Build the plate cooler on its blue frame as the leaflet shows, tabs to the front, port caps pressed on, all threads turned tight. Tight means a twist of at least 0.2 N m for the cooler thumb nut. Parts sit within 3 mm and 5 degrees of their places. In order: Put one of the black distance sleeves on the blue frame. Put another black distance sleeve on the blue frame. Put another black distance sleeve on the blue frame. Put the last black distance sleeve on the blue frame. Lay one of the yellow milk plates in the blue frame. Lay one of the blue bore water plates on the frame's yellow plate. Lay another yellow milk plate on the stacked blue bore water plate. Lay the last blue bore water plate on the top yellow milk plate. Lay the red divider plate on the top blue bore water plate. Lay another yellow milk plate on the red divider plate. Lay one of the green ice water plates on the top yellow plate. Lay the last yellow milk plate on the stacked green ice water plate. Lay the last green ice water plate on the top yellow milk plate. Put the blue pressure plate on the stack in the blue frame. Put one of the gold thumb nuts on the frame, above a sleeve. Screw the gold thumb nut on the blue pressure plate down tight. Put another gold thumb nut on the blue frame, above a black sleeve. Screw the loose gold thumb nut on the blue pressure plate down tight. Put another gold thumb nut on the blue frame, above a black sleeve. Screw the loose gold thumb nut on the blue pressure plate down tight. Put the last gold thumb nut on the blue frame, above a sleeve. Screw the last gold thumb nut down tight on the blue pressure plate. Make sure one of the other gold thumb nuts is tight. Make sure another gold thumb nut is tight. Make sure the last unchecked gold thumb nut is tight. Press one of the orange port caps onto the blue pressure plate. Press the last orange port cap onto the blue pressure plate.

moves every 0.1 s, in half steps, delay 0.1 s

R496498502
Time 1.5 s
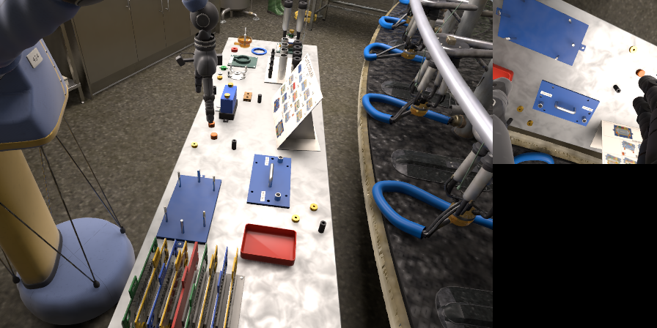C541 R475649498499600500480500598152t500408677i515590678m485590678e434531401

hold
hold
hold
R497496501
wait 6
R496498502
Re505500499
Re510494499
Re510492499
Re510494499
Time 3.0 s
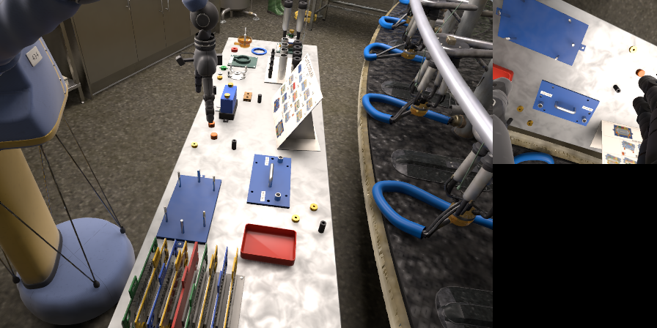C541 R475648499499600500480500598152t500408677i515590678m485590678e436529402

R499500502e513492498
Re514488499
Re514488499
Re514488499
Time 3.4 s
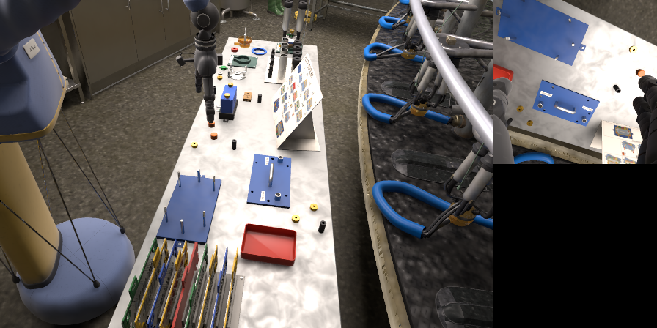C541 R475649499499600500480500598152t500408677i515590678m485590678e438526402

Re514486499
Re514486499
Re514488499
Re514488499
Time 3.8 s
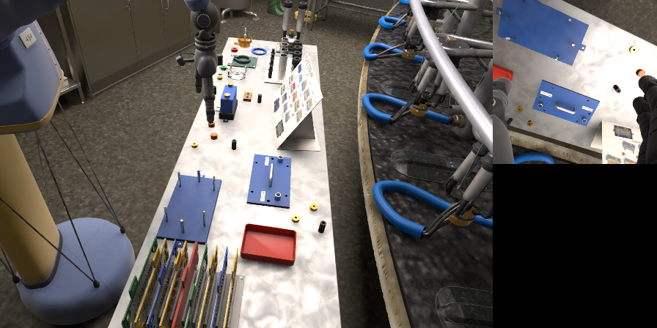C541 R475649498499600500480500598152t500408677i515590678m485590678e441522403

R496496502e514486499
Re514486499
Re513486501
Re513488501
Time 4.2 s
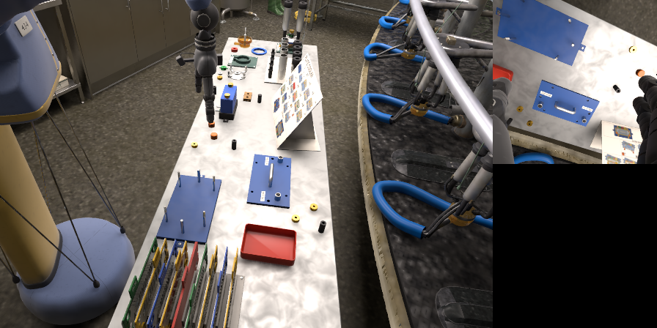C541 R475649499499600500480500598152t500408677i515590678m485590678e444517404

Re513488501
R498496503e513486501
Re513486501
Re512488500
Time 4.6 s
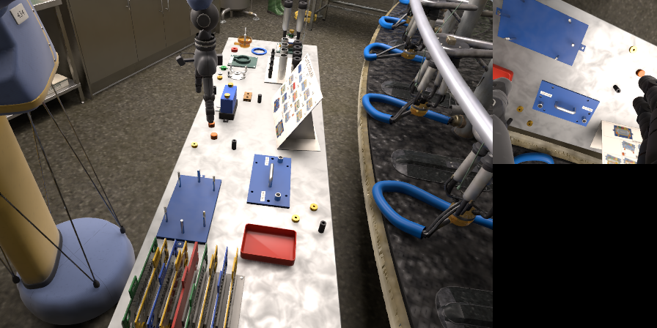C541 R475649499499600500480500598152t500408677i515590678m485590678e447513405

R497496501e508492498
R497496501e505498496
Re503502495
R496494502
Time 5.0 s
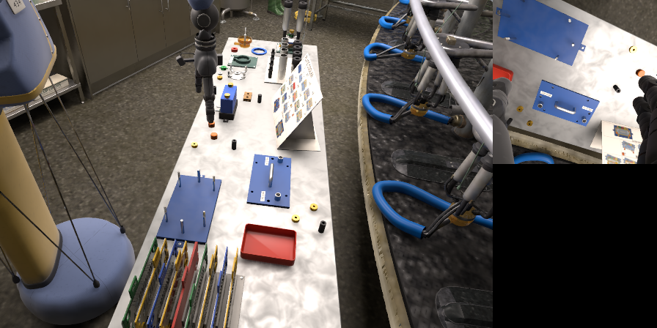C541 R475649498499600500480500598152t500408677i515590678m485590678e449512406

hold
hold
hold
B501501500
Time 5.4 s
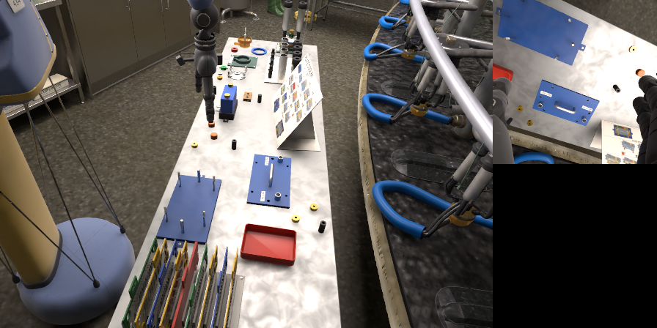C541 R475649499500600500480500598152t500408677i515590678m485590678e449512406

B505506498
B511515494
B518524490
B525532488
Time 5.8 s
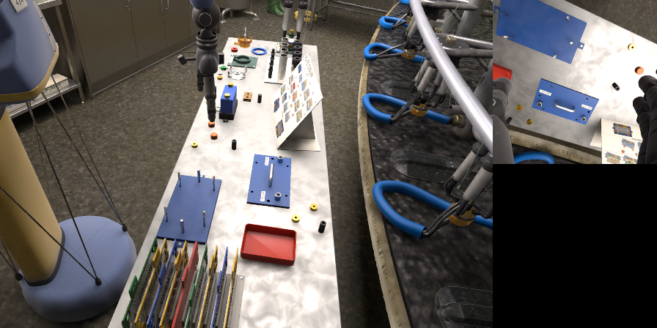C541 R477648502500600500481500598152t500408677i515590678m485590678e451512411

B531539485
B535544483
B539548482
B540550481
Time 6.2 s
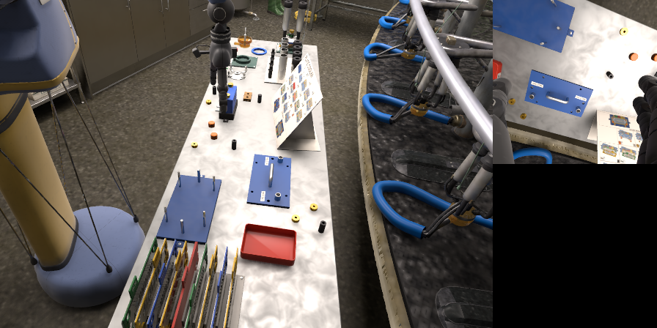C541 R488649516500600500486500599152t500408677i515590678m485590678e456512425

B540550480
B539549481
B537546483
B533541484
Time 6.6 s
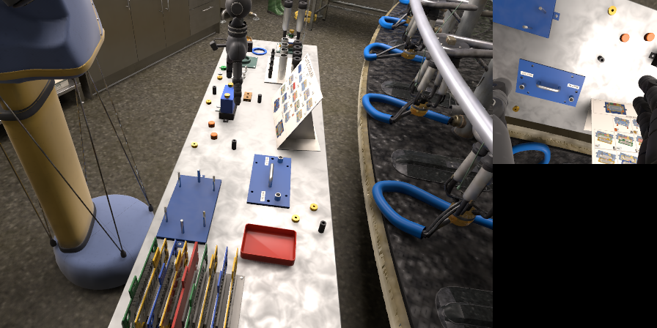C541 R500649529500600500492500600152t500408677i515590678m485590678e462512440

B527535487
B521528490
B515519493
B508509496
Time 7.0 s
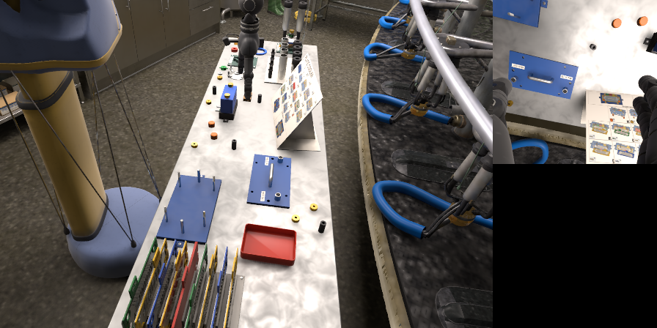C541 R508649537499600500495500600152t500408677i515590678m485590678e466512448

hold
hold
hold
hold
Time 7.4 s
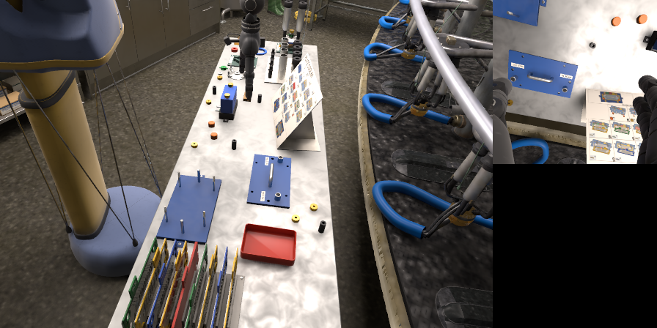C541 R507648536500600500496500600152t500408677i515590678m485590678e467512449

R502500513t500501500i500499500m500499500
R505514535t500509500i500491500m500491500
R509530561500502500500t500512500i500488500m500488500
R514542580500504500500t500511499i500489499m500489499e553528572
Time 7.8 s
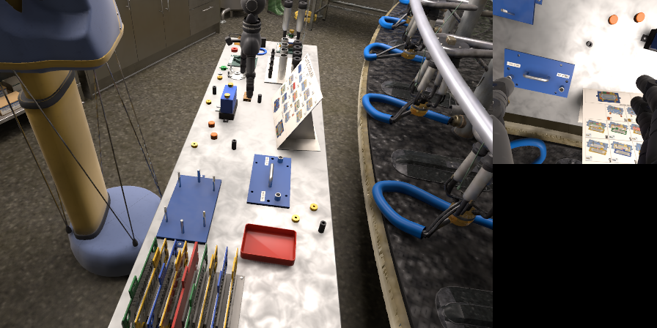C541 R509652544499600500496500600143t500416677i515582679m485582679e472514455

R517548591500504500500t500508499i500490499m500490499e557532581
R517548595501504498500t500507500i500489500m500489500e553538584
R517548595501504498500t500506500i500488500m500488500e550542582
R516548592501504498500t500506500i500488500m500488500e546544584
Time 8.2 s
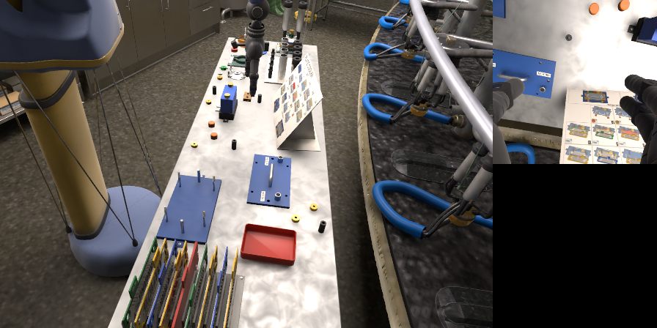C541 R514664564499600499499501600120t500426677i515568678m485568678e485521475

R516548592t500507500i500488500m500488500e542544584
R515548594501502498500t500508500i500488500m500488500e538548586
R518548593501504498500t500508500i500488500m500488500e533550586
R518550593501504498500t500509500i500488500m500488500e529552586
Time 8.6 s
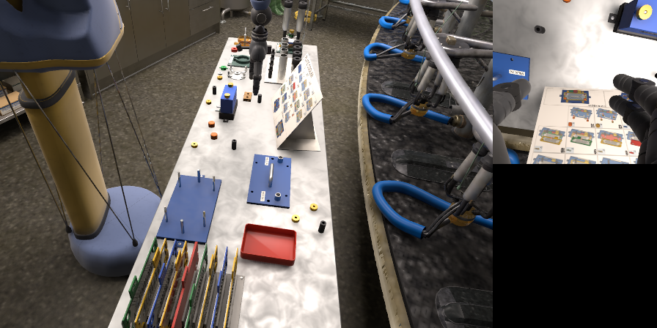C541 R518675584499600499502501600096t500435677i515554678m485554678e493530496

R518548593501504498500t500509500i500488500m500488500e525552586
R517546595t500510500i500488500m500488500e521552588
R517548595501504498500t500510500i500495500m500495500e517554591
R518548593t500510500i500495500m500495500e513556590
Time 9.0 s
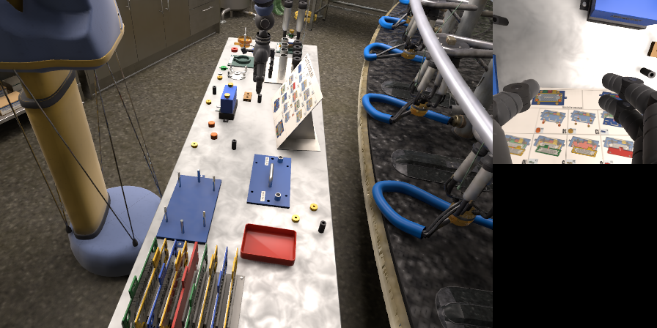C541 R523686605499600499505501600072t500447677i515541678m485541678e498541516

R518548593502504497500t500512500e507554592
R518550593t500501500i500499500m500499500e503554592
R518550593501504498500t500506499i500493499m500493499e498558596
R518548593t500504500i500499500m500499500
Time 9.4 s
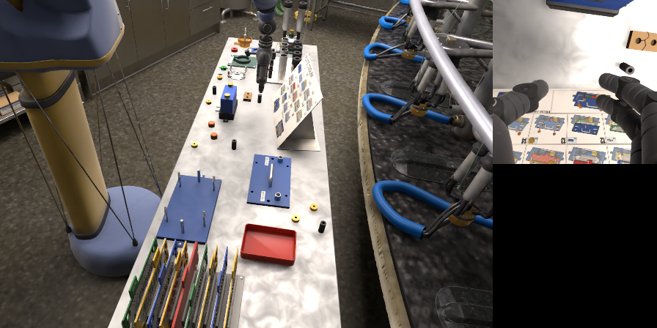C541 R527698626499600500508500600062t500454677i515538678m485538678e499552538

R518548593499504497500
R519546592t500503500i500499500m500499500
R517546583502502497500i500502500m500502500
R512544560502502497500
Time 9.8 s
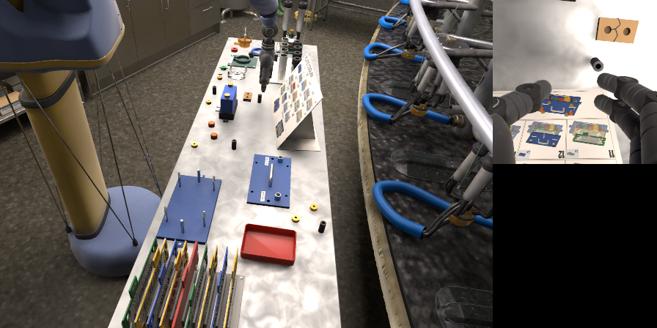C541 R532709645499600499510501600055t500459676i515537678m485537678e496566558

R505538531e490562533
R503520511e495544509
R500506500
hold
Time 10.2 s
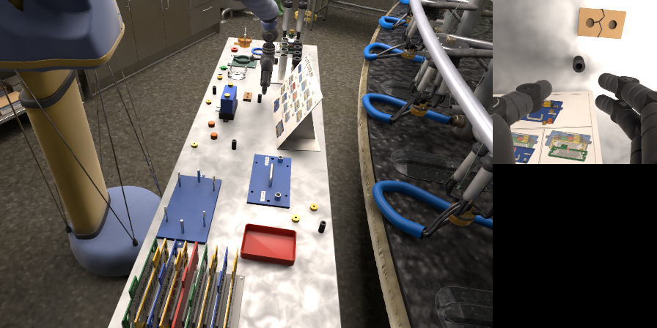C541 R533715650500600500510500599056t500460676i515538678m485538678e495573562

hold
hold
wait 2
R497496501
hold
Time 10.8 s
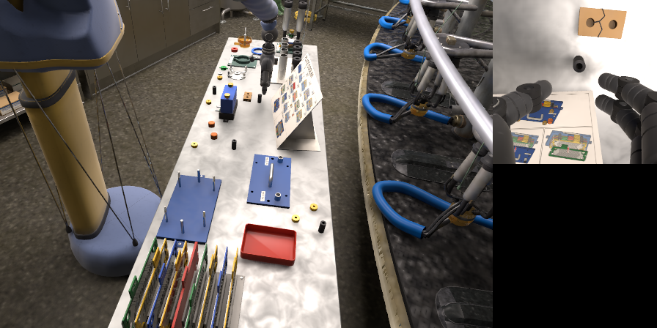C541 R533715649500600500510500599056t500460676i515538678m485538678e495573562

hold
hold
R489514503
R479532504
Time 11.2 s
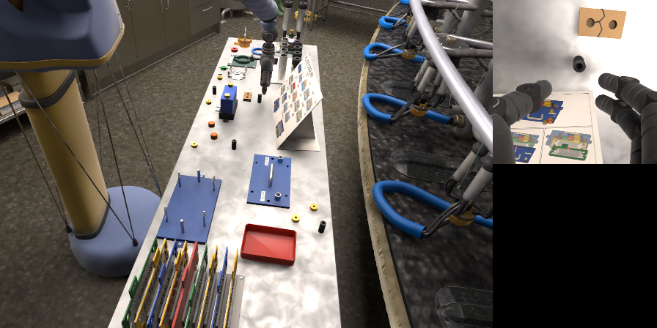C541 R532716650500600500510500599056t500460676i515538678m485538678e495574562

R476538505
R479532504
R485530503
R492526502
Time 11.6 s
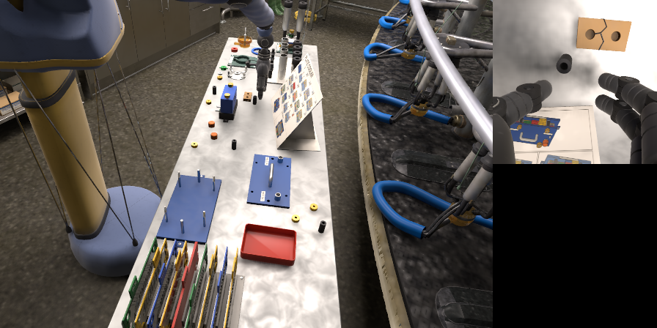C541 R528724650500600500510500599056t500460676i515538678m485538678e494580563

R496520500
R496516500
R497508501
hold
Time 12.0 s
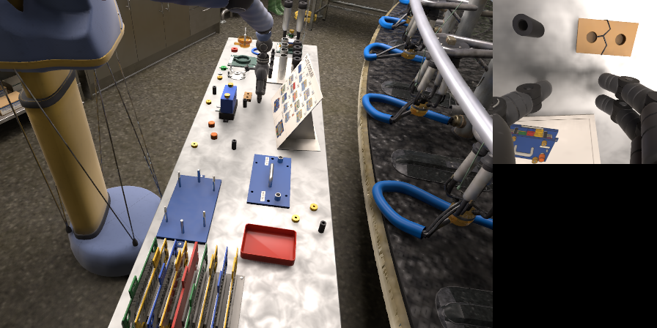C541 R527728651500600500510500599056t500460676i515538678m485538678e493583564

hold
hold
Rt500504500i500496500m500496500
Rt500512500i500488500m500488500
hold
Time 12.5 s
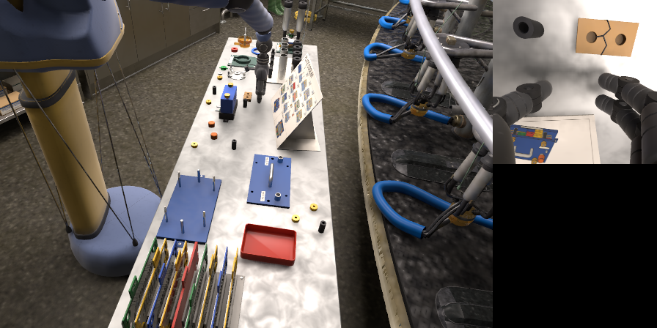C541 R527728651500600500510500599053t500462676i515537678m485537678e493583564

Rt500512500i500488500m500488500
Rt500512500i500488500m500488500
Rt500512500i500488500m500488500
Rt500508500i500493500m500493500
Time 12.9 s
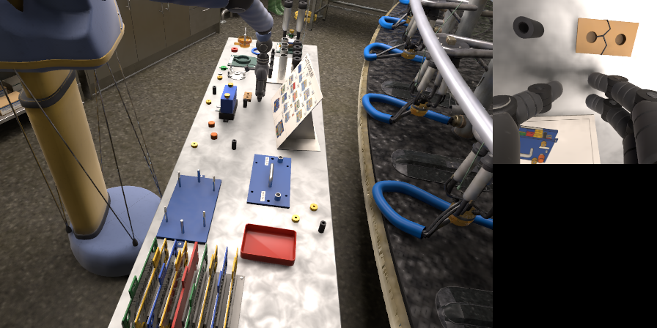C541 R527728651500600500510500599022t500477676i515522678m485522678e493583564

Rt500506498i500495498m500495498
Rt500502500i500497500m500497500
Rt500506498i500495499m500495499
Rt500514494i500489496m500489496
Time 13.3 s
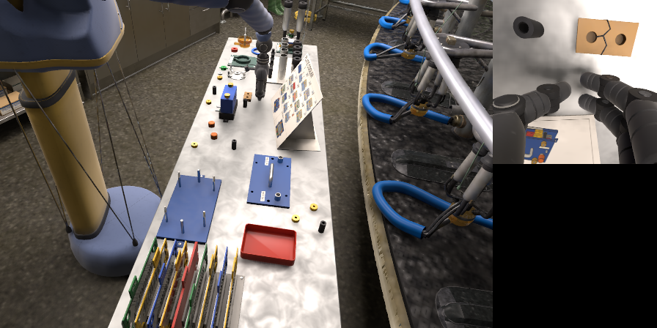C541 R527728651500600500510500599008t500484676i515515677m485515677e493583564

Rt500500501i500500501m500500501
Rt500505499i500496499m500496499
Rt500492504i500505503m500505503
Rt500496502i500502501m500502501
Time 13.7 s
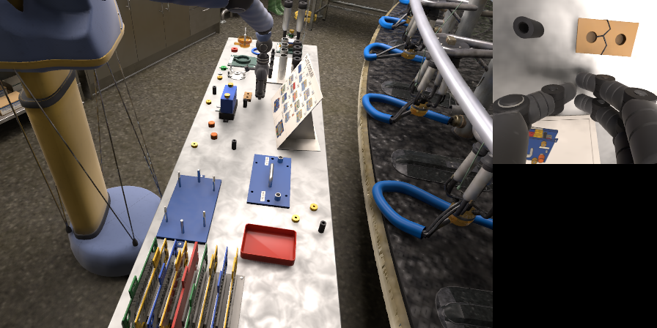C541 R527728651500600500510500599000t500491674i515510677m485510677e493583564

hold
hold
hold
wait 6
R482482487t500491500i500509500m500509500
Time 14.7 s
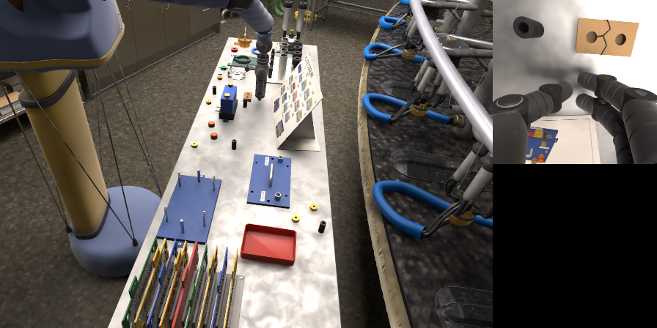C541 R527728651500600500510500599004t500486676i515512678m485512678e493583564

R465464473t500482500i500517500m500517500e515470462
R456450461t500476500i500524500m500524500e519458451
R450446459t500482500i500519500m500519500e517460443
R451448460e514462448
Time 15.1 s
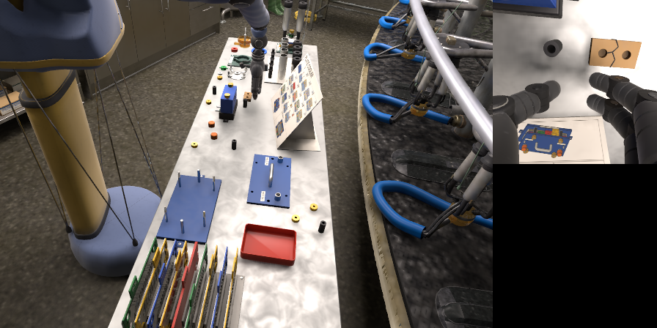C541 R519719643501600500510500599048t500464677i515534678m485534678e497574553

R455456465
R469482478
R481506489
R493508496
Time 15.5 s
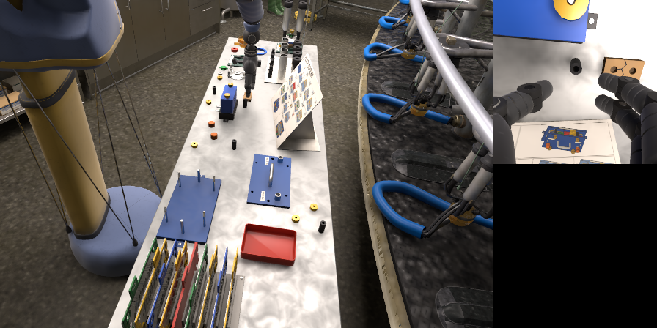C541 R512714638501600500510500599055t500460677i515538678m485538678e498570546

hold
R497498501
hold
hold
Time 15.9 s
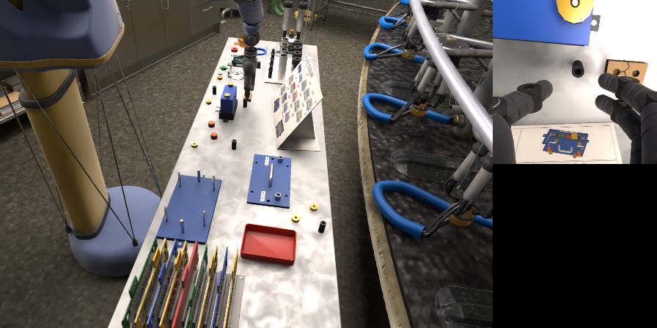C541 R512715637500600500510500599055t500460677i515538678m485538678e498570546

hold
R494516503
R487532502
R486536501
R487532502
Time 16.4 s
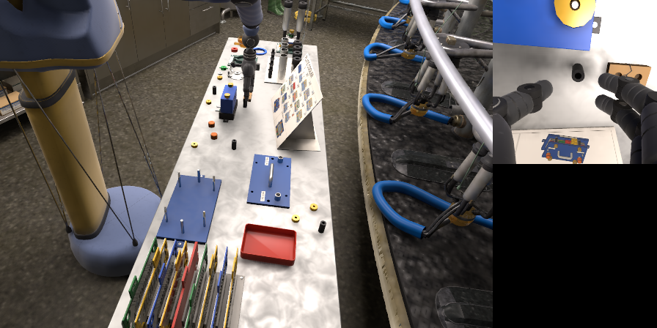C541 R510720637500600500510500599055t500460677i515538678m485538678e498575546

R489530503e496522507
R490528501e497522510
R496520500500500500500e497518505
R499514502
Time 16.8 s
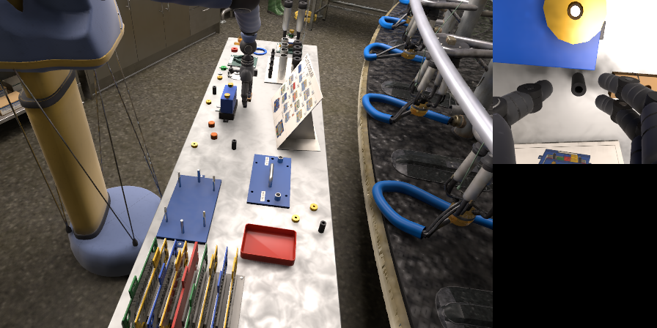C541 R508726637500600500510500599055t500460677i515538678m485538678e497579548

R499508502
hold
hold
hold
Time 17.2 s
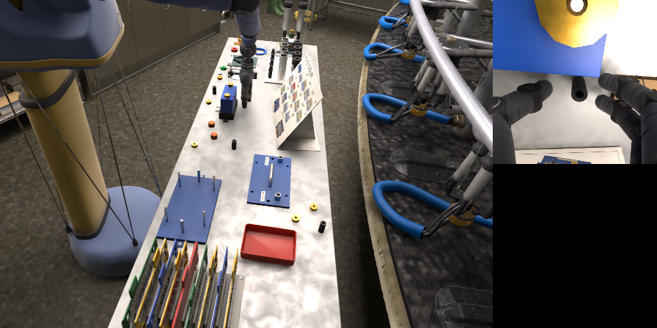C541 R509728637500600500510500599056t500460677i515538678m485538678e497580548

R499496502t500508500i500492500m500492500
Rt500512500i500488500m500488500
Rt500512500i500489500m500489500
Rt500512500i500489500m500489500
R496498502t500512500i500489500m500489500
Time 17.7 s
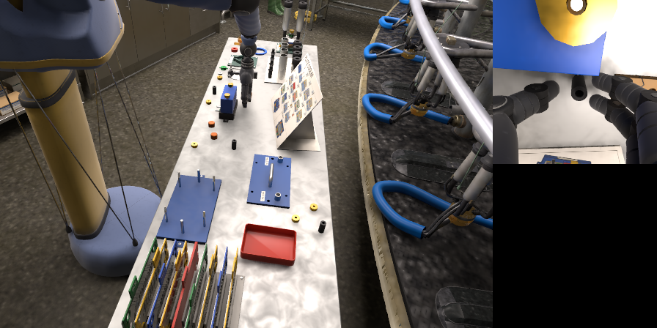C541 R509728637500600500510500599033t500472677i515528678m485528678e497580548

Rt500512500i500489500m500489500
Rt500505500i500490500m500490500
Rt500504500i500495500m500495500
Rt500501500i500500499m500500499
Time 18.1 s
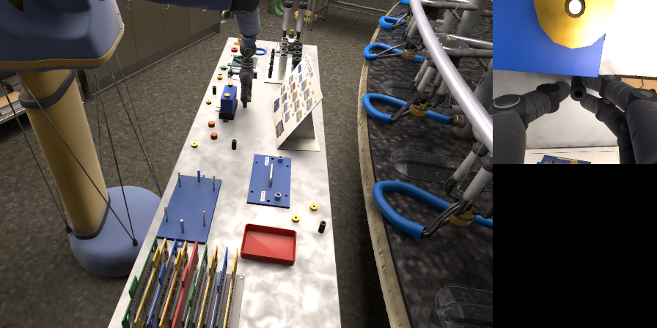C541 R509728637500600500510500599010t500483677i515516678m485516678e497580548

Rt500509497i500497498m500497498
Rt500515493i500491496m500491496
Rt500516493i500488496m500489496
Ri500487496m500488496
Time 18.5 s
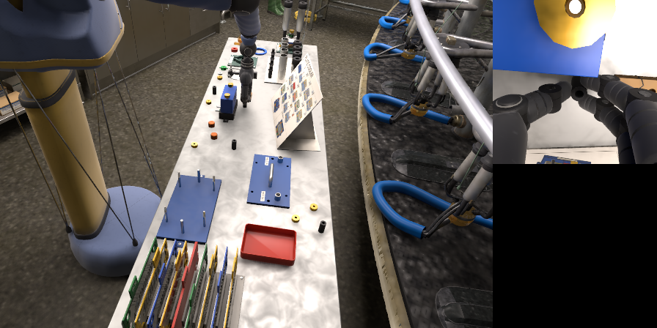C541 R509728637500600500510500599006t500487675i515516677m485515677e497580548

hold
R498494499
R499470490500502500500t500512494i500489495m500490496
R501448475t500512495i500490496
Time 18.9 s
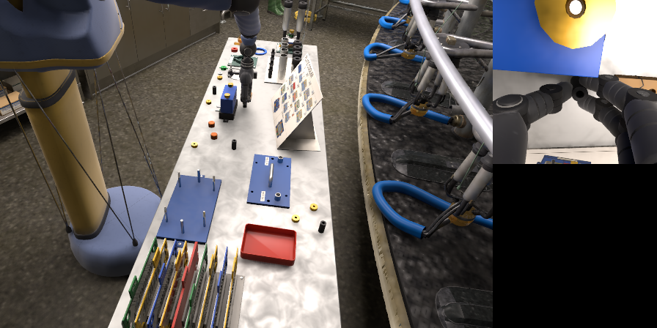C541 R508727637500600500510500599005t500487675i515515678m485514677e498578546

R502454441500504500500t500511495m500491496e512464442
R502476411500506500500i500491496e512476419
R504486396500506500500m500491497e509486404
R503488395499506502500e505484404
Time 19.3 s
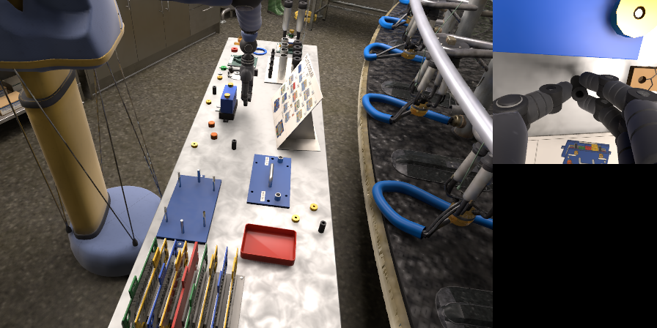C541 R509719622501600500514500599005t500487676i515515677m485514677e500571529

R499488398499506502500e501482406
R493488399499506502500e497486401
R486488400499508502500e494488406
R477486399499508502500e491486407
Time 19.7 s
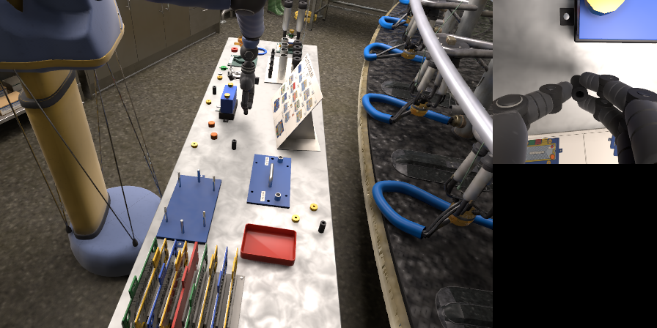C541 R509717599500600500519500598005t500487676i515515677m485515677e499567507

R471484402500506500500e487484410
R463486405500506500500
R459482407499506502500
R452486408499506502500e476490410
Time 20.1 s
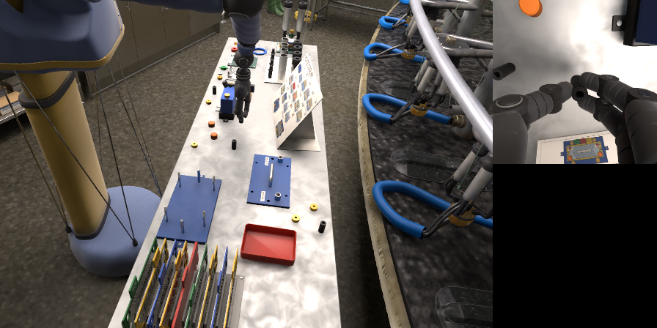C541 R502714577500600501524499597005t500487676i515515677m485515677e495564485

R451484412497508501500
R449484413497508501500
R450484411500506500500e464490410
R451482409500506500500e460484410
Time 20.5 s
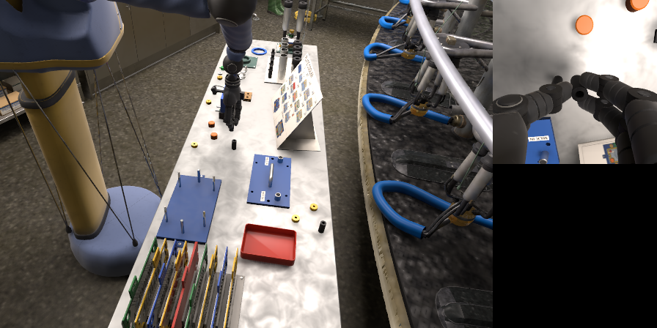C541 R491711557500600500529500596005t500487676i515515677m485515677e488560466

R450484411499506502500e455488410
R450484411499506502500e449490408
R450484411499506502500e442492404
R449484413499506502500e437494406
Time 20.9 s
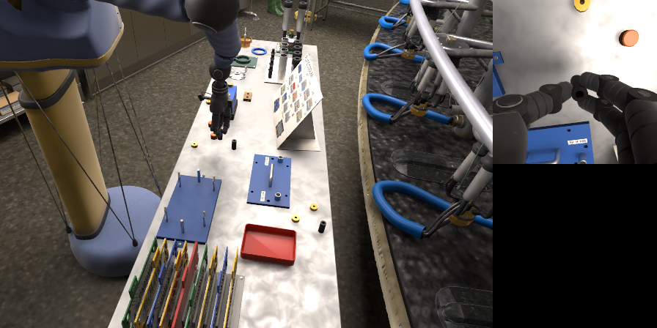C541 R480708536500600501533499594005t500487676i515515677m485515677e476558445

R450482411500506500500e429490406
R450484411500508500500e420494403
R450482411500508500500e415494407
R450484411497506501500e409492409
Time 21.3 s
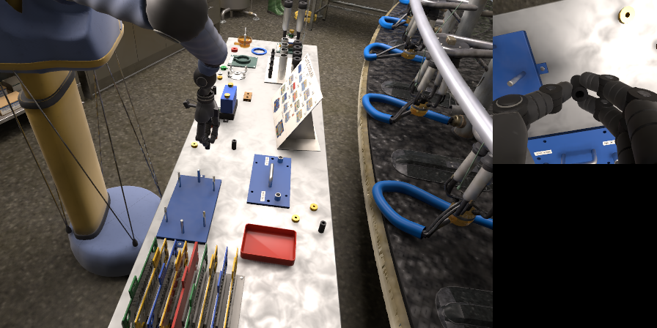C541 R469705516500600501538499592005t500487676i515515677m485515677e459555424

R450484411497506501500e401496411
R451486412499506502500e390502411
R452484415500506500500e379506414
R454486420498506499500
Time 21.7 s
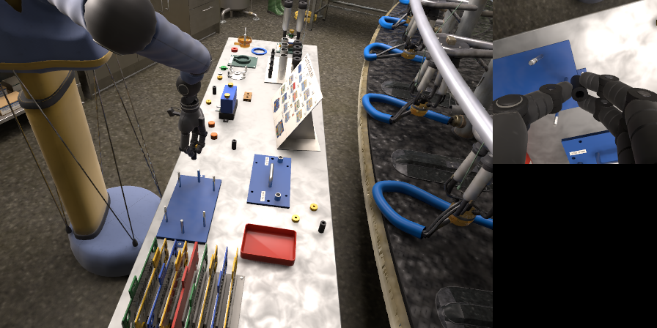C541 R458702496500600501543499590005t500487676i515515677m485515677e434555405

R465500441497504501500e406528443
R481512466499502502500e439536465
R492512486
R498502499498502499500
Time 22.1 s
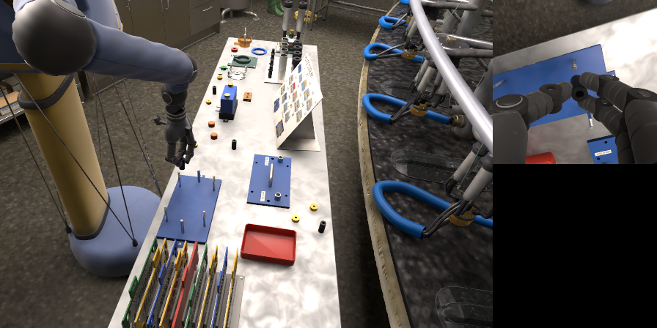C541 R451703484499600501545499589005t500487676i515515677m485515677e420560397

hold
hold
hold
R497498501
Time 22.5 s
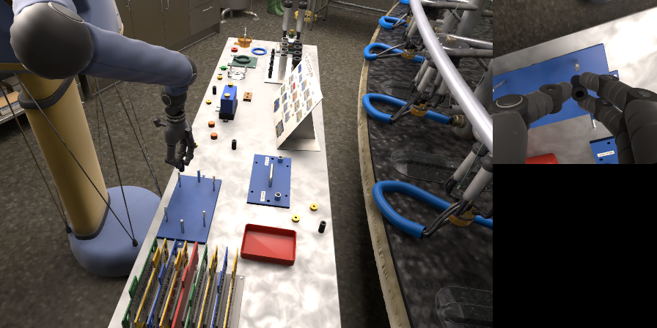C541 R452703484500600500546500589005t500487676i515515677m485515677e420560396

R492502502503500499500
R482510508506500497500e451530477
R479514509507500495500
R484516504e461530484
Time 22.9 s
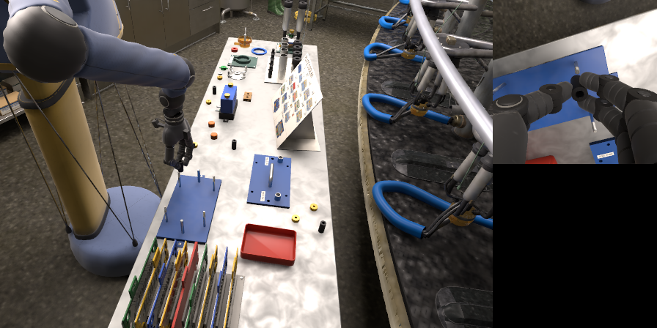C541 R449705484501600503546497589005t500487676i515515677m485515677e414565394

R495516504e478526490
R498518503
R499528502
R498542503
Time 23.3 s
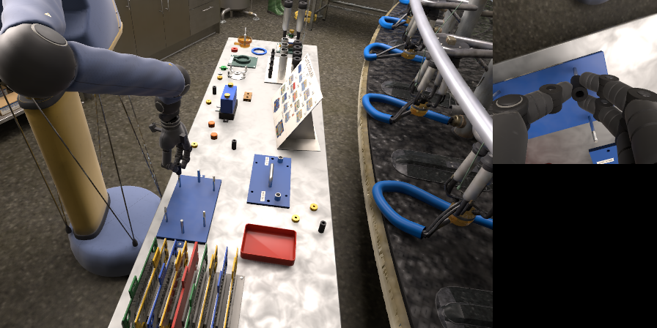C541 R448709485502600504546495589005t500487676i515515677m485515677e414569394

R499550502t500510496i500490496m500490496
R497554501
R499548502
R499534502
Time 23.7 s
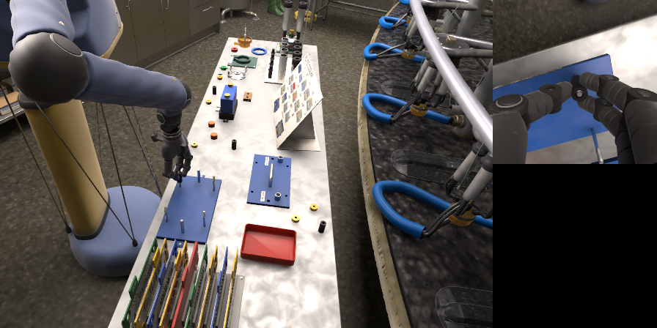C541 R448721485502600504545496589005t500487676i515515677m485514677e418574396

R499518502
R497506501501502498500
hold
R499498502
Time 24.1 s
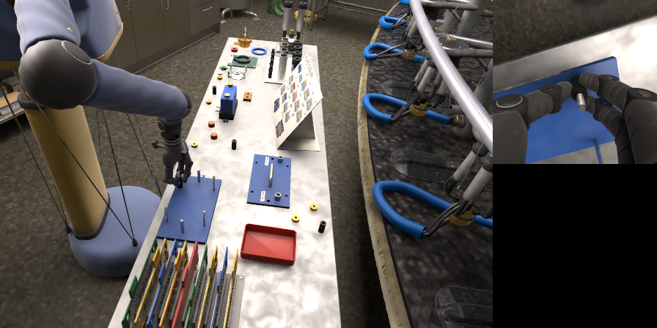C541 R448725485502600504546495589005t500487676i515515677m485514677e418575396

hold
Rt500505498i500495498m500496498
R499496502t500501500i500499500m500500501e489504496
R499480502497500501500t500499500i500501500m500502500e481506489
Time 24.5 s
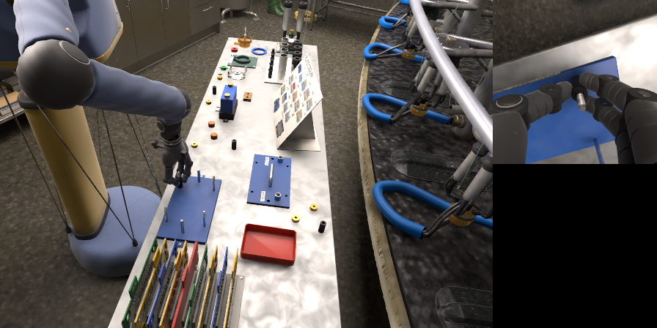C541 R448725485502600505546495589006t500486676i515515677m485514677e417576396

R499450502495498501500t500497500i500503500m500503500
R499424502494496503500t500496499i500503499m500503499
R498410503494490503500t500490500i500508500m500508500
R499414522496482502500t500483500i500518500m500516500
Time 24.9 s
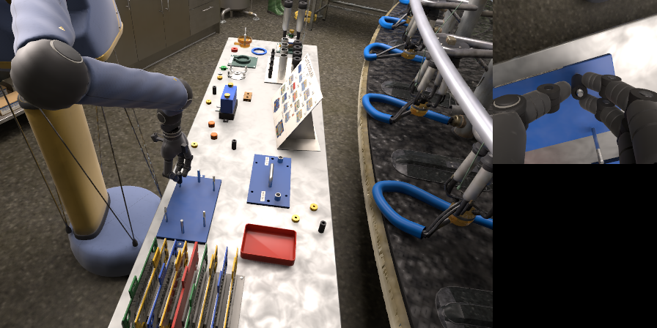C541 R448713485501600502544498590013t500482676i515518677m485518677e415572395

R503430555497474501500t500480501i500520501m500519501
R507450585497468501500i500514501e593488547
R511472601497468501500t500492500i500506500m500508500e618494563
R511488605499472502500i500502500e619502578
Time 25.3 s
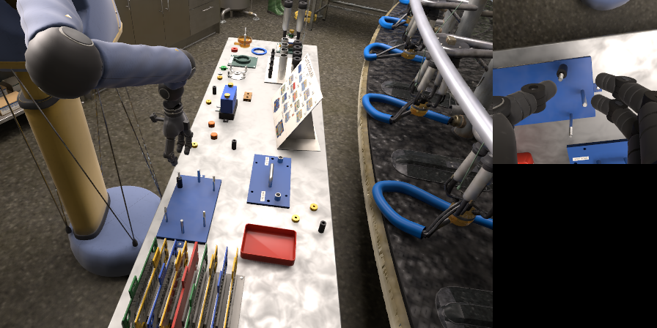C541 R450700498501600500525499597052t500462677i515537678m485536678e434570404

R508494606499474502500m500502500
R506496602499474502500t500499500
R505496604500474500500
R506496605500474500500e594508598
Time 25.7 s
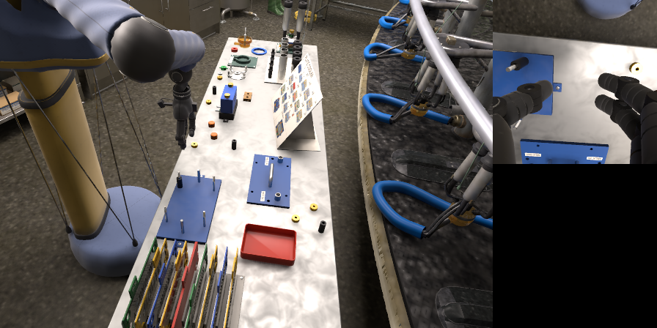C541 R453700521500600500505500600055t500460676i515538678m485538678e460572425

R509498604500474500500e586506603
R508498602500476500500e575506598
R508498595500478500500e567494596
R508496590501478498500e557488593
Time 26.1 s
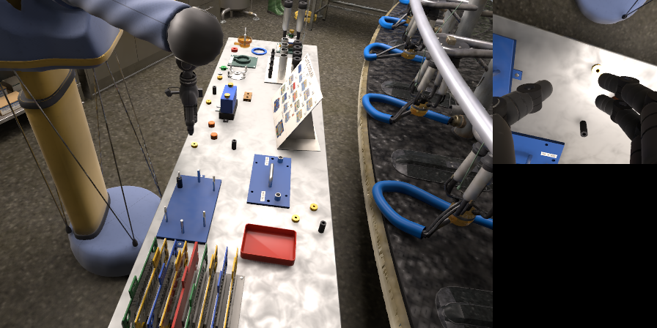C541 R455700544500600499485501599056t500460676i515538678m485538678e480572451

R508496595503476499500e547496594
R508498602502474501500e544504599
R509498604500474500500e542506603
R509498604500476500500e536504602
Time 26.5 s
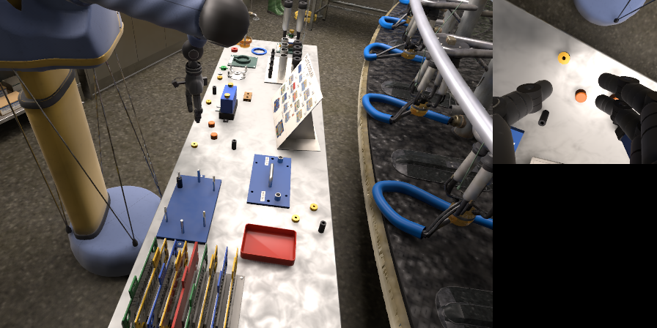C541 R458700565500600500467500594056t500460676i515538678m485538678e491572475

R509498604500476500500
R509496604501474498500
R509498604501474498500
R509498604501474498500e516504592
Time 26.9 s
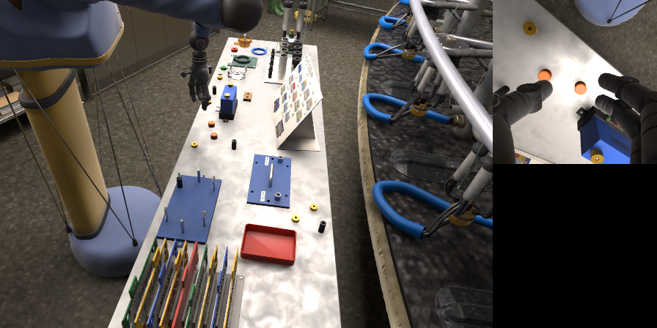C541 R461700588500600499449500586056t500460676i515538678m485538678e498573499

R509498604500474500500e513496593
R509498604500474500500e508498595
R509496604501474498500e504502590
R509496604501476498500e500502588
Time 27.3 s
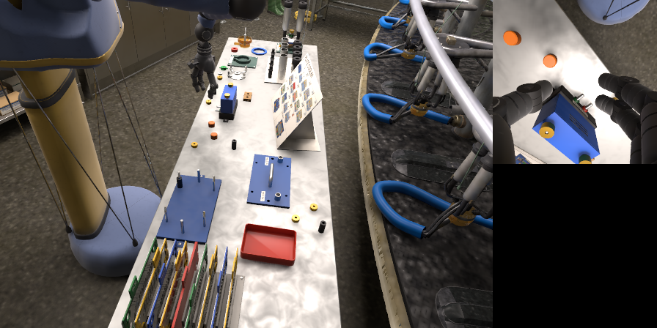C541 R463700611499600499433500574056t500460676i515538678m485538678e500573522

R509498604501476498500e497500590
R511498605501474498500e493500588
R510498607503474499500e489496591
R508498606502474501500
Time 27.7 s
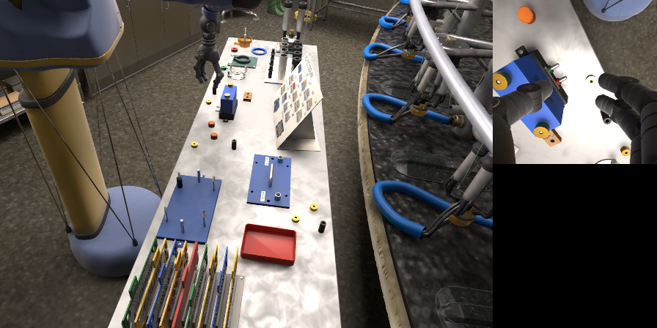C541 R466699635500600499420500560056t500460676i515538678m485538678e499572544

R509500604501474498500
R509504604501474498500
R508516602501472498500
R509530593501470498500
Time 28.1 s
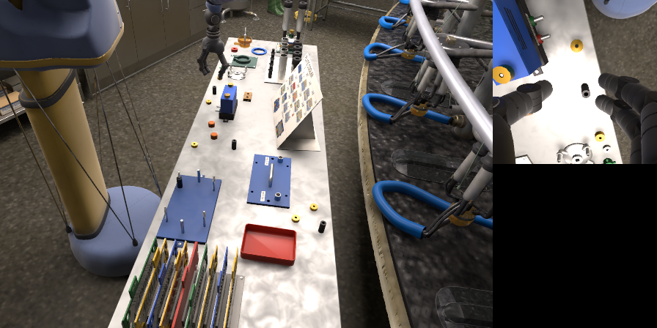C541 R469701658499600499409500542056t500460676i515538678m485538678e494573565

R505558563503470499500e477546552
R500578528503474499500
R499572506501484498500
R499552497501492498500
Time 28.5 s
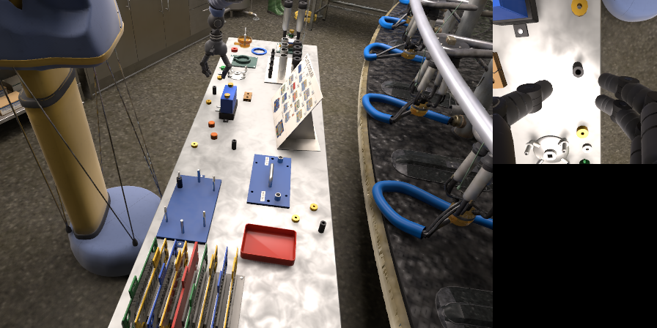C541 R470714669499600499403499523056t500460676i515538678m485538678e489582575

R499524497
hold
R497498498
hold
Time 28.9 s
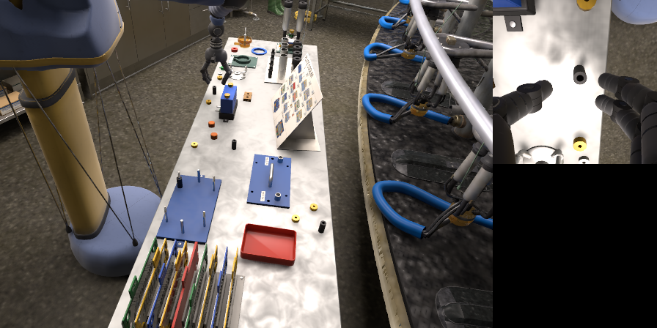C541 R470719669500600500402500521056t500460676i515538678m485538678e489584574

hold
R498500499t500501500i500499500m500499500
R496512495t500509500i500491500m500491500
R492526493t500512500i500488500m500488500
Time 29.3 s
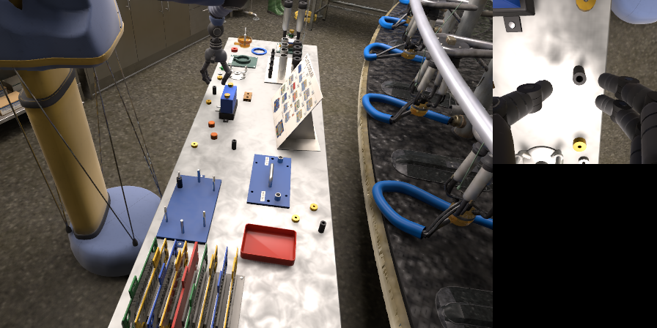C541 R470721669500600500402500521052t500462676i515536678m485536678e489585574

R492530493t500512500i500488500m500488500
R494528494t500512500i500488500m500488500
R496522495t500512500i500488500m500488500
R498516499t500512500i500488500m500488500
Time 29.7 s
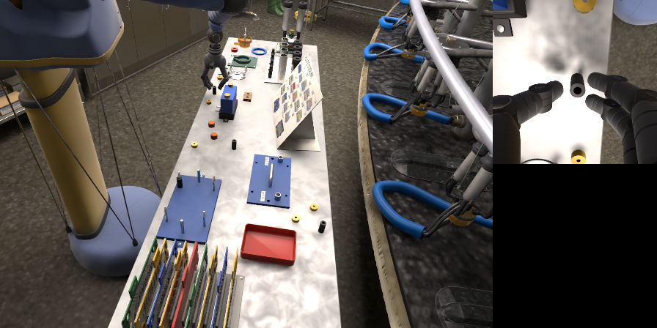C541 R469727667500600500402500521021t500478676i515521678m485521678e488590574

Rt500503499i500497499m500497499
Rt500511496i500491497m500491497
Rt500518492i500486494m500486494
Rt500521490i500483493m500483493
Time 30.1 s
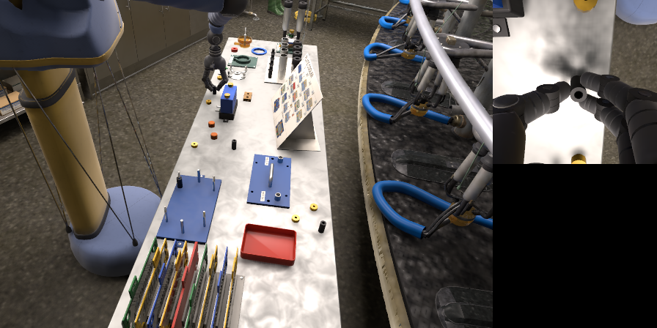C541 R469728667500600500402500521006t500486675i515514677m485515677e488591574

Rt500519490i500484493m500483493
Rt500518491
Rt500517492i500485494m500485494
hold
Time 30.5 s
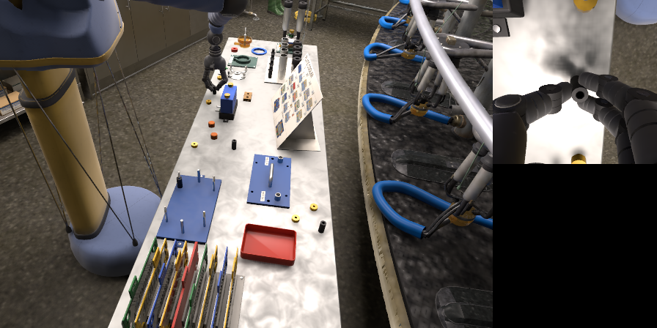C541 R469728667500600500402500521004t500487675i515514677m485514677e488591574

R498494499
R498466496t500516493
R498434492i500486495
R499412481500502500500m500486495e520442473
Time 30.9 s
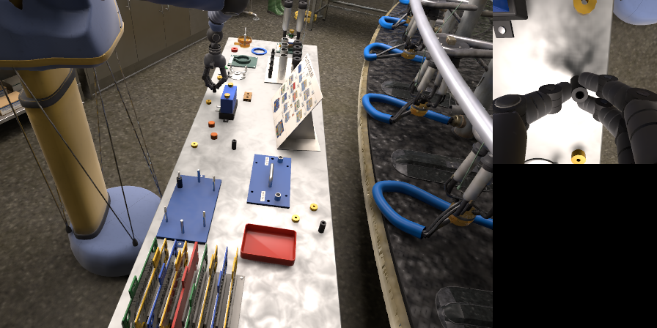C541 R469721667500600500402500521004t500487675i515513677m485514677e490586572

R498404467t500516493m500487495e524432463
R500402456500504500500t500515493i500487495
R501410445t500514494i500488495m500488495
R501426429499504502500
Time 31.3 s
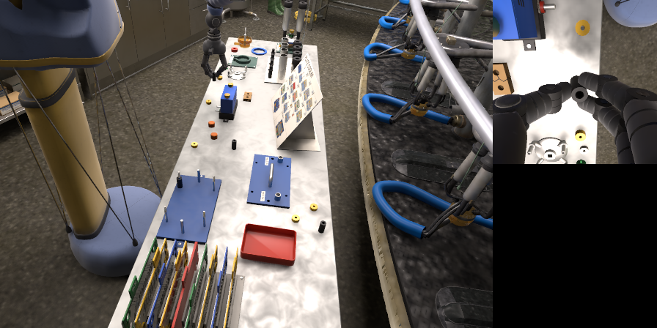C541 R470701658500600501403500523005t500486675i515513677m485514677e495572561

R502444411t500513494i500489495m500489495
R504464401499504502500
R503480395m500489496e517480406
R502492393497504501500t500513495e513482401
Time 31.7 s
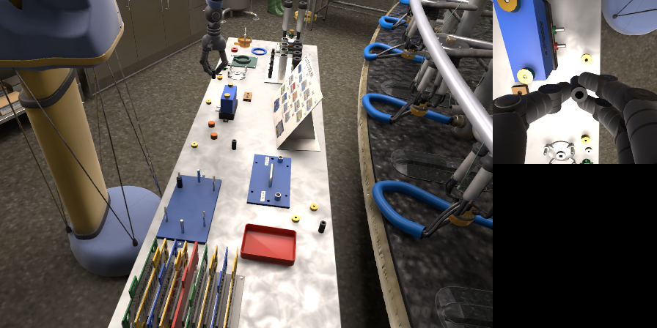C541 R470692636500600501403500525005t500486675i515513677m485514677e499565541

R503496395i500489496
R504498396500504500500
R503500395
R503500395497504501500t500512495i500490496m500490496e498492395
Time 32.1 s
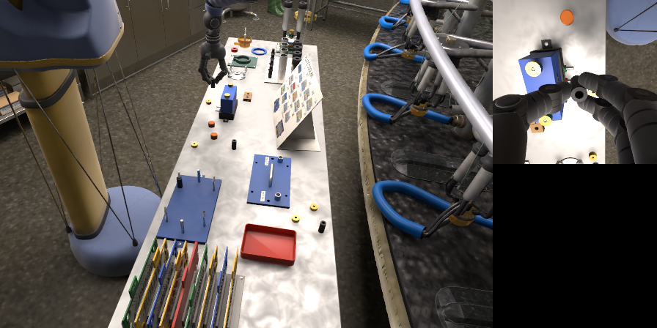C541 R471692613500600501404500528005t500486676i515514677m485514677e500564517

R503498395t500511495e492488401
R503498398497502501500i500491496m500491496e489492395
R502498397499504502500t500510495e481496388
R502498397e477494388
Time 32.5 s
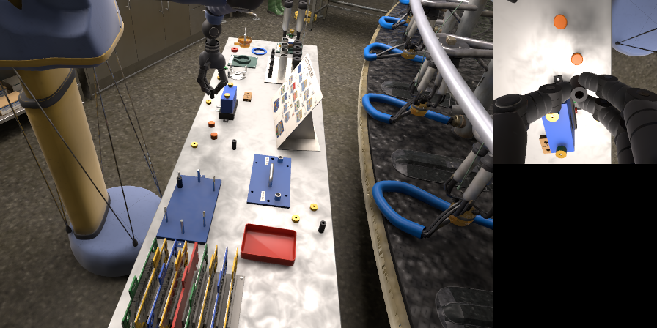C541 R472692589500600500405500531005t500486675i515514677m485514677e497561494

R504498396500504500500e471494386
R504498396t500512495e465494388
R502500397497502501500t500513494i500490496m500490496e460496389
R503496398498504499500i500489496m500489496e454494391
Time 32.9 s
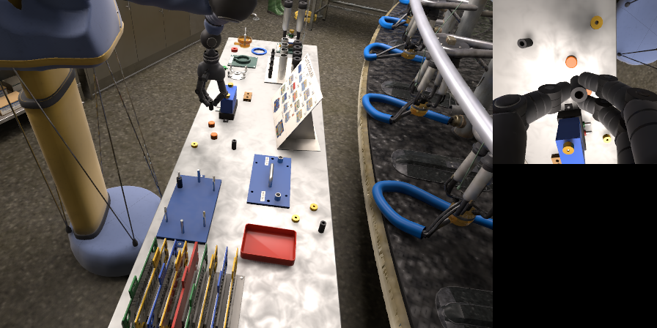C541 R473692565500600501405500532005t500486675i515513677m485514677e489560469

R503496398e445492383
R503498398500504500500e441492390
R502502397
R506498397498504499500
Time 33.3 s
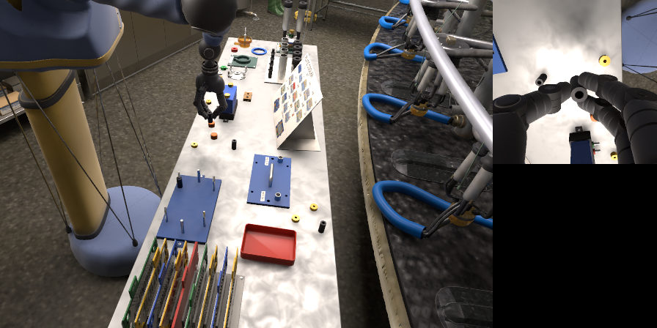C541 R474692542500600501406500535005t500486675i515513677m485514677e476558445

R502504397
R503502398499502502500e420494403
R503504398500504500500
R505504399498504499500
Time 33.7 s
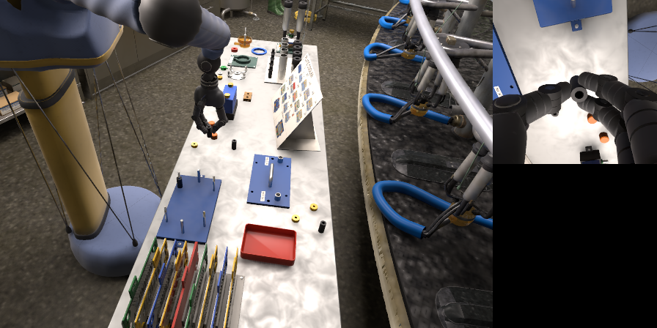C541 R475694518500600501407500537005t500486675i515513677m485514677e458558423

R503506398498504499500
R503506398e406500423
R503506398498504499500
R505504399e399530430
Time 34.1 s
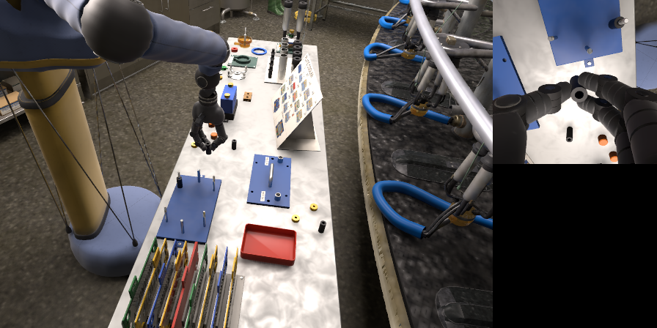C541 R476695494500600500408500540005t500486675i515513677m485514677e438558407

R505506399498502499500e398532437
R503508395500504500500e404514447
R506506397e414504457
R505506399498504499500e420506463
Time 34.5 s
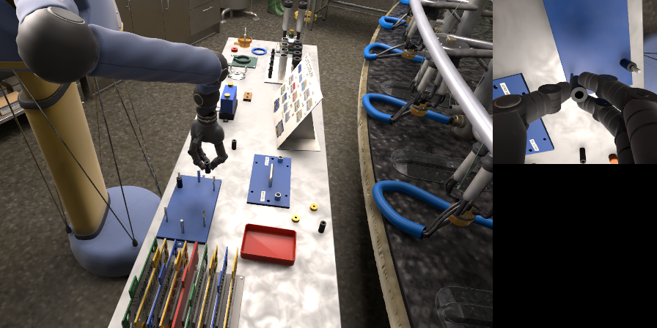C541 R477698471500600501409499542005t500486675i515513677m485514677e417562395

R505506399e426506469
R503506398498504499500e428506473
R504506405e439506478
R502514432498502499500
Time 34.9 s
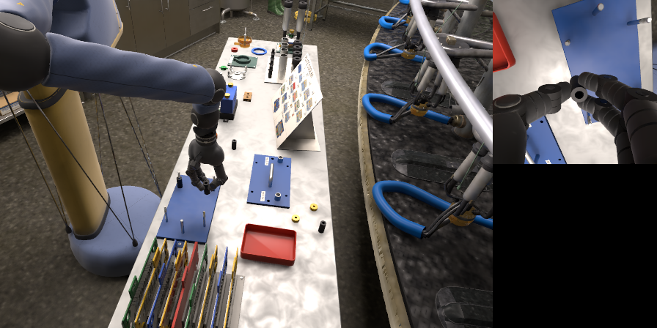C541 R478700448500600501410499544005t500486675i515513677m485514677e402564389

R501520459
R500514484
hold
hold
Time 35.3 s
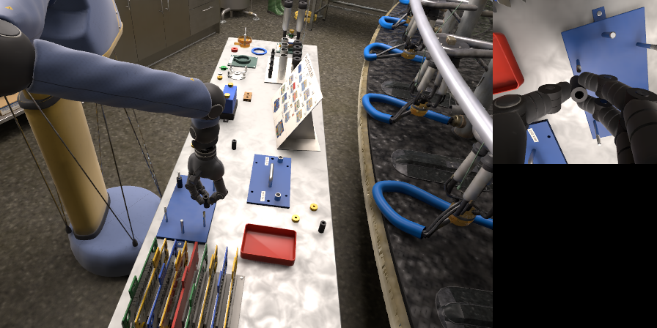C541 R478703442500600500410500544005t500486675i515513677m485514677e400564389

hold
hold
hold
R498496503
hold
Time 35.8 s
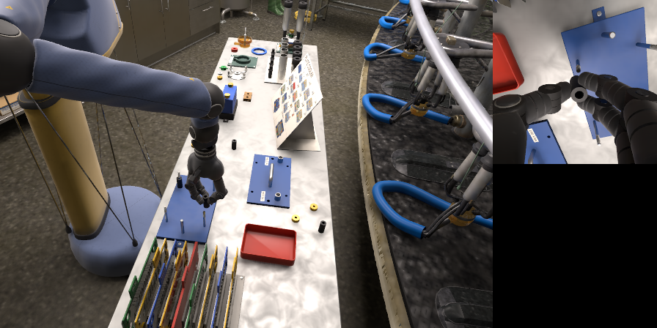C541 R478703442500600500410500545005t500486675i515513677m485514677e400564389

hold
hold
R494506494500500507500
R490516485502500513500
R493518489501500510500t500512495
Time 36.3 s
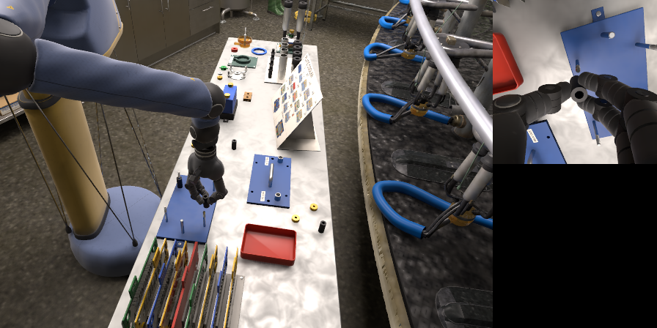C541 R477704441496600500411497544005t500486675i515513677m485514677e402565389

R498516496500500504500
R498516499
R497520501500500500500e505516503
R496532502
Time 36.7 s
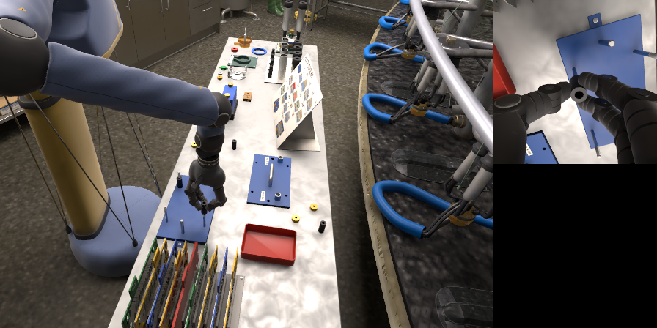C541 R477709440493600501411493545005t500486675i515513677m485513677e404566390

R496546502
R499554502
R498552503
R498540503
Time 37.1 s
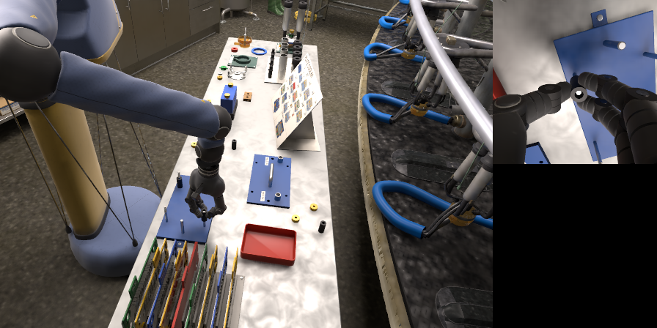C541 R476720440492600501411493544005t500486675i515513677m485513677e409570392

R498526503
R498510503
hold
hold
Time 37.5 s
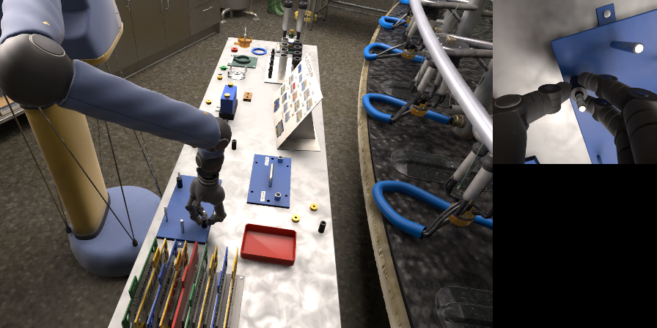C541 R476725440493600501411493544005t500486675i515513677m485513677e411572393

Rt500509497i500493497m500493497
R498490503t500503499i500498499m500498499
R500462504499500495500t500499500i500501500m500501500
R501434510499498490500t500498500i500502500m500502500
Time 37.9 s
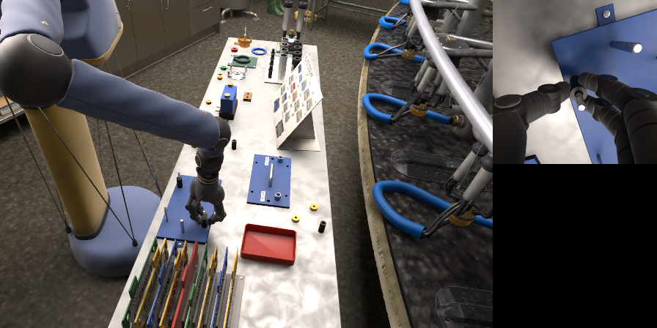C541 R476723440494600500411495544007t500485676i515515678m485514677e408571392

R512418528500494488500t500497500i500503500m500503500
R532420544500490493500t500496499i500502499m500504500e506480501
R566440550499486497500t500488500i500508498m500513500e555484520
R592466544500482500500t500480501i500518499m500520501e582486531
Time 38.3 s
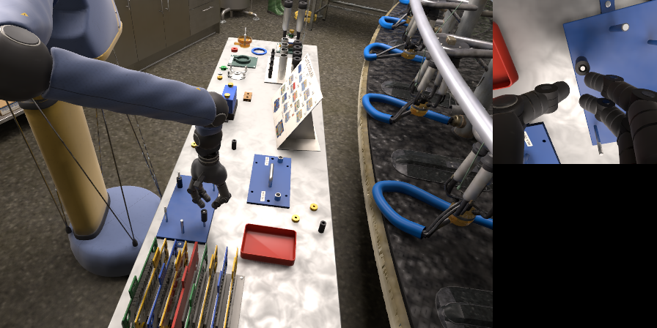C541 R484708448500600500407500538019t500479675i515521677m485519677e409567392

R602486536500480500500t500481501m500519500
R603488529500482500500m500512501
R601490528498482499500m500506500
R602494527498482499500e586496552
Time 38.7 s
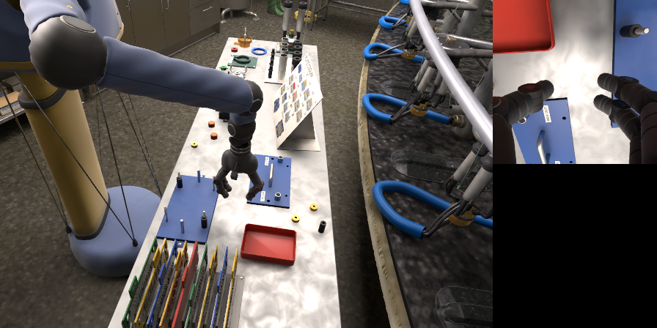C541 R508706454499600500403499524055t500461676i515538678m485537678e429566401

R604496523499482497500m500501500e588498555
R606500517499482497500
R604504507498482499500
R607508499498482499500
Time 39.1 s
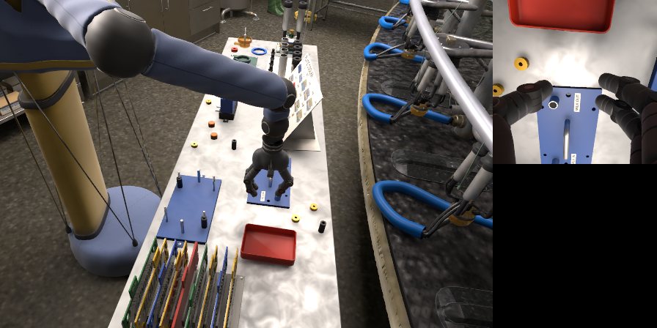C541 R532707457499600500401499510056t500460676i515539678m485538678e448566414

R604512491499484497500e573514565
R602514480499484497500e571514569
R599516472499482497500
R598520466499482497500
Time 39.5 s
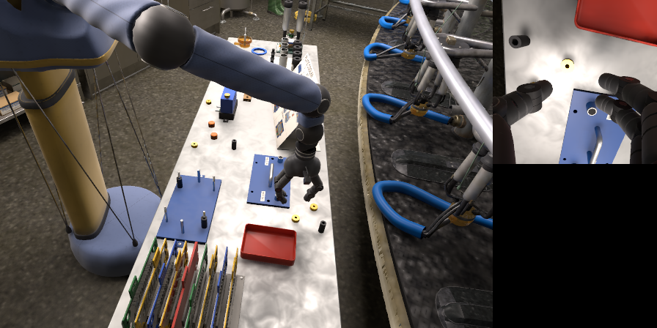C541 R555711453499600501400499497056t500460676i515539678m485538678e463569429

R597518464499484497500
R589522466498484496500
R562526476498488496500
R533528487
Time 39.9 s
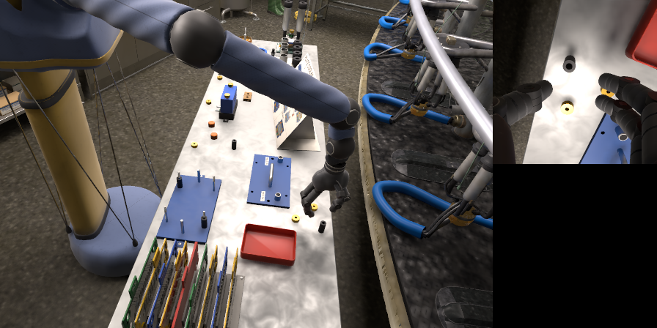C541 R574717446499600501401499485056t500460676i515539678m485538678e476576446

R508516493497498498500
R497504498
hold
hold
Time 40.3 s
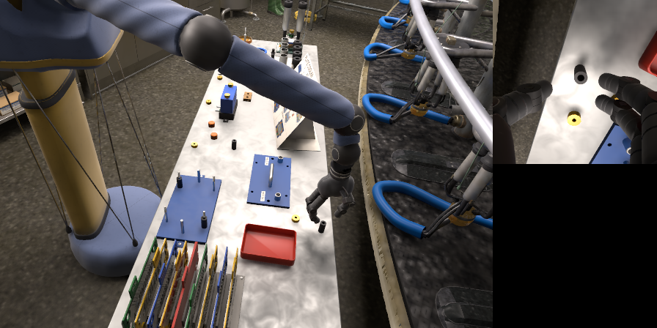C541 R576719445500600500401500484056t500460676i515539678m485538678e478579448

R496512495t500504500i500497500m500496500
R496528491t500512500i500489500m500488500
R493530492i500489500m500488500
R494524494t500512500i500489500m500488500
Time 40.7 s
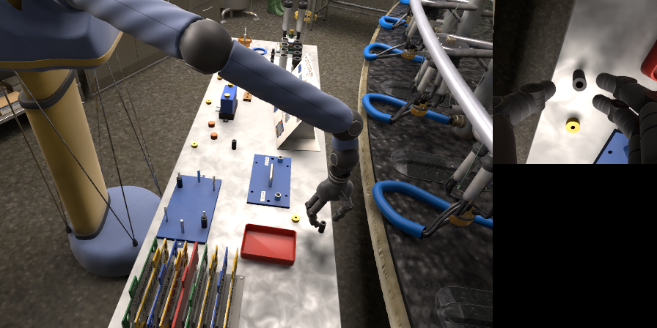C541 R575725443499600500401499484039t500469676i515531678m485530678e478582450

R495520497t500512500i500489500m500488500
R497512501t500512500i500489500m500488500
R496504502t500510500i500489500m500489500
Rt500505500i500496500m500494500
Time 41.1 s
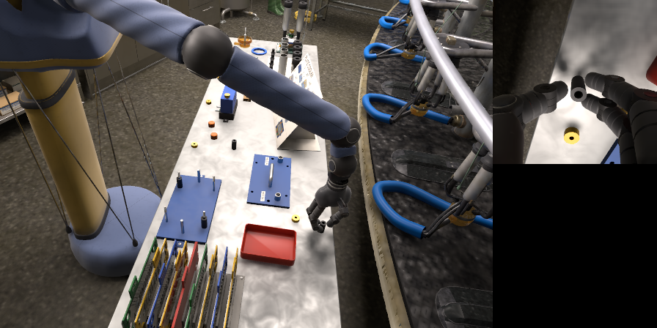C541 R575728442500600500401500484012t500483677i515518678m485516678e478585451

Rt500503500i500496500m500496500
Rt500503499i500499500m500497499
Rt500508496i500495498m500493497
Rt500513494i500491496m500490495
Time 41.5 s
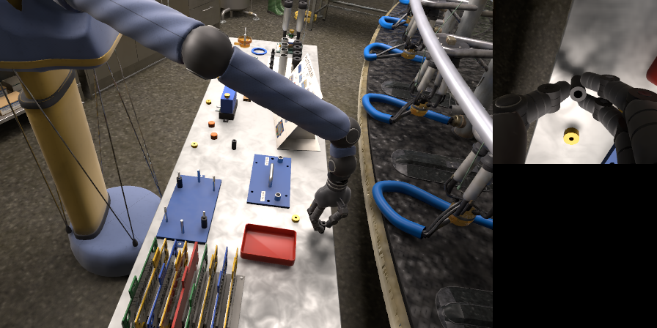C541 R575728442500600500401500484008t500485676i515516678m485514678e478585451

Rt500511495i500492497m500491496
Rt500507497i500495498m500493497
R496496502t500508497i500494498m500492497
hold
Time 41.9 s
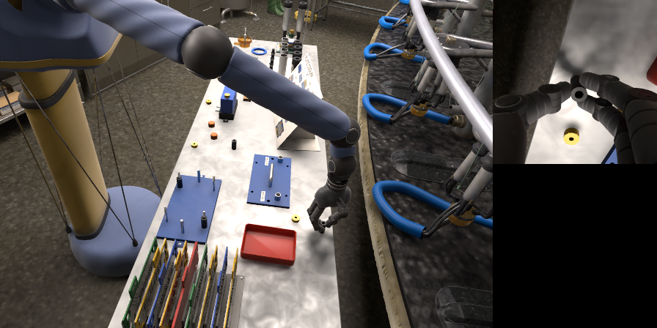C541 R575728442500600500401500484006t500486676i515515677m485514678e478585451

hold
hold
hold
R485466505501496498500
R473440510501490498500
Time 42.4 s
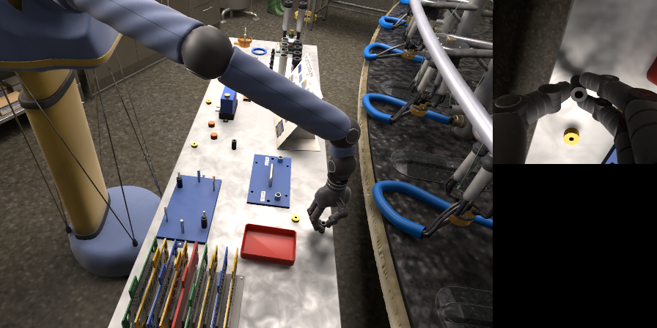C541 R574726443500600500401500483006t500486676i515515677m485514678e477583448

R444442521500476500500
R416462534499462502500t500511496i500493498m500491497e462448441
R402474538502456501500t500509496i500494498m500492497e455464435
R403476541502454501500t500510496i500493498m500491497e451482437
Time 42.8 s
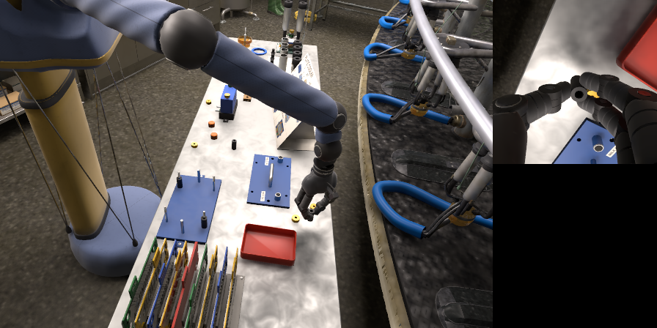C541 R559717449501600500409501459006t500486676i515515677m485514678e466570432

R404478539502454501500t500511496i500492497m500489496
R405476540502456501500i500491497
R404478539501456503500i500492497
R403476541501454503500t500510495m500490496
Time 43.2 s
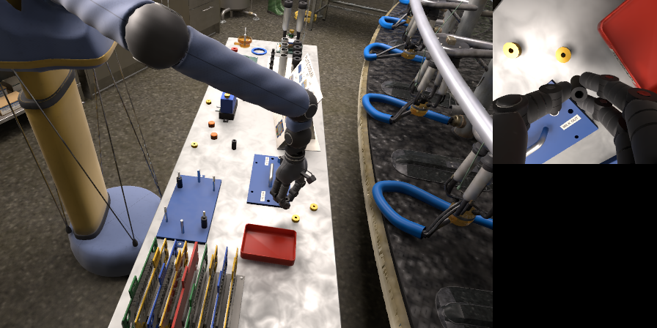C541 R538713457501600500428501431006t500486676i515515677m485514678e455564420

R401478540501454503500t500509496i500493498m500491497e454500460
R404476539500454500500e452504459
R404478539500454500500i500494498
R404476539501454503500
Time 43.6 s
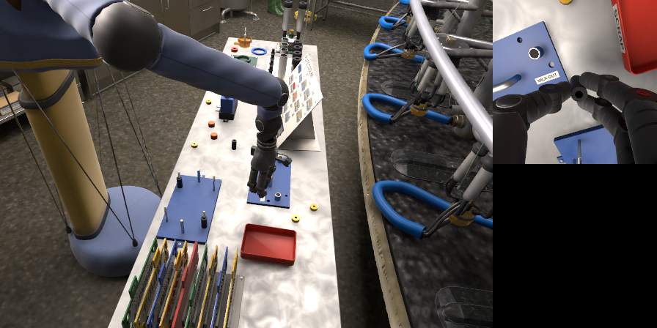C541 R518708466502600500456500410006t500486676i515515678m485514678e444562411

R404480539501456503500t500508497m500492497
R405478540501456503500
R404478539499454502500
R404478539499454502500e459516472
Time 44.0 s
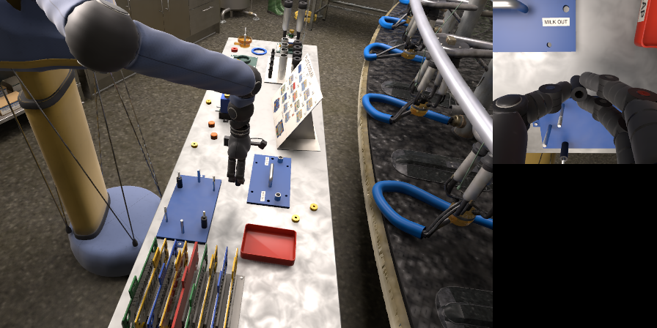C541 R497704474501600500490500401006t500486676i515515678m485514678e435561405

R406478538502456501500t500508497e458516473
R411482534501460503500t500507497i500495498
R437496526501470503500
R462510518501482503500m500493497
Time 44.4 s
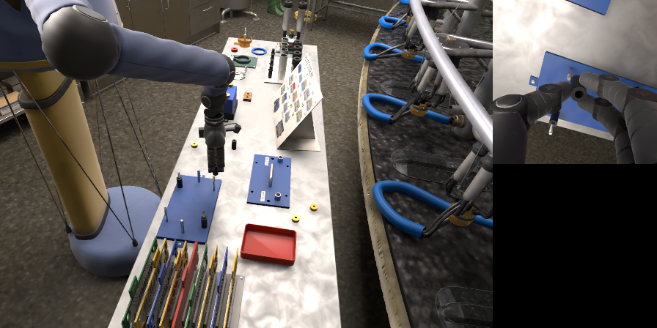C541 R479701482500600500519500402006t500486676i515515678m485514678e429563401

R483510509500492500500t500506497i500496498m500494497
R494502506500498500500t500505498i500497499m500495498
hold
R497496501t500507498i500496499m500493498
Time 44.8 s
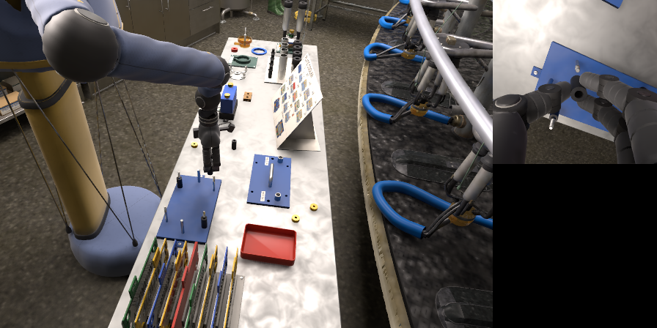C541 R477703483500600500523500403007t500485676i515515678m485514678e429564401

Ri500495498
hold
Rt500506497
R501498503i500496498m500494497
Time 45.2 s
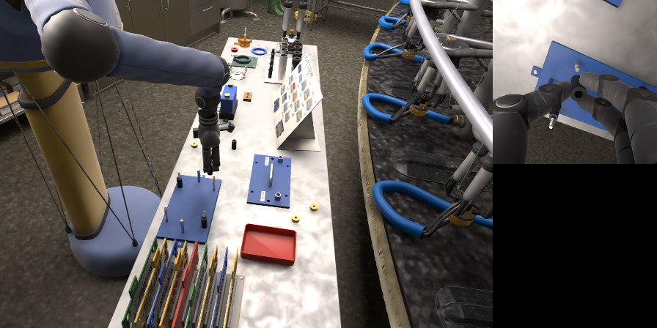C541 R477703482500600500523500403006t500486676i515515677m485514678e429564401

Rt500505498i500497499
hold
Rt500507498i500496499
Rt500507497i500495498m500493498
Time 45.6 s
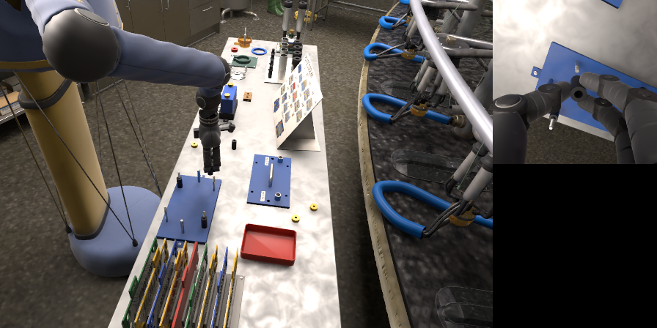C541 R477703483500600500523500403007t500485676i515515677m485514678e429564401

R502502504498500499500
R511512509494500499500
R515516511494500499500
R510516506
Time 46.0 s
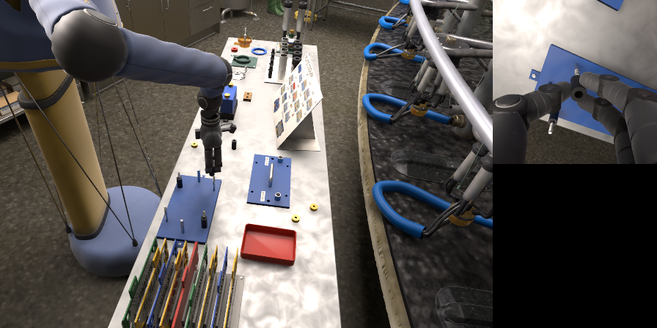C541 R479706484500600497523497403006t500486676i515515677m485514678e434565404

R502516501498500499500
R496516500
R496526502
R498542503e510518506
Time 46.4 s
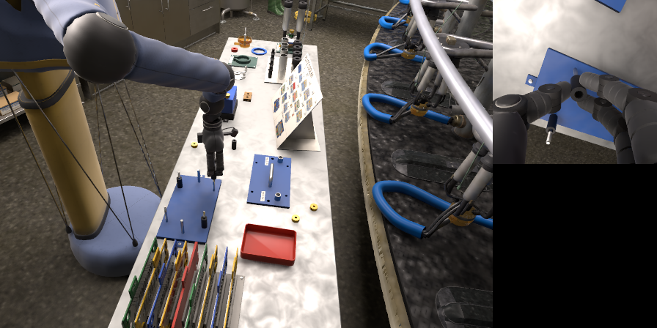C541 R480711484500600497523497403006t500486676i515515677m485514678e436567406

R499552502e513522510
R497554501t500507497m500493497e511524509
R497546501t500509497i500494498m500492497
R496532502t500510496i500493498m500491496
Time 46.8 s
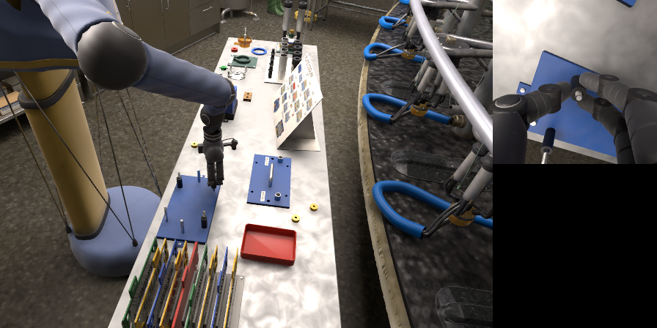C541 R480723483500600496523497403006t500485676i515515677m485513678e440572408

R496518502
hold
Rt500509496
hold
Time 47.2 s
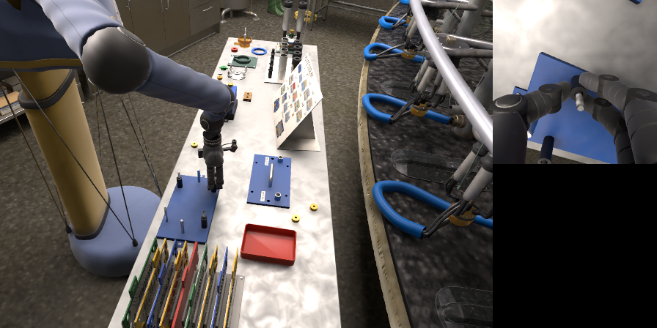C541 R480725484501600497523496403006t500486676i515515677m485513678e440573409

hold
Rt500505499i500497499m500496499
R499490502t500500501i500499500m500499500
R499466502503500499500t500498500i500502500m500502500
R498440503504502500500t500498500i500503500m500503500
R499424513503504502500t500497499i500504500m500504500
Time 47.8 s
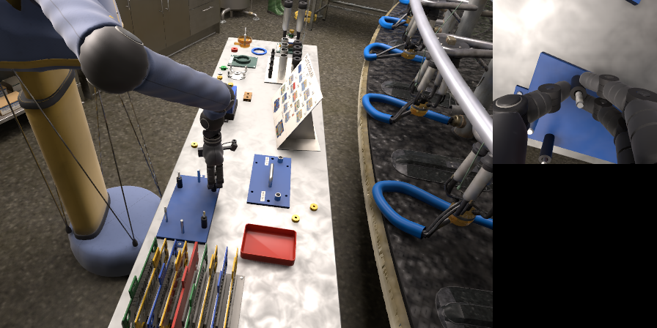C541 R480721484501600498522498403009t500484677i515516678m485515678e437570406

R504422530503504502500t500492500i500508500m500509500e498468496
R511442562502508501500t500484500i500518500m500517499e535474523
R518466589500510500500t500480500i500524499m500522498
R528480608500510500500t500484500i500522499m500511496
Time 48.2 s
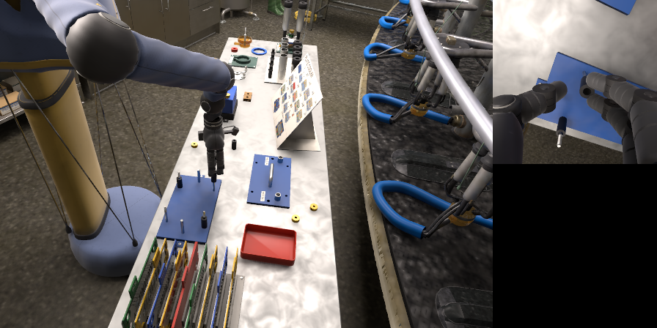C541 R481707492500600500517500401041t500472677i515529678m485543680e443565410

R527494613502508501500i500507500m500496496
R521502604500508500500i500498500m500492499
R516502597500510500500i500494500m500493501e570510570
R514506596500510500500i500496500e568514574
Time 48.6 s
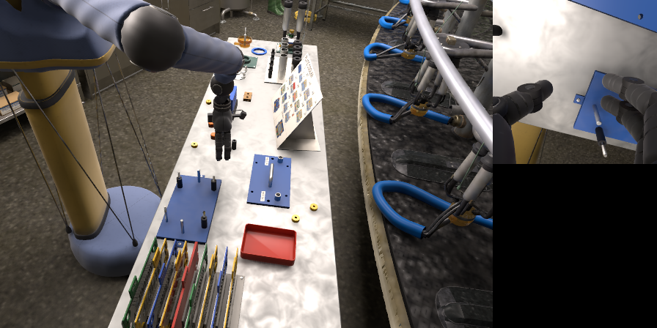C541 R487707515500600500510500401060t500460677i515541678m485543677e462568427

R518512598500510500500e566520577
R519520596500510500500e561524579
R519524596501510498500e553528577
R519528592501510498500e547530575
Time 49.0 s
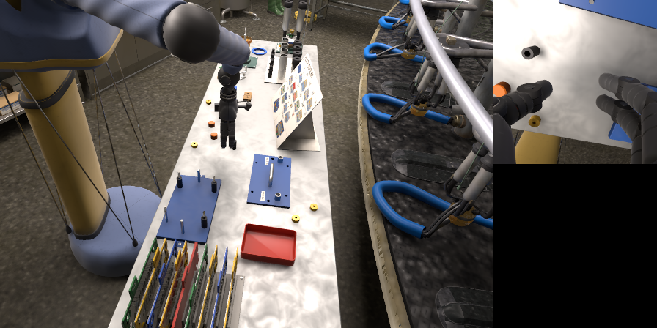C541 R492710536500600500502500400056t500460677i515539678m485539678e476572446

R517528583501508498500
R508530558500506500500
R502530529
R499518509
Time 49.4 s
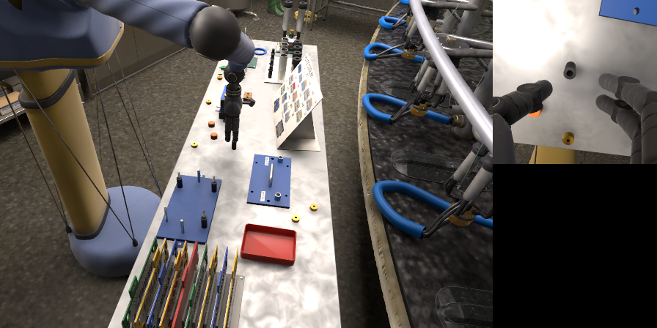C541 R495718551499600499496499400056t500460677i515538678m485539678e483579459

R498504503
hold
R499496502501500498500
hold
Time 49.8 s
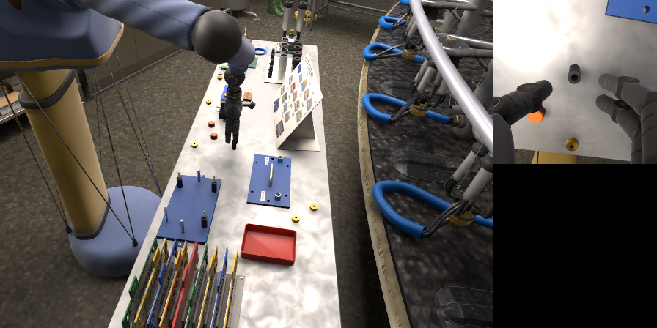C541 R495719552500600500496500400056t500460677i515538678m485539678e483579459

R499500502t500504500i500496500m500496500
R502514504t500512500i500488500m500488500
R506526506t500512500
R508530507t500512500i500489500m500489500
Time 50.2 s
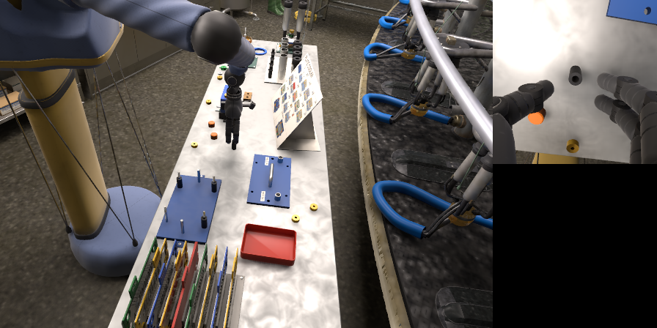C541 R496722552500600500496500400043t500467677i515532678m485532678e484581460

R505526507t500512500i500489500m500489500
R502520504t500512500i500489500m500489500
R499514502t500507500i500489500m500488500
R497508501t500505500i500495500m500495500
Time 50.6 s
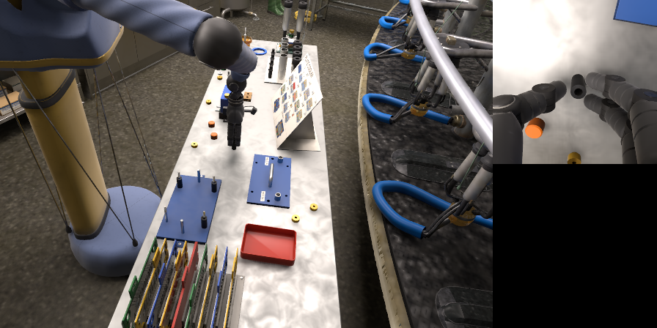C541 R498728553500600500496500400015t500481677i515519678m485520678e484585461

Rt500503500i500495500m500495500
Rt500505498i500498499m500498499
Rt500512495i500492497m500492497
Rt500517492i500489495m500488495
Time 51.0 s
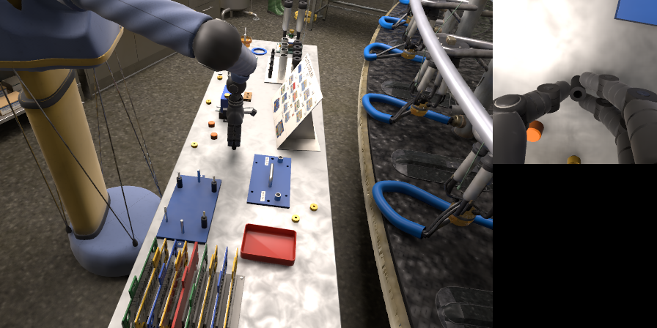C541 R497728553500600500496500400009t500484677i515515678m485515678e484585461

Rt500514494i500490496m500490496
Ri500490496m500489496
Rm500490496
R498492503
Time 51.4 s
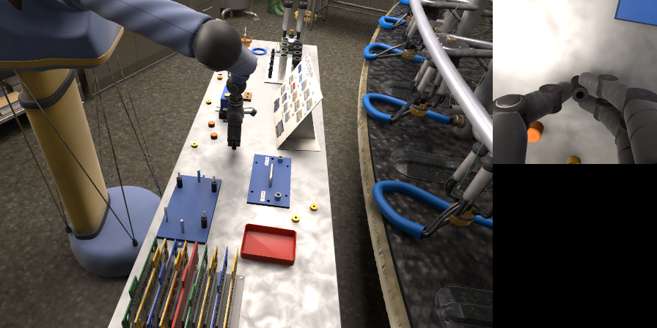C541 R497729553500600500496500400005t500487675i515514677m485515678e484585461

R496470502t500511495
R497444501
R497426501e499456486
R499420502i500491497e501446487
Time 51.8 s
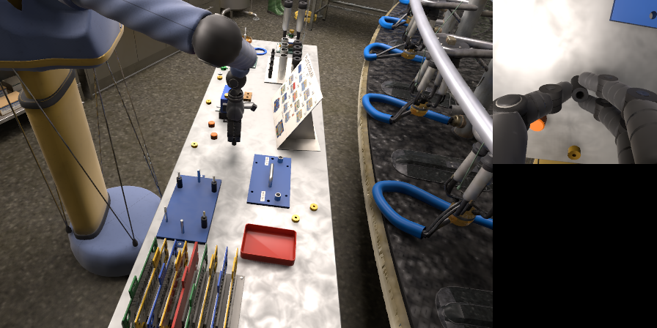C541 R497718553500600500496500400005t500487675i515514677m485515678e483579459

R498420503
R496424502
R499434502
R499446502
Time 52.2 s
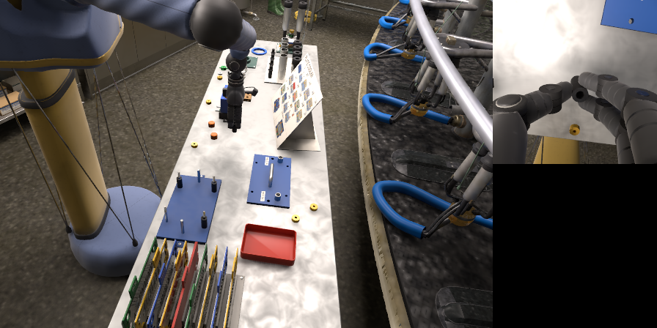C541 R497702553501600500496501400005t500487675i515514677m485515678e483569456

R499470502
R499488502
hold
hold
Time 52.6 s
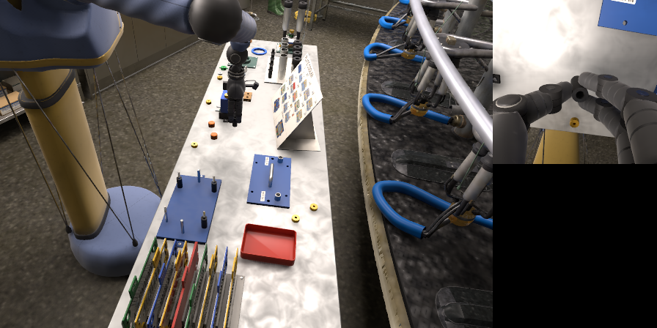C541 R498698553500600500496500400005t500487675i515514677m485515678e483566456

R496498502
hold
R496498502
hold
R496498502
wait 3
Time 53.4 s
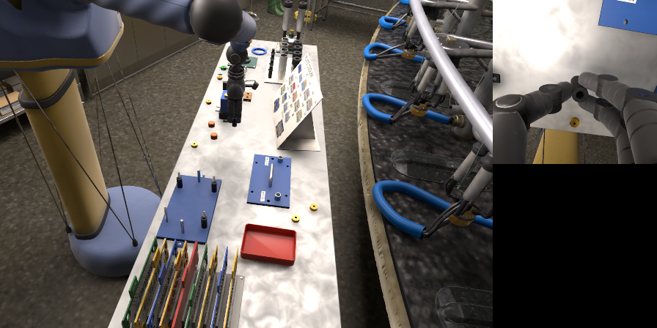C541 R497699553500600500496500400005t500487675i515514677m485515678e483567456

B500501497
B501502489
B503504477
B504505465
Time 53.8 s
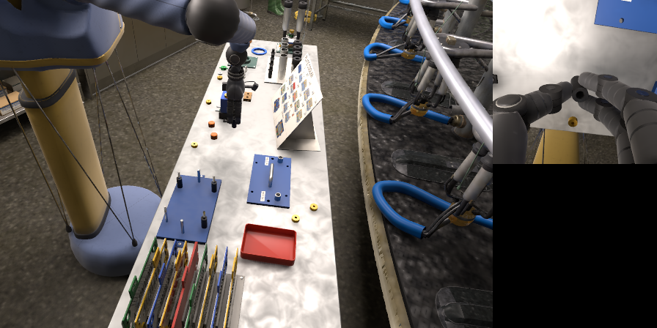C541 R497699548500600500493500400005t500487675i515514677m485515678e479566452

B505507454
R497498501 B506509445
B508510436
B508510430
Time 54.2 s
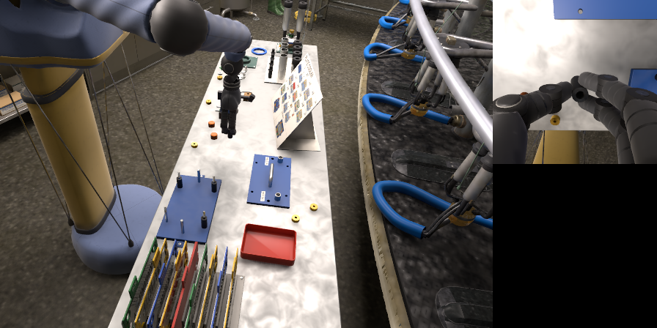C541 R492699526500600500476500403005t500487675i515514677m485515678e459567435

B508511426
B509511425
B509511425
B508511427
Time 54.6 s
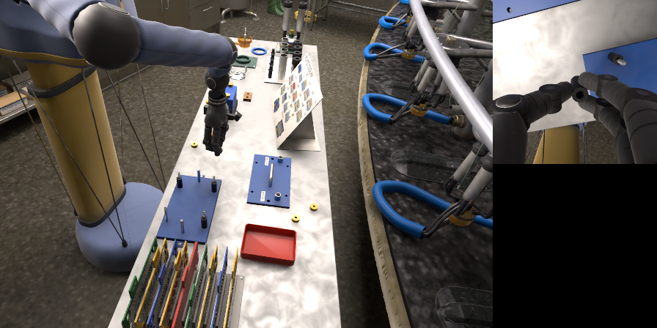C541 R479699498500600500455500411005t500487675i515514677m485515678e426567416

B508511431
B507510438
B506508446
B505507456
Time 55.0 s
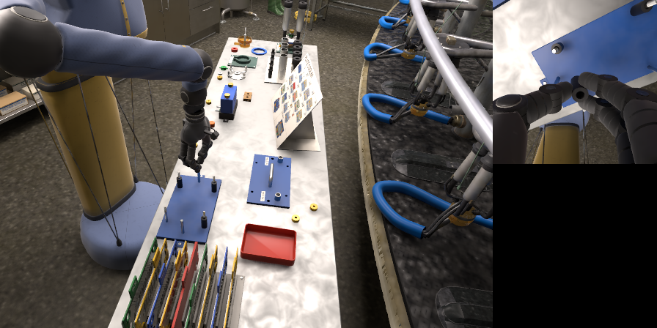C541 R464699477500600500439500421005t500487675i515514677m485515678e396567407

B504505466
B502503478
B501501491
hold
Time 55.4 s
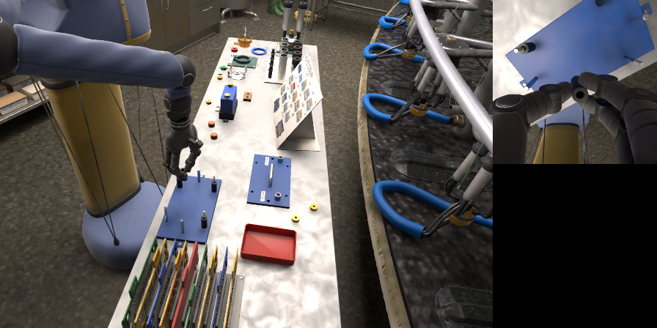C541 R457699470500600500433501426005t500487675i515514677m485515678e384567405

hold
hold
hold
R487498483500516500500
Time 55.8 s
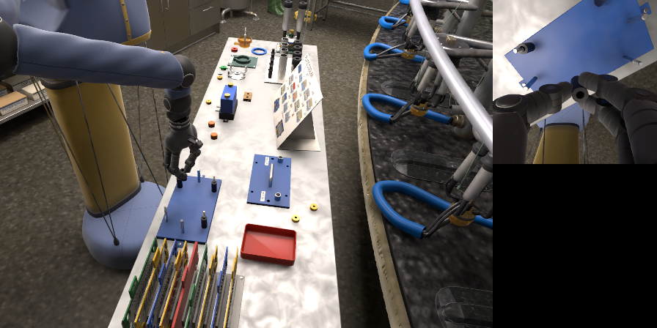C541 R457699470500600500433500426005t500487675i515514677m485515678e384567405

R475498463500530500500
R470498455500536500500
R471500458500536500500
R473500459500536500500
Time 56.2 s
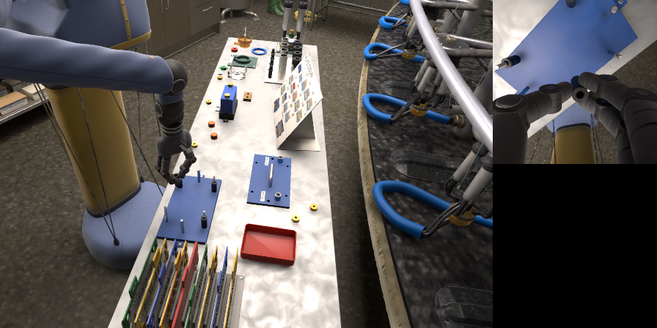C541 R451699461500600500417500445005t500487675i515514677m485515678e373568401

R475498460500534500500
R476498458499534502500
R475500460499534502500e454498487
R479510469500528500500
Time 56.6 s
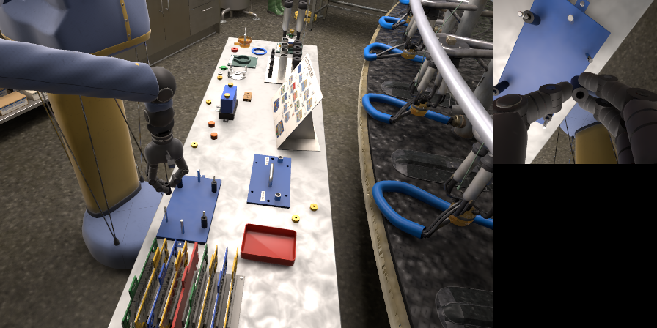C541 R445700451500600500405500469005t500487675i515514677m485515678e363568398

R483518477498520499500
R493512489
R498504499
R500498504
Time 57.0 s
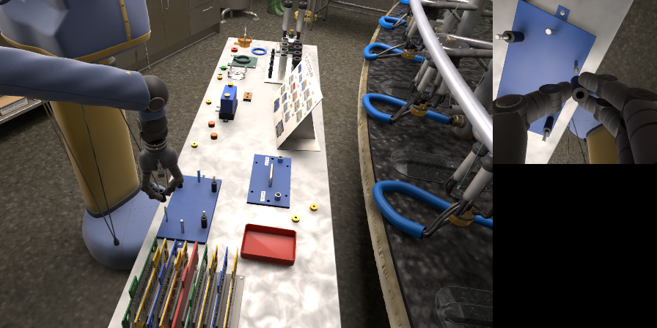C541 R443703447500600500403500477005t500487675i515514677m485515678e360570398

hold
R499496502500502500500
hold
R504504498498500503500
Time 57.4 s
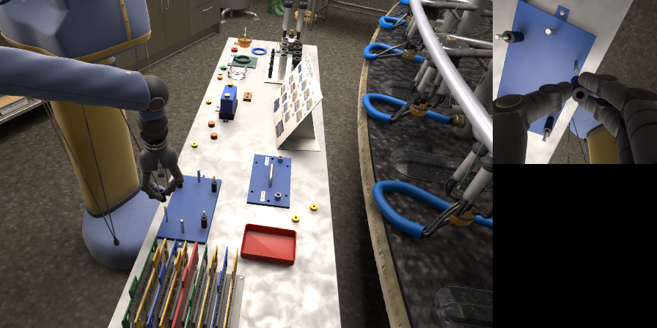C541 R443702447500600500402500478005t500487675i515514677m485515678e360570397

R510512490496498511500
R512518491496498511500
R511518497496500507500
R503516499
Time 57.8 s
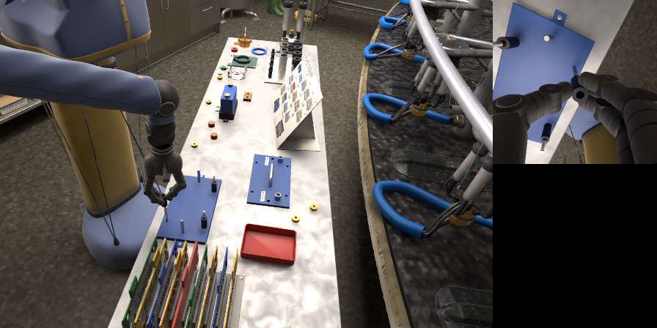C541 R445707445493600498403493477005t500487675i515514677m485515678e368571399

R499516502
R498526503
R499540502
R501552503e512530507
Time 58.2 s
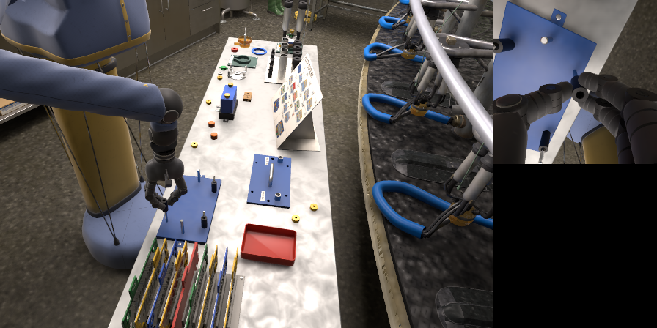C541 R445713445493600497403492477005t500487675i515514677m485515678e369575400

R502556504
R501548503
R498534503
R498516503
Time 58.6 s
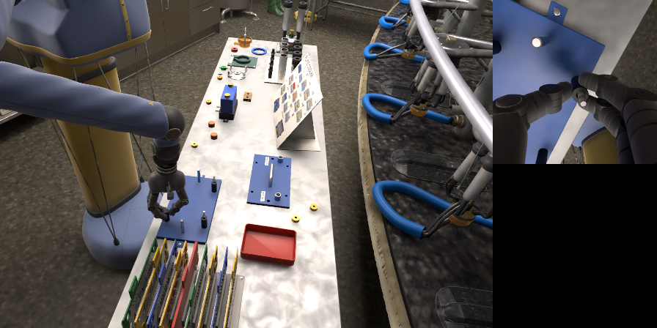C541 R445724445493600497403492477005t500487675i515514677m485515678e371581401

R499504502
hold
hold
hold
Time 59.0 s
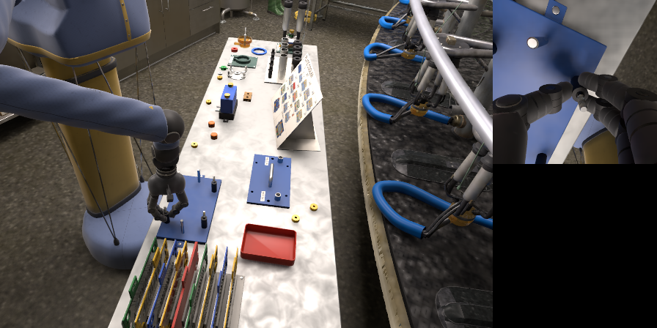C541 R445725445493600497403493477005t500487675i515514677m485515678e371582402

hold
hold
R499496502
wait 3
R499496502t500508496i500494497m500493497
R499490502t500500499i500501499m500499499
R500464500503502495500t500491501i500508500m500507500
R499438497503508490500t500488502i500510501m500509501
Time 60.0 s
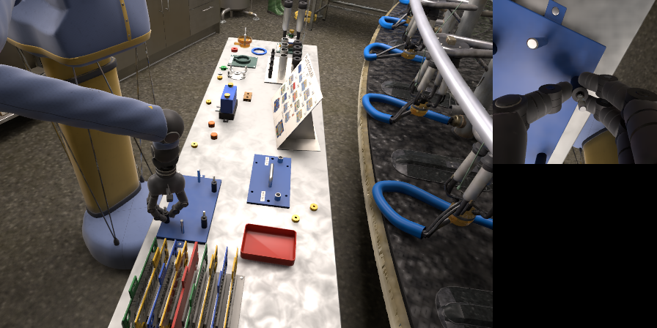C541 R445724445494600497403493477007t500485675i515515677m485516678e368580400

R502430485503532490500t500489501i500511501m500509500
R508438474504560493500i500506500m500505500e454478487
R513448466502578497500t500498500i500502500m500502500e472484493
R516458461500586500500e480492495
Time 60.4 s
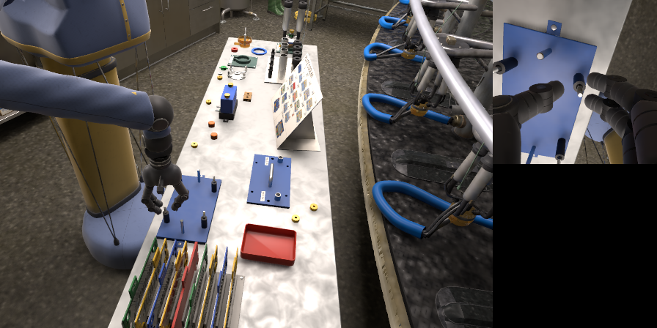C541 R446710440500600500400500510029t500474676i515525678m485525678e359575398

R516462456500592500500m500499500e481496496
R515460458500592500500
R515460458500592500500
R515460458502592501500
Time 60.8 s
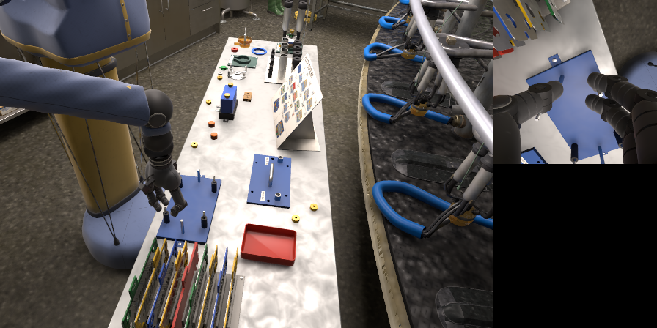C541 R450702430500600500430500571029t500474677i515525678m485525678e355573397

R515462458502592501500e494496499
R515464458499592502500e498492499
R517468454499592502500
R518474453500592500500
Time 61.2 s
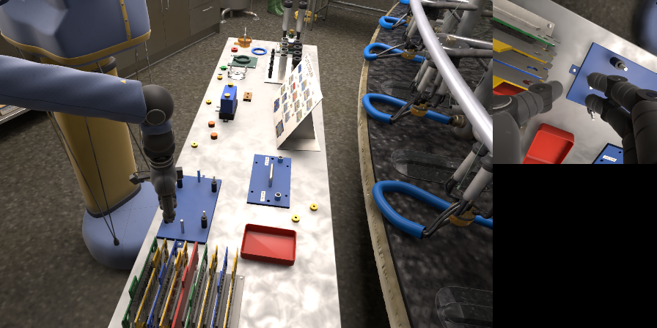C541 R453694420500600501493499600028t500474677i515525678m485524678e354572397

R518482453500592500500
R517488450500592500500e513482501
R518492448500592500500e518476501
R519490446497592501500e524478502
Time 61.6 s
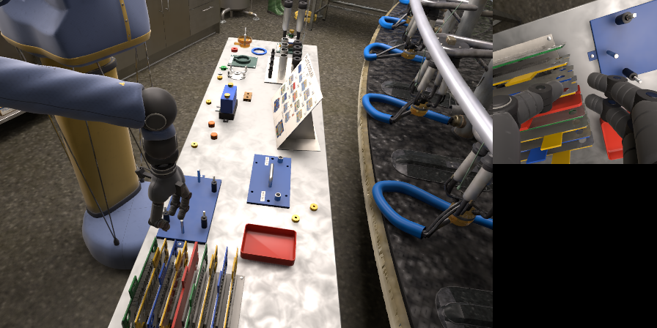C541 R457691408500600501560499580028t500474677i515525678m485524678e355570397

R518496448499592502500e519492504
R521494447498590499500e514506504
R517496450498586499500e514514504
R514500455500576500500e516518505
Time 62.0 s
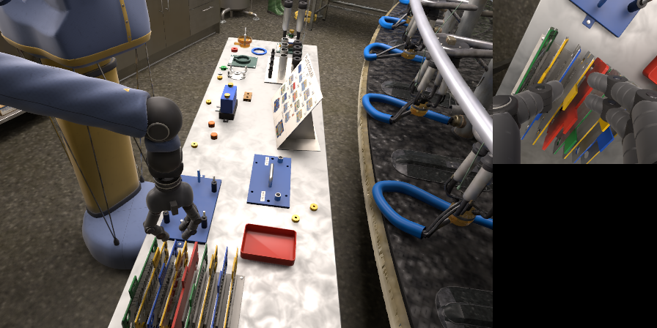C541 R461691396500600500597500523028t500474677i515525678m485524678e359570397

R510516471500552500500e513524505
R505530487498528499500
R502520497498512499500
R501504503
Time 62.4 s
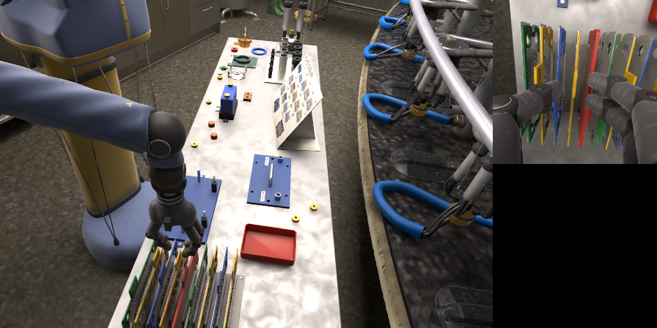C541 R463695389500600501599500488028t500474677i515525678m485524678e361574398

hold
hold
hold
hold
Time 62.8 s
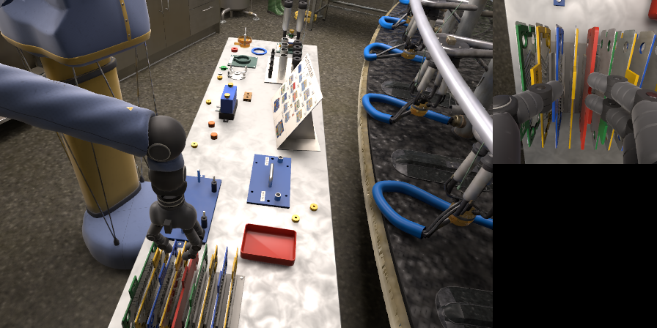C541 R463696389500600500599500488028t500474677i515525678m485524678e361574398

R499512502t500505500i500496500m500495500
R497526501
R495530501t500505500i500496500m500495500
R496524502t500505500i500496500m500495500
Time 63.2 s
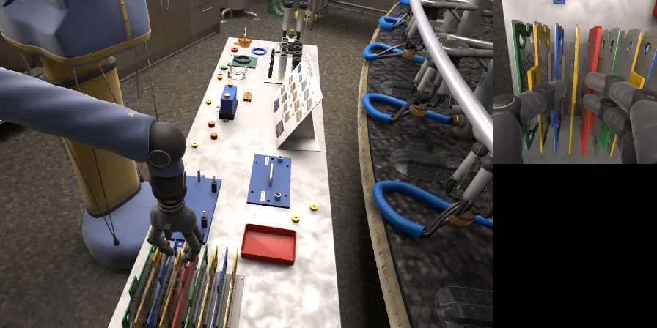C541 R462701389500600500599500488020t500478677i515521678m485520678e361576398

R498520503t500505500i500496500m500495500
R499516502t500505500i500496500m500495500
R501506503t500505500i500496500m500495500
Rt500505500i500496500m500495500
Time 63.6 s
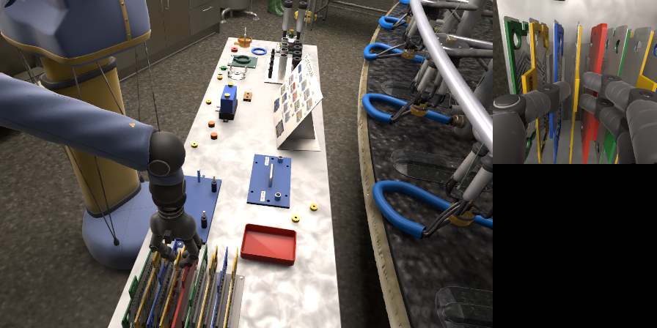C541 R462705389500600500599500488009t500484677i515517678m485514678e362579399

Rt500505500i500495500m500495500
Rt500505500i500495500m500495500
Rt500500499i500495500m500499500
Rt500500499i500495500m500500499
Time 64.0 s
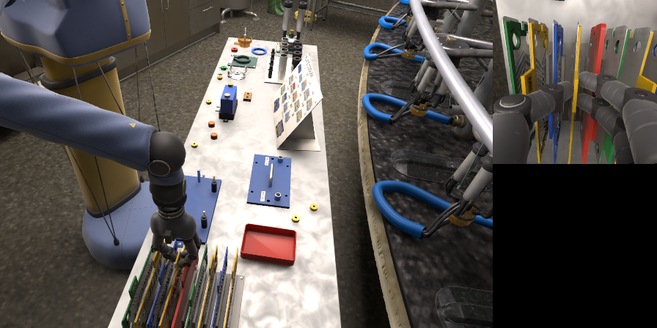C541 R462705389500600500599500488002t500488677i515512678m485512679e362578399

R498498503t500511495i500494497m500491496
Rt500522490i500488494m500484493
Rt500528485i500482490m500479490
Rt500526486m500479490
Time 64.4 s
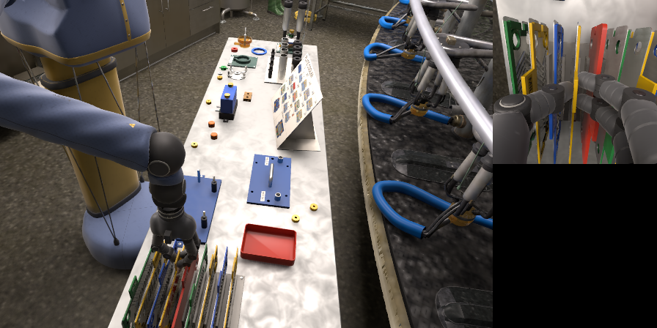C541 R462705389500600500599500488000t500490676i515511677m485511678e361579399

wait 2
R499460502
R499424502e491464495
R500400504e494450494
R497390505
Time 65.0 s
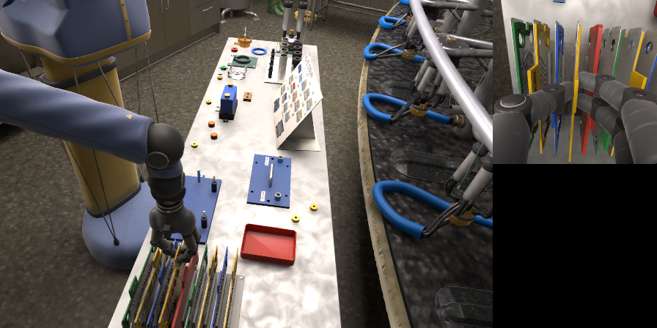C541 R462695389500600500599500488000t500490676i515511677m485511678e359572397

R500386504
R498392511498500499500e489452496
R495412536499500490500
R489434567498500480500
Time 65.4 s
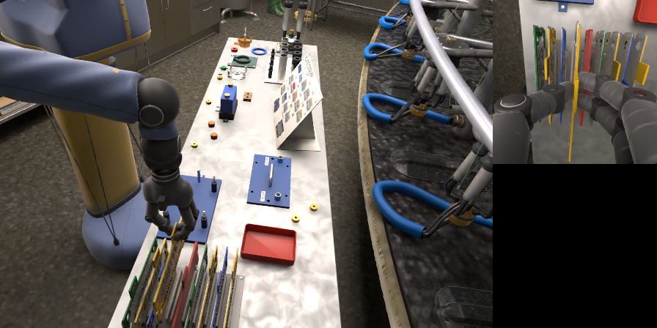C541 R462672391503600499599497488000t500490676i515511677m485511678e352561396

R484466592495500472500
R481492605496498467500e406510492
R482508607498498464500e404520498
R484512604497498461500e402532501
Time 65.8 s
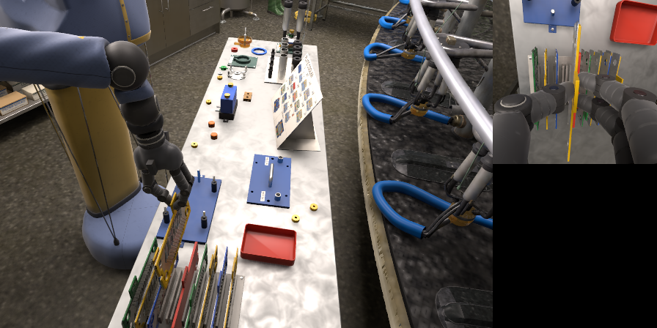C541 R460666410524597495596476489000t500490676i515511677m485511678e333563395

R481518597497498461500
R480520590497498461500
R479524580497498461500
R479526573497498461500
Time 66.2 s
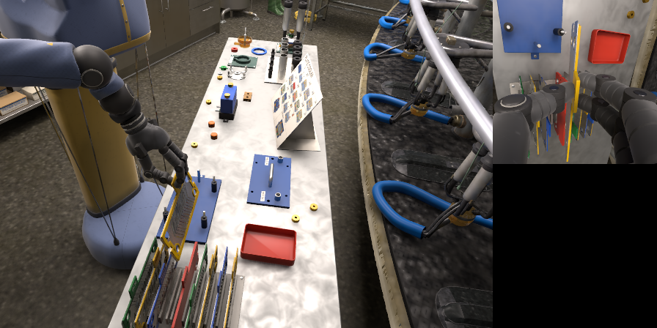C541 R457670430550586492586450492000t500490676i515511677m485511678e314572396

R480528567497500461500
R480528562496500463500
R481528554497498466500e423546525
R480528546497498466500e435542525
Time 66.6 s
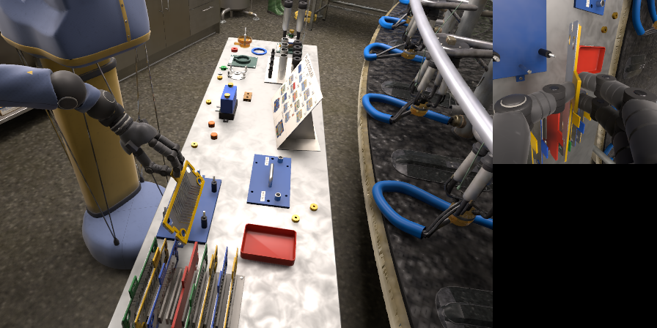C541 R453676444570571490570429494000t500491676i515512677m485511678e298583400

R482528543496500467500t500524488i500480491m500478490e450548522
R482530543496500467500
R481530542496500467500
R481532542494500466500
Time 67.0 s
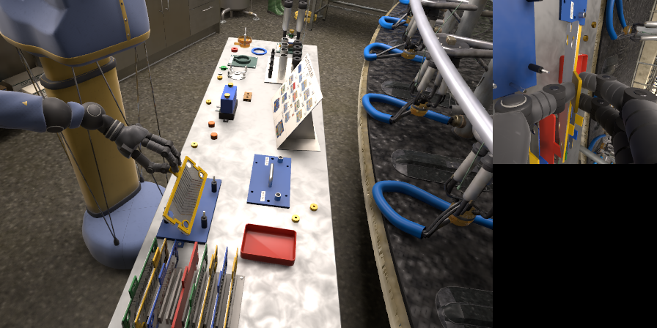C541 R450682454584553489553415496000t500491676i515512678m485510678e292595405

R481532545495500465500
R479536548494500462500
R480538551492500461500
R478540554492502461500e526604536
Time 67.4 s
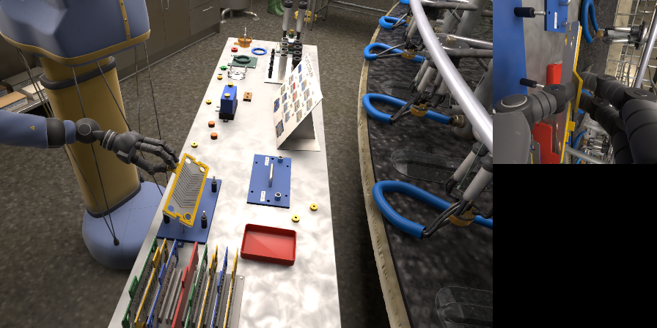C541 R446689464595531489531405500000t500491676i515513678m485510678e294614410

R479542557492502461500t500523488i500478490m500478489
R483546553492502461500
R487556546494500462500
R493560535495500469500e536594550
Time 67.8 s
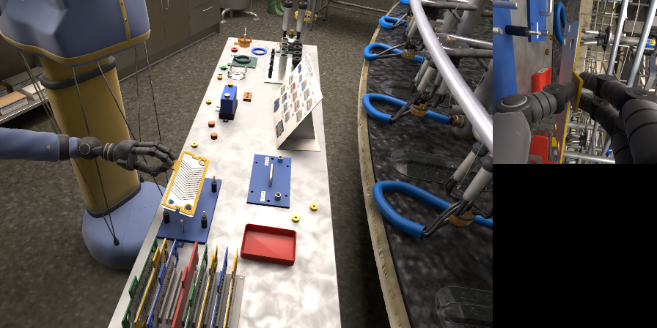C541 R443698475599503488503400504000t500491676i515513678m485510678e300637420

R502558520496502479500e531574543
R508544507498502487500e511552536
R505520503
hold
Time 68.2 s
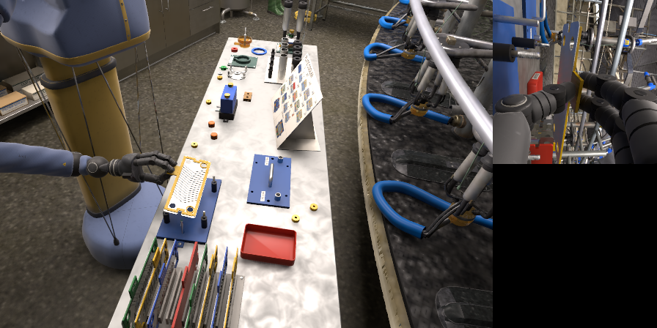C541 R443709478599488488489401506000t500491676i515513678m485510678e304648428

R499498502
R499498502498500499500t500522488i500477488
hold
hold
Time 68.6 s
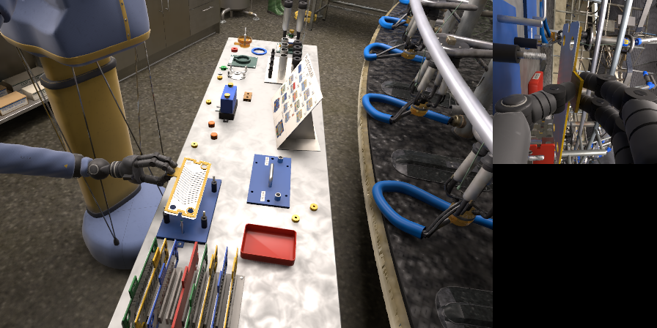C541 R443709478599488488489401507000t500491676i515513678m485510678e304648428

R500508504
R498518503500498500500
R497522505
R499520506499498502500
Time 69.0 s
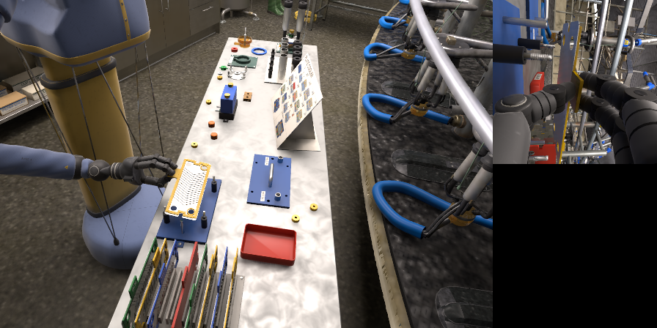C541 R443712479599489489489401506000t500491676i515513678m485510678e305650429

R500518504
R501516503500500500500
R500512500
R499508497
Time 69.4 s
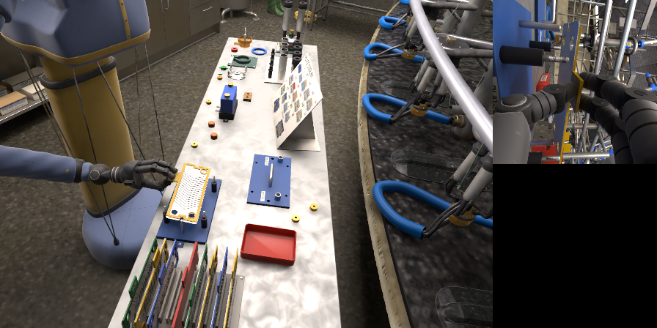C541 R443717479599489489490401506000t500491676i515513678m485510678e305651430

R499508497496498500500
R500508500493500500500
R502506501493502500500
R503506502496502500500
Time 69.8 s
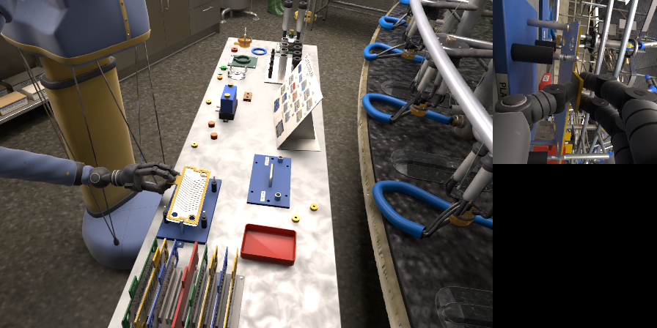C541 R443719478599489490490401509000t500491676i515513678m485510678e305652431

R504506505497502501500
R504506505498504503500e492506507
R502504504501502514500e471490497
R502502501504500525500t500521489m500477488
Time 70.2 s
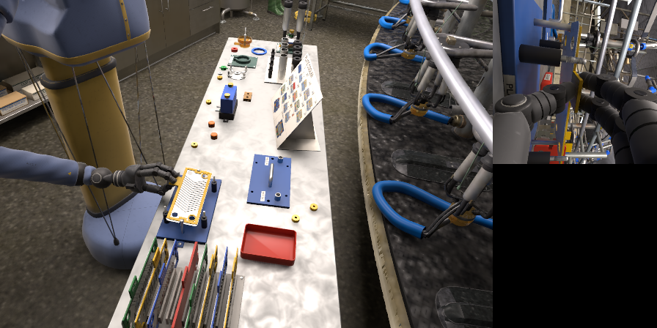C541 R443721479599492488493401510000t500491676i515512678m485510678e303653432

R499502502505500531500
R501504503506500534500
R501510503506498534500
R499514502507498532500
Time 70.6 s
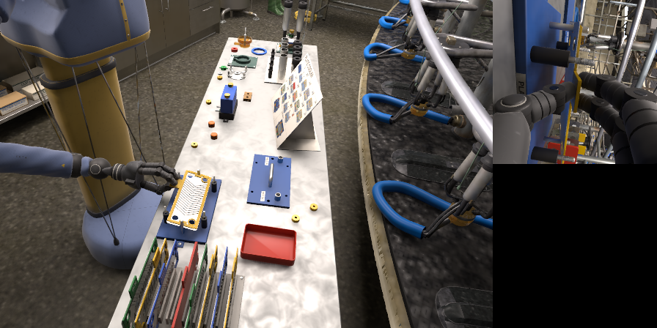C541 R443723479598516488516401505000t500490676i515512677m485510678e300644425

R501516503507500532500
R501514503504500530500
R499506502502500520500
hold
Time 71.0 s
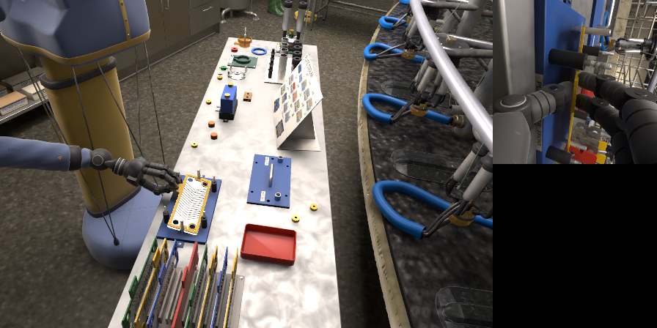C541 R443727478592536488537407501000t500489676i515511677m485509678e300638422

R498498503
Re504490493
hold
hold
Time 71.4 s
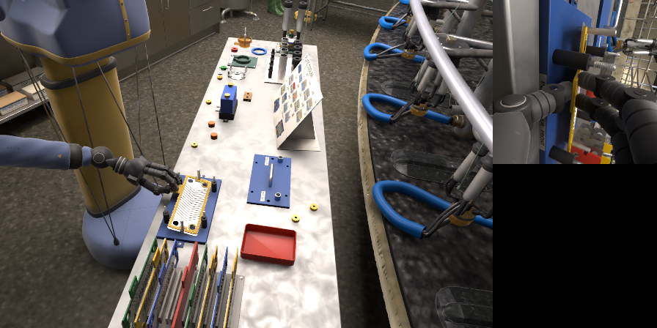C541 R443728478592538489538408501000t500489677i515511677m485509677e301638421

R495492504t500518491i500485493m500484492
R491486504t500506498i500495498m500494498
R484484504t500499500i500501500m500501500
R478480506t500499499i500503500m500503500
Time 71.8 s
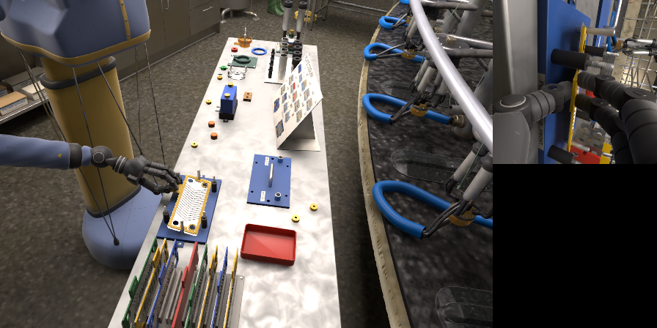C541 R443727478592538489539408501000t500486678i515510677m485508677e299637421

R474482506t500499498i500505500m500505500
R472488505t500500498i500506500m500506500
R471492506t500491499i500513501m500513501
R472488505501500503500i500510501
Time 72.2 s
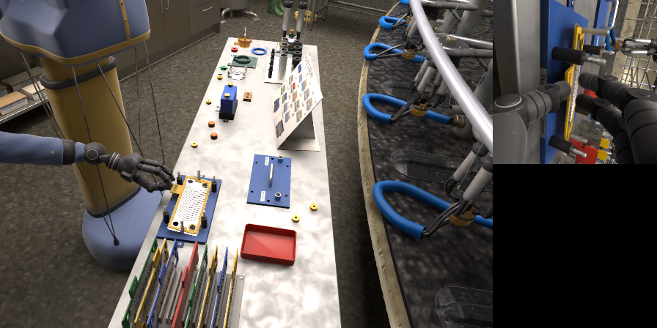C541 R437724479592538489539408500008t500484677i515515677m485514677e295634421

R475464499502500513500
R480440495503500523500m500504500
R492434477503500527500e480408459
R501438459504500530500e485394454
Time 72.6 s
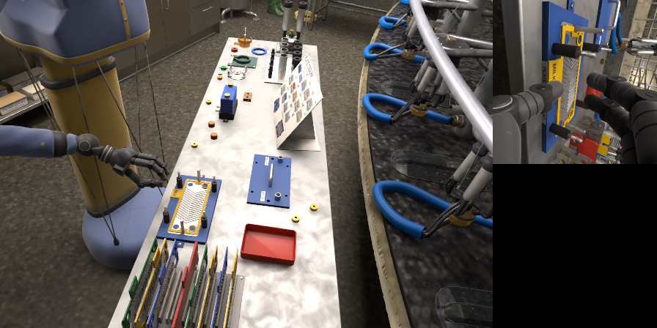C541 R432716478586549489549413498027t500474677i515524678m485524678e290621415

R507444448505500528500
R510450446505500528500
R510452446503500527500
R509456445504500525500
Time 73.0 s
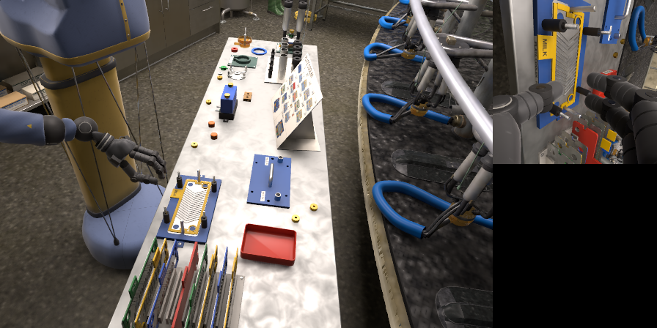C541 R433705466575566490566425495028t500474677i515524678m485524678e288602408

R510458443504500525500
R511458444503500527500
R515460435504500530500
R519462423504500530500
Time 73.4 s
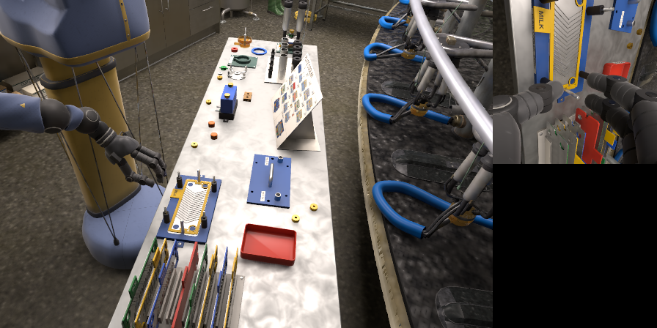C541 R435696453562578492578438493028t500474677i515524678m485524678e293590403

R520464412503500532500e557456477
R524468406504502533500e567456476
R527474400503502532500
R530482400502502529500
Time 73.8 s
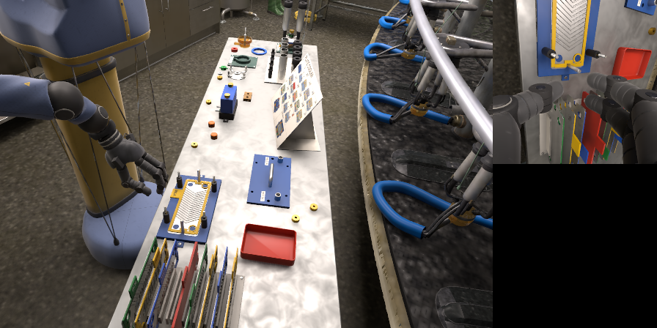C541 R439690433544590494589456491028t500474677i515524678m485524678e305581399

R530488400503502527500
R530490400503502527500
R533490399501502526500e582484490
R532490401502502524500e587484493
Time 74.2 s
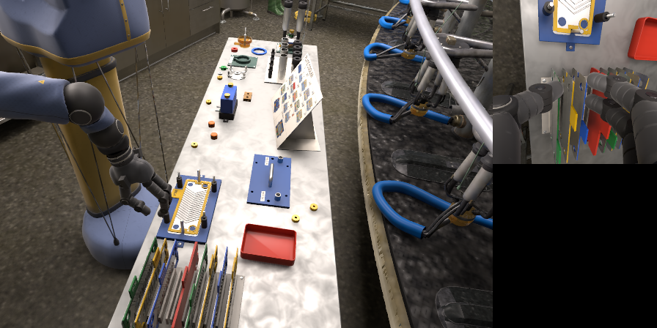C541 R444688411526596497596474489028t500474677i515524678m485524678e321578396

R532490401502502524500e593486496
R532490401501502526500e602482499
R531498407500502523500e607470502
R525514420500500521500e600472507
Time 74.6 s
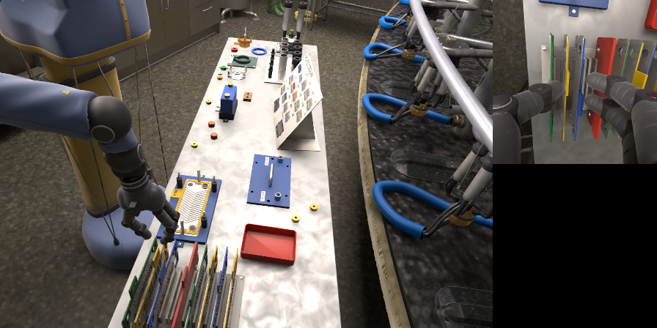C541 R450687389509600500599491488028t500474677i515524678m485524678e341573395

R520528442498500515500e587480509
R510540474e556496507
R503536495e530508504
R497518501
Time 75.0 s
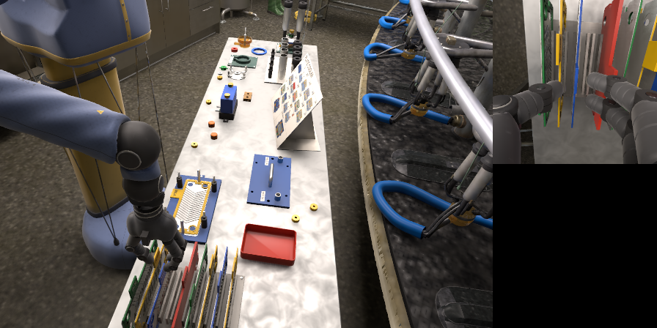C541 R453695378500600501599500488028t500474677i515524678m485524678e353571396

hold
hold
R501498505
hold
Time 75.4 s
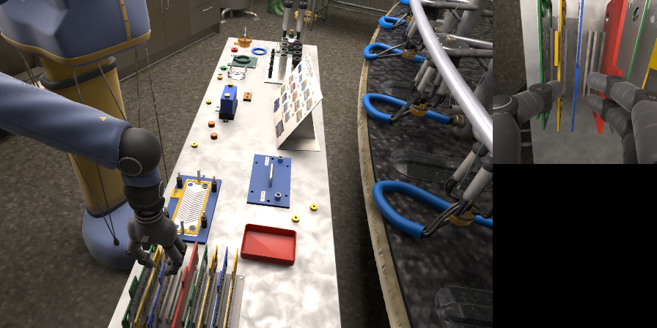C541 R453696378500600500599500488028t500474677i515524678m485524678e353571396

hold
hold
hold
R500512504t500505500i500496500m500495500
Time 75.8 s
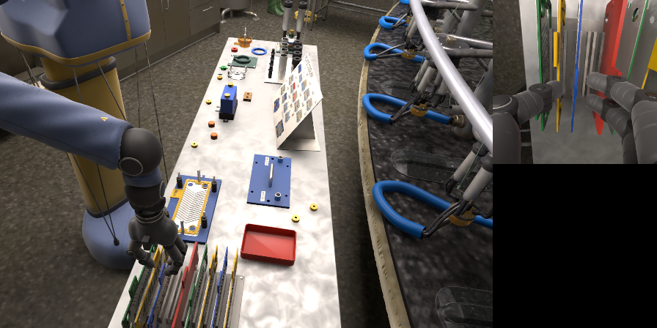C541 R453696378500600500599500488028t500474677i515524678m485524678e353571396

R500526504
R501530503t500505500i500496500m500495500
R502524501t500505500i500496500m500495500
R499520502t500505500i500496500m500495500
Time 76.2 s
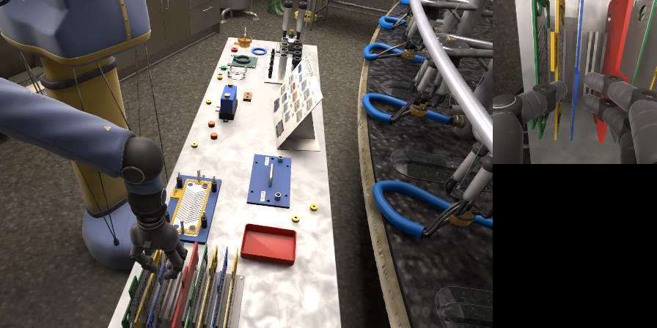C541 R453703378500600500599500488017t500480677i515520678m485519678e355574397

R498514503t500505500i500496500m500495500
R498504503500500500500t500505500i500496500m500495500
Rt500505500i500496500m500495500
Rt500505500i500496500m500495500
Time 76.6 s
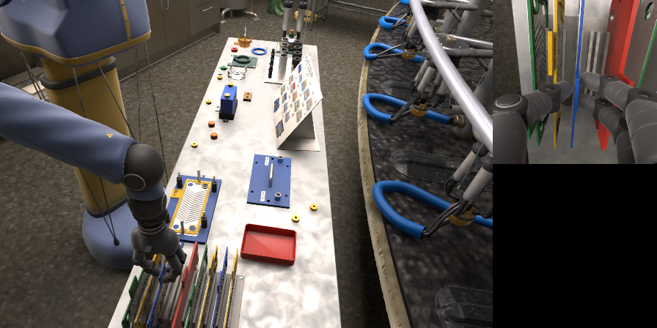C541 R453705378500600500599500488005t500486677i515515678m485513678e355576397

Rt500505500i500496500m500495500
Rt500500499i500496501m500499500
Rt500500499i500499500
Rt500511495i500494497m500491496
Rt500522490i500487493m500484492
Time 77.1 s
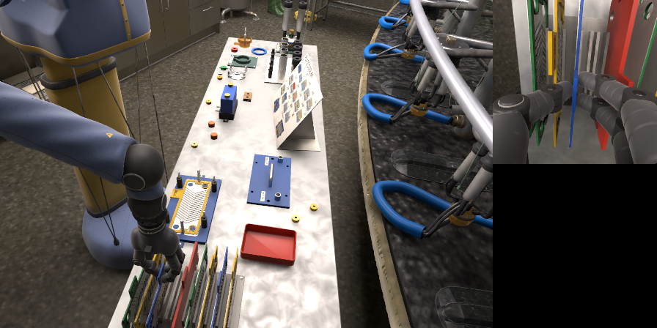C541 R453705378500600500599500488001t500488676i515512678m485511679e355576397

Rt500528486i500481491m500478490
Rt500526486i500481491m500478490
hold
hold
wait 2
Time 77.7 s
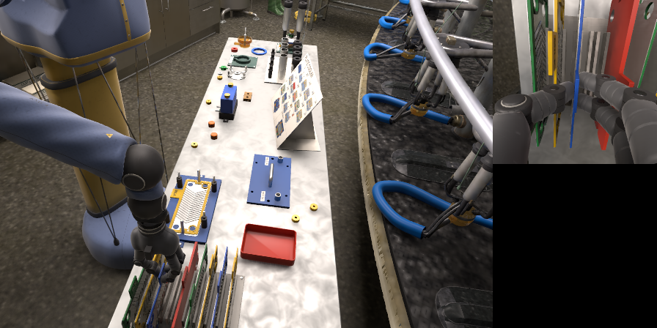C541 R453705378500600500599500488000t500490676i515511677m485511678e355576397

R499494502
hold
R499494502
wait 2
R498460503
R498422503
R498398503e491456495
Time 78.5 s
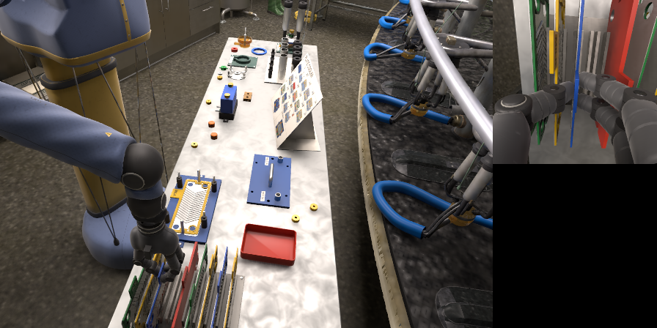C541 R453700378500600500599500488000t500490676i515511677m485511678e352572396

R497392505e496452495
R500386504e494450499
R498392511500500500500
R497410537499500490500
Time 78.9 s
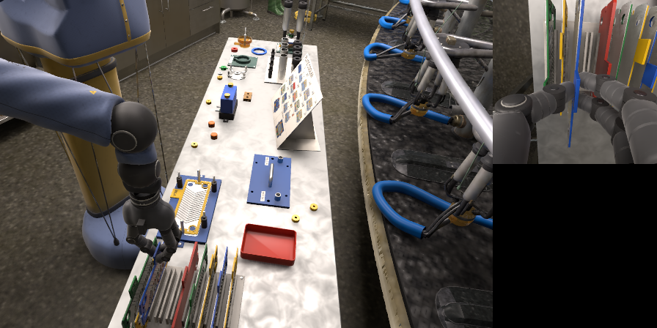C541 R453677378501600500599499488000t500491676i515512678m485511678e348561396

R492434569499500478500
R488466592498500471500e404494495
R488492606498500467500t500524487i500480490m500478489e403506500
R490508610498500464500
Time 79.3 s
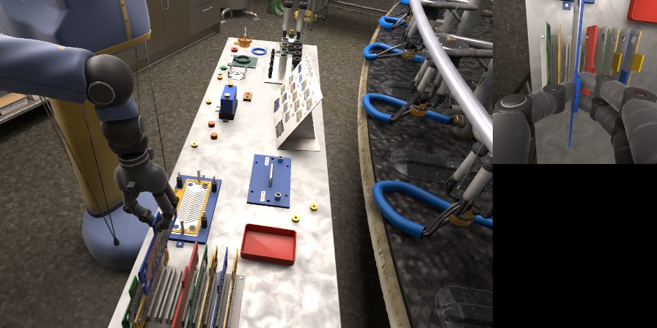C541 R452666393517598497598482488000t500491676i515512678m485511678e328559395

R490514605499500462500
R486520596499498462500
R486522589498498460500
R485524582498500460500
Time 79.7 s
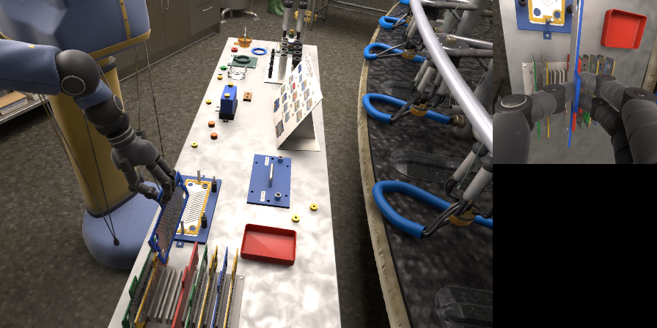C541 R451669415543590494590457490000t500491676i515512677m485511678e308568397

R482526575498500460500
R482530571498498460500
R483532566498498460500e418538527
R485530558497500461500e436536523
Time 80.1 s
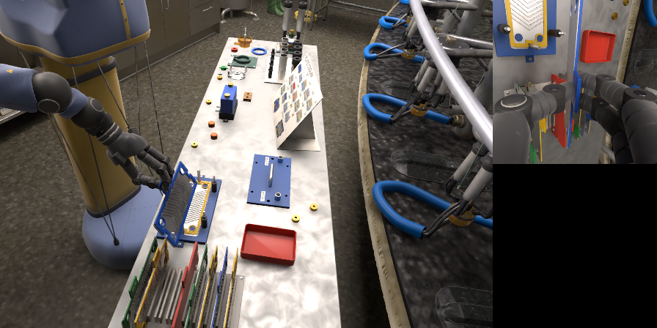C541 R448676430566575492574433492000t500491676i515512678m485511678e291576402

R484532551499500462500e450542522
R484532548499500462500e468546519
R484532548496500463500e482554515
R483534550496500463500e501568514
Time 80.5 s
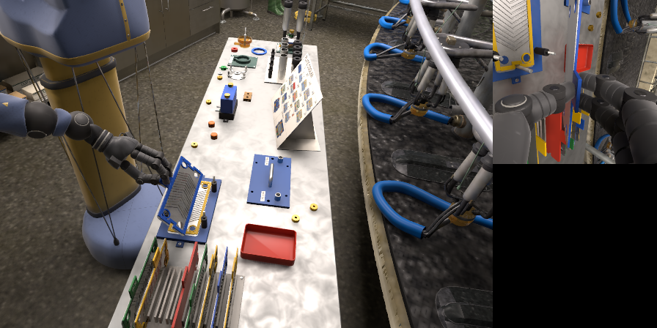C541 R445682441583555491555417493000t500491676i515512678m485511678e285586405

R482538552497502461500
R482538552495502460500
R483538553493502459500
R484540556493502459500
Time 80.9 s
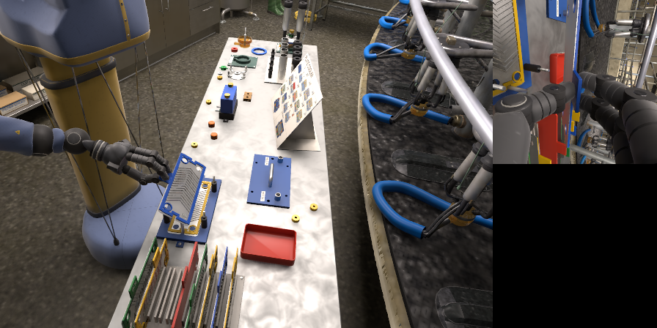C541 R442690452595531489531405496000t500491676i515512678m485511678e290604408

R484542556495502460500
R486546552495502460500e548614537
R489556547494502462500e553618544
R498562536496500467500t500523488m500477489e540612551
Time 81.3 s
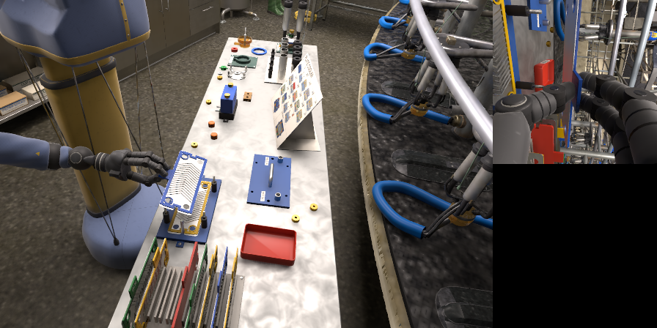C541 R440698463599503489503400500000t500491676i515512678m485511678e300628415

R504560521497500477500e522592550
R505546507498502487500e505562540
R502522504
hold
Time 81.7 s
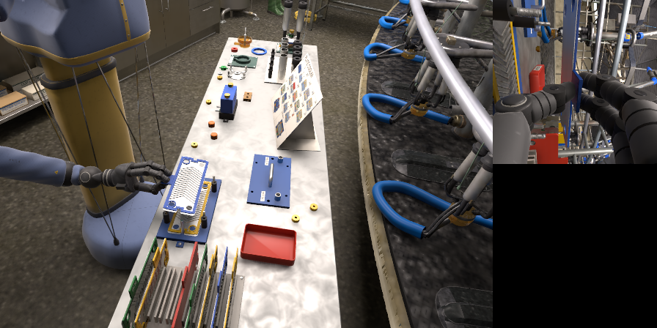C541 R440710467599488489489401502000t500491676i515512678m485511679e303642423

hold
hold
hold
hold
R502498501
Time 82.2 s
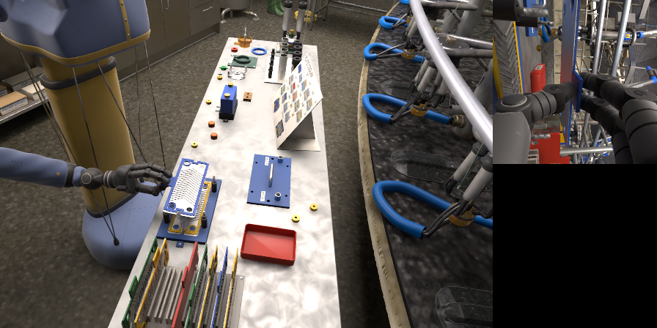C541 R440710467599489488489401502000t500491676i515512678m485511679e303642423

R502498501499500497500
hold
hold
hold
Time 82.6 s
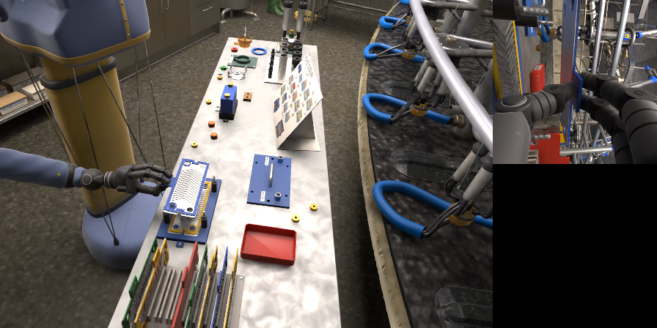C541 R441710467599488488488401502000t500491676i515512678m485511679e303643424

R503516506504500505500
R505532507507502508500
R504530505506502506500
R501522503503500502500t500522489i500479489m500476488
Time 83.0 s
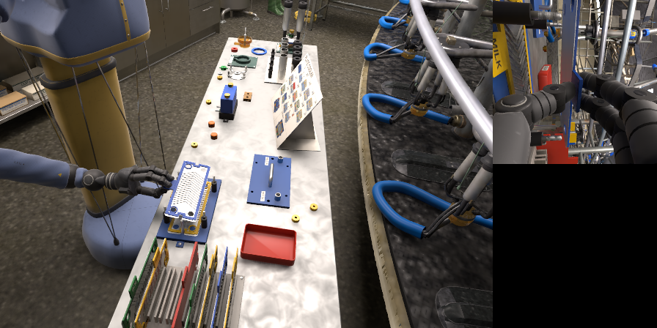C541 R442716467599492487492400498000t500491676i515512678m485511679e304645425

R501514503
R500508500498498499500
R501506498496498500500
R501506498495500501500
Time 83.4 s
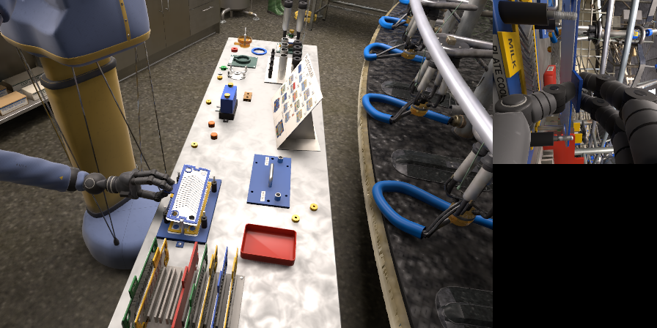C541 R442719467599492488492400499000t500491676i515512677m485511679e304646425

R501504503495502501500
R501504505496504500500
R501504505
R502504504499502502500
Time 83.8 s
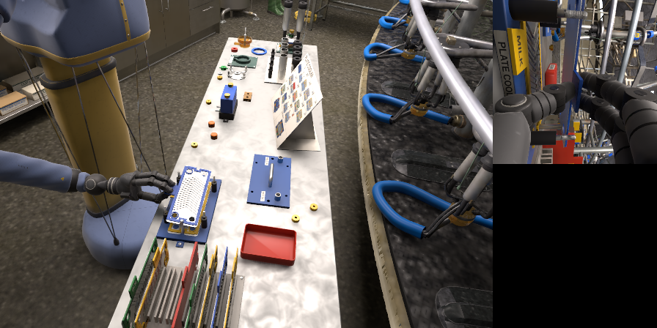C541 R442720467599492487493400502000t500491676i515512678m485510678e305647427

R502502501499502513500
R501502503502500524500e492456470
R500502504504498530500
R500506504503498532500
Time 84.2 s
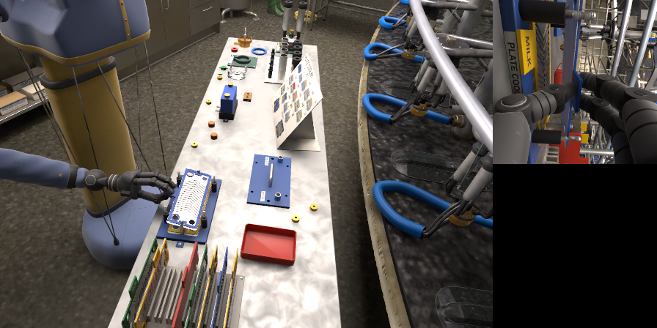C541 R442722467599508487508400500000t500491676i515512677m485510678e304640422

R498510503503500532500
R498514503504500533500
R500516504504500530500
R498514503503498527500
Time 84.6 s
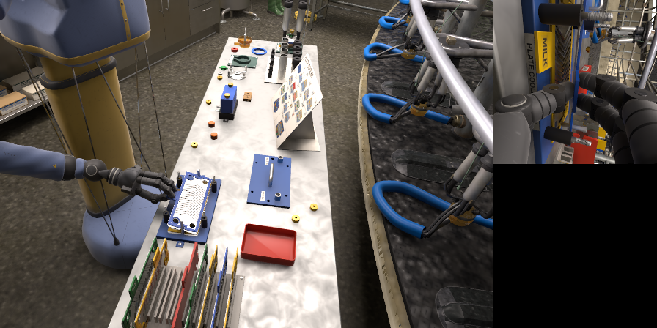C541 R442726467594531487530405497000t500490676i515511677m485510678e302632417

R498508503502498517500
R498500503500500507500
hold
hold
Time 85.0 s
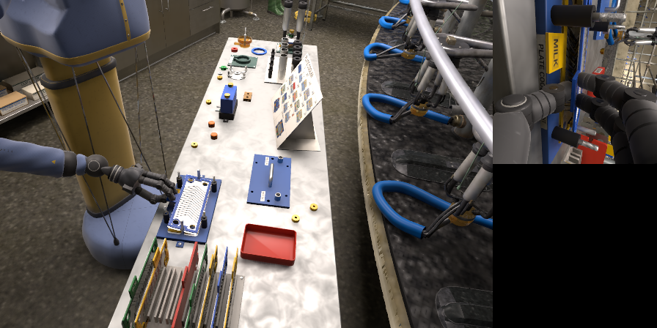C541 R442728467592538487538407497000t500489677i515510677m485510678e302630416

R496492502t500518491i500486493m500483492
R491486504t500506497i500495498m500494497
R485484505t500499500i500501500m500501500
R476482505t500498500i500502500m500502500e486478492
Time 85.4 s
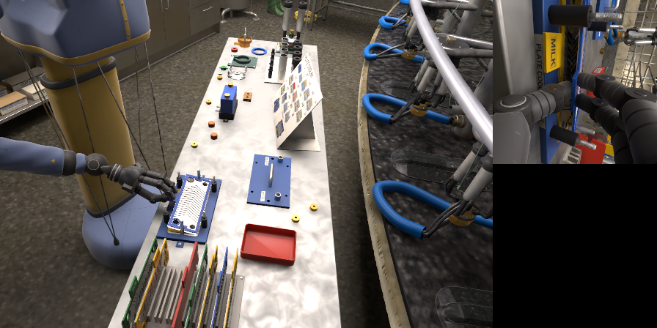C541 R442726467592538487538408497001t500487677i515511677m485511678e301629416

R472484505t500498499i500504500m500503500
R472490505t500497499i500505500m500504500
R471492506t500488499i500513501m500512500
R472486505501500503500i500511501m500512500
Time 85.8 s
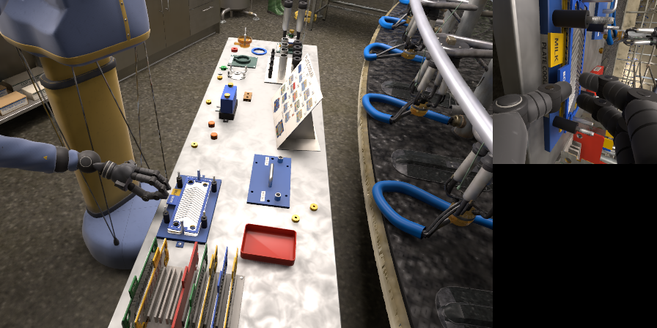C541 R435724468592538487538408497012t500482677i515517677m485516678e297626415

R477464500502500513500t500492500i500507501m500509500
R483440497503500523500
R498432483505498528500
R512436468504498530500e466410476
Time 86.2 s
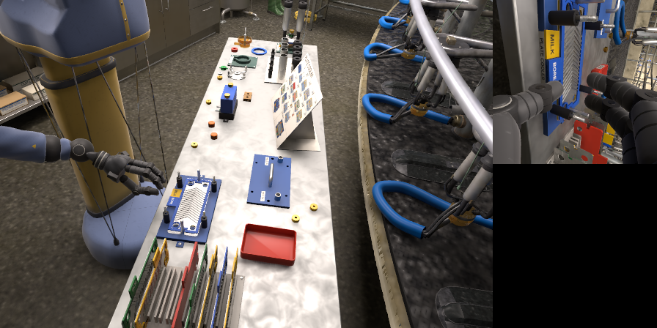C541 R431714466585551488551414494028t500474677i515524678m485524678e290613411

R519442458504498530500e474416478
R521446455504498530500
R523450451505498528500
R525452452503500527500
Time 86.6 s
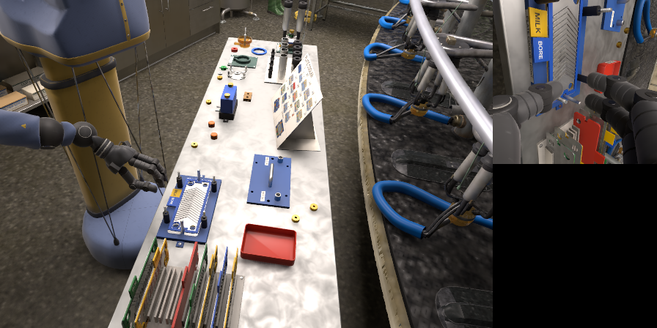C541 R436703456573568491567427492028t500474677i515524678m485525678e288597406

R525456452502500529500
R531456451504498530500
R538458441504500530500
R548458433503500532500e592458472
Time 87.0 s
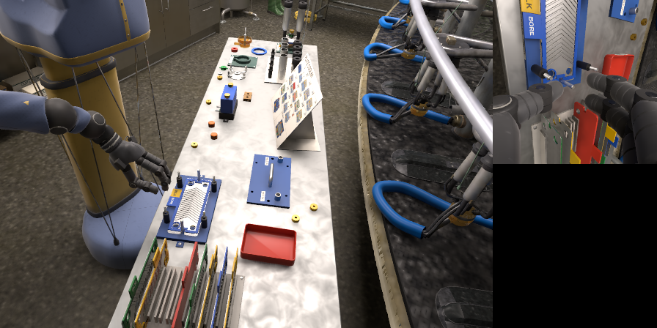C541 R442695444558581492580441491028t500474677i515524678m485525678e299588401

R558464427503500532500
R568470426504502530500
R574480427503502527500
R577484427502500524500e616480491
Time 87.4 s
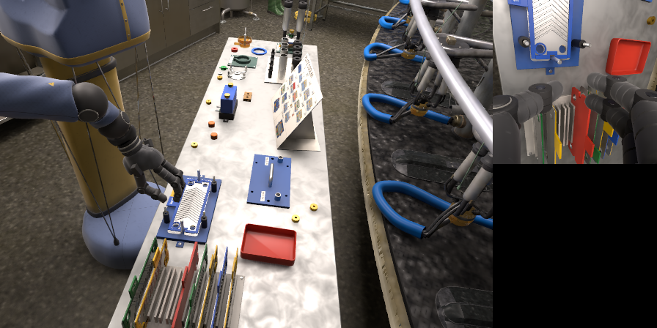C541 R455689427541591495590459489028t500474677i515524678m485525678e321582397

R578488429500500523500e620480495
R579490430501502522500e617486501
R579492430501502522500e621488507
R578490429500500521500e622484513
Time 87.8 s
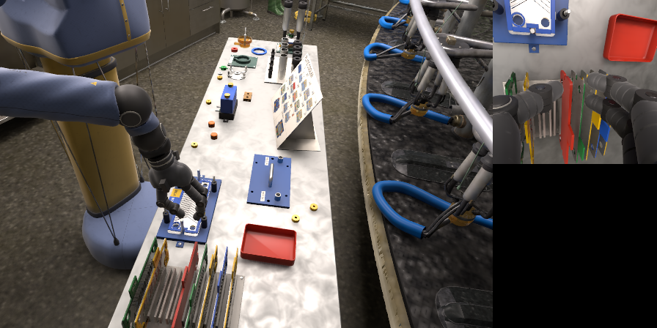C541 R471688411525597498596475488028t500474677i515524678m485525678e346578396

R578490432500500521500e628470518
R577492431500500521500e635472527
R578490429500500521500e638482538
R577494431500500521500e647490550
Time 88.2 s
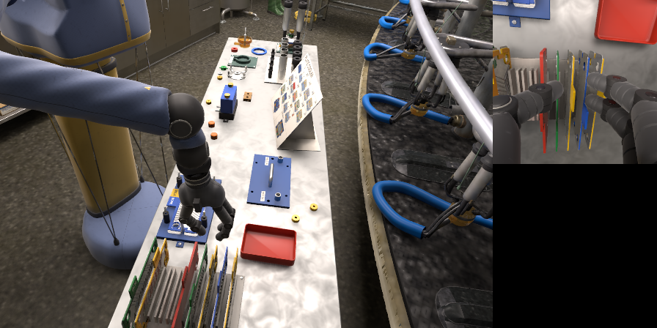C541 R488687395510599500599490488028t500474677i515524678m485525678e374573401

R568508442499500518500e640488557
R555522453499502513500e632482560
R533534471498502508500e588502548
R510540490e545524526
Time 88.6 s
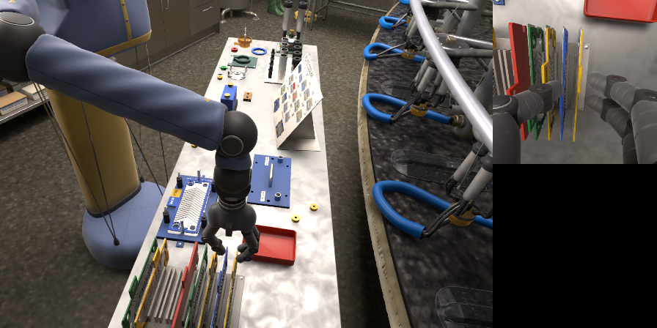C541 R500692384500600502599501487028t500474677i515524678m485525678e400570412

R497532501
R497508501
R498500503
hold
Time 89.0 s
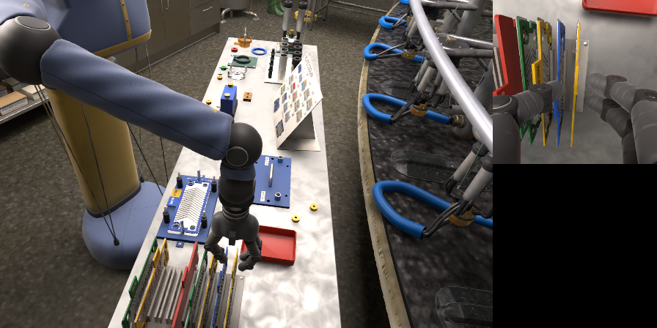C541 R499696383500600501599500487028t500474677i515524678m485525678e401572413

hold
hold
R498498503
hold
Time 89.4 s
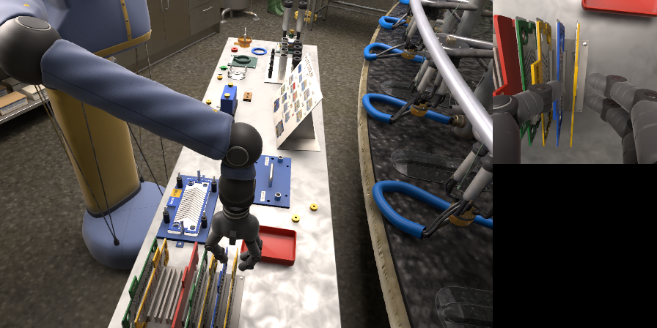C541 R499696383500600500599500487028t500474677i515524678m485525678e401572413

hold
R498496503
hold
hold
R499510506t500505500i500495500m500494500
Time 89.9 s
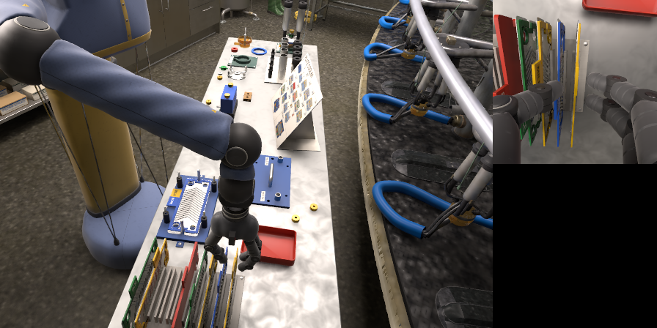C541 R499696383500600500599500487028t500474677i515524678m485525678e400572413

R499526506
R497530505t500505500i500495500
R498524503t500505500i500495500m500494500
R500518504t500505500i500495500m500494500
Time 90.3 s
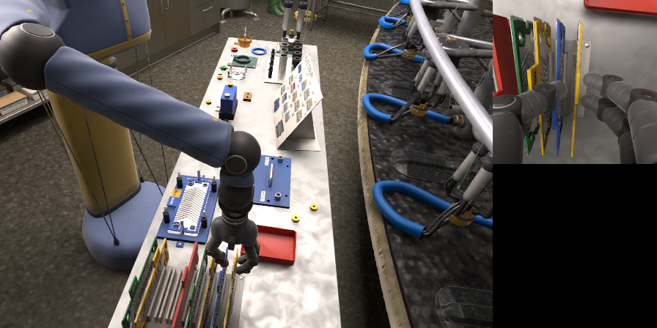C541 R499703384499600500599501487016t500480677i515518678m485518678e401576413

R500514504498498499500t500505500i500495500m500494500
R500506504t500505500i500495500m500494500
Rt500505500i500495500m500494500
Rt500505500i500495500m500494500
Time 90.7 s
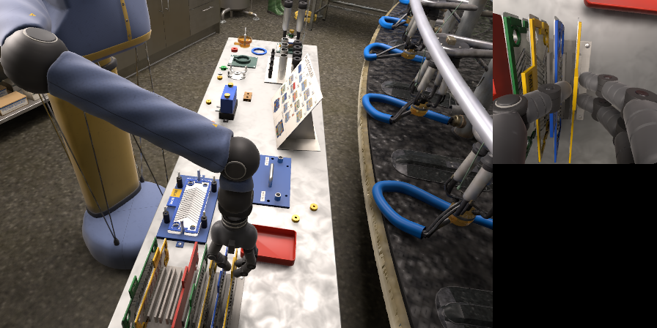C541 R499705384500600500599500488004t500486677i515513678m485512679e402577414

Rt500501500i500495500m500499499
Rt500502499i500499500m500497499
Rt500511495i500493497m500490496
Rt500521490i500486493m500483493
Rt500527485i500481490m500479489
hold
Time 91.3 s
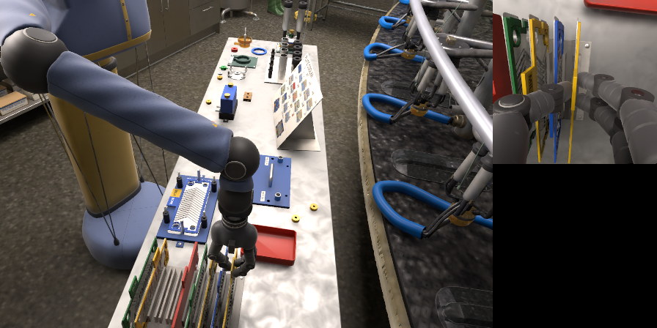C541 R499705384500600500599500488000t500489676i515509678m485509678e402577414

Ri500481491m500479490
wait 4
R498494503
hold
hold
hold
R498460503
R498422503
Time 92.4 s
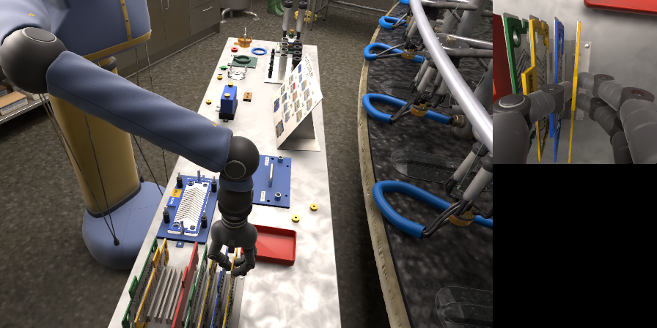C541 R499704384500600500599500488000t500489676i515509678m485509678e400576413

R496396502e495444493
R497388505e503422499
R499384506e504418500
R498388511500500500500e490446494
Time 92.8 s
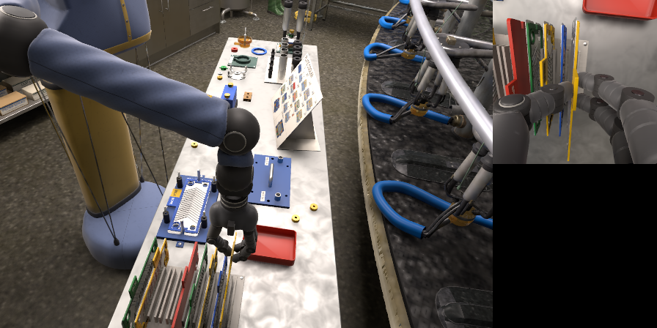C541 R499682384501600500599499488000t500489676i515510678m485509678e397559410

R486408536501500491500e445472475
R473428563498500483500e408480459
R461454584496500475500e391498456
R462474598496498470500e387512460
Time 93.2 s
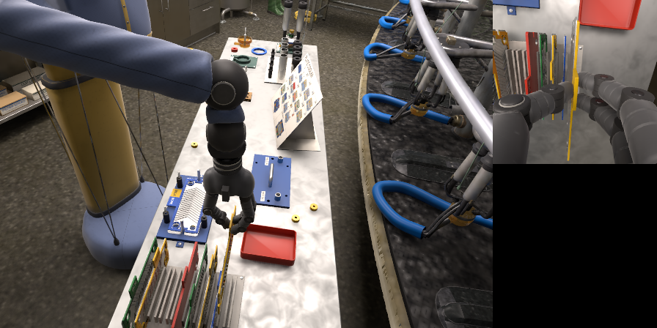C541 R496664393510599498599490488000t500489676i515510678m485509678e377553402

R457496607497498468500e385528466
R460496606497498466500e387536472
R456502604496498463500e385542475
R450512598497498461500
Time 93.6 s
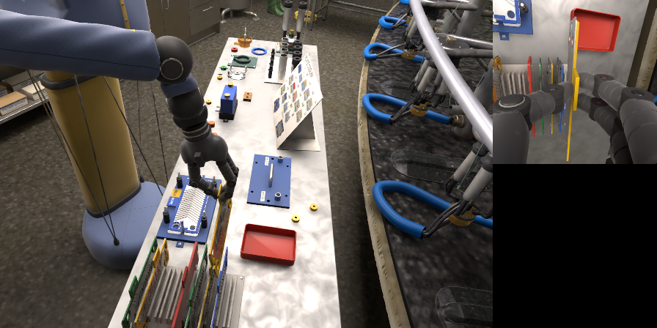C541 R487663415534594494593466490000t500489676i515510678m485509678e352559396

R448520590497498461500e381554487
R445528584497498461500e381558494
R446536577497498461500e378570499
R448538570497498461500t500524487i500480490m500478489e379578509
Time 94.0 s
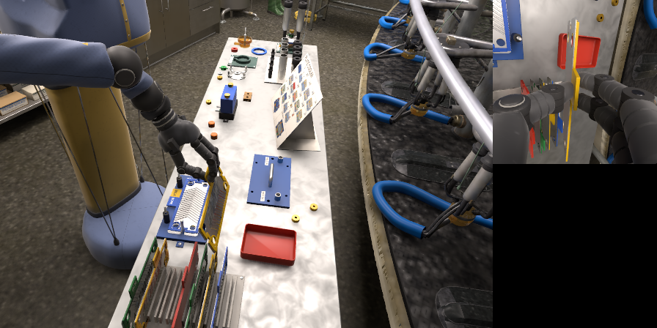C541 R477668434558581491580441493000t500489676i515510678m485509678e329571395

R451538562496498463500e388572514
R456534553497498466500
R459534548496498467500
R460534546496498467500
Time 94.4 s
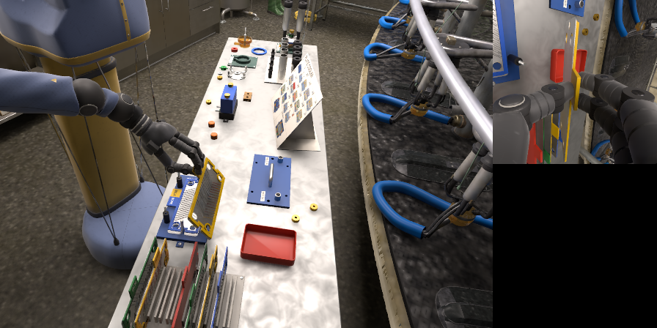C541 R467676446576564489564423496000t500489676i515510678m485509678e310585398

R458534545497498468500
R457534542496500467500e461568524
R459534543495500469500
R461536544495500469500
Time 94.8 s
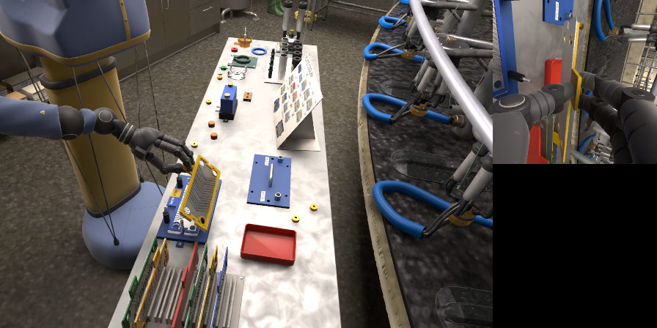C541 R459683456588546489546411499000t500489676i515510678m485509678e302600403

R459538548494500466500
R455542550493500464500
R451544553493500464500
R449548556492502461500e509602544
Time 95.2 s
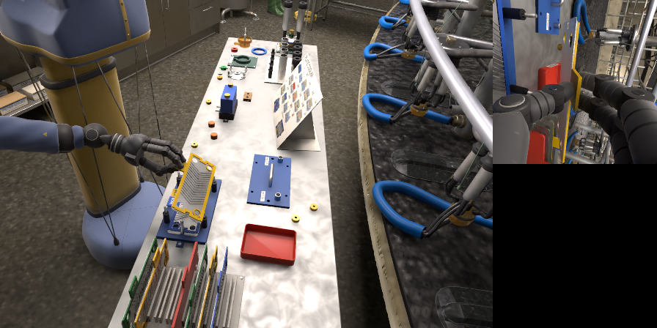C541 R450691466596524489524403503000t500489676i515510678m485509678e300618411

R455556555492502461500t500523488i500478489e519608550
R465564549493500464500e524608555
R480564535496500470500e513596558
R497560517496500479500e495580557
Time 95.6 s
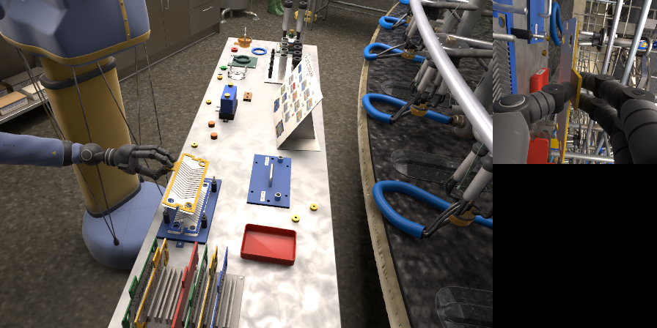C541 R441703477599498489498400507000t500489676i515511678m485509678e304640422

R504542505497502489500e487552543
R501516503e490522517
R501500503e496504502
hold
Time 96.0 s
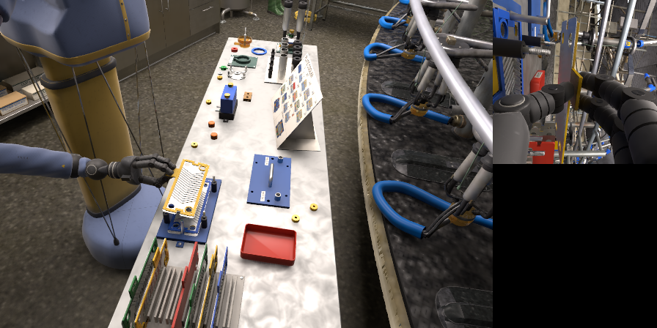C541 R442710478599490488491401508000t500489676i515511678m485509678e303647427

R501496503498500499500
hold
R501502503501500498500
R502514504507498500500
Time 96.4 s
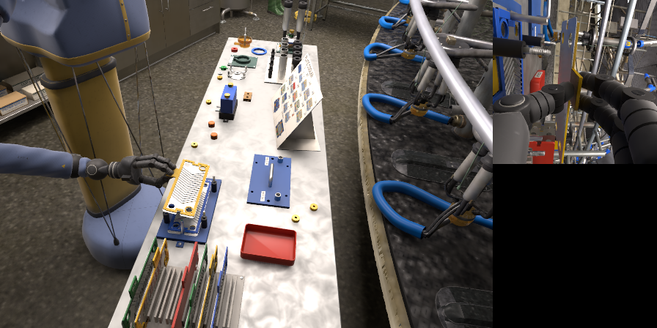C541 R442710478599490488491401508000t500489676i515511678m485509678e303648427

R506526506512498500500
R504524505
R502518501503500499500
R500512500
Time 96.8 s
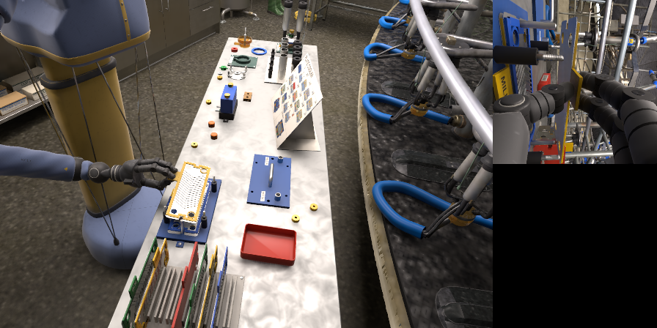C541 R443715478599491488491400502000t500489676i515511678m485509678e304651429

R500510500498498499500
R499508497496498500500
R501506498493500500500
R501506503493502500500
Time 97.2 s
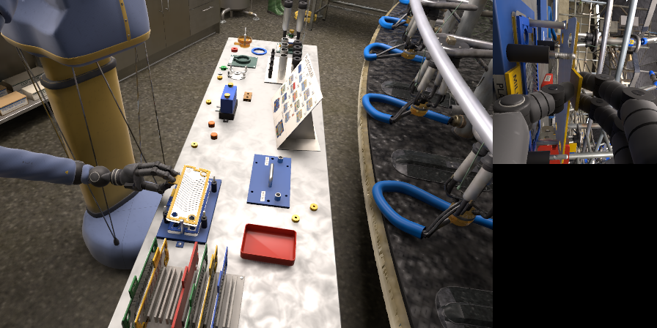C541 R443718477599491490491400503000t500489676i515511678m485509678e304651430

R502506504496504500500t500523489i500477488
R504504505497504501500
R504504505498502503500
R501504503501500514500e498478483
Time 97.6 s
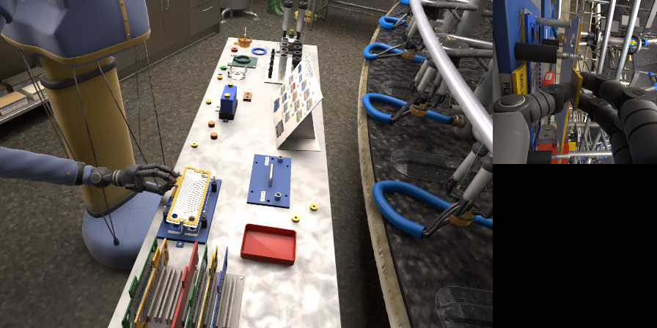C541 R443720478599491488492401506000t500489676i515511678m485509678e305653431

R499504502503500527500
R499504502504500533500
R498506503504500533500
R498510503504500533500
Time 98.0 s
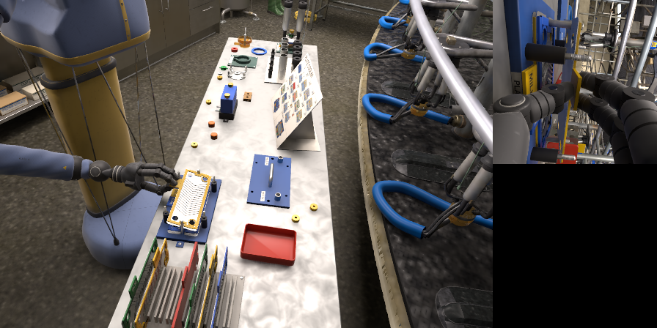C541 R443722477599511487511401503000t500489676i515511678m485509678e303644425

R498514503504500533500
R498516503504500533500e501458470
R498514503505498528500
R496508502502498517500
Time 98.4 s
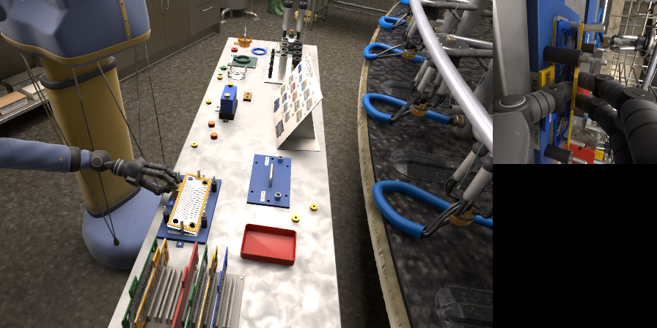C541 R443727478593534488534406499000t500488677i515509677m485508678e303637420

hold
hold
Rt500524487i500480490m500481490
R495492504502500501500t500512495i500490496m500491496
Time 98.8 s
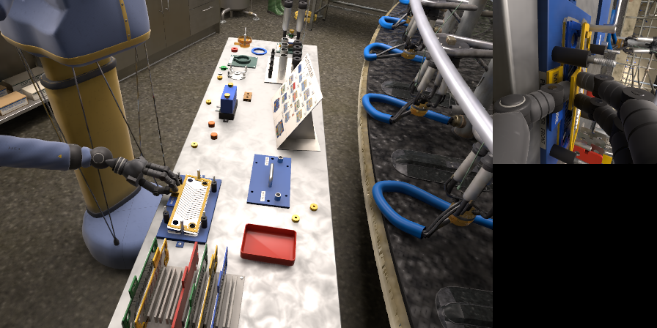C541 R443728478592538488538408499000t500487677i515509677m485508678e303636419

R491488504t500499500i500500501m500500501
R484484504t500498500i500502500m500501500
R478482506t500498499i500503499m500502499
R474486506t500498499i500504499m500504499
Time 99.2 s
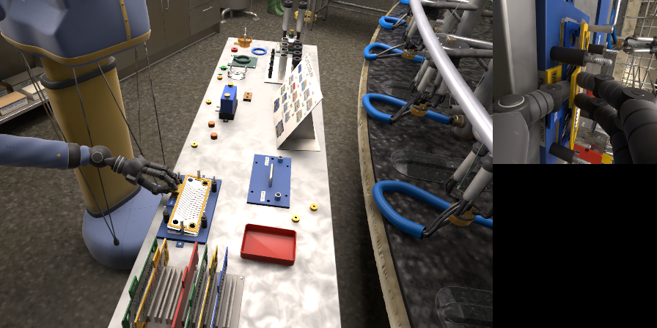C541 R441725478592539489539408498003t500484678i515511678m485510679e300634419

R474490506t500493499i500509500m500510500
R471492506t500487499i500512501m500514500
R472488505499500502500t500491500
R475462499502500513500t500496500e477450480
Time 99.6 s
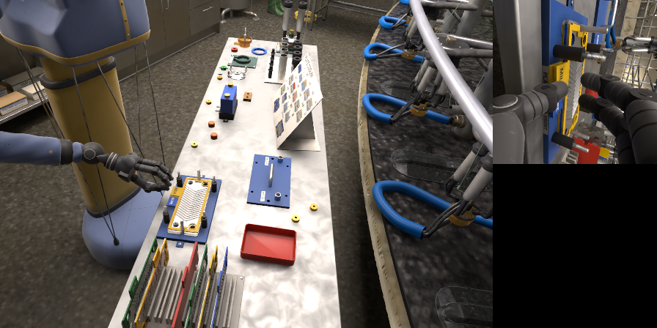C541 R435724479591539489539408498023t500475677i515520678m485520678e295632419

R482436494503500523500e473422466
R498432476505500528500e462414469
R510440459504500530500e466412471
R516444449503500527500
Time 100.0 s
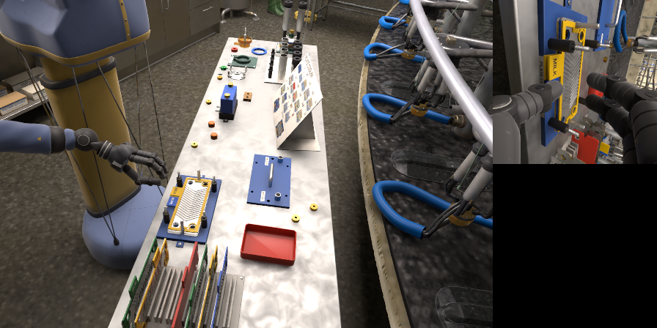C541 R432712474584554489554416496028t500474677i515524678m485525678e289616412

R519450446504498525500
R519454446504498525500
R519456446503500527500
R520458445503500527500
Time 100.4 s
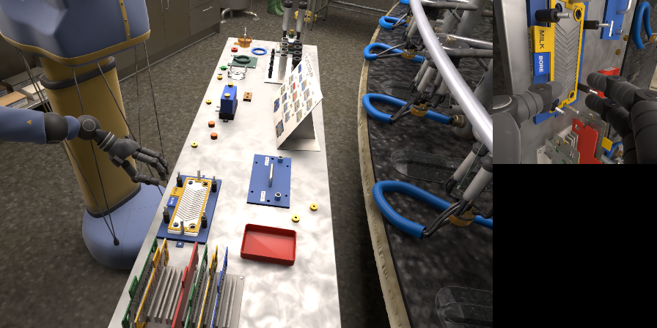C541 R436702462572569491568427494028t500474677i515524678m485525678e290599406

R521458443504500525500
R524458438503500527500
R535460428504500530500e569452473
R544462419504500530500e584454474
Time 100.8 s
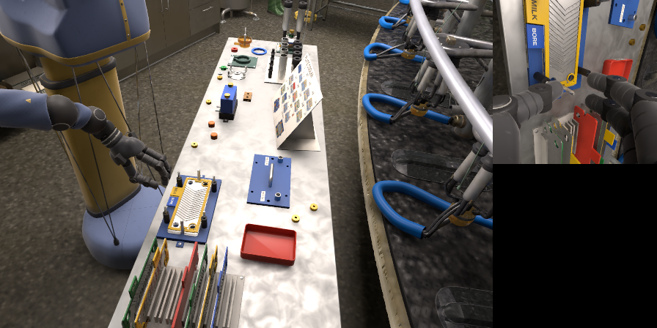C541 R441694449559581492580441492028t500474677i515524678m485525678e300589401

R553468413504500530500
R558476411502502529500
R563482411501502526500
R566486413501502522500
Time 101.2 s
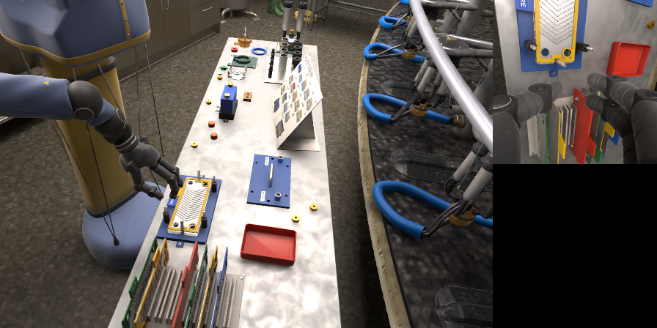C541 R451689429541591495590458490028t500474677i515524678m485525678e319583397

R568490414501502522500e601484493
R568490414501500522500e606478496
R568490414501500522500
R568492414500502521500e612480507
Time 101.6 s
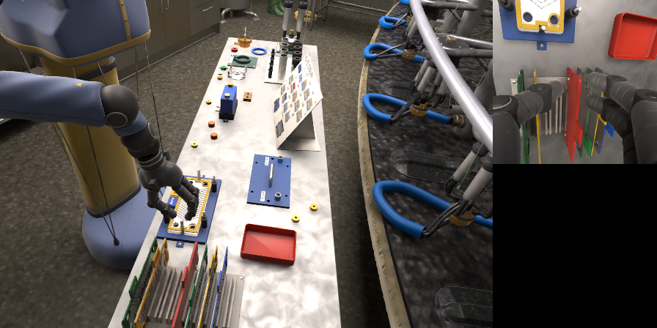C541 R465688409527596497596473489028t500474677i515524678m485525678e341579396

R567492416500502521500e622474513
R566488413500500521500e627478520
R568490414501500519500e634484528
R564498417501502519500e639476539
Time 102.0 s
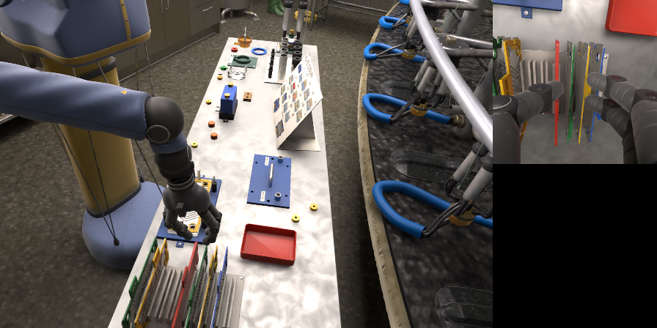C541 R479687389512599500599488488028t500474677i515524678m485525678e368574400

R559510426499502518500e647468550
R547522442496500514500e634476552
R527536469e585494537
R506542490
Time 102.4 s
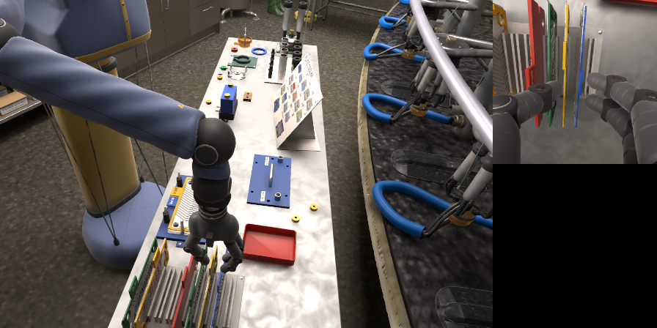C541 R490691374500600501599500488028t500474677i515524678m485525678e392569408

R497526498498500499500
R496510502
hold
hold
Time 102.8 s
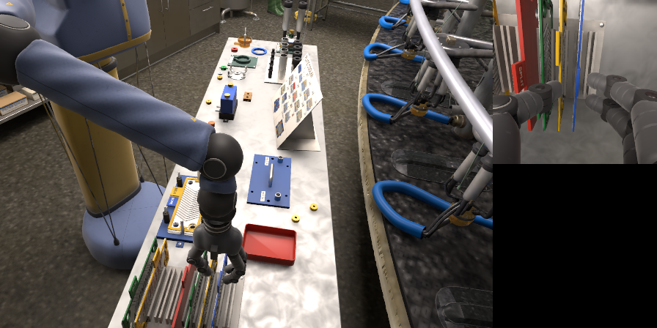C541 R490696373500600501599500488028t500474677i515524678m485525678e394570409

hold
R500500504t500501500i500499500
R498512503t500505500i500495500m500496500
R499524502
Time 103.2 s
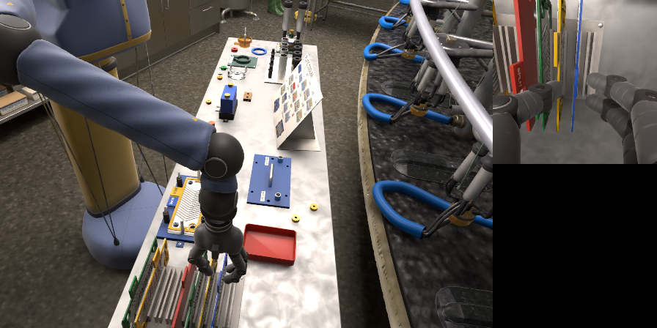C541 R491697374500600500599500488028t500474677i515524678m485525678e394571409

R501528503t500505500i500495500m500496500
R501524503t500505500i500495500m500496500
R500520504t500505500i500495500m500496500
R500514504t500505500i500495500m500496500
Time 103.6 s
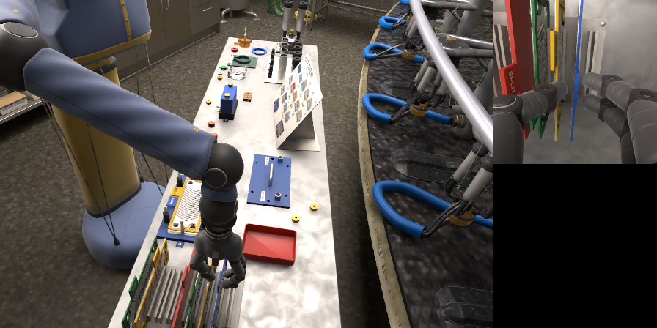C541 R491703374500600501599500488015t500481677i515518678m485520678e396575410

Rt500505500i500495500m500496500
R498498503t500505500i500495500m500496500
Rt500505500i500495500m500496500
Rt500505500i500495500m500496500
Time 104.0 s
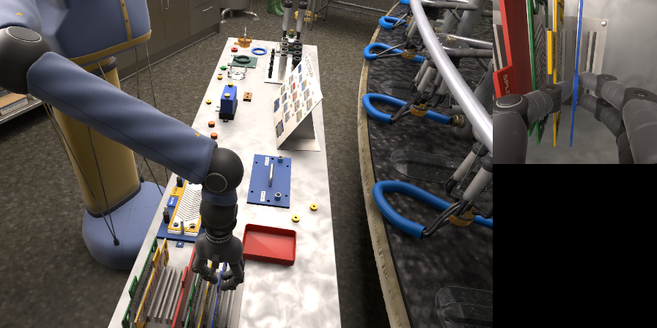C541 R491705374500600500599500488004t500487677i515512678m485515678e396576410

Rt500500499i500499500m500496501
Rt500499499m500496500
Rt500502499i500497499m500500499
Rt500513495i500490496m500494497
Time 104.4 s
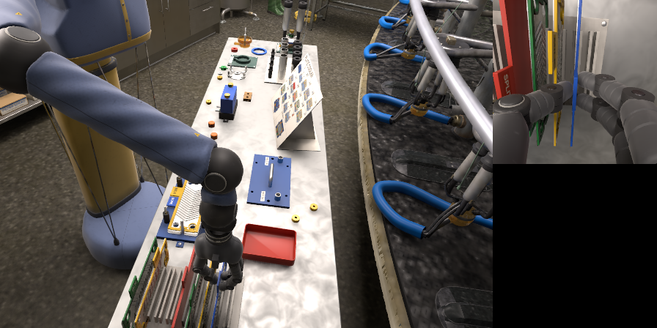C541 R491705374500600500599500488003t500486677i515511679m485511678e396576410

Rt500523490i500483493m500487494
Rt500528485i500477489m500481491
Rt500526486m500481491
hold
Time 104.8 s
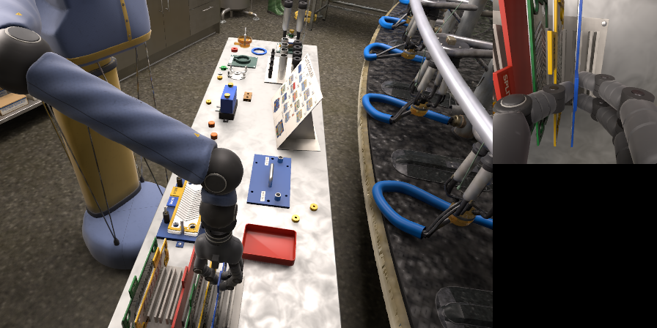C541 R491705374500600500599500488000t500490676i515511679m485511677e396576410

R498490503
R498460503
R498426503e499460497
R500400504
R498390503
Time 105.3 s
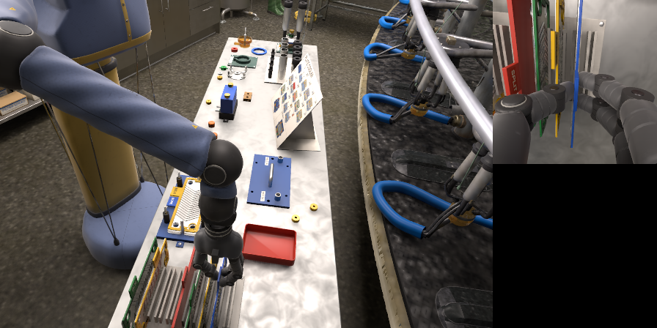C541 R491695374500600500599500488000t500490676i515511679m485511677e392567408

R498386503e501430498
R496390511500500500500e494424499
R488404537498500492500e453444482
R477424563498500483500e409466466
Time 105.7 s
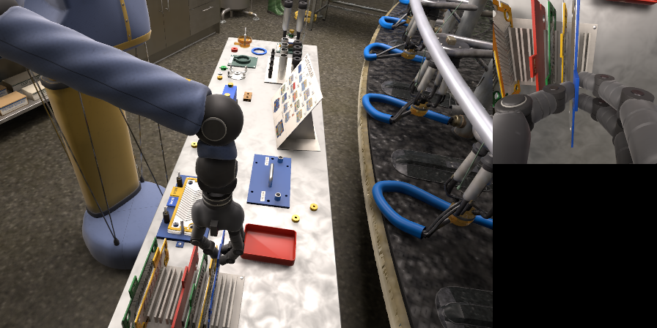C541 R490671375502600499599498488000t500490676i515511679m485511677e384552405

R467452582498500476500
R463478596498500471500
R462492605498498467500
R463496608499498465500
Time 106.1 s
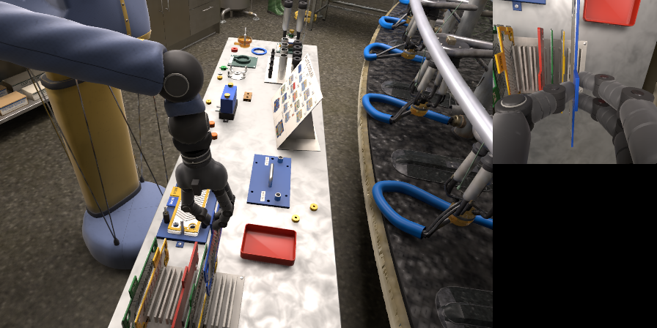C541 R484663393521598496597479488000t500490676i515511679m485511677e357552397

R461504604500500463500
R458512598499500462500
R453522590497498461500
R452528583498498460500
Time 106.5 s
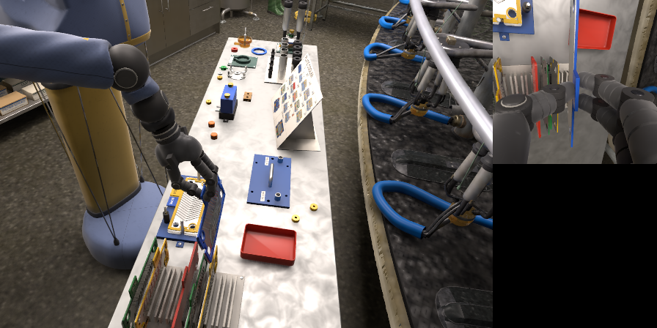C541 R476665415546589493588453490000t500491676i515511679m485511678e331563395

R452534576500498461500
R453538570500498461500t500524487m500480490e387560516
R455540562497500461500
R456538556497500461500
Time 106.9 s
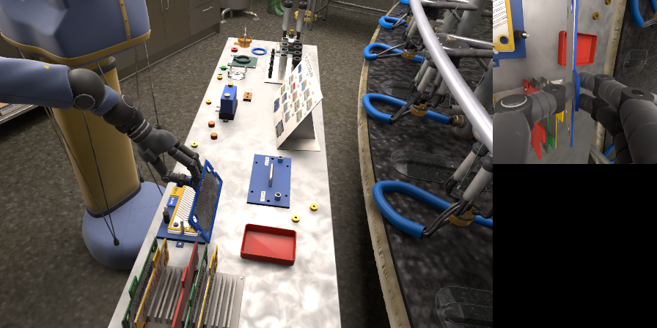C541 R467672430569572491572431492000t500491676i515511679m485512678e309575397

R458538552498500464500
R459536548497500466500
R460536549497500466500
R460538546497500466500e473560519
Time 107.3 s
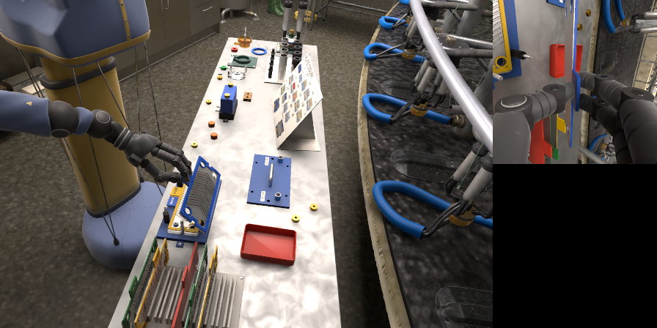C541 R458680441584554490553416494000t500491676i515511679m485512678e296588402

R460538546497500466500
R461540547497500466500
R460542549495500465500
R458544552495502465500
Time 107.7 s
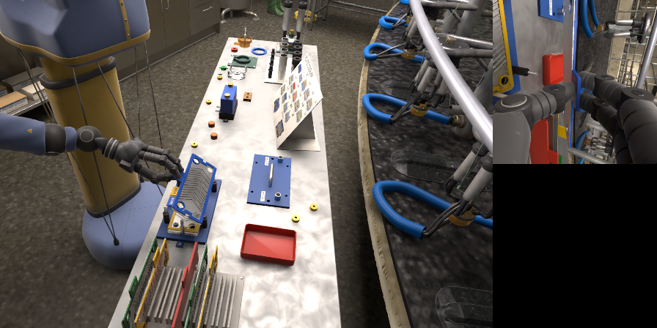C541 R451688451594533490532405496000t500491676i515511679m485512678e295604406

R454548556494502462500e520604533
R456552556495502460500e528612539
R465562549494502462500t500523488i500476488e533616547
R475568539496502467500e537608549
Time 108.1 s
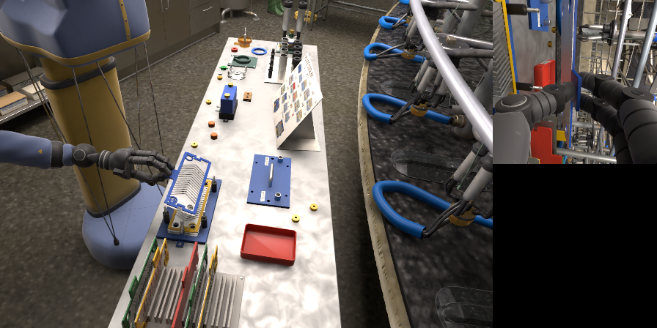C541 R442698463599506489506400499000t500491676i515511679m485512678e301626414

R491564523497502477500e520592549
R504550509496502486500e501568542
R502524504e495534525
R499504502
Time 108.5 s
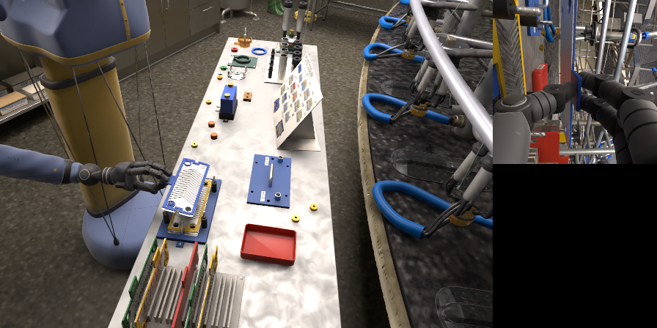C541 R440710467599491488492400502000t500491676i515511679m485512678e303640422

hold
hold
R501498503501500498500
hold
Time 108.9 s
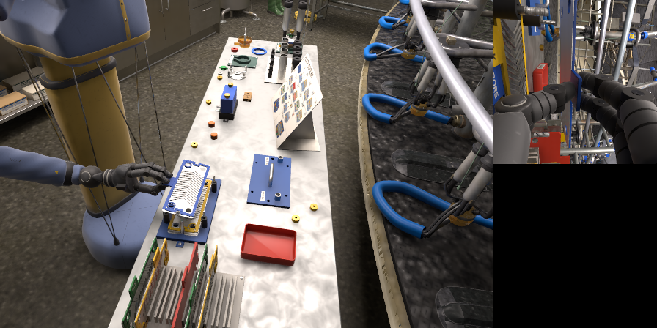C541 R440710467599492488492400502000t500491676i515511679m485512678e303640422

R502512504505500499500
R507530504512498500500
R504532505512498500500
R501522503
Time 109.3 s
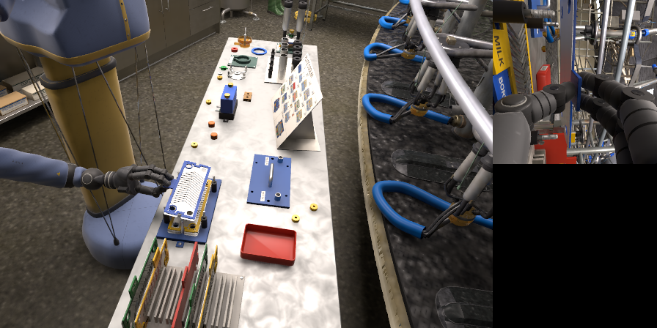C541 R441714467599492488491400496000t500491676i515511679m485512678e305643424

R500514500
R501508498
R501506498497498501500m500478490
R500504500495500501500
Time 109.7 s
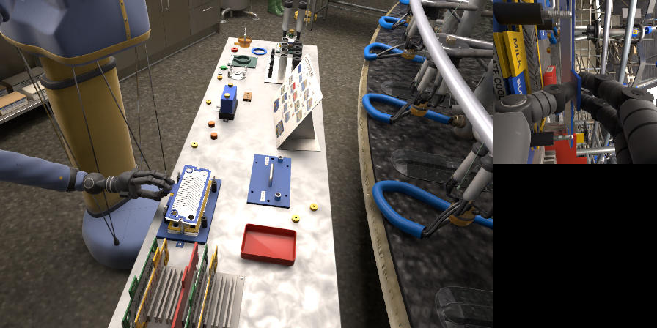C541 R441718466599492489491401495000t500491676i515510679m485512678e305645425

R502504501493502500500
R502504504496502500500
R502504504498502499500
R501504505499504502500
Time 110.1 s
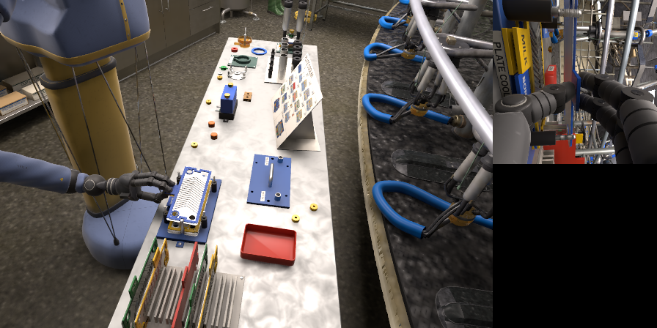C541 R442719466599492488492400499000t500491676i515510679m485512678e306646426

R501504503500502512500e475492499
R501502503502500524500
R501502503503500532500
R501502503503498534500t500523489i500478489m500477488
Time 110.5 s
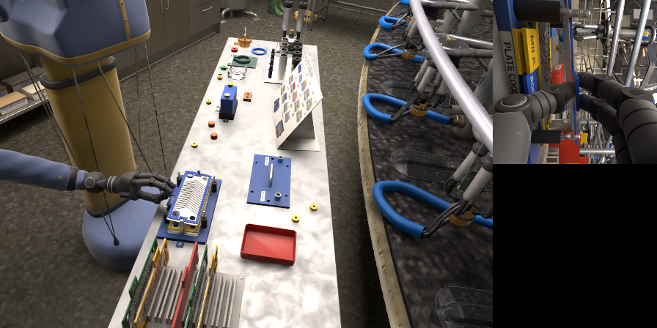C541 R442721466599504487504400498000t500490676i515509678m485513678e301641423

R500508504505498535500
R498512503505498535500
R498514503505498535500t500524487i500481489
R498514503504498533500
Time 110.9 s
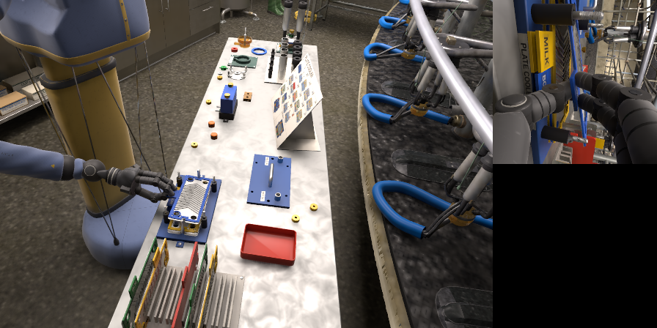C541 R442725466595529488529404496000t500488677i515507678m485513677e299631417

R499508502503498523500t500526486i500483491
hold
hold
R499500502502498492500
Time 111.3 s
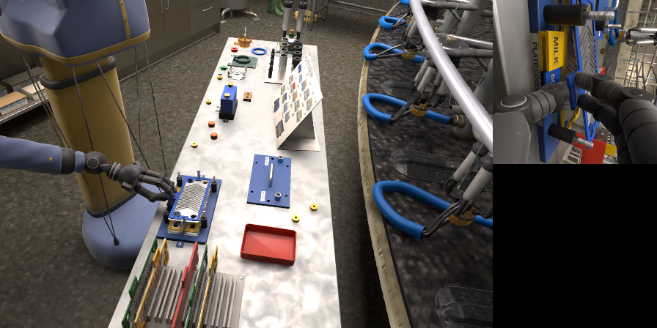C541 R442725466591540488539408495000t500488678i515508677m485514677e299628416

R499492502501498478500
R499486502501500470500e502530517
R499482502500500468500e507536520
R499482502497502466500e508544526
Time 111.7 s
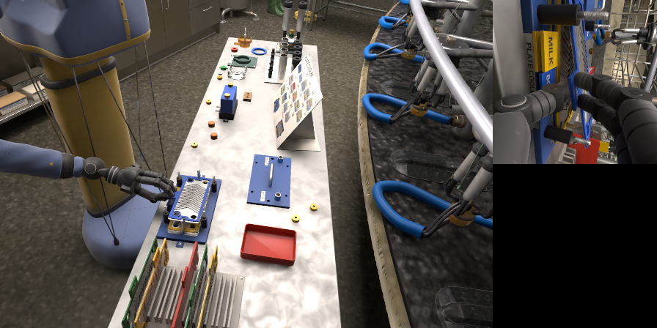C541 R442723466596524488523403496000t500489677i515507677m485513677e299635419

R498486503497502466500e512552532
R499490502498502464500e517558535
R501492503498502467500
R499492502499500478500
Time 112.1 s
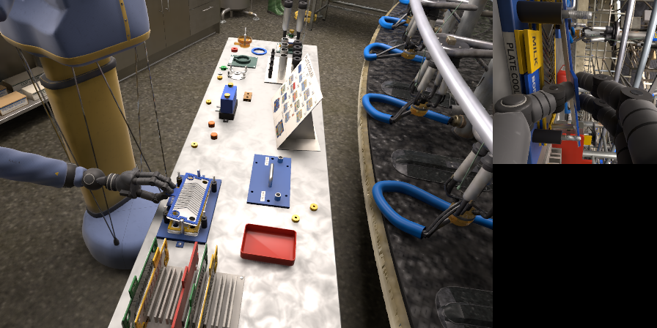C541 R442721466599499488499400498000t500490676i515509678m485513678e302645426

R497490501
R497490501502500497500
R497490501504498498500
R500488504504498498500
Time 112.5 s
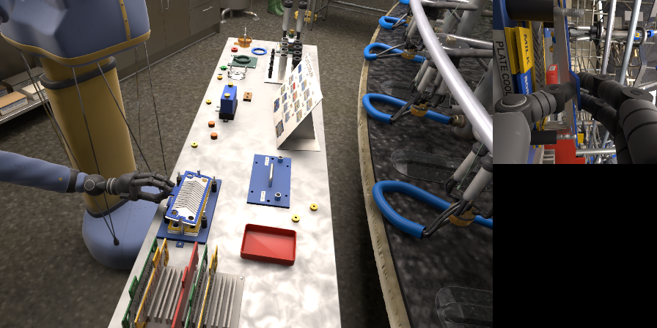C541 R441719466599493489492400498000t500490676i515509678m485513678e302646426

R501488505505500499500
R499488506505502499500
R497488505
R500484504499502497500
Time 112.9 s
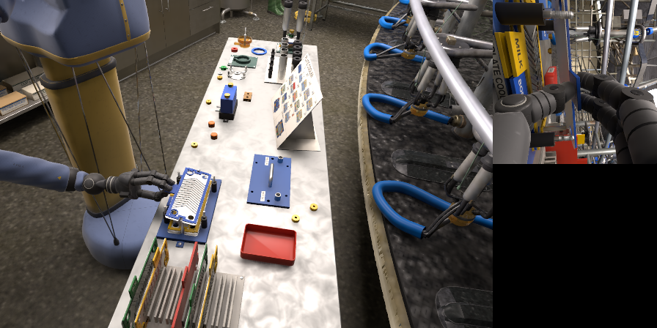C541 R441717467599493489492400494000t500490676i515509678m485513678e301645426

R500476504497502498500
R496466502492502498500t500523488i500479490m500477488
R493460500487502499500
R495472501489500498500
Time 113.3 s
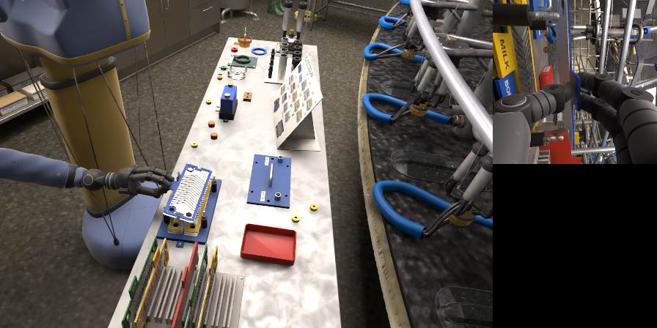C541 R441712467599492488491400499000t500490676i515510678m485512678e299642424

hold
hold
hold
hold
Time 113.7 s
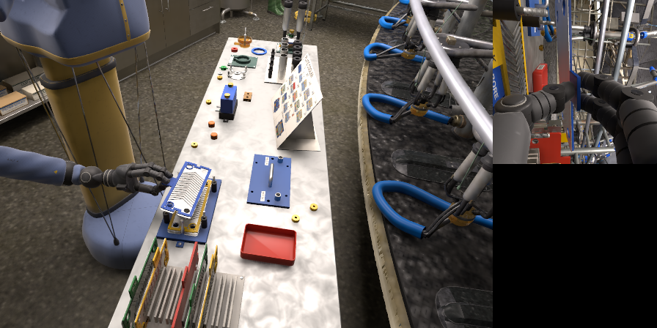C541 R440710467599491488491400502000t500490676i515510679m485512677e299642424

R501498503
hold
hold
R502508501505496499500e508498498
R503518502514492496500
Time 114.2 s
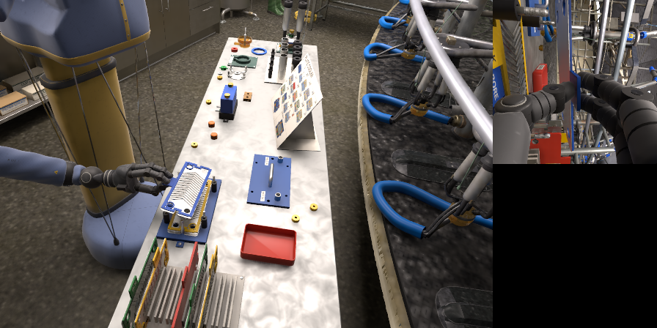C541 R441710467599491488491400501000t500490676i515510679m485512677e300642424

R502520504515492495500
R501520505514494496500
R501516503508496498500
R499514502503498499500
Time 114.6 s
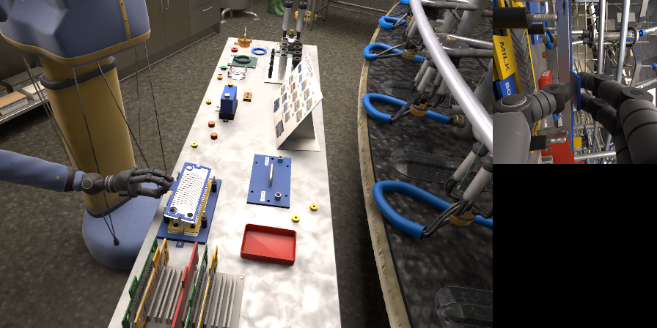C541 R441715467599489493489401490000t500490676i515510679m485512677e301644425

R500512500
R503508499498498499500
R501506498496498500500
R498504499495500501500
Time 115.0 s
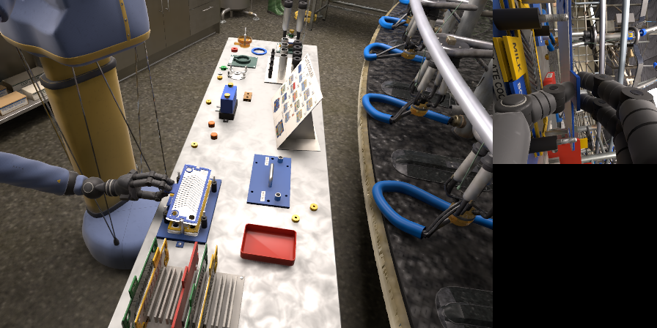C541 R442718466599489494488401490000t500490676i515510679m485512677e302645426

R499504502495502501500
R502504504496504500500
R504504505
R504504505499502502500
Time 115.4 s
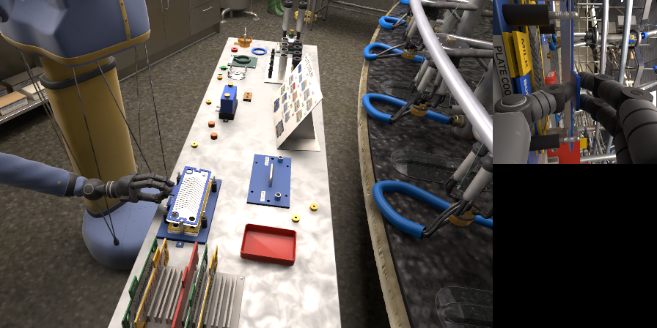C541 R442720466599490493489401493000t500490676i515510679m485512677e302647427

R502502504499502513500
R502502504500500528500e489450466
R501502503501498535500
R501502503501498538500
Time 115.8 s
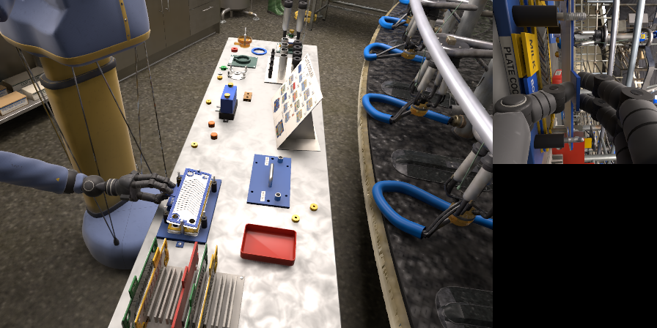C541 R442722466600503493503400493000t500490676i515510679m485512677e301638422

R501506503501500538500
R501512503501498535500
R500514504501498535500
R498514503502498533500
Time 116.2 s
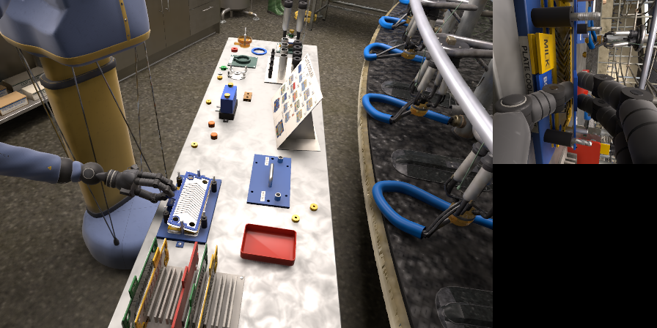C541 R442725467595530494529405492000t500489677i515509678m485511677e298628416

R498508503501500522500
Rt500525487m500480490
hold
R499496502
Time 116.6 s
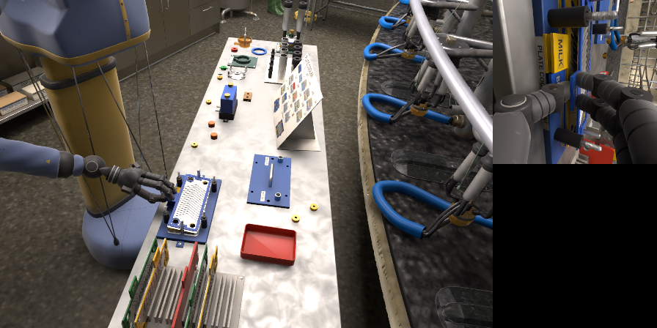C541 R442727467591541494540409491000t500488677i515509678m485510676e298625414

Rt500520490i500485493m500485493
R496492502t500507497i500495498m500495498e501488494
R494486503t500499500i500501500m500501500
R486484504t500498500i500502500m500502500
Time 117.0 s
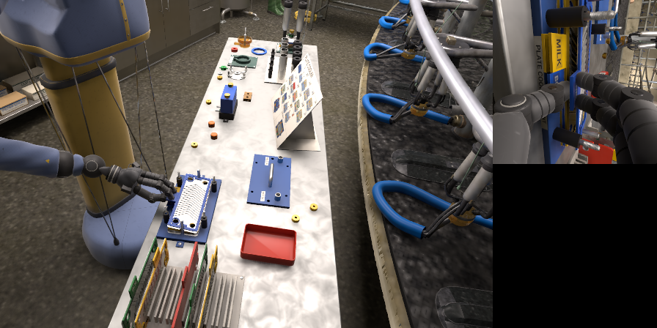C541 R441726466591541494541409491001t500487678i515510678m485511677e299624414

R478484506t500497500i500503500m500503500
R475486507t500497499i500504500m500504500
R473490507t500488499i500513500m500513501
R470492504t500487498i500512500
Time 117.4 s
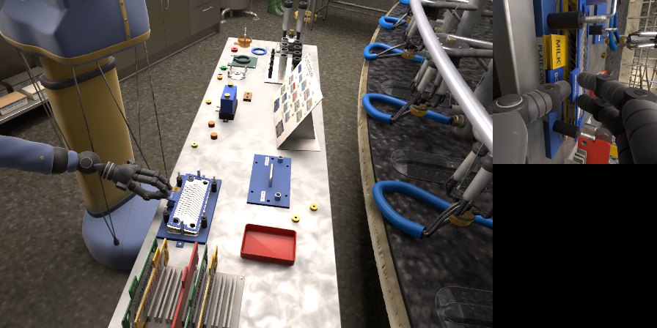C541 R436724467591542494541409491012t500481677i515515678m485517677e294622414

R472488505499498502500t500491499m500507501
R477464503500498512500t500498500m500502501
R482440494501500522500
R496432479502500529500i500501500m500501500
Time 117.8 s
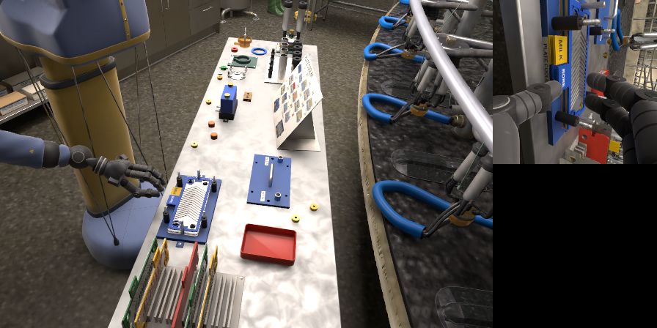C541 R431717467587549494548413491029t500473677i515524678m485524678e288612412

R505436464501498531500t500501500
R512442451501498531500e489408475
R518446445502498529500e500418477
R520450442501498531500e509432480
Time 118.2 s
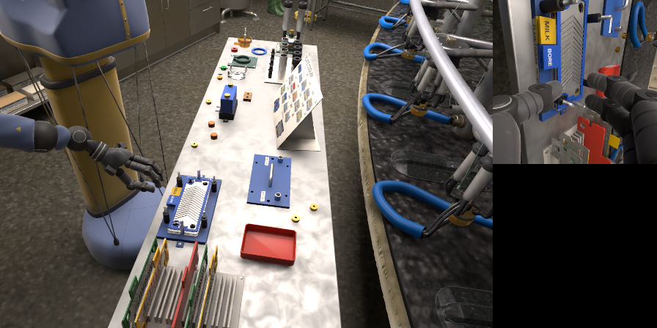C541 R433705456575566495566425490028t500474677i515524678m485525678e286595407

R518450441503500532500e521438480
R520450438503500532500
R527454430502500533500
R534456420501500535500
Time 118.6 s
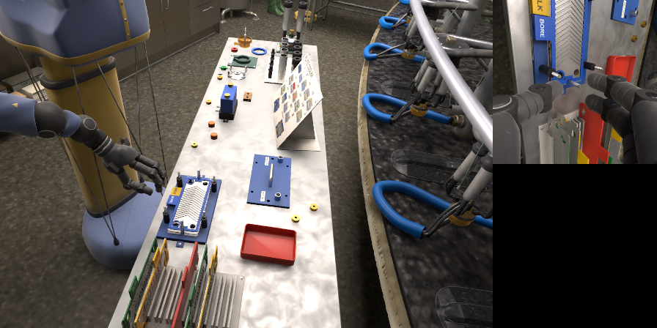C541 R437695442558581497580442489028t500474677i515524678m485525678e293584402

R541460413501500535500
R543468409500500532500
R547476410499500530500e599474481
R551484412500502528500e602474483
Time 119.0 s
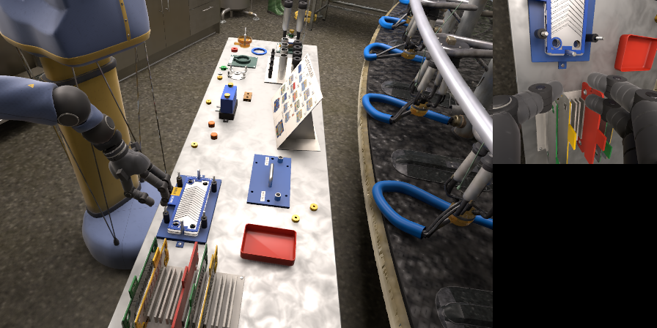C541 R445689422539592498591461489028t500474677i515524678m485525678e311578397

R554488411501502526500
R552490410499500525500
R552490410498500524500
R553490413499502525500e615484501
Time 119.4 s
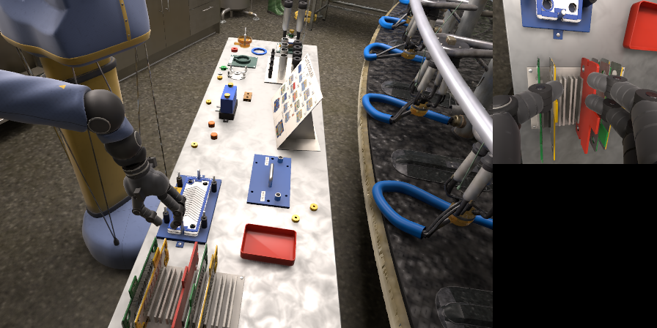C541 R455688402522598499597478488028t500474677i515524678m485525678e332575395

R553488413499502525500e623484506
R553490413498500524500e624484514
R547502423498500520500e622490517
R540518435499500518500e616486523
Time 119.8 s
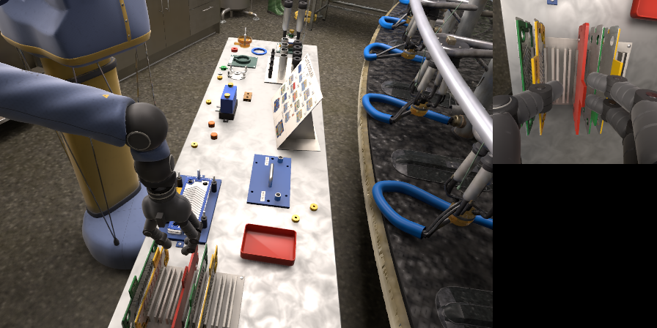C541 R466687383505600501599495488028t500474677i515525678m485525678e358571397

R524534458497500512500e588496520
R511542485e550512513
R500532500
R498512503
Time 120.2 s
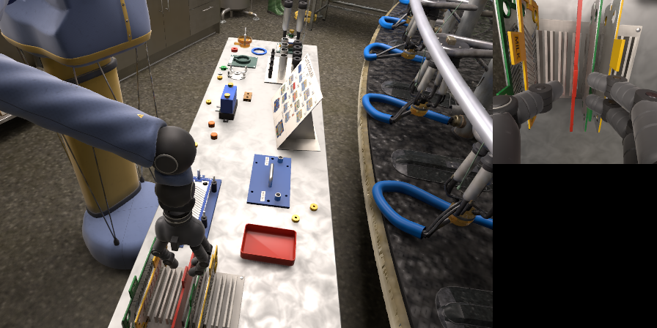C541 R469696377500600500599500488028t500474677i515525678m485525678e369571400

hold
hold
R501512503t500505500i500495500m500496500
R501526503
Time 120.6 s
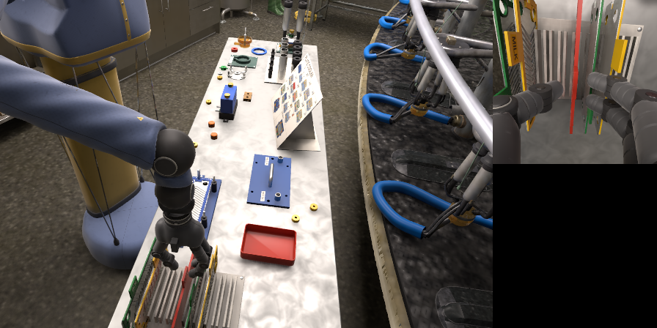C541 R469697377500600500599500488027t500475677i515524678m485524678e369572400

R499530502t500505500i500495500m500496500
R499524502t500505500i500495500m500496500
R498520503t500505500i500495500m500496500
R500514504t500505500i500495500m500496500
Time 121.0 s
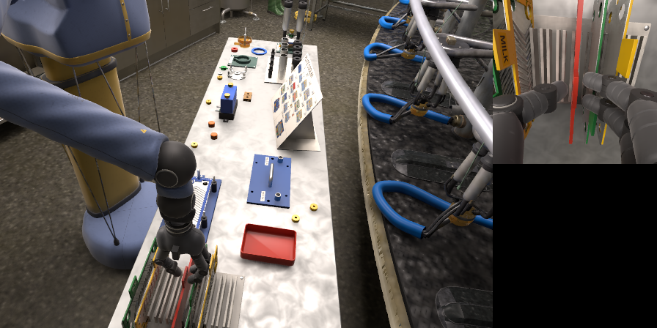C541 R468704377500600500599500488014t500481677i515517678m485519678e370575400

R500506504t500505500i500495500m500496500
Rt500505500i500495500m500496500
Rt500505500i500495500m500496500
Rt500505500i500498500m500496500
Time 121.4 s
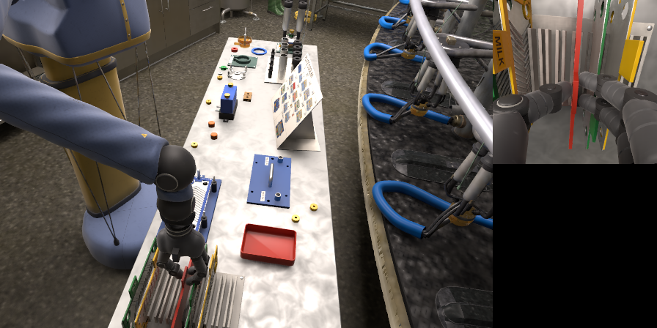C541 R468705377500600500599500488005t500487677i515513679m485515678e370576401

Rt500500499i500500499m500496500
Rt500499499m500499500
Rt500511495i500490496m500494497
Rt500522490i500483493m500487494
Rt500528485i500478490m500481491
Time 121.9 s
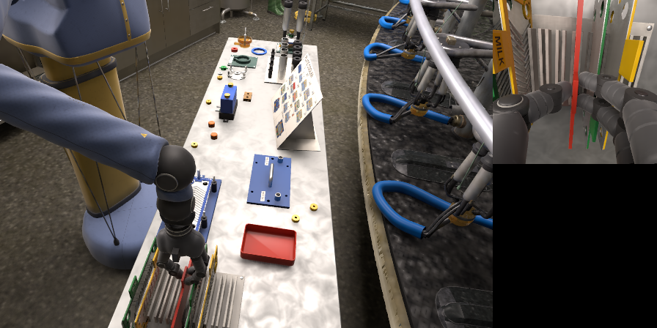C541 R468705377500600500599500488002t500488676i515512678m485512678e370576401

Rt500526486
hold
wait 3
R498492503
hold
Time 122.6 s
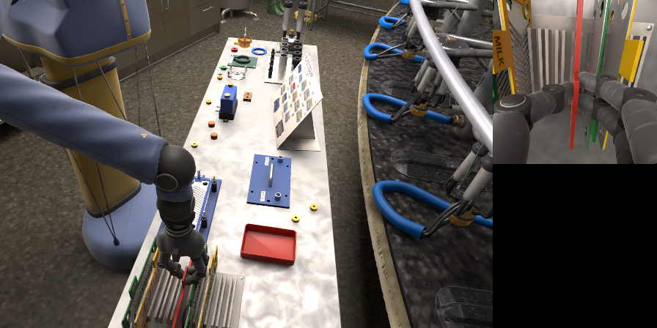C541 R468705377500600500599500488000t500490676i515512678m485512677e370576400

hold
hold
R500462504
R500426504
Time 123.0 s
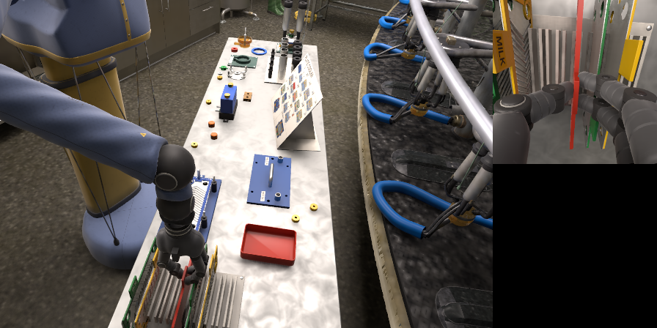C541 R468702377500600500599500488000t500490676i515512678m485512677e369575400

R498402503e494454494
R495396504
R498390503
R498396508500500500500
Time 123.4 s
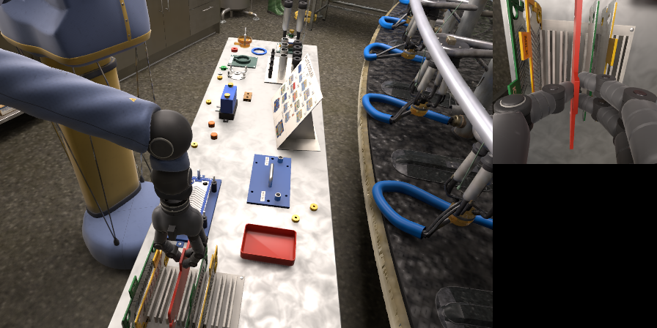C541 R468680377501600499599499488000t500490676i515512678m485512677e365564398

R494408531500500493500
R488428560500500484500e435456488
R482460584498500476500e411480486
R479488601498500471500e395514486
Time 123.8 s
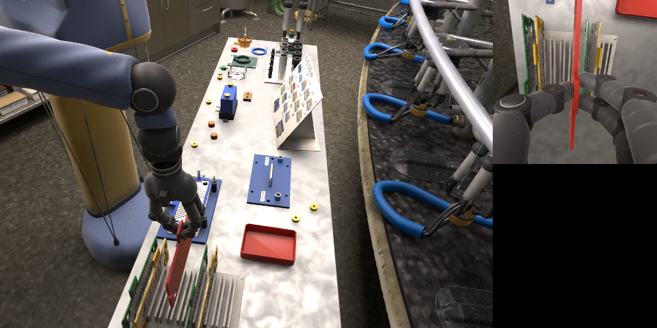C541 R467665388512599497599488488000t500490676i515512678m485512677e350556396

R475506608498500467500
R479510605499500465500
R477514600498498464500
R475522596498498464500
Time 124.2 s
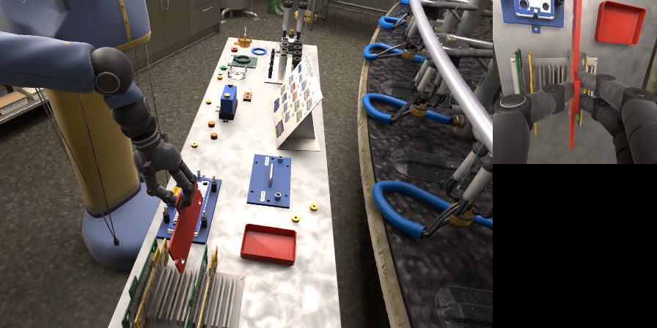C541 R462668410536593494592464489000t500490676i515512678m485512677e328564395

R472526588499500462500e391548509
R472528581500500461500e393544514
R471530575500498461500
R469536570499498462500t500524488i500478490m500480491
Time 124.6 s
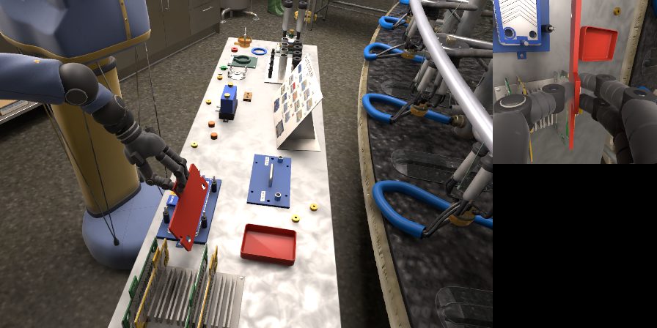C541 R457674427559580492580440491000t500490676i515512678m485512677e308573397

R471532562497500461500
R473534556497500461500
R474534554498500464500
R473532551497500466500
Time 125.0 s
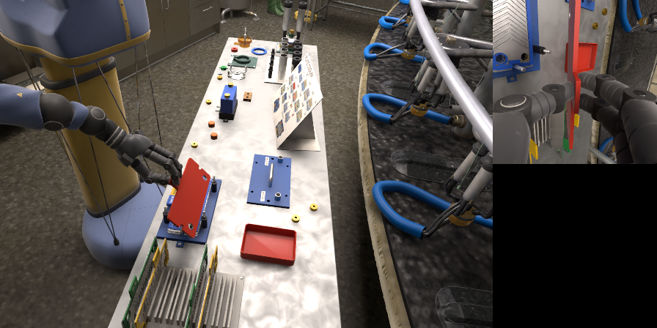C541 R452681440578562490562422493000t500490676i515512678m485512678e293584402

R474532550497500466500e473554519
R474536550498500464500e488560516
R473536551496500463500e502572517
R472538553494500462500
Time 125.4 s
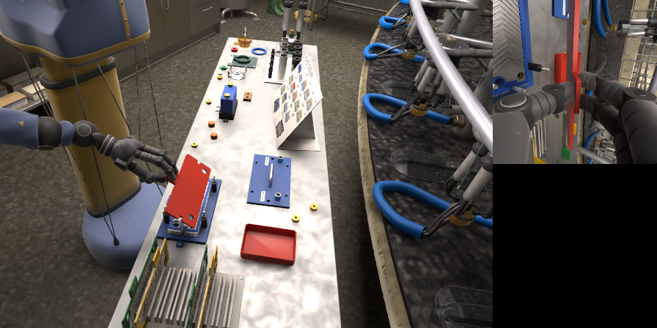C541 R447688451590542490541409495000t500490676i515512678m485512678e291597406

R472538553494502462500
R471542555494502462500
R473546556496502463500
R478554550496502463500t500523488i500477489m500479490
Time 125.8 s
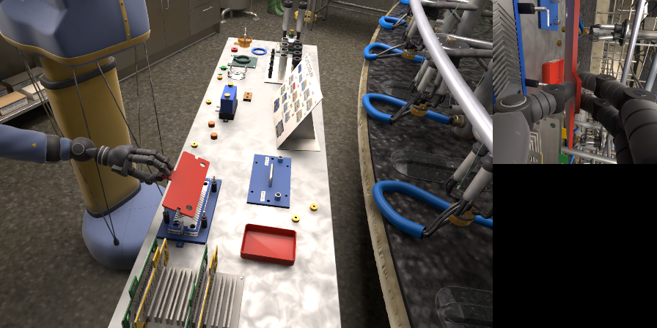C541 R442696462598516489516401498000t500490676i515512678m485512678e295618411

R486560540496502467500e541608545
R495560525495502476500e541586537
R504552509497502485500e532560528
R505530503e516532516
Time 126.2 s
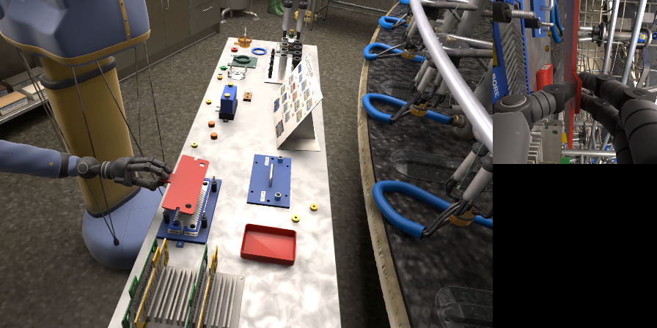C541 R441708467599498488498400501000t500490676i515512678m485512678e303636419

hold
hold
hold
hold
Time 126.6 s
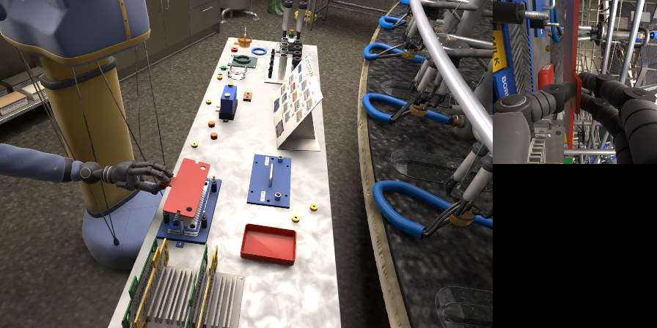C541 R441710467599498488498400501000t500490676i515512678m485512678e304637420

hold
R502498501
R502500501
hold
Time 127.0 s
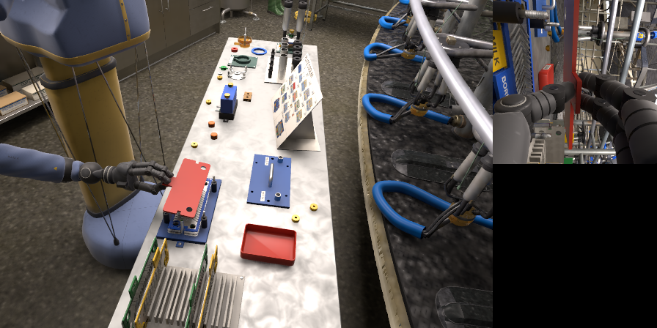C541 R441710467599498488498400501000t500490676i515512678m485512678e304637420

hold
R501500503501500498500
R504514505507500500500
R507530504512500500500
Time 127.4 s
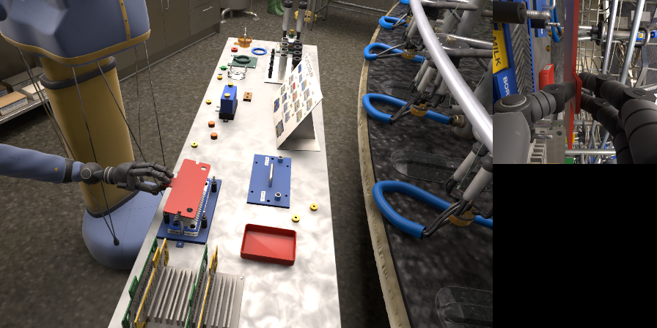C541 R441712467599498488498400498000t500490676i515512678m485512678e305638420

R505530503509500501500
R501522505t500522489i500476488m500479489
R499514502500498500500
R498508499
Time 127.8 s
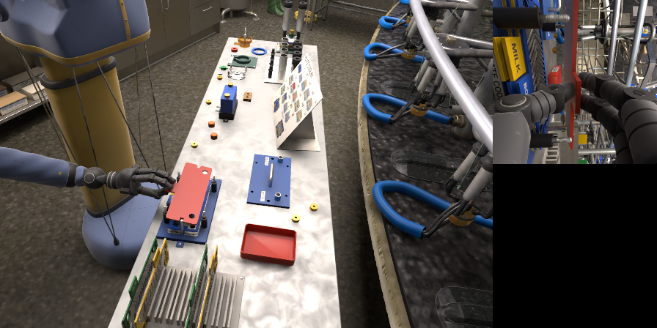C541 R442718467599498488498400494000t500490676i515512678m485512678e306641422

R499506497496500500500
R500506500493500500500
R502504501493502500500
R503502502
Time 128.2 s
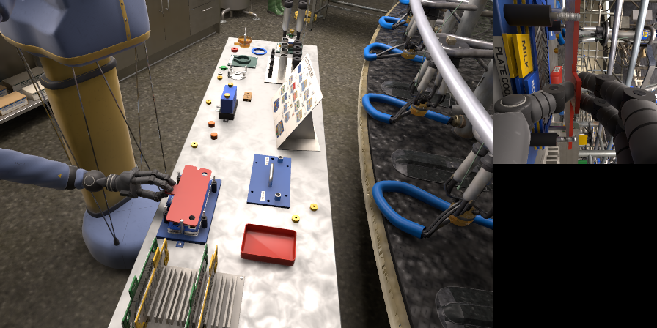C541 R442719467599498488498400498000t500490676i515512678m485512678e306642423

R503500502497504501500
R503498502499504502500e506498497
R503498502500502512500
R503500502502500524500
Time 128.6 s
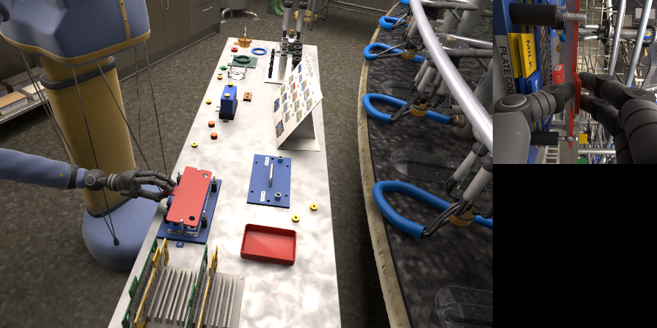C541 R442720467599502487502400498000t500490676i515512678m485512678e307641422

R503504502501498531500
R503506502501498531500
R503510502504500530500
R503510502503500527500
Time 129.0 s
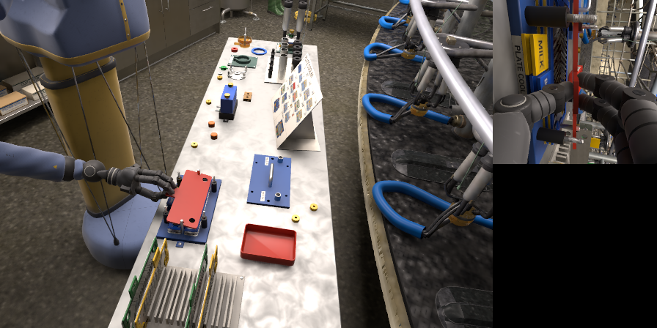C541 R442723467596524487524403496000t500489676i515510677m485512677e304632417

R502506501501500519500
hold
hold
hold
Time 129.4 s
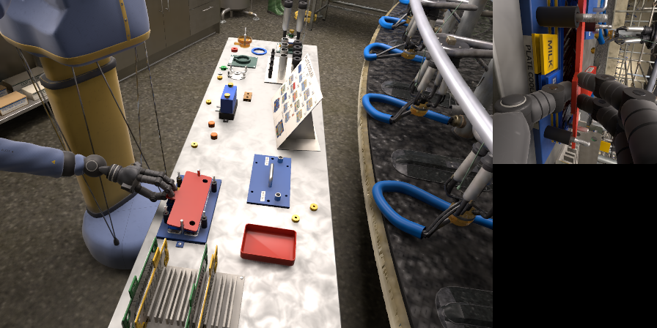C541 R442724467594532487531405495000t500489677i515511677m485511677e304629415

R499492502t500512495i500488495m500490496
R495486504t500501500i500499500m500499500e498486492
R488482505t500499500i500502500m500502500
R481480505t500499499i500503500m500504500
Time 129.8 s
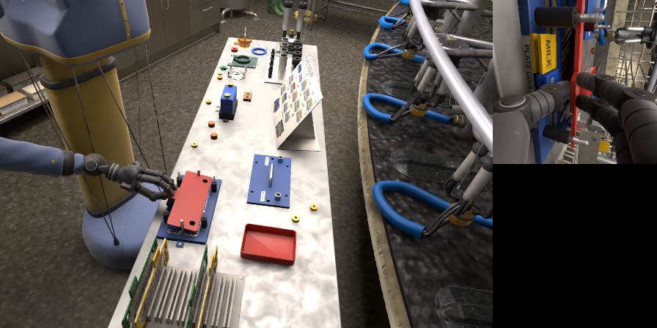C541 R441723467594532488532405496004t500484679i515510677m485511677e303628414

R474484506t500500498i500505500m500505500
R472488505t500496497i500509500m500509500
R471490506t500492497i500511500m500511501
R471488506501498503500t500490498m500508501
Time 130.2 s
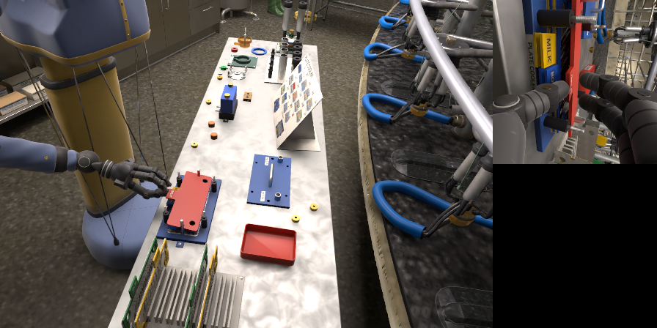C541 R436720468594532487532405496018t500478676i515519677m485520677e299626414

R474466501502498513500t500495500i500506501
R481442496503500523500
R492434482504500530500t500501501e465400468
R500438468503498534500e460394473
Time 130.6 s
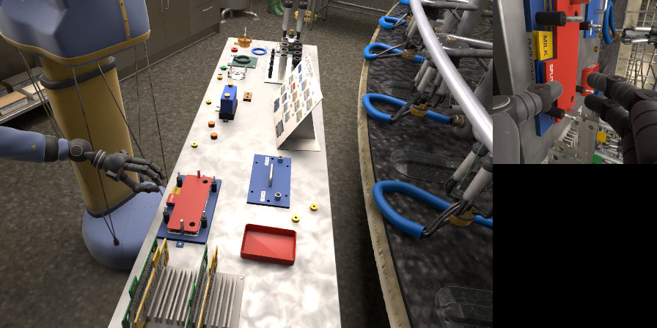C541 R431711466588546488545411493028t500473676i515524678m485524678e292611410

R506444457503498534500e453402482
R508452454503498532500
R509456452504498530500
R512460451504498530500
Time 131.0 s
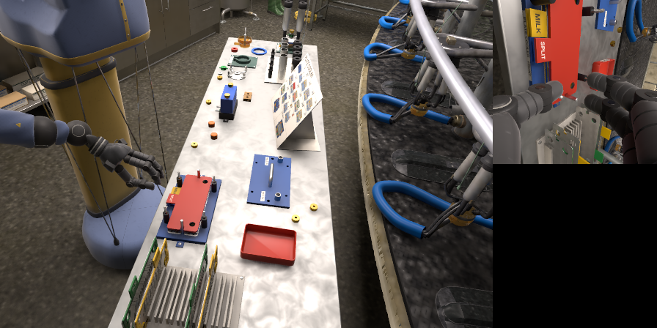C541 R433701456575565490564424492028t500474677i515524678m485524678e286594406

R512462451504498530500
R512464447503498532500
R513464441504500533500
R517466431503500534500
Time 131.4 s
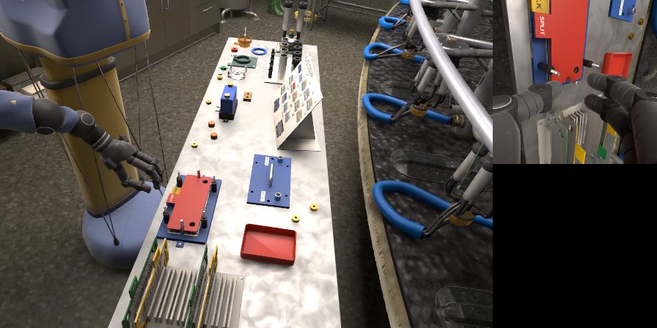C541 R435693444560580493579440490028t500474677i515524678m485524678e291583403

R521470420503500539500e578460473
R525474408503500539500e588462475
R529478401503502539500e594470478
R530484400502502536500e598476482
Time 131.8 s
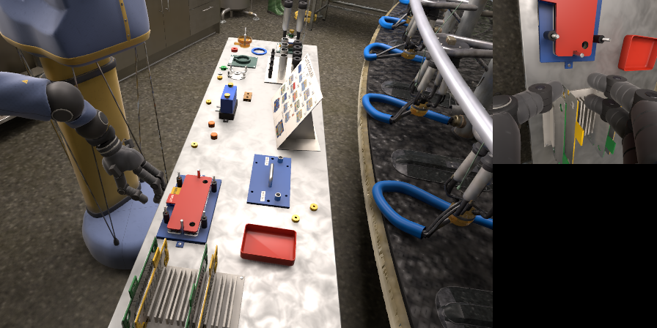C541 R439689424537593496592462489028t500474677i515524678m485524678e307576398

R530486400502500536500e601474484
R529486401502500536500
R531486402501500535500
R529498410501500531500e617480498
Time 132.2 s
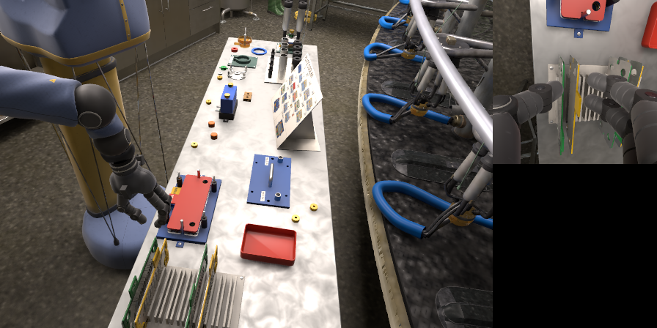C541 R444687402514599499598486488028t500474677i515524678m485524678e329571395

R525514424501502526500e609482503
R517530450499502518500
R508544479
R498538496498500503500
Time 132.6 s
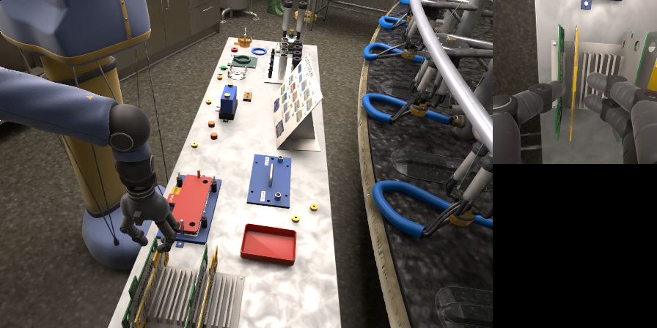C541 R447694390500600501599500488028t500474677i515524678m485524678e345570396

R498514503
hold
hold
hold
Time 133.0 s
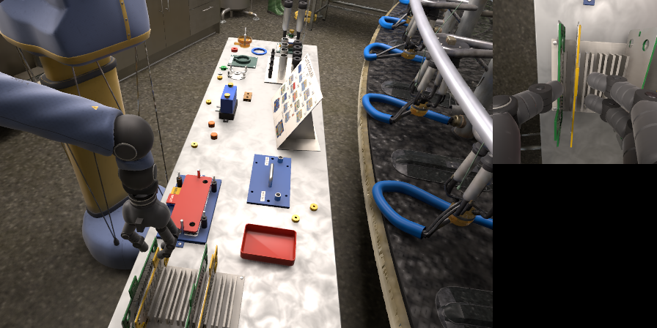C541 R447696390500600500599500488028t500474677i515524678m485524678e346572396

hold
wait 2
R498496503
hold
hold
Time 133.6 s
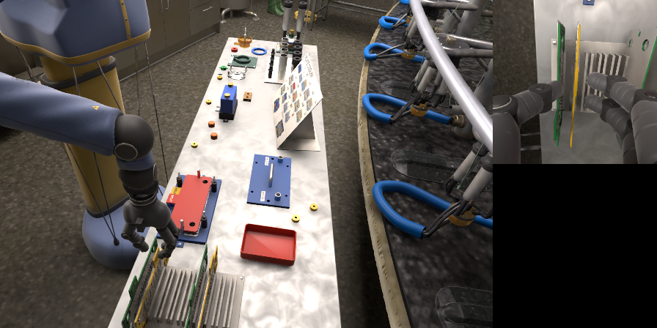C541 R447696390500600500599500488028t500474677i515524678m485524678e346572396

R501498503t500501500i500499500e500512500
R501510503t500505500i500495500m500496501
R499524502
R499524502t500505500i500495500m500495500
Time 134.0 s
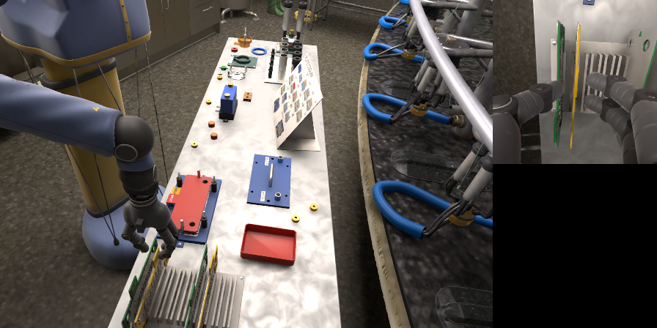C541 R447698390500600500599500488023t500476677i515522678m485522678e346574396

R498526503t500505500i500494500m500494500
R501520503t500505500i500495500m500494500
R501514503t500505500i500494500m500495500
R498506503t500505500i500494500m500494500
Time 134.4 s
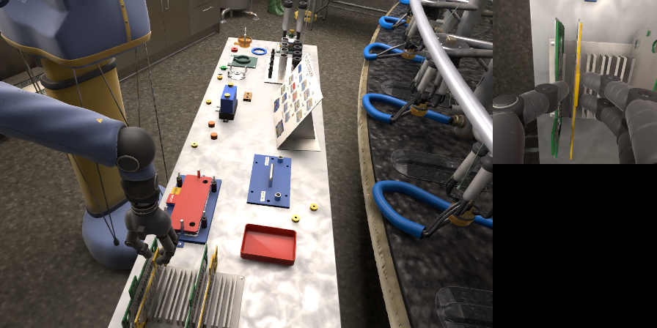C541 R447704390500600500599500488011t500482677i515516678m485516678e347577396

Rt500505500i500494500m500494500
Rt500505500i500494500m500494500
Rt500501500i500498500m500498500
R501496503t500509495i500492496m500493496
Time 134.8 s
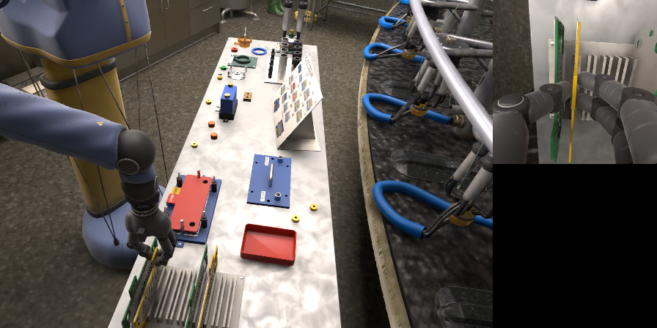C541 R447704390500600500599500488002t500486677i515511679m485511679e347577396

Rt500519490i500485492m500485492
Rt500526485i500480489m500480489
Rt500525487m500481491
Ri500481491
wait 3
R498462503
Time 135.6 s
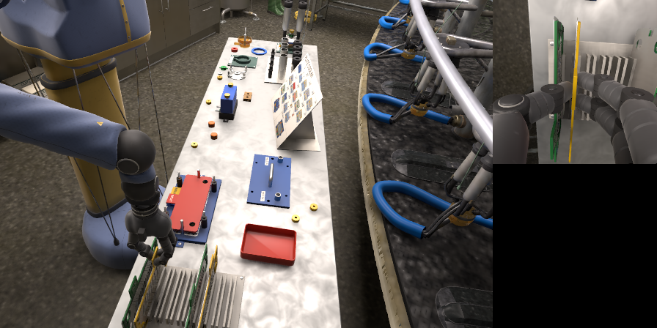C541 R447704390500600500599500488000t500489676i515509678m485509677e347577396

R498426503
R499400502e490456497
R498394503e495450497
R500388504e492454498
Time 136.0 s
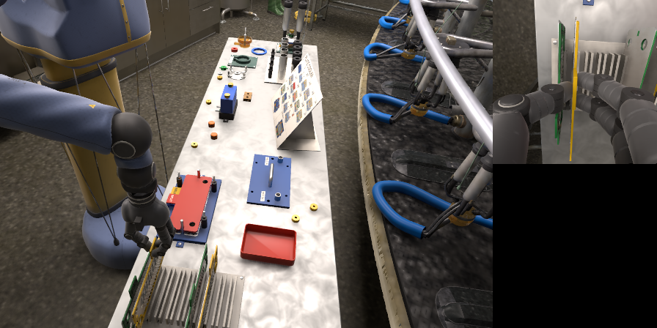C541 R447688390500600500599500488000t500489676i515509678m485510678e343568395

R498394511498500499500
R499408534499500490500
R497432565497498482500
R495464589496498475500
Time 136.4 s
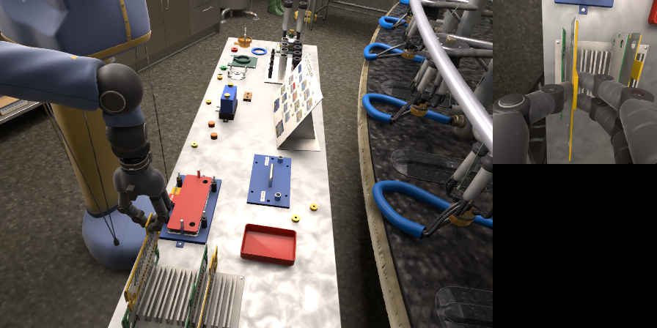C541 R447668395506600499599494488000t500489676i515509678m485510678e334562395

R495490605496500467500
R494508607498500464500e413508503
R494512603496498463500
R494516595496498463500
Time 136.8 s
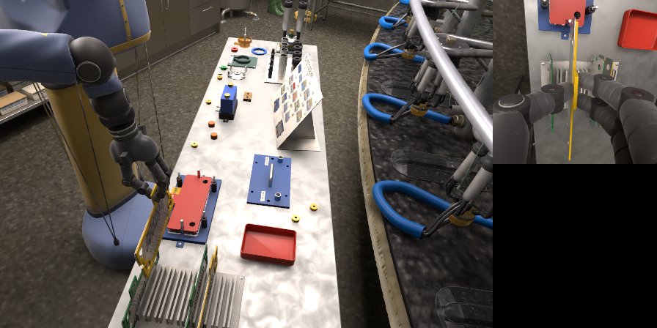C541 R447667416529595495595470489000t500489676i515509678m485510678e317564396

R492522590497498461500
R490526582497498461500
R489528575497498461500
R490528566496498463500
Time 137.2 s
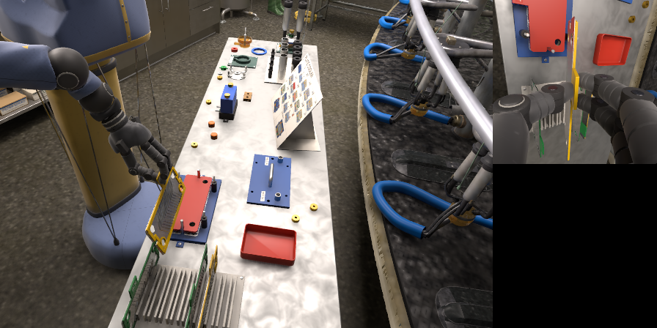C541 R446672434554584491584446492000t500489676i515510678m485510678e301574399

R489528559498498464500
R491528552497498466500
R490528545496498467500e446538522
R489528542496500467500t500523488i500480490m500480490e460540518
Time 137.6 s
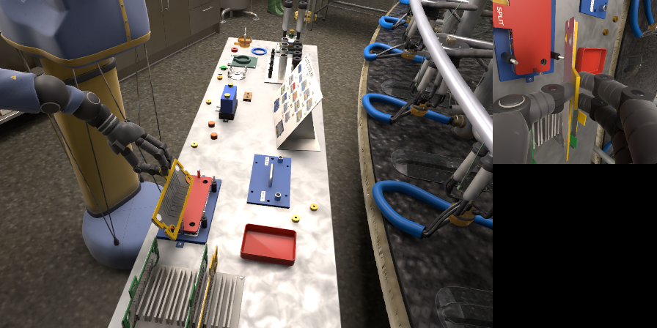C541 R445678447572568490568427495000t500489675i515510678m485510678e289583403

R490530541496500467500
R489532542496500467500
R489532542494500466500
R489534542494500466500
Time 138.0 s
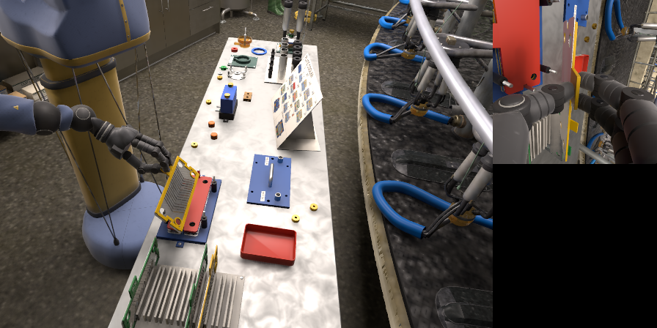C541 R443684456586551489551414497000t500489675i515510678m485510678e288596406

R489536547493500464500
R489540551492500461500
R488542553492500461500
R490542554492502461500e539610536
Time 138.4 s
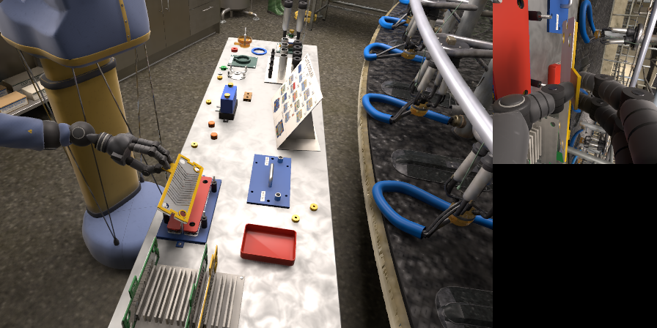C541 R442692466596527488527404502000t500489675i515510678m485510678e293617411

R491546552494502462500e543610541
R496556546493500464500e543610550
R501562535493500468500e540600551
R504560521497500477500e530580545
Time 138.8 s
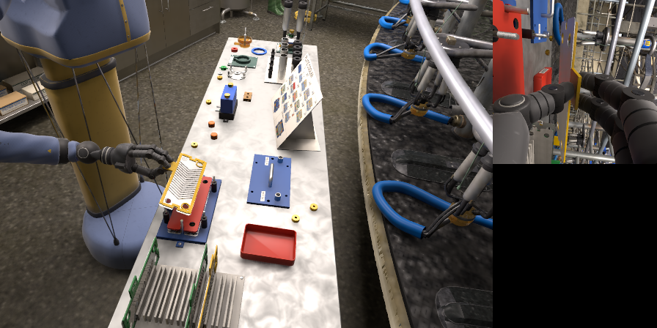C541 R441702476599500488501400506000t500489675i515510678m485510678e303639421

R507546508498500487500e510554536
R505522503t500522488i500478489
hold
hold
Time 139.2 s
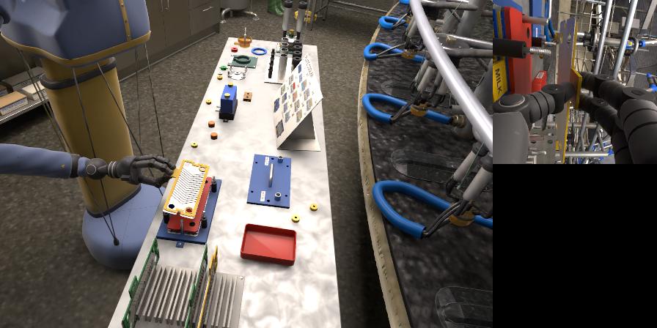C541 R441710478599491489492401507000t500489675i515511678m485510678e304646425

R504514505506500497500e492520518
R506528506513500494500e486536533
R502528504510500494500e490530526
R500520500
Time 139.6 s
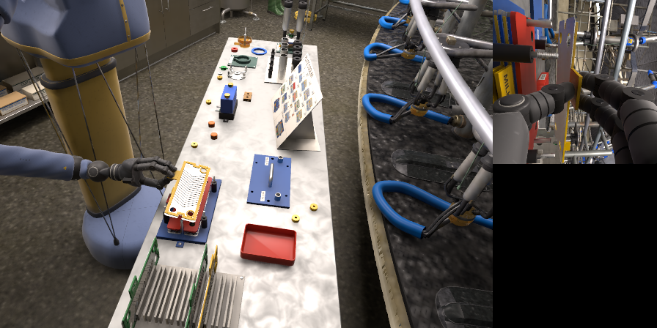C541 R442714478599490488490401501000t500490675i515511678m485510678e303652430

R500512500
R502508501498498499500
R501508498496498500500
R501508498493500500500
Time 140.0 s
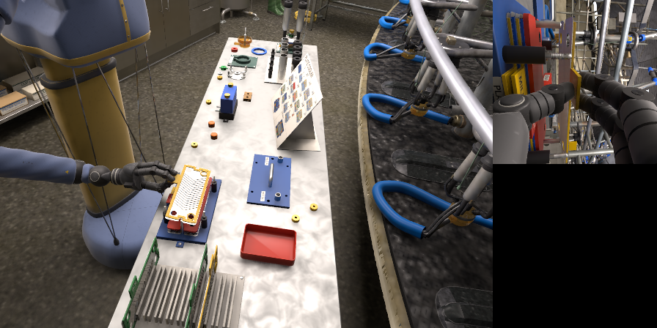C541 R442718478599489489489401501000t500490675i515510678m485510678e303653431

R502506501493502500500
R502504504
R502502504497504501500
R502500504498504503500
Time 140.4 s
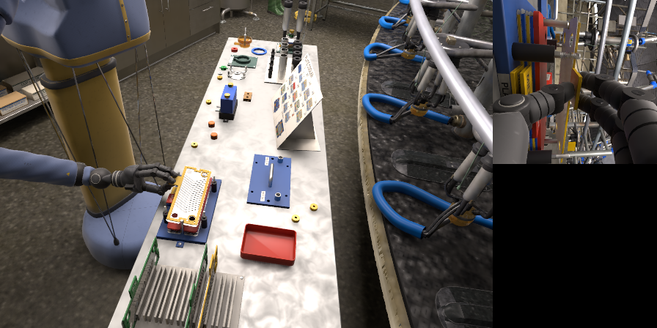C541 R443719477599489488489401505000t500490675i515511678m485509678e304654432

R501500503500502512500
R501500503503500523500
R501500503503498527500
R498502503504498530500e489452466
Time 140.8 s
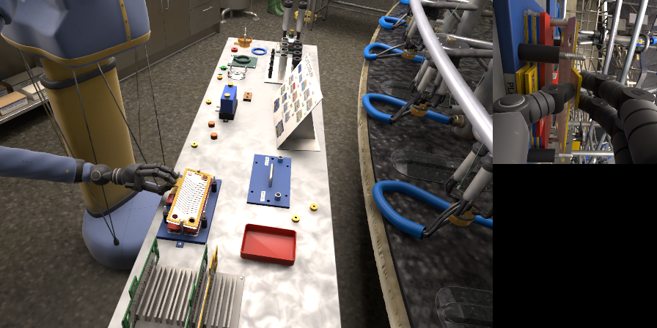C541 R443720478599501487501400503000t500490675i515511678m485510678e301649428

R498508503504500530500
R498512503504500530500
R496514502505500528500
R496512502504500525500
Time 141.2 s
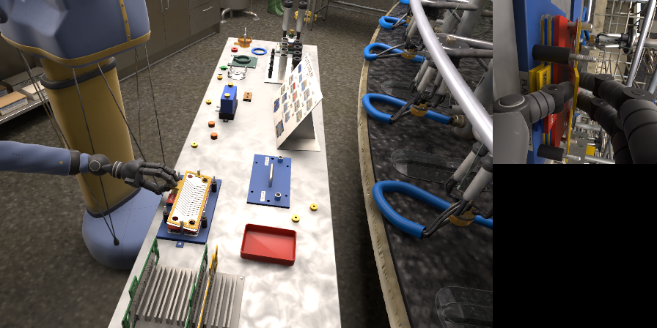C541 R443724478597522487523403500000t500489676i515510678m485509678e300641423

R498506503502500517500
R498500503
hold
hold
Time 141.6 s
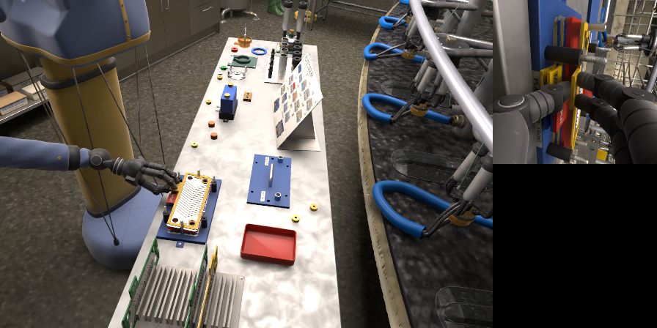C541 R443726478594531487531405498000t500488676i515509677m485509677e300639421

R495492504t500518492i500484493m500486494
R491486504t500506497i500494498m500495498
R484484504t500499500i500501500m500501500
R476484505t500498500i500502500m500502500
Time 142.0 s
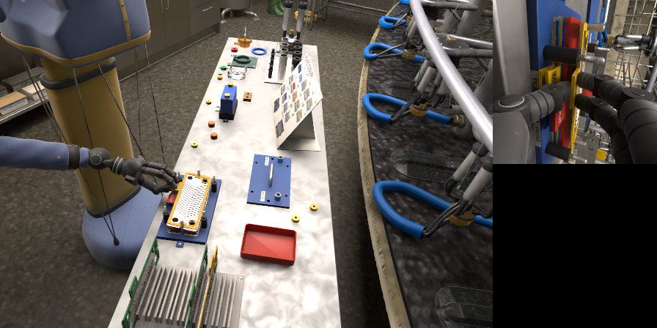C541 R442724478594532488532405498000t500486677i515510678m485509678e299638421

R472486505t500498499i500504500m500504500e483480493
R472490505t500497499i500504500m500504500
R473492507t500488499i500512500m500513500
R471488506499500502500t500490500i500511500
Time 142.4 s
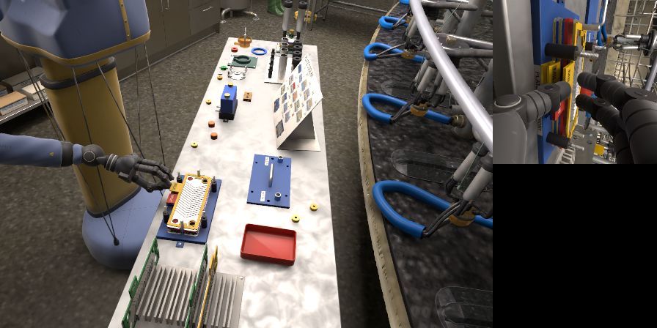C541 R436722478594532488532405498008t500483676i515514678m485513678e295635421

R475462499502500513500
R480438491504500525500
R491432472504498530500i500502500
R497438452504498533500e458392464
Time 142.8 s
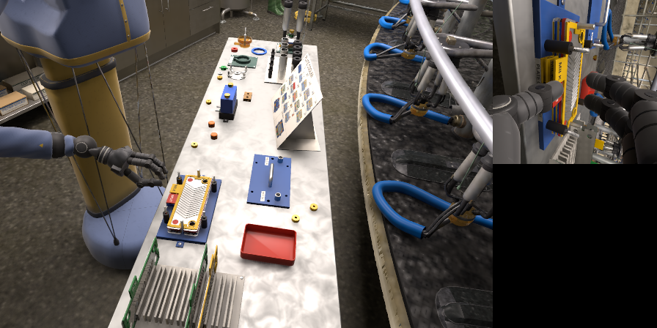C541 R431713477589544488544410497027t500474676i515524678m485524678e288621415

R504446440504498533500m500501500e462392469
R505452438504498530500e477398473
R508454438503500527500e487406474
R508458438503500527500
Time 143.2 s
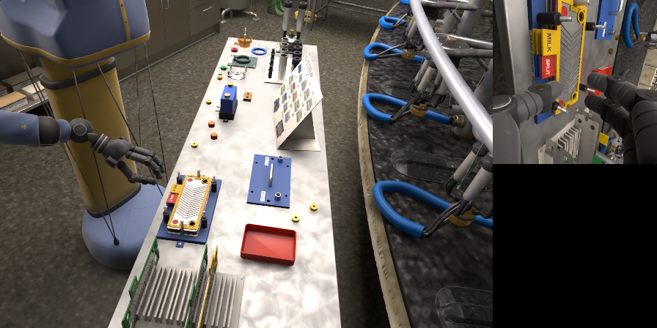C541 R432703463577563490562422494028t500474676i515524678m485524678e283601409

R508460438505498528500
R505462436505498528500
R507464428504500530500
R508464417503500532500
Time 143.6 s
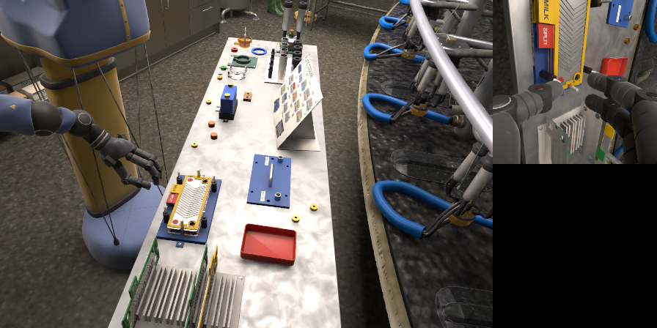C541 R433695449564576492576435492028t500474676i515524678m485525678e286589405

R510468407504500533500
R511474400504502533500
R511478393503502532500e558474480
R510482390502502529500e558478483
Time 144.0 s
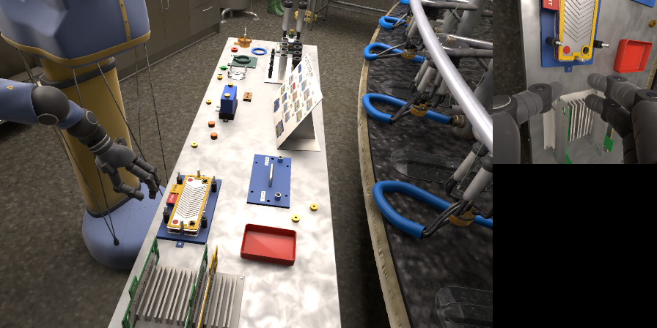C541 R434690428546589494588454490028t500474676i515524678m485525678e295582401

R512486391502502529500e563484483
R511490393502500529500e567486483
R512490391503500527500
R512490391501502526500
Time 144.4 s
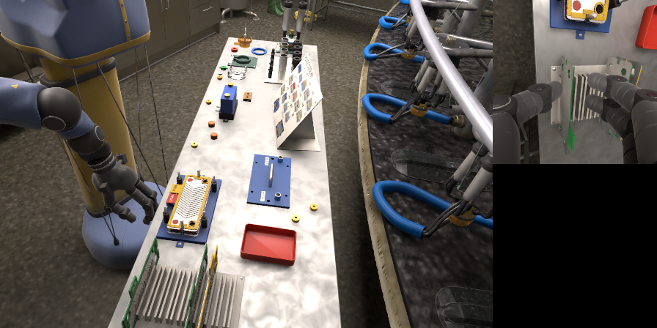C541 R435688403527596497596472489028t500474676i515524678m485525678e308579398

R511490393501502526500
R511490393501502526500
R510500402501500526500e599476492
R510514414500500523500e607458495
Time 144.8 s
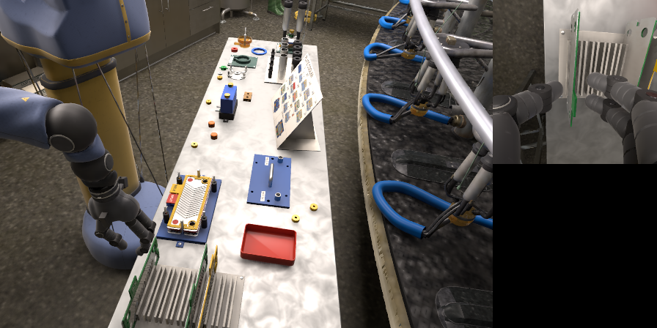C541 R436687379509600500599491488028t500474676i515524678m485525678e327576395

R509528440498502515500e582470499
R505542475e548500500
R499538495
R499514502
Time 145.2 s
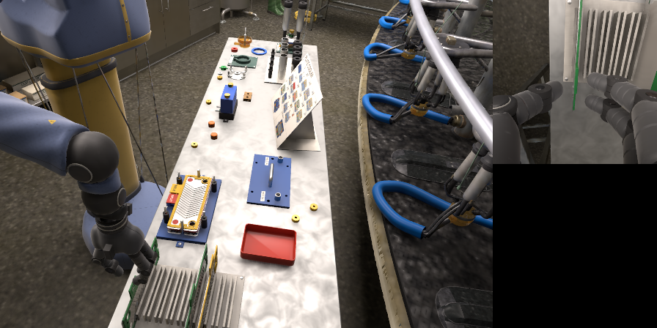C541 R437695369500600500599500488028t500474676i515524678m485525678e337573395

hold
hold
hold
hold
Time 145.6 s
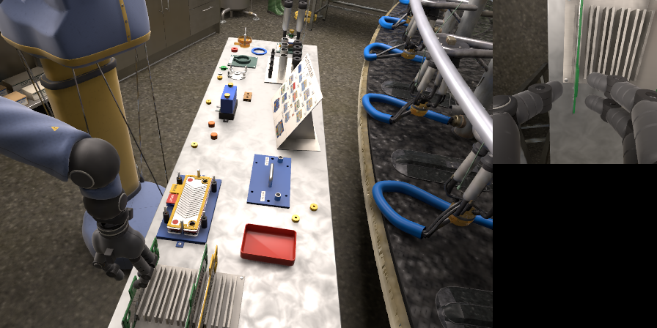C541 R437696369500600500599500488028t500474676i515524678m485525678e337573395

R501512503t500504500i500496500m500496500
R501526503
R499528502t500504500i500496500
R502524501500500500500t500504500i500496500m500496500
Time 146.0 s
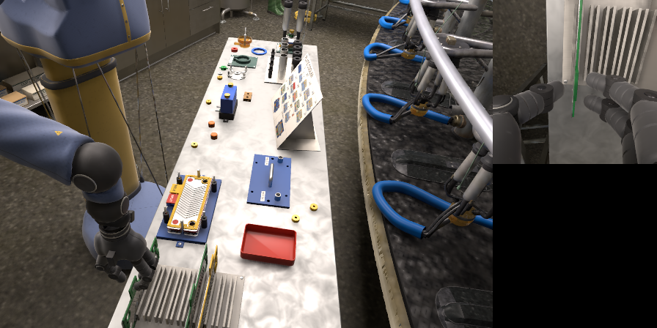C541 R437700369500600500599500488022t500477676i515521678m485522678e339576395

R501520503t500504500i500496500m500496500
R500514504t500504500i500496500m500496500
Rt500504500i500496500m500496500
Rt500504500i500496500m500496500
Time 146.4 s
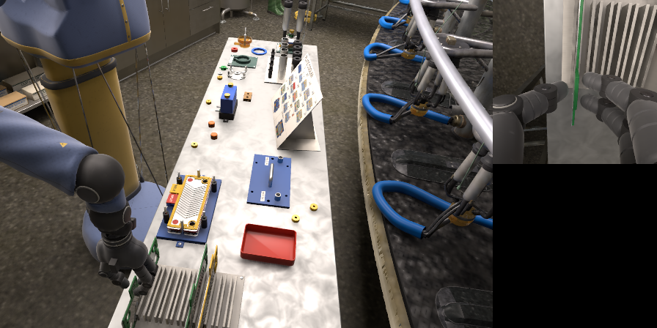C541 R437704368500600500599500488013t500481676i515517678m485517678e340578396

R501496503t500504500i500496500m500496500
Rt500504500i500496500m500496500
Rt500504500i500496500m500496500
Rt500504500i500496500m500496500
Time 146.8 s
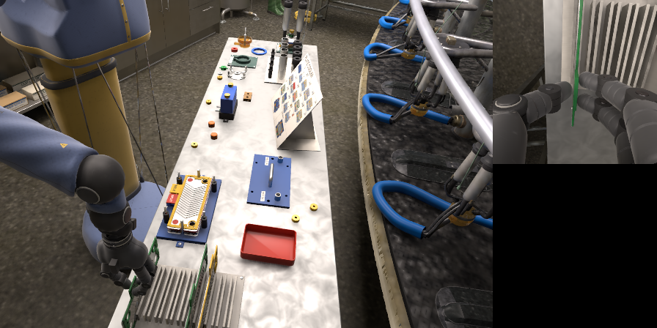C541 R437704368500600500599500488004t500486676i515513678m485513678e340578396

Rt500499500i500500501m500496500
Rt500504498i500497499m500497499
Rt500514493i500489495m500490495
Rt500524488i500482491m500484492
Rt500525487i500481491m500482491
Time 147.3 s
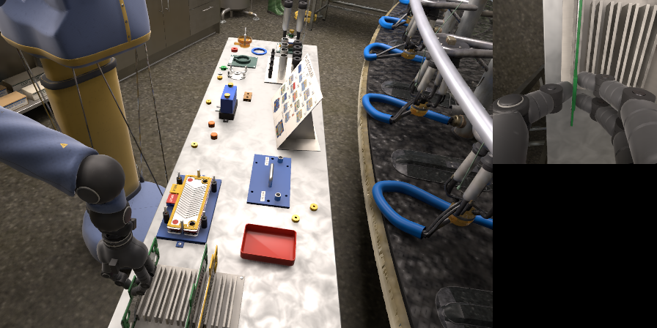C541 R437705368500600500599500488000t500488676i515510678m485510677e340578396

Ri500481491m500482491
hold
Rm500481491
R498494503
hold
R500494504
R500494504
hold
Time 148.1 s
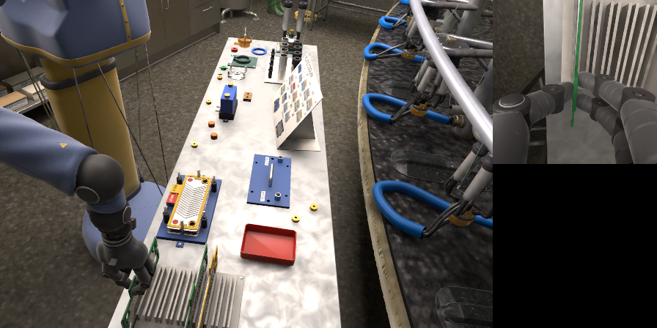C541 R437704369500600500599500488000t500489676i515510678m485510677e339578396

hold
R498460503
R498424503
R498400503e493458496
R497392505e492454498
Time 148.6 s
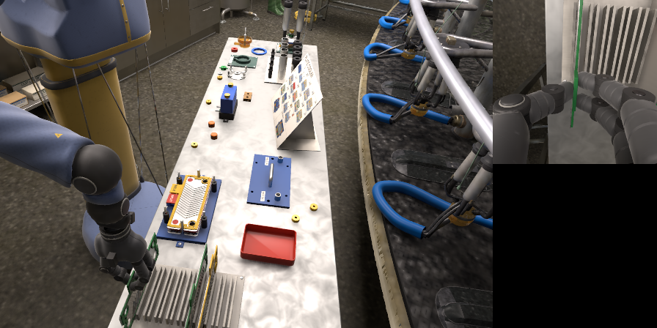C541 R437694369500600499599500488000t500489676i515510678m485510677e336572395

R500386504e494456499
R499392509500500500500e491458499
R500410537501500491500e462462499
R500434569500500479500e427480502
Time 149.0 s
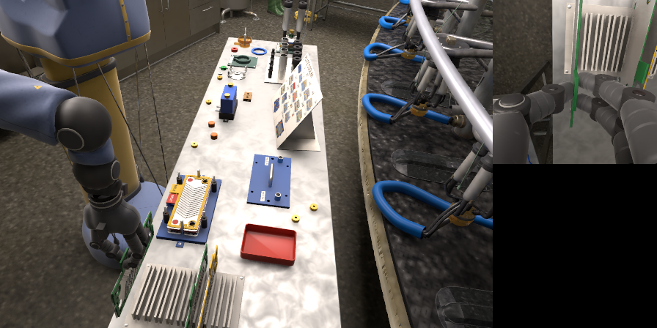C541 R437671370502600499599498488000t500489675i515510678m485510677e330561395

R498466591498500471500e403504504
R499492606499500465500
R500508608500500463500
R501514602499500462500
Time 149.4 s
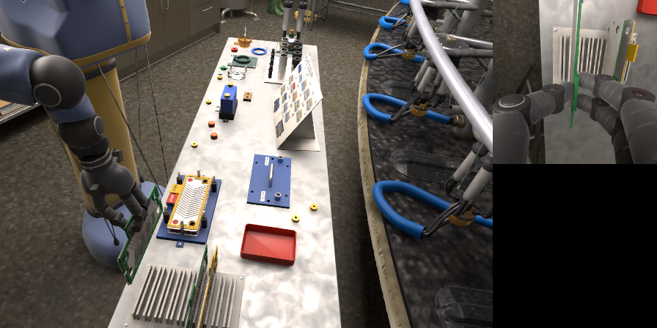C541 R438665390524597496596476488000t500490675i515510678m485510677e308564397

R499518594500500461500
R498522589500500461500
R495526580501500459500e404524530
R495528573501500459500
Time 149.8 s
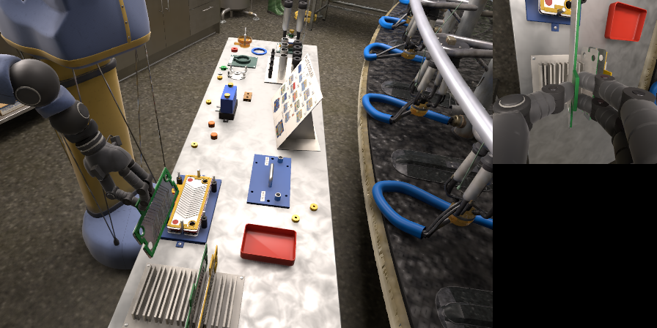C541 R439670409549587494586450489000t500490675i515510678m485510677e289570402

R495530569498500460500
R494532566498500460500
R494532559498500460500
R492534553498500460500
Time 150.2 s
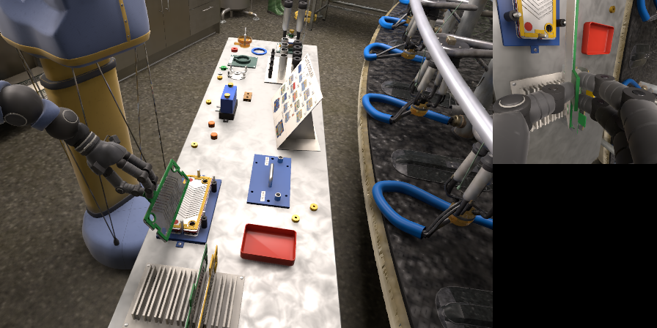C541 R439677423571570492569428490000t500490675i515510678m485510678e277576407

R493536552500500461500
R493536552500502461500
R493536552498502460500
R492538553496502459500
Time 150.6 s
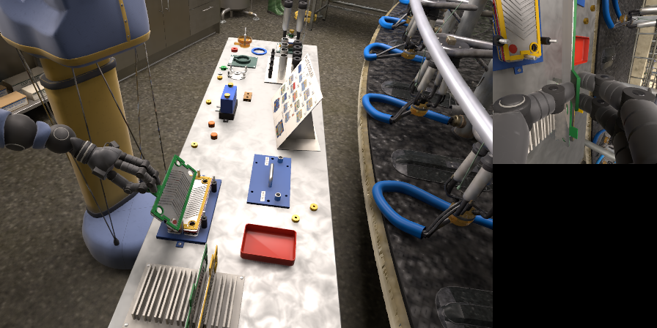C541 R438684434587548491547412491000t500490675i515510678m485511678e277586408

R492540553496502459500m500479490
R494542554496502459500e555600504
R494542554495502460500
R495542553495502460500
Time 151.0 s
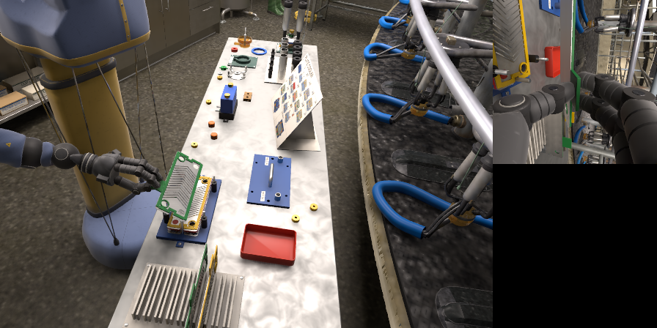C541 R438692446597521490520402494000t500490675i515510678m485511678e287606409

R497552549497504461500
R500560544498504464500
R505562531498502471500e558608540
R508558514498502480500e539582536
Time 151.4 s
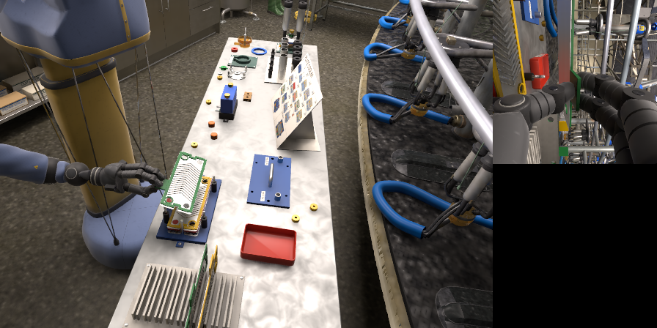C541 R438703455599495489494400496000t500490675i515510678m485511678e300631416

R507536504499502490500e515550527
R501512503t500522489m500478488e500520512
Re496504502
hold
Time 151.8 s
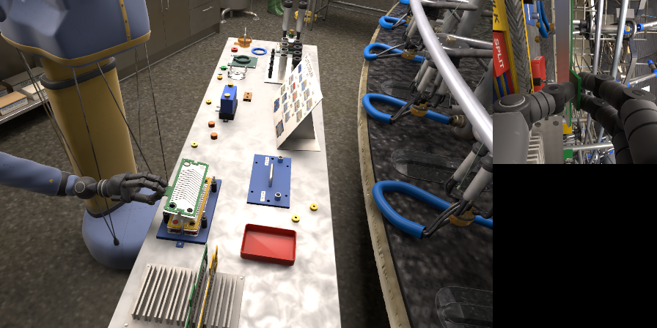C541 R439710456599488488488401497000t500490675i515510678m485511678e301637420

R501498503
R502506504501500498500
R502516504505502496500e497524517
R502522504505502496500e493532524
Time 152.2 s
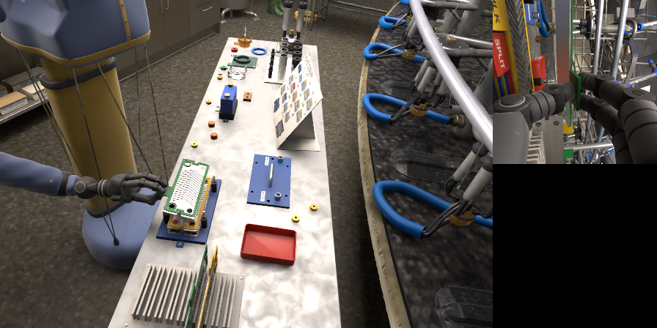C541 R439711456599488488487401496000t500490675i515510678m485511678e302640421

R502522504505502496500e493530524
R501518503e493526519
R501518503e490520517
R503512499501500498500e490514513
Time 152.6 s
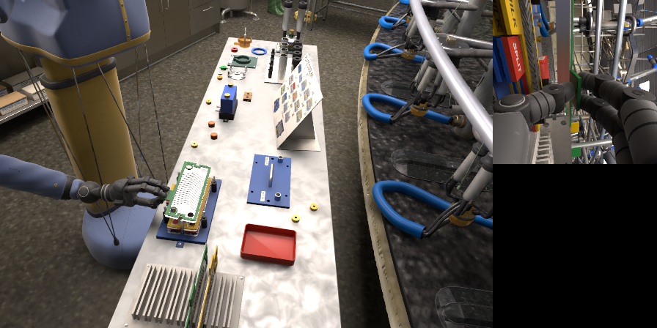C541 R440716456598486486485401494000t500490675i515510678m485511678e300645426

R501508498e490508510
R501506498497500501500e493504505
R498504499495500501500e496502502
R499502502496500500500t500521489m500476487
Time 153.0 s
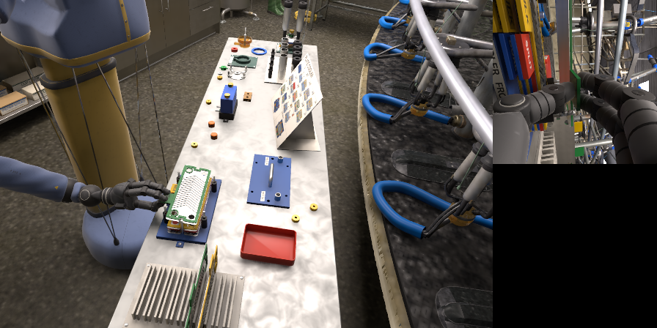C541 R440719455598486487485401495000t500490675i515510678m485512678e299647427

R501500503496502500500
R501500505496504500500
hold
R500498504501502510500
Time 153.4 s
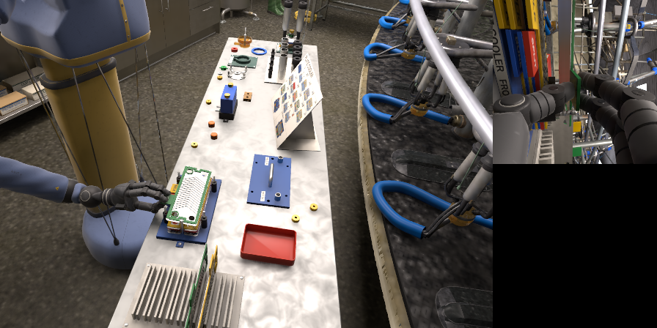C541 R440720455598486486485401498000t500490675i515510678m485511678e299648428

R501500503501500522500
R499504502500498528500
R498508503501498531500
R496510502502500529500
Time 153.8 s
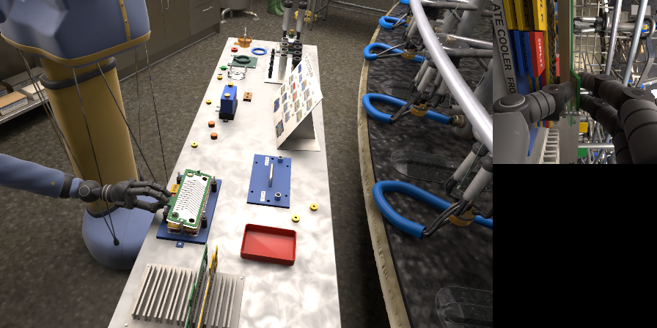C541 R440721455599502486502400498000t500490675i515510678m485511678e296639422

R495512504503500527500
R497508505501500519500
hold
hold
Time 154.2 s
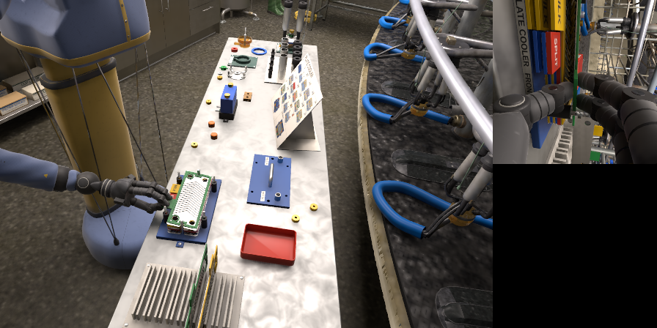C541 R440724455597518486518402497000t500489676i515510677m485510677e294634420

hold
R494492503t500514494i500489496m500486494
R491486504t500502499i500498499m500498499
R485484505t500499500i500501500m500501500
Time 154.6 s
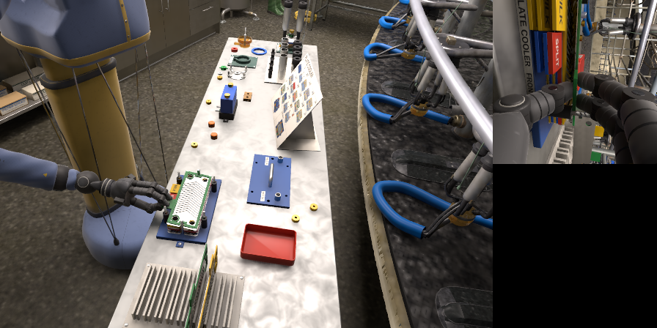C541 R440724455597518486518402497000t500488676i515510678m485510677e293633419

R478484506t500498499i500503500m500503500
R472486505t500498499i500504500m500504500e485480494
R472490505t500495499i500507500m500507500
R472492505t500488500i500511500m500511500
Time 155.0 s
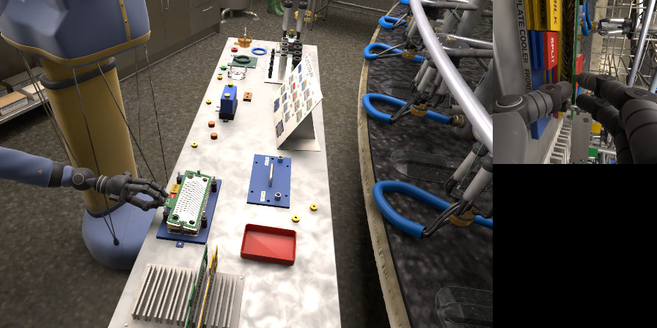C541 R435721456597519486518402497006t500485676i515513678m485514677e290629419

R471488506501498503500t500488500i500510500
R475464504502498513500t500493501m500506501
R483440497502500524500m500503501
R497432485503500534500
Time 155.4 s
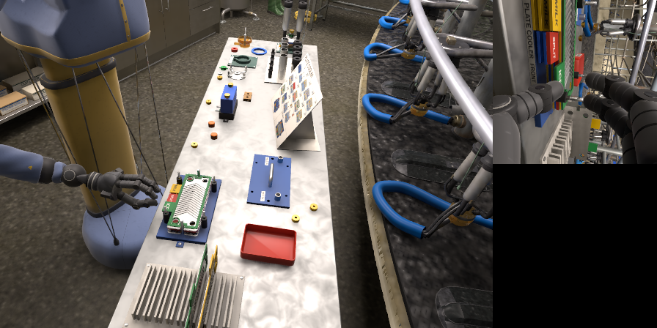C541 R429716456596525487525403495027t500473676i515523678m485523678e283619416

R510438474504498537500
R520444465504496537500
R524450458504496537500
R525452457503498534500
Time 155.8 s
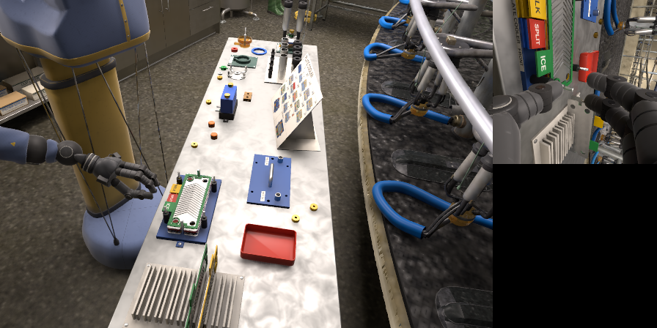C541 R432704449586550488550414493028t500474677i515524678m485524678e279599410

R524456458504498533500
R524460458504498533500e525444477
R530462455503498534500e540460475
R537462448502498536500e558468471
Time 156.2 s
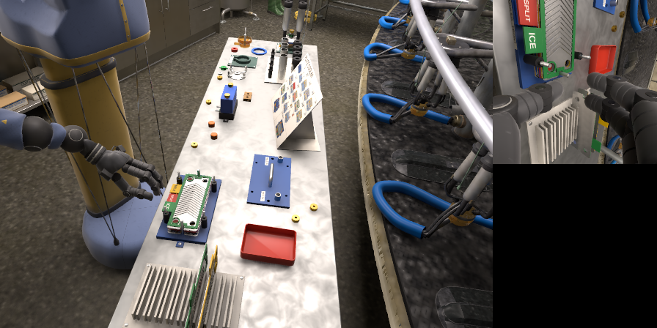C541 R436697440572569491568427491028t500474677i515524678m485524678e283589406

R546464441504500537500e581476468
R552468438504500537500e604482468
R562474432504500537500e620484468
R573480425502500536500e640486472
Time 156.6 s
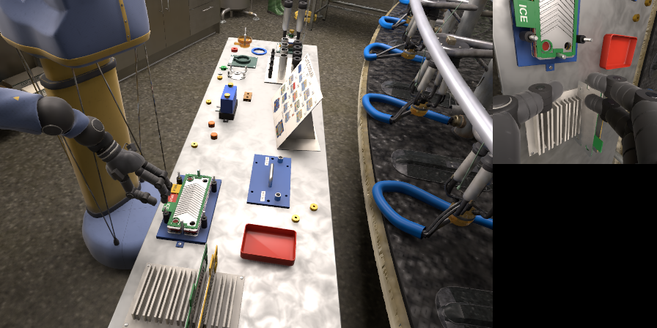C541 R446690426553585493584447489028t500474677i515524678m485524678e304585399

R581482424503500534500e648488479
R582486425503500534500e653488487
R581488427502500533500e655484495
R581488427501500531500e659482504
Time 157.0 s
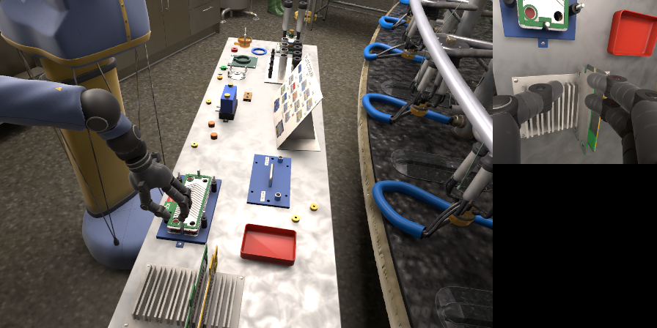C541 R462688408531595497594469488028t500474677i515524678m485524678e335581396

R580488429501500531500e660482514
R577490434502500529500e662484524
R572504440501500526500e657474532
R563520446500500523500e654464540
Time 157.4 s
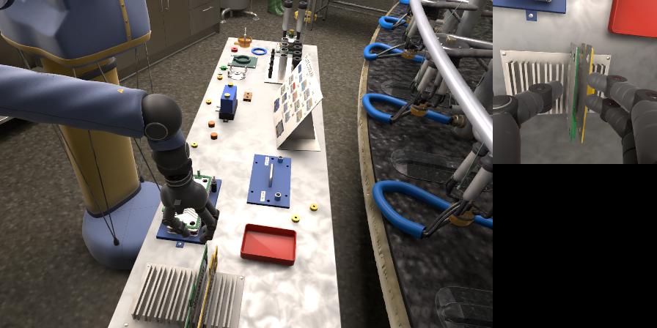C541 R477686392509600500599491488028t500474677i515524678m485524678e368576400

R543532465498500515500e618470536
R520542489e570478522
R503536499497500501500e537492512
hold
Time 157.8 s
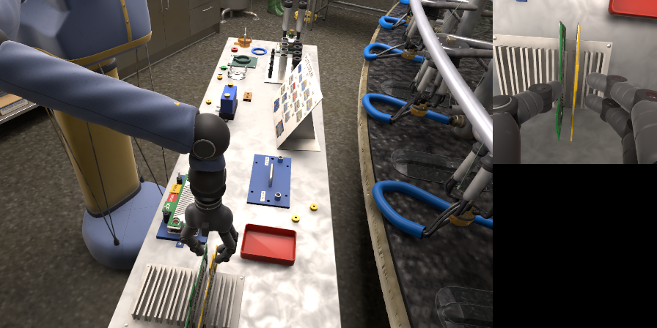C541 R484694385499600500599501488028t500474677i515524678m485524678e384570404

hold
hold
hold
R501500505
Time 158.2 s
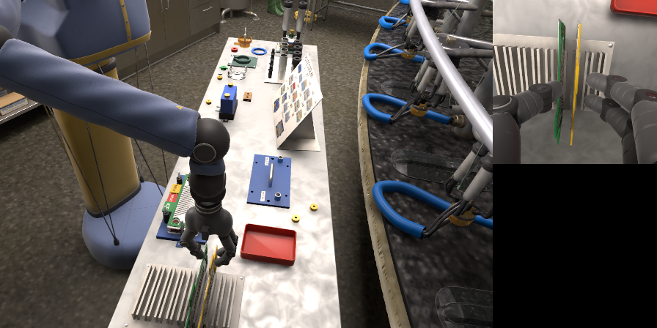C541 R484695385500600500599500488028t500474677i515524678m485524678e384570405

R501500505
hold
R499498502
hold
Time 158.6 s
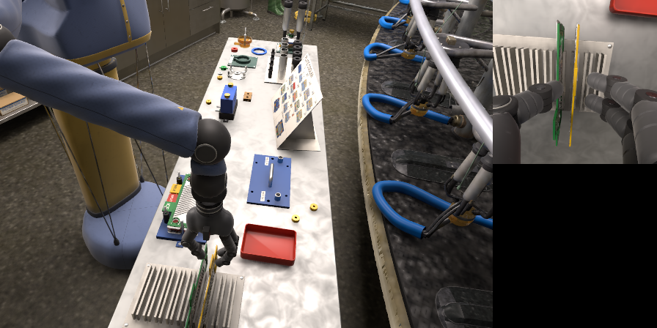C541 R485696385500600500599500488028t500474677i515524678m485524678e384570405

hold
R500510504t500505500i500496500m500495500
R499524506
R497528505t500505500i500496500m500495500
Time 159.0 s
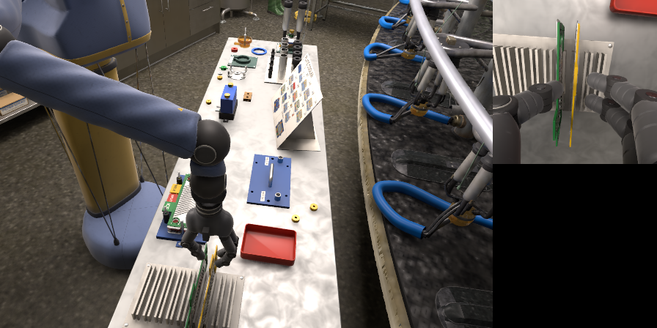C541 R485698386500600500599500488024t500476677i515523678m485522678e385572405

R498522503t500505500i500496500m500495500
R498518503t500505500i500496500m500495500
R498514503t500505500i500496500m500495500
R498506503t500505500i500496500m500495500
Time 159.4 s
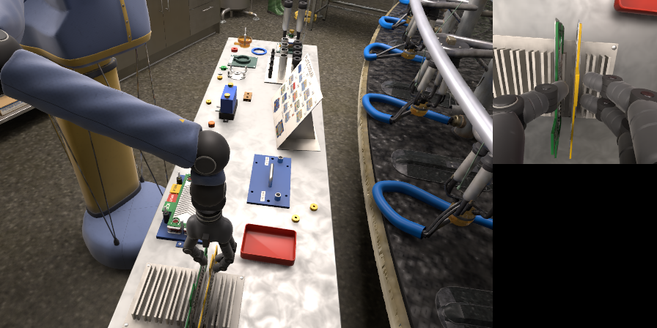C541 R484704386500600500599500488012t500482677i515518678m485516678e385575405

Rt500505500i500496500m500495500
Rt500505500i500496500m500495500
Rt500505500i500496500m500495500
Rt500500499i500496500m500499499
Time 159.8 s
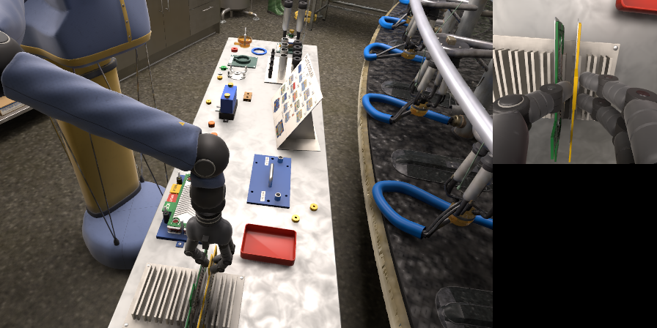C541 R484704386500600500599500488003t500487677i515513678m485512679e385575405

Rt500500499i500495500m500500499
Rt500507497i500497499m500494498
Rt500518493i500491496m500487495
Rt500527487i500484492m500480491
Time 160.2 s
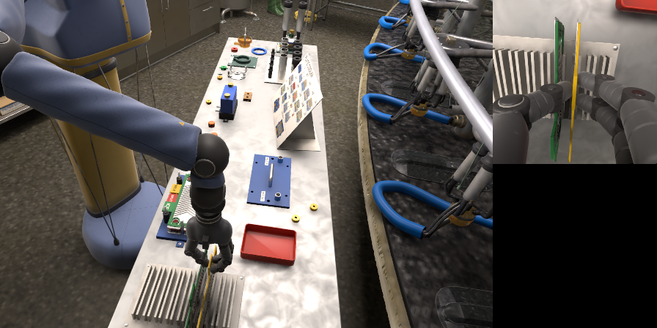C541 R484704386500600500599500488000t500489677i515511678m485511678e385575405

Rt500527485i500481490m500478489
Rm500477489
Rt500525486
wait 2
R499494502
hold
R498494503
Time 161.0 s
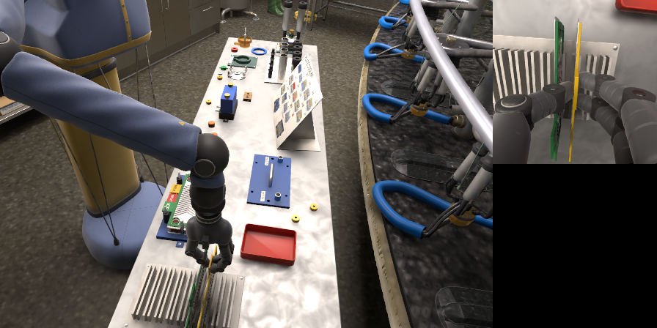C541 R484704386500600500599500488000t500490676i515511678m485511678e385575405

hold
hold
R499460502
R498424503e496464495
R498398503e496442495
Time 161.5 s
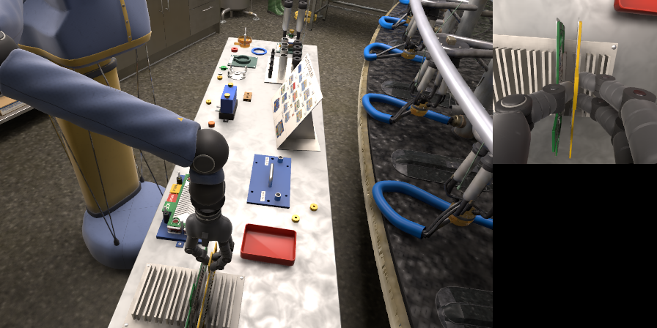C541 R484697385500600500599500488000t500490676i515511677m485511678e383571404

R497392505
R498388503e500434500
R497392510500500500500e496444500
R491408536501500491500e457462487
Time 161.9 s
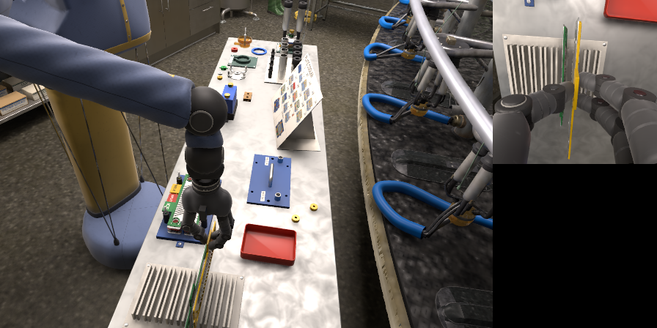C541 R484673386501600500599499488000t500490676i515511677m485510678e379556403

R480434567498500483500
R471464587496500475500
R469490602496498467500
R466508607497498466500e388538477
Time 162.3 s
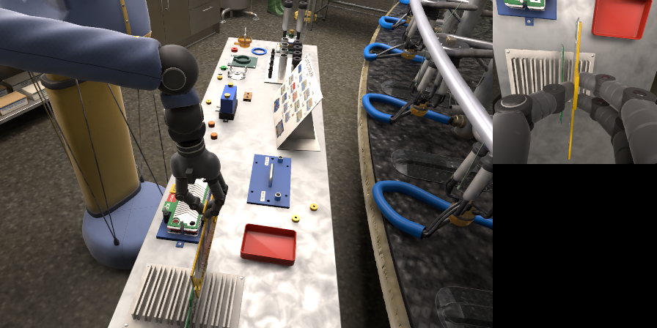C541 R479665403519598496597480489000t500490676i515511677m485510678e357556397

R466512607498498464500e396536484
R466516603498498464500
R461522595499498462500
R460524585497498461500
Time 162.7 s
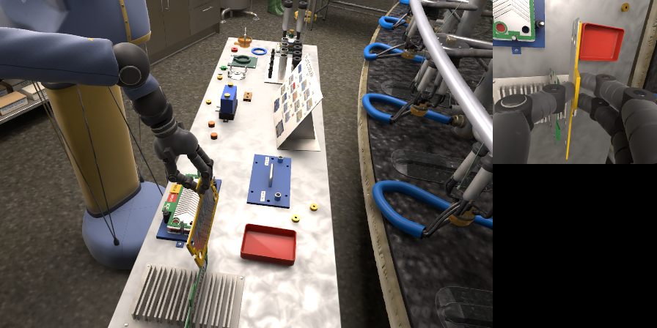C541 R473668425544589493589455491000t500490676i515511677m485510678e335564395

R458530577497498461500e389562505
R460532574498498460500e389564512
R458534568498500460500t500524487m500477488e389566517
R462532559496500463500e403566520
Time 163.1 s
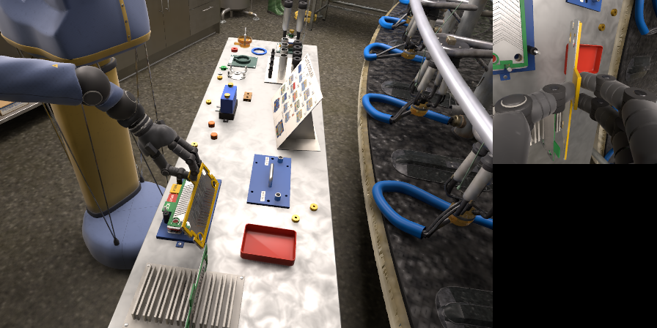C541 R464675440567574491573432493000t500490676i515512678m485510678e314577397

R464530551497498466500e417562524
R466532547496498467500e427562523
R467530546496500467500e443564523
R467530546496500467500e459568523
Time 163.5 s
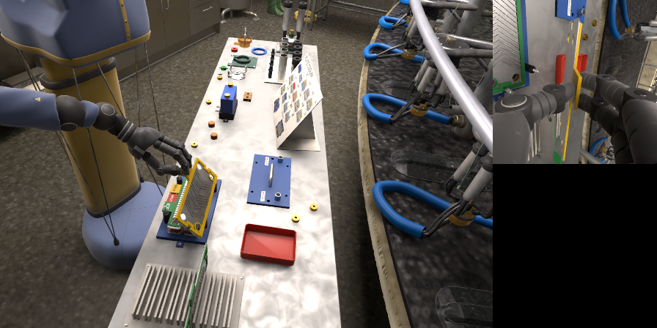C541 R458682451582557490557418496000t500491676i515512678m485510678e301590401

R466530543496500467500e470572524
R465534545496500467500e486576524
R464536546494500466500
R465536549493500464500
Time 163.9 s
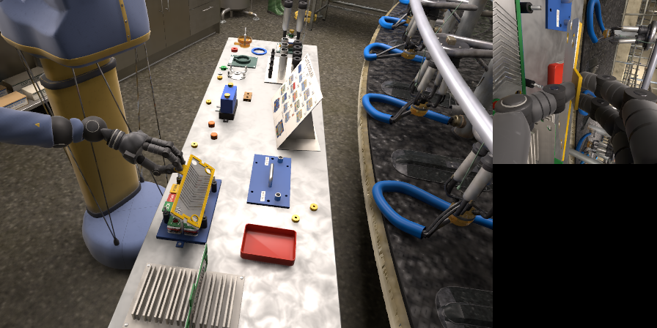C541 R451688461592537489537407499000t500491676i515512678m485510678e298606406

R463538552494502462500
R459542555492502461500t500523488i500479490m500476488
R461546556492500461500e521604544
R468556551494500462500e529606549
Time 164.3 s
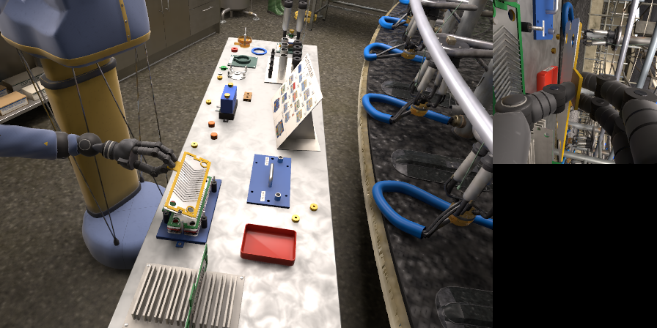C541 R443696473599510489511401503000t500491676i515512678m485510678e301627414

R480564539494502466500e528604555
R494562522495502476500e513588554
R504550509496502486500e498562543
R504528505e496532523
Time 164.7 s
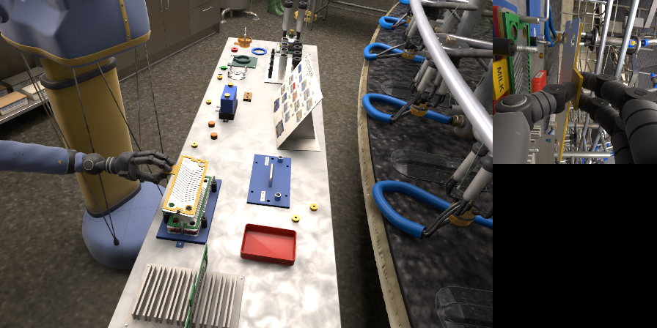C541 R441709478599492488493400506000t500491676i515513678m485510678e304645424

R501506503499500497500
hold
hold
hold
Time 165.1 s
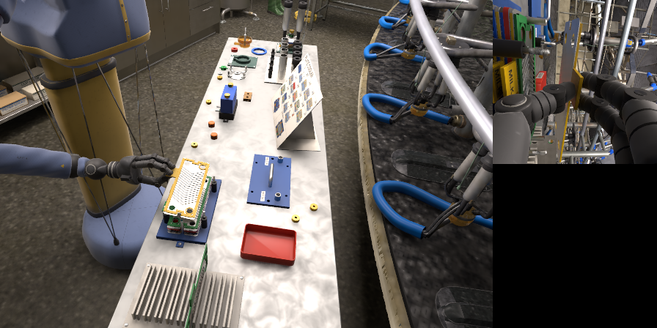C541 R441710478599491488492400506000t500491676i515513678m485510678e304646425

hold
R501498503
R501500503
Rt500522489i500478489
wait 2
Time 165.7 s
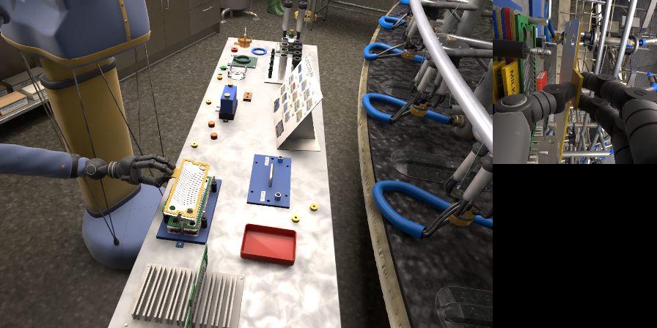C541 R441710478599491488492400506000t500491676i515513678m485510678e304646425

R501512505500500500500
R505528507501500503500
R503528506
R501518503500500500500
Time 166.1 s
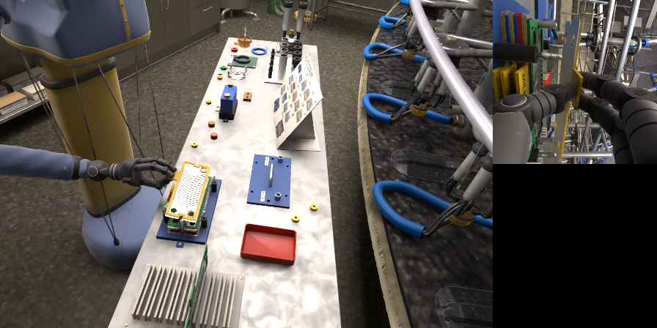C541 R442715478599493488493400505000t500491676i515513678m485510678e305649427

R500510500
R502508497497498501500
R501508498495498501500
R500506500493500500500
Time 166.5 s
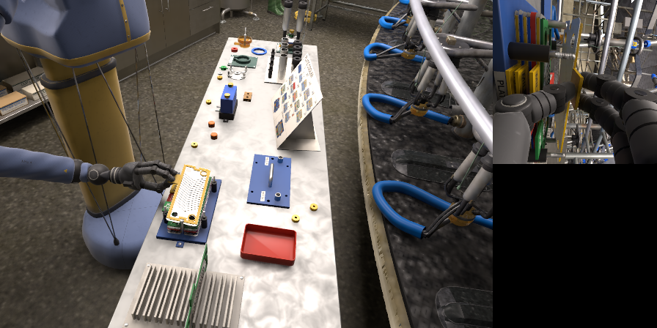C541 R442718478599493489494400506000t500491676i515513678m485510678e305649427

R501504503494502499500
R502502504496504500500
R504500505
R504498505499502502500
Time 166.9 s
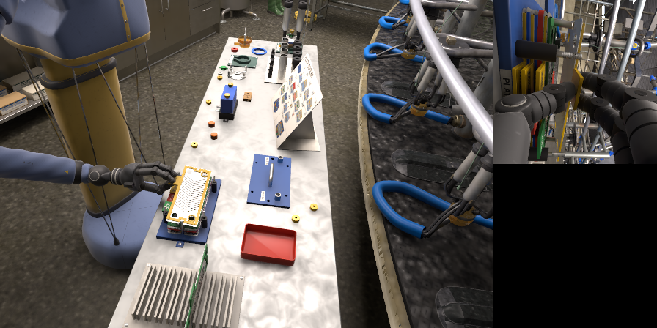C541 R443719478599493488494401509000t500490676i515513678m485510678e306651428

R501498503503502515500e497476482
R499498502505500528500
R501498503506498534500
R498502503508500535500
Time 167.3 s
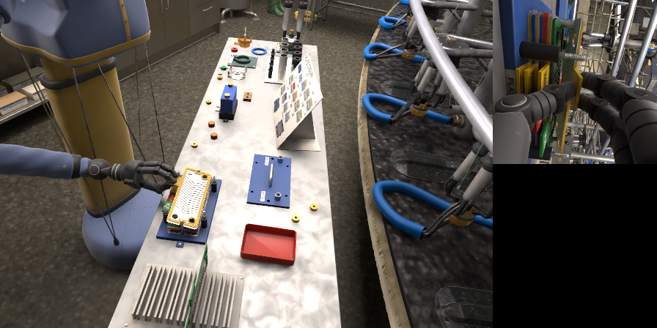C541 R443720478599511488512401506000t500490676i515512678m485510678e304644423

R498502503506500534500t500521490i500478489m500476487
R498504503505500531500
R498502503504500521500
Rt500524488i500480490
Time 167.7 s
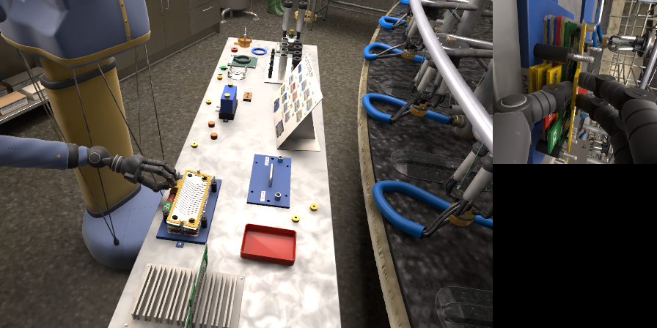C541 R443722478594531487532405501000t500489677i515511677m485509678e303636419

R498496503
Re502490492
hold
hold
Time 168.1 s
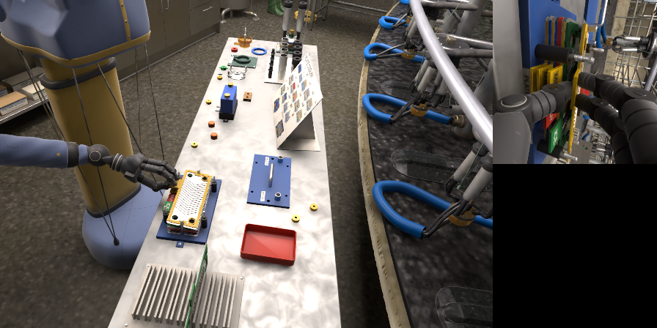C541 R443722478594532488532405501000t500489677i515511677m485509678e303635418

R496492502t500518491i500485493m500482491
R492486502t500506498i500495498m500494498
R485484503t500499500i500501500m500501500
R476482505t500498500i500502500m500502500
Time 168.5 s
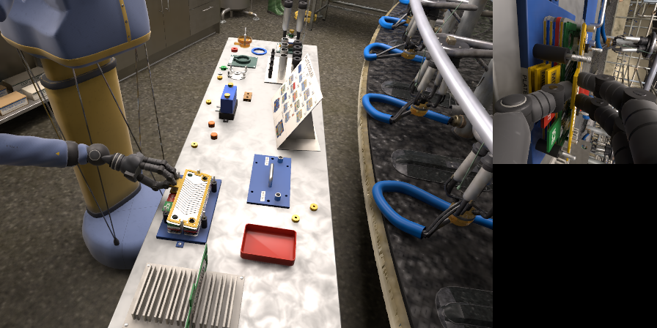C541 R442720478594532488533405501001t500487678i515511677m485510678e302634418

R471486506t500498499i500504500m500504500
R471490506t500497499i500505500m500504500
R472492505t500488499i500512501m500512500
R473486503500500500500t500488499m500512500
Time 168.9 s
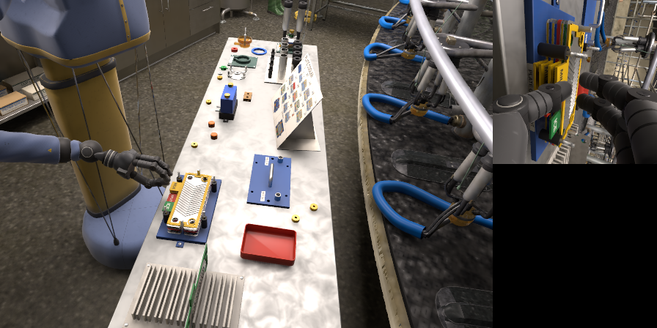C541 R435718479594532488533406501012t500482677i515517677m485515678e297632418

R477462500502500513500t500492499
R482438494504500525500t500497500
R495436472504500530500e456404468
R507446451505500531500e448406477
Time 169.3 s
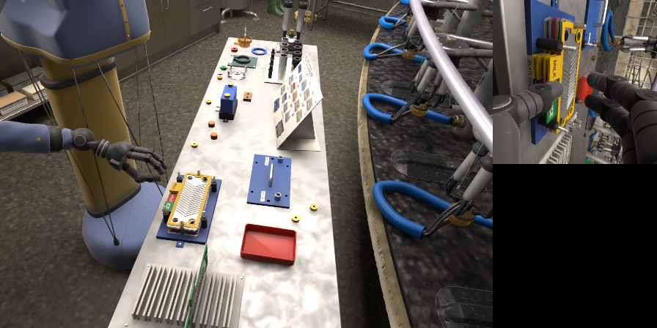C541 R432708476588546488546411498028t500474677i515524678m485524678e290619413

R511454441505498531500e455404479
R512460440504498530500
R516464440503500527500
R518466441503500527500
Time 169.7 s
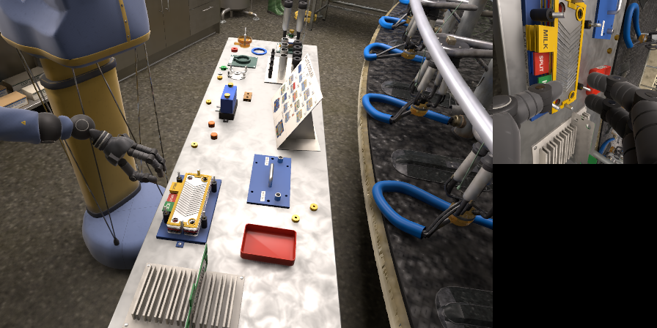C541 R434700462576564490564423495029t500473677i515524678m485524678e285601408

R517466438503500527500
R515466437505500528500
R519468430505500528500
R528470419504500530500
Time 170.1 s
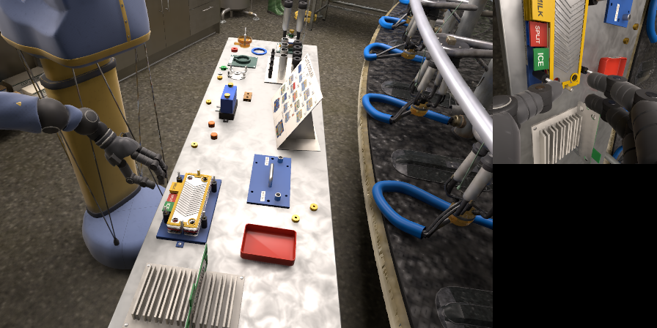C541 R437694447563577491577436493029t500473677i515524678m485524678e290590404

R535472412504500533500e571466474
R539474405503502532500e579466474
R545478401502502529500
R549484403503502527500
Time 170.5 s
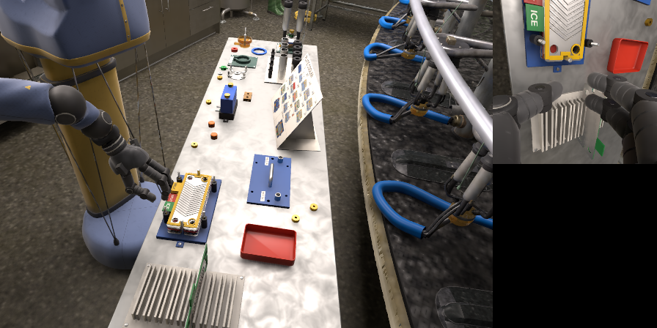C541 R445689426546589494588454491029t500473677i515525678m485525678e306584399

R549488403502502524500
R550490404502502524500e590486487
R551490403503500523500e596484490
R553488404501500522500e602486494
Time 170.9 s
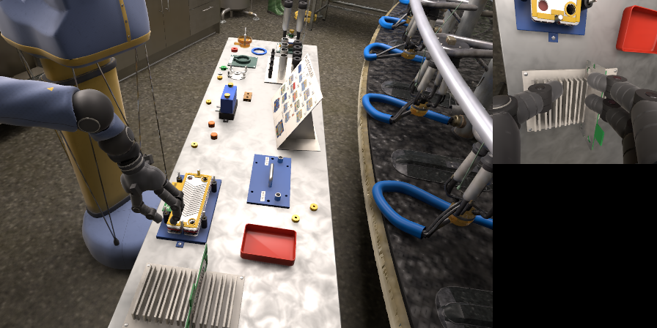C541 R455688404530595497595470489029t500473677i515525678m485525678e325581396

R550490404500502523500e609486498
R549490406500502523500e614482503
R550490404500502521500e625476507
R553492404500500521500e632472516
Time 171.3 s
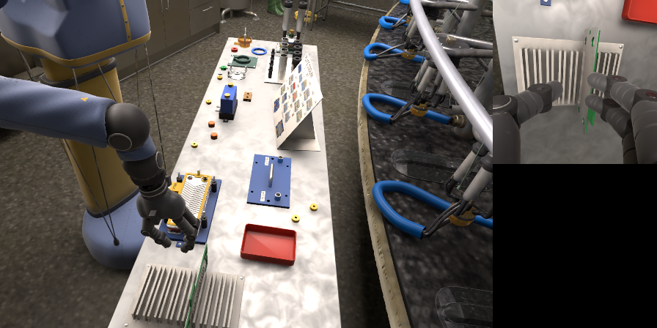C541 R465687383514599500598486488029t500473677i515525678m485525678e348577396

R550498409500500521500e643468524
R542512423501502519500e643468532
R531526442498502515500e622476536
R514540471496500507500e574498524
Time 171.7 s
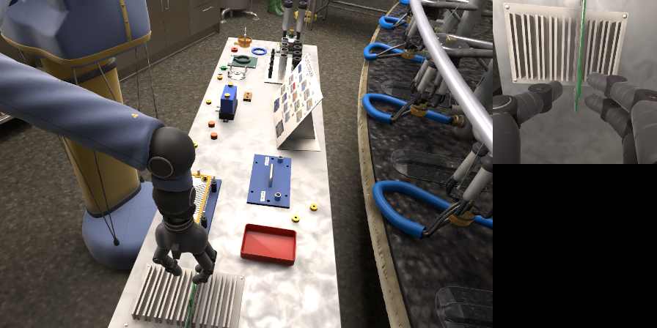C541 R474690365500600502599500487029t500473677i515525678m485525678e376570402

R504538493e531512513
R496522502e515516506
hold
hold
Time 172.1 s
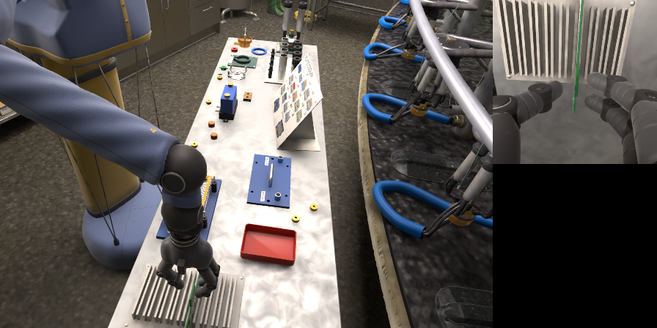C541 R474696364500600501599500488029t500473677i515525678m485525678e379570403

hold
hold
R501512503t500504500i500496500m500497500
R501526503t500505500i500495500m500495500
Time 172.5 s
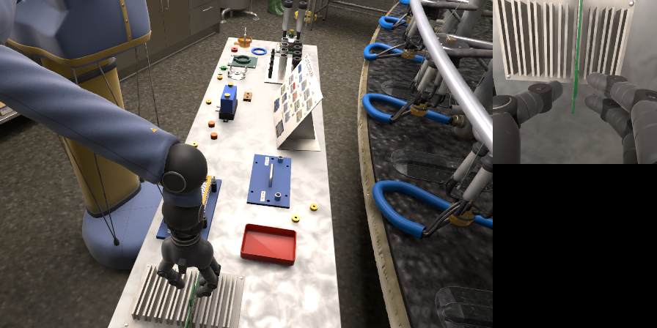C541 R474697364500600500599500488027t500474677i515524678m485524678e379571403

R501530503t500505500i500495500
R501524503t500505500i500495500m500495500
R498520503t500505500i500495500m500495500
R498514503t500505500i500495500m500495500
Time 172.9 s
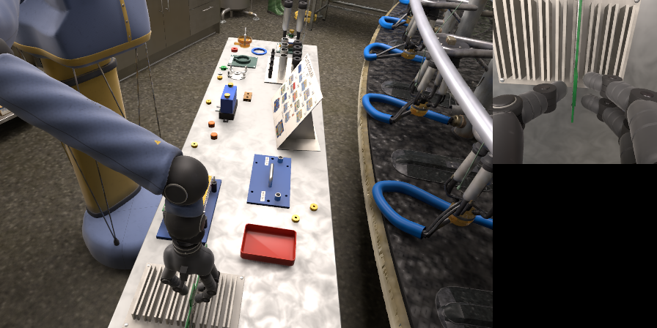C541 R475703364500600500599500488015t500481677i515518678m485518678e381575404

Rt500505500i500494500m500495500
Rt500505500i500494500m500495500
Rt500505500i500494500m500495500
Rt500505500i500494500m500495500
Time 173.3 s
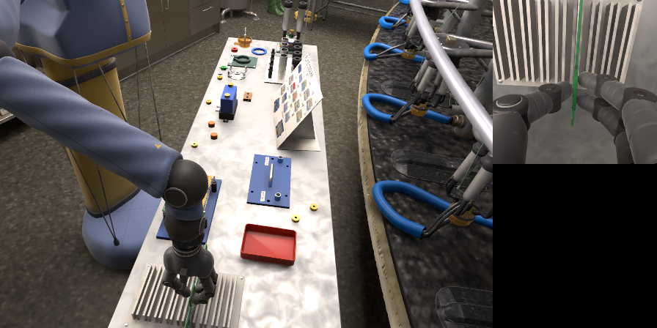C541 R474704364500600500599500488003t500486677i515512679m485512678e381576404

Rt500501500i500499500m500495500
Rt500505498i500495498m500496499
Rt500515492i500488494m500489495
Rt500525487i500481491m500483491
Rt500527485i500479489m500481490
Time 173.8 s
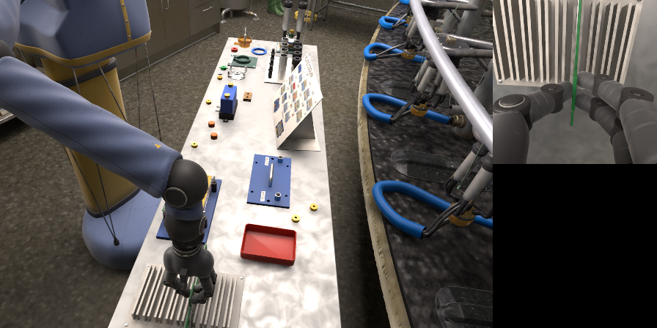C541 R475704364500600500599500488000t500489676i515510678m485510678e381576404

Ri500479490
hold
Rt500525486
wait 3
R497494505
hold
hold
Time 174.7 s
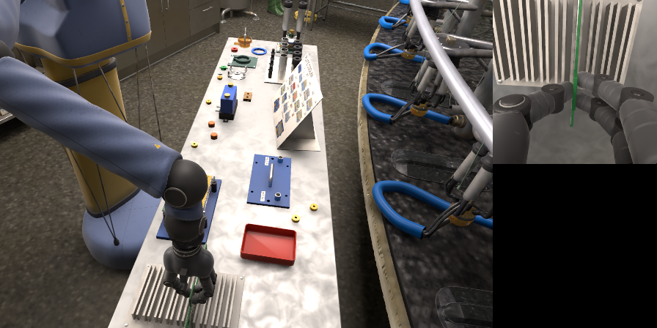C541 R474704364500600500599500488000t500489676i515510678m485509678e380576404

hold
R498460503
R498422503
R498396503e495446497
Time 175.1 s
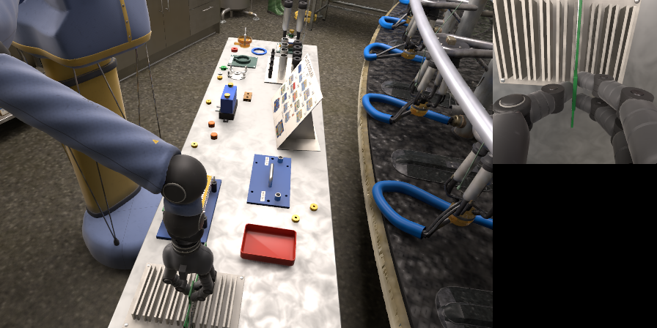C541 R474696364500600500599500488000t500489676i515510678m485509678e378572402

R497390505
R498386503
R497394510500500500500e496442500
R491412539501500491500
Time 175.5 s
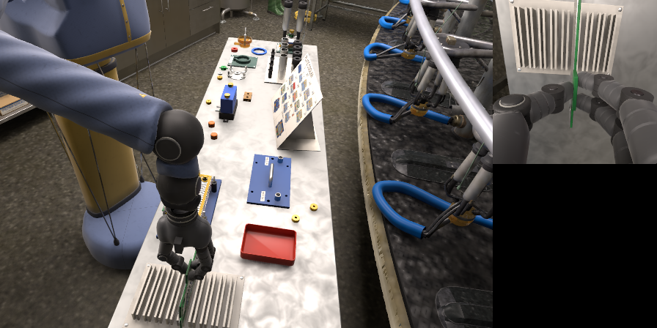C541 R474673365501600499599499488000t500489676i515510678m485510678e374558401

R482432571500500479500
R472466592498500471500
R471492603498500467500
R472508609500500463500e370536485
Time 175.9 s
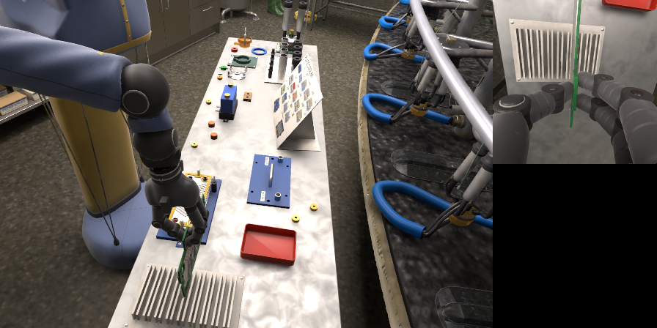C541 R470665382520598496597480488000t500489676i515510678m485510678e347557396

R472514609501500462500
R472516601500500461500
R468520592500500461500
R466524584500500461500
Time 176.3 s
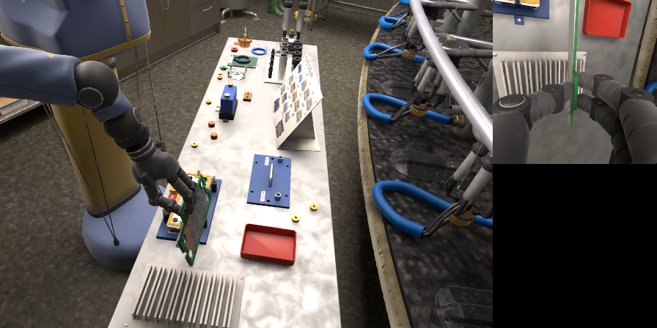C541 R465669404546589494588454489000t500489676i515510678m485510678e320566395

R465528577501500459500e383548518
R464532571501500459500e390542522
R464532567500500461500
R464534562500500461500
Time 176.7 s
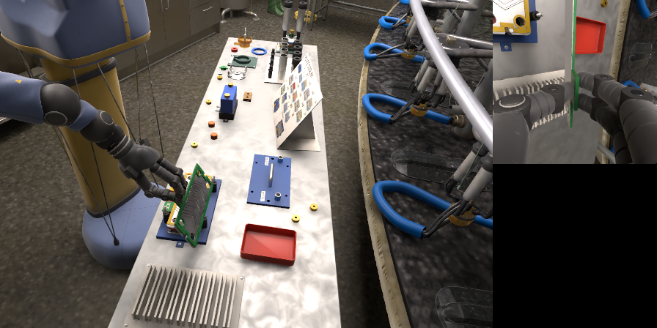C541 R458675419569572492572431489000t500489676i515510678m485510678e299575399

R466536559498500460500t500524487m500479490
R466536554498500460500
R465536553498500460500
R465536553498502460500
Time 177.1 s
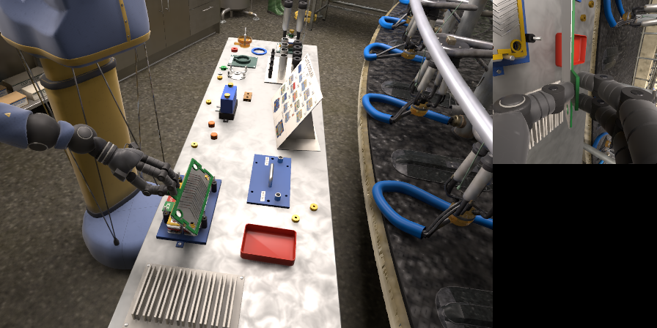C541 R451683431586551491550414491000t500490676i515510678m485511678e287585404

R464538555497502461500
R466538554495502460500e516576512
R465540556496502459500
R465542556496502459500
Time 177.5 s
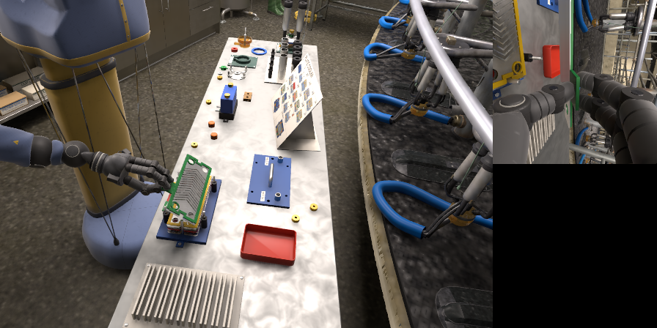C541 R444691443596525490525403493000t500490676i515510678m485511678e289601407

R463544557496502459500
R467550553497502461500
R476560546496502463500e550622541
R490562533497502468500e549612542
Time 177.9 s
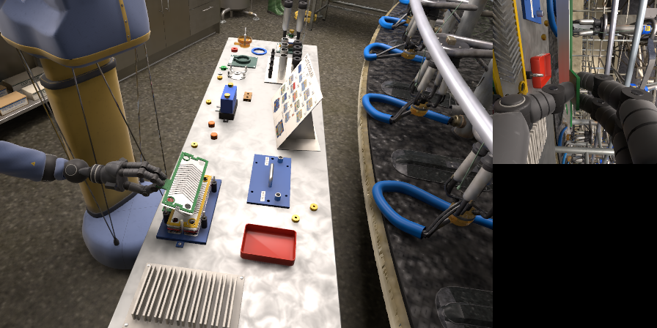C541 R438701454599498489498400496000t500490675i515510678m485511678e298624413

R503560515499502478500e524594546
R506542506t500523488i500478489m500477488e502562536
R500516504499502497500
hold
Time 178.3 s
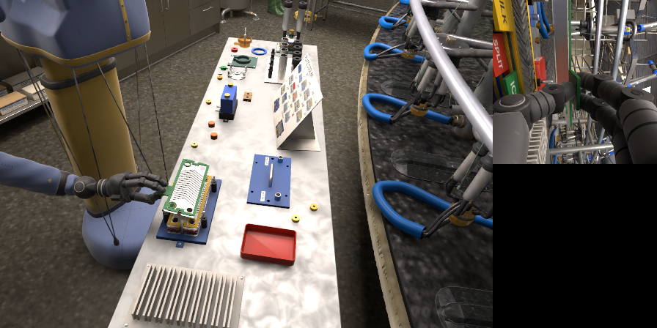C541 R439710456599488489488401497000t500490675i515510678m485511678e300637420

hold
R499498502501500498500
hold
R501502503502500501500
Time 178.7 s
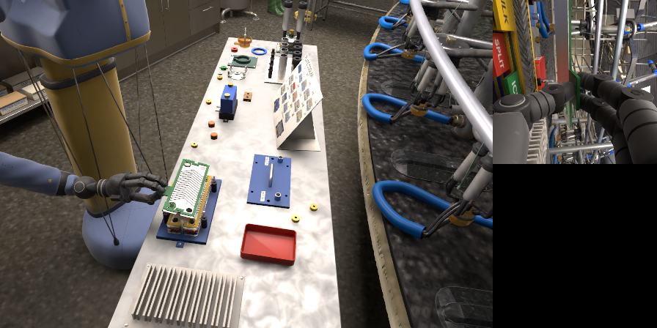C541 R438710456599488489488401497000t500490675i515509678m485511678e300637420

R505514503508502507500
R508522502513502510500
R505522503510500506500
R502516501
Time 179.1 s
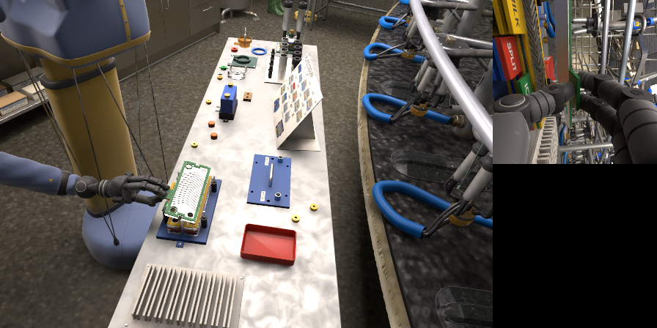C541 R440714456599494487493401490000t500490675i515510678m485511678e301638420

R500510500498498499500
R501506498
R501504498496500500500
R500502500495500501500
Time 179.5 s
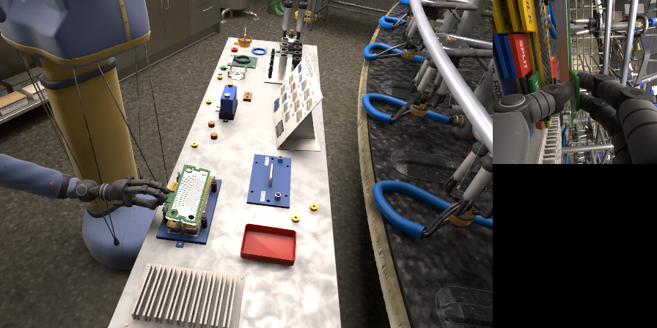C541 R440717455599494488493401492000t500490675i515509678m485511678e301639421

R501500503495502501500
hold
R501498505498504499500
R501498505500502504500t500522489
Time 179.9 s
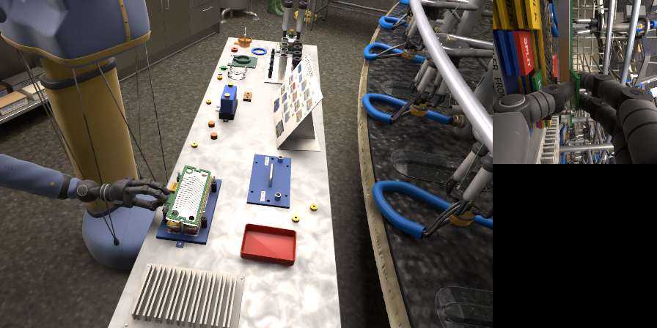C541 R440717455599494487493400495000t500490675i515509678m485511678e302640421

R500498504501500519500e491462479
R496496502500500532500
R498500503501500538500
R498504503501498538500
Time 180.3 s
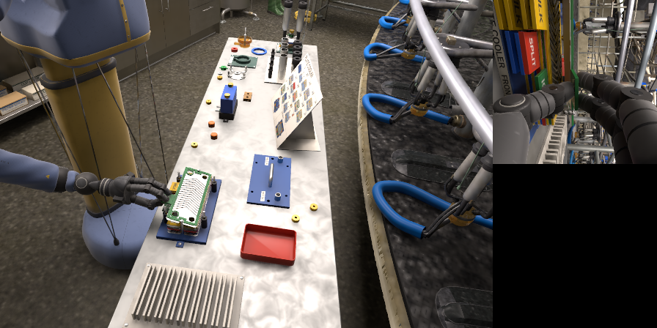C541 R440718455598514487514401494000t500489676i515509678m485511678e299629416

R496506502502498536500
R495504504503498532500
R497502505501498519500
hold
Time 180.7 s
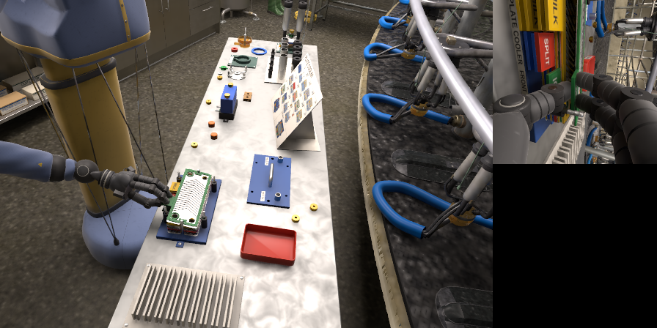C541 R440720455593534488534406493000t500488677i515509678m485510677e296620412

R496498502t500525487i500480490
hold
R496496502t500517492i500487494m500486493
R494490503t500504499i500497499m500497499
R488486505t500499500i500501500m500501500
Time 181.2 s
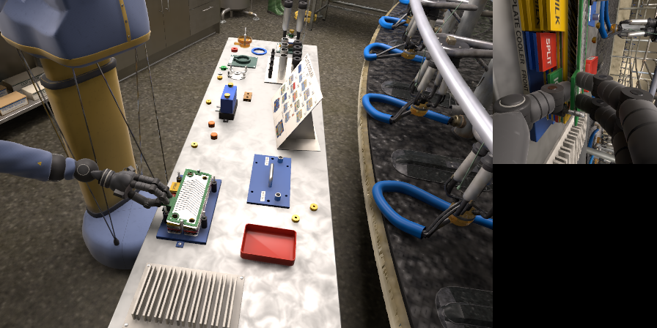C541 R440720455593535488534406493000t500488677i515509678m485510677e296620412

R482484503t500498500i500502500m500502500
R477484503t500497499i500503500m500504500e484480495
R476486505t500496499i500506500m500506500e486482496
R474490506t500487499i500514500m500514500
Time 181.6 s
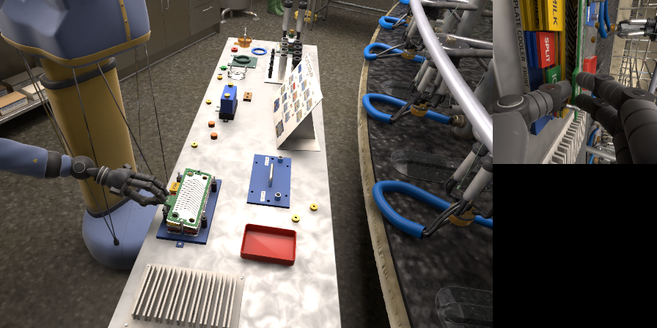C541 R436717455593535488535406493006t500484677i515511678m485513678e293616411

R471494506t500482499i500519500m500518500
R471484506498498503500t500486500
R477460508496494514500t500493500
R488442509495490525500t500499500
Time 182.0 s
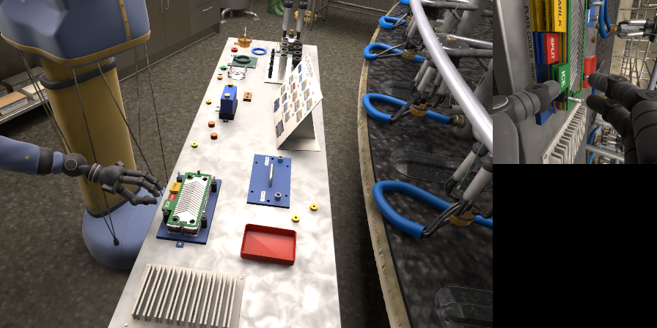C541 R430715457592538489537407494040t500467677i515529678m485530678e287610411

R498442515496488530500
R509448521495486532500
R517456523494484534500
R521462524496486535500e522446478
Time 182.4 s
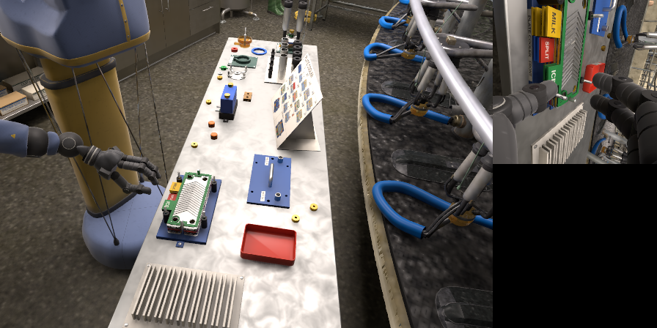C541 R430704460582557495557418501042t500467677i515531678m485532678e284596408

R522466522496486535500
R524466523495486532500
R524470526495486532500
R530472529494486534500
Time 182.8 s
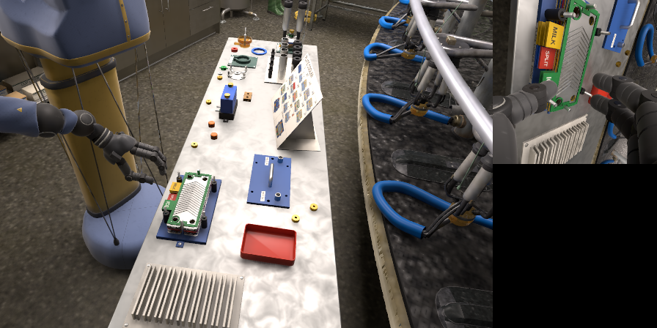C541 R435697464567574500574433510042t500467677i515531678m485532678e296589402

R532474528493486535500
R537478528493486535500
R540480530493488535500
R541484533493488535500
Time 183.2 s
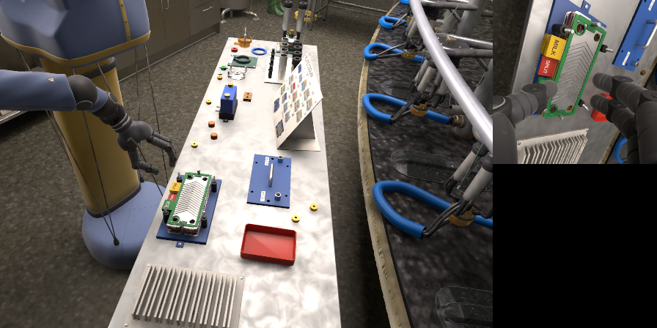C541 R442693470548588503586453520042t500467677i515531678m485532678e327584396

R542486536493488535500
R544488537493488535500
R547490539493488535500
R549492540493488533500
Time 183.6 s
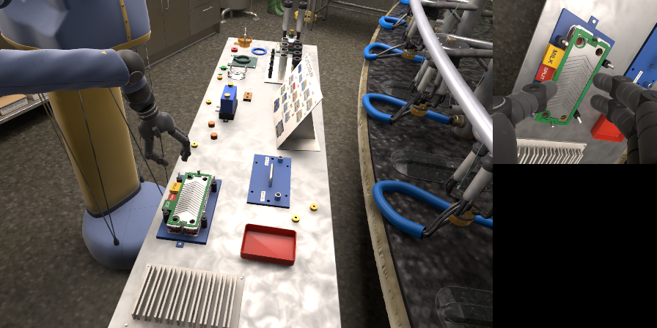C541 R450690477525597503592475530042t500467677i515531678m485532678e363577399

R548492541493490533500e656468546
R543492541494490531500e647448553
R552500534496496523500e627442552
R563510527498506511500e591470546
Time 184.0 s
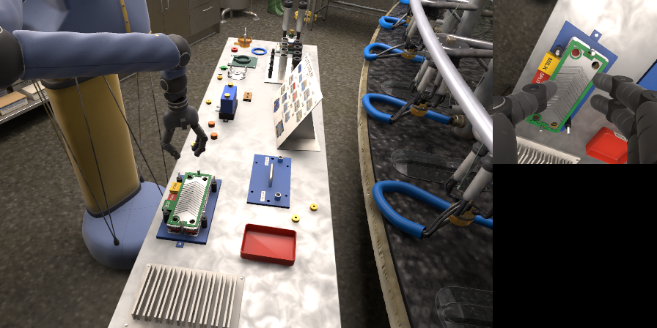C541 R460689485503600501592497538042t500467677i515531678m485532678e395567409

R576520525498514503500e570504538
R587524525500520500500e567522541
R592534528500520500500e568536546
R597528528499520497500e565528547
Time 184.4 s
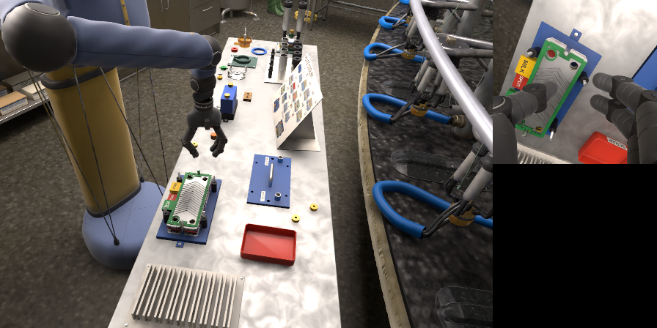C541 R478695490499600500596501527042t500467677i515531678m485532678e411570419

R598528531499520497500
R596528530499520497500
R595526527499520497500
R592528528499520497500
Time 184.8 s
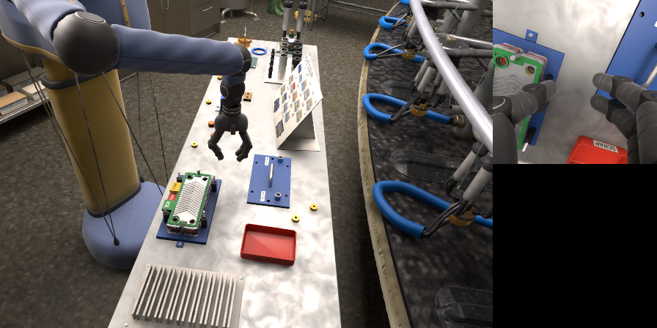C541 R500701495499600500599501512042t500467677i515531678m485532678e426576431

R594528529499520497500e562532565
R596528530499520497500e561530570
R592528528499520497500e555530569
R589528526499518497500e555532573
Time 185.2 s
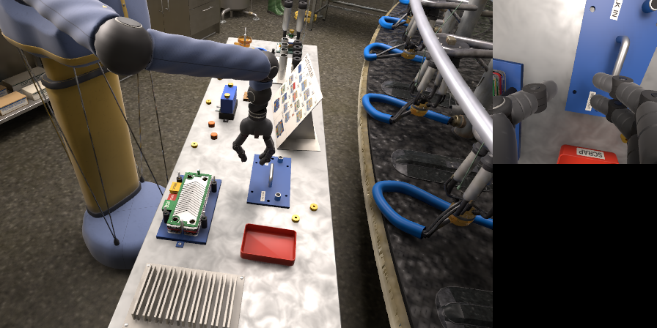C541 R520708501499600500600501497042t500467677i515531678m485532678e440582446

R570530519499514497500e540528560
R540534514499508497500
R517526507499504497500
hold
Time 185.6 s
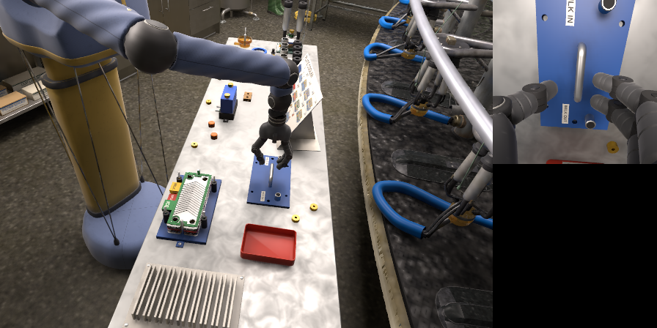C541 R533716504499600501599501488042t500467677i515531678m485532678e446587456

hold
hold
hold
hold
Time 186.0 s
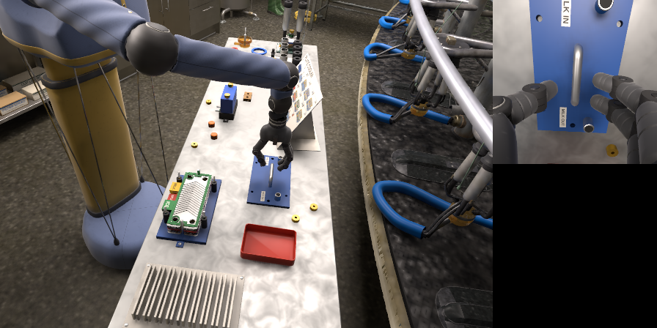C541 R533716504500600500599500487042t500467677i515531678m485532678e446588456

R499500502
R500502500
hold
hold
R501500503t500501500i500499500
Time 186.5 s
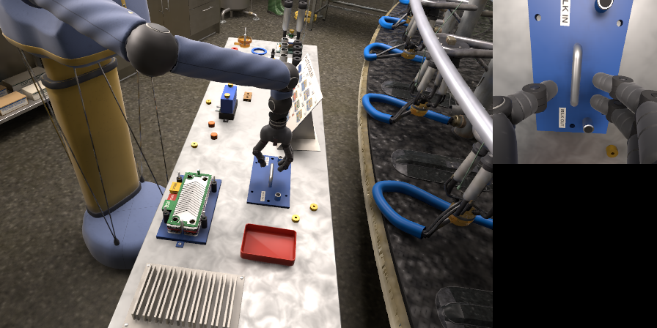C541 R534717504500600500599500487042t500467677i515531678m485532678e446588456

R500514504t500505500i500495500m500496500
R500528504
R500532504t500505500i500495500m500496500
R501528503t500505500i500495500m500496500
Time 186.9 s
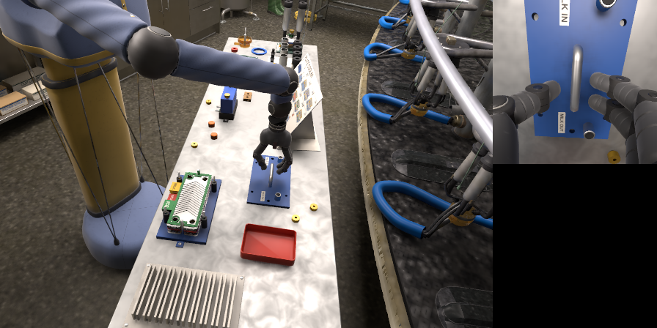C541 R534722504499600500599501487033t500472677i515527678m485528678e446592457

R500522504t500505500i500495500m500496500
R498516503t500505500i500495500m500496500
R499508502t500505500i500495500m500496500
Rt500505500i500495500m500496500
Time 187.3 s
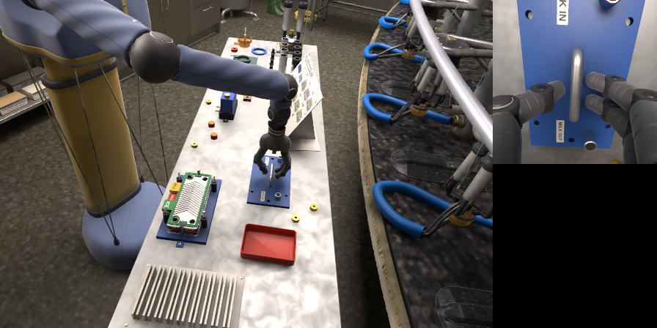C541 R534727504500600500599501487022t500478677i515521678m485524678e446594458

Rt500505500i500495500m500496500
Rt500505500i500495500m500496500
Rt500505500i500495500m500496500
Rt500505500i500495500m500496500
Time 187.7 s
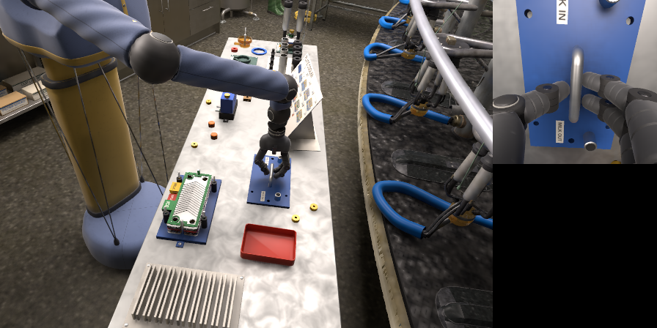C541 R534726504500600500599500487012t500483677i515516678m485519678e446594458

Rt500499500i500499500m500496501
Ri500500499m500496500
Rt500499499m500495500
Rt500501499i500498499m500499499
Rt500511496i500490497m500493497
Rt500520491i500483493m500485493
R498496503t500526487i500478491m500479491
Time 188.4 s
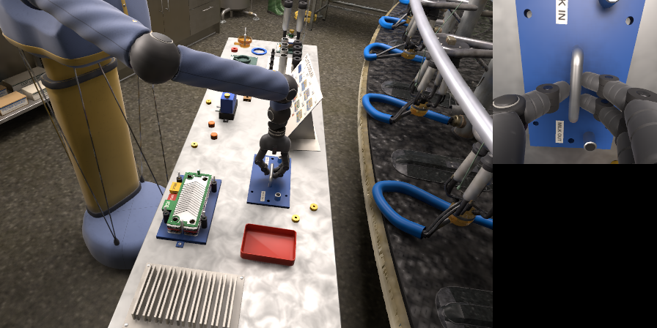C541 R534727504500600500599500487007t500485676i515514678m485515678e446594458

hold
hold
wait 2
R498490503
R498482503
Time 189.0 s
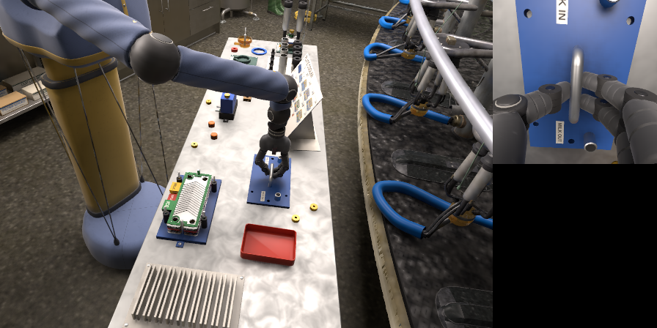C541 R533727504500600500599500487005t500486675i515513678m485514677e446594458

R499462502
R496438502e502462489
R482416499
R463412497
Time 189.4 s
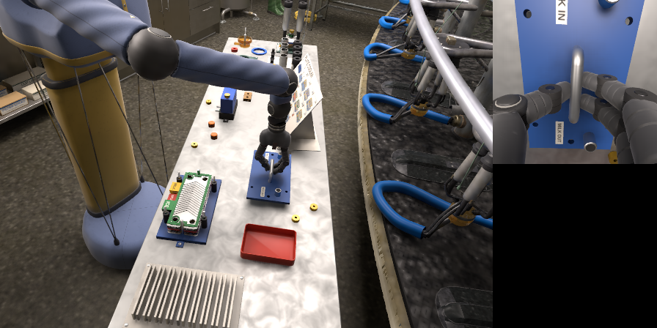C541 R532717504500600500599500487005t500486675i515513678m485514678e445587454

R440420488
R423428486500498500500
R410440483e448470433
R405452485e452456440
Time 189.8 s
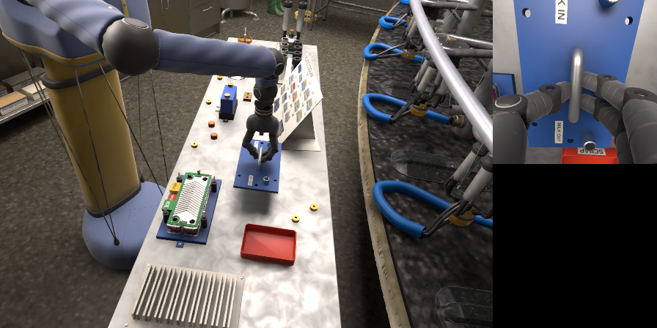C541 R516702501501600500599499488005t500486675i515513678m485514678e434580439

R402464483e455444446
R399472483t500523488i500479489m500481491e451458449
R395482481e440484445
R395488481e436498447
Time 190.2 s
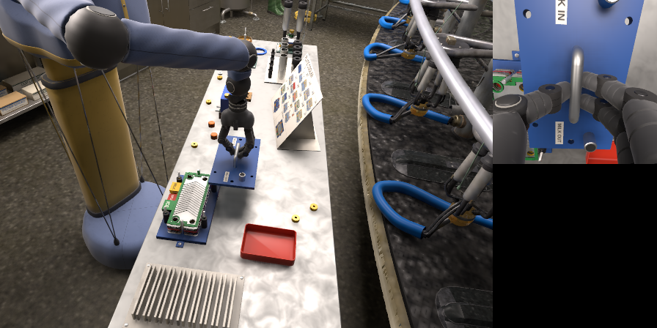C541 R494698496501600500599499488005t500486675i515513678m485514678e422571427

R395492481e436502451
R397492482e435494453
R395494481e430496453
R397492482
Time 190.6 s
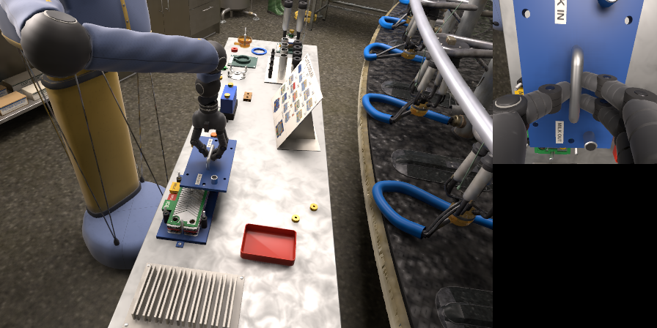C541 R471698492501600500599499488005t500486675i515513678m485514678e407571416

R397492482
R403492484e426496460
R417492487e437494469
R438492492
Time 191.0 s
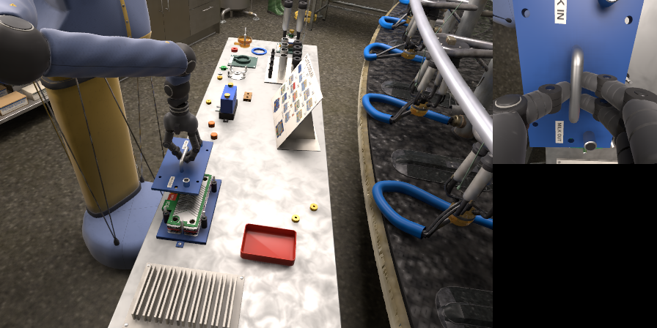C541 R450698488501600500599499488005t500486675i515513678m485514678e391571408

R467492497
hold
R501490503
R501490503
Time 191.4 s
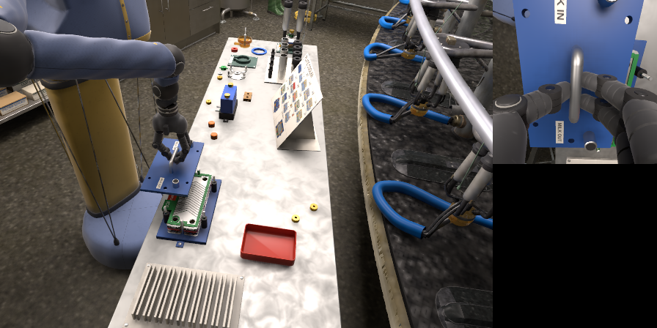C541 R446698487500600500599500488005t500486675i515513678m485514678e388571406

R501490498
R516492479
R531496458
R540498447500502500500e482490492
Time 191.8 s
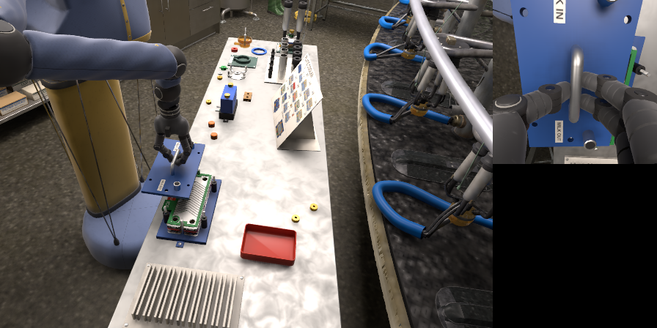C541 R449699482500600500599500488005t500486675i515513678m485514678e386571406

R542498443498502499500
R542496443
R540496447
R533500454
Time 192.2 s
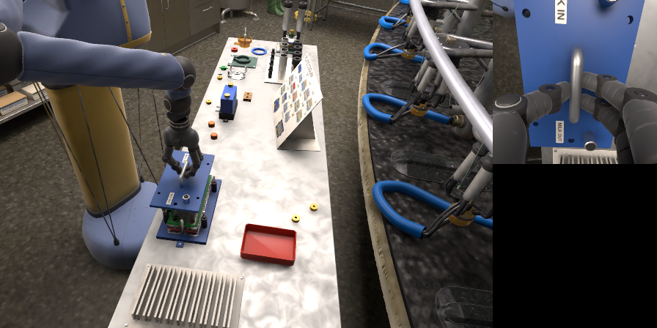C541 R458701469500600500599500488005t500486675i515513678m485514678e384570405

R528504463
R515506481e498500499
R505506496
R500504504
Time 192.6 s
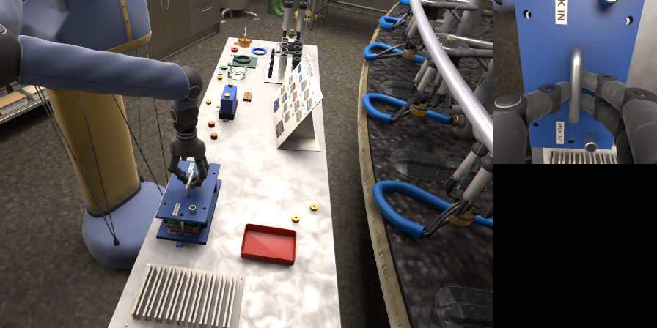C541 R462704463500600500599500488005t500486675i515513678m485514678e385571405

R498502503
R498502503
R499504502
R500502500
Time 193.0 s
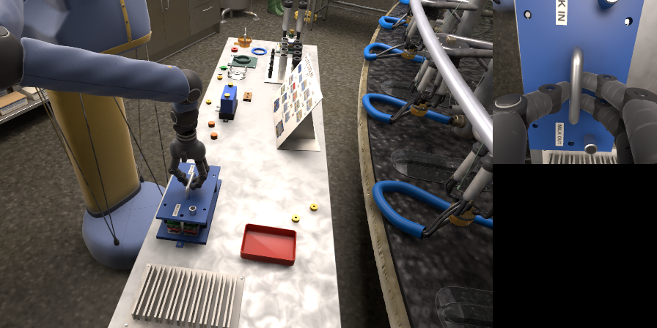C541 R462707464500600499599500487005t500486675i515513678m485513677e385573405

hold
hold
hold
R500498504
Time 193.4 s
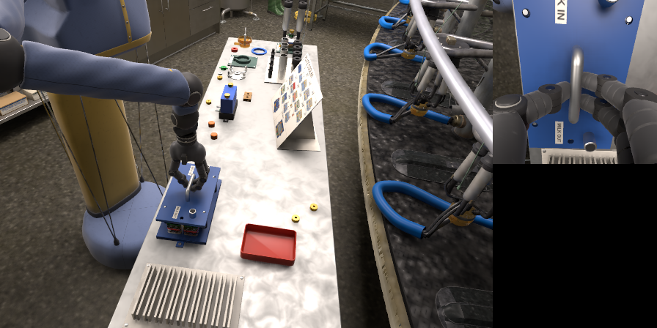C541 R462707463500600500599500487005t500486675i515513678m485513677e385573405

R500510504
R501514503
R499510502
R499506502
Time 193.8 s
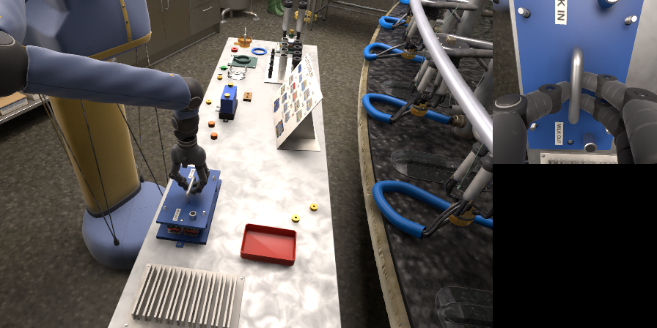C541 R462712463500600500599500487005t500486675i515513678m485513677e385576406

R501502503
R501498503
Ri500480490m500483493
hold
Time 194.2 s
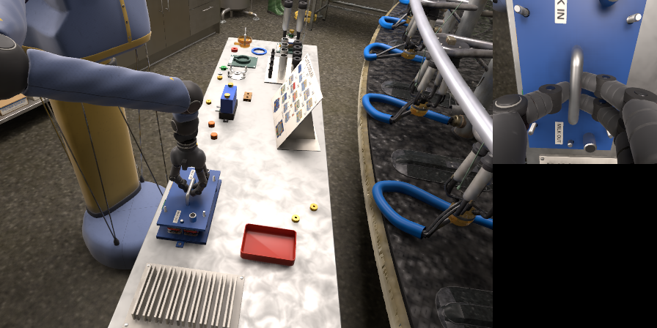C541 R462714463500600499599500487001t500488675i515510676m485511676e385578406

hold
R501494503t500515493i500487494m500490496
Rt500502499i500498499m500499499
Rt500495502i500504502m500504501
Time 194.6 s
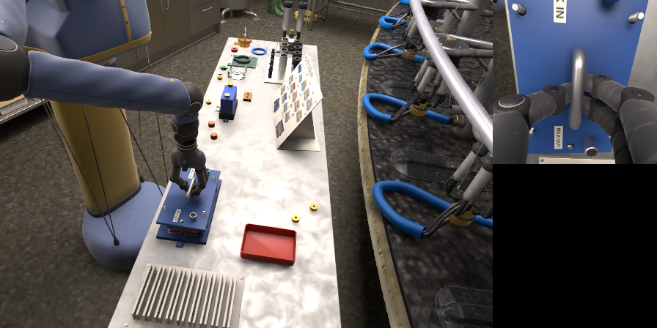C541 R462714463500600499599500487000t500492673i515506675m485507675e385578406

Rt500494501i500506501m500506501
Rt500495501i500506501m500506501
Rt500496499i500505500m500505500
Rt500487500i500516501m500514501
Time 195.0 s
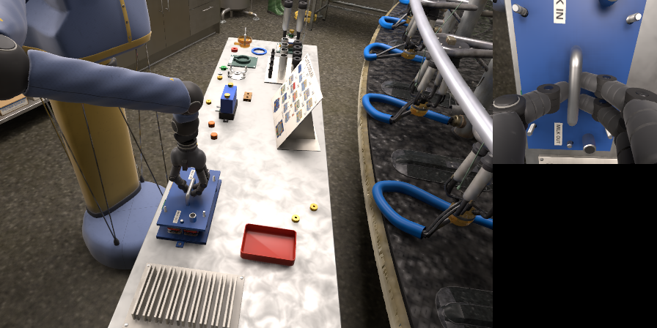C541 R462714463500600499599499487007t500484675i515513676m485514677e385578406

Rt500475500i500522501m500522501
Rt500475501i500525501m500524501
Rt500484501i500517501m500517501
Rt500494501
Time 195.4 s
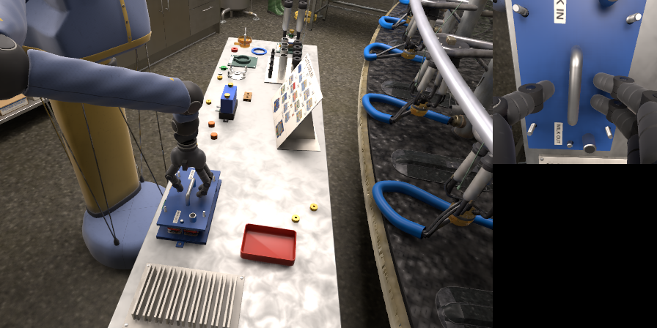C541 R462714463500600499599500487057t500458676i515538678m485537678e385578406

Rm500504500
R500496504
R500494504
R500488504e500492500
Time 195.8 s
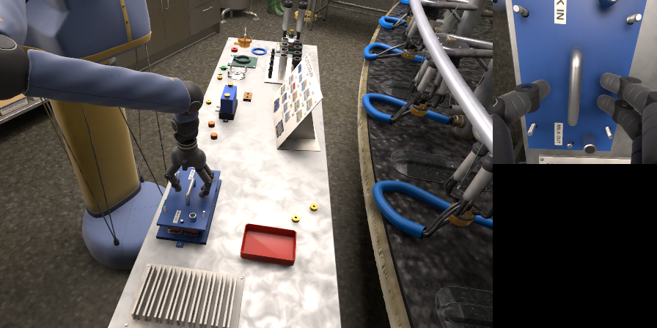C541 R462713463500600499599500487062t500457677i515541678m485541678e386578406

R498464511500492500500e499474497
R499442522500480500500e500462496
R494450550500454500500e519468507
R493468577499428502500e541476517
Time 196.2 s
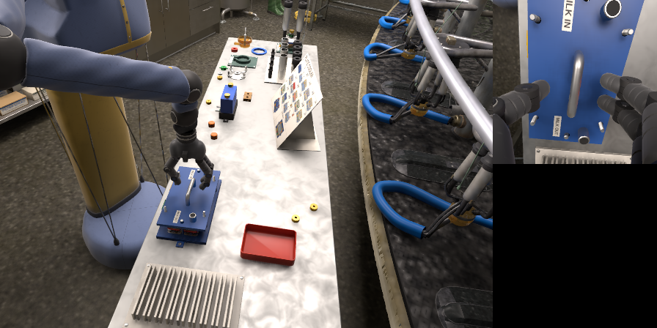C541 R462704469501600500600499506062t500457677i515541678m485541678e388571406

R494482591499416502500e555484525
R495492594499412502500e557490526
R494500591500410500500e558494531
R492508590500410500500e559502534
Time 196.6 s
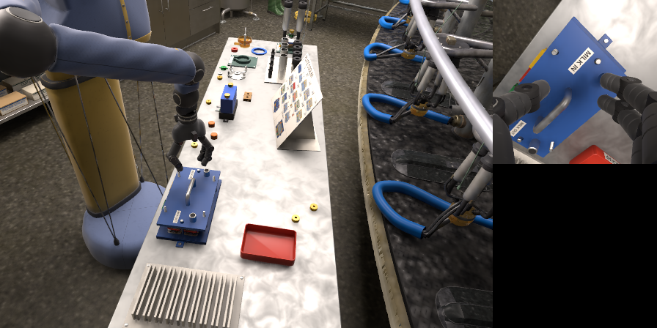C541 R461703488501600500574500567062t500457677i515541678m485541678e401568413

R491516592500410500500e563506539
R491524592500410500500e566512545
R494526591500410500500e568516551
R494526591499410502500e570516554
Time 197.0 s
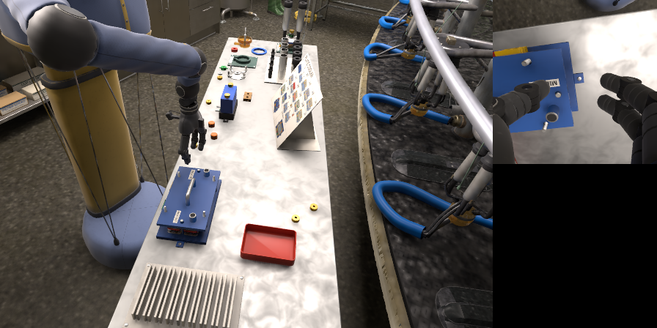C541 R460708508501600500514500599062t500457677i515541678m485541678e418570423

R492526590500410500500e565518556
R492526590500410500500e564516557
R491528592500410500500e566516566
R491528592500410500500e566514570
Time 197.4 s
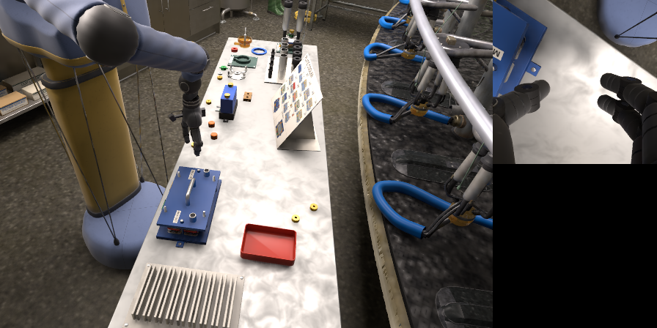C541 R458714528500600500447500585062t500457677i515541678m485541678e434573438

R494526591500410500500e564512574
R493526588500412500500e559516578
R494524582500418500500e552514574
R494524570500430500500e543514566
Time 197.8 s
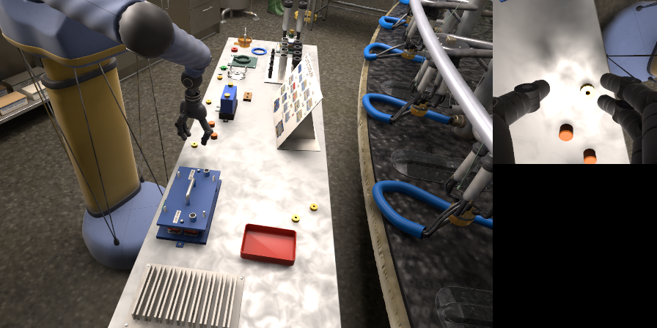C541 R457721547500600500406500534062t500457677i515541678m485541678e448576456

R495526548500452500500e527518545
R497530529500474500500e512524523
R497520512503488499500e500516507
hold
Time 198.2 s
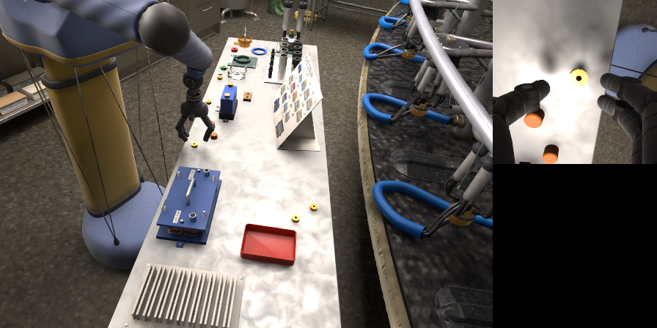C541 R457727555500600500400500509062t500457677i515541678m485541678e453580464

hold
R502496501500502500500
R502500501t500504500i500496500m500496500
R498510499t500512500i500488500m500488500
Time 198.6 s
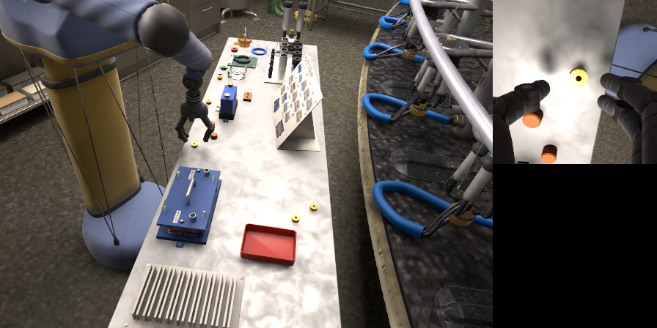C541 R457727554500600501400500510061t500457677i515540678m485541678e453580464

R499522495498500499500t500512500i500488500m500488500
R500526493t500512500i500488500m500488500
R498522496t500513500i500488500m500488500
R497518498t500513500i500488500m500488500
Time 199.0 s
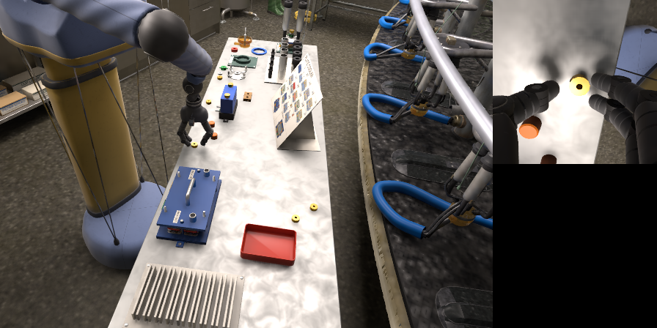C541 R456732553500600500400500510031t500473677i515526678m485526678e452583463

R499514502t500503499i500498499m500498499
Rt500511496i500491497m500491497
Rt500518492i500486495m500486495
Rt500524489i500481493m500481493
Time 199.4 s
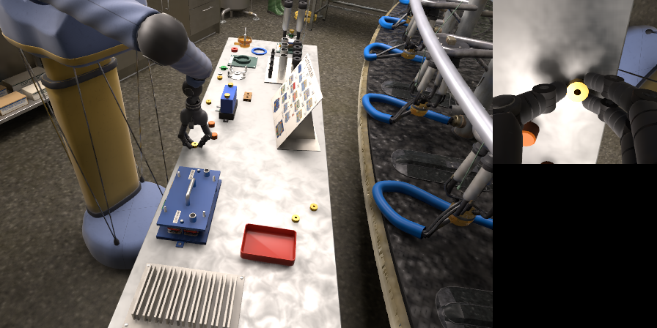C541 R456734552500600500400500510015t500481675i515519677m485519677e452585463

Rt500523490i500481493
Rt500522490m500483493
hold
hold
R499470497500494500500
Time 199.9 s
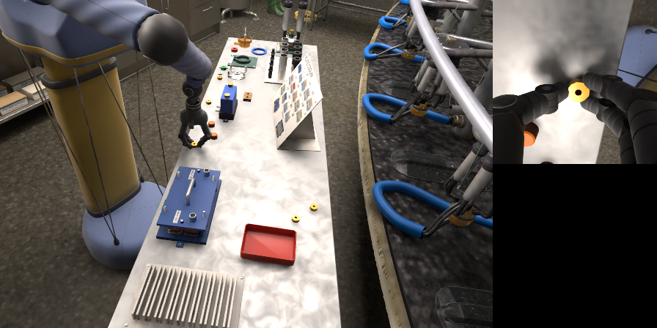C541 R456734552500600500400500510013t500483675i515518677m485518677e452585463

R497440485500484500500
R492432458500458500500e488418465
R486442432500434500500
R487452419500422500500
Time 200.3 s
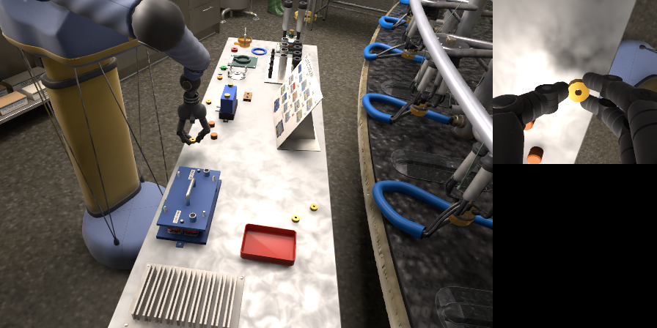C541 R455721543501600500402501479013t500483675i515518677m485518677e449569456

R487460414499420502500
R486466411499420502500e456428445
R487470414500422500500e454428448
R486472416500422500500
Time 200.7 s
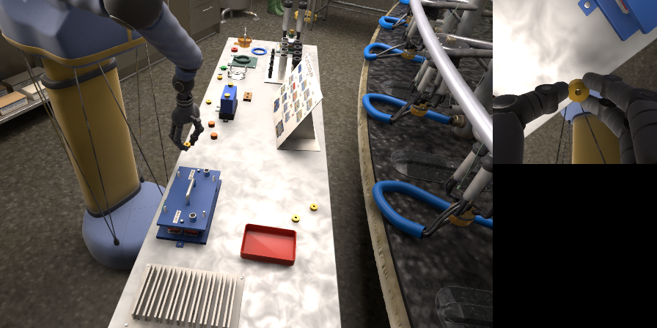C541 R452714523501600500432500427013t500483675i515518677m485518677e439553444

R485474413499422502500
R485478413499424502500
R485476413500424500500e440448452
R487476414500424500500e435456449
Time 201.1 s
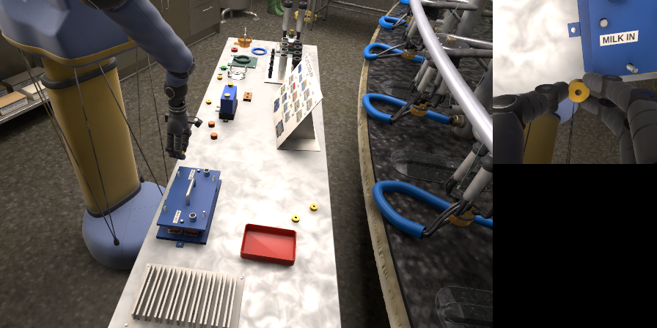C541 R448709503500600500484500401013t500483675i515518677m485518677e427541434

R489476420500428500500e411494426
R489484431500436500500e403528419
R491500451498456499500e422544435
R495512472497474501500e454544460
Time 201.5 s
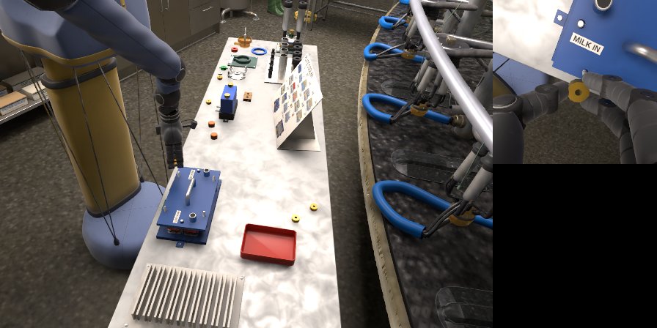C541 R446706488500600501529500404013t500483675i515518677m485518677e409543419

R501508491e479528481
Re494508494
R501496505498500499500
Rt500520491
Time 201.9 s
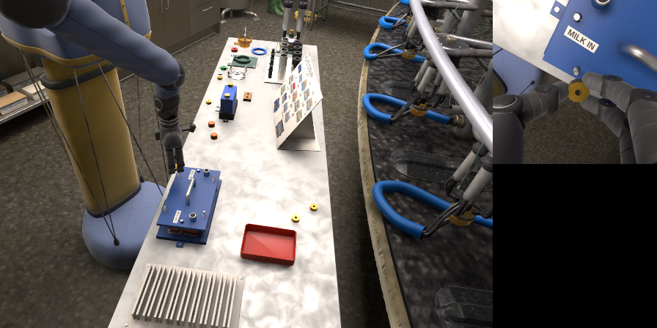C541 R446708486500600500534500406013t500483675i515518677m485518677e407547417

hold
R502500504
R512510511e495538493
R521518516e491560488
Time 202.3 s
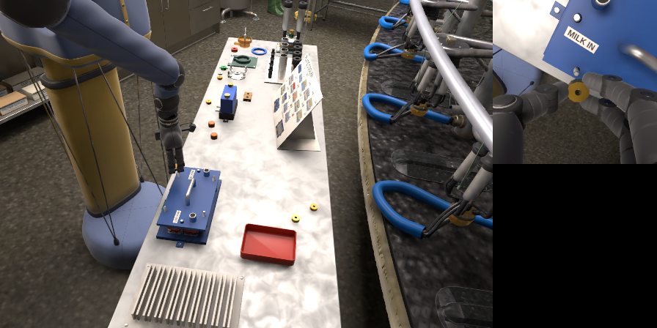C541 R447709487500600500534500406013t500482675i515518677m485518677e407550417

R515520511500500500500e490556490
R506520506e485546487
R500522504e480548486
R500522504501512498500
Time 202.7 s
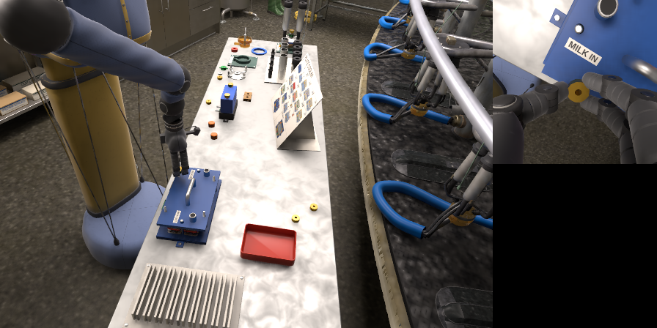C541 R449714488500600500534500406013t500482675i515518677m485518676e405561414

R502514504501548498500
R504498505500582500500
R504496505500594500500
R504498505500596500500e484522491
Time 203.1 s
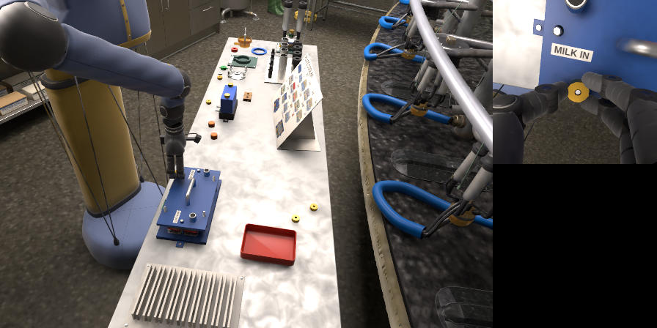C541 R449716488500600500483500401013t500482675i515518677m485518676e401568413

R505498503500598500500
R505496503500598500500
R505496503500596500500
R503496502501596498500t500520491m500484494e479526492
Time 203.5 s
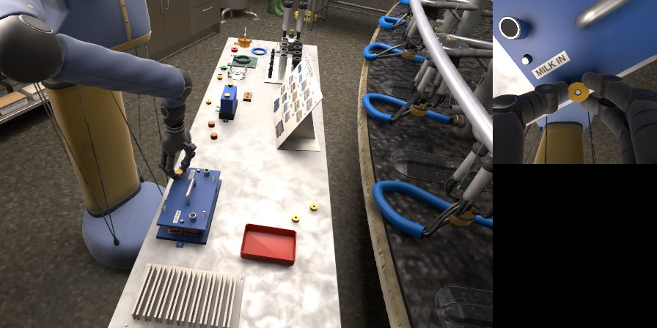C541 R450716488500600500421500438013t500482675i515518677m485518676e398573411

R503496502501598498500
R503496502500598500500
R503496502500596500500e483520493
R502498501500596500500
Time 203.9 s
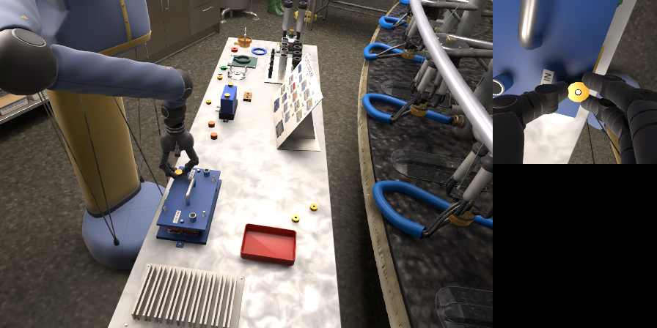C541 R450716487500600500400500507013t500482675i515518677m485518677e395578410

R502496501500596500500
R502496501501596498500t500519492i500483493e480522495
R502496501499596497500
R501496503500596500500e485512494
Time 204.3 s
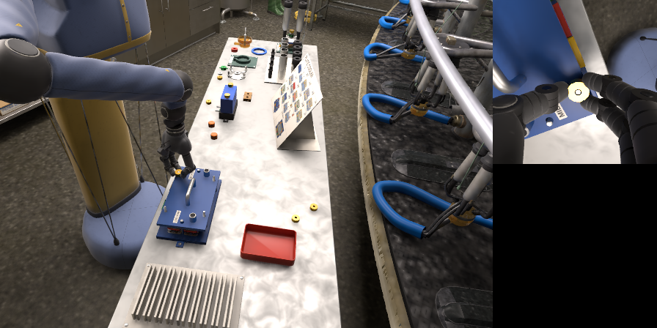C541 R449716486500600500430500572013t500482675i515518677m485518677e391583409

R501498503500592500500t500518492m500485495e493502496
R501498503500590500500
R501496503500594500500m500486495e484516495
R501496503500596500500t500518492i500484494m500487495
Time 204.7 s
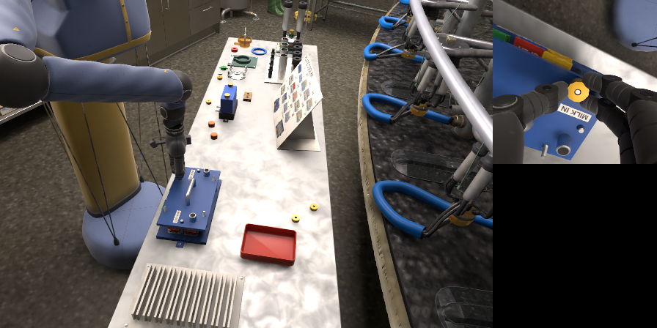C541 R449716486499600500493500600013t500482675i515518677m485517677e390585409

R500498504500596500500
R500498504499596497500e485520498
R500496504498596499500
R501496505500598500500
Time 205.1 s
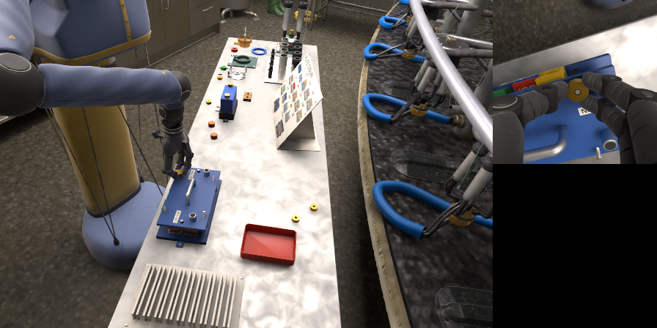C541 R448716486500600500561500579013t500482675i515518677m485517677e387589408

R501498505501598498500e483520497
R501496505501596498500
R501496505500596500500
R503498506500596500500e489516498
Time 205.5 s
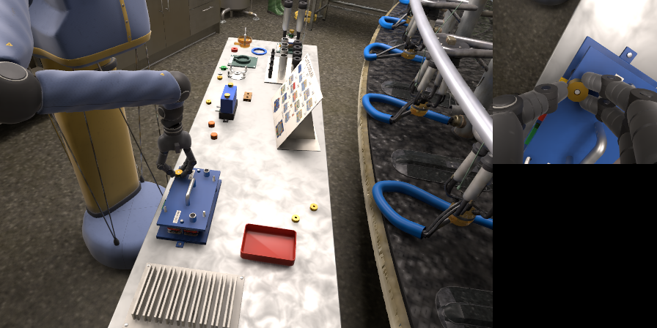C541 R448716487500600500598500518013t500481676i515517677m485517677e384594408

R503498506500578500500
R501496505500540500500
R502496504500512500500
hold
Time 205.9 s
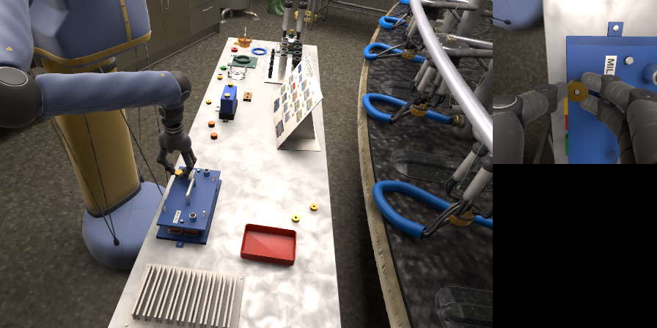C541 R448716487499600500598501481013t500481676i515517677m485517677e384596408

hold
R504494505t500510496i500492497m500493498e499488495
R504490505501494498500t500501500i500499500m500499500e510470499
R505490503500466500500t500499500i500501500m500501500e516454496
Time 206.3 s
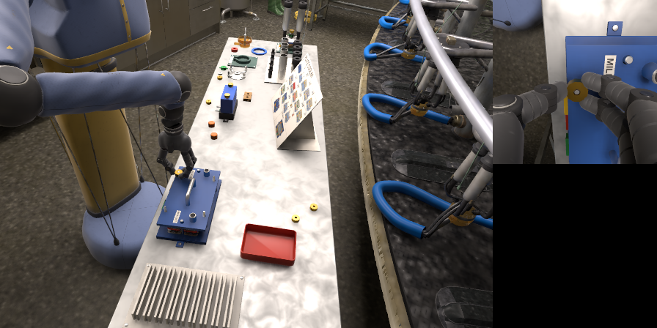C541 R448716487500600500599500483015t500480676i515517677m485517677e385593408

R503490502500436500500t500498500i500503500m500503500e513464498
R502490501498420499500t500498499i500504500m500504500e505478499
R501492503500412500500t500496499i500507500m500507500e504480498
R502494501500408500500t500496499i500506500m500507500e505478499
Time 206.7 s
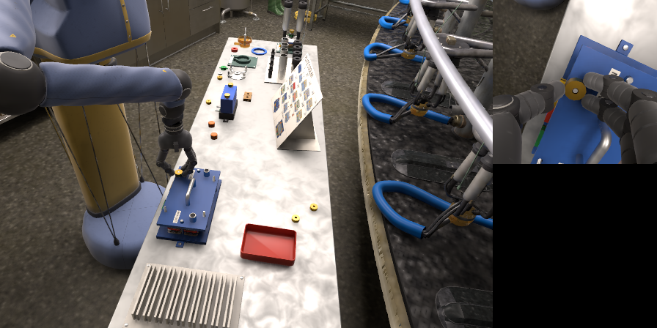C541 R449715487500600500592500538024t500475676i515521677m485521677e388587408

R500496500500404500500t500496500i500505501m500505501
R499496502500404500500e507476500
R501496503498408499500t500499501
R501496503498410499500i500501500e500496500
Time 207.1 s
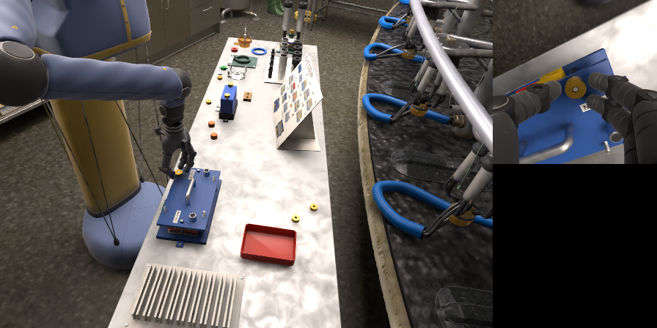C541 R449714487500600500544500590033t500471676i515526678m485527678e391581409

R501498503500410500500
R502498501500408500500
R501498503500406500500
R501498503498404499500e511476502
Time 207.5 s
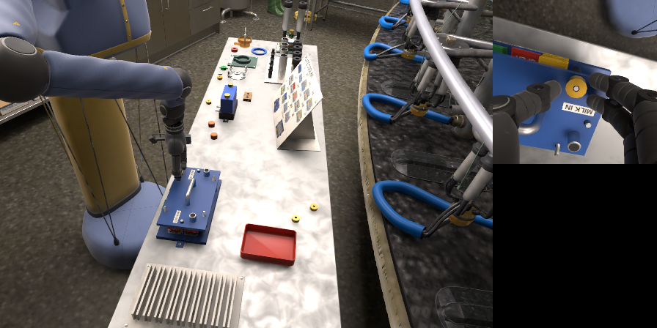C541 R449714487500600500475500597033t500471677i515527678m485527678e392580409

R502496504498404499500
R501496505500406500500
R500496504500406500500e508478502
R498498503498404499500
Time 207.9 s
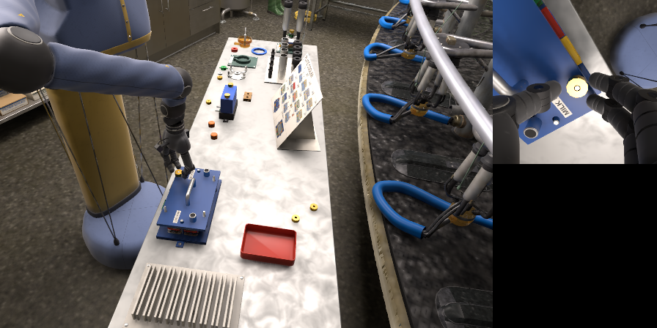C541 R450714487500600500417500556033t500471677i515527678m485527678e395575410

R500498504498404499500
R500498504500404500500e510478503
R500496504500404500500
R498498503500406500500
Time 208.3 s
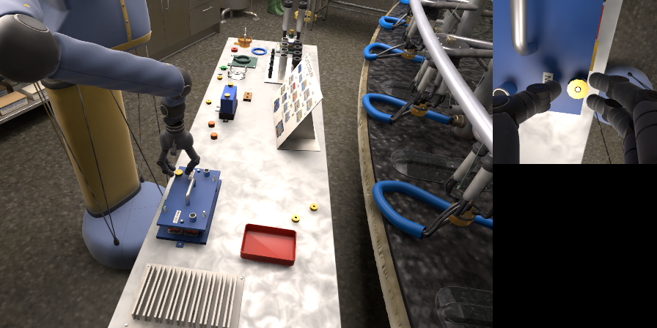C541 R450714487500600500401500485033t500471677i515527678m485527678e399570411

R500498504500404500500e511476504
R497498505498404499500
R499496506498406499500
R498496503500406500500
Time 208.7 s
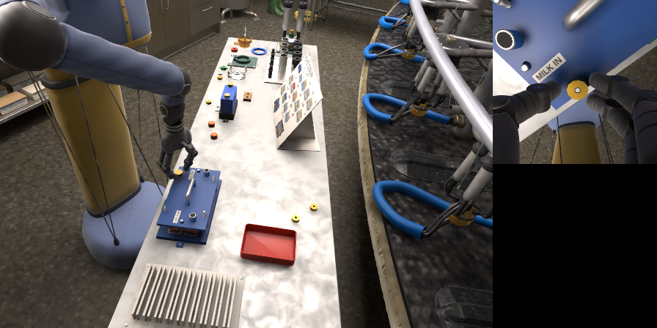C541 R449714488501600500436500423033t500471677i515527678m485527678e402565413

R498498503500406500500e516472509
R496498502500404500500
R499498502500404500500
R498500503500406500500e515480511
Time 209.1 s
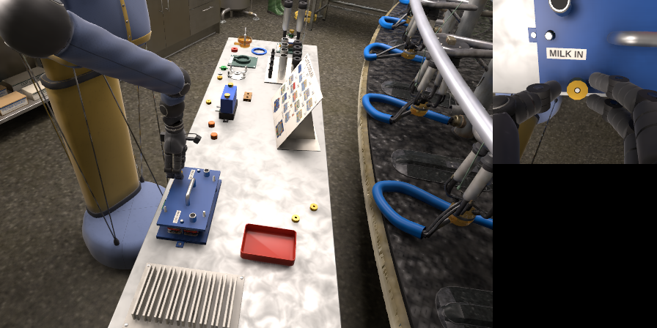C541 R449715488500600500504500400033t500471677i515527678m485527678e406559415

R499500502500434500500
R499498502500472500500
hold
hold
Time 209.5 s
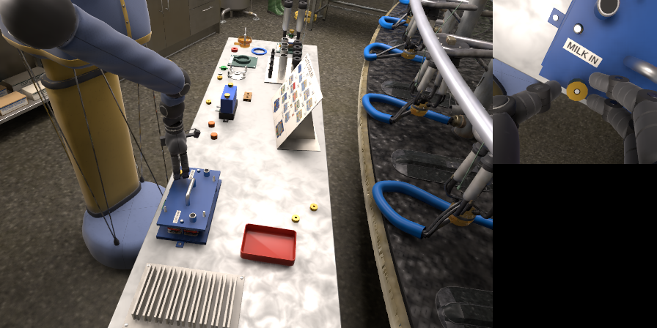C541 R449715488500600500534500406033t500471677i515527678m485527678e408556417

R498498503t500502500i500499500m500498500e495512493
R498500503t500511500i500490500m500490500e485522489
R500502504t500503499i500498500m500498500e482530487
R498502503500508500500t500511496i500491497m500491497e484528488
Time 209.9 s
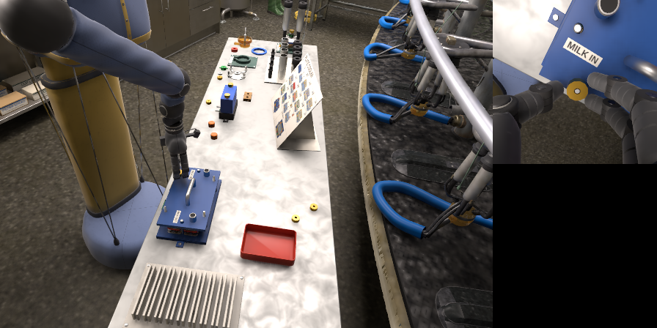C541 R449715488500600500533500406021t500478677i515522678m485522678e406560415

R501496503500540500500t500505500i500499500m500499500e482524487
R502498504500574500500t500499500i500501500
R502498504500590500500t500508497i500494498m500493498
R503498502498594499500t500517492i500485495m500483494
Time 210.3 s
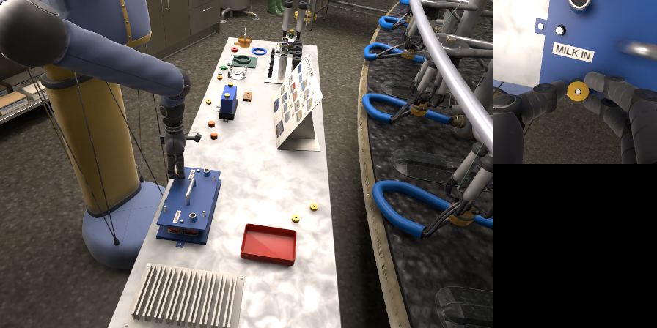C541 R449715488500600501486501401018t500480676i515521677m485521678e402566413

R503498502500594500500t500523489i500481493m500480492e485522494
R503496502500596500500m500483493
R503498502500598500500t500523490i500483494m500482493
R502496501500598500500t500522490
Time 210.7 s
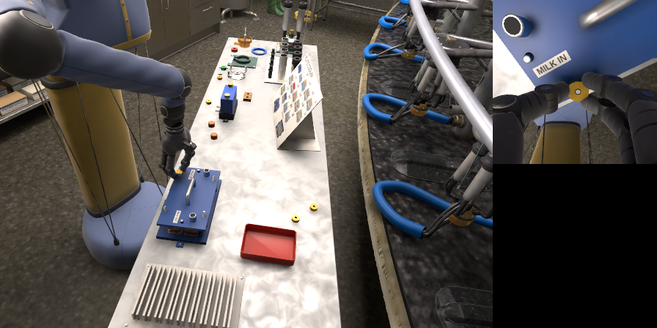C541 R450716488500600500423500436013t500482675i515518676m485518677e399571411

R502496501500598500500e482524492
R500498500500598500500i500482493
R500496500500598500500
R500498500500598500500e482524494
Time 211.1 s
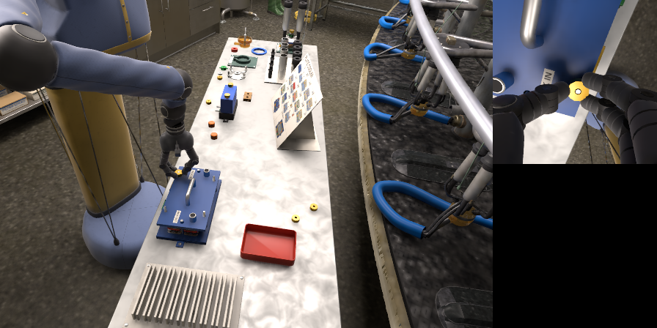C541 R450715487500600500400500505013t500482675i515518677m485518677e395577410

R499498502500598500500
R499496502500596500500
R499498502500596500500e481522493
R499496502500594500500
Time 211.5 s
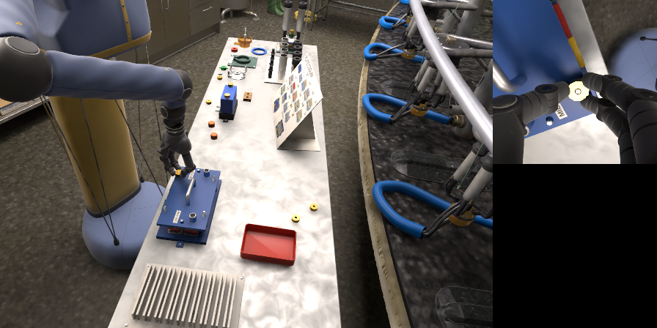C541 R449716486500600500430500572013t500482675i515518677m485518677e392581409

R498496503500590500500e487510495
R500498504500588500500e495500497
R500498504500588500500
R500496504500592500500
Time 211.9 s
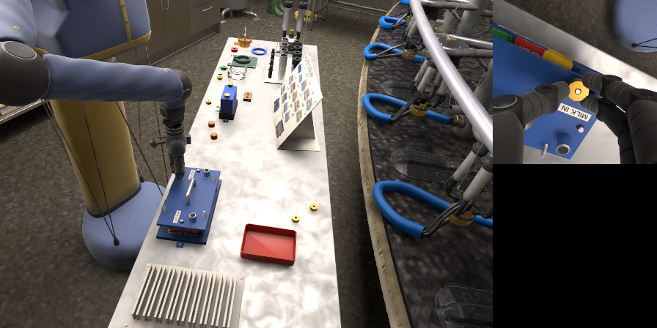C541 R449716486499600500491500600013t500482675i515518677m485518677e390583409

R500496504500594500500e482520494
R500498504500594500500
R500496507500594500500e486518496
R501496505500594500500
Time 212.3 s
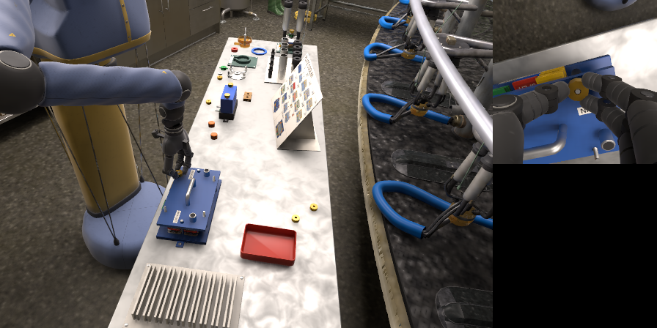C541 R448716486499600501559500581013t500482675i515517677m485518677e387588408

R501498505498594499500
R501498505498594499500e484518495
R503496506501594498500
R503498506501594498500e487516499
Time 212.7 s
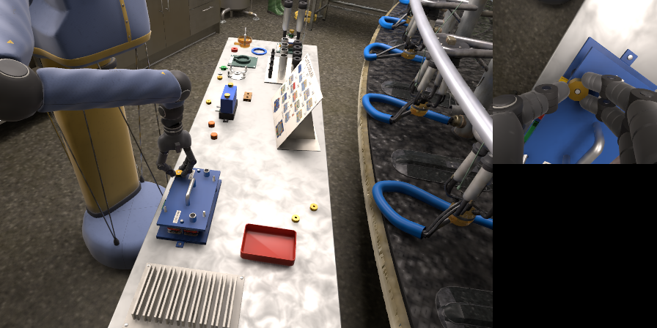C541 R448716487500600500597500522013t500482675i515517677m485517677e385592408

R503498506500594500500
R504496505500578500500
R504496505500542500500
hold
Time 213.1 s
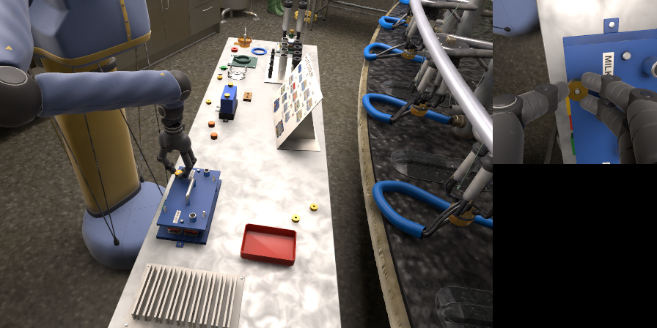C541 R448716487499600500595501469013t500482675i515517677m485517677e384595408

hold
R505496503499500497500t500520491i500485494m500486494e502484497
R505494503499494497500t500508497i500494498m500494498e509468496
R503494502500466500500t500499500i500501500m500501500e515460497
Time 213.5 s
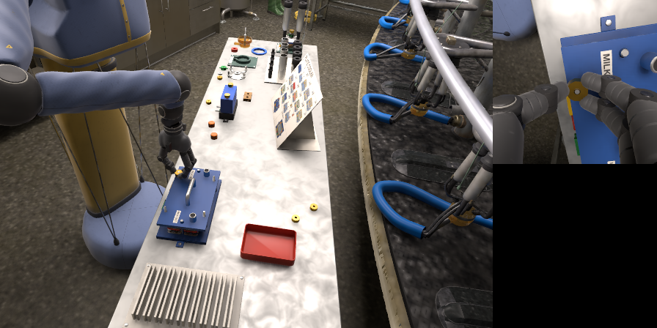C541 R448716487500600500595500469014t500481675i515517677m485517677e385592408

R503494502500434500500t500499500i500502500m500502500
R503492502500418500500t500498500i500503500m500503500e506472497
R500494500500410500500t500498499i500504500m500504500e504476498
R500494500498406499500t500495499i500506500m500507500
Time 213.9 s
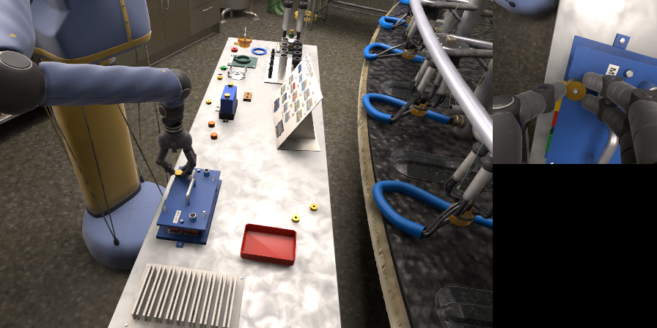C541 R449715487500600501597500525022t500476676i515520677m485520677e388586408

R500496500498404499500t500495500i500506501e507478500
R501496503500404500500i500505501m500505501
R501496503500408500500t500498501
R501498503500412500500e498496499
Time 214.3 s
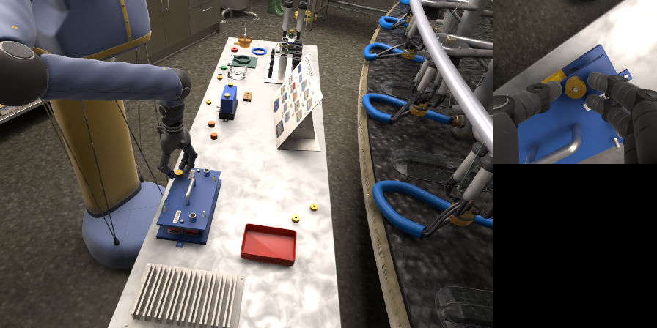C541 R449715487500600500556500583032t500471676i515526678m485527678e390582408

R501498503498412499500
R501498503498410499500
R501498503500408500500i500501500
R502496501500408500500e510478503
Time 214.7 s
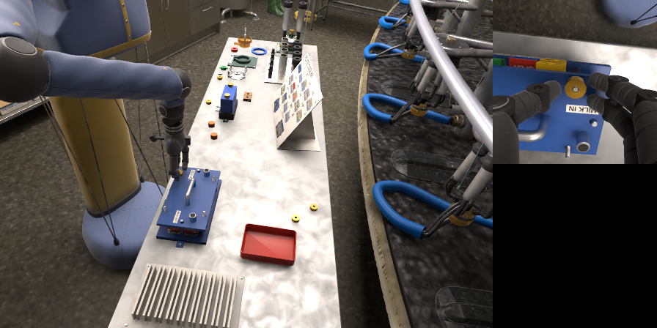C541 R449715487500600501491499600033t500471676i515526678m485527678e392580409

R502496501498406499500
R500498504498406499500
R500498504500408500500e511478504
R500498504500406500500
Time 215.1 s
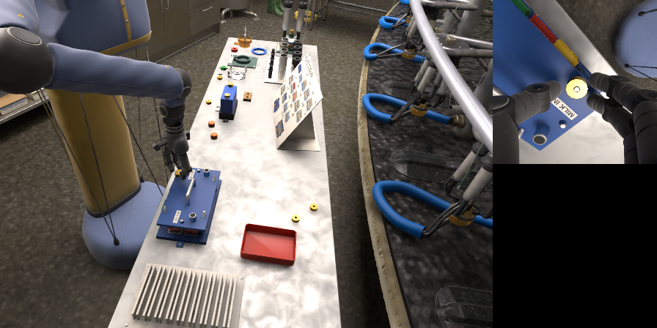C541 R449715487500600500428500569033t500471676i515527678m485527678e395575410

R502496504498404499500
R500496504498404499500e511478504
R500496504500402500500
R497498505499402502500e517474507
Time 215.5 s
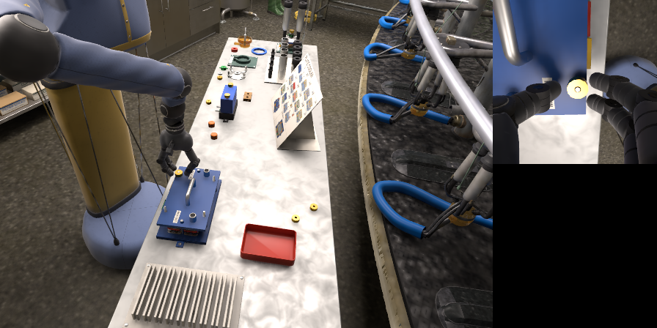C541 R449715487500600500400500502033t500471676i515527678m485527678e399570411

R500498504500402500500
R500498504500402500500
R498498503500402500500e515474506
R498496503498402499500
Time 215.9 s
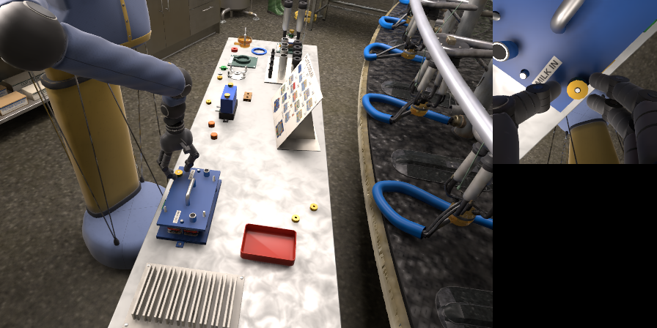C541 R449715487500600500426500433033t500471676i515527678m485527678e403564414

R497496505500402500500
R498498503500402500500e512478507
R496500502500404500500
R498500503500404500500e515478511
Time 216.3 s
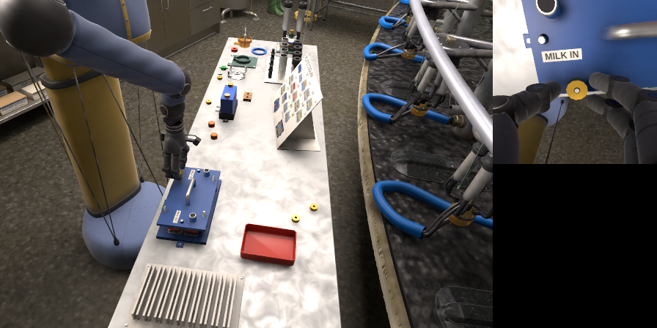C541 R449715488500600500491500400033t500471676i515527678m485527678e407558416

R496502502500412500500
R499496502500446500500
hold
hold
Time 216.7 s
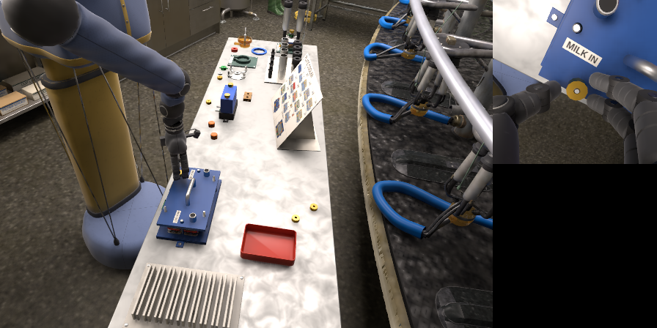C541 R449715488500600500533500406033t500471676i515527678m485527678e409555418

hold
R498498503t500504500i500496500m500495500
Rt500511500i500489500m500488500e485518489
R500500504t500512500i500489500e480528486
R500502504500506500500t500506498i500496499m500495498e478528485
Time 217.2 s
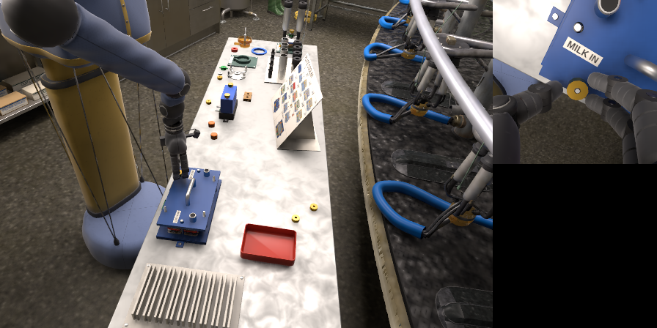C541 R449715488500600500533500406021t500478677i515521678m485521679e407558416

R500500504500540500500t500512494i500492496m500489495
R502500504500576500500t500520490i500485493m500481492
R502500504500592500500t500522489i500484493m500480491
R502496504500596500500m500481492
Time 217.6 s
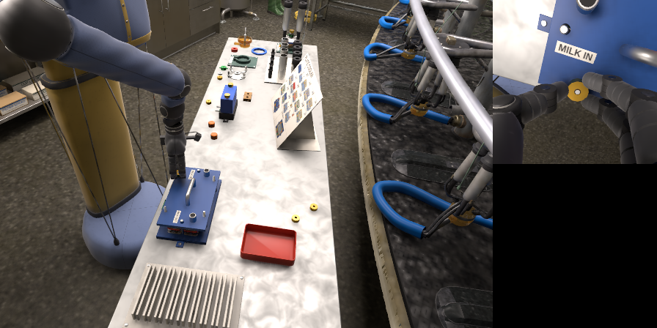C541 R449716488500600500495500400014t500481675i515518676m485519677e403564414

R501496503500598500500t500522490i500483494m500480492e481522489
R502496501500598500500
R502496501500598500500
R502496501500598500500
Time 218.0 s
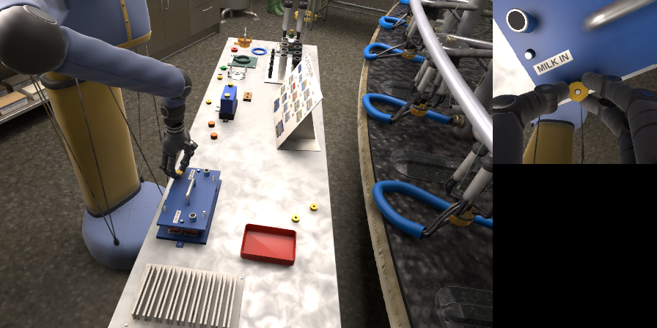C541 R450716488500600500428500430014t500482675i515518677m485518677e400570412

R502496501500598500500e482524492
R501498503500598500500
R501496503500598500500
R499496502500598500500e481524493
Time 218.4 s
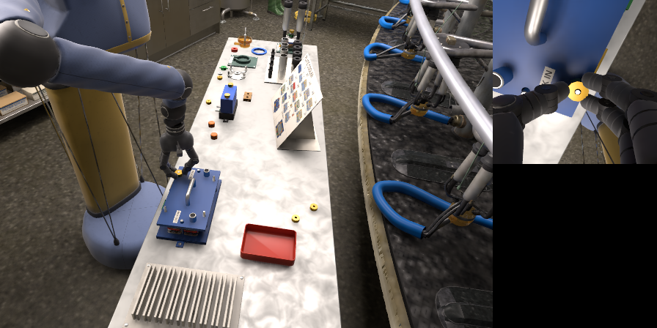C541 R450716487500600500400500498014t500482675i515518677m485518677e396576410

R499498502500598500500
R499496502500598500500
R499496502500596500500e479522492
R501498503500594500500
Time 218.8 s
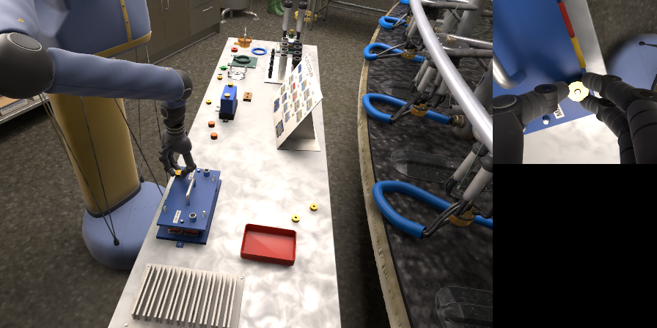C541 R449716486499600500425499566014t500482675i515518677m485518677e392581409

R500496504500594500500e486518496
R500496504500592500500e490508497
R500498504500590500500e493500496
R500496504500588500500
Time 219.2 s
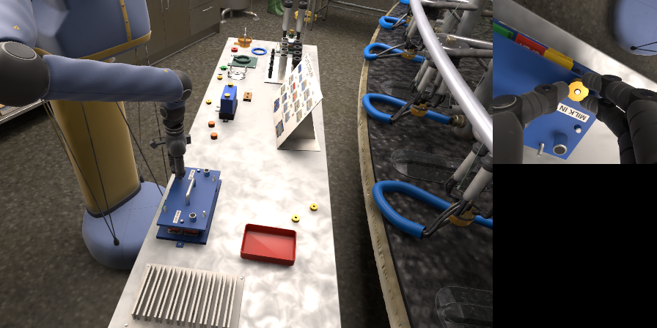C541 R449716486499600500486500599013t500482675i515517677m485518677e391583409

R500496504500590500500
R500496504500592500500e482518494
R500496504498592499500
R501498505498594499500
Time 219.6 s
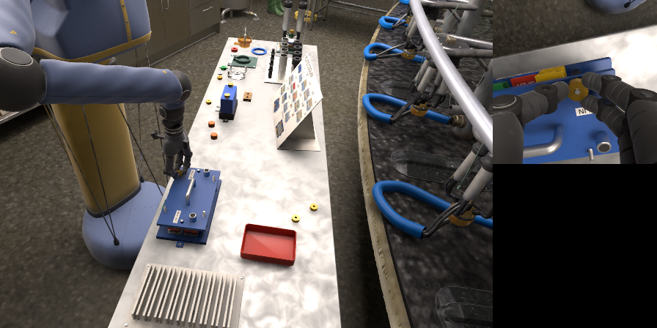C541 R448716486499600501553500585013t500482675i515517677m485518677e388587408

R501496505500594500500e485522498
R501496505501594498500
R501498505501594498500e487516499
R501496505500594500500
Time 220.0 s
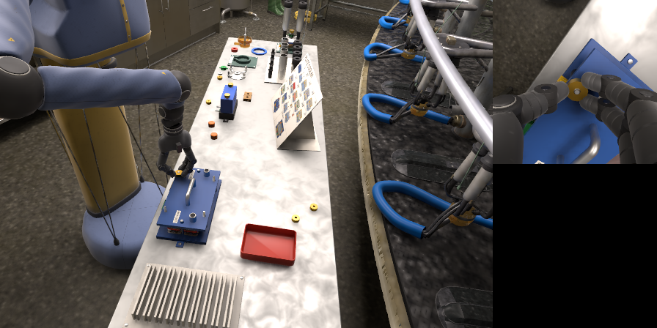C541 R448716487500600501596500529013t500481675i515517677m485517677e386591408

R503496506500594500500
R504498505500576500500
R502496504500538500500
hold
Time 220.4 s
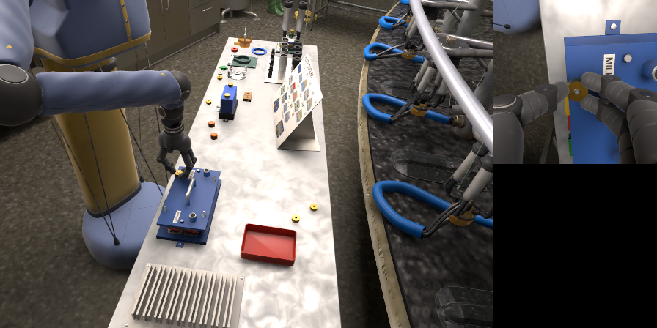C541 R448716487500600501595501469013t500481675i515517677m485517677e384595408

hold
R505494503t500518492i500487495m500485494
R505492503498492499500t500507497i500495498m500494498e503492499
R505492503499458497500t500499500i500501500m500501500e504482498
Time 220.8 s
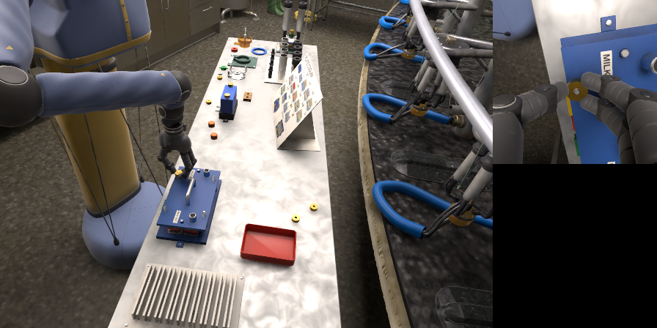C541 R448716487500600500595500470014t500480675i515517677m485517677e385594408

R505492503499422497500t500499500i500502500m500502500e502480497
R503490502498408499500t500498500i500504500m500504500e503476495
R502494501498404499500t500499499i500505500m500504500e504478498
R503494499500402500500t500496499i500507500m500507500
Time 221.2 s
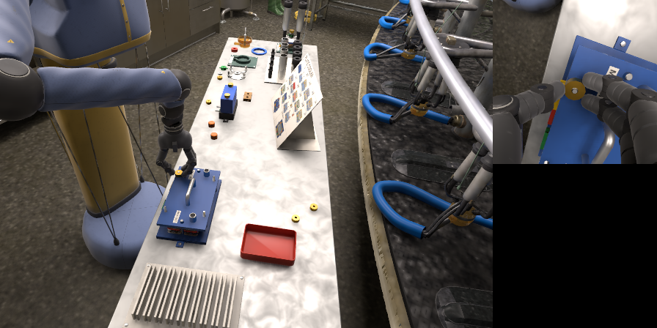C541 R449715487501600500595499532023t500475676i515520677m485521677e387590408

R503494499500404500500t500496500i500506501
R499498502500406500500t500496501e505480499
R499498502498406499500t500498501m500502501
R502496501498406499500
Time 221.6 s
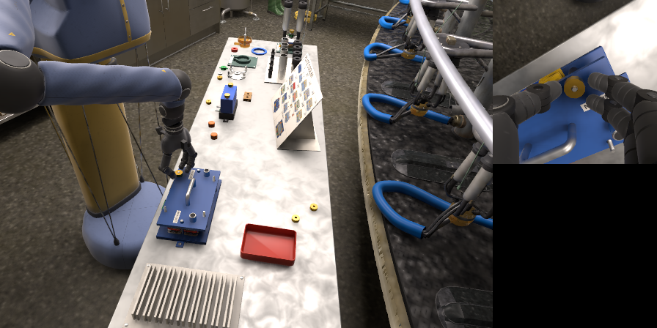C541 R449715487501600501549499587032t500471676i515526678m485526678e388585408

R501498503500406500500i500501500e508482502
R501498503500406500500
R501496503498406499500e511476502
R501496505498406499500
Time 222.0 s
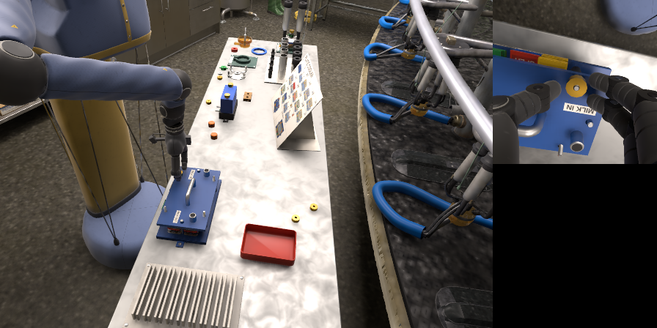C541 R449715487500600501479499598033t500471677i515527678m485527678e391581409

R501498503500406500500
R501498503500406500500e510480503
R500498504498408499500
R500496504498406499500
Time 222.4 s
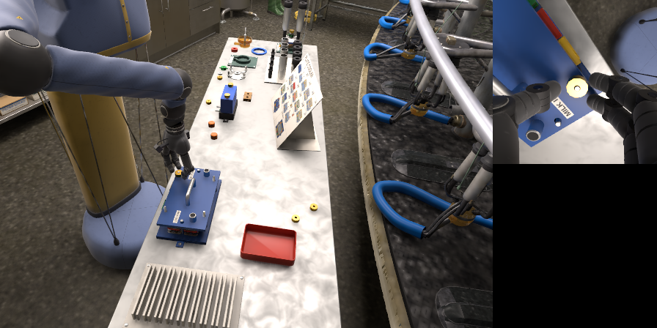C541 R450715487500600500420500560033t500471677i515527678m485527678e394576410

R500496504500402500500e513474505
R500498504500402500500
R500498504498402499500
R500498504500402500500e513476505
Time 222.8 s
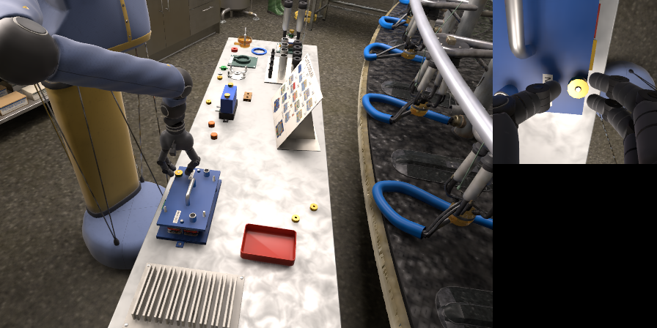C541 R450715487500600500401500490033t500471677i515527678m485527678e398571411

R498496503499402502500
R500496504498402499500
R497498505500402500500e511478504
R497498505500402500500
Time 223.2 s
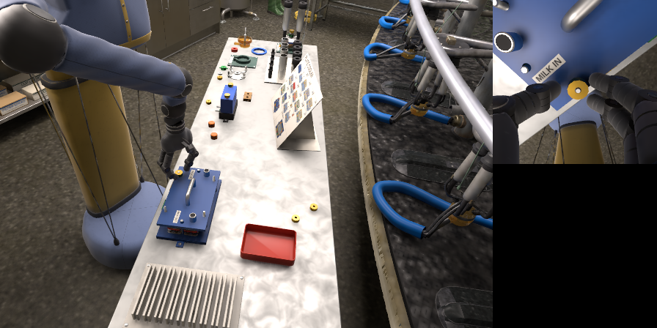C541 R450715488500600500434500425033t500471677i515527678m485527678e402565413

R498498503500402500500e516472509
R496498502500402500500
R498498503500404500500
R496500502500406500500e513480510
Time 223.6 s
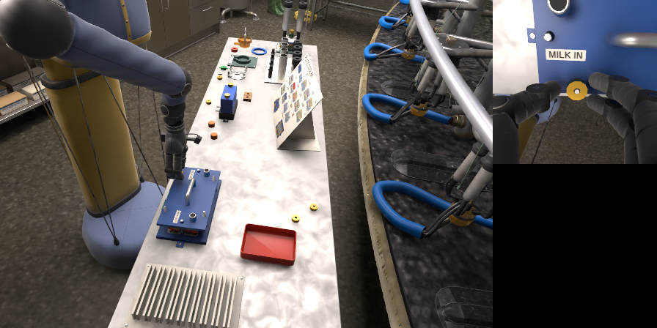C541 R449715488500600500504500400033t500471677i515527678m485527678e406560416

R497498501500432500500
R499496502500470500500
hold
hold
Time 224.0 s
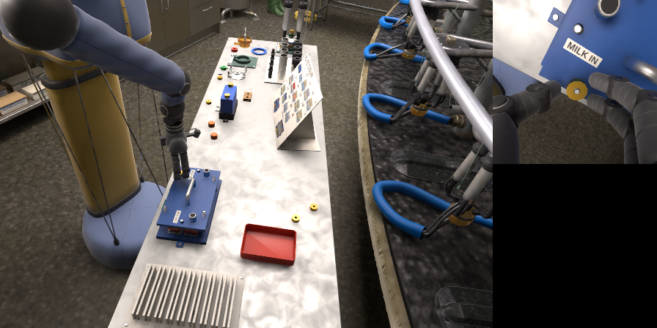C541 R449715488500600500534500406033t500471677i515527678m485527678e408557417

Rt500501500m500498500
R500500504t500509500i500491500m500490500e489514491
R500502504t500512500i500489500m500488500e482526487
Rt500502500i500499500m500499499e482530487
R498502503500508500500t500505498i500497499m500495498
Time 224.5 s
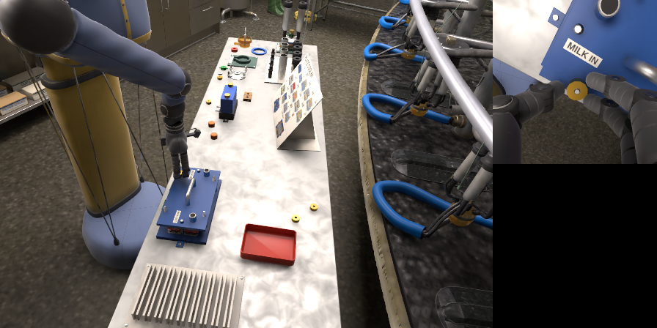C541 R449716488500600500534500406019t500479677i515519678m485520679e406561415

R501496503500540500500t500513493i500491496m500487494
R500500504500574500500t500517493i500488496m500486495
R502498504500592500500t500513495i500491497
R502498504500598500500t500515494i500491497m500485495
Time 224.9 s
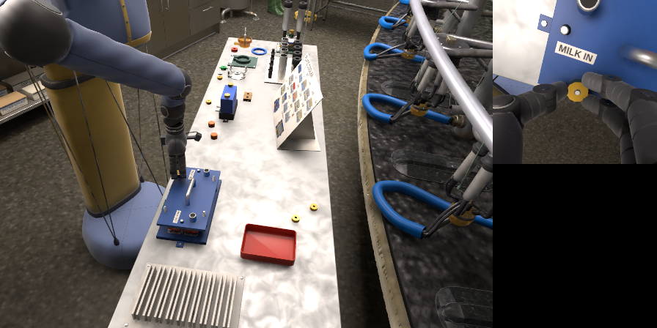C541 R449716488500600500496500400016t500480675i515517677m485520677e402566413

R502498504500598500500t500518492i500489495m500482493
R502498504500598500500t500520491i500487495m500480493
R501498503500598500500t500521490i500486494m500479492e482526492
R501496503500598500500t500522490i500484494m500478492
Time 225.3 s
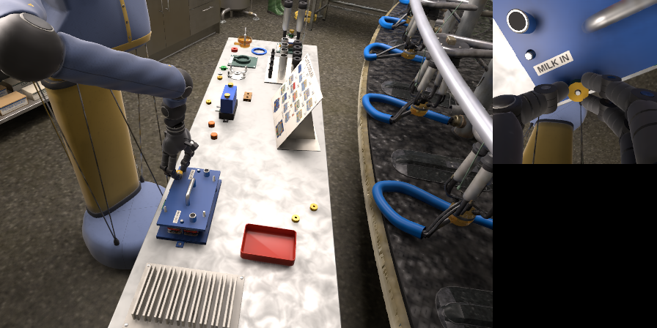C541 R450716487499600500428500430015t500481675i515517676m485520677e399572411

R501496503500598500500
R501498503500598500500e480522491
R501498503500598500500
R502498504500598500500
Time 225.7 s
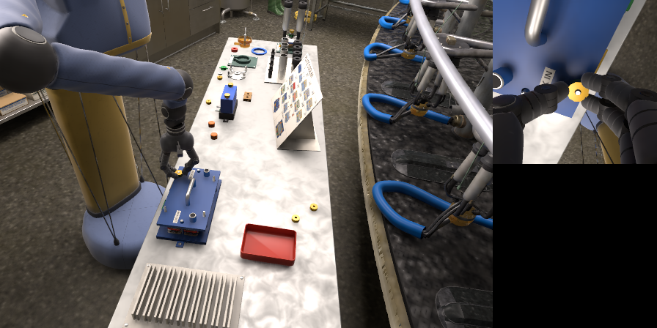C541 R450716487499600500400499497014t500481675i515517676m485520678e395577410

R501498503500598500500e481524493
R501498505498596499500
R501498505498596499500
R501496505501594498500e480524495
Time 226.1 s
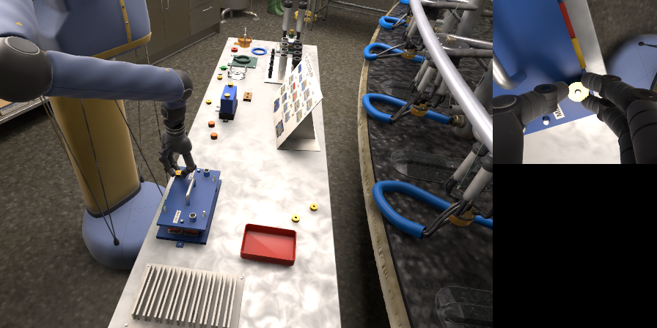C541 R449716486499600500425499566014t500481675i515517677m485519678e391583409

R501498505501588498500e490504497
R501498505500586500500e495500497
R503496506500590500500
R503496506500594500500e486520496
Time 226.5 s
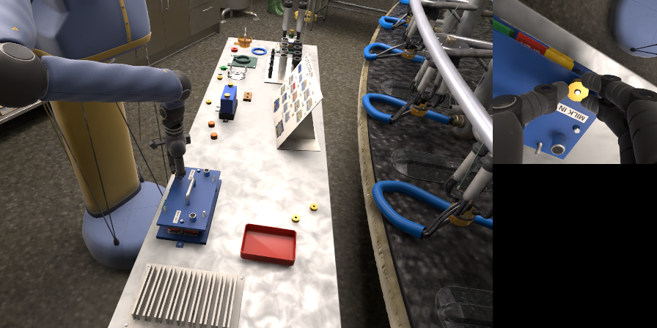C541 R449716486499600501483499599014t500481675i515517676m485519678e389585408

R502498504500594500500
R504498505500594500500e486518496
R504496505500594500500
R504498505498594499500
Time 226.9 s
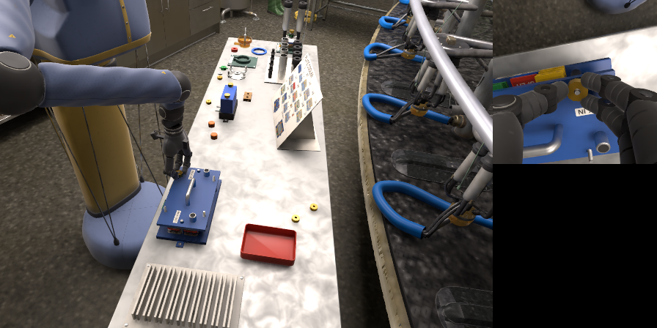C541 R448716487499600501552500585014t500480675i515516676m485518677e387589408

R504498505499594497500e486516496
R504496505501594498500
R504498505500594500500
R504498505500594500500
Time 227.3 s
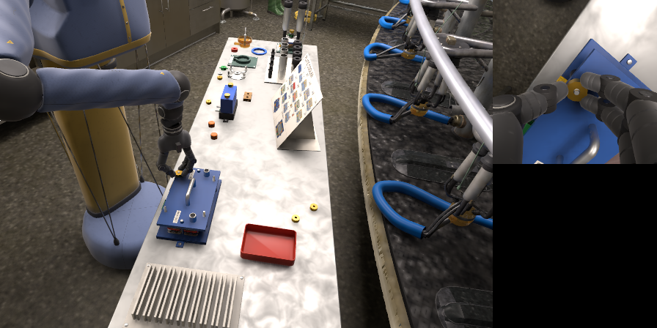C541 R448716487500600500596500529014t500480675i515516676m485518677e385593408

R504496505500594500500e491514499
R504498505500574500500
R503498502500538500500
R503496502i500487494m500480491
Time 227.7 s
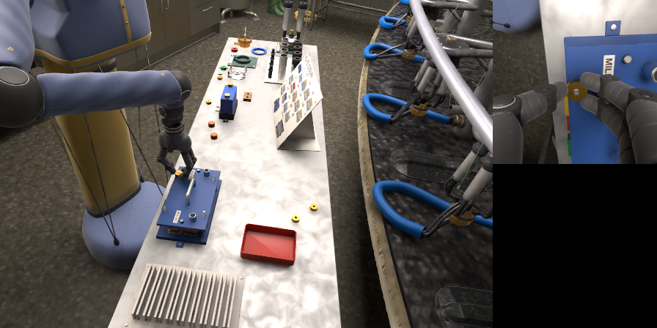C541 R448716488500600500595500470014t500480675i515515676m485518677e384596408

hold
hold
R503496502t500513495i500493497m500488496e500486496
R503494502499494497500t500501500i500499500m500499500e508472498
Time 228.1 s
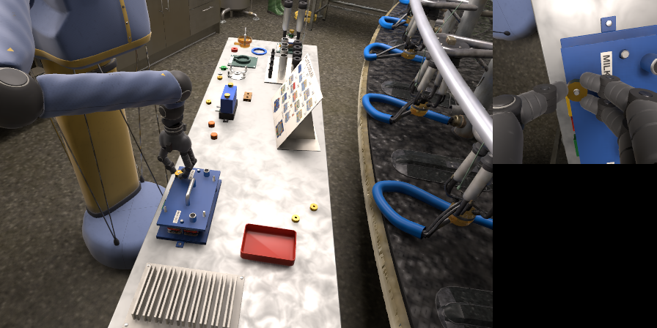C541 R448716488500600500595500468014t500480675i515515676m485518677e385595408

R503494502498466499500t500499500i500501500m500501500e515460497
R502494501500434500500t500498500i500503500m500503500
R503494499500418500500t500497500i500504500m500504500e504476498
R500496500500410500500t500496499i500507500m500507500
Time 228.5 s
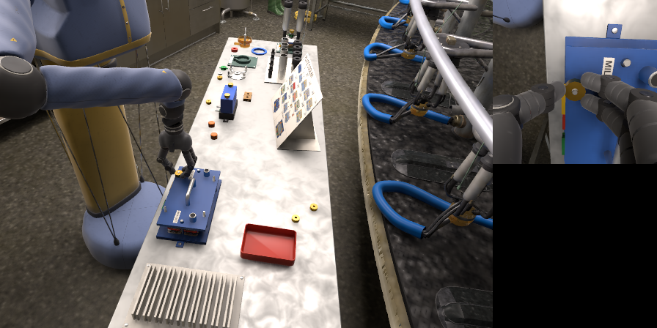C541 R449716487500600500600500501020t500476676i515517676m485520678e388588408

R502494501500408500500t500495500i500507501m500506500e504478498
R499496502498406499500t500495500i500506501
R501496503498406499500t500498500i500504501e505480499
R501496503500408500500
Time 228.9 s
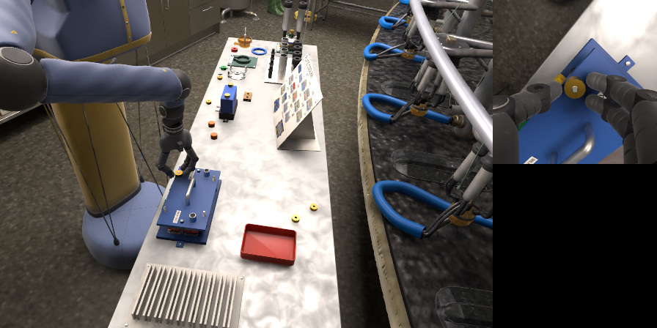C541 R449715487501600500575500566032t500471676i515525677m485526678e390584408

R502496501500410500500t500501500m500501500e495496497
R501498503500414500500
R501498503500412500500
R501496503498408499500i500501500e510482503
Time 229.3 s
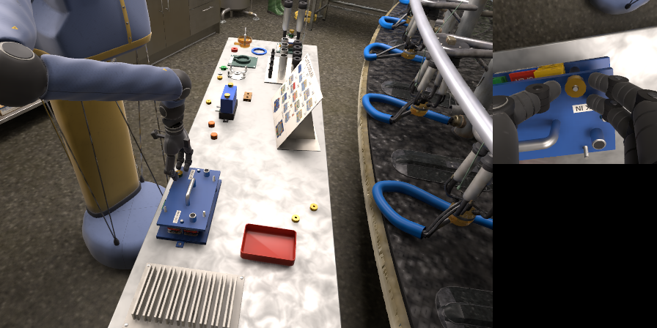C541 R449715487500600501517499599033t500471676i515526678m485527678e391582408

R501498503498406499500
R501498503500406500500e511478504
R501498503500406500500
R501496503498406499500
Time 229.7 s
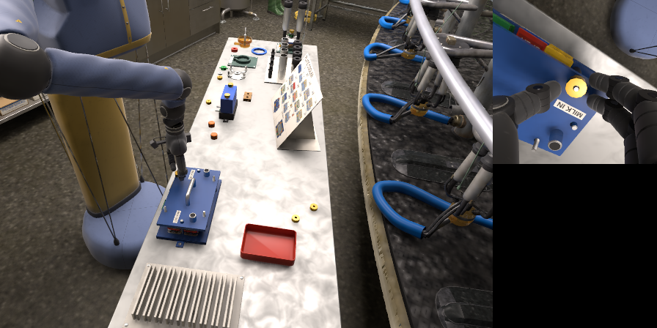C541 R450715487500600501448499585033t500471676i515527678m485527678e394577409

R500498504498406499500e513478505
R501498505500404500500
R500496504500402500500
R499498506500402500500e513476505
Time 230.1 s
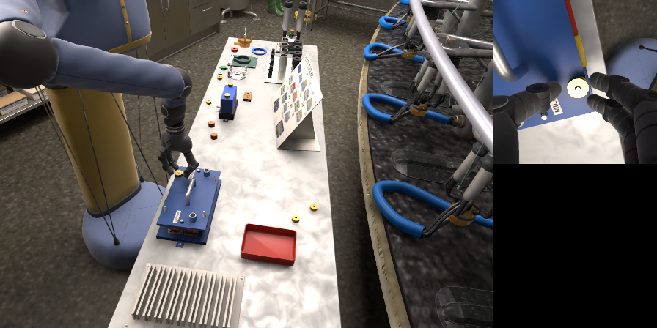C541 R450715487500600500404499528033t500471676i515527678m485527678e397572411

R500498504498402499500
R500496504498402499500
R498498503500402500500
R498496503500402500500e517472507
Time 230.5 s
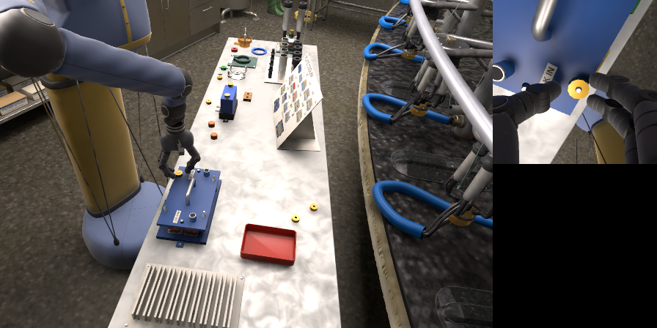C541 R450715488500600500411500455033t500471676i515527678m485527678e401567413

R498496503500402500500
R497498505500402500500
R496498502500402500500e516478509
R496498502500404500500
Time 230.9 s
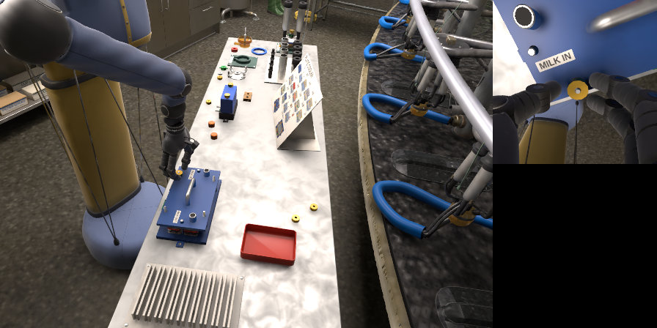C541 R449715488500600500466500406033t500471676i515527678m485527678e406561415

R498500503500404500500
R496502502500412500500e511480509
R499496502500446500500
R499496502500482500500
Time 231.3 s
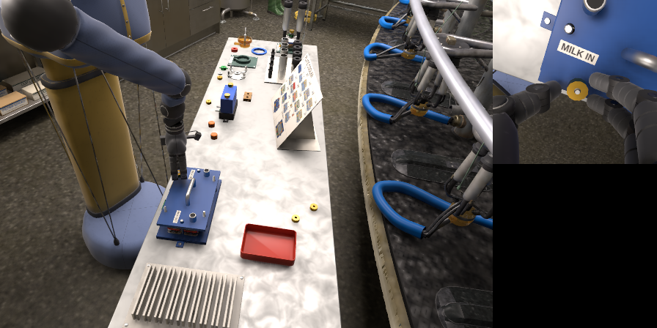C541 R449716488500600500531500405033t500471676i515527678m485527678e409556417

hold
hold
R500500504t500503500i500497500m500496500e491510492
Rt500511500i500489500m500489500e487520490
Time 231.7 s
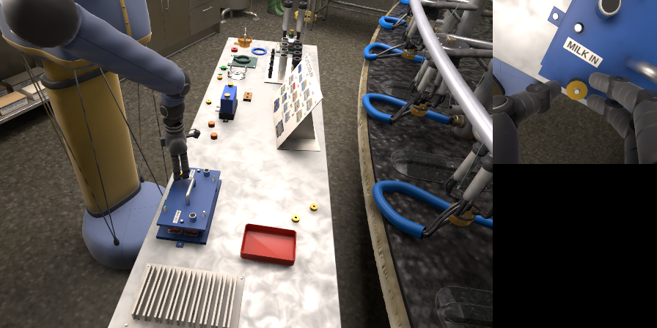C541 R449715488500600500535500406033t500471676i515527678m485527678e408557417

R500502504m500489500e484526488
R498502503500508500500t500511500i500489500m500490500e480530486
R501498503500542500500t500503498i500499499m500496498e478530485
R501500503500576500500t500513493i500492495m500488494
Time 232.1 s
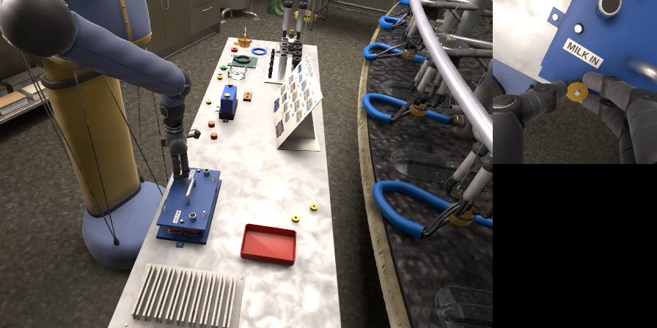C541 R449716488500600500528500404018t500479677i515518679m485521679e405562415

R502500504500592500500t500522488i500485492m500481491
R502498504500596500500t500522489i500484493e481526489
R501496503500596500500t500523489i500484494m500478491
R501496503500596500500
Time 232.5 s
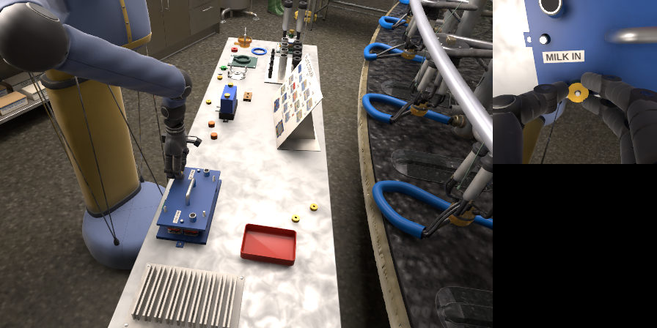C541 R450716488500600500460500408015t500481675i515516676m485520678e401568413

R501496503500596500500e482526492
R501496503500594500500
R501496503500594500500
R501496503500596500500e480524491
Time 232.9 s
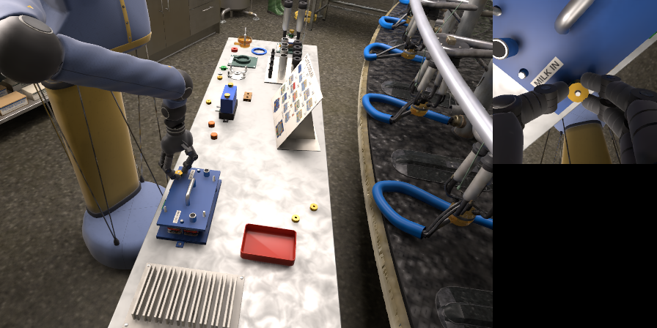C541 R450716487500600500409500458014t500481675i515516676m485520678e397574411

R500496504500596500500
R500496504500596500500
R501496505500596500500e480522491
R501496505500596500500
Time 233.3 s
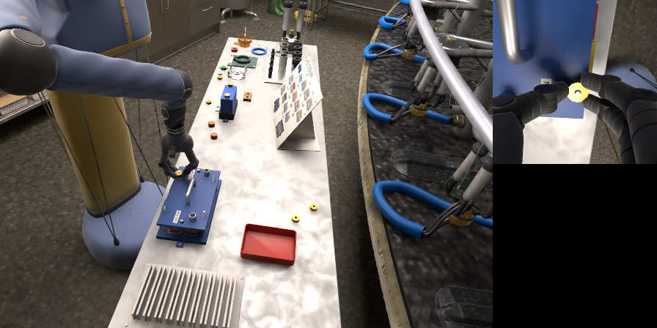C541 R450716486499600500405499530014t500481675i515516676m485520678e394579410

R501496505500596500500
R501496505501596498500e481518493
R501494505499584497500
R504494505500546500500
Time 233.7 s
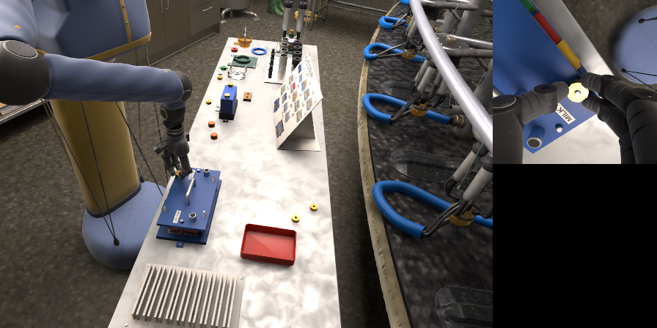C541 R449716486500600501448499585014t500481675i515516676m485520678e391583409

R506496506500514500500i500487495
hold
hold
R506494506500494500500t500515494i500492497m500485495
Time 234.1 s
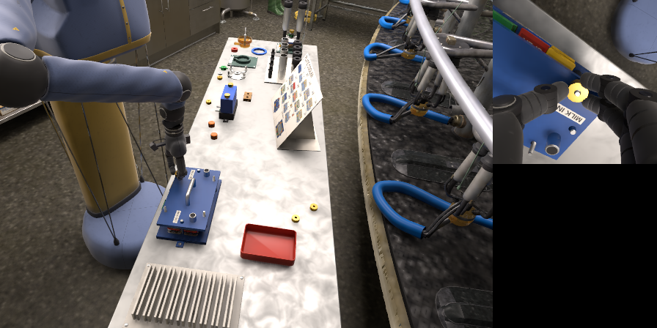C541 R449716486499600500459499591014t500481675i515515676m485520678e391583409

R506492506500486500500t500504499i500498499m500496499
R506486506499482497500t500499500i500501500m500501500
R506476506499484497500t500498500i500502500m500502500
R506458506500490500500t500497499i500502499m500503499
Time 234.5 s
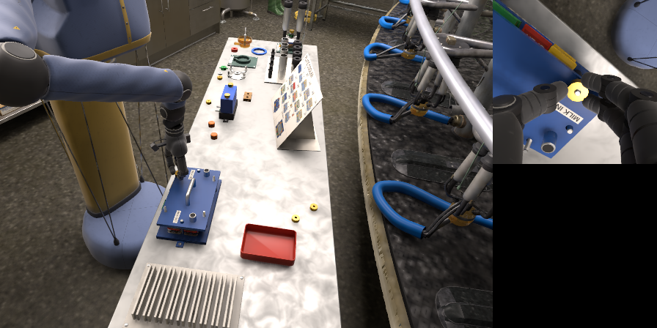C541 R449715486500600500450500587018t500479676i515518677m485522678e391582408

R502446504t500494500i500505500m500505500
R498440503t500485501i500516501m500514500
R498438503t500481501i500521501m500518500
R499444502i500517501e491464492
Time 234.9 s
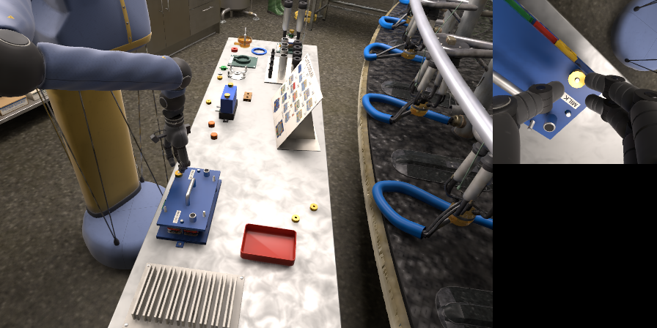C541 R450704487500600500448500585037t500469676i515527677m485530678e390574407

R499456502m500508500e495470497
R500476504t500496500e498482499
R501492503i500502500
R501498503
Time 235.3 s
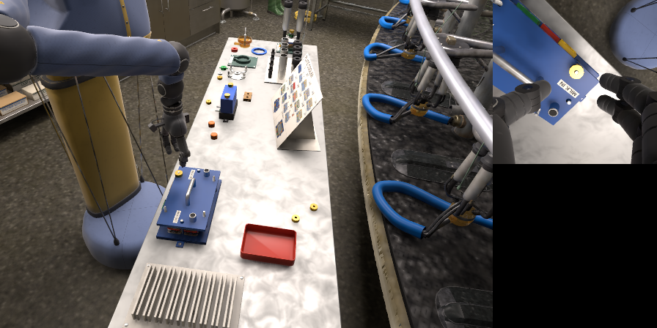C541 R449696487500600500448499585060t500458676i515540678m485541678e390569407

hold
hold
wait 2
R500496504
hold
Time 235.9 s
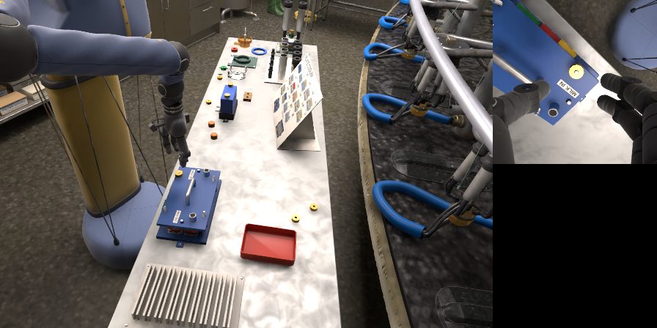C541 R450696487499600501448499585062t500457676i515541678m485541678e390569407

hold
hold
B500501503
B499503515
B497506531
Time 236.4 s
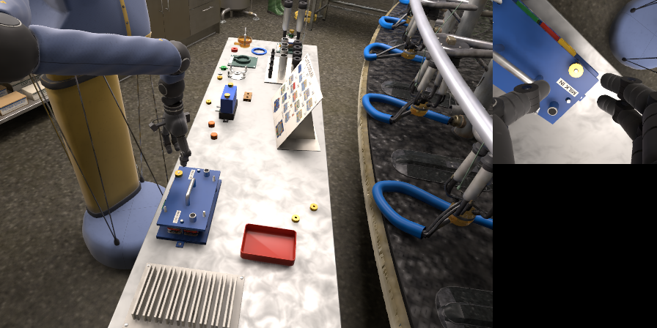C541 R452696489500600501446499584062t500457676i515541678m485541678e394569408

B496509545
B495511557
B494512564
B494513567
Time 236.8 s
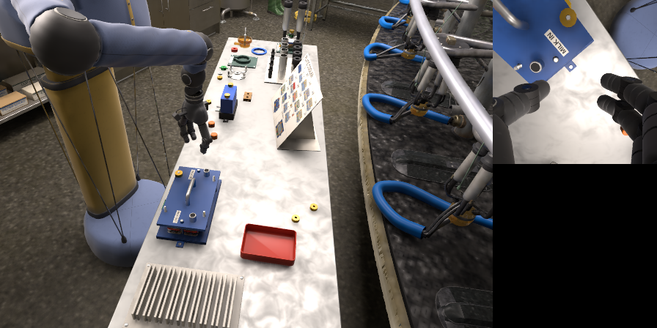C541 R469696512499600500433499574062t500457676i515541678m485541678e425569423

B494512566
B495511561
B496510551
B497507537
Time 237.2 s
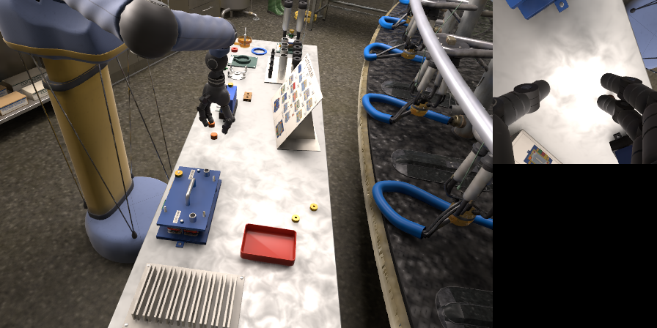C541 R482696539499600500421499561062t500457676i515541678m485541678e455569444

B498504521
hold
hold
hold
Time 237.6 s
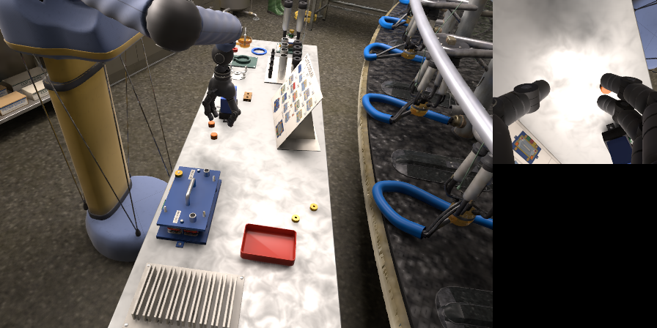C541 R484696545499600500418499558062t500457676i515541678m485541678e461569449

hold
hold
R478504534500482500500
R457512563500464500500
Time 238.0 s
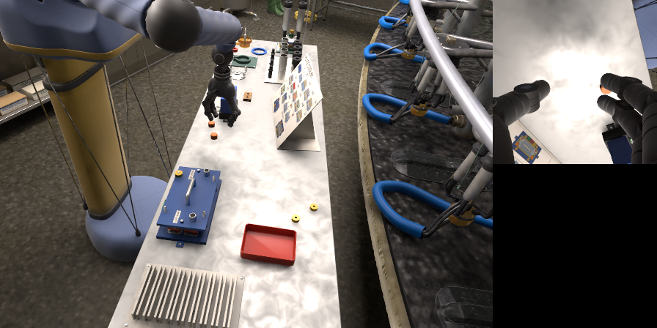C541 R483697548499600501415499553062t500457676i515541678m485541678e463570450

R447516580498456499500
R442516589498450499500
R440518592500448500500e554524579
R440520592500448500500e554522586
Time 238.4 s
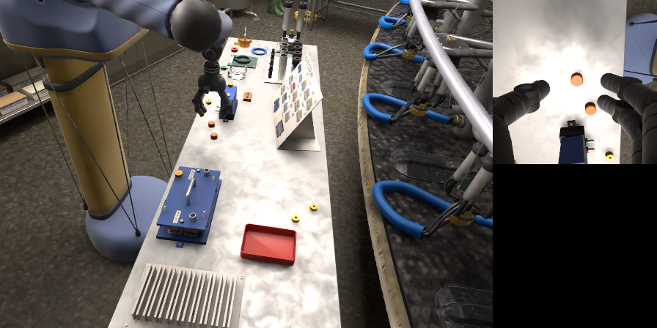C541 R471701566500600500402500519062t500457676i515541678m485541678e475575467

R444520593500446500500
R449520597500446500500
R458522601500446500500
R468524604500446500500
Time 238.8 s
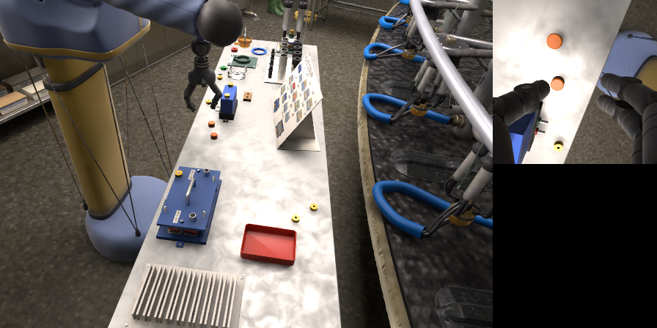C541 R460706588500600499402500478062t500457676i515541678m485541678e487582492

R479528605500446500500e534528609
R488528606500446500500e528524608
R497528605500446500500e520526602
R504530606503448499500e514520600
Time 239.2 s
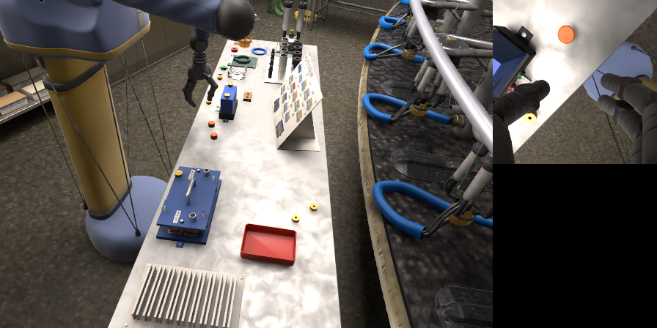C541 R458712611500600499420499440062t500457676i515541678m485541678e494588518

R508530606503448499500e509518600
R508528606501448498500
R507528603501450498500
R507528596500454500500
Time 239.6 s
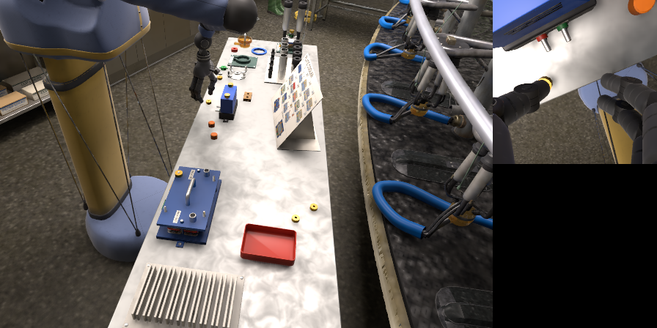C541 R460719634500600500450500414062t500457676i515541678m485541678e496591542

R505532567500466500500
R502532536503480499500
R499520513
hold
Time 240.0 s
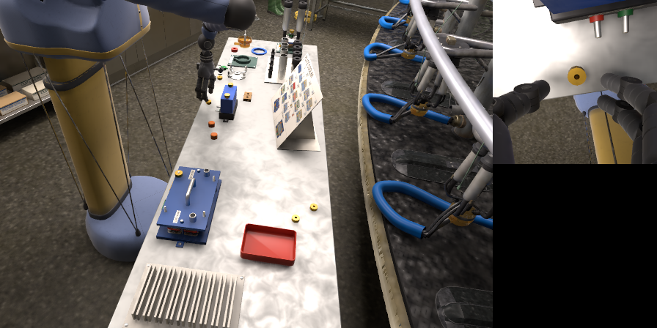C541 R461726644499600500466500406062t500457676i515541678m485541678e495595552

R498498499501500498500
R500498500
R500500500t500504500i500496500m500496500
R504510500t500511500i500488500m500488500
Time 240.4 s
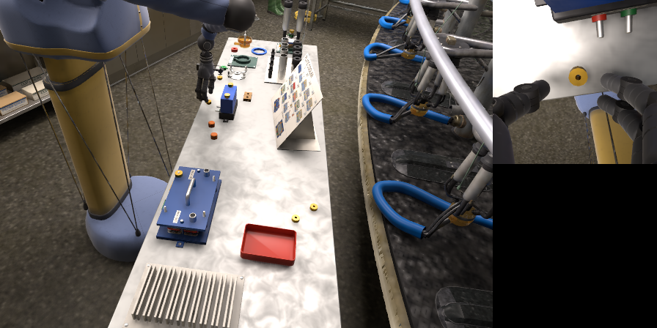C541 R461726644500600500466500406061t500457676i515541678m485541678e495595551

R508520498t500511500
R509524496t500511500i500488500m500488500
R507522495t500511500i500489500m500488500
R503516499t500511500i500489500m500488500
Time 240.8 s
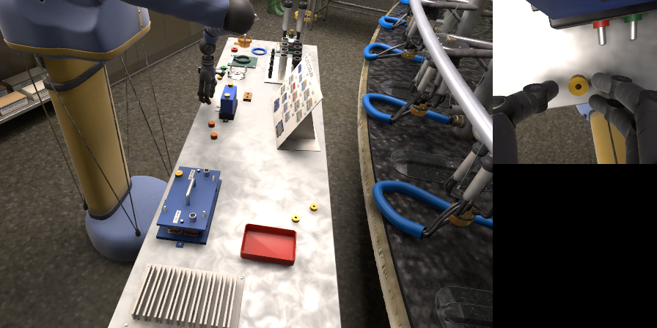C541 R463731643500600500466500406033t500471676i515527678m485526678e494598551

R499512502t500511500i500489500m500490500
Rt500504499i500497499m500497499
Rt500510495i500493496m500493496
Rt500513493i500491495m500490495
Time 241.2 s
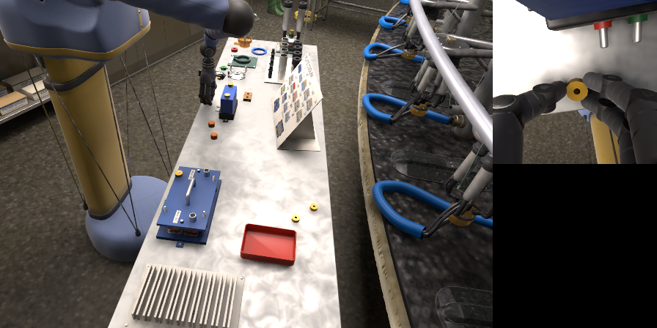C541 R463733643500600500466500406017t500480675i515519677m485519677e494599551

hold
Rt500512495i500490496
Rt500514495i500487496m500487496
hold
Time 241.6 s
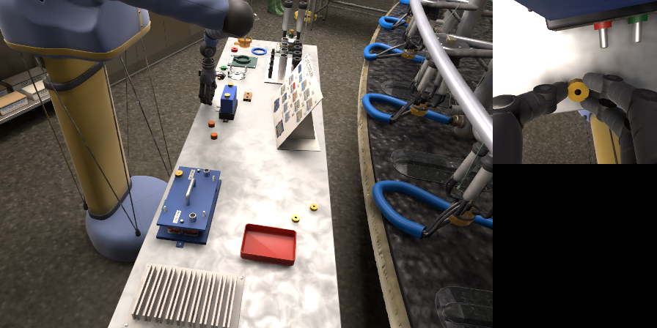C541 R463733643500600500466500406014t500481674i515518676m485518676e494599551

Rt500515495i500486496
R498494499t500517493i500486495m500486495
R498470492t500518493i500485495m500485495
R497446477500498500500t500519492i500484494m500485494
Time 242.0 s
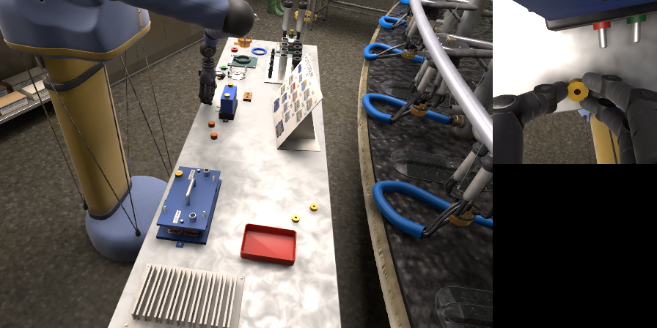C541 R463730642500600500466500406014t500481675i515518677m485517677e494598550

R496448447500496500500
R496462415500494500500t500521490i500482493m500483493e508456422
R493470399500492500500e503460410
R493472399499492502500t500521491i500483493
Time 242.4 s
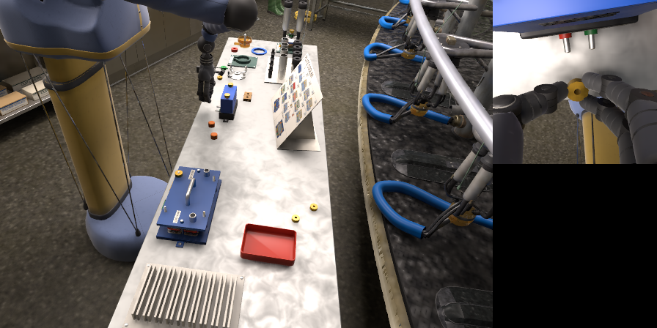C541 R463721626501600501470501405013t500481675i515518677m485517677e496588534

R492474401499492502500t500520491
R495474400499492502500
R494476402497492501500
R494474402498492499500
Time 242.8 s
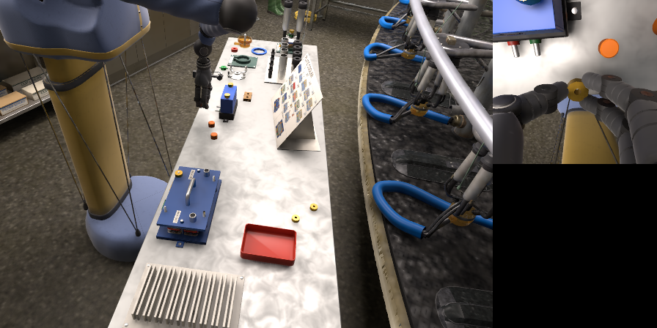C541 R461716603500600500476501403013t500481675i515518677m485517677e494581512

R491474403500492500500e475462395
R494474402499492502500
R494474402499492502500
R494474402499492502500
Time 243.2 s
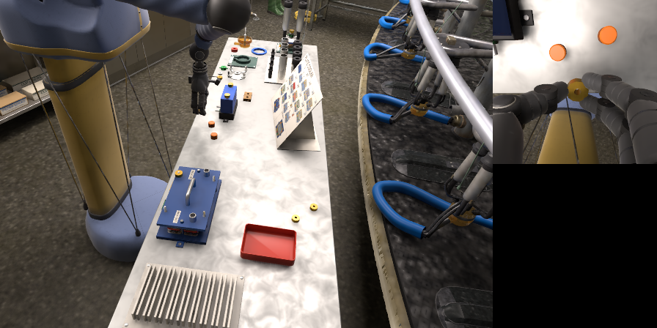C541 R460711581500600501482501402013t500481675i515518677m485517677e487573489

R494474402497492501500e451464396
R493474404498492499500e445462395
R493474404500492500500e438462391
R494474402499492502500
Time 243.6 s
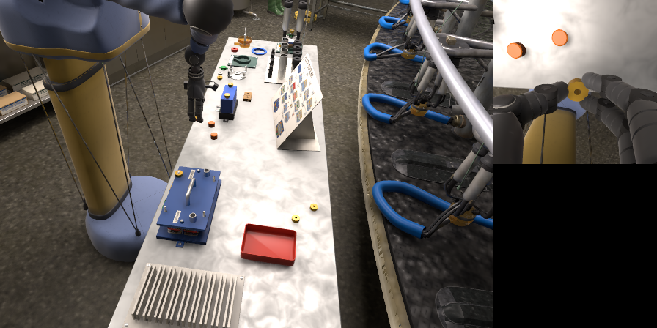C541 R458705558501600501488501401013t500481675i515518677m485517677e474565465

R498474404500492500500
R496476403498492499500
R499476402498492499500e408468403
R506482402499492502500e404470410
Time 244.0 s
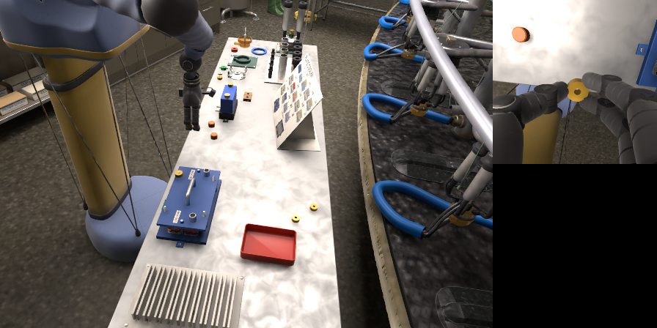C541 R458700536501600501495501400013t500481675i515518677m485517677e455558443

R515488402499492502500e401478415
R524492406498492499500e403486424
R531500407498492499500e396524424
R537504408498492499500e391556426
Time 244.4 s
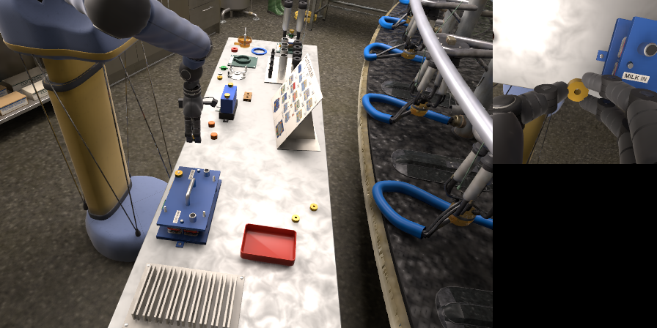C541 R463699514500600501501501400013t500481675i515518677m485517677e433557426

R544508408498492499500e410542444
R547512410498492499500e435514465
R550512418498492499500e457504478
R546514425498492499500e466504483
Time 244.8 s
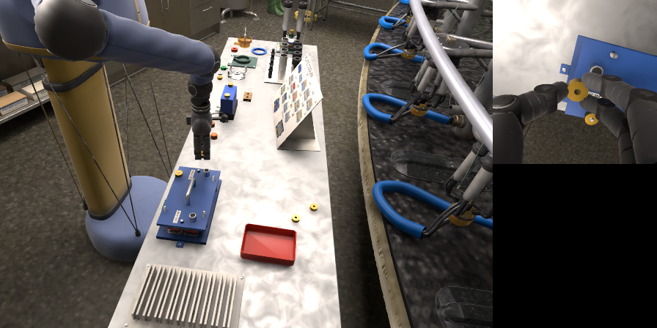C541 R472703493500600501507501400013t500481675i515518677m485517677e418562417

R534518446e478504490
R516526468498498499500
R507514488
R501500498
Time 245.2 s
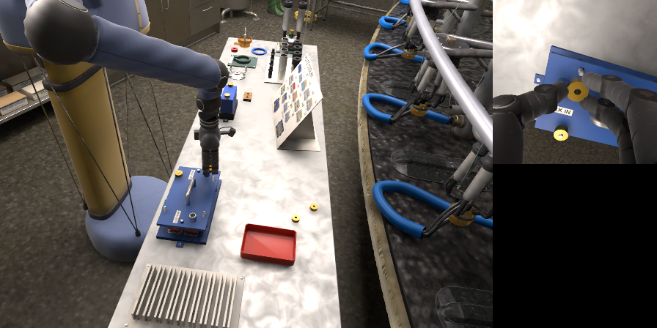C541 R478707484500600500510500401013t500481675i515518677m485517677e416563416

hold
hold
hold
hold
R500498504
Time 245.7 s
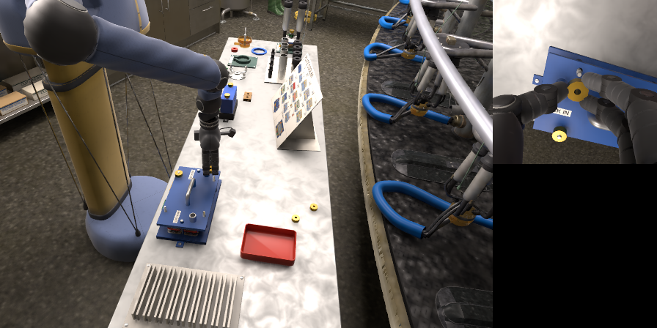C541 R477707484500600500510500400013t500481675i515518677m485517677e416563416

R501496505
hold
hold
hold
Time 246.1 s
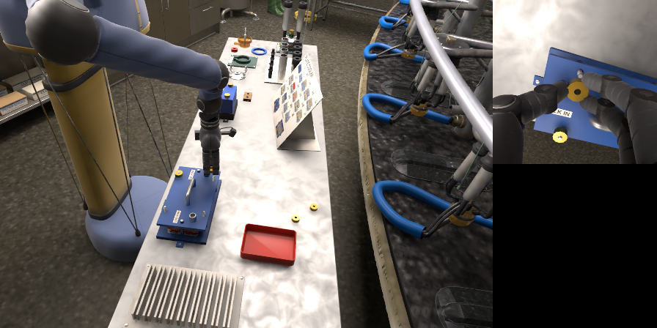C541 R478707484500600500510500400013t500481675i515518677m485517677e416563416

R507510500e508502502
R514522499
R512524500
R503522502
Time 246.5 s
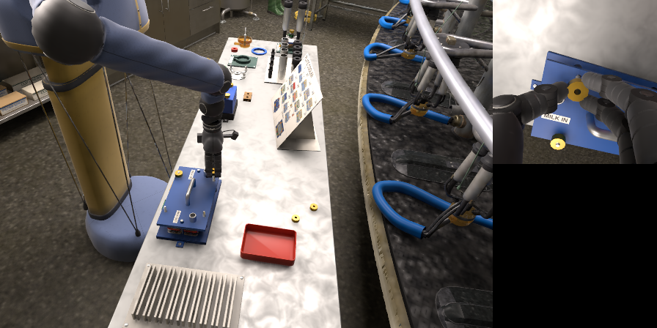C541 R480711484500600500510500400013t500481675i515518677m485517677e419565418

R499518502
R498520503501506498500
R500512504501540498500
R501502503500576500500e493514496
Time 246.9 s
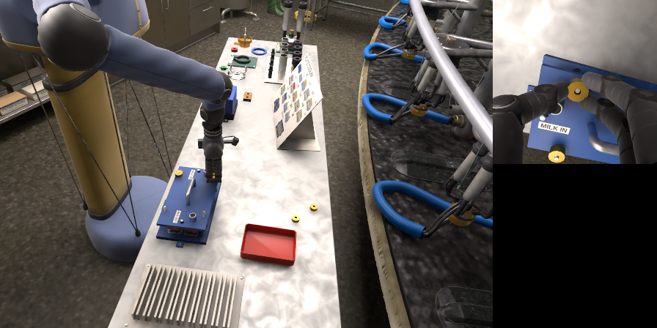C541 R480716483500600500497500400013t500481675i515517677m485517677e419568418

R501496503500592500500
R502496504500594500500
R501496503500594500500
R501496503501588498500e489514496
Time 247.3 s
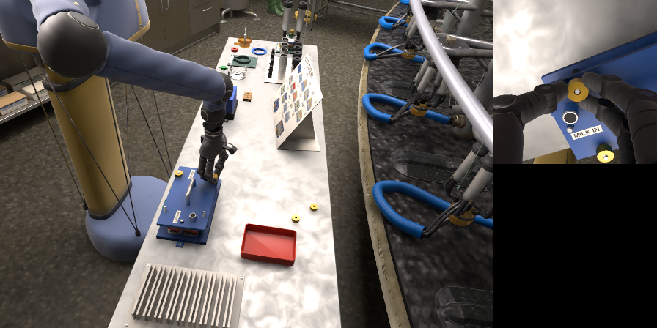C541 R481716483500600499433499426013t500481675i515517677m485517677e418572417

R501496503501554498500
R500496504500518500500
hold
hold
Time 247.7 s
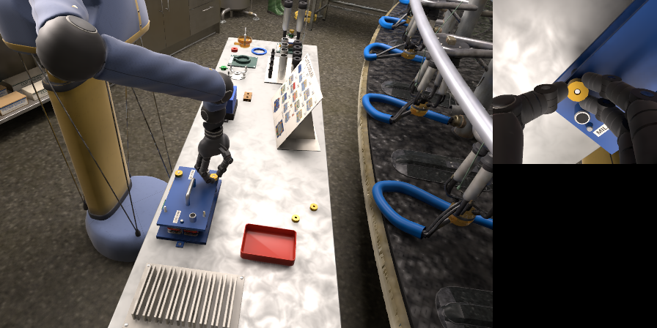C541 R481716483500600499416499445013t500481675i515517677m485517677e418572417

R500494504t500515494i500487495m500488495
R500490504503496499500t500505499i500495499m500496499
R500482504503484499500t500499500i500501500m500501500
R500476504501474498500t500498500i500502500m500502500
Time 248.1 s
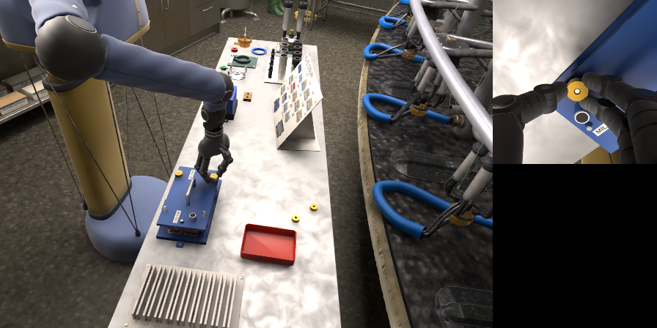C541 R481715483500600500419500441016t500480676i515519678m485518678e417572417

R498470503498468499500t500498499i500501499m500502499
R498472503498468499500t500499499
R499484502500480500500t500498500i500502500m500503500
Rt500498501i500503501m500503501
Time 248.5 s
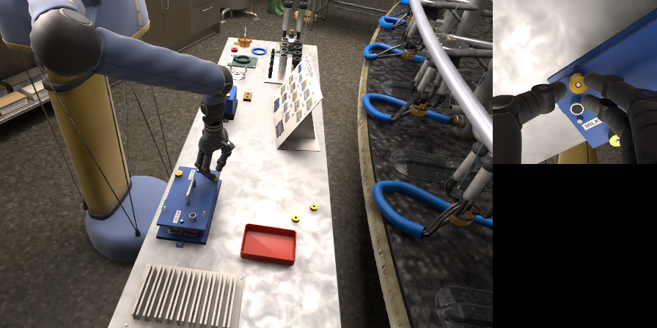C541 R481710484500600500433500426019t500479675i515520677m485520677e416569416

Rt500497502m500503501
hold
R498496503500494500500t500502501i500497501m500497501
R497496505500462500500t500505500i500496500e502494501
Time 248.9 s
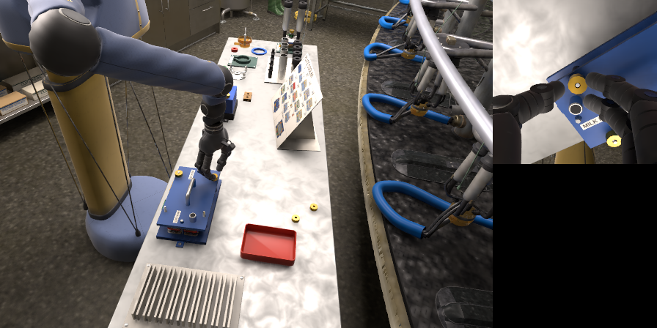C541 R481710483500600500434500425024t500476677i515522678m485522678e416569416

R495498504498430499500t500505500i500495500m500496500
R496498502498414499500t500505500i500494500m500495500e507488504
R496498502500412500500t500505500i500495500m500495500
R496496502500412500500t500505500i500495500m500495500
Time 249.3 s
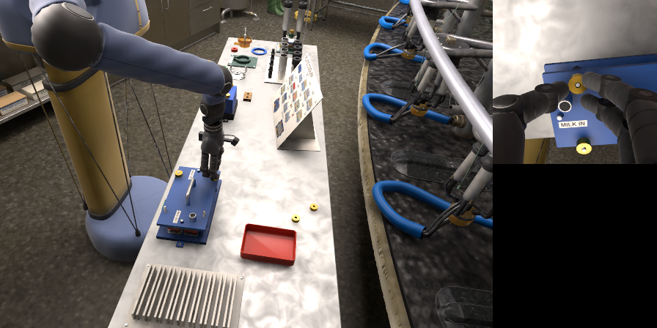C541 R481710484500600500488500401011t500483677i515516678m485517678e418566417

R495496501498410499500t500503499i500498499m500498499e504486500
R496496502498410499500t500508497i500493498m500494498
R496498502500418500500t500502499i500498499m500498499e508488502
R496506502500450500500t500505499i500496499m500496499
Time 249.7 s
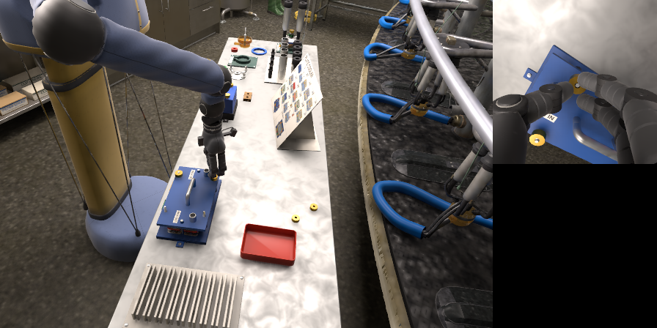C541 R480710484500600500552500415000t500489675i515511677m485512677e419563418

R499510502500490500500t500506498i500495498m500494498e506502501
R501506503500538500500t500497502i500502501m500501501e502508501
R501500503500578500500
R499498502500594500500t500493503
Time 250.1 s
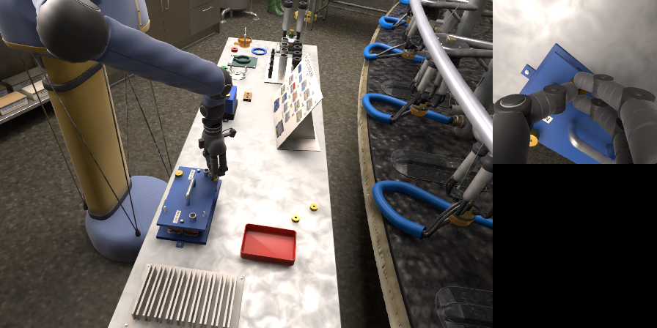C541 R480712484500600500532500405000t500489676i515509677m485510677e420564418

R499500502500596500500i500504502m500504502e490518494
R499500502500596500500t500499500i500504502
R501502503502598501500m500503502
R499502502502598501500e489520496
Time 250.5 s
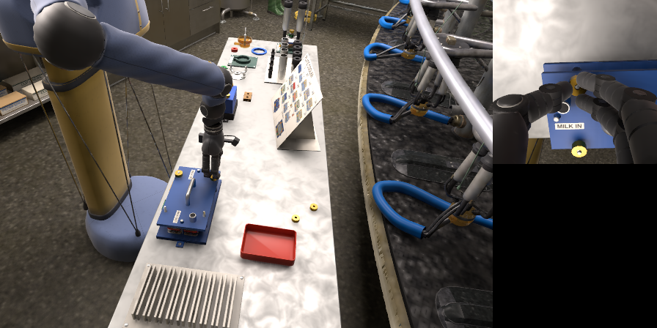C541 R481711484500600500461500408004t500486677i515511678m485513678e418567417

R499502502500596500500i500504502
R499504502500596500500
R497504501500596500500i500503501e490520497
R497504501502596501500
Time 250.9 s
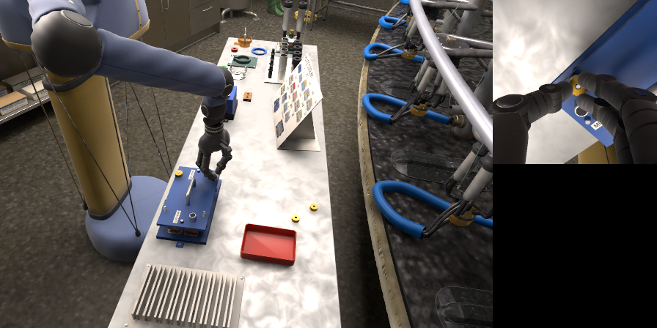C541 R481711483500600500409500458004t500486677i515512678m485513678e416570416

R497504501502596501500
R497504501500598500500e490518497
R496502502500596500500
R498502503500596500500
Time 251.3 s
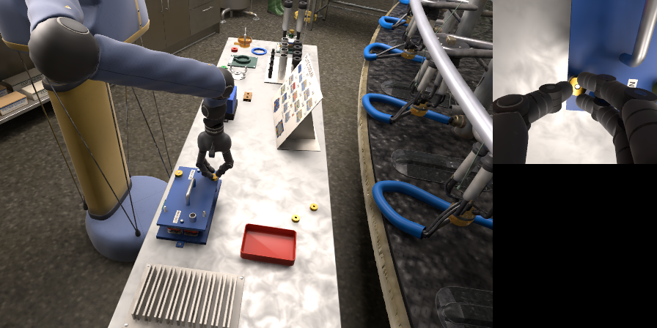C541 R481712483500600500404500529004t500486677i515512678m485512678e414573416

R497502501500596500500e489516496
R497502501501596498500
R496502502500598500500e490514497
R496502502500598500500
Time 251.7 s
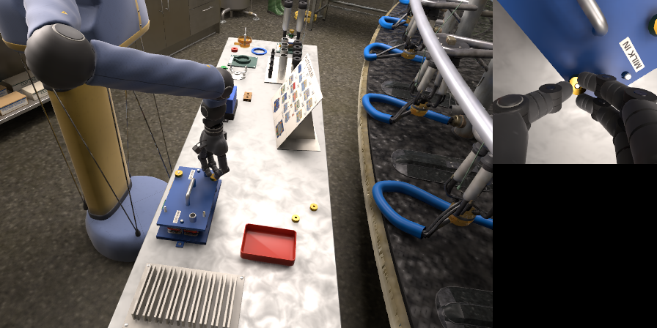C541 R481712482500600500448500585004t500486677i515512678m485512678e412576415

R496502502500596500500i500504502
R496502502500596500500e489514496
R496502502500596500500
R496502502500596500500
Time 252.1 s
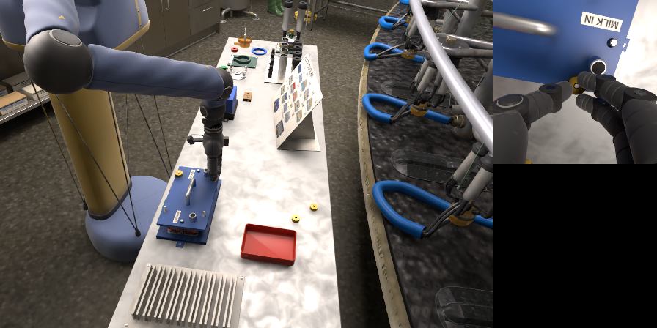C541 R480712482500600500518500598004t500486677i515512678m485512678e411579415

R495502504502598501500e489516498
R497502505502598501500i500505502
R498504503500596500500m500502501e494512499
R498502503500596500500
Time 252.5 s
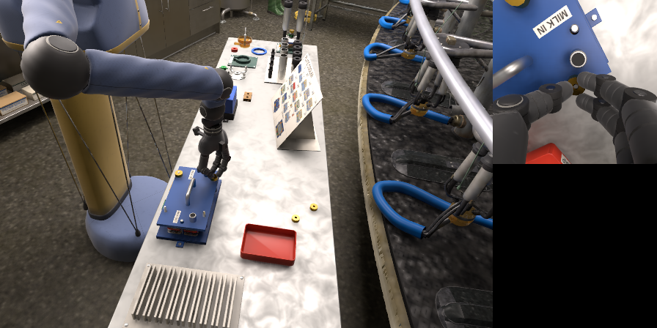C541 R480712483500600500579500561004t500486677i515512678m485512678e409581414

R498502503500596500500
R498502503500598500500e495516501
R496502502499596502500i500499499
R496502502501596503500i500497499e496512500
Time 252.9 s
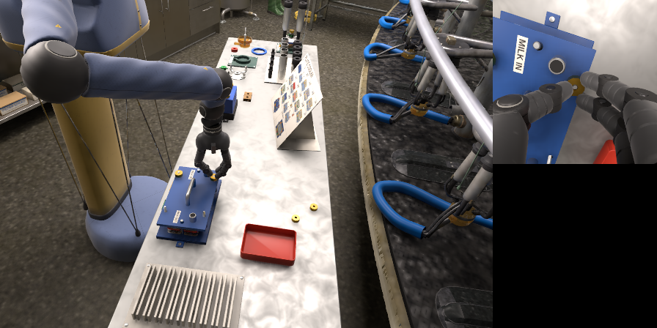C541 R480712483500600500600500493006t500486677i515516679m485513678e408584414

R498502503502596501500i500497499
R498502503500590500500i500498499
R496502502500558500500e496506500
hold
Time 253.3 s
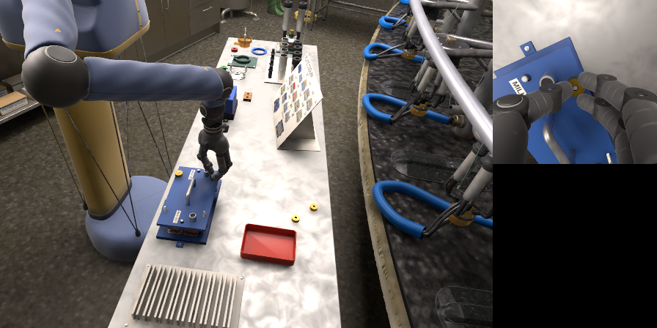C541 R480712483500600500578500438005t500486677i515513678m485514678e408586414

R496504502m500500501
hold
R496502502
R496496502
R496490502502494501500m500500501
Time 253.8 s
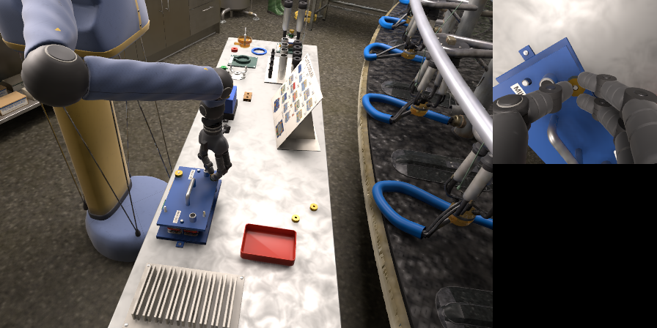C541 R480711483500600500578500437005t500486677i515513678m485514679e408586414

R495490501500460500500
R496494500500424500500m500499499
R497496501500408500500e503486499
R498496499498404499500m500499499
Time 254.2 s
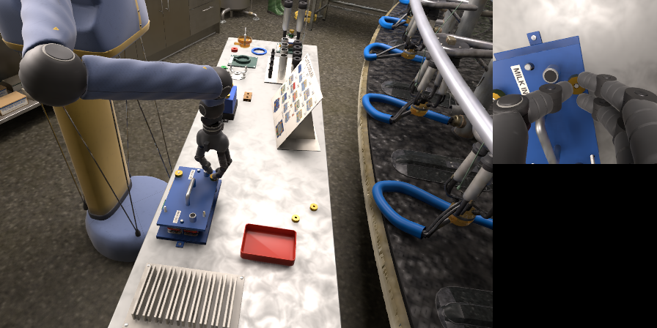C541 R479711483500600501598500480004t500486677i515513678m485513678e407584414

R500496500498404499500
R499498502500404500500
R500496500500406500500e506486501
R500496500498406499500
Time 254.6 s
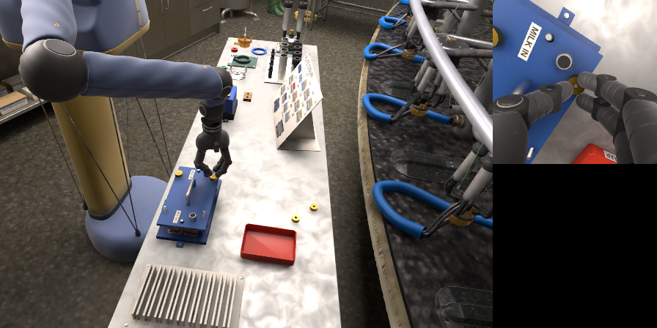C541 R480711483500600501586500551004t500486677i515513678m485513678e408581414

R502496501498406499500
R499498502498406499500
R500498500498404499500e504488500
R502498501498404499500
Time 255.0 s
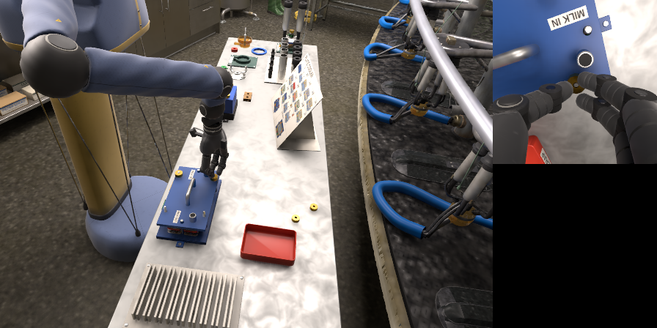C541 R480711482500600500531500595004t500486677i515513678m485513678e410579414

R502496504500404500500
R500496504500406500500e504488500
R501496503498406499500
R501498503498404499500
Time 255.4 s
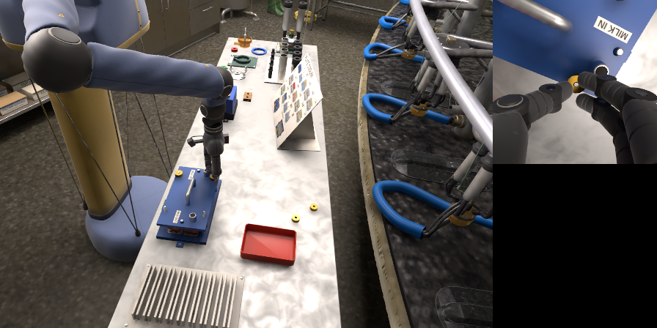C541 R481711482500600500460500591004t500486677i515513678m485513678e411576415

R500498504498404499500e504488500
R500496504498406499500
R500496504500406500500
R498498503500404500500e505492503
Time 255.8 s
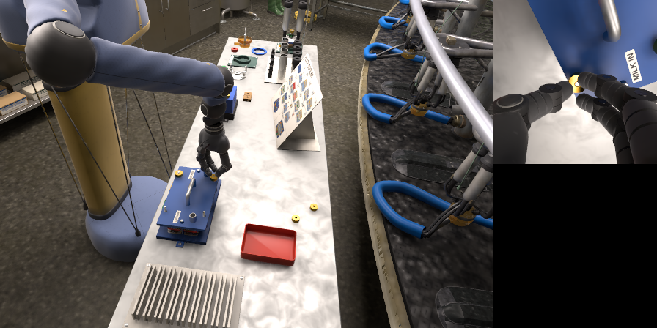C541 R481711483500600500409500541004t500486677i515513678m485513678e413574415

R500498504498404499500
R499496506498406499500e508486502
R497498505500406500500
R499496506500404500500
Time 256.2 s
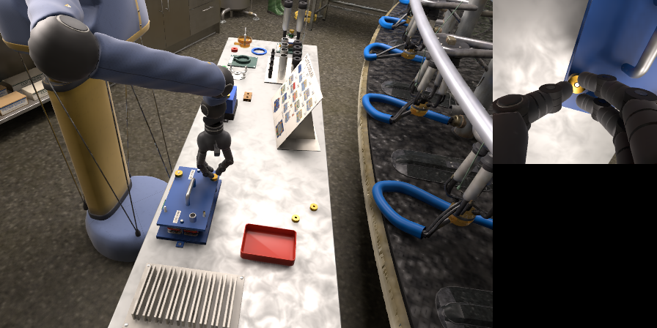C541 R481711483500600500405500470004t500486677i515513678m485513678e415571416

R497496505498404499500e503488499
R497496505499406497500
R496498502500406500500e503486499
R495498501500404500500
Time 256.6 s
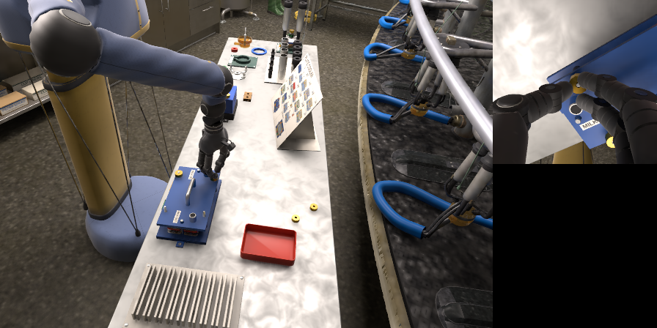C541 R481711484500600500449500414004t500486677i515513678m485513678e417568416

R495496504500404500500e505486503
R496496502498404499500
R496498502498406499500
R495498504500406500500e506486501
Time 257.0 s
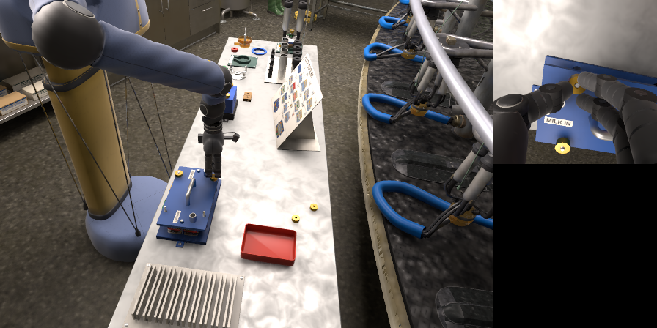C541 R480711484500600500519500402004t500486677i515513678m485513678e418565417

R496498502500412500500
R497504501500446500500e510490503
R497512501500480500500
Re508500502
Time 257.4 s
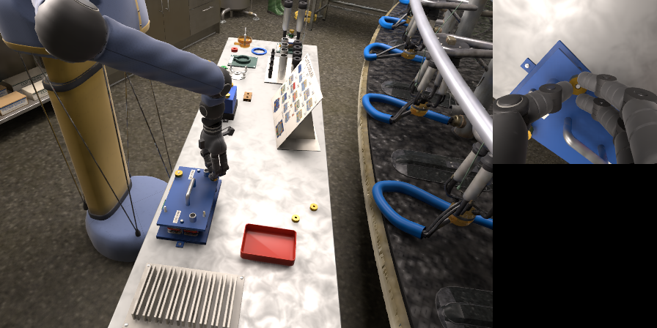C541 R480712483500600500559500419003t500486677i515512677m485512677e420562418

hold
R498504503500502500500i500501501
Rm500502501
R498504503500508500500
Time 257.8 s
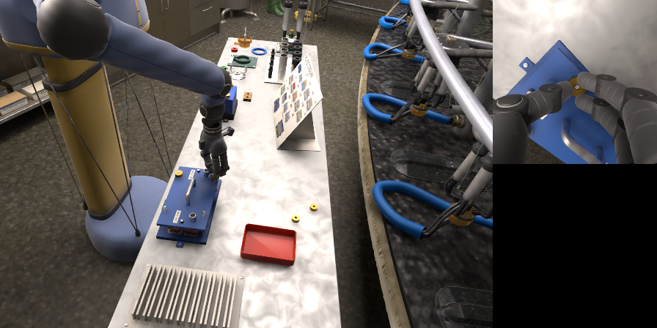C541 R480712483500600500559500419003t500486677i515512677m485511677e421562418

R498504503502542501500m500502502
R500504504502578501500
R500504504502594501500i500502502m500502502e490520494
R500506504500598500500
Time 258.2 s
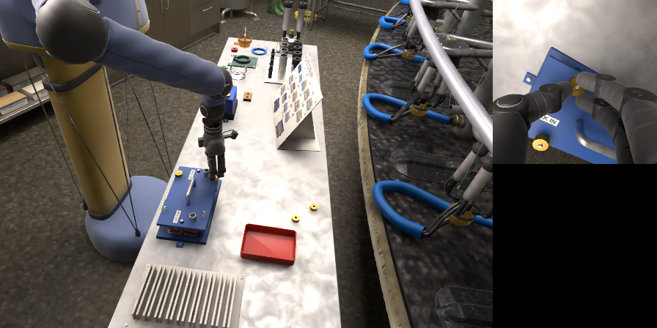C541 R480712484500600500515500401004t500486677i515512678m485513678e420564418

R501506503500598500500i500502501
R499506502502598501500i500503501e484522491
R499506502503598499500
R499506502500598500500
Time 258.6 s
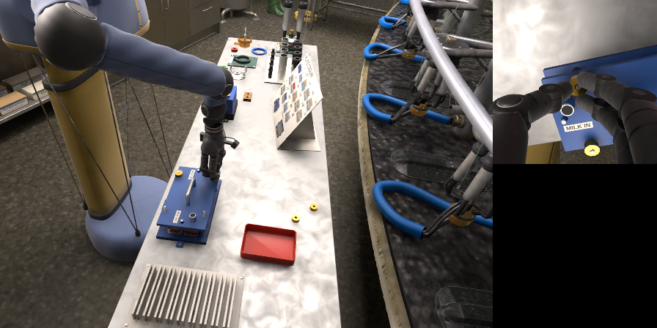C541 R481712484500600500445500416004t500486677i515512678m485513678e418568417

R497506501500598500500e492520498
R499506502503598499500
R499506502503598499500i500503501
R497506501500598500500e489522496
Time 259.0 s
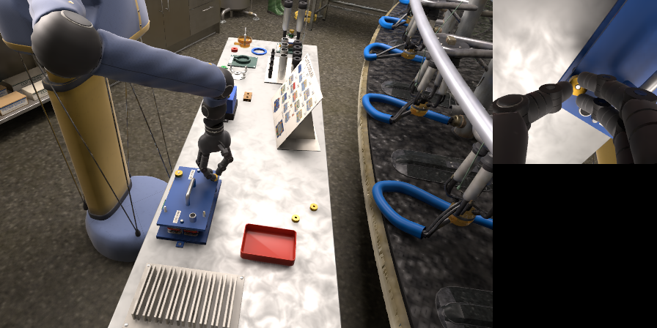C541 R481712483500600500403500474004t500486677i515513678m485513678e416571416

R496506502500598500500
R498506503500598500500e489520496
R496506502500598500500
R496506502500598500500e489518496
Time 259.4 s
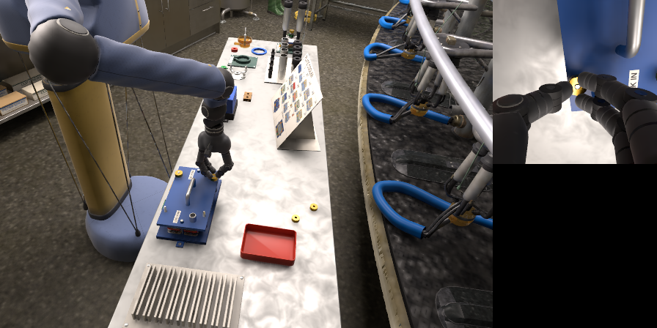C541 R481712482500600499411500545003t500486677i515512678m485511678e414574416

R496506502501598498500i500503502
R496504502501598498500m500504502e486518496
R496504502500598500500
R499504502500598500500m500505502e490516497
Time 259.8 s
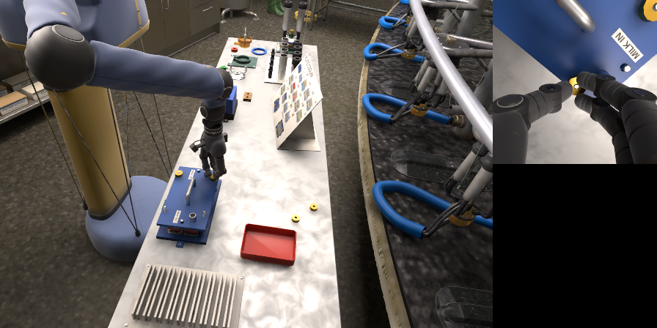C541 R480712482500600500463500593003t500486677i515511678m485511678e412577415

R498506503500598500500i500505502m500505502
R498504503500598500500e489516496
R496504502500598500500m500506503
R498504503500598500500i500506503e489514496
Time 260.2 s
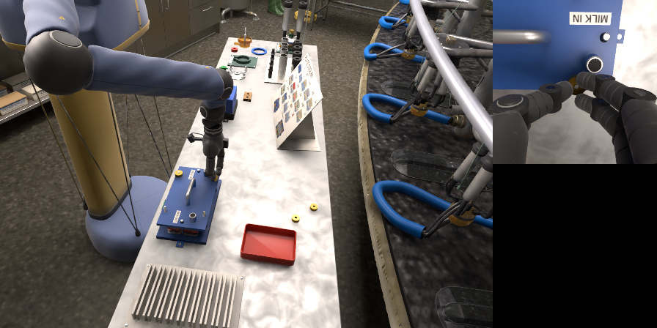C541 R480712482499600500535500594002t500486677i515511677m485511678e411580415

R498504503500598500500m500507503
R497504505500598500500
R497506505500598500500i500507503e492512498
R498506503500598500500m500507503
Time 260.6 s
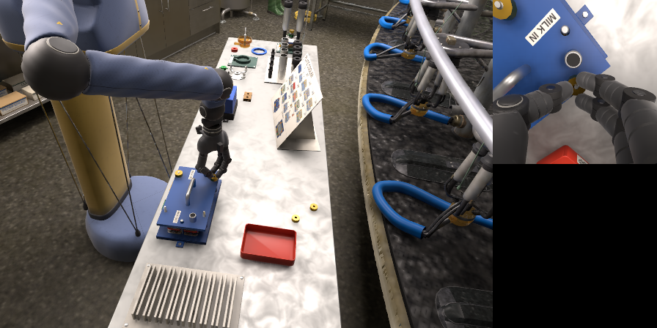C541 R480712483500600500588500547003t500486677i515511678m485512678e409582414

R500506504500598500500i500508503
R500506504502598501500
R498506503502598501500m500507503e495516501
R496506502502598501500i500499499
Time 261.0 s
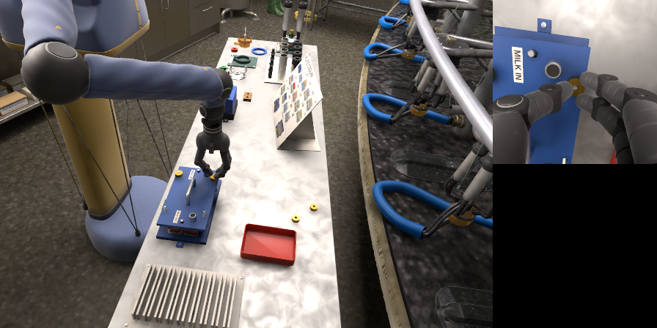C541 R480712483500600500597500476006t500486677i515518681m485512678e408585414

R496506502502592501500i500495498
R496506502500558500500i500495498e497508501
Rm500506502
hold
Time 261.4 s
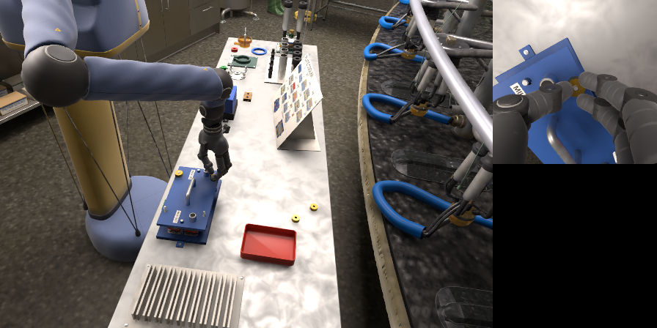C541 R480712484501600500578499438005t500486677i515513679m485513678e408586414

R495506501502502501500
R496504500
R496496500m500505503
R497490501499496502500
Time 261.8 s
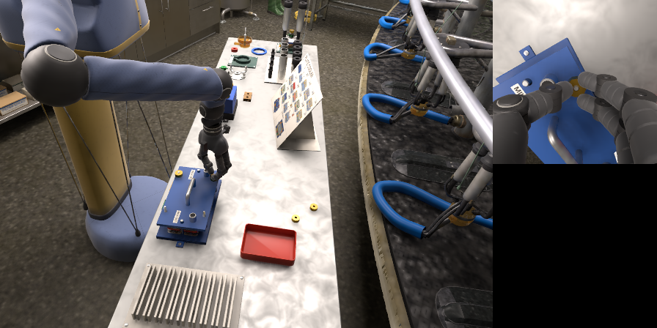C541 R480712484500600500578500437006t500486677i515513679m485515679e407586414

R497490501499462502500m500503502
R497494501500424500500m500496499
R497496501500408500500m500495498e498488496
R497496501500406500500m500495498
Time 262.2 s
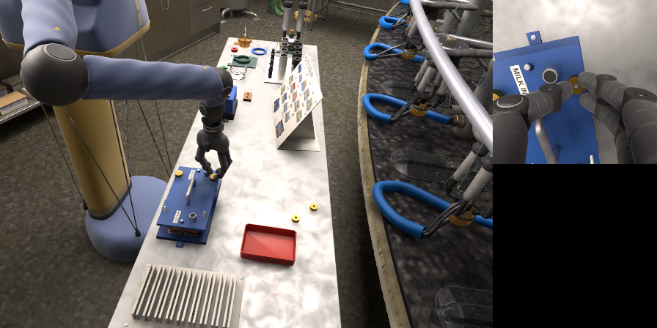C541 R479711483500600500598500480006t500486677i515513679m485515680e408584414

R500496500498404499500
R498498499498404499500e501488498
R500498500500404500500
R500498500500406500500
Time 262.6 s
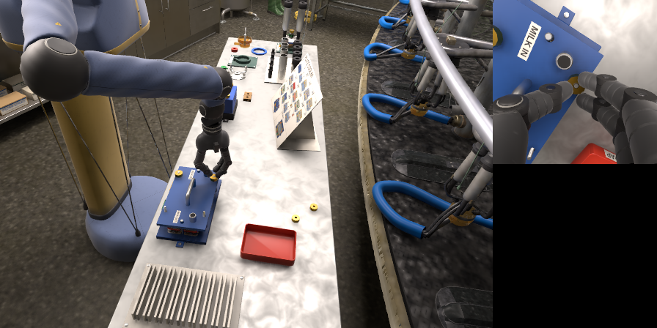C541 R480711483500600500586500551005t500486677i515513679m485513679e409581414

R500498500498404499500e503488499
R499496502498404499500
R501496503498406499500
R501498503500406500500
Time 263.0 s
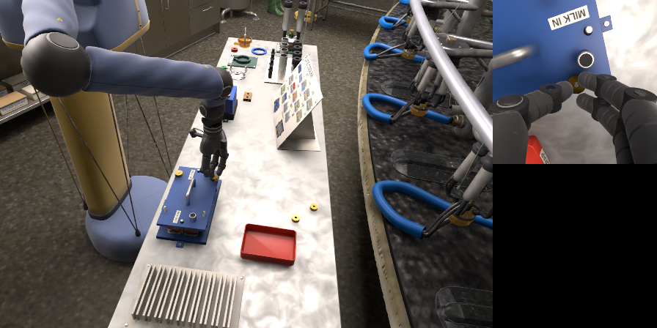C541 R480711482500600500531500595005t500486677i515513679m485513679e410579414

R501498503500404500500e506488501
R501498503498404499500
R502496504498404499500
R500496504498406499500e504488500
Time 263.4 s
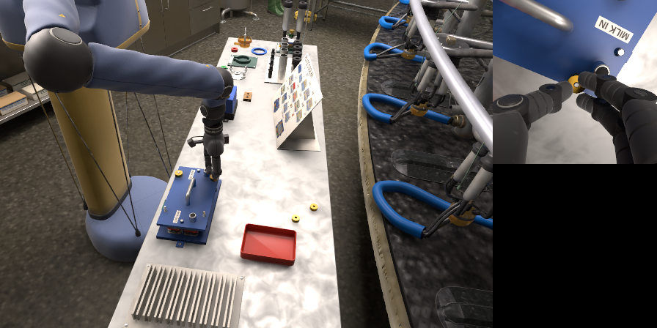C541 R481711482500600500459500591005t500486677i515513679m485513679e412577415

R500496504500406500500
R500498504500404500500
R501498503498406499500e506488501
R498496503498406499500
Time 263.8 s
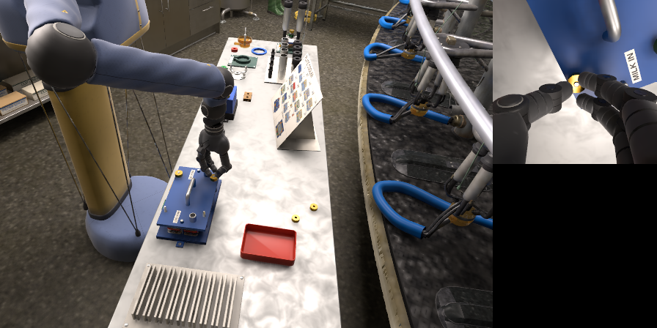C541 R481711483500600500409500541005t500486677i515513679m485513679e414574415

R499496506500404500500
R500498504500404500500e506486501
R498498503498406499500
R497496505498406499500
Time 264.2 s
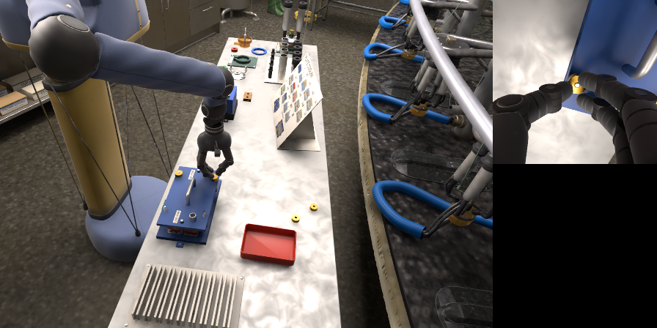C541 R481711483500600500405500470005t500486677i515513679m485513679e416571416

R497496505500404500500e501488498
R497496505500404500500
R495498504500406500500e503486499
R496498502501406498500
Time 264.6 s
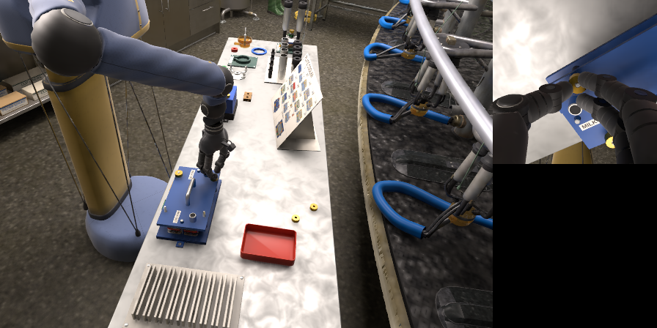C541 R481711484500600500449500414004t500486677i515513679m485513679e417568417

R496496502498404499500e504484500
R494498503498404499500
R496496502500404500500
R496496502500406500500e506484501
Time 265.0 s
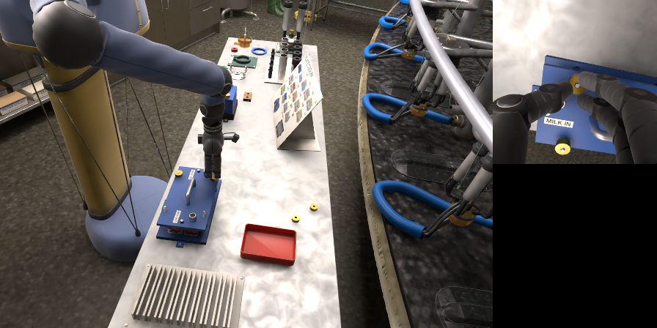C541 R480711484500600500520500402004t500486677i515513679m485513679e418565417

R496498502500412500500
R498506503500446500500e511492504
R499514502500482500500e512494507
hold
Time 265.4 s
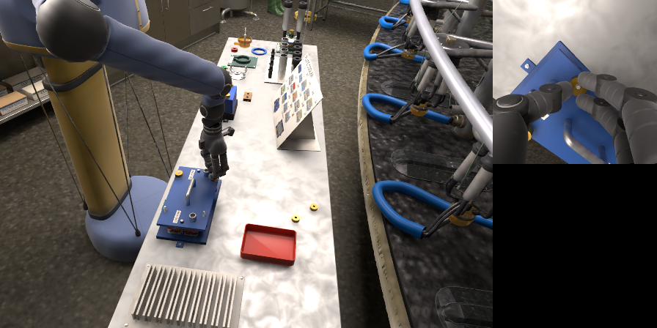C541 R480712483500600500558500419003t500486677i515512678m485512678e421561418

R496506502500500500500
hold
Rm500502501
R498506503500508500500
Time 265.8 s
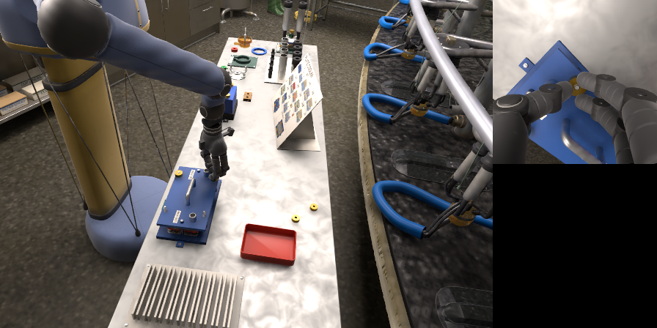C541 R480712483500600500559500419003t500486677i515512678m485511677e421561419

R498506503500542500500i500502501m500503501
R499506506502578501500
R500506504502594501500m500503502e491522495
R499506502502598501500
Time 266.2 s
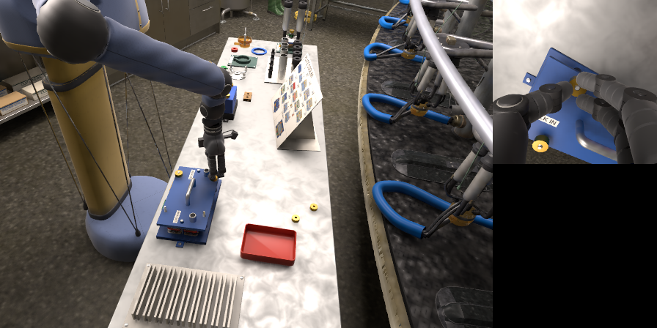C541 R481712484500600500515500401004t500486677i515511677m485513677e420564418

R499506502502598501500i500503502
R499506502502598501500e489524496
R499506502500598500500
R498508503500598500500i500503502
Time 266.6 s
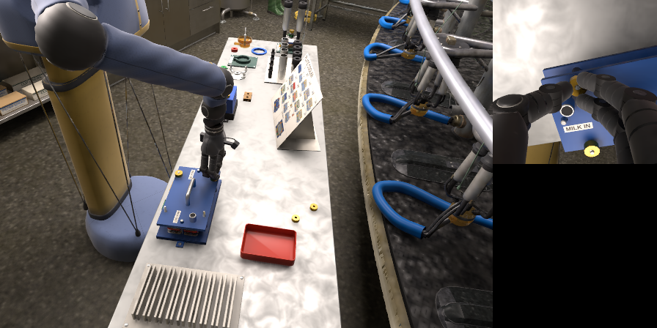C541 R481712483500600500445500416004t500486677i515512678m485513678e419567417

R496508502503598499500m500501502e485520494
R496508502503598499500i500503501
R496508502502598501500
R498508503502598501500i500504501
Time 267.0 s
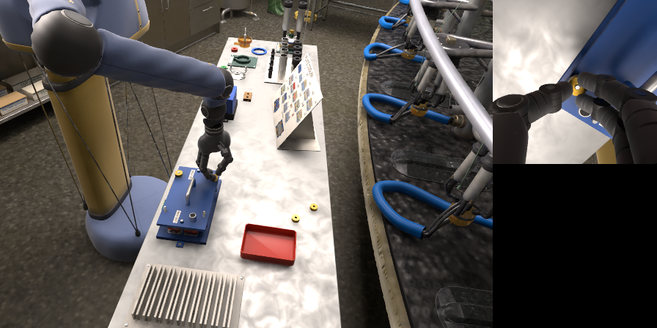C541 R481712483500600500403500474004t500486677i515512678m485512678e416571416

R496508502500598500500e489520496
R497508501500598500500e489518496
R499508502500598500500i500503502m500504502e487522495
R496508502501598498500m500505502e486522496
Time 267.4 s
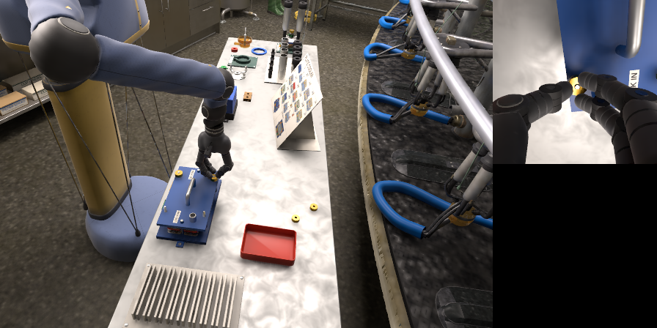C541 R481712482499600500411500545003t500486677i515513678m485511678e414574416

R496506502501598498500e489518498
R498506503500598500500m500506502
R498506503500598500500
R498506503500598500500e489516496
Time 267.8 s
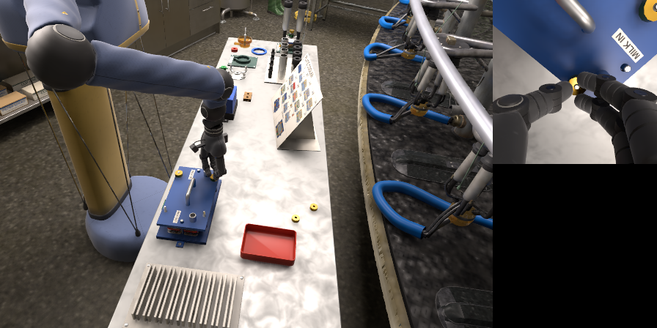C541 R481712482499600500464500593003t500486677i515512678m485511678e412577415

R496506502500598500500m500507503
R496506502500598500500i500505503
R498506503500598500500e489520498
R498506503500598500500i500506503
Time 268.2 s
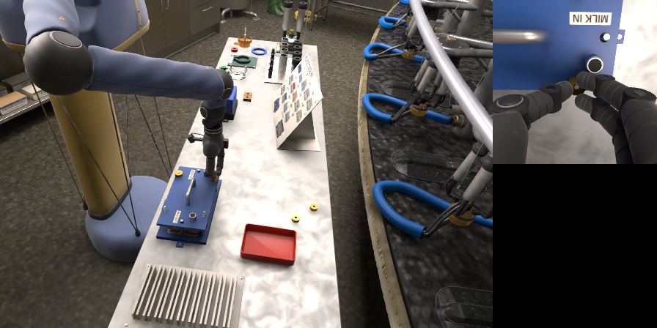C541 R480712482499600500535500594002t500486677i515510678m485511678e411580415

R498506503500598500500i500507503m500508503e489514496
R498506503500598500500
R497506505500598500500i500508503
R497506505500598500500i500509503m500508503e491518499
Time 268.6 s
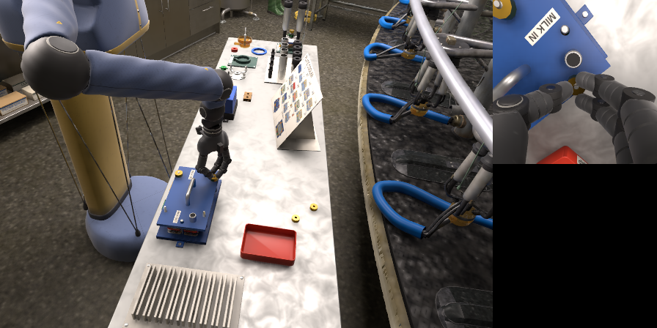C541 R480712483500600500589500546002t500486677i515510678m485512678e409583414

R498506503500598500500m500508503
R498508503500598500500i500509503e496512500
R500506504502598501500m500508503e496510500
R500506504502598501500i500509503
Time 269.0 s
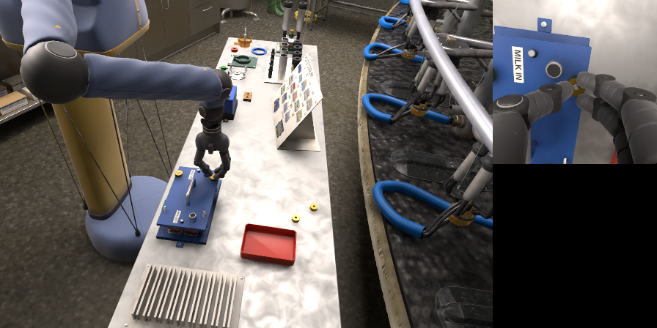C541 R480712483501600500597500476006t500486677i515515679m485513678e408584414

R498508503501592503500i500502500
R495508501501558503500i500495498
Ri500494498m500506503
R495508501500504500500
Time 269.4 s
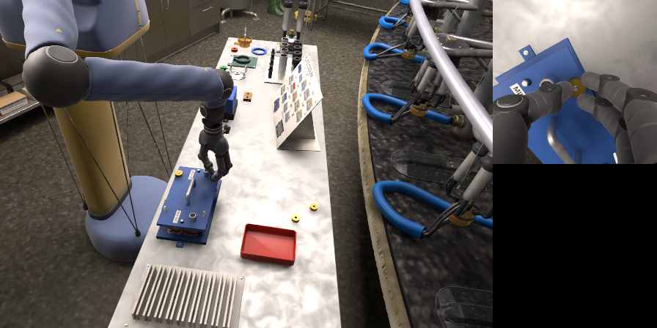C541 R480712484500600500578500437006t500486677i515515679m485514678e408586415

Rm500505503
hold
R496506500
R496498500
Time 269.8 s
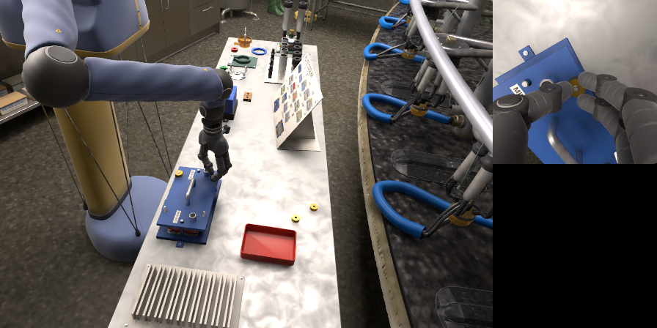C541 R480712484500600500578499437005t500486677i515513679m485514678e408586415

R496490500502496501500m500504503
R496492500500462500500e497492498
R497494501500424500500m500499500e503486499
R497496501500408500500m500496498
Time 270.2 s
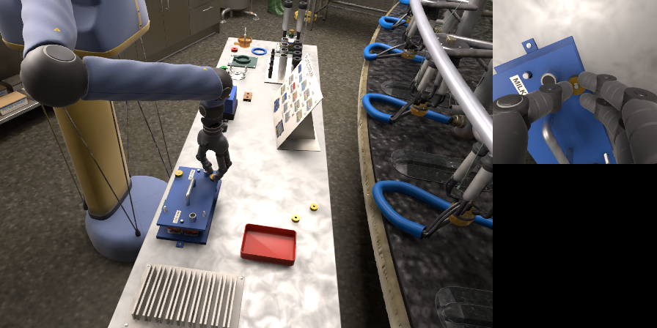C541 R480711483500600500593500463007t500486677i515513679m485518681e408584414

R500496500498406499500m500495498
R498496499498406499500e501488498
R497498501500404500500m500498499
R500498500500404500500
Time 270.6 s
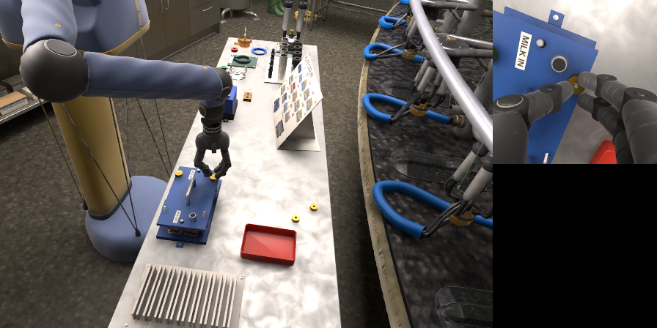C541 R480711483500600501594500534005t500486677i515513679m485513679e408582414

R500498500498406499500e504488500
R500496500498406499500
R501496503498404499500
R501498503498404499500e504490500
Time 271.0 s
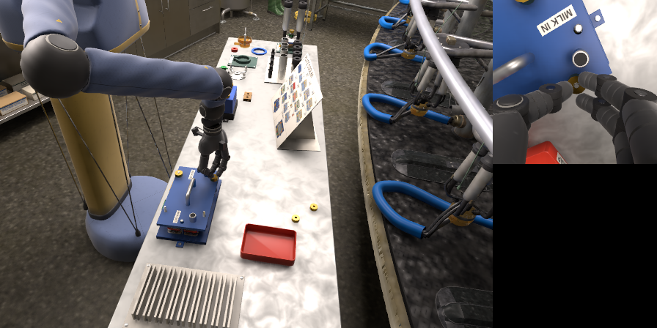C541 R480711482500600500547500588004t500486677i515513679m485512678e409580414

R502498501498406499500
R502496501500406500500
R501496503500404500500e504488500
R500498504498404499500
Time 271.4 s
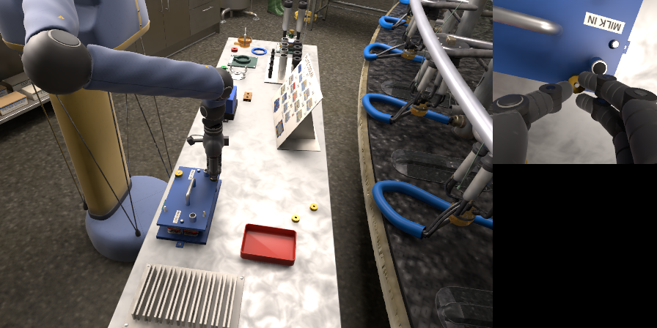C541 R481711482500600500476500597004t500486677i515513679m485512678e411577415

R500498504498406499500
R500498504498406499500e506488501
R500496504498404499500
R500496504500404500500
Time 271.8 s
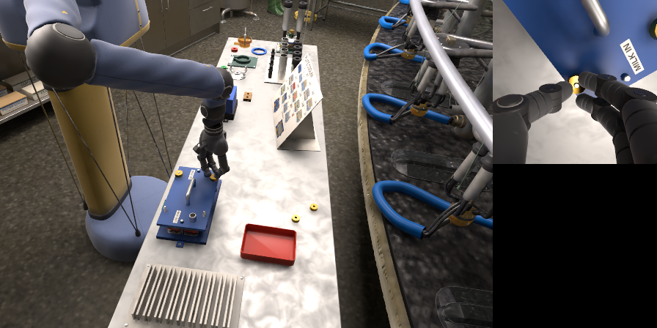C541 R481711483500600500418500557004t500486677i515513679m485512678e413574415

R498498503500406500500e505492503
R500496504498406499500
R500496504498404499500e508486502
R497498505500404500500
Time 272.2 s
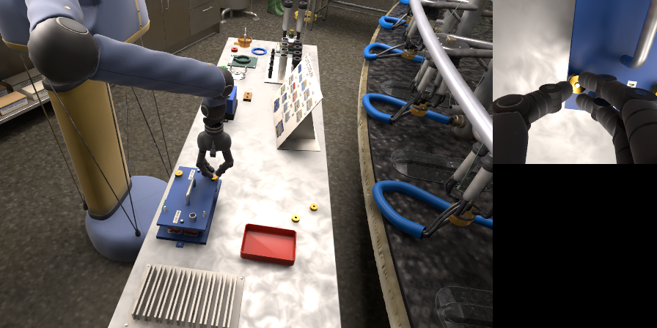C541 R481711483500600500401500487004t500486677i515513679m485512678e415572416

R499496506500406500500
R497496505498406499500e504486500
R495498504498404499500
R495498504500404500500e503486499
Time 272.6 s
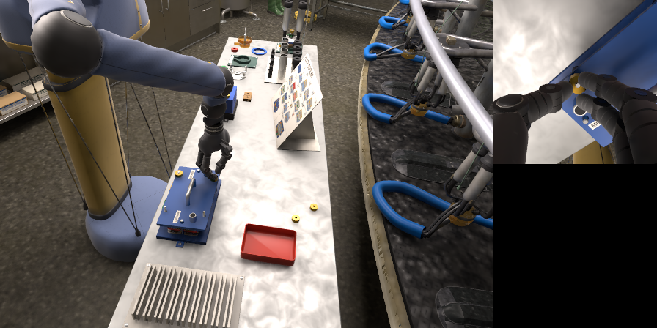C541 R481711484500600500434500424004t500486677i515513679m485512678e417569417

R498498503500406500500
R496496502500406500500e503486499
R496496502500404500500
R496496502500404500500e504486500
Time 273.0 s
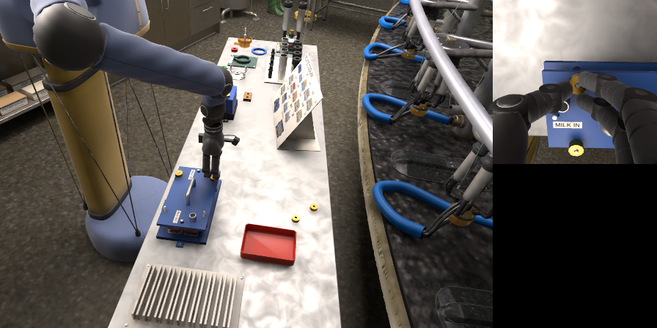C541 R480711484500600500501500400004t500486677i515513679m485512678e418566417

R496498502498406499500
R496500502499412497500e508484502
R496506502500444500500
R497510501e509496505
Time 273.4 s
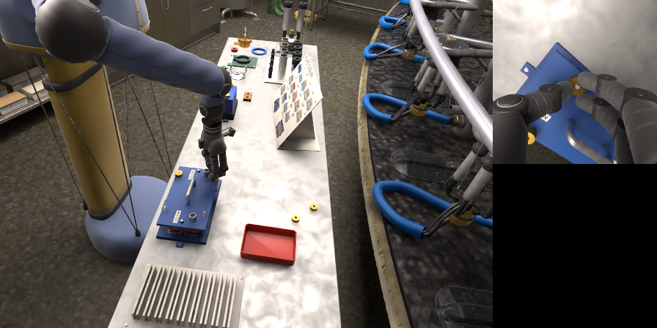C541 R480712484500600500558500418004t500486677i515513678m485512678e421562418

R497508501e505500503
Re502504501
Rm500502501
hold
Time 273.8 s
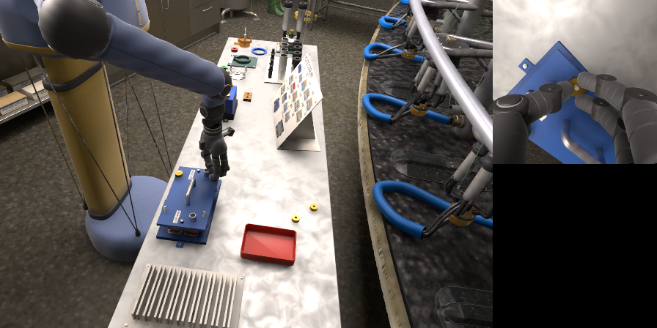C541 R480712483500600500559500419003t500486677i515512678m485511677e421561419

R496506502502508501500
R495506504502542501500
R497506505502578501500m500503502
R498506503502594501500e492522498
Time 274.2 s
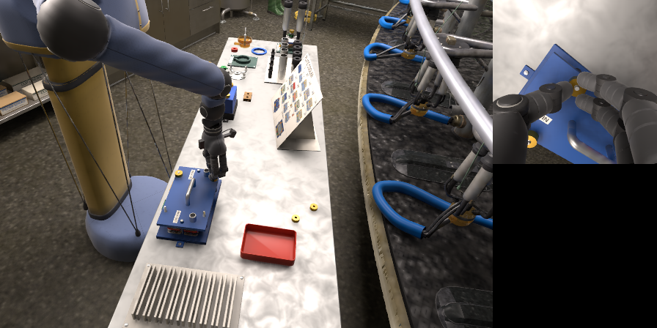C541 R480712484501600500532500405004t500486677i515512678m485513677e420563418

R498506503501598503500
R498508503502598501500i500501501
R498508503500598500500e488524493
R496508502502598501500e492522498
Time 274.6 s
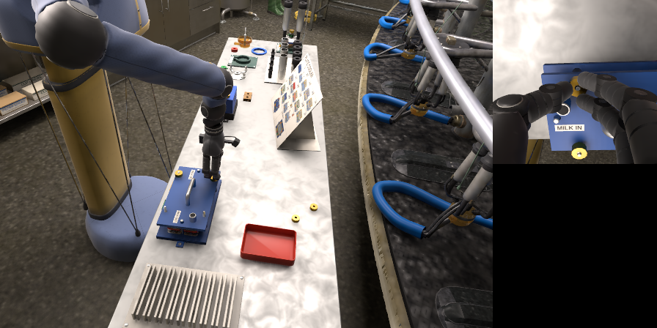C541 R481712483500600499461500408004t500486677i515512678m485512678e419567417

R498506503502598501500i500501501e490524497
R498506503502598501500
R496508502502598501500e489522496
R496508502503598499500e485518494
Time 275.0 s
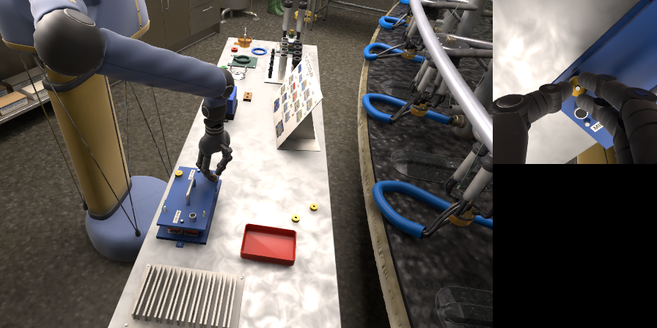C541 R481712483500600500410499457004t500486677i515512678m485512678e417570417

R498506503501598498500
R497506505500598500500
R498506503502598501500
R498506503503598499500i500502501m500503502e483516493
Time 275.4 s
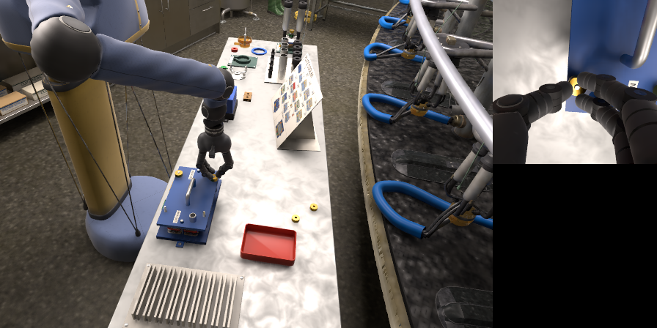C541 R481712482499600500404499528003t500486677i515512678m485512678e415573416

R496506502501598498500m500504502
R498506503500598500500
R498506503500598500500i500503502
R498506503500600500500e487516495
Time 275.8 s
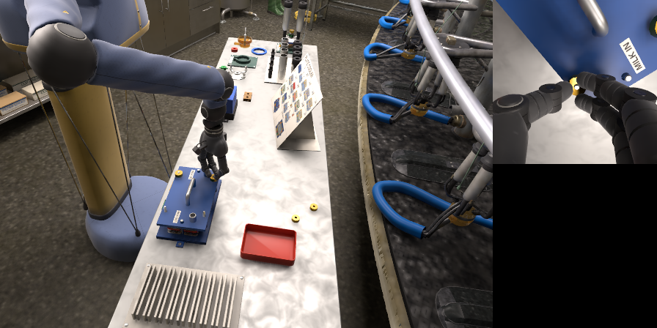C541 R481713482499600500447500585002t500486677i515511677m485511677e413577415

R496504502500598500500i500504502m500506502
R496504502500598500500m500506503
R496506502500598500500i500505502e489514496
R496504502500598500500i500506502m500506503
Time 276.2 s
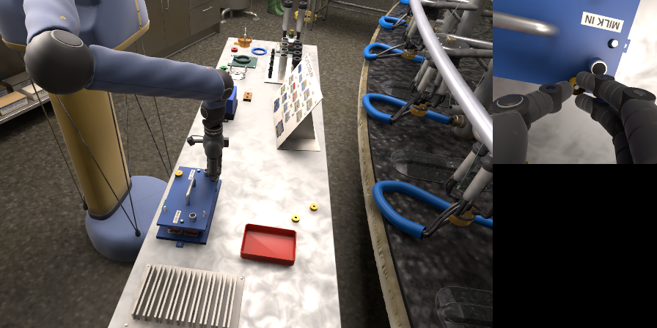C541 R480713482500600500517500598002t500486677i515510677m485511678e411579415

R498504503500598500500
R497506505500598500500i500506502
R497506505500598500500e492512498
R498504503500598500500m500507502
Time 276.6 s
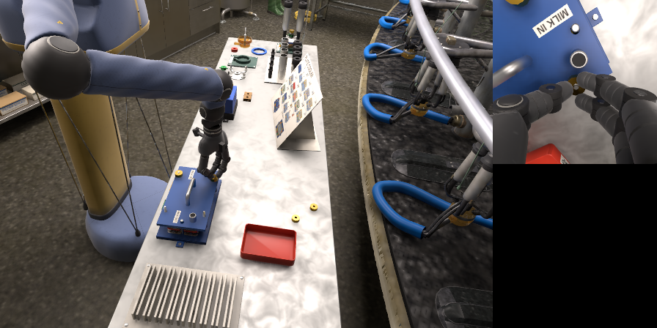C541 R480713483500600500579500562003t500486677i515512678m485511678e409581414

R498504503500598500500m500507503
R498504503502598501500i500506502
R498504503502598501500m500507503e495516501
R496504502501598503500i500499500
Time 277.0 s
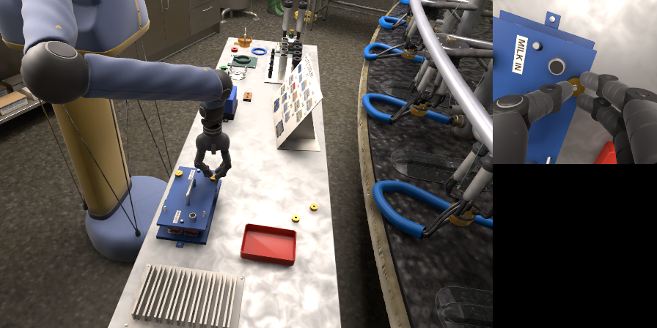C541 R480713483500600500600500494006t500486677i515517680m485513678e408584414

R498506503501598503500i500496499e497512501
R496506502500592500500
R496506502500558500500i500497499
Rm500505502
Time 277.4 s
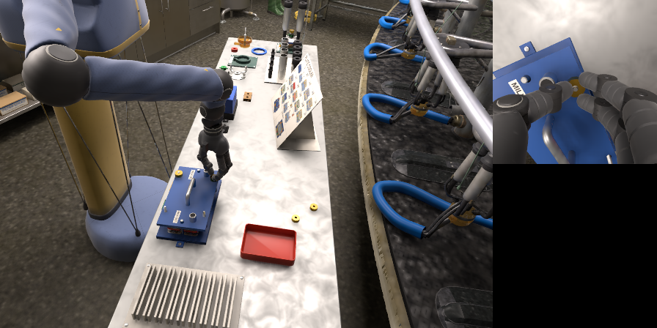C541 R480712484501600500579499439005t500486677i515514679m485514678e408586415

Rm500504502
hold
R496504500t500496500i500504500m500508502
R496496500t500488500i500511500m500517502
R496488500500496500500t500489500m500518501
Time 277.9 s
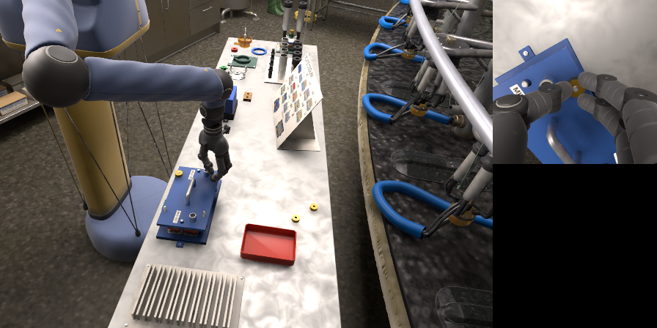C541 R480712483500600500578500438013t500483676i515516678m485520679e408586414

R496488500500464500500m500510500
R495492501499428502500t500494501m500498499e501490498
R496496502499412502500t500494501m500494499e505484499
R497498501500408500500
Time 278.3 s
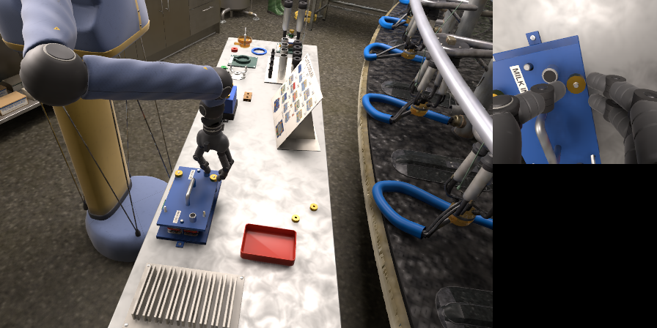C541 R479711483500600500598500479028t500475676i515524679m485527679e408584414

R500498500498408499500t500497500
R500498500498408499500t500501500e503490499
R500496500500406500500t500502500
R500496500500406500500t500502500
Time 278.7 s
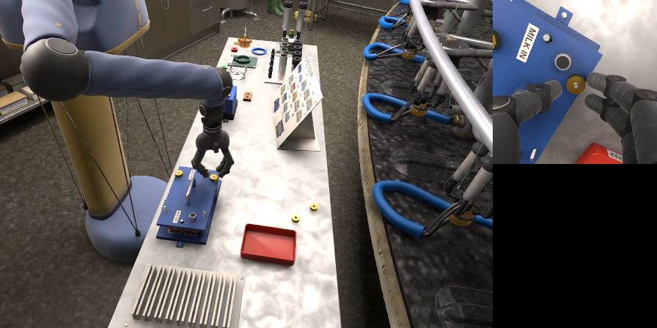C541 R480711483500600500588500548029t500473677i515524679m485524679e409581414

R500498500498408499500e503490499
R499498502498408499500t500501500
R501502503500430500500
R501512503500468500500
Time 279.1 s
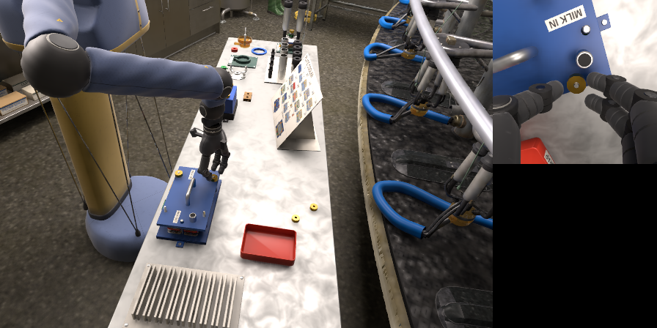C541 R480711482500600500542500591027t500474677i515524679m485524679e410580414

R497520501
R497518501
R498510503
hold
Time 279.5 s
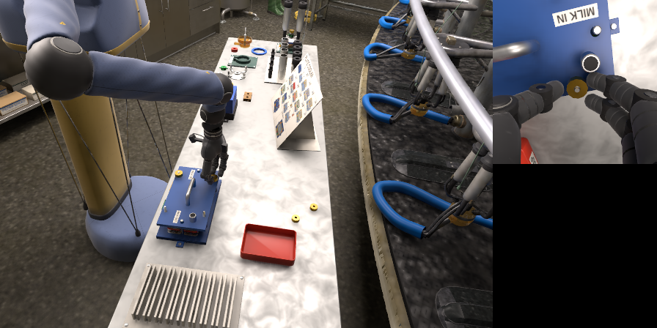C541 R480716482500600500539500592027t500475677i515524679m485524679e410582415

hold
R499498502
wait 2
R497498501500498500500t500504500i500495500m500495500
Rt500511500i500494500m500489500
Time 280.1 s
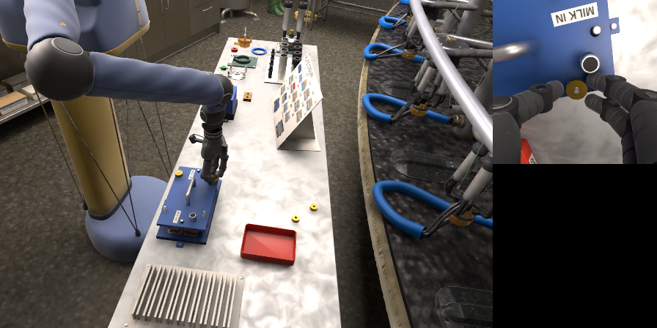C541 R480716482500600500539500592027t500475677i515524679m485524679e410582415

R497500501i500494500m500494500
R498500503498506499500t500505500i500494499
R498500503500530500500t500508496i500491497m500492496e502498501
R498500503500556500500t500517491i500485493m500484493
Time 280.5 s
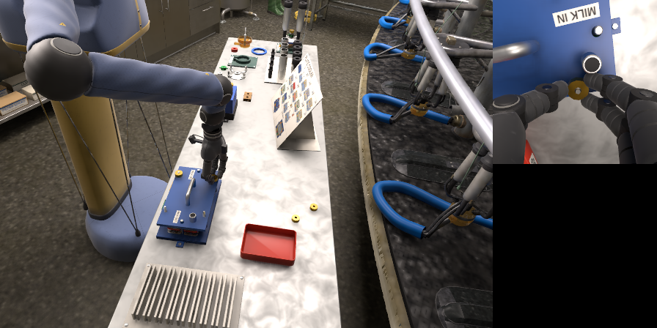C541 R480716482500600500543500590016t500481678i515519679m485519679e410582415

R498500503500568500500t500520490i500484493m500483493
R498498503500572500500t500516493i500488495m500487495
R498496503500572500500t500518492i500486495m500485495
R498496503500570500500t500521490i500484494m500483493e494508499
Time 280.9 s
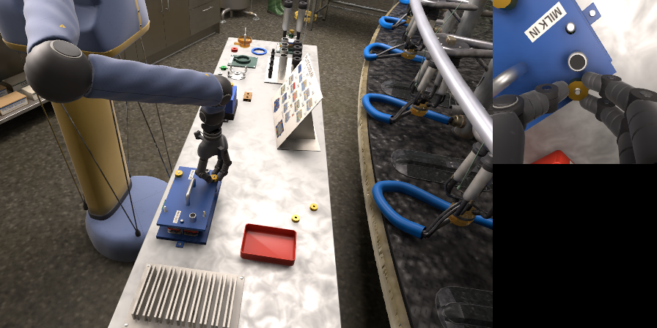C541 R479716482500600500582500558014t500481676i515518678m485517678e409584415

R498496503500570500500t500524488i500482493m500481492
R500496504500566500500t500525487i500481492m500479491
R500496504500542500500t500525488
hold
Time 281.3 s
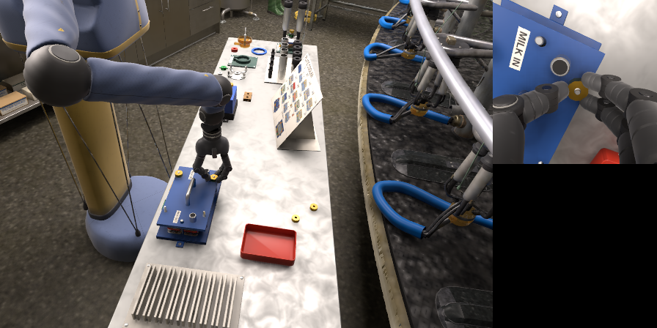C541 R479716483500600500599500513013t500482676i515517677m485518678e408586415

hold
R499496502500502500500
R499496502500500500500t500519492i500486495m500484494
R499496502500488500500t500507497i500495498m500494498
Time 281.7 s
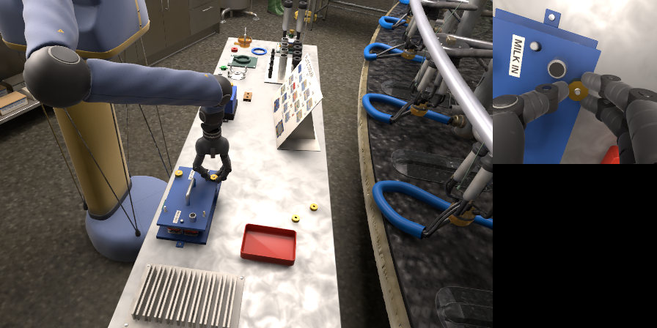C541 R479716483500600500599500511013t500482676i515517677m485518678e408586415

R500492500500476500500t500499500i500501500m500501500e501488498
R499486502500470500500t500498500i500502500m500502500
R502478501498470499500t500497500i500503500m500504500
R510460499498478499500t500497500i500503500m500504500
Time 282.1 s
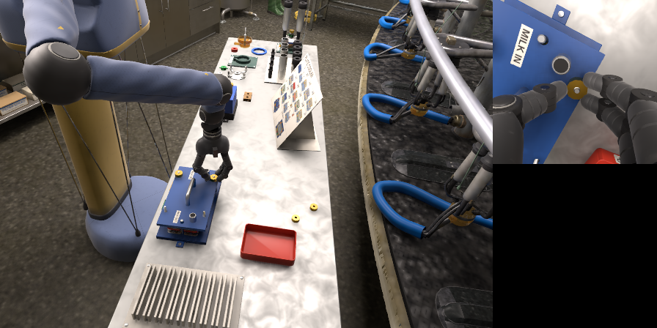C541 R480714482500600500595500532018t500479676i515520678m485520678e409584414

R524448498500488500500t500488500i500512500m500512500
R556466491500486500500t500481500i500519500m500519500
R587494485499482502500t500482500i500518500m500518500
R601510484499480502500i500512500e567502532
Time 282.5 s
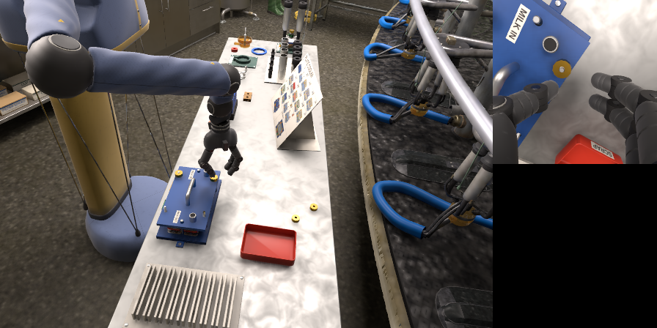C541 R492708480500600500590500543052t500462677i515536678m485536678e415581417

R604512484500480500500e566500533
R601510484499480497500e563500534
R597508484499478497500
R596508481498478499500
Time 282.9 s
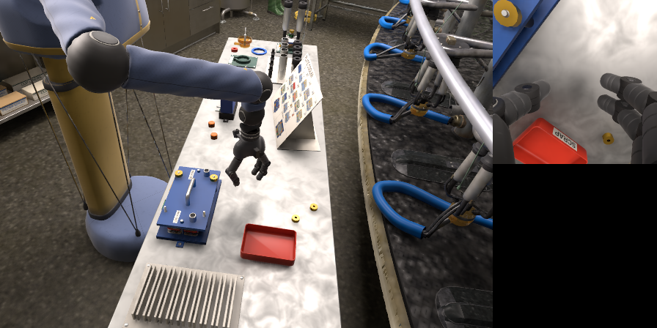C541 R515711476499600501582500557062t500457677i515541678m485541678e430581425

R598512482498480499500
R600514483498480496500
R600516483498478496500e569510556
R600516483498478499500e573508565
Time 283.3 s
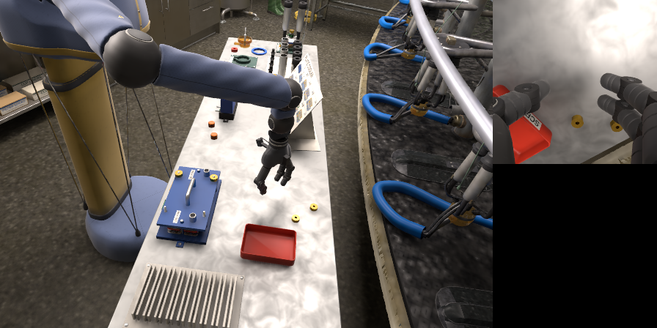C541 R537715471499600501572500570062t500457677i515541678m485541678e445583436

R600516483498480499500e574512572
R598518482498480496500e578516577
R598518482498480496500
R594518485498480496500
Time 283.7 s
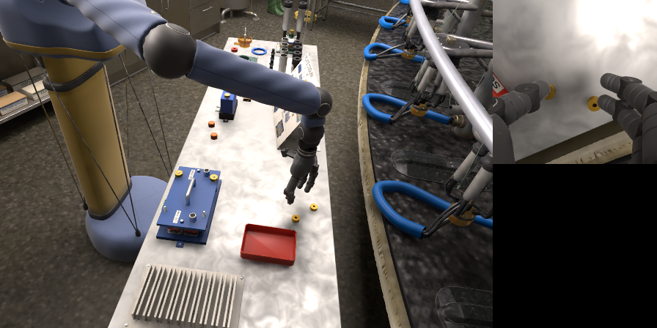C541 R559720467499600501560500580062t500457677i515541678m485541678e462585452

R585518484497482498500
R562522489497486498500
R534526497497492498500
R510518499
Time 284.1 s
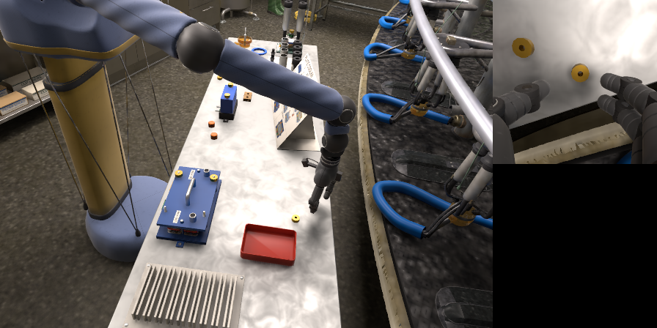C541 R573725464499600500551500586062t500457677i515541678m485541678e474591470

R500504500
hold
hold
R495498504500500500500
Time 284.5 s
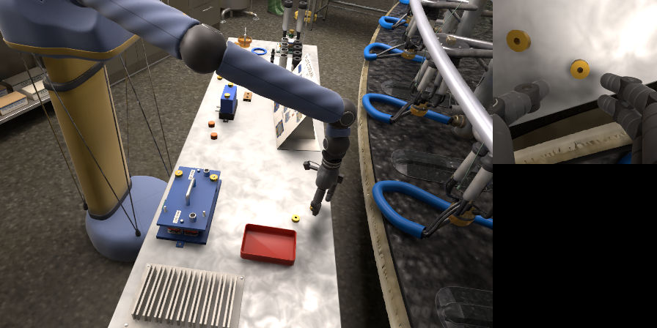C541 R574726463500600500551500586062t500457677i515541678m485541678e474592471

hold
R493504505t500508500i500493500m500492500
R484516512t500512500i500488500m500488500
R479522516t500512500i500488500m500488500
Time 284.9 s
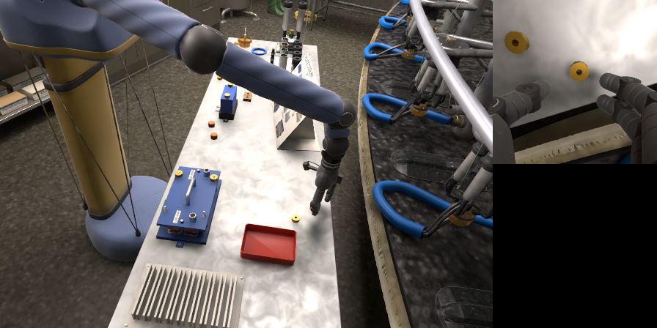C541 R573728465500600500551500586050t500463677i515536678m485536678e474593470

R480522514t500512500i500488500m500488500
R485518510t500512500i500488500m500488500
R492516507t500512500i500488500m500488500
R495510504t500503499i500498499m500497499
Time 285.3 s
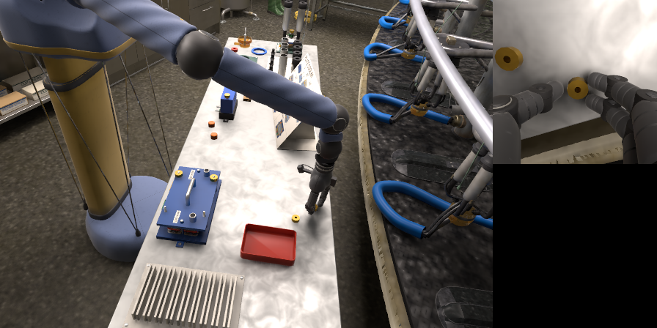C541 R570733466500600500551500586021t500478677i515521678m485522678e472596469

Rt500509496i500493497m500492497
Rt500516493i500488495m500487495
Rt500522490i500483494m500482493
Rt500522490i500483493
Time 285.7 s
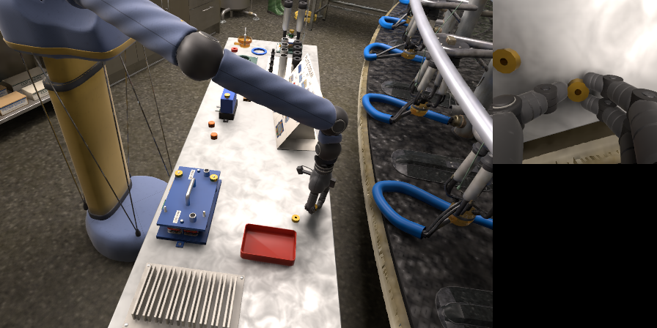C541 R570734467500600500551500586014t500482675i515519677m485518677e472596469

R499496502t500522490i500482493m500483493
hold
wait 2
R496496502
R496492502
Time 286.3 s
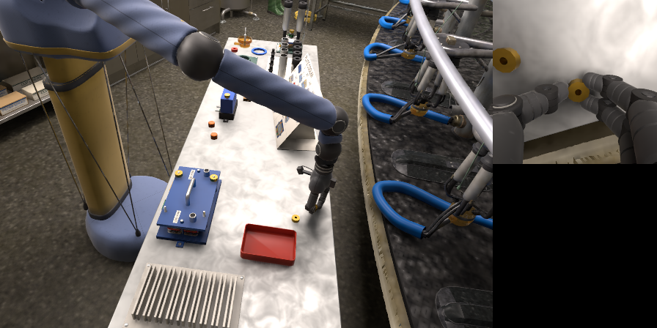C541 R570734466500600500551500586013t500482675i515518677m485518677e472596469

R488470500501496498500
R476444498501492498500e484462459
R445444487500478500500e463450435
R416458482500464500500e450456418
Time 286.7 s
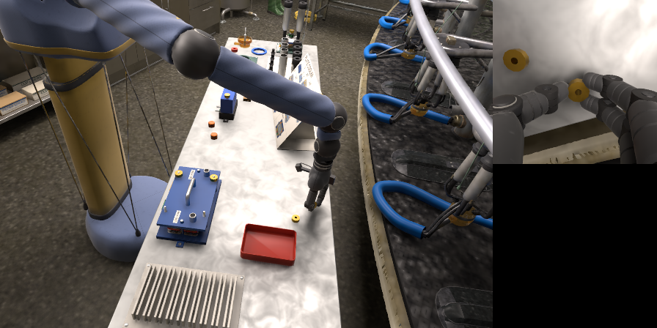C541 R567727466501600500546500589013t500482675i515519677m485518677e466588458

R401470475502460501500
R397474475501458503500
R398474476499456502500
R398474476501456503500
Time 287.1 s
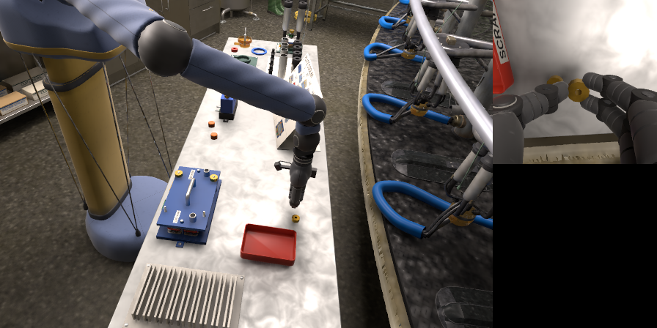C541 R546721460501600500517500599013t500482675i515519677m485518677e450578439

R400472477502458501500e431462440
R398474476502458501500
R398474476501458503500
R399476474499456502500
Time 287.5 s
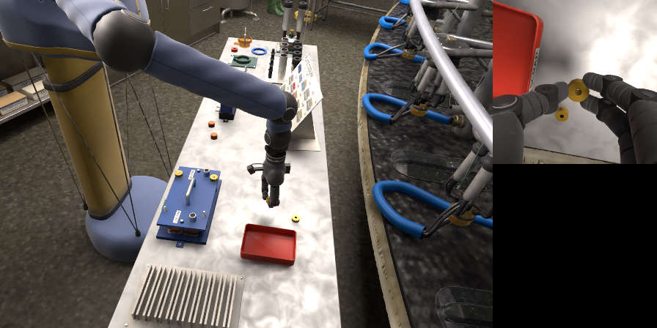C541 R524715455501600500484500599013t500482675i515519677m485518677e433570425

R399476474499456502500
R400474477502458501500e424474456
R400474477502458501500e418476458
R402474478499458502500
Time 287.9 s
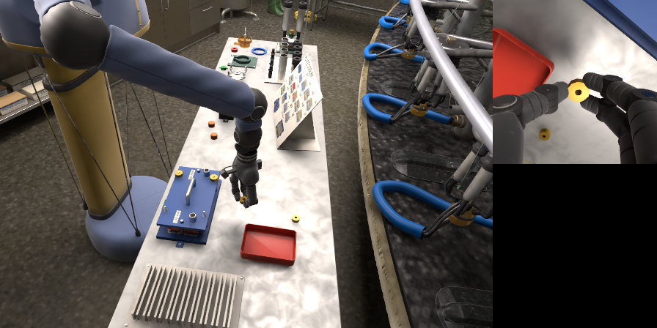C541 R502710449501600500453500588013t500482675i515519677m485518677e413564415

R403474476499458502500e406510462
R407476477501460503500e406510467
R429492482502472501500
R458506492500482500500
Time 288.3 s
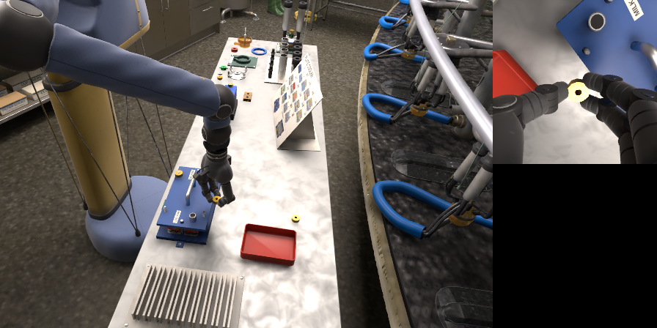C541 R481706444500600500429500570013t500482675i515519677m485518677e394564408

R480510498
R495502501499498502500
hold
hold
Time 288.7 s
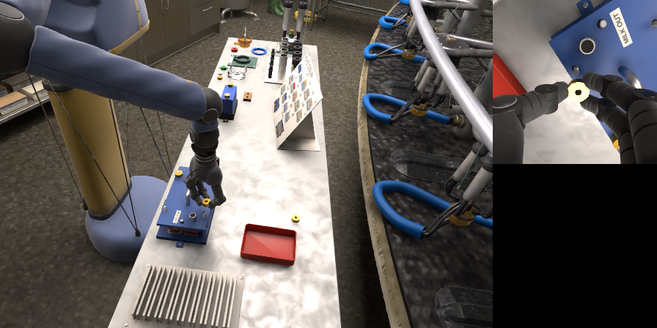C541 R478708443500600500425500566013t500482675i515519677m485518677e392564408

hold
hold
R492506491
R488516481
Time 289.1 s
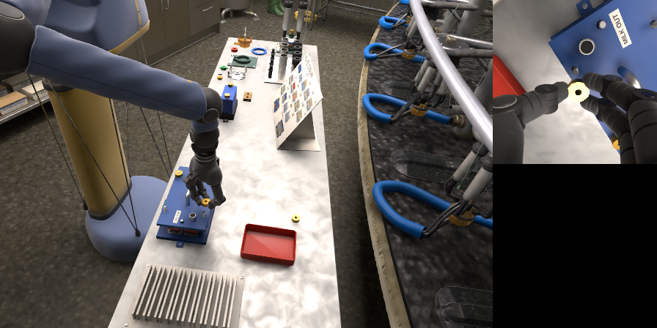C541 R477708443500600500425500566013t500482675i515519677m485518677e391565407

R490520485
R494518494
R497520501
R499522502500506500500
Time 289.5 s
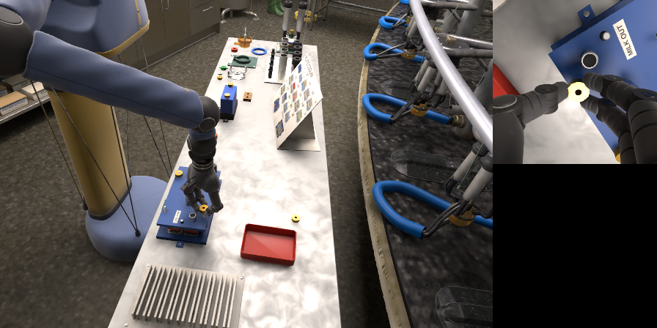C541 R476713440500600500425500566013t500482675i515518677m485518677e391567407

R497514501500540500500e500510500
R497502501501576498500e494510499
R495496501500592500500
R495496501500594500500
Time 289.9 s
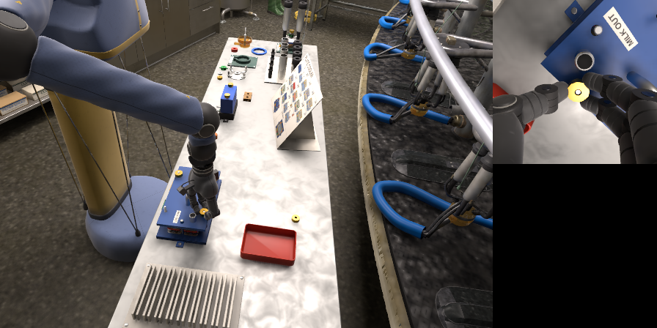C541 R475716439500600500455500590013t500482675i515518677m485518677e390569407

R495496501500594500500e496512500
R496496502500588500500
R498496503500554500500
R498496503
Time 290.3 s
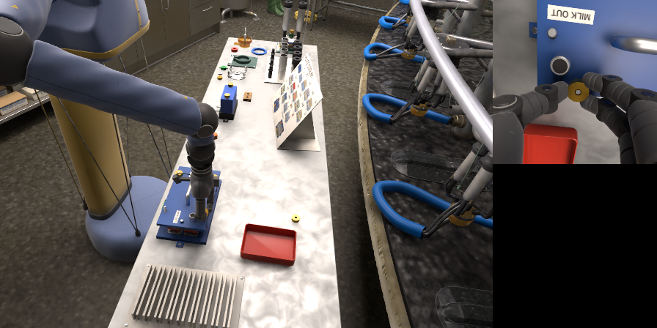C541 R475716439500600500520500598013t500482675i515518677m485518677e389571407

hold
hold
R498492503t500511496i500491497m500491497
R498488503t500501500i500499500m500499500
R499482502500488500500t500499500i500501500m500501500
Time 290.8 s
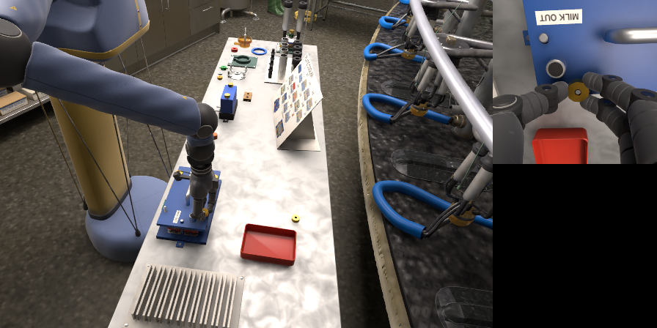C541 R475716439500600500522500597014t500481675i515518677m485518677e388571407

R499474502498474499500t500498500i500502500m500502500
R499470502498468499500t500499499
R498474503500470500500
R498484503500482500500t500498500i500502500m500502500
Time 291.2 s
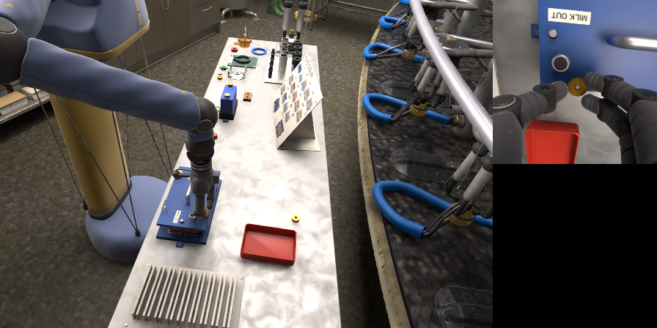C541 R475711439501600500504500600018t500479675i515520677m485520677e387569406

Rt500497501m500503500
Ri500502501m500503501
R501498503t500497501i500502501
Rt500502501i500498501m500497501
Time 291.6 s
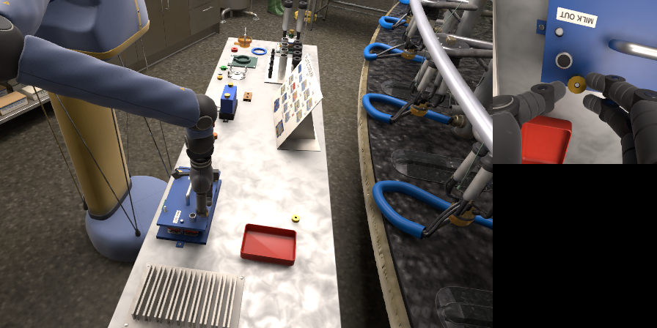C541 R475710439500600500499500600023t500477676i515522678m485523678e387569406

Rt500504500i500496500m500495500
R498498503499492502500t500504500i500495500m500495500
R499498502499460502500t500505500i500495500m500494500e512492503
R501496503500426500500t500504500i500495500m500495500
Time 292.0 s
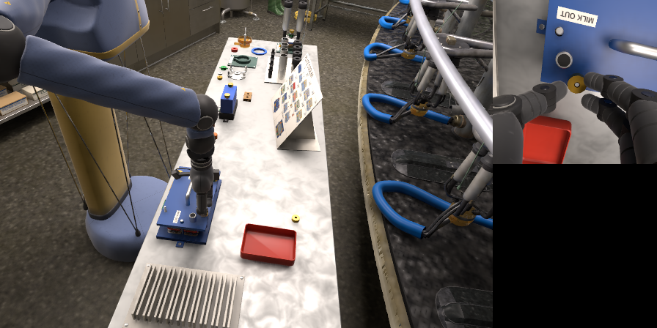C541 R475710440500600500492500600016t500480676i515519678m485519678e388568407

R501496503498410499500t500504500i500495500m500495500
R500498504498406499500i500498499m500498499e506494501
R500496504500406500500i500498500m500498500
R500496504500406500500t500504499i500497499m500496499e512488503
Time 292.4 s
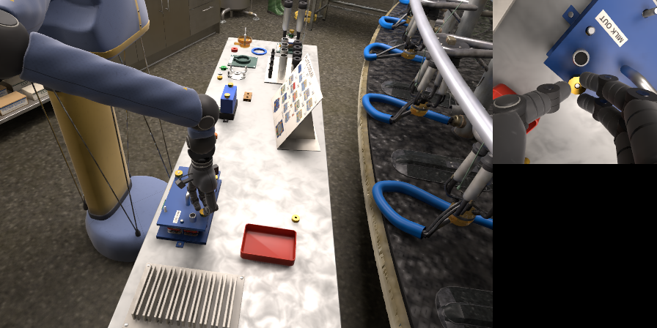C541 R476710440500600500431500572007t500484676i515514678m485514678e390566407

R500498504498408499500t500500501i500501500m500501500
R500496504498408499500t500506498i500496499m500496499
R497496505500408500500t500501500i500499500m500499500e508490502
R497496505500406500500t500505498i500495499m500495499
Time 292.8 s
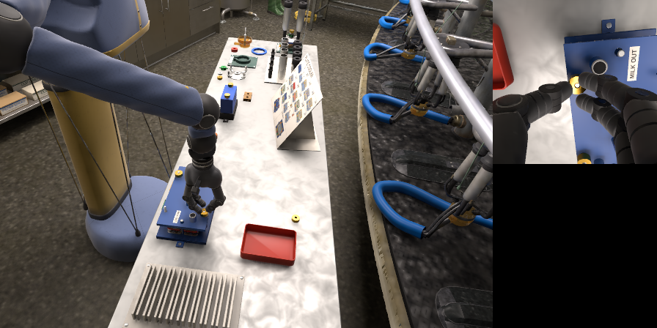C541 R476710440500600500400500510002t500488676i515512677m485511677e392563407

R500496504499406497500t500498501i500501501m500502501e510486503
R497498505500406500500
R497496505500406500500
R495498504498406499500
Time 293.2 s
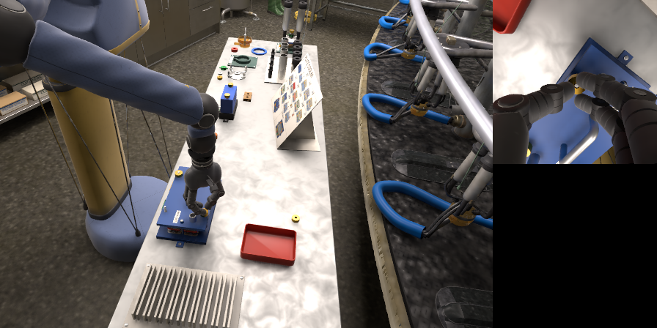C541 R476710441500600500419500442002t500487676i515512678m485512678e393560408

R496496502498408499500e510490503
R498496503500408500500
R497496505500406500500e508486502
R495496504500406500500
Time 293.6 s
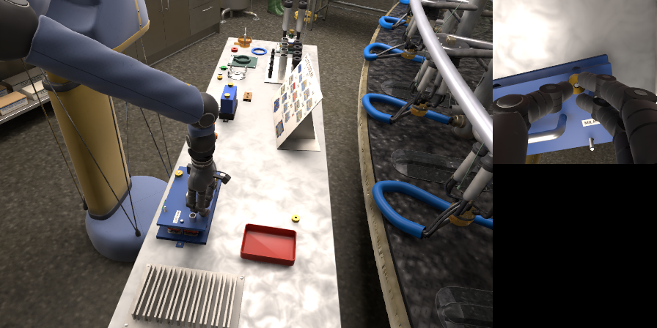C541 R475710441500600500477500403003t500487676i515512678m485512678e395557408

R496498502500416500500
R496506502500450500500
R499508502
R499504502
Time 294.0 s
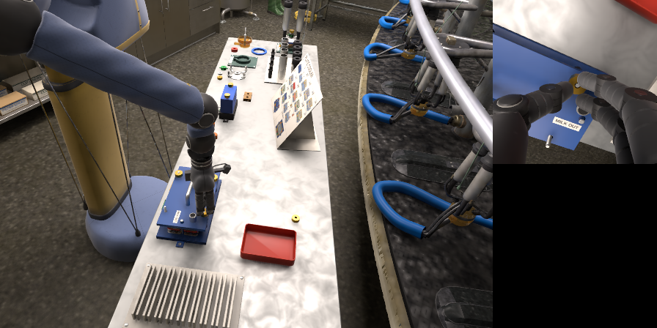C541 R475711441499600500526500403003t500487676i515512678m485512678e396556409

hold
hold
R499504502500542500500
R501502503500582500500
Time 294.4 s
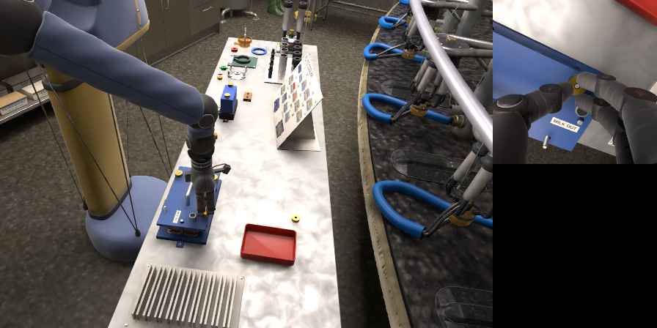C541 R475711441500600500514500401003t500487676i515511677m485512678e396557409

R501502503500594500500i500502501m500501501
R499504502501598498500m500501501
R499504502501598498500i500502501
R499504502502598501500e495518497
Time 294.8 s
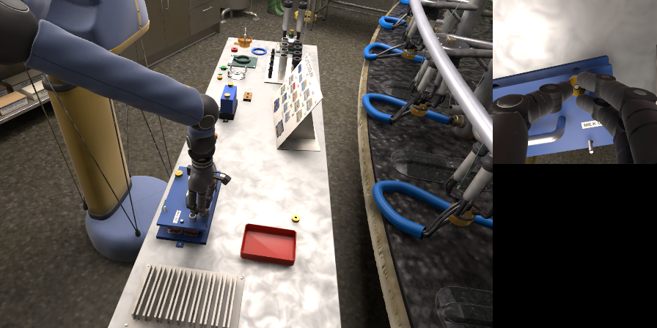C541 R475711441500600500445500416003t500487676i515512678m485513678e393562408

R499504502502598501500
R499504502500598500500i500503501e497514498
R499504502500598500500
R499502502501598498500
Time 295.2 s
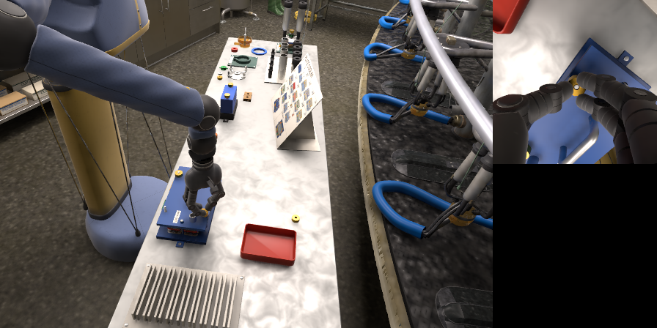C541 R476711440499600500403499474004t500487676i515512678m485513678e392564408

R497504501501598498500m500501501
R497504501500598500500i500502501e492512498
R497504501500598500500
R499504502500598500500
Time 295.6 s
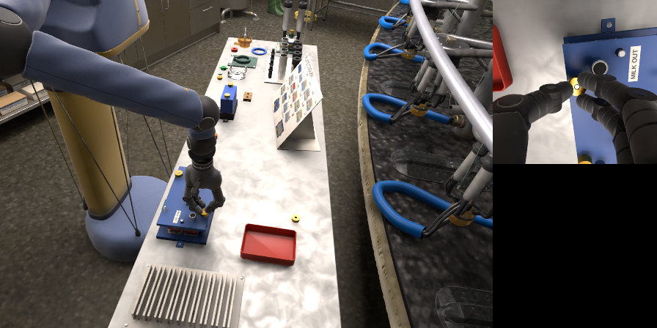C541 R476712440500600500411500545004t500487676i515512678m485513678e390567407

R497504501500598500500e494516499
R497504501500598500500i500502502
R497504501500598500500
R496504502500598500500e494510499
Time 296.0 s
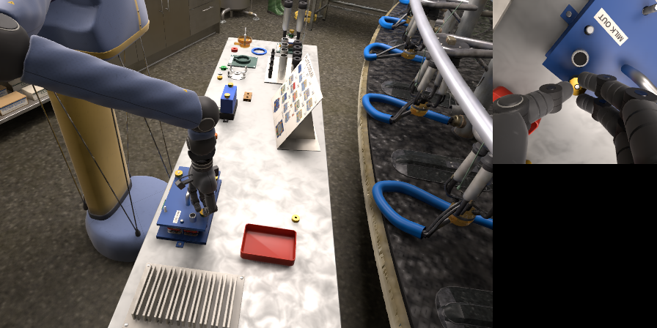C541 R475711440500600500464500593004t500487676i515512678m485513678e388570407

R496504502500598500500m500500501
R496504502500598500500
R496504502500598500500
R496504502500598500500i500504501e496512500
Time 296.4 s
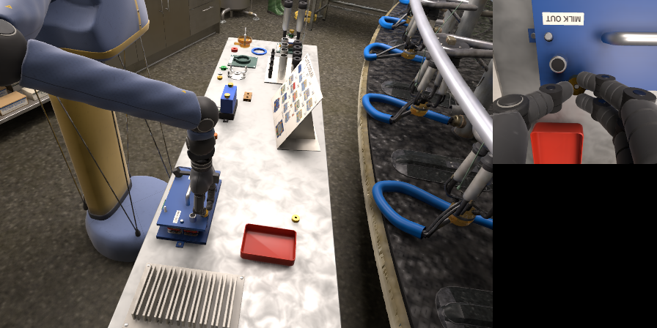C541 R475712440500600500535500594003t500487676i515511678m485512678e387572407

R496504502500598500500
R496504502500598500500
R496504502500598500500i500504502e496510500
R498502503499598502500i500504502m500502502
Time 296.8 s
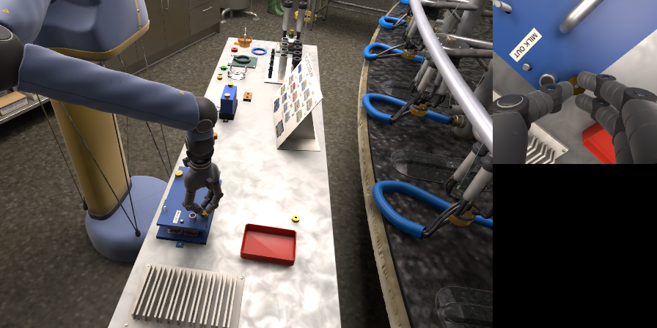C541 R474712440500600500589500547003t500487676i515512678m485511678e385573406

R498502503499598502500m500503502
R498504503500598500500
R497504505502598501500e496510500
R497504505502598501500m500504501
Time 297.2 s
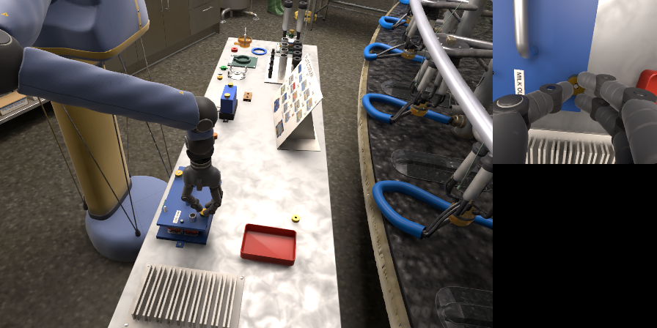C541 R474712440500600500597500475003t500487676i515512678m485512678e384575406

R498504503500598500500i500504501
R498504503500598500500e503510502
R498504503502592501500m500503501
R498504503502556501500
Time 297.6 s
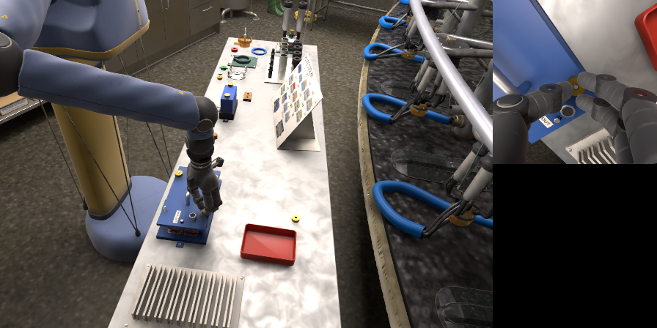C541 R475712441501600500557500418005t500487676i515514679m485513678e384577406

R496504502502520501500i500499500
Rm500503502
Ri500497499
R494502503
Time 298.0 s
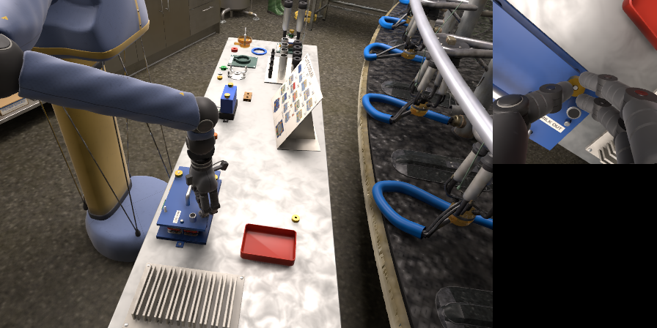C541 R475712441500600500550500414004t500487676i515514679m485513678e384577406

R494496503
R496490502499496502500
R497490501500462500500
R497494501500424500500m500499499
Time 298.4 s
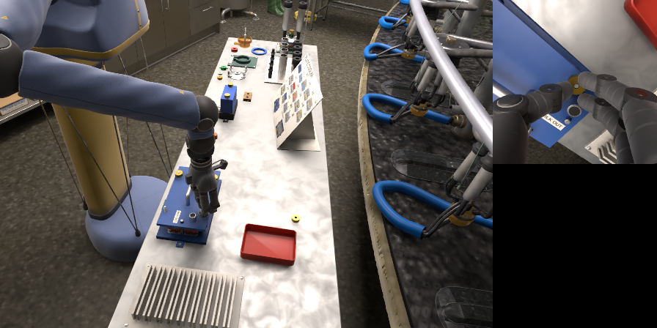C541 R475711441500600500561500421005t500487676i515513678m485515679e384577406

R495496501498408499500m500498499e504490500
R496496502498404499500m500498499
R500496500498404499500
R498498499500406500500
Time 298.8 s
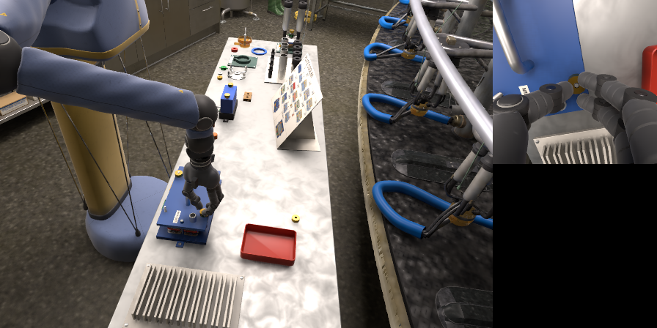C541 R474711440500600500598500480004t500487676i515513678m485513679e384575406

R498496499500406500500e504492500
R498496499498404499500
R499496502498404499500
R499498502498404499500e511490502
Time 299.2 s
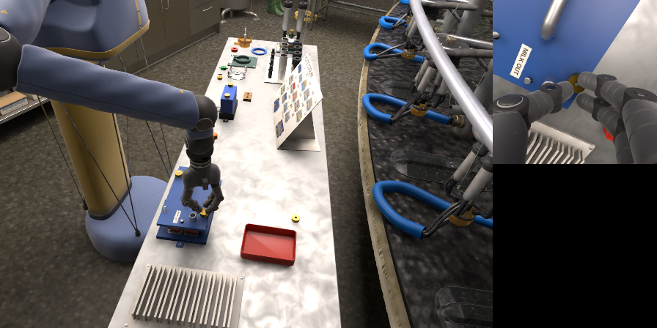C541 R474711440500600500586500551004t500487676i515513678m485513678e384573406

R502498501498406499500
R502496501500406500500
R501496503500406500500
R501496503498404499500e512490503
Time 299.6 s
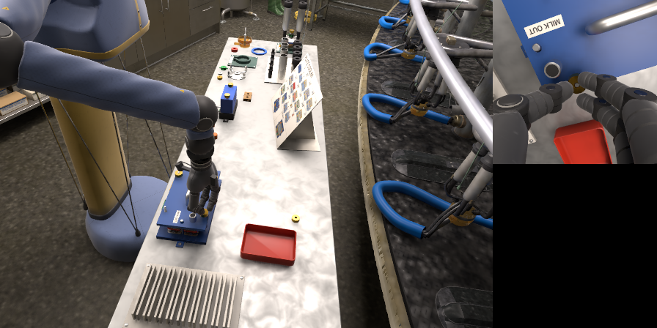C541 R475711440500600501531500595004t500487676i515513678m485513678e386571406

R501496503498404499500
R501496503498406499500
R499498502498406499500
R501496503498404499500e512488503
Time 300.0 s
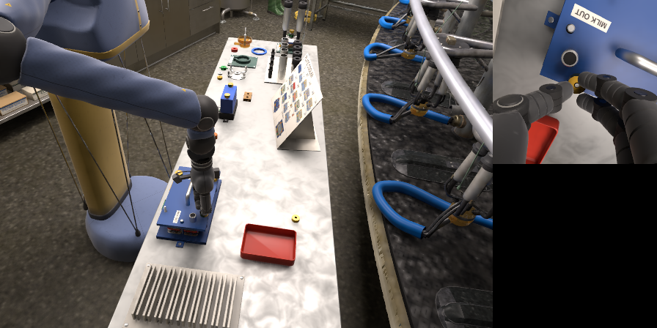C541 R475711440500600500460500591004t500487676i515513678m485513678e387569407

R500496504500404500500
R501496505500406500500
R500498504498406499500
R500496504498404499500e506492501
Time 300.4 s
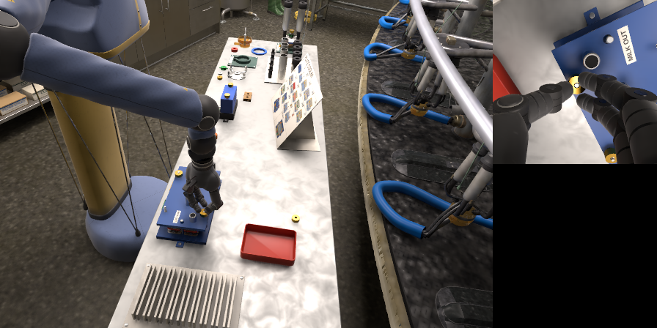C541 R476711440500600500409500541004t500487676i515513678m485513678e389567407

R497496505498404499500
R499496506498406499500e512486503
R499498506500406500500
R500496504500404500500
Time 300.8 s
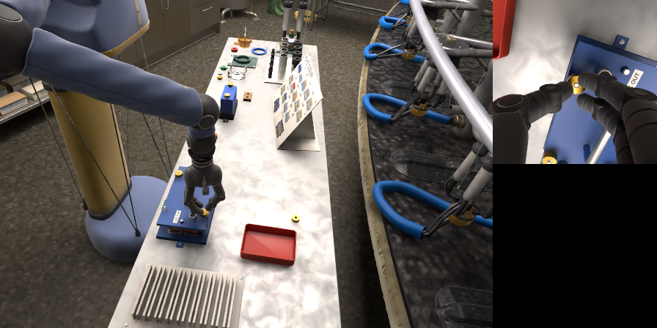C541 R476711441500600500405500470004t500487676i515513678m485513678e391564407

R496498502498406499500
R496496502498406499500e506488501
R495496504500404500500
R495496504500404500500e508488502
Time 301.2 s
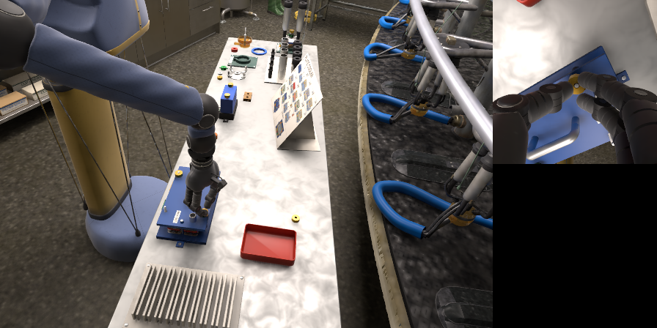C541 R475711441500600500449500414004t500487676i515513678m485513678e393562408

R496498502500406500500
R496496502500406500500e508490502
R496498502498412499500
R498504503499444497500
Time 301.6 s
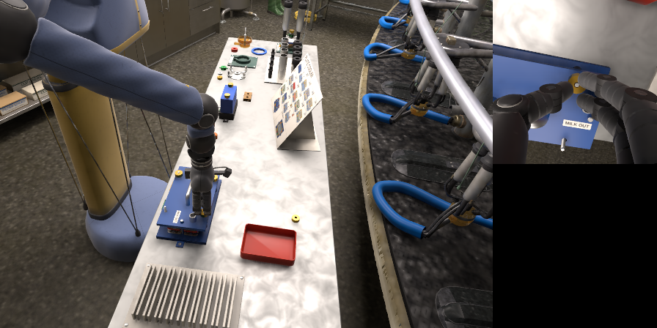C541 R475711441500600500517500401004t500487676i515513678m485513678e394559408

R498512503
R496508502500498500500
hold
hold
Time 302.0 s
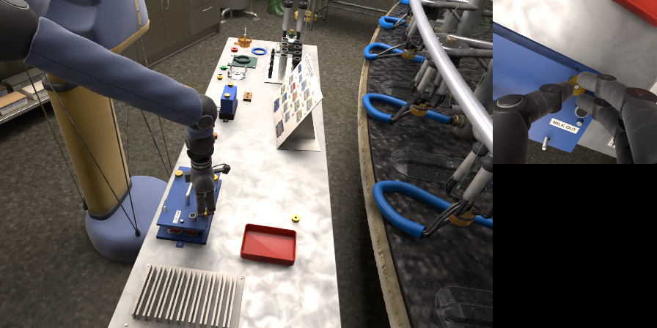C541 R475712441501600500526499403003t500487676i515512678m485513678e394559408

R498506503502542501500
R500506504502582501500m500500501
R498506503502596501500
R499506502502598501500
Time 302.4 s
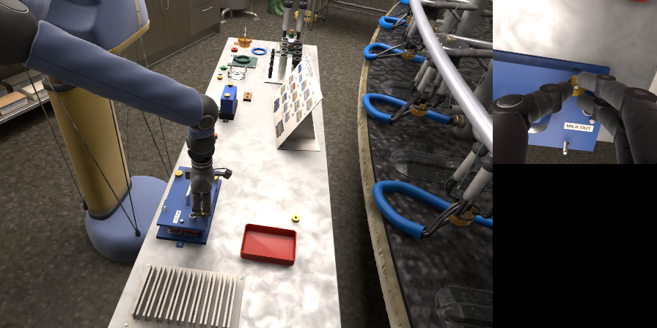C541 R475712441500600500479500402003t500487676i515512678m485513678e393562408

R501506503502598501500i500501501
R501506503503598499500i500502501
R501506503501598498500e492514498
R499506502500598500500i500502501
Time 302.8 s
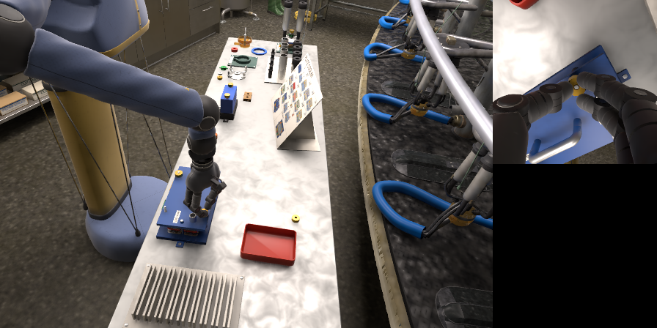C541 R475712440500600500419500441003t500487676i515512678m485513678e392565407

R501506503500598500500
R499506502501598498500i500502501m500500501e494514499
R500506500501598498500
R500506500501598498500
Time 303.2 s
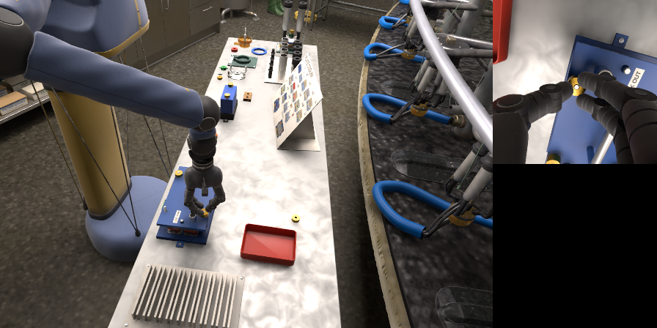C541 R476712440499600500401500511004t500487676i515513678m485513678e390567407

R497506501501598498500
R497506501500598500500m500499501e496516500
R497506501500598500500
R497506501500598500500i500502501
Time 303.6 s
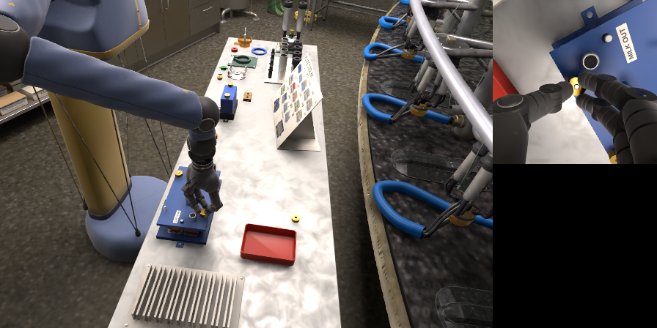C541 R475712440500600500433499574004t500487676i515513678m485512678e388570407

R497506501500598500500e496514500
R497506501500598500500
R497506501498598499500m500501501
R496506500498598499500i500502502m500502501e496510500
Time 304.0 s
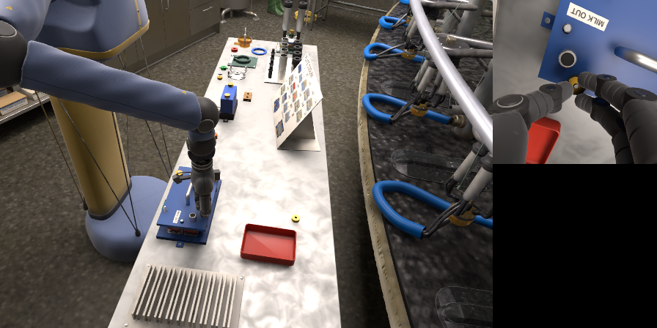C541 R475712440500600500500500600003t500487676i515513678m485511678e387573407

R496506500500598500500
R497506501500598500500m500502501
R496506502500598500500m500502501
R496506502499598502500e502512501
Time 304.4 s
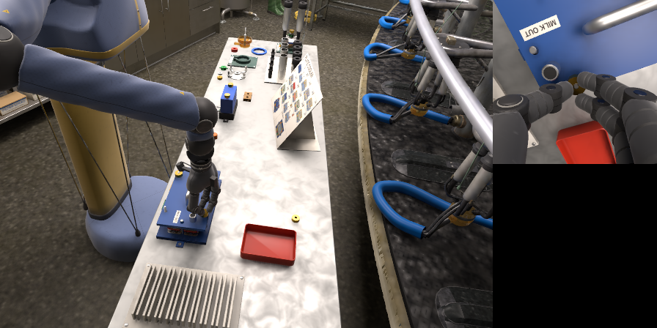C541 R475712440500600500566499575002t500487676i515512678m485511678e385574406

R496506502499598502500m500503501
R496506502500598500500
R496506502500598500500e497512501
R496506502501598503500i500504502m500504502
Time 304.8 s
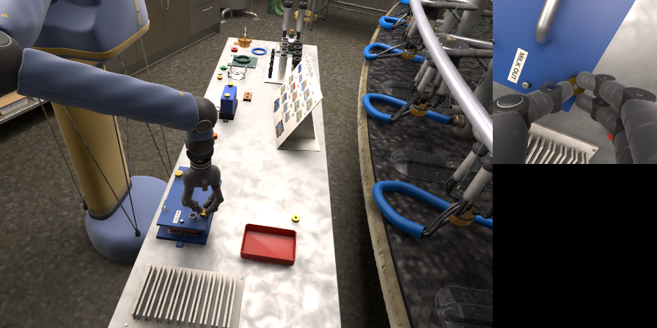C541 R474712440500600500599500511002t500487676i515511678m485512678e384576406

R498506503501598503500
R498506503500598500500i500505502e497512501
R498506503500598500500
R498506503502598501500i500506502m500504502
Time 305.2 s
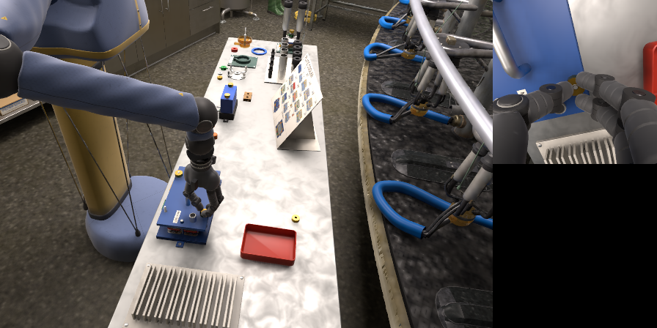C541 R475712441501600500582500442002t500487676i515511678m485512678e383578406

R498506503502592501500e503510502
R496506502501556503500i500506502m500504502
R498506503500520500500i500506502m500504502
R496506502500506500500
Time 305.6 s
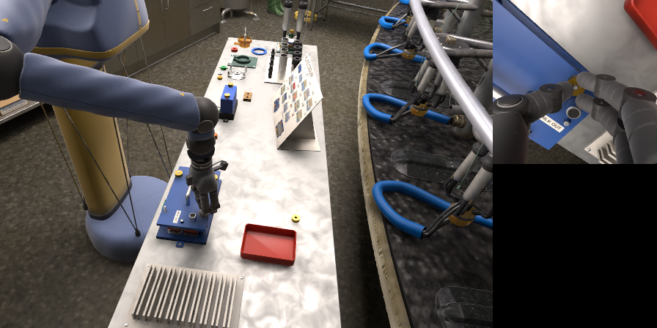C541 R475712441500600500550500414004t500487676i515515679m485512677e384579407

R495504504i500499499
Ri500497499m500505503
Ri500496499m500505503
R495496504
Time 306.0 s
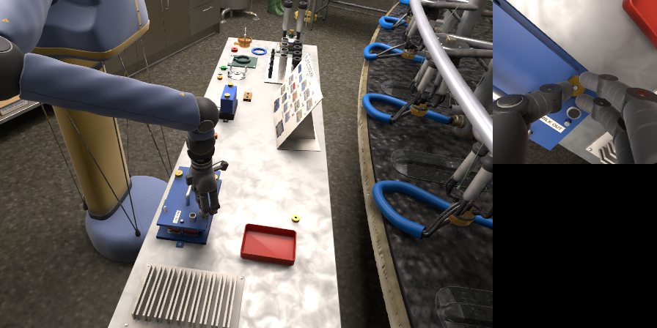C541 R475712441500600500550500413004t500487676i515514679m485512678e384579407

R496490502502494501500
R497490501500460500500m500504502
R497494501498424499500m500499499
R495496501500408500500m500497498
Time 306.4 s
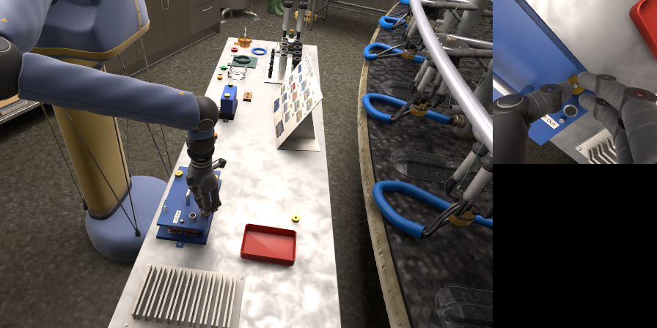C541 R475711441500600500573500432005t500487676i515513678m485516680e383578406

R496496502500406500500e503490499
R497496501498404499500m500498499
R500496500498404499500
R498498499500406500500e504494500
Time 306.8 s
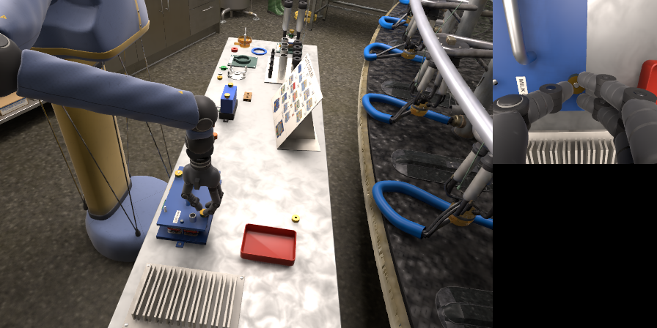C541 R474711440500600500600500498004t500486676i515513678m485513678e383576406

R500496500500406500500
R500496500498404499500
R499498502498404499500e504492500
R499498502498406499500
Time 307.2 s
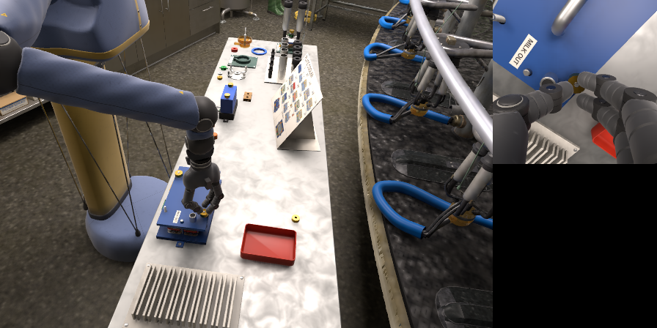C541 R474711440500600500576500565004t500486676i515513678m485513678e384574406

R502496501498404499500
R500496500500404500500e506494501
R501496503500406500500
R501498503498406499500
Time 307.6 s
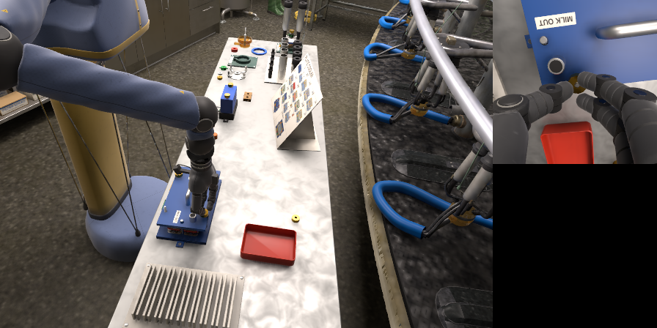C541 R475711440500600501513499599004t500486676i515513678m485513678e385572406

R501498503498404499500e511492502
R501496503498404499500
R502496504498406499500
R500496504498406499500e512490503
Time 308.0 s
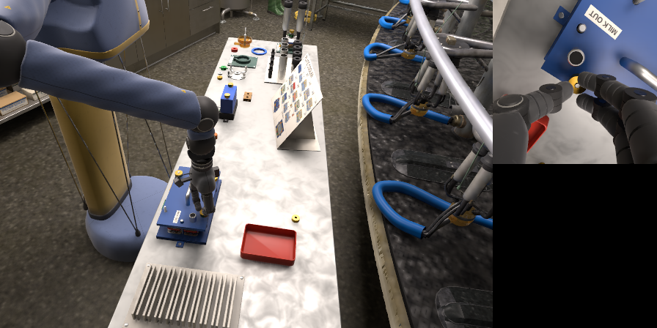C541 R475711440500600500444500583004t500486676i515513678m485513678e387571407

R500496504498404499500
R500496504498404499500
R497498505500406500500
R498498503500404500500e512488503
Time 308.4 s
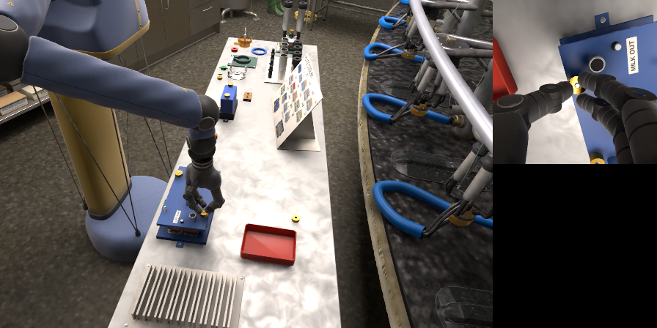C541 R476711440500600500403500524004t500486676i515513678m485513678e388569407

R500496504498404499500
R499496506498404499500
R497496505500406500500
R497496505500406500500e506488501
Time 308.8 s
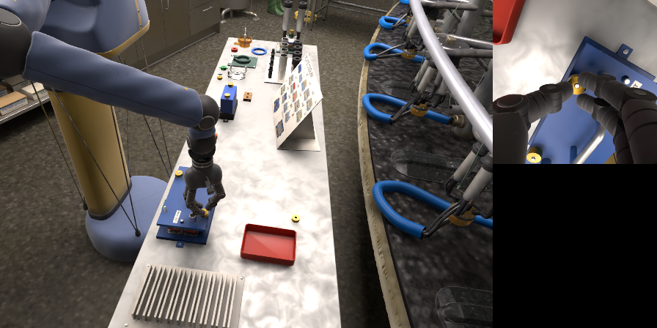C541 R476711441500600500412500453004t500486676i515513678m485513678e390566407

R495498504498404499500
R498498503498404499500
R496498502500406500500
R496496502500406500500e506488501
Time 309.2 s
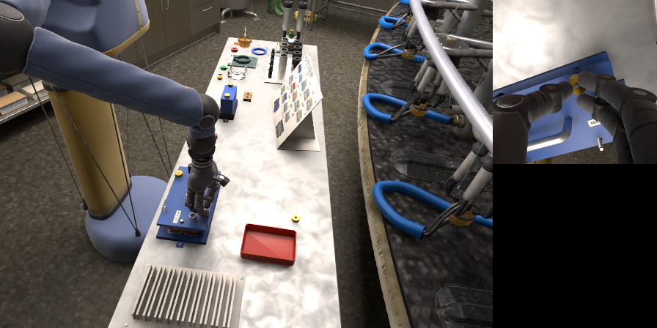C541 R475711441500600500466500406004t500486676i515513678m485513678e391564407

R496496502498406499500
R496496502498412499500
R496506502500444500500
R498512503
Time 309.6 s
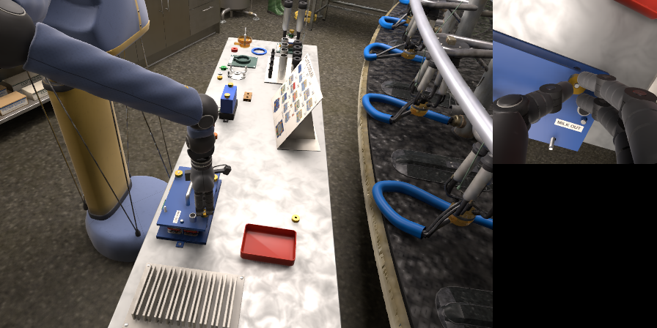C541 R475712441500600500524500403004t500486676i515512678m485513678e393562408

R498508503500498500500
R498508503
hold
Ri500501501
R497506505502508501500i500502501
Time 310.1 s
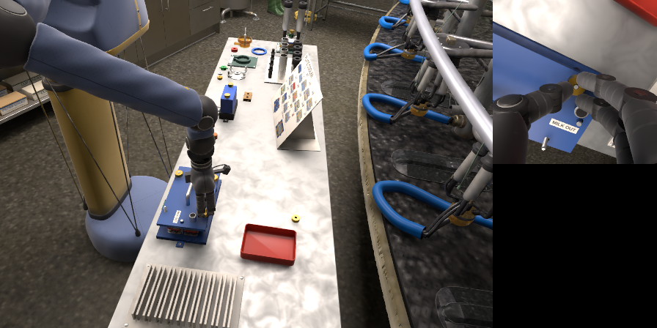C541 R475712441500600500526500403003t500486676i515511677m485512677e393562408

R500506504502542501500
R500506504502578501500m500501501
R500508504502594501500
R500506504501596498500i500503501
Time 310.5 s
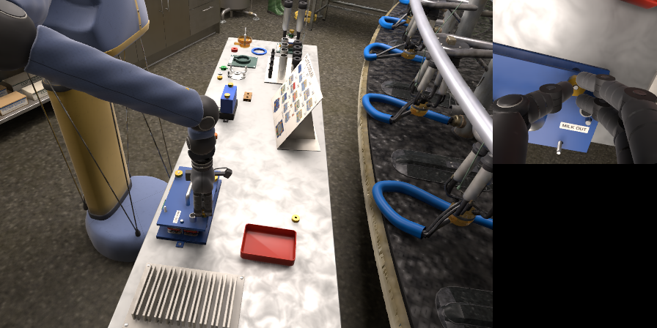C541 R475712441500600500487500401003t500486676i515511677m485513677e392565408

R498506503501596498500i500504502m500500502e494516499
R499508502503598499500
R501508503503600499500
R501508503500598500500
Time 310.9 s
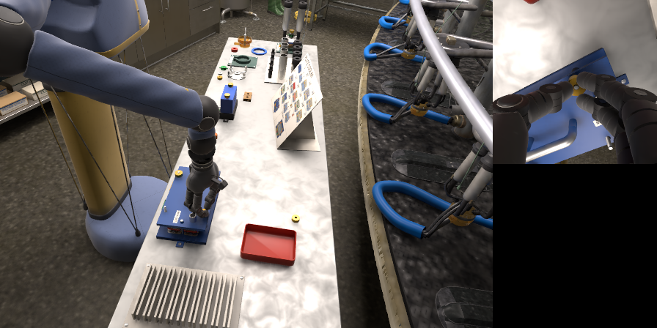C541 R475712441500600500425500434003t500486676i515512678m485513678e390567407

R500508500500598500500e494516499
R500508500501598498500i500504501e496514500
R500508500501598498500e494512499
R500508500501598498500
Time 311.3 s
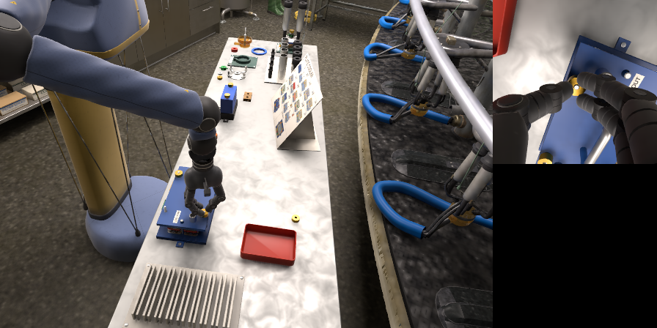C541 R476712440499600500400499501004t500486676i515512678m485513678e389569407

R498508499500598500500m500499501
R497508501500598500500
R497508501498598499500
R496508500498598499500i500501501e496510500
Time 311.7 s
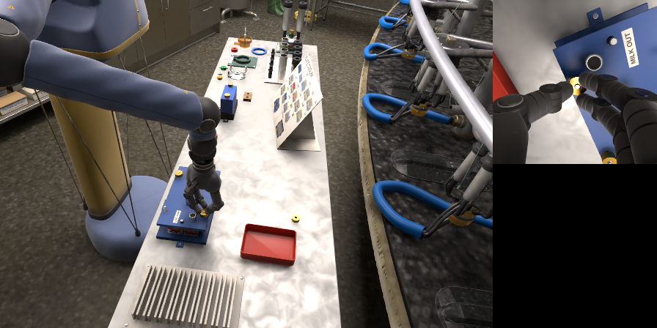C541 R476712440499600501427499568004t500486676i515514678m485512678e387573407

R496508500500598500500i500501502
R497508501500598500500
R496508500500598500500m500501501
R496508500498598499500e497512501
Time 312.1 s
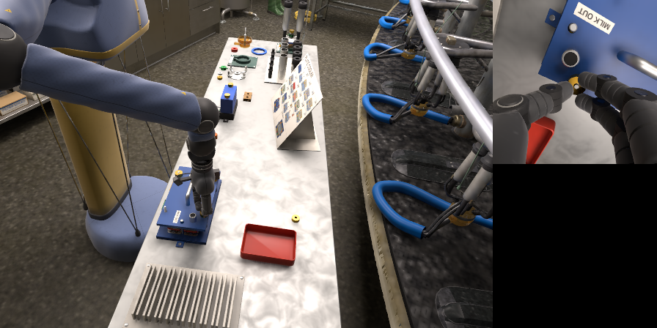C541 R475712440500600501490499599003t500486676i515512678m485511678e386574406

R497508501497598501500m500502501
R497508501499598502500
R496508502500598500500
R496508502500598500500m500503501e497512501
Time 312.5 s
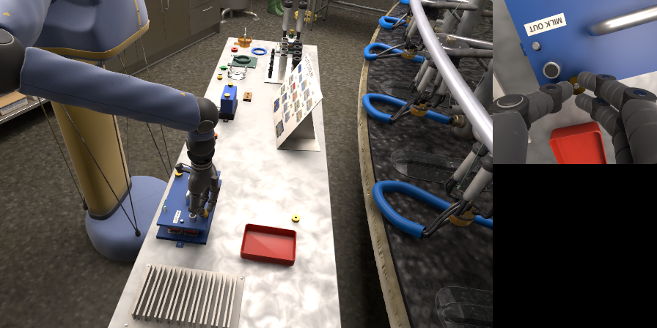C541 R475712440500600501559500581003t500486676i515512678m485511678e384576406

R496508502500598500500e502506501
R496508502499598502500
R496508502499598502500i500504502m500504502
R496508502499598502500i500505502
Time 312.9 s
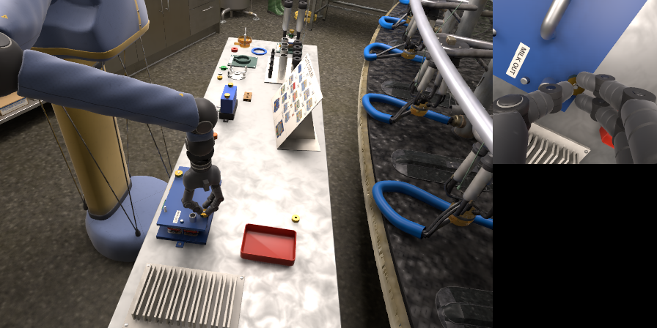C541 R475712440500600501598500521002t500486676i515511678m485511678e384578406

R496506502500598500500m500505502
R495506504500598500500i500506502e497510501
R497506505502598501500
R498508503502598501500i500506502m500505502
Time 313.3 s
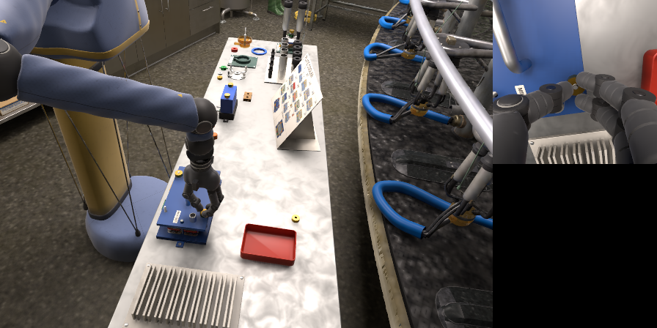C541 R475712441501600500587499450003t500486676i515511678m485512678e383580406

R498508503501592503500i500506502
R498506503501558503500e508506502
hold
Ri500506502
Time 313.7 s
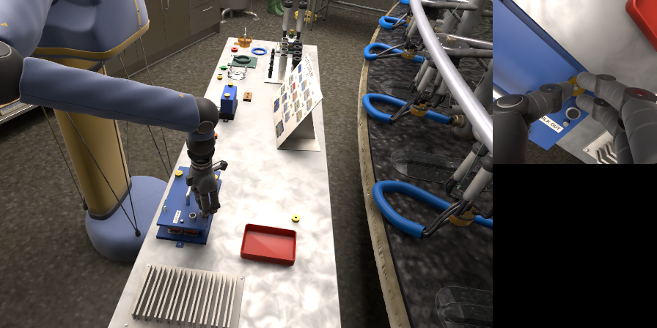C541 R475712441500600500550500414003t500486676i515512678m485513678e383580407

Ri500507503
R496506502m500504503
R496498502
R496490502500496500500
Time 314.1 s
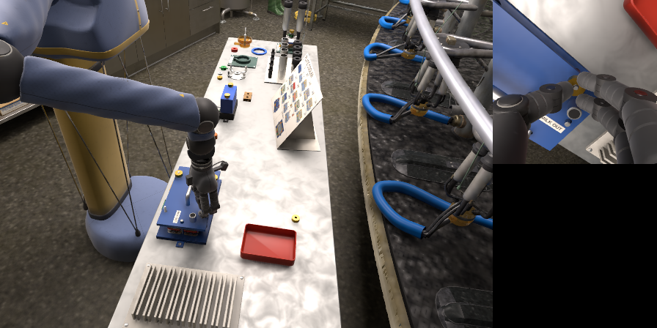C541 R475712441500600500550500414004t500486676i515513678m485513678e383580407

R497492501500462500500i500502501
R497494501500424500500i500496498m500501500
R495494501500408500500i500495498m500498498e498494499
R496496502498406499500m500497498
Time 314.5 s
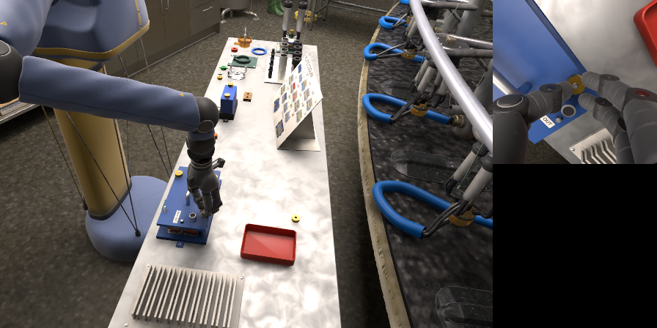C541 R475712441500600500579500439007t500486676i515516679m485516680e383579406

R497496501498404499500e503490499
R497498501500404500500
R500496500500406500500
R498498499498404499500e504492500
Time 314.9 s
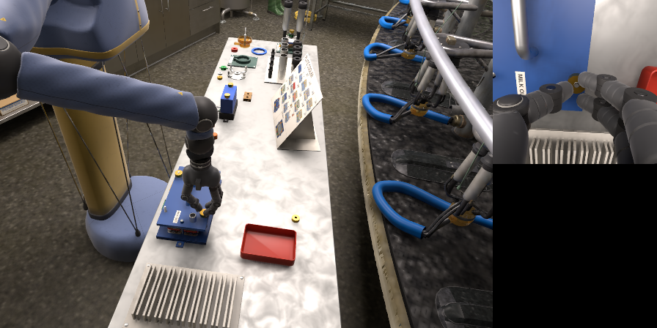C541 R474711440500600500600500507004t500486676i515513679m485513678e383578406

R500498500498404499500
R502496501498406499500
R499496502500406500500
R499496502500404500500e504492500
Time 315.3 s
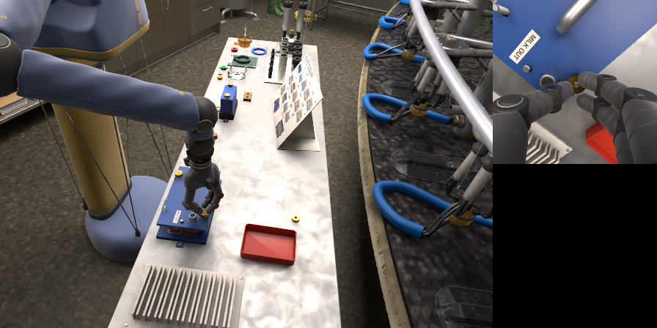C541 R475711440500600500570500572004t500486676i515513679m485513678e384576406

R500498500498404499500
R502496501498406499500
R501498503498406499500e511492502
R502498504498404499500
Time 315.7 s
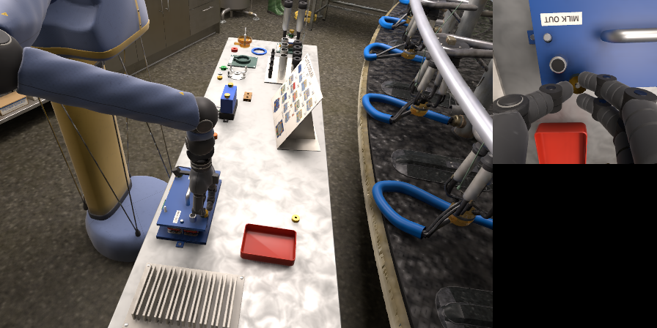C541 R475711439500600500504500600004t500486676i515513679m485513678e385574406

R502496504498404499500
R500496504500404500500
R500496504500404500500e511488502
R500496504498406499500
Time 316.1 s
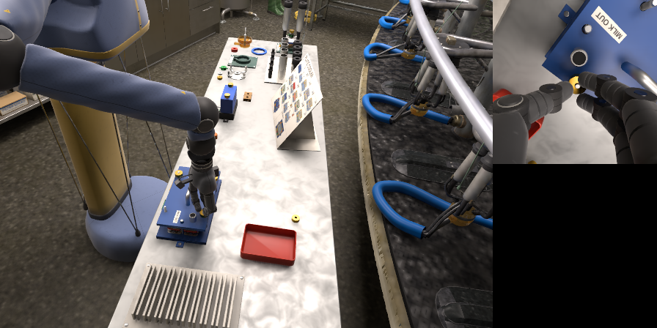C541 R475712440500600501436499577004t500486676i515513679m485513678e387572407

R500496504498406499500
R500498504498404499500
R500496504498406499500e506494501
R497496505498406499500
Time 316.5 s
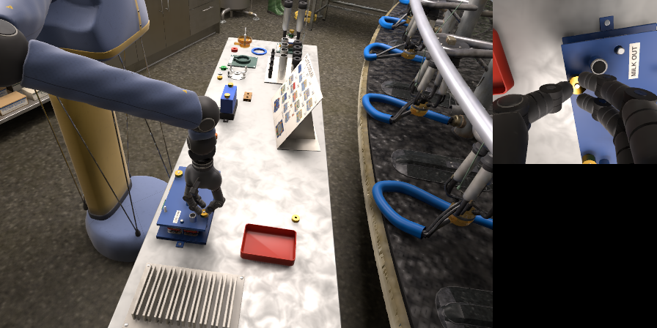C541 R476711440500600500401500515004t500486676i515513679m485513678e388570407

R497498505500404500500e506492501
R497498505500404500500
R498496503498406499500e511488502
R495498504498406499500
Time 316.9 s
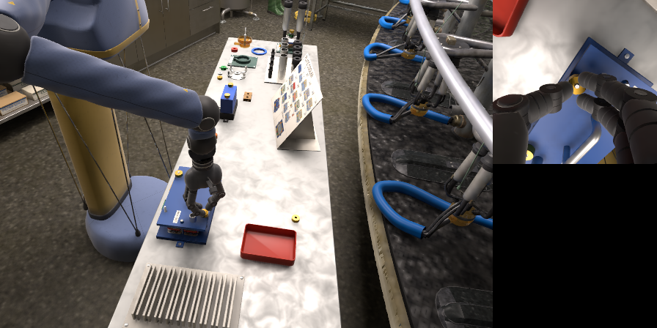C541 R475711441500600500416500445004t500486676i515513679m485513678e390568407

R497494505500404500500
R496494502500404500500
R496498502498404499500e508490502
R496498502498406499500
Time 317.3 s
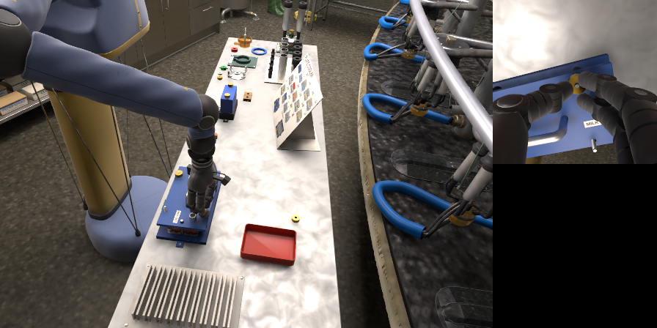C541 R475711441500600500475500403004t500486676i515513679m485513678e390566407

R498498503500412500500
R496506502500446500500
R497512501500482500500e506500501
R496510502
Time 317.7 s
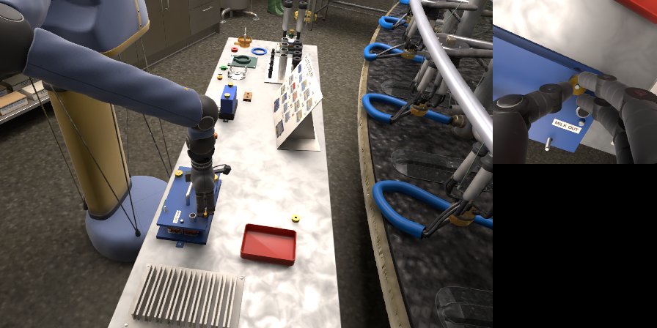C541 R475712441500600500525500403004t500486676i515513678m485512678e391564407

hold
hold
R498508503502542501500
R500508504502582501500
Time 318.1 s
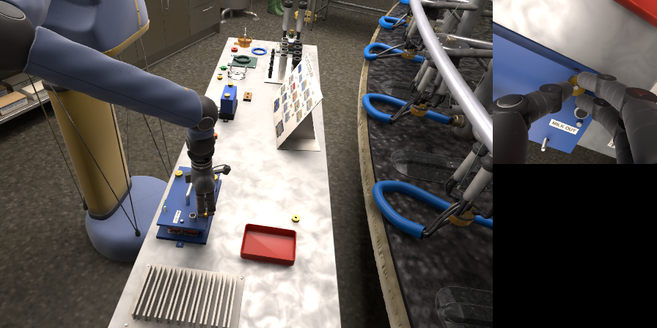C541 R475712441500600500522500402003t500486676i515512678m485512677e392565407

R498508503502596501500
R498508503503598499500i500502501e494516499
R500508504503598499500e494514499
R500506504502598501500i500503502m500501502e496518500
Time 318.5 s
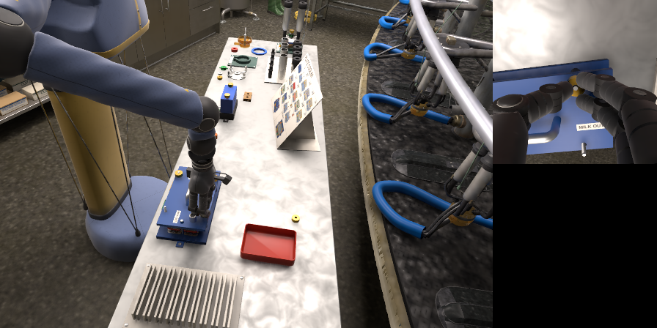C541 R475712440500600500453500412003t500486676i515511677m485512677e390567407

R500506504500598500500i500503502
R501508503501598498500i500503502e494514499
R499508502501598498500e494514499
R499508502501598498500e496516500
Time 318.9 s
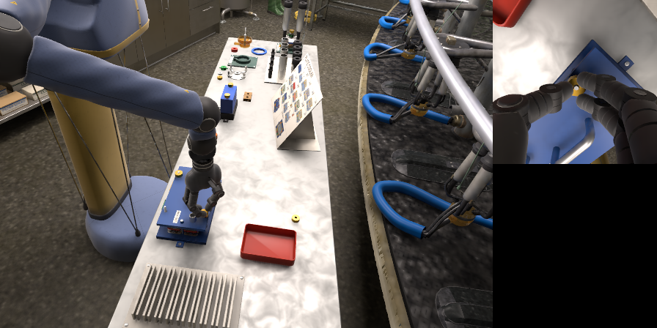C541 R476712440500600500406500466003t500486676i515512678m485513678e389570407

R499508502503598499500i500503501
R499508502501598498500
R499508502500598500500
R499508502500596500500m500500501e496514500
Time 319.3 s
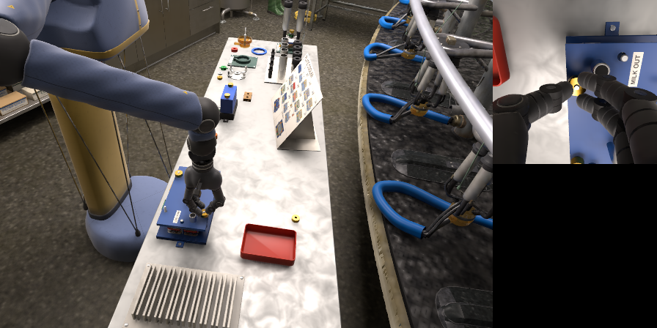C541 R475712440500600500407500537004t500486676i515513678m485513678e388572407

R500508500501598498500e496510500
R497508501501598498500
R497508501500598500500
R497506501500598500500
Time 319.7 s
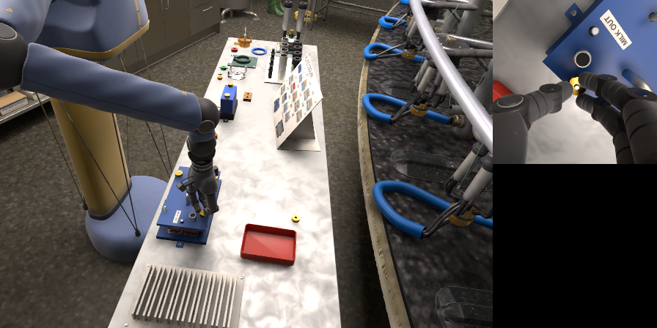C541 R475712440500600501455499589003t500486676i515513678m485512678e386574407

R497506501498598499500i500502502e497512501
R497506501498598499500
R497506501500598500500
R497506501500598500500
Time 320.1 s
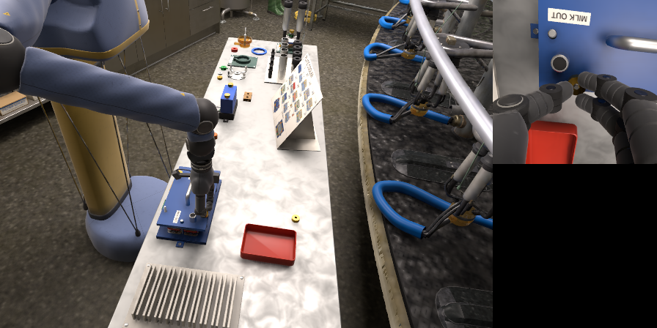C541 R475712440500600500526500596003t500486676i515513678m485512678e384576406

R497506501500598500500e497510501
R499506502499598502500
R499506502499598502500
R496506502500600500500m500502501
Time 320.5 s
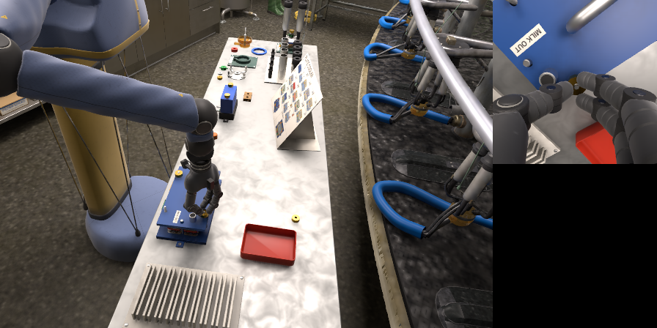C541 R475713440500600501584500555002t500486676i515511678m485512678e384578407

R495506501500600500500e497510501
R496506500499598502500i500505501
R496506500499598502500i500501500m500500501
R498500503502598501500i500499499m500499500
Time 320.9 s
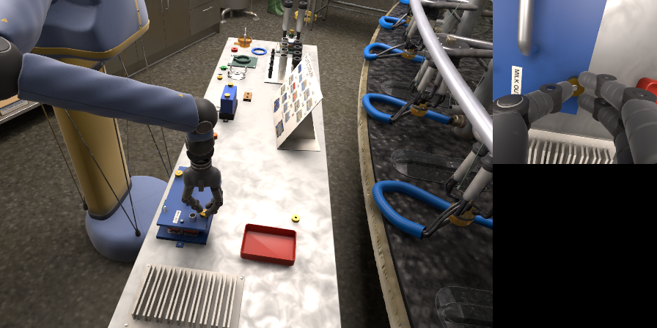C541 R474713440500600500599500484005t500487676i515515679m485514679e383580407

R499500506502598501500t500499501i500498499m500498499e502506501
R499500506500598500500t500498501i500498499
R500500507500590500500i500498499
R500500504500556500500i500498499
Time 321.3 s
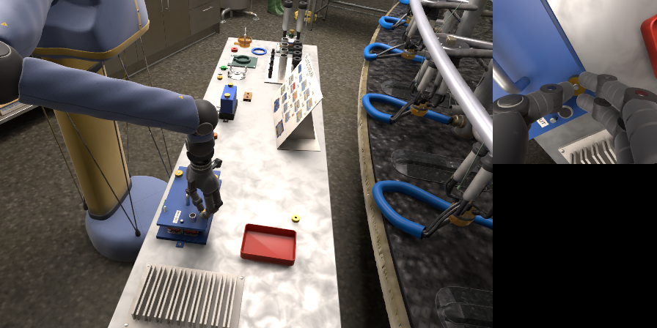C541 R474713441500600500563500423004t500487676i515514678m485513678e383581407

R498500503500520500500t500497501
hold
Ri500498499m500498499
R498498503t500492502i500503500m500503499
R498490503t500483502i500511500m500511499
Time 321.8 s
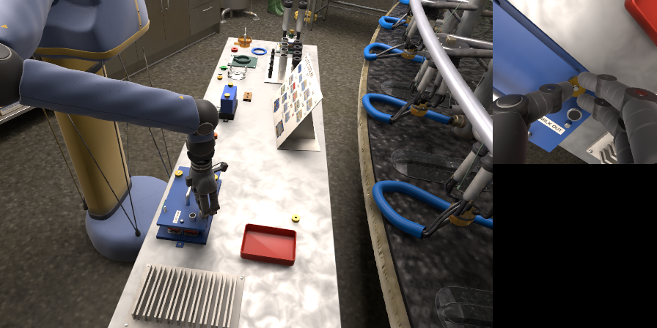C541 R475713441500600500550500413004t500487676i515513678m485514678e382582407

R496482502500494500500t500482501i500513499m500513499
R497484501500460500500t500492499i500509500m500508500
R497492501498424499500t500501499e503490499
R497496501498408499500i500500501m500499501e503490499
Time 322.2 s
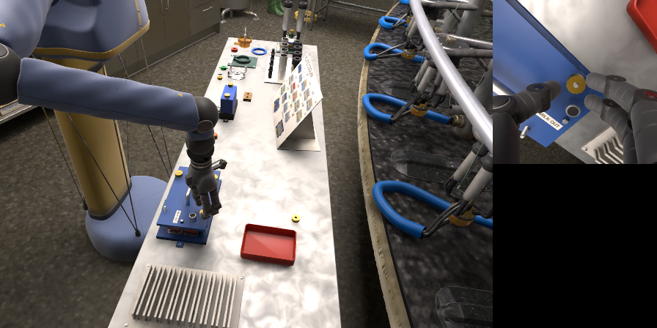C541 R474711441500600500567500426032t500470677i515524677m485525677e382580406

R499496502498404499500t500503500
R497496501500404500500
R497496501500404500500e504494500
R498498499498404499500
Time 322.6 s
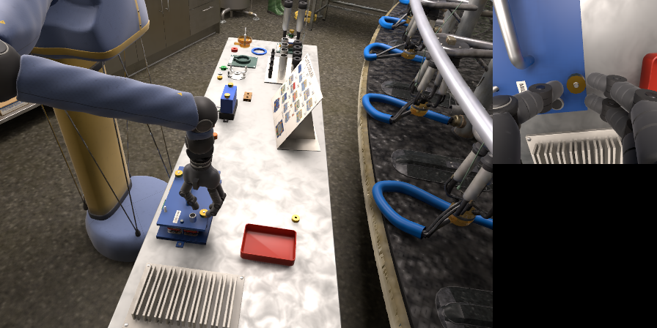C541 R474711440500600501599500490028t500474677i515524678m485524678e382579406

R500498500498404499500
R499498497498404499500e504492500
R498498499498404499500
R498498499498404499500
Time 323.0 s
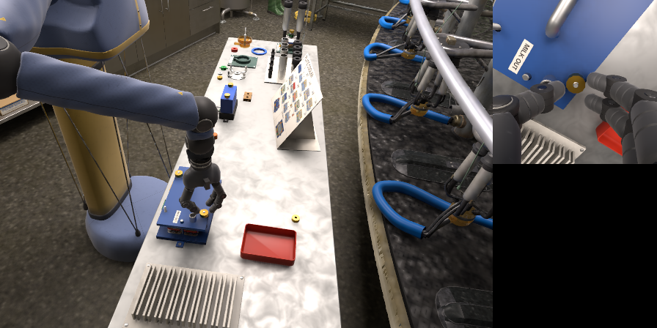C541 R474711440500600500581500559025t500477676i515524678m485524678e383577406

R500498500498404499500t500497501e511492502
R500498500498404499500t500496501
R501496503498404499500t500499500
R501496503498406499500
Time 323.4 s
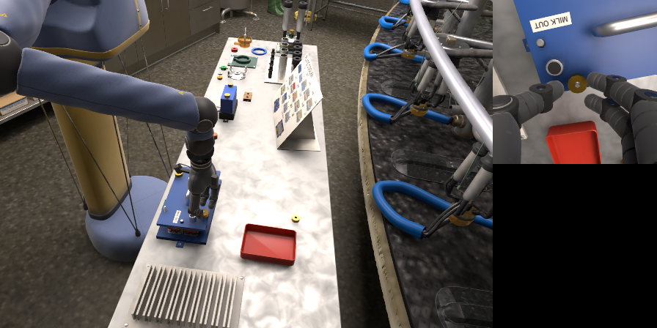C541 R475711439500600500520500598028t500474677i515524678m485524678e384575406

R502496504498406499500e511492502
R502496504498404499500
R501496505500404500500
R498500503499412502500
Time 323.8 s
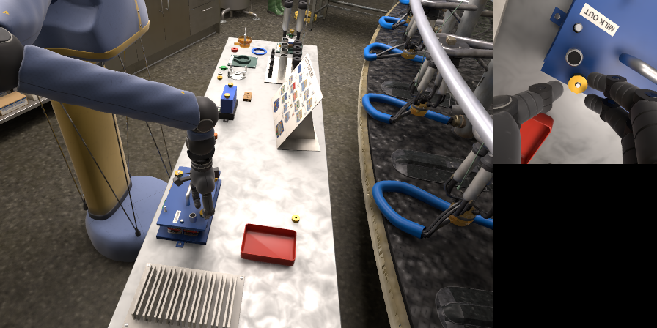C541 R475711440500600500450500586028t500474677i515524678m485524678e385573406

R499508502498448499500
R501516503
R499518502e514502504
R499514502e514500504
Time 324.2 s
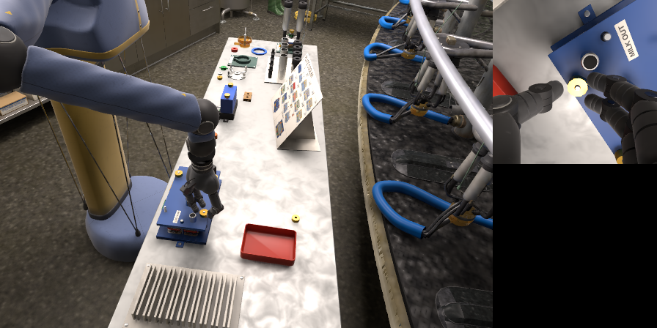C541 R476714440500600500425500566028t500474677i515524678m485524678e387574407

R499506502500500500500e502506501
hold
hold
hold
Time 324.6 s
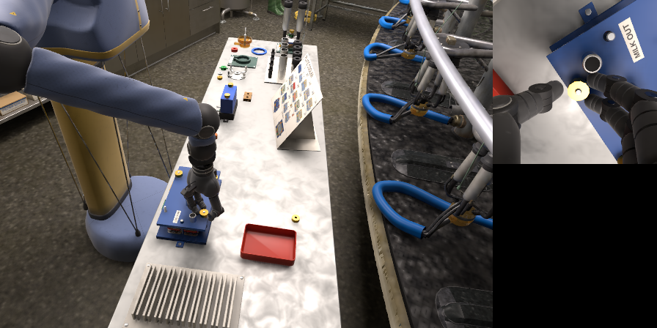C541 R476716440500600500425500566028t500474677i515524678m485524678e388574407

Rt500505500i500494500m500494500
R498498503t500509500i500492500m500493500
Rt500507498i500494498m500494498
R498500503500506500500t500513494i500490495m500489495
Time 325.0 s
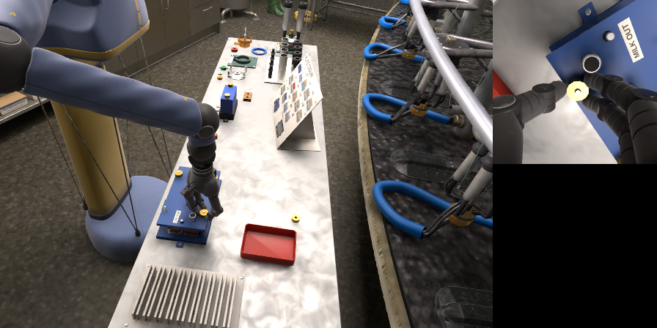C541 R475716440500600500425500566017t500480677i515519678m485520679e388574407

R499500502500530500500t500520489i500483492m500483492
R499496502500556500500t500522489i500483493m500483493
R497496501500568500500t500520491
R497496501500572500500t500521491i500483494m500483494
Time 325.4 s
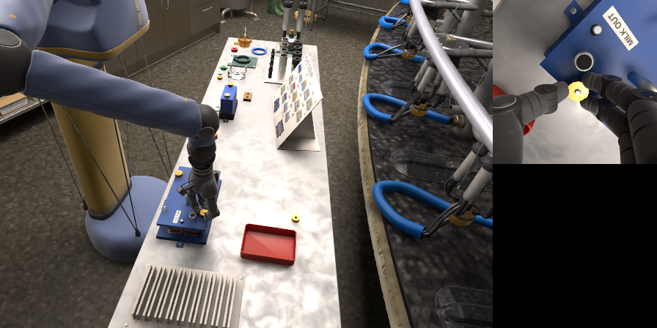C541 R475717440500600500452500588013t500482675i515518677m485518677e387576407

R496494502500572500500t500522490i500482493m500482493e502504501
R498494503500572500500i500483494
R499496502500572500500m500481493
R499496502500566500500
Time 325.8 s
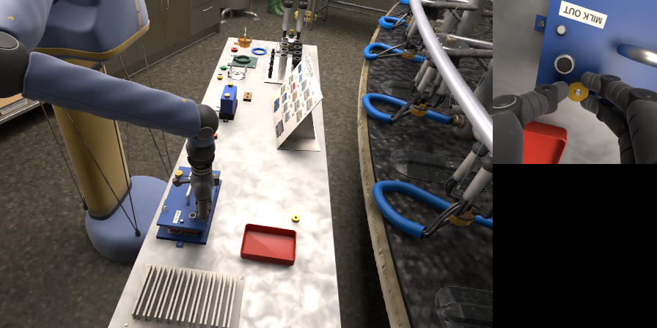C541 R475717439500600500505500600013t500482675i515516677m485519677e386577407

R501496503500542500500
R499496502500484500500
hold
hold
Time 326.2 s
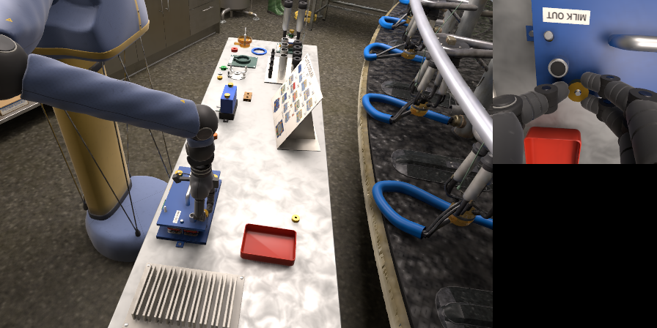C541 R475717439500600501509499600013t500482675i515516677m485518677e385578407

hold
hold
R501494503498498499500t500515494i500489496m500487495
R502492501498496499500t500503499i500497499m500497499
R502486501498494499500t500499500i500501500m500501500
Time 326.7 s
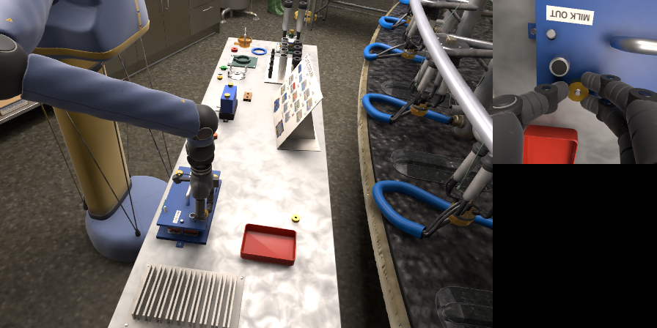C541 R475716439500600500507500600014t500481675i515517678m485519678e385578407

R503476502498494499500t500498500i500502500m500502500
R511456504498490499500t500497499i500502499m500503499
R526448508500486500500t500494500i500505499m500505500
R555470513500472500500t500485501i500515500m500514500e551490511
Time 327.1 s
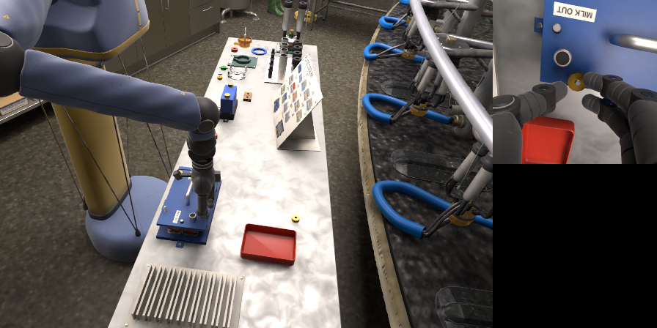C541 R478709440501600500499500600021t500478675i515520677m485522677e386575407

R584500518499458502500t500480502i500521501m500519501e587498522
R598514522499452502500t500484501
R598516522498450499500
R595516520498450499500t500496500m500504500
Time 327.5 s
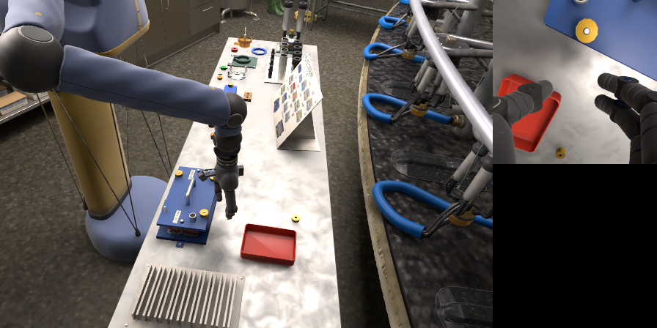C541 R498711444500600500465500594059t500459677i515540678m485540678e406576412

R592514521498450499500e592510541
R594514522499450497500e596506546
R594514522499452497500
R596514521498452499500
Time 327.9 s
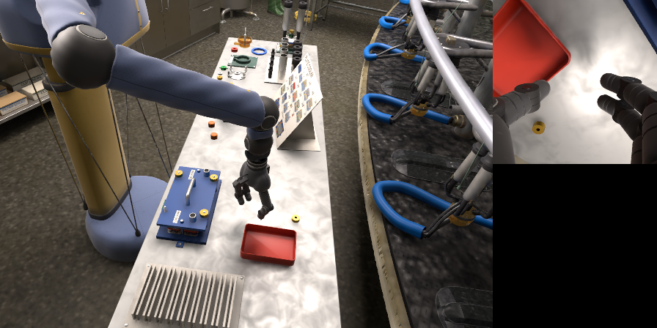C541 R519716447500600501433499574062t500457677i515541678m485541678e427577422

R596514521498450499500
R595516523499450497500
R594516522498452496500
R592514521498454496500e587508578
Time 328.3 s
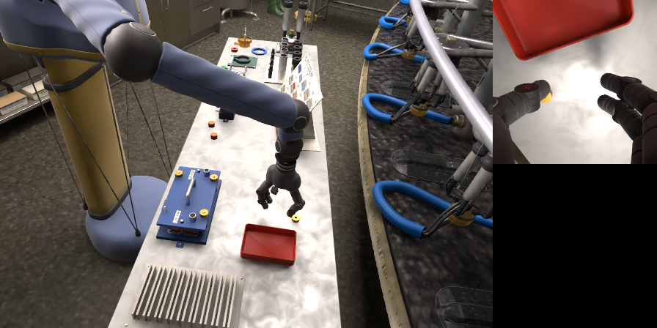C541 R541720452500600501410499543062t500457677i515541678m485541678e447580436

R584514518499456497500
R559520513498468499500
R530526508498484499500
R508516502498494496500
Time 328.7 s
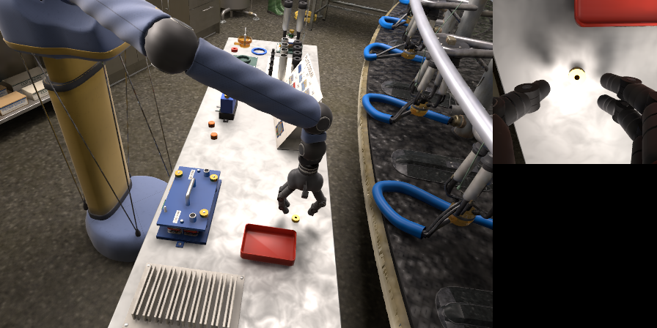C541 R555725454499600501402499520062t500457677i515541678m485541678e460582450

R497504501
hold
hold
hold
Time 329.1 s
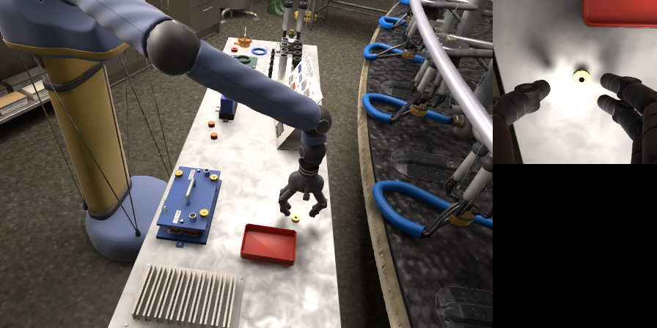C541 R555726454501600500402501520062t500457677i515541678m485541678e460583449

hold
hold
R496496500
hold
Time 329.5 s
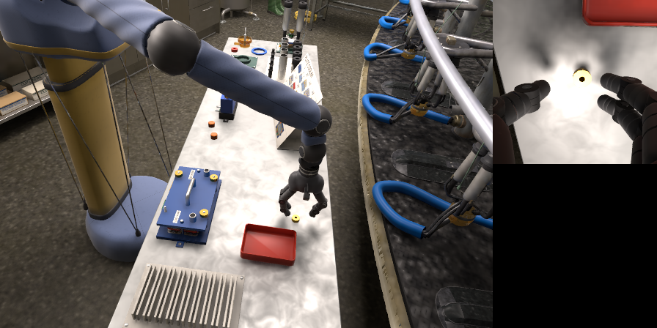C541 R555726454501600500402501520062t500457677i515541678m485541678e460583449

R496496502
hold
hold
R496508500t500508500i500492500m500491500
R491520495t500512500i500488500m500488500
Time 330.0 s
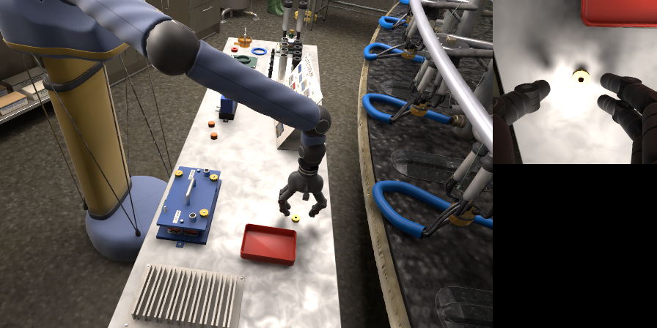C541 R555726454501600500402501520061t500457677i515541678m485541678e459583449

R490524497t500512500i500488500m500488500
R494520499500500500500t500512500i500488500m500488500
R496514500t500512500i500488500m500488500
R497510501t500512500i500488500m500488500
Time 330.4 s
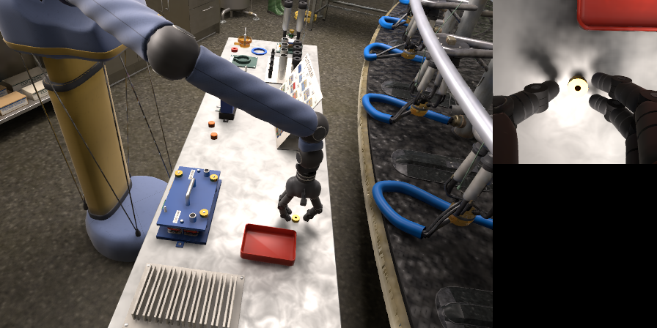C541 R554732453500600500402500520032t500472677i515527678m485527678e459587450

R498504503t500506498i500495498m500495498
R498500503t500514494i500489496m500489496
Rt500519491i500486494m500486494
Rt500521491i500485495m500483494
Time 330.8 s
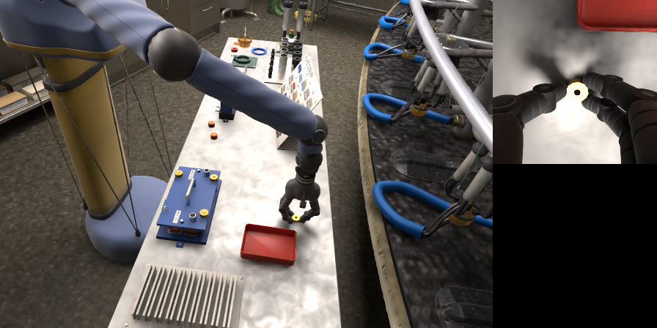C541 R553734453500600500402500520015t500481675i515518677m485519677e460587450

Rt500521491i500484494m500482493
Rt500522490i500483493m500480492
hold
Rt500521490
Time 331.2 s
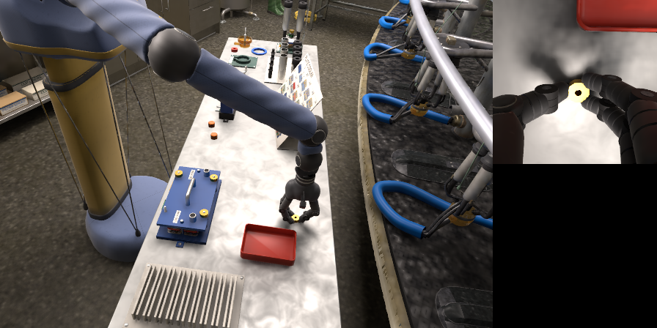C541 R553734453501600500402501520013t500482675i515517677m485519677e460587450

Ri500483494m500481493
hold
hold
R497494501
Rt500520491i500484494
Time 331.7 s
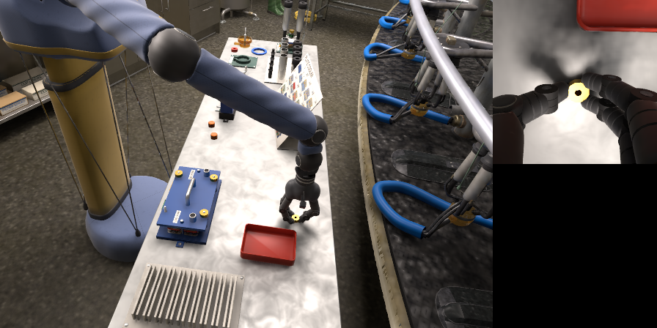C541 R553734453501600500402500520013t500482675i515517677m485519677e459587450

hold
R498496503
Rt500519492i500485494m500482493
R495480501500498500500
R485452498500494500500m500483493
R461440491500486500500t500518492
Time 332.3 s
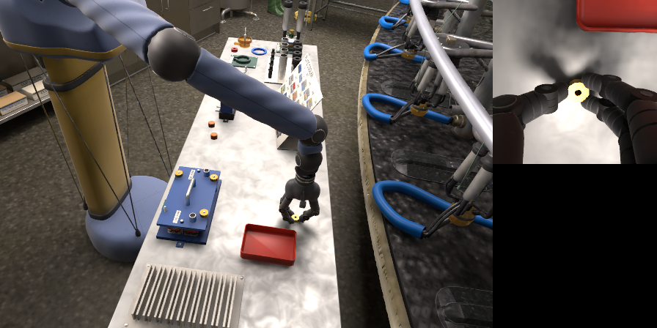C541 R553731452500600500402500518014t500482675i515517677m485519677e457584447

R428450481500472500500
R404464475500462500500
R400468473502460501500
R400470473501460503500e434462446
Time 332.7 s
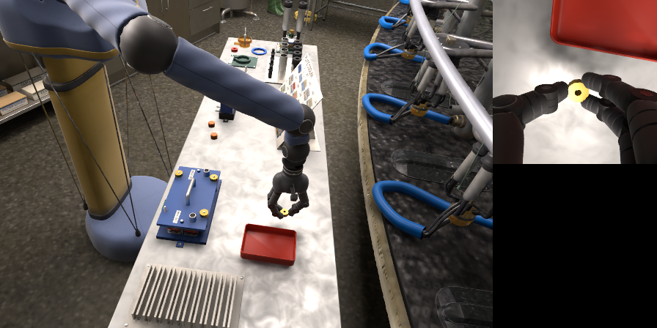C541 R537721448501600500400501496014t500482675i515517677m485519677e442573432

R401472475501460503500e436460451
R401472475499458502500
R401470475500458500500
R401472475502460501500e411494451
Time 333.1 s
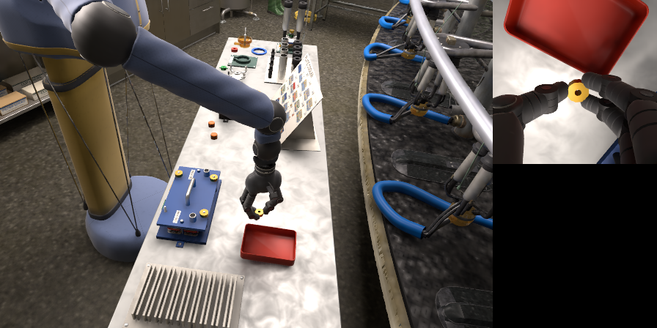C541 R515715442501600500406501465014t500482675i515517677m485519677e424564420

R400472473501460503500e408502452
R400472473501460503500
R401470475500460500500e397510459
R404468479500458500500
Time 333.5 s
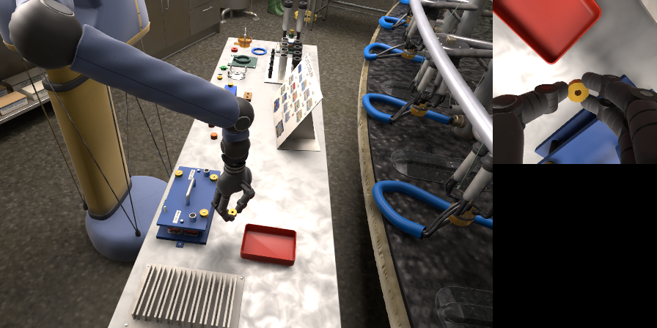C541 R493710436501600500421501438014t500482675i515517677m485519677e401564410

R397476482499458502500
R397478494499458502500
R397482503501458503500
R398486517502458501500
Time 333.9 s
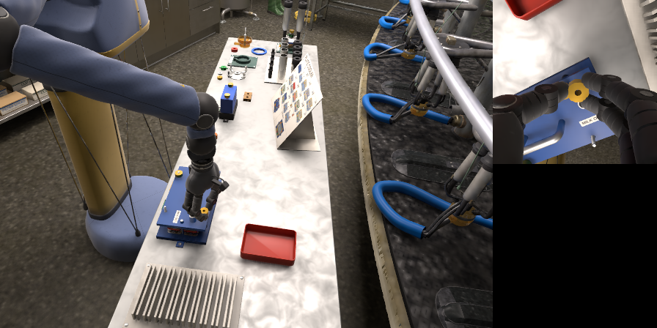C541 R471705433501600500445500416014t500482675i515517677m485519677e378563405

R400492530500458500500e408516491
R404496539499458502500
R407498546499460502500
R426504540500468500500
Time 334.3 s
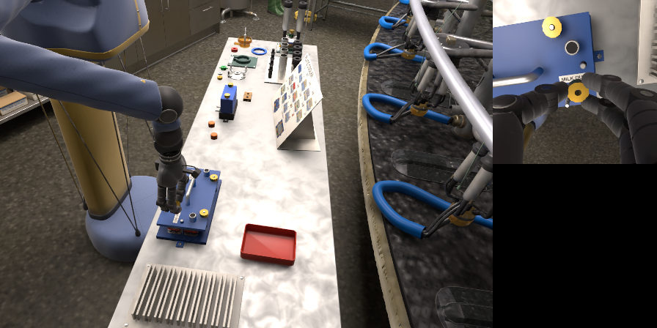C541 R449704440500600500475500403014t500482675i515517677m485519677e359566403

R450516527502480501500
R473518515501488503500
R492508507
hold
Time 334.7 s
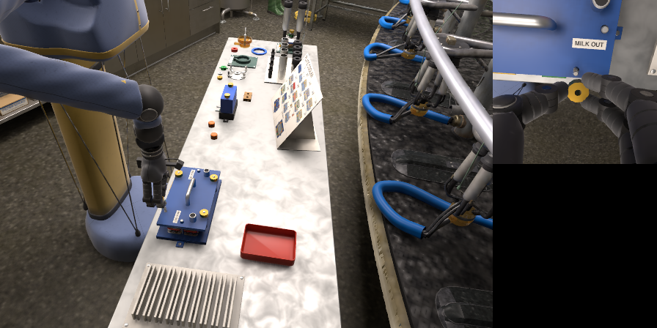C541 R440707445500600500490500401014t500482675i515517677m485519677e356567403

hold
hold
R509508505
R520518505
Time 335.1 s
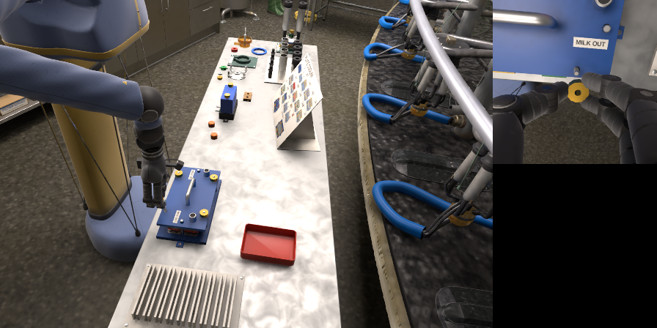C541 R440707445500600500489500401014t500482675i515517677m485519677e357568403

R517522503
R507520504
R501522503
R498522503501506498500
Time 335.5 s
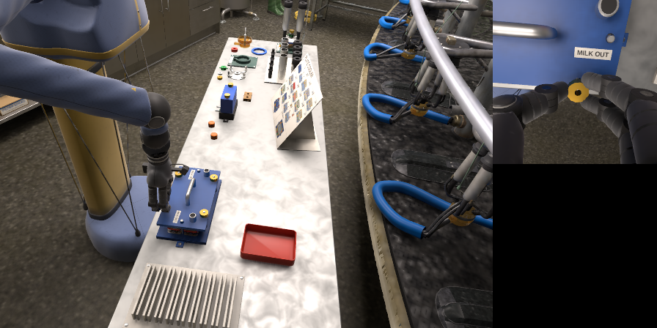C541 R443713445499600500489500401014t500482675i515517677m485519677e362569403

R498512503501540498500e504500500
R501500503500576500500
R501498503500590500500
R501498503500592500500
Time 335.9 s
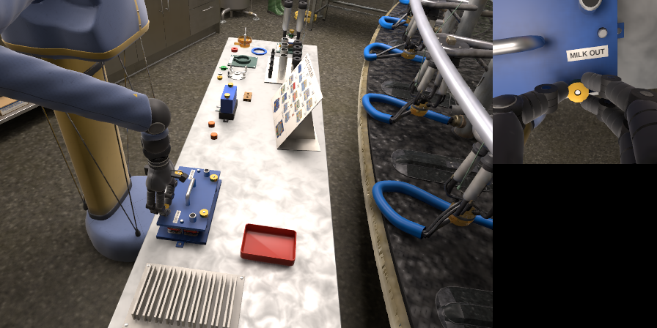C541 R444716445500600500453500412014t500482675i515517677m485518677e363569403

R499498502500594500500
R499498502502594501500e496504500
R499498502502594501500
R499498502500594500500
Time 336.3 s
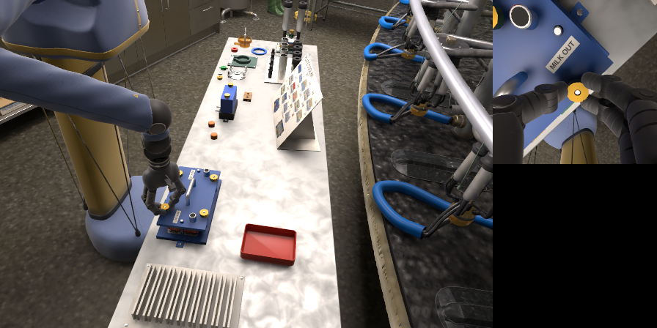C541 R444716444499600500407499464014t500482675i515517677m485518677e363570403

R499498502500594500500e497498498
R497498501501594498500
R497498501500594500500
R497498501500594500500
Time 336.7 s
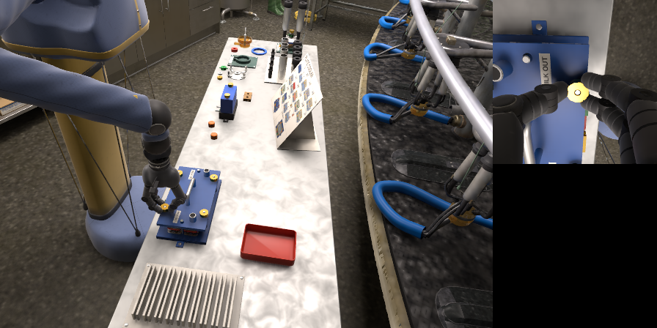C541 R444716444500600500406500534014t500481675i515517677m485518677e362571403

R497498501500594500500
R496498502500594500500e496502500
R496498502500594500500
R496498502502594501500
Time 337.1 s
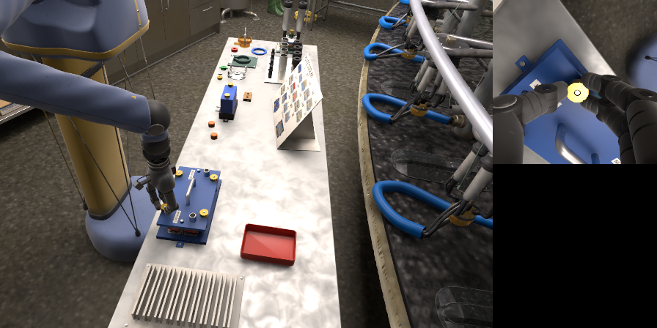C541 R443716443500600500451500587014t500481675i515517677m485518677e361571403

R496498502502594501500
R495498504500592500500e494500499
R495498504500592500500
R497498505500594500500
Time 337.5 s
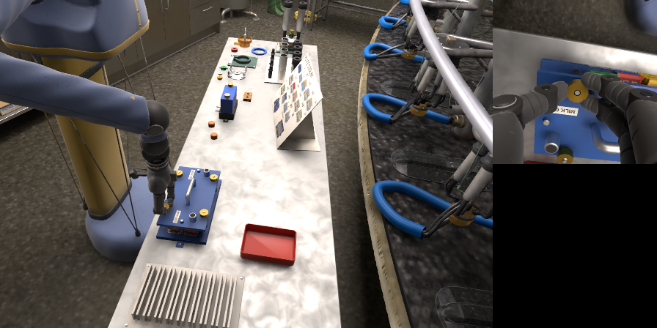C541 R443716443500600500520500598014t500481675i515516677m485518677e360572403

R497498505500594500500
R497498505500592500500e498498499
R497498505502592501500
R497498505502594501500
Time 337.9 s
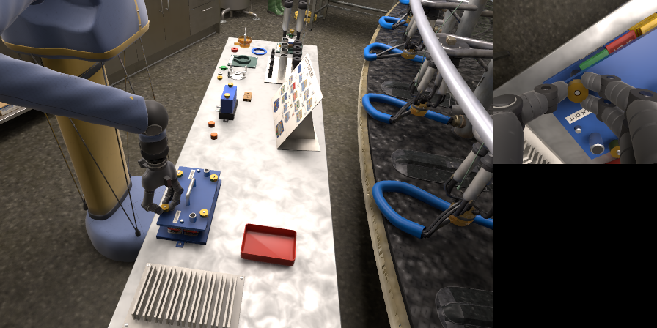C541 R442716444500600500579500561014t500481675i515516677m485518677e359572403

R499498506500594500500
R499498506500592500500
R499498506500592500500e500502500
R499498506502594501500
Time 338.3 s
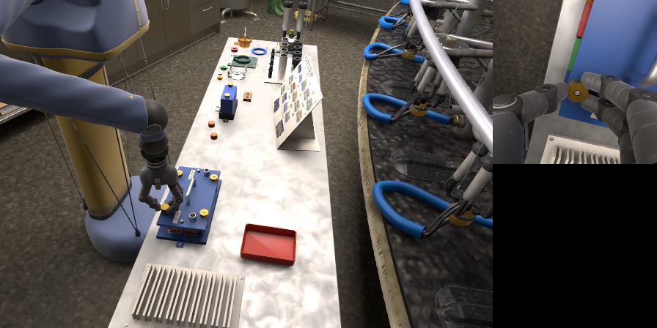C541 R442716444500600500600500494014t500481675i515517677m485518677e359573404

R500498507502594501500
R499498506500584500500
R500498504500550500500e503496499
hold
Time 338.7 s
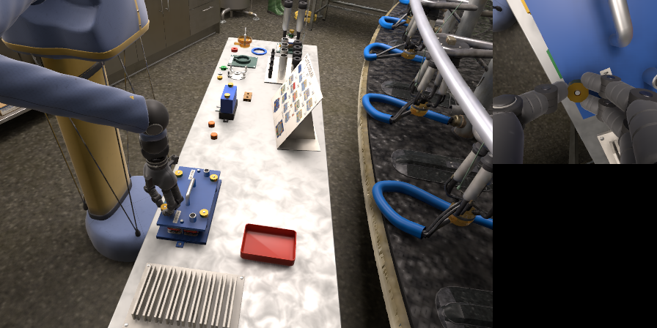C541 R442716445500600500576500435013t500481675i515517677m485518677e359573404

hold
R498496503i500487495m500484494
R498494503t500509497i500494498m500492498
R499492502500492500500t500499500i500499500m500500501
R499490502500460500500t500498500i500501500m500501500
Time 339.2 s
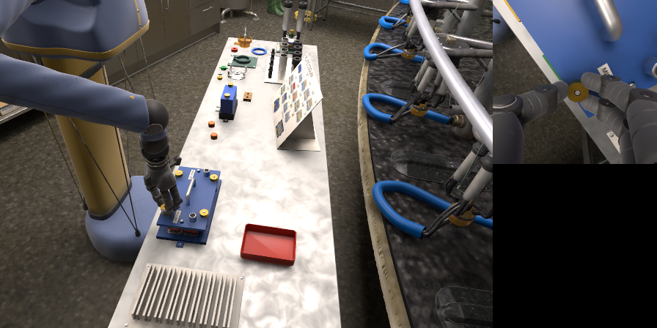C541 R442716445500600500575500433015t500481676i515517677m485519677e359573404

R499490502500424500500t500497499i500502499m500503499
R499492502498408499500t500497499i500503499m500504499
R500494500498406499500t500494500i500506500m500506500
R498494499498406499500t500494501i500507501m500506501e500494500
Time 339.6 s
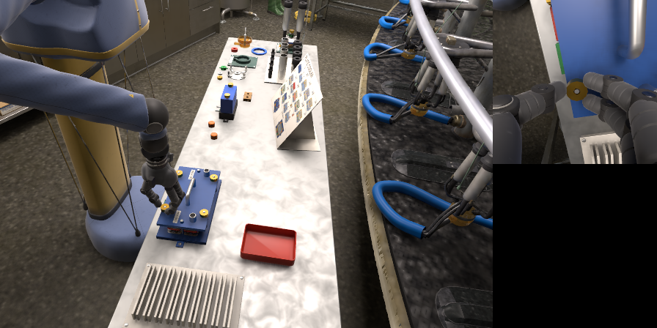C541 R443715444500600500599500484022t500477675i515520677m485522677e359573404

R497496501500408500500m500504501
R500496500500408500500t500498501
R500496500498406499500
R501496503498406499500
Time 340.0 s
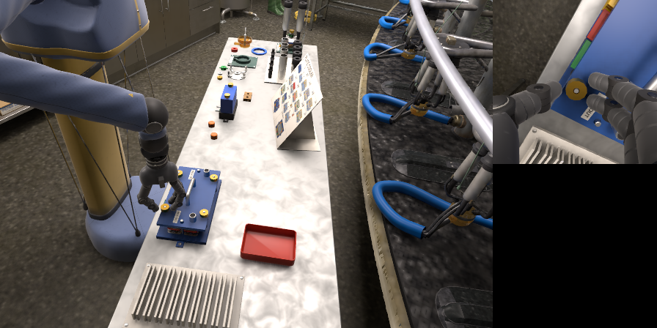C541 R443714444500600500585500552032t500472676i515526678m485527678e359572403

R499498502498408499500e503494499
R499498502498406499500
R502496501498406499500
R501496503500408500500
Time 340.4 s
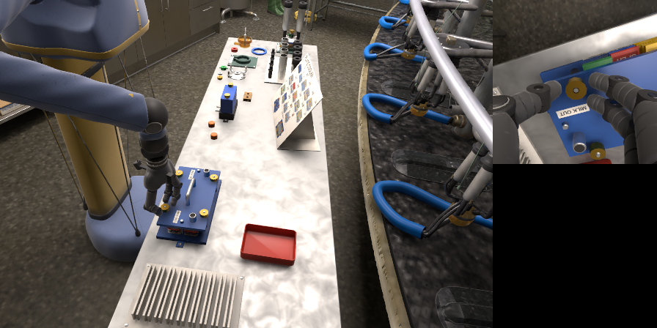C541 R443714444500600500530500596033t500472676i515526678m485527678e359572403

R501496503500408500500
R499498502498406499500e504496500
R499498502498406499500
R501496503498408499500
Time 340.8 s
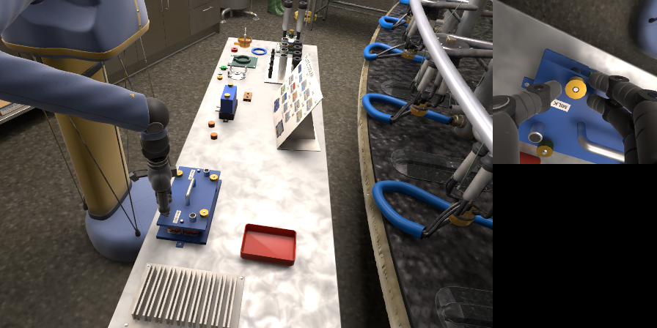C541 R443714444500600500459500591033t500472676i515526678m485527678e360571403

R500498504498408499500
R500496504498406499500e504496500
R498496503498406499500
R500496504498408499500
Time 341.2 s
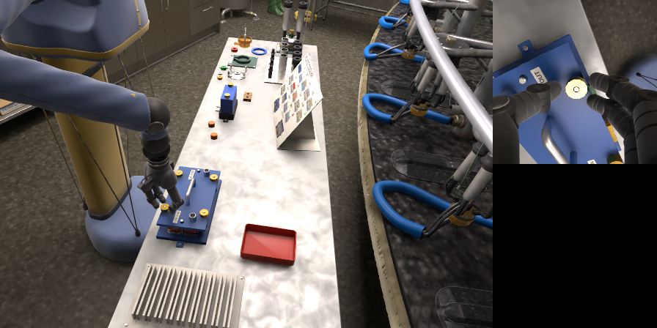C541 R444714444500600500409500543033t500472676i515526678m485527678e361570403

R497498505500408500500
R500496504500406500500e503496499
R498496503498406499500
R498496503498408499500
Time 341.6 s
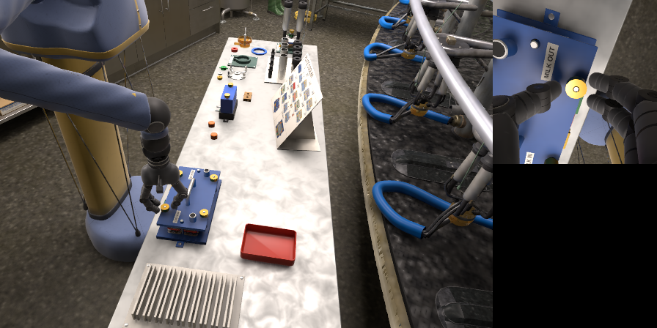C541 R444714444500600500404500473033t500472676i515526678m485527678e362570403

R498498503500408500500e504496500
R498498503500406500500
R498498503498406499500
R495498504498406499500
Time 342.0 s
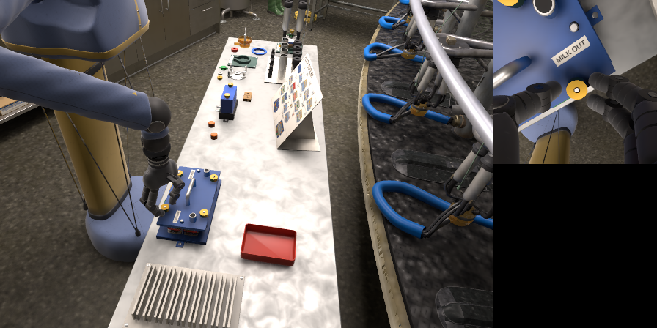C541 R443714445500600500445500416033t500472676i515526678m485527678e362570403

R497498505500416500500e501494498
R498498503500450500500
hold
hold
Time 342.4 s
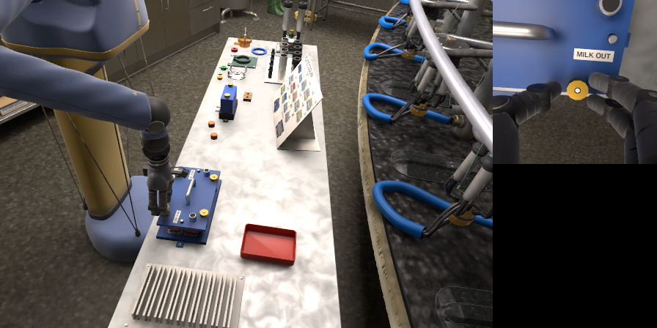C541 R443715445500600500491500400033t500472676i515526678m485527678e363569403

Rm500499500
R498498503t500509500i500492500m500491500
R498500503t500512500i500489500m500488500
Rt500505500i500497500m500497500
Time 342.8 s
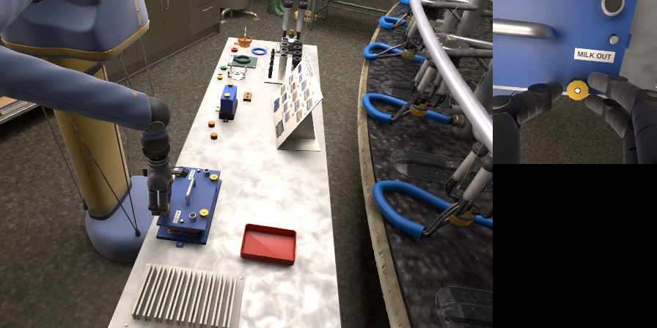C541 R443715445500600500491500400020t500478677i515522678m485521678e363569403

R500500504501506498500t500504498i500497499m500496498
R501500503501540498500t500513493i500490495m500490495
R501498503500576500500t500522489i500482492m500481492
R501498503500592500500t500522489i500482492m500481492
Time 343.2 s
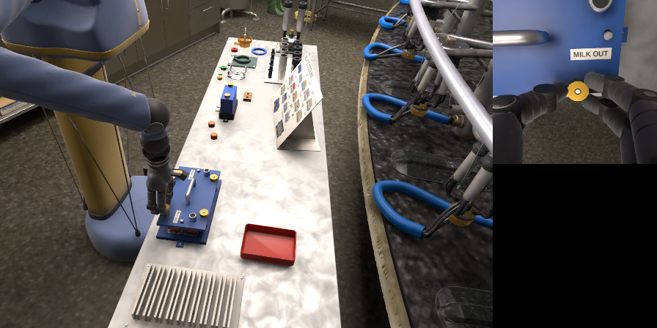C541 R443716445500600500462500408016t500481675i515520677m485520677e362570403

R500496500500594500500t500522490i500481493m500480493e502500501
R500496500502594501500m500481493
R500496500502594501500
R500496500500594500500
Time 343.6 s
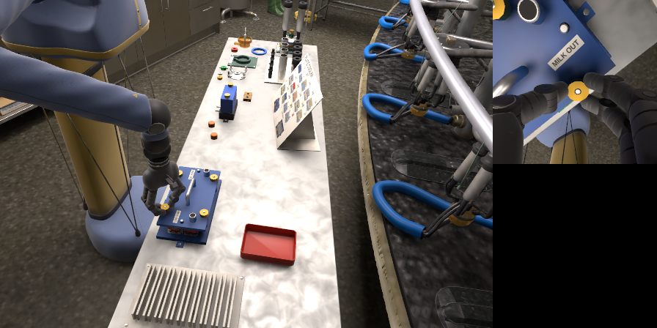C541 R444716444500600500410500456015t500481675i515520677m485519677e362570403

R500496500500594500500
R497496501500592500500e496502500
R497496501500594500500
R497496501500594500500
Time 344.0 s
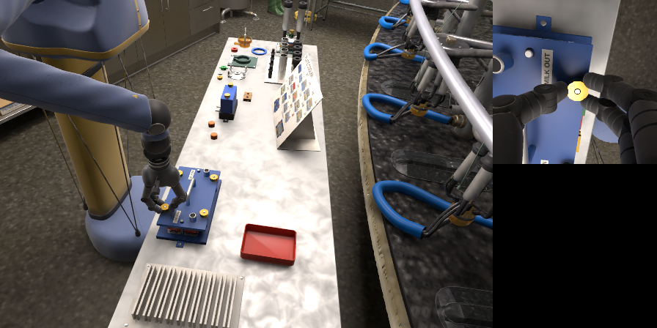C541 R444716444500600500403500526015t500481675i515519677m485518677e362571403

R497496501502594501500e496502500
R497496501502594501500
R496496502500594500500
R496496502500594500500
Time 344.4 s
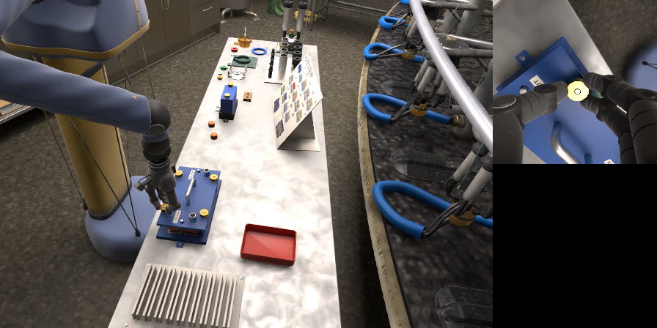C541 R444716443500600500444500583015t500481675i515519677m485518677e361572404

R495496501500594500500e496500500
R496496502500592500500
R495496504502592501500
R495496504502594501500
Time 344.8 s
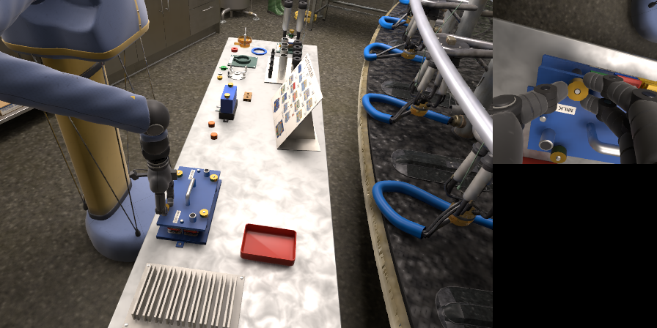C541 R443716443500600500512500599015t500481675i515519677m485518677e360572403

R495496504500594500500e497502501
R497496505500594500500
R497496505502594501500
R497496505502594501500e500500500
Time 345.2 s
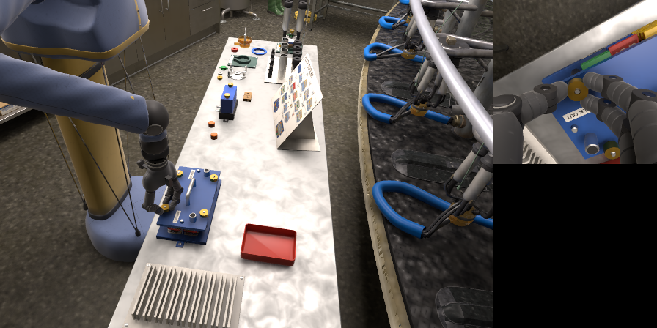C541 R442716443500600500575500566015t500481675i515519677m485518677e359573404

R497496505500594500500
R498496508500594500500
R499496506502594501500
R499496506502594501500
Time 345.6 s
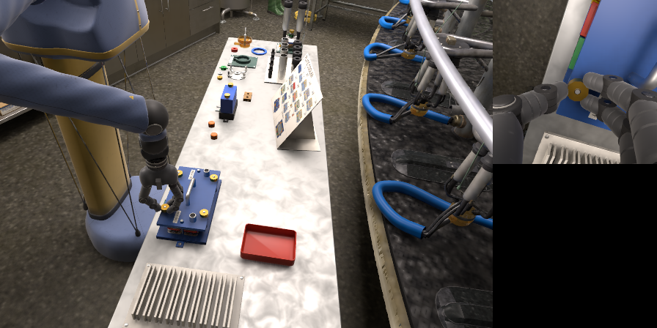C541 R442716444500600500600500500015t500481675i515519677m485518677e359573404

R499496506500592500500e498498499
R500496507500592500500
R500496507500584500500
R500496504500550500500
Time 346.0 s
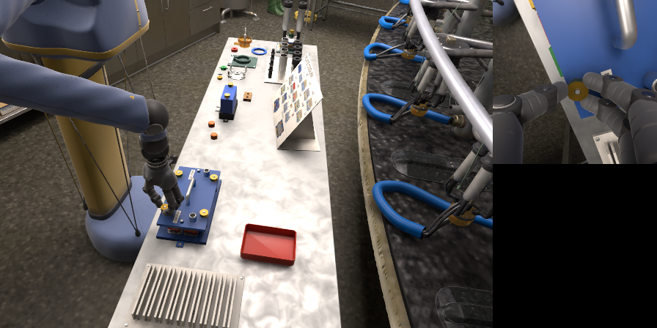C541 R442716445500600500578500437015t500481675i515519677m485518677e359574404

R500496504501518498500
hold
hold
R501494503500498500500t500516493i500487495m500487495
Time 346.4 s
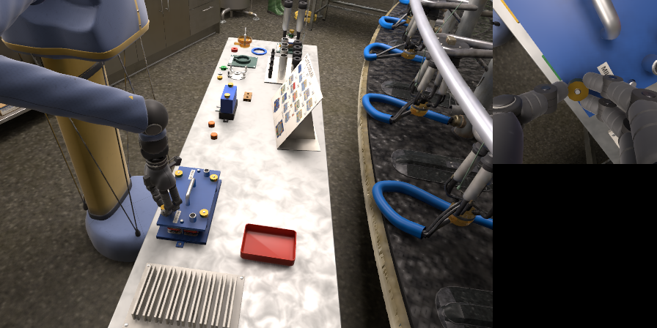C541 R442716445500600500572500431015t500481675i515519677m485518677e359574404

R501494503500492500500t500505498i500496499m500496499
R501492503500458500500t500499500i500501500m500501500
R499492502498424499500t500498500i500502500m500502500
R500492500498408499500t500497500i500504500m500503500e504492500
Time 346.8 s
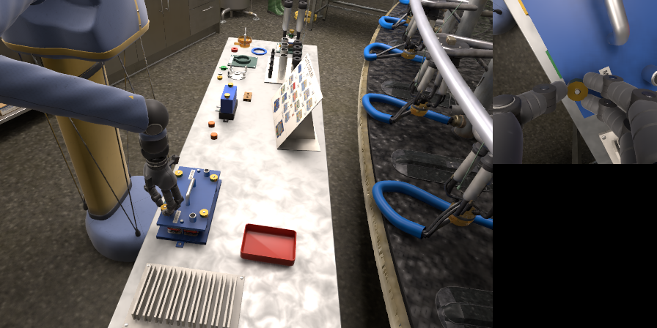C541 R442715444500600500590500456019t500479676i515520677m485520677e358574404

R498494499500406500500t500496500i500505500m500505500
R499494502500406500500t500495500i500505500m500506500
R497496501498406499500t500495501i500504501
R497496501498406499500t500497501
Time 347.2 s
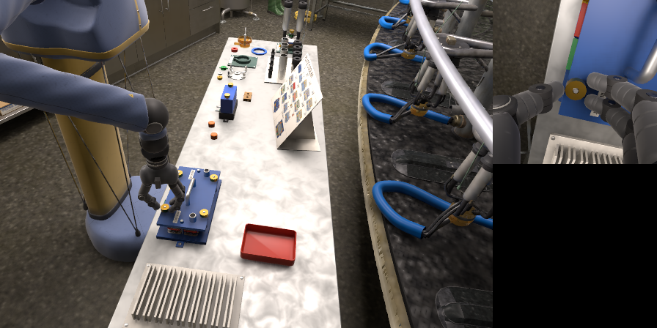C541 R443715444500600500596500527029t500473676i515525677m485526678e359573403

R497498501498408499500e504494500
R500498500498406499500
R502496501498406499500
R501496503498406499500
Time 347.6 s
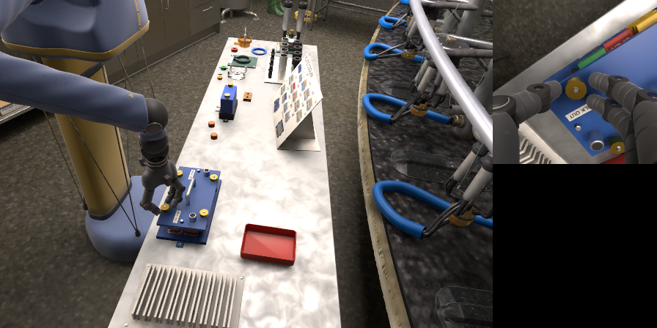C541 R443715444500600500555500583032t500472677i515526678m485527678e359572403

R499496502498406499500
R499498502497408501500
R501498503498406499500e506498501
R501496503500406500500
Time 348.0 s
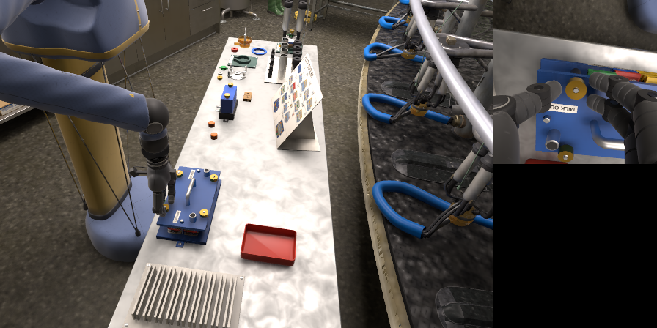C541 R443715444500600500487500599032t500472677i515526678m485527678e360572403

R499496502498406499500
R501498503498406499500e501496498
R500496504498408499500
R501494503498408499500
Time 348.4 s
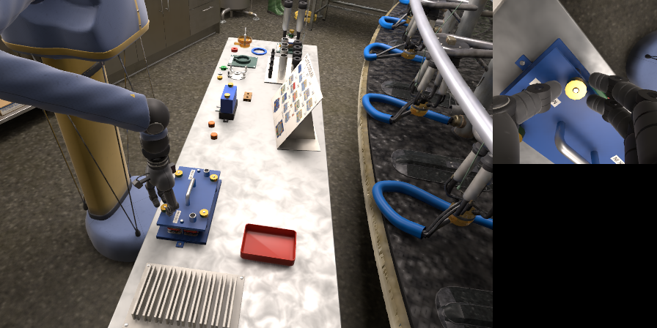C541 R444715444500600500425500566032t500472677i515526678m485527678e361571403

R498496503500406500500
R500498504500406500500e504498500
R500498504498406499500
R498496503498406499500
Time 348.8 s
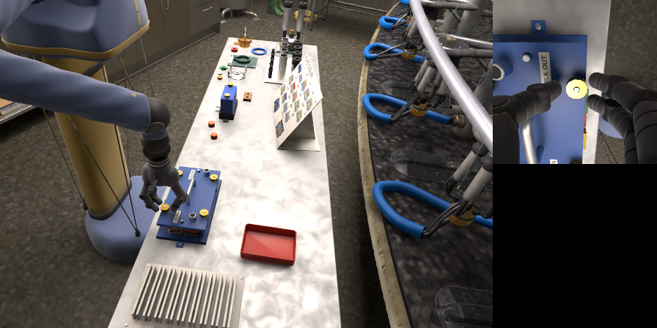C541 R444715444500600500400500500032t500472677i515526678m485527678e361571403

R497496505498406499500e504494500
R497498505498408499500
R500496504500408500500
R498498503500406500500
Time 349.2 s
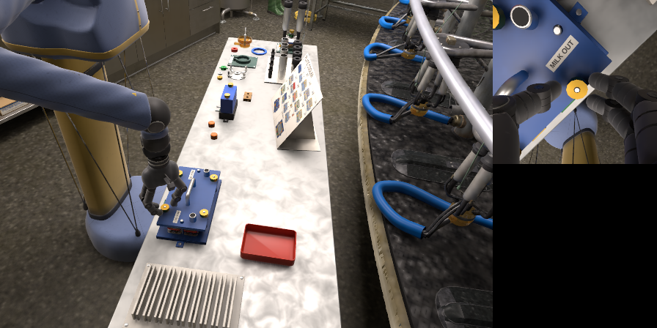C541 R443715445500600500424500435032t500472677i515526678m485527678e362570403

R498498503498406499500
R496498502498406499500e498496499
R496498502500416500500
R498498503500450500500
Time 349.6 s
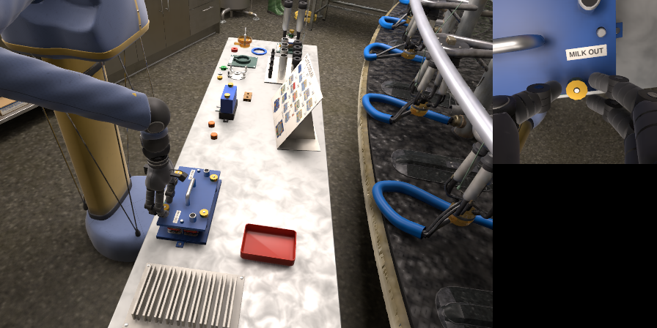C541 R443715445500600500484500401032t500472677i515526678m485527678e362569403

R498498503500484500500
hold
hold
R498498503t500505500i500495500m500496500
R498500503t500512500i500489500m500489500
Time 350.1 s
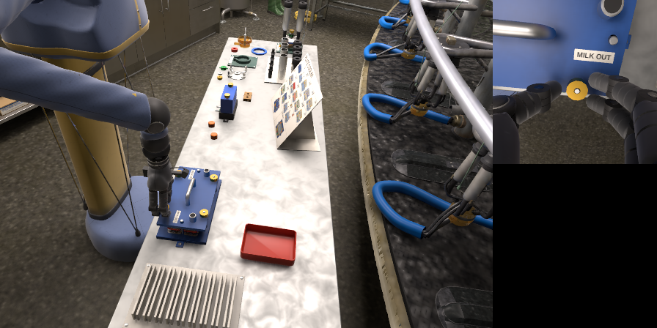C541 R443715445500600500491500400031t500473677i515526678m485526678e362570403

R498500503
R498500503500506500500t500503499i500497499m500498500
R501498503500540500500t500510495i500492496m500493497
R501500503500576500500t500519490i500485493m500486493e501498498
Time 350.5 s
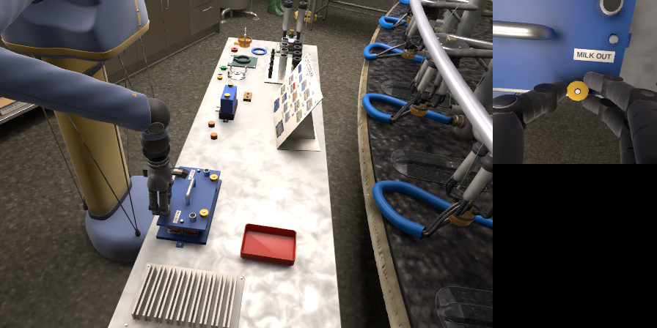C541 R443715445500600500478500402018t500480676i515519678m485521678e362570403

R501498503500592500500t500522489i500483493m500483492
R499496502500594500500t500521490i500483494m500484494
R500496500500594500500t500522490i500482493m500483494
R500496500502594501500
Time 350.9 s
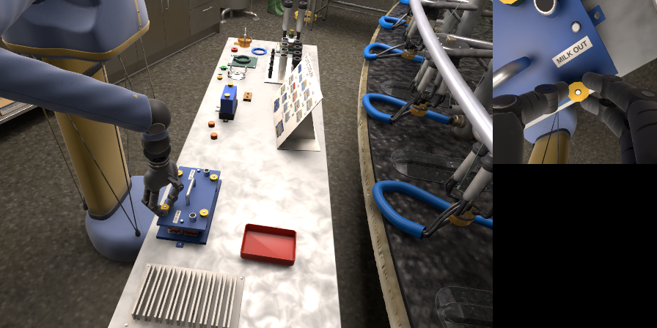C541 R444716445500600500420500440014t500482675i515518677m485518677e363571403

R499496502502594501500e500500500
R499496502500594500500
R499496502500594500500
R497496501500594500500
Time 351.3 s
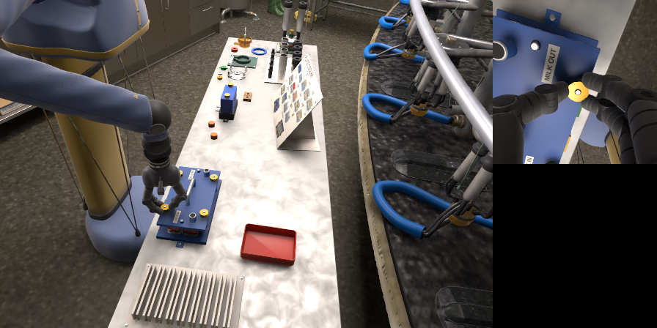C541 R444716444500600500400500508013t500482675i515518677m485518677e362571403

R497496501500594500500
R497496501500594500500e496502500
R496496502500594500500
R496496502500594500500
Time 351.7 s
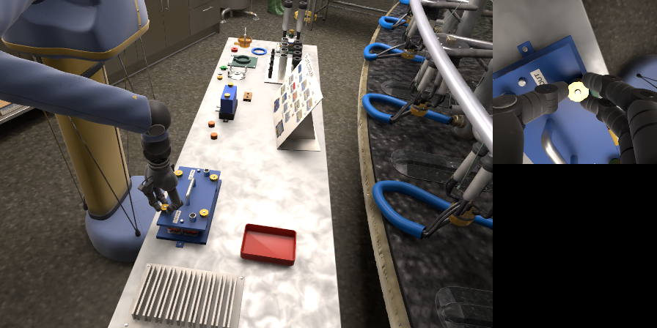C541 R444716443500600500430500572013t500482675i515518677m485518677e361572404

R496496502503594499500e491500499
R496496502503594499500
R496496502500594500500
R497496505500594500500
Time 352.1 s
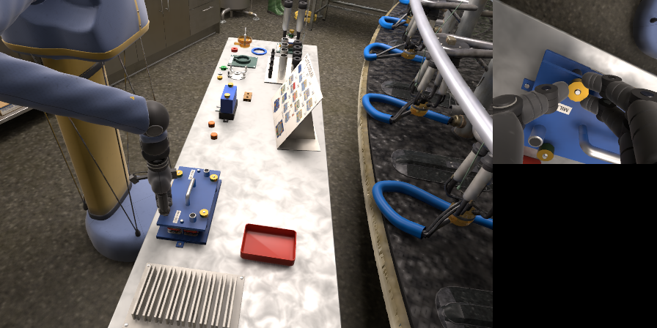C541 R443716443500600500495500600013t500482675i515518677m485518677e360572403

R497496505502594501500e500498500
R497496505502594501500
R497496505500592500500
R499496506500594500500
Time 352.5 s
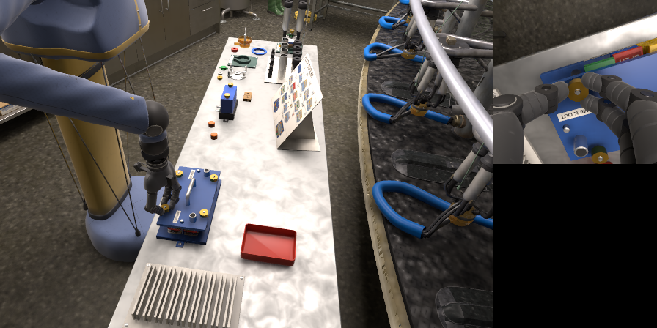C541 R442716443500600500561500579013t500482675i515517677m485518677e359572403

R499496506502594501500
R499496506502594501500
R499496506500594500500e498498499
R499496506500594500500
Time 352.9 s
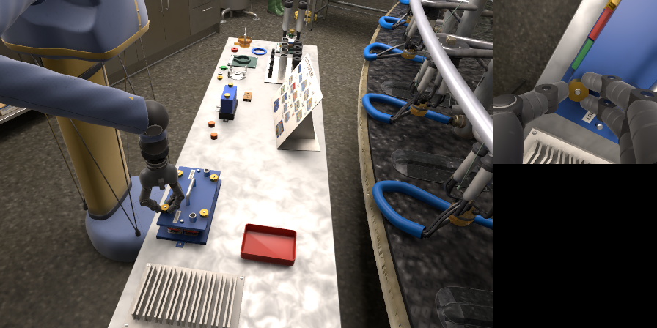C541 R442716444500600500598500519013t500482675i515517677m485518677e359573404

R501496505500594500500m500483493
R501496505500594500500
R501496505500594500500
R501496505503584499500e500496500
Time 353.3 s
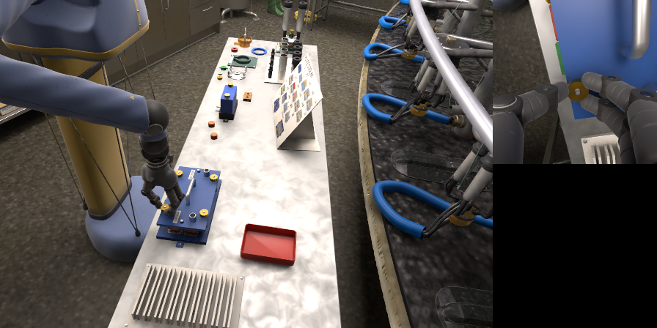C541 R442716445500600500586500449013t500482675i515517677m485518677e359574404

R501496503501550498500
R501496503500516500500
R499496502500502500500
hold
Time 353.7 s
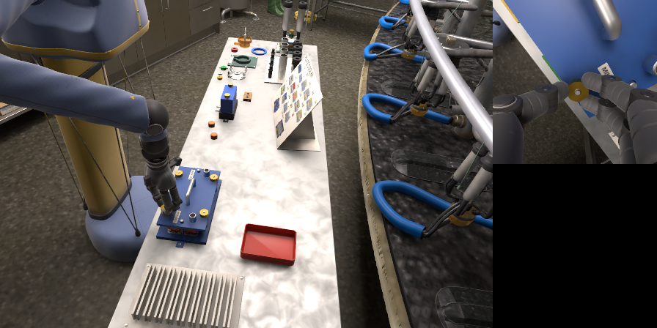C541 R442716445500600500572500431013t500482675i515517677m485518677e359573404

Rt500516493i500488496m500488495
R501494503t500505498i500496499m500496499
R502492501500490500500t500499500i500501500m500501500
R500492500500456500500t500498500i500502500m500502500
R500492500498422499500t500498500i500503500m500504500
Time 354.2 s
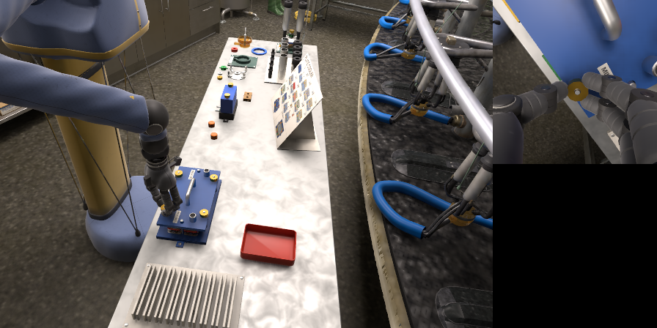C541 R443716444500600500577500437017t500479676i515519677m485519677e359573404

R499494502498408499500t500497500i500504500m500505500
R499494502498406499500t500495500i500506500m500506500
R498494499498406499500t500494500
R497496501500406500500i500504501m500503501e500496500
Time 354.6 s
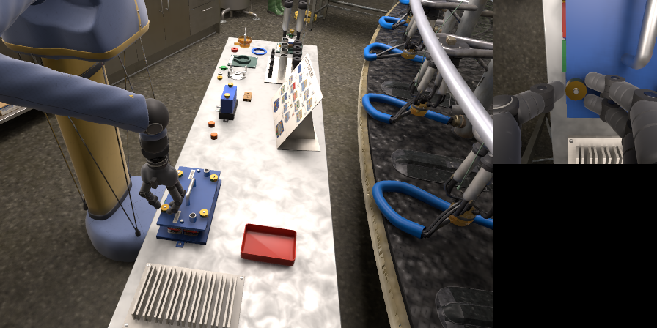C541 R443715444500600500600500501027t500474676i515524677m485525677e358573404

R499498502500406500500t500498501
R502496501498406499500
R499496502498406499500e503494499
R499496502498406499500
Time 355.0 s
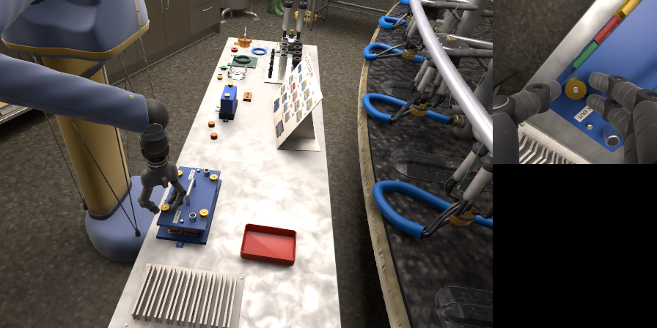C541 R443715444500600500574500567033t500471677i515527678m485527678e359572403

R500496500498406499500
R497498501500406500500
R499498502500406500500
R501498503498408499500e509494501
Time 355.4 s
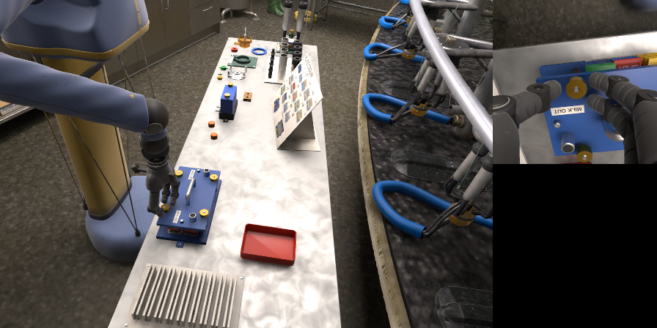C541 R443715443500600501512499599033t500471677i515527678m485527678e359572403

R502496504498408499500
R500496504498406499500
R498498503498406499500
R499496502498406499500
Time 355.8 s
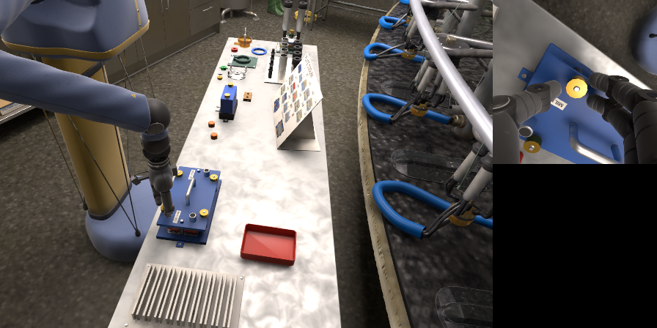C541 R443715444500600500444500583033t500471677i515527678m485527678e361571403

R501496503498406499500
R500496504498406499500e504496500
R500496504498408499500
R500496504500408500500
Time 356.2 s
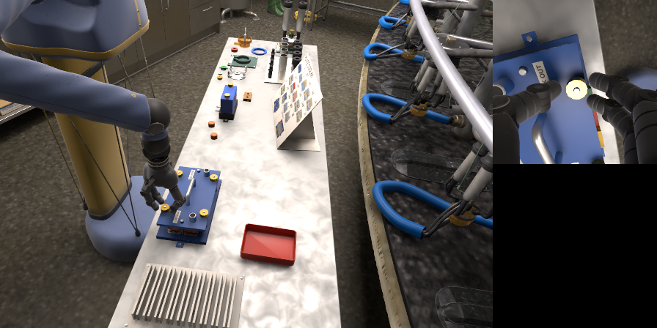C541 R444715444500600500403500525033t500471677i515527678m485527678e361571403

R497498505500406500500
R498498503498406499500e503494499
R498496503498406499500
R500496504500406500500
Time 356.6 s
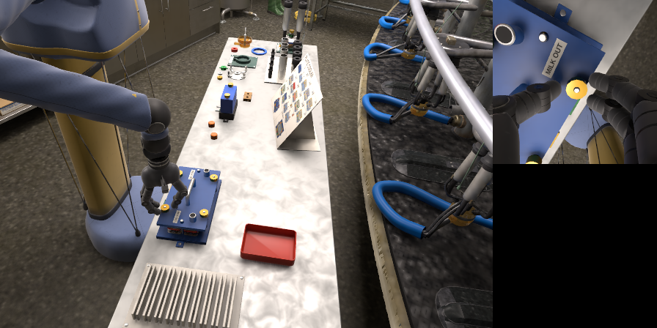C541 R444715444500600500411500455033t500471677i515527678m485527678e362570403

R497498505500408500500
R495498504498408499500e498496499
R496498502498406499500
R498498503500418500500
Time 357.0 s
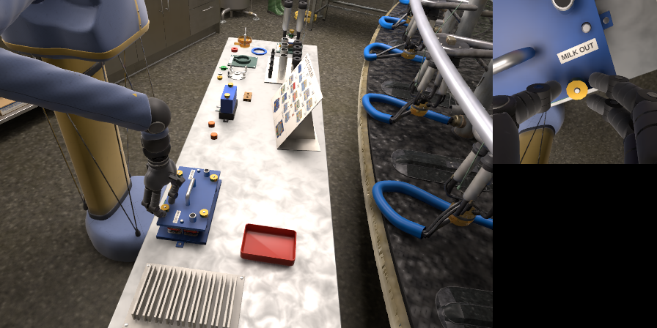C541 R443715445500600500462500408033t500471677i515527678m485527678e362570403

R498498503500454500500
hold
hold
R498500503500500500500t500503500i500498500m500498500
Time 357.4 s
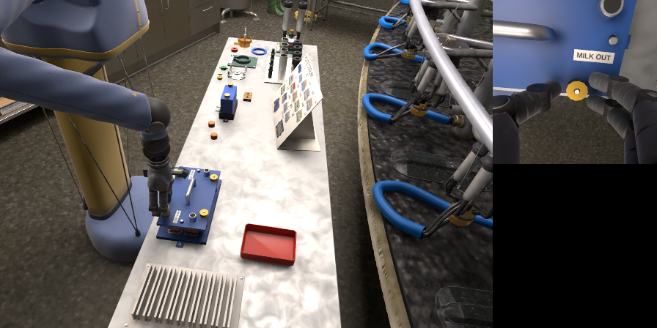C541 R443715445500600500491500400033t500471677i515527678m485527678e362570403

Rt500511500i500490500m500490500
R498500503t500504499i500497499m500497499
R498500503500508500500t500512496i500490497m500490497
R499498502500540500500t500505500i500495500m500495500
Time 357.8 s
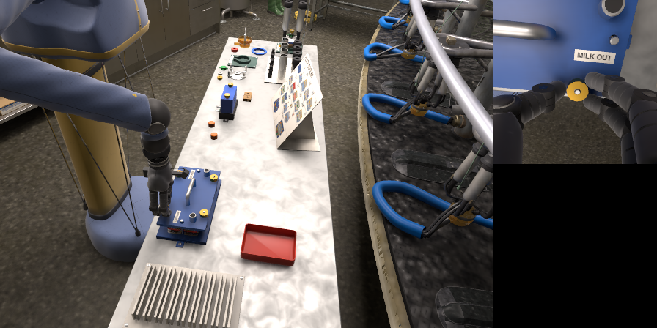C541 R443716445500600500490500401021t500478676i515521678m485521678e363570403

R501496503500574500500t500499501i500501501m500501501e498500499
R501496503500592500500t500508497i500494498m500494498
R502498501500594500500t500519491i500486494m500486494
R500498500500594500500t500523488i500481492m500482492e498500499
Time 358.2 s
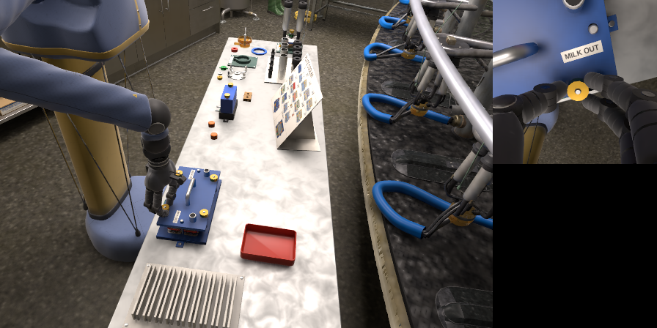C541 R444716445500600500438500421017t500481676i515520678m485520678e363571403

R500496500500594500500t500522489m500483493
R500496500502594501500t500524489i500482493m500482493
R497496501502594501500m500481493
R497496501500594500500
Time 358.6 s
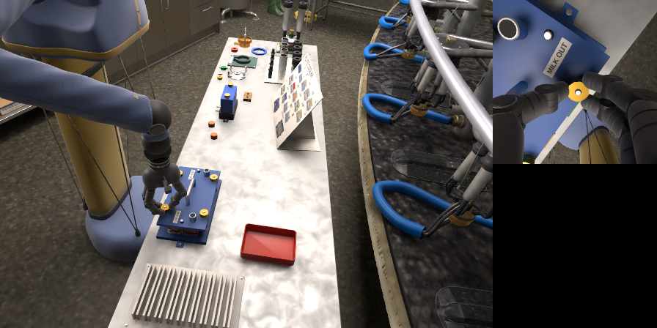C541 R444716444500600500402500481014t500482675i515518677m485519677e362571404

R497496501500594500500t500523489i500482493m500482493e494500499
R497496501500594500500
R497496501500594500500
R496496502500594500500
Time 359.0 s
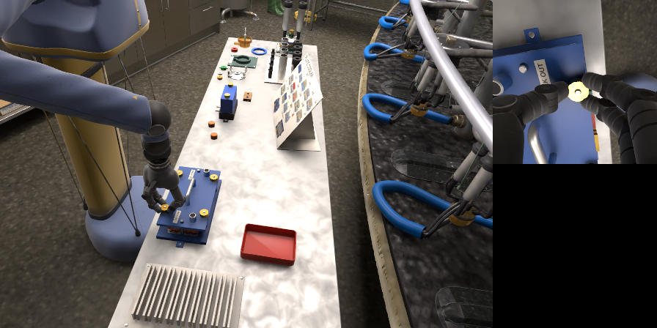C541 R444716444500600500414500551014t500482675i515518677m485518677e361572404

R496496502500594500500e496502500
R496496502500594500500
R496496502502594501500
R496496502502594501500e496502500
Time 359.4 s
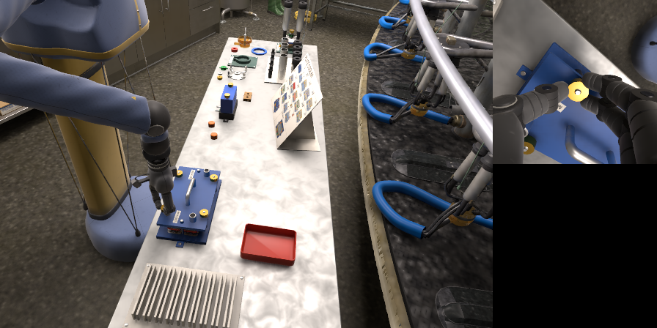C541 R443716443500600500469500595014t500482675i515518677m485518677e360573404

R495496504500592500500
R497496505500592500500
R497496505500594500500e496502500
R497496505500594500500
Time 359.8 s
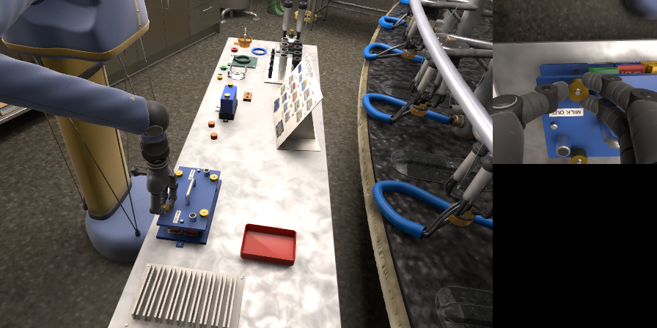C541 R443716443500600500538500592014t500482675i515518677m485518677e360573404

R499496506502594501500
R499496506502594501500e498500499
R499496506500594500500
R499496506500594500500
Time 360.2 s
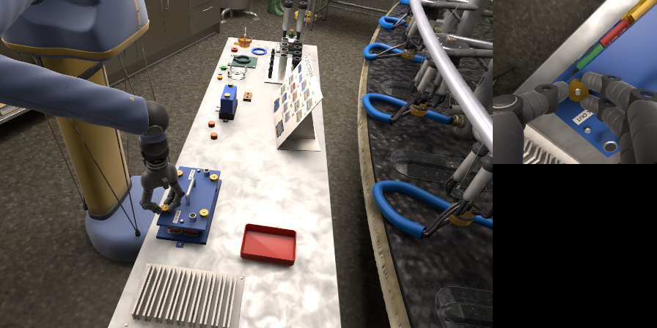C541 R442716444499600500590500544014t500482675i515518677m485518677e359573404

R500496504500594500500
R501496505500594500500e498500499
R501496505501594498500
R501496505501594498500
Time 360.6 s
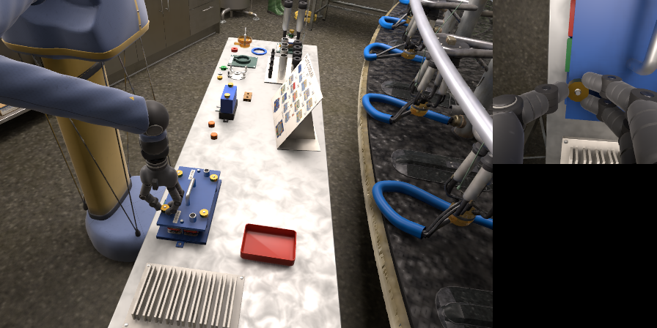C541 R442716444500600500597500474014t500482675i515518677m485518677e359574404

R502496504502586501500
R501496503502550501500
R501496503500516500500
hold
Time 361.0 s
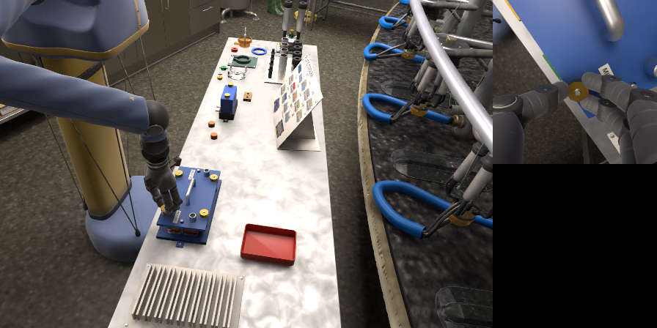C541 R442716445500600500573501431013t500482675i515518677m485518677e359575404

hold
R502494501t500517493i500487495m500487495
R502494501498492499500t500505498i500496499m500496499e501492498
R500492500498460499500t500499500i500501500m500501500
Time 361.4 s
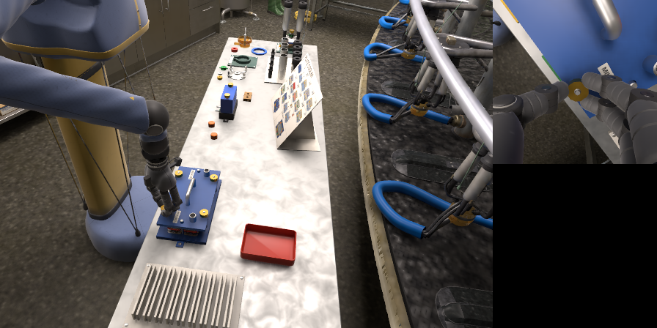C541 R442716445500600500574500433015t500481676i515518677m485518677e359574404

R500492500500424500500t500498500i500502500m500503500
R498494499500408500500t500498499i500504500m500504500
R498494499498404499500t500497499i500505500m500505500
R499494502498404499500t500495500i500506500m500506500e497494498
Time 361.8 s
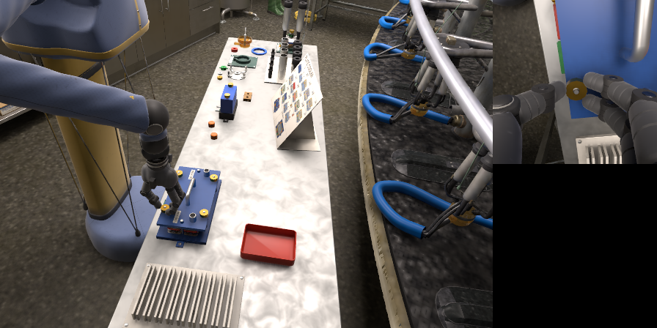C541 R443715444500600500599500490023t500477676i515521677m485522677e359574404

R499494502500406500500t500494501i500505501m500505501
R499496502500406500500t500496501
R500498500498406499500
R500498500498408499500i500501500e501494498
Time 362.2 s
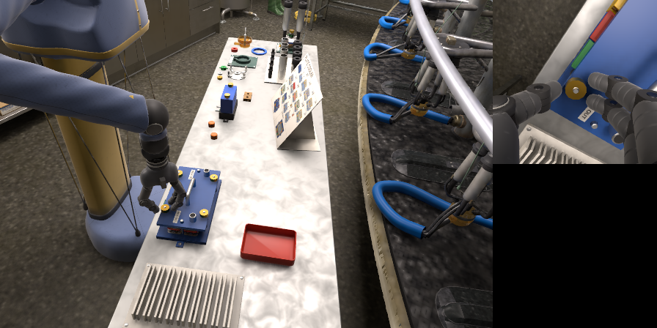C541 R443715444500600500581500558032t500472676i515526678m485527678e359573404

R499496502498408499500i500501500
R501494503498406499500
R499496502500406500500
R502498501500406500500e504498500
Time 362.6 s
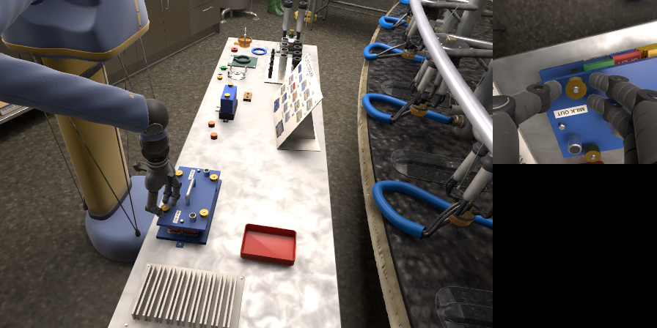C541 R443715444500600500523500597033t500472676i515527678m485527678e359573403

R501498503498406499500
R501496503498406499500
R499496502498406499500e503494499
R500496504498408499500
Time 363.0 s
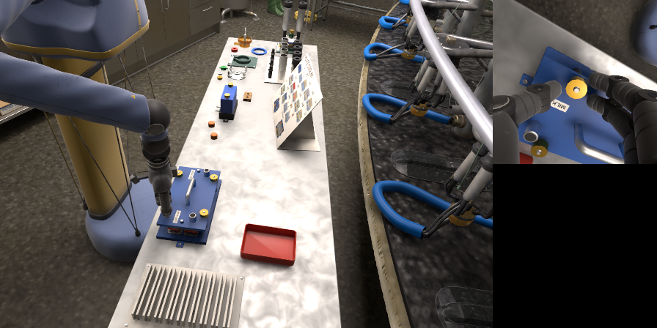C541 R443715443500600500453500588033t500472676i515527678m485527678e360572403

R500496504498408499500
R498498503500406500500
R498498503500406500500
R500498504498408499500e503496499
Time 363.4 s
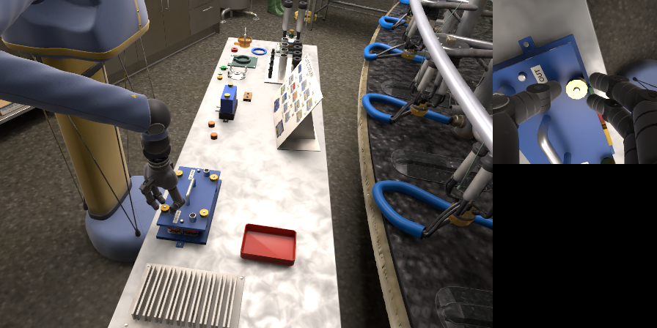C541 R444715444500600500407499536033t500472676i515527678m485527678e361572403

R500496504498406499500
R500496504498406499500
R498498503498408499500e498498499
R496496502498406499500
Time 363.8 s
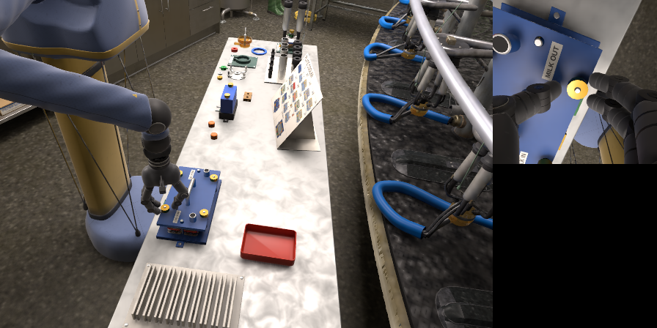C541 R444715444500600500406500466033t500472676i515527678m485527678e362571403

R498496503500406500500
R497498505500406500500e503494499
R498498503498406499500
R498498503498408499500
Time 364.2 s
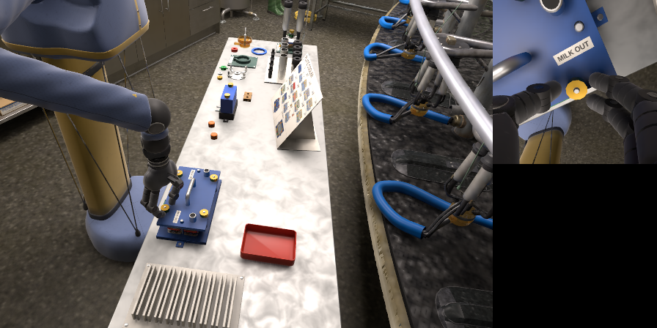C541 R443715444500600500452500412033t500472676i515527678m485527678e362570403

R496498502500416500500
R498498503500450500500
R498498503500484500500
hold
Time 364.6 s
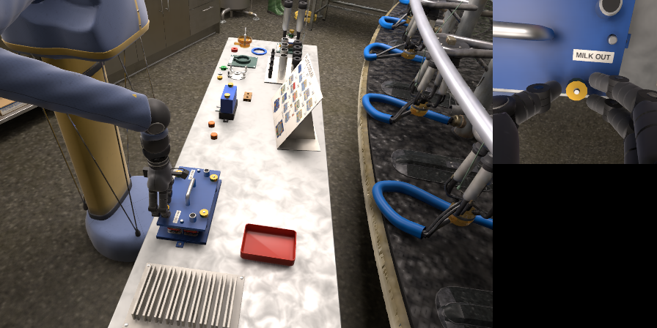C541 R443716445500600500491500400033t500472676i515527678m485527678e362570403

hold
Rt500504500i500495500m500495500
R498498503t500511500i500488500m500488500
R498500503t500511500i500488500m500488500
R498500503500508500500t500502500i500499500m500499500
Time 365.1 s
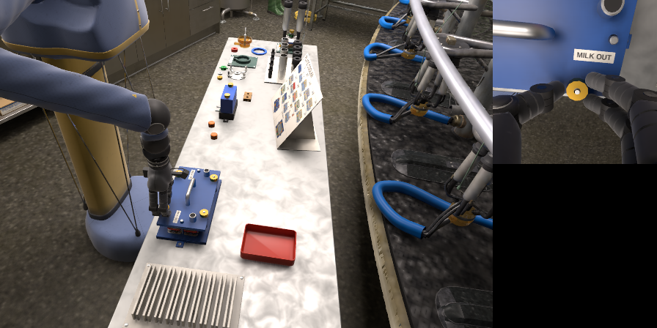C541 R443716445500600500490500400018t500479677i515520679m485520679e362570403

R500500504500540500500t500505497i500496497m500495497e503498499
R501500503500576500500t500515492i500488494m500487494
R502498501500592500500t500524488i500480491m500479491
R502496501500596500500t500522490i500482493m500481492
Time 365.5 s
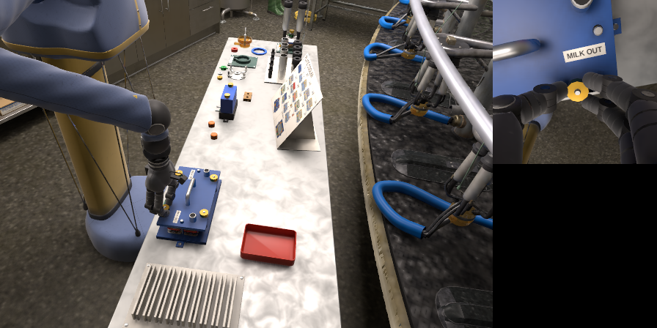C541 R444716445500600500445500416014t500481675i515518677m485518677e363571404

R500494500500596500500t500522490i500482493m500481492e498498499
R500494500500596500500m500482493
R500494500500596500500
R500494500500596500500
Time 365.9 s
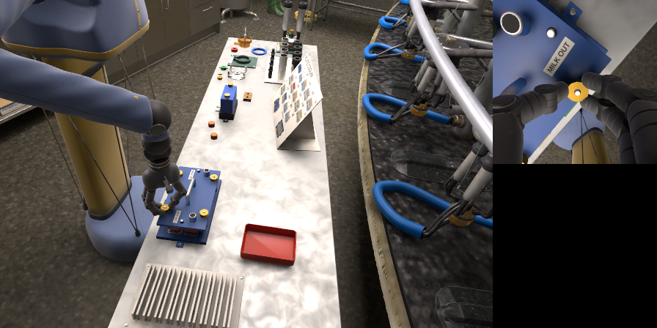C541 R444716444500600500403500475014t500482675i515517677m485518677e363571404

R499494502501594498500
R497494501501596498500e493500500
R497494501502596501500
R497494501502596501500
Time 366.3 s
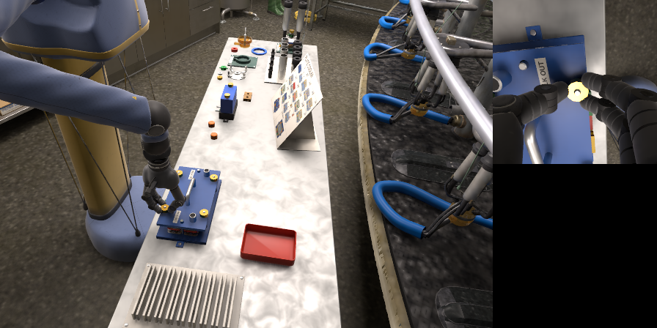C541 R444716444500600500411500546013t500482675i515517677m485518677e362572404

R497494501500596500500
R497494501500596500500
R496494502500596500500e496500500
R498494503500596500500
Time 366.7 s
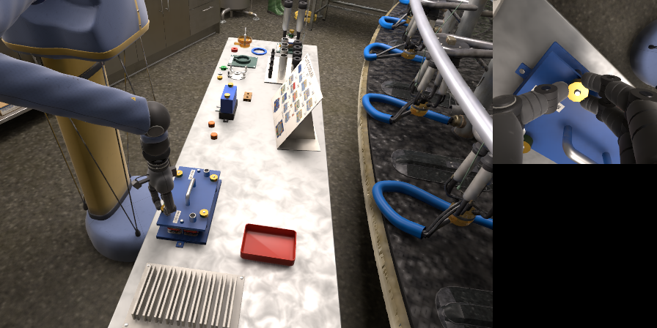C541 R443716443500600500465500594013t500481675i515516677m485518677e360572404

R498494503502584501500i500485494m500481492
R501494503502548501500
hold
hold
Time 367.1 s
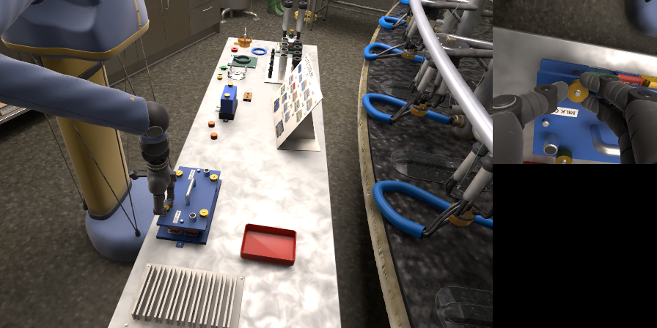C541 R443716443499600500502500600013t500481675i515515677m485519677e360573404

R499496502500500500500
hold
hold
hold
hold
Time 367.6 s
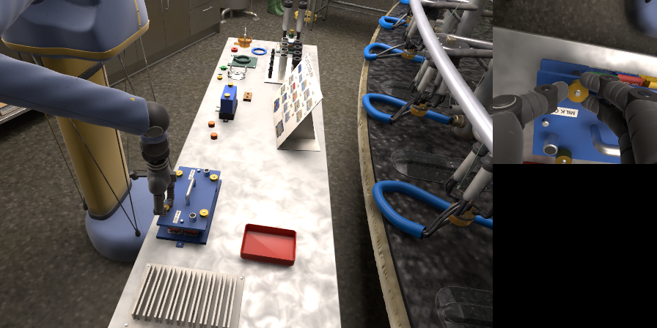C541 R443716443499600501501499600013t500482675i515515677m485519677e360573404

R502494504498486499500t500511495i500493497m500489496
R502492504498470499500t500499500i500499500m500499500
R502486504499466497500t500499500i500501500m500502500
R502476504499466497500t500498500i500502500m500503500
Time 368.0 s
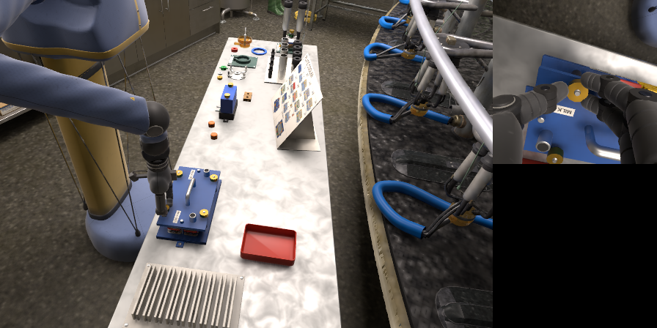C541 R443716443500600500484500599017t500479675i515517678m485520678e359573404

R505456503498476499500t500497500i500503499m500504500
R513442501499486502500t500497500m500504500
R531444499499480502500t500496500i500506500m500504500
R550454497500472500500t500497501i500506501
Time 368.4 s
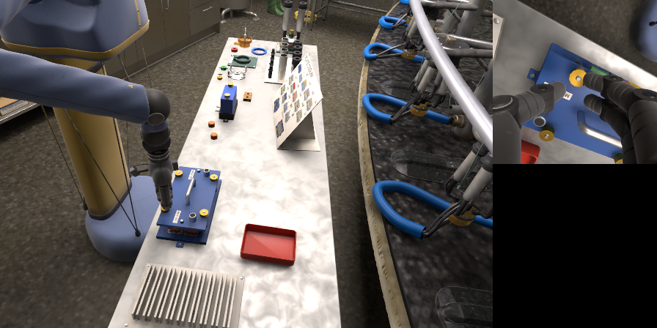C541 R447705443500600500468500595023t500476675i515521677m485524678e359571403

R562468496500468500500t500497501e546492501
R564480497500468500500i500503501e558490503
R560494495499468502500t500498501e555500504
R558508496498468499500e556506507
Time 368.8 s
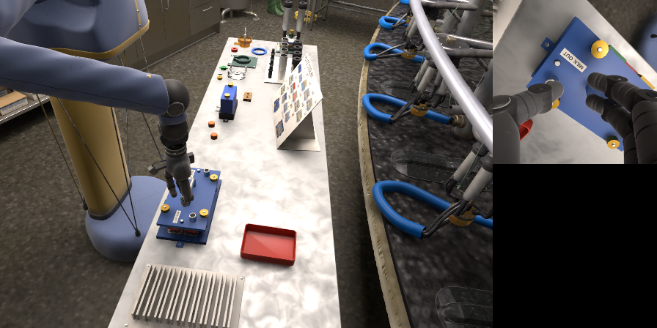C541 R461701441500600501446499584029t500474676i515525678m485526678e370569404

R558522499498468499500
R557528498498468499500
R545532498498474499500
R531532499498484499500
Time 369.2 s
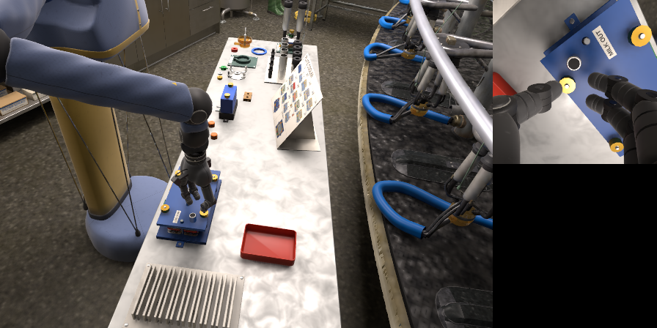C541 R473708440500600500428500569030t500473677i515525678m485526678e383571406

R513530501501492498500
R503528502
R496522502
R498514503
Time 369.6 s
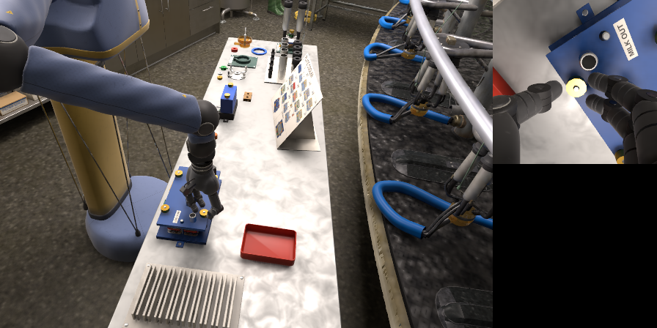C541 R475715440500600501425499567030t500473677i515525678m485526678e387574407

R499504502498500499500
hold
hold
R499496502t500505500i500496500m500497500
R502498501t500512500i500488500m500489500
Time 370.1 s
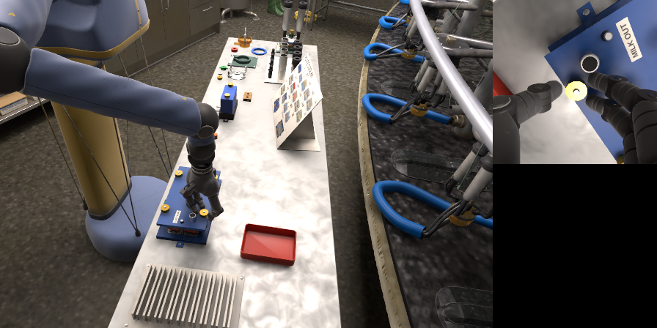C541 R475716440500600500425500566030t500473677i515525678m485526678e387575407

R502500501t500512500
R501500503t500503499i500498500m500499500
Rt500509495i500493496m500494497
R498498503500504500500t500518491i500486493m500487494
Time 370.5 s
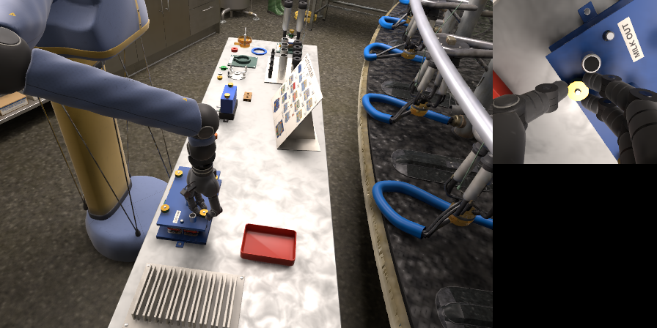C541 R476716440500600500425500567017t500480677i515520679m485520678e388575407

R498498503500520500500t500523488i500481491m500482492e504496500
R499496502500536500500t500523489
R498496503500544500500t500524489i500481493m500482493
R498496503500544500500m500481493
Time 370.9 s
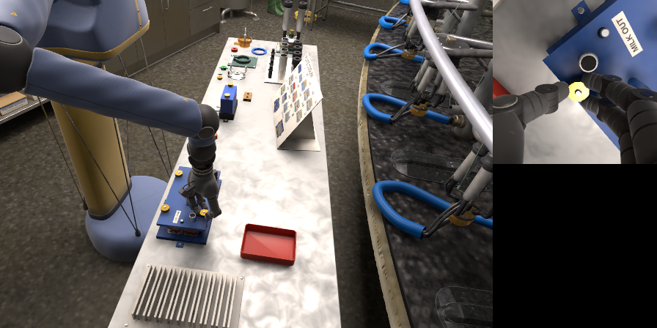C541 R475717439500600500439500579013t500482675i515517677m485519677e388575407

R498496503500528500500i500482493
hold
hold
R500494504500488500500t500519492i500487495m500485495
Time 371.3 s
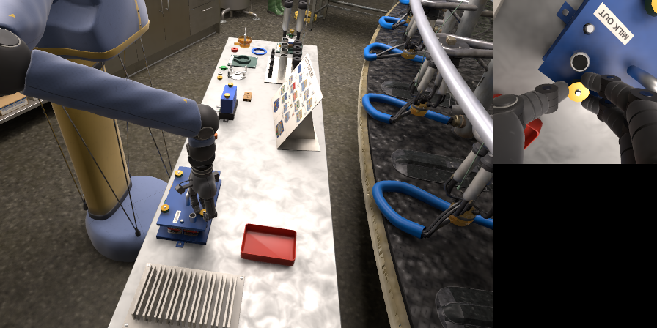C541 R475717439500600500451500587014t500482676i515517677m485519677e387575407

R500492504500472500500t500506498i500496499m500495499
R500486504498468499500t500499500i500501500m500501500
R500476507498470499500t500498500i500502500m500503500
R500454516500490500500t500497499i500502499m500504499
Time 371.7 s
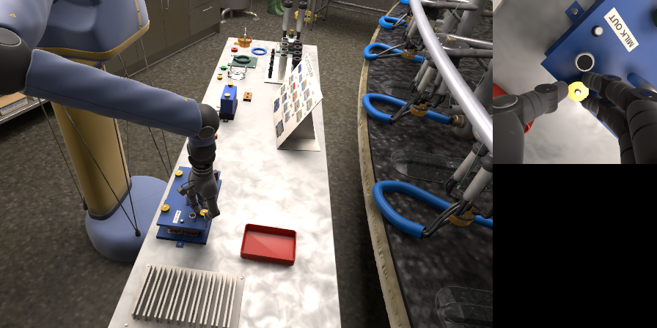C541 R475715440500600500435500576017t500480676i515519678m485520678e387574407

R502442529500516500500t500496500i500503499m500505500
R502462557500542500500t500494500i500505500e519490504
R506488582502564501500t500495501i500505501m500503501
R508500590502572501500i500504501
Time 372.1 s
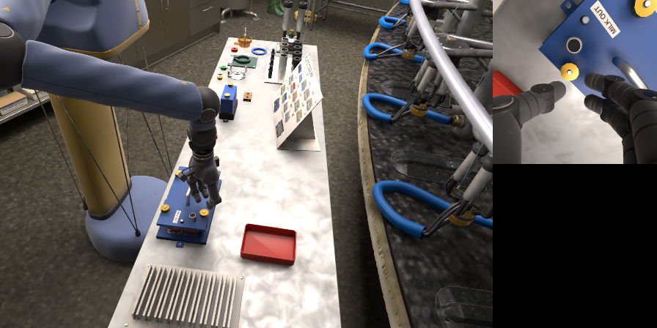C541 R476707449501600500450501587026t500475676i515523677m485524677e390572407

R509502593502574501500
R507502592502574501500t500499500
R505500591500572500500e554518519
R505502588500568500500e552516518
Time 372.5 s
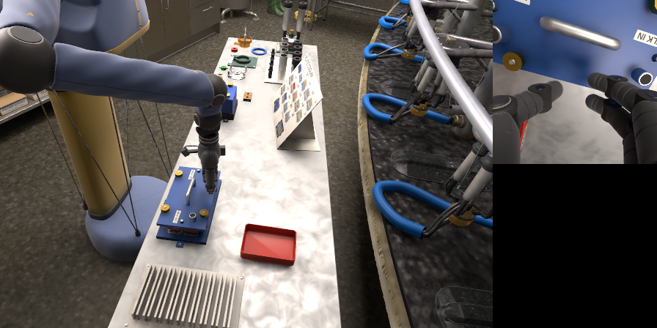C541 R479708469500600500504500600030t500473676i515525678m485525678e401577411

R504508569502554501500
R504516546502536501500
R501522522502518501500
R499526506500506500500
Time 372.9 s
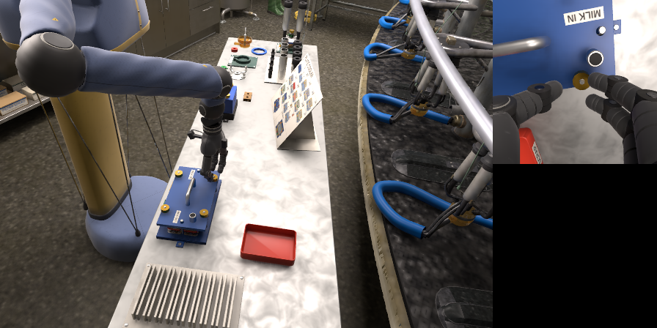C541 R480711482500600500539500592030t500473676i515525678m485525678e409581414

R499522502
R498514503
hold
R499498502
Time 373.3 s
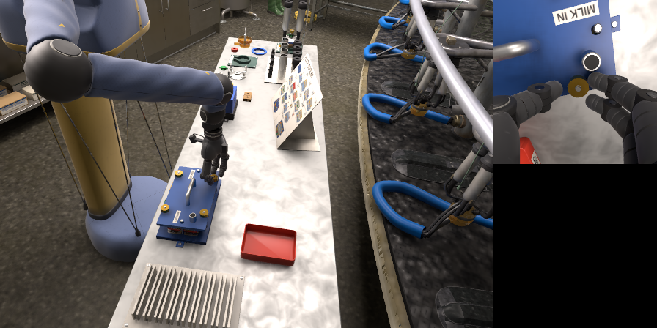C541 R480716482500600500540500592030t500473676i515525678m485525678e410583415

hold
hold
R496498502t500504500i500495500m500495500
R496500502t500511500i500488500m500488500
Rt500511500m500488500
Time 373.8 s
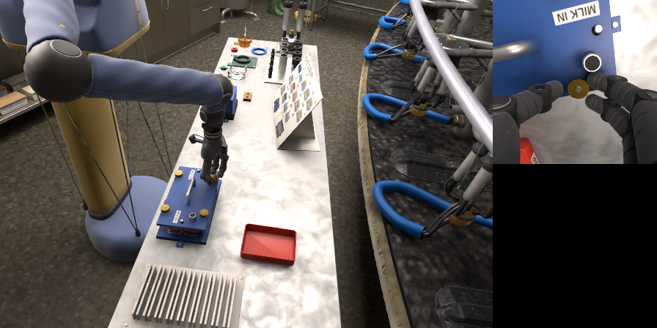C541 R480716482500600500540500592022t500477676i515522678m485521678e410583415

R499500502t500501499i500499499m500500499
Rt500506496i500494496m500496497
R497498501500502500500t500516491i500487493m500489493
R497498501500518500500t500521490i500482493m500484493
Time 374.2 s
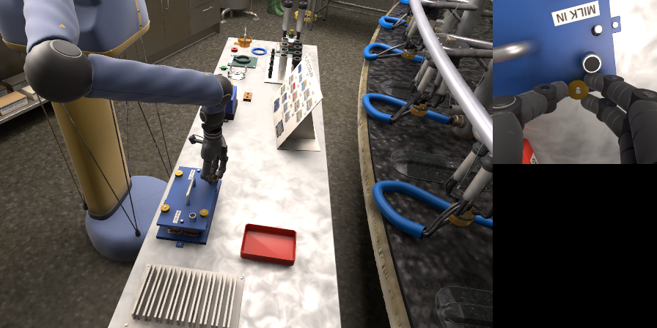C541 R480716482500600500540500592015t500482675i515520677m485518677e409583415

R498496503500538500500i500482493
R498496503500546500500t500521491i500480493m500483494e497504501
R499496502500542500500i500482493
R499496502500526500500m500482493
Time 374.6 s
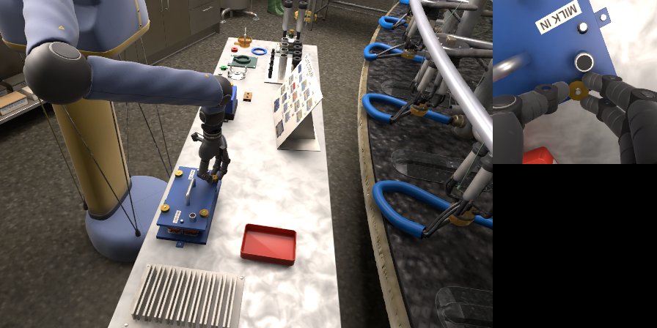C541 R479716482500600500565500576013t500482675i515518677m485518677e409584415

hold
hold
R500494500498488499500t500516493i500487495m500486495
R501492498498472499500t500506498i500496499m500495499
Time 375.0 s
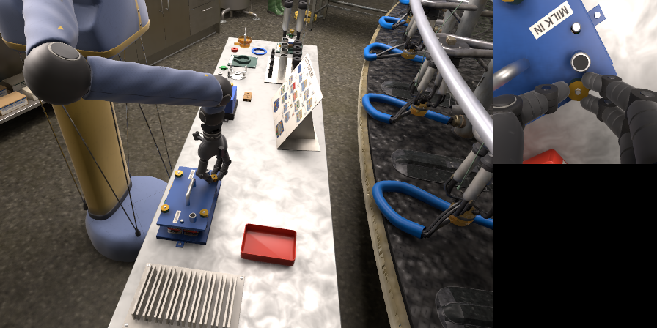C541 R479716482500600500564500577014t500482675i515518677m485518677e409584415

R503486499500466500500t500499500i500501500m500501500
R500476500500468500500t500498500i500501500m500502500
R495456501498480499500t500496500i500502499m500503500e494476494
R484442504500492500500t500495500i500503499m500505500e484466488
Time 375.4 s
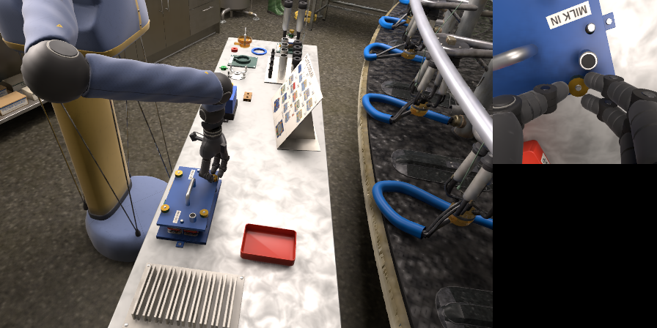C541 R479712481500600500547500589018t500480675i515520677m485520677e408581414

R458440508500496500500t500494501i500505500m500506500
R432450509500496500500t500495501i500505500
R415470511500496500500t500496501i500504501m500503501
R410490513499496502500t500497501m500502501
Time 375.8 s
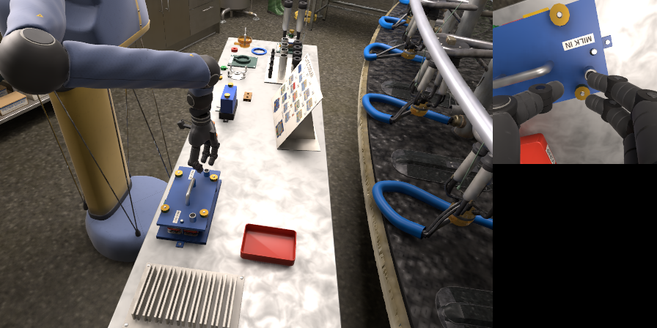C541 R467701483501600500544500590029t500474676i515526677m485526677e398577410

R412516512499496502500
R424534512501496503500e454512487
R443538511502496501500e466514494
R464534507500498500500e479512497
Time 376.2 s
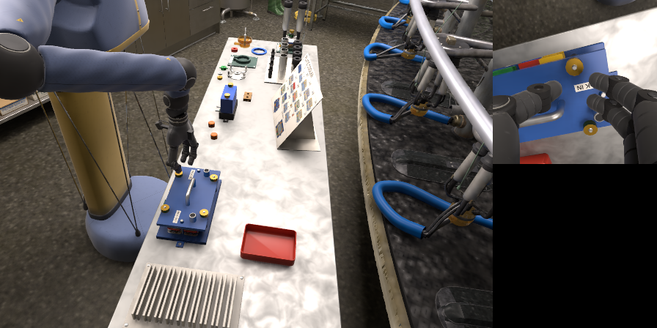C541 R450708485500600500541500591032t500472677i515527678m485527678e389579408

R482532503
R495530504
R498522503
R501512503
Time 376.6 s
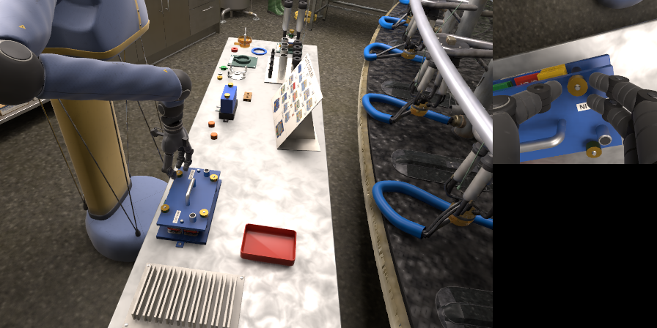C541 R448714486500600500541500591032t500472677i515527678m485527678e389582408

R499506502
hold
hold
hold
Rt500508500i500492500m500491500
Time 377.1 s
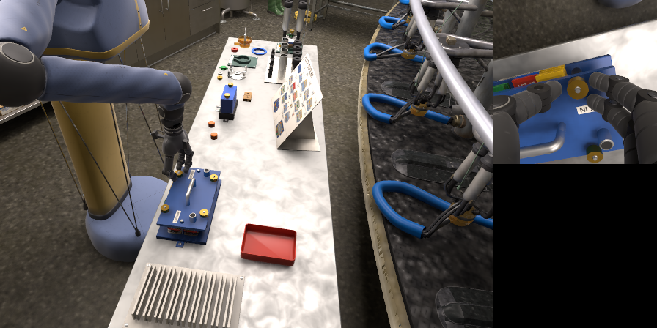C541 R448716485500600500541500591032t500472677i515527678m485527678e389583408

R497500501t500512500i500488500m500488500
Rt500512500i500488500m500488500
R498500503t500502499i500498499m500498499
Rt500510495i500491496m500492496
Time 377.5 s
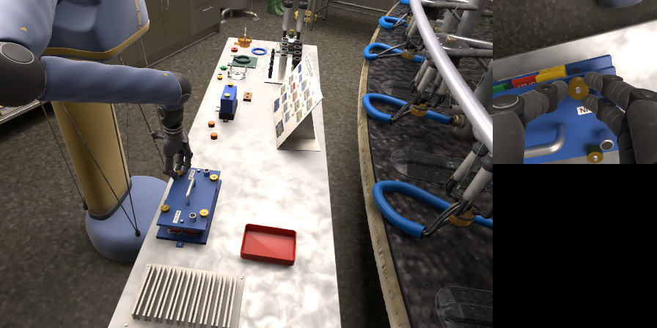C541 R448716486500600500541500591017t500480678i515520679m485519679e389583408

R497498501500502500500t500519490i500485493m500486493
R497498501500518500500t500523488i500482492m500483492
R496498502500536500500i500481492m500483493
R498496503500544500500t500523489i500479492m500481493
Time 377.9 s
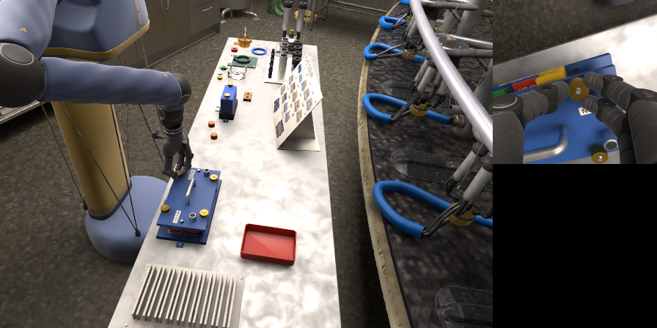C541 R448716485500600500553500585013t500482675i515519677m485518677e389583408

R498496503500542500500
R499496502500526500500i500481493
R499496502
hold
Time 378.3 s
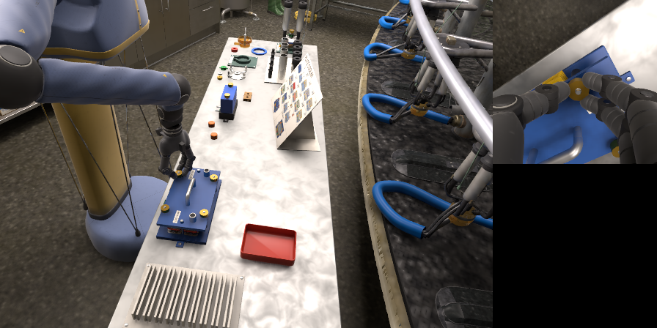C541 R448716486500600500569500573013t500483675i515518677m485518678e388584408

hold
R499496502500522500500
R499496502499540502500e501494498
R499496502499546502500
R501496503498544499500
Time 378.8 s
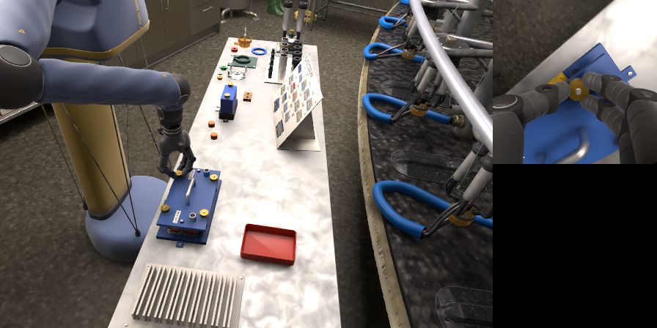C541 R447716486500600500581500559013t500483675i515518677m485518678e389584408

R499496502498528499500m500479492
R500496500
hold
hold
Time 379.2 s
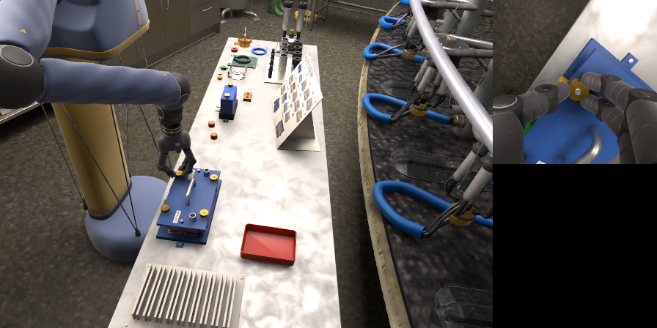C541 R447716486500600500589500545013t500482675i515517677m485518678e389584408

R500496500500520500500
R500496500500534500500
R500496500500526500500
hold
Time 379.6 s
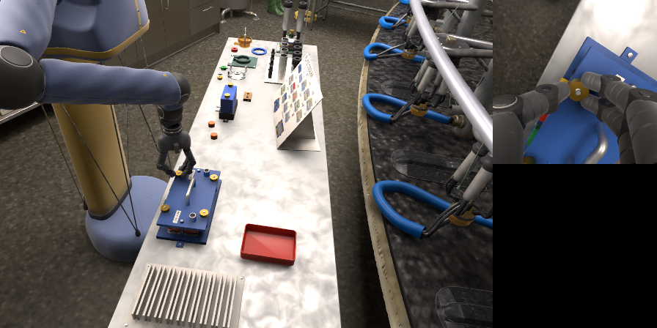C541 R447716486500600500595500531013t500482675i515517677m485519678e388585408

hold
R503496499500488500500t500517493i500487495m500483493
R503494499500472500500t500506498i500496498m500494498
R501486498498466499500t500499500i500501500m500501500
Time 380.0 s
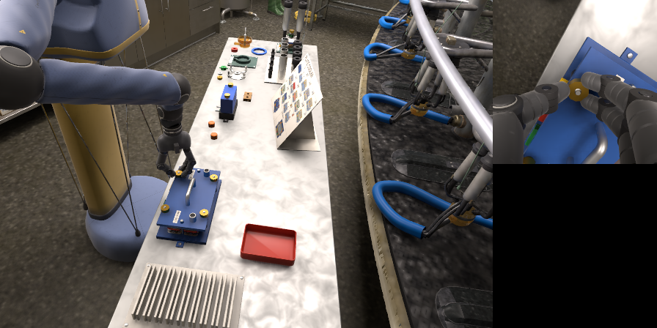C541 R447716486500600500591500541014t500482675i515517678m485519678e388585408

R502478501498466499500t500498500i500502500m500503500e499482497
R504456514500472500500t500497500i500501500m500503500e507476500
R505446531500476500500t500496500i500503499m500505500e517482503
R510466563499466502500t500487501i500512500m500512500
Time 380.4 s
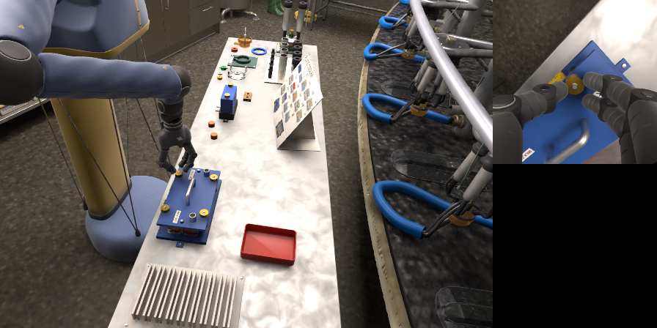C541 R448708489500600500580499560020t500479675i515520678m485522678e390581408

R519492592497452501500t500479501i500521500m500519500
R524506606497444501500t500481501i500519501m500517500
R523508608500442500500e610526549
R522508607500444500500e607526555
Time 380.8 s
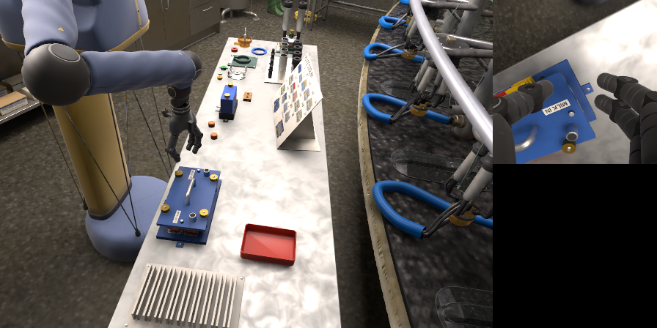C541 R454709510500600500550500587059t500458677i515540678m485540678e415586418

R518508605500444500500e605526563
R518508605500442500500e602524568
R521508604500444500500e597524572
R523510605500444500500e592526576
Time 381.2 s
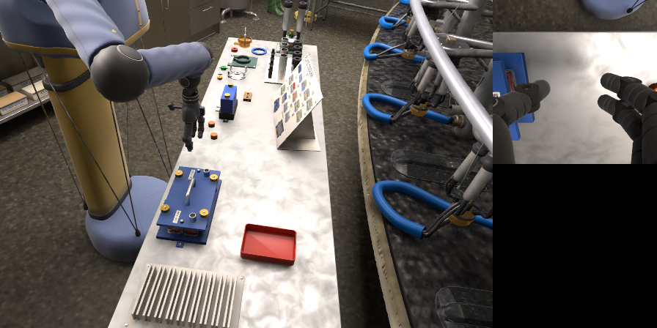C541 R459711533500600500508500600062t500457677i515541678m485542678e440592434

R523512605500444500500e586526579
R523514605501444498500e580524585
R521514604501444498500
R519514603500444500500
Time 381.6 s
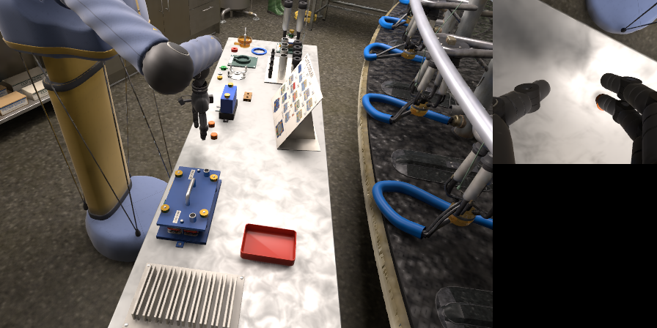C541 R465715556500600500465500594062t500457677i515542678m485542678e460597454

R521516604500442500500
R522516603501444498500e559516594
R522516603501444498500e558504596
R520516602500444500500e565476607
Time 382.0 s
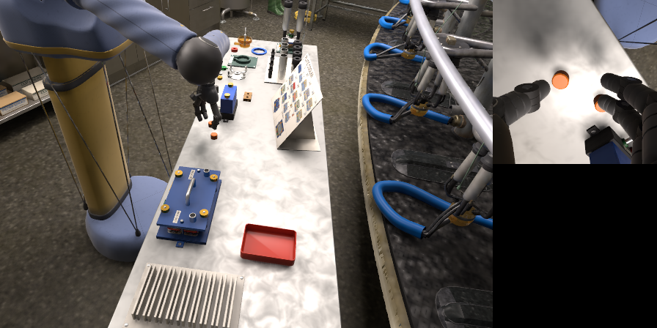C541 R470719579500600500429500570062t500457677i515542678m485542678e475600477

R518516593500450500500e557474602
R514522568501464498500e529498565
R506528538501480498500
R502518513
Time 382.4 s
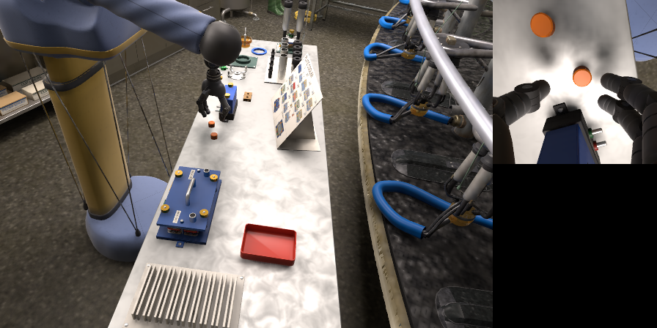C541 R473724594500600499412500547062t500457677i515542678m485542678e484599494

hold
R499498502
R498498503500500500500
R498500503t500504500i500496500m500496500
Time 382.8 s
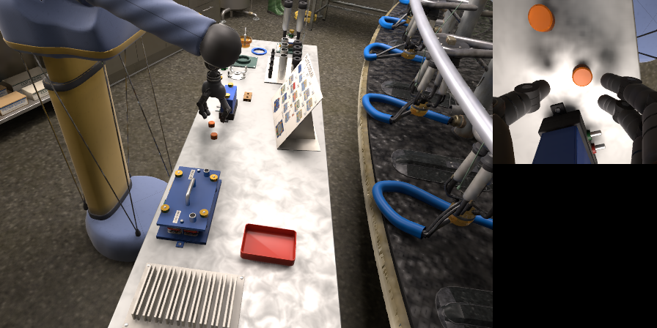C541 R473725594500600500411500546062t500457677i515542678m485542678e484600495

R494510499t500512500i500488500m500488500
R487522495t500512500i500488500m500488500
R487524495t500512500i500487500m500487500
R490522494t500512500i500487500m500487500
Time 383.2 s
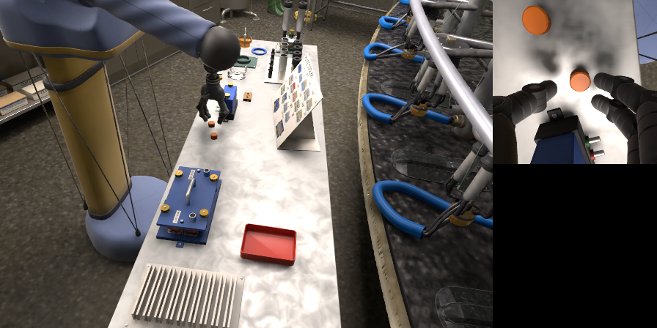C541 R472729593500600500411500546038t500469677i515530678m485530678e483603494

R495518497t500512500i500487500m500487500
R497514501t500504499i500497499m500497499
Rt500511496i500491497m500491497
Rt500518492i500487494m500487494
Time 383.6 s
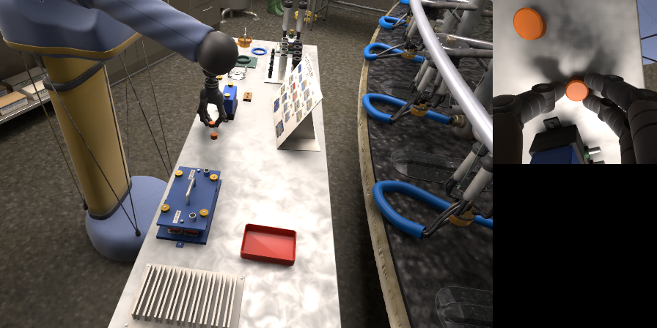C541 R471732592500600500411500546021t500478676i515521678m485521678e482605494

Rt500522491i500483494m500483494
Rt500523490i500482493m500481493
Rt500524489i500481493m500480493
hold
Ri500482493m500481493
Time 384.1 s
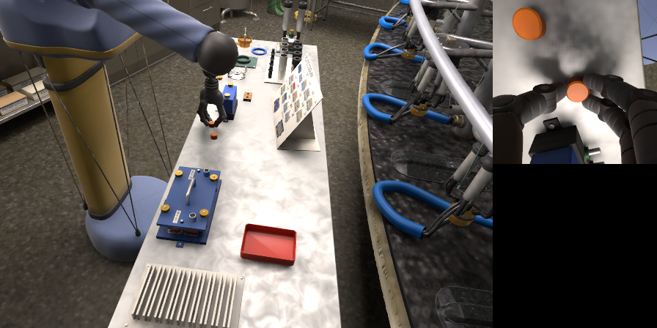C541 R471733592500600500411500546018t500480675i515519677m485520678e482605493

hold
Rt500522490
hold
R499500502
R499502502
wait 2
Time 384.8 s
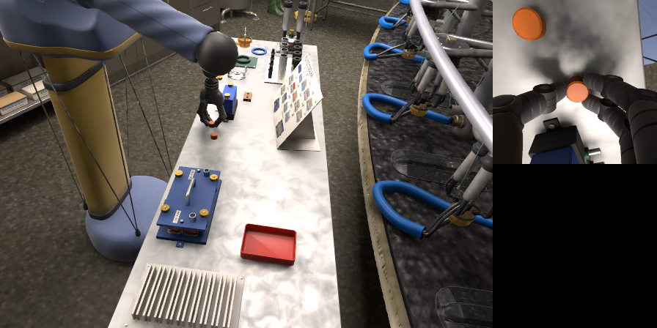C541 R471733592500600500411500546018t500480675i515519677m485520678e482605493

R500472493500504500500
R501446478500510500500
R501446445500524500500
R503464419500536500500e467468409
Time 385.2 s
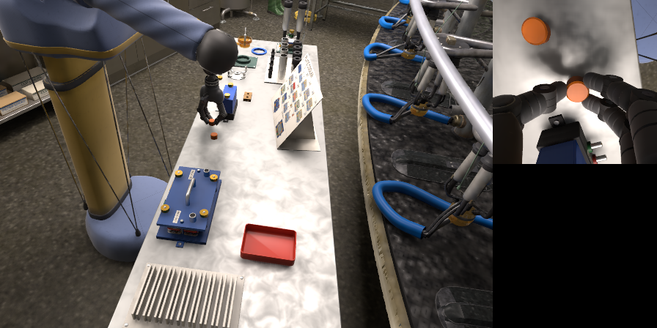C541 R472726588500600500414500552018t500480675i515519677m485520678e480600485

R505474404500542500500e455470398
R507476400500544500500i500483494m500482493e445474395
R506476402500544500500e439476398
R505478404499544502500e437474401
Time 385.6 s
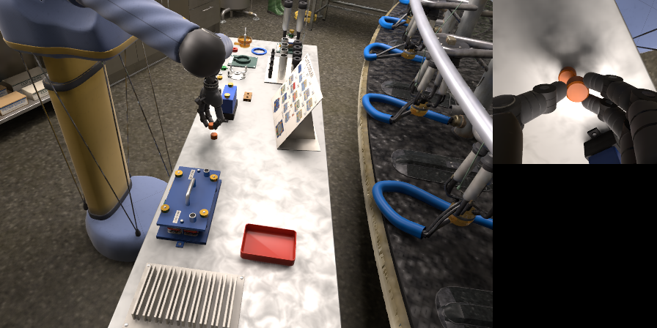C541 R473720566501600501435500576018t500480675i515519677m485520678e469594463

R505476404499544502500e432476406
R507476403500544500500e427474410
R507476400500544500500e423472414
R506476402500542500500e421472420
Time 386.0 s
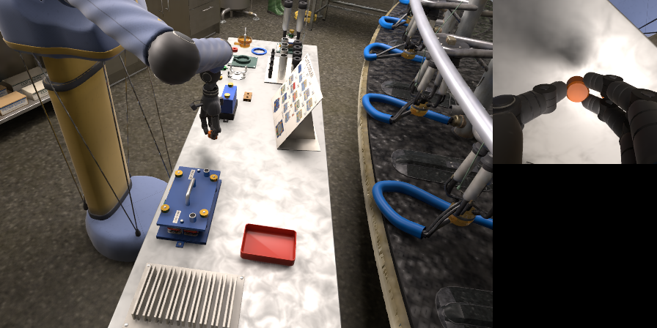C541 R474715544500600501465500594018t500480675i515519677m485520678e453587443

R506476402500542500500
R506476402499544502500
R506476402497544501500
R506476402498544499500e418472441
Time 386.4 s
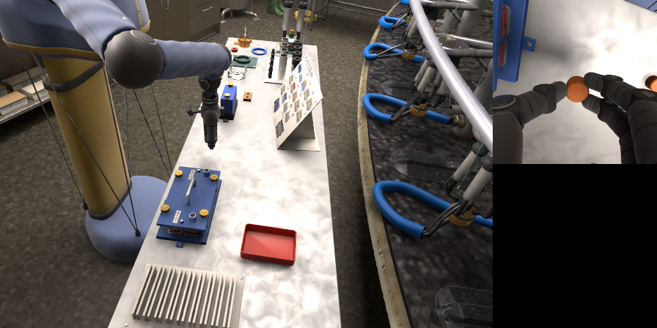C541 R475710521500600501497499600018t500480675i515519677m485520678e435582428

R506476402500544500500
R507476403500544500500
R506478405497542501500
R505480411497538501500
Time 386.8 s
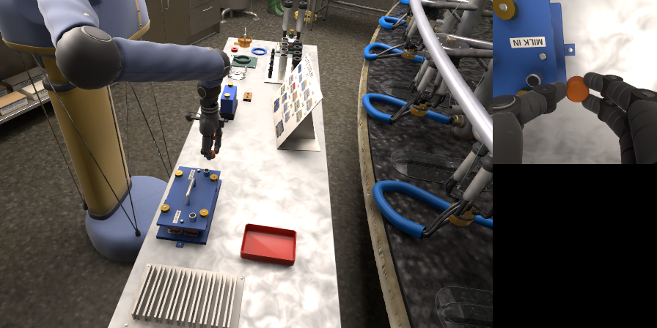C541 R477706499500600500531499595018t500480675i515519677m485520678e417577417

R505494436500528500500e449488476
R503508463500518500500t500521491
R502508485498508499500
R499502497498502499500
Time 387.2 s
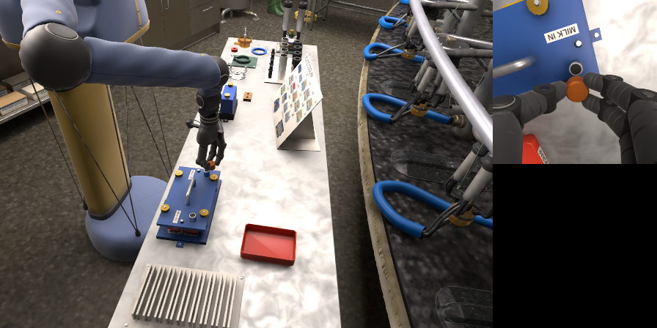C541 R477706486500600500548500588018t500480676i515519677m485520678e410576414

hold
hold
R498496503
hold
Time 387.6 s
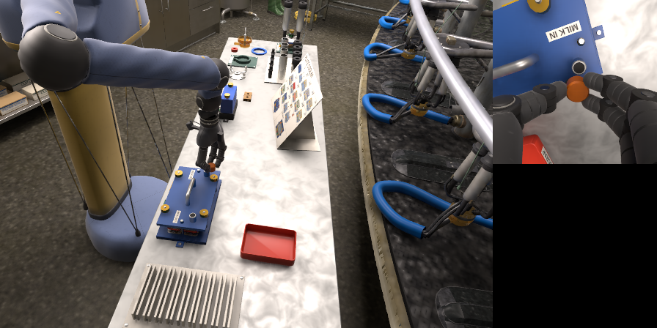C541 R477706486500600500549500587018t500480676i515519677m485520678e410576414

hold
R500496504
hold
hold
hold
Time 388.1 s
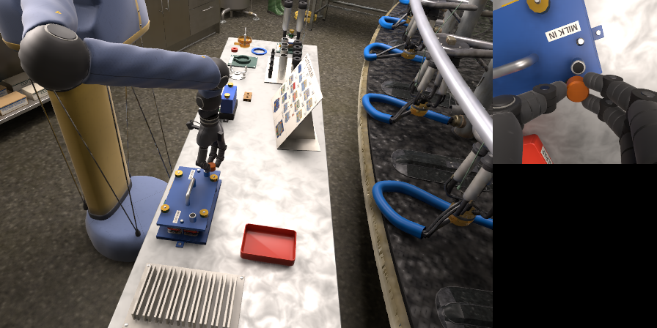C541 R477706486500600500548500587018t500480676i515519677m485520678e410576414

R485504510501500498500
R475512516502500497500
R478516515502500497500
R481518512504500498500
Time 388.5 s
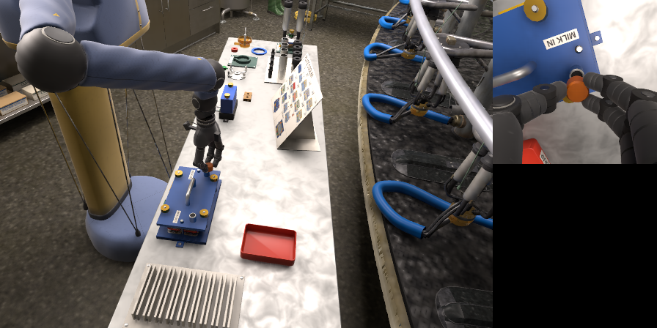C541 R474708488502600501548498587018t500480676i515519677m485520678e408577413

R491520508
R498522503
R501522503
R500524504
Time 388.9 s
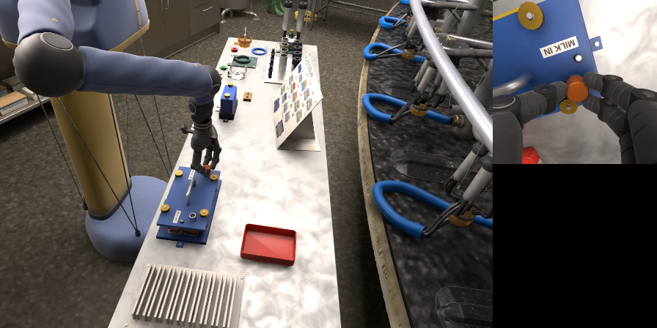C541 R473713489502600502548497587017t500480675i515519677m485520678e407580413

R501516503
R501518503
Rt500523490i500483494
R501516503
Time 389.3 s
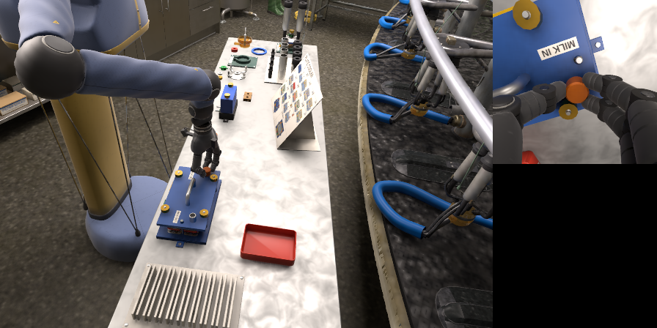C541 R473715489503600502548497587017t500479675i515518677m485519677e407581414

Rt500524489i500483493m500482493
R501514503
hold
R501504503
R501496503
R501494503e502492501
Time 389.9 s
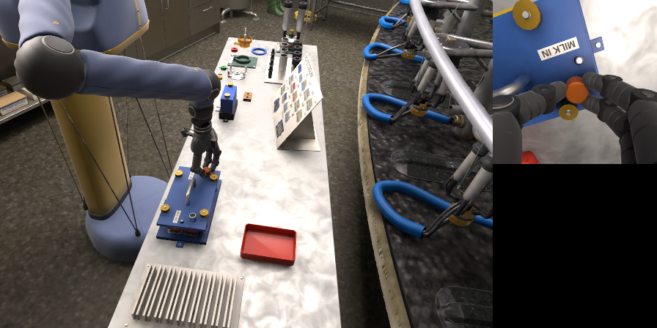C541 R473714489502600502548497587017t500479675i515518676m485519677e407581413

R501490503e500490500
hold
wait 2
R501494503t500513496i500491497m500490497
Rt500499500i500499500m500499500
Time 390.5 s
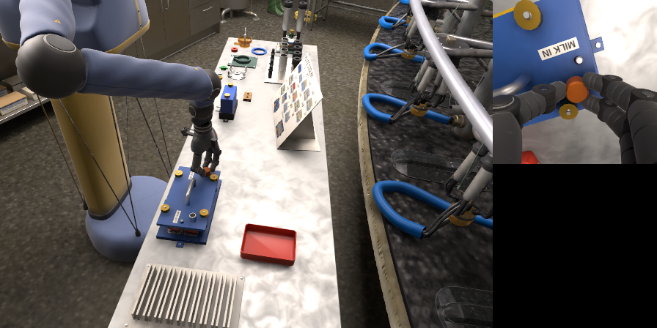C541 R473714489502600502548497587018t500479675i515518677m485520677e408580414

R501492503t500499500i500501500m500501500
R501486503t500498500i500503500m500503500
R499460509496498502500t500498499i500504499m500504499
R500438521495492504500t500492500i500509500m500509500
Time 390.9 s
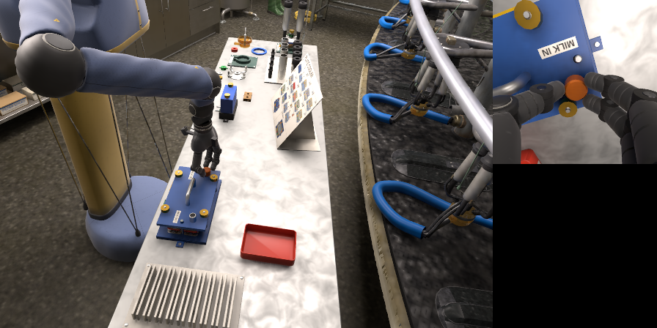C541 R473710489502600501548498588024t500476676i515521677m485522677e408578414

R501442554496476502500t500483501i500518501m500517501
R505458584497460501500t500483501i500518501m500517501e568486530
R506478602497452501500e588498544
R505494607499450502500e592508553
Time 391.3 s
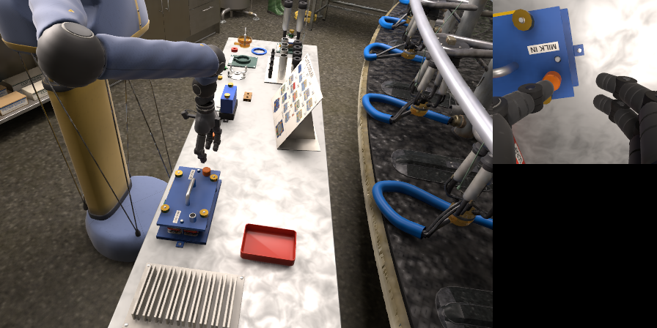C541 R474701505501600500523500597058t500459676i515539678m485539678e423575420

R504512606499450502500i500503500e590518556
R504520606500450500500e584524558
R503528603500450500500m500501500e581530563
R504530601500450500500e578532568
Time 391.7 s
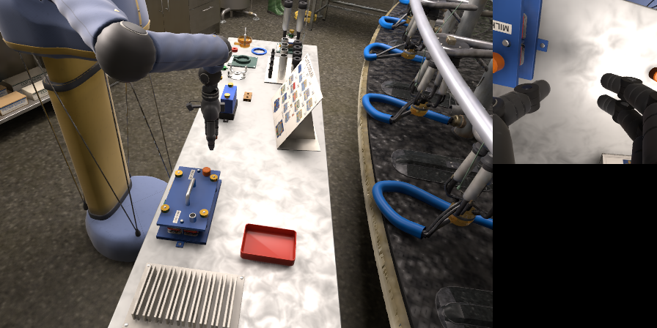C541 R476706528500600500485500599062t500457676i515542678m485541678e444580434

R506534602500450500500e575536571
R506534602500452500500e572536576
R506534602500452500500e568534578
R504534601501452498500e562534582
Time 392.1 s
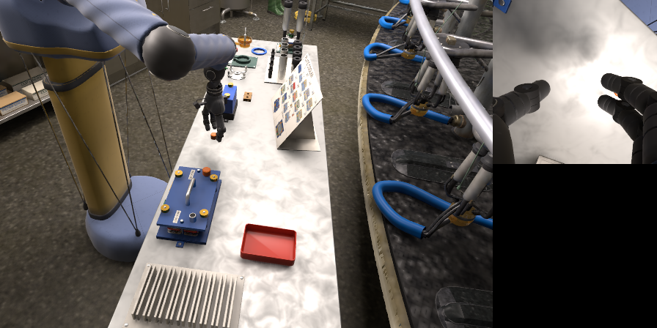C541 R478714550500600500449500586062t500457676i515542678m485542678e462587452

R503532599501452498500e555532580
R505532591501456498500e548528576
R503534564500470500500
R501534535500484500500
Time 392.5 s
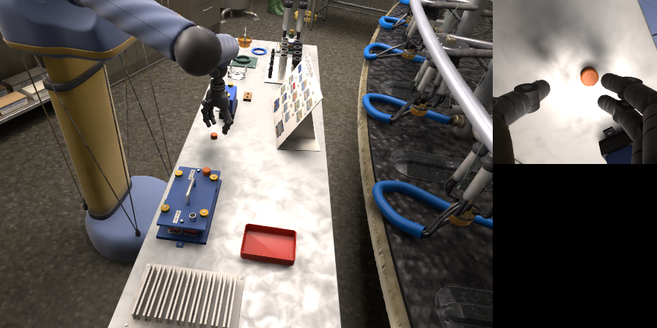C541 R479722569500600500425500566062t500457676i515542678m485542678e473594470

R499520513
hold
hold
hold
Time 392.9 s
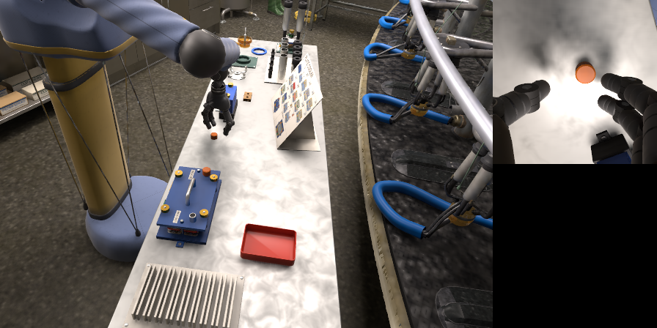C541 R479725570500600500423500564062t500457676i515542678m485542678e474596471

R489510503t500504500i500496500m500496500
R479524500t500512500i500488500m500488500
R479528497m500488500
R485524498t500512500i500488500m500488500
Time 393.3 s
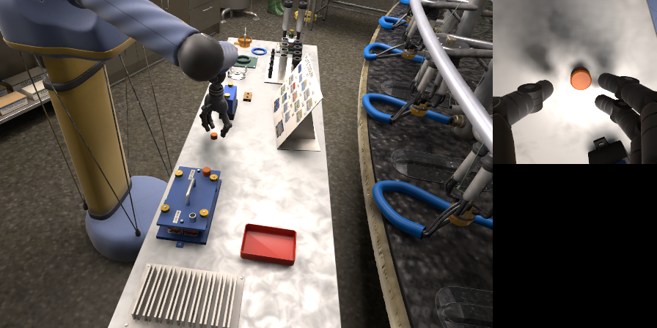C541 R476729570500600500423500564044t500466676i515533678m485533678e472599471

R491518499t500512500i500489500m500488500
R496514500t500512500i500489500m500488500
R499506502t500501500i500499500m500499500
Rt500507498i500494499m500494499
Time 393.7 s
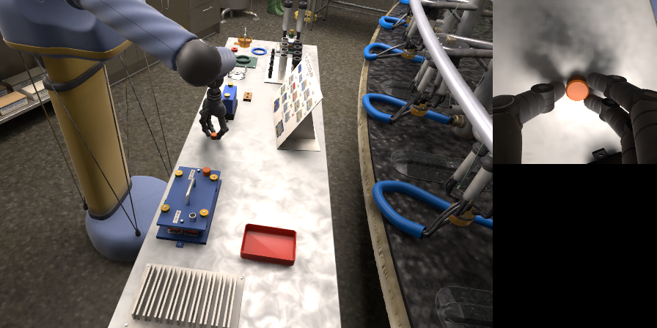C541 R475733570500600500423500564023t500477677i515523678m485522678e471602471

Rt500516494i500488496m500488496
Rt500525489i500480493m500480493
Rt500524489i500480492m500480492
Rt500524489m500480492
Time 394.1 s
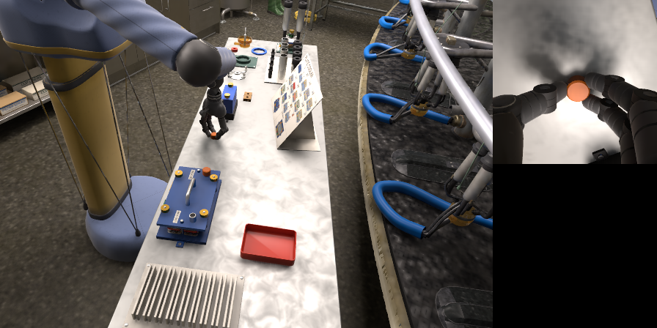C541 R475733570500600500423500564018t500480675i515521677m485520678e471602471

Rt500523490
hold
Rt500522490i500481493
hold
R499500502
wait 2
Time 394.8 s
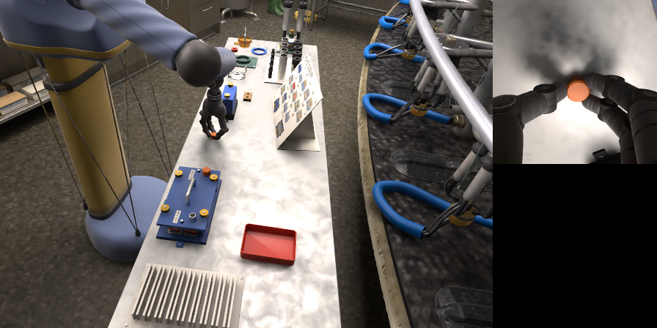C541 R475733569500600500423500564018t500480675i515521677m485520678e471602471

R497498501
hold
hold
R501468494
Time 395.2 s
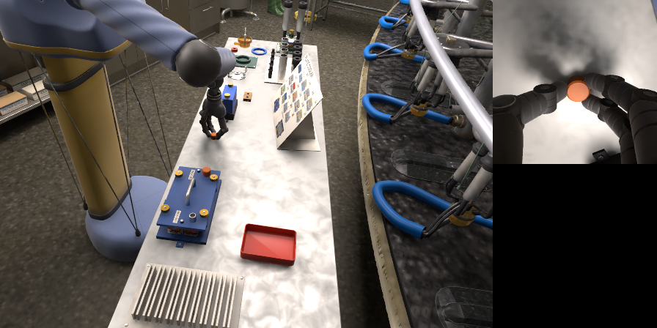C541 R475733569500600500423500564018t500480675i515521677m485520678e471602471

R504440477
R512440447e477444440
R519454419500502500500e458446420
R523460405e445450411
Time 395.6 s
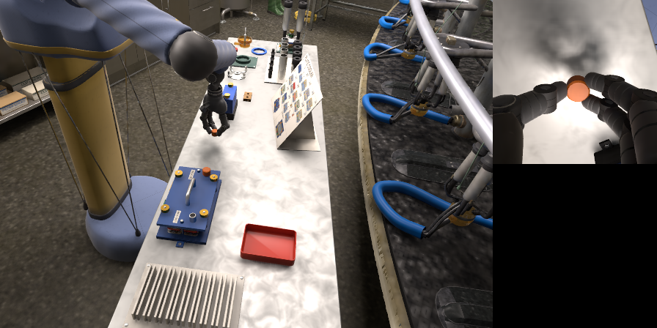C541 R478721558501600500424500565018t500480675i515521677m485520678e466591459

R522464402499502502500
R523464405499504502500
R524464406500504500500
R523464405e435460433
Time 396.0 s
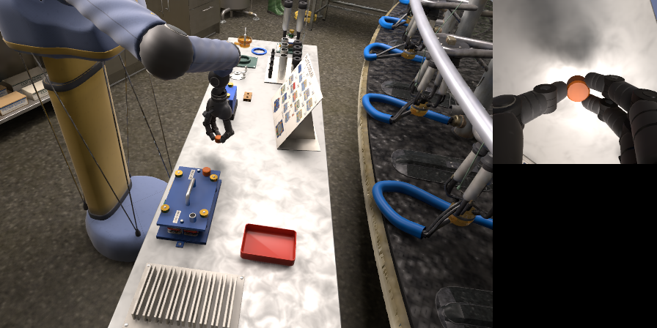C541 R483714536500600501425500567018t500480675i515521677m485520678e452582442

R521464404498502499500e436458438
R519466403500504500500e431464440
R516468401500504500500e427470442
R508474398e425474445
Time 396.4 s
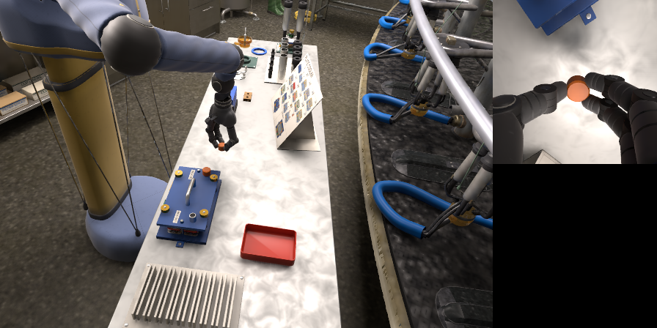C541 R487707513500600501427499568018t500480675i515521677m485520678e437574429

R501478399498504499500e425476450
R492482398
R485486397
R478490397499504502500
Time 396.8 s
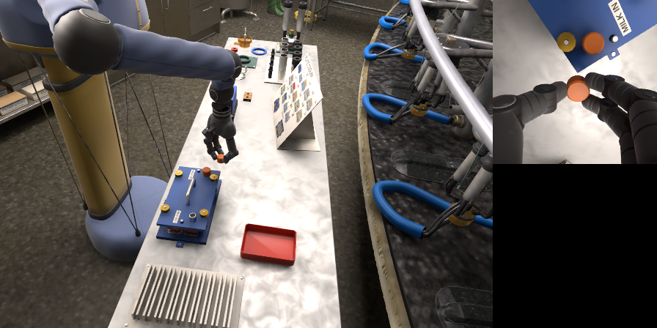C541 R486703489501600501428500570018t500480675i515521677m485520678e419569418

R473494399e418490462
R470498400498504499500e416492466
R470498400e413492466
R470496400498502499500e416498473
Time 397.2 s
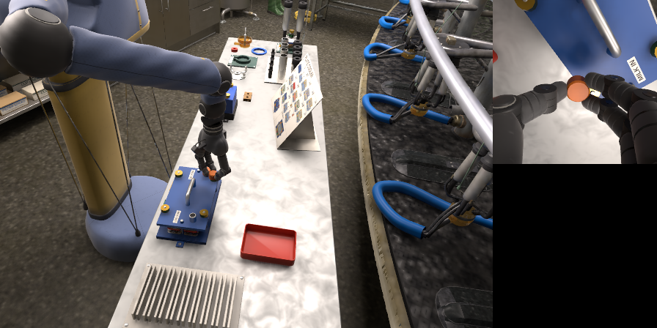C541 R479703466500600501430500572018t500480675i515521677m485520678e401567410

R470496400e419500476
R471496402500504500500e428496481
R470502409e439498486
R480508431498502499500
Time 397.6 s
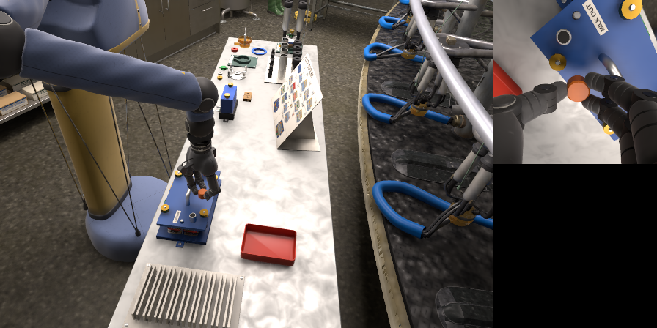C541 R473703444500600501432499573018t500480675i515521677m485520678e384566406

R489516459
R493512484497502501500
hold
hold
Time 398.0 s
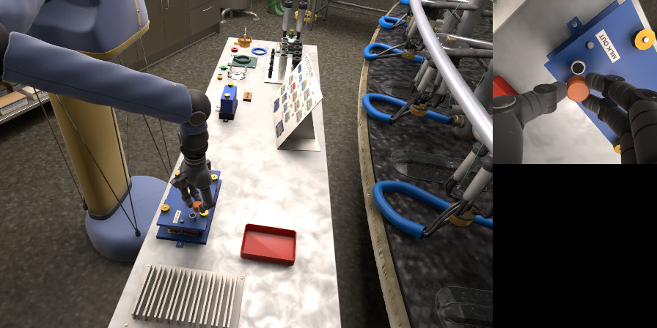C541 R471706438500600500432500574018t500480675i515521677m485520678e382567405

hold
hold
hold
R489504491502500501500
R481512485505500503500
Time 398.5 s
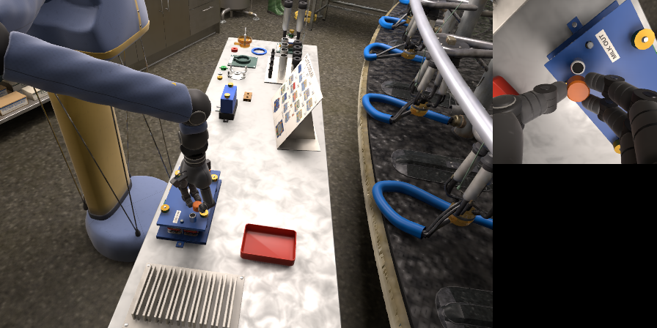C541 R471706438500600500432500574018t500480675i515521677m485520678e381567405

R481516485
R487518490502500501500
R492518498
R497520501
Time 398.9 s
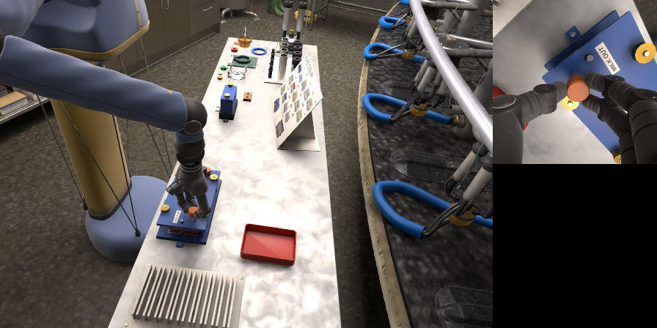C541 R467711435498600503432497574018t500480675i515521677m485520678e379569405

R499520502
R498518503
R498514503
R498518503
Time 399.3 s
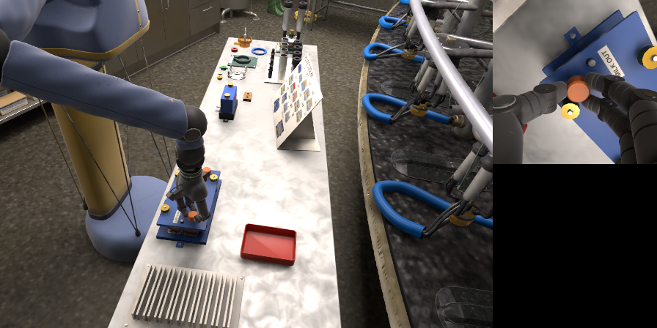C541 R467714435498600503432497574017t500481675i515521677m485520677e381570405

R499516502i500480493
Rt500524489i500481493
hold
hold
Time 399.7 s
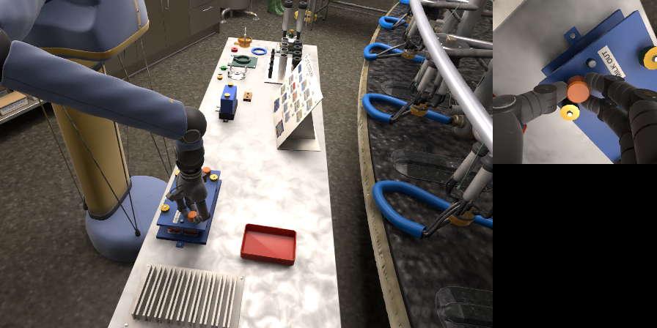C541 R467715435498600503432497574016t500481675i515520677m485519677e381571405

R498506503
R498498503
R498494503
R498492503
hold
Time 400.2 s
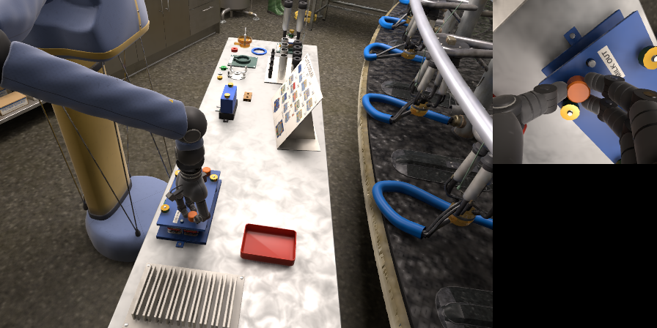C541 R467715435498600503432496574017t500481675i515521677m485520677e380571405

hold
Rt500518492i500485495m500485495
R500496504t500506498i500495499m500495499
R500494504t500499500i500501500m500501500
R498486503t500498500i500502500m500502500
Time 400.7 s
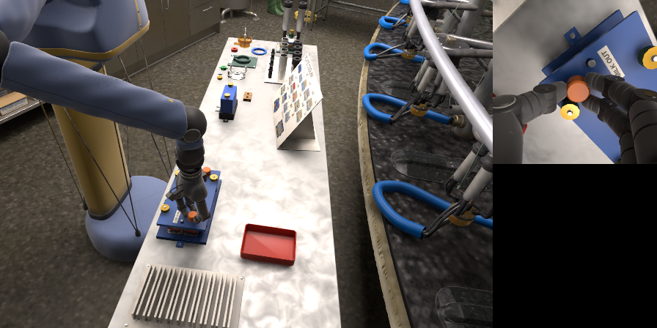C541 R467714435498600503432497574019t500479676i515521678m485520677e380570405

R499464502t500498500i500503500m500503500
R501442503t500497499i500504499m500504499e486476496
R500430507t500487500i500512500m500512500
R506426513t500482501i500516501m500517501
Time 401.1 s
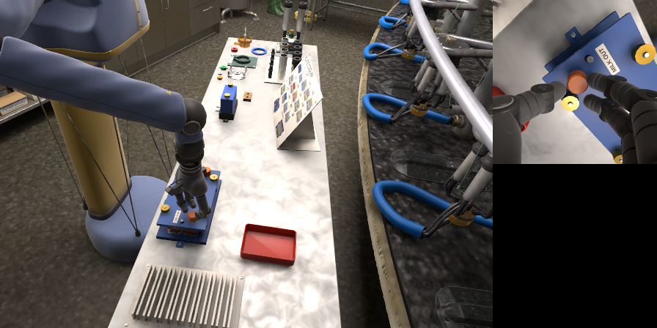C541 R468706435499600503432497574026t500476675i515525677m485524677e377566405

R519428527i500513501
R536432542
R549438556t500497500i500503500
R554444563t500498500m500502500
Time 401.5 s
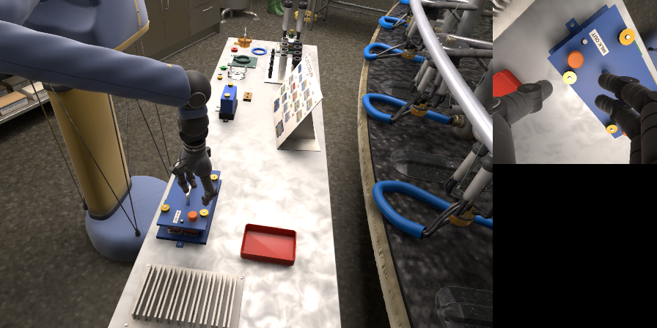C541 R474690442499600503432497574057t500459677i515539678m485539678e382562405

R553448565e565476515
R549450563
R541456553
R530466540
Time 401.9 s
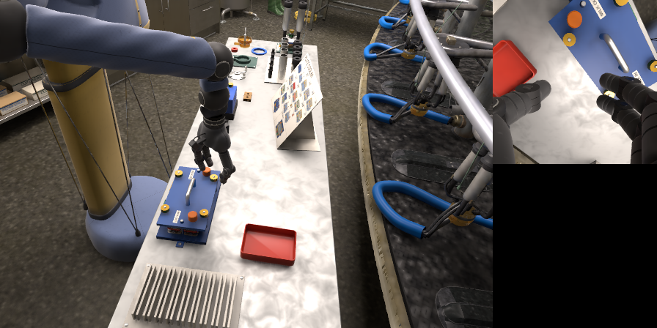C541 R486680455499600503432497574060t500458677i515540678m485540678e396558409

R516480521
hold
R498498503
hold
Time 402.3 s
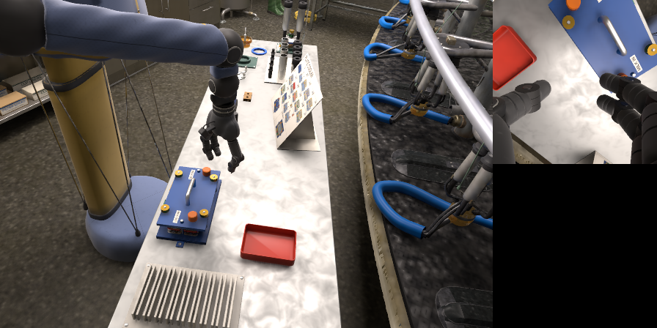C541 R489677458499600503433497574060t500458677i515540678m485540678e399557410

hold
hold
hold
hold
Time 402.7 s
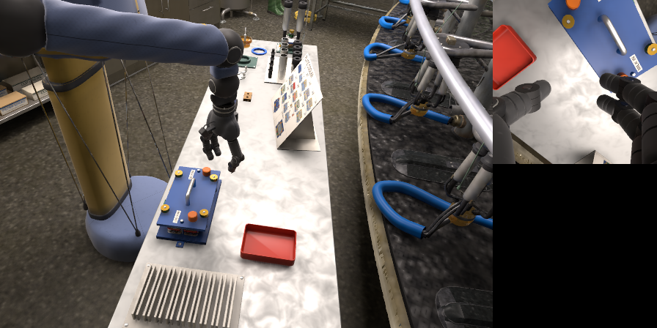C541 R489677459499600503432497574060t500458677i515540678m485540678e399557410

hold
hold
hold
hold
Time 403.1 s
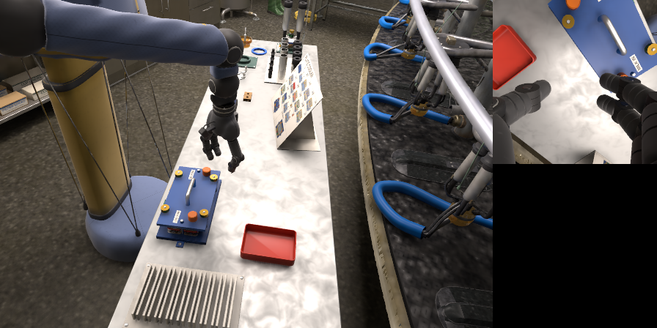C541 R489677459499600503432497574060t500458677i515540678m485540678e399557410

done
